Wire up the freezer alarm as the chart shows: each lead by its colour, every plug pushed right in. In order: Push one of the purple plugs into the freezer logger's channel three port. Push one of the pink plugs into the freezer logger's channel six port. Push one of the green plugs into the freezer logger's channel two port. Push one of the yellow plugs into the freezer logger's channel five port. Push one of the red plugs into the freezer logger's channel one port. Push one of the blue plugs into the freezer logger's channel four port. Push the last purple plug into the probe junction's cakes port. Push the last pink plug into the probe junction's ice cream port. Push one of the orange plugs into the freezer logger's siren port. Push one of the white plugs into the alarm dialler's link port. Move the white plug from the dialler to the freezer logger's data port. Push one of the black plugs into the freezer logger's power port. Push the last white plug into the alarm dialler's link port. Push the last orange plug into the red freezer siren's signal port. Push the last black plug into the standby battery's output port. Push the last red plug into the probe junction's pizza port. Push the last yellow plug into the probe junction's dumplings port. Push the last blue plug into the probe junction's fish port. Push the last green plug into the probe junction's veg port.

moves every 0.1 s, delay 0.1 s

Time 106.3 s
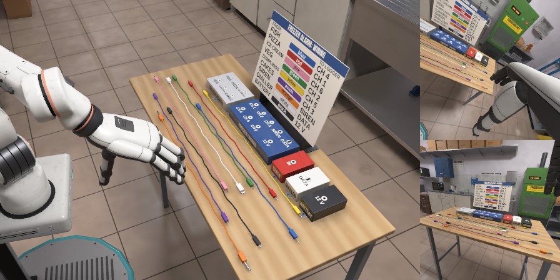C542 R462670417500600500597500523136t521485675i530648677m506649678r482650673l460647646e351619468

hold
Ri499500500m500498500
Ri497500500m500473498r500485502l500497502
Ri494500500m501437479r501441491l502469509
Ri493500499m502422446r502416458l509424494
Rm503443438r503428424l511413455
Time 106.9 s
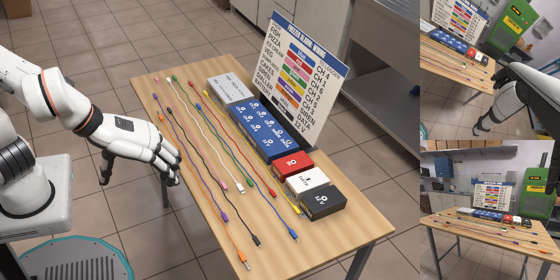C542 R462670417500600500597500523111t521484675i524647677m507586656r483591662l463611655e351619468

Rm502475455r501466432l506444432
Rm501495482r501493463l502483450
R500500500m500498491r501500491l501500480
Rm500500494r501500498l501501494
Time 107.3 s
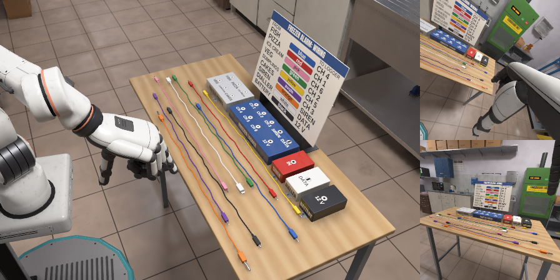C542 R462670417500600500597500523097t521484675i522643678m508562610r485557595l469554590e351619468

Rl501501496 B504500503
Rl500501496 B515499510
B530498520
B543497528
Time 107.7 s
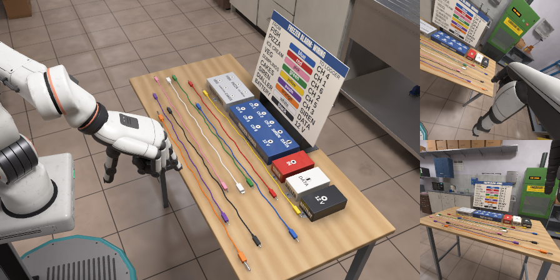C542 R469669421501600500597499526097t521484675i522643678m509562606r486557594l470555585e357619470

B552496534
B556496537
B558497539
B554498536
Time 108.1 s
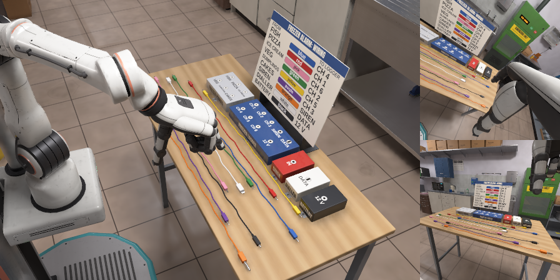C542 R497670440501600500593499537097t521484675i522643678m509562606r486557594l469555585e380619476

B545498531
B534498524
B520498513
hold
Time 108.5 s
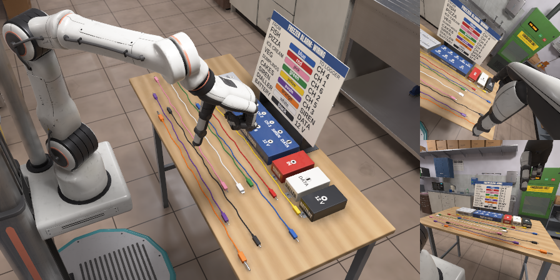C542 R514670455500600500590500543097t521484675i522643678m509562606r486557594l469555585e394619481

hold
hold
hold
hold
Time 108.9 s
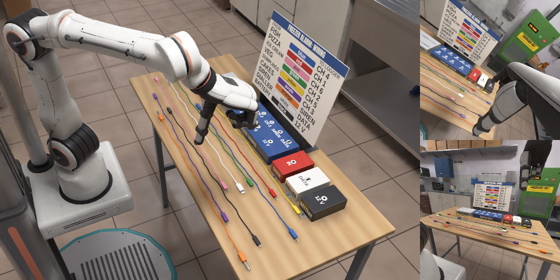C542 R513670454500600500590500543097t521484675i522643678m509562606r486557594l469555585e394619481

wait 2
R500501500
R500506500e500507500
R499514500e500515500
R499521500e500520500
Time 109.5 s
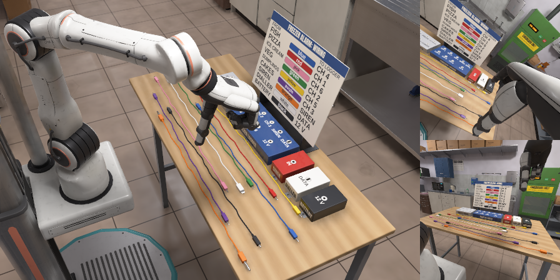C542 R514672454500600500590500543097t521484675i522643678m509562606r486557594l469555585e394622481

R500526500e499521500
R500524501e500521500
R500521501e500521500
R499519500e500520500
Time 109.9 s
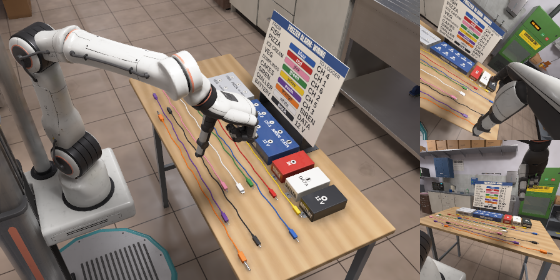C542 R514683455500600500590500543097t521484675i522643678m509562606r486557594l469555585e394631481

R499519500e500520500
R500516500e500520500
R500510500e501517500
hold
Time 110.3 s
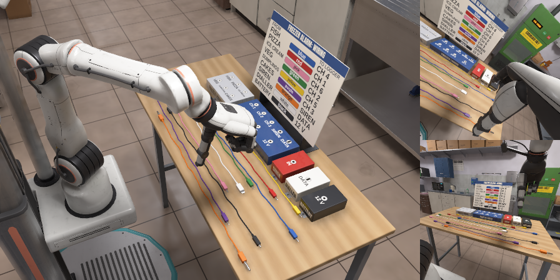C542 R514691454500600500590500543097t521484675i522643678m509562606r486557594l469555585e394640481

hold
hold
hold
hold
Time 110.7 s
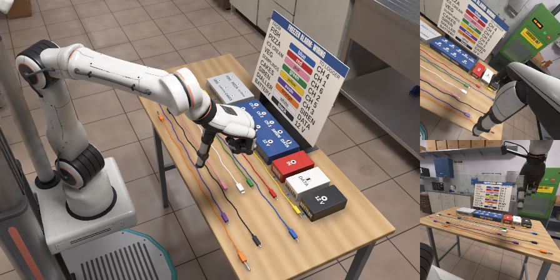C542 R514691454500600500590500543097t521484675i522643678m509562606r486557594l469555585e394640481

R499496500500500499500t500505501i499497500
R499494500499500499500t500510501i499491500
R498496498499502500500t500513501i500492500
R497501496500505502500t500513500i500494498
R496510494501510505500t500513500i500493499
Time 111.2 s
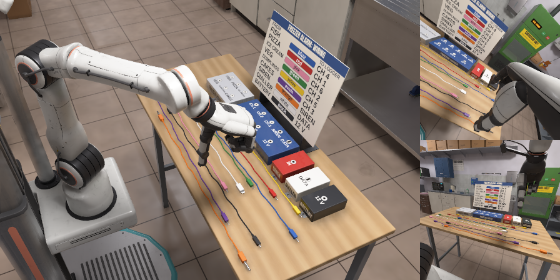C542 R513689454501600499591500541080t522496677i521633679m509562606r486557594l469555585e393640482

R496517495502514508500t500513500i500489500
R497519496501516510500t500513500i500487500
R498518496500516510500t500512500i500488500
R498517496500517508500t500510499i500489496
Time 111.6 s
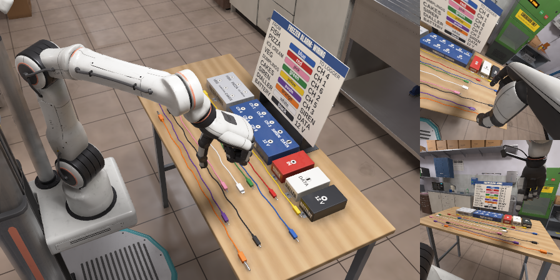C542 R511696452488599503597511521057t522512677i521620678m509562606r486557594l469555585e395640481

R498516497499517507500t500509495i500488488
R497514497498516506500t500510488i502488481
R497514498498516505500t500509484i502489483
R498514498498517504500t500504490i502490490
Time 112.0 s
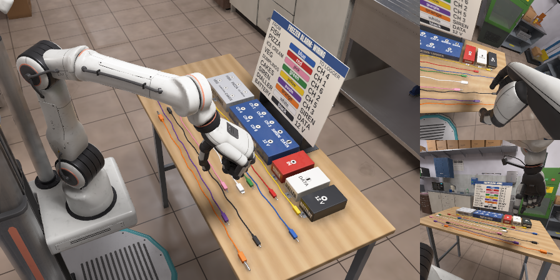C542 R510704450479597507597522495035t522526669i523603662m509562606r486557594l469555585e395640480

R498514498497516504500t501504490i501490497
R498514497497516503500t502509493i501494499
R498513498497516502500t502512494i500495500
R497512498496515501500t501510498i500497500
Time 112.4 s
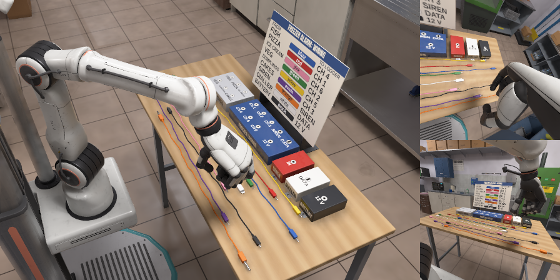C542 R509710449476596510592526470022t523534656i524594657m509562606r486557594l469555585e394640480

R497513499496515501500t499496502i500498500
R498513499496514500500t500502498i501491497m500500497r500501497l501501497
R498513498496514499500t501502500i500499500m500501500r500500499l501500500
R497513498495514498500t501504498i500498499m500501500
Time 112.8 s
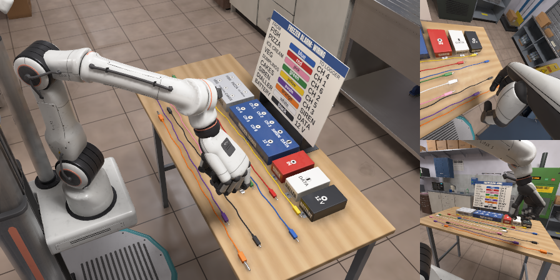C542 R508716449477597510582525448015t523538655i525588656m509562604r486557593l470556583e392640480

R498513499495513498500t501503500i500504501m500500502r500500502
R498513499495513498500r500500501
R498514498495512497500
R497514498496512496500i499500500
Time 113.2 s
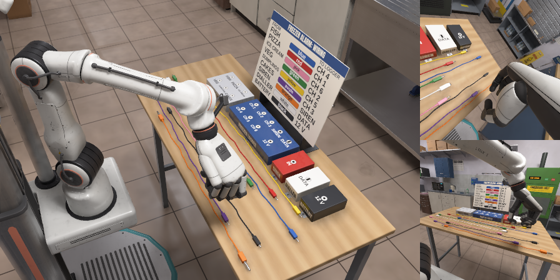C542 R507722448483598508570518431013t524542654i525591656m509562605r486557594l470555585e390640480

R497515499496512496500
R498516499495511495500
R498516499495510495500
R497516499496510495500
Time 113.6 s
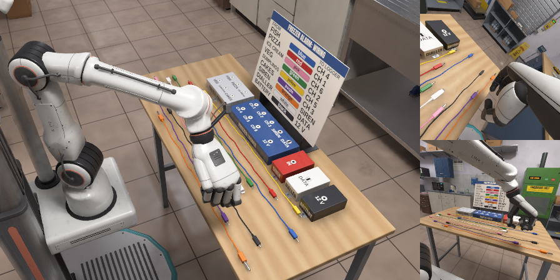C542 R507729447491600504557509419012t524542654i524591656m509562606r486557594l470555585e389640480

R498518498496509495500
R498520498496508495500
R498521499496508496500
R498522499497505499500
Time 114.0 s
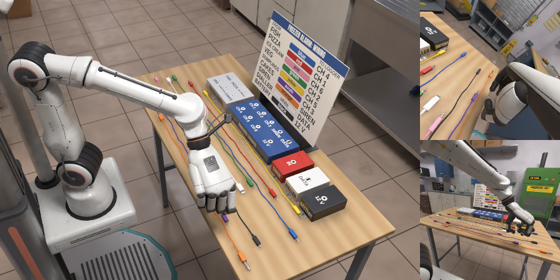C542 R506737446499600499546500411012t524542654i524591656m509562606r486557594l470555585e390640479

R499522499499502503500
R500517499500501504500
R500510500
R499504500500500501500
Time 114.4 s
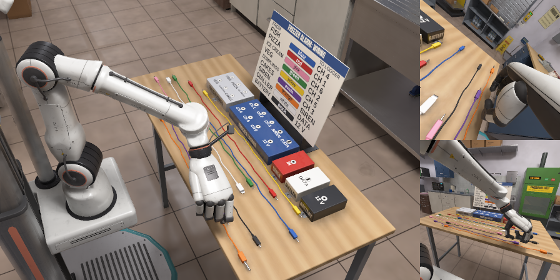C542 R506746445496600498542500409012t524542654i524591656m509562606r486557594l470555585e396640479

hold
hold
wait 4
R503503501
R507507502499500499500
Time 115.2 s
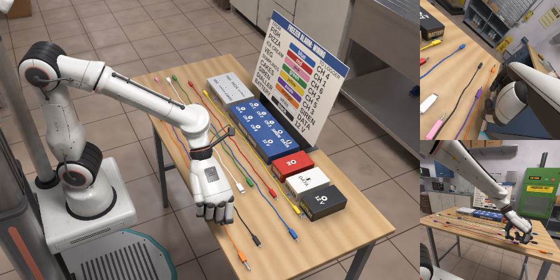C542 R506746445495600498543500409012t524542654i524591656m509562606r486557594l470555585e397640479

R508508502498499499500
R507507502498499499500
R507507502498500499500
R507508502498500499500
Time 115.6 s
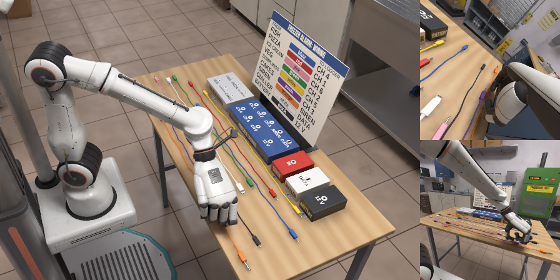C542 R510750446496600495543497410012t524542654i524591656m509562606r486557594l470555585e402640478

R504507501
R501506500
R500504500
R499504500
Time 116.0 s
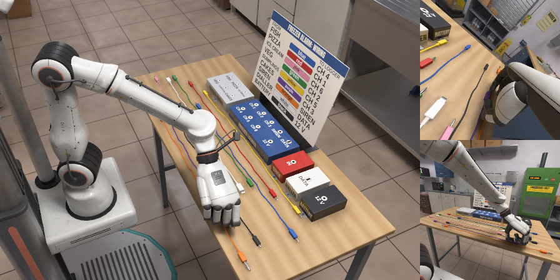C542 R511753446497600494543496410012t524542654i524591656m509562606r486557594l470555585e404640478

R499504499t500500501
Rt500499502
hold
Rt500499503
Rt500501502i500498500
Rt500503501i500495500
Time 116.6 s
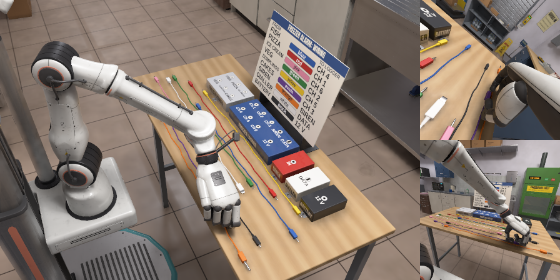C542 R511753447497600494543496410012t524543653i525591656m509562605r486557594l470555585e404640478

hold
Ri501495500
Rt500499501i500499499
Rt501502500i501497498m500500497r500501497l500501497
R499504500m500499495r500500496l501500496
R501504500t501503500i501496499r500500496l501500496
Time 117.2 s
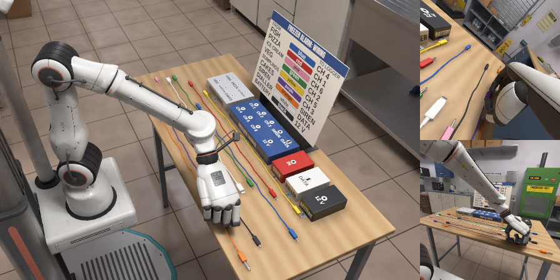C542 R511753446498600494543496410010t524543653i525588656m509561604r486557592l470556583e404640478

R503503501m500500495r500500496l501501496
R506503503m500500495r500500496l501501496
R509504504r500501496
R508504504t502503500m500500496r500501496l500501497
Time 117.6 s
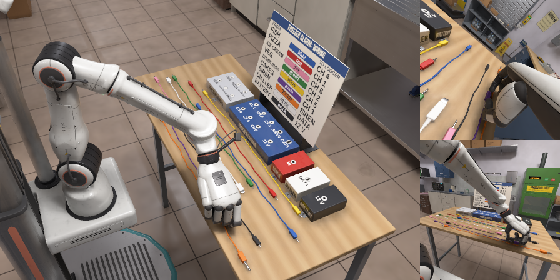C542 R513753447497600494543496410010t523543653i525589657m509561597r486557587l470557578e406640478

R506503503m500500496r500501496l500501497
R503503502
Rm500501496r499501496l500501497
hold
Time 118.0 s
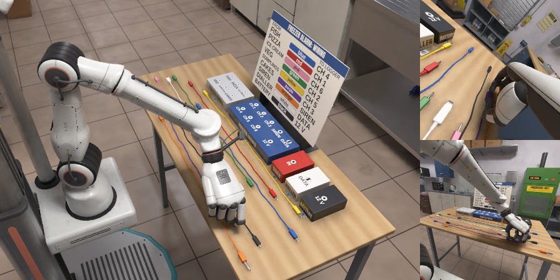C542 R515753448497600494543496410010t523544653i525589657m509561593r486558583l470558575e408640479

hold
Rt501502500i500498499r500501500
Rt499500500i500499500m500499502r501500502l500499501
R501501501t500499500i500501500
R500495501i500501500r500499501
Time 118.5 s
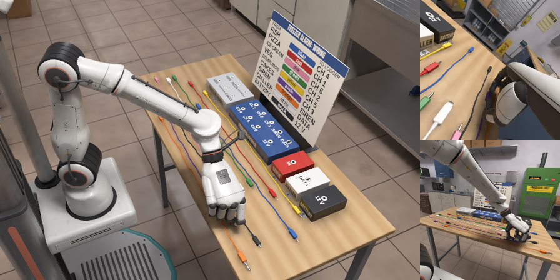C542 R515753448497600494543496410010t522543653i525589657m509561592r487558582l469558574e408640479

R500491501501504499500
R499489500502511496500i500502500m500500503r499499503l501500502
R499491500502520493500t501500501m500500508l501500504
R499492501503527490500m500500509r499501506l501499504
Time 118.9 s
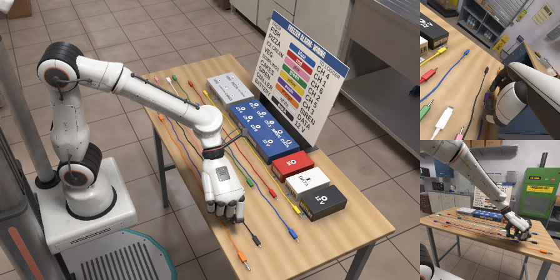C542 R515749449503600496527496404012t523543653i525591657m509561596r486557585l469557576e407640479

R499493502502531489500t501500501i499500500m500501508r500500506l501497505
R499494502501532489500m500501505r500500505l501497504
R500494502499533488500m500501504l501498504
R500495502498533488500r500500503
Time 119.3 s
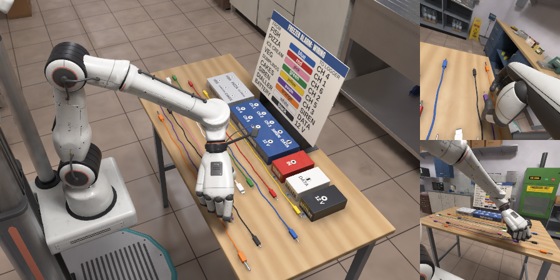C542 R516746449519598493479497402012t524543654i524591657m509561604r486557591l470554582e413641479

R500495503496533489500r500500503l500501502
R500495503495532490500
R501496503493533490500l500501501
R501498503492532491500l500501501
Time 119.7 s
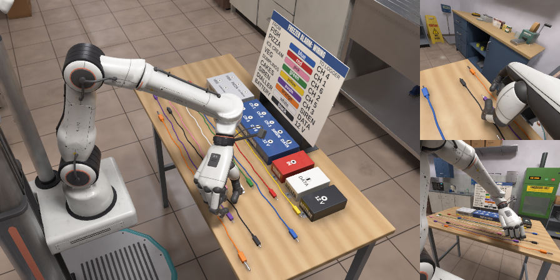C542 R516743449528592474434499425012t524543654i524591657m509562605r486557593l470555584e424643482

R501501504492528492500
R501504502493524494500
R500506501495518497500
R500507500497510498500
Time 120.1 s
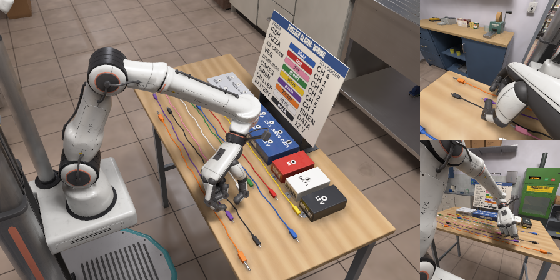C542 R517745450523586455412499453012t524543654i524591657m509562605r486557594l470556584e437648484

R499506500499504499500
hold
hold
hold
hold
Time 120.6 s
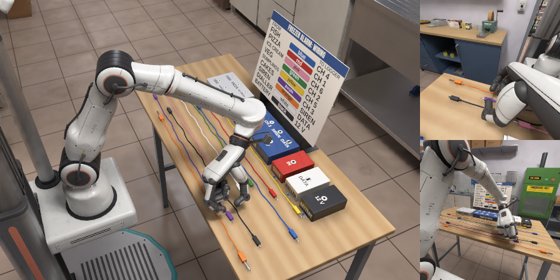C542 R517746450522586454410500457012t524543654i524591657m509562605r486557594l470556584e439649484

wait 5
R499499499
hold
hold
R499499500
hold
R499500500t500502501i500497500
R499504499500499500500t501502500i501497499
R498508499500497500500t501507498i501493497m500500497r500500497l501500497
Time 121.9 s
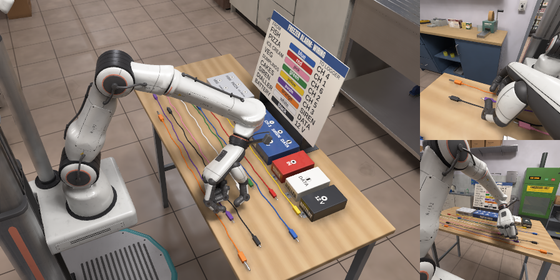C542 R517747449522586454410500456010t524544655i525590657m509562605r486557594l470556584e438649484

R498510499500496499500t500500499i500499499m500500501r500500501l501500500
R498509499500496499500t500504498i500495498m500500498r500500498l500500499
R497509499500497500500t500498502i500501502m500500502r500500502l500500502
R498509499500497500500t500501500i500498500m500501500r500500499l500500501
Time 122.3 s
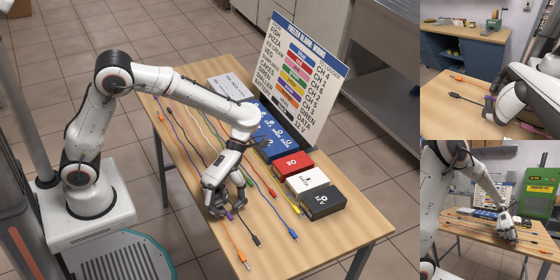C542 R516751449525586455413500451005t525547653i525586655m509562604r486557593l470556583e438649484

R498508500t500498501i500502501m500500502r500500501
R499507500
R499506500t500499501i500501501r500500501
R499506500
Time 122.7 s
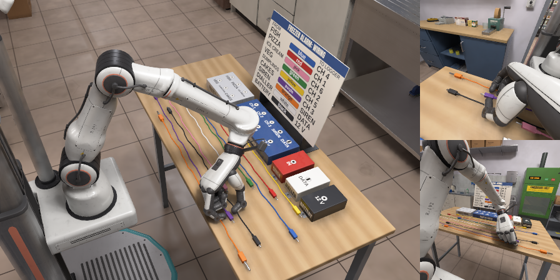C542 R516755449526586455413500450007t524546654i525588656m509561605r486557593l470556585e439649484

hold
R499503499
Ri499500500
Rt499500501
Rt499503501i500498501
Rt499505501i500496501
hold
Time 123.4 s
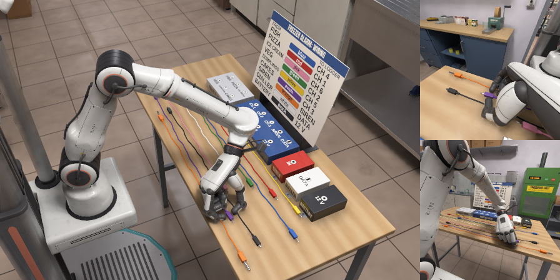C542 R516755449527586456414501450006t525546655i525587656m509561605r486557594l470556585e439649484

Rt499504500i500495500
Rt499503500i501495500
Ri501495500
Rt499503500i501495500
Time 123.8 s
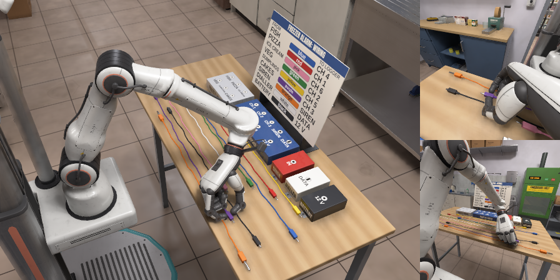C542 R516755449526586456414501450000t526550655i526582657m509561605r486557594l470556585e439649484

Rt499501499i500498499
Rt499503498i500496498m500500497r500500497l500500498
Rt499506497i500494497m500499495r500500496l501500496
Rr500500496
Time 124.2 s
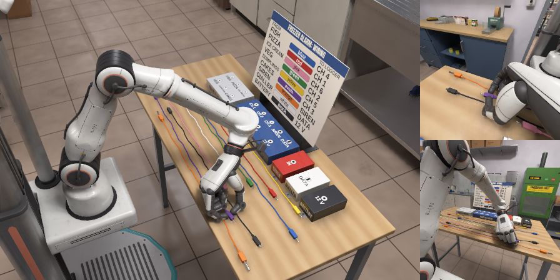C542 R516755449526586455414501450000t526550654i526580656m509562604r486557592l470556584e439649484

Ri501495498m500500495r500500496l501501496
Rm500500495r500500496l501501496
Rr500500496
Rm500500496r500501496l500501497
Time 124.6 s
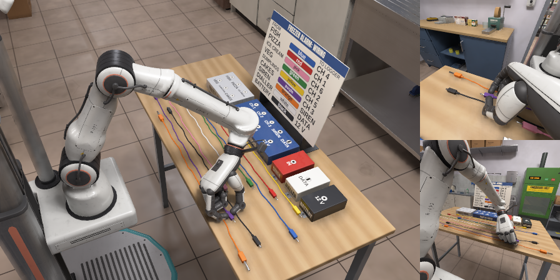C542 R516755449526586455413500450000t526551654i526579656m509561597r486557587l470557578e439649484

R499501500t500508498i501493497m500500496r500501496l500501497
R499497500500499499500t500514494i502488493m500501497l500501497
R500490502501499497500t501519491i503482490m500501497r499501497
R504481512504501494500t501518492i503483491m500501497r499502498l500501498
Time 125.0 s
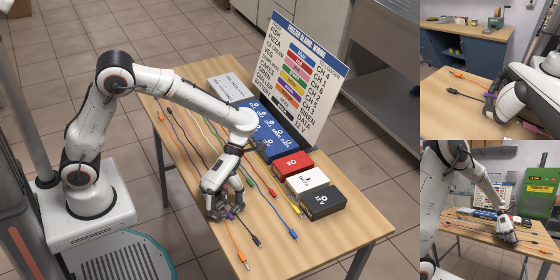C542 R516754449527585456414501449000t525552654i526579656m509562593r486558583l470558575e437648484

R510475523509503491500t502514494i502486493m500501497r499502498l500501498
R516473537517506488500t502516492i498485491m500502498r500502498
R519474546524510486500t502514493i498486492m500502498r500502498l500501499
R522476550529513486500t502516492i500484490
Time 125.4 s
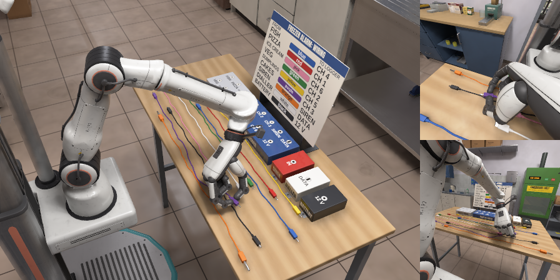C542 R522744463538587470412523458000t525552654i530579657m509563590r486560580l469559573e430645484

R522479549532514488500t502518491i500483489
R522481549535515490500i500482489
R521482549535515491500
R522483548535514493500t503519490i504481488
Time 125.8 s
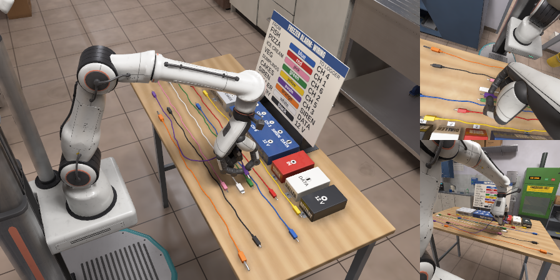C542 R532736487548588501413548497000t524552654i526580657m509564589r486561580l469560572e429645481

R522484548536514495500
R523486549537514497500
R522486551536514498500
R524486553536514500500
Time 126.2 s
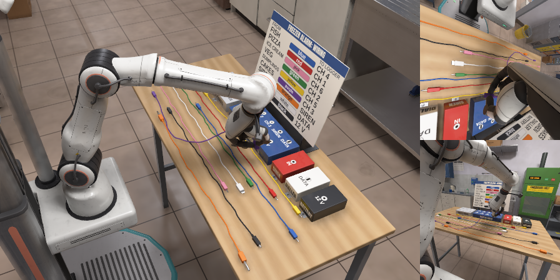C542 R542729511555577531419542541000t524552654i527579657m509564589r486561580l469560572e433646479

R525488555535513501500
R525491555532510502500
R523494554528508503500
R520502546521505502500
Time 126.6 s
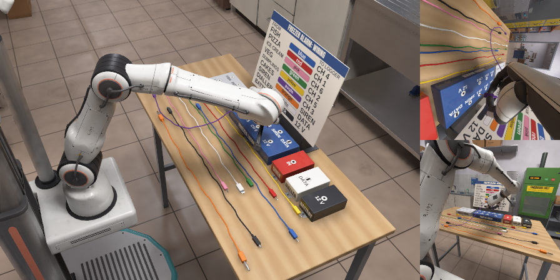C542 R552723537559561553427511568000t524552654i527579657m509564589r486561580l469560572e442651480

R515509534513501501500
R508512519507500501500t502518491
R502511507
R499507501
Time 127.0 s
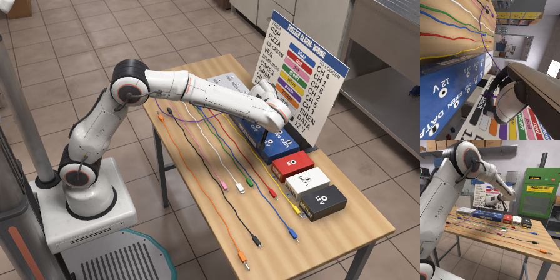C542 R558727550558555560429497571000t523552654i527579657m509564589r486561580l469560572e449655482

R499502499500499500500t501514493i502484490l500500499
R500500499500499500500t500510495i501488493m500500498r499501498
Rt501507497i502490495m500500499
Rr500501499
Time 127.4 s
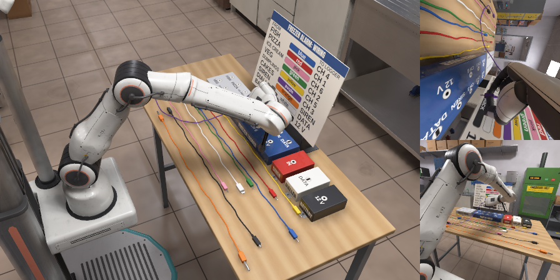C542 R558728550558554561429497570000t522552654i526579657m509564588r486561579l468560571e450656482

Rt501508497m500500501
hold
hold
R498505499503500502500
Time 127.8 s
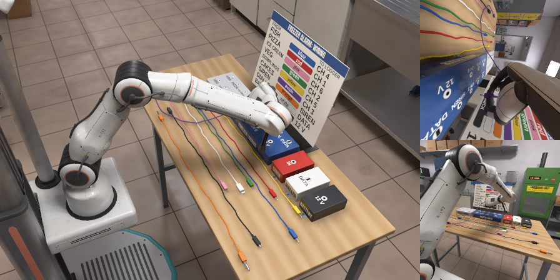C542 R558728550558554561429497570000t523552654i527579657m509564588r486562578l468560571e450656482

R498511498506500505500
R498515497507500505500t500509496i501490494r499500501l501500501
R498513497507501505500t500508497
R498509498505501503500
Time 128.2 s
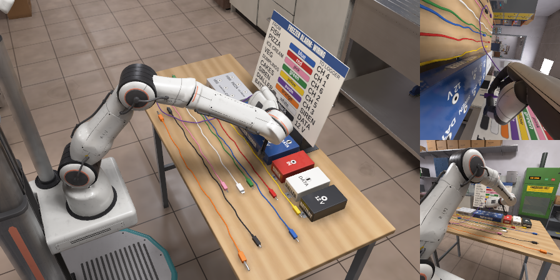C542 R557733550554553565429487570000t523552654i526579657m509564588r486562579l468560572e454659481

R499506499
R499503500
R499503500
R499503500t500508497
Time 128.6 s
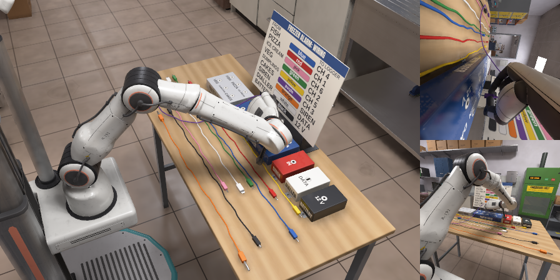C542 R557736549554552567430483570000t522552654i526579657m509564588r485561579l468560572e455660480

R499504500
hold
Rt500509496
Rt501511495i503487492
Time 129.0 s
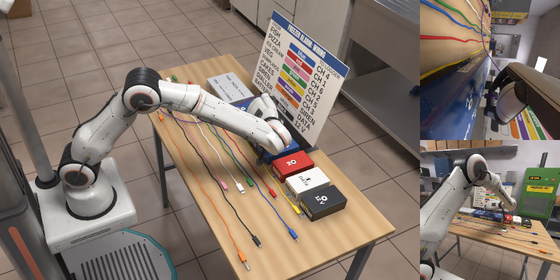C542 R557737549554552567430483570000t522552654i526579657m509564588r485561579l468560572e456660480

Rt501513494i503485491
Rt501514493i503484490
Rt502516493i504482489
Rt502518491i504480487
hold
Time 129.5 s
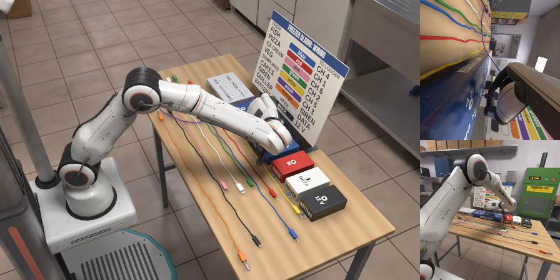C542 R557737549554552567430483570000t521552654i526579657m509564588r485561579l468560572e456660480

hold
R500502499500500501500
R500503499500501503500t505519491i502481489
R500505499501501503500
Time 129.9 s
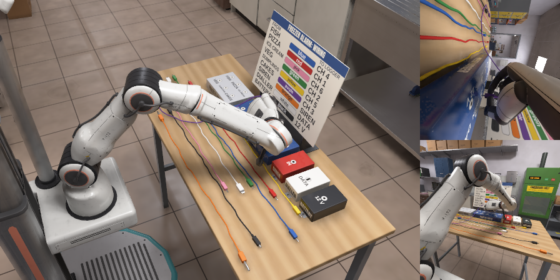C542 R557737549553553566431482570000t521552654i528579657m509564588r485561579l468560572e456660480

R500505499501501502500
R500505499501501501500
R499506500
R499507500
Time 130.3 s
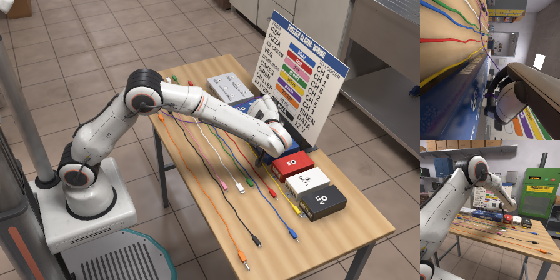C542 R558739549553553566432479571000t521553654i528579657m509564588r485561579l468560572e457661480

R499508500
R499509500
R499510500
hold
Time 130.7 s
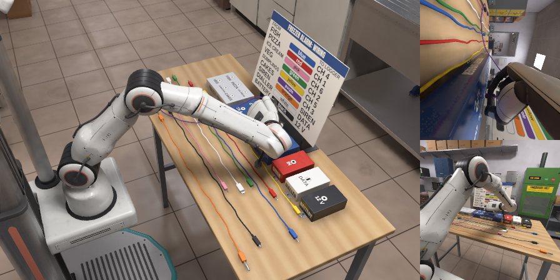C542 R558740549553553566432479571000t520553653i528579657m509564588r485561579l468560572e457661480

hold
R499502500
R499499500499499499500
R499498500
hold
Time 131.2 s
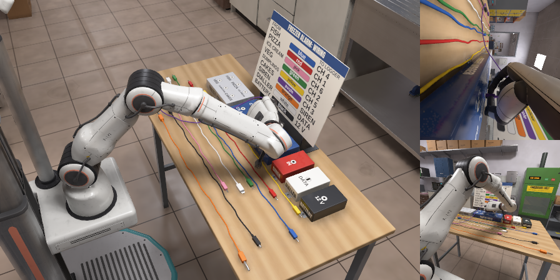C542 R558740549553553566432481570000t521553654i528579657m509564588r485561579l468560572e457661480

R499498500
Rt505516493i501484491r500500499
Rt505511495i501488493m500500499r500501498l500500499
Rt505509497i501490495
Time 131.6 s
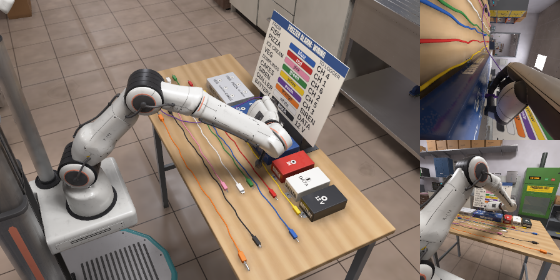C542 R557740549553553566432481570000t521552654i526579657m509564588r485562579l468560572e457661480

Rt505510496i502489494m499500500r500500499
Rt504505497i501495496m500499504r500499502l501498503
Rt503497500i499504498m500499508r500496509l502495505
Rt503490502i499511499m500498511r500496512l502496513
Rt502490502i498512500m500500509r500498508
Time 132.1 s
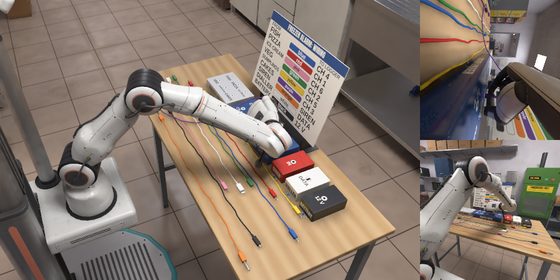C542 R558740549553553566431481570000t523551654i526581656m509563593r486559583l469556575e457661480

Rt501492501m500500504
Rt500497499i499503500m500500503r500500503
Rt500500499m500499506
Ri500499500m500500503r500500503
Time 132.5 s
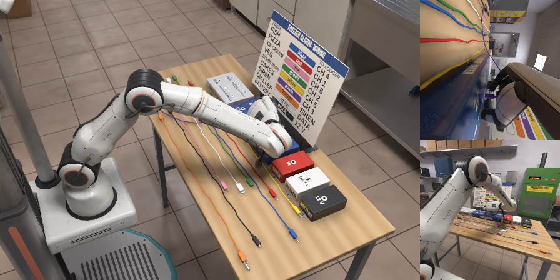C542 R557740549553553566431481570014t525541655i524592656m509562601r486558591l469555584e457661480

Rm500500503r500500502
Rm500500502
hold
hold
R498498498
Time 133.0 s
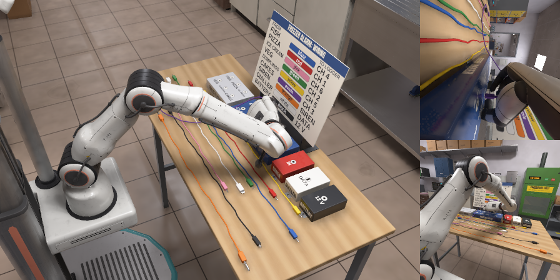C542 R557740549553553566431481570013t524542655i524591657m509562606r486557593l470555585e457661480

R495497495
R491494490
R488492486
R484490481
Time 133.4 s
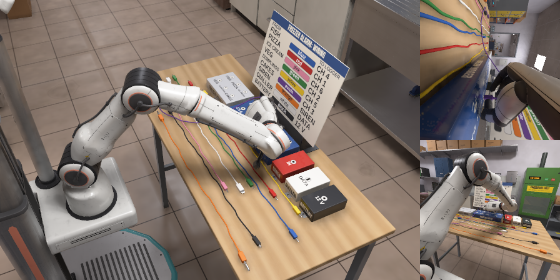C542 R554738545553553566432481570013t524542655i524591657m509562606r486557593l470555585e454658479

R481488477499499499500
R478484475495497495500
R478481475490495490500
R478483476483491484500
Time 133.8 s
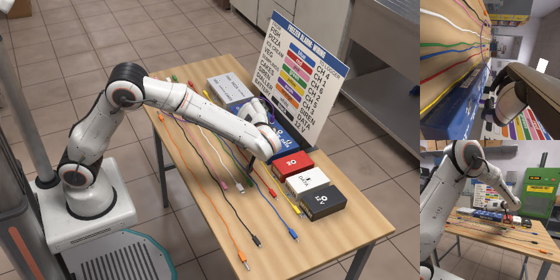C542 R546731534556553564428492569013t524542655i524591657m509562606r486557593l470555585e443651476

R480488476478487480500
R482492477476485480500
R483495478475484481500
R484497479475482482500
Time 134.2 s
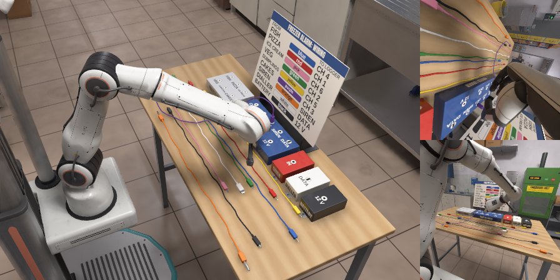C542 R538728524560554559420536548013t524542655i524591657m509562606r486557593l470555585e428645477

R484499479475481483500
R485500480475480484500
R487500480475479485500
R487501480475478486500
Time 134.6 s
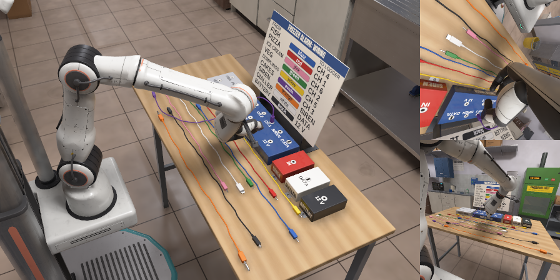C542 R532728515558559556426567505013t524542655i524591657m509562606r486557593l470555585e417642479

R487502480475478487500
R487502481476477489500
R487502481476476491500
R488503481476476492500
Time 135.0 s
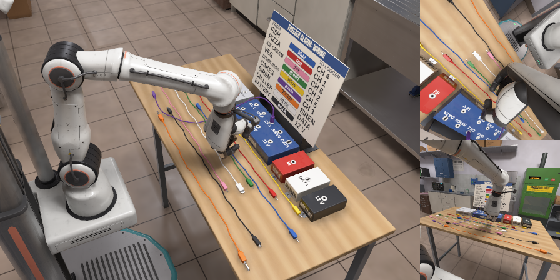C542 R526730506550568553447573457013t524542655i524591657m509562606r486557593l470555585e407640479

R488504481476476492500
R487504481476475493500
R487503480476474495500
R488504480476474496500
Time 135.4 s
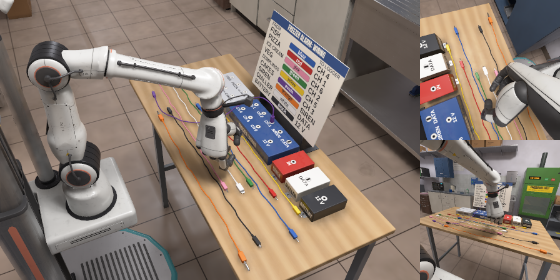C542 R519732497539580545480556419013t524542655i524591657m509562606r486557593l470555585e398640478

R488506479476475497500
R487507479476475499500
R486508478476475500500
R486511478476475501500
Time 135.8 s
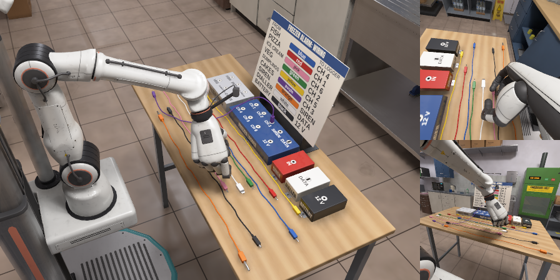C542 R513736486527592528517524404013t524542655i524591657m509562606r486557593l470555585e390640476

R486514478477477503500
R488519482482482505500
R492522487488490506500
R496520492493496505500
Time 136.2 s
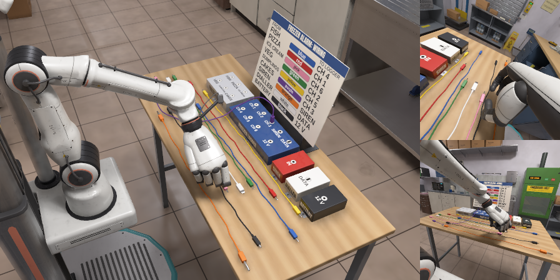C542 R508745477516598508542501409013t524542655i524591657m509562606r486557593l470555585e388641476

R498514497497499504500
R499507499
R500502500
hold
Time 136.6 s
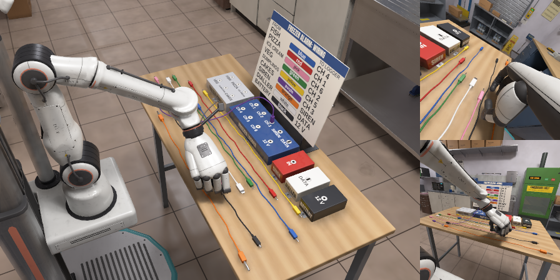C542 R507749476513599506542500409013t524542655i524591657m509562606r486557593l470555585e391640476

hold
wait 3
R504502502499500499500
R509504505497500499500
R511506506497500499500
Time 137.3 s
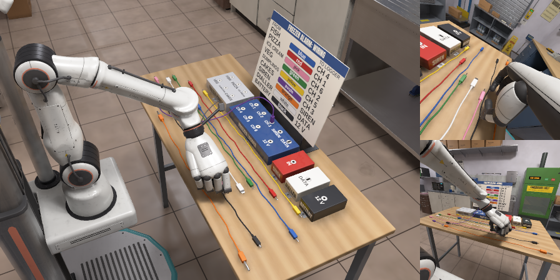C542 R509750477513599504542498409013t524542655i524591657m509562606r486557593l470555585e394640477

R510505505497500499500
R506505502
R502505500
R499505499
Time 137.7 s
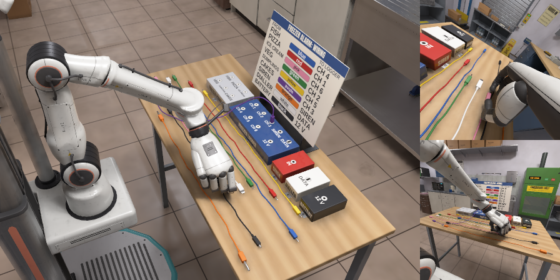C542 R512752478514599501542495410013t524542655i524591657m509562606r486557593l470555585e399640478

R499505500
hold
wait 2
Rt500503501i501495500
hold
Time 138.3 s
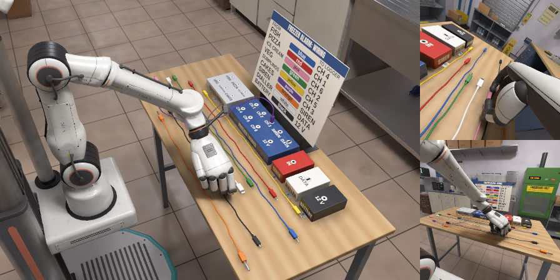C542 R512753479514599501542495410012t524543654i524591657m509562606r486557593l470555585e399640478

Ri501495500
Rt500498500i500498499
Rt500501500i500496498m500500498r500500499l501500498
Rt500503499i500495497m500499495r500500496l501501496
R500502499
R502502497i501495498m500500495r500500496l501501496
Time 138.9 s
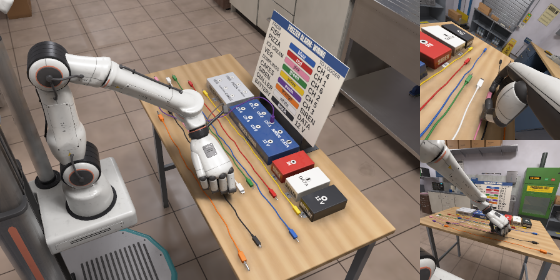C542 R512753478514599501542495410010t524543654i525589657m509561603r486557591l470556582e399640478

R505502494m500500495r500500496l501501496
R508502490
R511502487m500500496r500501496l500501497
R514502483m500500496r500501496l500501497
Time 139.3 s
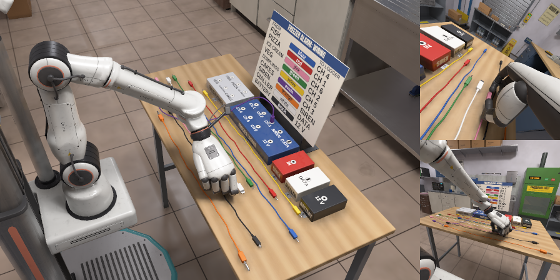C542 R515753476514599502543495410010t524543653i525588657m509561597r486557586l470557578e401640479

R517502481
R518502480m500500496r500501496l500501497
R517502482
R515502483m500501497r499501497l500501498
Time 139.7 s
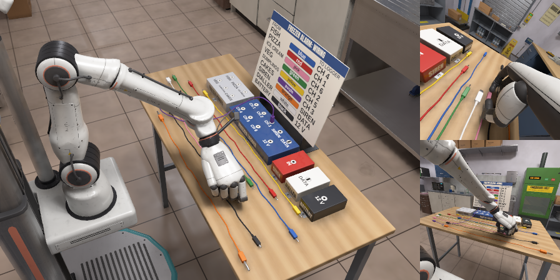C542 R522753468514599502543496410010t524543653i525588657m509561592r486559582l469559574e407640480

R512502486
R507502491m500502498r499502499
R504502495
hold
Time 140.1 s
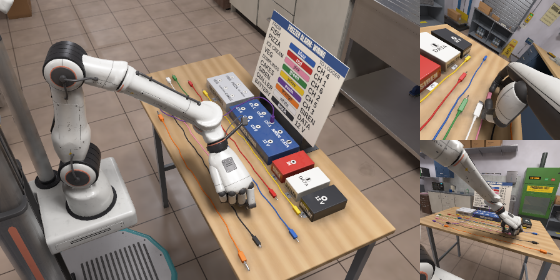C542 R526753464514599502543496410011t524543653i525588657m509563590r485560580l469559573e410640480

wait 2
Rt501503500i500497499
Rt500501500i500499500
Rt500499500i500501500
R499497499t500498500i500502500
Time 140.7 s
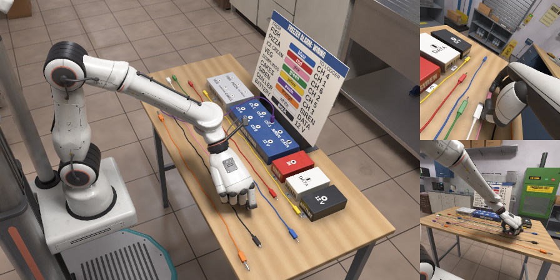C542 R527753463514599501542495410012t524543653i525588657m509564589r485560580l469559573e410640480

R499492499500502499500
R500490500501508498500t500500501i500502500m500499504r500499502l500499502
R499492501502516496500m500499508r500498506l500500504
R499494501502523494500m500499508r500498505l500498505
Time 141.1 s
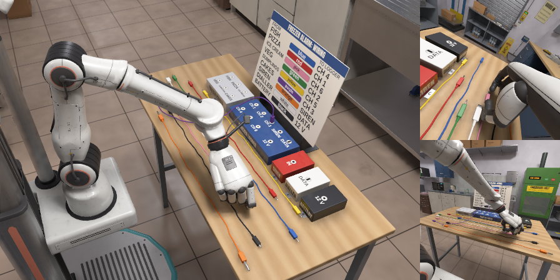C542 R527750463518598501530495405013t524542654i525591657m509563593r486559582l468559575e410640480

R499494501502529493500m499500509r500498509l502496506
R500495502501532492500m499500508l502496505
R500495503500532492500m500500507r500499506l501499505
R499496503499533492500m500500503l500501504
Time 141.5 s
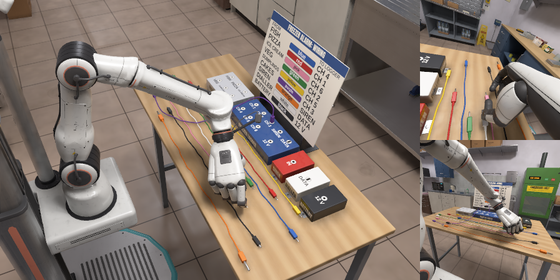C542 R527747464529595492485497401013t524542654i525591657m509562603r486557591l470555582e419642482

R499496502498533492500m500500502r500500503l500500502
R500499502497532493500l501500502
R500503503497532493500
R500506502496532494500
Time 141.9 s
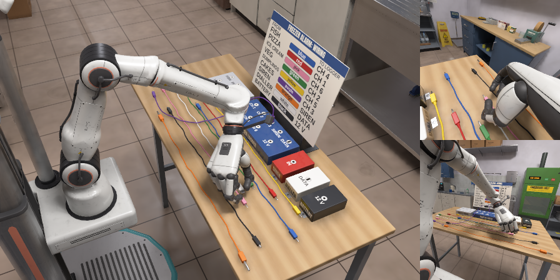C542 R527746464532591474439498421013t524542654i525591657m509562605r486557594l470555585e433647487

R500506501495531494500
R501506501495526495500
R501506501496521497500
R500506500498513498500
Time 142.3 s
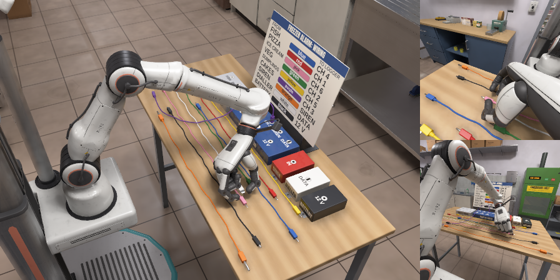C542 R527749464524586456412499452013t524542654i525591657m509562605r486557594l470556585e447654490

R499506499499506499500
hold
hold
hold
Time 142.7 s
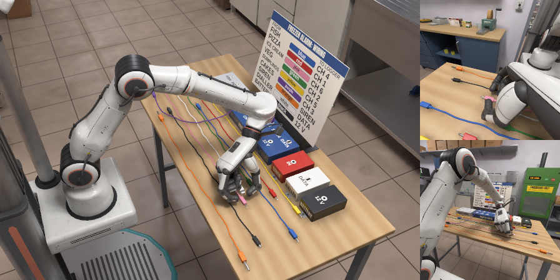C542 R527750463522586453410500457013t524542654i525591657m509562605r486557594l470556585e449656490

hold
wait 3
R499505500i500499499
R499510501500499499500t501504499i500495498m500500499r500500499l500500499
R499511501t501502500i500497500m500500501r500501500l500500499
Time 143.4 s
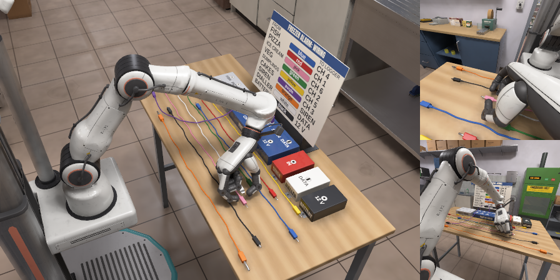C542 R527752464522586454410500456013t524542654i525591656m509562605r486557594l470556585e449656490

R499507500t501503499i500497499m500500499r500500499
R499506499t501507497i501493497m500500497r500501497l500501497
R499506499t500499501i500499500m500500501r500500501l500500501
Rt500503500i501496499m500500499r500500499l501500499
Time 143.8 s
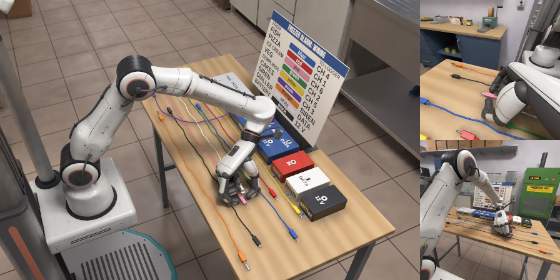C542 R527756464523585454410500456004t525548652i526585654m509562603r486558592l469556583e450657490

Rt499497503i499503503m500500503r500499502l501500502
Rt498497503i499504503r500500501l501500501
Rt498496503i499505503
Rt498500502i499500502
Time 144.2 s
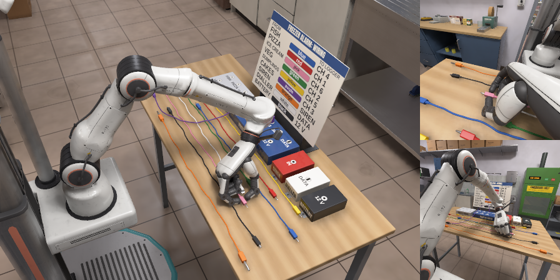C542 R527755464523586454410501456003t526548654i526585656m509561605r486557594l470556585e450657490

Rt499504501i500497501
hold
Rt499504500i500495500
Rt498503500i500496500
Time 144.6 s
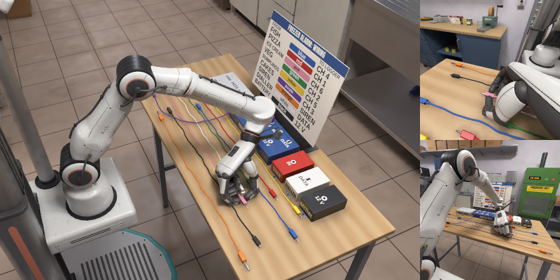C542 R527755464524586454410501456000t526551654i526583656m509561605r486557594l470556585e450657490

Rt499498500i500501500
Rt499501499i500499499m500501499r500500499l500500499
Rt499503498i500497498m500500496r500500496l500500496
Rt499504499i500495499m500499495l501500496
Ri501495499m500500495r500500496l501501496
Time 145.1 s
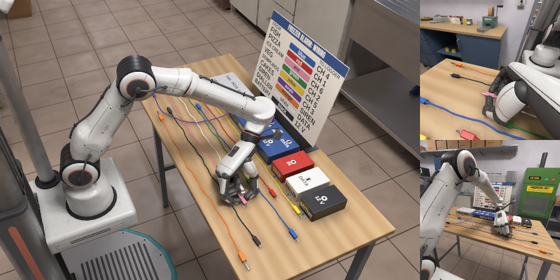C542 R527755464523586454410501456000t526552653i526582655m509562603r486557592l470556582e450657490

Rt499504499m500500495r500500496l501501496
R499503500m500500495r500500496
Rt499505499m500500496r500501496l500501497
R499502499t500507498i501494498m500500496r500501496l500501497
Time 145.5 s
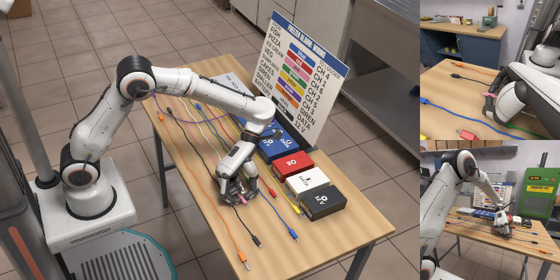C542 R527755464523586454410501456000t526552653i526581655m509561597r486557587l470557578e450657490

R499497500t500513495i502488495m500501496l500501497
R499491502500499501500t501518492i503483491r500501497l500501497
R501483507502494501500t501516492i503484491m500501497r499501497
R502478514504488502500t501513494i502487493m500501497r499501497l500501497
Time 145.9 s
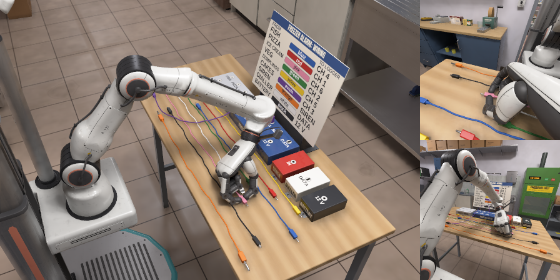C542 R527753465523586455411500454000t525553654i526581656m509562592r486558583l469558574e448655490

R502478519507480505500t500509496i501491495m500501497r499501497
R504481522509472508500t501511495i501489494m500501498r500502498
R504484522509468509500t502513494i503487493
R505486522509466511500t502515493i503485492r500502499
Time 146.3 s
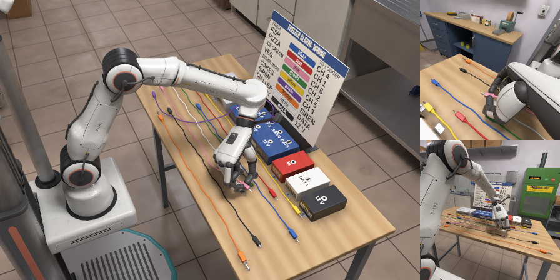C542 R529745474527593474432499426000t525553654i526581656m509564589r486559579l469559572e437649490

R504488521507466512500t502517492i503483491
R504490520506467513500t502519491i503482490
R505490520504467513500
R506490519502466513500
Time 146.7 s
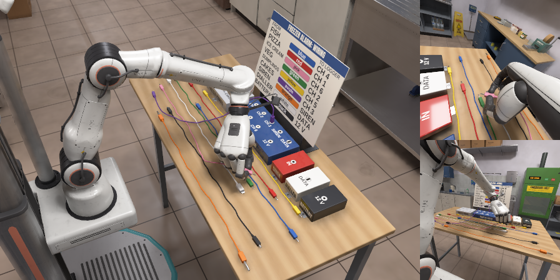C542 R530740485516599495478499402000t525553654i526581657m509564589r486561579l469559572e429646489

R505491519500466514500i504481489
R505491519499466514500
R505492519497467513500
R505493519495467512500
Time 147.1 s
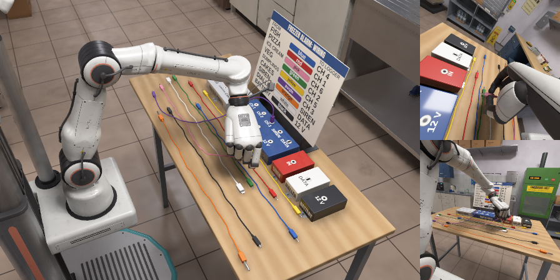C542 R532737494495600497530498405000t525553654i526581657m509564589r486561579l469559572e427645489

R505493519494466511500
R505493519492466511500
R504494519491467509500
R504494520490467508500
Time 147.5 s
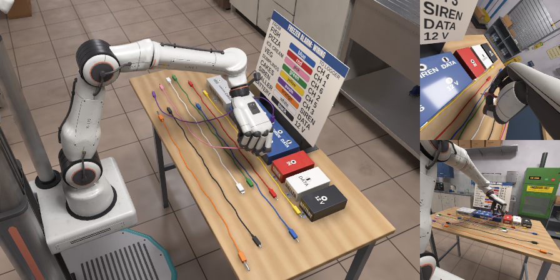C542 R534734502483596479574498433000t525553654i526581657m509564589r486561579l469559572e426645491

R504494520489467506500
R504494520488467504500
R504494521487466503500
R504495522487466502500
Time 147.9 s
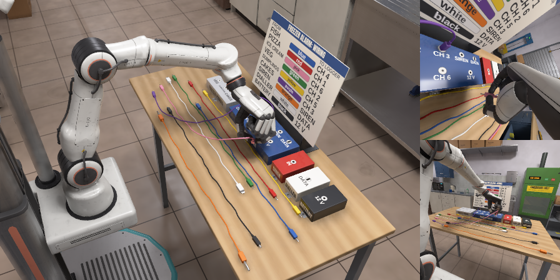C542 R536731510491588454598498478000t525553654i526581657m509564589r486561579l469559572e422644492

R503495522487466500500
R503495522488466497500
R503495523488466495500
R503496523489467494500
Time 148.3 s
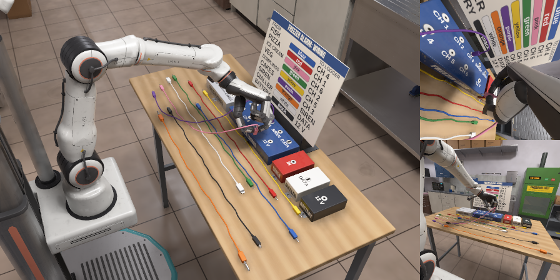C542 R540728519521576438595498530000t525553654i526581657m509564589r486561579l469559572e414642489

R504497525489466493500
R504498525490466492500
R504500524493470492500
R503502522495475493500
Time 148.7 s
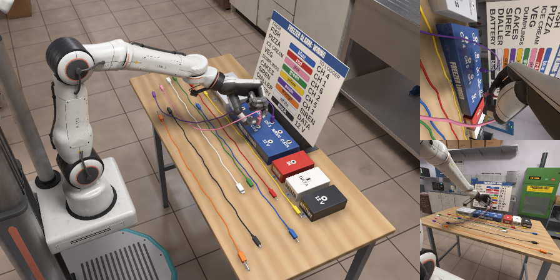C542 R544726531559560446568498573000t525553654i526581657m509564589r486561579l469559572e408640485

R502508519498484495500
R502513516500491497500
R502513510
R501510503
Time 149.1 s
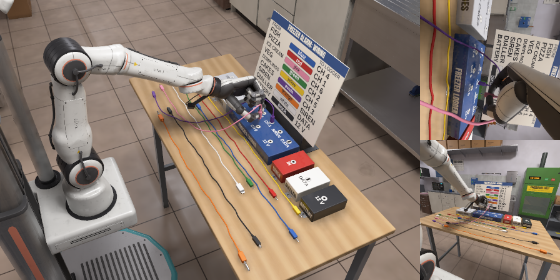C542 R546730540573554457551498586000t525553654i526581657m509564589r486561579l469559572e411641486

R500505500501499500500t502518491i503482490
R499502499t502513494i503486493m500501499r499501499l500501500
Rt501509496i502490495m500501498l500501499
Rm500500499l500501500
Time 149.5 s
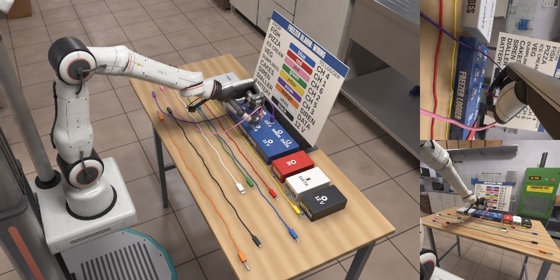C542 R546732541573554458551497586000t525553654i526581657m509564588r486561579l469560571e411641487

R500499499l501500500
Rm500500501
hold
hold
R498504499503500498500
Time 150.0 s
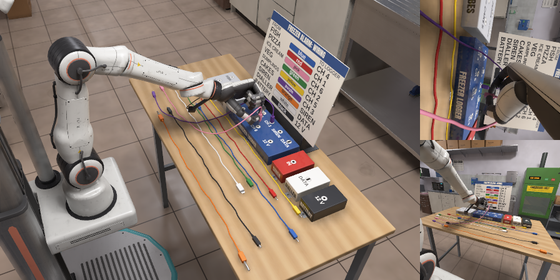C542 R546732541573554459551497586000t525553654i526581657m509565588r485561578l469560571e411641487

R497508499506500496500
R498508499505500497500t501510496r500500501l501499501
R499506499t501512495i502488494
R499505499t502514493i503486492
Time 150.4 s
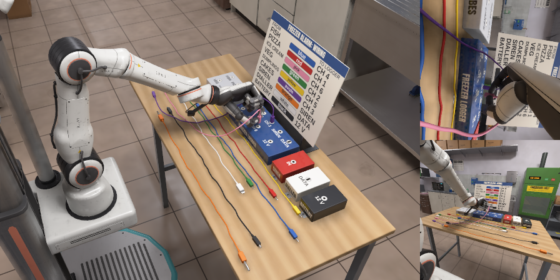C542 R545735541575554462551490586000t525553654i526581657m509565588r485561579l469560572e412641487

R499504499t501510496i502490495r500501499
R500503500t501509496
R500503499
R499502499
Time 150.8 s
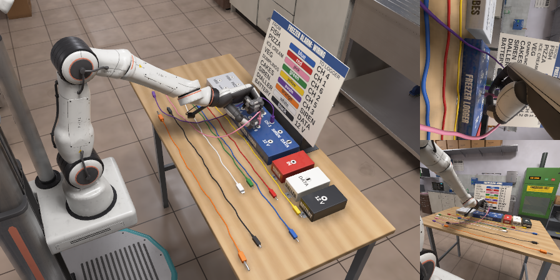C542 R545737541575554462550490586000t524553654i526581657m509565588r486562579l469559572e413641488

Rt501510496
Rt501512494i502488493
R500501499t502514493i503486492
Rt502516492i503484491
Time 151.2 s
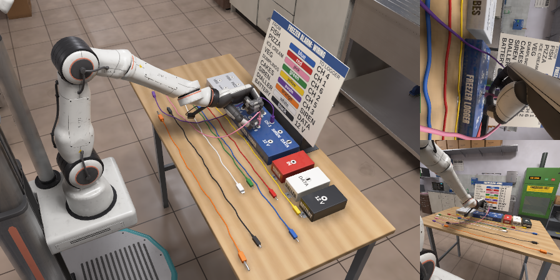C542 R545737541575554462551490586000t524553654i526581657m509565588r486562579l469559572e413641488

Rt503518491i504482490
Rt503520490i504480489
Rt503519490
hold
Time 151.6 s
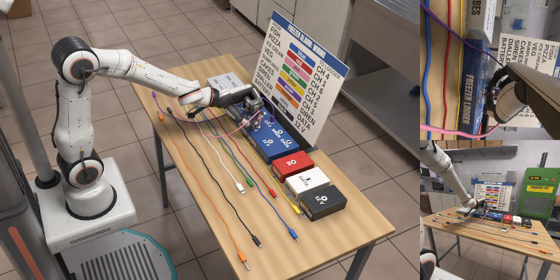C542 R545737541575554462551490586000t524554654i530581657m509565588r486562579l469559572e413641488

Ri502480488
hold
hold
hold
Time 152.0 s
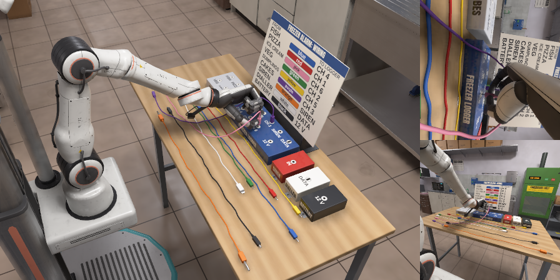C542 R545737541575554462551490586000t524554654i528581657m509565588r486562579l469559572e413641488

R499501498501500498500
R498501498502500495500
R498503498502500496500
R499504498501501498500
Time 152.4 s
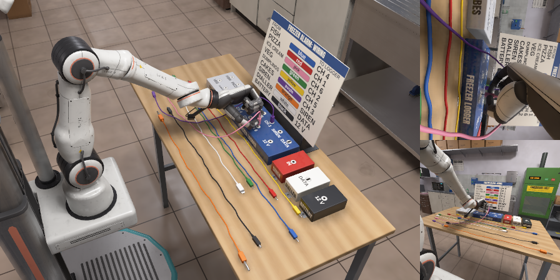C542 R545737541577551463550486585000t524554654i529581657m509565588r486562579l469559572e413641488

R499506499501501499500
R499507499501501499500
R499506498501501499500t505519491
R500506498
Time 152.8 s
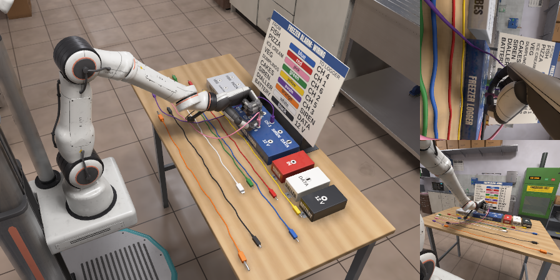C542 R545738541578551463551483584000t523554654i529581657m509565588r486562579l469559572e414642489

R500508498
R500509498500500501500
R500510499
R500511498
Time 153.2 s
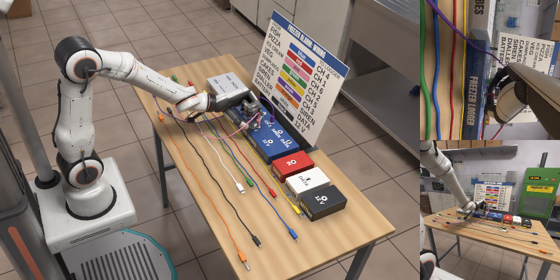C542 R545740541578551463552483584000t523554654i529581657m509565588r486562579l469559572e415642489

hold
Rt507519491
R500504499
R500501499498499501500
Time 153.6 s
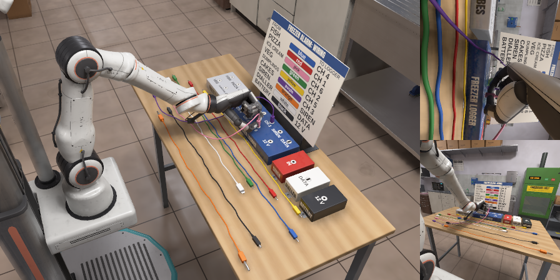C542 R545740541578551463552482584000t523554654i529581657m509565588r486562579l469559572e415642489

R500500499
hold
R499500499499500500500
hold
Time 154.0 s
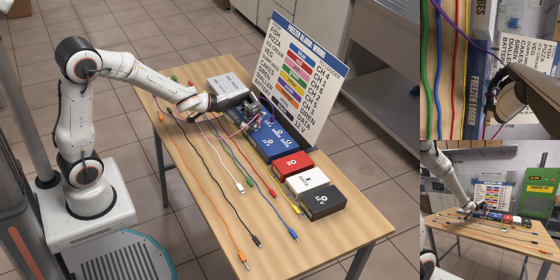C542 R545740541577551463551484585000t524554654i529581657m509565588r486562579l469559572e415642489

hold
Rt505514493i500483490
Rt502505498i500494497
Rt500499500i501500500
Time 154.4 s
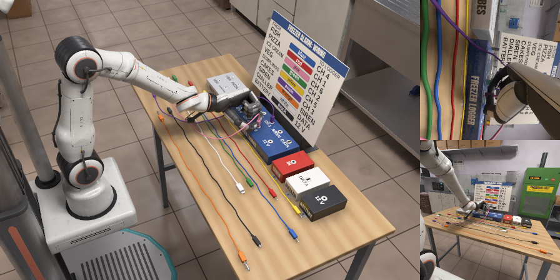C542 R545740541577551462551485585000t523553654i525581657m509565588r486562579l469559572e415642489

R500500499i503501500
Rt500498500i501502500
Rt501498500i501502500
Rt501494500i500505499m500499503r500499502l500499502
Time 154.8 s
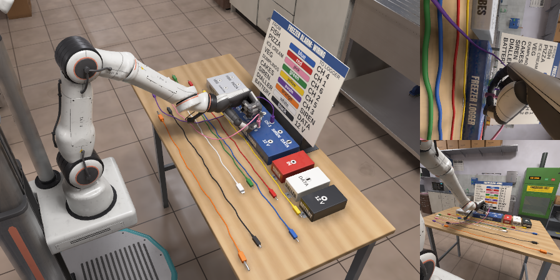C542 R545740541577551462551485585001t523552655i528583658m509565588r486562579l469559572e415642489

Rt501490500i498509499m500498509
Rt500492500i497507499m500497510r500497508l501497507
Ri497504500m500498511r500498505l501498504
Rt500499500i498500500m500500508r500498509l501498508
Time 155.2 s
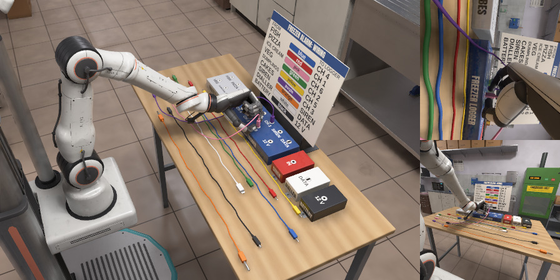C542 R545740541577551462551485585012t524543654i526591657m509562598r486559584l469557577e415642489

Rm500500506r500499507
Rr500499507l501499505
Rr500500503
Rr500500502l501500502
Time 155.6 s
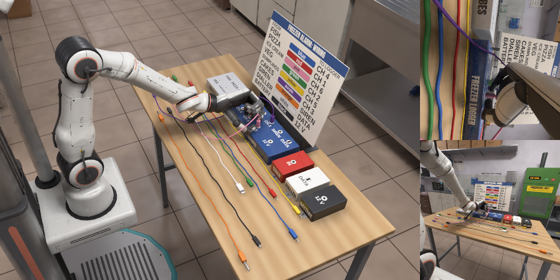C542 R545740541577551462551485585012t524542654i525591657m509561605r486557593l469555583e415642489

R497498500
R494497502
R489495505
R484493507
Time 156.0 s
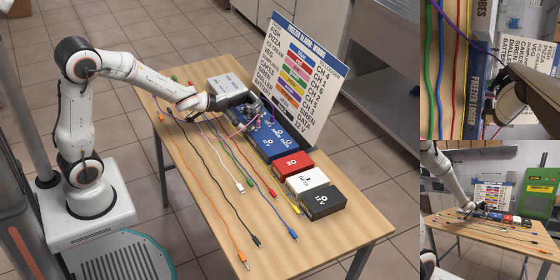C542 R543739541577551463551485585012t524542654i525591657m509561605r486558594l470555585e413641488

R478490510
R474487512
R474485512501502501500
R476484509502505503500
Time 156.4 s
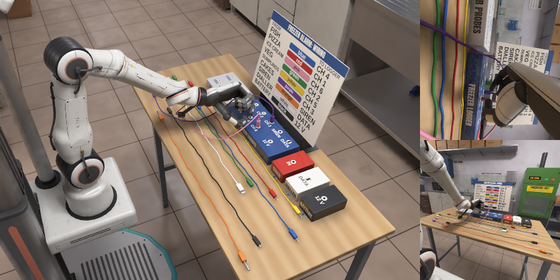C542 R533735546577551463551485585012t524542654i525591657m509561605r486558594l470555585e406640485

R481484500503510505500
R486485489504516508500
R491490476507522511500
R496494466510527512500
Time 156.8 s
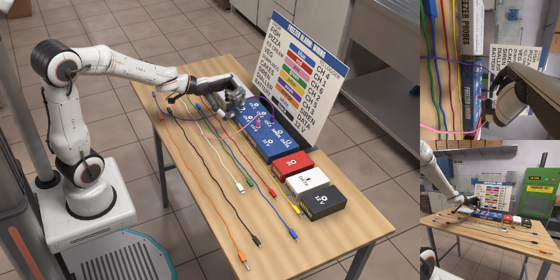C542 R525729544565560453567485573012t524542654i525591657m509561605r486558594l470555585e402640481

R500497461512530512500
R502499462513530511500
R503500464515531509500
R503501465515531507500
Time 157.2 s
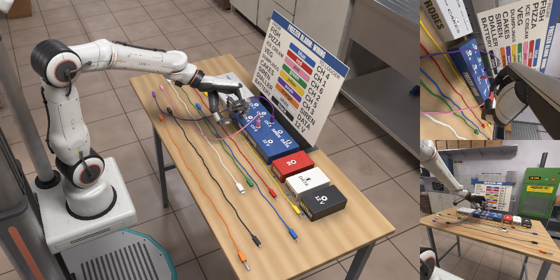C542 R523729528530578446593489535012t524542654i525591657m509561605r486558594l470555585e404640483

R503502465516531505500
R504503465516531503500
R504504465516530500500
R504504465516531498500
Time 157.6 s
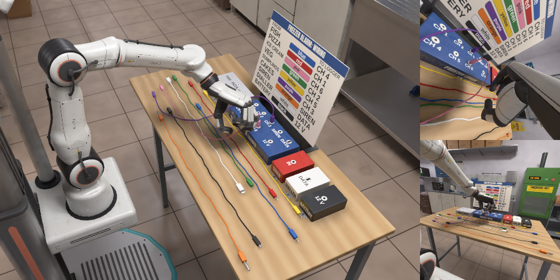C542 R523731514502592460599493488012t524542654i525591657m509561605r486558594l470555585e407640484

R503504464516531496500
R503506465515530495500
R503507464514530492500
R504509462513530491500
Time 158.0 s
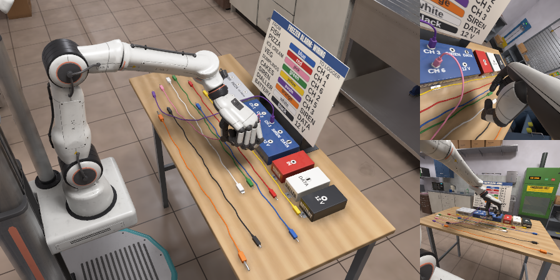C542 R525734500495599487583497444012t524542654i525591657m509561605r486558594l470555585e408640482

R503512460512530489500
R504516461510528489500
R503520468506521491500
R502523476503513494500
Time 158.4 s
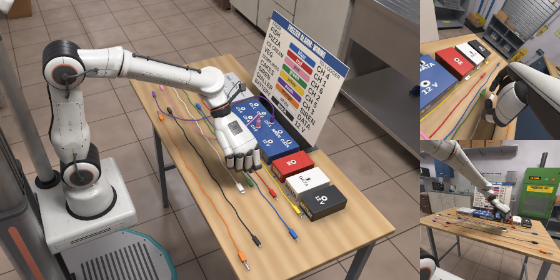C542 R527741485508600505551501414012t524542654i525591657m509561605r486558594l470555585e408640481

R501520486
R500513495499502499500
R499507499
R500502500
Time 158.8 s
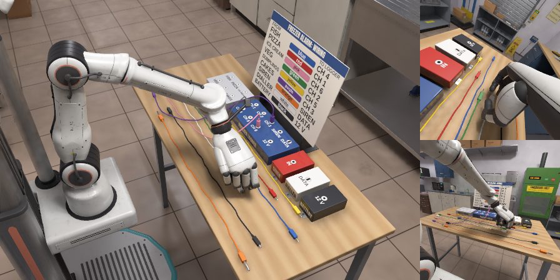C542 R528748480512599507544501410012t524542654i525591657m509561605r486558594l470555585e411641481

R500499500
hold
hold
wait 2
R505502502499500499500
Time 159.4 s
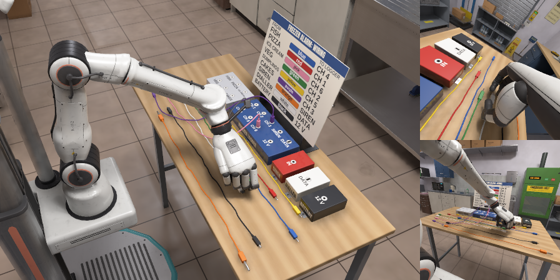C542 R528748480512599506544500410012t524542654i525591657m509561605r486558594l470555585e411641481

R510505504
R511507505498501499500
R510506504498501498500
R506505503
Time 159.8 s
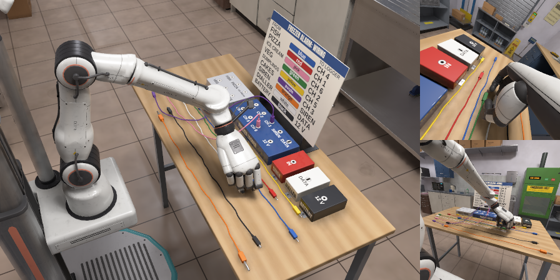C542 R532751482514599503543497410012t524542654i525591657m509561605r486558594l470555585e417642483

R501505501
R499505499500500500500
R499505499
hold
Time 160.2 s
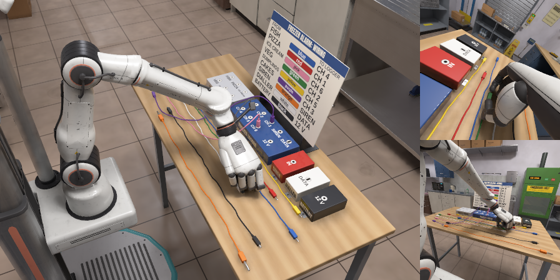C542 R534753482514599503543496410012t524543654i525591657m509561605r486558594l470555585e418642484

hold
Rt500499502
hold
Rt500501502i500497500
Rt500503501i500495500
Ri500495500
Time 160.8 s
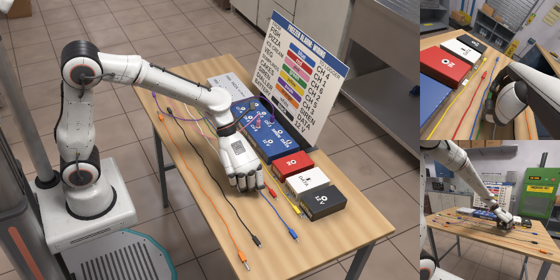C542 R533753483515599503543497410010t524544654i525589657m509561605r486558594l470555585e418642484

Rt500503501i500499500
Rt501500500i500498498r500500499l500500499
Rt501503499i501495497m500500496r500500496l500501497
Rl501501496
R499503497m500500495r500500496l501501496
R499503493m500500495r500500496l501501496
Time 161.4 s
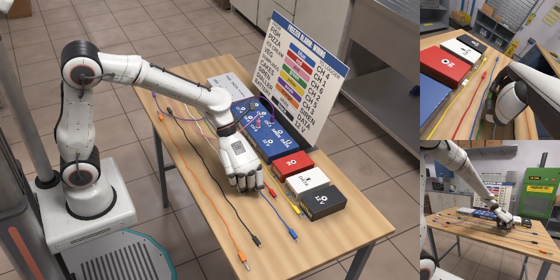C542 R533753482515599503543497410010t525543653i525589657m509561601r486558590l470556581e418642484

R498503487r500500496
R496503482t499504500m500500496r500501496l501501497
R495503477m500500496r500501496l500501497
R494503472499501500500
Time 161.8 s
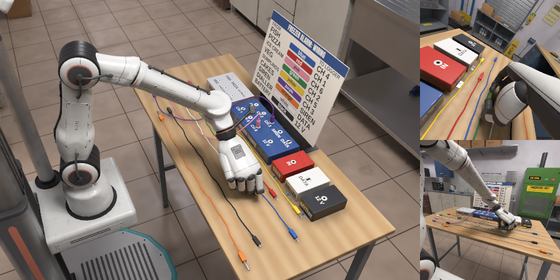C542 R533753476515599503543497410010t526543653i525588656m509562595r486558585l470558577e416641482

R494503470m500500496r500501496l500501497
R494503470
R494503472500501500500m500501497r499501497l500501497
R494503476
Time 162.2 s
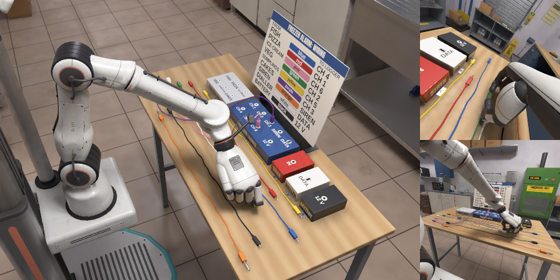C542 R531753464515599504542497409010t526543653i525588656m509562591r486559581l469559574e414641480

R495503482499501500500m500502498r499502498
R497503488
hold
hold
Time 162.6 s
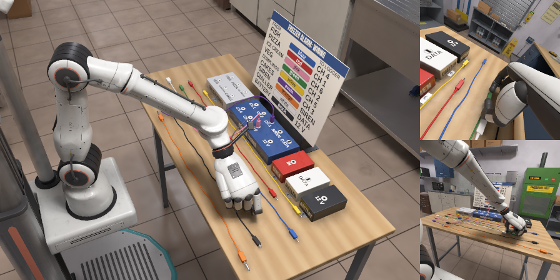C542 R531753459515599503542497409011t525543654i525588656m509564589r485561580l469559572e413641479

hold
Rt499502500i500498499
Rt500499500i500499500
R498501498i500501500
R498495499t500499500
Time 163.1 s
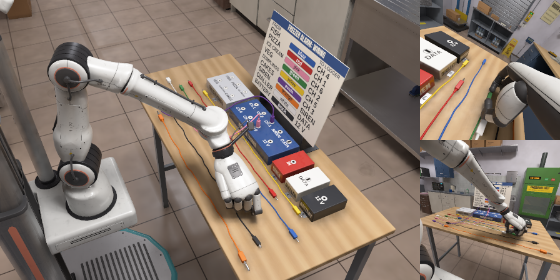C542 R530753459515599503542496409012t526542653i525588656m509564589r485561580l469559572e413641479

R498491500500504499500
R499490500501512497500
R499493501502520495500t500501501i500502500m500498507r500499502l501498505
R499494501502526494500t499501501m500497510r500497509l500498504
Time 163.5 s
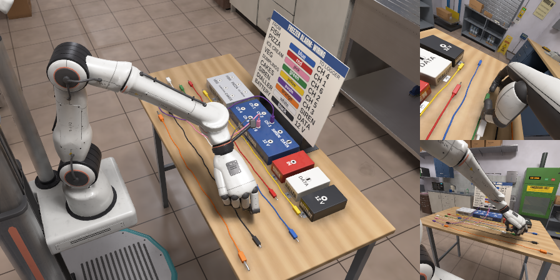C542 R530749458520598502525497403013t526542654i525589656m509563591r485560580l469559573e413641480

R499495501501530493500m500498511r500498506l501497509
R499495502500532492500m499500509l500499505
R499495503500532492500r500500503l500500504
R499496503499532492500m500501504l501500502
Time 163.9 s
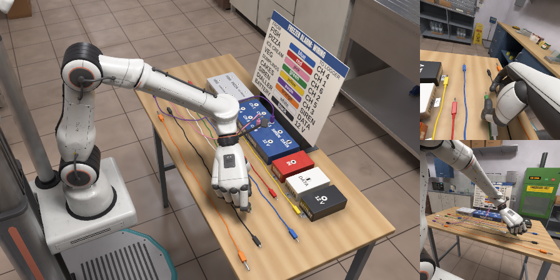C542 R530747459530595491478498402012t525543654i525591656m509561603r486558587l469556581e422643482

R499498503498533493500r500500503l501500502
R499501503497533493500r500500503l501500502
R500503503495532493500r500500503l500500502
R500506502495531494500r500500503
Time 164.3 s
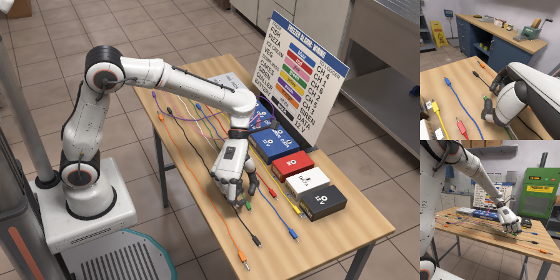C542 R530746459532590471434499425012t525543654i525591656m509562605r486558591l469556583e436648486

R500507501495528495500r500499502l501499501
R500506500495524496500
R500506500497517498500r500499501
R500506500499510499500
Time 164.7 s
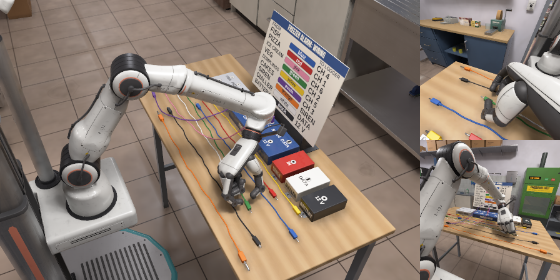C542 R530749459524586455412500453012t525543654i525591656m509562605r486557593l470555584e449655488

R500505499499504499500
hold
hold
hold
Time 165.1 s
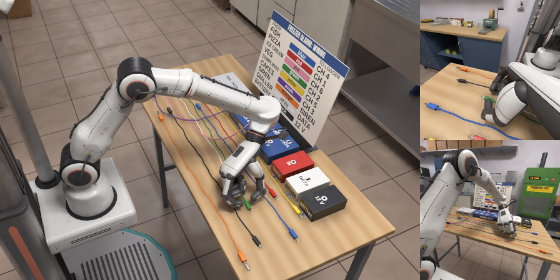C542 R530750459523585453410500456012t525543654i525591656m509562605r486557594l470555584e451657488

R499499500
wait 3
R501504501501506500500
R502508502501511501500t500504499i500496499m500500499r500501499l500500499
R502509501500508501500t500502500i500498500m499500500r500501500l500500501
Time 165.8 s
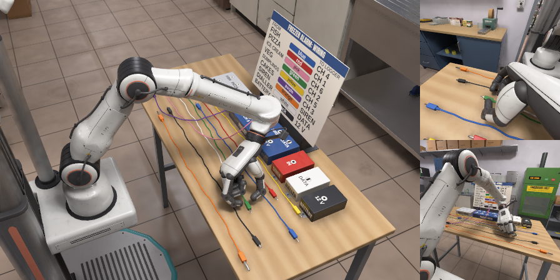C542 R530752459520586453408500462012t525543654i525591656m509562605r486557594l470555584e454660488

R500507500t500503499i500497499l500501500
R498506500t500508497i501493497m500500497r500500497l501501497
R499505500t500499500i500499500m500500501r500499500l501500500
R499505499t500503499i500495499m500500498r500500498l500500499
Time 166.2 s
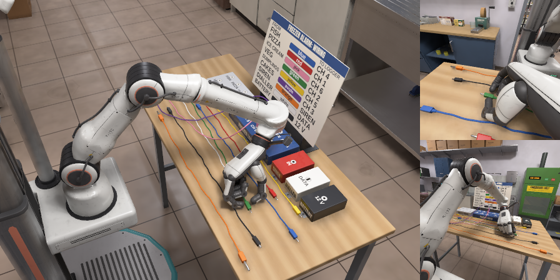C542 R530754459517586452406499466003t525549652i525586655m509562603r486558592l470556583e456661488

Rt499496502i499502502m500500503r500500503l500499502
R500504499l500500502
hold
Rt500503501i500497501r500500502
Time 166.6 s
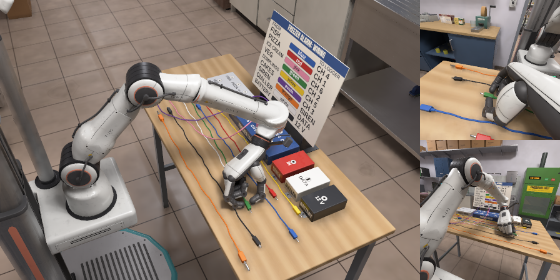C542 R530755460516587454406499466006t524546654i525587656m509561605r486557593l470555584e456661488

R499504499t501505500i501495500r500500501
Ri501495500
Rt500504500i501494499
Ri501495500
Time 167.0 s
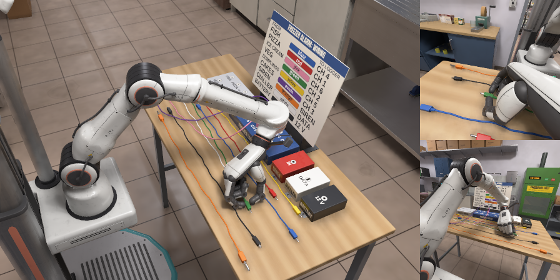C542 R530755460516587454406499466000t525550654i526583657m509561605r486557593l470556585e456661488

Rt500498500i500499500
Rt500500499i500499499m500500499l500500499
Rt500502498i500497497m500500496r500501497l500500497
Rt501505498i501495497m500499495r500500496l501500496
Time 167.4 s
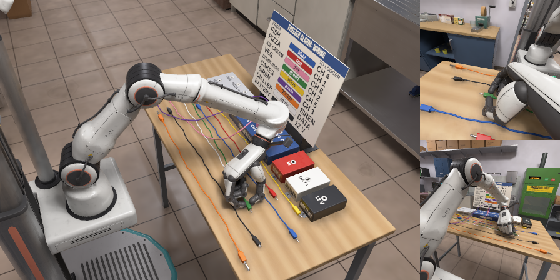C542 R530755460516587454406499466000t525550654i526581657m509561605r486557593l470556584e456661488

Rm500500495r500500496l501501496
Rt501505498i501495498m500500495r500500496l501501496
Rm500500495r500501496l501501497
Rm500500496r500501496l500501497
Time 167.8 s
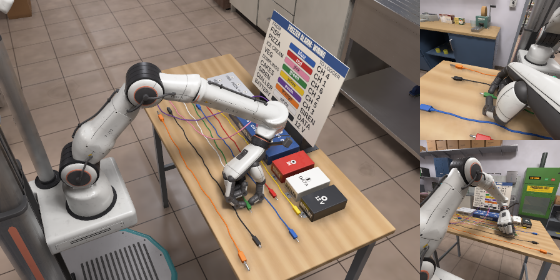C542 R530755460517587454406500465000t525551654i526580656m509561598r486557587l470557579e456661488

Rm500500496r500501496l500501497
Rm500500496r500501496l500501497
Rm500500496r499501496l500501497
Rm500501496l500501497
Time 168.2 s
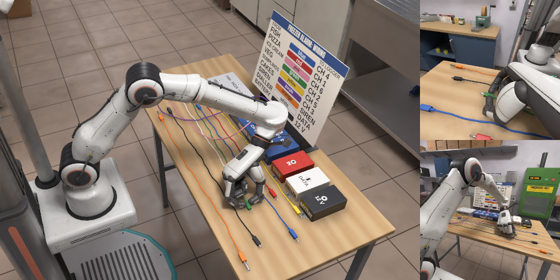C542 R530755459517587453406500466000t525552653i526580656m509561593r486559583l470558575e456661488

Rr499501497
hold
Rm500502499r500502499l500500499
Rt500506498i501494498
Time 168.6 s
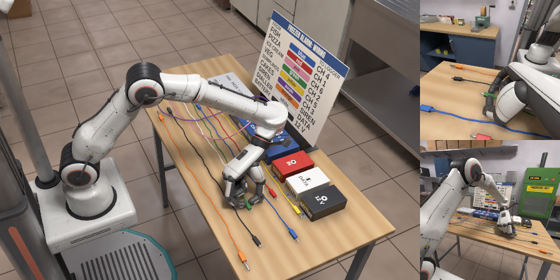C542 R530755459517586452406500466000t525552653i526580656m509562590r486559580l469559573e456661488

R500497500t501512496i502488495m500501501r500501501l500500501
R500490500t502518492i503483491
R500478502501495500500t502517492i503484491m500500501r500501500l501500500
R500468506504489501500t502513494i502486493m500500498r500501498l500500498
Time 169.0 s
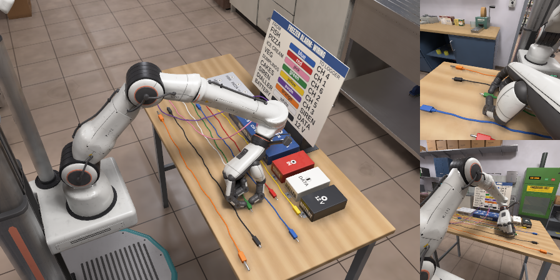C542 R531752460517586452406500465000t525553654i528580657m509564590r486560581l469559574e454659488

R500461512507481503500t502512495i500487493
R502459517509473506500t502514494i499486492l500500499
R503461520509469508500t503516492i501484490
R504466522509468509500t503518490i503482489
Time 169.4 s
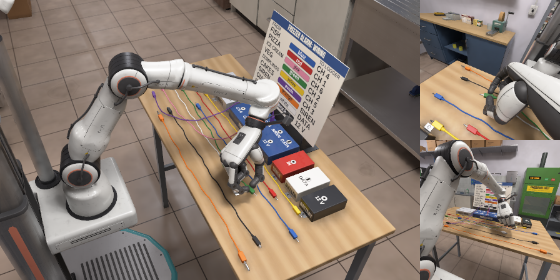C542 R532736467525592470423500436000t524552655i526580657m509564588r486561579l468559572e440650488

R504470524508467510500t504519490i504481489
R504473525507466510500
R505477525506467511500t503520490i500480488
R506478525504467512500
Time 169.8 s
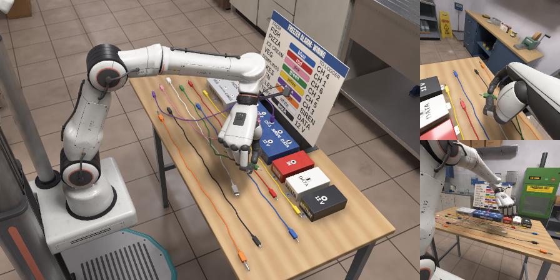C542 R533724479519598493464500407000t523553655i526579658m509564588r486561579l468559572e430646487

R506480526502467512500
R505482525501467512500
R506484526500466512500
R506485526498467512500
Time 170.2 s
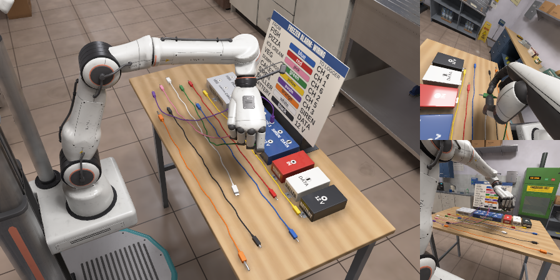C542 R535716491500600500515500401000t525553655i529579658m509564588r486561579l468559572e427645488

R506486527496467512500
R507488528495466511500
R507490529494467510500
R506491529492467508500
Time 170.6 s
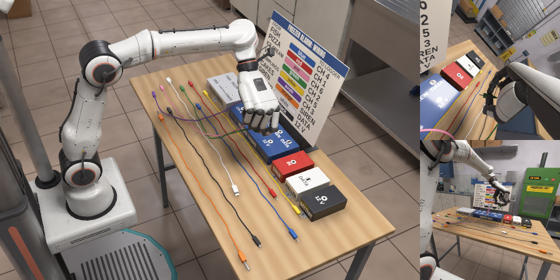C542 R537710502484598488562500421000t525553655i529579658m509564588r486561579l468559572e429646492

R506492529491466507500t504520489i501480487
R505493530491467506500
R505494531490467505500
R505496530489467503500
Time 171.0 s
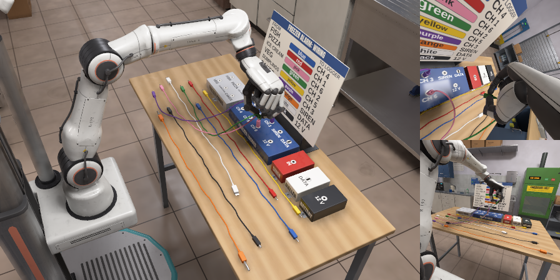C542 R540706514485592464592500461000t524552655i526579658m509564588r486561579l468559572e427646495

R506498531489466501500
R505500531489466500500
R505501532489466498500
R504504533489467497500
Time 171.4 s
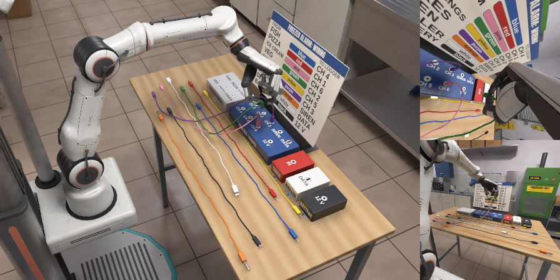C542 R544705528506583444599501512000t525552655i526579658m509564588r486561579l468559572e422644495

R504507533489467495500
R505510534490466494500
R505514533492466492500
R505519532493466491500
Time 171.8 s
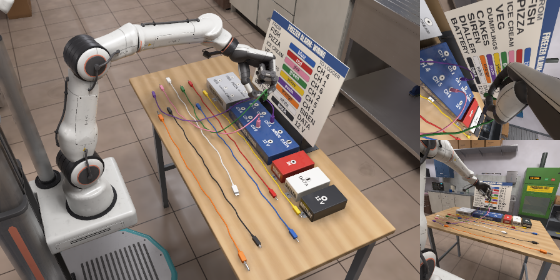C542 R548708543542570442581501559000t525552655i526579658m509564588r486561579l468559572e417643493

R503523528494468491500
R503526524495471491500
R501525517498477493500
R500522511499483496500
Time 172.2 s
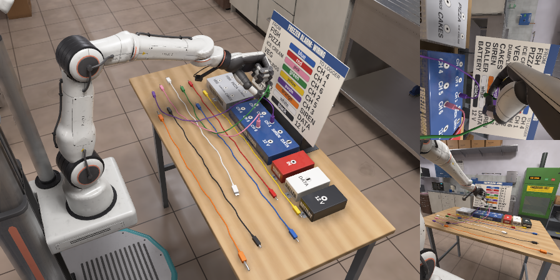C542 R552717556573556460547500588000t525552655i526579658m509564588r486561579l468559572e415642491

R500517506500488497500
R500515502500492498500t504521488i504481488
R499517501501495499500
R499518502t504520489i504482489
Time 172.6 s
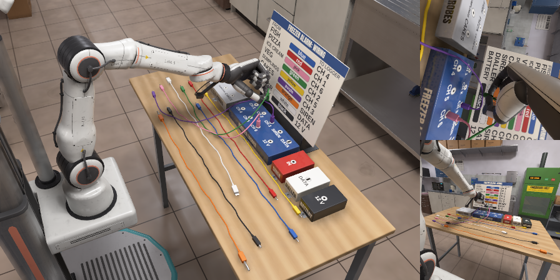C542 R552724560581552472533500594000t525552655i526579658m509564588r486561579l468559572e417642491

R499516501500499500500t501516492i503484491m500501499r499501499l501501500
R500510500t500512494i502488494l501501499
R499504500t500511495i502489494l501500500
Rm500500501
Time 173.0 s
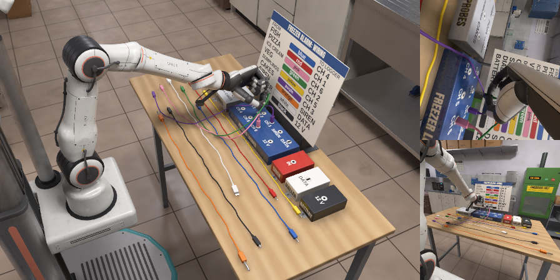C542 R552730561581551473531500595000t524553655i528579658m509565588r485562578l468560571e419643492

R499499499
hold
hold
Rr500500501
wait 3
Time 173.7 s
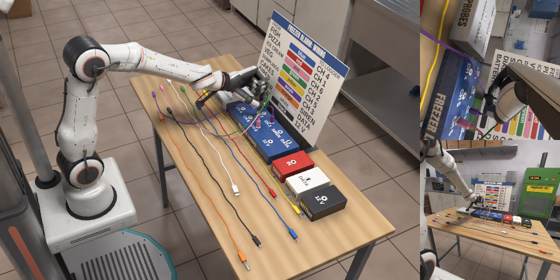C542 R552730561581552473531500595000t524552656i526579658m509565589r486562579l469559572e419643492

hold
R499499498
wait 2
R500499499
hold
Rt502510495i502490494
R499496499t501509496i501491495
R498492499t501508496
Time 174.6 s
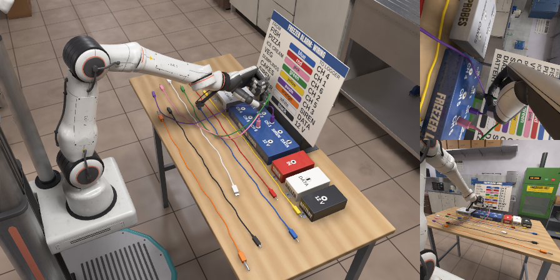C542 R552730561581552473531500595000t524552656i526579658m509565589r486562579l469559572e419643492

R495487497501501500500i501492496
R491485495501502501500t501507497
R489488494501505503500i501493496
R489493494501508504500
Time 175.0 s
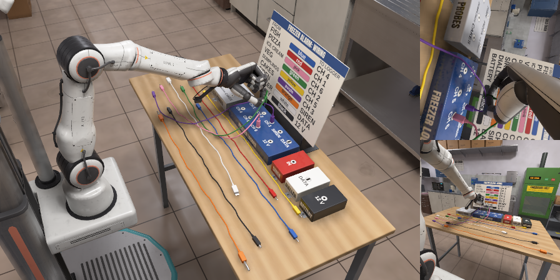C542 R549725559579553471535499594000t524552656i526579658m509565589r486562579l469559572e414642490

R488498494502512506500t501508496i501492495
R486499493504515507500t502509496i502491495
R482500492506521509500t502510495i502490494
R478501489508528512500t502511495i502489494
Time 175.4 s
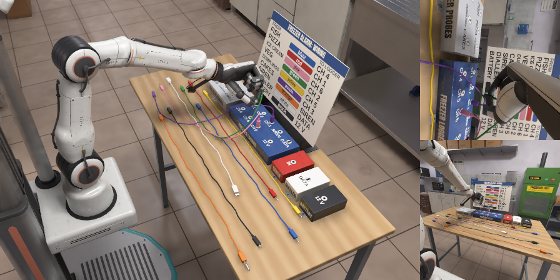C542 R542725555565563458555498583000t524552656i526579658m509565589r486562579l469559572e413641490

R476503489511531513500
R477504489513532512500
R479504488514533511500
R480504489515533509500
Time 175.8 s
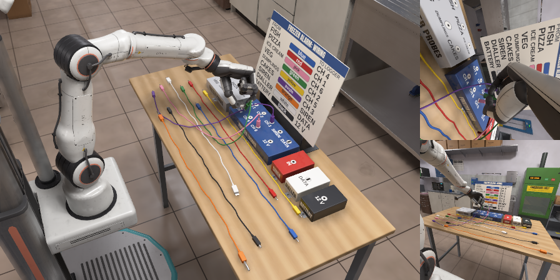C542 R531728550529582450587499549000t524552656i526579658m509565589r486562579l469559572e414642493

R480504489515533506500
R481505489516533504500
R481505489516533502500
R481505488516533500500
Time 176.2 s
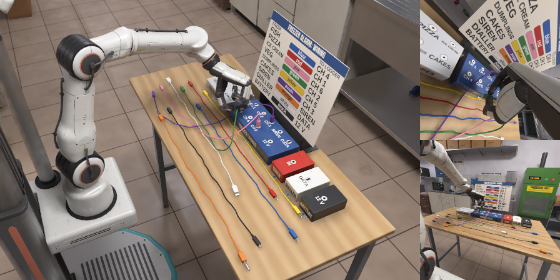C542 R520731547501594466600499502000t524552656i526579658m509565589r486562579l469559572e415642493

R481506488516532498500
R481506488516533496500
R481506489515533494500
R481506490514532492500
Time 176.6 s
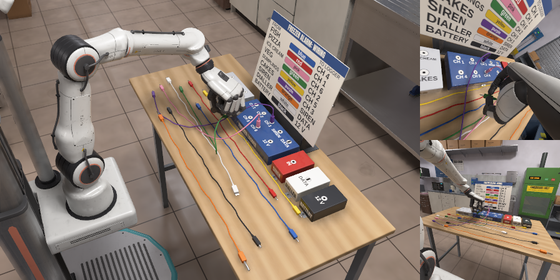C542 R512734544496600492589500455000t524552656i526579658m509565589r486562579l469559572e411641490

R481507489513532490500
R481507490511531489500
R480508491510530488500
R480509491508530487500
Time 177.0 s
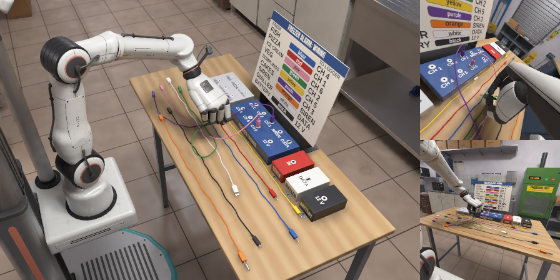C542 R504738541513599510559500419000t524552656i526579658m509565589r486562579l469559572e406640486

R480510490506530486500
R480510491505530485500
R478513491504530485500
R478515491502530485500
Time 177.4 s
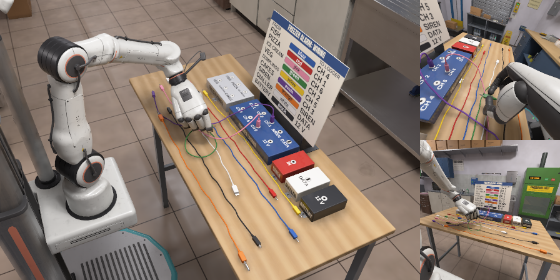C542 R495743537539592508518501402000t524552656i526579658m509565589r486562579l469559572e406641488

R480518491500525487500
R483521492499517491500
R488520493499510495500
R495515496
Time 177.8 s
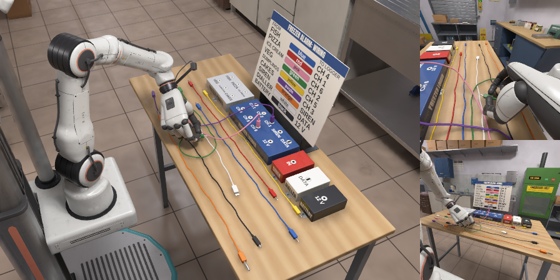C542 R489751533553585495490500400000t524552656i526579658m509565589r486562579l469559572e410642496

R499508498
R500503498t501510495i502491496
Rt500507496i501494497r500500499
hold
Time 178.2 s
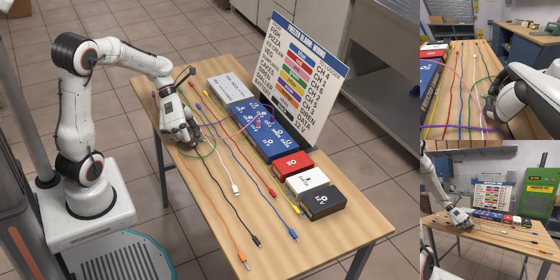C542 R488753533552585494490500401000t524552656i526579658m509565589r486562579l469559572e411642497

Rt500506497m500499501r500499500l500500501
hold
Rr500500501l501500501
Rm500500501
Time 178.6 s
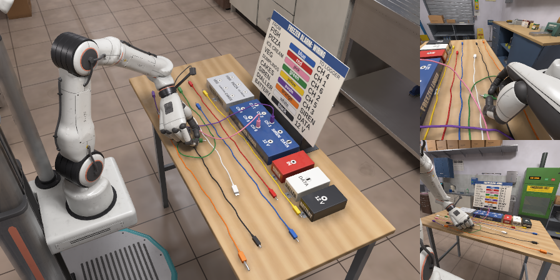C542 R488753533552585494490500401000t524552656i526579658m509564589r486561580l468559572e411642497

hold
Rt500504498i500497498
Rt500501500i500499500m500500499l499500500
Rt500499500i500501500
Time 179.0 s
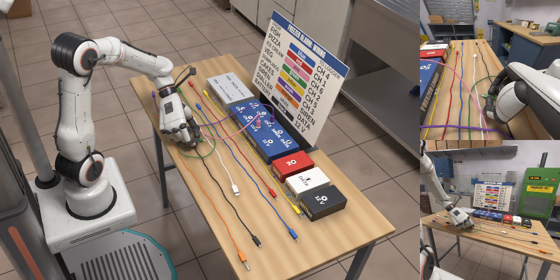C542 R488753533552585494490500401000t524552656i526579658m509564590r486561580l469559573e411642497

Rt500498500i500502500
Rt500497500i500503500
Rt500496500i500503500l501500500
Rt500491501i499508500m500499506r500499502l501500502
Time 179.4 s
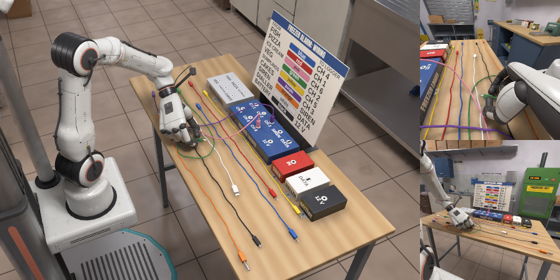C542 R488753533552585494490500401002t524549656i526582658m509564589r486561580l468559573e411642497

Rt500491500i498510499m500498510r500495505l502496505
Rt500495499i499508499m500498512r500498505l502496506
Rm500500509r500498509l501498507
Rm500500506
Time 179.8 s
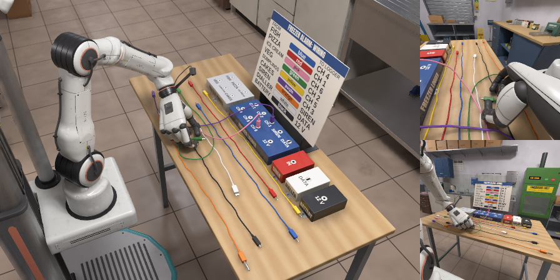C542 R488753533552585494490500401013t524541655i525591657m509561601r486558586l469555579e411642497

Rr500499506l501500505
R500498499m500500502r500500503
R500495499r500500503
R500490499l500500501
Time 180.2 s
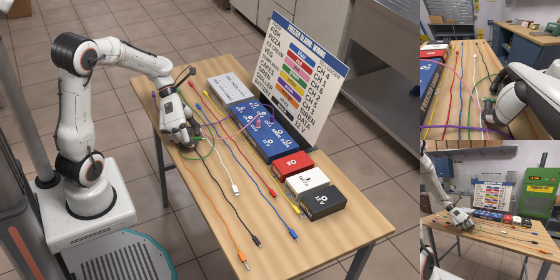C542 R488752533552585494490500401013t524542655i525591657m509562604r486557593l470555584e410642497

R500484500501499500500l500500501
R501485500m499500501
R501495499500499501500
R502504499500498501500m500500501
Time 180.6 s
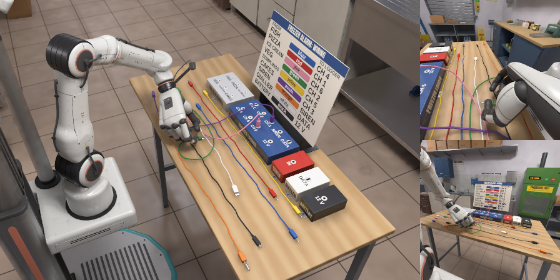C542 R489748533552586496491500400013t524542655i525591657m509561605r486557594l470555584e409642494

R501507499
R500505499
hold
hold
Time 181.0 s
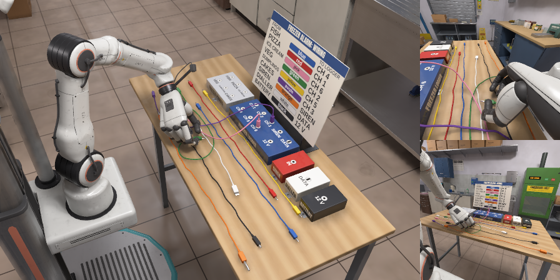C542 R489750533552586496492500400013t524542655i525591657m509561606r486557594l470555584e409642495

hold
hold
R500500499
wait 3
R499502501500496500500
R498504504500492500500t501504498i501495498m500500499r500500499l501500499
R497505504500490500500t500502500i500497500m500501500r500499500l501500500
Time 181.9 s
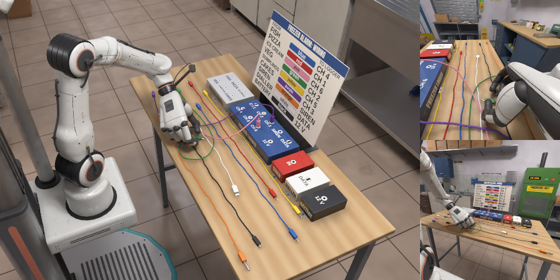C542 R489751534552586499498500400012t524542655i525591657m509561605r486557594l470555584e408642494

R497505504500491500500t500503499i500497499m500500499r500500499
R498505502500494500500t501508498i501493497m500500496r500500496l500501497
R500506500t500499500i500499500m500500501r499500500l500500501
R500506499t501503499i501496499m500500499r500500499l500500499
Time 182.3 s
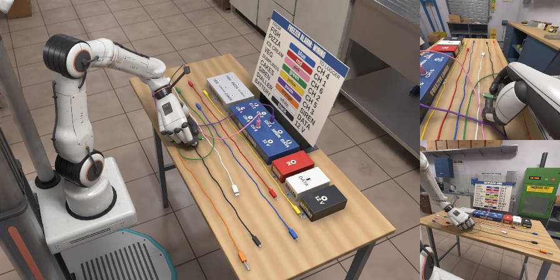C542 R488754536552586504508500400003t525548653i526584654m509561603r486557591l470556582e407641493

R500506499t499497502i499503502m500500503r500500503l500500502
Rr500500501l500500501
hold
R500501499
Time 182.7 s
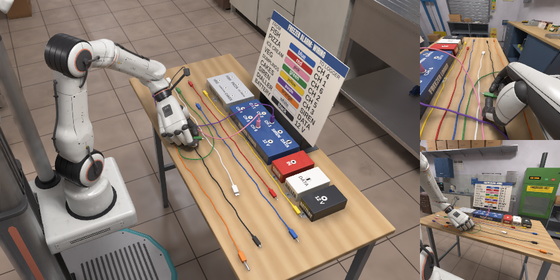C542 R488755536552586504508500400005t525547654i525587656m509561605r486557594l469555585e408641494

Ri500502501
Rt499502501i500498501
Rt499504501i500496501
hold
Rt499504500i500495500
Rt499503500i500495500
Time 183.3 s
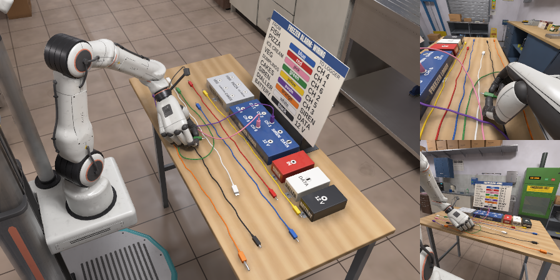C542 R488755536552586504508500400000t525550654i525583657m509561605r486557594l469555585e408641493

Ri500495500
Rt499499499i500499499
Rt500502498i501498498m500500497r500501497l501500498
Rt500504497i501496497m500499495r500500496l501501496
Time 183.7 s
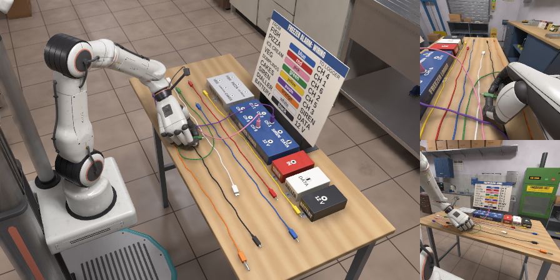C542 R488755536552586504508500400000t525550654i526581656m509561605r486557593l469555584e408641494

Rr500500496
Rt500505499i501495498m500500495r500500496l501501496
Rm500500495r500500496l501501497
Rr500501496l501501497
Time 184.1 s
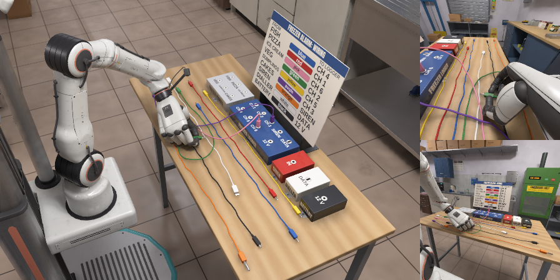C542 R488755536552586504508500400000t525551653i526580656m509561598r486557588l470557579e408641494

Rm500500496r500501496l500501497
Ri500495498m500500496r500501496l500501497
R500499499t500507498i501493497m500500496r500501496l500501497
R500495499501500500500t501513495i502488494m500501498
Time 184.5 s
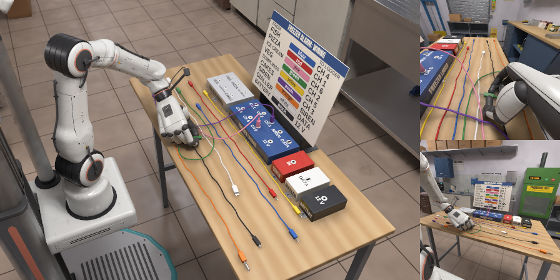C542 R488755536551586504508500400000t525551654i526580656m509561593r486558583l469558575e408641494

R502489499503500499500t502516493i503485492m500502498r499502498l500501498
R507482501505498501500t501511495i502489494m500502498r499502498l500501498
R513478503507494505500t501507497i501492496m500501497r499502498l500501498
R518479505506487509500m500501498r500502498
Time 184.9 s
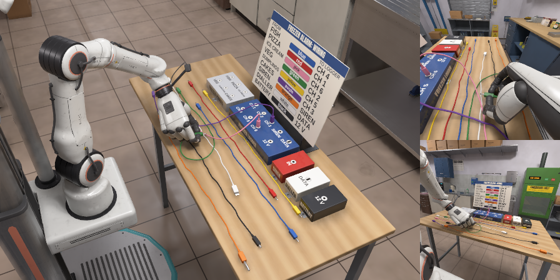C542 R491749537548587512512508401000t525552654i526580656m509563590r485560581l469560573e404640487

R521482505505480512500t501509496i502490495
R521485505504476513500t501511495i502488494
R521486505503474511500t502513494i503487493
R520488505501472508500t502515493i503485492
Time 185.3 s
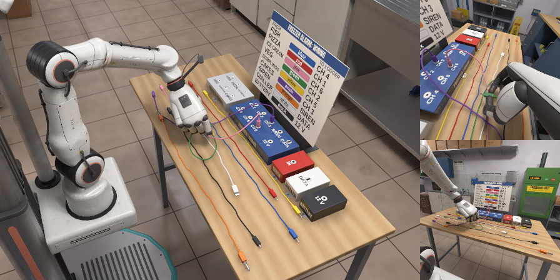C542 R499742541524592530542518411000t525552654i526580656m509564589r486561580l469560572e400640479

R520489505500471505500t502517492i503483490
R519490505499470503500t502518491i503482489
R518491506498470501500
R518492506497469498500
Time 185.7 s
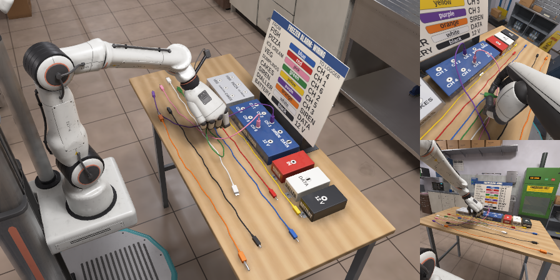C542 R506738544503594534576520438000t525553654i526580656m509564589r486561580l469560572e399640478

R518493505496469496500
R518492506496469494500
R517492506495469492500
R516493506493469490500
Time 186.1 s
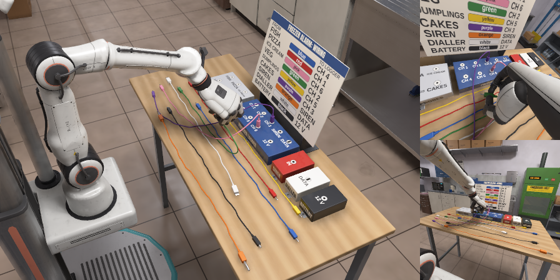C542 R514735547495597526597510479000t525553654i527580656m509564589r486561580l469560572e400640479

R516494506492470488500
R517494507492471486500
R517494507491472485500
R516494507489473484500
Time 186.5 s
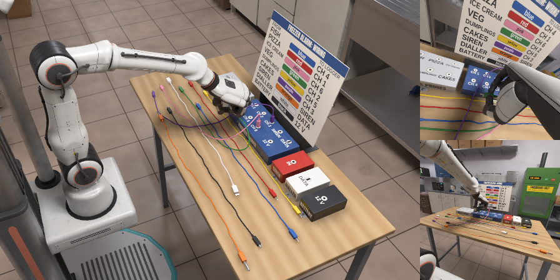C542 R522732549506599512597492524000t525553654i527580656m509564589r486561580l469560572e402640480

R516494507488473482500
R516495508488475481500
R517495508486476480500
R517496509485477479500
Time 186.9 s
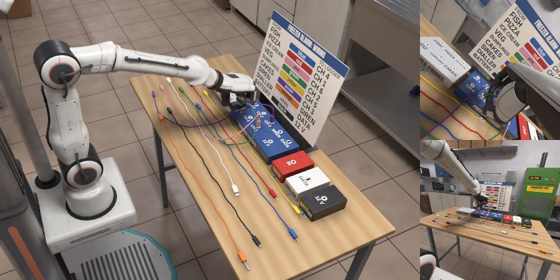C542 R531729552532595498575476562000t525553654i527580656m509564589r486561580l469560572e404640481

R516497508485480480500
R511498506489486485500
R505499505494492491500
R503500502497496495500
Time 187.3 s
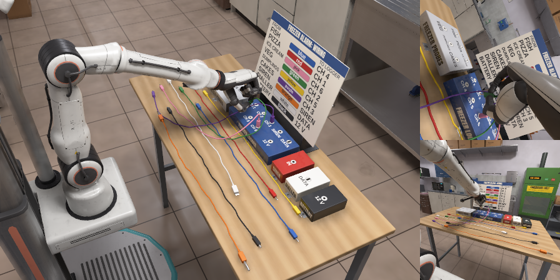C542 R538727555554584492554474580000t525553654i527580656m509564589r486561580l469560572e406640482

R503500502497496496500
R503499502497496496500t503513494i502486492m500501499r500500499
R503499502497496495500t502509496i501490494m500501498r499501498l500500499
R503499502497496495500t502507498i501492496
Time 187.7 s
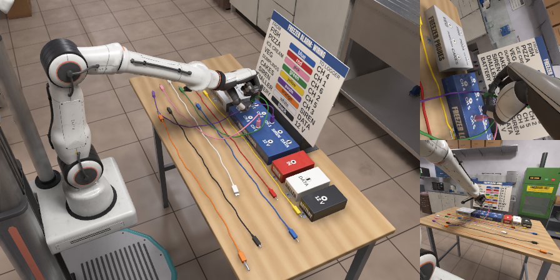C542 R540727556560580491547475585000t525552654i526580656m509565588r486561579l469560572e407640483

R504499502496497495500t501507497m499500500r500500499
R504498502496497495500m500500501
R508499504492495491500t501508496i501491495r500500501l501500501
R514499507487492485500t502510495i502489494
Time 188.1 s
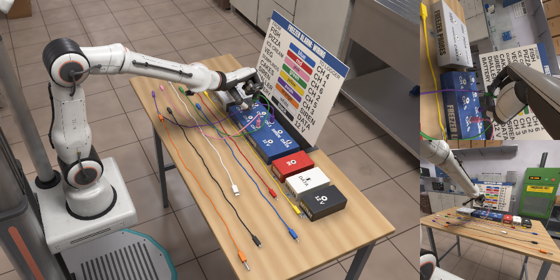C542 R543726557568573489538478590000t526552654i526580656m509565588r486561578l468560571e409640484

R519502508484491484500t501509496i501491495
R521508508485492487500t501511495i502489494
R517512507490495492500t502513494i503487493
R509512504495497497500t502515493i503485492
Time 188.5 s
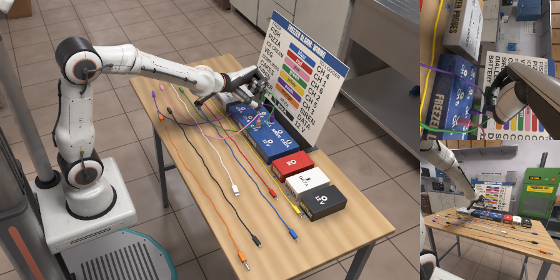C542 R552729560581556484526491596000t526552654i526580656m509565588r486562579l468560572e417642489

R502509501t502517491i503483490
hold
R499500500t501513494i502487493r500500499l500500499
Rt501509496i502492495m500500499r500501498
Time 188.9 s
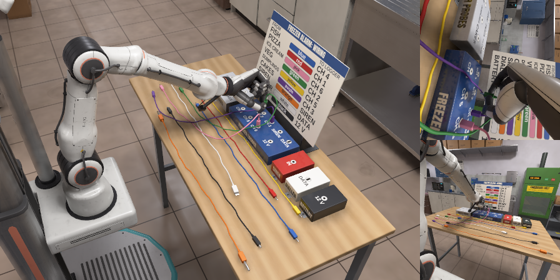C542 R553731561581556484524492597000t526552654i526580656m509565588r486562579l468560572e419643490

Rt501507497i502493496r500500499
R499499499l501500500
Rm500500501
hold
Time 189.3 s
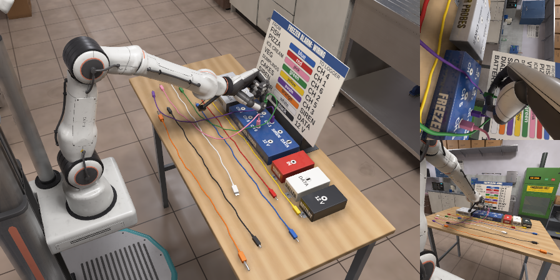C542 R553732561581556484524492597000t526552654i527580656m509565588r486561578l468560571e419643490

hold
R499504499497501500500
R499508499494501499500
R499508500495500499500t501508497i501491496m500499500r500500501l501500501
R499505500i501492496
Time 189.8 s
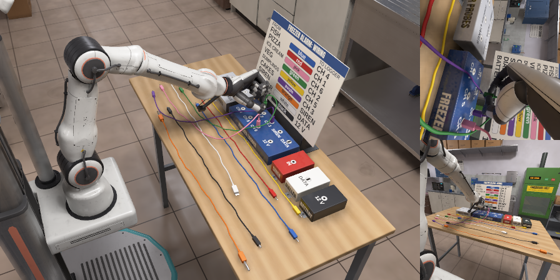C542 R553734561582554481525497597000t526552654i527580656m509565589r486561578l468560571e420643492

R499504499
R499504499
R499504499
R499503499
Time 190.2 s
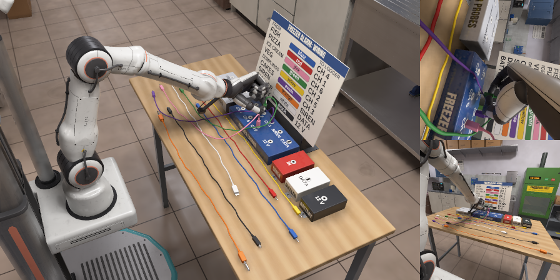C542 R553736561582554480525498597000t526552654i527580656m509564589r486561580l469560572e421644492

R499502499t501508496
Rt501510495i501490494
Rt502512494i502488493
Rt502514493i502486492
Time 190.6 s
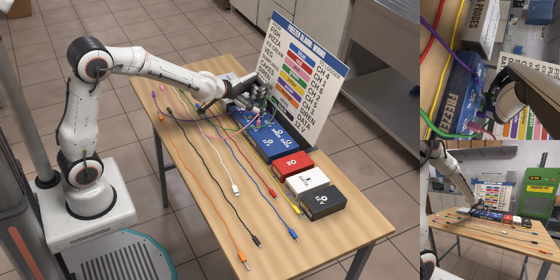C542 R552736561582554480525497597000t526552654i526580656m509564589r486561580l469560572e421644492

Rt502516492i503484491
Rt503518491i504483490
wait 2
R499503498501501499500
R499505498502502499500
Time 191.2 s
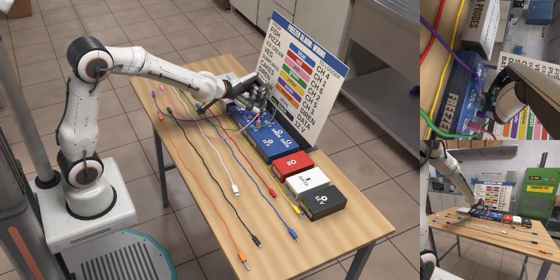C542 R552737561582554480525497597000t526552654i526580656m509564589r486561580l469560572e421644492

R499507498503502499500
R499508498
R499508498501500500500
R499509499
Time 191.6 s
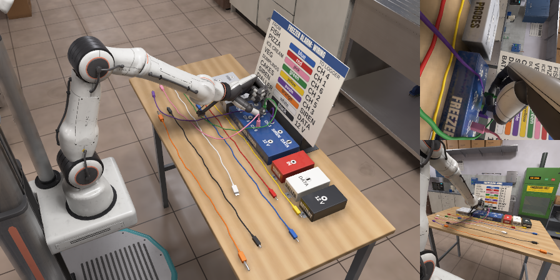C542 R552738560583553481527493596000t525552654i526580656m509564589r486561580l469560572e422644493

R499510499
R499512498500501501500
hold
R499509498
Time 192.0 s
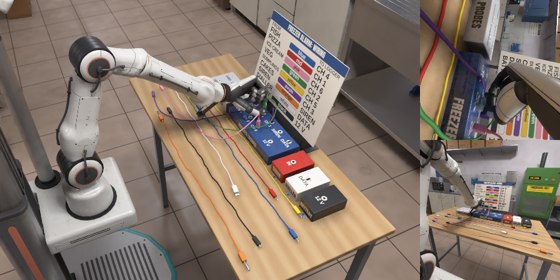C542 R552739561582553481527493596000t524553653i526580656m509564589r486561580l469560572e422644493

R499505498499499501500
R499502498498499501500
R500501499
R500501499
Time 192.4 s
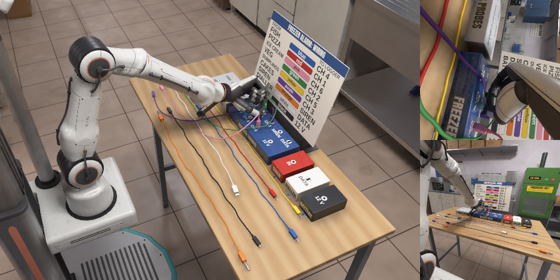C542 R552739561582554480527494596000t524553653i526580656m509564589r486561580l469560572e422644493

hold
hold
Rt502509496i502490495
R500500499t499500500i500499500
Rt500499500i500501500
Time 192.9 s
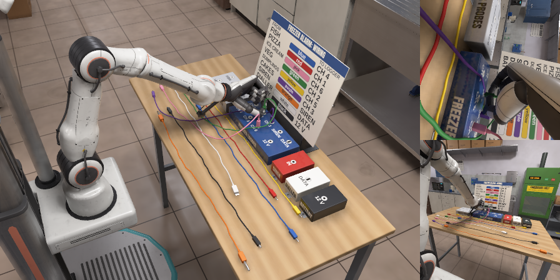C542 R552739561582554480527495596000t524552653i526580656m509564589r486561580l469560572e422644493

Rt500498500i500502500
R500497499t501498500i500502500
R501493499i500502500
R501490499t500498500
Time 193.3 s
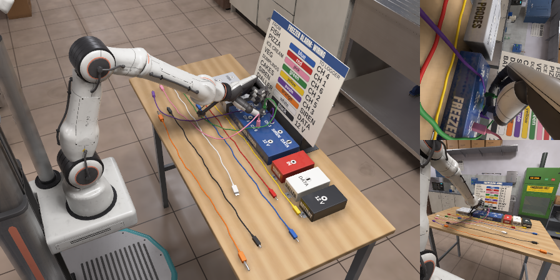C542 R553738561582554480527495596002t525550653i526583657m509564589r486561580l469560572e422644493

R501490499t500499500
R500490499i500502500m500499503r500499502l500499502
R500491499t500500501m500499508r500500505l500500504
R500495499i499501500m500498512r500497508l500498505
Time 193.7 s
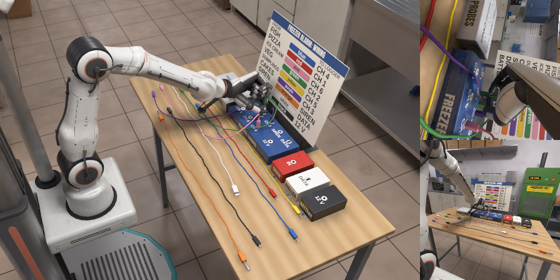C542 R553734561582554480527495596003t524549653i526585657m509563592r486561582l468559574e420643492

Rt500499501m499498510r500498504l501497508
R500499499m499500508r500496506l501498505
Rm500500503r500498507l501500504
Rt500503500i500497500m500501504l501499504
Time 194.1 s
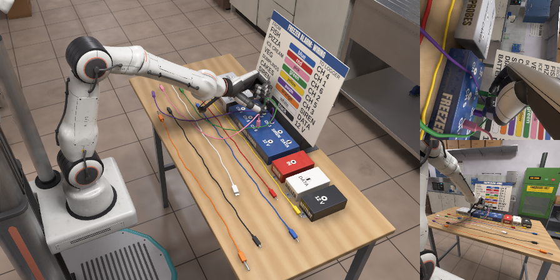C542 R553734561582554480527495596004t524548654i525586657m509561603r486557590l469557581e420643492

Rt500505500i501495500
Ri501495500
Rt500504500i501495500
Rt500503500i500495500
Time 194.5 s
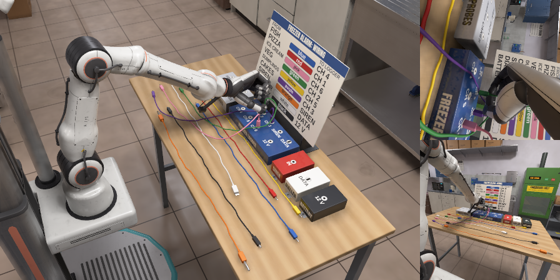C542 R553734560582554480527495596000t524553655i526581657m509562605r486557594l470556584e420643492

Rt500498500i500499499
Rt501504497i501495496m500500498r500501498l500500499
Rt502509495i502490494m500499495r500500496l501500496
Rt502514493i502487493r500500496l501501496
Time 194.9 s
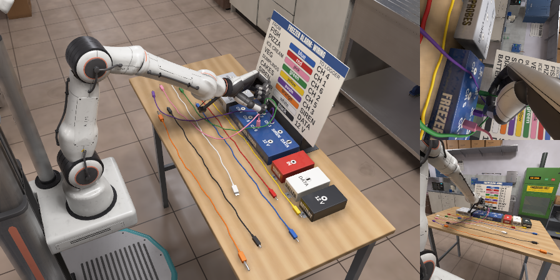C542 R553734561582554480527495596000t524553654i526578655m509562603r486557592l470556583e420643492

Rm500500495r500500496l501501496
R499500499t501512494i502490495m500500495r500500496l501501496
Rt502514494i502489495r500500496
Rt502516492i503487493m500500496r500501496l500501497
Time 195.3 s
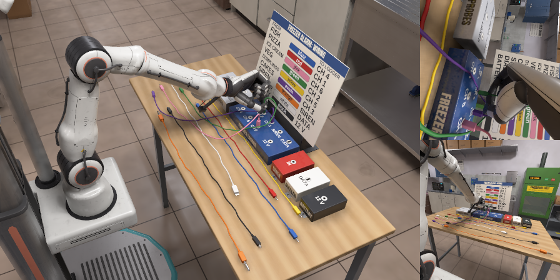C542 R553733561582554480527494596000t525554654i527576655m509561597r486557586l470557578e420643492

R499503499t502518491i503485492m500500496r500501496l500501497
R499505499t502519490i502483491m500500496r499501496l500501497
R498509498499499501500m500500496r499501496l500501497
R498509498t503518490i502484491m500501497
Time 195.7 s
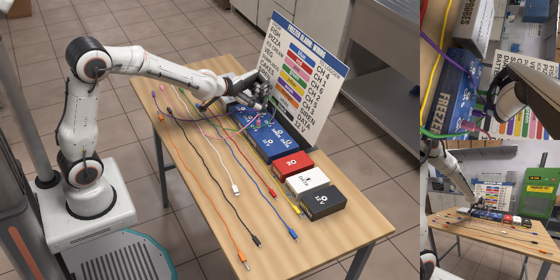C542 R554733561583553481526494596000t524556654i528575655m509561592r486558582l470558574e420643492

R498511498
R498512498m500502498r500502499l500501499
R498513499
R499514499
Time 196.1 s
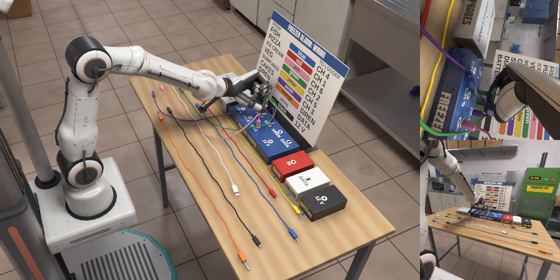C542 R554733561583553481526494596000t523557654i527575654m509563589r486560580l469559573e421643492

R498515498r499502499
R498516498
R498517498
R498516498
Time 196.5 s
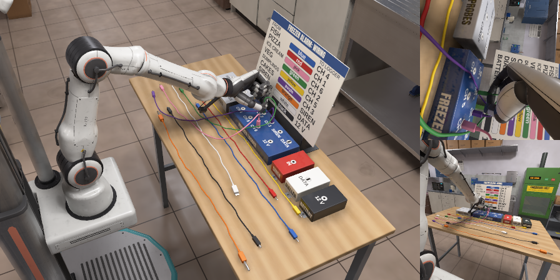C542 R554733561583553481526494596000t523556654i527575654m509564589r485561579l469560572e421643492

R498513497
R498510497
R498508498
R498507498
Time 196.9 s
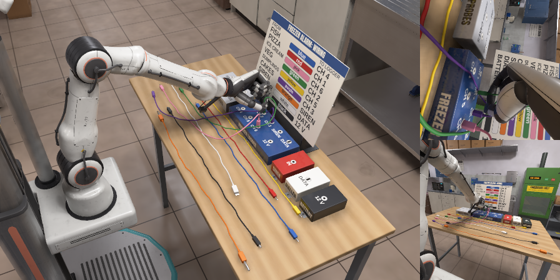C542 R554733561582554481526494596000t523556654i527576654m509564589r485561579l469560572e421643492

hold
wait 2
R499505498t504515492i503485493m500500501r500500501l501499501
R499502499t502505496i501496497m500499507r501497504l501498505
Rt501492501i499509501m500498514r500499507l501497509
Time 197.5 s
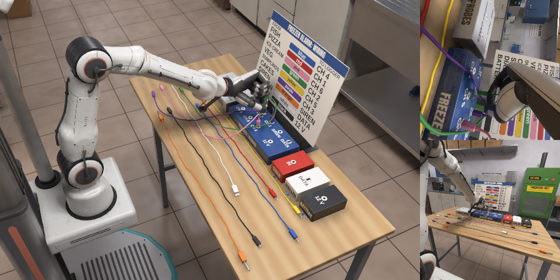C542 R554733561582554481526495596000t524556654i527576655m509563591r486560581l469559574e420643492

R499502499t501488503i498513502m500500510r500498508l501497509
Rt501487502i498514502m500500505r500499505l501498506
Rm499500503r500500503l501499504
R495499499499502500500t500498499i500502500m499499505r500500503
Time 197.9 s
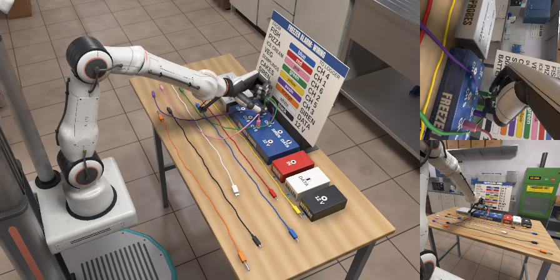C542 R554734561582554481526495597012t525543656i525590656m509562601r486558589l470555583e421643492

R491499498499504500500i500499500m500500503r500500503
R489499499498504501500t500502499m500500502r500500503
R489500498498504501500r500499502
R489500499498504501500r500499502
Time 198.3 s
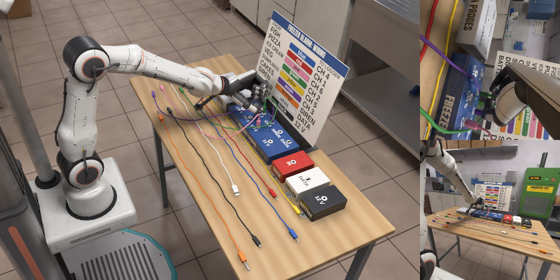C542 R550734560580554475531498595010t525544654i525590656m509561605r486558593l470555584e418643492

R489500498498505501500
R492501496499506501500
R495504494499508500500
R497505493500509500500
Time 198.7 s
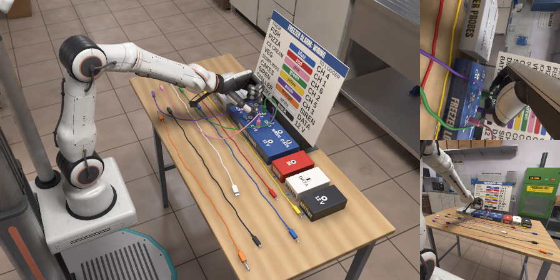C542 R546735558577554467540500592010t525544654i525590656m509561605r486557594l470555584e417643492

R496506493500510500500
R496505493500510500500
R496504494499509500500
R498504495499506500500
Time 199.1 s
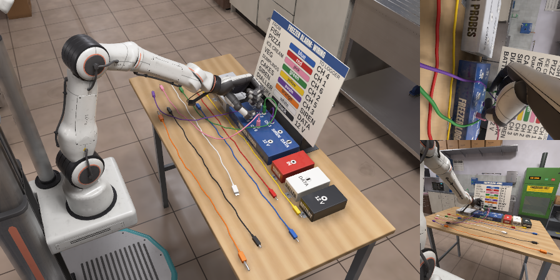C542 R544737555571555456553500585010t525544654i525590656m509561605r486557594l470555584e418643495

R499505497500503500500
R500505497
R500504497500501500500
R500504498500502500500
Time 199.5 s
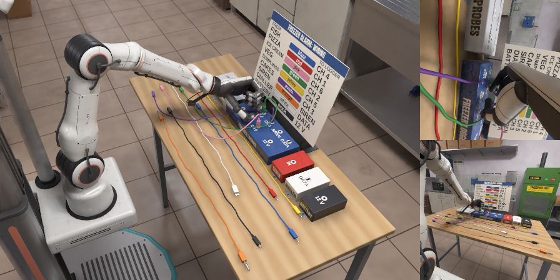C542 R544740554570555454555500583010t525544654i525590656m509561605r486557594l470555584e419644496

R500503499
R501502501500498500500i500499500
R501500502500496500500
R501500503500495500500
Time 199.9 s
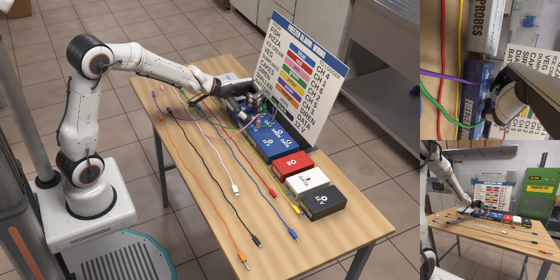C542 R545741555570555455554500584009t525544654i525589657m509561605r486557594l470555584e420644497

R501499504500495500500
R501499504500495500500
R501499505501494500500
R503499504501493500500
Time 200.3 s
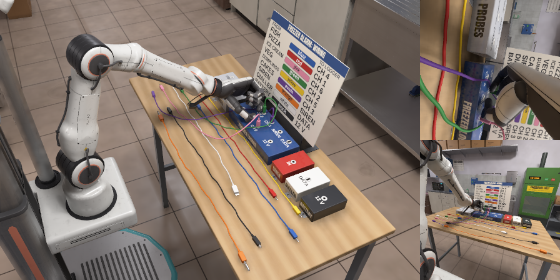C542 R546741557574555461547500588009t525544654i525589657m509561605r486557594l470555584e420644496

R504499502500492500500
R504499502500491500500
R504499502501491500500
R504499502501492500500
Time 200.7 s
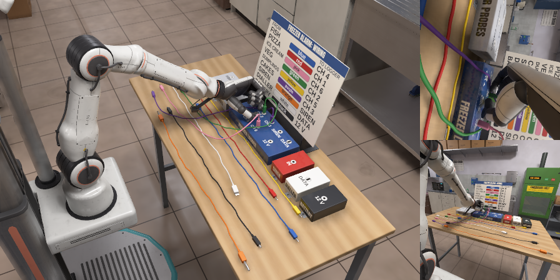C542 R548741559578555470535500594009t525544654i525589656m509561605r486557594l470555584e420644494

R504500502500492500500
R504499501500492500500
R505499500501493500500
R505499499501494500500
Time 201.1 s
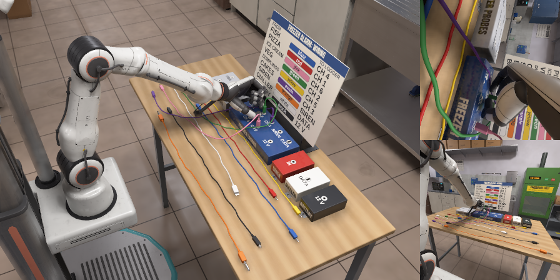C542 R550741561581554480524500597009t525544654i525589656m509561605r486557594l470555584e422644493

R505500499500494500500
R505499499500494500500
R505500500500494500500
hold
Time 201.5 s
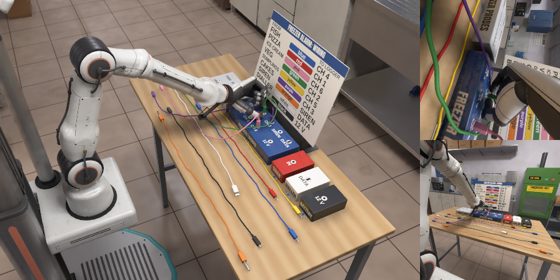C542 R553741561583554487516500599009t525544654i525589656m509561605r486557594l470555584e423644492

hold
Ri499501501
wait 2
R500499499i500499500
Rt500504499i501496499m500501499r500500499l500500499
Rt499502500i500498500m500501501r500500501l501500500
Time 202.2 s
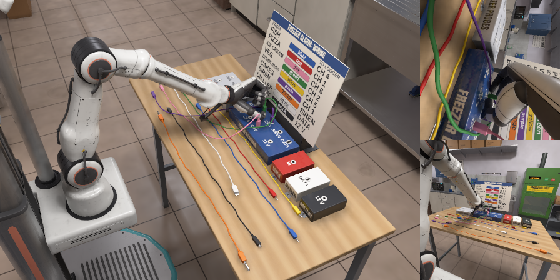C542 R553741561583555488515500599008t525545654i525588656m509561605r486557593l470555584e423644492

Rt500503499i500497499m500501500r500500499
Rt501506498i501494497m500500496r500501496l500501497
Rt501509497i501491496r500500496l501500496
Rt501507498i501493498m500500495r500500496l501501496
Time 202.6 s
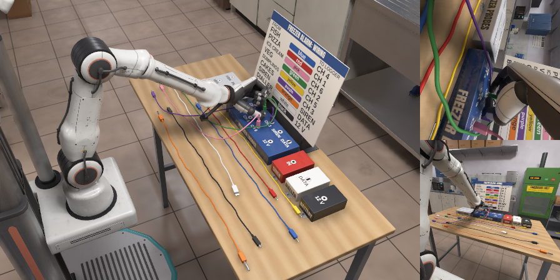C542 R553741561583555487515500599000t525550653i526582654m509562601r486558590l470556582e423644492

Rt499496502i499505503m500500503r500500503l500500503
Rt499494503i498507504m500500503r500500503l500500503
Rt499494503i498508503
R500498499500498500500t500498501i499505502m500500503r500500502l500500501
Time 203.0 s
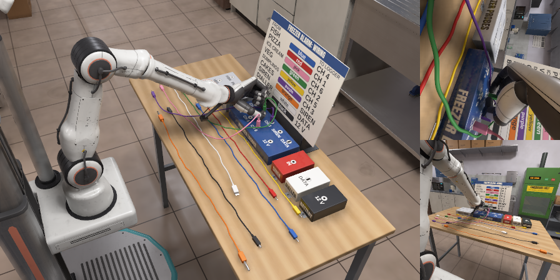C542 R553741561583555488515500599006t524546655i525587657m509562603r486557592l470556584e423644492

R500497499500496500500
R501496498500494499500t501501499
R501495498500493499500t500501499
R500496499501493500500i500499500
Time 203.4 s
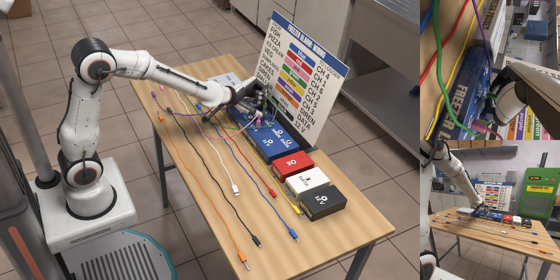C542 R553740561584554494506500600007t525546655i524589658m509561605r486557594l470556584e424644491

R500496499501493500500i500498499
R500496499500493500500
R500495498500493500500i500498499
R500496499500495500500
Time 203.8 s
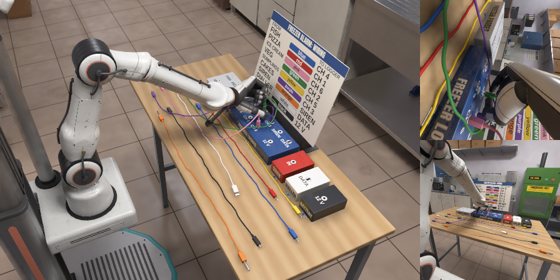C542 R553738562584553504495500600006t524547654i525588657m509561605r486557594l470556584e424644490

hold
hold
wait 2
Rt500504500i501494499
hold
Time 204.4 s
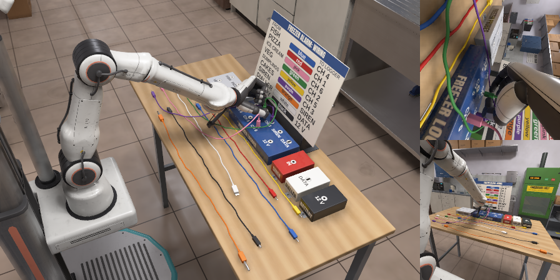C542 R553738562584554505494500600005t524547654i525586657m509561605r486557594l470556584e424644489

hold
Rt500503500i500495500
Rt500498500
Rt500502499i500497499r500500499
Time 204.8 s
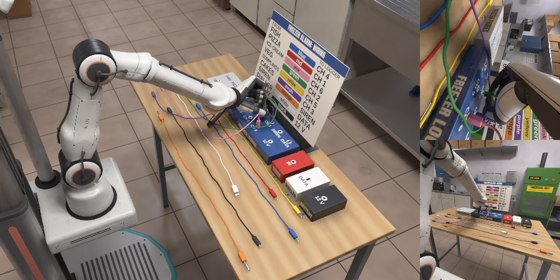C542 R553738562584554505494500600000t524550655i526581657m509561605r486557594l470556584e424644489

Rt501511495i502489494m500500496r500500496l501500497
Rt502519491i503483490m500499495
Rt503520490i504482489r500500496l501501496
Rt503519491m500500495r500500496l501501496
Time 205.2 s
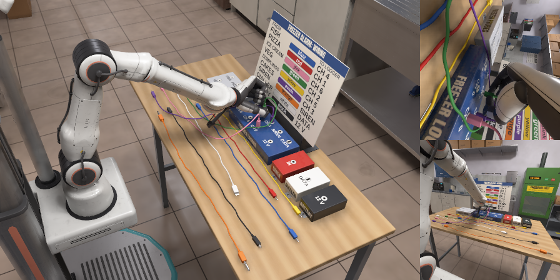C542 R554738562584554505494500600000t524552654i526579656m509561601r486557590l470556581e424644489

Rm500500495r500500496
Ri504483490r500501496l500501497
Rm500500496r500501496l500501497
Rm500500496r499501496l500501497
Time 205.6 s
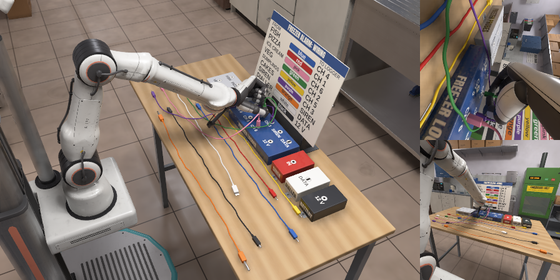C542 R554738562584554505494500600000t524552654i526579655m509561596r486558585l470558577e424644489

hold
Rm500501496r499501496l500501497
hold
hold
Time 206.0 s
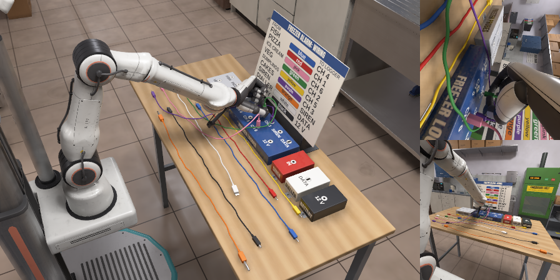C542 R554738562584554505494500600000t524552654i526579655m510562591r486559581l469559573e424644489

Rm500502498r500502499l500501499
hold
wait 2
R499501498502500501500
R500503497504500502500
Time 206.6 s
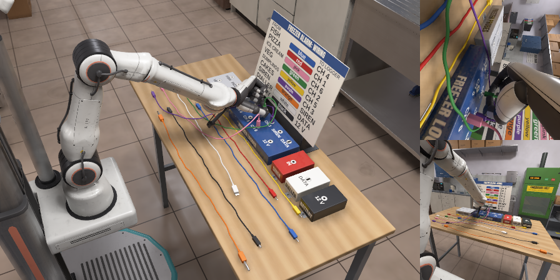C542 R554738562584554506494499600000t524552654i526579655m509564589r486560580l469560572e425644489

R500504497503501502500
R499506498502501501500
R499507498501501500500
R499508498501501500500
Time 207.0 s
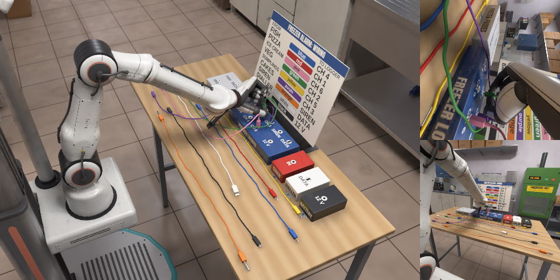C542 R554738562583555507495495600000t523552654i526579655m509564589r486560580l469560572e425644489

R499509498
R499510498
hold
hold
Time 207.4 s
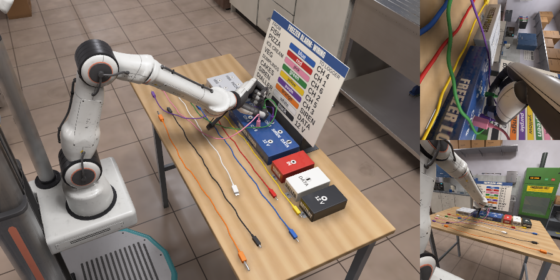C542 R554740562583555507496494600000t522552654i526579655m509564589r486560580l469560572e426645490

R499503498499500500500
R500500498498499500500
R500499498
R499499498
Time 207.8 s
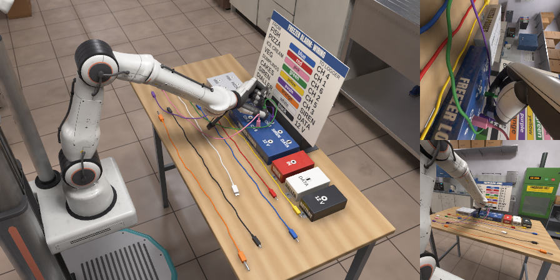C542 R554739562583555507495495600000t523552654i526579655m509564589r486560580l469560572e426645490

hold
R499499499
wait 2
Rt503516492i503485492m500500501l501499501
Rt502506496i501496497m500498507r500498503l501498505
Rt501494500i499508501m499499508r500497509l501497509
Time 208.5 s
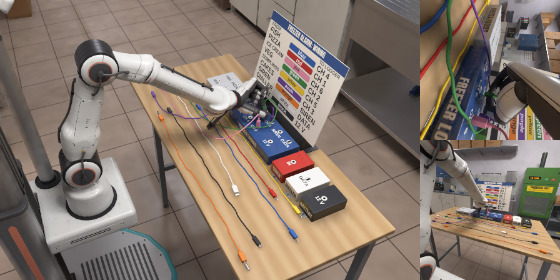C542 R554739562583555507495495600000t523552654i526579655m509564589r486560580l469559573e426644490

Rt501490501i498512501m499499514r500497512l501497510
Rt501489501i498513501
Rt500493501i498510501r500500506l501499504
Rt500498500i499506501m500500503
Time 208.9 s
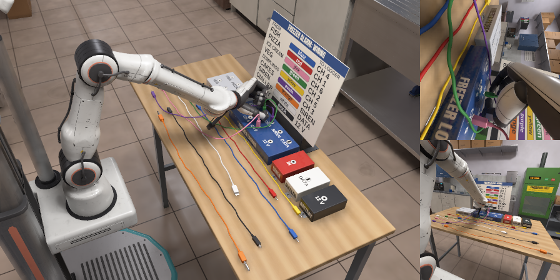C542 R554739561583555507495496600013t525542654i525591656m509562604r486557592l470556583e426644489

Rt500501500
hold
Ri500500501
R499498499
R498495499i500499500
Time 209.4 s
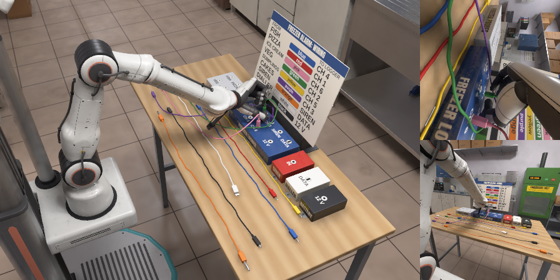C542 R553739561583555507495496600014t524542654i524594657m509562605r486557594l470555585e425644489

R496490499i500498500
R494484499499500500500
R492477499i500498500
R490471499i500498499
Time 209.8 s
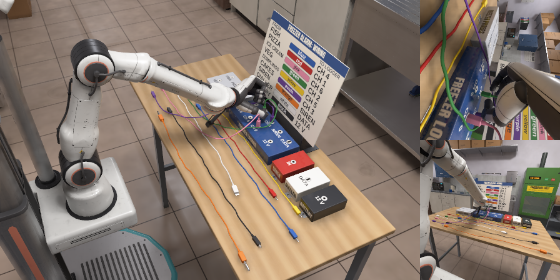C542 R552734561583555506495496600013t524542654i524593657m509562605r486557594l470555585e421643488

R488466498501501500500
R487463496503503500500
R491464482506509502500
R497470461510519505500
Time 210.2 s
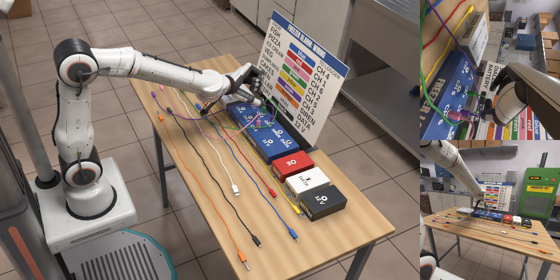C542 R547719560584555505498493600013t525543654i524592657m509562605r486557594l470555585e409640483

R503479447514526508500
R507489444516529511500
R509497445516532512500
R510500448516535512500
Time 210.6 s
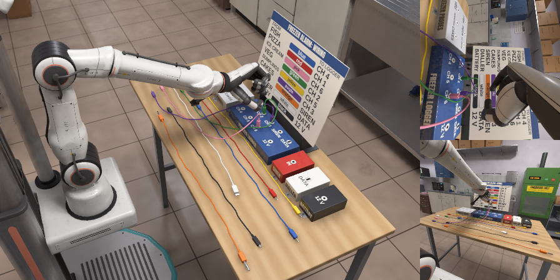C542 R548713537573567488538475589013t524543654i524592657m509562605r486557594l470555585e400640479

R508502451516533511500
R508502452516529508500
R508503452517527507500
R508505453517528507500
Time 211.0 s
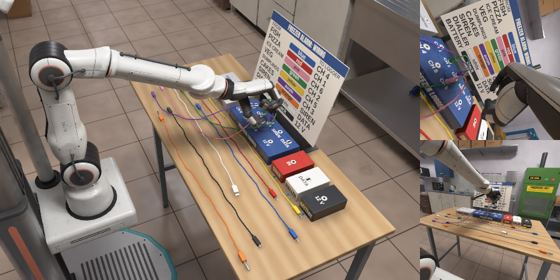C542 R551715515553582478576465554013t524543654i524592657m509562605r486557594l470555585e400640479

R508507454517530507500
R509508455516531506500
R508510455516531505500
R508511456516532505500
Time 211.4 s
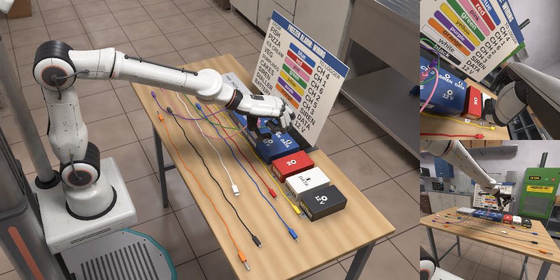C542 R554719496534592483594466506013t524543654i524592657m509562605r486557594l470555585e405640480

R508513456515532504500
R508515456514532503500
R508517455514533503500
R508519454514533503500
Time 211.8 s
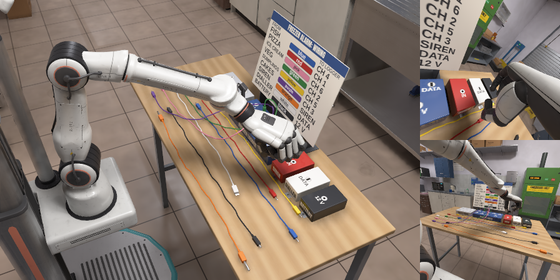C542 R558726478523597494586477454013t524543654i524592657m509562605r486557594l470555585e416641480

R508525453513533503500
R508530454511532503500
R507533461508526504500
R505534471505518504500
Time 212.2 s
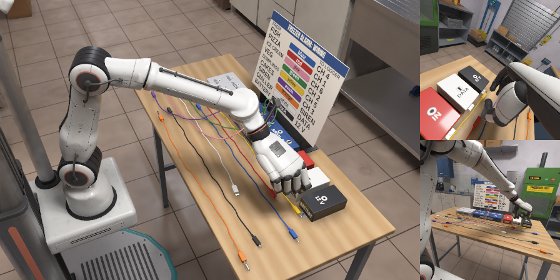C542 R561737459517598505555494417013t524543654i524592657m509562605r486557594l470555585e431646478

R503529483502511504500
R501521493500505503500
R500512499
hold
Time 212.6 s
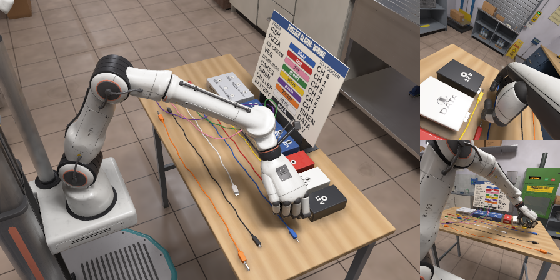C542 R563748452513599507543501410013t524543654i524592657m509562605r486557594l470555585e439649477

hold
hold
hold
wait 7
R504501503499500500500
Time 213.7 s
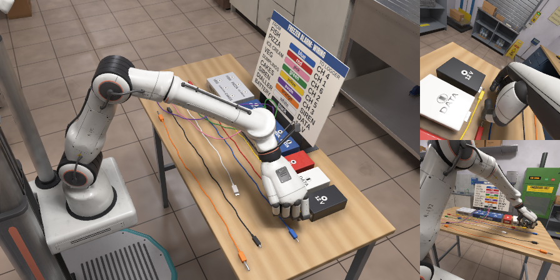C542 R563749452513599506543500410013t524543654i524592657m509562605r486557594l470555585e439649478

R509503506498501500500
R511505507497501499500
R511504506
R506504504499500499500
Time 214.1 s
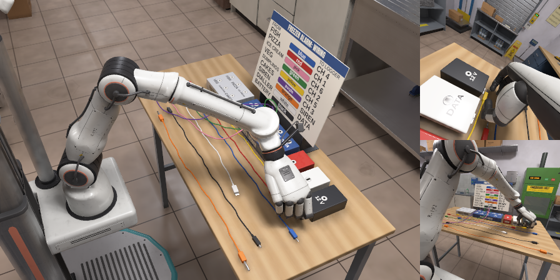C542 R567750455514599503542497409013t524543654i524592657m509562605r486557594l470555585e444652479

R501504501
R499505500
R499505500
hold
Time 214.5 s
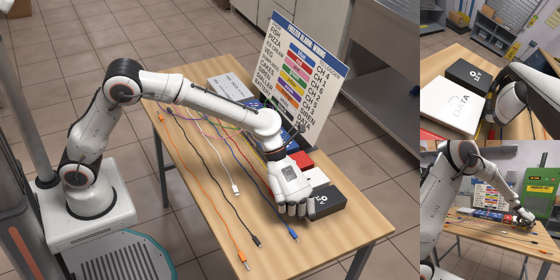C542 R568753455514599502542496409012t524543654i524592657m509562605r486557594l470555585e445652479

hold
Rt500499501
hold
Rt500501501i500497500
Rt500503501i501495500
hold
Rt500503501i500500499
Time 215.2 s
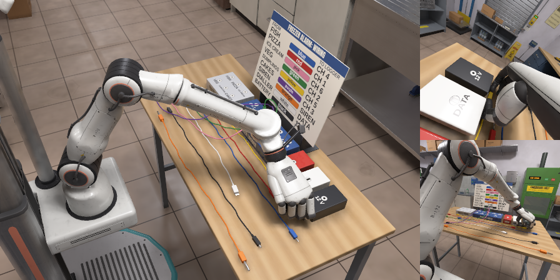C542 R568753455514599502542496409010t524544654i525590657m509562605r486557594l470555585e445652479

Rt500498500i500499499
Rt500500499i500496498m500500499r500500499l500500499
Rt501502499i501494498m500499495r500500496l500500496
Rl501500496
R498501500m500500495r500500496l501501496
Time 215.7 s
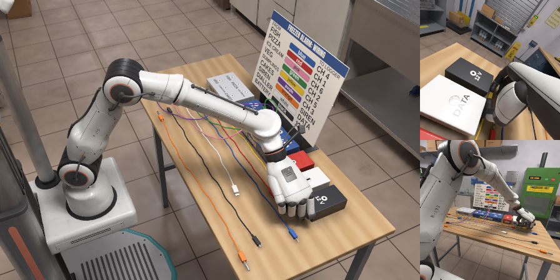C542 R568753455514599502542496409010t524544654i525589657m509561602r486557592l470556582e445652479

R496501499m500500495r500500496l501501496
R493501497r500500496
R488501495t499503499m500500496r500501496l501501497
R482501492m500500496r500501496l500501497
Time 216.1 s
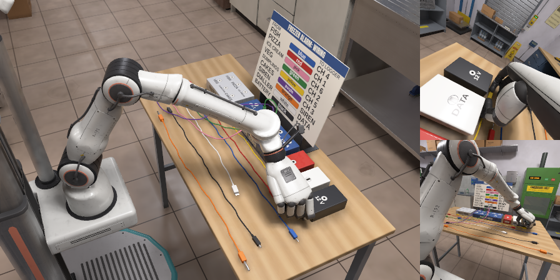C542 R567753455514599502542496409009t526544654i525589657m509561597r486557587l470557578e443651479

R477501490
R473501488m500500496r499501496l500501497
R471501487
R470501486m500501497r499501497l500501497
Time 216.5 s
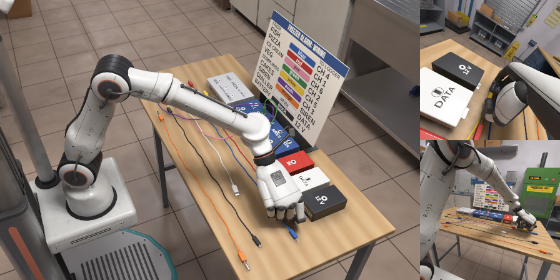C542 R557753450515599502542496409010t525544654i525589657m509561592r486558582l470558575e434647477

R472501488
R476501490m500502498r500502498l500501499
R483501492
R489501495500501501500
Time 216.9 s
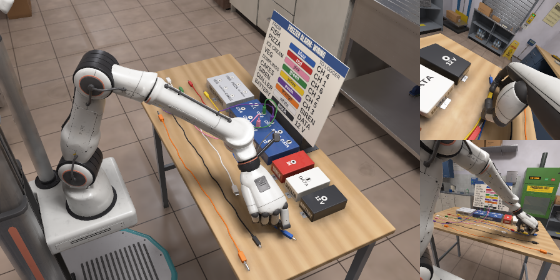C542 R547753445515599503542496409010t525544654i525589657m509563589r486559580l469559572e427644477

R497501499
R503501502
R510501505
R514501507
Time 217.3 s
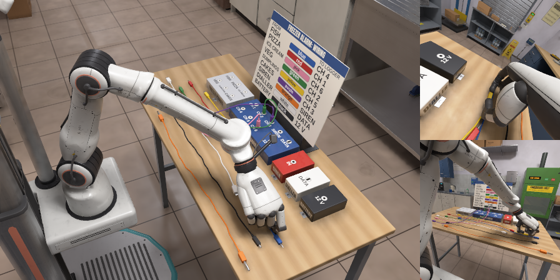C542 R547753445514599503541496409011t524544654i525589657m509564589r486560580l469559572e428645477

R513501507
R509501505
hold
hold
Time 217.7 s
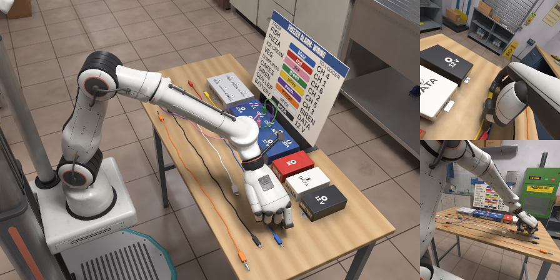C542 R552753447514599502541496409011t523544653i525589657m509564589r486560580l469559572e432646477

hold
Rt500502500i500497499
Rt499500500i500499500
R500498500t500499500i500501500
R499493500
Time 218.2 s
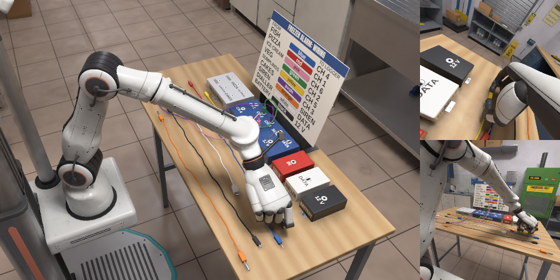C542 R552753447514599502542496409011t523544653i525589657m509564589r486560580l469559572e432646477

R499489501500504499500
R499490501501511497500i500501500m500499506r500500504l501498503
R499492501502520495500t501499501m500499508r500498505l501496505
R499493501502526494500m500501510r500497511l501497508
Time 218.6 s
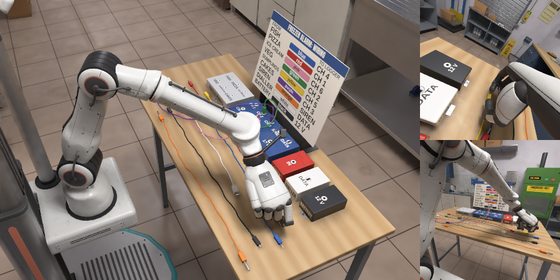C542 R552749447517598502530496405012t523543654i525590657m509563592r486560582l469558574e432646478

R498494502501530493500m500500509r500498508
R499495502500532492500m500499507
R499496502499533492500m500498505r500500503l500500502
R498496503498533492500m500500503r500500503l500500502
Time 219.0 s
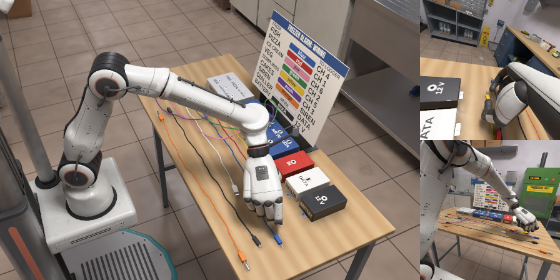C542 R552746448528596493484498401013t524542655i525591657m509562603r486557591l470556581e440650481

R498498503497533492500m500500502l500500503
R499501503496532493500
R499505503496532494500r500500501l501500502
R500507503495532494500
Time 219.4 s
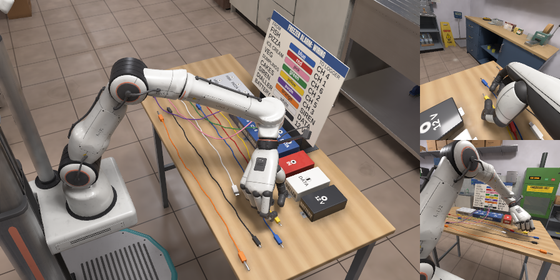C542 R552746448532591474439499421013t524542655i525591657m509562605r486557593l469556584e453658484

R500507501495528495500
R500506500495523496500
R500505500496517497500
R500506500498510499500
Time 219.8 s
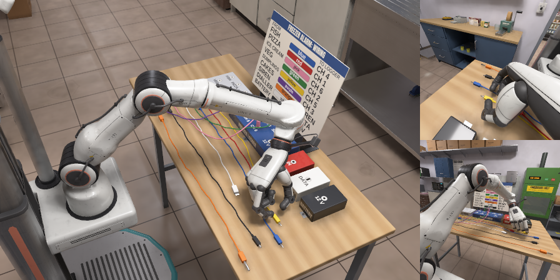C542 R551748448524587456413500451013t524542655i525591657m509562605r486557594l470556585e464669485

R499505499
R499502499500501500500
R499500500
hold
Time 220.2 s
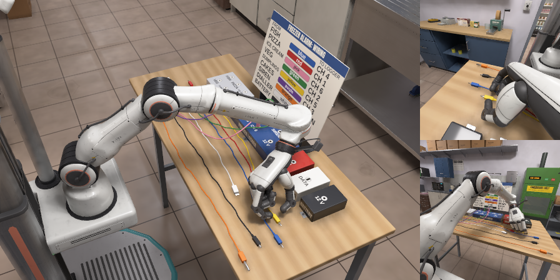C542 R551750447522586454410499457013t524542655i525591657m509562605r486557594l470556585e466671485

hold
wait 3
R498504500500499499500
R498508499t500504498i500496498m500500499r500500498l500500499
R498509499t500502500i500498500m500500501r499500500l500499500
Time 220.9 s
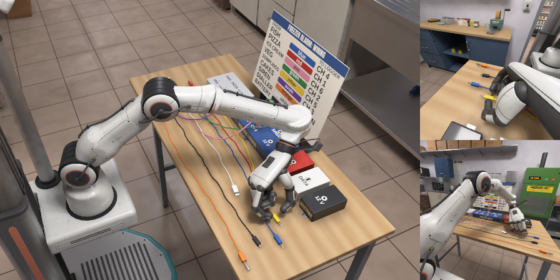C542 R551751447523586454410500456013t524542655i525591657m509562605r486557594l470556585e466670485

R499507500t500503499i500497499m500500499r500500499l500500499
R498506500t501507498i501493497m500500496r500501497l500500497
R499505500t500499500i500499500m500501500r500500501l501500500
R499505500499500499500t501503499i501496499m500500499r500500499l500500499
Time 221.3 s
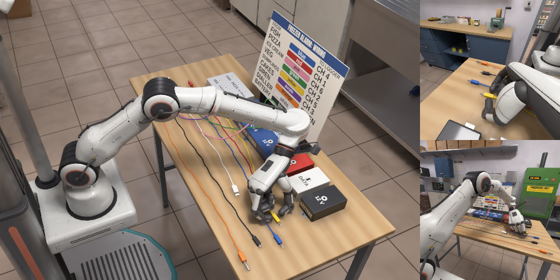C542 R551754447522586455410500456004t525548653i525585654m509561602r486557592l470556582e466671485

Rt501507498i501493498m500500496r500501496l500501497
Rt500499501i500501501m500500502r500500501l500500502
Rt499497502i499504502l500500503
Rt499496502i499503502
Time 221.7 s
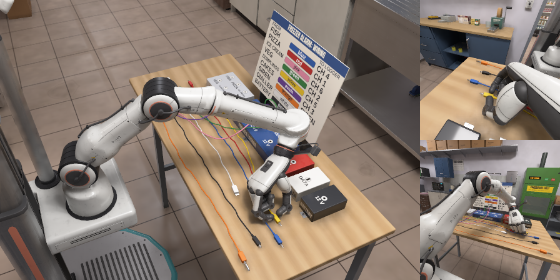C542 R551754448522587456411500455001t525550653i526584655m509561602r486557591l470556582e466671485

Rt500502500i500497500m500501500r500501500l499500500
R499504499t501506498i501494498m500499495r500500496l500500497
Ri501494498l501501496
Rt500505499i501495498m500500495r500500496l501501496
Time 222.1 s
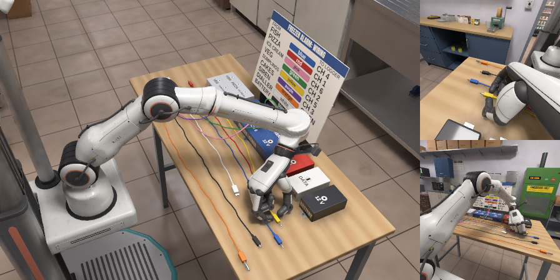C542 R551755447522587456410500455000t525551653i526582655m509561602r486557591l470555582e466671485

Rm500500495r500500496l501501496
Rr499500496
Rt500503499i500497499m500500496r499501496l500501497
Rt500504499i500496499m500500496r499501496l500501497
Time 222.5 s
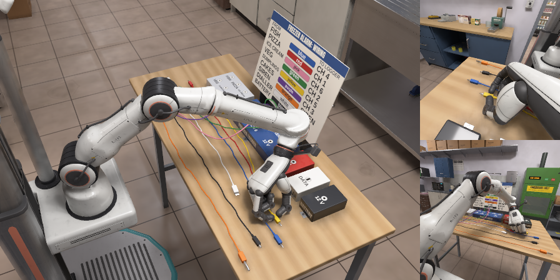C542 R551755447522587456411500455000t525552653i526581655m509561596r486557586l471557577e466670485

Rm500500496r500501496l500501497
Rm500500496r500501496l500501497
Ri501495499m500501497
Rr499502498l499501498
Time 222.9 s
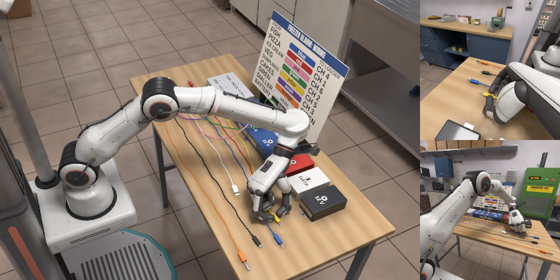C542 R551754447523586455411500455000t525553653i526581655m509561591r486558582l470558574e466670485

Rm500502498
hold
R501502498r500502499
R502500496
R504499493
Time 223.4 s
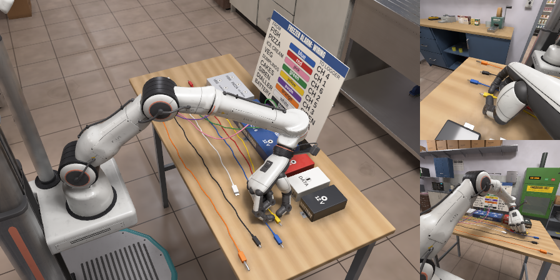C542 R551754447523586455411500455000t525552653i526580656m509564589r486560580l469559572e466671485

R506500491
R506500491t501505498i501495497
R505500492t501505499i501495498
R504500493
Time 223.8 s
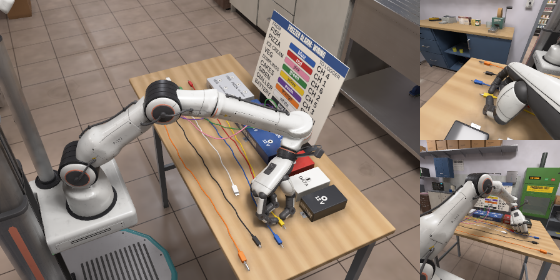C542 R554754444523586454410500456000t525552654i526580656m509564589r486561580l469559572e468673483

R503500495
Rt501505498
hold
hold
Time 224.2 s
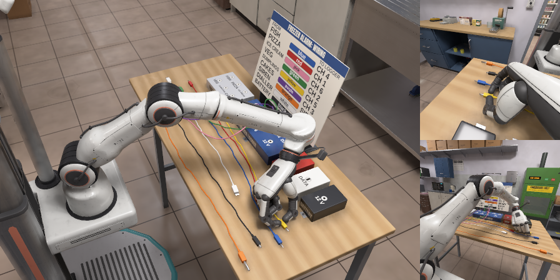C542 R555754442523585454410500456000t525552654i526581657m509564589r486561580l469559572e469674483

Rt500503499i500497499
Rt500501500i500499500
Rt500499500i500501500
Rt500498500i500502500
Rt500497500i500502500
Rt500497500i500503500
R499499500t500497500i500503500
Rm500499504r500499502l500499502
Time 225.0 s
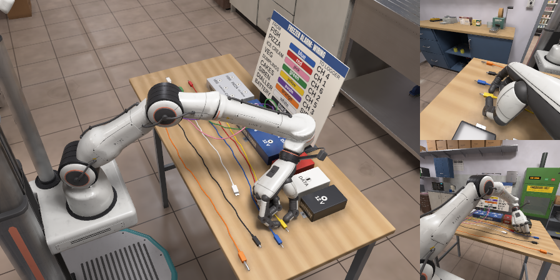C542 R555755442523585454410500456003t524549654i526584656m509564589r486561580l469559572e469674483

Ri499501500m500499508r500496505l501496504
Rm500500510r500497509l501497508
Rm500500509r500499506l501499505
Rt500500501m499499507r500500504l501500503
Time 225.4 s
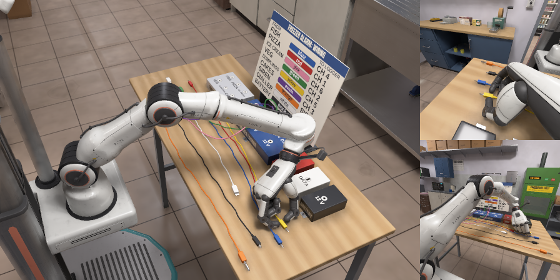C542 R555754442523585454410500456005t524548654i525585657m509563599r486557588l469556579e469674483

Rm499499505r500500503l500501504
R499501499m500500503
R499502499m500500503r500500503l500501504
R499503499r500500503l501500502
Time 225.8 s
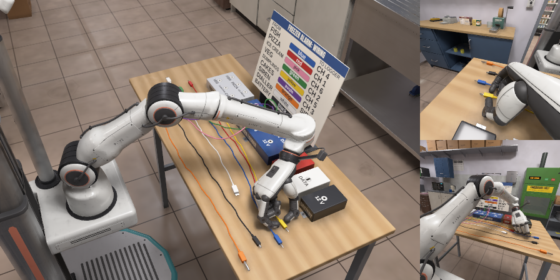C542 R555755442523585453410500456004t525548655i525586657m509562604r486557591l469557583e469674483

R499503499r500500503
Rl501499501
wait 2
Rt499504500i500496500
Ri500495500
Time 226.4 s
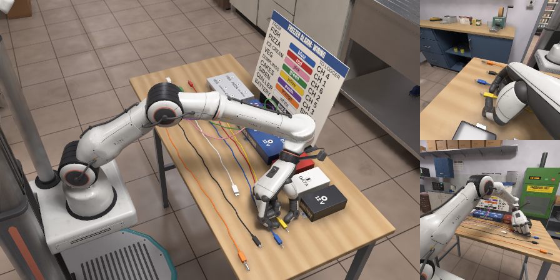C542 R555755442524585454410501456004t525548654i525586656m509561605r486557593l470556585e469674483

hold
Rt499503500i500495500
Rt499499500i500499500m500501500
Rt500502499i501497499m500501498r500500498l500500498
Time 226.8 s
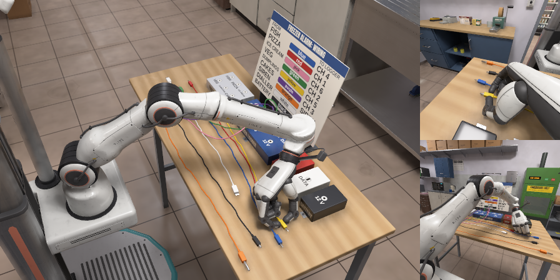C542 R555755442524585454410501456000t525551654i526581657m509561605r486557593l470556585e469674483

Rt500505498i501494497m500499495r500500496l501500496
Rm500500495r500500496
Rm500500495r500500496l501501496
R499502499m500500495r500500496l501501496
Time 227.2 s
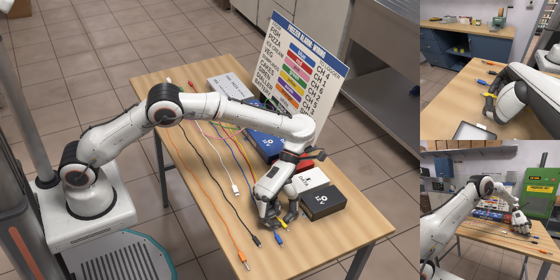C542 R555755442523585454410501456000t525551654i526580656m509561600r486557590l470556581e469674483

Rt500505498m500500496r500500496
Rm500500496r500501496l500501497
Rm500500496r499501496l500501497
R499500500t500509497i501492496m500500496l500501497
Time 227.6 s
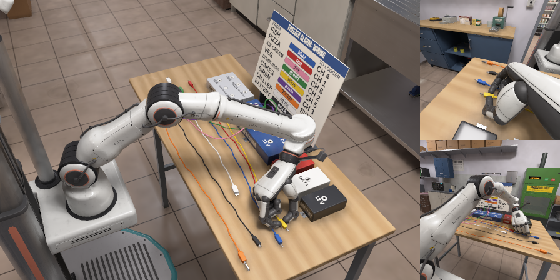C542 R555755442524585454410501456000t525551653i526580656m509562595r486557585l470557577e469674483

R499495500t501515494i503486493m500501497r499501498l500501498
R499485502501498501500t502519491i504483490m500502498r500502498l500501498
R498471505503493501500t502516493i503485492m500502498r500502498l500501498
R496461511505486503500t502515493m500501498r500502498
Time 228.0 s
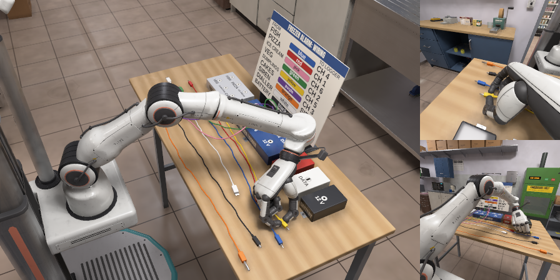C542 R556751443524586455412500453000t525553654i530580656m509563591r486559582l469559574e466671483

R494456519507477506500t502516492i499483490r499502498
R493456526509471508500t503518491i503481489
R493459530509467510500i503481489
R494465531508467512500
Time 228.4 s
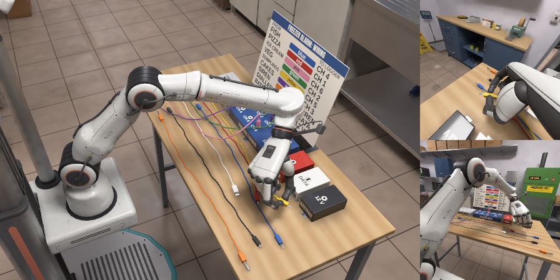C542 R553733453528593476435500424000t524553654i526580657m509564590r485561580l469559573e450656485

R494470532506467513500
R494474532505467513500
R494477532504467513500
R495478532502467514500
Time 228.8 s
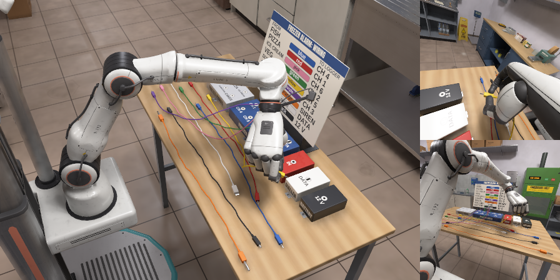C542 R550721468515599495482498402000t524553654i526580657m509564590r485561580l469559573e439650486

R495481533499467514500
R495483534498466513500
R495485534496466513500
R495487533495467512500
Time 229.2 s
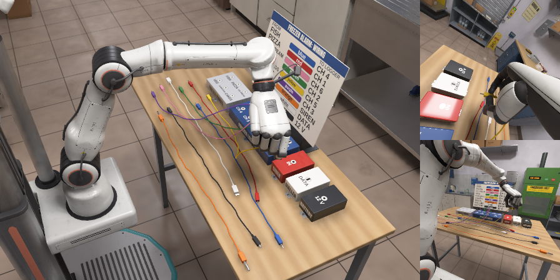C542 R547713483495600495533497406000t524553654i526580657m509564590r485561580l469559573e434647488

R495489534493467511500
R495489535492466510500
R495491536490467509500
R494493536489467508500
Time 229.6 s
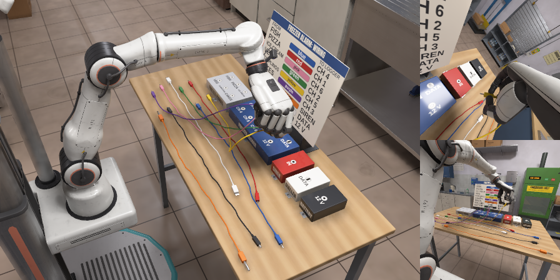C542 R544708497485596477576496435000t524553654i526580657m509564590r485561580l469559573e430646491

R494495537489466507500
R493496537488466505500
R493498538487466502500
R492501539487466500500t502519490
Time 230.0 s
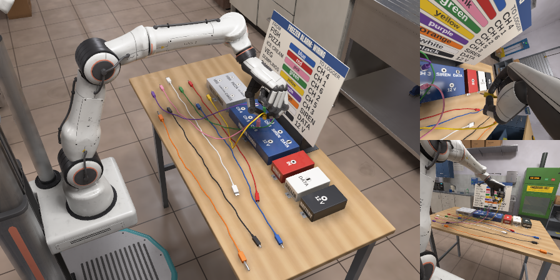C542 R542706513494587452598496482000t524553654i526580657m509564590r485561580l469559573e422644492

R492503540488466499500
R492506541488466498500
R492511540488467496500
R492516540489467494500
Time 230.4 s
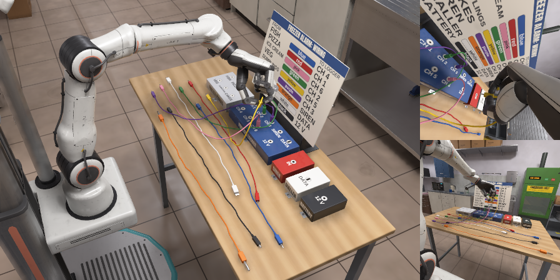C542 R541707530525575438594496533000t524553654i526580657m509564590r485561580l469559573e414642490

R492522540490466492500
R492527537492467491500
R493532530494471492500
R494535522496477494500
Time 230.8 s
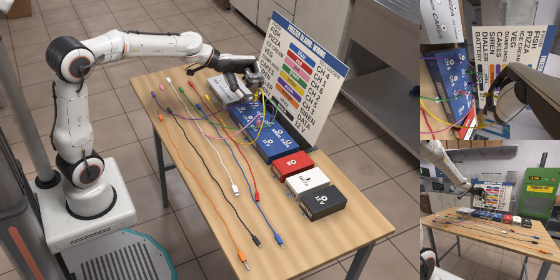C542 R540716548562559448566496575000t524553654i526580657m509564590r485561580l469559573e409641487

R496533513499485497500
R497528506500492499500
R499520501501497500500
R500513500t502516491i504483489m500501499r500501499l500500499
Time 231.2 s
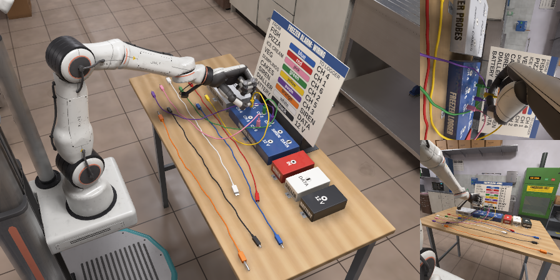C542 R539729554574554459551496586000t524553654i526580657m509564590r485561580l469559573e411641489

hold
R499501499t500512494i501487492m500501498r500501498
Rt500508496i495493496l500501499
hold
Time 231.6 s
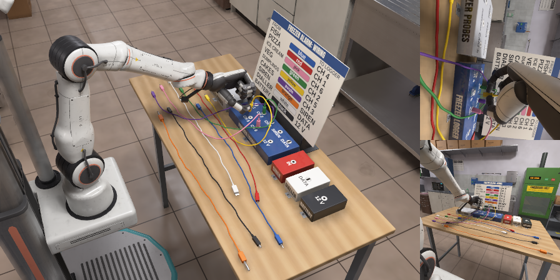C542 R539731554574554460551495586000t523553654i530580656m509565588r486562579l468559572e411641489

Ri499492496m500500501l501500500
hold
hold
hold
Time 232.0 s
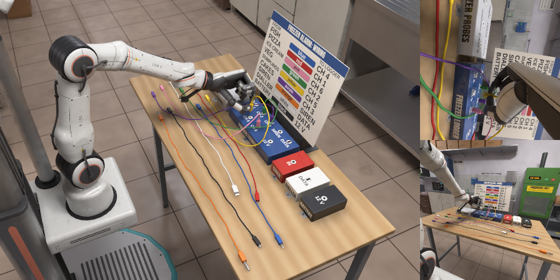C542 R539731554574554460551495586000t523553654i526580657m509565588r486562578l468560571e411641489

hold
R500499498
Rt502508497i502491496m500499500r500500501l501500501
R500499498
hold
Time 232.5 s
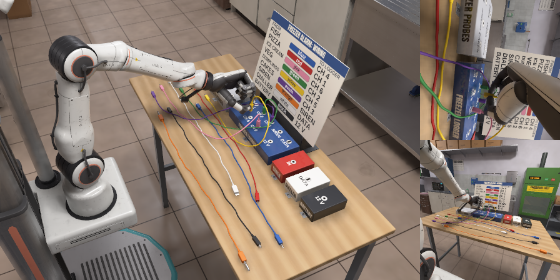C542 R539731554574555460551495586000t523552654i526580657m509564589r486562579l469560572e411641489

hold
R500506498502500496500
R500511498503500493500
R499511499502499495500t502509496i501491495
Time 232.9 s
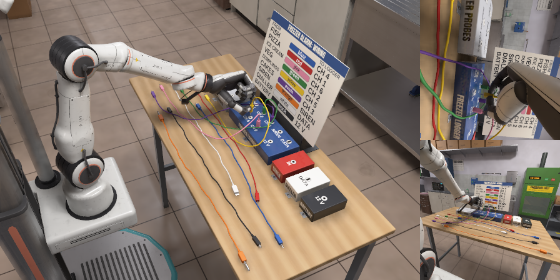C542 R539734554576552461550491586000t523552654i526580657m509564589r486562579l469560572e412642490

R499506500t503511495i502489494
R499504499500500499500t502511495
R500503499t502508496i501491495
R500504499
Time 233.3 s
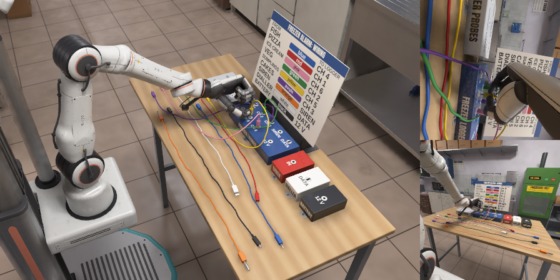C542 R539736554577550462550489586000t523552654i527580657m509564589r486562579l469560572e414642491

R500504499
hold
R499502498t503511496i502490495
Rt503513495i502488494
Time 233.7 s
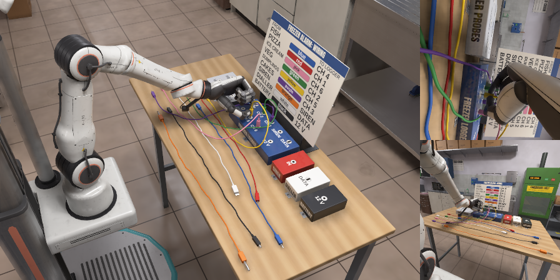C542 R539737554578550462550489586000t523552654i526580656m509564589r486562579l469560572e414642492

Rt503514494i503486493
Rt503516492i503484491
Rt504518491i504482489
Rt504519491
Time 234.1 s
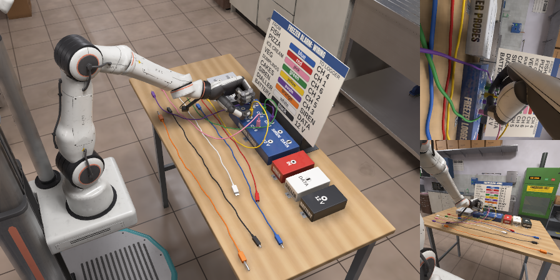C542 R539737554578550462550489586000t522553653i526580656m509564589r486562579l469560572e414642492

hold
Rt504518491
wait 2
R499503498501501499500
R499505498502501498500
R499507498503501498500
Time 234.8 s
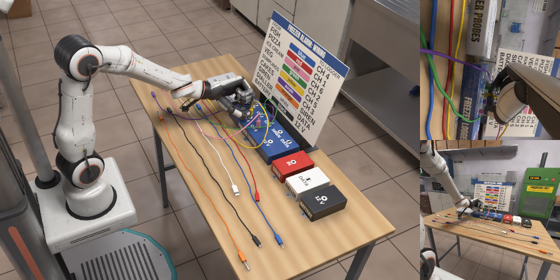C542 R539737554578550462550487586000t522553653i526580657m509564589r486562579l469560572e414642492

R499506498502501498500
R499507498501501499500
R500509498
R500510498
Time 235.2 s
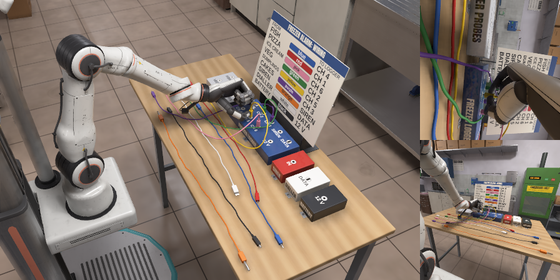C542 R539738554578549462551483584000t522553653i526580657m509564589r486562579l469560572e415642493

R500511498
hold
hold
R500503498499500501500
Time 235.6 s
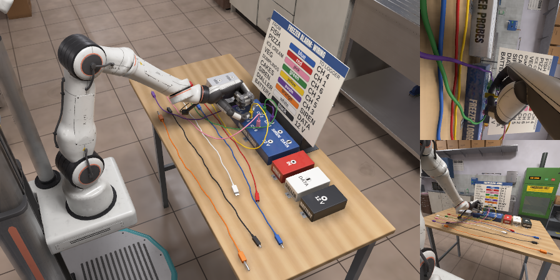C542 R539740554578549462551483584000t521553653i526581657m509564589r486562579l469560572e416643494

R500500499498499501500
R500499499
hold
R500499498499500500500
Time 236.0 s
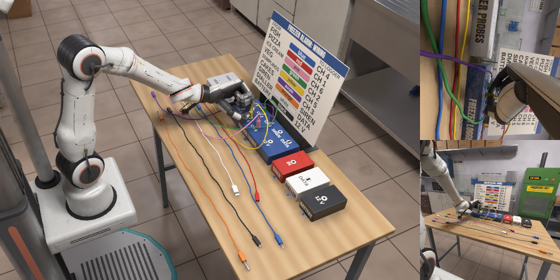C542 R539739554578550462550485585000t521553653i526580657m509564589r486562579l469560572e415643493

Rt506514493i503485491r500500499
hold
Rt506516492i503483490
R500500499t504513494i502486492
Rt501504498i500495498
Rt500499500i500501500
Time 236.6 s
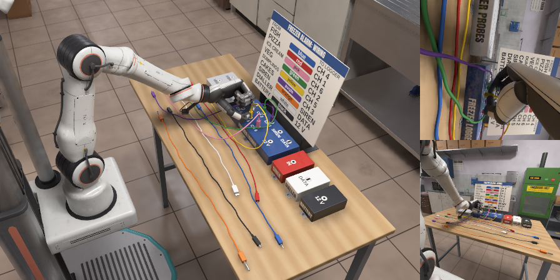C542 R539739554578549462550486585000t522552653i526582657m509564589r486561579l469560572e415642493

hold
Rt500498500i500502500
Rt500498500i500502500
Rt501494501i500507500m500499503r500499502l500499502
Rt502491501i499510500m500499508
Rt502493501i499507500m500497511r500497509l501497507
Rm500498510r500498505l502496506
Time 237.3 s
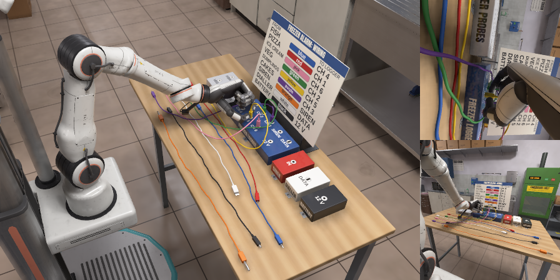C542 R539740554578549462550486585010t523544654i526590657m509563594r486560581l468559574e416643493

Rm500500508r500498509l501498508
Ri499500500m500501505r500499507l501499505
Rm500501504r500499506l500501504
Rl501500503
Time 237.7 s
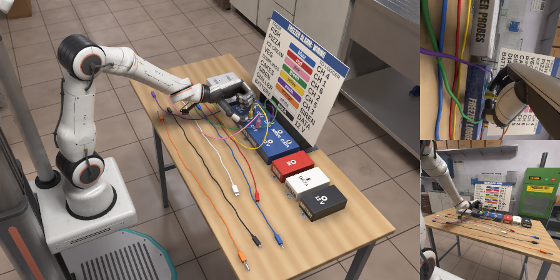C542 R539739554578549462550486585013t524542655i525591657m509562604r486558592l470555582e416643493

R499499499
R497498500r500500501
R494497502
R488494505
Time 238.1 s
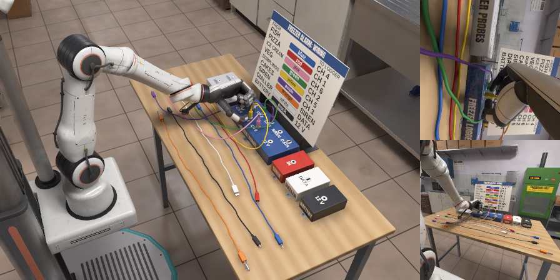C542 R538739554578549462550486585013t524542655i524592657m509562605r486557594l470555585e415642493

R483492507
R478489510
R474488512500501501500
R472483511501504502500
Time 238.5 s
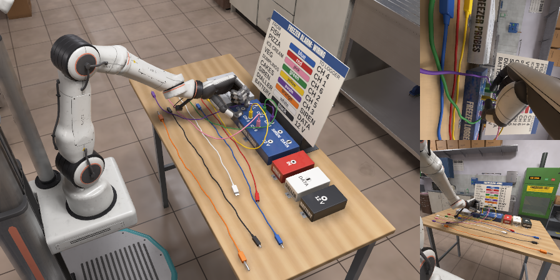C542 R530736558578549462550486585013t524542655i524592657m509562605r486557594l470556585e410641490

R474481505502508504500
R483482485505517508500
R492486464508525511500
R500492454511529512500
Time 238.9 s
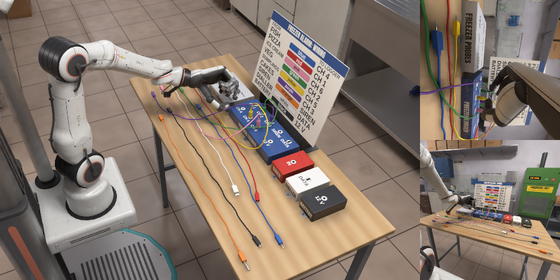C542 R520729555566558452566486574013t524542655i524592657m509562605r486557594l470556585e405640486

R504496453513531512500
R506499455514532511500
R506500457515532509500
R507501459516532506500
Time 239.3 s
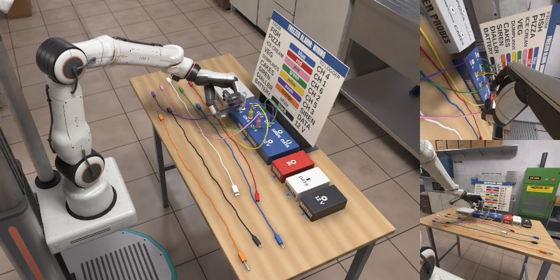C542 R520729535530577444593489534013t524542655i524592657m509562605r486557594l470556585e406640486

R507501460516532504500
R507502460516532502500
R507502460516532499500
R507502460516532497500
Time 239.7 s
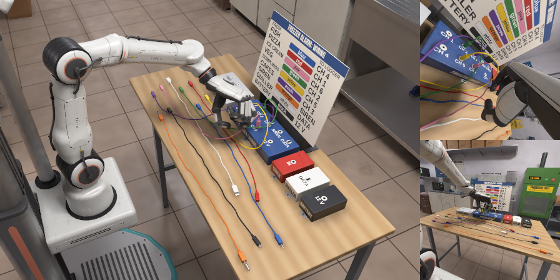C542 R522731519501591459599492485013t524542655i524592657m509562605r486557594l470556585e409641486

R506503461515531495500
R506504461515531493500
R506504461514531491500
R506505460512531490500
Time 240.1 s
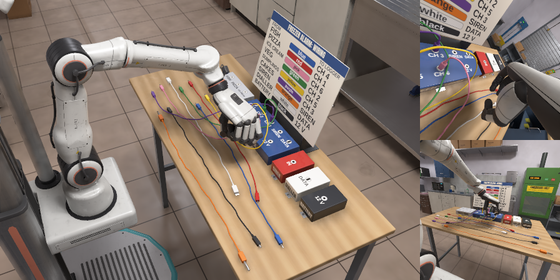C542 R524733504495599485580496440013t524542655i524592657m509562605r486557594l470556585e410641484

R506506460511531489500
R507507458510531487500
R507509456508531485500
R507512454506530484500
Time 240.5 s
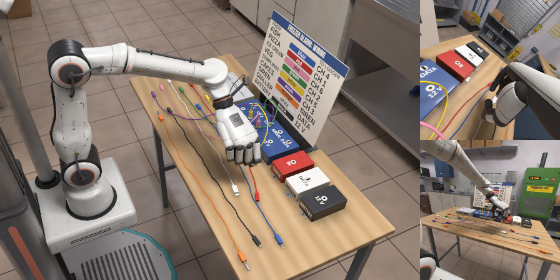C542 R529736488509599503544499410013t524542655i524592657m509562605r486557594l470556585e410640482

R508516455504529485500
R507520462502522489500
R506522471500513493500
R503519484499506496500
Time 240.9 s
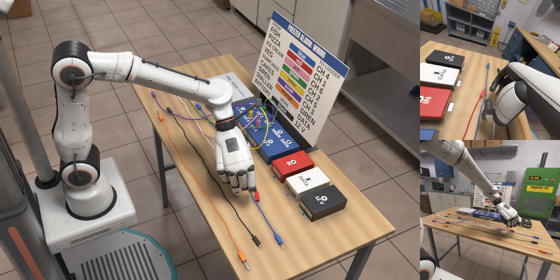C542 R533743470529596504508502400013t524542655i524592657m509562605r486557594l470556585e415641481

R501514493
R499506499
R499502500
hold
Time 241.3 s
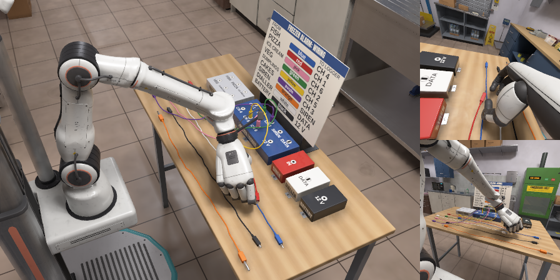C542 R534748467532595502505501400013t524542655i524592657m509562605r486557594l470556585e417642482

hold
hold
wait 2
R503502500498501501500
R507504500497502501500
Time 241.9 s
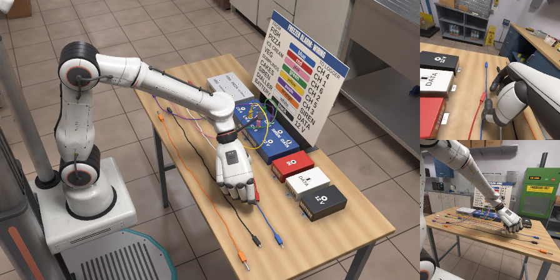C542 R534749467531595501505500400013t524542655i524592657m509562605r486557594l470556585e419642482

R509506501497502500500
R508505500497502500500
R505505500
R501505500
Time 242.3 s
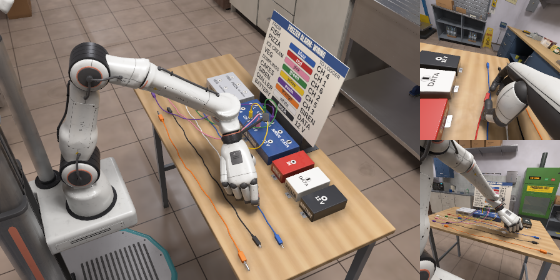C542 R538751467530595496502495400013t524542655i524592657m509562605r486557594l470556585e425644484

R499505499
R499504499
hold
R499502499
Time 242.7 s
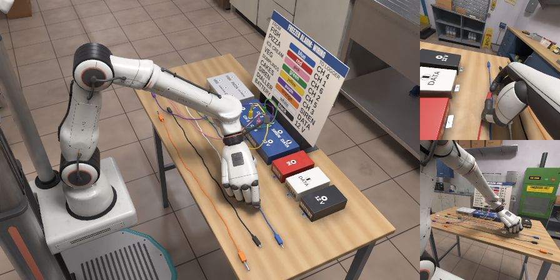C542 R538753467531595496502495400012t524543654i524592657m509562605r486557594l470556585e425644484

Rt500499501
hold
Rt500501501i500497500
Rt500504501i501494500
hold
Rt500498501i500498500
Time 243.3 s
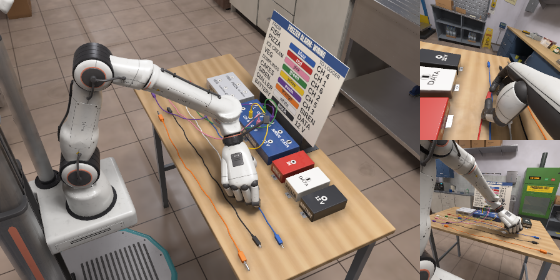C542 R538753467531595496502496400010t524544655i525589658m509562605r486557594l470556585e425644484

Rt500500499i500497498m500500499r500500499l500500499
Rt500502499i500495497m500500496r500500496l500500496
Ri501496498m500499495l501500496
R501501500499497500500t500504500i501495498m500500495r500500496l501501496
R502501501499494500500m500500495r500500496l501501496
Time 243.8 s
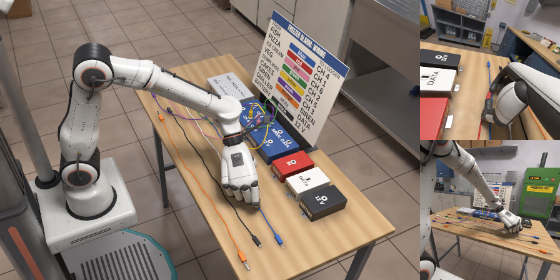C542 R538753467531595496502495400010t524543654i525588657m509561601r486557590l470556581e425644484

R503501501500489500500m500500495r500500496
R505502501500484500500t501504499m500500496r500501496l500501497
R506502501500480500500m500500496r500501496l500501497
R507502502500479500500m500500496r499501496l500501497
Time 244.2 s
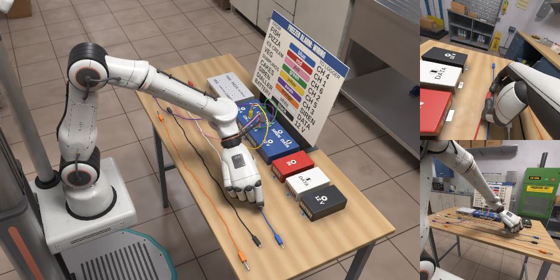C542 R540753468531595502521495402010t524544654i525589657m509562595r486558586l470557577e420642482

R505502502500484500500
R503501502500490500500m500501497r499501497l500501497
R502501501500495500500
Rm500502498r500502498l500501498
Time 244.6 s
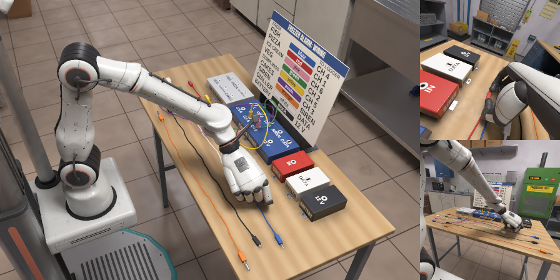C542 R542753469529595508541495409010t525544654i525589657m509562591r486558582l469558574e417642481

R500502501
hold
Rt500503499i500496498m500500499r500501499
Rt500501500i500498500m500499500
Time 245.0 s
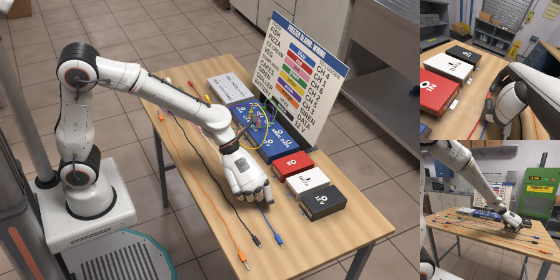C542 R542753469529595508541495409011t524544653i525589657m509563589r486560580l469559572e417642481

R500501501t500499500i500501500r500499500
R500496501t500498500m500500501
R500492501500501500500i500502500
R499490500501507499500t500499500i500501500
R499491500501515497500i500502500m500499504r500499503l500499502
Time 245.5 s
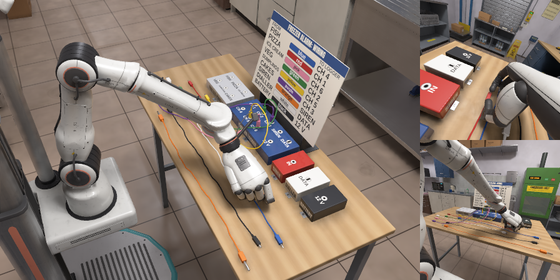C542 R542750469530595508537495407013t524542654i525590657m509563590r486559580l469559572e417642481

R499493502501523496500t500501501i500501500m500499508r500497504l501496504
R500494502501529496500m500500508r500499508l501497507
R500495502501532496500t500500501m499500509r500499506l501499504
R500495503501533496500m499499507l501500503
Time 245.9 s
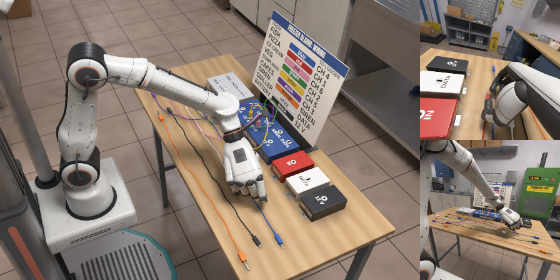C542 R542747469537593496497496400013t524543654i525591657m509563599r486557588l469556579e425644484

R500496503500533495500r500500503l501500502
R501496503499533495500m500500503r500500503l500500502
R501499504498533496500i500499499r500500503l500500502
R501502503498533496500r500500503l500500503
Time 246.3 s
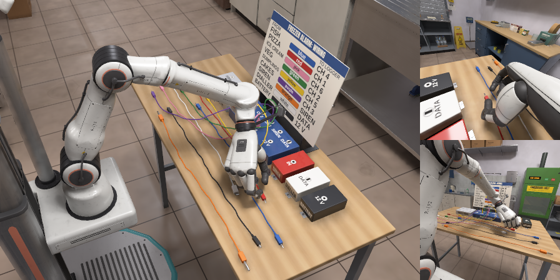C542 R542745470537590476449498414013t524542655i525592657m509562605r486557591l469556581e440650490

R501506503498533496500r500500503
R501507502497531496500l501500503
R501506500497526497500
R500506499498521498500
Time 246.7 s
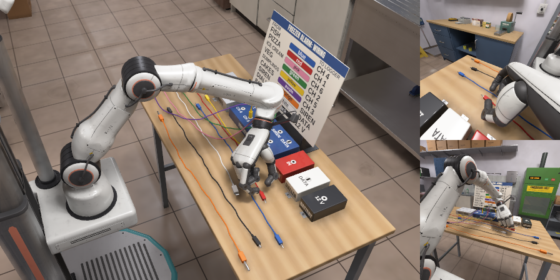C542 R542748470527587457416499445013t524542655i525591656m509562605r486557594l470555584e456662493

R500506499499513499500
R500506499499506499500
R500503499
hold
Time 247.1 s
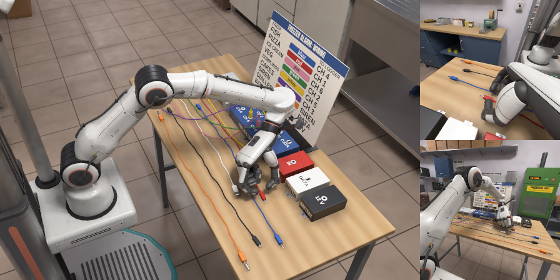C542 R542750470522585453410499457013t524542655i525591656m509562605r486557594l470556584e461666494

R499499500
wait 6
R498500500
hold
R499499500
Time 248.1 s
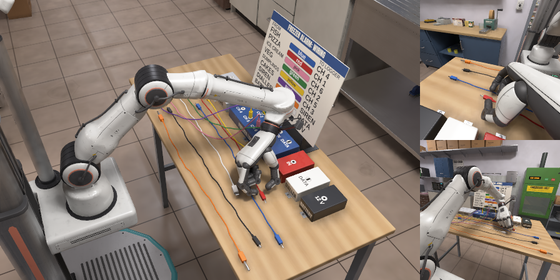C542 R542750470522585453410499456013t524542655i525591656m509562605r486557594l470556584e461666494

hold
hold
R500502499501504500500t500503500i500497500
R501504499501507500500t500502499i500498499
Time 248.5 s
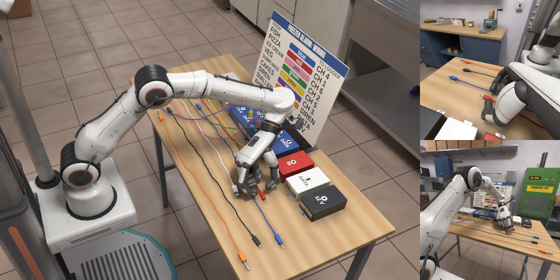C542 R542750470521586453409500459012t524542655i525591656m509562605r486557594l470556584e462667493

R501506498500508500500t501507497i501493497m500500497r500501497l500500498
R501506498500508500500t500500499i500499500m500500501r499500500l500500501
R500505498t501504499i501495499m500500498r500500498l500500498
R499505499t499498502i499501502m500500502r500500501l500500501
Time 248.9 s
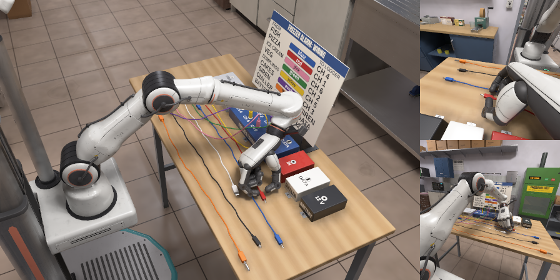C542 R543753469516586451405499468007t525546653i525587656m509561604r486557593l470555584e466672493

R499506500t500501500i500497499m500501500
R499506500t499499501i499502501m500500502
R499503500
hold
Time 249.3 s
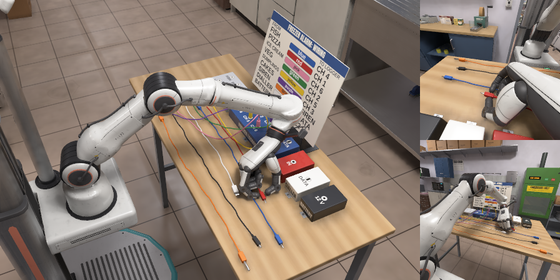C542 R543755469516586451405500468006t525547654i525587656m509561605r486557593l470556584e466672493

Rt499499502
Rt499498502i500501501
Rt499502501i500498501
Rt499504501i500496501
Ri500495500
Rt499504500i500495500
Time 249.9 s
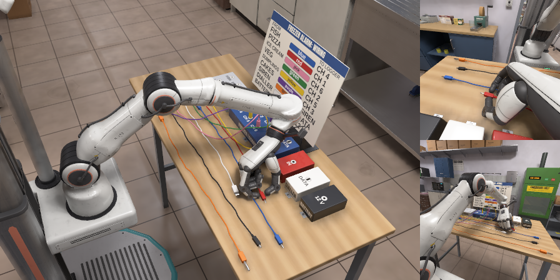C542 R543755469517586451405500468002t525550655i525585657m509561605r486557593l470556584e466672493

Ri501495500
Rt499503500i500495500
Rt499499500i500499500
Rt499502499i500497499m500501499r500500499l500500499
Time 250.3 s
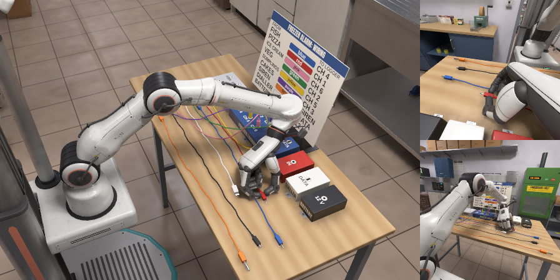C542 R543755469517586451405500468000t525551655i526581657m509561605r486557593l470556584e466672493

Rt500504498i501494497m500500496r500500496l501501496
R499502500t500506498i501493497m500500495
Rm500500495r500500496l501501496
Rm500500495r500500496l501501497
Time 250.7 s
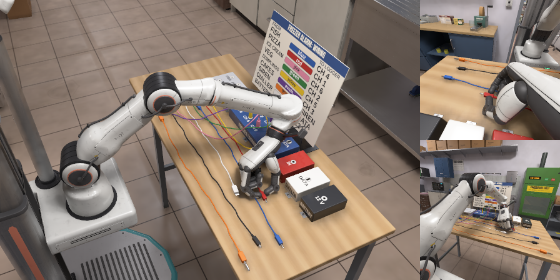C542 R543755469516586451405500468000t525551654i526580656m509562600r486557589l470557580e466672493

Rm500500496r500500496l501501497
Rm500500496r500501496l500501497
Rm500500496r499501496l500501497
R498501499t500508497i501493496m500500496r499501496l500501497
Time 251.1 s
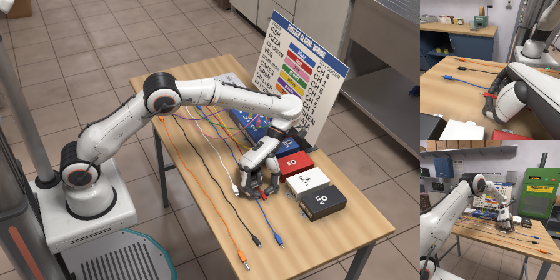C542 R543755469517586451405500468000t525551654i526580656m509562595r486558585l470558576e466672493

R498496500t501514494i503487493m500501497r499501497
R499489500t502519491i504482490m500501497r500502498l500500498
R499475502502495501500t502517492i504483491r500502498l500501498
R499463505504489502500t501513494i502487493m500501497r500502497l500501498
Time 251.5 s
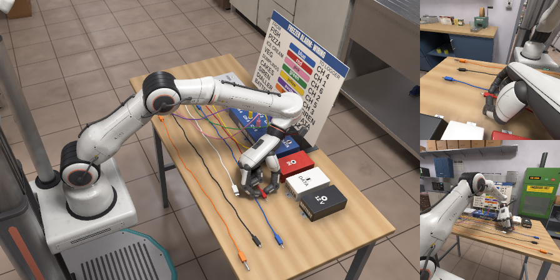C542 R543750470517587453406499465000t525552654i527580657m509563591r486560581l469559574e464670493

R498455511507479503500t501509496i501490495m500501497l500501498
R498453515509471505500t501511495i494490494m500501498r499502498
R498454518510468507500t503513494i501486492
R499458521509467509500t503515493i503484491
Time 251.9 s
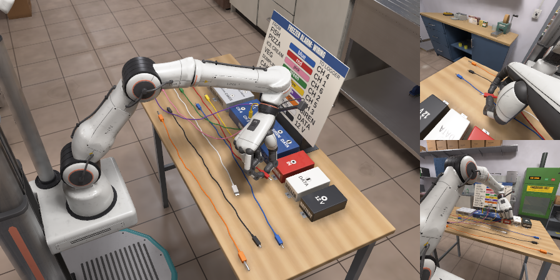C542 R542731477525593474428500431000t523552654i526580657m509564588r485561579l469560572e449656492

R500462523508466510500t503517491i504482489
R500465524506466511500t503519490i503481488
R501469525505466512500m500500501
R501472526504466512500
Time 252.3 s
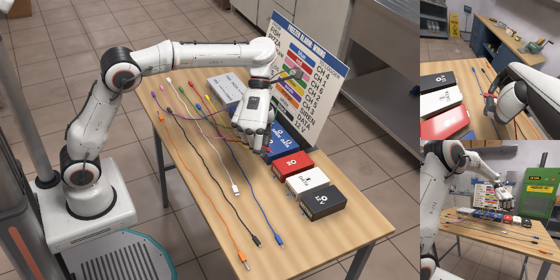C542 R542716489516599495472499404000t523552654i526579657m509564588r485562579l468560572e439650492

R501475527502466512500
R500476527500466512500
R501478528499466512500
R501480529498466511500t503519491
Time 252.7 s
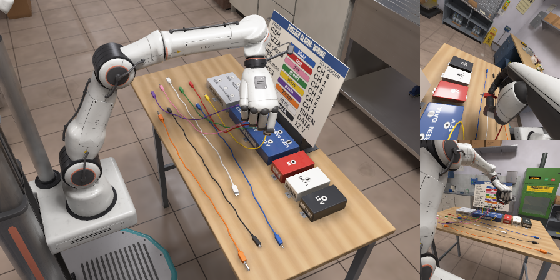C542 R542706501497600499524499403000t523552654i526579657m509564589r485562579l468560572e435649493

R501482531496466511500
R501485531494466510500
R502487532493466509500
R501489533492466508500
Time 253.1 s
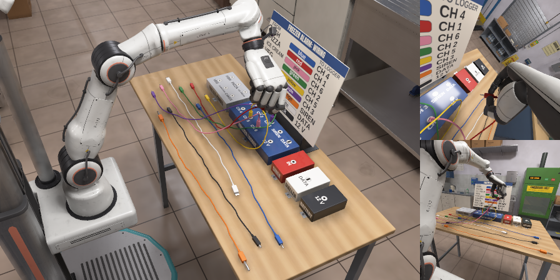C542 R542699515485597484570499428000t522552654i526579657m509564589r485562579l468560572e435649497

R501491534491466507500
R500493535490466506500t502518491i504480487
R500496536490466504500
R500498536490466502500
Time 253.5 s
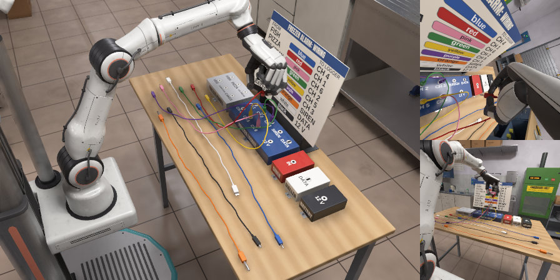C542 R542695529489591460596499473000t522552654i527579657m509564589r485562579l468560572e432649500

R500501536489466501500
R499504536489465499500
R499508536489465497500
R499511536490466496500
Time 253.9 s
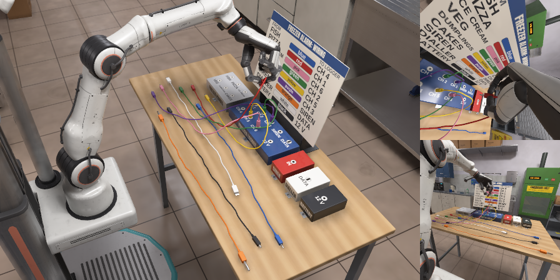C542 R544696545515581444597499525000t522552654i528579657m509564589r485562579l468560572e425646500

R499517536490466495500
R499521535491465493500
R498526533493465492500
R498530529494466491500
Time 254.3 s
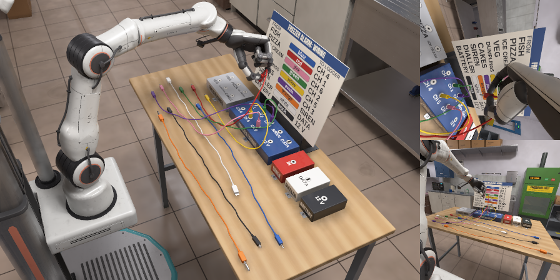C542 R546704561551569448571500570000t522552654i528579657m509564589r485562579l468560572e418644497

R498535524496469491500
R498537519497472492500t501518491
R498532512499478494500
R498526507500484496500
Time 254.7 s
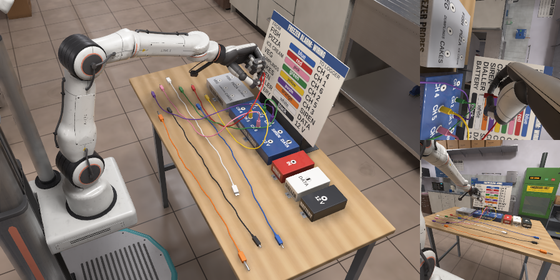C542 R547718572576557470538499593000t522552654i528579657m509564589r485562579l468560572e416643493

R498521503500489497500
R498519501500492499500
R499518500t500516492i502482488
R500517500501498500500t499512495i501486492m500501499
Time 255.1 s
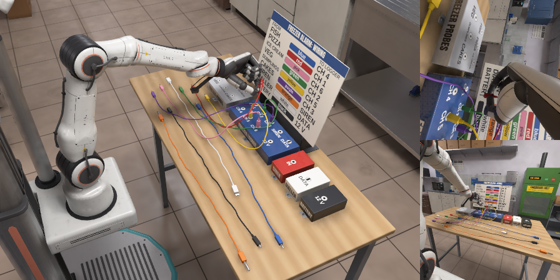C542 R546726574581554479526499596000t522552654i528579657m509564589r485562579l468560572e417643494

R499514500t500507497i500491494m500501498r500501499l500500499
R499508500t501507497m500500499r500500499
R499503499t502508496i502489493l501500500
Rt501508497i502490494
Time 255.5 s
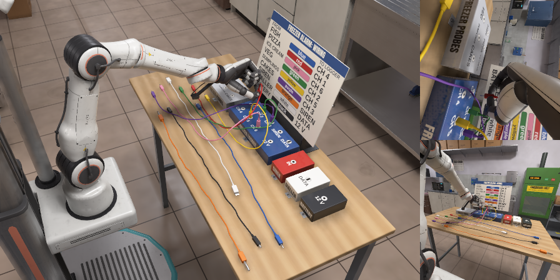C542 R546731574581554480525498597000t521552654i526579657m509564588r485562578l468560571e419644495

Rt501508497r500500501l501500501
Rm500500501
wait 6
R500499498
hold
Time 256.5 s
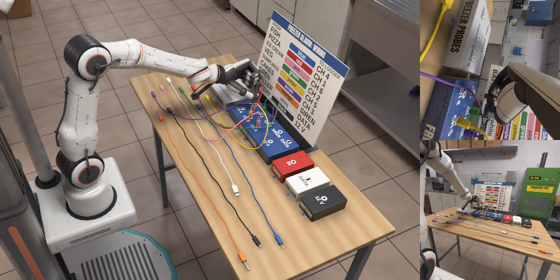C542 R546731574581554480525498597000t521552654i526579657m509564589r486562579l468560572e419643495

hold
hold
R499502499503500498500
R498505499506500497500
R497507499508500497500t501509497i502489494
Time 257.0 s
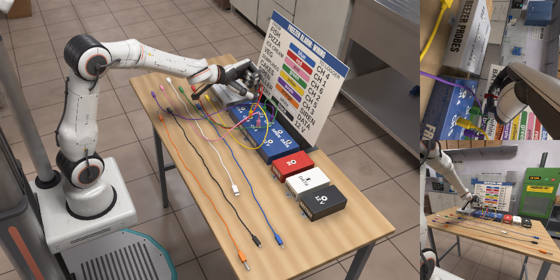C542 R546731574582554481525495597000t521552654i526579657m509564589r486562579l468560572e419644495

R497506499509500497500t502511495i503487492
R496507500508500498500t502513494i503485491
R497506500t502515494i504484490
R499504499t502517492i504482488
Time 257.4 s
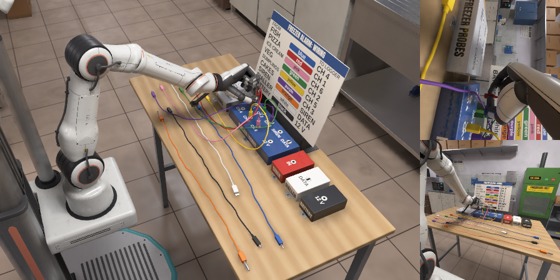C542 R545735574584553487525483595000t521552654i526579657m509564589r486562579l468560572e420644495

R500503499t501516492i501483489
R500503499t503512494i495492495m500500499r500500499
R499503499t504508497i500492495
R499503499t504507497i498493496
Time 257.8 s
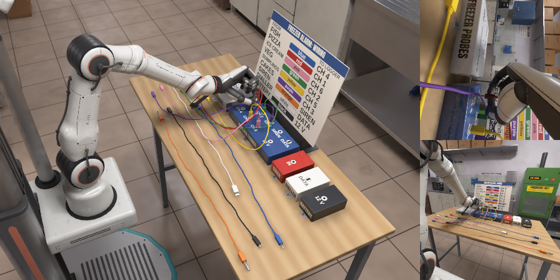C542 R545736574584553487525483595000t519552654i529578656m509564588r486561579l468560572e421644496

Ri500492495
Ri501491495m500500501
hold
hold
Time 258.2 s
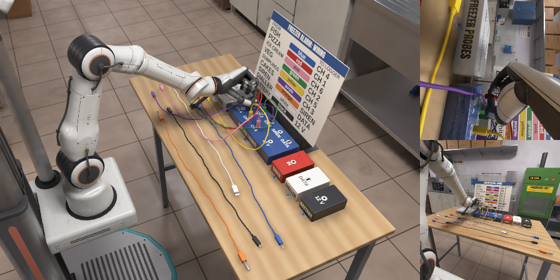C542 R545737574584553487525483595000t519552654i527579656m509564588r486561579l468560572e421644496

hold
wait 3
R500501499501501500500
R499503499502502499500
R499505499502502499500t503509497i501490495
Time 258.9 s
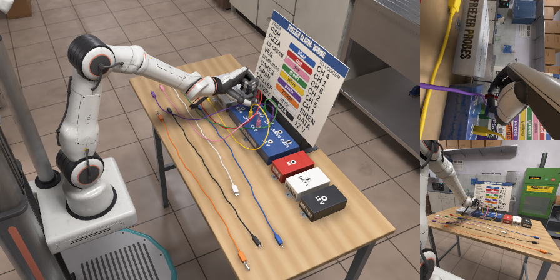C542 R545737574584553487527481595000t519552654i527579656m509564589r486561579l468560572e421644496

R499506499502502500500t504511495i502488493
Rt504513494i502486492
Rt508516493i503485492
Rt508518492i503483491
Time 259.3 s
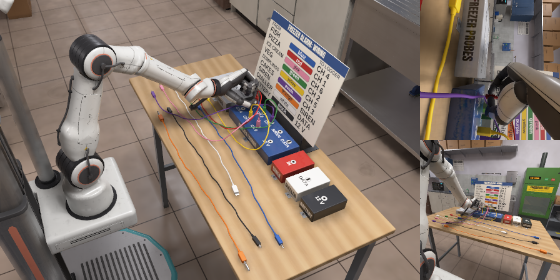C542 R545739574584553486528480594000t519552654i526579656m509564589r486561579l468560572e422645497

Rt508520490i504482489
R500502499i502481489
Rt507521490
hold
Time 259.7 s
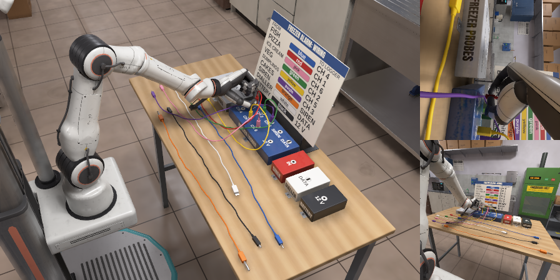C542 R545739574584553486528480594000t520552654i527579657m509564589r486561579l468560572e422645497

hold
R501501500500506500500
R501502501500512500500
R500504500501510500500
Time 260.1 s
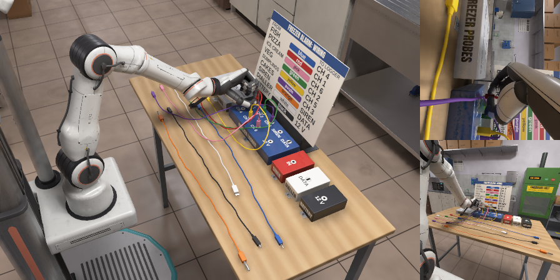C542 R545739574582553479536480591000t520552654i527579657m509564589r486561579l468560572e422645499

R500505499501505499500
R500506499502502499500
R500508499
R500509498501501500500
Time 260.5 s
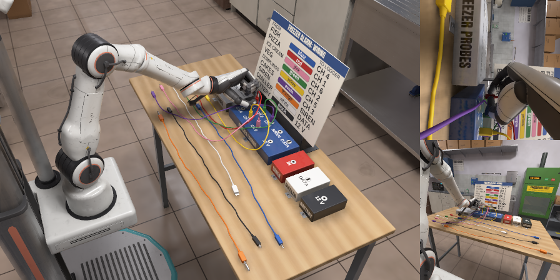C542 R545739574582553477540477589000t519553654i527579657m509564589r486561579l468560572e423646501

R501510498501501500500
R501511499
R500509499
hold
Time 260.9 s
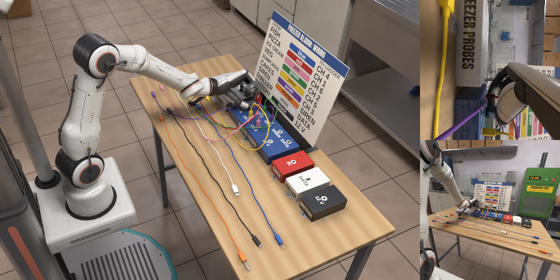C542 R545740574582553477541476588000t519553654i527579657m509564589r486561579l468560572e423646501

hold
R501505499499500500500
R501502499498499501500
R501501499
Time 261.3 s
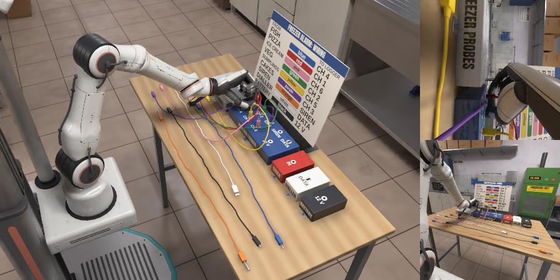C542 R545740574581553477540477589000t518553654i527579657m509564589r486561579l468560572e423646501

hold
hold
Rt508518491i502483489m500499501r500499501l501499501
Rt507508496i501493494m500498507r500498506l501500504
R500501499t505497500i498504498m499501510r500497511l501497506
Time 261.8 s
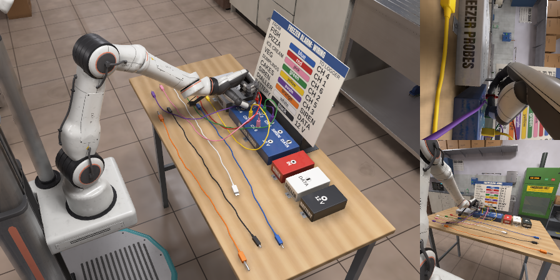C542 R545740574581553477540478589000t520553654i531578657m509564590r486561579l469559572e423646501

Rt504493501i494510500m499499513r500498508l501497507
Rt504492501i497510501m500499510l501498505
Rt503493501i498508501r500500503
Rt503494501i499502501l500500502
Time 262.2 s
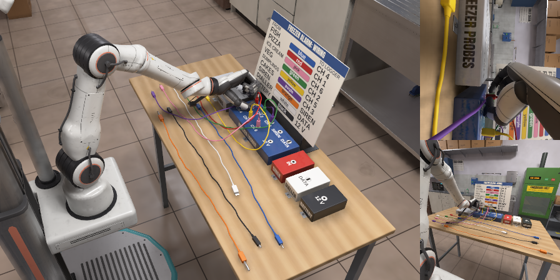C542 R545740574581553477540478589005t523548654i526588656m509562604r486558589l469556580e423646501

Ri499499500m500500501r500500503l500500502
Rr500500503l500500502
Rt502496502r500499502l501500502
R498501499r500499502l501500502
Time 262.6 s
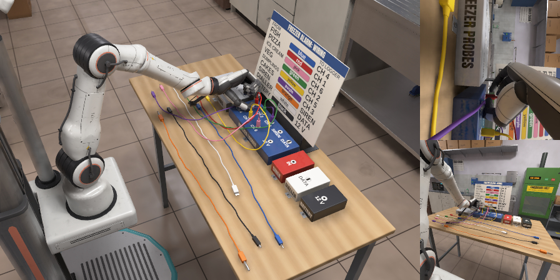C542 R545740574581553477540478589008t524545654i525588657m509561605r486558592l469556582e423646501

R495500499
R490497501l500499502
R484494503t502498501
R478491505
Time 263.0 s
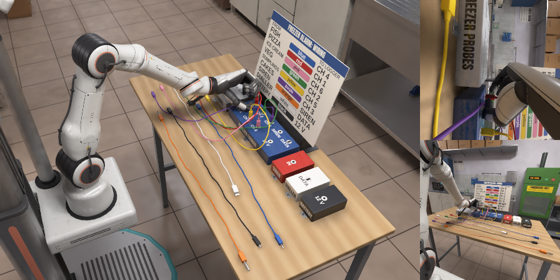C542 R543740575581553477540478589011t525543655i525588657m509561605r486557594l470556584e421645500

R473489507t501501500
R470482504502502499500t499503499
R469473496507504499500
R476469479513509500500
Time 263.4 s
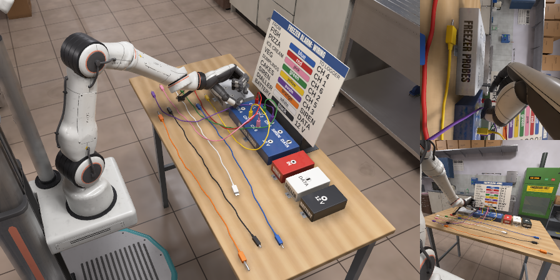C542 R530734577582553477541475588009t525544655i525588657m509561605r486557594l469555585e412642494

R489474456518517501500
R501482440521523501500
R507488436522526501500
R508492438521528501500
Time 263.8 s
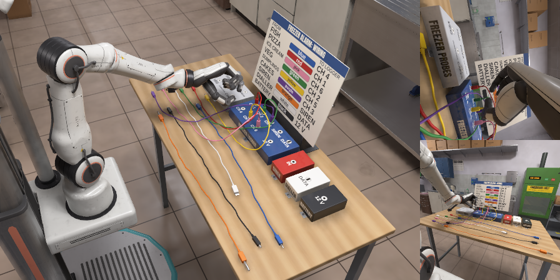C542 R526724557574561474561453564008t525545655i525588657m509561605r486557594l469555585e403640483

R509495439521529500500
R509498441521530499500
R509499444521530498500
R509499446520531497500
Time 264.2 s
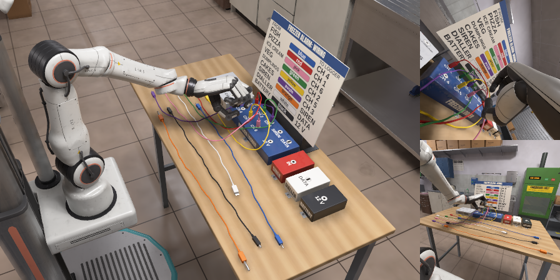C542 R530723532561572468579440515008t525545655i525588657m509561605r486557594l469555585e402640481

R509500448519531496500
R509501450518531495500
R509503451517532494500
R509503452516532493500
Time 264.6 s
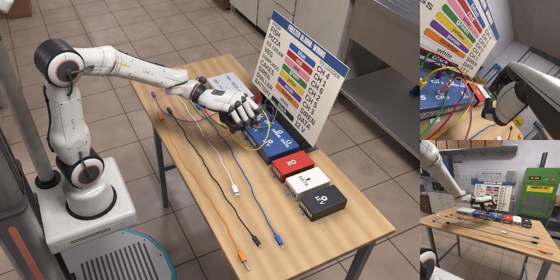C542 R533724510550580466570440462008t525545655i525588657m509561605r486557594l469555585e407640485

R509503454515532492500
R509504454514533491500
R509505455513533491500
R509505455513533491500
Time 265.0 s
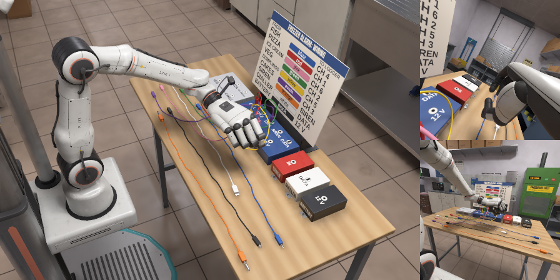C542 R537727490543583464535448422008t525545655i525588657m509561605r486557594l469555585e418642489

R509505456512533490500
R510506455511533489500
R510508456510533489500
R509508456509533489500
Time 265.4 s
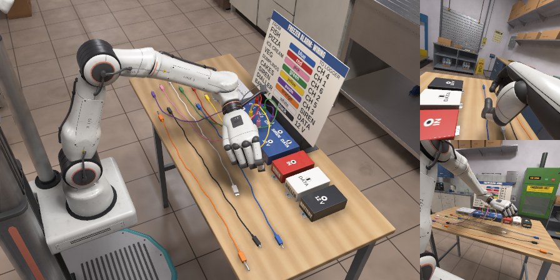C542 R542729471537585461486464408008t525545655i525588657m509561605r486557594l469555585e433647491

R509509456509532489500
R510511454508532488500
R511513453508532488500
R511516452507532488500
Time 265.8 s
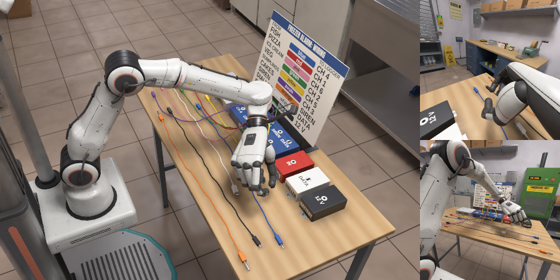C542 R546734451531585457438483424008t525545655i525588657m509561605r486557594l469555585e450656487

R510519451506531489500
R509524457505526491500
R507526467504518495500
R504524480502510498500
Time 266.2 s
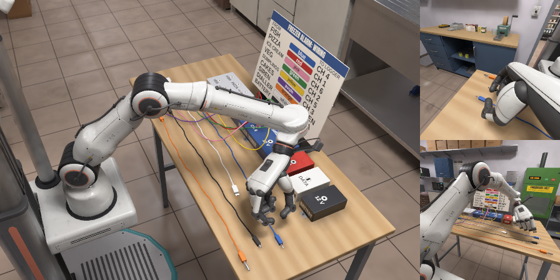C542 R551744432523585453410500457008t525545655i525588657m509561605r486557594l469555585e465669478

R501517491500504500500
R500509498500500501500
hold
hold
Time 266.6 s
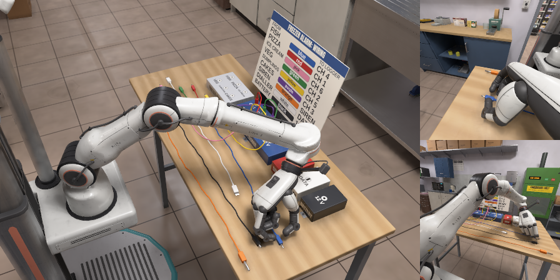C542 R552751428519586453407500463008t525545655i525588657m509561605r486557594l469555585e468673476

hold
hold
hold
hold
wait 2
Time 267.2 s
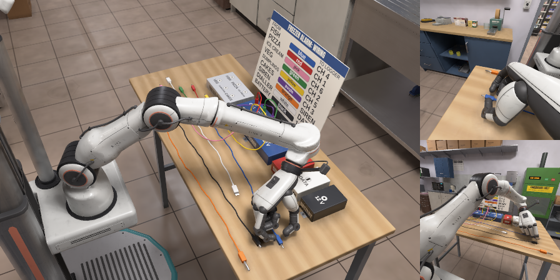C542 R552751428520586453407500462008t525545655i525588657m509561605r486557594l469555585e468672477

hold
R498499501
hold
R499499501
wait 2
R498503500
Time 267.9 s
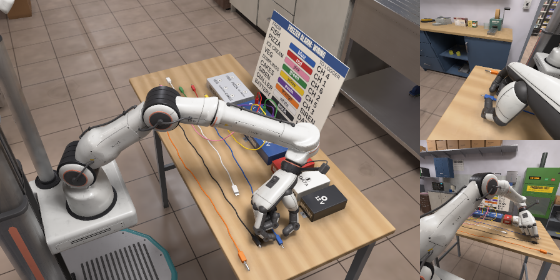C542 R552751428519586453407500462008t525545655i525588657m509561605r486557594l469555585e468672477

R497507501499500500500
R497508501
R499506501
R499506500
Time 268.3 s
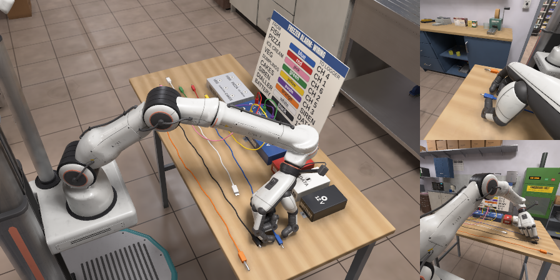C542 R551754429519586452407500462008t525545655i525588657m509561605r486557594l469555585e469673477

R499505500
R498503500
Rt499500500i500499500l501500499
Rt499503499i500497499m500500497r500500497l501501497
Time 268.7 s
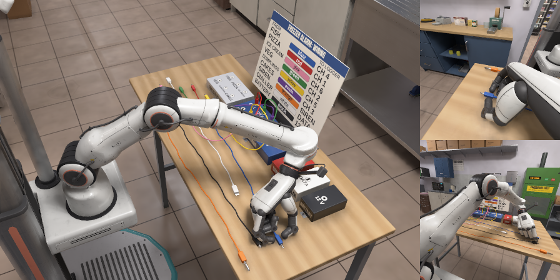C542 R551755429520585452407500462008t526545654i525588656m509561605r486557594l470555585e469673477

Rt500505498i501495498m500499495r500500496l501501496
Ri501495498r500500496
R499502499t499504499i500496499m500500495r500500496l501501496
Rt499503500i500497500m500500495r500500496
Rr500500496l501501497
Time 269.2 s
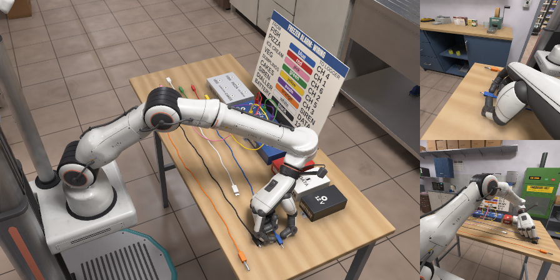C542 R551756429520586452407500462000t526550652i526582654m509561599r486557589l470557580e469673477

Rt499503500i500498500m500500496r500501496l500501497
Rt499503500i500497500m500500496r500501496l500501497
Rt499504500m500500496r500501496l500501497
Rt500505499i501496499m500501497r499501496l500501497
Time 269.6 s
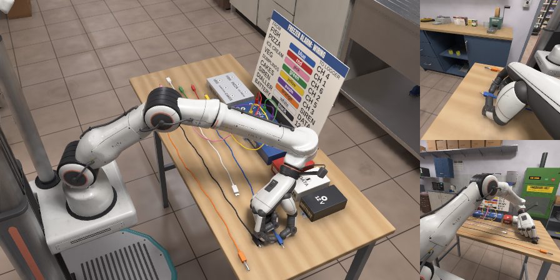C542 R551755429520585452407500462000t526551653i526581655m509561593r486558584l470558576e469673477

R498501500t500507498i501493497m500502498
Rm500502498r499502498l500501498
Rt499508498i501492497m500502498
Rt500509497r500502499l500500499
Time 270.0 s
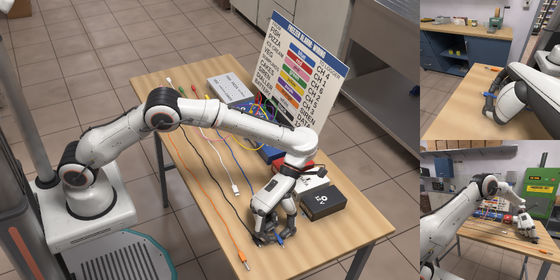C542 R551755429520585452407500462000t526552653i526580655m509564590r486560580l469560573e469673477

Rr500502499
R499501499
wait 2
R498495500t501514494i503487493
R498488501t501518492i503483491
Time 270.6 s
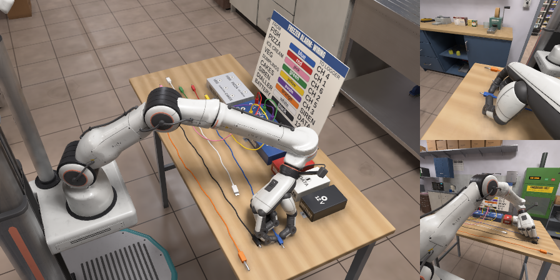C542 R551755429519586452407500462000t525552653i526580656m509564589r486561579l469559572e469673477

R498475505502496500500t501517492i503484491
R497465511504490501500t501514494i503486493m500500499
R495457522507480504500t502515493i504484492
R493455531509472507500t502517492i504482490
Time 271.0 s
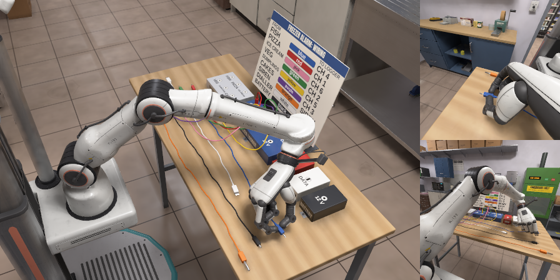C542 R550741434524589461415500447000t525553654i527580656m509564589r486561580l469559572e460663479

R492457537509468508500t502518491i502482489
R493463539509467510500t502519491i499481489
R494469538508468511500
R494473538507467512500t503519490
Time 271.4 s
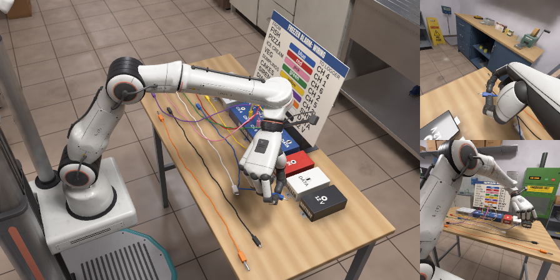C542 R547725452524596486451499413000t524553654i531580657m509564588r486561579l469559572e442651482

R494477538505467512500
R494479538504466513500
R494482538502466514500
R495483538501466513500
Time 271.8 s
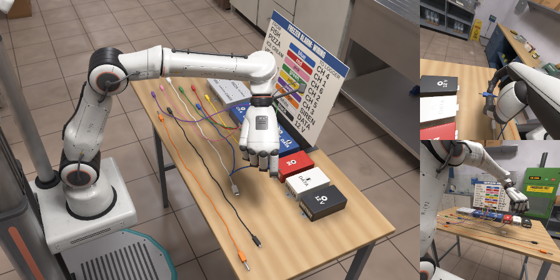C542 R544716470506600499502499400000t525553654i530580657m509564588r486561579l469559572e433646484

R496485538499467513500
R495486538497467513500
R495489539496467512500t505519491i500481488
R495489539495466511500
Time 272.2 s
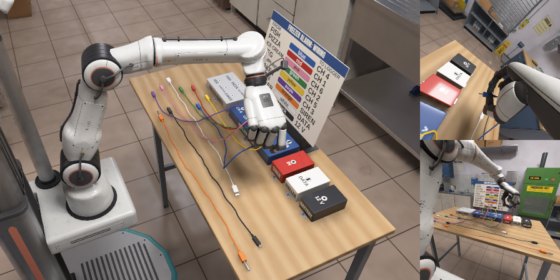C542 R541711487488599492551499414000t525553654i529580657m509564588r486561579l469559572e429645487

R495491539493466510500
R495492539491466509500
R495494540490466508500
R495495540490466506500
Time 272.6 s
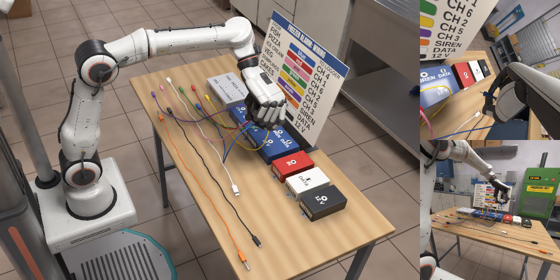C542 R538707503483594469587500451000t526553655i526580657m509564588r486561579l469559572e425644490

R494497541489466505500
R493498541489467503500
R493499542489466501500
R493501543488466500500
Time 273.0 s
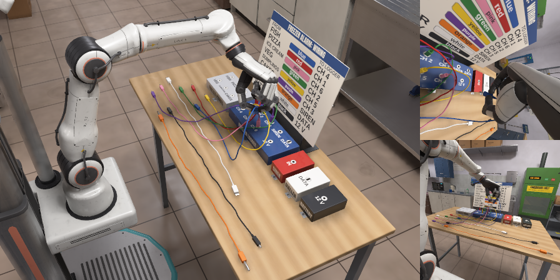C542 R537706520500585447600500501000t526553655i526580657m509564588r486561579l469559572e418643491

R493504543488466498500
R493506544489466497500
R492509545490466495500
R492514546491466493500
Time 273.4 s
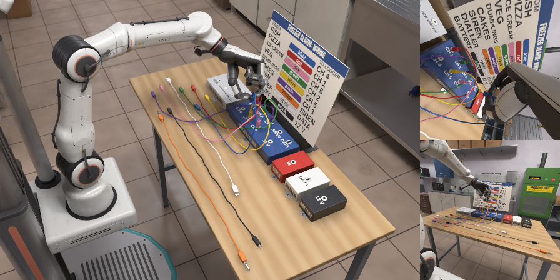C542 R535708540534572439587502550000t527553655i526580657m509564588r486561579l469559572e412641490

R492520546492466492500
R492525545493466491500
R492531539495470492500
R493534530497476493500
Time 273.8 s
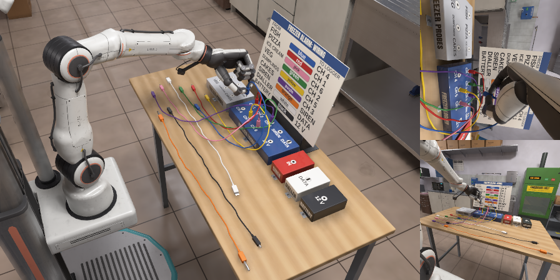C542 R534717561569557455553502585000t527553655i526580657m509564588r486561579l469559572e408641488

R496532519499483496500
R497529510500490498500
R499523503
R499515501t503519490i504483490
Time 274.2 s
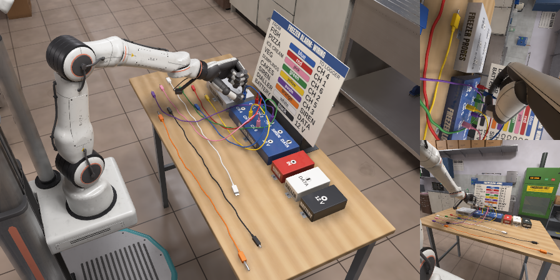C542 R533729567578553466539501592000t527553655i526580657m509564588r486561579l469559572e411641490

R500508499
R500503499501499500500t502515492i502485491r500501499
Rt501510495i494488493m500501499r499501498l500501499
Rt502508496i494490494
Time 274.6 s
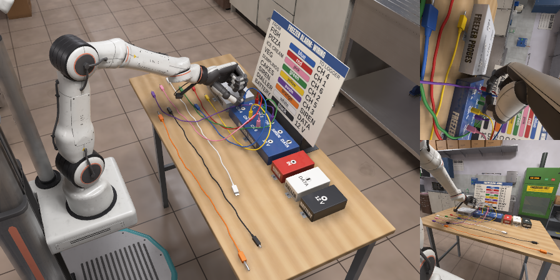C542 R533731568578553467538501592000t526553654i528580657m509564588r486562579l469559572e411641491

Ri499491495r500500499
Rm500499501l501499501
Rr500500501
hold
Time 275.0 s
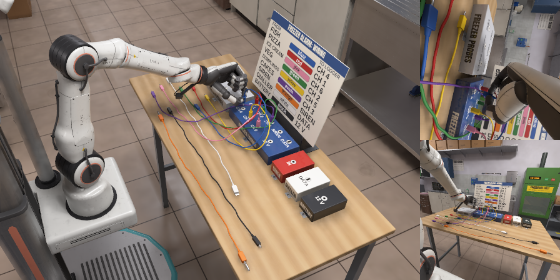C542 R533731568578553467538501592000t527552655i526580657m509564588r486562579l468559572e411641491

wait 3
R500499498
hold
R500499498
hold
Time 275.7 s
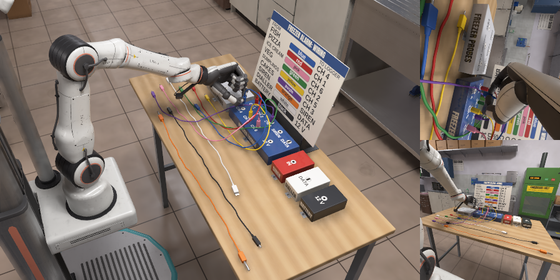C542 R533731567578553467538501592000t527552655i526580657m509564588r486562579l468559572e411641491

hold
R499502498497500499500
R498505498494500499500
R498506498494500499500
R498505499495500498500
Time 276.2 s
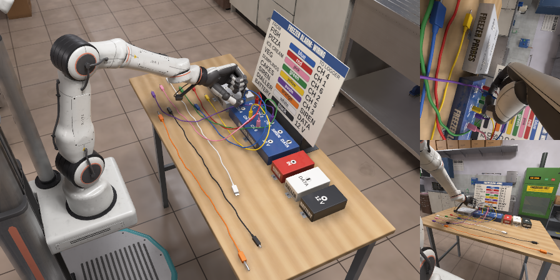C542 R533733567579550464538506592000t527552655i526580657m509564589r486562579l468559572e412642492

R498503502496500499500
R499501507
R500499508t502510495i502491495
R500499508t502509496
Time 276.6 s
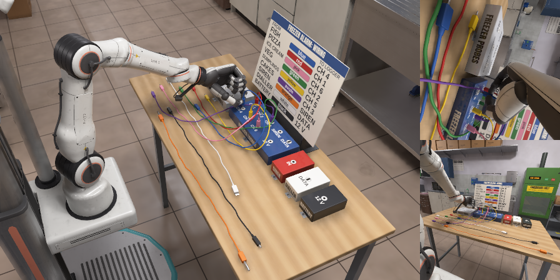C542 R532734569579548462538509592000t527552655i526580657m509564589r486562579l468559572e414642495

R500499509
R500499509t501509496
R499499508
R499499506
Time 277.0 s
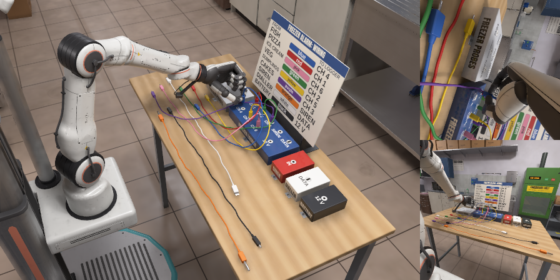C542 R532734573579548462538509592000t527552654i526580657m509564589r486562579l468559572e415643497

R500498500
R500498492
R499497487
R499497487
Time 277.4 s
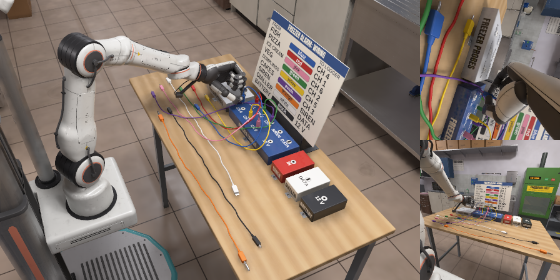C542 R532734571579548462538509592000t527552654i526580657m509564589r486562579l468559572e414643496

R500498487
R500499488
R499498492
R499498497
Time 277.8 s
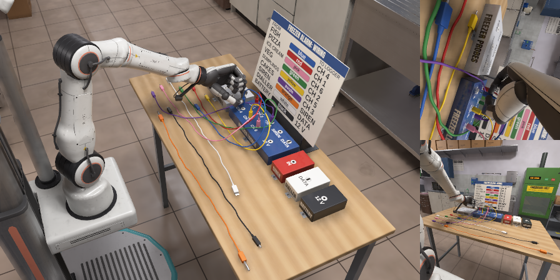C542 R532733567580548463538509592000t527552654i526580657m509564589r486562579l468559572e413642493

hold
hold
hold
R500499499501500499500
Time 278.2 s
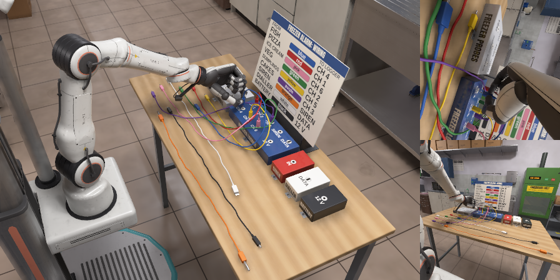C542 R532733567579548463538509592000t527552654i526580657m509564589r486562579l468559572e413642493

R500500500502500499500
R500502499
R500503499
R499504499
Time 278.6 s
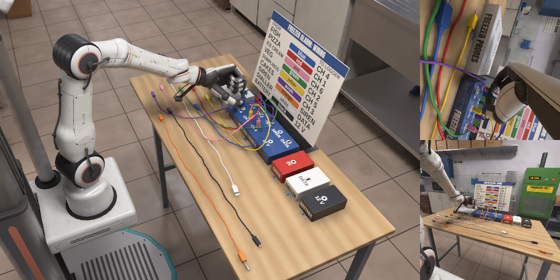C542 R532734567580548463538507592000t527552654i526580657m509564589r486562579l468559572e413642494

R499503499
R500503499
R500504499
hold
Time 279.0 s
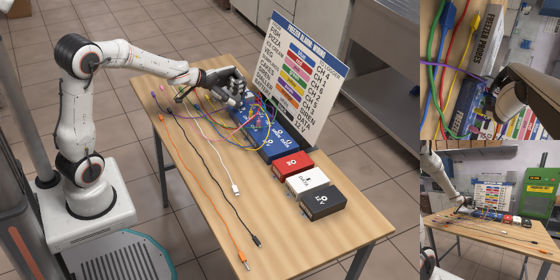C542 R533736568580548463538507592000t526552654i526580657m509564589r486562579l468559572e414642494

Rt502511495i502490494
Rt502513494i502488493
Rt503515493i503486492
Rt503517492i503484491
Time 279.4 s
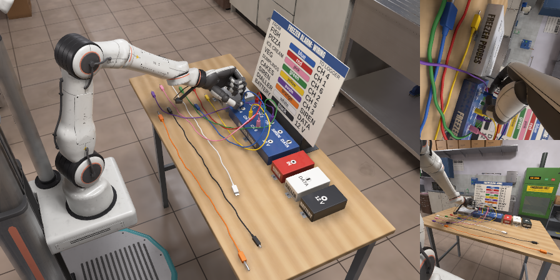C542 R532736568580548463538507592000t526552654i526580656m509564589r486562579l468559572e414642494

Rt503519491i503482490
Rt503519490i502481489
Ri502481488
Ri500480487
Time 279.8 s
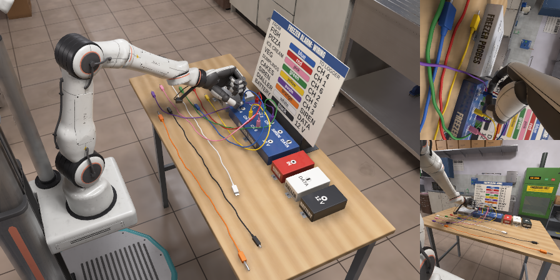C542 R532736568580548463538507592000t526553654i527580657m509564589r486562579l468559572e414642495

R499501498500500500500
Ri504481489
hold
R499501498
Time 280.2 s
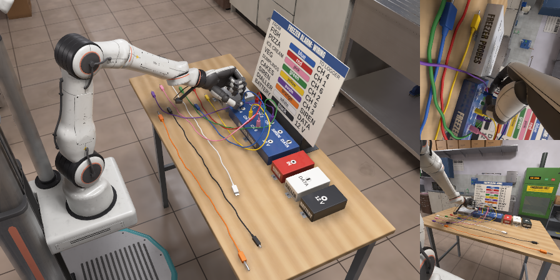C542 R532736568580548463538507592000t526553654i526580657m509564589r486562579l468559572e414642494

R500500497503500500500
R500501497505500499500
R499502497505500499500
R499504498503501499500
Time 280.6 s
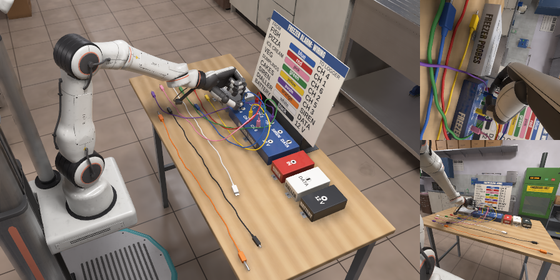C542 R532736567580549466538501592000t526553654i526580657m509564589r486562579l468559572e413642493

R500506498502501499500
R500508498502501499500
R499507498
R499508498
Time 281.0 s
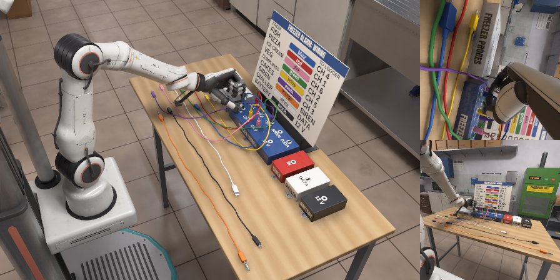C542 R532737567580549466540498592000t525553654i526580657m509564589r486562579l468559572e414642494

R500510498
R500511498
hold
hold
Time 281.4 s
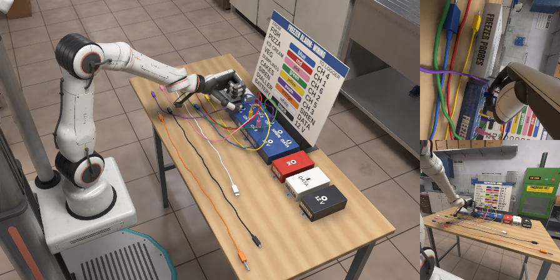C542 R532739567580549466540498592000t525553654i526580657m509564589r486562579l468559572e414643495

R500503498
R500500498498500501500
R500499498
R500499498
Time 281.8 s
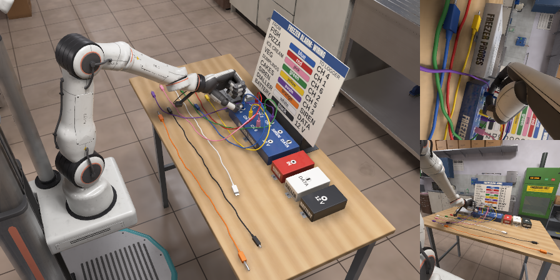C542 R532739567580549466540500592000t525553654i526580657m509564589r486562579l468559572e414643495

hold
R500499498500499500500
hold
hold
hold
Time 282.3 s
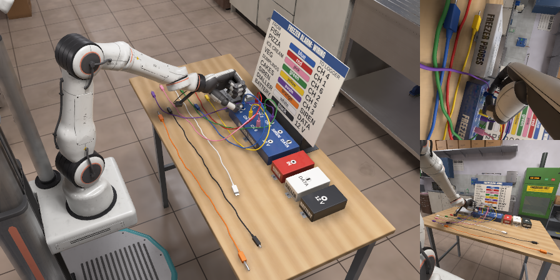C542 R532738567580550466539500592000t526553654i526580657m509564589r486562579l468559572e414642494

Rt503515493i503485492
Rt501505498i501495498
Rt500499500i500501500
Rt500498500
Rt500498500i500502500
Rt500497500i499502500
Rt500494500i499506500m500499503r500499502l500499502
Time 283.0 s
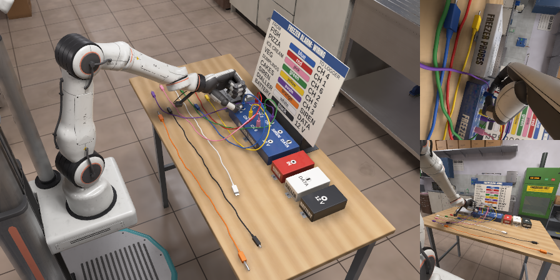C542 R532739567580549466539500592001t526551654i526583657m509564589r486562579l468559572e414642494

Rt499491500i498510499m500499508r500500505
Rt499493500i499508499m500498512r500499506l501497507
Rm500498510r500497510l501499504
Ri500500501m499500508l502498508
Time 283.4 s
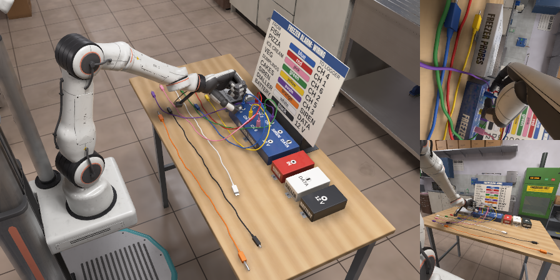C542 R532739567580549466539500592013t525542654i524592656m509562598r486561585l469557577e414642494

Ri500499500m499500505r500499503
Rr500500503l501499506
hold
R499499499m500501501
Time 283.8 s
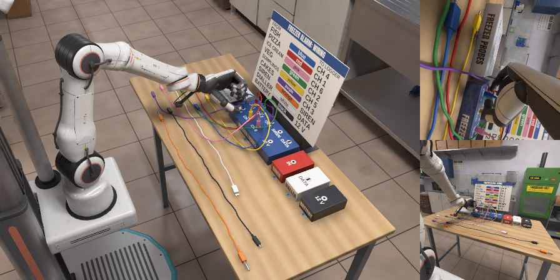C542 R532739567580549466539500592013t525542654i524592657m508561604r486558592l470556584e414642494

R497498500r500499502
R494497502r500499501
R488494504
R483492506
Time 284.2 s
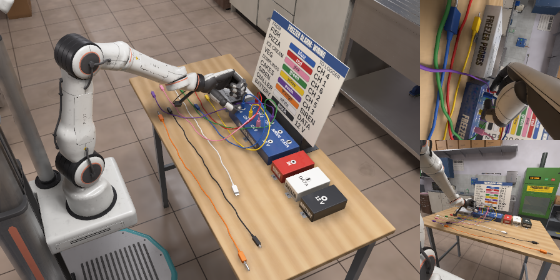C542 R531738568580549466539500592014t525542654i524592656m509562605r486557594l470556585e413642494

R477489509
R473488511500501501500
R472484511501502503500
R473482511503504506500
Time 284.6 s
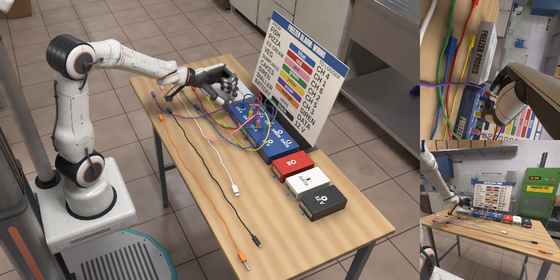C542 R520733572580550466539500592014t525542654i524592656m509562605r486557594l470556585e407641490

R475481510505506510500
R477483509507508514500
R476484510509510517500
R474483511511511519500
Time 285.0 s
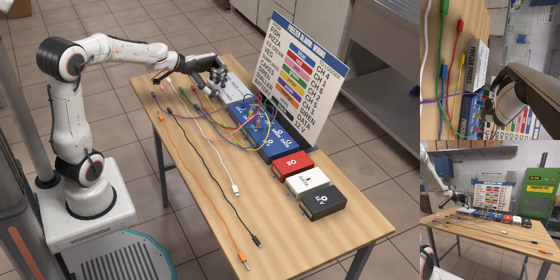C542 R508727576567565464548499588014t525542654i524592656m509562605r486557594l470556585e404640487

R471483512514512522500
R469483512517514524500
R467483512520515525500
R467483512522516524500
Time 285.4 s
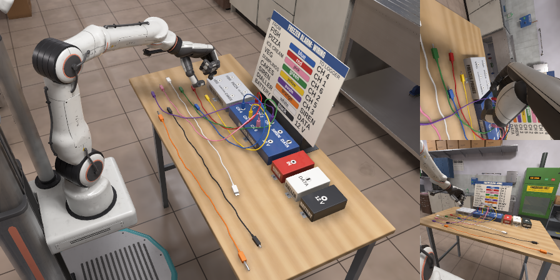C542 R493721582535589471564500577014t525542654i524592656m509562605r486557594l470556585e402640484

R467483512524516523500
R466485512525516522500
R465484511527516520500
R463484512528516519500
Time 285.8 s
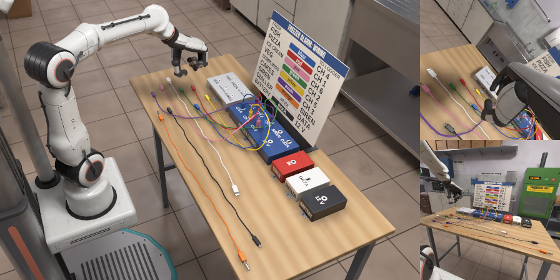C542 R476715589500600502580499560014t525542654i524592656m509562605r486557594l470556585e397640475

R461482513527515517500
R460481513525514514500
R465480512519510510500
R473481509511506506500
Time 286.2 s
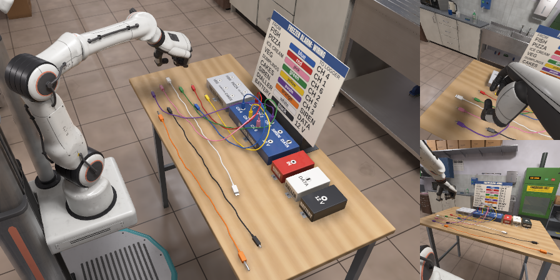C542 R458707597482590540591500541014t525542654i524592656m509562605r486557594l470556585e390642463

R484484506505503503500
R493487502
R498492500
hold
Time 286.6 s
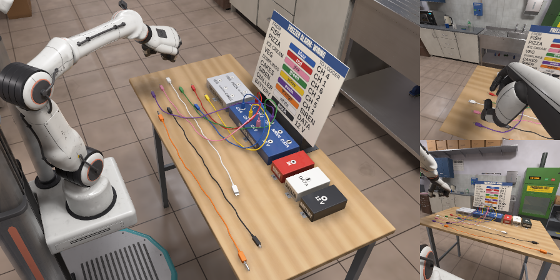C542 R452700600481586547593500537014t525542654i524592656m509562605r486557594l470556585e390642460

hold
R501499500
B499501500
B491505501
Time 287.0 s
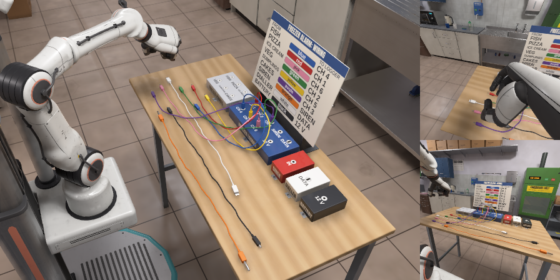C542 R452700600480586547593501537014t525542654i524592656m509562605r486557594l470556585e390642460

B479511502
B468517502
B464519502
B470517502
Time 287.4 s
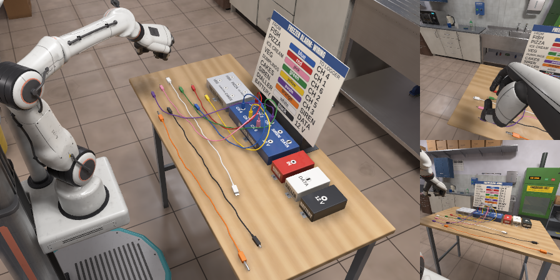C542 R439700601480586547593501538014t525542654i524592656m509562605r486557594l470556585e376642461

B483510501
hold
hold
hold
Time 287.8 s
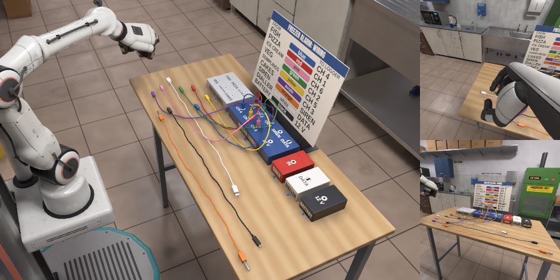C542 R432700601481586547593500538014t525542654i524592656m509562605r486557594l470556585e371642461

hold
hold
hold
hold
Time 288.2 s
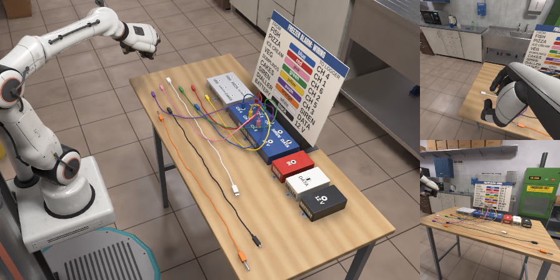C542 R432700602480586547592501538014t525542654i524592656m509562605r486557594l470556585e372642461

R500502499
R500509499e500509500
R500517499e500518500
R500521499e500522500
R500517499e500520500
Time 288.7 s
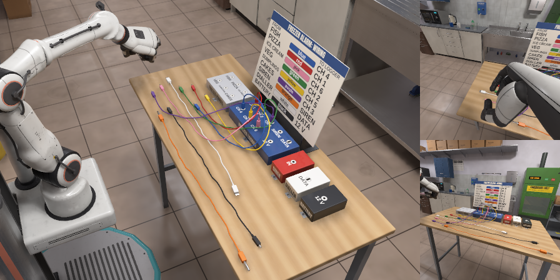C542 R432706602480586547592501538014t525542654i524592656m509562605r486557594l470556585e372648461

R501510499e500513500
R501502499
hold
hold
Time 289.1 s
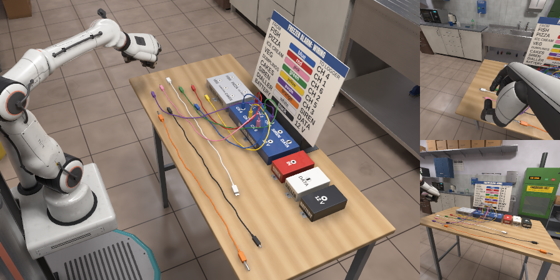C542 R432709602480586547592501538014t525542654i524592656m509562605r486557594l470556585e372652461

hold
hold
R500494499t500501500i500499500
R501491499t500505498i501495498m500500499r500500499l500500499
R505500500498500499500t499502500i500498500m500500501r500499500l501500500
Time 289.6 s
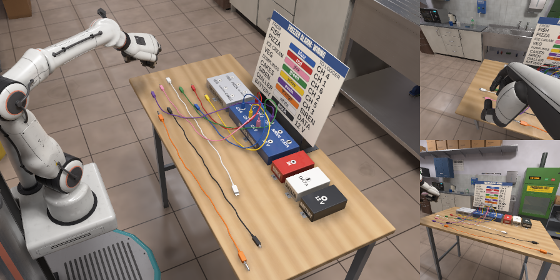C542 R432708602480586547592500538013t525542654i524592657m509562605r486557594l470556585e371652461

R509517500494500498500t500502499i501497499m501500500r500500499
R511538501489500496500t501508498i501492497m500500497r500501497l501500497
R511553501484500493500t500498501i499500500m500500501r500500501l500500501
R510559502482500492500t500504499i500495499m500500499r500500499l500500499
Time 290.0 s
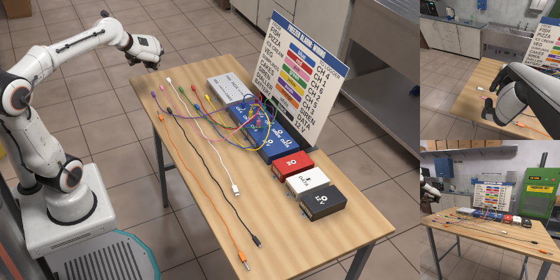C542 R436719601484592536592501538004t525548653i526585654m509562603r486557592l470556583e376650470

R508558502483500492500t499497502i499503502m500500503r500500502l500500502
R506551501487500494500t500503500i500497500m500500499r500500499l500500499
R503541499492501496500t500498501i500502501m500500502r500500501l500500501
R501528498i500501501
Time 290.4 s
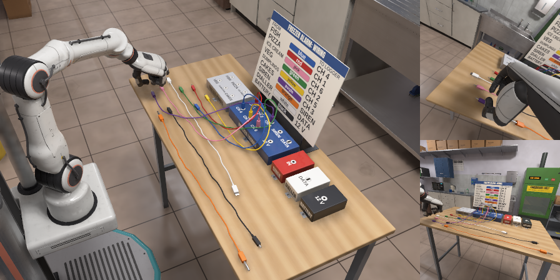C542 R440743601494599514592500538004t525548654i525586656m509561604r486557593l470556584e382649483

R500516498t500498501
R500507499
R500502499
hold
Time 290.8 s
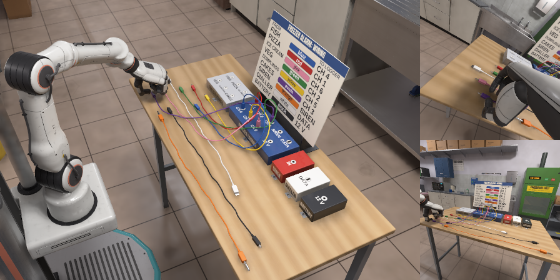C542 R440750601495599513593500537007t524546655i525587657m509561606r486557593l470555585e382649485

hold
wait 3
R500504500500499501500
R500508500500498501500
R500509500
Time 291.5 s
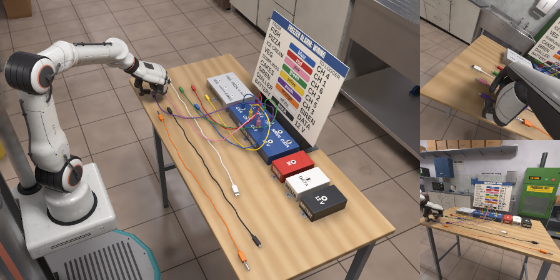C542 R440751601494599513592500539007t524546655i525587657m509561606r486557593l470555585e383649486

R500507499
R500506499
R500506498
hold
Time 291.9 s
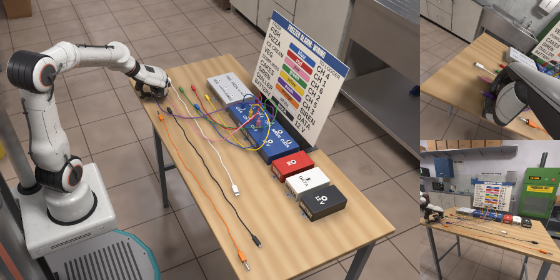C542 R440755602494599513592501539007t524546655i525587657m509561606r486557593l470555585e383649487

hold
hold
Rt499505500i500495500
hold
Rt500505500
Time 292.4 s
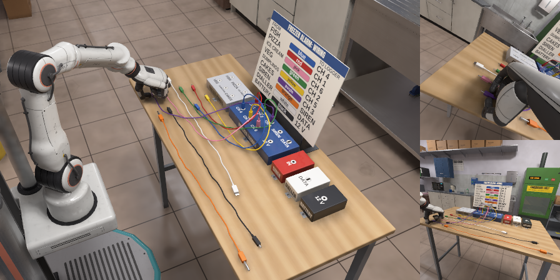C542 R440755602494599513592500539004t524548654i525585656m509561606r486557593l470555585e383649487

Rt500503500i500495500
R500501499
Rt500498500i500500501
Rt500500499i500499499m500501498r500500499l501500499
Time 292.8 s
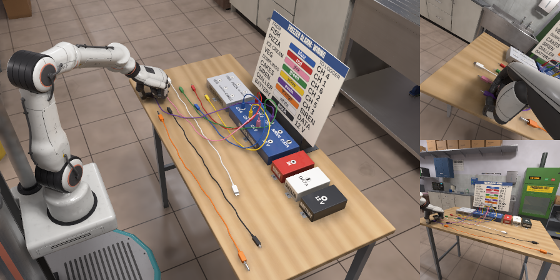C542 R440755602494599513592500539000t524551655i526582657m509561606r486557593l470555585e383649487

Rt501502498i501497498m500500496r500500496l501500496
Rt501505498i501496498m500499495
Rm500500495r500500496l501501496
R500501499503497502500i500496499m500500495r500500496l501501496
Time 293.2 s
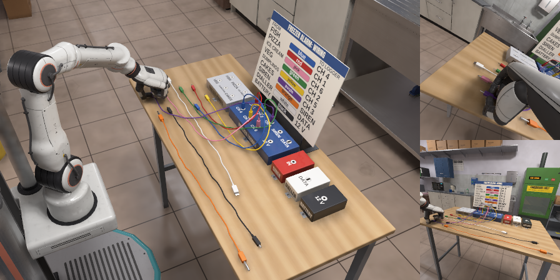C542 R440755601494599513592500539000t524551653i526581656m509561601r486557590l470556581e383649487

R500502498508493505500t500504499m500500495r500500496
R500502498511491507500m500500496r500501496l500501497
R500502498509492506500i501496499m500500496r500501496l500501497
R500502498507494505500t501504499m500500496r500501496l500501497
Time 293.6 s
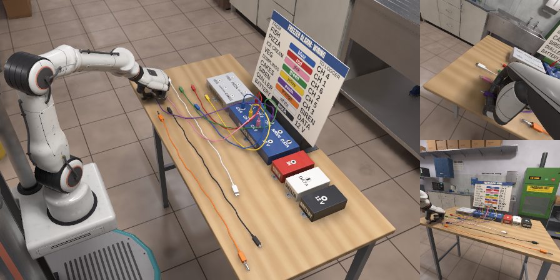C542 R440755602485596523587502548000t524552653i526580655m509561596r486557585l470557577e382649483

R500502499507495505500m500500496r499501496l500501497
R500503499507495504500
R500503499506496504500m500501497r499502498l500501498
R500503499505496504500
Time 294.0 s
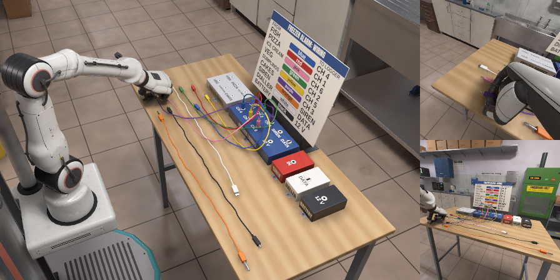C542 R439755602478593530583502555000t525552653i526580656m509562591r486558581l469558574e382649482

R500503499505496504500m500502498r500502499l500501499
R500503499505496504500
R500503499505495504500
R499503499506494504500
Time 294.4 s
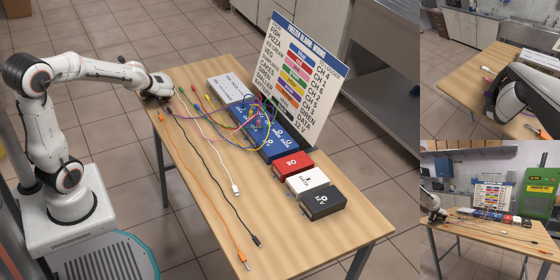C542 R440755602471589535580502560000t525552653i526580655m509564589r486560580l469559573e383649483

R499503500507494505500
R500503500508494505500
R500503500507495504500
hold
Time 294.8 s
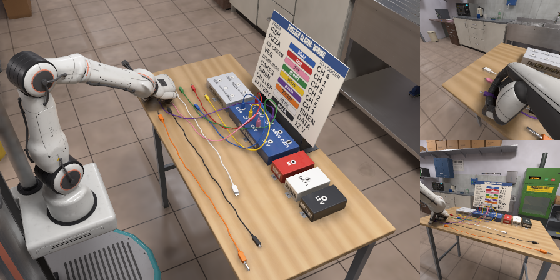C542 R439755602462583541574500567000t526552653i526580656m509564589r486560580l469560573e385649485

hold
R499502500500500501500
hold
hold
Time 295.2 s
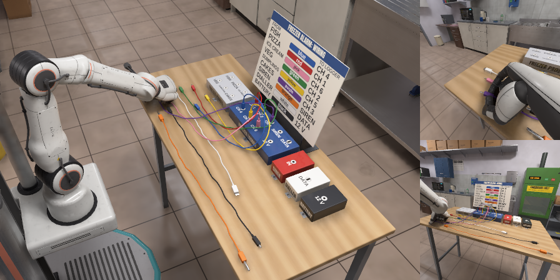C542 R439755602461582542573500568000t526552653i526580656m509564589r486560580l469560573e385649485

R500497500501500499500t500507498i501494498m500500501
R502491500502500498500t501513495i502488494m500500502r500500501l501499501
R509481498503500494500t502519491i503482490
R518473496503500488500r500501500l501500500
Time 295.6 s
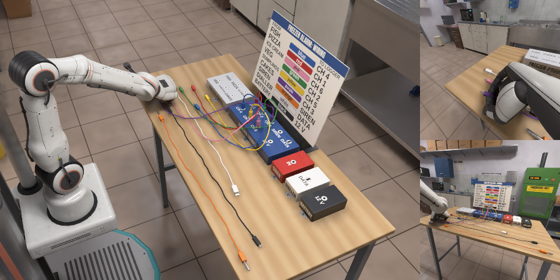C542 R440753603463582543573497568000t525552654i526580656m509564590r486560581l469559573e383649483

R529471494501500479500t501515493i501485492m500500498r499501498l500501499
R538473493498499472500t501510496i498490495m500501497r499501497l500501498
R541476492494498469500i498490495r499501498
R540479493491498469500t503512495i503488494
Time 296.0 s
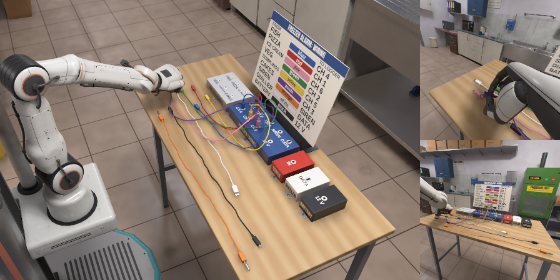C542 R456741600492590543567473569000t524553654i526580657m509564588r485561579l469560572e379649478

R539480494490497470500t502514493i502486492m500500501
R538483494488496472500t503516492i503484491l501500501
R536485494486498472500t503518491i503482489
R533485495484501472500i503481489
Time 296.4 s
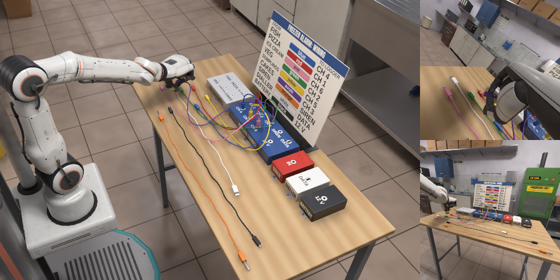C542 R475734597531591528548460578000t524553654i528580657m509565589r485561579l469560572e380649479

R533485495482502473500
R537486495479502474500
R541487494476502476500
R543487494474502477500
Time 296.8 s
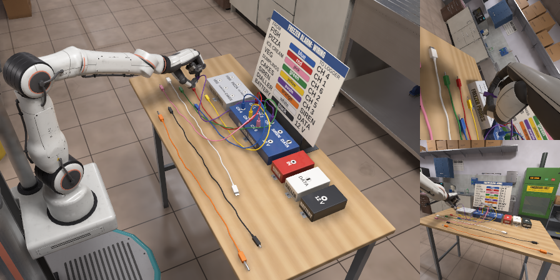C542 R493728594565576503534467588000t524553654i528580657m509565589r485561579l469560572e385649486

R546488493474504479500
R550490493474505481500
R546498494479505486500
R537506494485505492500
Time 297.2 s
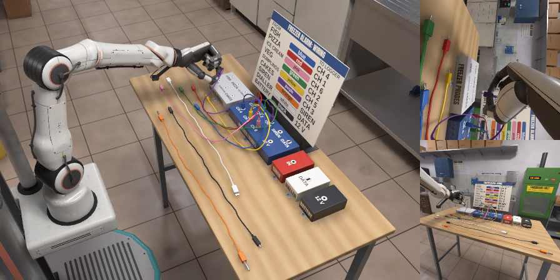C542 R515722590582550474534493594000t524553654i528580657m509565589r485561579l469560572e395652499

R523511495492503496500
R510511497496501498500
R502507499
Rt502516492i501484490
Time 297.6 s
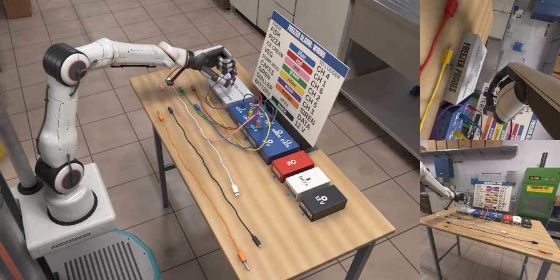C542 R524726588583543465538502592000t524553654i528580657m509565589r485561579l469560572e400655504

R500500499t501512495i500488493m500500499l500500499
Rt500507497i500492496r500501499
hold
Ri502491495l501500500
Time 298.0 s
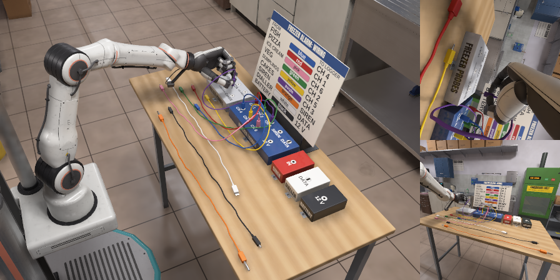C542 R524727588584542465538502593000t523553654i526580657m509565588r485562578l468560571e400655504

hold
hold
R499503497502500499500
R499508497505501497500t501506497i501493496m500500501r500500501l501499501
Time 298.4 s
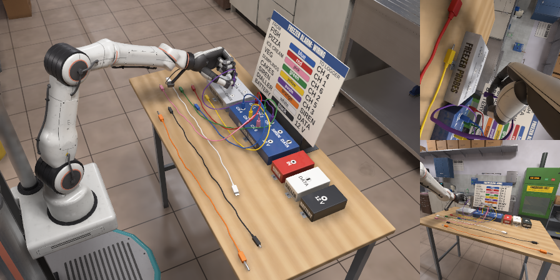C542 R524727588584542465538502593000t523552654i526580657m509565588r485562578l468560571e400655504

R500510497506501496500
R500510497506501496500t501507497
R500510496506501496500i502492496
R499509497505501497500t501508497
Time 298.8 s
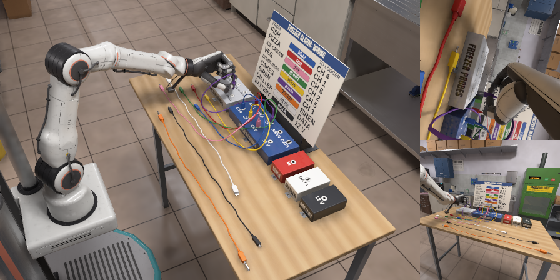C542 R524731588585541468539491592000t523552654i526580656m509565589r486562579l469559572e401655505

R499507498503500498500i502491495
R500505499t501509496
R500504498t501507497i501492496
R499503499500500499500t500504499i500495498r500500499
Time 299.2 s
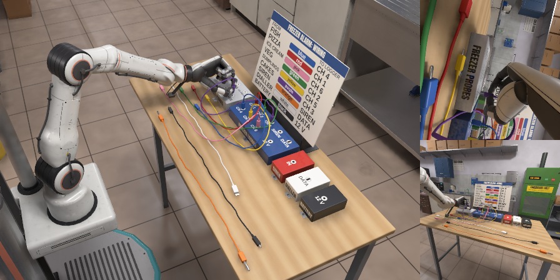C542 R524735587586540469539487591000t523552654i527580656m509565589r486562579l469559572e402656506

R498503499498500495500i500496498
R497504500497500493500t500503499r500499500
R497503500499500499500t501504498
R499502498502500507500t501505498i501494497
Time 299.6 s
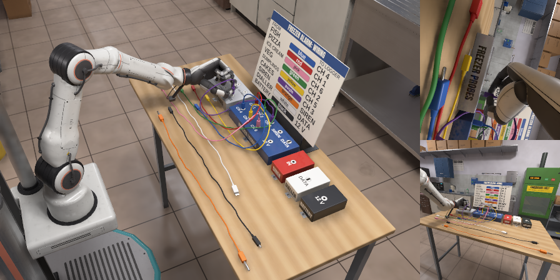C542 R523736588588534468538486591000t522552654i526580657m509565589r486561579l469559572e403657508

R501500497505501511500
R501500498505500512500t502506498
R500500499505500511500i501493496
R500500499505500509500t502508497i501492496
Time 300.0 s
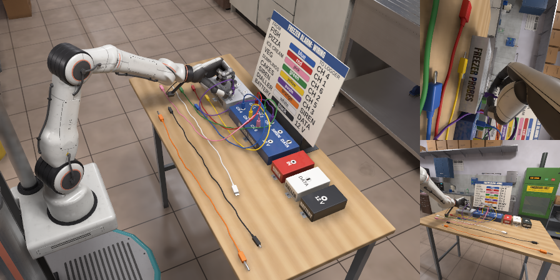C542 R523737588582549470540487591000t522552654i526580657m509565589r486561580l469559572e402655505

Rr499501500
R499499498i502491496
R499499499499500499500
hold
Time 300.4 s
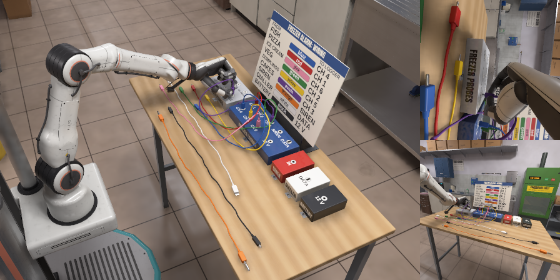C542 R523737588579555472541487590000t522552654i526580656m509565589r485561580l469559572e402655504

R499500499
hold
hold
hold
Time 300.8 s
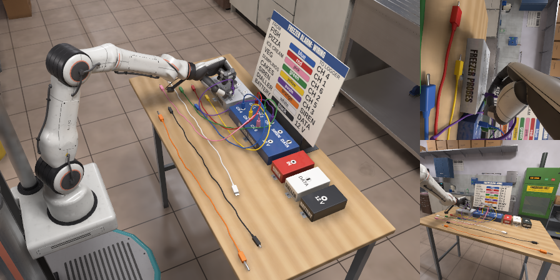C542 R523737588579554471541487590000t522552654i526580657m509565589r485561580l469559572e402655504

hold
R499502499501500500500t502513494i502487492m500499501l501500501
R500504499501501500500t503518491i503482489
R500506498501501500500i504481489
R499506498502501499500t503519491
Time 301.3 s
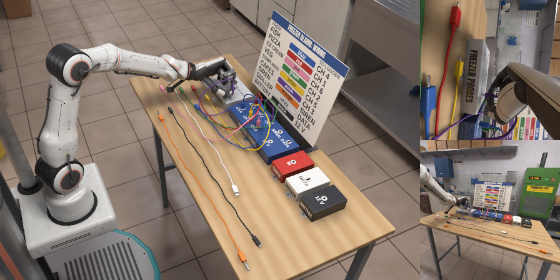C542 R523738588578555471542486590000t522553653i528580657m509564590r485561580l469559573e402655504

R499506498m500500499r500500499l500500499
R499507498500501500500i504480488
R499509498
R500510498
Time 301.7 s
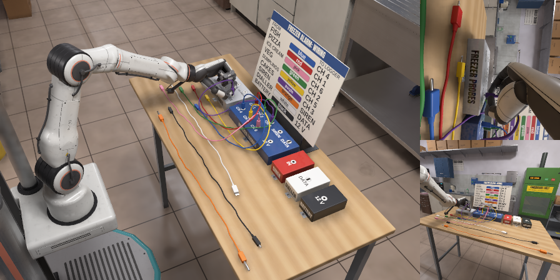C542 R523739588579555472543484589000t520554653i526580657m510564589r485561579l468559572e402656505

Rt506517492
hold
R500501499499499500500
R499498499498499500500
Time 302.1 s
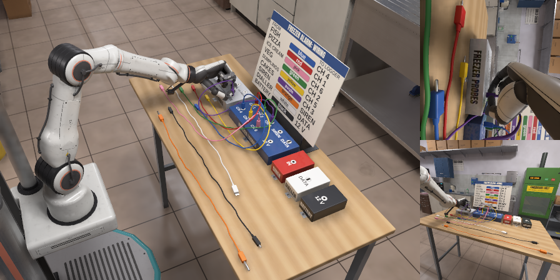C542 R523741588578555471543484589000t519554652i528580657m510564589r485561579l468559572e403656505

R499497499498499500500
R499497499
Rt506515493i502482488
Rt505512495i501485490
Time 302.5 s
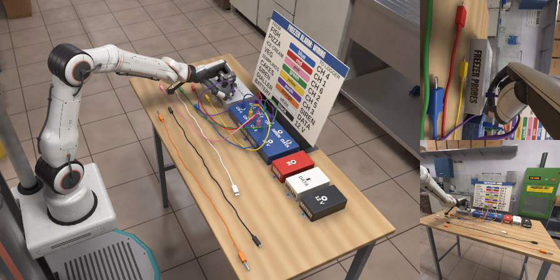C542 R523740588578555471542486590000t520554653i528580657m510564589r485561579l468559572e402656505

Rt505514494i502483489m500501500
Rt506517493i504481488
Rt506518492i504480487
R500497499t504513494i503485491
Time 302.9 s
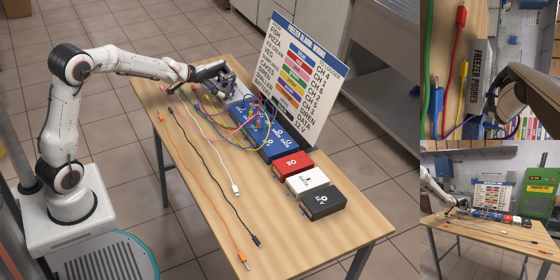C542 R523740588579555471542486590000t521554653i526580657m509564589r485561579l468559572e402656505

Rt501504498i500494497
R499498499t499499500i498500500
Rt500499500i500502500
Rt500498500i500502500
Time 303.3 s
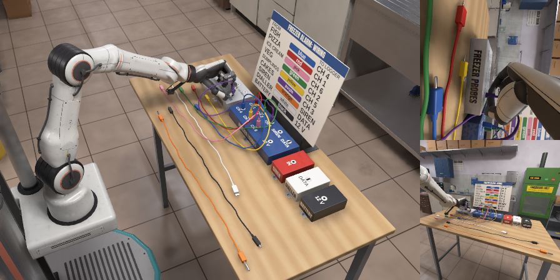C542 R523740588579555471542486590000t520552654i526581657m510564589r485561579l468559572e402656505

Rt500498499i500502499
Rt500494500i499506499m500499502r500499502l500499502
Rt502494501m500498509
Rt503497501m500497510r500497508l501497507
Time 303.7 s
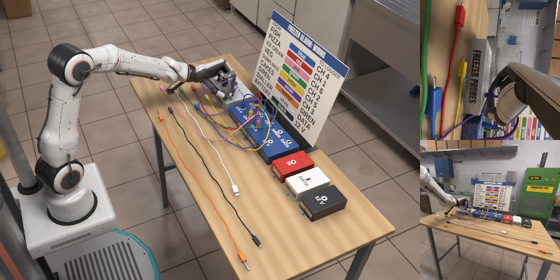C542 R523740588579555471542486590005t520548653i525585656m510564590r485561580l468559573e402656505

Rt503499501m499498511r500498505l501499504
Rm499500508r500498509l502498508
Rt501500500m500500503r500499507
Rt501500500i500499500m500501503r500499507l501499506
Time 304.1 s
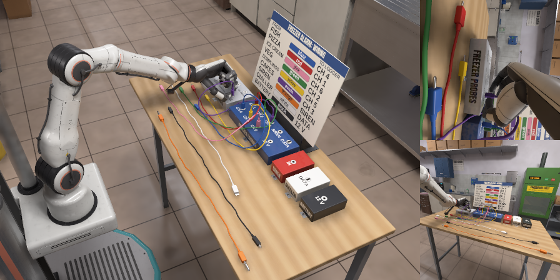C542 R523740588579555471542486590008t523545655i525589656m509561603r486558589l469556580e402656505

R497498499r500500503
R494497501
R490494503m500500502
R485493504m500500501
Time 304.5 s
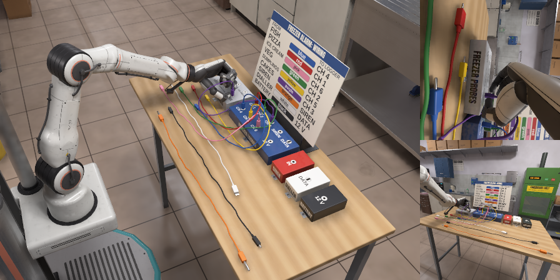C542 R521739588579555471542486590008t524545654i525588657m509562604r486557593l469555584e401655504

R480490506
R476488508
R474486508502499500500
R472485509505498501500
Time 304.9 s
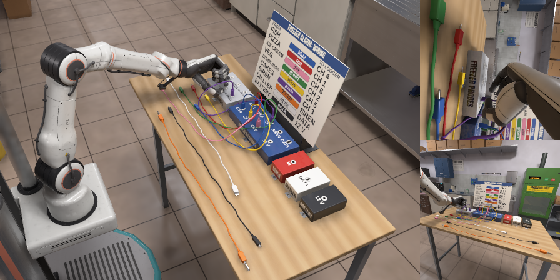C542 R512735592579555472542486590008t524545654i525588657m509561605r486557593l469555584e396653502

R474484508512496503500
R475485506518494506500
R476489505520493508500
R478493505520493510500
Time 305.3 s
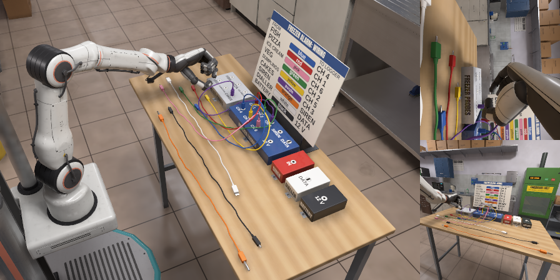C542 R500729596577563490536470588008t524545654i525588657m509561605r486557593l469555584e389650492

R480497505518494512500
R481498504516495514500
R481499504514496515500
R482500504512497516500
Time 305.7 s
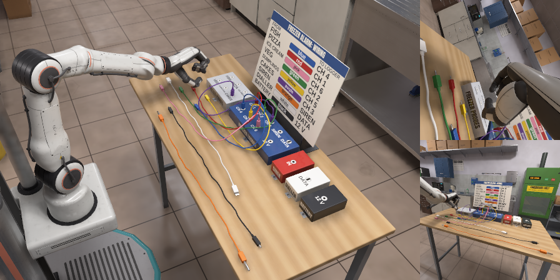C542 R490728600564576514536455581008t524545654i525588657m509561605r486557593l469555584e385649485

R483501504510497517500
R484501504508498516500
R489501502505499513500
R493500501503500509500
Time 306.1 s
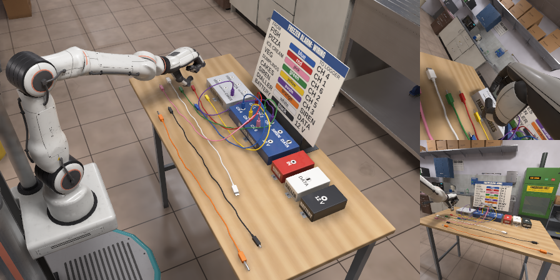C542 R482730603544586526545454577008t524545654i525588657m509561605r486557593l469555584e383649483

R495499501502500506500
R495499501502499506500
R496500500501500506500
R497501499501501506500
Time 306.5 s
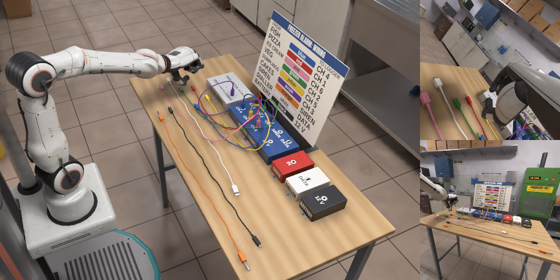C542 R479730604535589529549456576008t524545654i525588657m509561605r486557593l469555584e383649483

R496500500501501506500
R493499502501501507500
R488501504501502509500
R483503505501504511500
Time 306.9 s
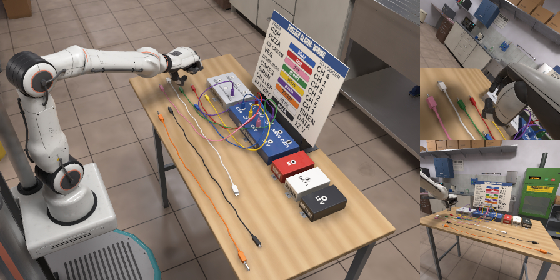C542 R476731605526592530554460574008t524545654i525588657m509561605r486557593l469555584e384649483

R482503505500506513500
R482503505499507515500
R483504505498507515500
R482505505498508513500
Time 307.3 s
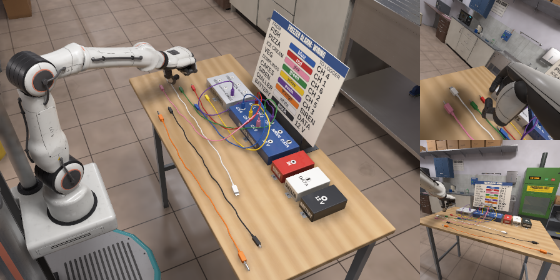C542 R468733607509596528567473569008t524545654i525588657m509561605r486557593l469555584e384649485

R481505506497510511500
R480506506496511510500
R479508506495512508500
R479510506495512506500
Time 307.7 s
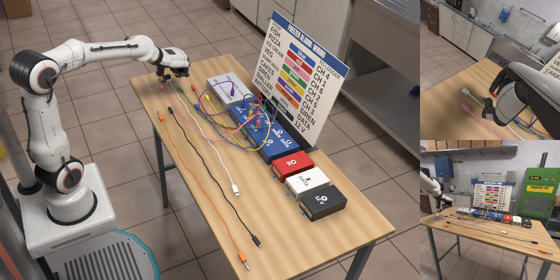C542 R458736610497597523580489558008t524545654i525588657m509561605r486557593l469555584e385650487

R479512507496512504500
R480516506496511503500
R484521504495508502500
R490521503495504501500
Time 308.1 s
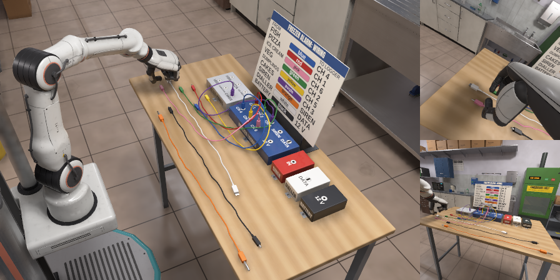C542 R449743612495598517590497544008t524545654i525588657m509561605r486557593l469555584e386650493

R495516501497501501500
R498509499499499501500
R500504498
hold
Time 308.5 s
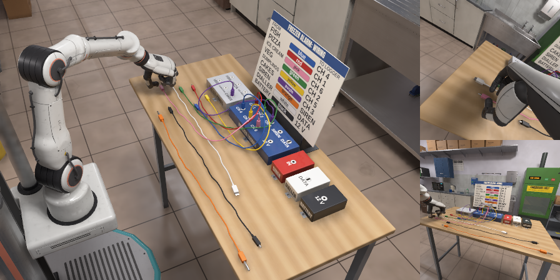C542 R447749613494599513591500542008t524545654i525588657m509561605r486557593l469555584e387651496

hold
hold
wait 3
R500505500499499500500
R501510500499498500500
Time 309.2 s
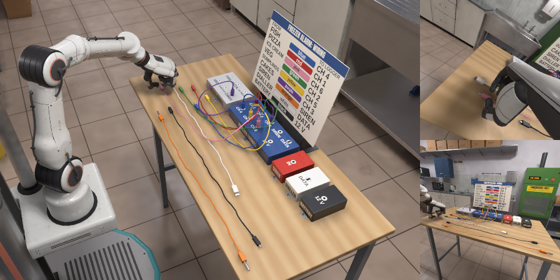C542 R448750613494599512590500543008t524545654i525588657m509561605r486557593l469555584e387651496

R501510500
R501507498
R500506498
R499506499
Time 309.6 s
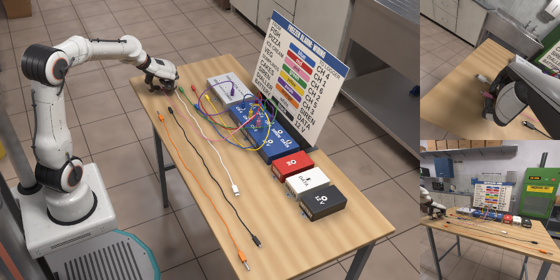C542 R448754613494599512590501544008t524545654i525588657m509561605r486557593l469555584e388651498

R499503499
hold
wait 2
Rt500504500i500495500
hold
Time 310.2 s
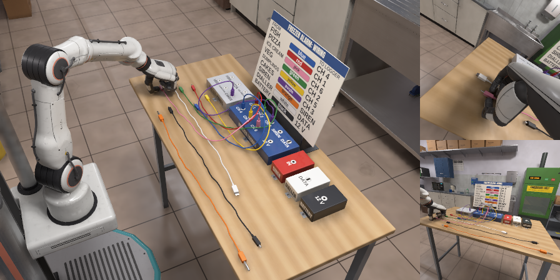C542 R448755613494599512590500544007t524546654i525588656m509561605r486557593l469555584e388651498

Rt500504500
Rt500503500i501495500
hold
Rt500503500i501496500
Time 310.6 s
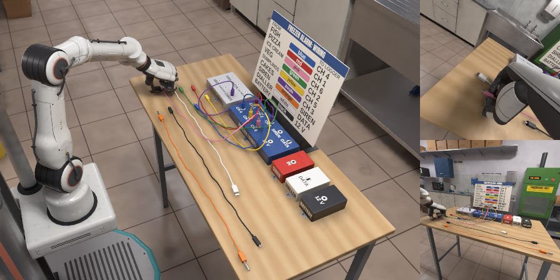C542 R448755613494599512590500544000t524550654i526582656m509561605r486557593l469555584e388651498

Rt500499500i500499500
Rt500502499i500497499m500500498r500500498l501500499
R500501499t501505498i501495498m500499495r500500496l501501496
Ri501494497r500500496
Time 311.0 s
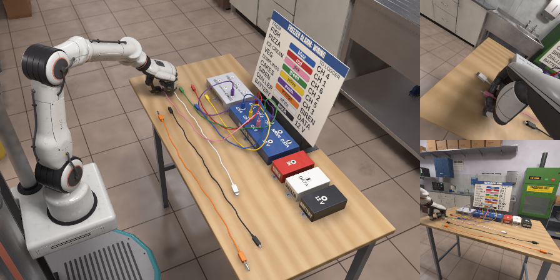C542 R448755613494599512590500544000t524550654i526581656m509562604r486557593l470555584e388651498

R500501499503499502500m500500495r500500496l501501496
R499501498508496505500t500505498m500500495r500500496l501501497
R500502497511495507500r500501496l501501497
R500502497512496507500m500500496r500501496l500501497
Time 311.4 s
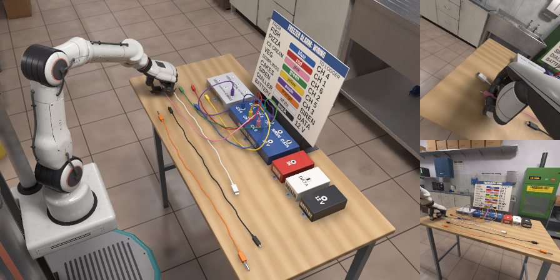C542 R447755613489597519588501547000t525552654i526580656m509561597r486557587l470557579e388651495

R500502498511496507500m500500496r500501496l500501497
R500502498509496506500
R500502499507497504500m500501496r500501496l500501497
R500502499506498504500
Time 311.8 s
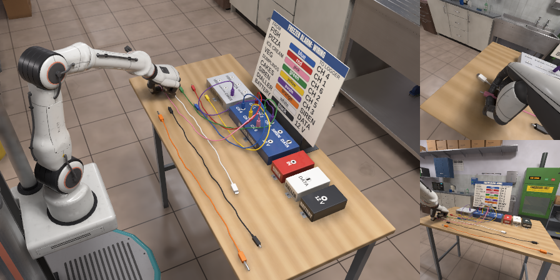C542 R447755614479592532585502553000t524552653i526580656m509561593r486558583l470558575e388650492

R500502499506498504500
R500502499506498504500m500502498r499502498l500501498
R499503499506498504500
R500502499506497504500
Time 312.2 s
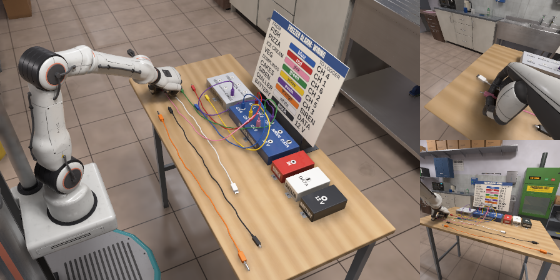C542 R447755614473588539583501555000t524552653i526580656m509563590r486560580l469560573e389650492

R500503499506497504500
R500503499506498504500
R500502499505499503500
R500502500503499501500
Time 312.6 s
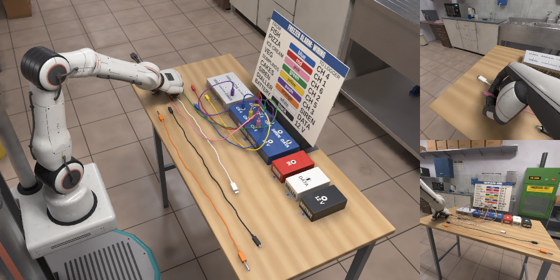C542 R447755614467583545581501558000t525552653i526580655m509564589r485560579l469560572e390651492

hold
R499502500
hold
hold
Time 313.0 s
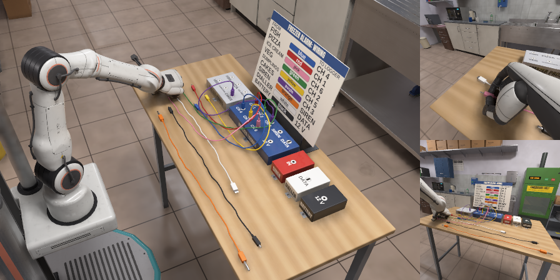C542 R447755614467582546581500559000t525552653i526580656m509564589r485560579l469560572e390651492

R500499500t501510496i502490495m500500502r500500501l501499502
R500493500502500500500t502517493i503484492
R503482500503499497500t502518491i503482490m500500501l501499501
R507470498502498492500t502518491m500500499r500501499
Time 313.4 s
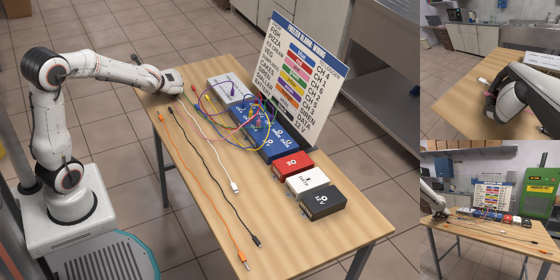C542 R448752614468582547581497559000t525553653i528580656m509564591r486560581l469559573e389650491

R515462495500497484500t502516493i501483491l500500499
R524457493498495475500t501512495i497488494m500500498r500501498l500501499
R532458492495493470500i498487493
R536462491492493468500t503514493i503485491
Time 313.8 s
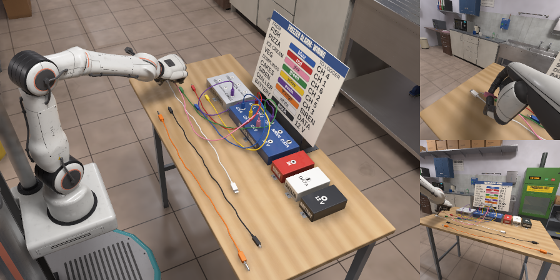C542 R459734612495590544571472565000t523553654i526580657m509564589r486561579l468560572e384649484

R538469491491494469500t503516492i503483490
R537473491491495470500t503518491i504482489
R538477490489495469500
R538481491489494468500
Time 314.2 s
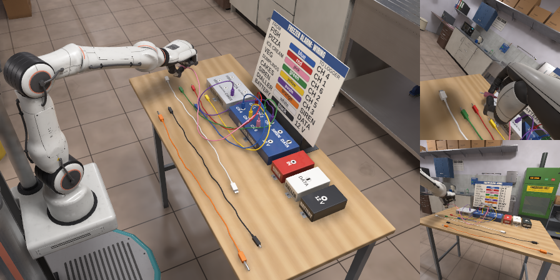C542 R478722608534588532546455576000t523553654i526579656m509564589r486561579l468560572e383649482

R540484490488494469500
R543486489487493471500
R545488488486492472500
R544493488486491475500
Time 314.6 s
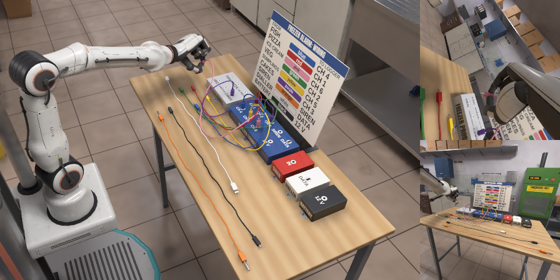C542 R498715603568571522517457588000t523553654i526579656m509564589r486561579l468560572e386650486

R546496488486491475500
R549501487485490476500
R551505486484490478500
R550515486483490481500
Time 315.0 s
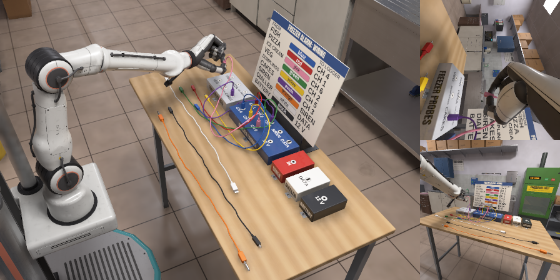C542 R521714599586547520491477597000t523553654i526579656m509564589r486561579l468560572e396651492

R546524487484490485500
R533530490488493491500t504519491i504481489
R520531493492496497500
R508524496495498500500
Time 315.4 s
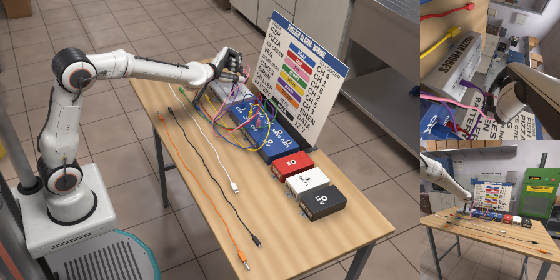C542 R536726595590538522478498597000t523553654i526579656m509564589r486561579l468560572e409656498

R502514498
R499506499
R499502499500500501500t503516493i503484492
Rt503511495i503488494m500501499r500501499l500500499
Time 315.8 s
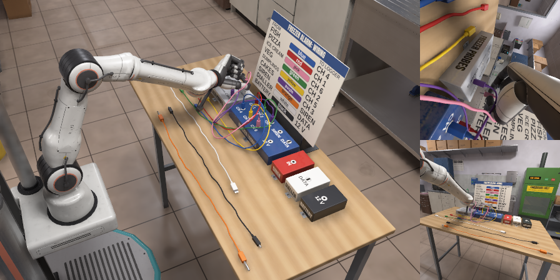C542 R537731595589539522477500597000t523553654i526579656m509564589r486561579l468560572e411657499

Rt503508497i502491496
Rl501500500
Rt502509496m500500501
hold
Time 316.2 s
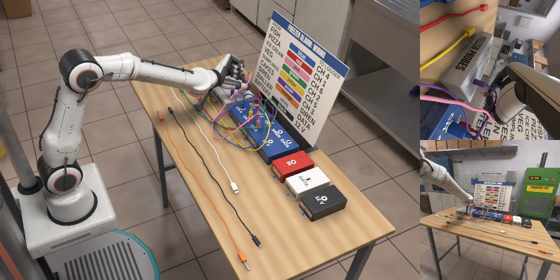C542 R537731595589540522477500597000t524552654i527579657m509565588r486562578l468560571e411657499

hold
R500502500504501501500
R501505500508501502500t501507497i501492496m500499500r499500501
R501506500510501502500
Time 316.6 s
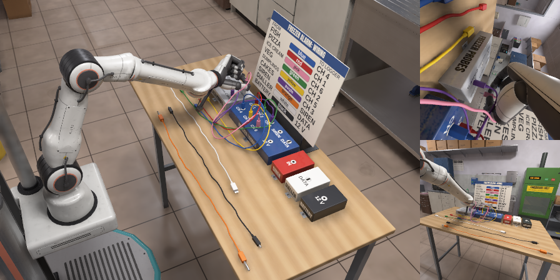C542 R537732596589540523478494597000t524552654i526579657m509565589r486562579l469560571e412657499

R501504500510501501500t501508497
R500505499
R500505499t502509496i502491495
R500503499
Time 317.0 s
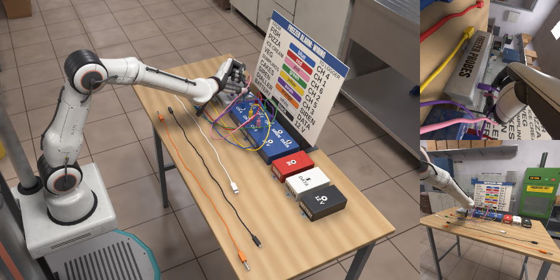C542 R537734596588539526479485597000t524552654i526579657m509564589r485562579l468560572e414658500

R499503499501500499500
R497503499502500495500t502509497i501491496
R496504499502500493500
R497504499500500499500t502510496i501490495
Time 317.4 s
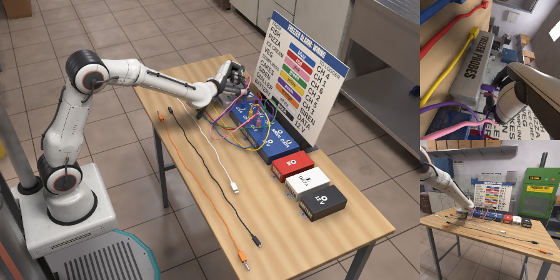C542 R537735596590534526478484596000t523552654i527579657m509564589r485562579l468560572e414659500

R498502499498500507500
R499501499497500511500
R500500499497500513500
R500500499498500513500
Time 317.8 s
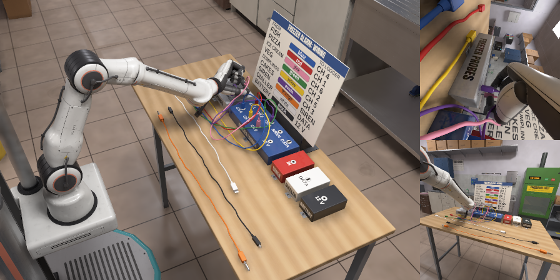C542 R536737596585547525480485597000t522552654i526579657m509564589r485562579l468560572e414658500

R500500498498500511500
R499501498499500505500
R499501499500500500500
hold
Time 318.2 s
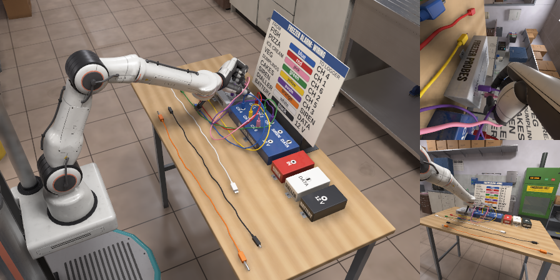C542 R536737596580555524481485597000t523552654i526579657m509564589r485562579l468560572e414658500

hold
hold
hold
R499499499
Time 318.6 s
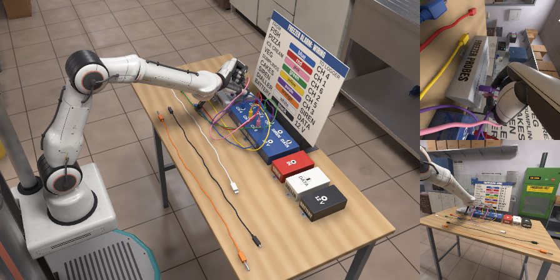C542 R536737596580555524481485597000t523552654i526579657m509564589r485562579l468560572e414658500

hold
hold
R499501499501501499500t503514494i502486492m500500501r500499501l501499501
R498503499t504520491i504481489
R498505499501502499500t504520490i504481488
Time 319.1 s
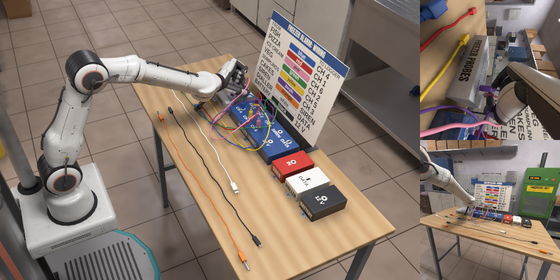C542 R536738596581554523482485597000t522553654i526579657m509564589r485561580l469559573e414658500

R499506498502502500500r500501499
R499507499i504480488
R499509499
R499510499500500500500
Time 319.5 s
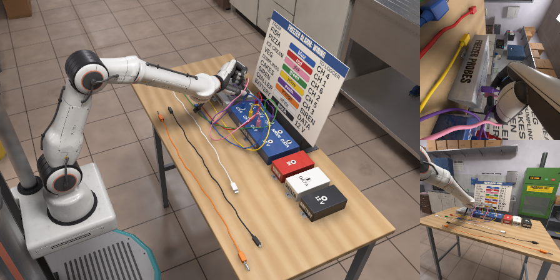C542 R536738595582553523484483597000t521553653i527580657m509564590r486561580l469559573e414658500

R500511499
hold
hold
R500503499499500500500
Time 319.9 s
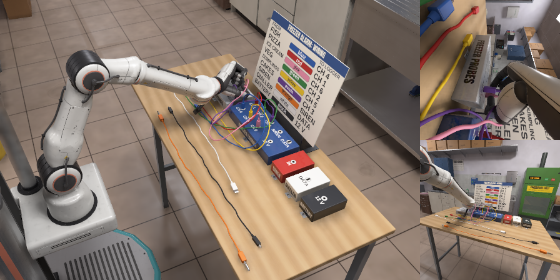C542 R536740595582553523484483597000t521553653i527580657m509564590r486561580l469559573e415659500

R500500499498499500500
R499499499
R499499500
hold
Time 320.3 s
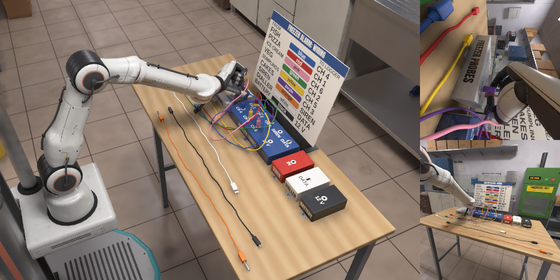C542 R536740595581554523483484597000t522553654i527580657m509564590r486561580l469559573e415659500

hold
Rt505517492i502482489m500500501r500499500
Rt504507496i501493494m500498506r500499502l500500504
Rt503496500i499504498m500498512r500498507l502496507
R499500499t502492501i497509499m500501511r500497508l501498507
Rt502491502i497510501m500501510r500498506
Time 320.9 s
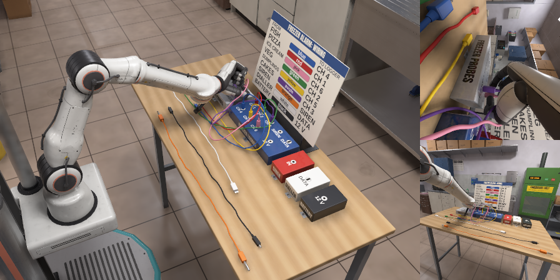C542 R536740596581554523483484597000t523551653i527581656m509562598r486559584l469556578e415659500

Rt501493501i497507501m500500508l500500502
Rt500498500i498502500m499499507r500500503l500500502
Ri500499500m499499505r500500503l500500502
Rr500500503l501500502
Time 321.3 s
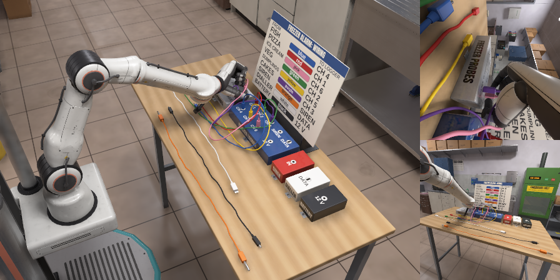C542 R536740596581554523483485597011t525544654i525590657m509562607r486558590l469556581e414658500

Rr500500503l501500502
R499498499m500500501
R497496498r500499502l500499502
R492492497m500500499
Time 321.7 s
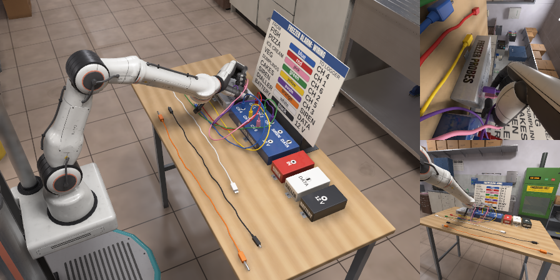C542 R536739596581554523483485597009t524544654i525589657m508562608r486558593l470556584e414658500

R488488496m500500498
R483484495l501500500
R479480494m500500498
R474475493501501501500
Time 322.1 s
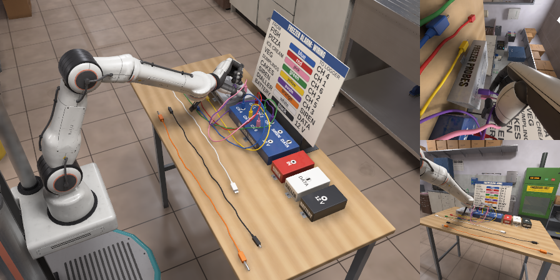C542 R530734594581553523482484597009t524544654i525589657m508562606r486557594l470555585e407655496

R469473491503504503500
R461476487506509508500
R451483483509515515500t499502500
R448494481512519521500
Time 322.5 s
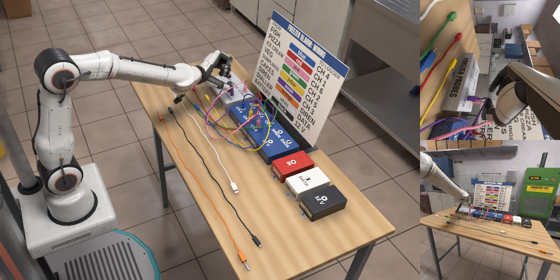C542 R515724589579558520494476597009t524544655i525589657m508562605r486557594l470555585e389650486

R451502481513521524500t500501500
R456507482512521525500
R459510484512521525500t500499500
R460513486511521525500
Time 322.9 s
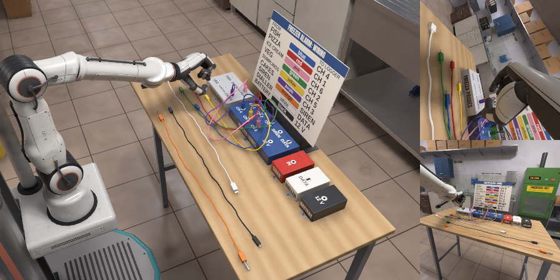C542 R493726580559580512533462587008t524545655i525589657m508562605r486557594l470555585e375649475

R461515487510521526500
R461515486510521526500
R459517485509521526500
R458520483507520525500
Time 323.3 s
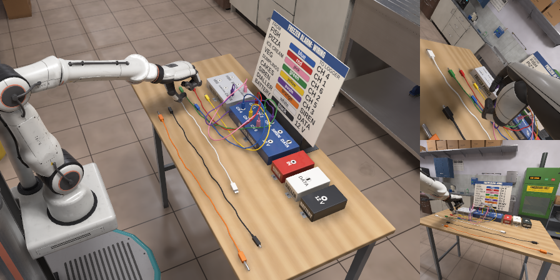C542 R475733573529595513571470564009t524545655i525588657m508562605r486557594l470555585e368651466

R456524480505518525500
R461526481502514521500
R470526484499508515500
R482523489497503509500
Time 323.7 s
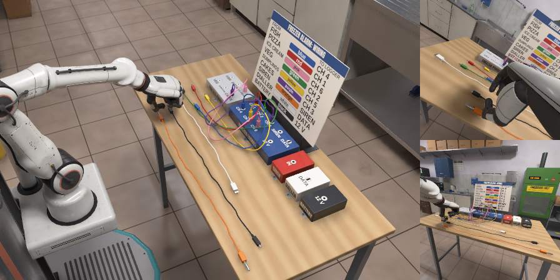C542 R456743565501599517590492543009t524544655i525588657m508562605r486557594l470555585e364653460

R492518495496501505500
R498511499497500503500
R500505500
hold
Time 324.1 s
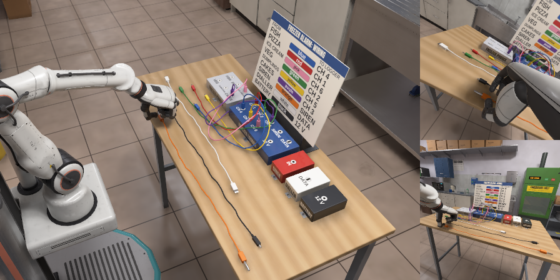C542 R452750563495599513591499541009t524544655i525588657m508562605r486557594l470555585e365652462

hold
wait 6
R501500500
hold
hold
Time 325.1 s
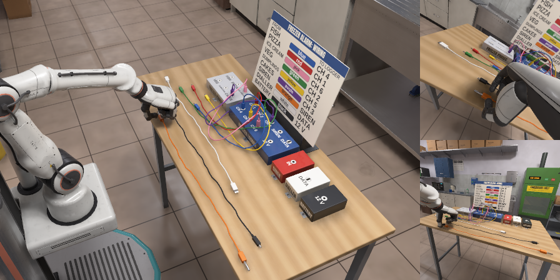C542 R452750563495599513591500541009t524544655i525588657m508562605r486557594l470555585e366652462

hold
R501504499500499500500
R501509499
R501510499
R501508499
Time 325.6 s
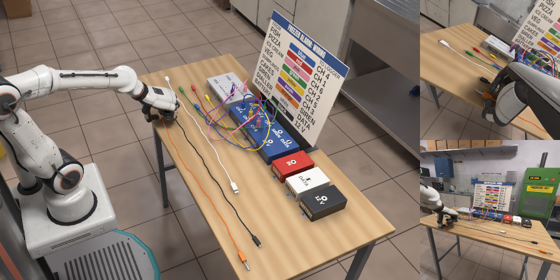C542 R452753563494599512591500542009t524544655i525588657m508562605r486557594l470555585e366652463

R500506499
R500506499
hold
hold
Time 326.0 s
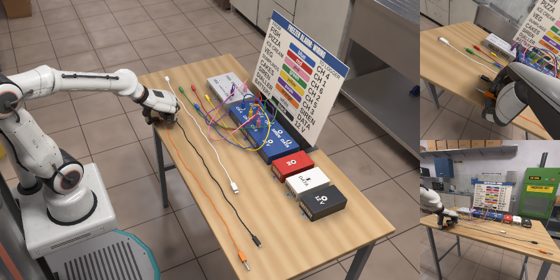C542 R453755563495599513591500542009t524544654i525588657m508562605r486557594l470555585e367652464

R500502499500500501500t501503500i500497500
Rt500505500i500495500
hold
Rt500503500i500495500
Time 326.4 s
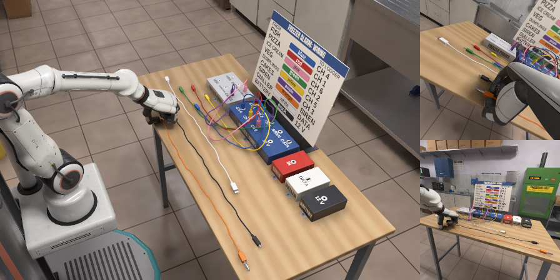C542 R453755563494599513591500542003t524549654i525585656m509561605r486557594l470555585e367652464

Rt500502500i500495500
Rt500502500
Rt500498500i500499500
Rt500501499i500498499m500501499r500500498l500500499
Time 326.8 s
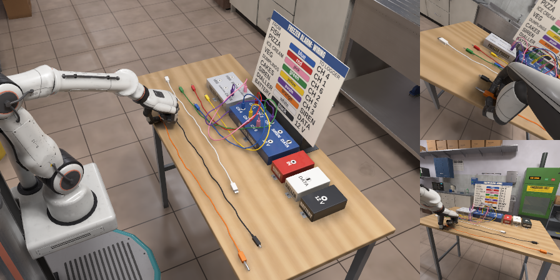C542 R453755563494599513591500542001t524550654i526582657m509561605r486557594l470555585e367652464

Rt501503498i501496498m500500496r500500496l501500496
Rt501505498i501495498m500500495r500500496
R499502499500499500500t501505498i501495498m500500495r500500496l501501496
R499502499502496502500m500500495r500500496l501501496
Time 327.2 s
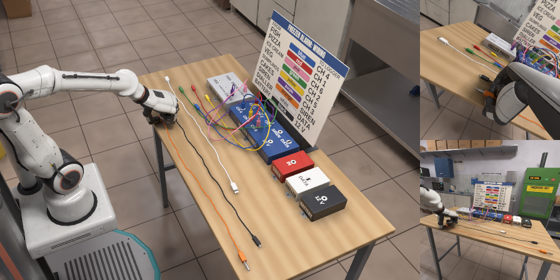C542 R453755563494599513590500543000t525550653i526581656m509561600r486557590l470555581e367652464

R499502499505493504500m500500496r500500496
R500502499506492505500m500500496r500501496l500501497
R501502499506492506500m500500496r500501496l500501497
R501502499506492506500m500500496r500501496l500501497
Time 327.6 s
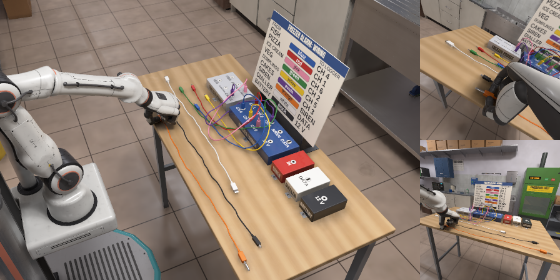C542 R452755563486597519585502553000t525550653i526581655m509562595r486558585l470557576e366651467

R500502500506492505500m500500496r500501496l500501497
R500503500507492506500
R500503500508490507500t500505499m500502498r499502498l500501498
R500503500508489507500
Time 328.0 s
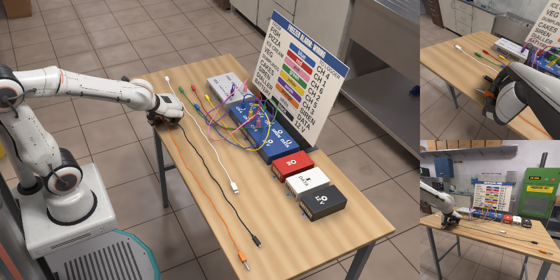C542 R452755564475593525577503564000t525550653i526581655m509562591r486559581l469558573e368650472

R500503500509488508500
R500503501510487509500m500501499r500502499l500501499
R500503501510487509500
R501503500510487508500
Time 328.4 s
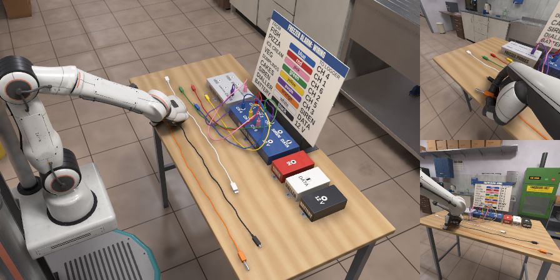C542 R452755564460586531563502577001t525550654i526581655m509564589r486561580l469559572e379649479

R501503500507491506500
hold
hold
Ri501495498
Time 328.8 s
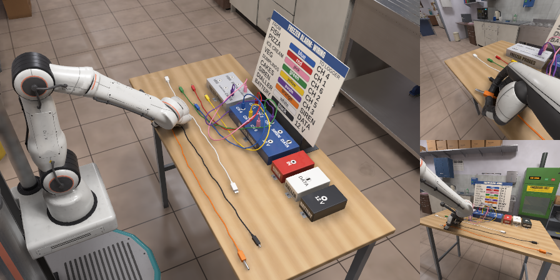C542 R452755564454583533557500582001t526550654i526581656m509564589r486561579l469559572e385649482

hold
R499502501t500506498i501493498l501500501
R500499501501499500500t500512495i502488494m500499502r499500502l501499502
R501494502501499499500t501519491i503482490
R506484504501499495500t502520491i504482490m500500501r499500500l500500501
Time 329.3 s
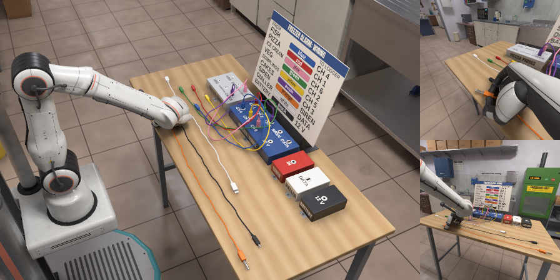C542 R452754565455583533557499582000t525551654i526580656m509563590r485561581l469559573e385649481

R511474506500499490500t502518492i503483491m500501499l500501499
R519467507497498484500t502516493i503485492m500501498r500501498
R525465508493498478500t501511495i502488494m500501497r500501498l500501498
R531464507491500474500t501510496i502489495m500500498
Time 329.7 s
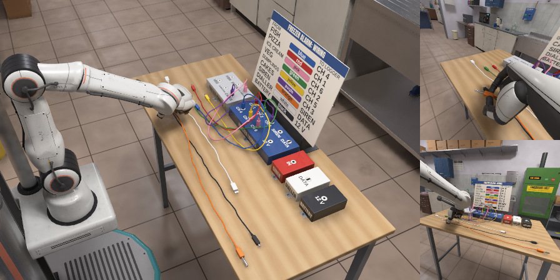C542 R461742568474593528554490584000t524552654i526581656m509564589r485561579l468560572e377649478

R534463504491502471500t502512495i503488494l501500500
R536465501492504471500t502514493i503486492m500500501
R538467498492505471500t502516492i503484491
R538471495493505471500t503518491i503482490
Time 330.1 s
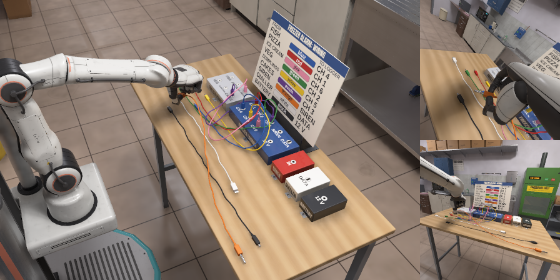C542 R479727568516598515551478583000t524551654i526581656m509564588r485561579l469560572e371650474

R539472493495506470500i503481489
R538475490496505470500t503519491
R536477489497504471500
R524485491498502479500
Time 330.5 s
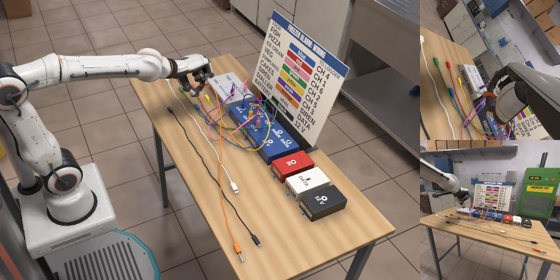C542 R498715564556583508544463581000t525552654i531580657m509565589r485561579l469560572e369650472

R511494495499501489500
R506498496500501494500t503518491i499483490
R506499495499501495500t503513494i498487493m500500499
R507498494499501496500t502509496i495491495r500501499l500500499
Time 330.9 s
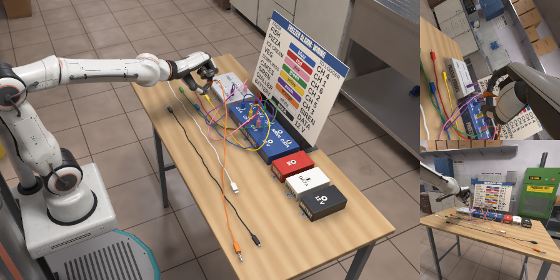C542 R502713563565576506540458581000t523552654i536578656m509565589r485561579l469560572e368650471

R506497495500500496500
R504497497500499496500t504510495i498490494l501500500
R504498498500499496500t504509496i500492496m500500501l501500501
R505498497500499496500r500499501
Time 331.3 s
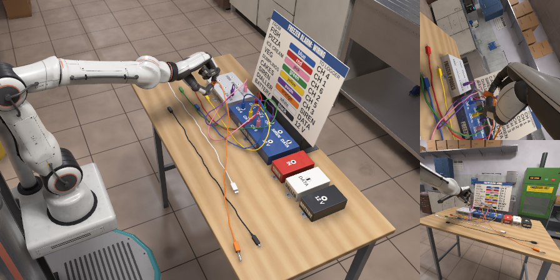C542 R505711562570571506538456581000t524551654i526580657m509565588r486562578l469560571e368650472

R506498496500499496500
R505497496500499496500
R505497496500500497500
R506496496500500496500
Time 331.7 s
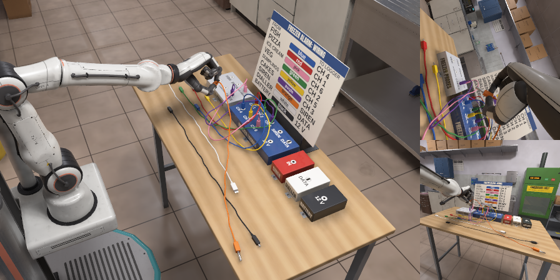C542 R507710561573568506535454582001t525551654i526581657m509565589r486561579l469560572e369650472

R514493491500499490500
R524490485499497483500
R529489481499494481500t502511495i502490495
R529490481499492482500t502513494i502488493
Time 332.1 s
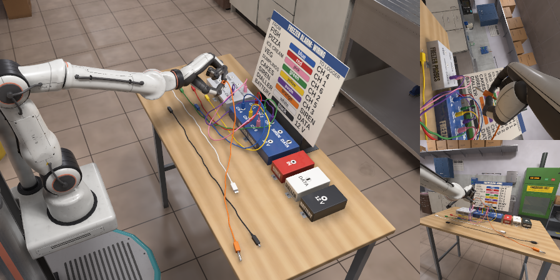C542 R517705556586551509521449583000t525551654i526581657m509565589r486561579l469560572e372650475

R528492481498490484500t503515493i503486492
R529493480498488485500t503517492i503484491
R531495480497486488500t503519491i503483490
R532497481496484490500i504482490
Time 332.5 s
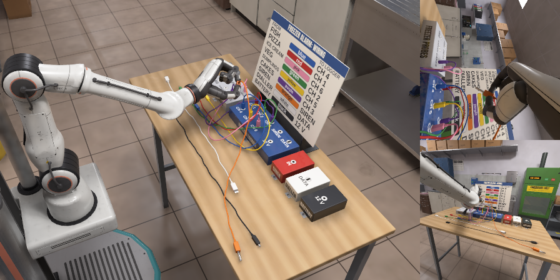C542 R530701549592532525494450586000t525551654i526580656m509565589r486561579l469560572e385649481

R534500482495481491500
R537503482493478492500
R536506483491478493500
R534509484489479494500
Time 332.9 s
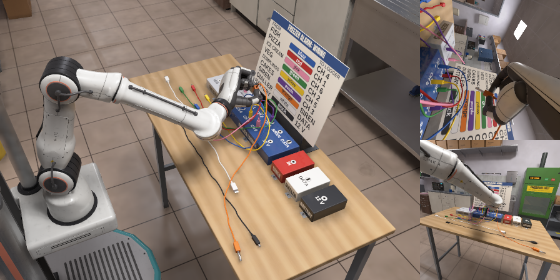C542 R545702543583525550461462584000t525551654i526580656m509565589r486561579l469560572e411655480

R530511487488480494500
R528513489488481493500
R525515491487483493500
R523517492486485494500
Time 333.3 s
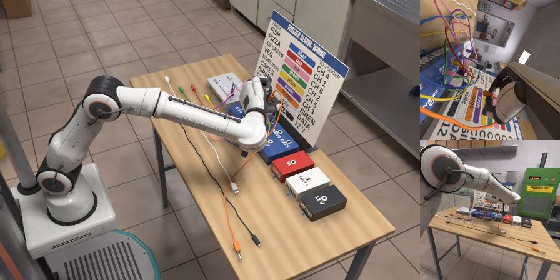C542 R557709540568529567435484574000t525551654i526580656m509565589r486561579l469560572e435668477

R519520494486486494500t503520490i504481489
R517524495486487494500
R513525496489491496500
R508524498493495499500
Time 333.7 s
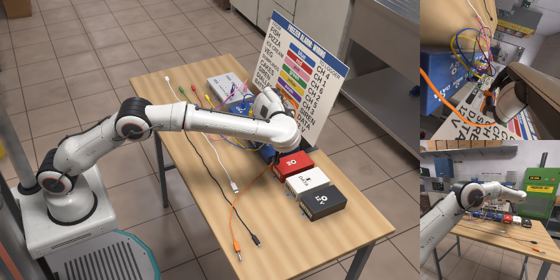C542 R564720538557538573421503561000t524551654i526580656m509565589r486561579l469560572e451685476

R503519499
R501513500499500501500t502517492i503484491
R500505499t502514494i503486493r500501499
R499501500t501509496i502491495m500500499l500500499
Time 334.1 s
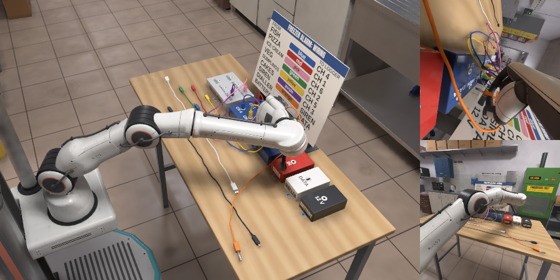C542 R565727537555541573419504559000t524551654i526580656m509565589r486561579l469560572e454689476

Ri502491496
Rl501500500
Rm500500501
hold
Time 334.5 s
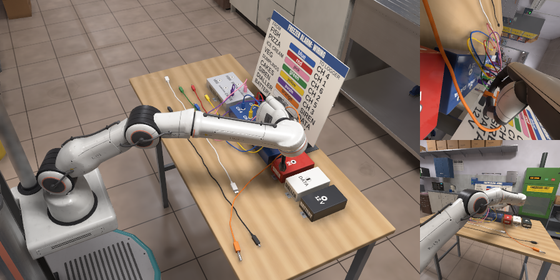C542 R565727537555541573419504559000t524551654i526580657m509565588r486562579l469560571e454688476

hold
hold
hold
R498498500
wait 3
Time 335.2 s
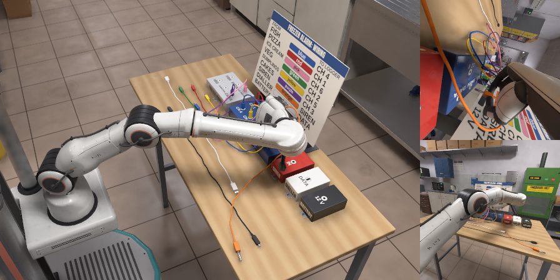C542 R565727537555541573419504559000t524551654i526580657m509565589r486562579l469560571e454688476

R499501501502502501500t502508497i501491496r499499500
R499504502503504502500t502507497i501493496
R499505502503505502500t502506498i501493497
R499504502503504501500t501507497
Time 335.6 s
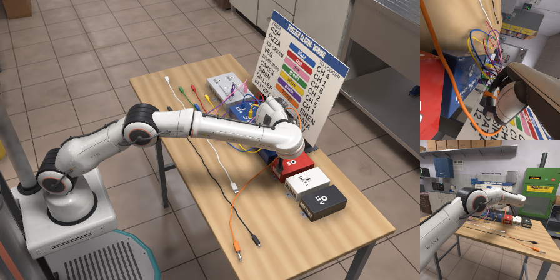C542 R565728538558540571422500563001t524551654i526581657m509565589r485561579l469560572e452686476

R499504501502503501500t501508497i501492496l500500501
R499504500t501506498i501493497
R498502500t502505498i501495497
R499502500l501500500
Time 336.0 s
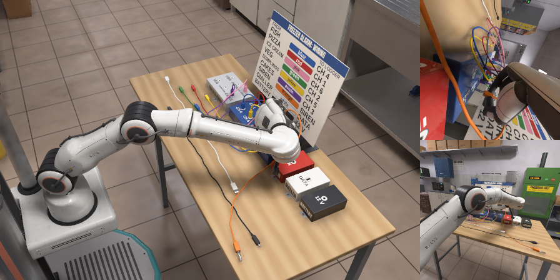C542 R565730538559539570424498565001t524550654i526581657m509565589r485561579l468560572e452685476

R499503500t501505498
R499505500500500499500i501495498
R497505499503500497500
R496504497505500495500m500499501
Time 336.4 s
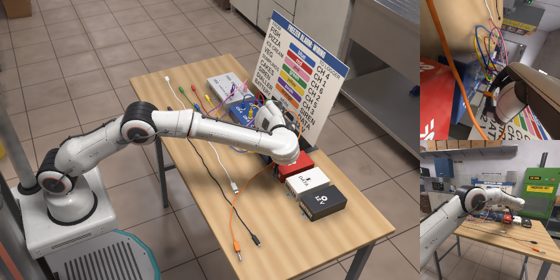C542 R565732538560537571424498565001t523550654i526581657m509565589r485561579l468560572e452685476

R496501497501500499500r500500501l501499501
R498500499495500505500
R499499501491500508500i501494497
R499500500490500509500i500495498
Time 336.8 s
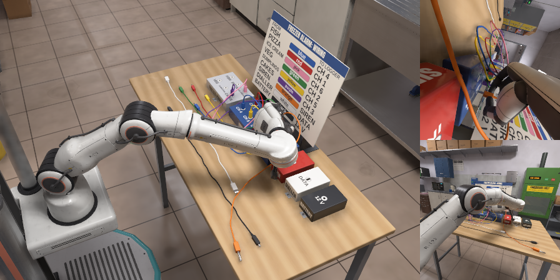C542 R564733537558543569424498565000t523551654i526581657m509564590r485561580l469559573e452685476

R499499500490500508500
R499499500492500507500
R499499500496500503500
R499500500500500500500i501494497
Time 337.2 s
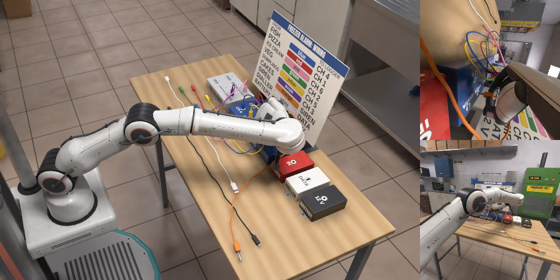C542 R564734537553556564424498565001t523551654i526581657m509564590r485561580l469559573e454688478

R499500500501500499500t501506498
Rt501505498r500500499
Rt501506498m500500499
Rt502507497i502493496
Rt502508497i502492496
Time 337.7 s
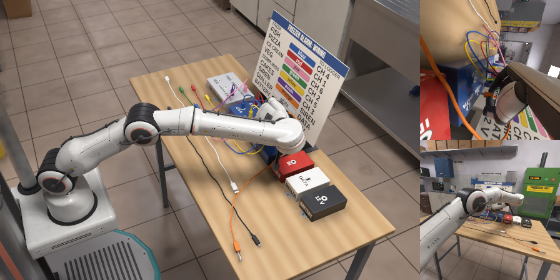C542 R564734537554555564424498565000t523551654i526581657m509564589r485561580l469559573e454687478

Ri502491496
Rt502509496i501490495l500501499
hold
hold
Rl501500500
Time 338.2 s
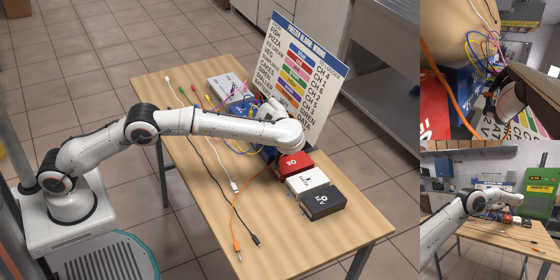C542 R564734537554555564424498565000t524551654i526581657m509564589r485561579l468560572e453687478

R499500500t503514494i503486492m500500501r500500501l501499501
R499502500501501502500t503519491i504481489
R500504500501501503500t503520491
R500505499501501502500r500501499l501501500
R500506499501501501500m500500499
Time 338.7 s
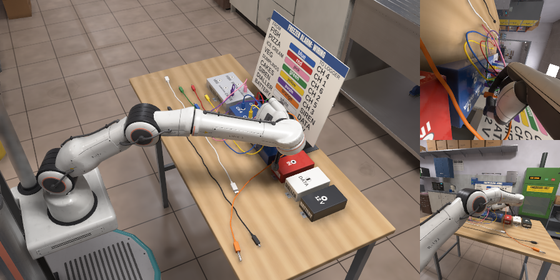C542 R564735537553556564425495566000t523552654i526581657m509564590r486561580l468559573e454688477

R499506499501501501500
R499505500
R499506500
R499507500
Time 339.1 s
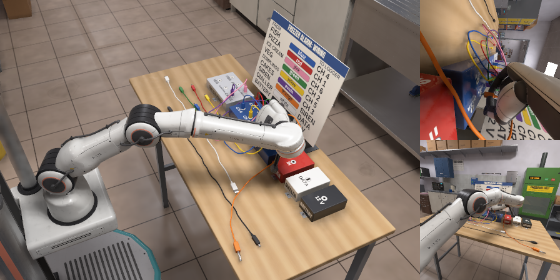C542 R564736537553555564426494567000t522552654i526581657m509564589r486562580l469560572e454688477

R499509499
R500510499
R500511499
R499510500
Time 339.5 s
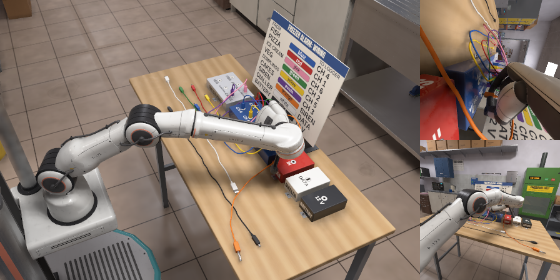C542 R564738537553556564426494567000t522552654i526581657m509564589r486562580l469560572e455689477

R499508500
R499506500
hold
R499504500
R499501500499499499500
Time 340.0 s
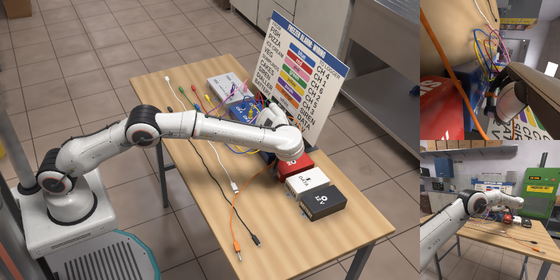C542 R564739537553556564426494567000t522552654i526581657m509564589r486562580l469560572e454689477

R499499500
hold
R499499500500499499500
hold
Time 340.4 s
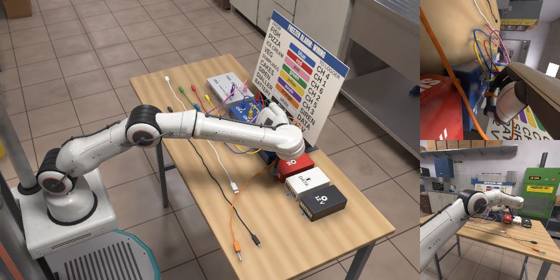C542 R564739537553556564425495566000t522552654i526581657m509564589r486562580l469560572e455689477

R499499500500500499500
hold
hold
Rt504517492i504482490m500500501r500499500l501499501
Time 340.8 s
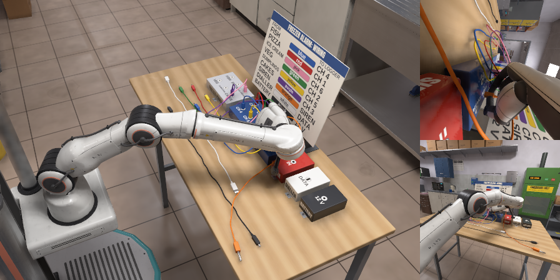C542 R564739537553556564425495566000t523552654i526581657m509564589r486562580l469560572e455689477

Rt503507496i502493495m500499507r500499502l500500503
Rt501496500i498504498m500497511r500498507l502496507
Rt500492501i492509499m500499509r500497508l501498506
Rt501491501i496510500m500500509r500498506l500498505
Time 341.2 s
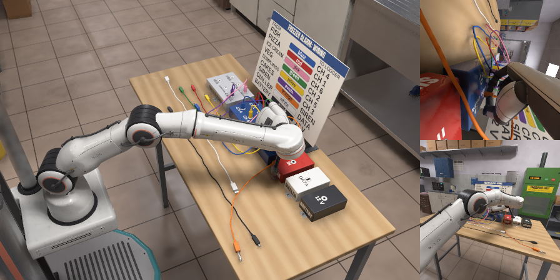C542 R564739537553556564425495566001t524550654i527583656m509561597r486560584l469557577e455689477

Ri496509501m500501507l500499502
Rt500498500m500500503r500500503l500500502
Rm500500502r500500503l501500502
Rt500501500r500500503l501500502
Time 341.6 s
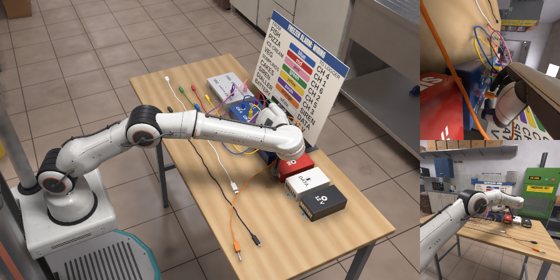C542 R564739537553555564425495566012t524543655i524591656m509562604r486558590l469556581e455689477

Rr500500503l501500502
R497498499l501500502
R495497497i498501500r500499502l500500502
R492494493i499500500
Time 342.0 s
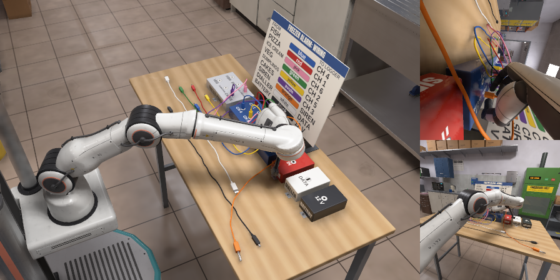C542 R564739536553555564425495566012t524543655i524592657m509562605r486558593l470556584e454688477

R489493489
R485490483i499499500
R481488479
R475484479501503502500i499499500
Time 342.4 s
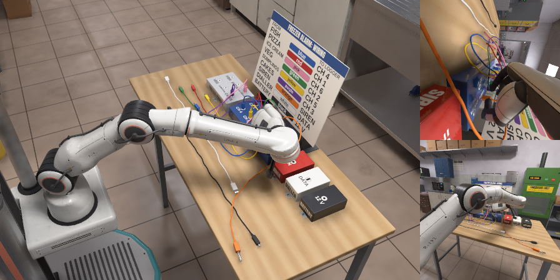C542 R558735529553555564425496566011t524543655i524591657m509562605r486557594l469556584e448681474

R469480483503509507500i500498500
R463480497506514511500
R461486516508516515500
R461493531509518518500
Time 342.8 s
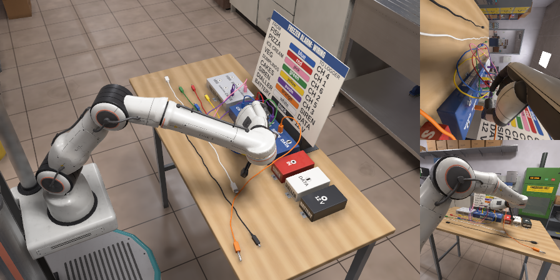C542 R543728528557558558441479578011t524543655i525590657m509562605r486557594l469556584e430665474

R459496539509521519500
R457498543509523520500
R456499546508524520500
R456501548507524519500
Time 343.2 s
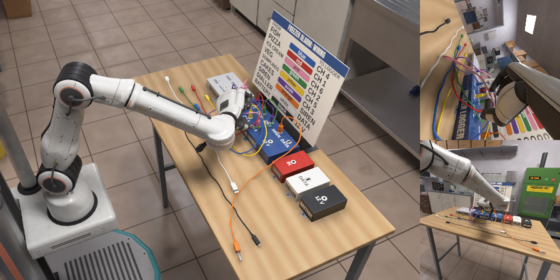C542 R525728545556569546482456588011t524543655i525590657m509562605r486557594l469556584e406653481

R457501548507522518500
R459502546506521517500
R460502546506520516500
R461502546505518516500
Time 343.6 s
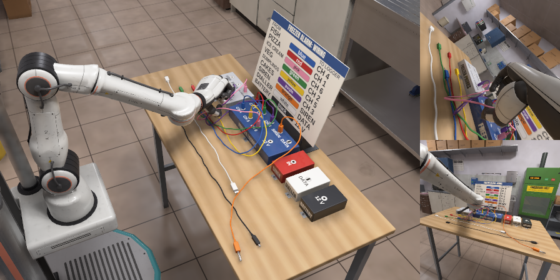C542 R507730565549580535524449582011t524543655i525590657m509562605r486557594l469556584e385649481

R462502547505517516500
R465502544504516515500
R474501531502511511500
R486499517501505506500
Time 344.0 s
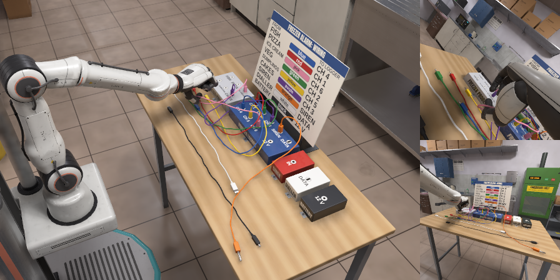C542 R491733582537588528554455571011t524543655i525590657m509562605r486557594l469556584e379649478

R492499511502503504500
R492500511501503503500
R492500511501503503500
R493499510501503503500
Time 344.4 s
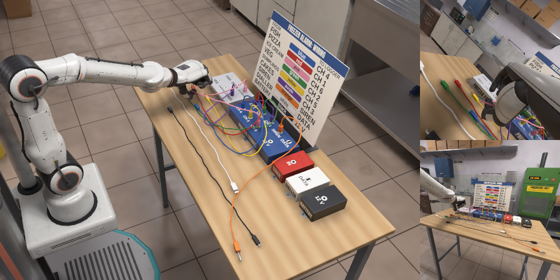C542 R487733587534590528560457567011t524543655i525590657m509562605r486557594l469556584e380649479

R492500510501503504500
R491500510501503504500
R491500510500503504500
R483502521500508509500
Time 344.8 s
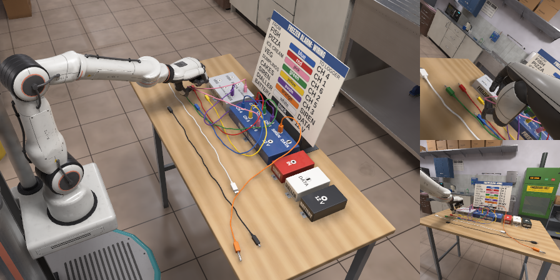C542 R484734591530592527566460564011t524543655i525590657m509562605r486557594l469556584e380649480

R470506538500514515500
R462508549499516517500
R461508550498516517500
R462511549498515516500
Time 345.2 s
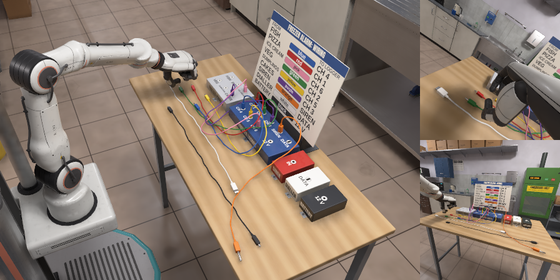C542 R468737610512597521586479546011t524543655i525590657m509562605r486557594l469556584e387650491

R462514548498514515500
R469517540497510512500
R477519529497505508500
R487517516498501505500
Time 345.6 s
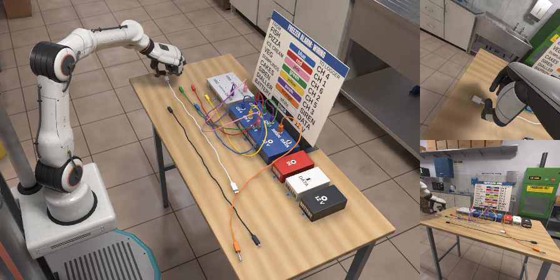C542 R453745627498599515595497532011t524543655i525590657m509562605r486557594l469556584e391655508

R494514507499500503500
R499507501499499501500
R500502499500499500500
hold
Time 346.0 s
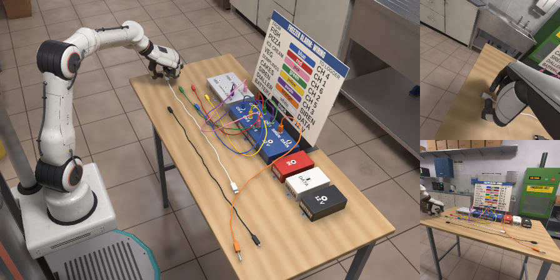C542 R451749629495599513595501532011t524543655i525590657m509562605r486557594l469556584e392656512

hold
hold
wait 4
R501499498
hold
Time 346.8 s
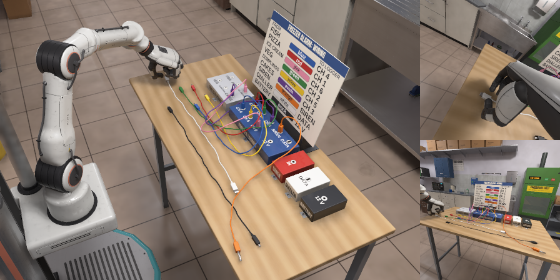C542 R451749629495599513595500532011t524543655i525590657m509562605r486557594l469556584e392656512

hold
R501504498500499500500
R502509497500498499500
R501510498
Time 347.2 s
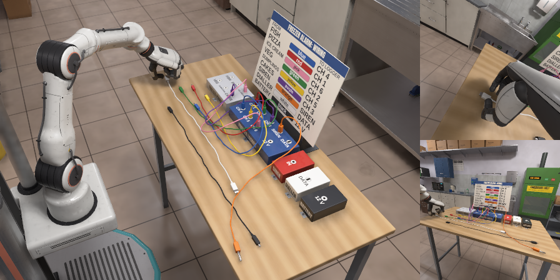C542 R452752629495599513594500534011t524543655i525590657m509562605r486557594l469556584e392656512

R500507498
R500506499
R500506499
hold
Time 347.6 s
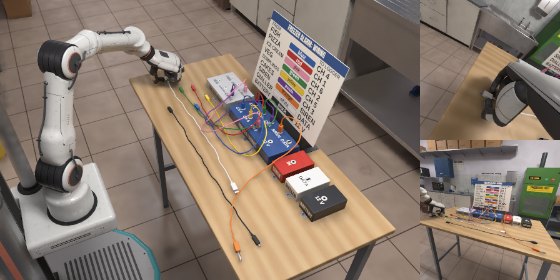C542 R452755629496599513594500534011t524543655i525590657m509562605r486557594l469556584e393656513

hold
Rt500502500i500497500
Rt500504500i501495500
hold
Rt500503500i501495500
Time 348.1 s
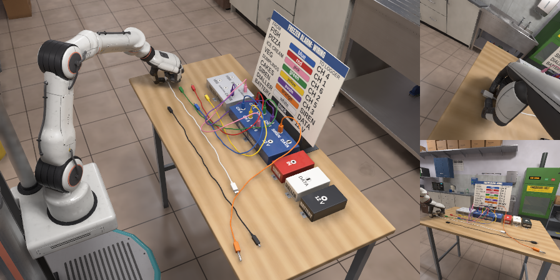C542 R452755629496599513594499534005t525547654i525586657m509562605r486557594l469556584e393656513

Rt500503500i500495500
Ri500495500
Rt500498500i499500500
Rt500500499i500498499m500500499r500500499l501500499
Rt501503498i501496498m500500496r500500496l501500497
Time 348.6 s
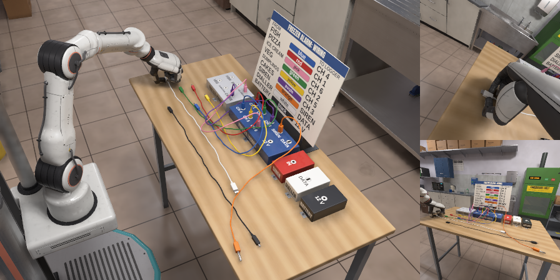C542 R452755629496599513594499534003t524547654i525583657m509562605r486557594l469556584e393656513

Rt501505498i501495497m500499495l501501496
R500500499501500501500i501496498m500500495r500500496
R500500498506502502500t500506498i501495498m500500495r500500496l501501496
R500500498512505503500m500500495r500500496
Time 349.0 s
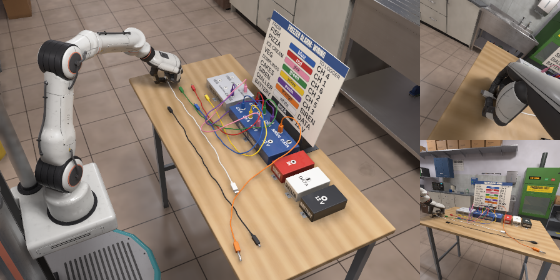C542 R452755629495599515594500533001t525548653i526581656m509561600r486557589l470557580e393656512

R500500497515506503500t500505499m500500496r500501496l501501497
R500501498516506503500m500500496r500501496l500501497
R500501498515505504500m500500496r500501496l500501497
R500502498515505504500
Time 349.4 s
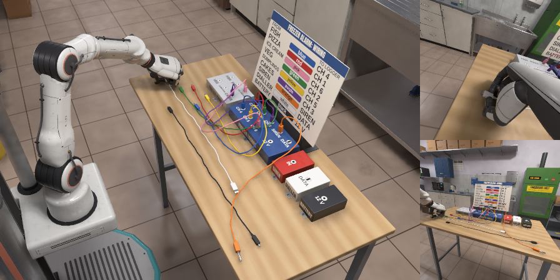C542 R452755629492593536597499525001t524549653i526581656m509562594r486558584l470558576e391654506

R500502499515506503500m500501497r499501497l500501497
R499502499514505503500
R498502499509503502500
R499502499504502501500m500502498r500502498
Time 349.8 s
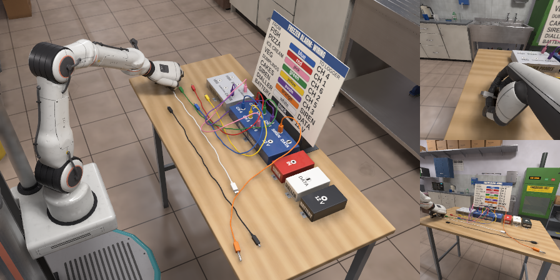C542 R452755630490583555598500518001t524549653i526581656m509562590r486559581l469559573e391653502

hold
hold
R500496499501500500500
R502490496502501499500t501509497i501490495m500499502r499501501l500500501
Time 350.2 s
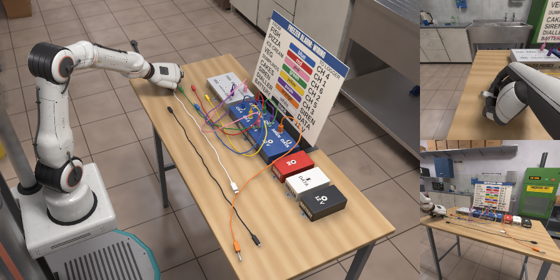C542 R452755630490582556599500517002t524549653i526581656m509564589r486560580l469559573e390653502

R508480489502501497500t502516493i503483491
R515473480502501495500t503519492i504481490m500500501
R524472469500502493500t502517493i503483491r500501499l501500499
R531473460497502490500t503518492i504482490m500501499
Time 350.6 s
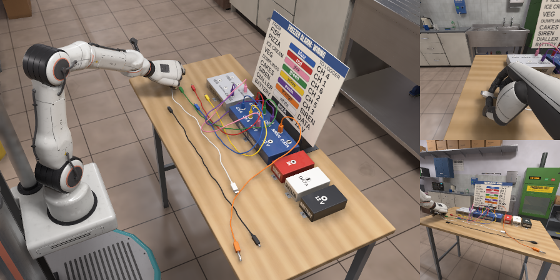C542 R457746624496581558599494516001t524550654i526581656m509564590r485561581l469559574e388651493

R536476454494502488500t503519491
R538479452492502488500m500500499
R540482450489503487500r500500499
R540483450488503487500
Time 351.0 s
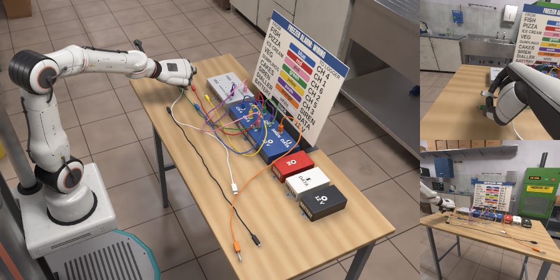C542 R474737604512586550596478514001t524550654i526581656m509564589r486561580l469559573e383649483

R539485451487502487500
R540486450485502486500
R540487450483503487500
R540488450482503488500
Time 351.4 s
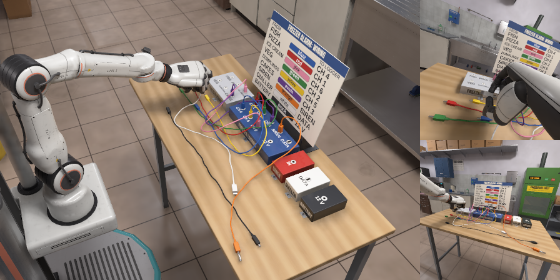C542 R493731582531590532591462518001t524550654i526581656m509564589r486561579l469559572e380649479

R541489450481503488500
R541489450480503488500
R541490450479503490500
R540492450479504491500
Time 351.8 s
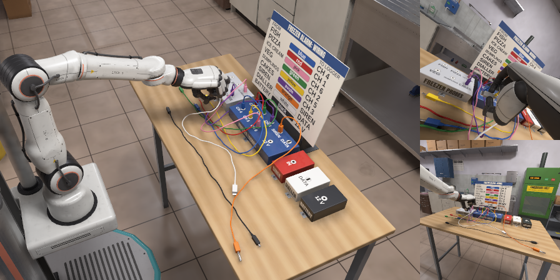C542 R512726559547588505584454527001t524550654i526581656m509564589r486561579l469559572e381649480

R540493451479504492500
R540493451478504493500
R541494451477503494500
R541495451478504495500
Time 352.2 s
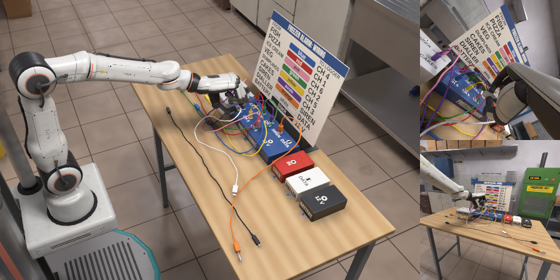C542 R531723536555580476581456538001t524550654i526581656m509564589r486561579l469559572e388650484

R541496450478504496500
R541497450478504496500
R541498451480504497500
R542500450480505498500
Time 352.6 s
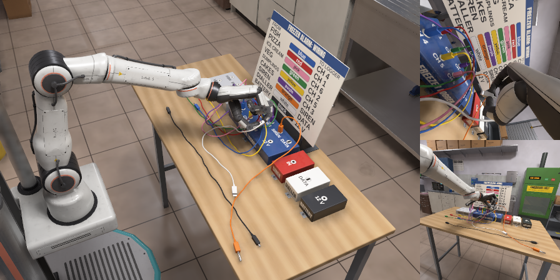C542 R549721513556565449582466547001t524550654i526581656m509564589r486561579l469559572e400652488

R542502450481505499500
R541504451482505499500
R539507453484504500500
R537511455486504500500
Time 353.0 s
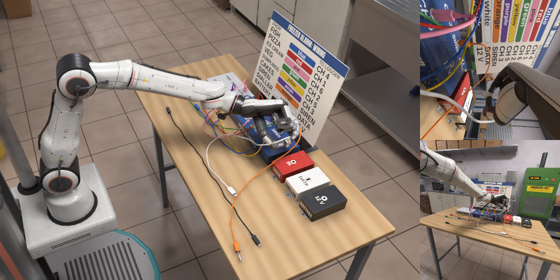C542 R568722491552549429585479548001t524550654i526581656m509564589r486561579l469559572e416657489

R530516463489503501500
R521520475493502501500
R512517486496501501500
R505513494
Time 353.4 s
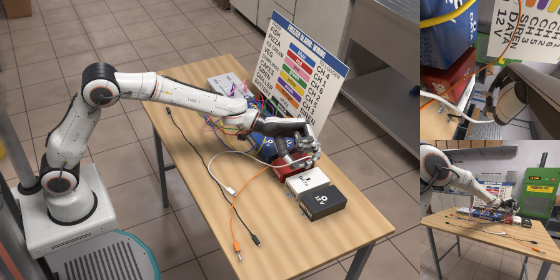C542 R580729476547540421588488546001t524550654i526581656m509564589r486561579l469559572e428664489

R501506499500500500500
Rt502518492i503482490
Rt502513495i503486493m500501499r499501499l500501499
Rt502509497i502490496m500501498r499501498
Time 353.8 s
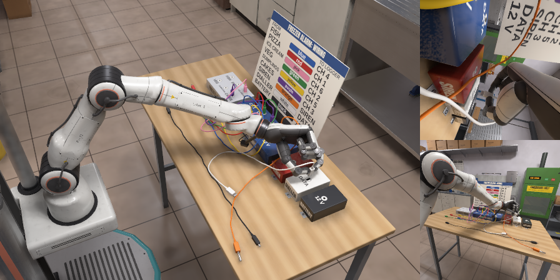C542 R581731475546540421588488545001t524550654i526581656m509564589r486561579l469559572e429664489

Ri502491496m500500499r500501499
Rt501509497
Rm500499501l501499501
hold
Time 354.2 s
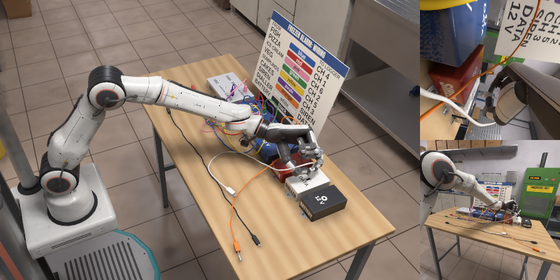C542 R581731475546540421588488546002t524549654i526581657m509564588r486562578l469560571e429664489

hold
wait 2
R498499500
hold
hold
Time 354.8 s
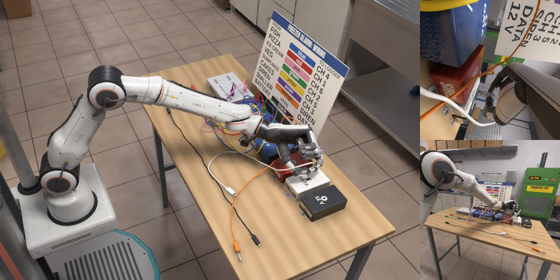C542 R580731476546540421588488546001t524549654i526581657m509564588r486562579l469560572e429664489

R499499500
hold
R499500500
R500505500499502501500t502507497i501492496r499500500
R501510500499504501500t501506498i500493497
R501509501i501493497
R499505500i501494497
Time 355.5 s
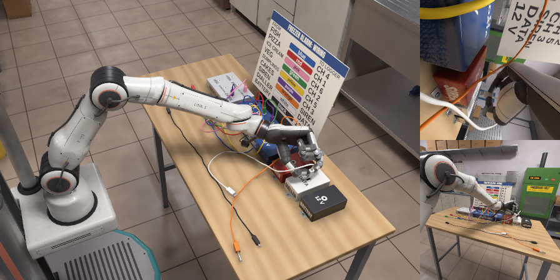C542 R581735476543539419590490543002t524549654i526581657m509564588r485562579l469560572e432666491

R498503499
R499503499
R499503499
R499503500499500500500t501506498
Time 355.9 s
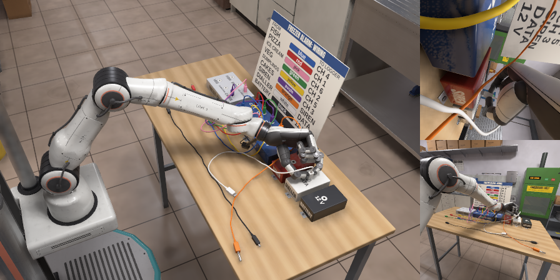C542 R581736476543539419590489543002t524549654i526581657m509564588r485561579l469560572e432666491

R498505501495500499500i501493496
R498506502493500498500t502507497i502492496
R498505502498500500500t502508497
R499501501506500502500t502509496i502491496
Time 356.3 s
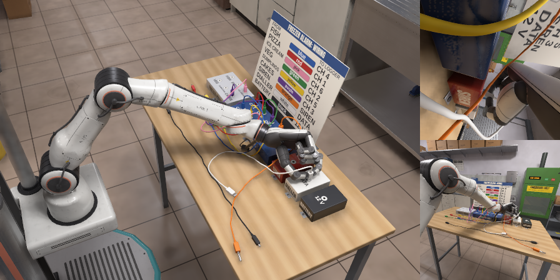C542 R580737476544534417590490543002t523549654i526581657m509564588r485561579l469560572e433667492

R499501500511500505500t502510496
R499501500512500506500
R499501500512500505500
R499501499510500504500
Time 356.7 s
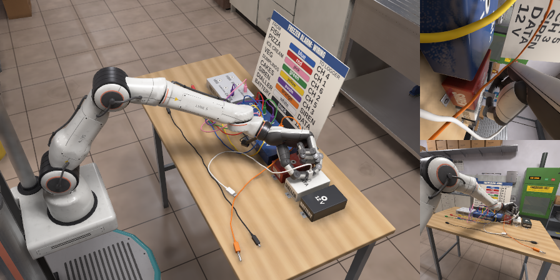C542 R580738477541549423590490541001t523549654i526581657m509564588r485561579l469560572e431666490

hold
hold
R499501500499499500500
R499501500
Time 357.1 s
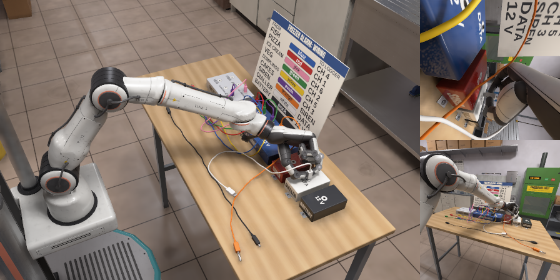C542 R580738477539555426591490541001t523550654i526581657m509564588r485561579l469560572e431665489

hold
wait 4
R499499500
R499497500
R499495500
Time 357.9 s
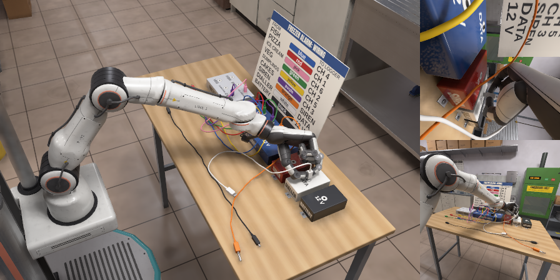C542 R580738477540554426590491542001t523549654i526581657m509564588r485561579l469560572e431665489

R498493500
hold
R499497500
hold
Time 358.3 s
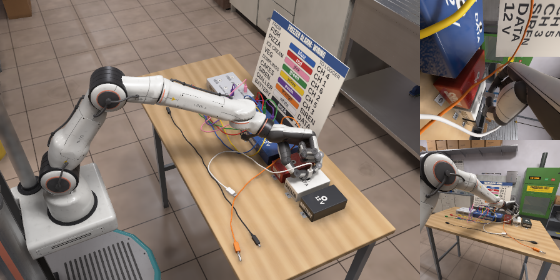C542 R580737477540554426590491542001t524549654i526581657m509564588r485561579l469560572e430665489

hold
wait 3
R499499499498500500500t503514494i502486492m500500502r500499501
R499499499495499500500t504519491i503481489
R499500500494498499500t504520491m500500501
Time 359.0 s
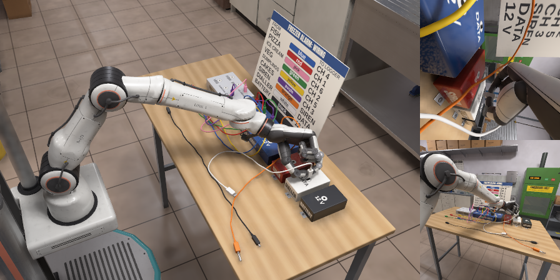C542 R580736477540551424590492543001t524550654i527581657m509564590r485561580l469559572e430665489

R499500500494499499500i503481489m500500499r500501500
R499501500t504520490i498481488r500501499
R499503500
R498503499t504518491i504482490
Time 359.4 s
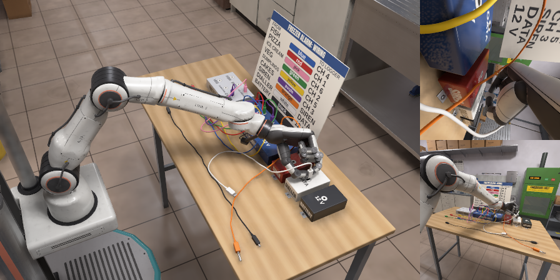C542 R580737477541547422590494544001t524550654i526581657m509564589r486561579l469559572e431666490

R499503499t503514494i503486493m500501499r500501499l500501499
R499502500t502510496i501490495m500501498r500501498
R499503500m500500499r500501499
R499504500t503512494i501488493l501499500
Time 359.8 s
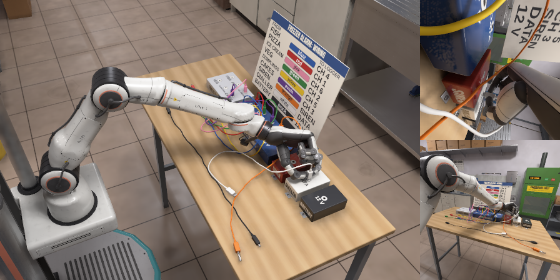C542 R580738477541547422590493544002t524549654i526581657m509565587r486562578l468560571e431666490

R499504499t504515493i503486492m500500501r500500501
Rt504517492i503484491m500500501
R499503499t504519491i503483490
Rt505521490i504481489
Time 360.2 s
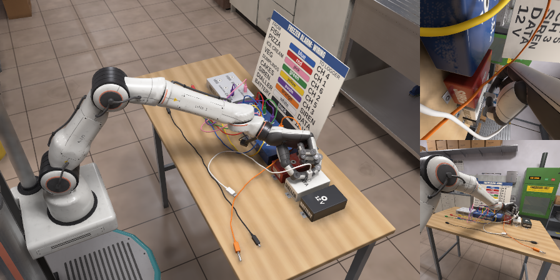C542 R580739477542547422590493544001t524550654i526580657m509564589r486562579l469559572e431666490

hold
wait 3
R499505499
R499507499500500499500
R499508499501501498500
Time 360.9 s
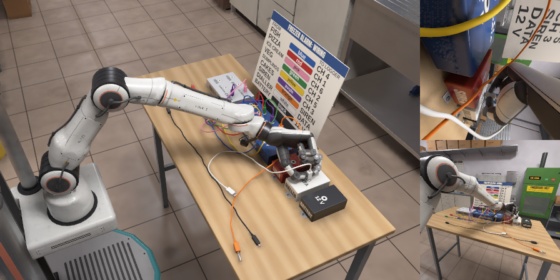C542 R580739477542547422590493544001t523550654i526581657m509564589r486562579l469559572e432666490

R499509499501501498500
R499510499
R498511499
hold
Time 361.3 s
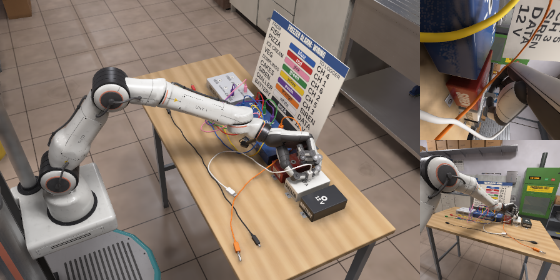C542 R580740477542547422590490543001t523550654i526581657m509564589r486562579l469559572e432666490

hold
R499503499
R499500499499500502500
hold
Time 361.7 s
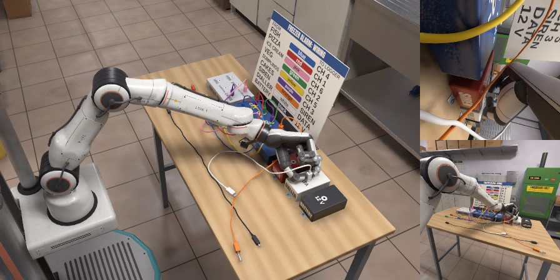C542 R580740477542547422590491543001t523550654i526581657m509564589r486562579l469559572e432666490

R499500500
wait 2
R499500499t503510496i502490495
Rt499500500i500499500
Rt500499500i500501500
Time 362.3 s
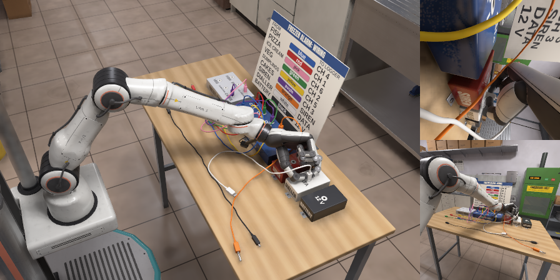C542 R580740477542547422590492543001t524550654i526581657m509564589r486562579l469559572e432666490

Rt500498500i500502500
Rt501498500
R499499499500499500500t501497500i500502500
R499499500t501496500i499506499m500498506r500497504l501498505
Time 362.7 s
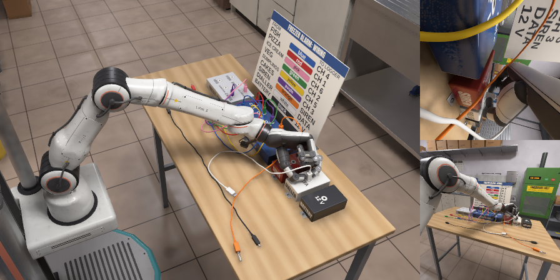C542 R580741476542547422590492543005t523547654i526583657m509564589r486562579l469559572e432666490

Ri499507499m500497510r500498504l500498504
Rt501500500i499504499m500498512r500497509l501497508
Rt500501500m500500509r500499505l501499505
Ri500499500m499501507
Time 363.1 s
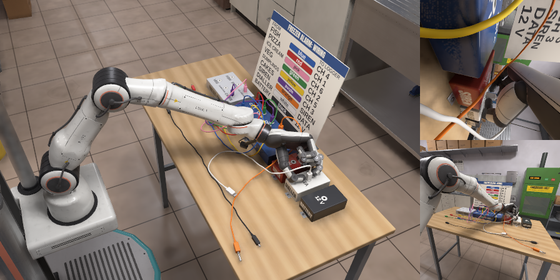C542 R580740477542547422590492544009t524544654i525589656m509561600r486559586l469556578e432666490

Rm499500503r500500503l501500502
R499498501m500500503l500500502
R497497503r500500503l500500502
R495495508r500500503l500500503
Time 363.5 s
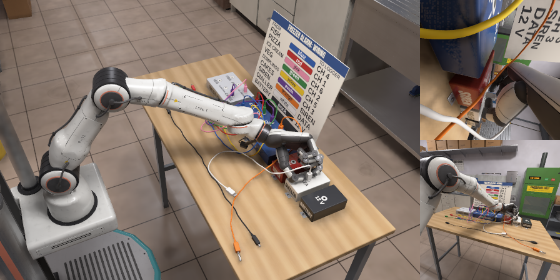C542 R580740477542547422590492544009t524545654i525589656m509561605r486558590l469556581e431666490

R492493513
R490491518r500499502
R487489523r500499502
R486486526500498501500
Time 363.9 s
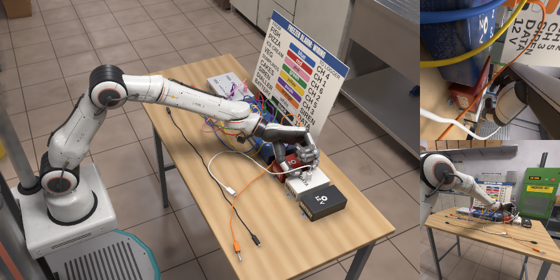C542 R576737483542547422589492544009t524545654i525589656m509562605r486558593l469556584e428664492

R485483526501492502500
R487482519502485503500
R489483511503480504500
R490486502505478505500
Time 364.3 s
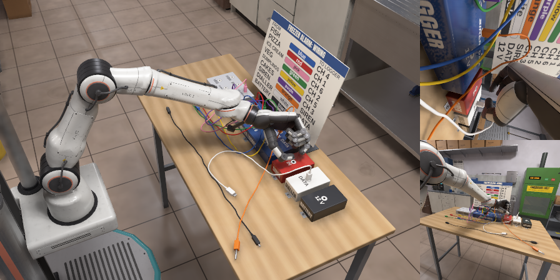C542 R571731494553549431581494558009t524545654i525589656m509562605r486557594l469556584e417658489

R491487493505478504500
R493490487505479504500
R495494484505480504500
R496497483505480503500
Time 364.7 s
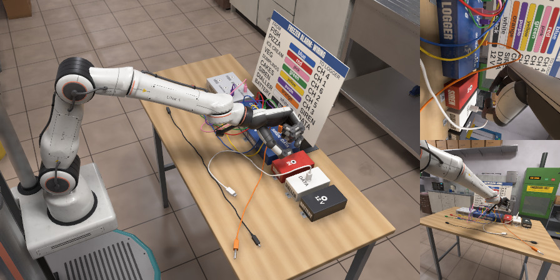C542 R569726493569556453559495581009t524545654i525589656m509562605r486557594l469556584e410654482

R497498482504480503500
R498498482503480503500
R499500482503479502500
R500501482503479501500
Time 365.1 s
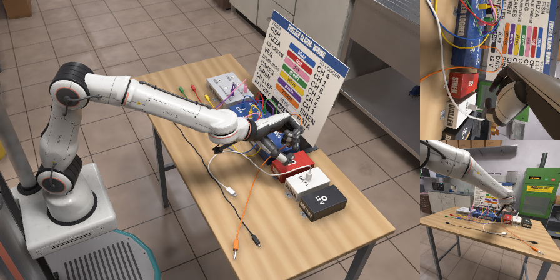C542 R568725488577560478532493594009t524545654i525589656m509562605r486557594l469556584e413656476

R500501481502478500500
R501502481501477500500
R502503481500476499500
R503506481498475497500
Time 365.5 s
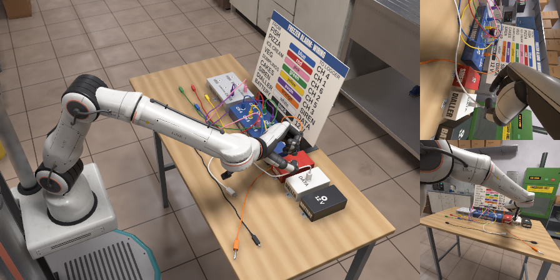C542 R569725482580559506499491600009t524545654i525589656m509562605r486557594l469556584e426663467

R505508481496474495500
R508512485496477495500
R511517490497482496500
R512518496498489498500
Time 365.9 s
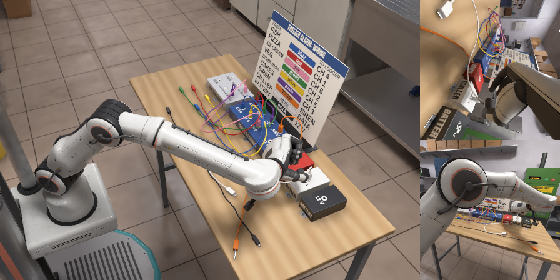C542 R572729477577555532463498593009t524545654i525589656m509562605r486557594l469556584e442677458

R509515500
R505508502
hold
R499499500
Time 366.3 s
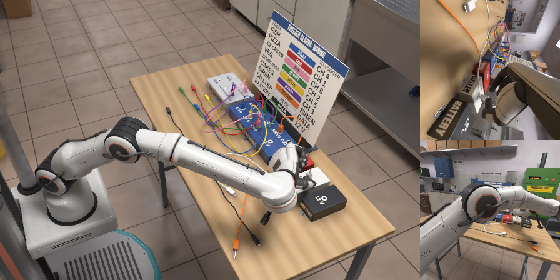C542 R576735477576555536457500590008t524545654i525589656m509562605r486557594l469556584e446683457

Rt501500501
hold
hold
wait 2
R504503503500499499500
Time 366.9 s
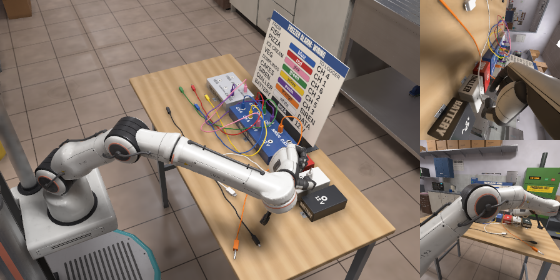C542 R575735477576554536458500591008t525545655i525589656m509562605r486557594l469556584e446683457

R510507505
R510508505499499500500t499500500
R507505504
R505503504
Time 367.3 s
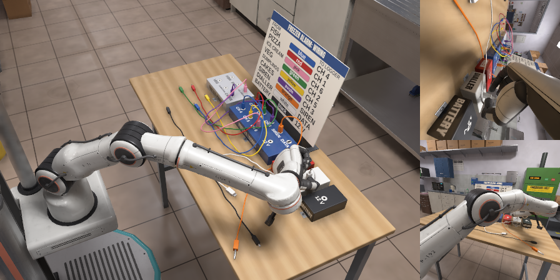C542 R579738478575555537456501590008t524545655i525589656m509562605r486557594l469556584e450688457

R505503503
R503502502
hold
hold
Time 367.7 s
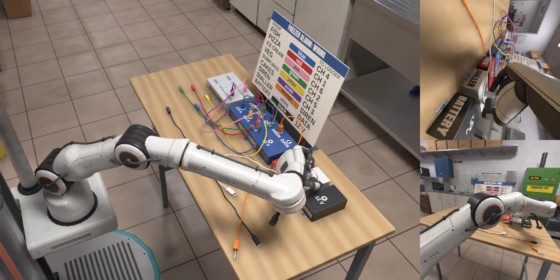C542 R581739479576555536456501590008t524545655i525589656m509562605r486557594l469556584e452690457

hold
Rt501504500i501495501
hold
Rt500504500i500495500
Rt500503500i500494500
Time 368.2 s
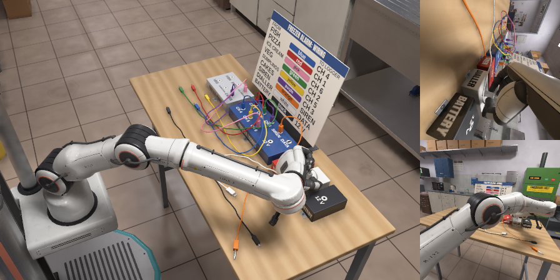C542 R581739479576554536456501590003t524549655i526585657m509562605r486557594l469556584e451689457

Ri500494500
Rt500503500i500499500
Rt500503500
Rt501503498i501494497m500500499r500500499
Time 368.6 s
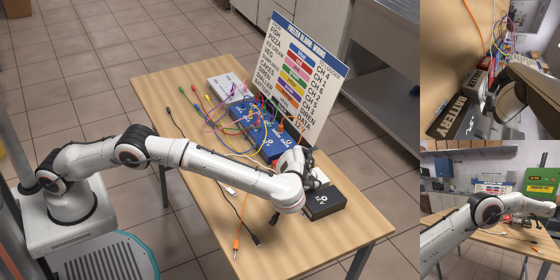C542 R581739479576554536456501590000t524551655i525582658m509562606r486557594l469556584e451689457

Rt502510494i503486493m500500496r500500496l501500497
Rt503516491i504480489m500499495
Rt502518490i504480488m500500495r500500496l501501496
Rt502518491m500500495r500500496l501501496
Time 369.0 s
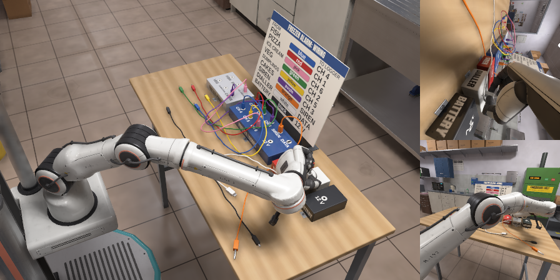C542 R581739480576554536456501590000t525553654i527580657m509561601r486557590l470556581e451690457

Ri503480489m500500495r500500496
Rm500500496r499500496l500501497
Rm500500496r499501496l500501497
Rm500500496r500501496l500501497
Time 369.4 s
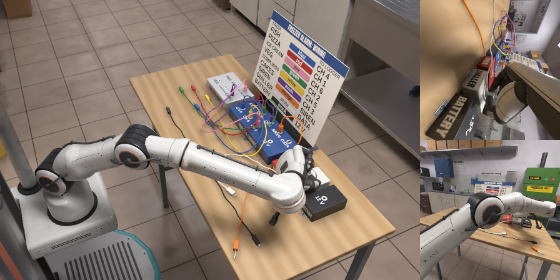C542 R581739480576554536456501590000t524553654i526580657m509562596r486557586l470557577e451689457

R499498499m500500496r500501496l500501497
R499496499m500501496r500501497l500501497
R499494499
R499491500t502519490m500502498r499502498
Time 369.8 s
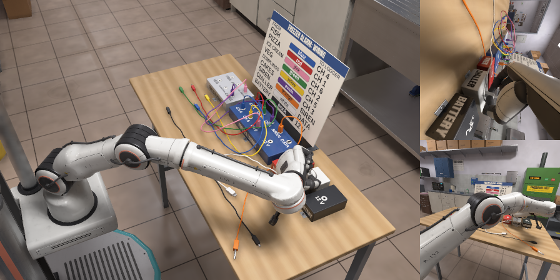C542 R581739480575555536456500590000t525553654i526580657m509562591r486558581l469559573e451690457

R499489500
R499486499
R499485499t502519490i504480488r500502499
R498488500
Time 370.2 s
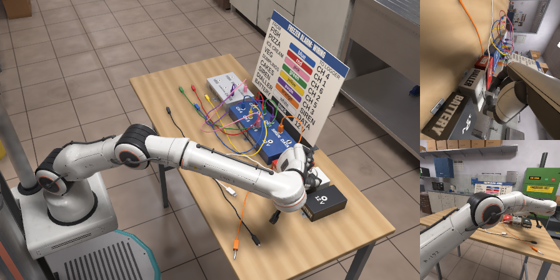C542 R581735479576554536456501590000t524553654i526579657m509564589r485560580l469559573e451689457

R499492501
R499495501
hold
hold
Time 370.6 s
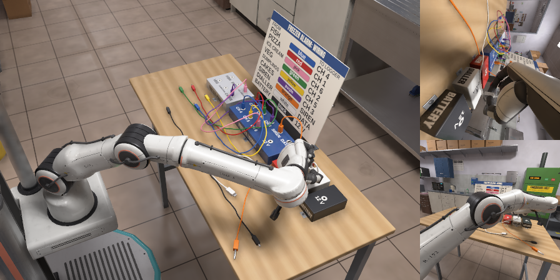C542 R581733479576555536456501590000t523553654i527579657m509564589r486561580l469559573e451689457

hold
hold
R498499501
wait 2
R499498501
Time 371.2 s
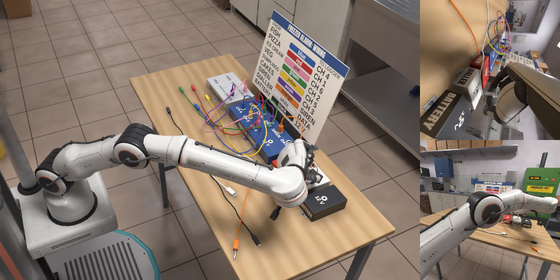C542 R581733480576554536456501590000t523553654i527579657m509564589r486561580l469559573e451689457

hold
hold
R498494501
R498488502
R497480509501500500500
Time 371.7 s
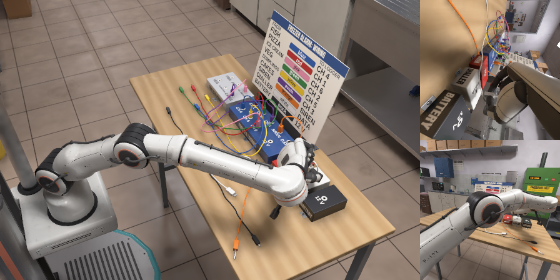C542 R581730480576554536456501590000t523553654i527579657m509564589r486561580l469559573e451688458

R495477519
R492479534502501501500
R490484545504501501500
R488491553505501501500
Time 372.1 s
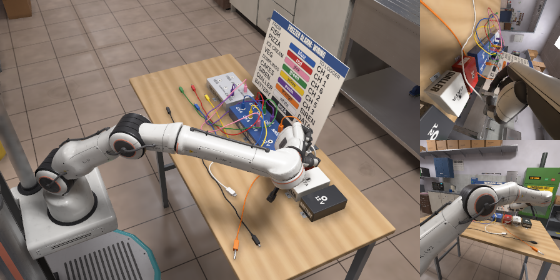C542 R578722494575554538457497590000t523553654i527579657m509564589r486561580l469559573e446681464

R487496555506501502500
R487503554506501502500
R488509549505501501500
R490516538
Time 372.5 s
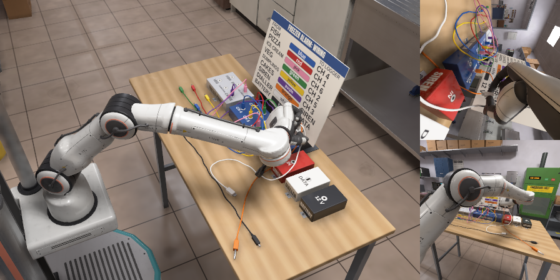C542 R573724517575553540460488591000t523553654i527579657m509564589r486561580l469559573e440672472

R493521524502500500500
R497519511
R498513504
R499505500
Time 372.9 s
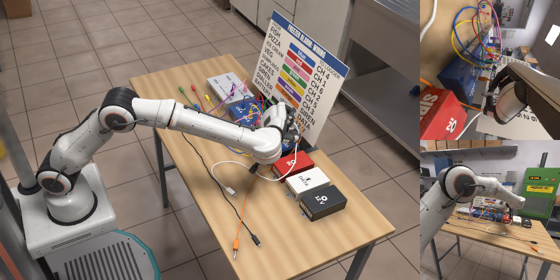C542 R572732524575552541460487591000t523553654i527579657m509564589r486561580l469559573e440672475

R499501499
hold
hold
hold
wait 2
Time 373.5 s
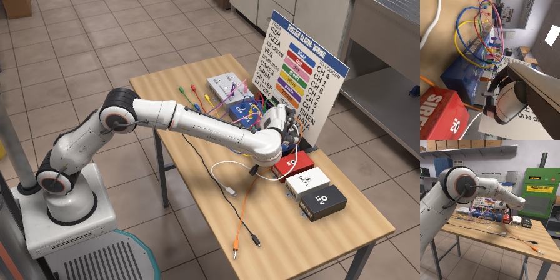C542 R572732524575552541460487590000t523553654i527579657m509564589r486561580l469559573e440672475

hold
R499502500
R499505500
R499507500499501500500
R499506500
R498505500
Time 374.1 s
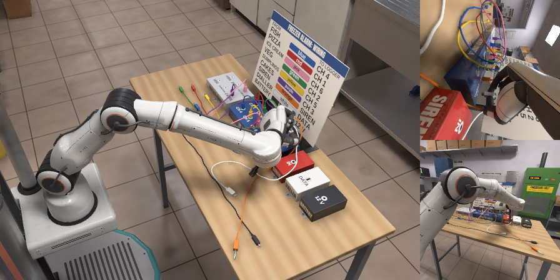C542 R572735524575553540460487591000t523553654i527579657m509564589r486561580l469559573e440673475

R498505499
R499504499
R499503500
R499502500500500501500
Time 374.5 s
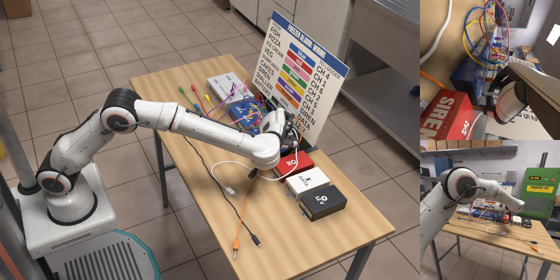C542 R572737523575553540460487591000t523553654i527579657m509564589r486561580l469559573e441673475

R499503500
R499504500500500500500
R499504500
hold
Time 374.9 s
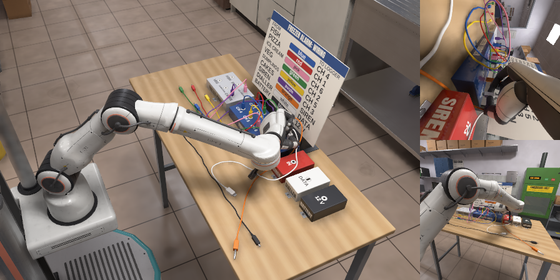C542 R572738523575553540461487591000t523553654i527579657m509564589r486561580l469559573e441673475

hold
hold
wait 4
R499505499502500501500
R499507499503501501500
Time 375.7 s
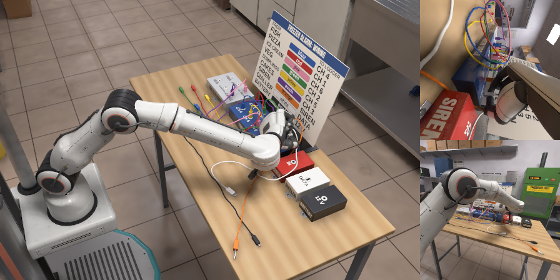C542 R572738523575553540461487591000t523553654i527579657m509564589r486561580l469559573e441674475

R500508499503502501500
R499509500502501501500
R499510500501501501500
R499511500
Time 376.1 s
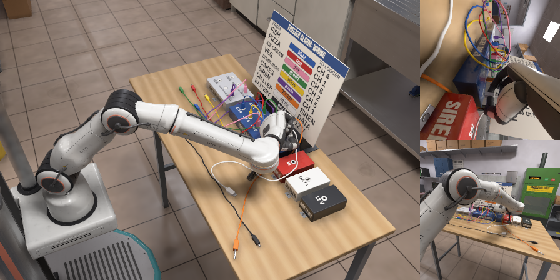C542 R572739523574553541463483591000t522553653i527580657m509564589r486561580l469559573e442674474

R499507500501500500500
hold
R499504500499499500500
R499501500
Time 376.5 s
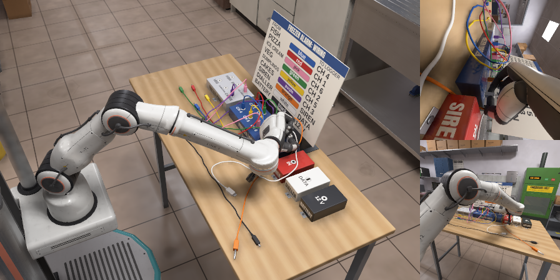C542 R572740523575553541463482591000t522553653i527580657m509564589r486561580l469559573e442674474

R499500500499499500500
R499500500
R499500500
R499500500500500499500
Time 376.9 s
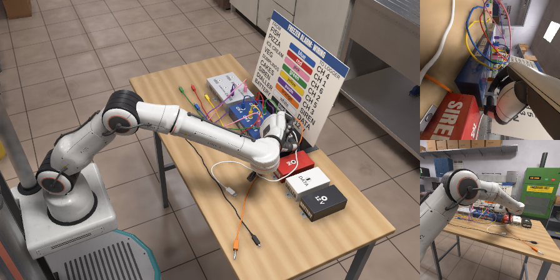C542 R572739523574554541462483591000t523553654i527579657m509564589r486561580l469559573e442674474

hold
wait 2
Rt504512494i502486491m500499503r500499502l501499502
Rt502501499i499498497m499499508r500499505l501497508
Rt502494501i498507499m500496512r500495510l501498506
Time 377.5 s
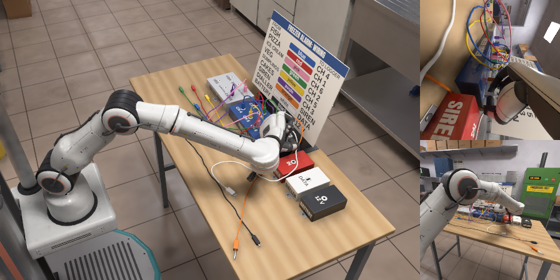C542 R572739523574553541462484591000t523553654i528579657m509563591r486560581l469559574e442674474

R499500500t501492501i497509500m500498511r500497511l501498509
Rt502492501i498509500m500500508
Rt501494501i498508501m499502505r500501504l501498504
Rt501496501r500500502l500500502
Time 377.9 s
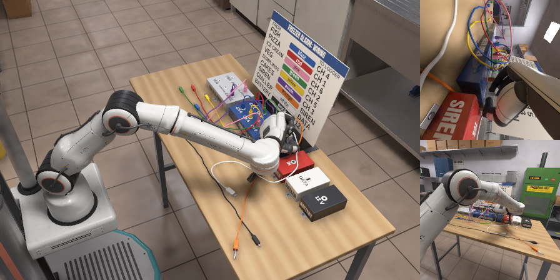C542 R572740523574553541462484591006t524546654i525586655m509561604r486557593l470556583e442674474

Rr500500501l500500501
Ri498505502
Rt501500500
R497497502
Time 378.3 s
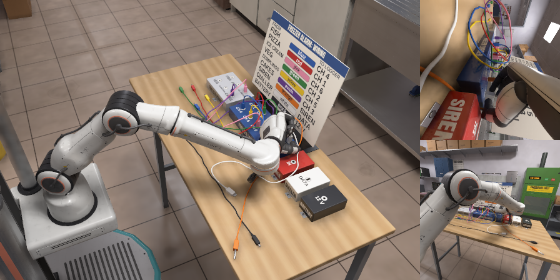C542 R572740522574553541462483591010t524543655i525587656m509562605r486557594l470555585e442674474

R493496500t500501500
R487493497i499505502
R482491493t500501500i499502501
R476488488t500501500i500497499
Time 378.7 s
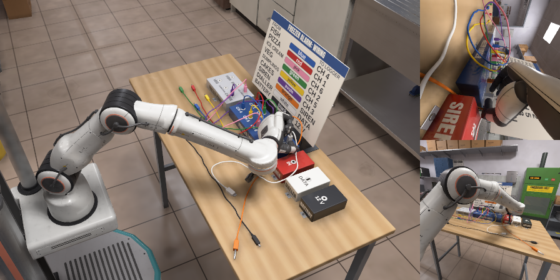C542 R568738522574553541462483591011t525544655i524592658m509562606r486557594l470555585e438670474

R472487486501501501500t500501500
R467482488506508502500
R463480492511516504500i500498500
R462483501515522507500
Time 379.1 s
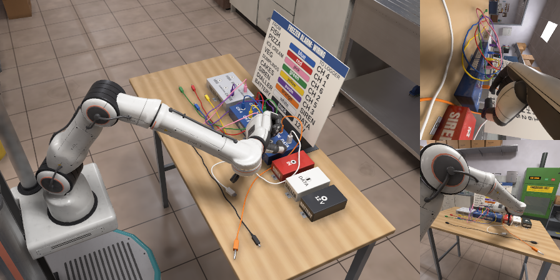C542 R556732516577552537470477593009t525545655i525589657m509562605r486557594l470555585e422659474

R464490510517525509500
R465495517518526510500
R464497520518527511500
R465498521517527513500
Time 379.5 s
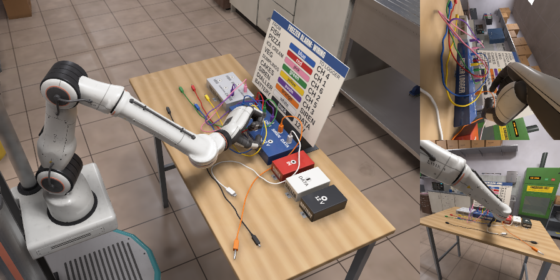C542 R540728519581555521512451586008t525545655i525589657m509562605r486557594l470555585e396651479

R466499521517525514500
R467500520517521516500
R470501520517518517500
R472500520517516518500
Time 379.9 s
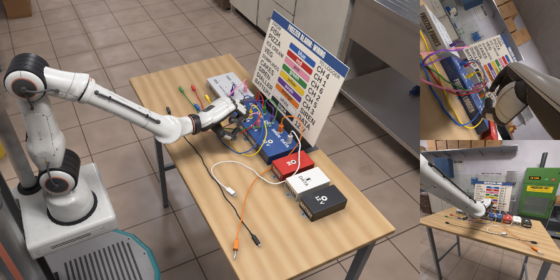C542 R525729527571570510552439560008t525545655i525589657m509562605r486557594l470555585e377649479

R474501519517513519500
R475501517517511519500
R480501515515508517500
R484500513512505515500
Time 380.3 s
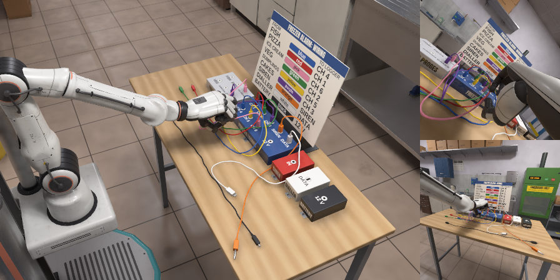C542 R513731535551584518578446531008t525545655i525589657m509562605r486557594l470555585e368650475

R487500510510504514500
R488501508509504513500
R488501509510504513500
R482502514514504515500
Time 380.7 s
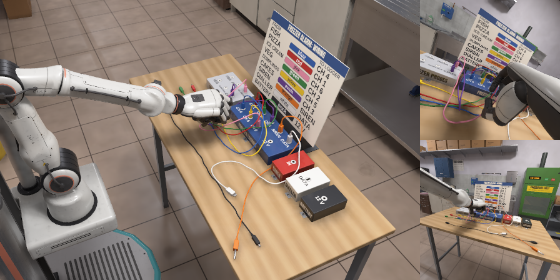C542 R506732540534590529590460518008t525545655i525589657m509562605r486557594l470555585e367650474

R473503520519504518500
R464505527519501519500
R458507533515497517500
R454509536509493512500
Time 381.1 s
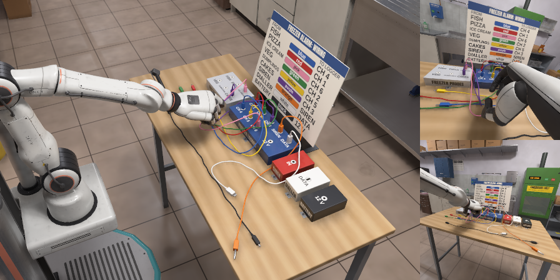C542 R491734551512586550598483507008t525545655i525589657m509562605r486557594l470555585e364651472

R450510539503488506500
R451513538499486503500
R453516538498486503500
R461519532498488505500
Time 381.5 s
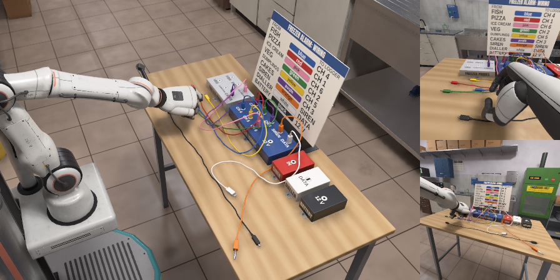C542 R469739568495584553597491522008t525545655i525589657m509562605r486557594l470555585e363652467

R471522524498490505500
R483520513498493504500
R493516505498497504500
R498509501
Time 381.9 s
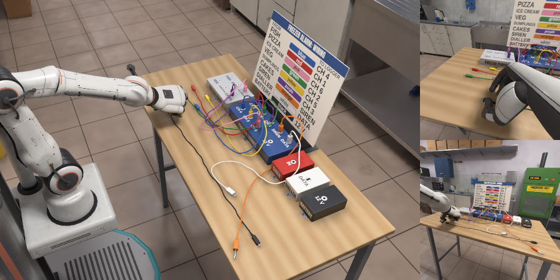C542 R458748576484586549594498534008t525545655i525589657m509562605r486557594l470555585e369650470

hold
hold
hold
R500500499i501499499
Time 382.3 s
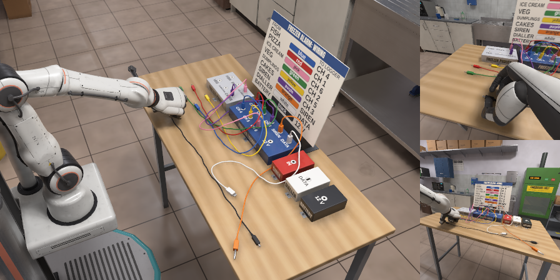C542 R457750577482586549594500534008t525545655i525589657m509562605r486557594l470555585e369650470

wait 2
Ri500499500
Ri499499500
R500500499
R501500498
hold
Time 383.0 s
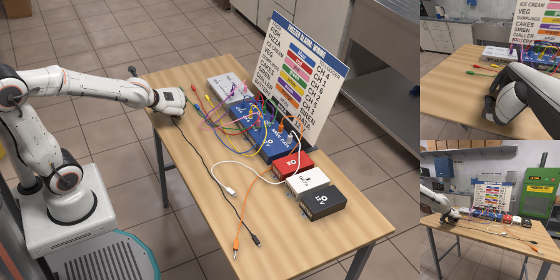C542 R457750576482586549594500534008t525545655i525588657m508562605r486557594l470555585e369650470

hold
R501505499499500500500
R502509498499501500500
R501510498
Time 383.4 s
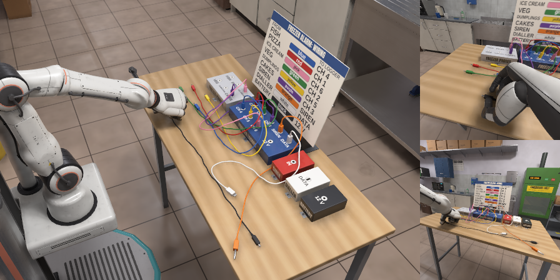C542 R458752576482586548594500534008t525545655i525588657m508562605r486557594l470555585e370650471

R501507499
R500506500
R500506499
R500504499
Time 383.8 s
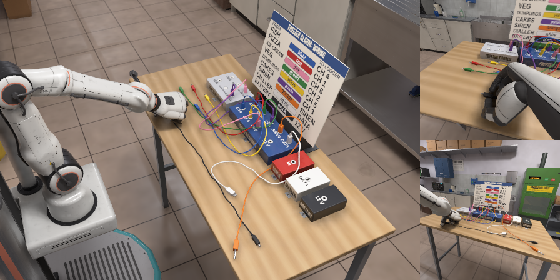C542 R458755576483586548594500534008t525545655i525588656m508562605r486557594l470555585e372650472

hold
Ri500500501
Rt498501500
Rt498502500i500498501
Rt499505500i500496500
hold
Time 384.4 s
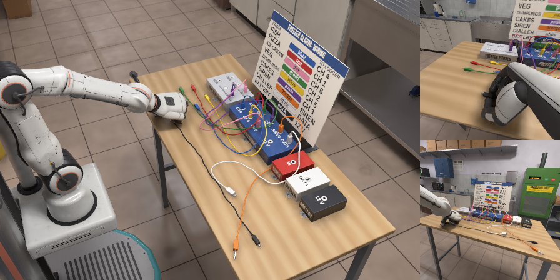C542 R458755576483586548594500533007t525546654i525587656m508562605r486557594l470555585e372650472

Ri500495500
Rt499503501i500496501
Ri500496501
Rt498503500i500496500
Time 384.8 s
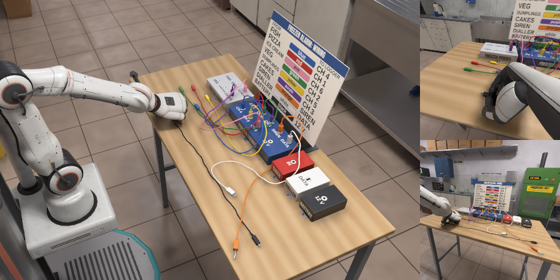C542 R458755576483586548594500533001t526550655i526582656m508562605r486557594l470555585e372650472

Rt499499500i500499500
Rt499501499i500498499m500500499r500500499l500500499
Rt500503498i501496498m500500496r500500496l501501497
Rt500505498i501495498m500500495l501501496
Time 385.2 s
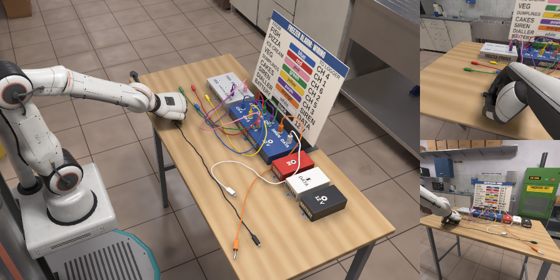C542 R458755576483586548594500533000t526550654i526581656m509562605r486557593l470555584e372650472

Rm500500495r500500496l501501496
Rm500500495r500500496l501501496
Rt499505499m500500496r500500496
Rm500500496r500501496l500501497
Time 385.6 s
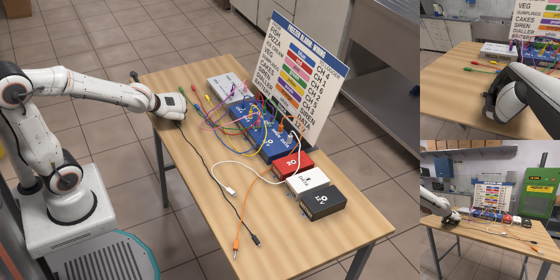C542 R458755576483586548594500533000t526551654i526580656m509562598r486557588l470557579e372650472

R499501500t500507498i501494498m500500496r500501496l500501497
R500497500501500499500t500513495i502488494m500500496l500501497
R502490498502500497500t501518491i503483490m500501496r499501497l500501497
R510481493501501493500t502516492i503484491m500501497r499501497l500501497
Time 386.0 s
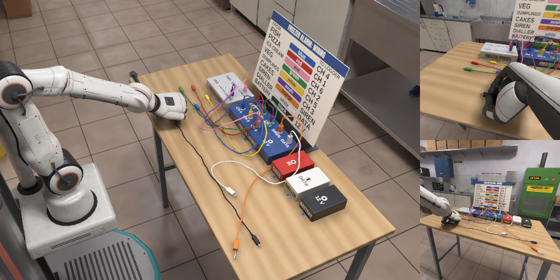C542 R458754576484586549594499533000t525552654i526580656m509562593r486558584l470558575e370650471

R520476488498501489500t501513494i502487493m500501497r499501497l500501497
R531476481493499481500t501508497i502491496m500501497r500501497
R540477476488497474500t501509496i501490495r500502498l500501499
R543480475485496471500
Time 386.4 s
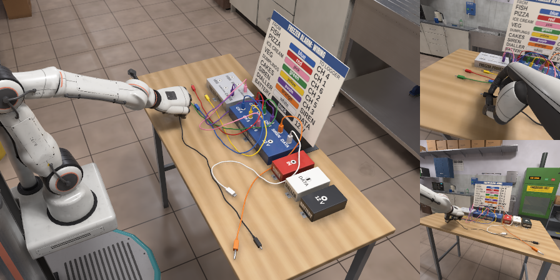C542 R470745569504590543591479535000t525552654i526580656m509564589r486559580l469559572e366651469

R544483475483495469500t501511495i502488494r499502499
R540487476483494472500t501513494i502487493
R535490479485493478500t502515493i503485492
R534491479486492480500t502518491i503482490r500501500l501499500
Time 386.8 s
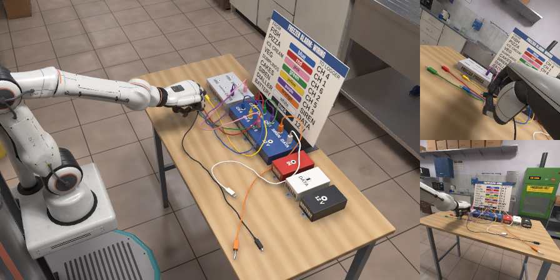C542 R490737559539589523574454550000t525552654i526580656m509564589r485561579l469560572e366651471

R537490477484491478500t503519490i504481489
R538490477484490478500
R538490476484489479500
R538491476484488481500
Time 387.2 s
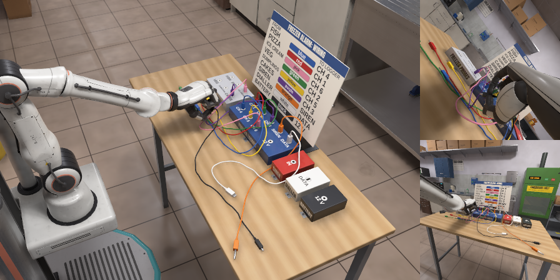C542 R507732549563577512549449570000t525552654i526580657m509564589r486561579l469559572e372650476

R540491476483486482500
R541492475482485484500
R544492474482483486500t502520490i504481489
R548492472481481487500
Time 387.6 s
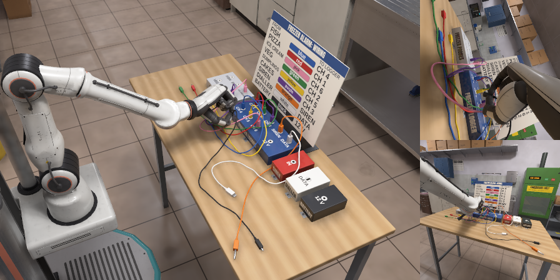C542 R526728539579560510518461590000t525552654i526580657m509564589r486561579l469559572e386649481

R550495470480481489500
R550497469481483491500
R542503473485488494500
R532510479491494497500
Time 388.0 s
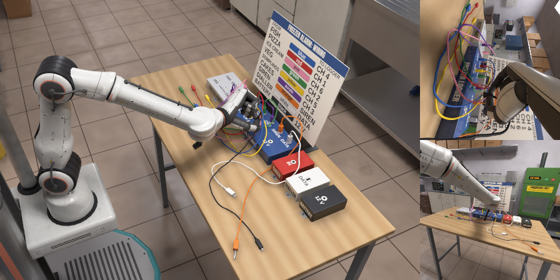C542 R548726527584551517487488599000t524552654i526580657m509564589r486561579l469559572e408653480

R519512489496498500500
R507510496
R500505499
R498501500500501500500t503515493i503485492m500501499r500501499l500500499
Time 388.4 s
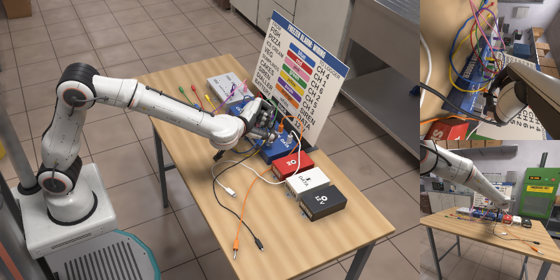C542 R555731523584552517483494598000t524552654i526580657m509564589r486561579l469559572e415656479

Rt502511495i502489494r500501498l500501499
Rt502509496i502490495r500501499
hold
Rm500500501r500500501l501499501
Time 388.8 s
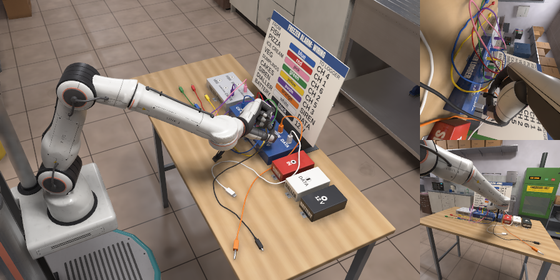C542 R555731523584552517484494599000t524552654i526580657m509565588r486562578l468560571e414656479

hold
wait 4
R498498500
hold
hold
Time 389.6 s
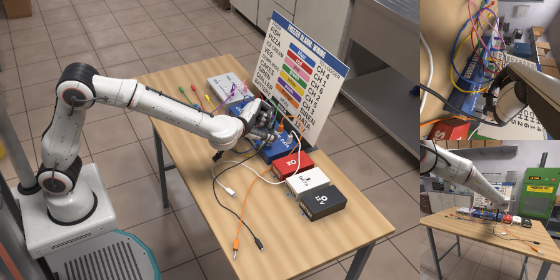C542 R555731523584552517484494599000t524552654i526580657m509565588r486562579l469559572e414656479

hold
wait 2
R499503499
R499506499
R499507499501499501500
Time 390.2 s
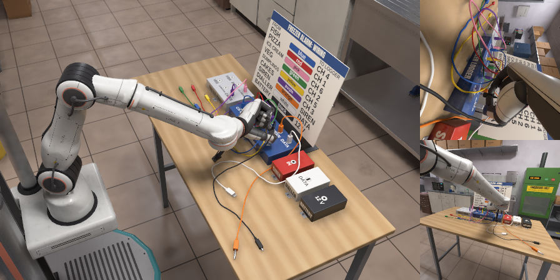C542 R555733523584552517484494599000t524552654i526580657m509565588r486562579l469559572e415656479

R498506499
R498506499
R499505500
R499504500
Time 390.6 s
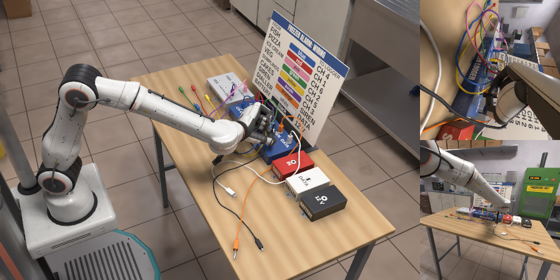C542 R555735523583552518483493598000t524552654i526580657m509565588r486562579l469559572e416657479

R499503500
R499503500
R499504500t502511495i502489494m500499500
Rt502513494i502487493
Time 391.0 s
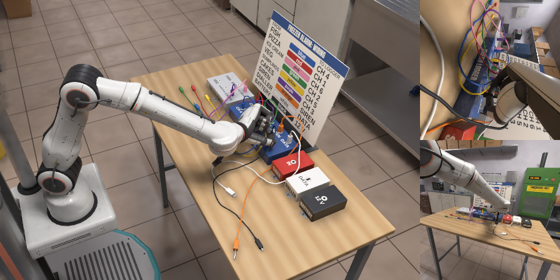C542 R555737523583552518483493598000t524552654i526580657m509565589r486562579l469559572e416657479

R499503499t503515493i503485492
Rt503516492i504484491
Rt503518491i504482489
Rt503520490i502480488
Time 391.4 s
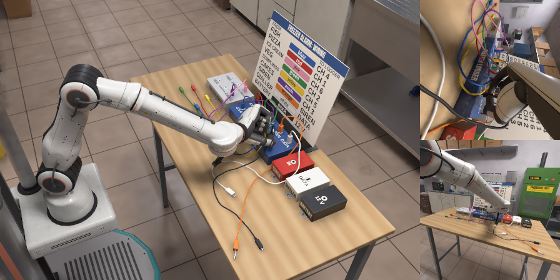C542 R555737523583553518483493598000t524553654i530580657m509564589r486562579l469559572e417657479

hold
hold
hold
hold
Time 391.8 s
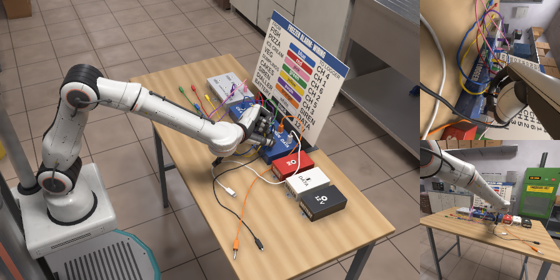C542 R555737523583553518483493598000t523553654i528580657m509564589r486562579l469559572e417657479

R500502499501501500500
R500504499502501500500
R500506498502501500500
R500507498
R500508499501501500500
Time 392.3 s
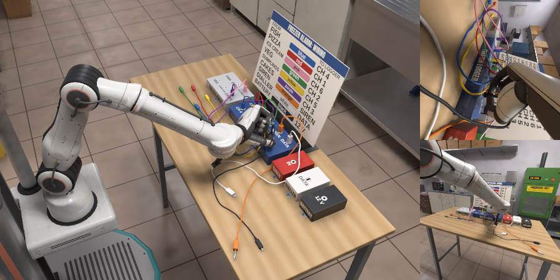C542 R555737523583552518484490598000t523554654i528580657m509564589r486562579l469559572e417657479

R500509499
R500511499
R500511499500500501500
hold
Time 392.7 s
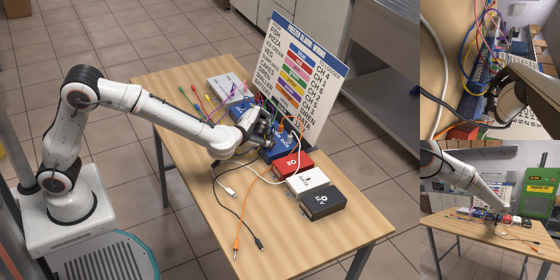C542 R555739523583552518485490598000t521554653i528580657m509564589r486562579l469559572e417657479

hold
R500504499499500500500
R500501500498499500500
R500500500
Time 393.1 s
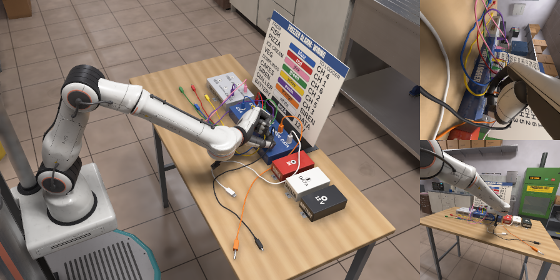C542 R555739523583553518485490598000t521554654i528580657m509564589r486562579l469559572e417657479

hold
R500500500499500499500
hold
hold
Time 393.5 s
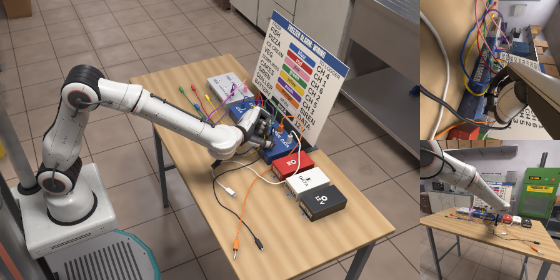C542 R555739523583553518485491598000t522554654i528580657m509564589r486562579l469559572e417657479

hold
Rt505516492i502482489m500500502r500499501l500500501
Rt504506496i501492494m500499507r500496504l501500504
Rt503494500i499505498m500499508r500498508l501499507
Rt503491501i499510499m500499513r500498508l501497507
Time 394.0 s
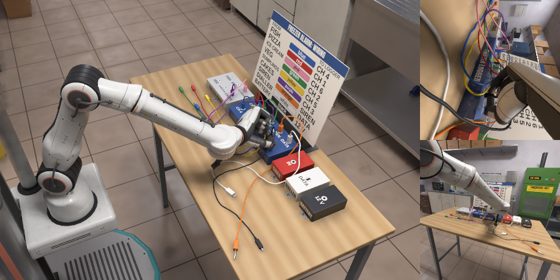C542 R555739523583552518485491598000t522552653i526580657m509563593r486559582l469559574e417657479

Rt502490502i498511500m500499511r500499506l500498505
Ri498509501m500500503r500500503
Rt500498500m500500503r500500503l500500502
Ri499503501r500500503l501500502
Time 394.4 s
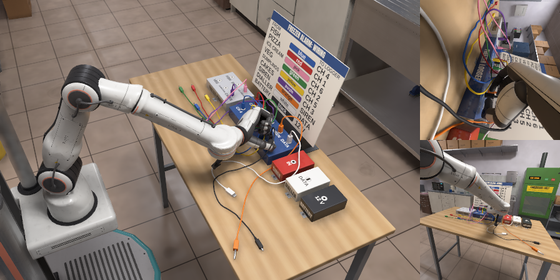C542 R555739523583552518484491598013t525543655i525592656m509562603r486558589l469557581e417657479

Ri499501501r500500503l501500502
Ri499500500r500500503l501500502
R498498499i500498499r500499502l500499502
R495497499i500497499
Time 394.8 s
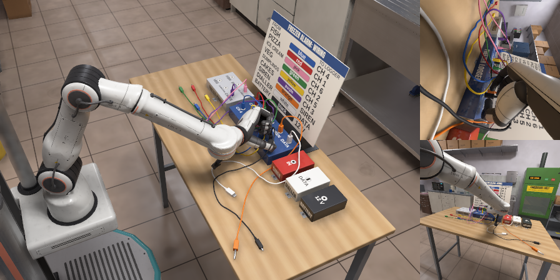C542 R555739523583552518484491598013t525543654i524593657m509562605r486558593l470556584e417657479

R490495498l500499501
R484493497i500497500
R478491495
R472488494
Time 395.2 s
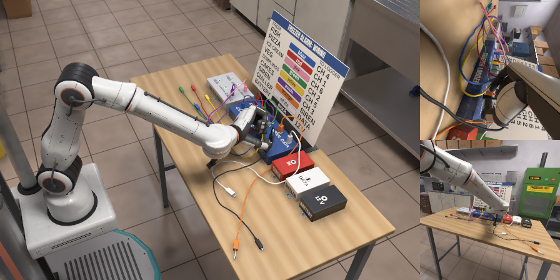C542 R548736521583552518484491598011t525543654i525590657m509562605r486557594l469555584e411654479

R470486494502504502500
R471483494505511506500
R474483492508518510500
R479486490511524513500
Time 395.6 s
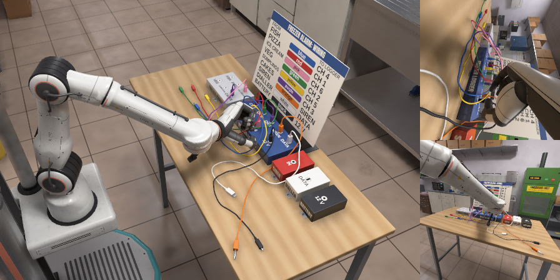C542 R536730518581558509501483599011t525543654i525590657m509562605r486557594l469555584e393650479

R484491489514528514500
R488494487516530513500
R490496485516529512500
R491498484517529511500
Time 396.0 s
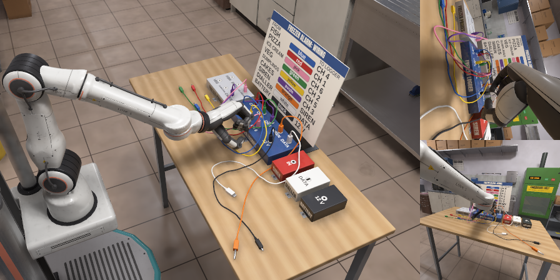C542 R530728511567574492547467582011t525543654i525590657m509562605r486557594l469555584e379649480

R492499484517529510500
R493500485518528509500
R494499486516525507500
R495500488513522506500
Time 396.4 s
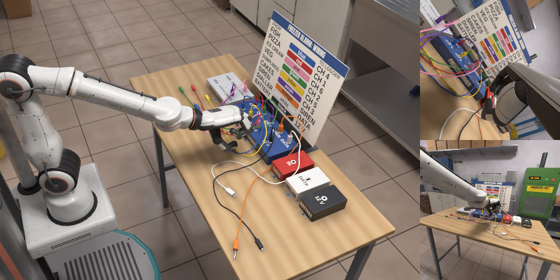C542 R526729504551585489579458545011t525543654i525590657m509562605r486557594l469555584e373649479

R497500490511521505500
R497501490512522504500
R496501488515526504500
R496501486516530503500
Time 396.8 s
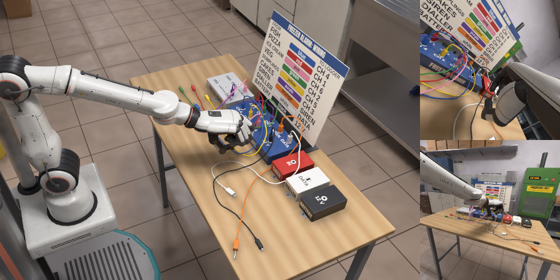C542 R524730500541591492591459505011t525543654i525590657m509562605r486557594l469555584e372650478

R496503486516531503500
R496504487516531502500
R496504487516531501500
R496504487515532500500
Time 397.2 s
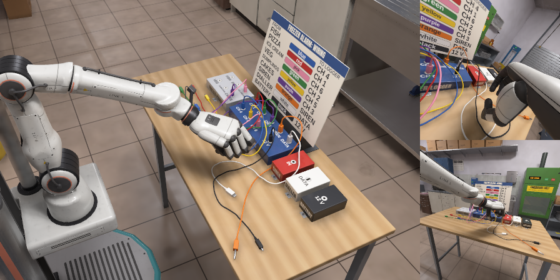C542 R521732494536593499582468453011t525543654i525590657m509562605r486557594l469555584e375649478

R496504487514533499500
R496505488513533498500
R497506487512533498500
R498506488510533497500
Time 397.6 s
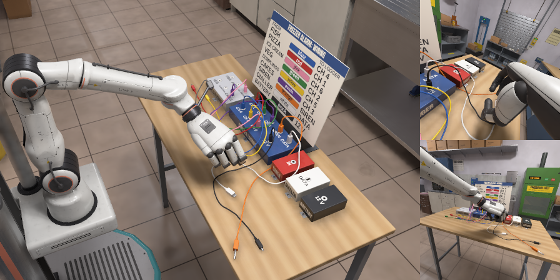C542 R519734488539592501547481414011t525543654i525590657m509562605r486557594l469555584e383649480

R498507488509534496500
R497507488508534496500
R498507488507534495500
R498508488506535495500
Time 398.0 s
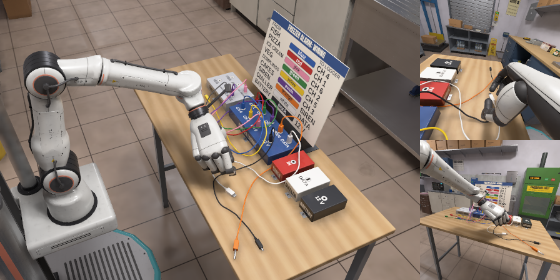C542 R518736482545589492497493400011t525543654i525590657m509562605r486557594l469555584e395651485

R498510488505535495500
R499511489503535494500
R500513489502535494500
R500515489501530495500
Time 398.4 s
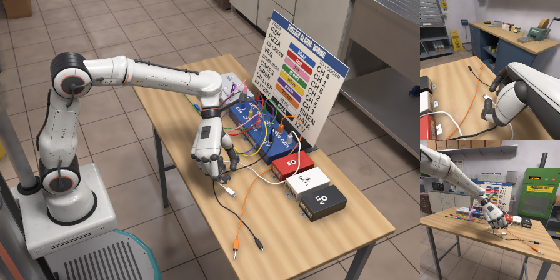C542 R517741477544586474446502416011t525543654i525590657m509562605r486557594l469555584e411655490

R500519490499522498500
R499520492499515501500
R500517496499507502500
R500511498499501502500
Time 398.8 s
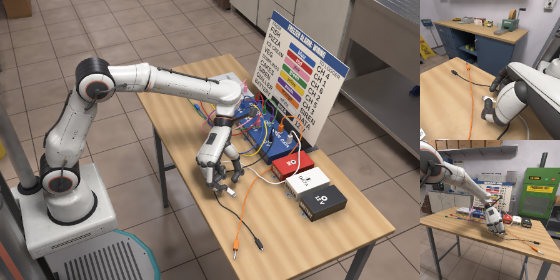C542 R517749473536585463427501432011t525543654i525590657m509562605r486557594l469555584e423661493

R499505499
hold
hold
hold
hold
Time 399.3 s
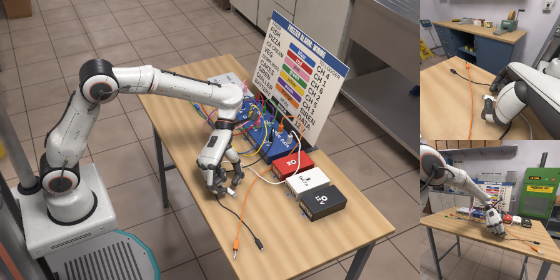C542 R517750473536586462427500431011t525543654i525590657m509562605r486557594l469555584e423661493

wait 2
R499504500
R498509500
R498510500
R499507500501500500500
R500506500
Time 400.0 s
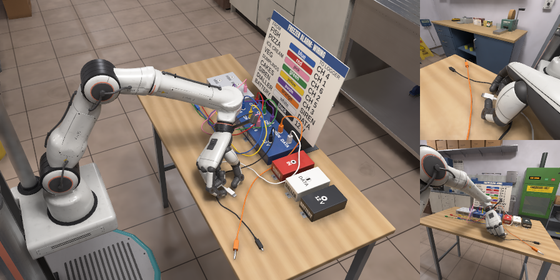C542 R517754473536586462427500431011t525543654i525590657m509562605r486557594l469555584e424662493

R499505500
R499503500
Ri500499500
R499502499500500501500t500503499i501497499m500500497r500501497l501501497
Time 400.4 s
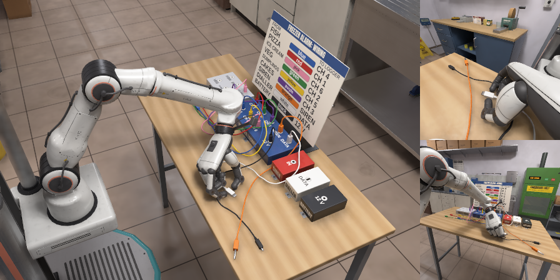C542 R517755473536586463427501431010t525543654i525589656m509562605r486557594l469555584e425662494

Rt500504499i501496499m500499495r500500496l501501496
Rr500500496
Rm500500495r500500496l501501496
Rt498497502i499504502m500500503r500500503l500500503
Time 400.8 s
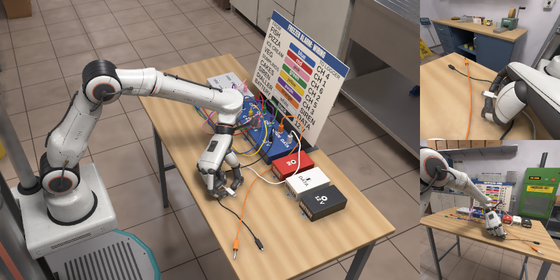C542 R517755473535586463427500431005t526547653i526586655m509561600r486557589l470557580e425662494

Rt498499502i499500502m500501506l500499505
Rt499503502i500497502
Rt499504501
Rt499505500i500496500
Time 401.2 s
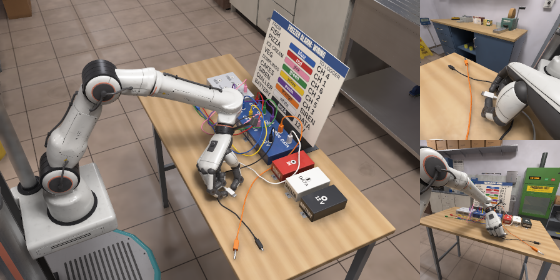C542 R517755473535586463427500431003t526548655i526584657m509562605r486557593l470556585e425662494

Rt499500500i499500500
Rt499501499i500498499m500500499l500500499
Rt500503498i501496498m500500496r499500497l500500497
R499502500t500505498i501494498m500499495r500500496l501500496
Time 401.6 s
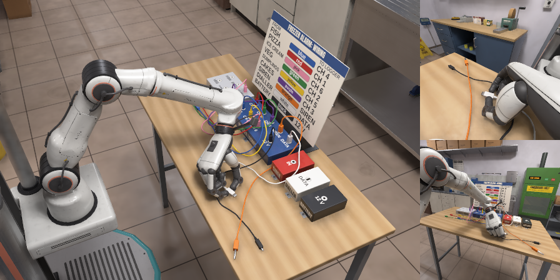C542 R517755473535586463427500431002t526549654i526583656m509562604r486557593l470556584e425662494

Rm500500495r500500496l501501496
Rm500500495r500500496l501501496
Rt499505499m500500495r500500496l501501496
hold
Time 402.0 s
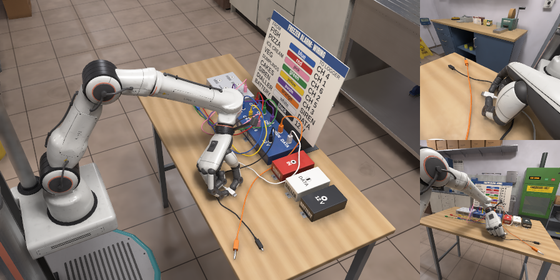C542 R517755473535586463427500431001t526549654i526582656m509562597r486557587l470557579e425662494

Ri501495498m500500496r500501496l500501497
R499501499t499507498i501493497m500500496r500501496l500501497
R499496499t500513495i502487494m500501497r499501497
R501490500t501519491i503482490m500501497r499502498l500501498
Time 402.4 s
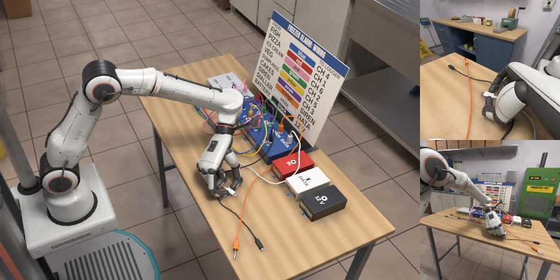C542 R517755473535586463427500431001t525550654i526582656m509562593r486558583l470558575e425662494

R507481500502495502500t502517492i504483491r499502498l500501498
R513476500504488505500t501513495i502487494m500501497r500501497l500501497
R518477499507480508500t501508497i502491496m500501497r500501497
R522480499509473512500m500502498r500502498l500501498
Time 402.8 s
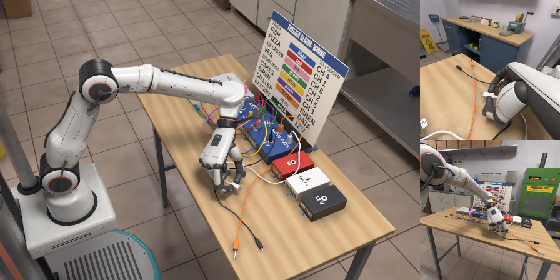C542 R522747474534591474440499420001t524550654i526582657m509563589r486559580l469559572e422660492

R522483499508470514500t502509496i502490495m500501499l500501500
R522486499507469515500t501511495i502488494
R521488500505469516500t501513494i502486493
R520489500503469516500t502515493i503485492
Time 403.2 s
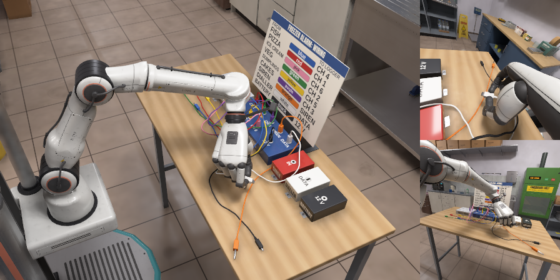C542 R531741475517599496483499402001t524550654i526582657m509564588r486561579l468560572e422660489

R520490500501469516500t502517492i503483491
R520490500500469516500t503519491i504481489
R520491501498469515500t502519491
R520492502495469515500
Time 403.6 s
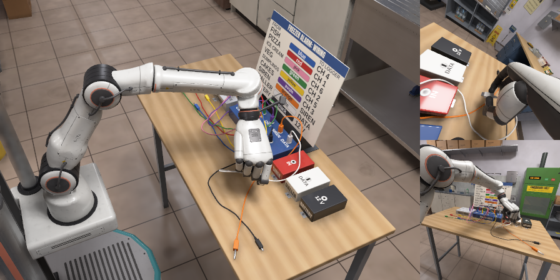C542 R539737475492600497530500404001t524550654i526582657m509564588r486561579l468560572e428664488

R520492502493468515500
R521492502491468514500
R520493502489468512500
R520493503488468511500
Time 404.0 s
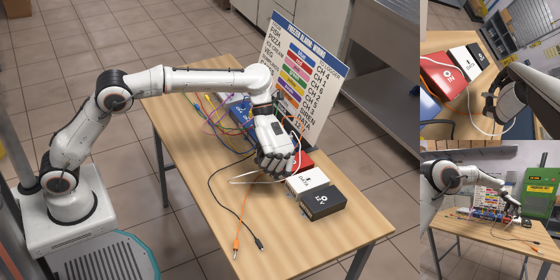C542 R547733475475594475571500430001t524550654i526582657m509564588r486561579l468560572e435668490

R520494504487468509500
R521494504485468507500
R521494504484468505500
R521494504484467503500
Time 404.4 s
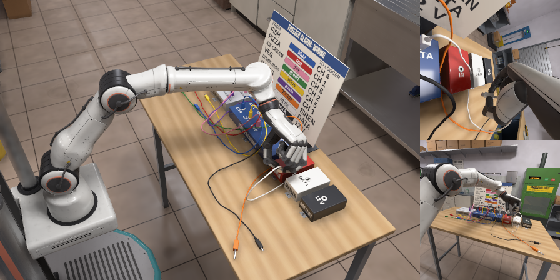C542 R557730475483581444596500470001t524550654i526582657m509564588r486561579l468560572e435669492

R521495503483467501500
R522496503483468499500
R525497504484468497500
R525500503486470496500
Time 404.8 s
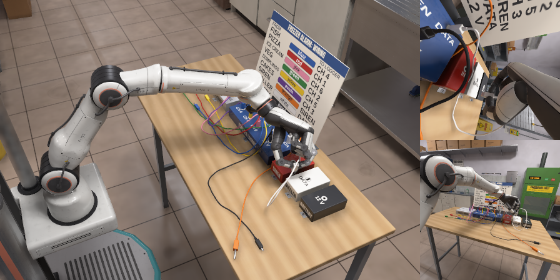C542 R570727475515563424598499518001t524550654i526582657m509564588r486561579l468560572e429664491

R523507503489476496500
R521513503493483496500
R513514502497491497500
R504513501
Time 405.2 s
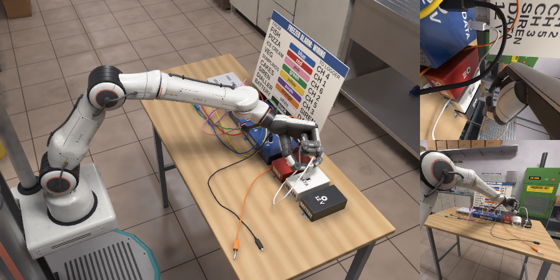C542 R580730476537552423590499543001t524550654i526582657m509564588r486561579l468560572e430665489

R500508500t502517492i504482490
Rt501513494i503486493m500500499r499501499l500500499
R499499500501499500500t500508496i500491495
hold
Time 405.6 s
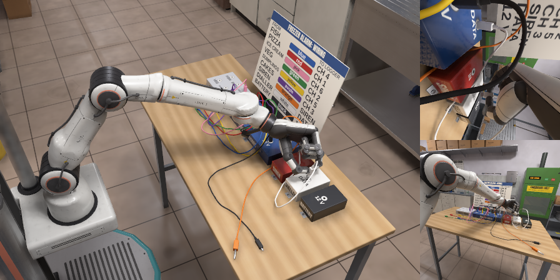C542 R580733476538552424590499544001t524551654i528582657m509564588r485561579l468560571e430665489

Rm500500501
Rl501499501
hold
hold
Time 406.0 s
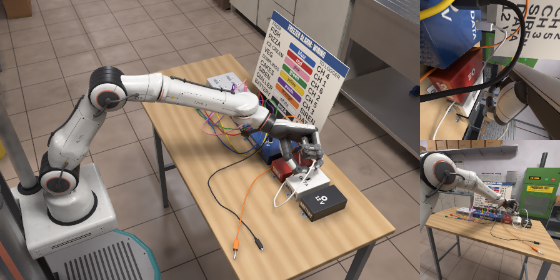C542 R580733476538552424590499544001t523550654i526582657m509564589r485562579l468559572e430665489

hold
R498502500500501496500
R498505500501501493500
R498506501501501492500t502510496i502490495r500500501
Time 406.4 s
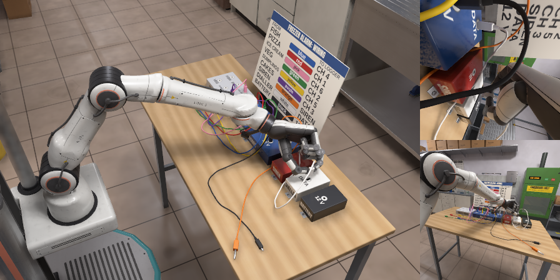C542 R580734477540551424590494543001t523550654i526582657m509564589r485562579l468559572e430664489

R498506501501501493500t502512495i502488493
R498506501501500496500t502514494i503486492
R499505500t502515493i503485491
R499503500t502517492i503483490
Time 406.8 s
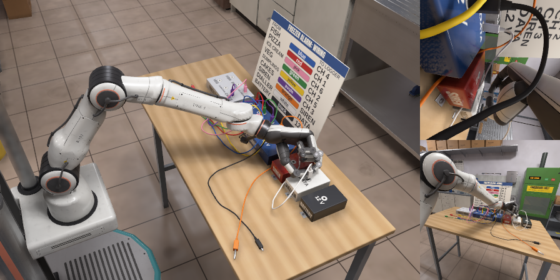C542 R580736477543550425590487542001t524550654i527582657m509564589r485561580l468559572e430665489

R499503500t502513494i502487492r500500499
R499503500t501509496i502491495m500500499r500501498l501501499
R499503499t501508497
R499504499t502510496i502489494r500500499l501500500
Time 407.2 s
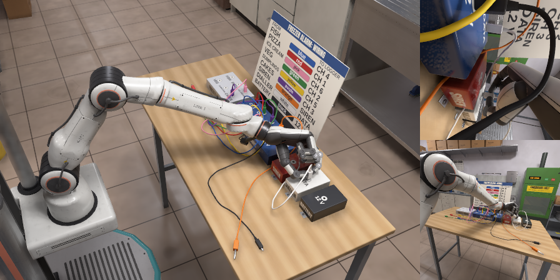C542 R580737477543549424590487543001t523550654i526582657m509564588r486562578l469560571e430665489

R499504499t502512495i502487493m500500501
R499504499t503514494i503485492r500499501
Rt503516493i503484491
Rt504518492i504482490
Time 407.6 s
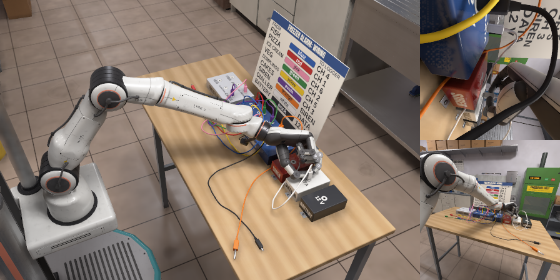C542 R580738477543549424590487543001t523551654i527582657m509564589r486561579l469559572e430665489

Rt504519491i503481489
hold
Ri496483490
hold
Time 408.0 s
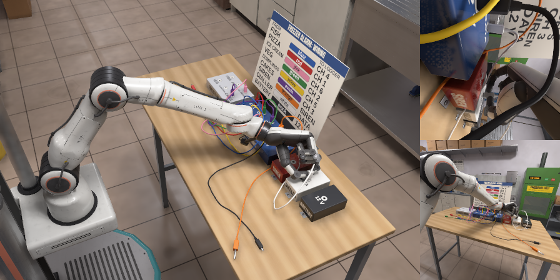C542 R580738477543549424590487542000t522552654i535580656m509564589r486561579l469559572e430665489

hold
Rt507518491
hold
hold
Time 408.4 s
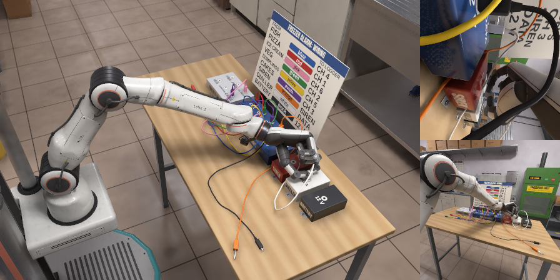C542 R580738477543549424590487542000t521552654i534580656m509564589r486561579l469559572e430665489

hold
R498502498502502495500t508518491i496482489
R497502498505504491500
R498503498504504493500
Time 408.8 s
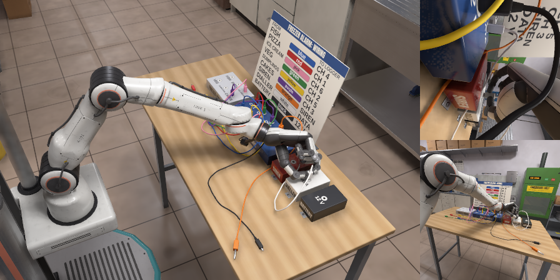C542 R579739477544550425590479539001t522550654i525581656m509564589r486561579l469559572e430665490

R499504498502503496500t509520490i504483490
R499506499501502498500
R499508499501501498500
R500510499
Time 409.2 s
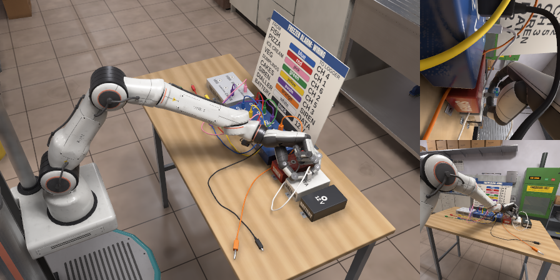C542 R579739477545549425589474536001t523551654i529581656m509564589r486561579l469559572e431665490

R500511498500501500500
hold
hold
R500505498499500502500
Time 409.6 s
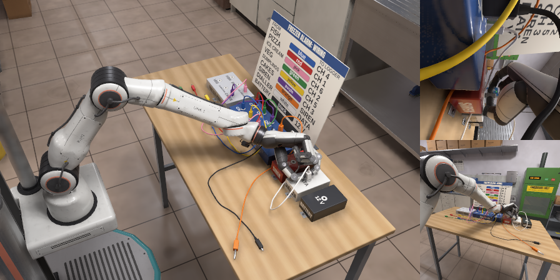C542 R579740477545549425589473536001t523551653i529581656m509564589r486561579l469559572e431666490

R500502498
R500501498499500501500
hold
hold
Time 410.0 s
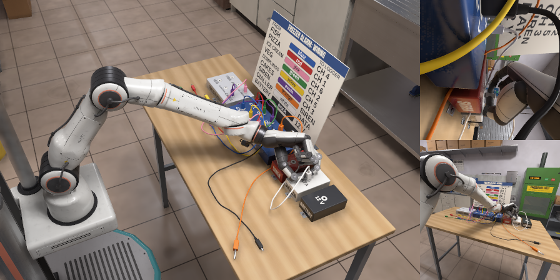C542 R579739477544549425590475537001t524550654i529581656m509564589r486561579l469559572e431665490

R500501499t506515493i500485492
R499500499t502505498i499495498
Rt500499500i500501500
R500500499
R500497498t500498500i501502500
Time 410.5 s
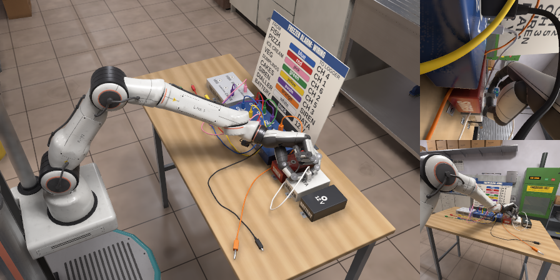C542 R579739477544549425590475537003t523549654i529582656m509564589r486561579l469559572e431665490

R500493498t500498500i500502500
R500490498500500500500t500497500i500503500
R500489498
R500490498
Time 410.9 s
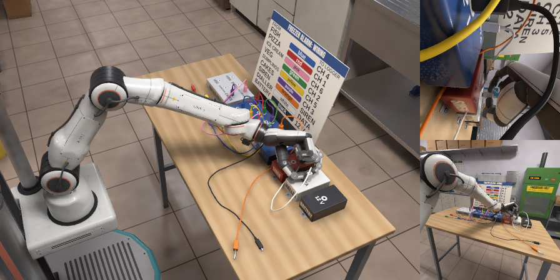C542 R580736476544550425590476536007t523546654i530585656m509564589r486561579l469559572e430665490

R500491498
R500492498
R500492498
R499494499t501501500i499501500m500498505r500499502l500499502
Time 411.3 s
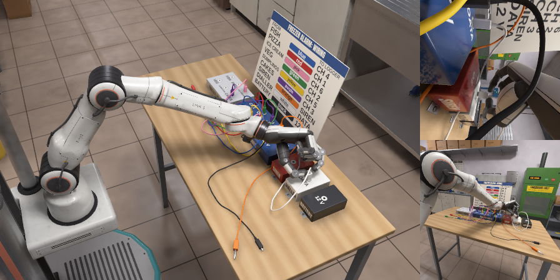C542 R580733475544550425590476537008t523546654i530585656m509564589r486561579l469559572e429664489

Ri498502500m500499508r500500505l501496504
Ri498501500m500498509r500499505l500497507
Ri498501500r500500504
Rr500499503l501500503
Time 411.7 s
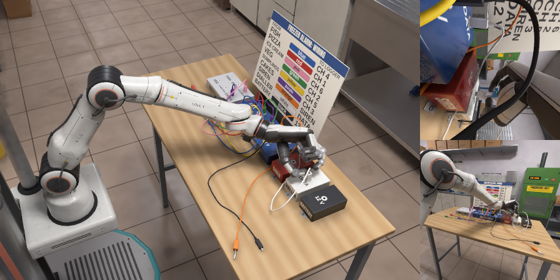C542 R580732475544550425590476537007t524546654i527587656m509562598r486560585l468556578e429664489

Rt500503501i498498500m499500507r500497509l502500507
Rt501505500i499495500
Rt500505500
Rt500504500i500495500m500500502l500500501
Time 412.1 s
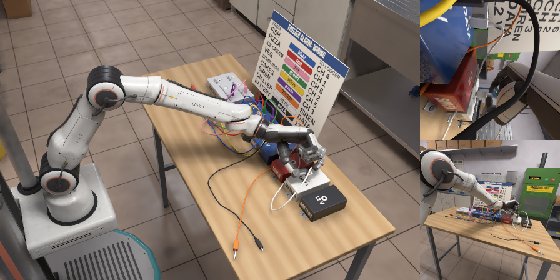C542 R580732475544550425590476537001t524550654i526584657m508562605r486557594l470556585e429664489

Ri500495500
Rt500498500i500495500
Ri500495500
Ri501495500
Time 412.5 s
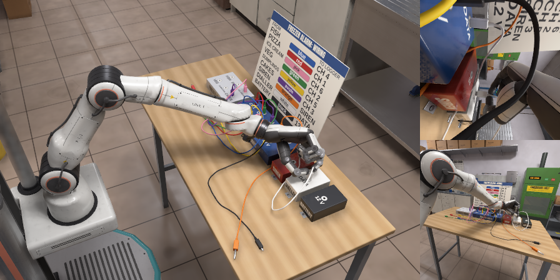C542 R580732475544550425590476537000t524550655i526579657m509561605r486557594l470556585e429664489

Ri501495500
Ri501494499
Ri500497499
Rt501508498i501494496m500500498r500500498l501500498
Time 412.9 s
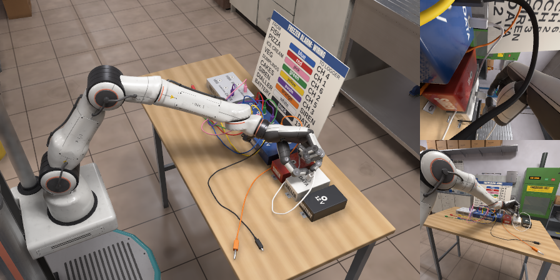C542 R580732475544550425590475536000t524549655i527574657m509561605r486557594l470556585e429664489

Rt502516494i502488492m500500496r500500496l501500496
Rt503521490i504482488m500500495r500500496
Rm500500495r500500496l501501496
Rt502517492i503484491m500500495r500500496l501501496
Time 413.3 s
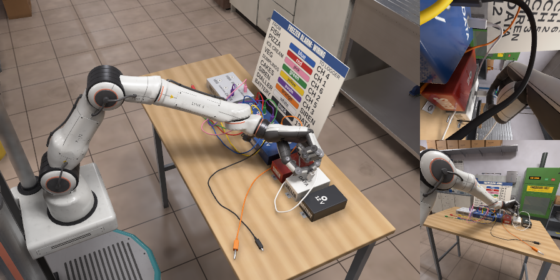C542 R580732475544550425590475536000t525555653i527570654m509561600r486557589l470556581e429664489

Rm500500496r500500496
Rm500500496r500501496l500501497
Rt503518491i503485491m500500496r500501496l500501497
R499504499m500500496r500501496l500501497
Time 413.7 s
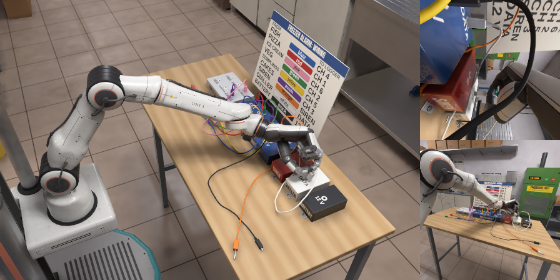C542 R580732475544550425590475536000t524556653i528570655m509562595r486557584l470557576e429664489

R499506499m500500496r499501496l500501497
Rm500501497l500501497
Rr499502498
R500499500500500500500m500502498l500501499
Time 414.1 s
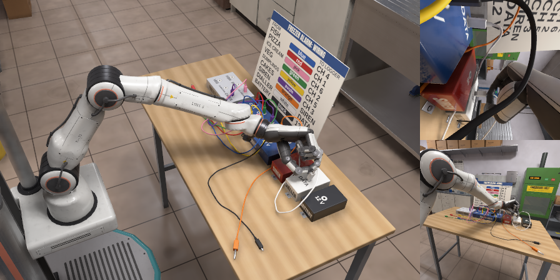C542 R580732475544549425590475536000t524556653i527571655m509562591r486558580l469559573e429664489

Rr500502499
Rr500502499
Rt503518490
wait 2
R498500501t502513493i502491493m500500502r500500501l501499501
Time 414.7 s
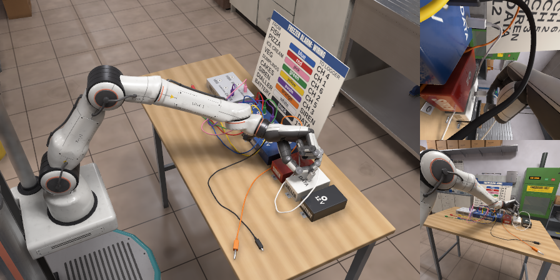C542 R580732475544550425590475536000t524556653i527571655m509564589r486561579l469559573e429664489

R497500504t501500498i500505498m500500503r500496504l500500504
R497500504t500487502i498519501m500496511r500498507l501497509
Rt500483504i498521503m500500511r500498512l501498506
R499500500500500503500t499486502i497516503m500500509r500499509l501499504
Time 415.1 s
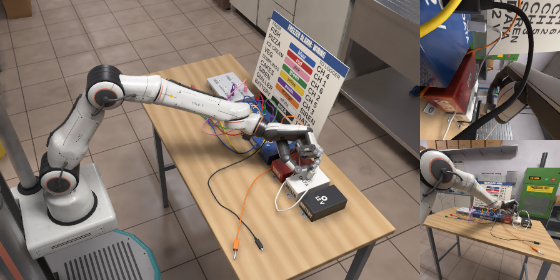C542 R580732477544550425590475537000t524551654i527582655m509561596r486558585l469557579e428664489

R499502500501499507500t500494500m500501507r500499506l500500502
R500502501502498509500t500499499i499501500r500500503l500500502
R500502501502497510500i500499500l500500502
R500502501502497510500t500501500l501500502
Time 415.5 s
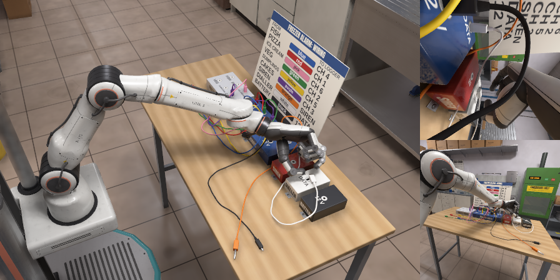C542 R580734477540555427591485538015t524541655i525593657m509562605r486557593l469557582e429664489

R500503501502498510500l501499502
R501503499502498510500
R502503496502498510500t500501500i499499500
R502503495502498510500l500499501
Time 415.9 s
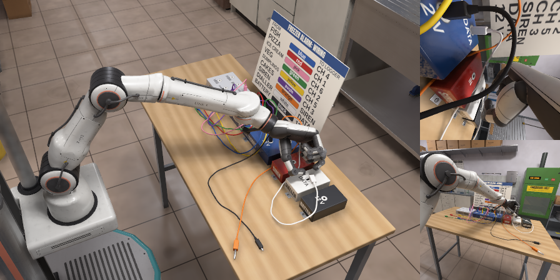C542 R580736477533562429591498541014t524542655i525592657m509562606r486557594l470556584e432666488

R503504495503497510500i500499500
R503504495503497510500
R503503494502498510500
R501502497501499507500
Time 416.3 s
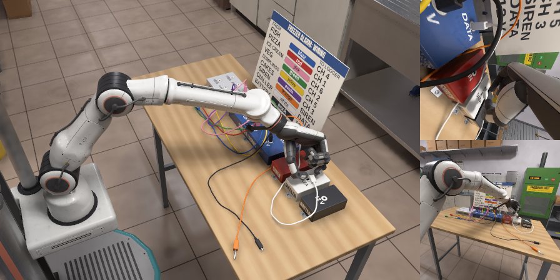C542 R581738475526568432589511545013t524542655i525591657m509562606r486557594l469555585e437670487

R500500499501499503500
hold
hold
hold
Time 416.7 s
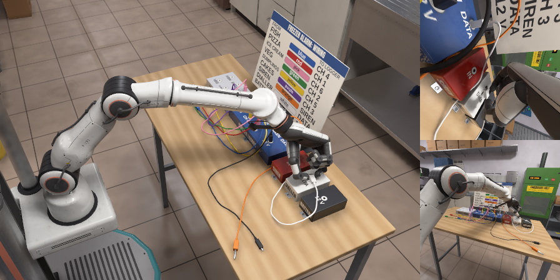C542 R582739475523570433588515546013t524542655i525591657m509562606r486557594l469555585e438671486

R499494500
R499488500500501500500
R499480500500505500500
R500476499502509500500
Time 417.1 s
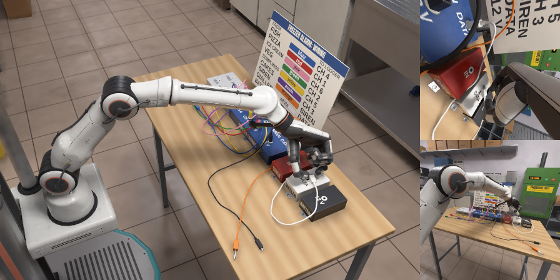C542 R581734475521570432589515543013t524542655i525591657m509562606r486557594l469555585e438671487

R501479498511511503500
R501487496521512506500
R501491495528511507500
R501494495532509506500
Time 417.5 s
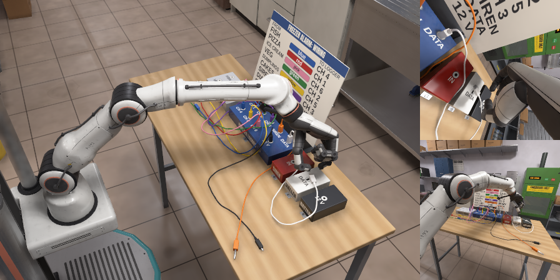C542 R581729475505587452594512531013t524542655i525591657m509562606r486557594l469555585e446678483

R501496495534508505500
R501500494535508505500
R501504495534508504500
R500506495535508504500
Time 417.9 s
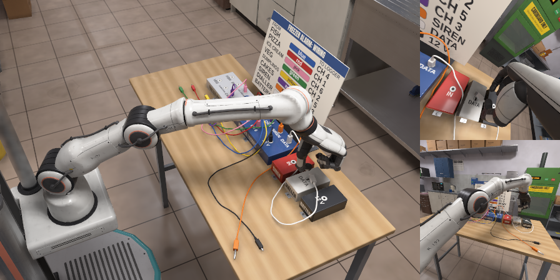C542 R582729475494600499597506525013t524542655i525591657m509562606r486557594l469555585e455690472

R499506496534507503500
R499508496533507502500
R499511497526506501500
R500514497517505501500
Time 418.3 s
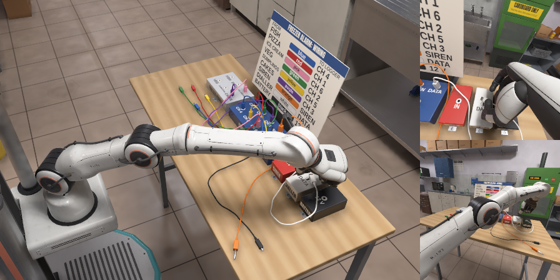C542 R582732477492590544598501518013t524542655i525591657m509562606r486557594l469555585e455694461

R499514499509503500500
R499512500
R498505500
hold
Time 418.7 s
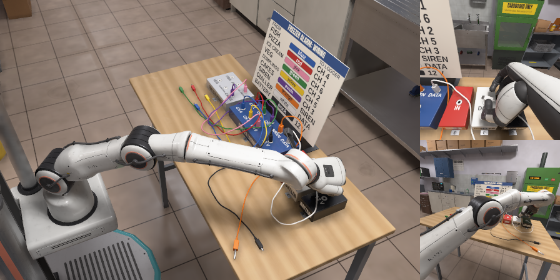C542 R582737477492586551599500515013t524542655i525591657m509562606r486557594l469555585e454693460

R499499500
hold
hold
hold
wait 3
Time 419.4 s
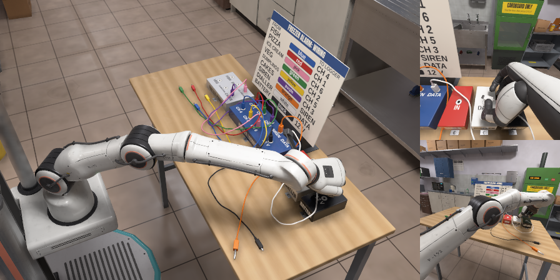C542 R582738477493586551599500515013t524542655i525591657m509562606r486557594l469555585e454692460

R498499501
hold
hold
hold
R498504501500502500500i500498499
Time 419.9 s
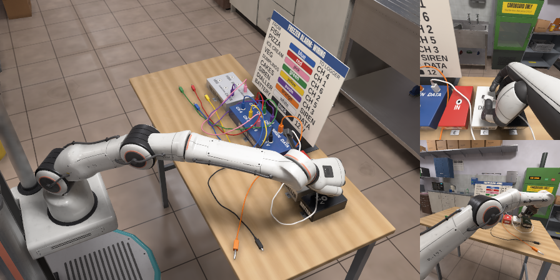C542 R582738477493586551599500515013t524542655i525591657m509562606r486557594l469555585e454692460

R498510501500504501500t500503499i500496499m499500498r500500498l501501498
R498510501t500500499i500499500m499500500r500500499l501500500
R499507501500502500500t500503499i500497499m500500498r500500498l501500499
R498506501t500500501i500501500m500500501r500500501l500500501
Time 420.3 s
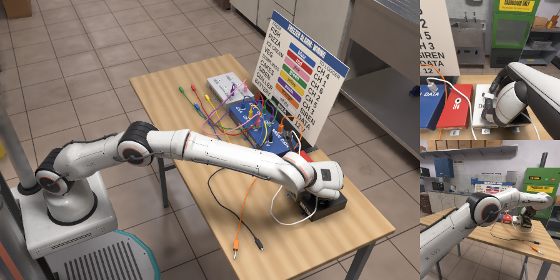C542 R582742477494586551599501511010t524543654i525589656m509562605r486557593l470555584e452689461

R498505501t500500501
hold
R499500500
hold
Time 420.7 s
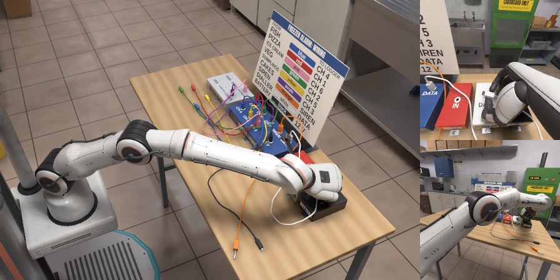C542 R581743477494586551599501510010t524544654i525589656m509562605r486557594l470556585e452689461

hold
hold
Rt500505500i500496500
hold
hold
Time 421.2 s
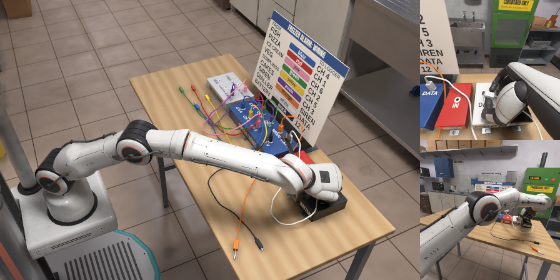C542 R581743477494586551599501510007t525546655i525588656m509562605r486557594l470556585e452689461

Rt499503500i500496500
Ri500496500
Ri500496500
Rt500498500i500499500
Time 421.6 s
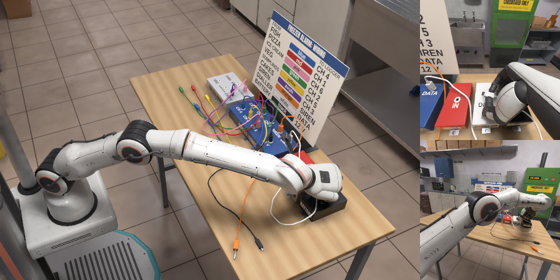C542 R581743477494586551599501510002t525549655i525584657m509562605r486557594l470556585e452689461

Rt500501499i500498499m500500499r500500498l500500499
Rt501503498i501496498m500500495r500500496l501500496
Rt501505498r500500496
Rt500506498i501495498m500500495r500500496l501501496
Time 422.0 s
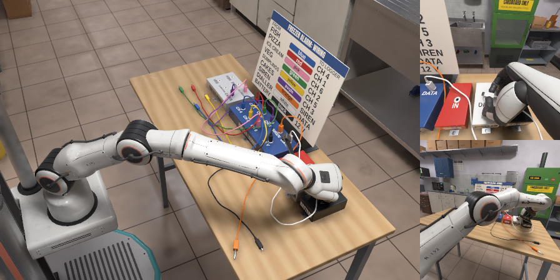C542 R581744477494586551599501510001t525549654i526583656m509562601r486557591l470556581e452689461

Rt500503499i500497499m500500496r500500496l501501496
Rt500501500i500499500m500500496r500500496
Ri500498500m500500496r500501496l500501497
Rt500502499m500501496r499501497l500501497
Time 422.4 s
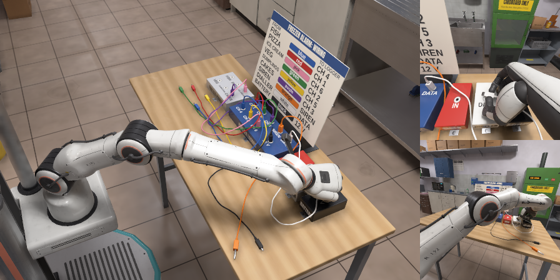C542 R581743477494586551599501510001t525549654i526583656m509562596r486557586l470557577e452689461

R499497501t500506497i501494497
R499492501t501512495i502489494r499502498
R499484501497499499500i502489495m500501498r500502498l500501498
R498478501492498499500t501508498i501492497m500501497r500501497l500501498
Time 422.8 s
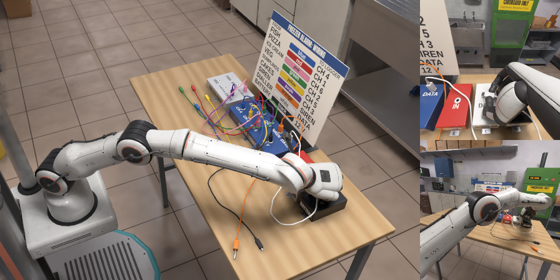C542 R582741477494587550599500511001t525551653i526582656m509563593r486559583l469558575e452689461

R498478503484497498500t501509497i502491496m500501497r500501497l500501498
R498483504475495496500t501511496i502489495m500500498r500501497
R497485504469494495500t502513494i503487493r499502498
R497487504466493494500t502514493i503486492m500500499l500500499
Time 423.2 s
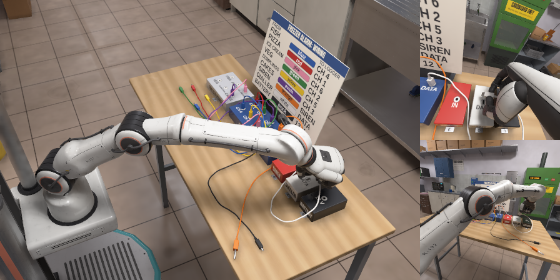C542 R581734476497598519599499517001t525551654i526582656m509564590r486560580l469559573e449683468

R497488505465493493500t502516492i503484491
R497488505465493492500t502518491i502482490
R496488506465493491500
R496489506467494490500t503519491i504481490
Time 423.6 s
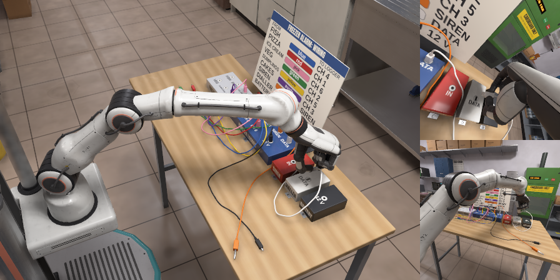C542 R581729475510595469596499527001t525551654i525582656m509564589r485561580l468559572e441672480

R496491506470494490500
R495493506474494492500
R495497506477495493500
R496501505480496493500
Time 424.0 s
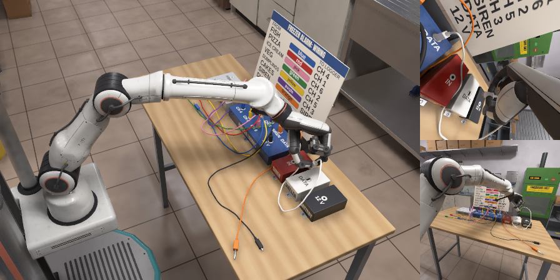C542 R580725476525574437594498535000t525551654i528582657m509564589r485561580l468559572e432666486

R496507505485497494500
R497514503490498496500
R498516502494498498500
R499515501
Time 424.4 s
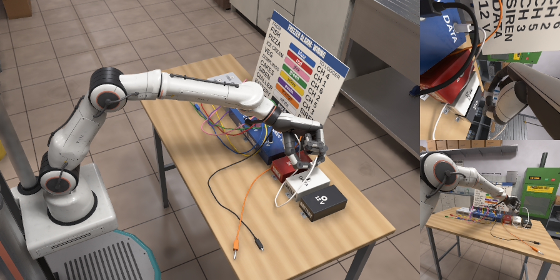C542 R580730477533561427592497539000t525551654i528582657m509564589r485561580l468559572e430665488

R498510499499500500500t503517492i501483490r500501499
Rt502512495i500487493m500501498l501501499
Rt502508497i499491495r500501498
Rr500501499
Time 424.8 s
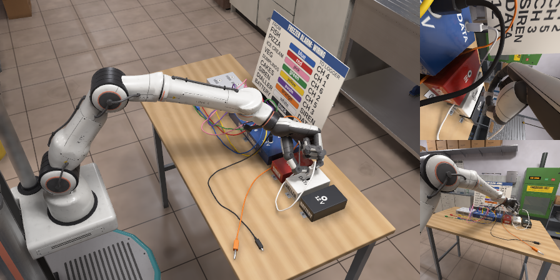C542 R580733476533560427592498539001t525551654i527582657m509565588r485562579l469560571e431665489

R499499500m500500501
Ri501492496l500500501
hold
hold
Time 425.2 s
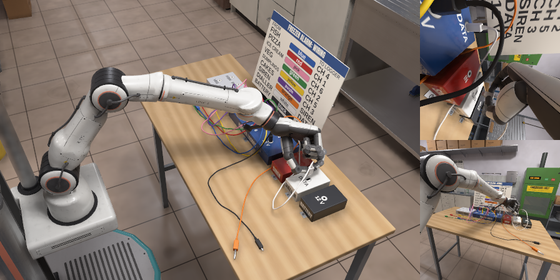C542 R580733477533560427592498539001t526551654i526582656m509565589r486562579l468560572e431665489

hold
hold
R499499499
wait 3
R499505500497497499500
R498511500494494499500
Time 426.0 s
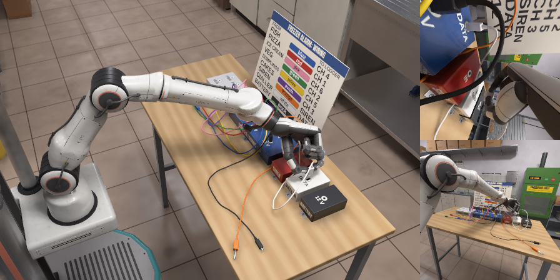C542 R580733476533559427592498540001t526551654i526582656m509565589r486562579l468560572e431665488

R498510500495496500500t501509496i502490495r500499500
R499505500i502491496
R499504500t500508497
R498504500
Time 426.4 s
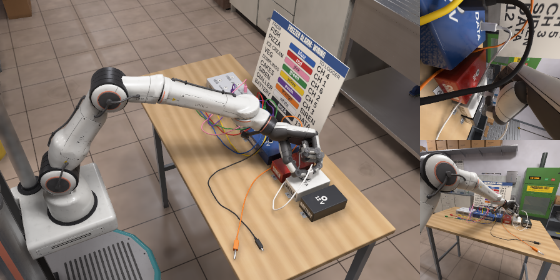C542 R580737476537555425590500544001t526551654i526582656m509565589r486561579l468560572e431665489

R499503500
R499503499
R499504499t502510496i502489495l501499500
R499504499t502512495i502487493
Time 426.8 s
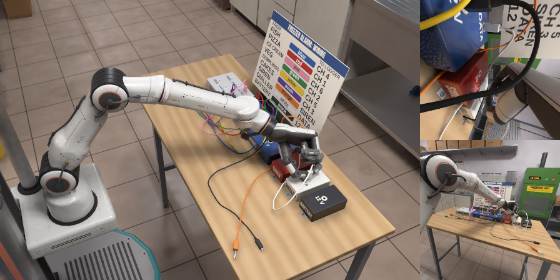C542 R580738477537555425590499544001t525551654i526582657m509565589r486561579l468560572e431666489

R499504499t502514494i502486492
Rt503516493i503484491
Rt504518492i504482490
Rt504519491i504481489
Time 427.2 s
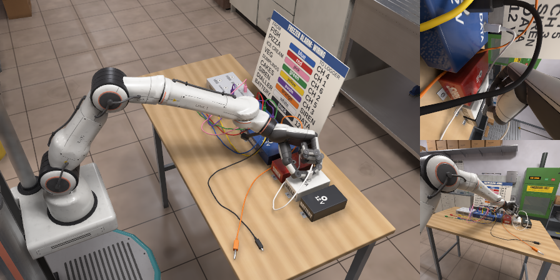C542 R580738477537555425590499544001t525551654i527582657m509565589r486561579l468559572e431666489

hold
Ri497481488
hold
hold
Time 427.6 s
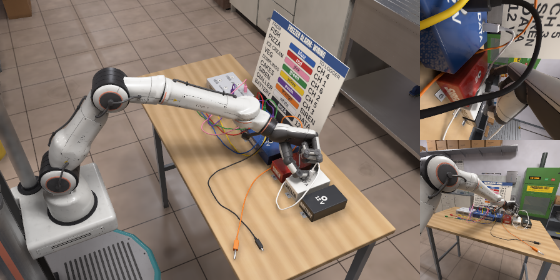C542 R580738477537556426590499544000t521552654i534581656m509565589r486561579l468559572e431666489

Rt509518491
hold
hold
hold
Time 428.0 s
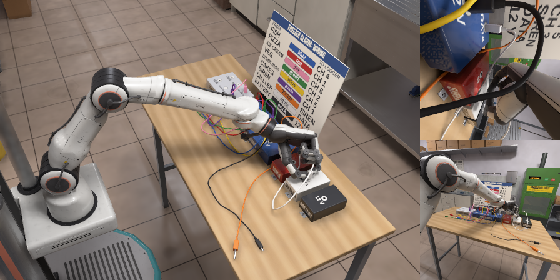C542 R580738477537555425590499544001t523551654i529582656m509565589r486561579l468559572e431666489

hold
hold
hold
R499499499
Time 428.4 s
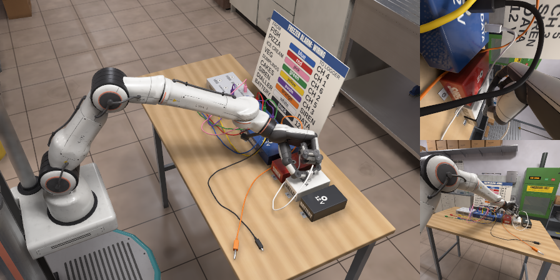C542 R580738477537555425590500544001t523551654i529582656m509565589r486561579l468559572e431666489

R500496500t508516492i500484491
R500492500t508514494i500486493
R499489500t506510495i500490495m500500499r500501499l501501500
R499487500t500506497i500496498l500501499
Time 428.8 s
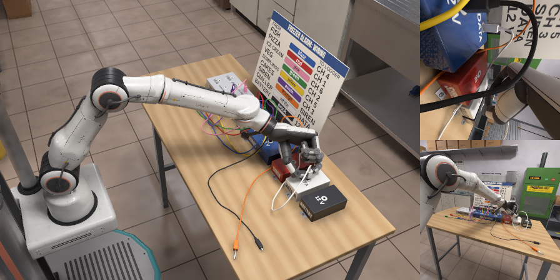C542 R580736477537555425590500544001t529550655i526581656m509565589r486561579l468559572e431665489

R499486500t497505498i500497499
R499488500l501500500
R499491500t499505498m500500501r499500500
Rr499500501
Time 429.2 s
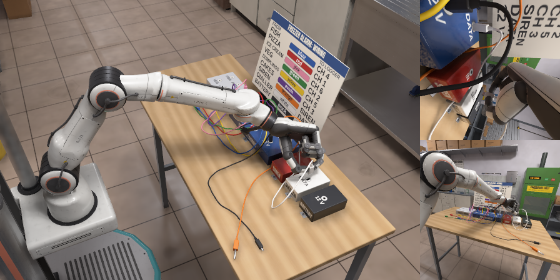C542 R580731477537555425590500544002t526550655i525583657m509565588r486562578l469560571e430664489

R499498499l501499501
Rt501504498m500499501
hold
R499499500l500500501
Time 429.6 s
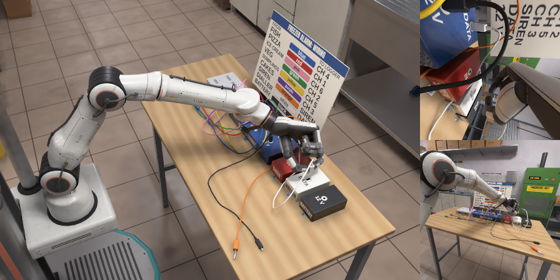C542 R580731477537555425590500544002t526550655i525583657m509564589r485561579l469559572e429664488

R498499500r500500501 B501499500
R495499501 B503498500
R493499501 B505497500
R491499501 B507496500
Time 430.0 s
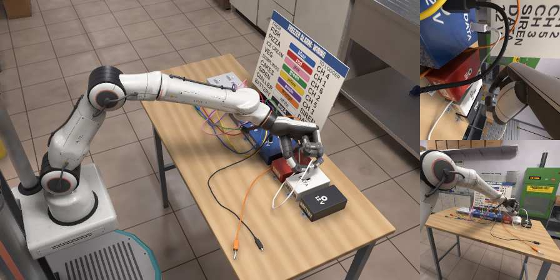C542 R580731477537555425590500544002t526550655i526583657m509564589r485561580l468559573e430664488

R489498501 B509495500
R487499501 B510494500
R486499502t500505498l501500500 B511493500
R485499502r500500499 B512492500
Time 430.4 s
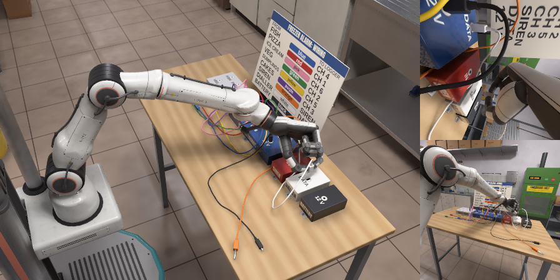C542 R579731477537555425590499544002t526550655i526583657m509564589r485561580l468559573e430661487

R485500502 B513492500
R484500501t500506497i501494497 B513492500
R484498501t500505498i501495498l501500499 B513492500
R485498501t500506498 B512492500
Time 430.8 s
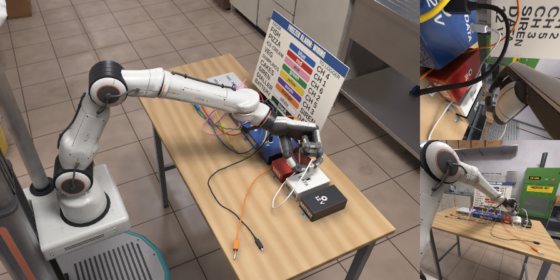C542 R580731477537555425590499545002t526550655i526582656m509564589r486561580l469559573e432658486

R486500501t500505498m500500499 B511493500
R487500501t500506498 B510493500
R488499502t500504498i500496498 B510494500
R490499501t500505498i501495498 B508495500
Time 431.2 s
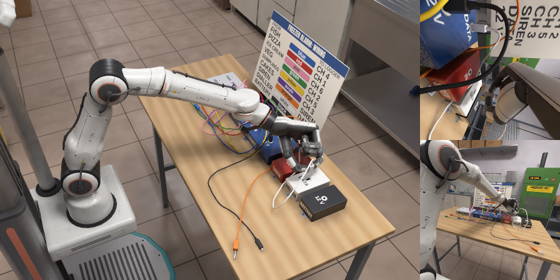C542 R580731477537555425590499544001t525550655i525583657m509564589r486561580l469559572e433656485

R493499501t500504498i500496498m500500501l500500501 B506497500
R495499500 B503498500
R497499500
Rm500500501
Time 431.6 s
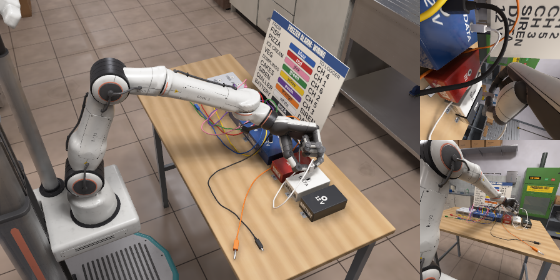C542 R580731477537555425590500544002t525550655i525583656m509564589r486561580l468559573e433656485

hold
hold
R499493499
R499488498
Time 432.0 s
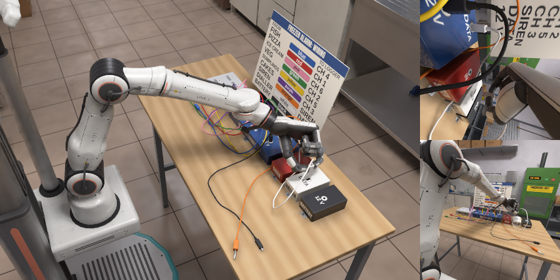C542 R580730477537555425590500544002t525550655i525583656m509564590r486561580l468559573e433655485

R500487494503500501500i501496498l501500500
R502490491506500503500
R501493490509501504500
R501496493512501505500t501506498i501495498
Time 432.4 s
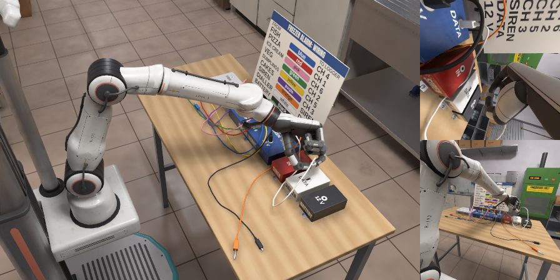C542 R580726474534562430590500544002t525550655i526583656m509564590r486561580l469559573e432655483

R501498494514501506500i501494497m500500499
R501499494515500507500t501507497i501493497
R500500494516500507500t500508496
R500500494517501507500t500509496i501492496
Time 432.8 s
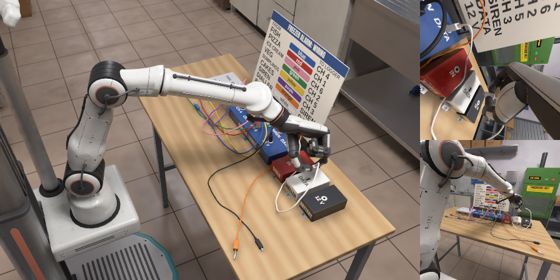C542 R581727473526579444590500543001t526550655i526582656m509564589r486561580l469559573e434656480

R501500494519501508500
R501501493522501509500t501509496
R501503492527501512500
R502504491532501514500
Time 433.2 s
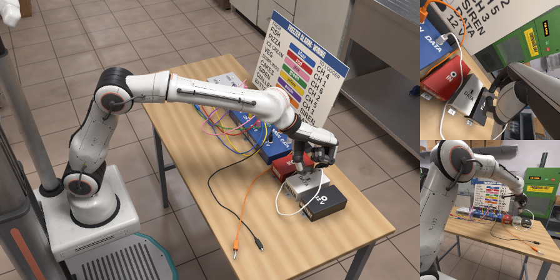C542 R581729471512595472591500542001t525550654i526582656m509564589r486561580l469559573e442659475

R503504491535501515500
R502505491535502515500
R501507490535502515500
R501509490534502514500
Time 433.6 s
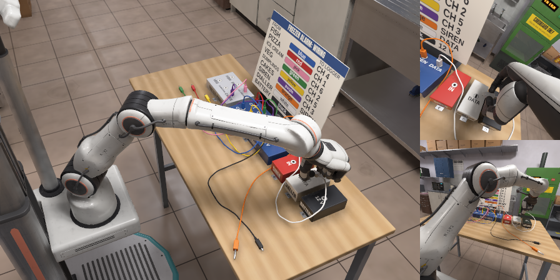C542 R581731470490597522591500541001t525550654i526582656m509564589r486561580l469559573e459672462

R501512491528501511500
R500515493519501508500
R499516495511501505500
R498515498
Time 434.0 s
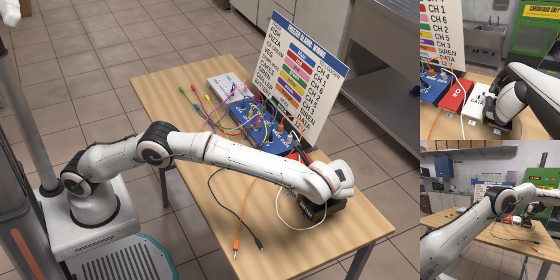C542 R581737468479584549592499540001t525550654i526582656m509564589r486561580l469559573e468686453

R498508501
hold
R499500500t501506498i501495498
Rt501504499i500497499
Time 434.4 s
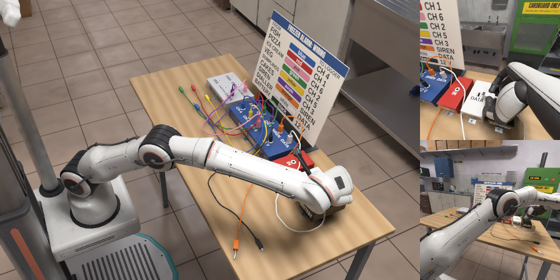C542 R581739468479584550592500540001t525550654i526582656m509564589r486561580l469559573e469686453

hold
Rm500500501
Rt501504498
hold
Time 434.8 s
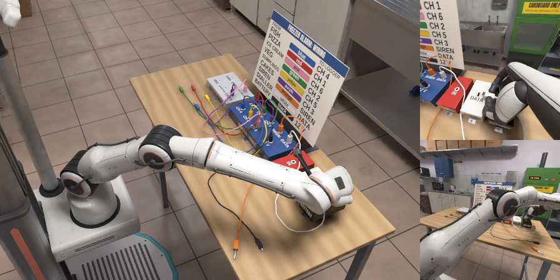C542 R581739468479584550592500540002t525550655i525583657m509564590r486561580l469559573e469686453

hold
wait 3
R498498501
hold
hold
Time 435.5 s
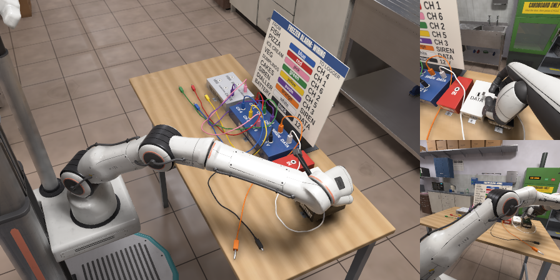C542 R581739469479584550592500540002t525550655i525583657m509564590r486561580l469559573e468686453

hold
R499504501499498500500
R499509501498497500500
R499509501
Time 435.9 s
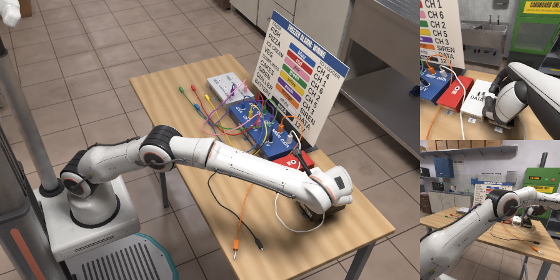C542 R581741469477585548591501542002t525550655i525583657m509564590r486561580l469559573e470687453

R499503500
R499502500500500499500
R499503500
hold
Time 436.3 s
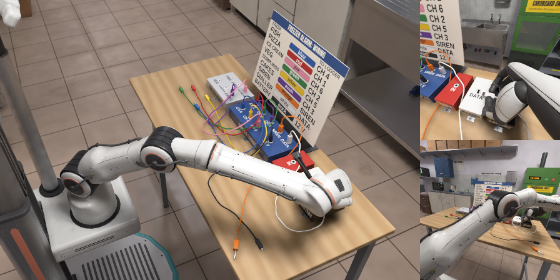C542 R581743468478585548591500542002t525550655i525583657m509564590r486561580l469559573e470687453

hold
Rt500503499r500500501
Rt500501500i500499500r500499500
Rt500499500i500501500r500500499
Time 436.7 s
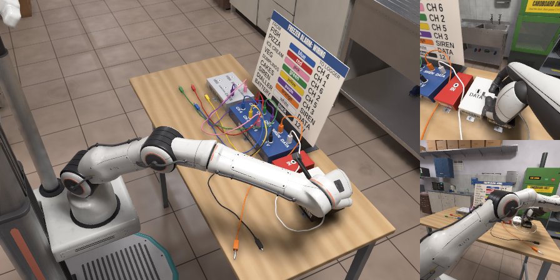C542 R581743468478585548591500542002t525550655i525583657m509564590r486561580l469559573e470687453

Rt500499500r500500499
Rt500498500i500502500
Rt500498500i499503500
Rt500497500
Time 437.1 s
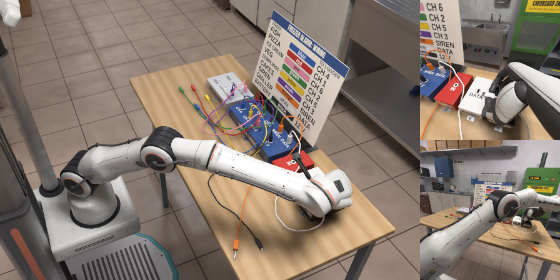C542 R581744468478585548591500542005t525548655i525585657m509564590r486561580l469559573e470687453

Rt500498500i500503500m500499503r500499502l500499502
Ri500501500m500499508r500499505
Rm500500508r500498505l501497507
Rm500500509r500498509l501499504
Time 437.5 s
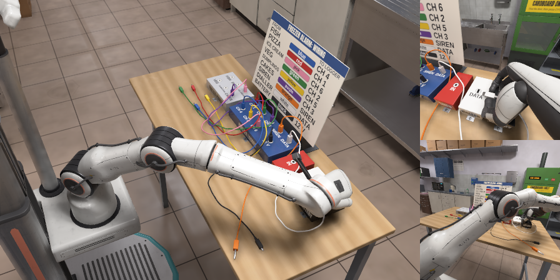C542 R581744468478585548591500542008t525545655i525588657m509563597r486560584l469558575e470687453

Rt499500500m500500503l502497505
Rm500500503r500501505l501498504
R499500501m500500503r500500503l501498504
R499501500m500499505r500500503
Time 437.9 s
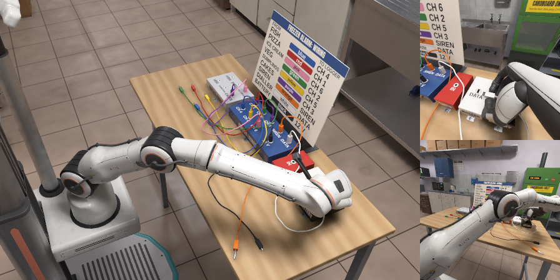C542 R581744468478585548591500542008t524545655i525588657m509562602r486559591l470554582e470687453

R499502500m500500503l500500502
R498501499m500500502r500499502l500501502
R498501500
R499501500
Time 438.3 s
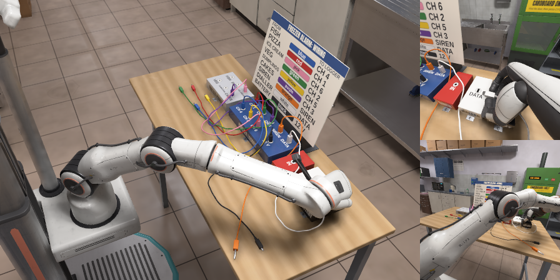C542 R581744468478585548591500542007t525546655i525588657m509562605r486557594l470555584e470687453

hold
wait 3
Rt499504500i500495500
hold
Rt499504500i500495500
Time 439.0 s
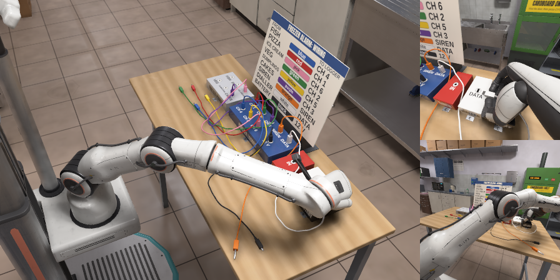C542 R581744468478585548591500542003t525548655i525584657m509562605r486557594l470555584e470688453

Rt499503500
Rt499501499i500497499r500500499
Rt500503498i501495497m500500497r500500496l501501497
Rt500505497i501493496m500499495l501501496
Ri501494497r500500496
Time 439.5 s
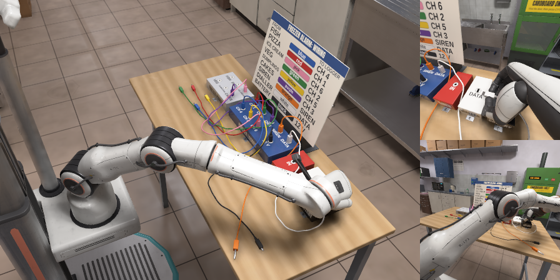C542 R581744468478585548591500542001t526549654i526582656m509562602r486557591l470556582e470688453

Rm500500495r500500496l501501496
Rm500500495r500500496
Rr500500496l501501497
Rm500500496r500501496l500501497
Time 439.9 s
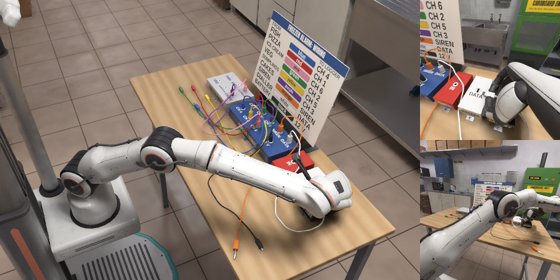C542 R581744468478585548591500542001t526549654i526582656m509561596r486557587l470557578e470688453

Rm500500496r500501496l500501497
R499497500t500509497i502491496m500501496r499501496l500501497
R499492500t501515493i503485492r499501497l500501498
R498485501498500499500t501517492i503483491m500502498r499502498l500501498
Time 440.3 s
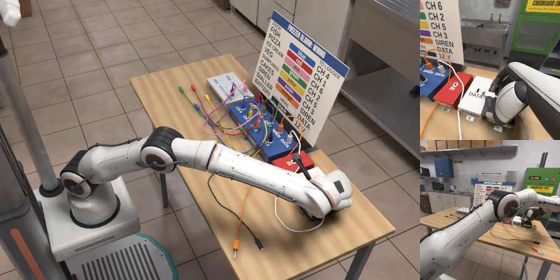C542 R582743468478585548591500542000t525550654i526582656m509562592r486558582l470558574e470688453

R497478503493500497500t501512495i502488494m500501497r500502498l500501498
R497475505485500493500t501508497i502491496m500501497r500502497l500501498
R497478507476500489500t501510496i502490495m500501498
R497481508470500486500t501508497i502491496r499502498
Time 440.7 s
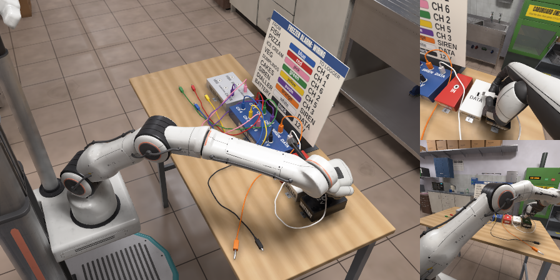C542 R581735469487595529591500542001t525550654i526581656m510564589r486560579l469560572e462676459

R496483509467500485500t501510496i502489495
R496485509466500485500t501512495i502487494r500501500
R496486510465500485500t502514494i503485492
R496487510468500486500t502516493i503484491
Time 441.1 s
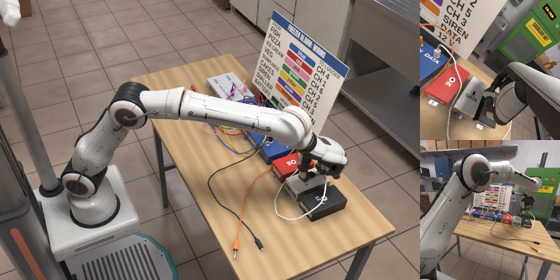C542 R581730470508598482591500541001t525550654i526581656m509564589r486561579l469560572e445661473

R496488509472500487500t502518491i503482489
R497491508476500489500
R497493509479499491500
R497494508482499493500i504483490
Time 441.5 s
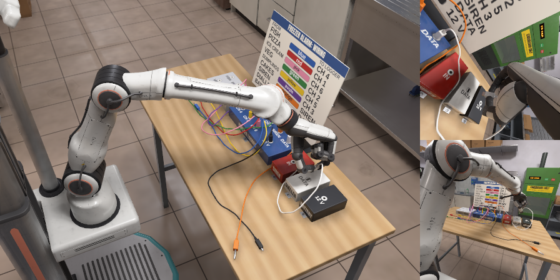C542 R581725471524583449591499541001t525550654i526581656m509564589r486561579l469560572e435656479

R497495507484500493500
R497497507485500493500
R497499509485500494500
R498503509487500495500t505518491i495483490
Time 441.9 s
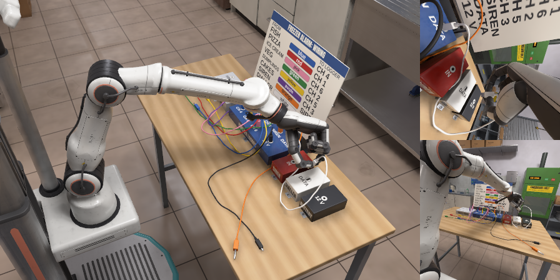C542 R580723474532566432591499541000t523550654i535580656m509564589r486561579l469560572e432655483

R498510507491500496500
R498515504495500498500
R499515502497500499500t507519490
R499511500t508519490i491484490
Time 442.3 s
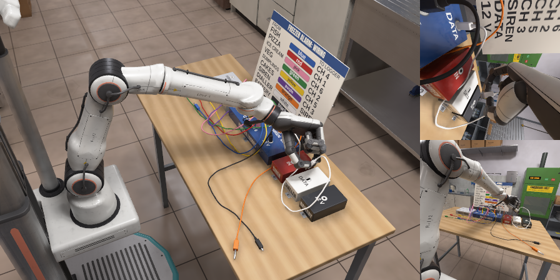C542 R580728476534559427591499541000t522551654i539578655m509564589r486561579l469560572e433656484

R498505499t508516492i490486491
Rt508511495i491490494m500500499r499500499
Rt507513494
Rt504513494i502490495
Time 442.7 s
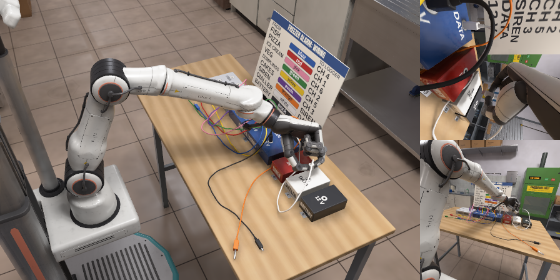C542 R580729476534558426591499541001t529550654i526581656m509564588r485561579l469560572e434656485

Rt500508497i501494497
hold
Rm500500501
Ri501492496
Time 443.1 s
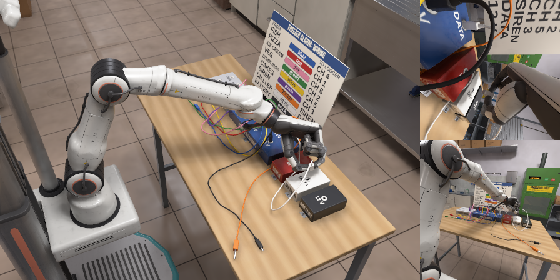C542 R580729476534558426591499541001t528550654i526582657m510564588r485561579l469560572e434656485

hold
hold
hold
hold
R499499499
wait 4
R499502499497498501500
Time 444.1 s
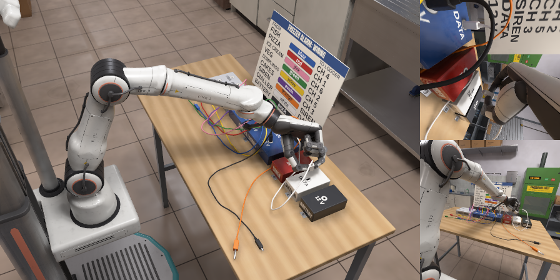C542 R580729476534558426591499541001t528550654i526582657m509564589r485561579l469560572e434656484

R499505500494496502500t499508497
R500507500493496503500
R499507500493496503500
R499507500493496502500
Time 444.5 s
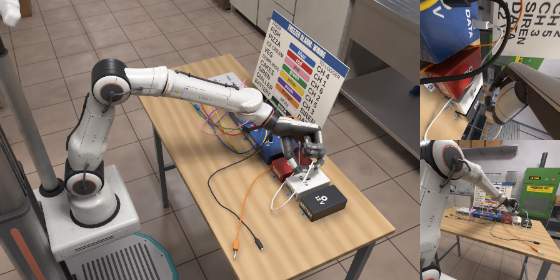C542 R581732476536553423589506546001t527550654i526582657m509564589r485561579l469560572e435656485

R499507501493496502500
R499507501493496503500
R499506500494496503500
R499505499496498501500
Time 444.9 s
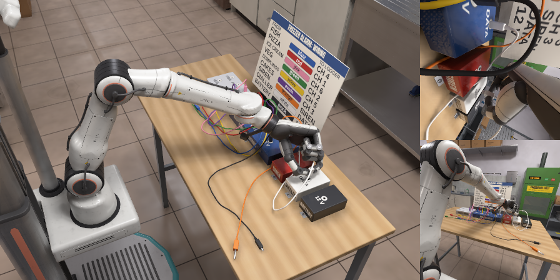C542 R581735476539546420585515550001t527550654i526582657m509564589r485561579l469560572e436657486

R498504499
R499504500
R499503499
R499503499
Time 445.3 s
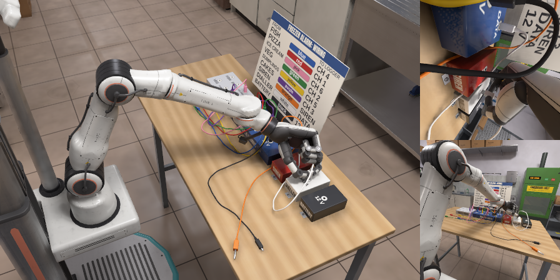C542 R581737476540544419585516551001t526550654i526582657m509564589r485561579l469560572e437657486

R499503499
R499504499i502491495r500500501
R498504499t501510496i502489494
R498504499t502512495i502487493
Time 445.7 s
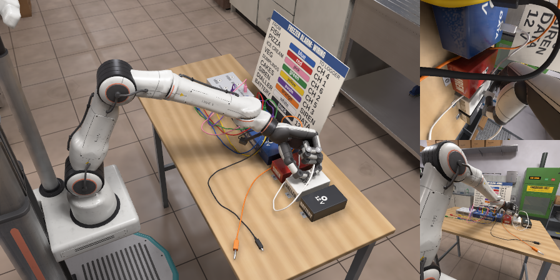C542 R581738476540544420585516551001t525550654i526582656m509564589r485561579l469560572e437657486

Rt503514494i503485492
R498503498500500501500t503516493i503483491
R498503498t504517492i504482489
Rr500500499
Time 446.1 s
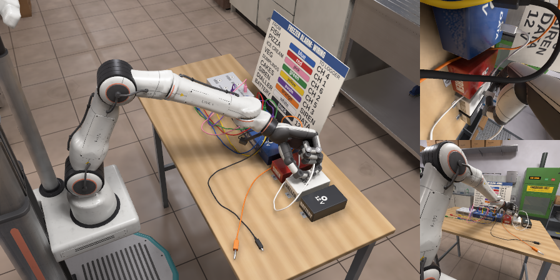C542 R581738476540545420585516551001t525551653i526582656m509564589r486561580l469560572e437657486

hold
Rt503516493i500481489
hold
hold
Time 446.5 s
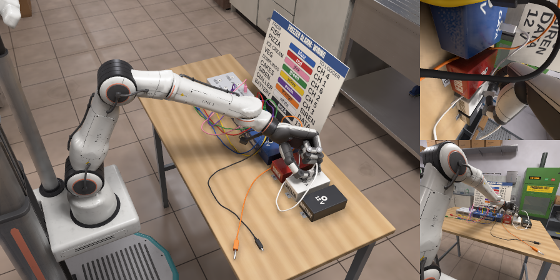C542 R581738476540545420585516551000t525551653i531582656m509564589r486561579l469560572e438658486

hold
hold
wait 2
R498500499t505516492i499481488
R499495499500500500500
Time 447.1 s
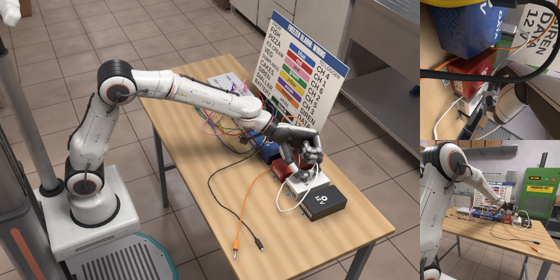C542 R581738476539545420585516550000t525551653i531582656m509564589r486561579l469560572e438658486

R500494499502501496500
R500495499504503493500t503513495i503486493r500501499
R498498499505503492500t501509497i502490495m500500499
R498497498505503491500t501511496i502488494
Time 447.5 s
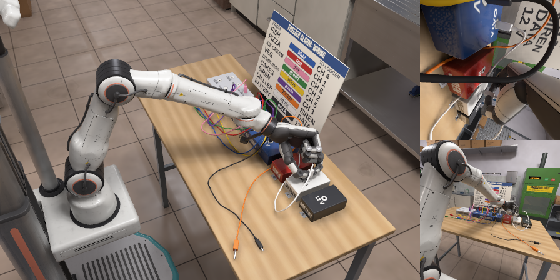C542 R581736476540546420587508548001t528551653i526582656m509564589r486561579l469560572e436657486

R498497498506504491500t501514494i503486492m499500500
R498498498506504492500t501516493i503484491m500500501
R498498499505504492500t502517492i504482490
R497497499504503492500r499500500
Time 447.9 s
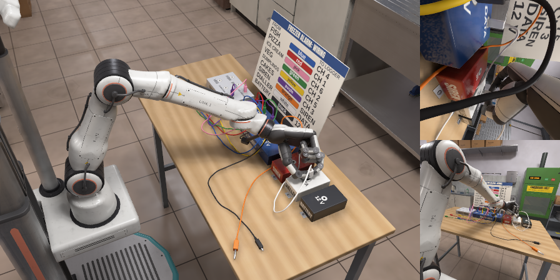C542 R581735475541548423590493543001t528551654i526582656m509564589r486562579l469560571e435657486

R498498499502502495500
Rt502516493
Rt503514494i495484490
Rt503510496i493488493m500500499r500501499
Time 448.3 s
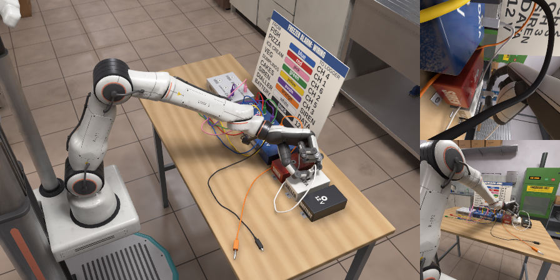C542 R581735475542548423590486541001t526550654i535581656m509564589r485561579l469560572e435656486

Rt503507497i493491495
Ri496491495
Ri500492496
hold
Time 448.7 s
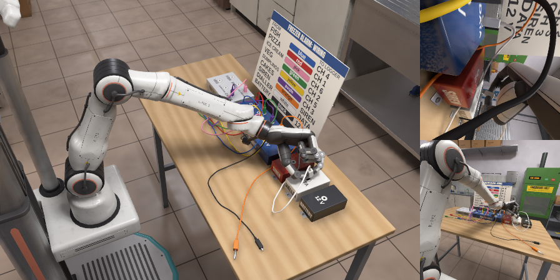C542 R581735475542548423590486541002t528549654i526581656m509564588r485562579l469560572e435657486

hold
Rt500508497i501493497m500500501r500499500
hold
hold
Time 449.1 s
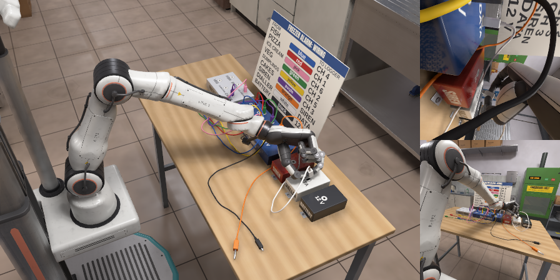C542 R581735475542548423590486541002t528549654i526581656m509564588r486561579l469560572e435657486

hold
hold
hold
R499500500498499503500
R500500501495499506500t500506498i501494497
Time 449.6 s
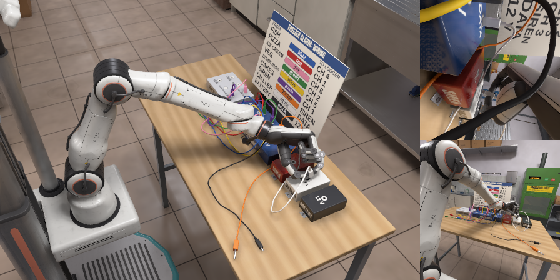C542 R581735475542547423590487541002t528550654i526582656m509564589r486561579l469560572e435657486

R500500501494499507500t500505498i501495497
R500500501494499507500t500506498i501494497
Rt500507497
Ri501493497
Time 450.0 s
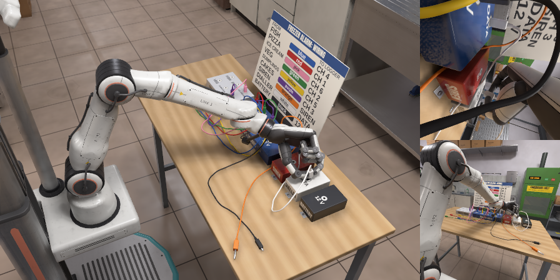C542 R581736475539544419590500543002t527549655i526582656m509564589r486561579l469560572e437657487

R499499500t500506497i501494497
Rt500503498i501496498r500501500
Rt500503499
hold
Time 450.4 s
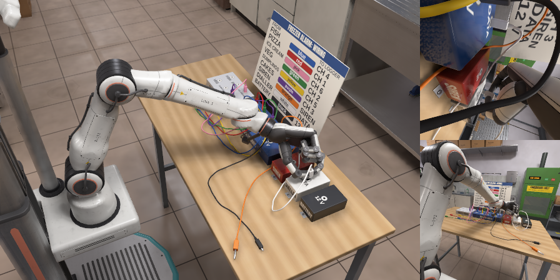C542 R581736475539545419590499543002t527549654i526582656m509564589r486561579l469560572e437657487

Ri500497498l501499501
hold
hold
R499499500499499503500m500499501r500499501
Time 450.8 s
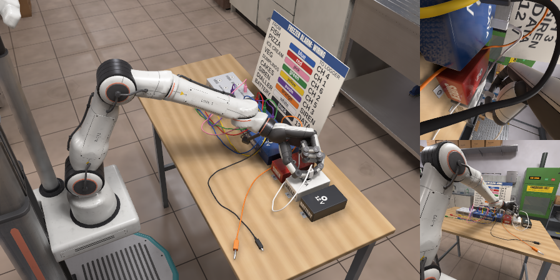C542 R581736475539545419590499543003t527549654i526582656m509564589r486562579l469559572e437657487

R499500500497498505500
R499501500497497505500
R499501500498498505500t500505498i501495498r499500499
R499500500499499503500t499504498i500496498m500501500
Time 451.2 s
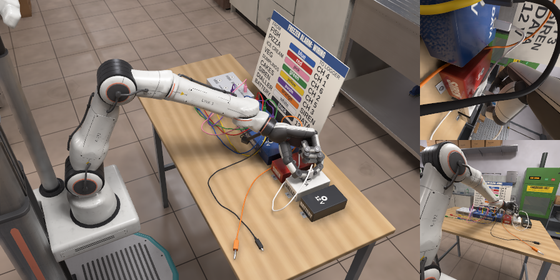C542 R581736476538544419589507546002t527549654i526582656m509563590r486561580l469559573e437658487

R499501500t499503499
R498502499i501497499
R498502499500500500500
R499501500
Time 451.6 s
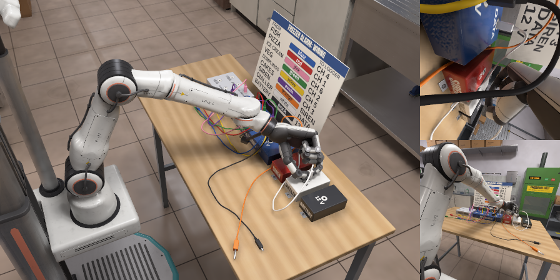C542 R581737475538544419588509546003t526549654i526582656m509564590r485561580l469559572e438658487

R500501500r500500501
R499502499
hold
Rt501504498i500495498r500501499
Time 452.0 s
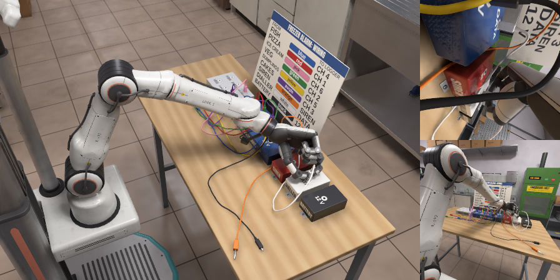C542 R581738476538544419588509546003t525549654i526582656m509564590r485560581l469559573e438658487

R499500500i500496498
Rt502505498i501495498
Ri501494497
Rt502506498
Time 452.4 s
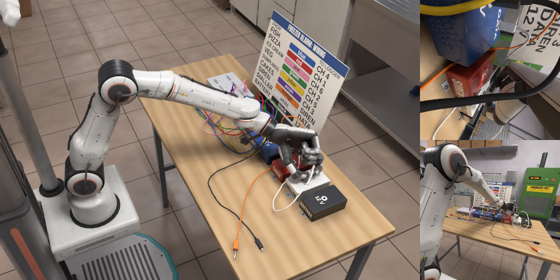C542 R581738476538544419588509546002t525549654i526582656m509564590r486561580l469559573e438658487

Rt502507498i501493497m500500499
Rt502508497i502492496
hold
Rt502511496i502490495m500500501
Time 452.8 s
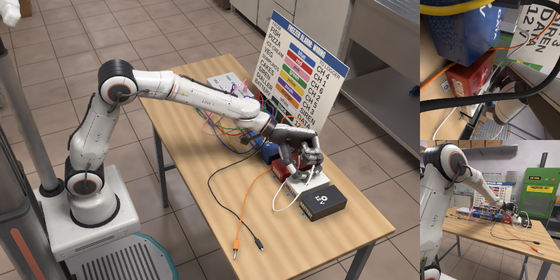C542 R581738476538544419588509546002t525550654i526582656m510564589r486561580l469559573e438658487

R499500499501500498500t503517493i503484492
R499501499502500496500t503519491i503482490
R498501499502500495500
R498501499502500494500i502481490m500500499
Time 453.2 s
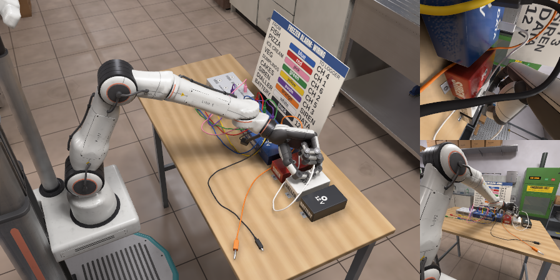C542 R581738476539544420589505546001t525551654i526581656m509564590r486561580l469559573e437658486

R499501499502500494500i504482490
R499502499502500495500i502481490
R497505499502500496500t504518491i494481488
R498507499
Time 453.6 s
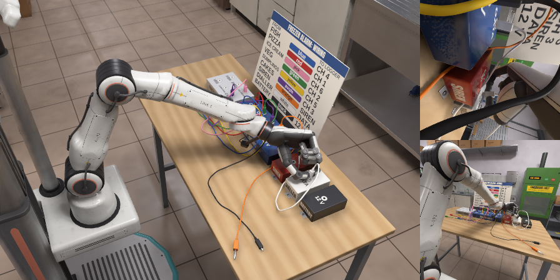C542 R581738476543544421589496546000t522551654i532581656m509564589r486561580l469559573e437657486

R499506499500500499500t508518491i500481489
R499508499500500499500
R498509499
R499510498t510519491
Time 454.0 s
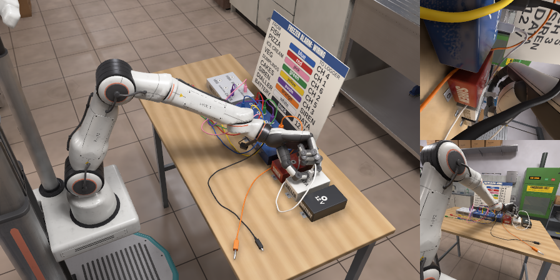C542 R581739476544544422588493546000t521551654i529581656m510564589r486561580l469559573e437657486

R499510499
R499509499t505518492i501482490
R499505499
R500502499499500501500
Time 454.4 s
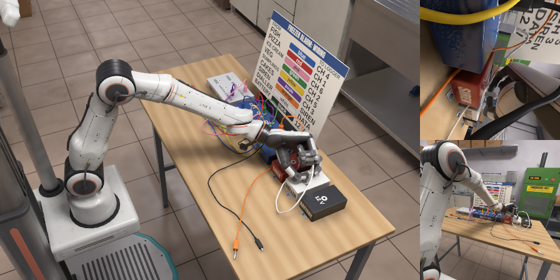C542 R581739476544544422588493546000t522551653i529581656m509564589r486561580l469559573e437657486

R500501498499500502500
R499501498
hold
R499501499
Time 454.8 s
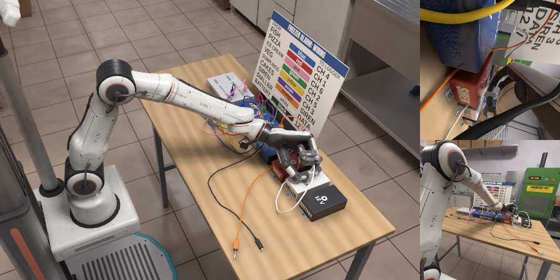C542 R581739476543544421589495546000t523551654i530581656m510564589r486561580l469559573e437657486

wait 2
R498500498
R498500498501500501500
R498500498502500501500
R498501498502500501500
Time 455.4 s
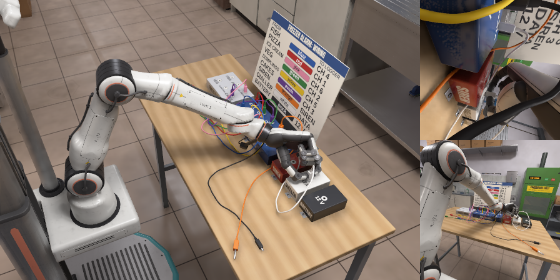C542 R581739476543545422589495546000t523551654i530581657m509564589r486561580l469559573e437657486

R497503498
R497504498501500500500
R497506498501500499500
R497508498
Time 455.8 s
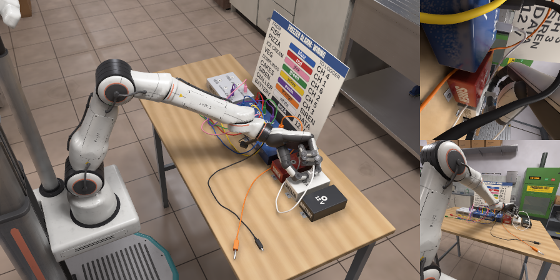C542 R580739476543547423589494545000t522552653i530581657m510564589r486561580l469559573e437657486

R497509498500499500500
R497511498
R497511498
hold
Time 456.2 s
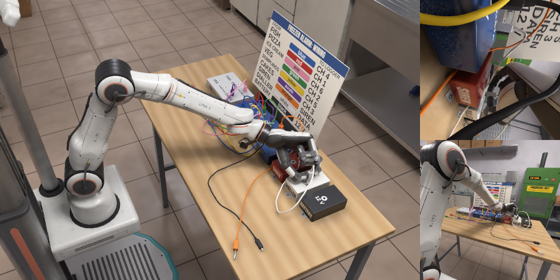C542 R580740476544547423589492546000t520552653i530582657m510564589r486561580l469559573e437657486

R498507498
R499504498499500502500
R499503498
R499502498499499502500
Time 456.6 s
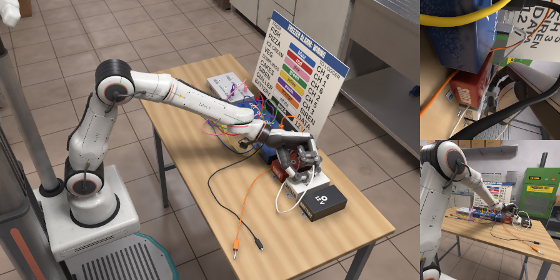C542 R580740476543547423589494545000t521552653i530582657m509564589r486561580l469559573e437657486

R499502499499499501500
hold
hold
R498502498501500497500
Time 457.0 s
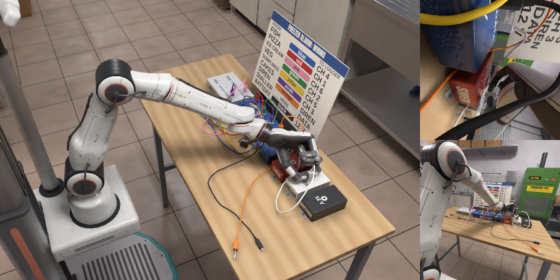C542 R580740476543547423589495546000t521552653i530582657m510564589r486561580l469559573e437657486

R498501498502500494500
R498501498503500493500
R498501498503499493500
R498502499502499495500
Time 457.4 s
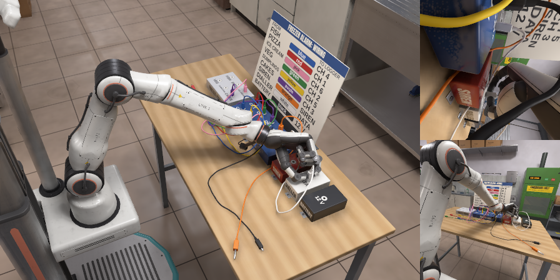C542 R580740476546547424588486545000t521552653i530581657m509564589r486561580l469559573e436657485

R499504499501500497500
R499506499501500498500
R499507499
R500508499
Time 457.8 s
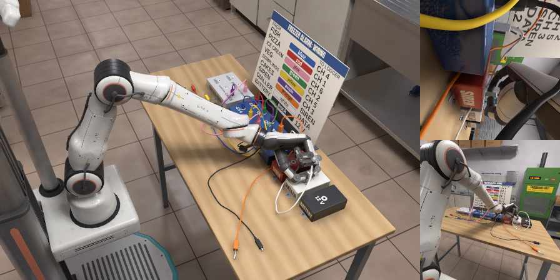C542 R580740476548546426587481545000t520552653i530582657m509564589r486561580l469559573e436657485

R500510499
hold
hold
R500507499
R500504499499499501500
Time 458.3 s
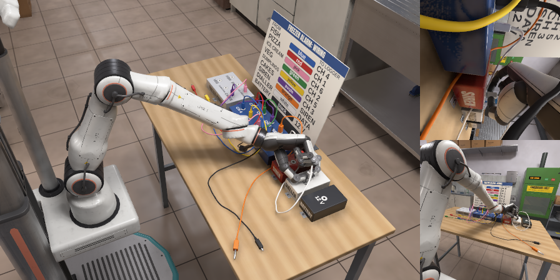C542 R580740476548546426587480544000t519552653i530582657m510564589r486561580l469559573e436657485

R500503499
R500503499499500501500
hold
hold
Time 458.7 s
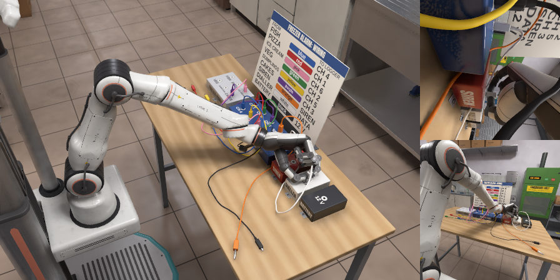C542 R580740476548546425588482545000t520552653i530581657m509564589r486561580l469559573e436657485

R500503499499499500500
hold
hold
R500502499500501500500
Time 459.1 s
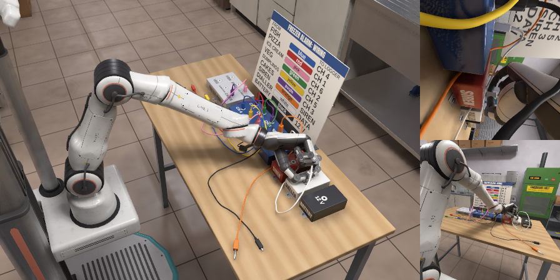C542 R580740476548546425587482545000t521552653i530581657m509564589r486561580l469559573e436657485

R500501499500503500500
R500501499500503500500
R499501499500503500500
R499503499499503500500
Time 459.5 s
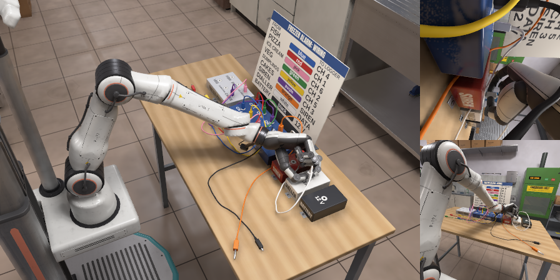C542 R580740476545546424589482542000t521552653i530581657m509564589r486561580l469559573e437657486

R500505499
R499506499
R499507499
R499509499500499500500
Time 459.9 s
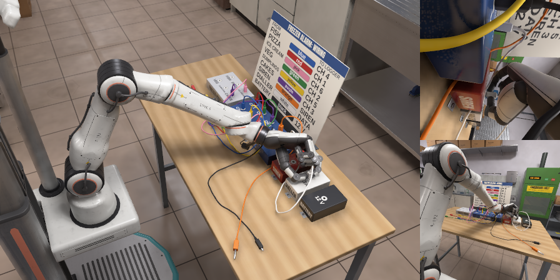C542 R580740476543546422590482540000t520552653i530581657m509564589r486561580l469559573e438658487

R499510499
hold
hold
R499507498
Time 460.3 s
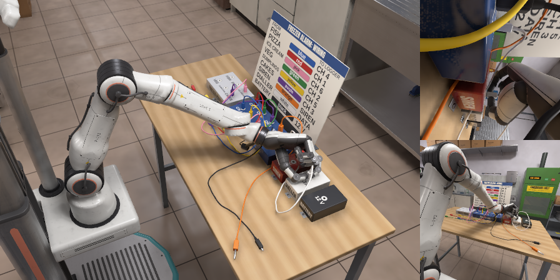C542 R580740476544546423590481540000t519552653i530581657m509564589r486561580l469559573e438658487

R499504498
R499503498
R499503499
R499503499
hold
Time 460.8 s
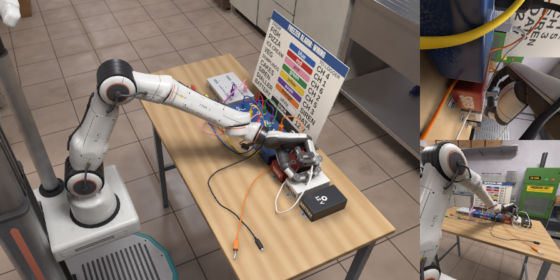C542 R580740476544546423590482540000t520552653i530581657m509564589r486561580l469559573e437658487

hold
R499501499t503509496i499489495
R500500499t499500500i500499500
Rt500499500i500501500
R499500499t500499500i501502500
Rt501498500i500502500
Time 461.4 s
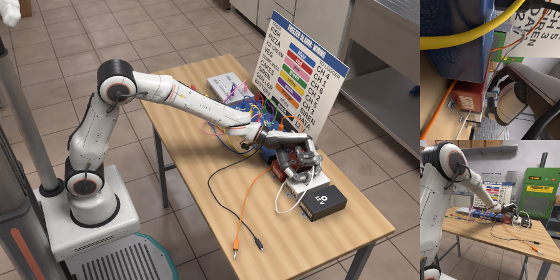C542 R580740476544546423590482541002t519550654i530583657m509564589r486561580l469559573e437658487

Rt501497500i501502500
Rt502492500i498508499m500498506r500497504l500500503
Rt503493501i497507499m500497510r500498504l500499505
R499496499500499502500t503496501m499498512r500497509l501496506
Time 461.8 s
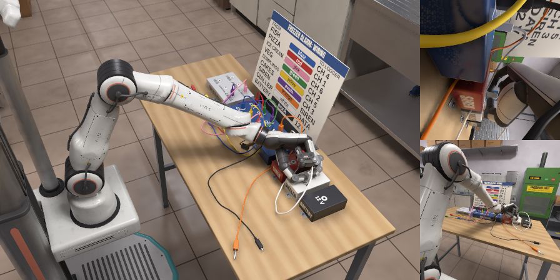C542 R580740476544546423590482541011t521544654i528590656m510562594r486559583l469559575e437658487

R500494499500499503500t503499501i497501500m499500509r500499507l501497507
R500493499500500504500m499501506r500500505l500500504
R500493499499500504500i498499500m500500504r500500503l500501504
R500492499500499504500r500500503l501500503
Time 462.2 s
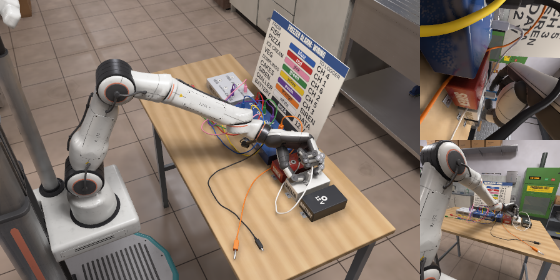C542 R580738475542547423590488541012t524543655i525591656m508562604r486558590l469557582e436657486

R500493499500499504500
R500491499500499505500r500500502
R500490500500500505500r500499502
R499490500500500505500
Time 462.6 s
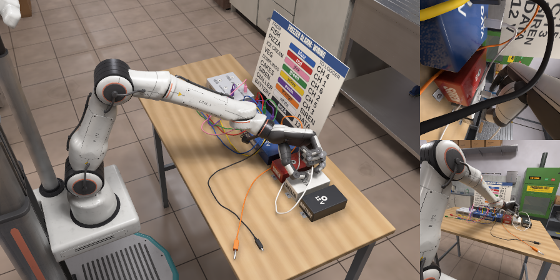C542 R581735475539550423590495542012t524543655i525591656m509561605r486558593l470556584e435657485

R499491500500499506500l500500501
R499493499
hold
R499500500
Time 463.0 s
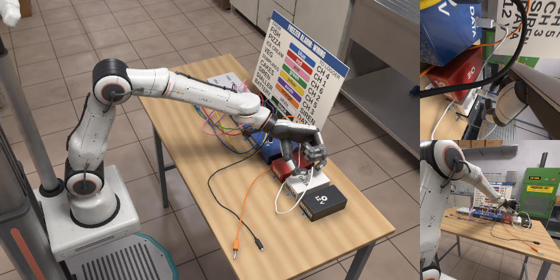C542 R581733475537552423590500543012t524543655i525591656m509561605r486557594l469556585e435656485

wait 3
Rt500505500i500495500
R498500500
Ri500495500
R498500499t500502500i501495500
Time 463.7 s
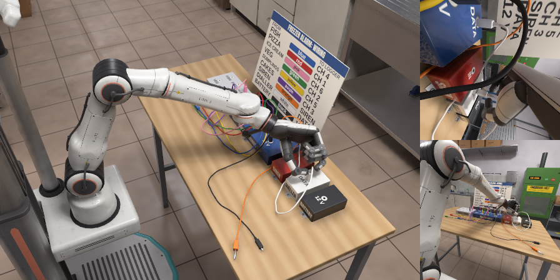C542 R580733475537552423590500543006t524547655i525587657m509561605r486557594l469556585e435656485

R499500499t500502500i501495500
Rt500502500i501495500
Rt500503500i500495500
Rt500504500i500495500
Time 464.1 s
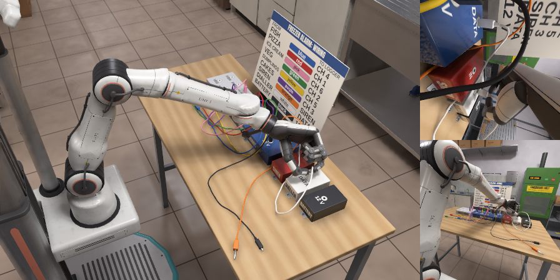C542 R580733475537552423590500543001t524549655i526582657m509561605r486557594l469556585e435656485

Rt500504500i500494500
Rt500504500i501494500
Rt501501499i501497498r500500499l501500499
Rt501504497i501495496m500501497r500501497l501500497
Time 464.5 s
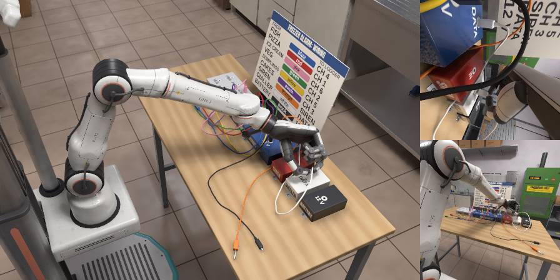C542 R580733475537552423590499543000t524551656i526579659m509561605r486557594l469556585e435656485

Rt501507495i501493494m500500495r500500496l501501496
Rt501508496r500500496l501501496
Rt501507497i501494497m500500495r500500496l501501496
Rt501506497i501495497m500500496r500500496l501501497
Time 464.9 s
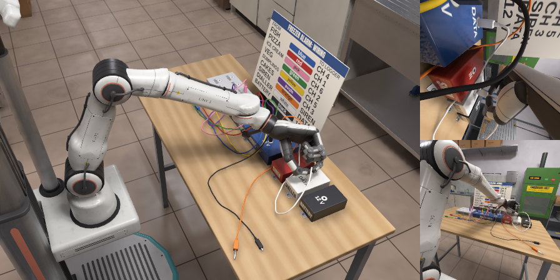C542 R580733475537552423590499543000t524550655i526579657m509561600r486557590l470557581e435656485

R499499500500500498500t501509496i502492496m500500496r500501496l500501497
R499499500501500497500i502491495m500500496r500501496l500501497
R499499501502500496500t502511495i502490494m500500496r500501496l500501497
R499500501502500496500t502513494i502488493m500500496r500501496l500501497
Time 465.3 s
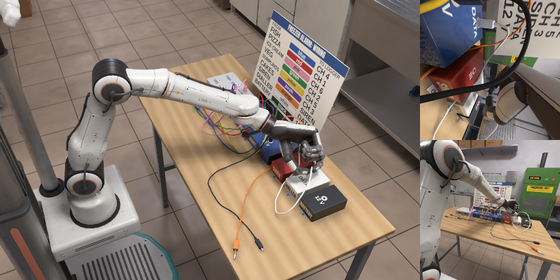C542 R580733475539552424590496543000t524550655i526579657m509562595r486558585l470558576e434656485

R499500501501500497500t503515493i503486492m500501496r500501496l500501497
R499502500t503516492i503484490l500501497
R499503500t504518491i503482489m500502498r499502498
R499505499t504519490i503480487m500501498
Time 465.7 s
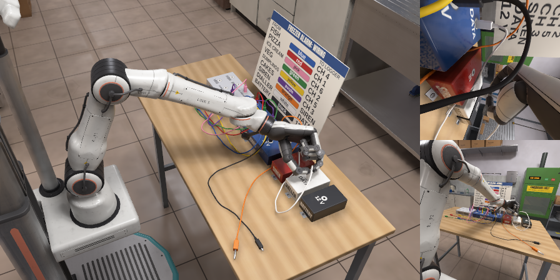C542 R580733476540551424590493543000t523552654i526578657m509563590r486559581l469559573e434656485

R500506500t504519491r499502499
R499509500i502481488
R499510501t503519491
R499512500
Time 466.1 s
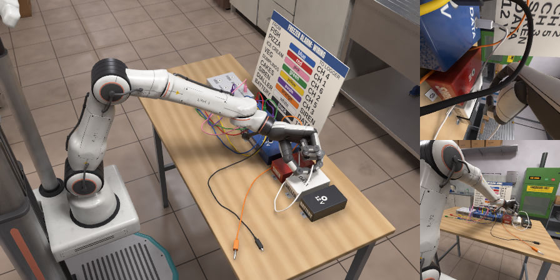C542 R580733476540551424590492542000t523553654i527578657m509564589r486560580l469559572e434656485

hold
hold
R499508500
R499505500
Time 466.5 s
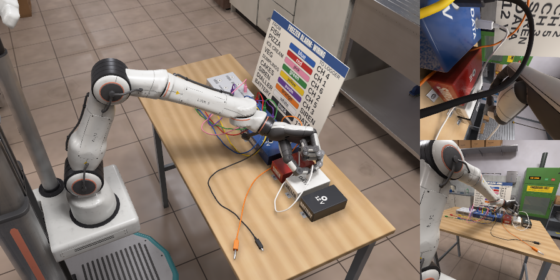C542 R580733476540552424590492542000t523553654i526578657m509564589r486560580l469559572e434656485

R500503500
hold
R500502500
hold
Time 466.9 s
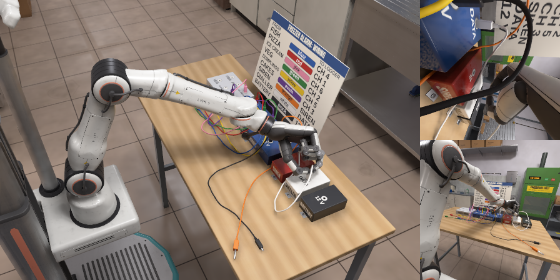C542 R580733476540552424590493542000t523553654i527578657m509564589r486560580l469559572e434656485

hold
R499503499
R498503498
R498504498
R499506498
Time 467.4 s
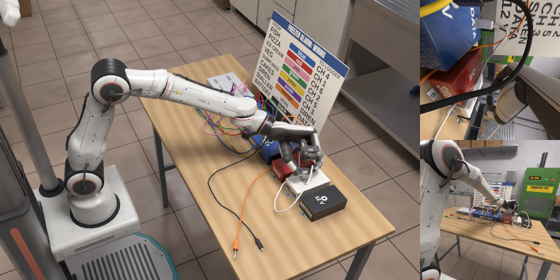C542 R580733475540552424590493543000t524553654i527578657m509564589r486560580l469559572e434656485

R500507498
R500508498
R500510498
R499511498
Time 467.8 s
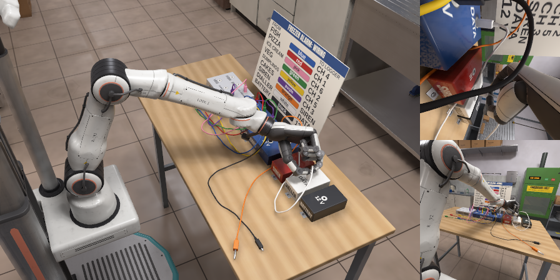C542 R580733475540552424590492543000t523553654i527578657m509564589r486560580l469559572e434656485

R499512497
R500513497
hold
R499513498
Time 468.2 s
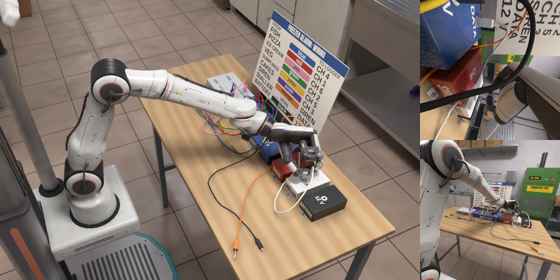C542 R581734475540552425590492543000t523553654i526578656m509564589r486560580l469559572e434656485

hold
hold
hold
hold
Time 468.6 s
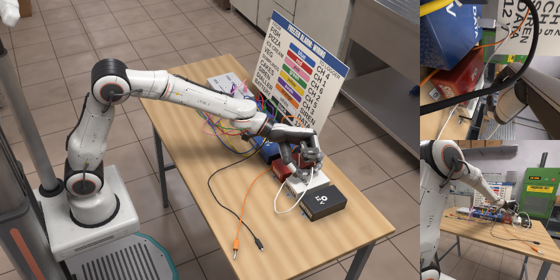C542 R580735475540552425590492543000t523553654i527577656m509564589r486560580l469559572e434656485

hold
hold
R500506499
R499503500
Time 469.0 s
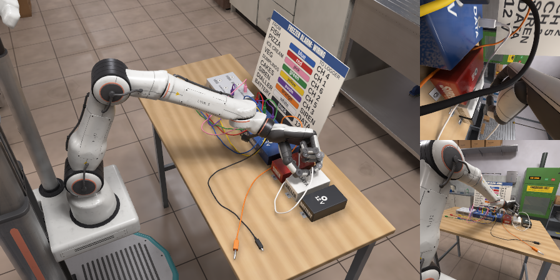C542 R580735475540552425590492543000t523553654i527577656m509564589r486560580l469559572e434656485

R499500500
R500498501
R500498501
hold
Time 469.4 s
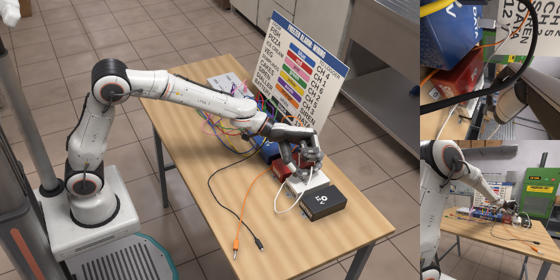C542 R580734475540552424590493542000t524552655i527577656m509564589r486560580l469559572e434656485

hold
Rt503518491i503484491m500500502r500500501l500500501
R499498500t501508495i500495496m500499507r500499502l501499502
Rt500496500i499508500m500497509r500497509l501497506
Rt500492501i498512501m500499510r500497512l501496510
Rt500491501i498513501
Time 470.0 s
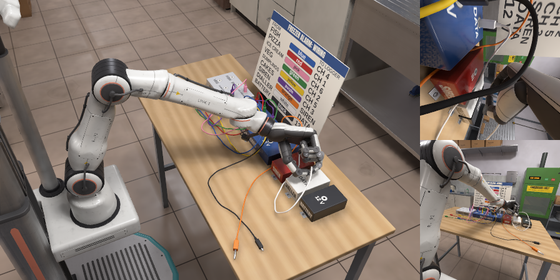C542 R580734475540551424590493543000t524551654i526580655m509561596r486558585l469557576e434656485

R499499500t500494500i499507501m500500504r500500506
Rt500499499i500501500m500500503l501500503
Rm499500503
Rm499500503
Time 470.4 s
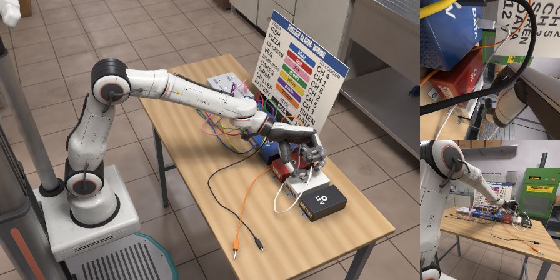C542 R580734476540552424590493543009t524545654i525589657m509561603r486557594l470555585e434656485

Rm500500503
R498499501
R497498503
R495495508
R492493513
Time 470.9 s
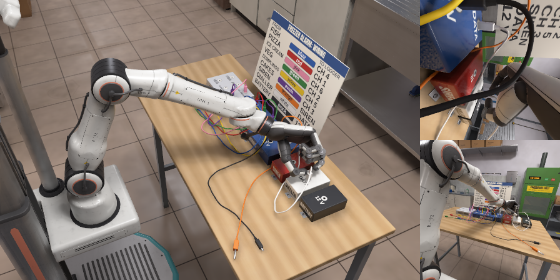C542 R579733477540552424590493543009t524545654i525589657m509561605r486557594l470555585e433656485

R489490519
R487489524
R484485526502500501500
R480480524505500503500
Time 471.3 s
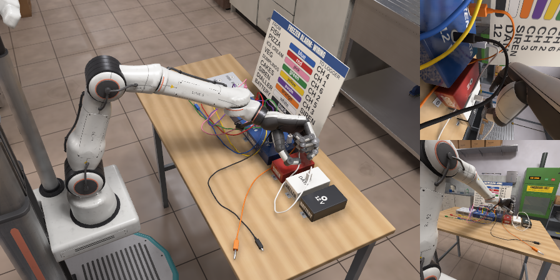C542 R574728487541552425590492543009t524545654i525589657m509561605r486557594l470555585e428654487

R476481511510500506500
R474487492514500508500
R476494479516500508500
R480498477515500508500
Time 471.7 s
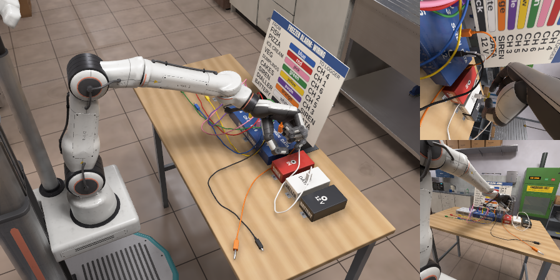C542 R563724487535568436590494543009t524545654i525589657m509561605r486557594l470555585e417651482

R483500479514500508500
R486500481514500507500
R488501481513500507500
R489501481512500507500
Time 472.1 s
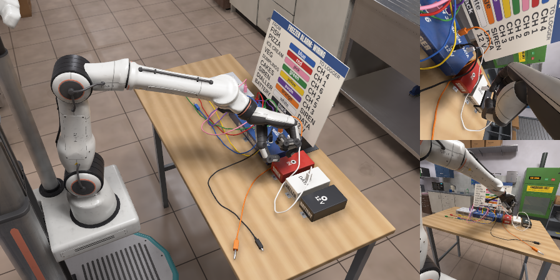C542 R557725480527583451590495543009t524545654i525589657m509561605r486557594l470555585e411650479

R488502480513501507500
R486502478515503507500
R486502478516510507500
R487503479516521506500
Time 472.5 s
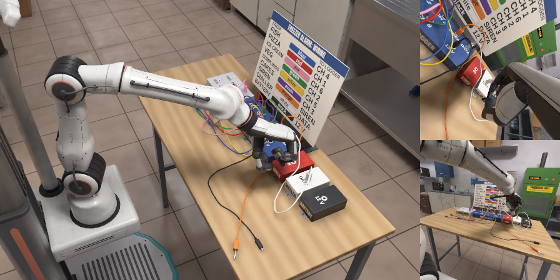C542 R551727472516593468593496536009t524545654i525589657m509561605r486557594l470555585e409650477

R487504480515529505500
R488503481513531503500
R489503483511530501500
R489503484509530500500
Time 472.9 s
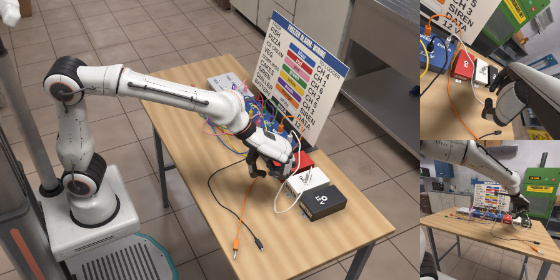C542 R545729465501599487600498493009t524545654i525589657m509561605r486557594l470555585e409649477

R490503485508530499500
R490503486507530498500
R490503486506531497500
R490503486506531497500
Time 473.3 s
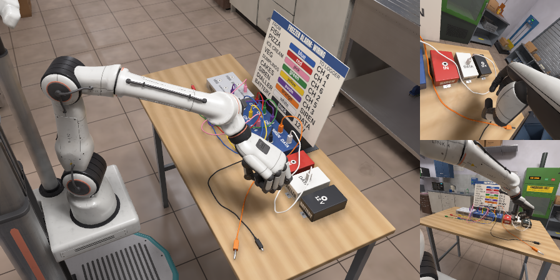C542 R541730459501600500586499449009t524545654i525589657m509561605r486557594l470555585e407649477

R491503487505531496500
R490503487504533496500
R490503487502534496500
R491504486501535496500
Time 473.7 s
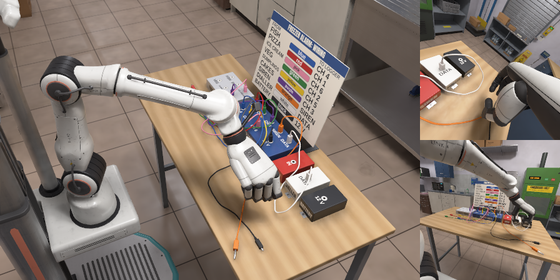C542 R537732454510599507552501414009t524545654i525589657m509561605r486557594l470555585e408649477

R491504487500536497500
R491504487500536499500
R492504487499535501500
R493504487499536502500
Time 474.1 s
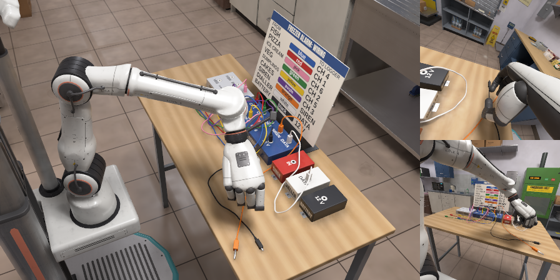C542 R533734448515599502500502400009t524545654i525589657m509561605r486557594l470555585e417651478

R493504487499536502500
R493505487499536501500
R492505486499536501500
R492505486499535502500
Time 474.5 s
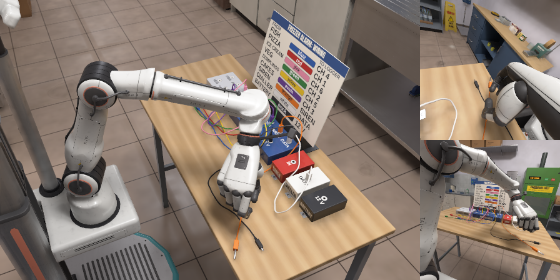C542 R530736442513599494448502415009t524545654i525589657m509561605r486557594l470555585e432655477

R492506485499535502500
R492507484499536501500
R492507483499536501500
R491508483499536501500
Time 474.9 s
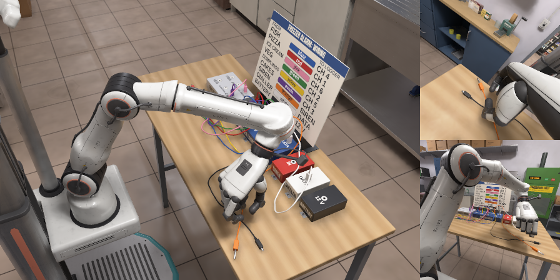C542 R526738436507599489412501453009t524545654i525589657m509561605r486557594l470555585e447662473

R491510482500536500500
R490511481500534500500
R490513482499529501500
R491518484499521501500
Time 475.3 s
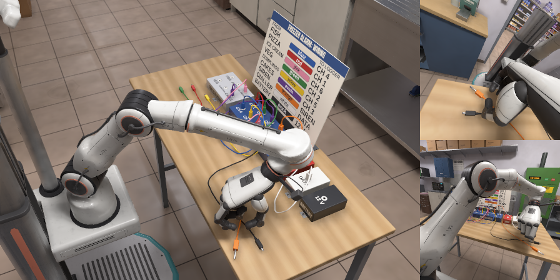C542 R522743428500599487400500502009t524545654i525589657m509561605r486557594l470555585e455669464

R493519488500512500500
R495515494500505500500
R497508498
R499503500
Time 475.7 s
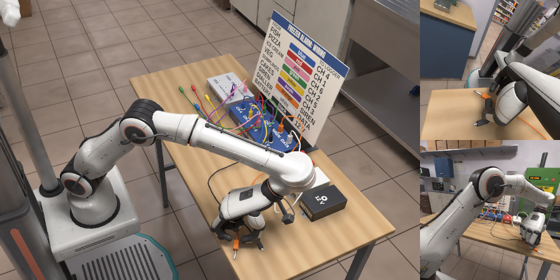C542 R520750424498599487401500513009t524545654i525589657m509561605r486557594l470555585e457671461

hold
hold
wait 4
R498503501500499500500
R498507501500498500500
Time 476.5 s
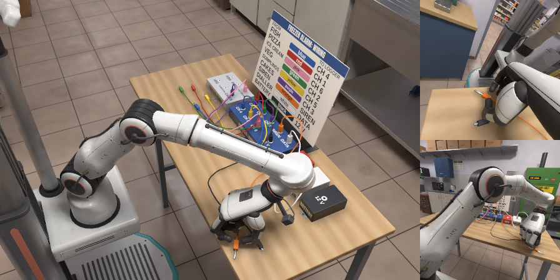C542 R520751424498599487401500513009t524545654i525589657m509561605r486557594l470555585e457671461

R499508501
R499507501
R499506500
R499505500
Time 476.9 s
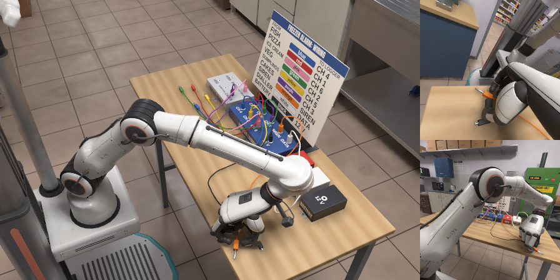C542 R520754425498599486401500511008t524545654i525589657m509561605r486557594l470555585e457671461

hold
hold
R499503501
Rt500499501
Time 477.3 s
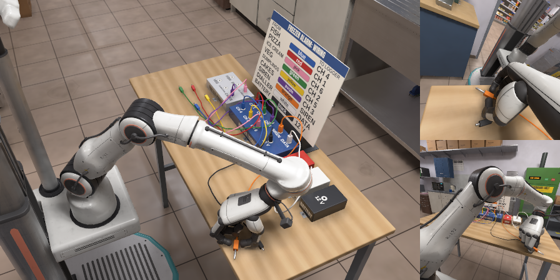C542 R520755425499599486401501511008t525545654i525589656m509561605r486557594l470555585e457671461

Rt500501501i500498501
Rt500504501i500496501
Ri500495500
Ri500495500
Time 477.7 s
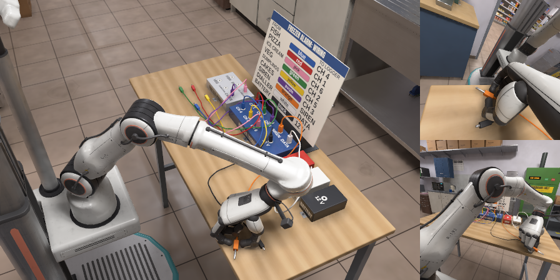C542 R520755425499599486401500511003t525548655i525585657m509561605r486557594l470555585e457671461

Rt500503500i501495500
Ri501495500
Rt499498500i500499500
Rt500500499i500499499m500500499r500500499l500500499
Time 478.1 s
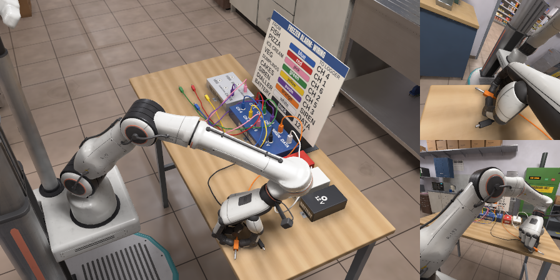C542 R520755425498599486401500511001t525550654i526582657m509561605r486557594l470555585e457671461

Rt500502498i500497498m500500496r500500496l500500497
Rt501504498i501496498m500499495l501501496
R499501500499500500500m500500495r500500496l501501496
R499500500493499500500t500505499i500495499m500500495r500500496l501501496
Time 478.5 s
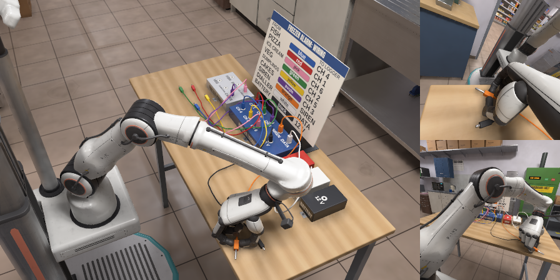C542 R520756425498599486401500511000t525550653i526581655m509561601r486557590l470556581e457671461

R499500501487499501500i500496499m500500495r500500496
R499501502485500502500m500500496r500501496l501501497
R500502501485500502500i501495498m500500496r500501496l500501497
R499502501484500502500m500500496r500501496l500501497
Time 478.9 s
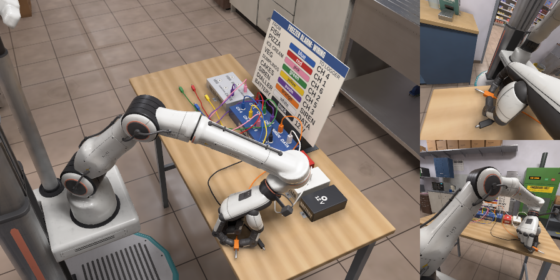C542 R520755424497594466401500511000t525550653i526581656m509561595r486558585l470557577e458671466

R499502501484500502500m500500496r500501496l500501497
R499503501485500502500
R499503500486500502500m500502498r499501497l500501498
R499502499491500502500
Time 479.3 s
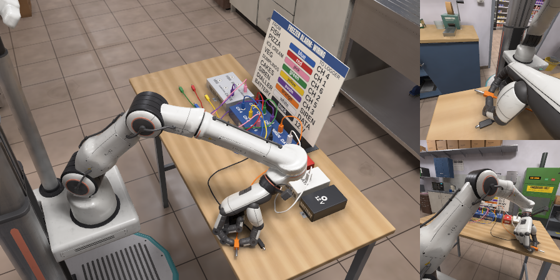C542 R520755424495584445401501510000t525550653i526581656m509562591r486559581l470558574e460672470

R499502499t501504499m500502498r499502498l500501499
hold
hold
hold
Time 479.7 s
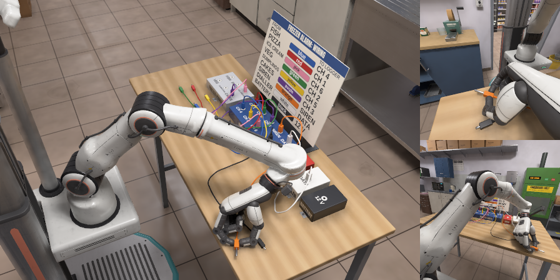C542 R520755423494582443401500510000t525550653i526581656m509564589r485560580l469559572e460672471

hold
R499496499500501499500t500506498i501493497m500500501r500501500
R500490501500500497500t501512495i502488494m500500502r500500501l501499501
R505480509503500493500t502518492i503483491
R511472518508500488500i504483490m499500500
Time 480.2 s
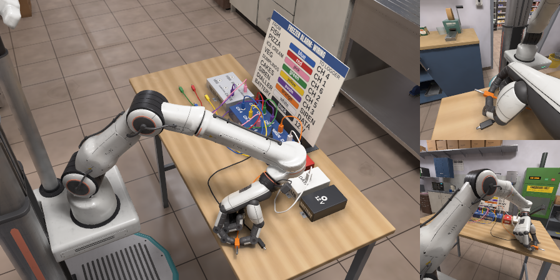C542 R522751425498583445401505511000t525551653i526580656m509564591r486560581l469559573e458670471

R517470527515502483500t502517493i503484491m500500499r500501499l500501499
R521473534523503480500t502514494i501485492m500500498
R524475536528503478500t503516492i496484490
R524477536530504478500t505518491i504482490
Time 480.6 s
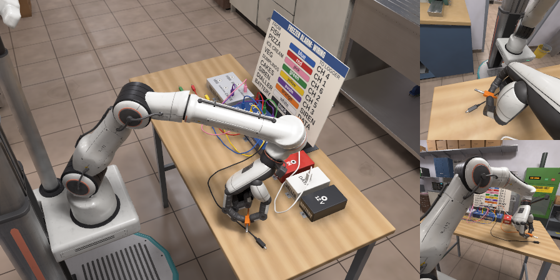C542 R532740440521594472406527520000t523552654i526580656m509564589r486561580l469560572e449664470

R524480536531505479500
R524482535531505480500
R523483534531506481500
R522484534531507482500
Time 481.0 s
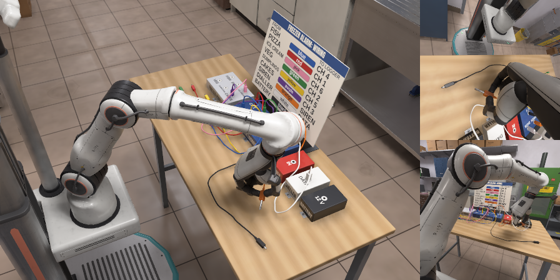C542 R544732459546588510418537543000t524552654i526580656m509564589r486561580l469560572e443661467

R523485534532508483500
R524486535532509485500
R525487536532510487500
R526488539532511488500
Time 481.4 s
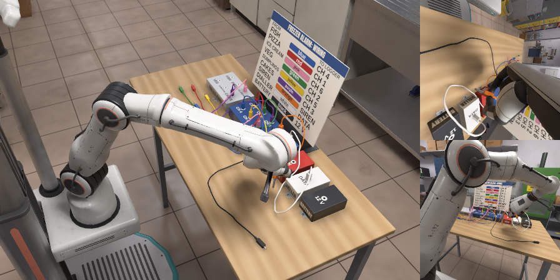C542 R556725476565566539433525569000t524552654i526580656m509564589r486561580l469560572e441660464

R528490541530511490500
R529493543527510492500
R525501539521506495500
R519508529513502497500
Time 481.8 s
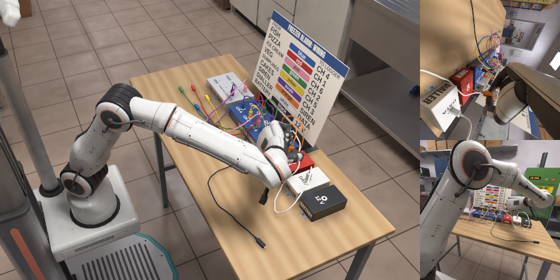C542 R569721495575543550444501583000t524552654i526580656m509564589r486561580l469560572e445662464

R510512516507501499500
R503512507503500500500
R499507502
R499502500501500500500t504514494i503486493m500501499r499501499
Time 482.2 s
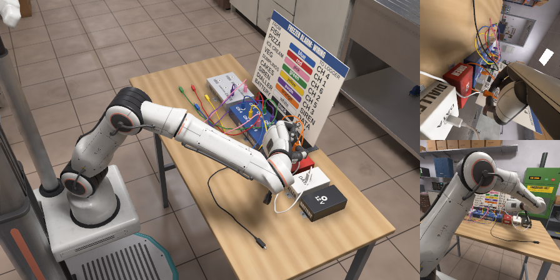C542 R572726500575540552445496583000t524552654i526580656m509564589r486561580l469560572e449664464

Rt504510496i502490495m500501498r499501498l500500499
Rt503507497i501492496m500501499
hold
Rt502508497m500500501
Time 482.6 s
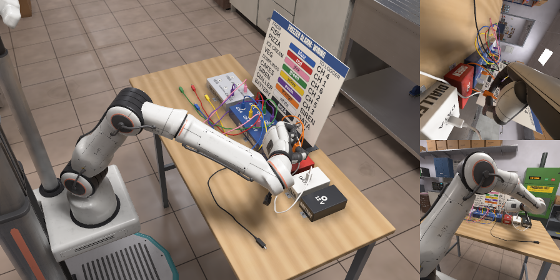C542 R572726499575540552445495583001t526551654i526580656m509565587r485561578l468560571e449665464

hold
hold
hold
Rr500500501l501500501
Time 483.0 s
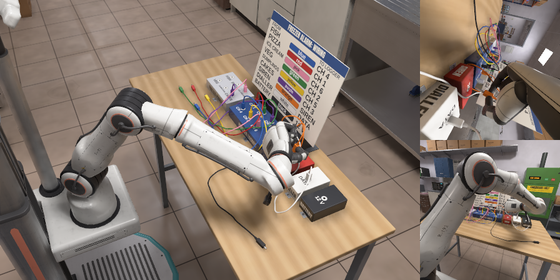C542 R572726499575540552445495583001t526551654i526580656m509565588r485561578l468560571e449665464

hold
hold
R501503501498500499500
R503507503496500498500t502507497i501494497
R503509503495499497500t502506498i501495498
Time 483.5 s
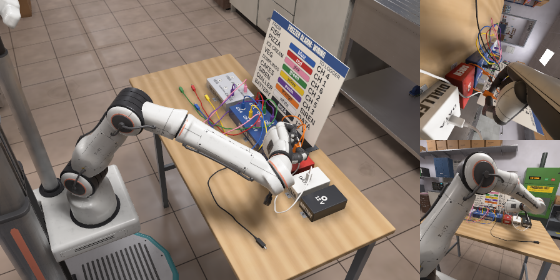C542 R573728500576540551445498583001t526550654i526580656m509565588r485561579l468560572e449665464

R503508503495499497500t502505498
R504504504t499505498
R504500505
R503499505
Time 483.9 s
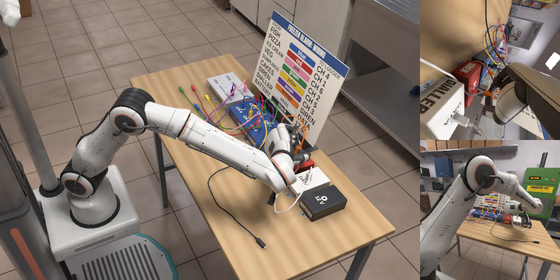C542 R575730502576541550444503583001t525550654i526581657m509565588r485561579l468560572e451666465

R503499505t500504499i501495498
R503499505m500499501
R504499505
R504498506
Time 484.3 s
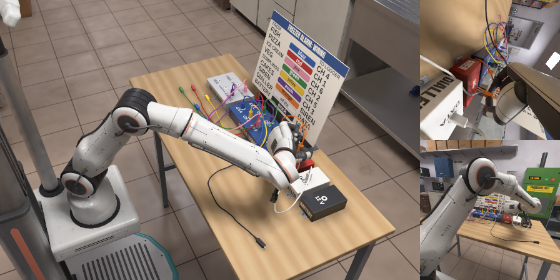C542 R577730504576541550444503583001t524550655i526581657m509564589r485561579l468560572e452666466

R503498505
R498498500l501499501
R494498495m500500501
R492497493
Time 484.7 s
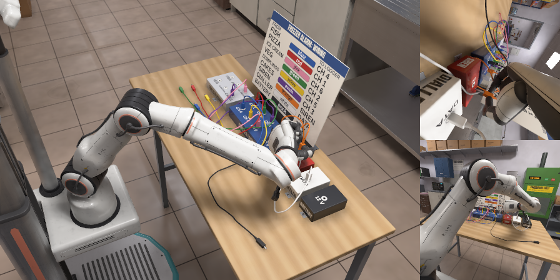C542 R577730504577541550444503583001t524550655i526581657m509564589r485561580l469559573e452666466

R492497493
R493497493
R493498494
R495501496
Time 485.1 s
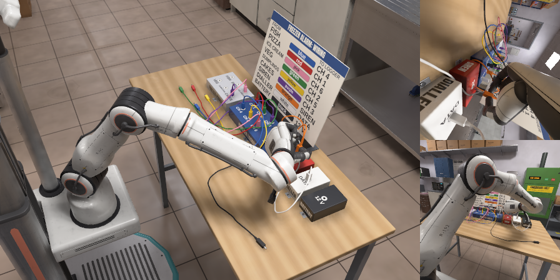C542 R574729501577540550444503583001t524550655i526581657m509564590r485561580l469559573e450665465

R498503498
R499504500
R499503500
R499503500
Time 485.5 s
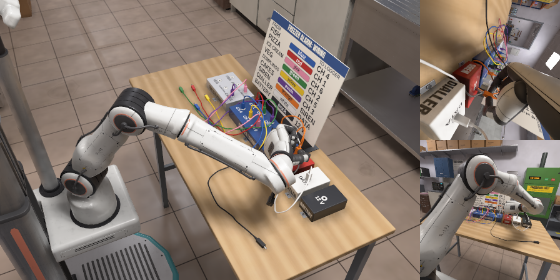C542 R574731501577541550444503583001t524550655i526581657m509564590r485561580l469559573e450665465

R498504500
R497505499502500496500
R495504497504500493500
R495503497501500498500t501505498i501494497
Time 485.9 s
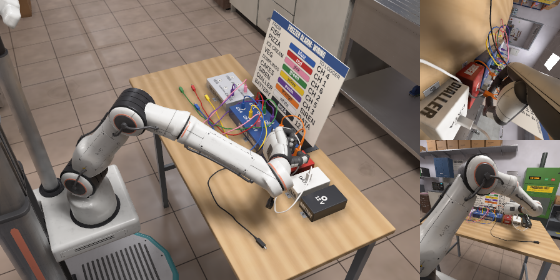C542 R573733500578535551444504583001t524550655i526581657m509564590r485561580l469559573e450665464

R496501498497500506500t501506498l501500500
R497500499494500510500t501507497i501493496m500500499
R497499498493500510500t501504498i501495498
R498499499493500510500t501505498
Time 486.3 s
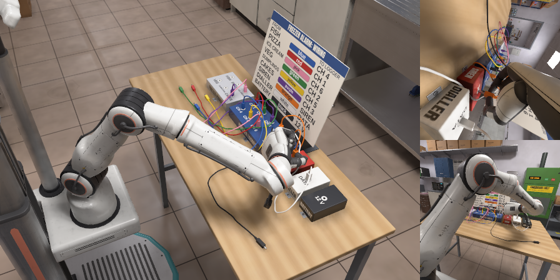C542 R572734499574548548444503583001t524550654i526580657m509564589r485561580l469559573e450665465

R499499500494500508500t501504498
R499499501497500504500m500500501
R499499500500500500500
Rt501505498
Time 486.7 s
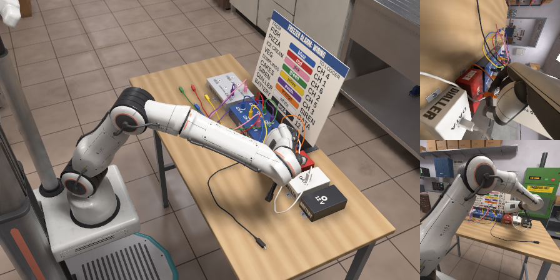C542 R572734499570555545444503583001t524550654i526581657m509564590r485561580l469559573e451665466

hold
hold
Rr500500501
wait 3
R499501500501501501500t501507498i501493497m500500501l501500501
R500503499502502502500t501509496i501491495
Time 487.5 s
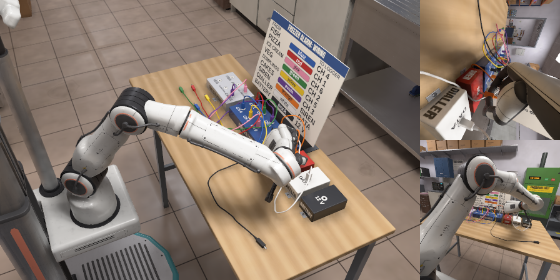C542 R572734499570555546444503583001t524550654i526581657m509564590r486561581l469559573e451665466

R500505499502501502500t501511496i501489495m500500499r500500499l501500500
R499506499501501502500t502512495i502488494l500500499
R499507499t503514494i503486493
R499506500t503516493i503484491
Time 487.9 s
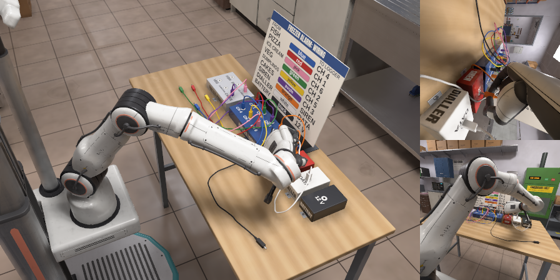C542 R572736499569556545446499584000t524551654i526580657m509564589r486561580l469559573e452666465

R499506500t503518492i504482490
R499507500t503519491i504481489r500501499
R499508499500500500500
R499510499
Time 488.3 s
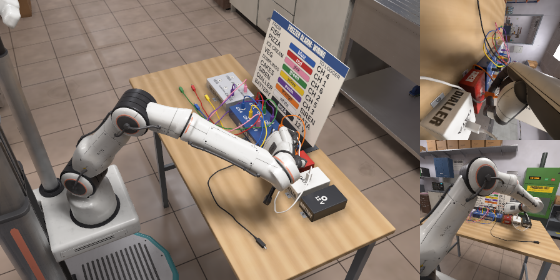C542 R572737499570556545446499584000t523552654i526581657m509564589r486561580l469559572e452666465

R500511499
R500512500
R500510500
R499508499
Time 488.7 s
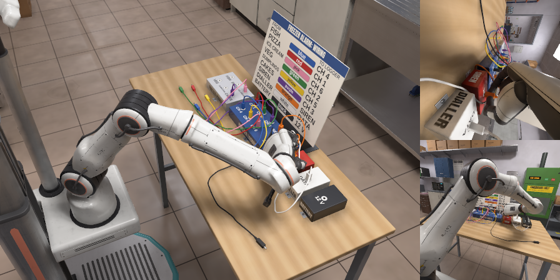C542 R572740499569556546446499584000t523552654i526581657m509564589r486561580l469559572e453667465

hold
hold
R499503500
R499500500498499499500
R499499500
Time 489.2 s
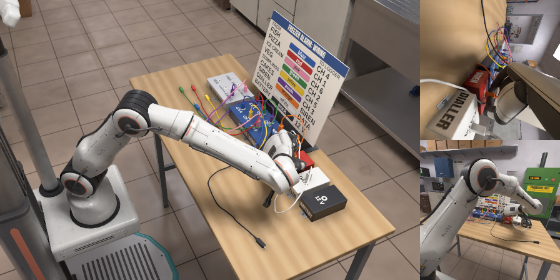C542 R572740499569556545446499584000t523552654i526581657m509564589r486561580l469559572e452667465

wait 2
Rt503517492i503483490m500500501r500499501l500500501
Rt502508496i502492495m500499507r499500504l501497503
Rt501498500i500503499m500498512r500495508l501499506
Rt501494501i499507500m500500509r500498507l501498507
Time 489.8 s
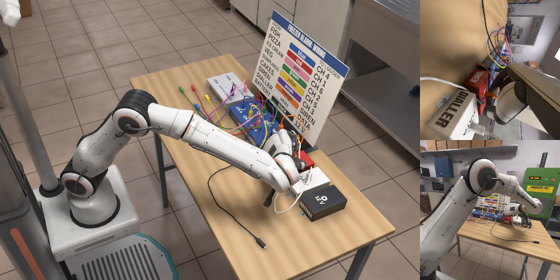C542 R572740499569556545445501584000t524551654i526581657m509563593r486561582l469557574e452667465

Rt501494501i499507500m500500504l501499505
Rt501494500i499506500m500500503r500500503l500500503
R499498500t500498500i500502500m499500503r500500503l500500502
Rr500500503l500500502
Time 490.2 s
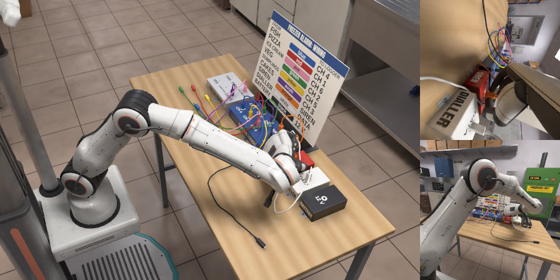C542 R572740499570556545445501584009t525545654i525589656m509562601r486558589l469557581e452667465

Ri500499500m500500503r500500503l501500502
Rt500501500r500500503l501500502
R497498499r500499502
R495497498i500499500m500500501r500499502l500499501
R491495495l500499501
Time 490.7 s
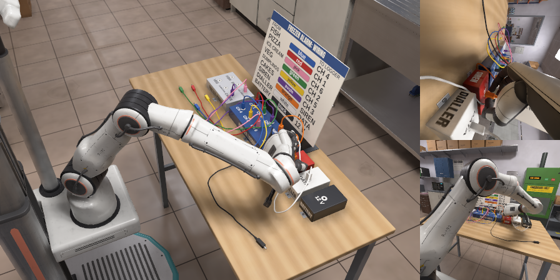C542 R571739498570556545445501584008t525546654i525589656m509562605r486558593l470556584e452666465

R486493492
R480491489
R475488485
R471484481496498499500l501500500
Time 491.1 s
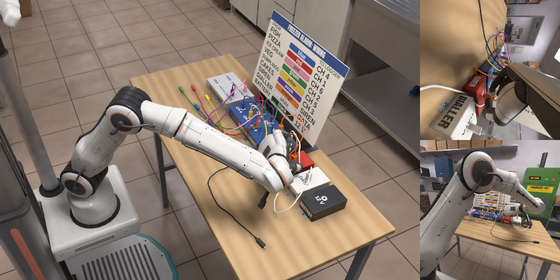C542 R565736494570555545445501584007t525546654i525588657m509562605r486557594l469555584e445662464

R469479478488495497500
R471480474479491496500
R476486469471488495500
R482493466467486497500
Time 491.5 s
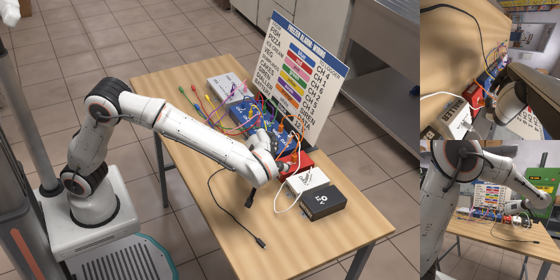C542 R552729483570560539439523576007t525546654i525588657m509562605r486557594l470555584e433656467

R486497466466485499500
R489501467466484501500
R491502468466484503500
R492504468466484504500
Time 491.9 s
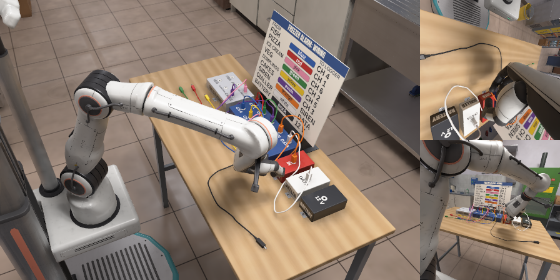C542 R546729467566572522426555539007t525546654i525588657m509562605r486557594l470555584e430654470

R493505469467484506500
R493506468467484508500
R493507468467484509500
R494509468468484511500
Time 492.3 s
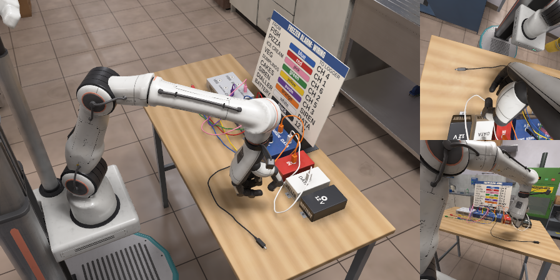C542 R543733452557582500418557491007t525546654i525588657m509562605r486557594l470555584e431654474

R494510468468484513500
R494513467469485514500
R495515466471485515500
R496520469476488516500
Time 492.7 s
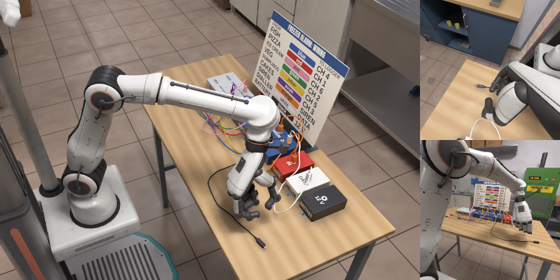C542 R539738436545586474418528450007t525546654i525588657m509562605r486557594l470555584e436656476

R497525476483493513500
R497525485489496510500
R498518493495499506500
R499511498
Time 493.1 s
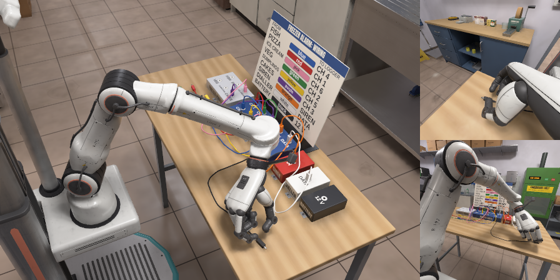C542 R537748426533586460422501438007t525546654i525588657m509562605r486557594l470555584e443660477

hold
hold
hold
hold
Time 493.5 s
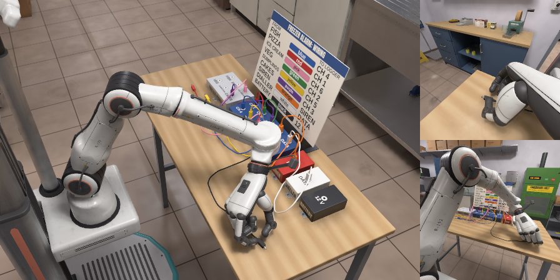C542 R538750426532586459421500438007t525546654i525588657m509562605r486557594l470555584e444660477

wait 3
R500504501500500501500
R501509501
R501509500
R499507500
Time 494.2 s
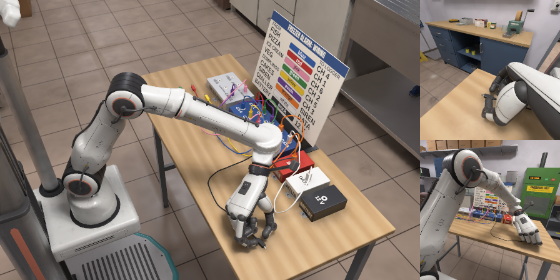C542 R538753426531586459421499438007t525546654i525588657m509562605r486557594l470555584e446662477

R499506500
R499506500
R499503500
hold
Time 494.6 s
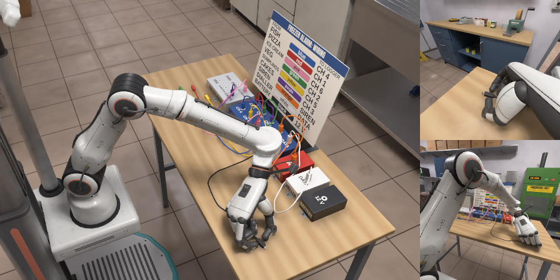C542 R538755426532586459421500438007t525546654i525588656m509562605r486557594l470555584e447662477

hold
Rt499504500i500495500
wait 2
Rt499503501i500496501
Ri500496501
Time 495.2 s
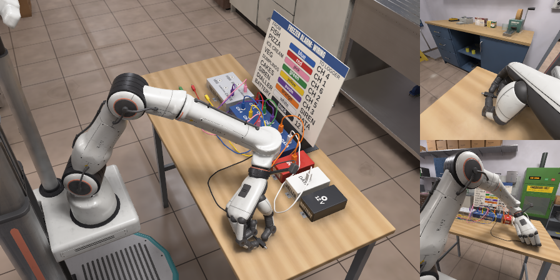C542 R538755426532586459421500438002t525549654i525584656m509562605r486557594l470555584e447662477

Ri500495500
Rt499499500i500499500
Rt499501499i500498499r500500499
Rt500504498i501496498m500500496r500500496l500501497
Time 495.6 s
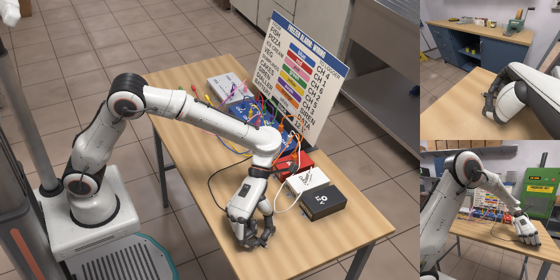C542 R538755426532586459421500438000t525550655i526581657m509562605r486557594l470555584e446662477

Rt500505498i501495497l501500496
Rm500500495r500500496l501501496
Rt500506499i501495498m500500495r500500496l501501496
Rr500500496
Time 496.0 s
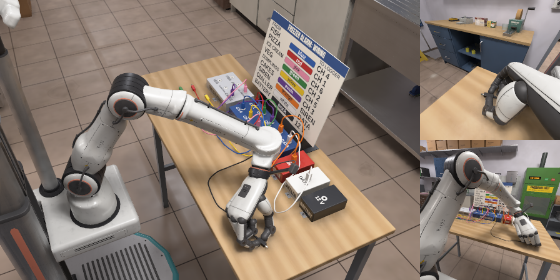C542 R538755426532586460421500438000t525551654i526580656m509562600r486557590l470556580e447662477

Rm500500496r500501496l500501497
Rm500500496r500501496l500501497
R499498499t500510496i501490495m500500496r500501496l500501497
R499493499500500499500t501516492i503484491m500501496l500501497
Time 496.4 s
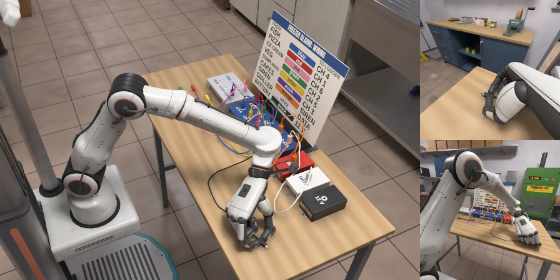C542 R538755426532586460421500438000t526551654i526580657m509562595r486558585l470558576e446662477

R502486502501501495500t501517492m500501497r499501497l500501497
R507479506504504492500t501512494i502488493m500501497r499501497
R513476509509509489500t501507497i501492496m500501497l500501498
R518478511515515486500t501508496i501491495r500502498
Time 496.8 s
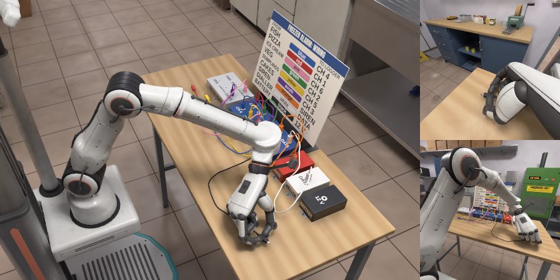C542 R541748428537585462419509442000t524552654i526580657m509563590r486558581l469559573e444660476

R521481512520519484500t502511495i502489494
R521483512522520484500t502513494i502487493r500502499
R521484512524520486500t502515493i502485492r499502499
R521486513526520487500t502517492i503484491
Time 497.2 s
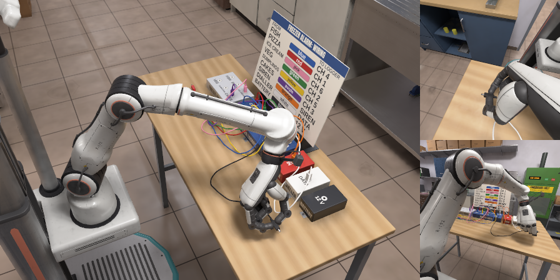C542 R550741434546585474412541475000t525552654i526580657m509564589r486560579l469560572e448663472

R521487512527519487500t503518490i504482489
R521487512528519488500
R520488512528517490500
R521489512529516491500t503518491
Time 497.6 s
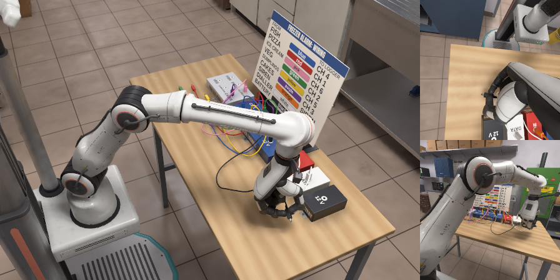C542 R560735441555583492419555521000t525552654i526580657m509564589r485561579l469560572e453667465

R521490512531515492500
R522490512532514493500t502519491i504481489
R523490513533513494500
R525491514533511495500
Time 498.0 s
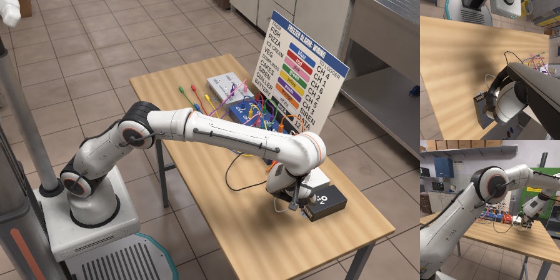C542 R571731448562577515433541562000t524552654i526580657m509564589r485561579l469560572e459675455

R527492514533509496500
R529494516533508496500
R528500516528505496500
R525508515521502496500
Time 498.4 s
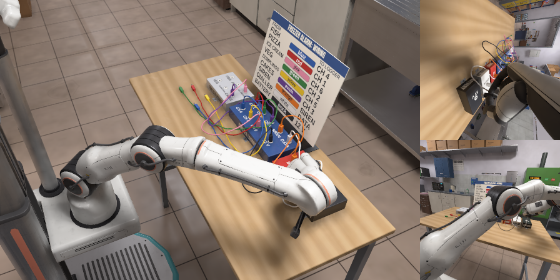C542 R583727456567563540444507583000t524552654i526580657m509564589r485561579l469560572e468689446

R518513511513500496500
R508513506506500498500
R501508502
R499503501t503518491i504482489
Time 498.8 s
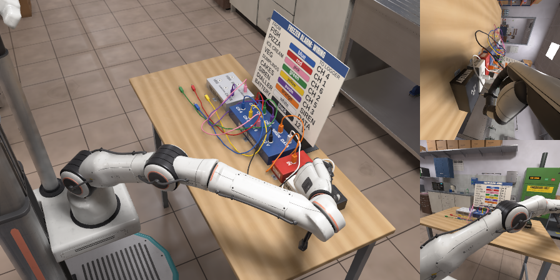C542 R590732461568555549444495583000t524552654i526580657m509564589r485561579l469560572e472696445

Rt502514493i503486492m500501499r500501499l500500499
Rt501509496i502490495m500501498
Rm500501499
Rl501500500
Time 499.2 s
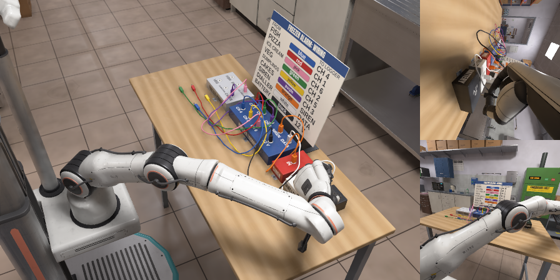C542 R590732461569554549445495583000t524552654i526580657m509565587r485562578l468560571e472696445

Rm500500501l501500501
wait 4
R498498501
hold
hold
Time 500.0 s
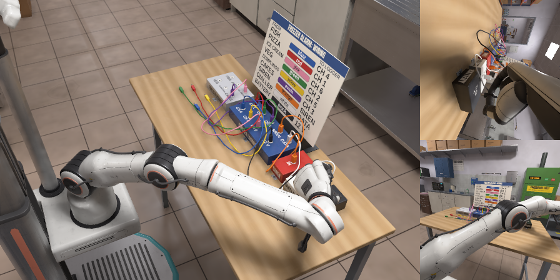C542 R590732461569554549445495583000t524552654i526580657m509565588r485562579l468560572e472696445

R499499501
hold
R498499501501500501500
R498503501505500502500
R499508500508501502500
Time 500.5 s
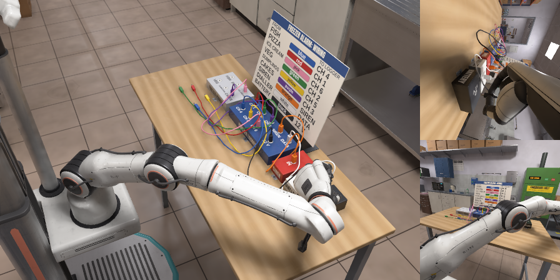C542 R589733461568554550445493583000t524552654i526580657m509565588r485562579l468560572e473697444

R499509500506501501500t501510496i502489495m500499501r500499500
R499505501t501509496i502490495
R498503501t501511495i502488494
R498503501t502509496i502490495
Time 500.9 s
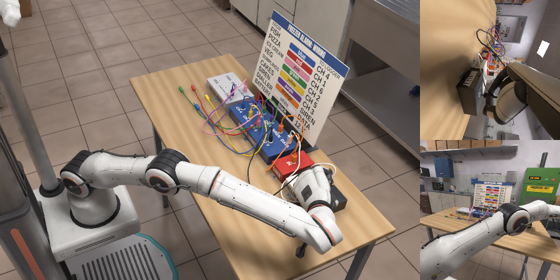C542 R590736461568552553446487583000t524552654i526579657m509564589r486561579l468560572e473699443

R499503500
R499503500t502509496
R499504500t502511495i502488493
Rt502513494i502486492
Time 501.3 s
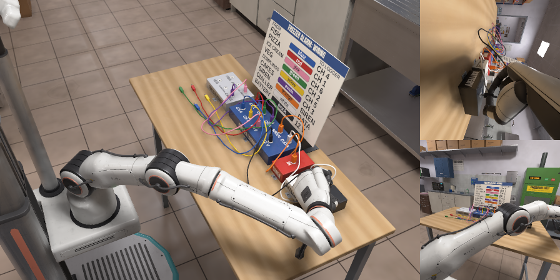C542 R589737461568551553446487583000t524552654i527579657m509564589r486561579l468560572e473699443

Rt503515493i503484491
Rt503517492i503483490
Rt503519491i503481489
Rt503520490i502480488
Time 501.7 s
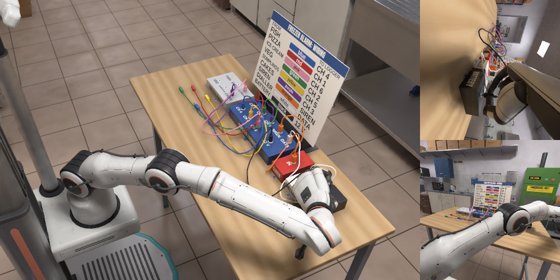C542 R589737461568552553446487583000t523552654i527579657m509564589r486561579l468560572e473699443

hold
hold
hold
hold
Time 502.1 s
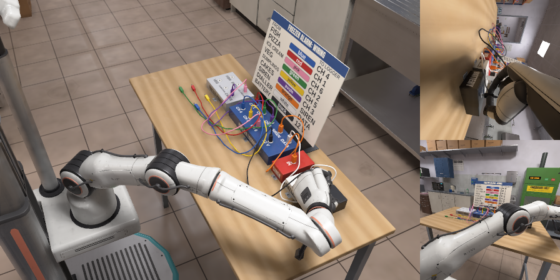C542 R589738461568552553446487583000t523552654i527579657m509564589r486561579l468560572e473699443

R500501501503500500500
R500501500505500501500
R500502501504500501500
R500504501503501501500
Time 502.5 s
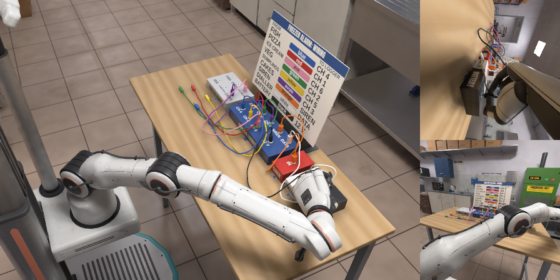C542 R589737460567550555446482582000t523552654i527579657m509564589r486561579l468560572e474701442

R500505502502501501500
R500507502502501501500
R500508502501501501500
R500508502501501501500
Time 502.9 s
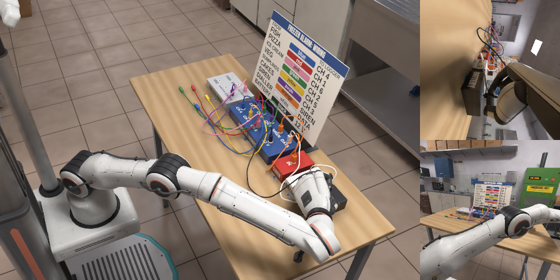C542 R589738460567549555447479582000t522552654i527579657m509564589r486561579l468560572e474701442

R500509502
R500510502
hold
hold
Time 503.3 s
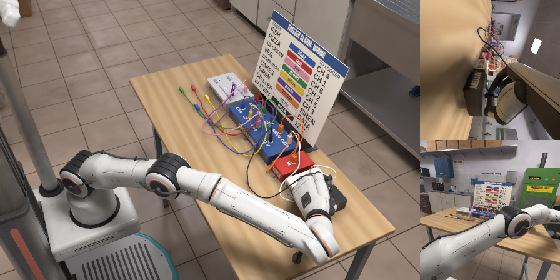C542 R589740460567549555448479583000t521552653i527579657m509564589r486561579l468560572e474701442

R500502502
R500499503499499500500
R500498503
R500498503499499499500
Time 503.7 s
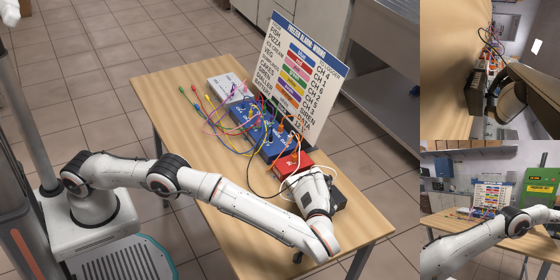C542 R589740460567550555447480582000t522552654i527579657m509564589r486561579l468560572e474702442

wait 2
Rt505519491i503481488
Rt504513494i502488492m500499503r500499502l501499502
Rt503500499i499501497m500499508r500497509l502497508
Rt503491501i498511499m500496512l501498508
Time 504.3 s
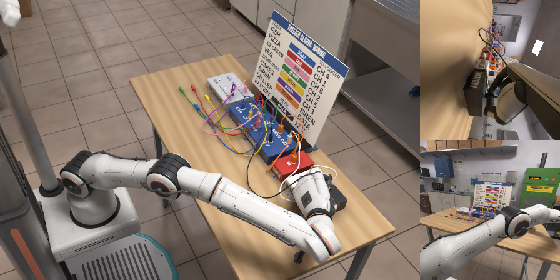C542 R590739460567550555446481582000t522552654i527579657m509563591r486560580l469559573e474702442

Rt502489501i498513500m499498511r500498512l501497510
Rt502489502i498512501m499500508r500499509
Rt500496501i499504501m499502505r500499506
Rr500500504
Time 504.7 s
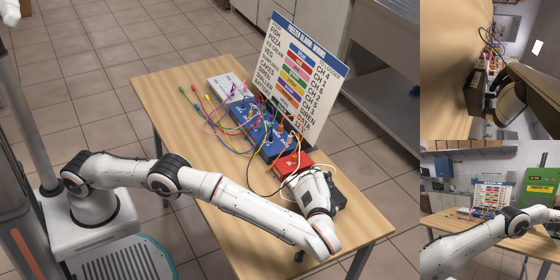C542 R590739461567550555446481582014t525541655i525592656m509561604r486557594l470555584e474702442

Rt499502500i500498500
hold
R498498500r500500499
R496497498
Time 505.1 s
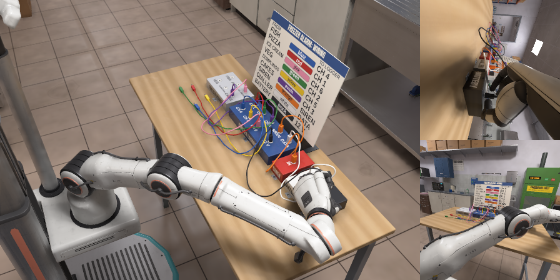C542 R590739461567550555446481582013t524542655i524592657m508562605r486557596l470555584e474702442

R494496496r500500498
R489494493
R484492490
R479489485
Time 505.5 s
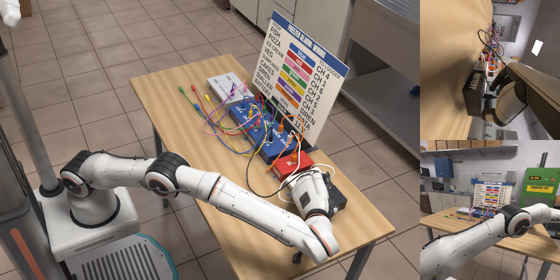C542 R587738458567550555447481582012t524543655i524592657m508562605r486557594l470555584e471697441

R475486484
R468481489498499502500
R461477500496498503500
R459480522492493504500
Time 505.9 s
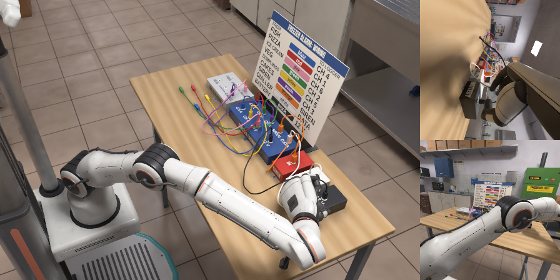C542 R575731452567551554447482583012t524543655i524592657m508562605r486557594l470555584e461683442

R461488544489488505500
R464494556487484504500
R466496557485482502500
R467497557484479501500
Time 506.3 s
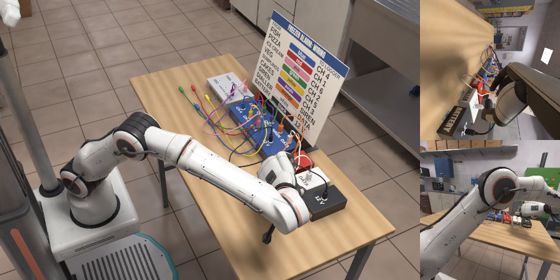C542 R557728470556562555434494575012t524542655i524592657m508562605r486557594l470555584e452668456

R467498557484477500500
R467499559483475499500
R468500559482473497500
R468500559481471496500
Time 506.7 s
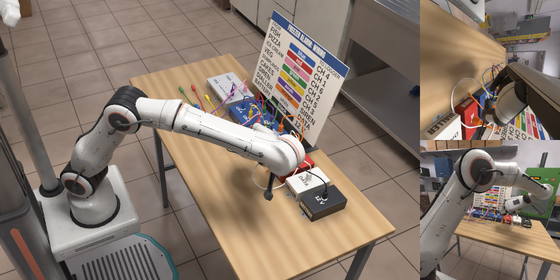C542 R542728495541574553413513548013t524542655i524592657m508562605r486557594l470555584e445661470

R468501559482470495500
R469501558482469495500
R470501556483469494500
R470501557484468494500
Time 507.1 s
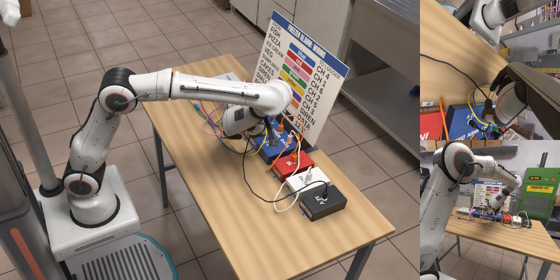C542 R528729519526585546404529501013t524542655i524592657m508562605r486557594l470555584e439658483

R471502556484468493500
R472503554485468492500
R471503554486468492500
R471503553486469492500
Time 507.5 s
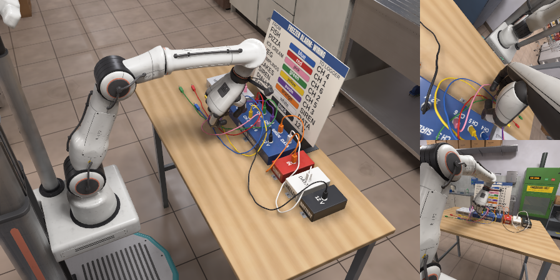C542 R514731542518592536421535449013t524542655i524592657m508562605r486557594l470555584e433657495

R471503554486469492500
R471504555487469491500
R470505556487469491500
R470505555488471491500
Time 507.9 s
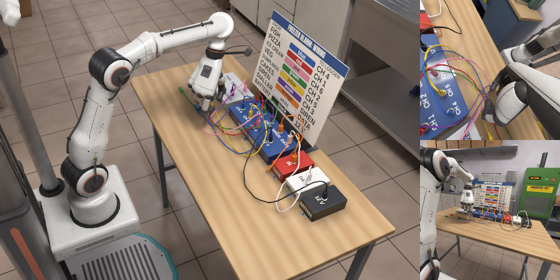C542 R501733566516596523460528413013t524542655i524592657m508562605r486557594l470555584e428659509

R470506556489472490500
R471508555491474490500
R471508555492475491500
R472510553492478491500
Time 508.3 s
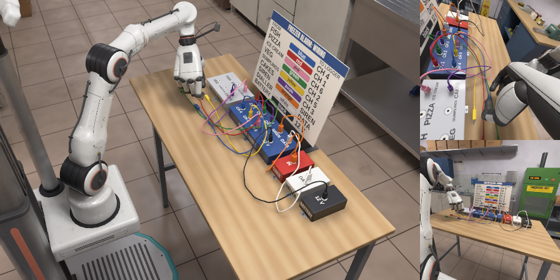C542 R488737590522596514503514401013t524542655i524592657m508562605r486557594l470555584e422665523

R474512550494480492500
R479516541496485494500
R485517529497491497500
R492516516498495499500
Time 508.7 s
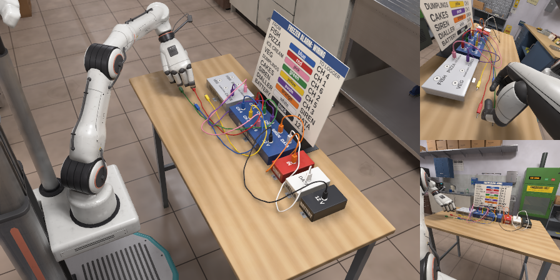C542 R477743610529595511530502405013t524542655i524592657m508562605r486557594l470555584e417673536

R497512506
R500506500
hold
hold
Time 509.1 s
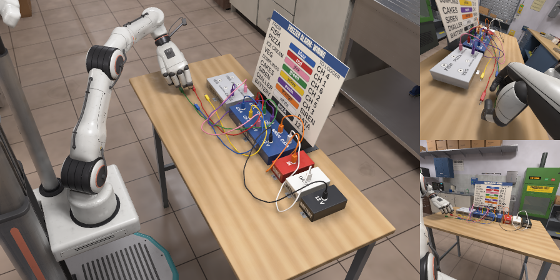C542 R476748614529595510533500406013t524542655i524592657m508562605r486557594l470555584e417674537

hold
R500499499500500500500
hold
hold
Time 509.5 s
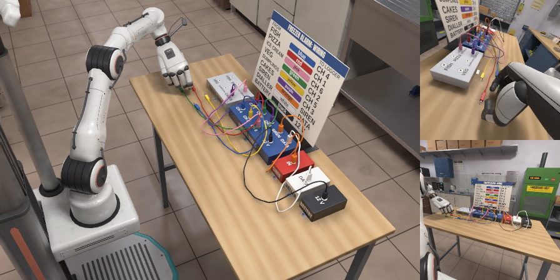C542 R476748614529595510533500406013t524542655i524592657m508562605r486557594l470555584e417674537

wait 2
R500499498
R501499497
hold
R500499498
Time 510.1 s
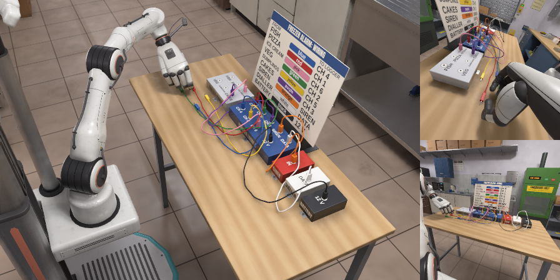C542 R476748613529595510533500405013t524542655i524592657m508562605r486557594l470555584e417674537

hold
hold
R504502500
R508505501500501500500
R511506501
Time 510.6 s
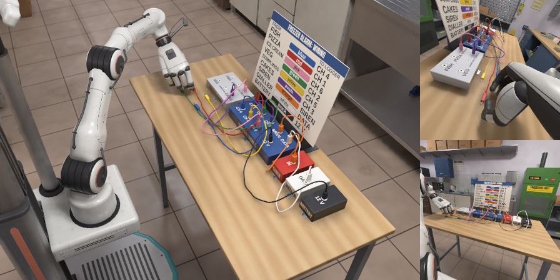C542 R478749614529595510532500405013t524542655i524592657m508562605r486557594l470555584e418675538

R510506501
R505505500
R501504499
R500504499
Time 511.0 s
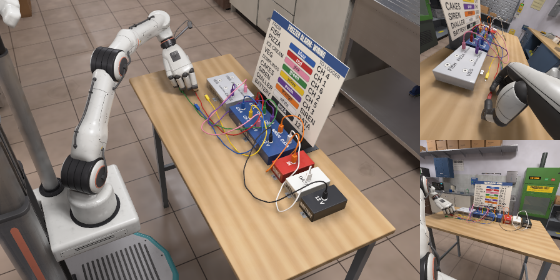C542 R481752614529595510532500405013t524542655i524592657m508562605r486557594l470555584e419677539

R500504499
R499503499
hold
R499500499
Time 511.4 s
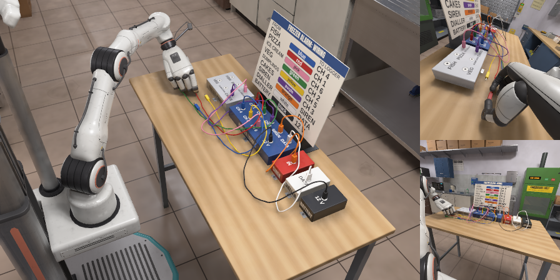C542 R481753614529595510532500405012t524542655i525591656m508562605r486557594l470555584e419677540

hold
Rt500502500i500498501
Rt500505500i500496501
hold
Rt500499499i500495500
Ri500495500
Rt500501498i500499499r500500499
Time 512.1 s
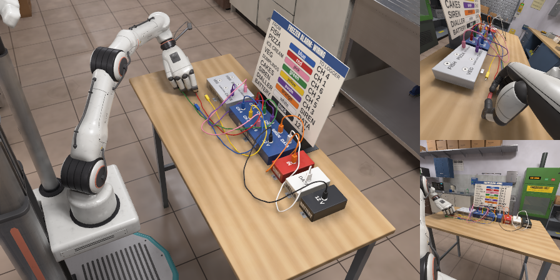C542 R481753614529595510532500405010t524543655i525588657m508562605r486557594l470555584e419677540

Rt501505499i501498499m500500498r500500497l500501498
Rt501507498i501497498m500500495r500500496l501501496
Rr500500496
R499500501m500500495r500500496l501501496
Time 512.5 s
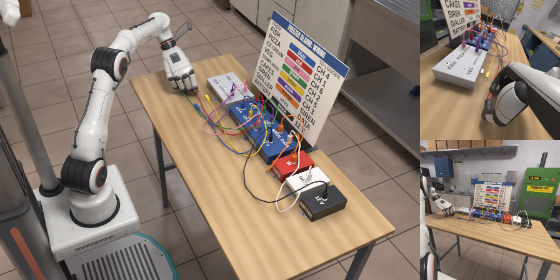C542 R481753614529595510532500405010t524543655i525588656m509562602r486557591l470556581e419677540

R497500503t500505498m501500496r500500496l501501497
R494500507500498500500m501500496r500500496l501501497
R492500511500497500500m500500496r500501496l500501497
R489500516500496500500m500500496r500501496l500501497
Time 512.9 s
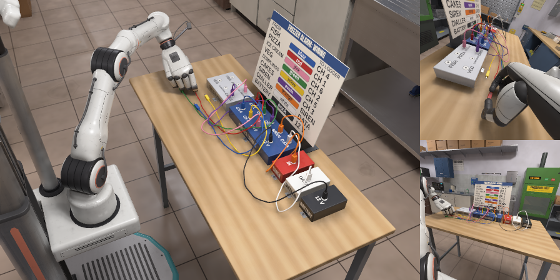C542 R479753617529595510533500406010t524544655i525589656m509562597r486557587l470557577e418679542

R487500519500495500500t501505498m500500496r500501496l500501497
R487500518501495500500m500500496r500501496l500501497
R488500516501496500500
R491500512501497500500m500501497r499502498l500501498
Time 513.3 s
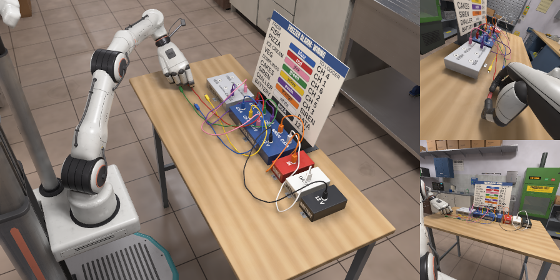C542 R474753625528595512539500408010t525544655i525589656m509562592r486558582l469559574e416683546

R495500507501498500500
R497500503
Rm500501499r500502499
hold
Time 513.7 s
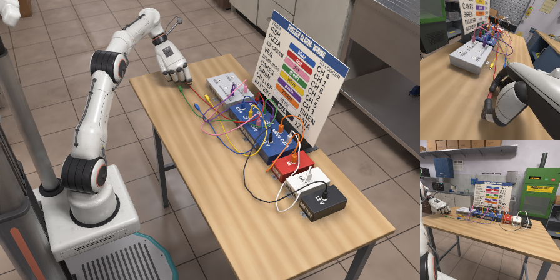C542 R472753628528595513541500409011t525544655i525589656m509563589r486560580l469559572e416684547

hold
Rt500502499i500498499
Rt500501500i500499500m500499500r500499500
R499497499t500499500i500501500
R499491499t500498500i500502500
R500488499500496499500
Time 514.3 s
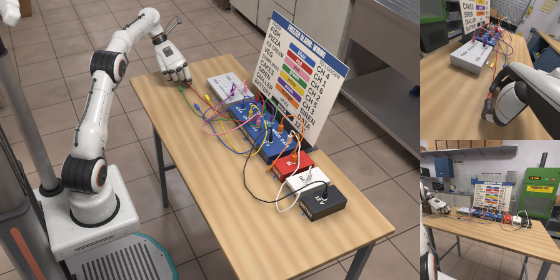C542 R472752628528595513542500409012t525543655i525590656m509563589r486560580l469559572e416684546

R500490498500491499500t500499500m500500503r500499502l500499502
R500493497501484498500m500499508r500496504
R500493497502478497500m500498510r500498508l501497507
R500493496503474497500i499500501m500499510l501498505
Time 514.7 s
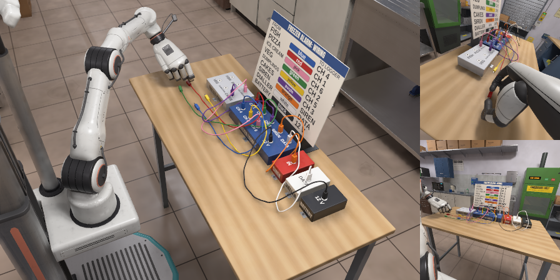C542 R473749628527594520561499421013t524542655i525591656m509561596r486557584l469558575e413674538

R500493496504471497500m500500508r500500505l501498508
R500493496504470498500m500501506r500500503
R501493496504469498500r500500503l501499505
R502494496505470498500r500500503
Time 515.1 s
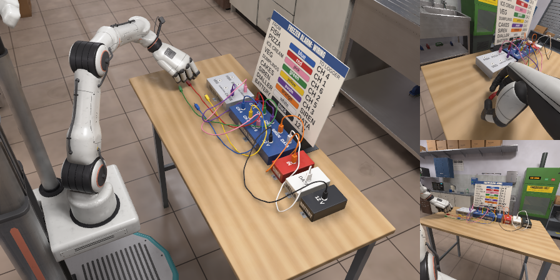C542 R473746628518592535590500456013t524542655i524591657m509562604r486557590l470556583e410660519

R501495495505470499500r500500503
R501497495505471499500r500500503l500500501
R502500495505472500500
R502503496504472500500
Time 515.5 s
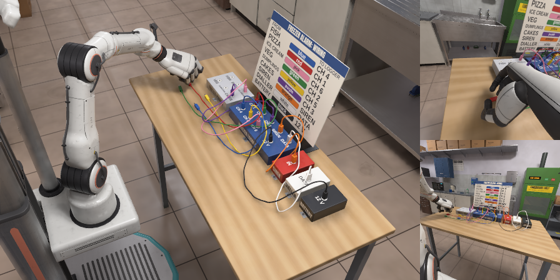C542 R472746627500589545600500498013t524542655i524591657m509562605r486557594l470555585e409653503

R501503497504474501500
R501502498504478501500
R502500498504484500500
R502500498503488501500
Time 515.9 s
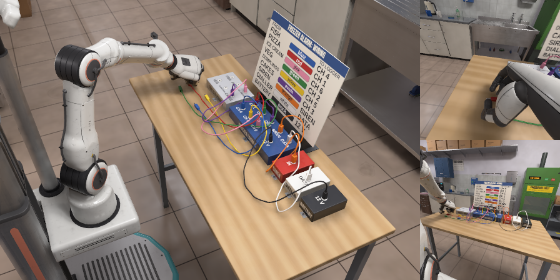C542 R472748627484587547595500531013t524542655i524591657m509562605r486557594l470555585e411652497

R502501498502491501500
R502501499501493500500
R501500499501495500500
R501501499501497500500
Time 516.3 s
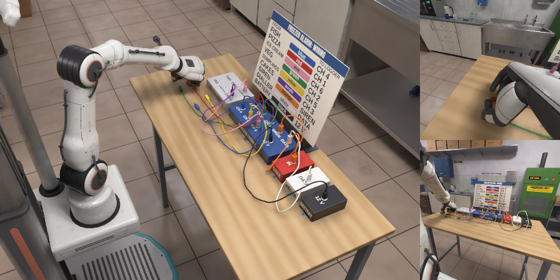C542 R472748627479586546591500542013t524542655i524591657m509562605r486557594l470555585e412652497

R500503498501498500500
R500503498
hold
R500499499
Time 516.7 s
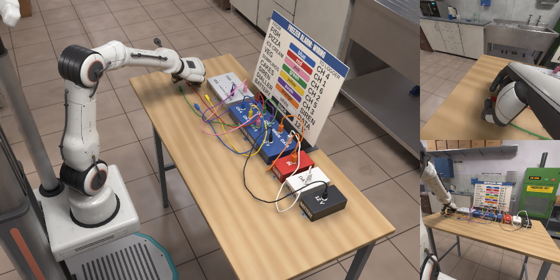C542 R472750627478586546590500543013t524542655i524591657m509562605r486557594l470555585e413652498

hold
hold
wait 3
R500493499
R500487499
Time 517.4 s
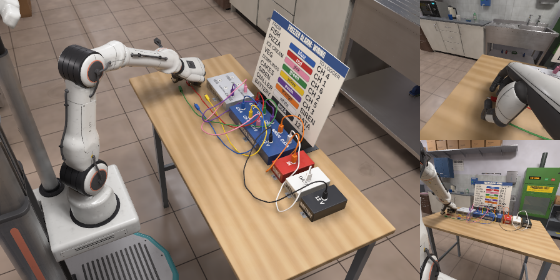C542 R472749627478586546590500543013t524542655i524591657m509562605r486557594l470555585e412652497

R499484498500501500500
R499485498499503500500
R498489498499506500500
R499492498499508500500
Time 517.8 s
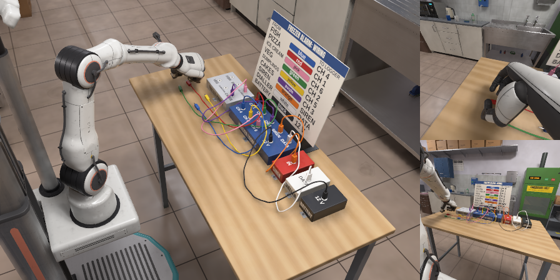C542 R472743627480586547592500539013t524542655i524591657m509562605r486557594l470555585e411651495

R499495498499510500500
R499495499498513499500
R498494498497519499500
R498493498496524499500
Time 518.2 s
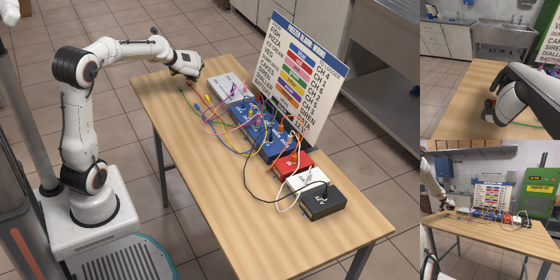C542 R472741626490587548598501519013t524542655i524591657m509562605r486557594l470555585e409651495

R498492498496527499500
R497492498496528499500
R496494497495529500500
R495495497495529501500
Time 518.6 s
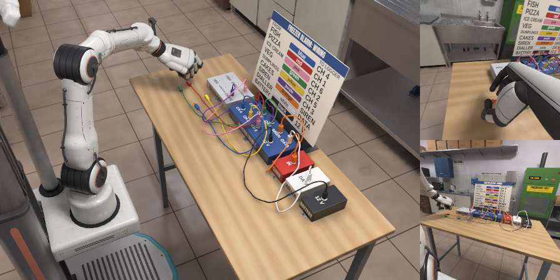C542 R472737625510590543597500476013t524542655i524591657m509562605r486557594l470555585e408654504

R495498496495530502500
R495502495495530503500
R496506497495531504500
R496508498496531504500
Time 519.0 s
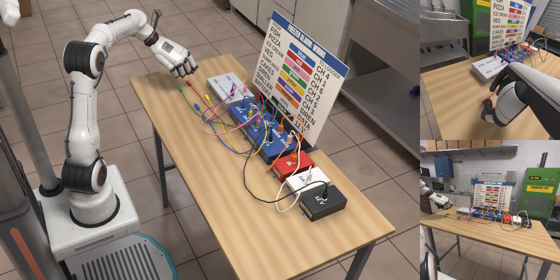C542 R471737623524593529576501435013t524542655i524591657m509562605r486557594l470555585e409661521

R497509499496530504500
R497511499497528504500
R498516499498521504500
R498519499498513503500
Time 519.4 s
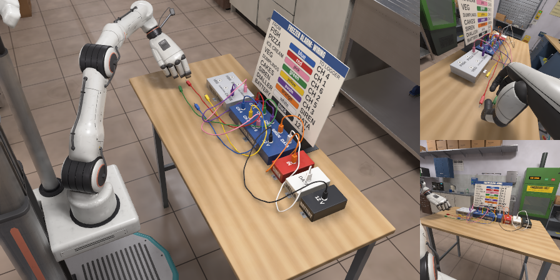C542 R471742622529595515544501410013t524542655i524591657m509562605r486557594l470555585e413675538

R499518498499506502500
R499514498
R499507498500500500500
hold
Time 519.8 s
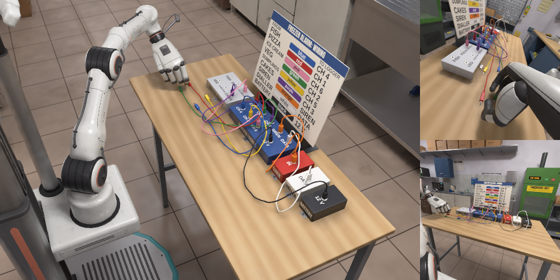C542 R470748621528595512539500408013t524542655i524591657m509562605r486557594l470555585e414678541

R499499499
hold
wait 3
R505501500499497500500
R510504502498495499500
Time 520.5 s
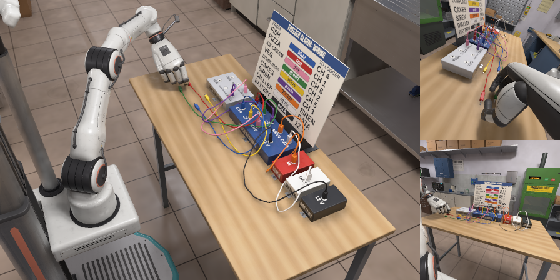C542 R471748622528595512541500409013t524542655i524591657m509562605r486557594l470555585e415678541

R512506503498494499500
R510505503498494499500
R506504500
R502504499
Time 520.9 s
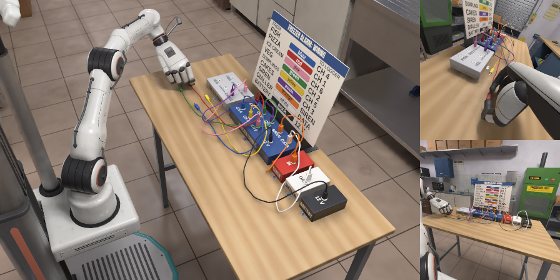C542 R475751623528595511548496412013t524542655i524591657m509562605r486557594l470555585e416679542

R500504499
R499504499
hold
hold
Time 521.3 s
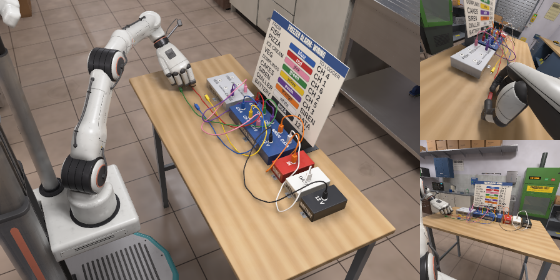C542 R476753623529595511548496412013t524542655i524591657m509562605r486557594l470555585e416679543

R500501499
hold
Rt500503500i500497500
Rt500505500i501495500
hold
Rt500499500i500499500
Rt500501499i500498499r499500499l500500499
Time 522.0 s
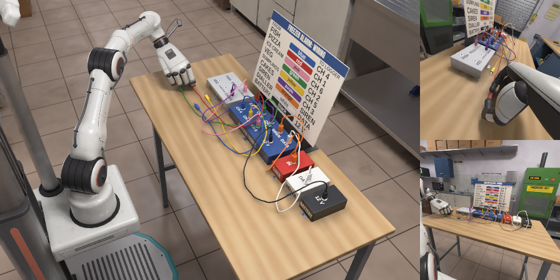C542 R476753623529595511548496412010t525544655i525589656m509562605r486557594l470555585e416679543

R500501499t500503498i500496498m500500496r500500496l501500496
Rt500504498
R498500500i501495498m500500495r500500496l501501496
R496500502m500500495r500500496l501501496
R492500505500502500500r500500496
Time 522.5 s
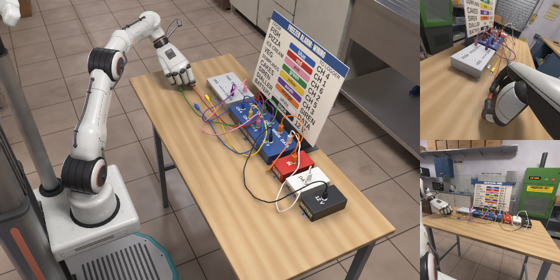C542 R475753624529595511548496412010t525544655i525589656m509562599r486557589l470556580e415680543

R488500508500503500500m500500496r500501496l501501497
R485500510501503500500m500500496r500501496l500501497
R486500510501503500500
R489500508500503500500m500500496r499501496l500501497
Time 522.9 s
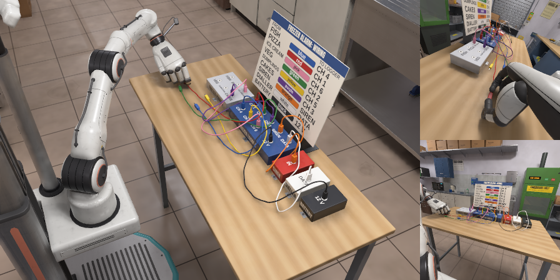C542 R470753628529595510543497410010t525543655i525589656m509562594r487558584l470557576e414685547

R493500505500502500500m500501496l500501497
R496500502
Rm500502498r500502498l500501498
hold
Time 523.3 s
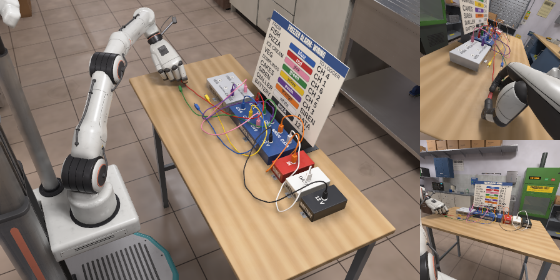C542 R468753629530595510542496409011t525544654i525589656m509564590r486560580l469559572e414687549

hold
Rt500502499i500498499
Rt500501500i500499500m500499500r500499501l500500501
R499497499t500499500i500501500
R499492499i500501500
R500488498500497500500
R500490497501492499500
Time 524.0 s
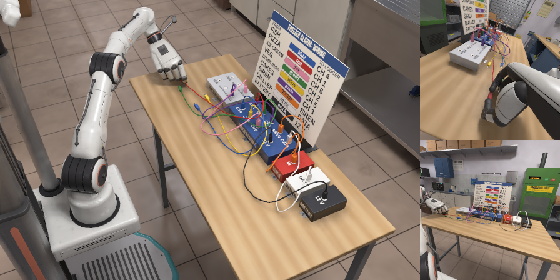C542 R468751630529595510542496410012t524543654i525590656m509563590r486559581l469559573e413686548

R500493497502486498500i500501500m500499505r500499503l500499502
R500494497502480498500m500498510r500499506l501497507
R500493497503476498500m500498510r500499505l501498505
R500493497504473497500m499500509r499502506l502497505
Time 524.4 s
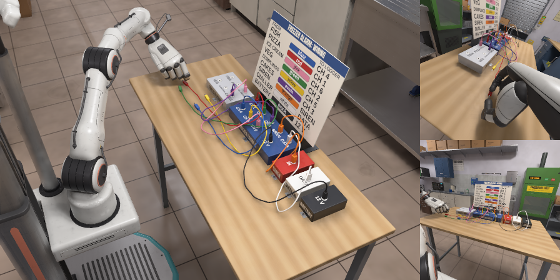C542 R468749629528594519563497422012t524542654i525591656m509561597r486558585l469557577e410672537

R500493496504471498500m499501506r499501505l501498504
R500494496504471498500m500501505
R501494496505471499500r500500503l500500503
R501494496505471500500r500499502
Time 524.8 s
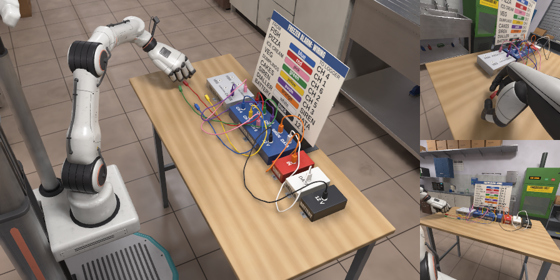C542 R468747630519592535590498456012t524542654i525591656m509562605r486559591l470555582e408659518

R502496495505471500500r500499502l500501502
R502499495505472500500
R502501496504473500500r500499501
R501503497504473501500
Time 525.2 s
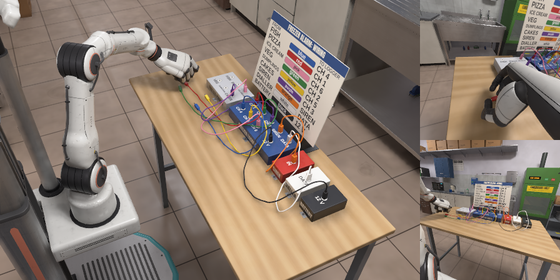C542 R468746629502589545600499498012t524542654i525591656m509562605r486558593l469555584e408653502

R501503497504475502500
R502502497504480502500
R502501498503484501500
R501501499502488500500
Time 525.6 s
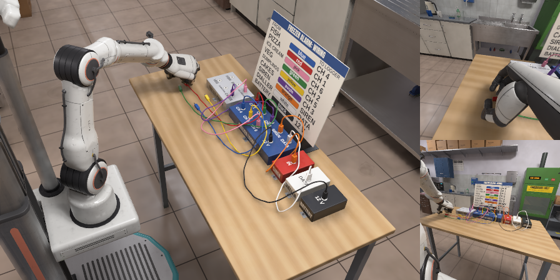C542 R467748629484587547595501532012t524542654i525591656m509562605r486557593l469556584e410652497

R502500499502492500500
R502500499502495501500
R501501498501497501500
R500503499501498500500
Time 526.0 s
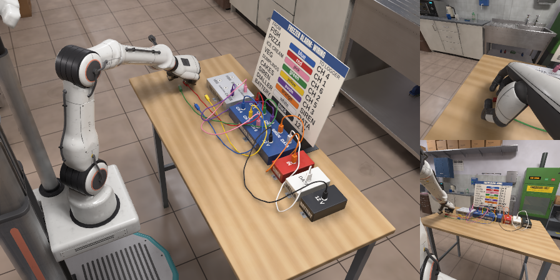C542 R467748629478586546591500542012t524542654i525591656m509562605r486557593l469556584e411652497

R500503499
hold
hold
hold
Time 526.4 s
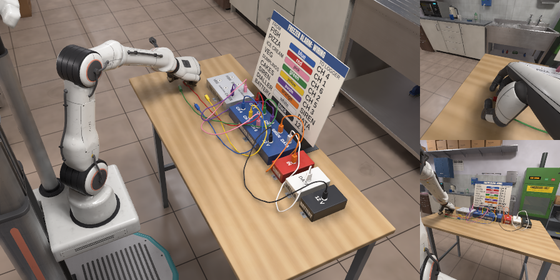C542 R467750629478586547590500543012t524542654i525591656m509562605r486557593l469556584e411652498

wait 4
R500493499
R500487499
R500484498500501500500
R500485497499503500500
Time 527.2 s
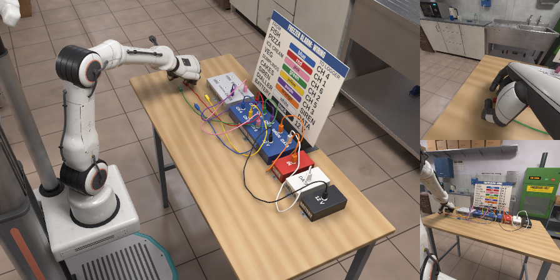C542 R468746629478586547590500543012t524542654i525591656m509562605r486557594l469556584e411652496

R499488498499506500500
R498492498498509499500
R498494498498513499500
R499493498497517499500
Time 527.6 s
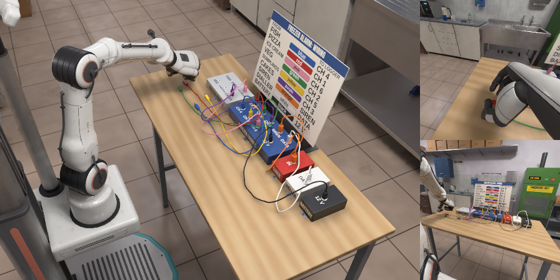C542 R467742628483587547594500533012t524542654i525591656m509562605r486557594l469556584e408651495

R498492497496522499500
R498491497496527499500
R498491496496530499500
R497493496495530500500
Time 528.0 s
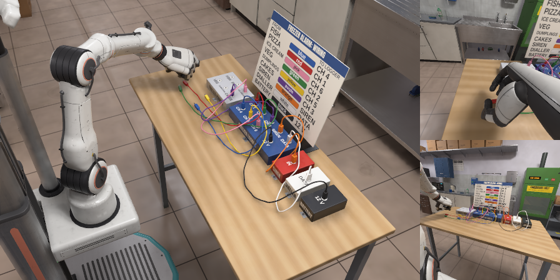C542 R468738627501589546600500497012t524542654i525591656m509562605r486557594l469556584e407652500

R497496495494530501500
R497499494494530502500
R497502494495531502500
R498506495495531503500
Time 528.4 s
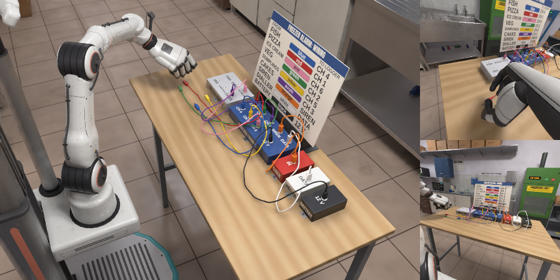C542 R468737624518592535588501453012t524542654i525591656m509562605r486557594l469556584e408658516

R498509496495532504500
R498511497496530504500
R498516498497523503500
R499520498498515502500
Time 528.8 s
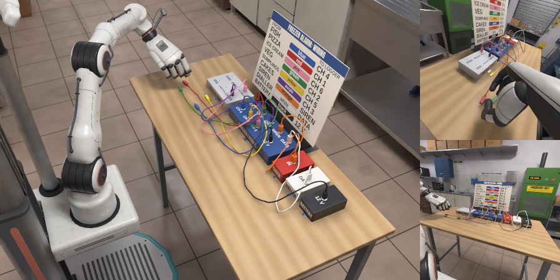C542 R468741622527594520558501419012t524542654i525591656m509562605r486557593l469556584e411670533

R499519498499507502500
R499514498499502501500
R499507499
R499502499500500500500
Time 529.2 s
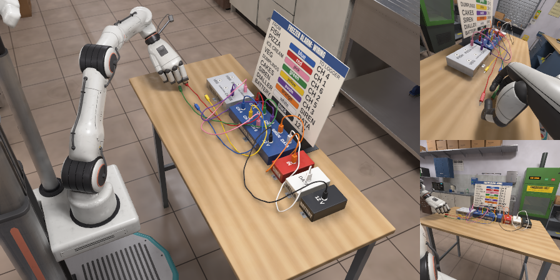C542 R467748621527595515550500413012t524542654i525591656m509562605r486557594l469556584e412673537

hold
hold
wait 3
R504501501500499500500
R509504504499499500500
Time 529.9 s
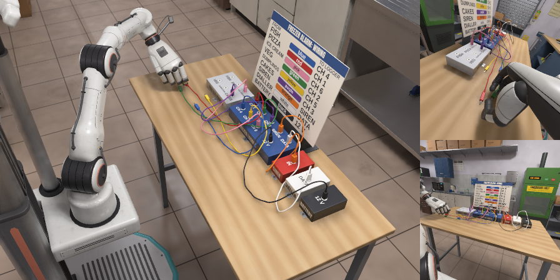C542 R468749622527595515550500414012t524542654i525591656m509562605r486557593l469556584e412673537

R511505505499499499500
R510505504499498499500
R506504501
R502505499
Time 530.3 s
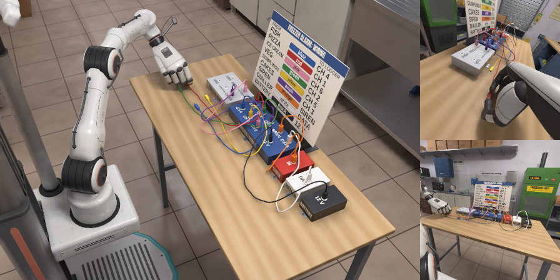C542 R472751624527595514552498415012t524542654i525591656m509562605r486557594l469556584e414676540

R500504499
R500504499
hold
Ri499500501
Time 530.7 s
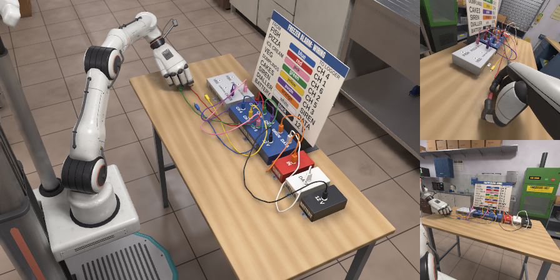C542 R472753624527595514552498415012t524543654i525591656m509562605r486557594l469556584e414676540

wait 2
Rt500505500i500496501
hold
Ri501495500
Rt500500499i500499499
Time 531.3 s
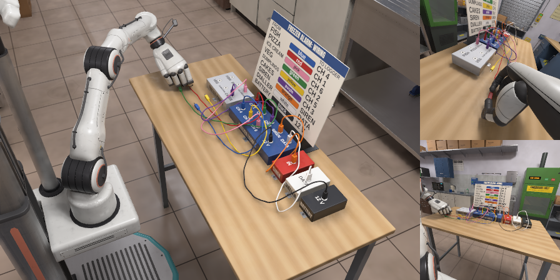C542 R472753624527595514552498415010t524544655i525589657m509562605r486557594l469556584e414676540

Rt500502498i500497498m500500498r500500498l501500498
Rt500504498i500495498m500499495r500500496l501501496
R499501499i501496499r500500496
R497501500500501500500m500500495r500500496l501501496
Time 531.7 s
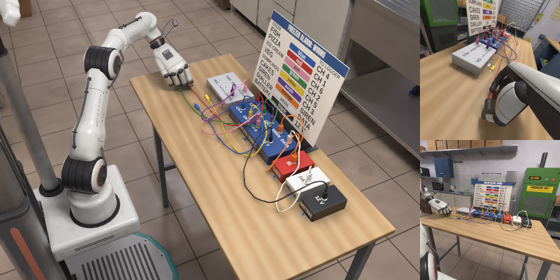C542 R472753624527595514552498415010t524544655i525589656m509561601r486557590l470556581e414676540

R493501501500503500500m500500495r500500496l501501497
R489501501500505500500r500501496l501501497
R486501502500506500500m500500496r500501496l500501497
R484501503500506500500m500500496r500501496l500501497
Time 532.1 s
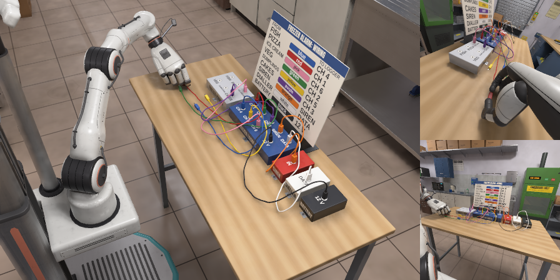C542 R468753624529595512546498411010t524544655i525589656m509561596r486558586l470558577e413679543

R486500502500505500500
R490501501500504500500m500500496r500501496l500501497
R494501500
R497501500500501501500m500501497r499501497l500501497
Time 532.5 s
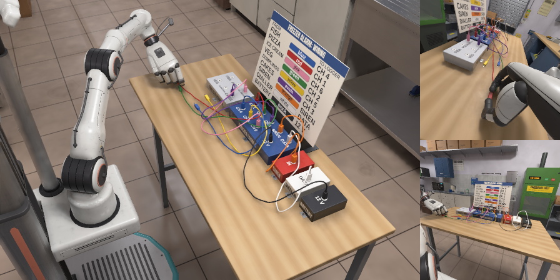C542 R464753625530595511541497409010t524544655i525589656m509561591r486559581l469559574e412681545

Rm500502498r499502498
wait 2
Rt500502499i500498499
Rt499500500i500499500m500499501r500499500
R499498499t500499500i500501500
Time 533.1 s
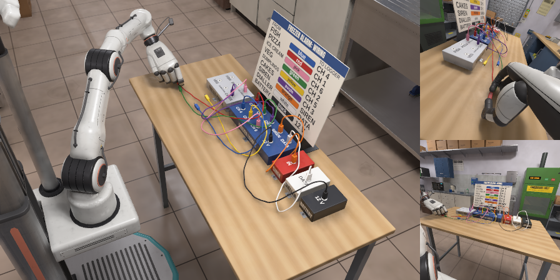C542 R464753625529595510541498409011t524544654i525589656m509563589r486560579l469559572e412682545

R499493499t500498500i500501500
R500489499501497499500
R500490498501491499500
R500492497501484498500m500499505r500498503l501497503
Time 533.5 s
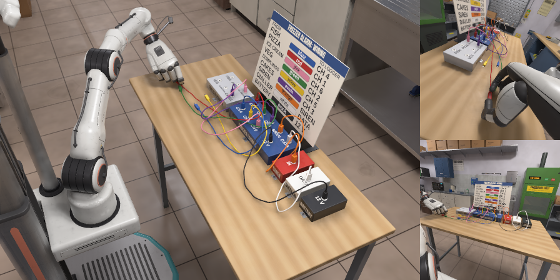C542 R464750626529595512544498410012t524542654i525590656m509562590r486559579l469559572e411678543

R500493497502479497500m500499508r500498508l501497507
R500493497503475497500i499500500m500501510r500499507l501498506
R500493496504472498500m500500509r500500505l500499504
R500493496504471498500m499500507r500501506l501499506
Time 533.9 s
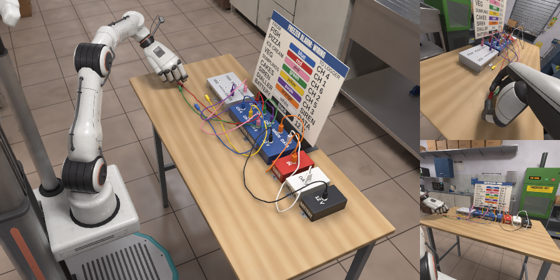C542 R464748626526593524571498430012t524542654i525590656m509562599r486557587l469556578e408665527

R501493496504470498500m499500503l501499506
R501494496504470499500m500500502r500501504
R501495495505471499500r500500503
R501496495505472499500m500500502r500499502
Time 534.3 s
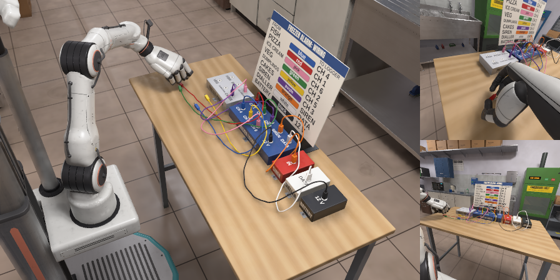C542 R464746625514591539595499468012t524542654i525591656m509561604r486558592l470555584e406655508

R502499496504472500500
R502501496504473501500
R502503497505474501500
R502503497504476501500
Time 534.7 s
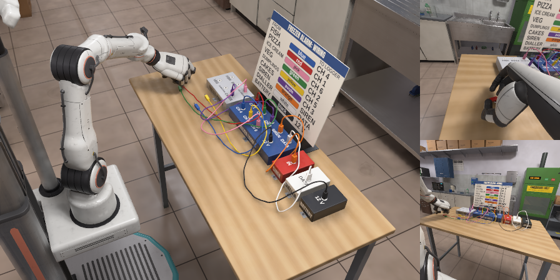C542 R464747625495589546600500510012t524542654i525591656m509561605r486557594l470555584e407651495

R502502498503480501500
R502501498503485501500
R501500498503489501500
R501500499502492501500
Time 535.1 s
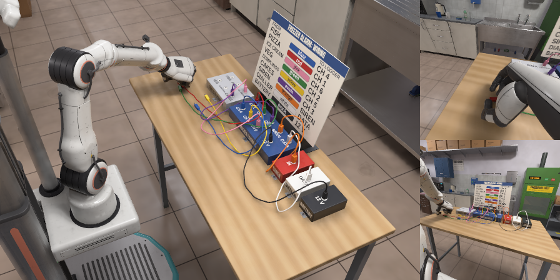C542 R463748625481587546593500537012t524542654i525591656m509561605r486557594l470555584e408651493

R502500499501495500500
R502501499501497500500
R501502498
R500503498
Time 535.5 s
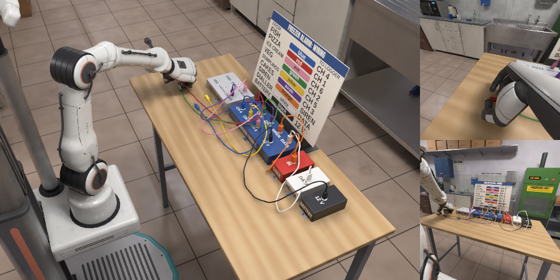C542 R464749625478586546590500543012t524542654i525591656m509561605r486557594l470555584e409651493

R500501499
hold
hold
hold
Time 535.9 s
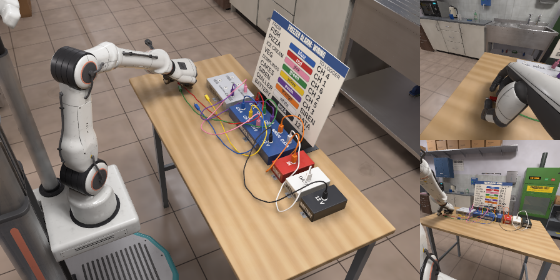C542 R464749625478586546590500543012t524542654i525591656m509561605r486557594l470555584e409651494

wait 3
R500499494500499500500
R501499488t501504499i501496499m500501499r500500498l500500499
R503499480t500502500i500498500m500501500r499500500l500500501
R503500474t500503499i500497499r500500499l501500500
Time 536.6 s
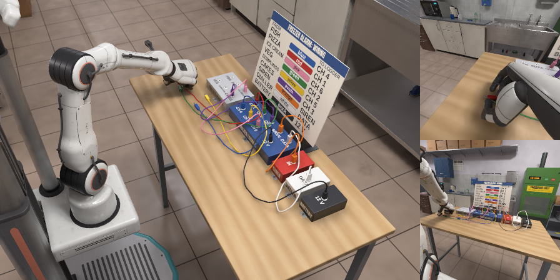C542 R465749620477586546590500544009t525544654i525589656m509562604r486557593l470555584e408650490

R502499475t501508497i501493497m500500497r500501497l501501497
R502500481t500499500i500499500m500500501r501500500l501500500
R501503490t501503499i501496499m500500499r500500499l500500499
R500505496t499497502i499503502m500500503r500500502l500500502
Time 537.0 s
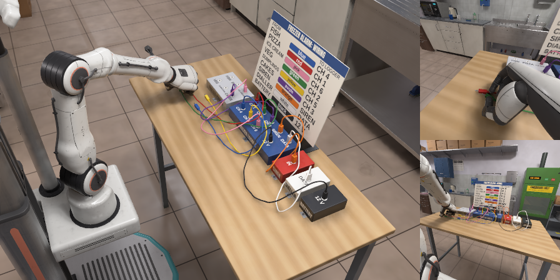C542 R465750612477586546590500544006t525547653i525586655m509562604r486557592l470555583e405650485

R500506499l500500501
R499506498
R497504497r500500501
R494501495
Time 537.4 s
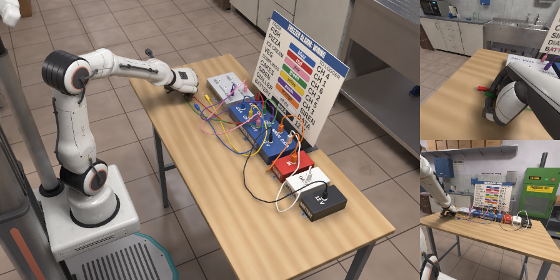C542 R465753612477586546590500544007t524546654i525588656m509562606r486557593l470555584e406650486

R489499493
R485499490
R482499489
R481499489
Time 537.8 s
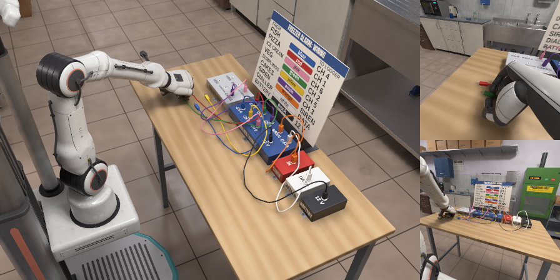C542 R459753608478586546590500544007t524546654i525588656m509562606r486557594l470555584e403649481

R481499489
R483500489
R487500492
R491499496
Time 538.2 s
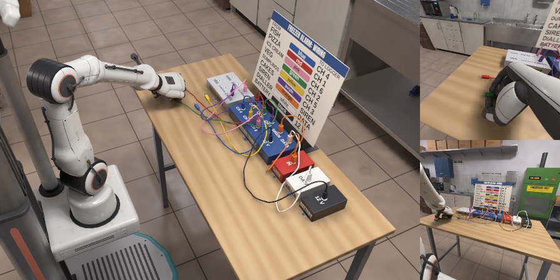C542 R452752604478586547590500544007t524546654i525588656m509562606r486557594l470555584e399649475

R498493501
R504487505
R509490509500498500500
R513497513500497500500
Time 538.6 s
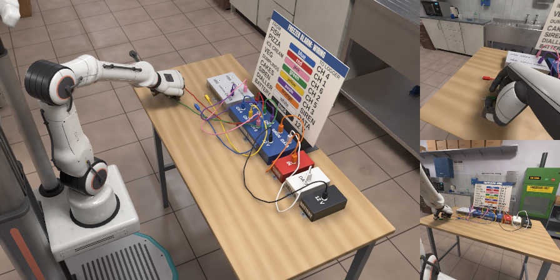C542 R453749606477586546589500545007t524546654i525588656m509562606r486557594l470555584e400649475

R518500520500496500500
R522500524501496500500
R523500524501496500500
R521500521501496500500
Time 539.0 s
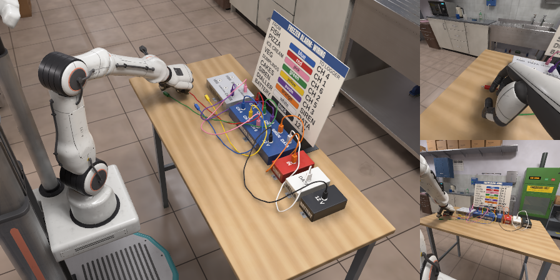C542 R462750616474586544586501550007t524546654i525588656m509562606r486557594l470555584e406650487

R517499516501497500500
R510499510501498500500
R505498504
hold
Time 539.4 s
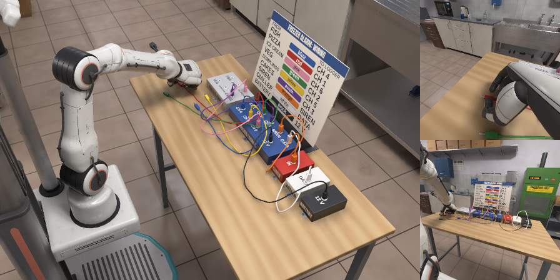C542 R467750621471586543584501554007t524546654i525588656m509562606r486557594l470555584e411651493

hold
hold
R500505499500496500500
R501509499500493500500
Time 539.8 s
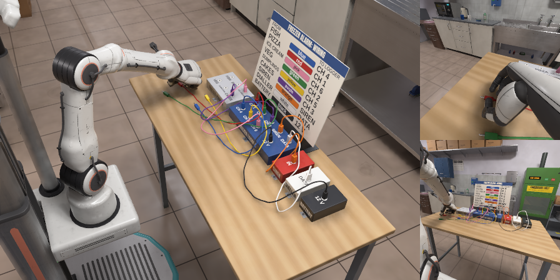C542 R466750621471586543583500556007t524546654i525588656m509562606r486557594l470555584e411651494

R502509499
R501506499
R499506499
R499506499500500499500
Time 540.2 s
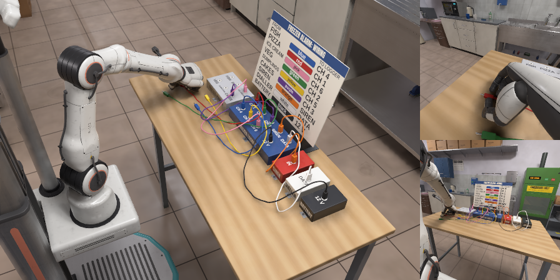C542 R467754621469586542581501559007t524546654i525588656m509562606r486557594l470555584e413652496

hold
hold
Rt500502501i500498501
Rt500505501i501496501
hold
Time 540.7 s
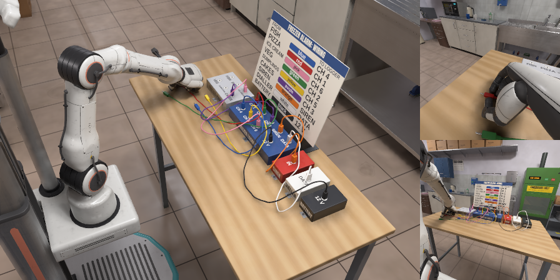C542 R467755621470586542581500559005t525548655i525586657m509562606r486557594l470555584e413652496

Ri500495500
Rt499503500i500495500
Ri500495500
Rt499499500i500499500
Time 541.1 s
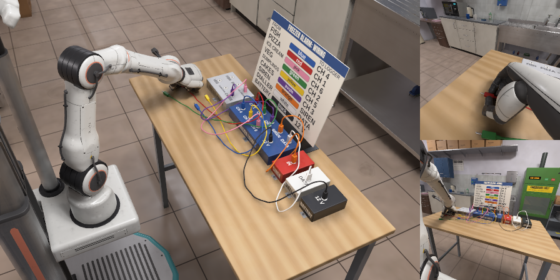C542 R467755621470586542581500559000t525551655i526582657m509562606r486557594l470555584e413652496

Rt499500499i500498499m500500499r500500499
Rt500503498i501496498m500500496r500500496l500501497
Rt500505497i501495497m500499495l501500496
Rt500505498m500500495r500500496l501501496
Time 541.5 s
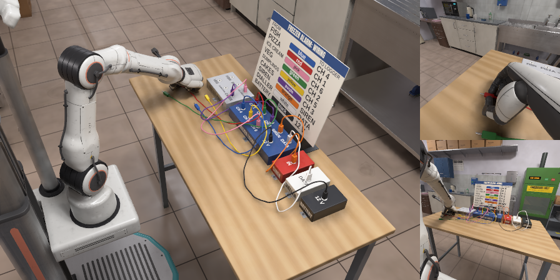C542 R467755621470586542581500559000t525551654i526580656m509562602r486557591l470556582e413652496

Rt500506498i501495498m500500495r500500496l501501496
Rm500500495r500500496
Rt500505499m500500496r500501496l500501497
Rm500500496r500501496l500501497
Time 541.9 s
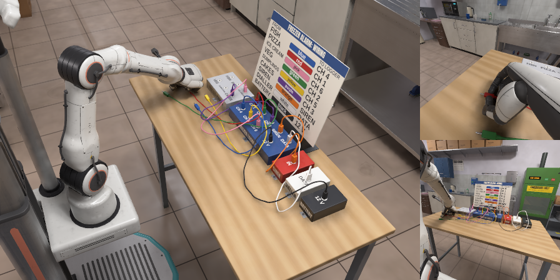C542 R467755621470586542581500559000t525552654i526580656m509561596r486557586l470557578e413652496

R500500499t500507498i501493497m500500496r500501496l500501497
R500497499t501513494i502488493m500501497r499501497l500501497
R501492499t502519491i503482490m500501497r499501497
R505484498500499500500t502517492i503484491r499502498l500501498
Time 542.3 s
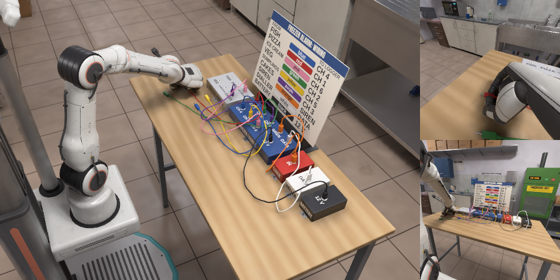C542 R467754621470586541581500559000t525552654i527580656m509562592r486559582l469559574e413652495

R508479497498499499500t501513494i501487493m500501497r500501497l500501498
R512479496495498496500t500508496i498490495m500501497r500502497l500501498
R515481496492497493500t502509496m500502498
R519483496488496491500t503511495i503488494m500501499
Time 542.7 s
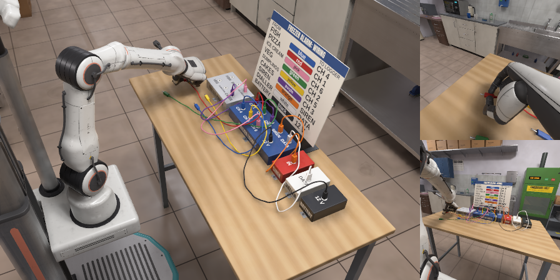C542 R472746620474590535579499561000t524552654i526580657m509564589r486560579l469560572e412651494

R522483495486495489500t503514493i503486492
R526483495483493485500t503516492i503484491r499501500
R529483494481492482500t503518491i503482489
R532482494478491478500t503519491
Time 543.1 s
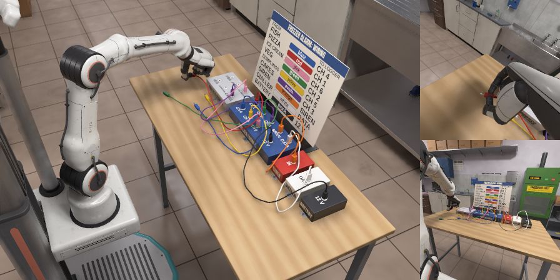C542 R484739617492599510573499569000t525552654i526580657m509564588r485561579l469560572e415653499

R534482493477490475500
R534483494477490473500
R535485493478490472500
R536487492479490471500
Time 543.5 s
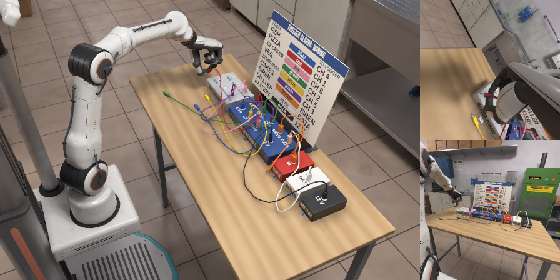C542 R502732613531593480561497579000t525552654i526580657m509564588r485561579l469560572e417656507

R538488491480490470500
R539490492482490470500
R538494492484491473500
R534502492488493479500
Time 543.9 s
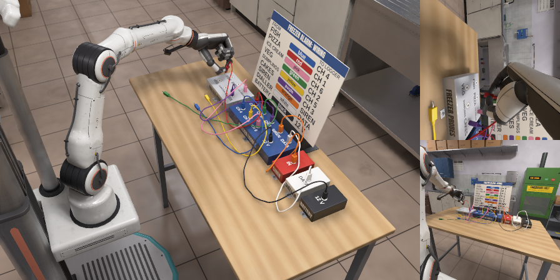C542 R521726609568564465548496587000t525552654i526580657m509564588r485561579l469560572e418658511

R528511493493495487500
R516514495497497493500
R506513497
R500508499
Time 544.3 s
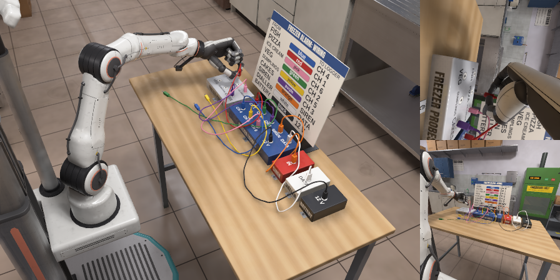C542 R530730608577553465544495590000t525552654i526580657m509564588r485561579l469560572e421659513

Rt503516492i503485491
R499500498t502511495i502489494m500500499r500501499l500500499
Rt502508496i502492495
Rl501500500
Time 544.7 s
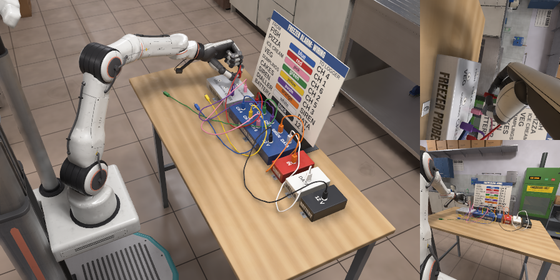C542 R530731608577553465544495590000t525552654i526580657m509564588r485562578l468560571e421659513

Rm500500501
hold
hold
R498505499498500499500
R497509498497500498500
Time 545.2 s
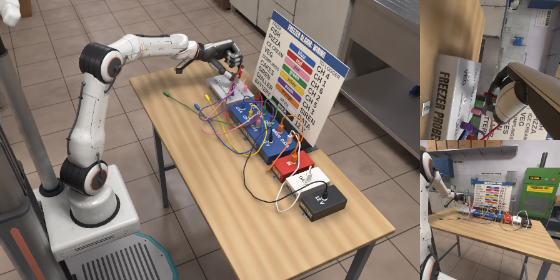C542 R530732607577553465544495590000t526552654i526580656m509564589r485562578l469560571e421660514

R498509498497500498500t501509496i501490495r500500501
R499505498
R499504499t501509497i501491496
R499503499
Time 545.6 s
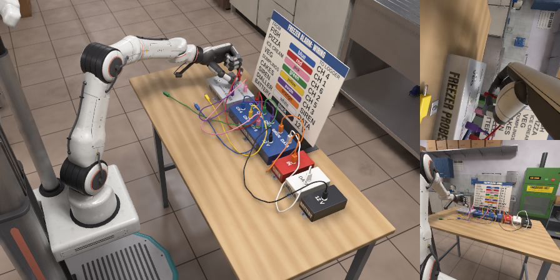C542 R529735607578550463544498590000t526552654i526580656m509564589r486562579l469560572e422660515

R499503499
R499503499
R500502499
Rt502510495i502489494
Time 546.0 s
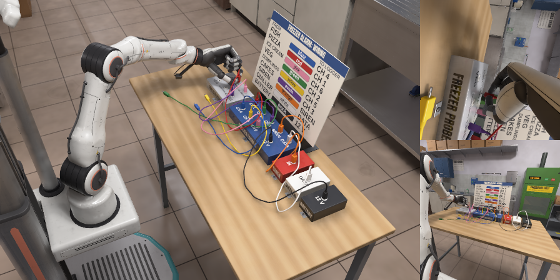C542 R529737607578550463544498590000t525552654i526580657m509564589r486562579l469560572e422661516

R500501498t502512494i502488493
Rt503514493i503486492
Rt503516492i503484491
Rt503518491i504482490
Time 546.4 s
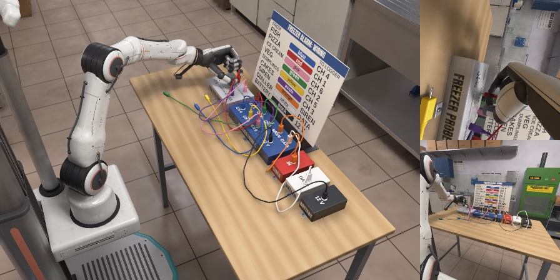C542 R529737607578550463544498590000t525552654i526580656m509564589r486562579l469560572e422661516

Rt503519490i504482489
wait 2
R500500498501500502500
R500500498502500503500
R500502498503501501500
R500504498
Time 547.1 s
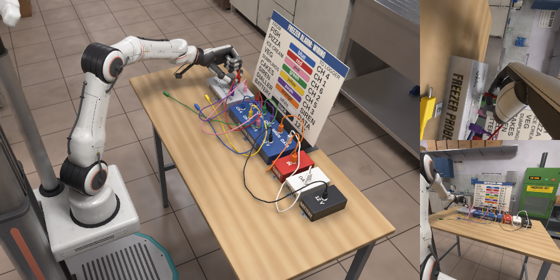C542 R529737607577553464544497590000t525552654i526580656m509564589r486562579l469560572e422660515

R500506498502501499500
R500506498502501499500
R499507498
R499508498500501500500
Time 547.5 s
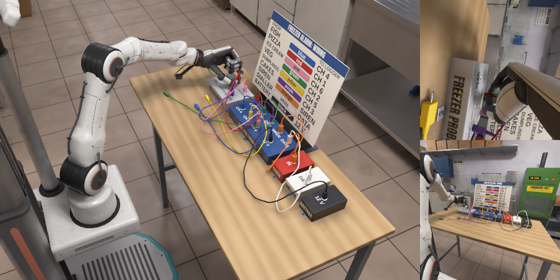C542 R529738607577553465545493589000t525552654i526580656m509564589r486562579l469560572e422661516

R500509498
R500510497
R500509497500500500500
hold
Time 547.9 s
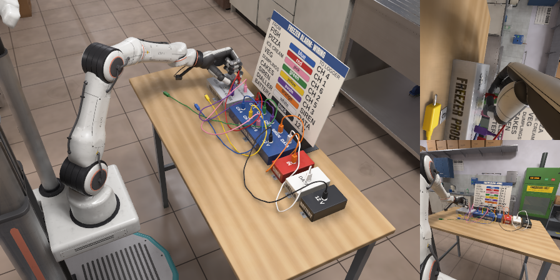C542 R529740607577553464546493589000t523553654i526580657m509564589r486562579l469560572e422661516

R500501498499500501500
R501498498498499501500
R501497498
hold
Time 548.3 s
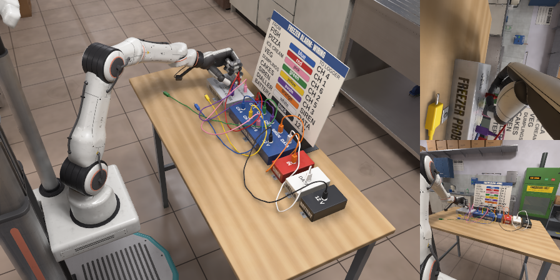C542 R529740607577553464545495589000t524552654i526580656m509564589r486562579l469560572e422661516

Rt505515493i503485491r500500499
Rt504510496i502489494m500500499r500500498l500500499
Rt503508497i501491495
Rr500500499l501500500
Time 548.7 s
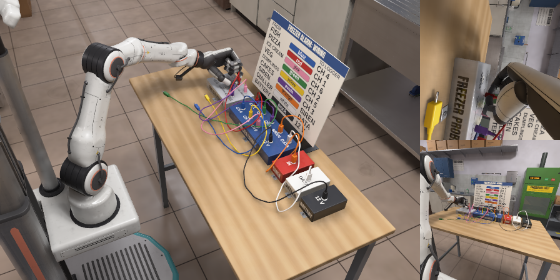C542 R529740607577553464545495589000t525552654i526580656m509564588r486562578l468560571e422661516

Rt502506498i501493497l501500501
Rt501502499i501498499l500500501
R500499499500500500500t500499500i500501500
Rt500499500
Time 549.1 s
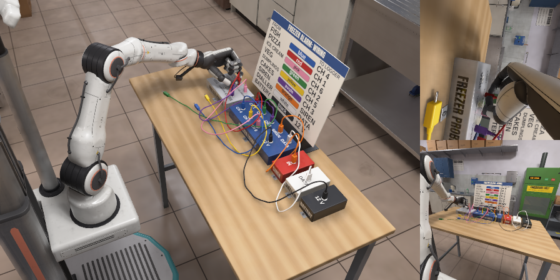C542 R529740607577553464545495589000t525551654i526581657m509564588r486562578l468560571e422661516

Rt500498500i499502500
Rt500498500i499502500
Rt500494501i499507500m500499503r500499502l501499501
Rt500492500i499509500m500498509r500499505l501498505
Rt500494500m500497511r500497510l502497508
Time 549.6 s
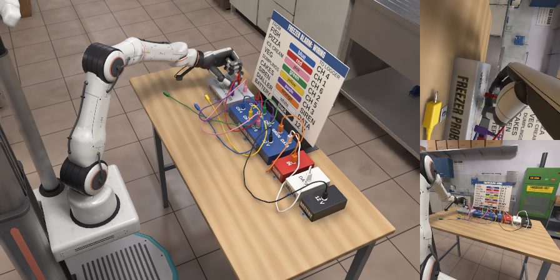C542 R530740607577553464545495589008t525545655i525588657m509563591r486561580l468559573e422661516

Rm500498511r500498506l501498505
Rm499500508r500499503l502497505
Rm499501506r500497505l501498504
Rm500500503
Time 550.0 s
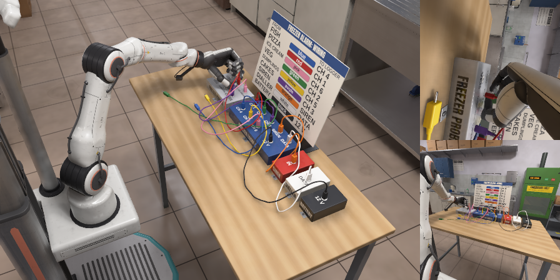C542 R530740607577553464545495589013t525542654i525592657m509561603r486558588l470555580e422661516

Rm500500502
R499498499r500500502l500500502
R497497500r500501502l500501502
R494496501
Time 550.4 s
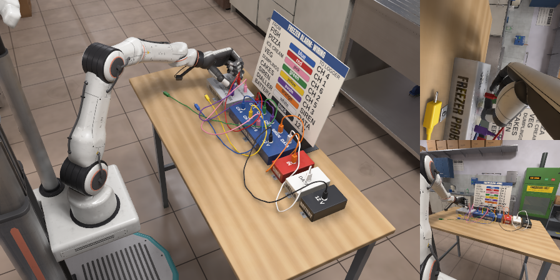C542 R529739607577553464545495589013t525542655i525592657m509561605r486556592l469555583e422661516

R488494504
R483492506
R478490509
R475488511500501500500
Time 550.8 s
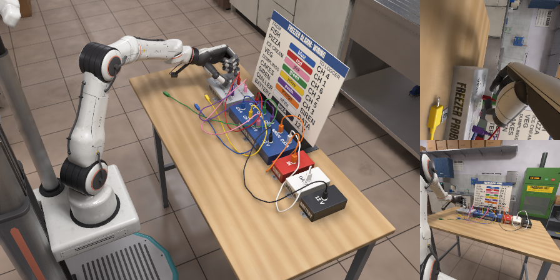C542 R522737610577553464545495589013t525542655i525592657m509561605r486557593l469555584e419660516

R474485512501506503500
R475482511503513506500
R479483507506522509500
R483487503509528511500
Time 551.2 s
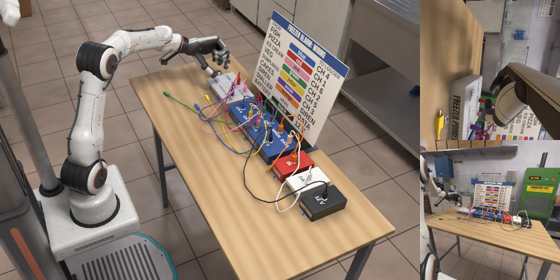C542 R511730614565561454561494579013t525542655i525592657m509561605r486557593l469555584e417662521

R485491498510531511500
R486493493511532510500
R487496490513531509500
R489498488514531507500
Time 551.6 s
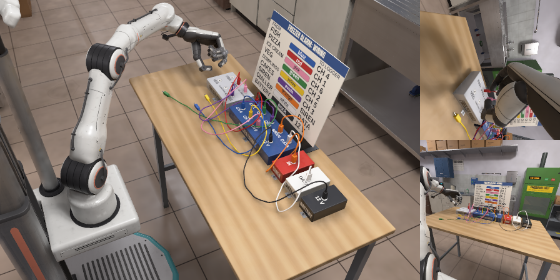C542 R503728612530578445590496543013t525542655i525592657m509561605r486557593l469555584e421670532

R490500487514531505500
R491502486514531504500
R492503485514532502500
R493504485514532500500
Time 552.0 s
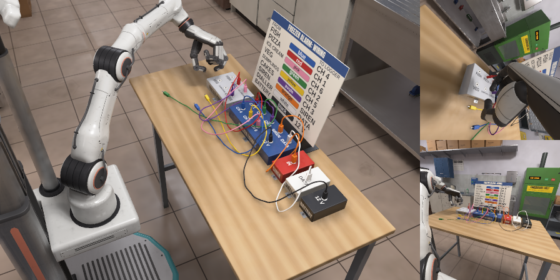C542 R497730607501591458600497496013t525542655i525592657m509561605r486557593l469555584e425674535

R493504485514531498500
R493504484514531496500
R493506484514531494500
R494508484513531493500
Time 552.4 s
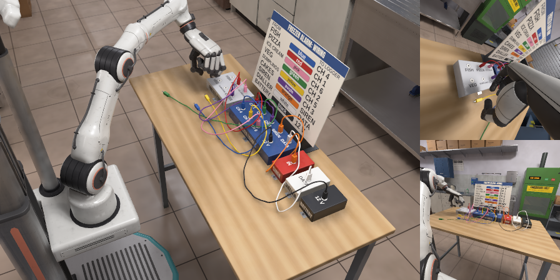C542 R493733603492598483587498451013t525542655i525592657m509561605r486557593l469555584e425672531

R494509484511530491500
R493510485510530490500
R493512487509529489500
R495515487507527489500
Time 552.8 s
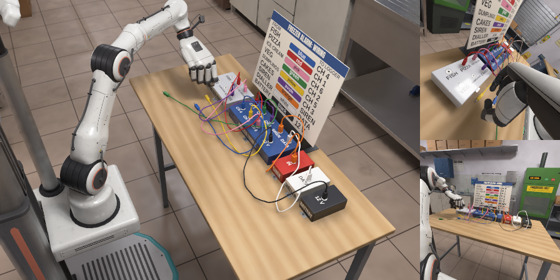C542 R491738599503600502557500418013t525542655i525592657m509561605r486557593l469555584e424668527

R496519489505520492500
R497521492502512495500
R498518495500506498500
R499513497500502500500
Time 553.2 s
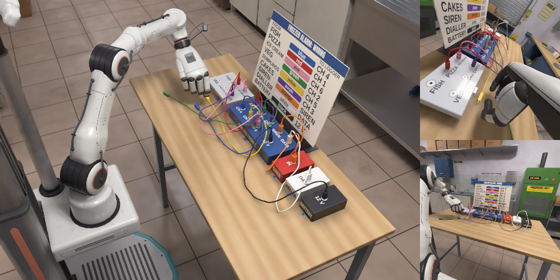C542 R490746596513599505538500407013t525542655i525592657m509561605r486557593l469555584e424668528

R500506498
hold
hold
hold
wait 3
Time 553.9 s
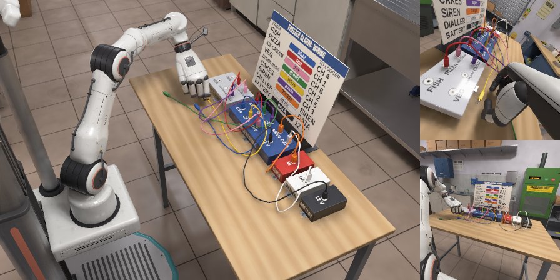C542 R490748596513599505538500407013t525542655i525592657m509561605r486557593l469555584e424669528

R504501500499500499500
R509504502498500499500
R511506504498499499500
R511505504498499499500
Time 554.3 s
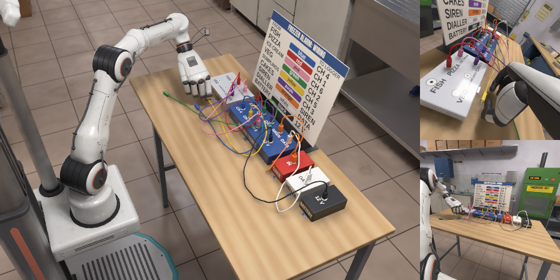C542 R494750597514599503538497408013t525542655i525592657m509561605r486557593l469555584e426671531

R506504502
R502504500
R499504499
R499504499
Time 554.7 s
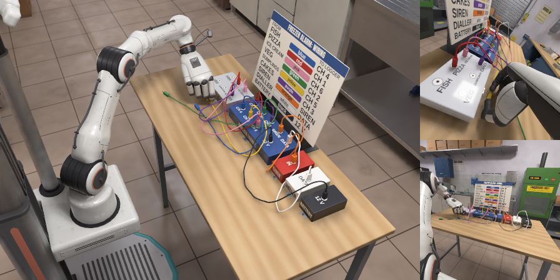C542 R495752598514599502538496408013t525542655i525592657m509561605r486557593l469555584e427673532

hold
R500500498
Ri500499500
hold
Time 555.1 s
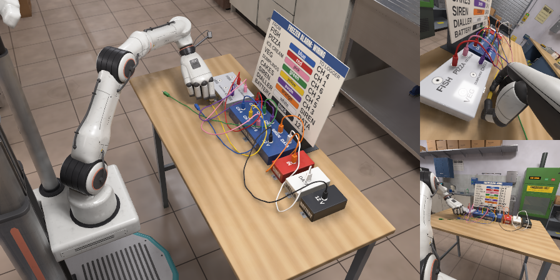C542 R496753598514599502538496408012t525542655i525591657m509561605r486557593l469555584e427673532

R499500499
Rt499502500i500497500
R499501499t499505500i500495500
R499502499
R497502500500499500500t500499500i500495500
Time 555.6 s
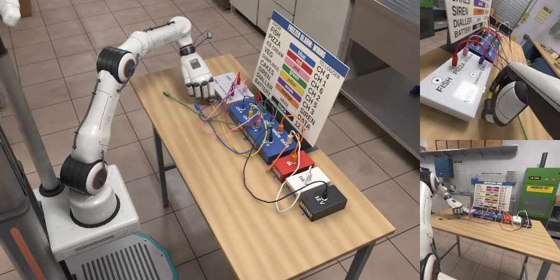C542 R496753598515599502538496408010t524544655i525589656m509561605r486557593l469555584e427673532

R494502500500497500500t500500499i500499500
R487502501500495500500t501502498i501497498m500501498r500501498l501500498
R481502503500492500500t501505498i501497498m500500495r500500496l501501496
R476502504500489500500r500500496
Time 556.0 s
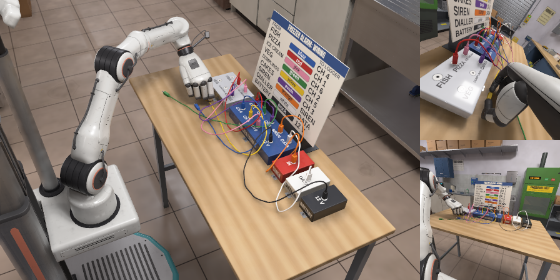C542 R492753598515599502543496410010t525543654i525589656m509562604r486557592l470556583e423670531

R472501504500488501500t499504499i500496499m500500495r500500496l501501496
R472501504500488501500m500500496r500500496l501501497
R475501503500489500500m500500496r500500496l501501497
R483501502500492500500m500500496r499501496l500501497
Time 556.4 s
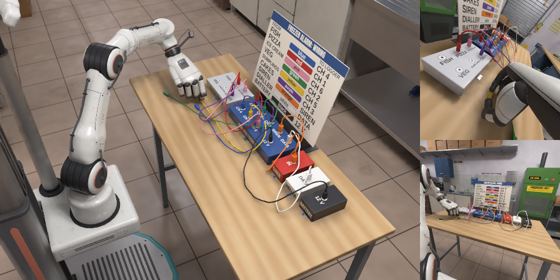C542 R481753601514599505559496419010t525544654i525589656m509562597r486557587l470557578e417665526

R490500501500496500500m500500496r499501496l500501497
R495500500500498501500m500500496r500501496l500501497
Rm500501496r500501496l500501497
hold
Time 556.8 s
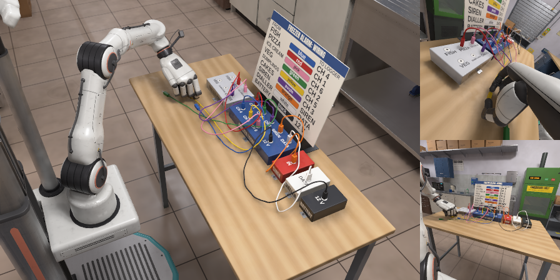C542 R477753601514599505564495423010t525544654i525589656m509562592r486558582l470558575e415664524

hold
Rt500503499i501496499m500501499r500501499
Rt500501500i500499500m501500500r500501500
R499501499t500499500i500501500m500499501r500500501
R500496499m500499501
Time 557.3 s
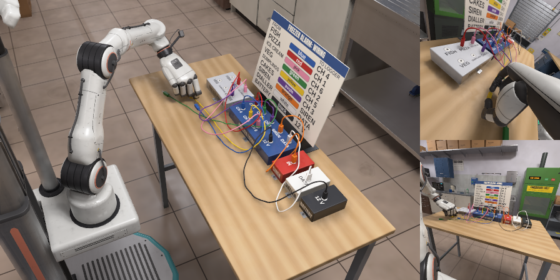C542 R477753601513599505564496423011t525544654i525589656m509563590r486559580l469559573e415664524

R500491499500499500500
R500489498501492500500m500500502r500499502l500499502
R500490498501483500500m500499508r500499506
R501491497500475500500m500500509l501497507
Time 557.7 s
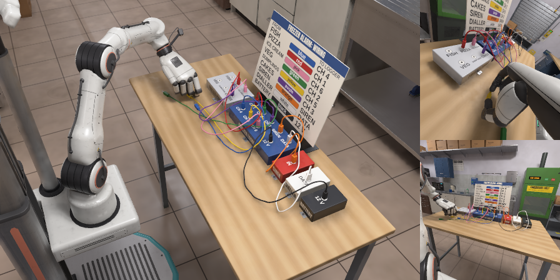C542 R477750601513599507570496429011t525543654i525590656m509562592r486558582l469558574e414661519

R501492497500470500500i500501501m500500509l500499505
R501492497501466500500m500500507r499501505l500499504
R501492497501465500500m500500503r499501505l500500502
R501493496501465499500m500500503l501500502
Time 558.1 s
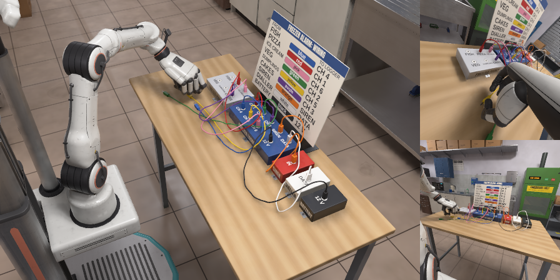C542 R478748601508599511595496469012t524543654i525591657m509561603r486558589l469557580e409653503

R502494496502466500500r500500503l501500502
R502496496505469501500l501500502
R502498495509474502500r500499502l500500502
R501500496511479503500
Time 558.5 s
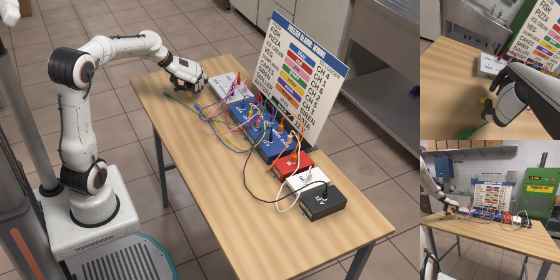C542 R478746600500599517598497517012t524543654i525591657m509561605r486558593l470556582e406650488

R501501497511483504500l500499502
R501501497510487504500l501499501
R502500497509491503500
R501500498507492503500
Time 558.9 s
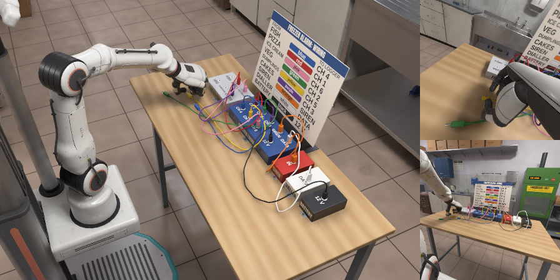C542 R478747600489595529592498540012t524543654i525591657m509561605r486557594l469555584e404649483

R501500499506493503500
R502501499505494503500
R502501498505495503500
R501501498504495503500
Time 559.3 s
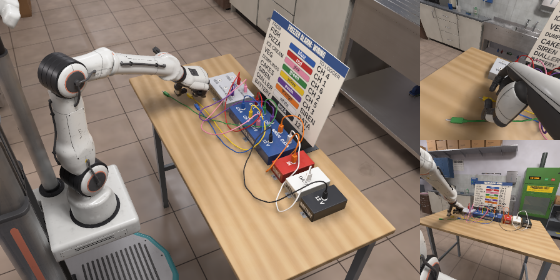C542 R478747600482592535587499549012t524543654i525591657m509561605r486557594l470555584e405649483

R500501499504495503500
R500501499504494504500
R501501499505494504500
R501500499505494503500
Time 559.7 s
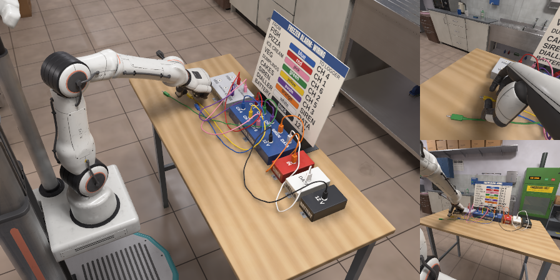C542 R478748600474589538582500557012t524543654i525591657m509561605r486557594l470555584e407650484

R500501499504494503500
R500502499503496502500
R500504499
hold
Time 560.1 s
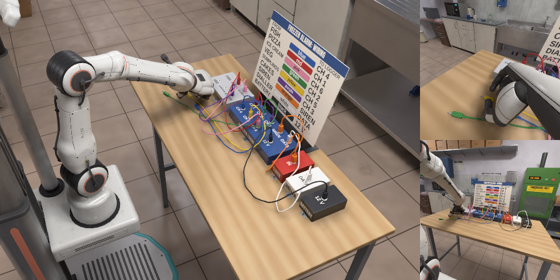C542 R478749601468586540578500562012t524543654i525591657m509561605r486557594l470555584e409650486

R500500499
hold
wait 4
R499504500500502500500
R499509500500504500500t500504499i500496498m500500499r500500498l500500499
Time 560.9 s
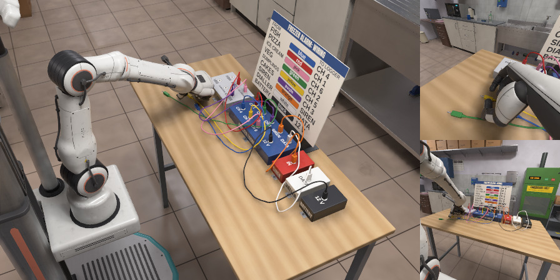C542 R478750601468586540578500562012t524543654i525591657m509561605r486557594l470555584e410650486

R499510499t500502500i500498500m500500501r501500500l500500501
R500507499t500503499i500496499m500501500r500500499l501500500
R500507499t501507497i501493497m500500496r500501497l501501497
R499506499t500499500i500499500m500501500r499500500l501500500
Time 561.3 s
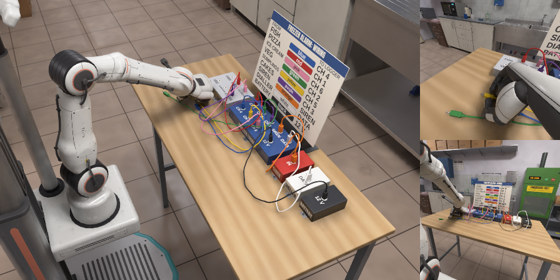C542 R478754601469586541580500560008t525545654i525588656m509562605r486557593l470555584e411650487

R499503499t500504499i500496499m500500498r500500498l500500499
Rt499497502i499503502m500500503r500500502l500500502
Rt499498502i499503502l500500501
R500500499t499496502r500500502
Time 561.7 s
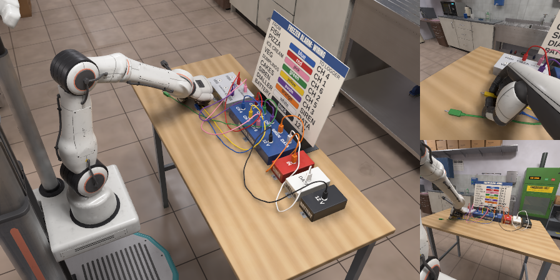C542 R477755601469586541580500560004t525548653i525586655m509561604r486557592l470556584e411650487

Rt499501502i500499502
Rt499504501i500496501
Rt500505501
Ri501495500
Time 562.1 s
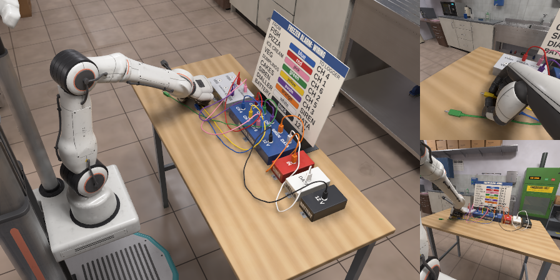C542 R478755601470586541580500559001t525550655i525584657m509561605r486557594l470556584e411650487

Rt500503500i501495500
Rt499503500i500498500
Rt500500499i500499499
Rt499502498i500497498m500500497r500500497l501500497
Rt500504497i501495497m500499495r500500496l501501496
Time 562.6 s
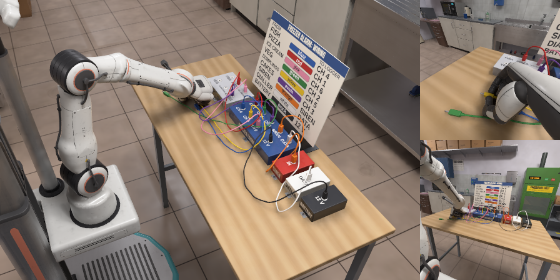C542 R478755601469586541580500559000t525551654i526582657m509561605r486557594l470556584e411650487

Rt500504498r500500496
Rt500505498i501495498m500500495r500500496l501501496
Rm500500495r500500496
Rr500501496l501501497
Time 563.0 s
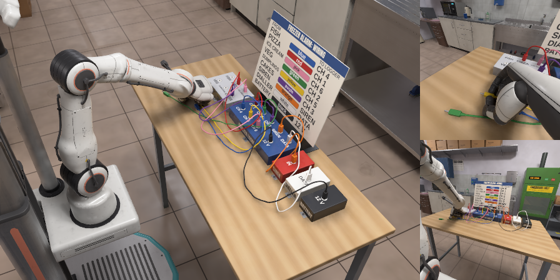C542 R478755601470586541580500560000t525552653i526581656m509561599r486557588l470557579e411650487

R500500499t500506498i501494497m500500496r500501496l500501497
R500496499501500500500t501512495i502488494m500501496r500501496l500501497
R500490499502500498500t502518492i503483491r499501496l500501497
R503481499502500494500t502514494i503487493m500501497r499501497l500501497
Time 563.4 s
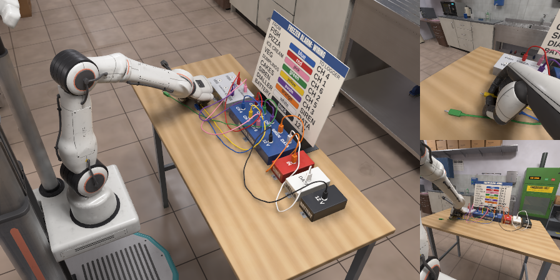C542 R478754601470586542580499559000t525552653i526580656m509562593r486558583l470558575e410650486

R507476500502499489500t501510496i502490495m500501496r499501497l500501497
R510476500500497482500t501507497i502492496r500502497
R512478500497496476500t501508497i501491496m500502498l500501499
R514480501495495474500t501510495i501489494r500502499
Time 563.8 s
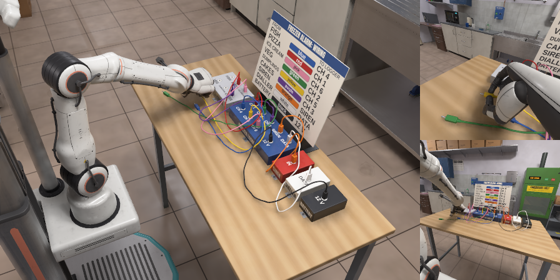C542 R482745601488590542576481562000t525553654i526580656m510563589r486560580l469559572e405649481

R514483501494495476500t502512494i502487493
R510489500496497483500t502515493i503486492
R505494499497498491500t502516492i503484491
R503496500498499494500t503518491i504482490
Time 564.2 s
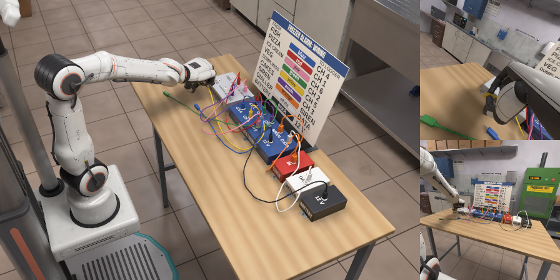C542 R489739601513593536564465568000t525553654i526580656m509564589r486561579l469560572e403649480

R503494501499500494500t502514493i503485492m500500499r499501499
R502495500499500494500t502510496i502490495m500500498r499502498l500500499
R501498499498500495500t501507497i501492496m500500499
R501498499497500495500i501492496r500500499
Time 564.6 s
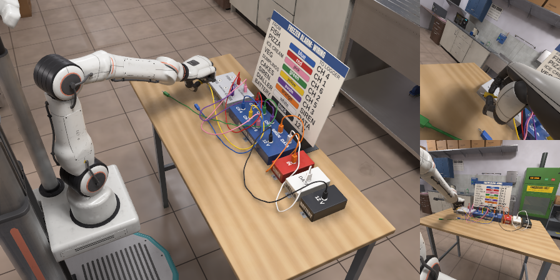C542 R490738601521592533560461570000t525553654i526580656m509564588r485562578l468560572e403649480

R502497499497500495500m500500501r500500501
R503496499497500495500
R503497499497500495500
R503497500497500495500
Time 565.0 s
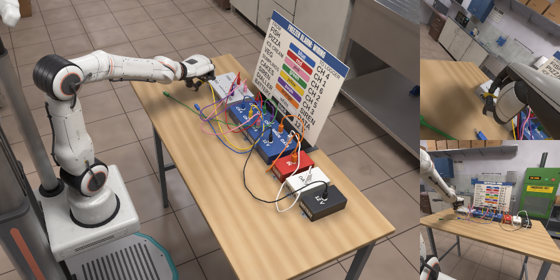C542 R492737601529591530557459571000t525552654i526580656m509564588r485562579l468560571e402649480

R506494500494500490500
R511490501488500482500
R514487502483500478500
R516487502479500478500t502509496i502491495l501499501
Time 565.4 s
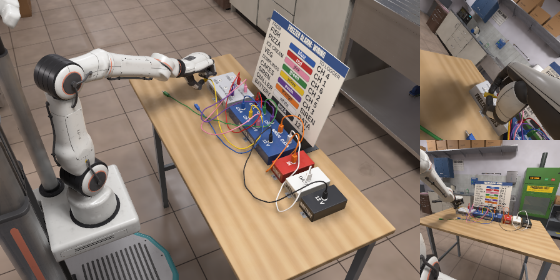C542 R497734601547587518549458577000t525552654i526580656m509564588r485562579l468560571e404649482

R517488502478501480500t502511495i502489494
R519489502476502481500t502513494i503487493
R521490502475503483500t502515493i503486492
R523491503475504486500t502517492i503484491
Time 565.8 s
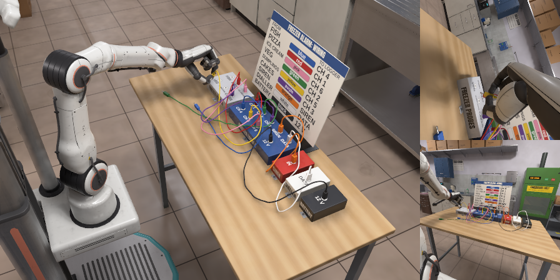C542 R506728601570570489540474588000t525552654i526580656m509564588r485562579l469559572e408651492

R523497502478505490500t502518491i503482489
R521507501484504494500
R515512500490502497500
R507511500
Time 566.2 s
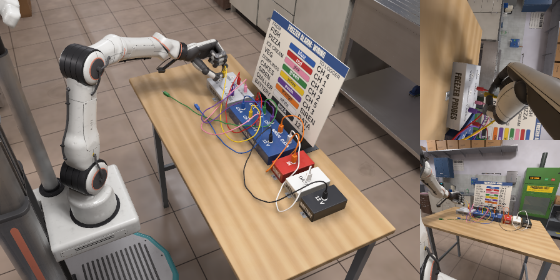C542 R516729601577554466543495590000t525553654i526580656m509564588r485562579l469559572e414654505

R501507499499500500500
Rt502514493i503486492r500500499l500501500
Rt501510495i502490494m500500499r500500498l500501499
R500499499t501507497i501492496
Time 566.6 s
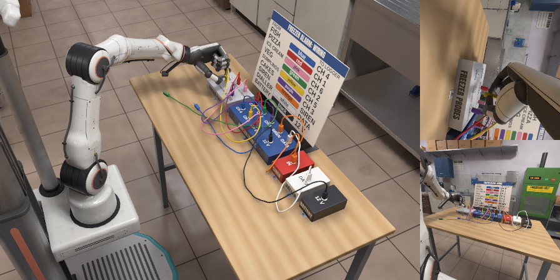C542 R516731601577553464544498590000t525553654i526580656m509564588r486562579l468560572e414655506

R500499499i501492496r500500499l501500500
Rm500500501
hold
hold
R500504498499500498500
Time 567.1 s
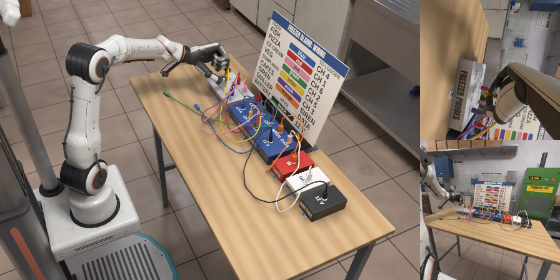C542 R517731601577553464544497590000t525552654i526580656m509564588r486562578l468560571e415655506

R500509498498501496500
R499510498t501509496i502491495r500500501
R499506499t501511495i502489494
R499503499t501510496i502490495
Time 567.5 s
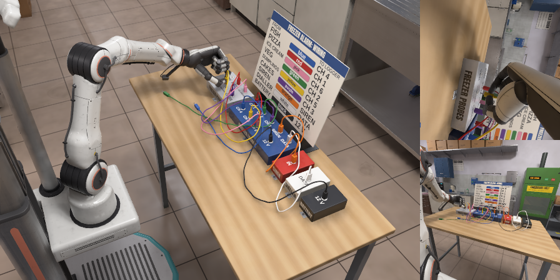C542 R517735601578550463544497590000t525552654i526580656m509564589r486562579l468560571e415656508

R499503499t501508497i501492496
R500503498
R500503498
hold
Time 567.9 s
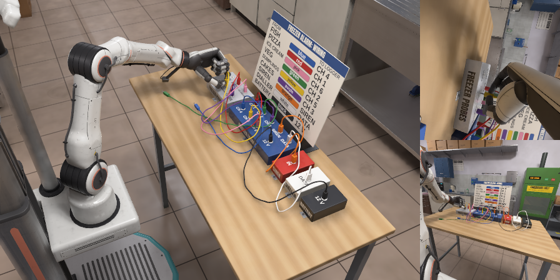C542 R517736601578550463544497590000t525552654i526580656m509564589r486562579l468560572e415656508

R500502499t502509496i502491495
R500501499t502511495i502489494
Rt502513494i502487493
Rt503515493i503486492
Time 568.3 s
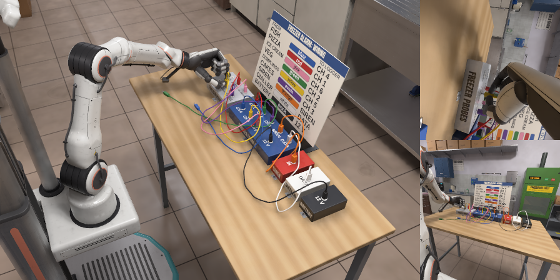C542 R517737601578550463544497590000t525552654i526580656m509564589r486562579l468560572e415656509

Rt503516492i503484491
Rt503518491i504482490
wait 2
R499503498501500498500i504482489
R499505498503501497500
R499506498503501498500
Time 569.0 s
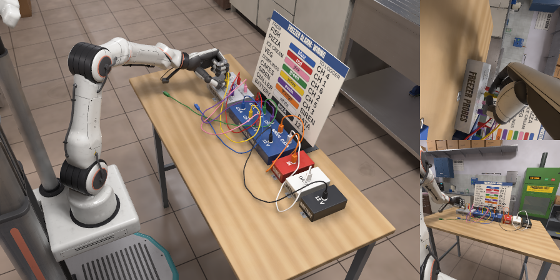C542 R516737601579549463545494589000t525553654i526580656m509564589r486562579l468560572e415656509

R500506498502501499500
R499507498501501499500
R499509498
R500510498
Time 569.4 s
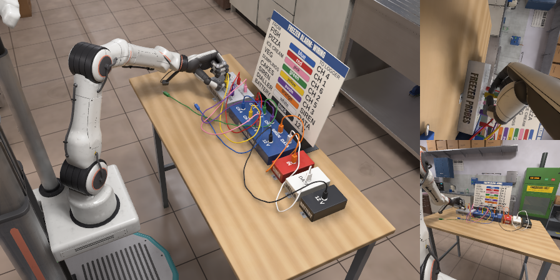C542 R516738601580549464546491589000t523553654i526580656m509564589r486562579l468560572e415656510

R501510497500500501500
R500510497
R501506498
R500502498499500501500
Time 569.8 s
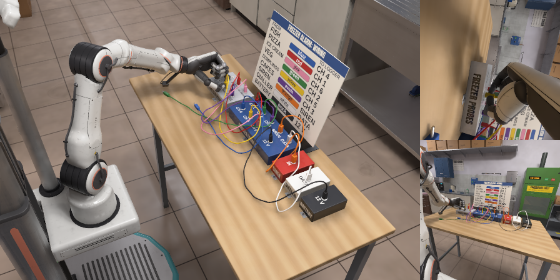C542 R516740601579549464546491589000t523553654i526580656m509564589r486562579l468560572e416657510

R500499498498499501500
R500498498
R500498498
Rt505516492i503484490
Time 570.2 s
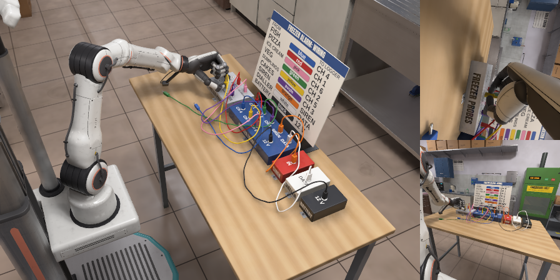C542 R516740601579549464545493589000t524553654i526580656m509564589r486562579l468560572e416656509

Rt505515493i503484491r500500499
Rt504512495i502487493
Rt504508496i502491495m500500499
Rt502506498i501494497
Rt501502499i501498499m499500500
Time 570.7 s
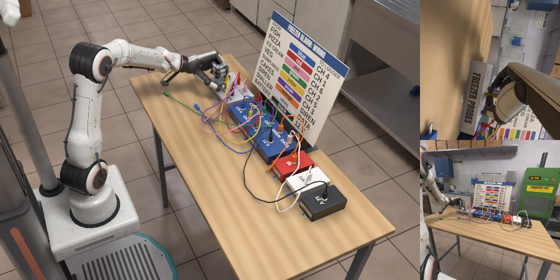C542 R516739600579549464545493589000t525552654i526580656m509564588r486562579l468560571e416656509

R500499499t499500500i500501500m500500501
Rt500499500i500501500
Rt500498500i499502500
Rt500497500i499502500
Rt500494500i499506499m500499502r500499502l500499502
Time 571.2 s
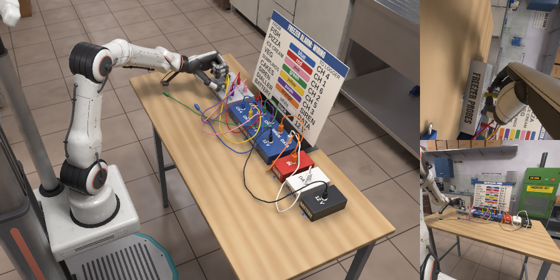C542 R516739601579549464545493589002t524550654i525583657m509564589r486562579l468560571e416656509

Rm500499508l501496504
Rt500497500r500497509l501498505
Ri500501500m499500508r500498505l501498509
Rm499500508r500498509l501499507
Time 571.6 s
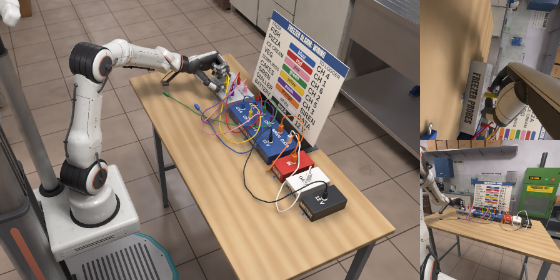C542 R516739600579549464545493589009t524545654i525588656m509563597r486559586l469557577e416656509

Rm500499507r500499507l500500504
Rm500499505l501500502
R497498500l501500502
R494496501m500500502r500500502
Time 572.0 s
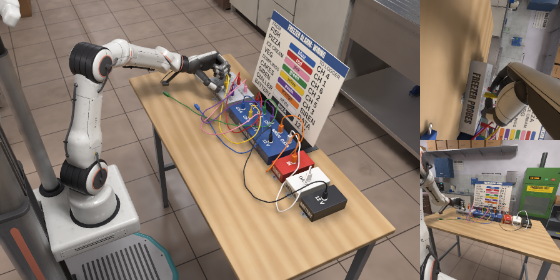C542 R516739601579549464545493589008t524545654i525588656m509562604r486558593l470556583e416656509

R489494504l500500502
R484492507l500500501
R477489509
R473487511501500500500
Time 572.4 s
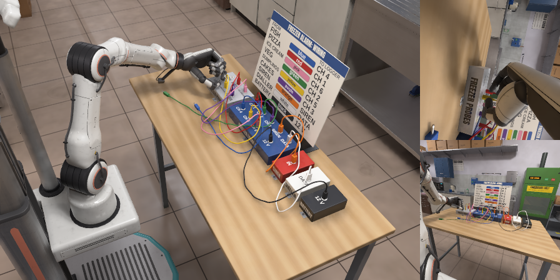C542 R509736604579549464545493589008t524545654i525588656m509562605r486558594l469556584e413656509

R472483511507498502500
R473481508514496505500
R476482499523494509500
R480486491529493513500
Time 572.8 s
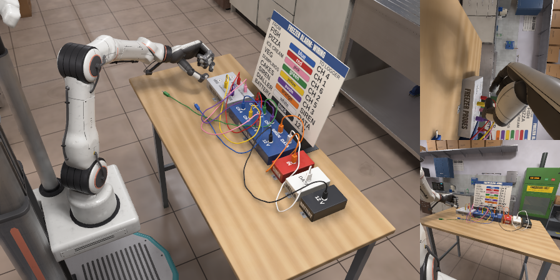C542 R497730608577560480541478589008t524545654i525588656m509562605r486558594l470556584e408652499

R485492481530495517500
R490499475529497521500
R494504473526499524500
R496507474524500525500
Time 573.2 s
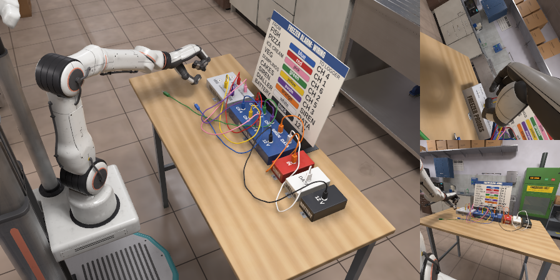C542 R491730601556582514546455576008t524545654i525588656m509562605r486558594l470556584e401649478

R498507478519502523500
R499507482513503520500
R500506485511503518500
R500507486509503516500
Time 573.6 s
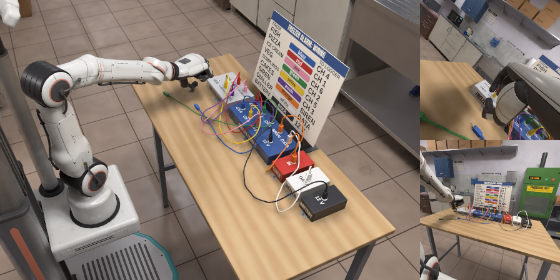C542 R489733594529590534563456564008t524545654i525588656m509562605r486558594l470556584e396649472

R500507487507503514500
R501507489505503513500
R501507490504503513500
R500507489504503513500
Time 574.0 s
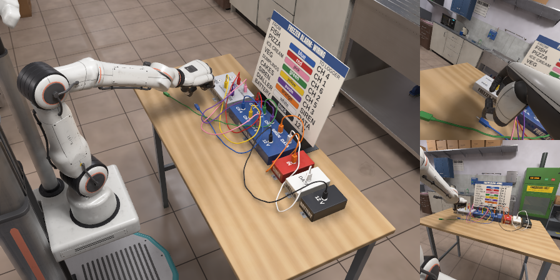C542 R488735590511590541574464557008t524545654i525588656m509562605r486558594l470556584e395650471

R500511486505505519500
R500516482505507526500
R501522482503507525500
R501524486500506519500
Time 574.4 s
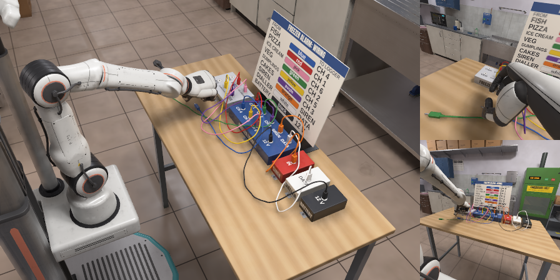C542 R486742584485587548587488548008t524545654i525588656m509562605r486558594l470556584e397649474

R500522491498503512500
R500516496498501506500
R500509498
R500503499
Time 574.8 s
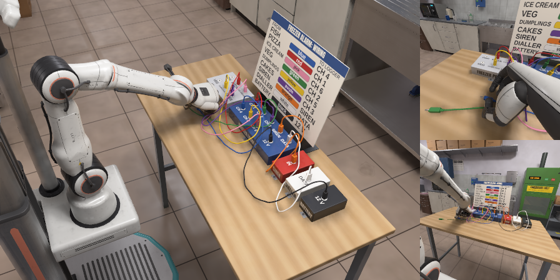C542 R486749582476585546589500546008t524545654i525588656m509562605r486558594l470556584e401649478

Rl501499501
hold
hold
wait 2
R499505501500501500500
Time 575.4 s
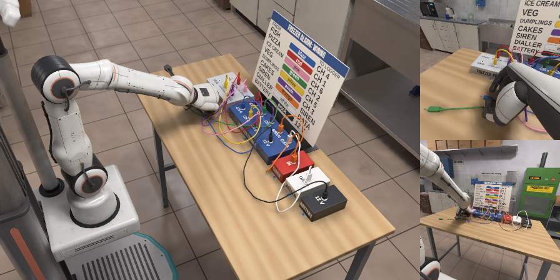C542 R486749582477586546589500546008t524545654i525588656m509562605r486557594l470555585e401649478

R499510501
R500511500499501500500
R500508499
R500506499l500501499
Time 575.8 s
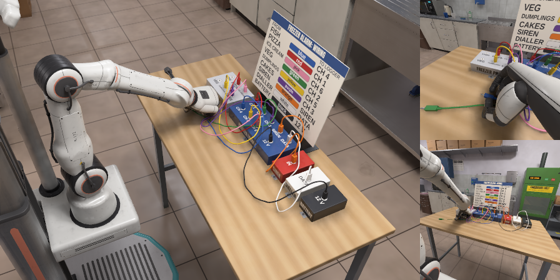C542 R486754582477586545589500545008t524545654i525588656m509562605r486557594l470555585e403649479

R499506499
Rt500500501
R500504500
Rt499500502
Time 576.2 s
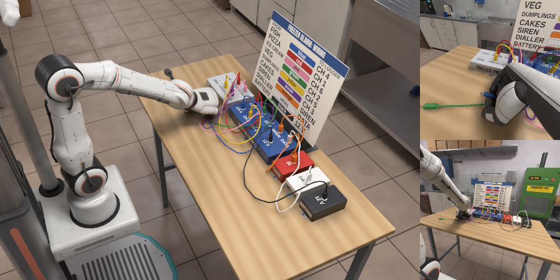C542 R486755582477586545589500545008t525545653i525588656m509562605r486557594l470556584e403649479

hold
R499503501501500500500
Rt498500502l501499501
Rt498499502i500499501
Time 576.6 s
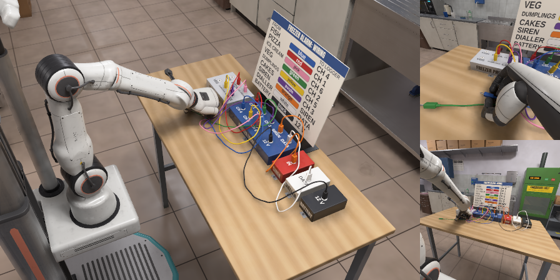C542 R486755582477586546589500545008t525546654i525588656m509562605r486557594l470556584e404649479

Rt499499501i500496500
Ri500495500l500500499
Ri500495500
Rt499499501i501495500
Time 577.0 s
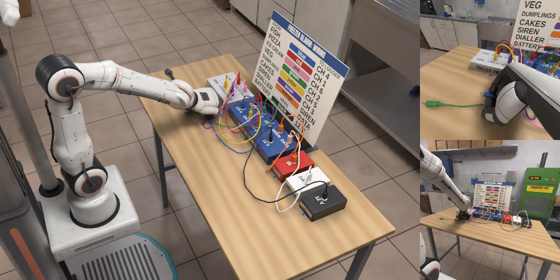C542 R486755582477586546589500545006t525545653i525584657m509562605r486557594l470555584e404649480

Ri501495500
Ri501495500
Ri500495500
Ri500495500
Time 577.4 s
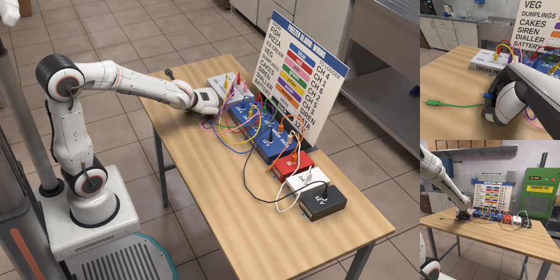C542 R486755582477586546589500545003t525545653i526579657m509562605r486557594l470555584e404649480

Ri500495500
Ri501495499
Rt499503501i500498499r500500499
Rt500506500i501496497m500500497r500500497l500501498
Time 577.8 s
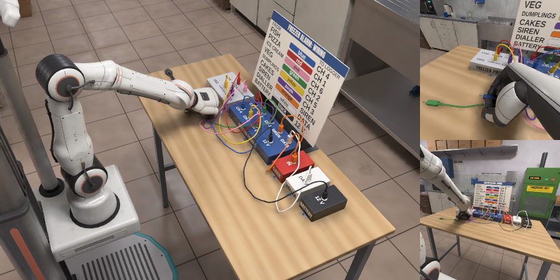C542 R486755582477586546589500545002t525545653i527575657m509562605r486557594l470555584e404649480

Rt500508499i501494496m500499495r500500496l501500496
Rr500500496l501501496
Rm500500495r500500496l501501496
Rm500500495r500500496l501501496
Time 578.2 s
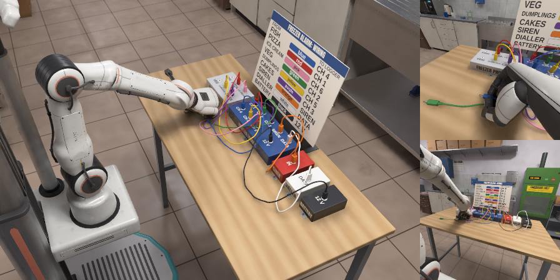C542 R486755582477586546589500545000t526546653i526575657m509561600r486557589l470556580e404649480

Rr499500496
Rm500500496r499501496l500501497
Rm500500496r499501496l500501497
Rt499508499i501493497m500500496r500501496l500501497
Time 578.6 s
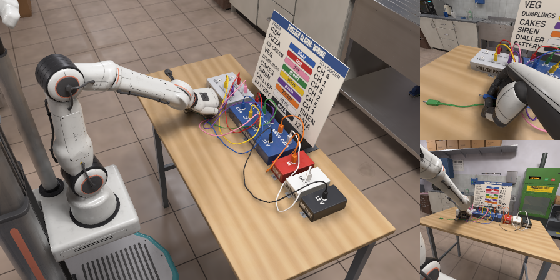C542 R486755582477586546589500545000t526546653i526575657m510562594r486558584l470558576e404649480

R500498501501501499500t500514496i502488493m500501497r500501497l500501498
R500492501502500498500t501521492i504482488m500502498r500502498
R501481503502499493500t501521491i504481487m500502498r500502498l500501499
R503468504502498487500t502519492i504481488m500501498l500501499
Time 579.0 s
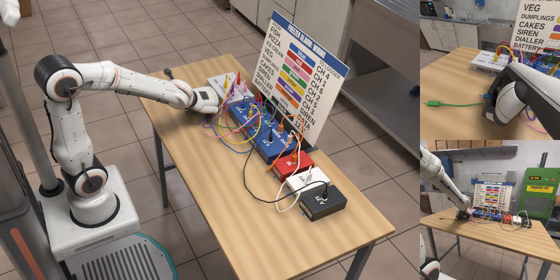C542 R487751583481586547589495546000t525548654i526575657m510563591r486559581l469559574e401649478

R506459509500495478500r499502498
R510457513497493472500t502515494i503485491m500501498r499502498l500500499
R509467512496495476500t501513495i502486492l500500499
R506482508497498485500t501515494i503485491
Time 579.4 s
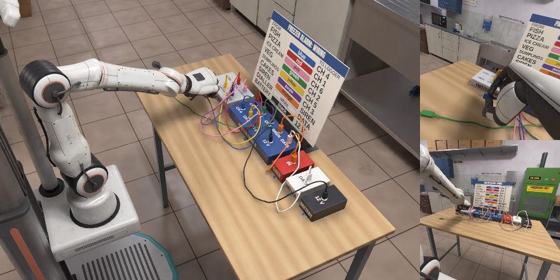C542 R492735587508590544578467553000t525548654i526575658m510565589r485561579l469560572e395649472

R504489505497499491500t502517493i504483489
R503490504497499492500
R503490504498499493500t501512495i501486492r500501499
R503489506498499493500t501509496i502489493
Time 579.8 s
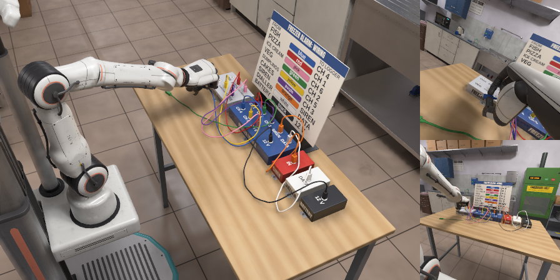C542 R494731589519590540573460556000t524549654i526576658m510565588r485562579l468560572e395649472

R504490506498499492500
R503491505497499492500
R503490504497499492500
R507485509494499488500
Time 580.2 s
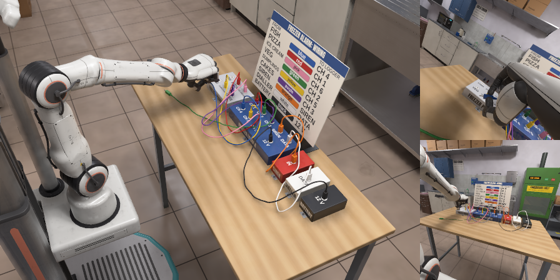C542 R496727592529588537566453559001t524548654i526576658m510565588r486562579l468560572e396649472

R512480517490498483500
R516479522486498480500i502489494r500499500
R521479527481499477500t502512495i503487492m500499501
R525479532477501475500t502514494i503485491
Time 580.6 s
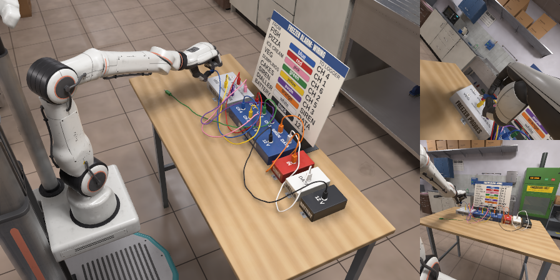C542 R505719600554582519550450570000t524548654i526575658m510564588r486561579l468560572e402649479

R528486536475503476500t502516494i503484490
R529494538473504479500t502519492i502481488
R527507535473505484500t502521490i501479486
R524517531473505487500
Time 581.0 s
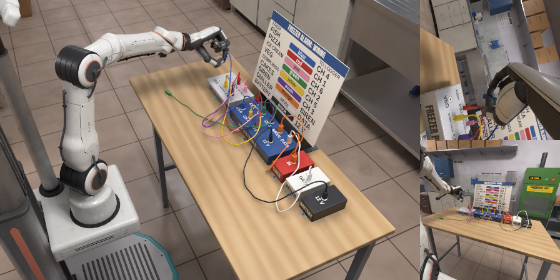C542 R518716615576564485543469585000t524549654i527575658m510564589r486561579l468560572e414654503

R519526524476504491500
R512532515481502494500t504520490
R506529507488500497500
R503520502494500499500
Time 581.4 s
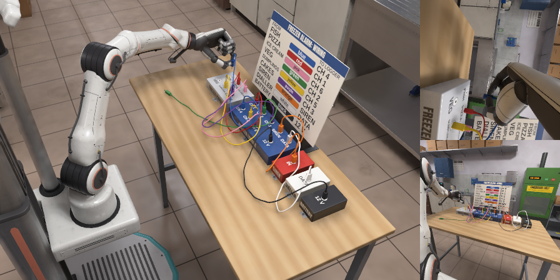C542 R524728621580549465545492589000t524549654i527575658m510564589r486561579l468560572e421664522

R501510499t503518492i503481487
Rt503514494i503484490m500501499r500501499
Rt502510496i501488493m500501498l500500499
Ri502489493m500501499
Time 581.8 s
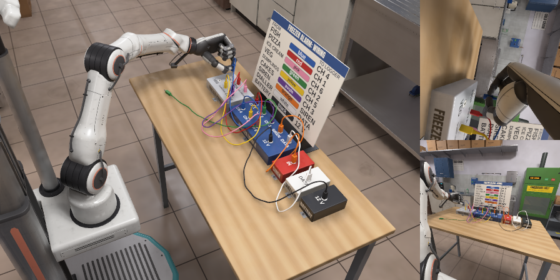C542 R524731622580548464545493589000t525548655i526575658m510564588r486562579l468560572e421665523

Rt502510496l501500500
Rr499500501
hold
Rm500499501
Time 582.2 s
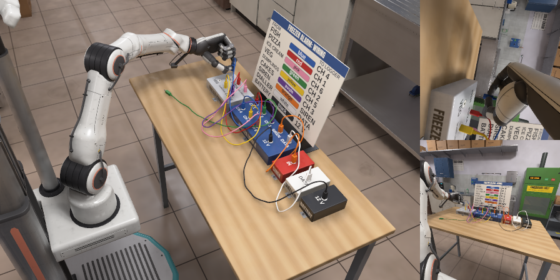C542 R524731621580549464545493589000t525548655i526576658m510564588r485562579l469560572e421665523

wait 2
R498504498500499499500
R497509498
R498509498t501511496i502488493
R499505498501500499500t502513494i503486491
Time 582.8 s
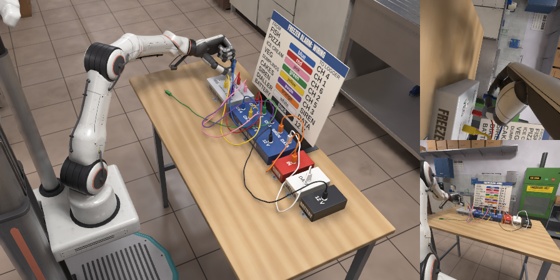C542 R523734621580548465544492590000t525548655i526576658m510564589r485562579l469560572e421665524

R499503498t501510496i502489493
R499503499500500500500
R500503499
R500503499
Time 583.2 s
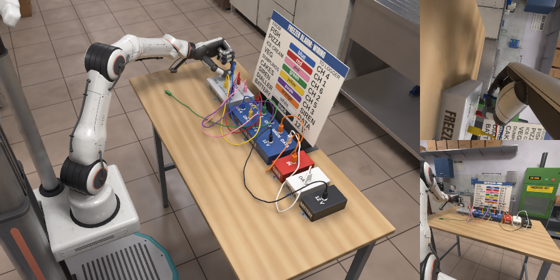C542 R523736621581547465544492590000t525548655i526576658m510564589r485562579l469560572e421665524

hold
Rt502512495i503487492
Rt502514494i503485491
Rt503516493i504483489
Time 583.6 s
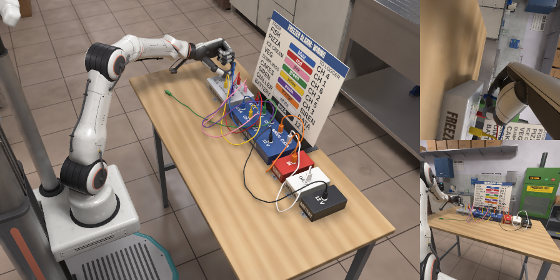C542 R523736621581547465544492589000t525549654i527576658m510564589r485562579l469560572e421665524

Rt502517492i502481488
Rt503519491i502480486
Rt504520491i505479486
hold
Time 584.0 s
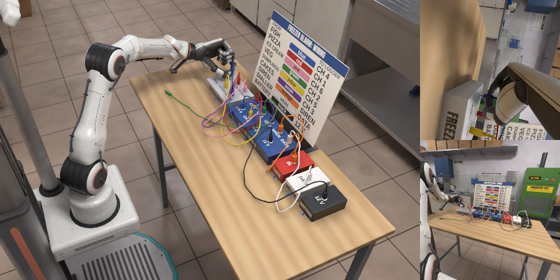C542 R523736621581548465544492590000t524549654i526576658m510564589r485562579l469560572e421665524

Ri505479486
R500500498
hold
R500500498501500499500
R499500498503500498500
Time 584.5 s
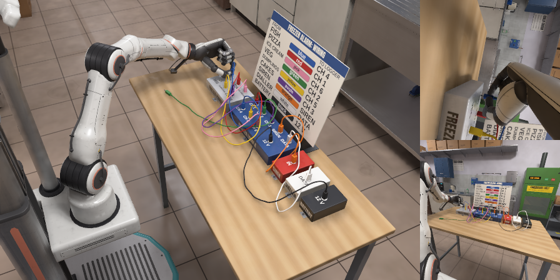C542 R523736621581547465544491589000t524549654i526576658m510564589r485562579l469560572e421665524

R499502497503500498500
R500504497503501498500
R500506498502502498500
R500507498502502499500
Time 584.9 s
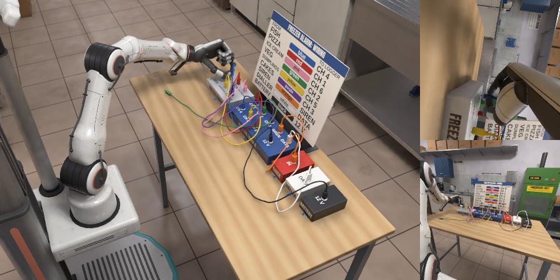C542 R523737621582546466545486588000t524549654i526576658m510564589r485562579l469560572e421665524

R500507498
R500508498
R500510498
R500511498
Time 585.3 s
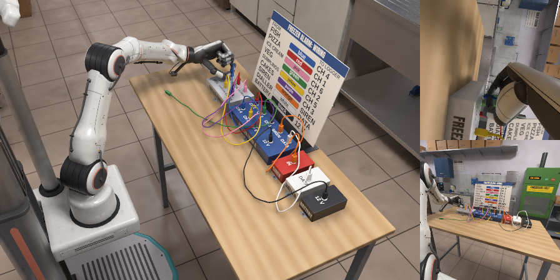C542 R523738621582547466545484588000t523549654i526576658m510564589r485562579l469560572e421666525

hold
hold
R500503498499499500500
R500500498498499501500
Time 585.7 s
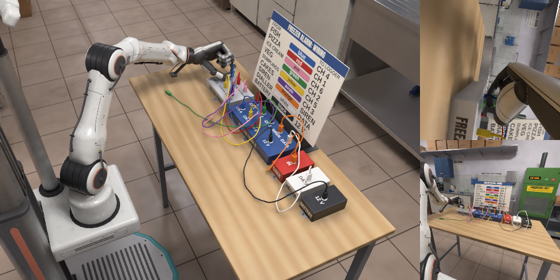C542 R523739621582547466545485588000t523549654i526576658m510564589r485562579l469560572e421666525

R500499498
hold
R500499498
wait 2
Rt502510496i502489494
Rt499500500i500499500l500500501
Rt500499500i500501500l500500501
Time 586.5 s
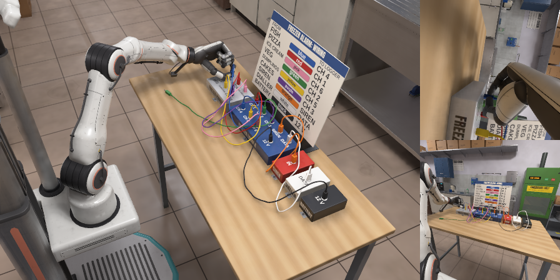C542 R523739621581547466545486588000t524549654i526576658m510564589r485562579l469560572e421666525

Rt500498500i500502500l500500499
Rt500498500i500502499l501500499
Rt500497500i499502500
Rt501493500i499511499m500499506r501497504l500500503
Rt501495500i499511498m499499508r500498504l501497507
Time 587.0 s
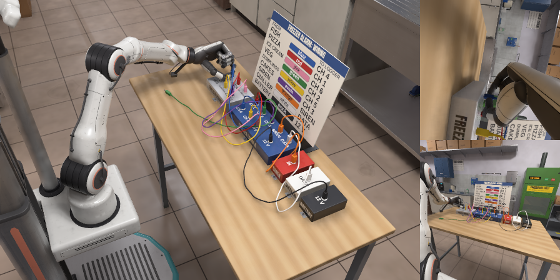C542 R523739621582547466545486588004t523546654i526580658m510564589r485562579l468560571e422666525

Rt501498500i500507498m499499508r500497509l502497509
Rt500502500i500501499m499500509r500499506l501498505
Rt500504500m500500508r500499503l501500502
Rm500498505r500500503l500500502
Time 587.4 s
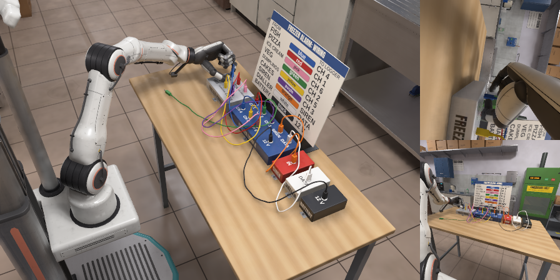C542 R523739621582547466545486588011t524543654i525589656m509562600r486558588l469557580e421666525

R498498499m500500503
R496497500m500500502r500500503l500500502
R491495503r500500503l501500502
R486493505
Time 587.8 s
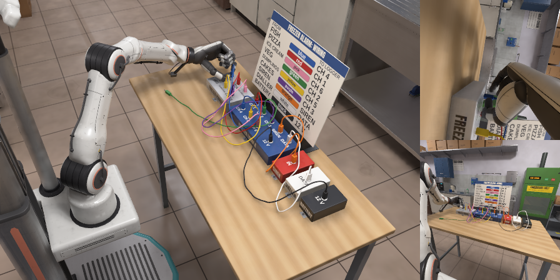C542 R522739621582547466545486588008t524545654i525588656m509562605r486558591l469557582e421665525

R480490507r500499502
R475488509r500499502l501499501
R470484511503498501500
R466480510510495503500l500499501
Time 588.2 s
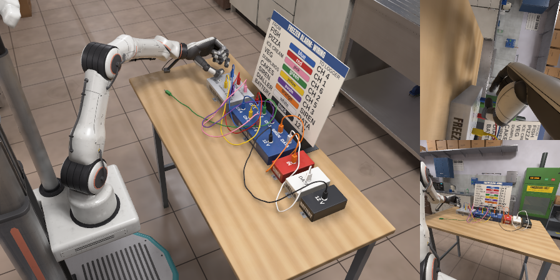C542 R512734625582547467544486589008t524546654i525588656m509562605r486557594l470556584e416664524

R464480504518492507500
R464484495524489513500
R465491487526489518500
R468497482526490522500l501500500
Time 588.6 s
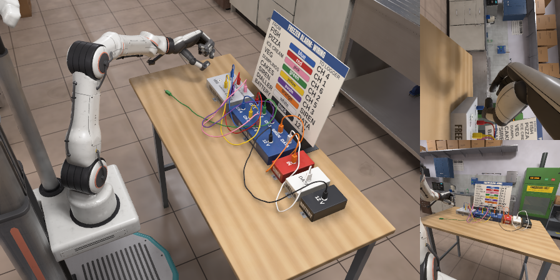C542 R496728627577564494535466587008t524546654i525588656m509562605r486557594l469555584e410654505

R470502480524492525500
R472504479522494528500
R474506480518496529500
R477508482514497528500
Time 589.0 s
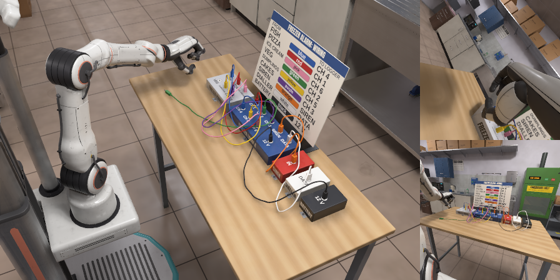C542 R482730621547584527542451577008t524546654i525588656m509562605r486557594l470555584e405650486

R479508484511498526500
R485507486507499520500
R492505490503500513500
R495505493502500509500
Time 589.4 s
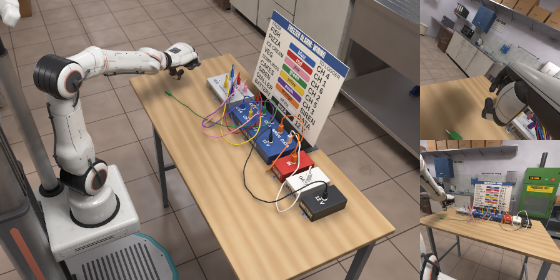C542 R472732616518590540555457571008t524546654i525588656m509562605r486557594l470555584e402649479

R495505495502500508500
R494505494502500508500
R494504493501501508500
R494503493500501508500
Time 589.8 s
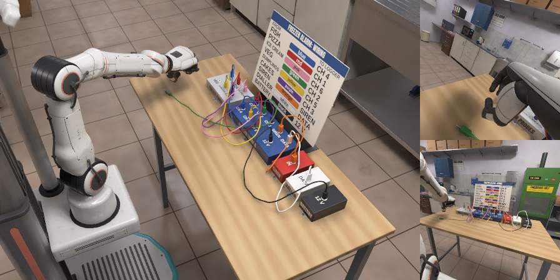C542 R469734614507590543560462570008t524546654i525588656m509562605r486557594l470555584e401649478

R494504494500501509500
R493505493500501510500
R486510488500502518500
R478517482499503526500
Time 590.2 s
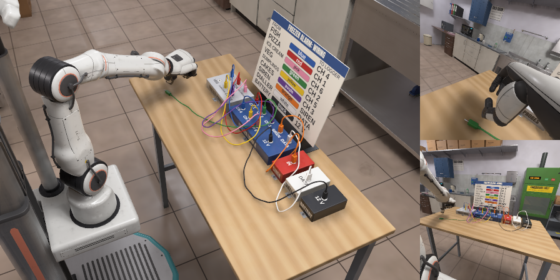C542 R465736612494590544567471569008t524546654i525588656m509562605r486557594l470555584e400649477

R480523483497503524500
R485526487495502518500
R492522493495500510500
R497516497496500505500
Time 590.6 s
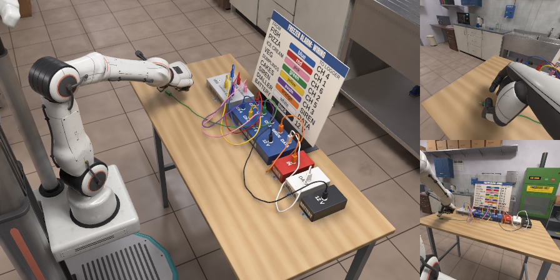C542 R456746605468586540575497566008t524546654i525588656m509562605r486557594l470555584e402649479

R500507499
R500502499
hold
hold
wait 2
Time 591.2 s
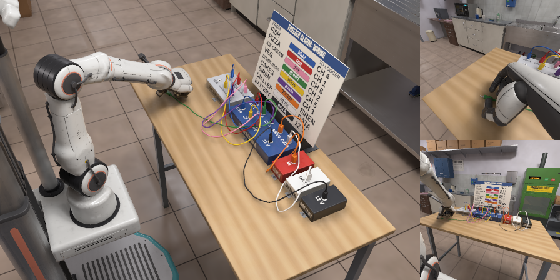C542 R455750605466586538575500566008t524546654i525588656m509562605r486557594l470555584e403649480

hold
R500505500
R499510501
R499511501
R500508499
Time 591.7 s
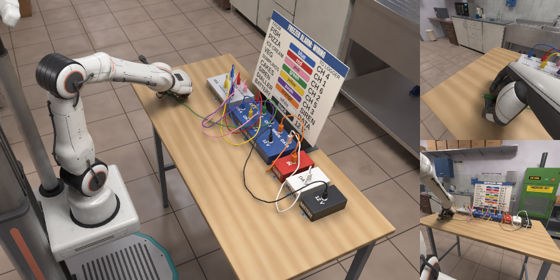C542 R455753606466586538575500567008t524546654i525588656m509562605r486557594l470555584e404649482

R500507498501500500500
R500506499
hold
hold
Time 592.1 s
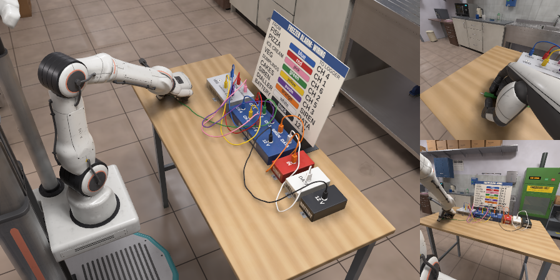C542 R455755606466586539575500567008t525545654i525588656m509562605r486557594l470555584e405649483

Rt500502500i500498500m500500499r500500498l500500499
Rt500505499i500496499m500500495r500500496l501500496
Ri501495498r500500496
Rt500505499m500500495r500500496l501501496
Ri500497499m500500496r500500496l501501496
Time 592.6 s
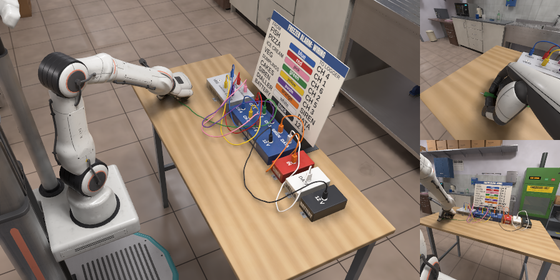C542 R455755606466586539575500567001t526550653i526583654m509562600r486557590l470556581e405649483

Rt499503500i500498500m500500496r500500496
Ri500498500m500500496r500501496l500501497
Rt499504500i500497500m500500496r500501496l500501497
Rt500506498i501494498m500500496r500501496l500501497
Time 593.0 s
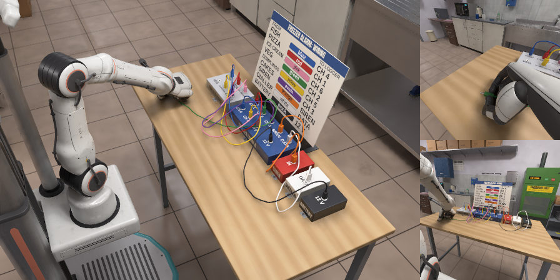C542 R455755606466586539575500566000t526551653i526582654m509562595r486557585l470557576e405649483

R500500499t500506498m500500496r500501496l500501497
Rt500508497i501493497m500501497
Rm500501497r499502498l500501498
Rm500502498r499502498l500501499
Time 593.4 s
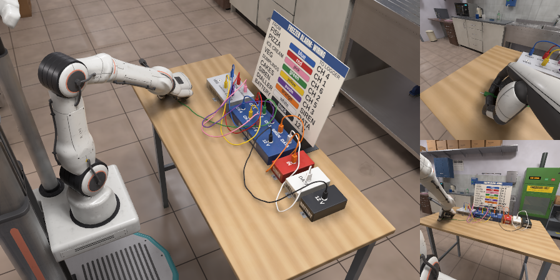C542 R455755606466586539575500567000t526553653i526581655m509563590r486559581l469559573e405649483

Ri501492497l500501499
Rr500502499
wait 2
R500495499501500499500t500514494i502488494
R501489500502500498500t501517492i503484492
R507479501503500493500t501516493i503485492
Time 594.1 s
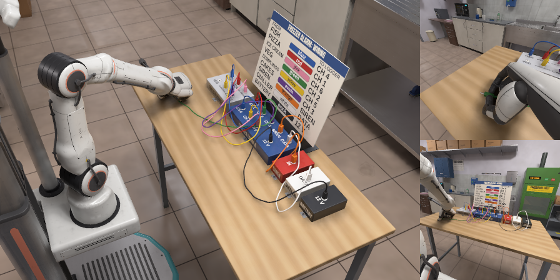C542 R455754606467586540575498566000t525553653i526581655m509564589r486561580l469559572e404649482

R513474501503499488500t501512495i502488494m500500499r499501499l500500499
R517475502502498482500t500507497i501492496r499501498l500501499
R519479503500497478500t501508497i502491496
R518483503499498478500t501511495i502489494r500500499l501500500
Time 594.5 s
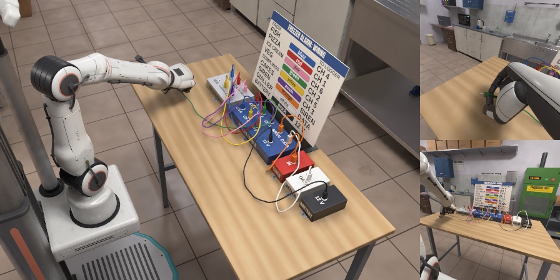C542 R462744607484589542571481568000t525553654i526581656m509564588r485561579l468560571e401649477

R514488502498499482500t501513494i502487493
R510493501498499488500t502515493i503485492m500500501r500500501l501499501
R507494501498499492500
R503496500499500496500t501511495i502489494m500501500r500501500
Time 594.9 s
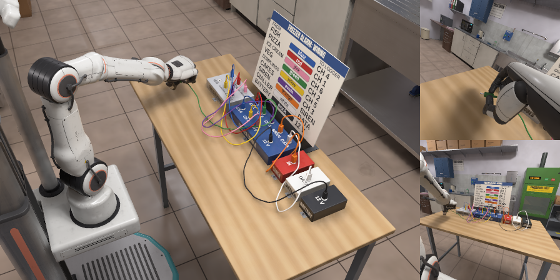C542 R469740608505592539563466570000t525553654i526581656m509564589r485561579l469560572e400649477

Rt501508497i501492496r500501499l500500499
Rt501507497m500500499
R499499499500500500500l501500500
Rm500499500
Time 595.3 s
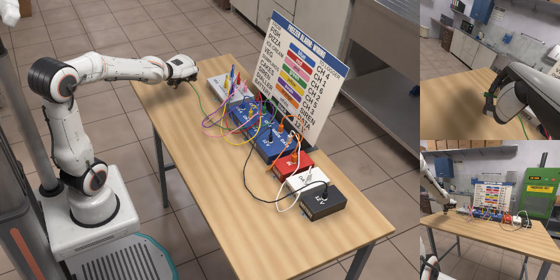C542 R470740608507592539562465570000t525553654i526581656m509565588r486562579l468559571e400649477

R500499499
hold
hold
R504496499500500502500
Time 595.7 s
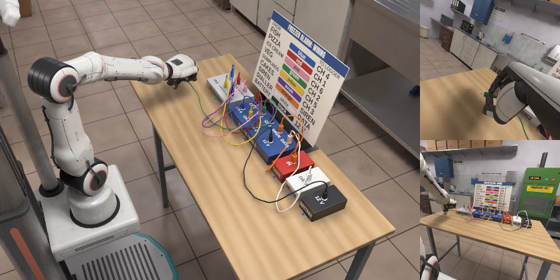C542 R470740608507592539562465570000t525553654i526581656m509564588r486562579l469559571e400649477

R508492500501500502500
R516488502501502494500t501508496m500500501r500499500
R521486504499503485500t501507497
R523487504495502480500t501508497
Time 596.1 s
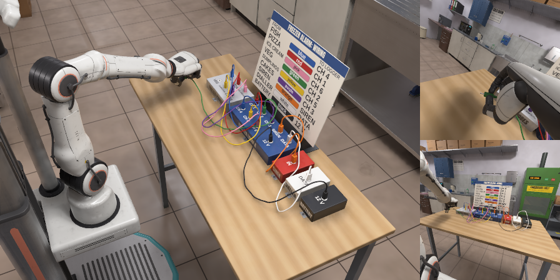C542 R477735610516590540560459569000t525553654i526581656m509564589r486561579l469559572e401649478

R523488504491501478500t501511495i502489494
R522488504488501476500t502513494i503487493
R520490504485501476500t502516492i503484491
R520490505482502476500t503518491i504483490
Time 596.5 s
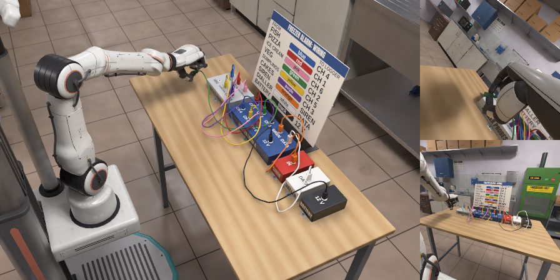C542 R488730611547585524545454576000t525553654i526581656m509564589r486561579l469559572e403649483

R520491505479504478500
R520492505476505480500t502519491i502482490
R521493505474505482500
R524494506473505486500
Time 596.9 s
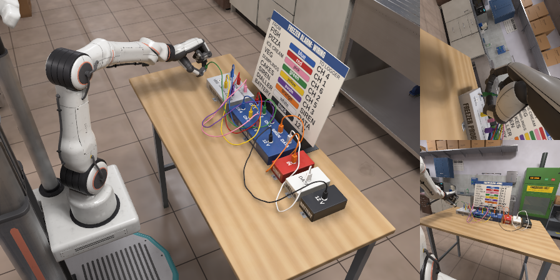C542 R498726612571570493538470587000t523554654i538578656m509564589r486561579l469559572e408651495

R526496506472506489500t506519490i492484489
R524504505477506493500
R520512504484505496500
R514514502491502498500
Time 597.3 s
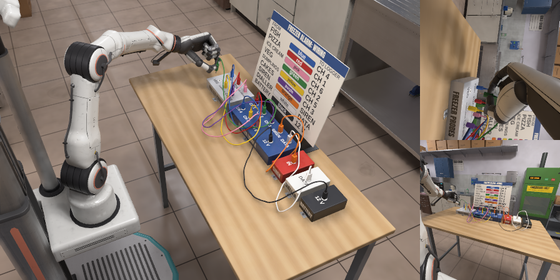C542 R509728613576554464544496590000t523554654i527581656m509564589r486561579l469559572e414657512

R506512500496500500500
R501506499t507519489i503482489
R499501499t506517491i502485491m500500499
Rt505512494i501489494m500501498r499501499l500501499
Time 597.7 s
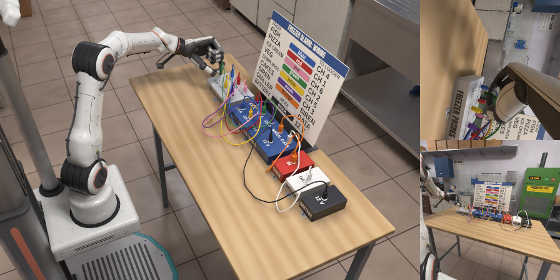C542 R511731613576553462544500590000t526553654i527581656m509564589r486561579l469559572e415659515

Rt503509496i500492496
Rl500501500
Rt502509496i501493496m500500501l501500501
Rl501499501
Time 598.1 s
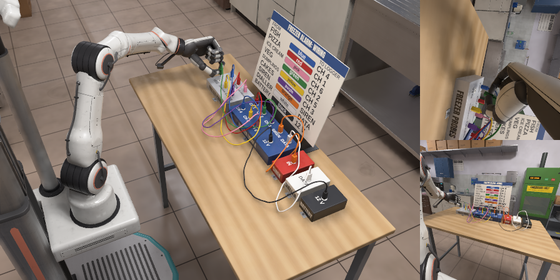C542 R511731613576553462544500590000t527553655i526581656m509565587r485562578l468560571e415659515

Rr500499500
hold
hold
R499502499496500500500
R498504500491500500500
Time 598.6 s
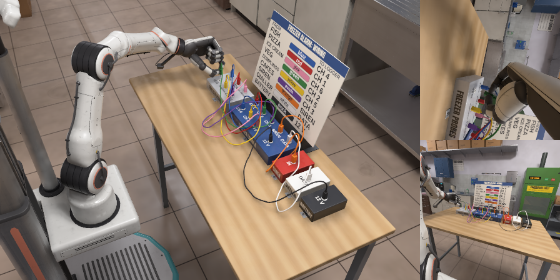C542 R510732613576552461544502590000t528553654i526581656m509565588r485561579l468559572e415659515

R497506501489500500500
R497505501491500500500
R498504499495500500500
R499503499
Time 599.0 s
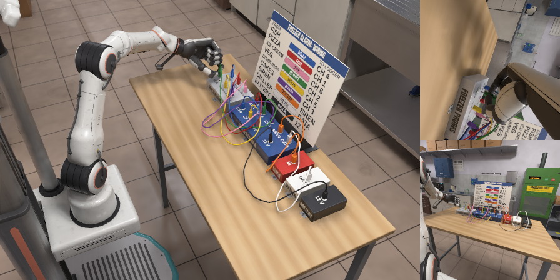C542 R510734614576546455544513589000t528553654i526581656m509565588r485561579l468559572e416662520

R499504498
R499504499
R500503499t500508496i501492496
R500503499
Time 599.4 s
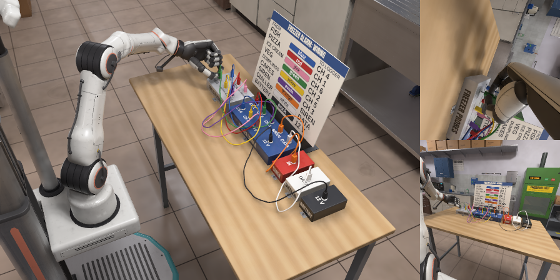C542 R509736614576546455544513589000t527553654i526581656m509565588r485561579l468559572e416662521

hold
Rt502510495i502490495
Rt502512494i502488494
Rt502514493i503486493
Rt502516492i503485491
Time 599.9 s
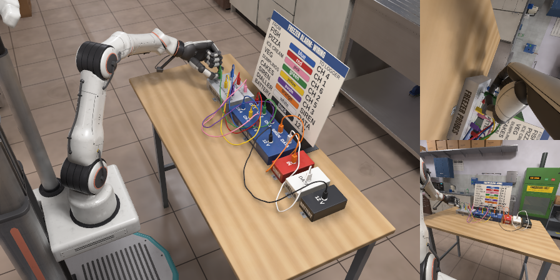C542 R509736614576546455544513589000t527553654i526581656m509565588r485561579l468559572e416662521

Rt502518491i503483490
Rt503519490i504482489
hold
hold
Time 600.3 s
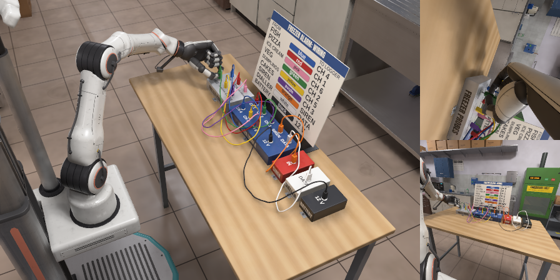C542 R509736614576546455544513589000t527553654i526581656m509565588r485561579l468559572e416662521

R500502498502500500500
R500504497504501500500
R500506497504501500500
R500507497503501499500
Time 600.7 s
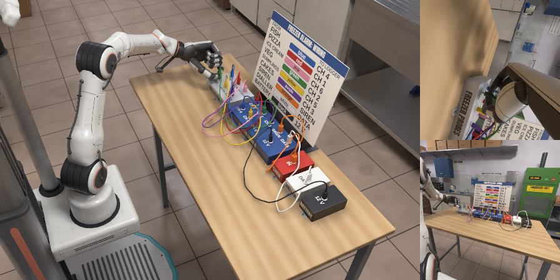C542 R509737614576548456545509589000t527553654i526581656m509565588r485561579l468559572e416662520

R500507498
R500508498500501500500
R500510498
R500511498
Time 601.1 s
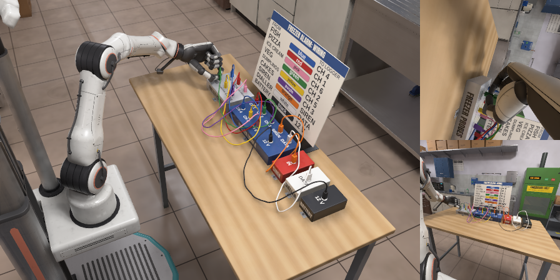C542 R509739614576548456546507588000t526553654i526581656m509565588r485561579l468559572e416662521

hold
hold
R500503498499499501500
R500500498498499501500
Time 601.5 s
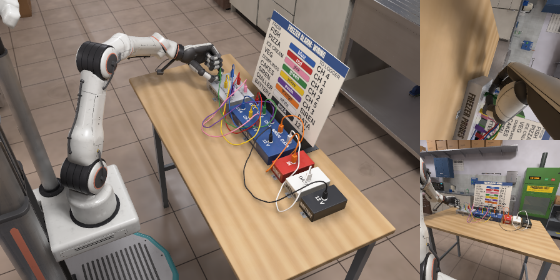C542 R509739614576548457545508589000t526553654i526581656m509565588r485561579l468559572e417662521

R500499498
hold
R500499498
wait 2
Rt501510495i502490495
Rt499500500i500499500l500500501
Rt500499500i500501500l500500501
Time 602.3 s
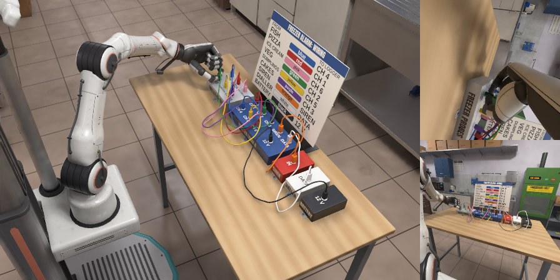C542 R509739614576548456545509589000t527553654i526581656m509565588r485561579l468559572e417662521

Rt500498500i500502500l501500500
Rt501498500i500502500l501500500
Rt500497500i499502500
Rt499491500i498509500m500498506r500498505l501498504
Rm500499508
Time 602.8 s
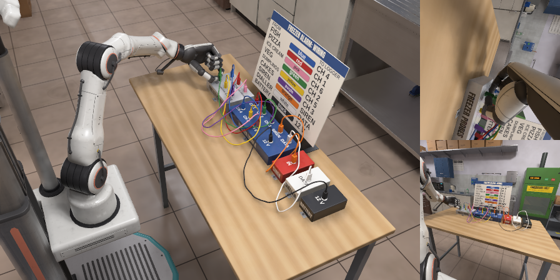C542 R510739613576548456545510589005t526549654i525586656m509564589r485561580l468559573e417662521

Rt498493500i499506500m500499508r500497510l501497508
Rm500500509l501500505
Rm500499508r500500505l501499504
Rm500499507r500500503l501500502
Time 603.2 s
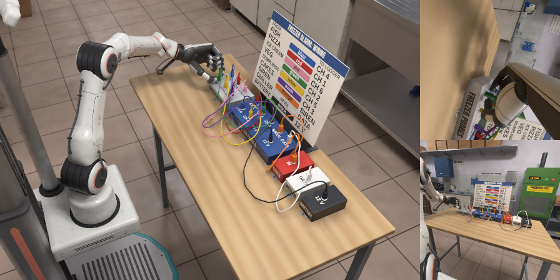C542 R510739613576548456545510589014t525541654i524592656m509563601r485558589l469557580e417662521

Rm500500503r500500503l501500502
Rm500500502r500500503l501500502
R498498499r500500503l500500502
R495497501r500499502l500500502
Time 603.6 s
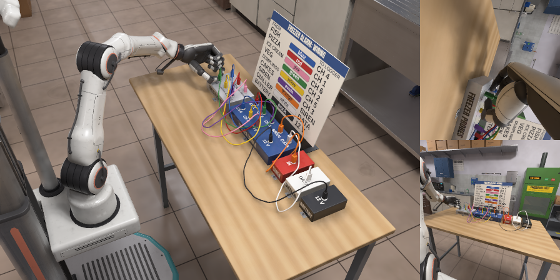C542 R509739613576548456545510589014t524541654i524592656m509562605r486558593l470556583e416662520

R491495504l500500502
R486493507l501499501
R480490510l501499501
R476488513
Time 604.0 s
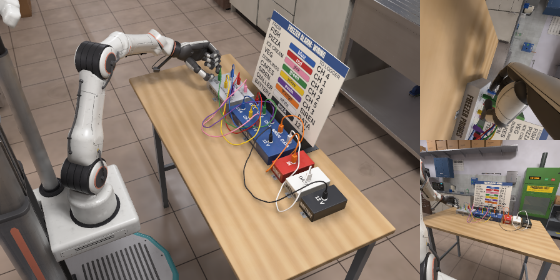C542 R503737617576548456545509589014t524541654i524592656m509562605r486557594l470555584e414662521

R469482515
R463474513
R458466501
R455463482
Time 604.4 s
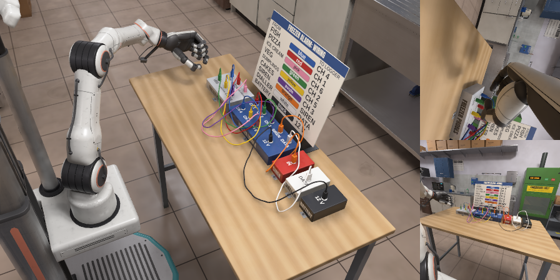C542 R488726621576548457545509589014t524541654i524592656m509562605r486557594l470555585e409660520

R456464466
R459466458
R462469455
R464469454
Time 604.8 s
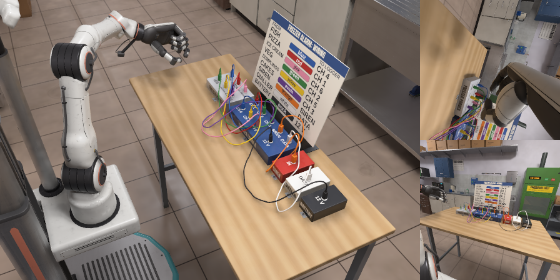C542 R470712605577548458544508590014t524541654i524592656m509562605r486557594l470555585e402652500

R469471458
R476473465
R485478477
R493483488
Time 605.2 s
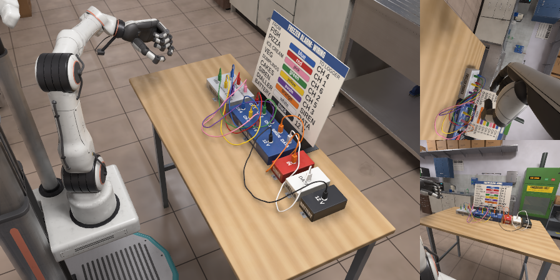C542 R459700590577548458543508590014t524541654i524592656m509562605r486557594l470555585e401649484

R499489495
hold
hold
hold
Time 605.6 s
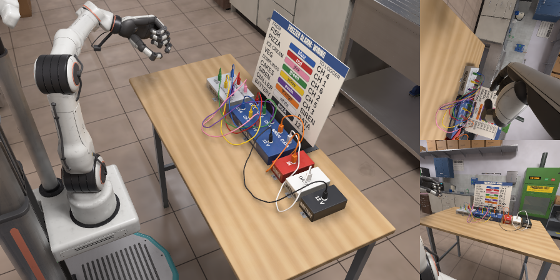C542 R458698589576548457545509589014t524541654i524592656m509562605r486557594l470555585e401649484

hold
hold
hold
hold
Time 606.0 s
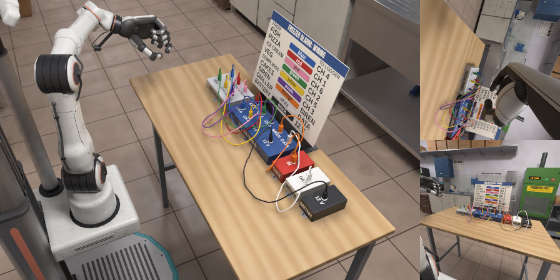C542 R458698589576548456545510589014t524541654i524592656m509562605r486557594l470555585e401649484

hold
hold
hold
hold
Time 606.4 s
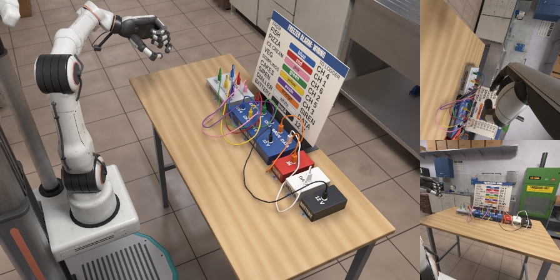C542 R458698589576548456545510589014t524541654i524592656m509562605r486557594l470555585e401649484

done
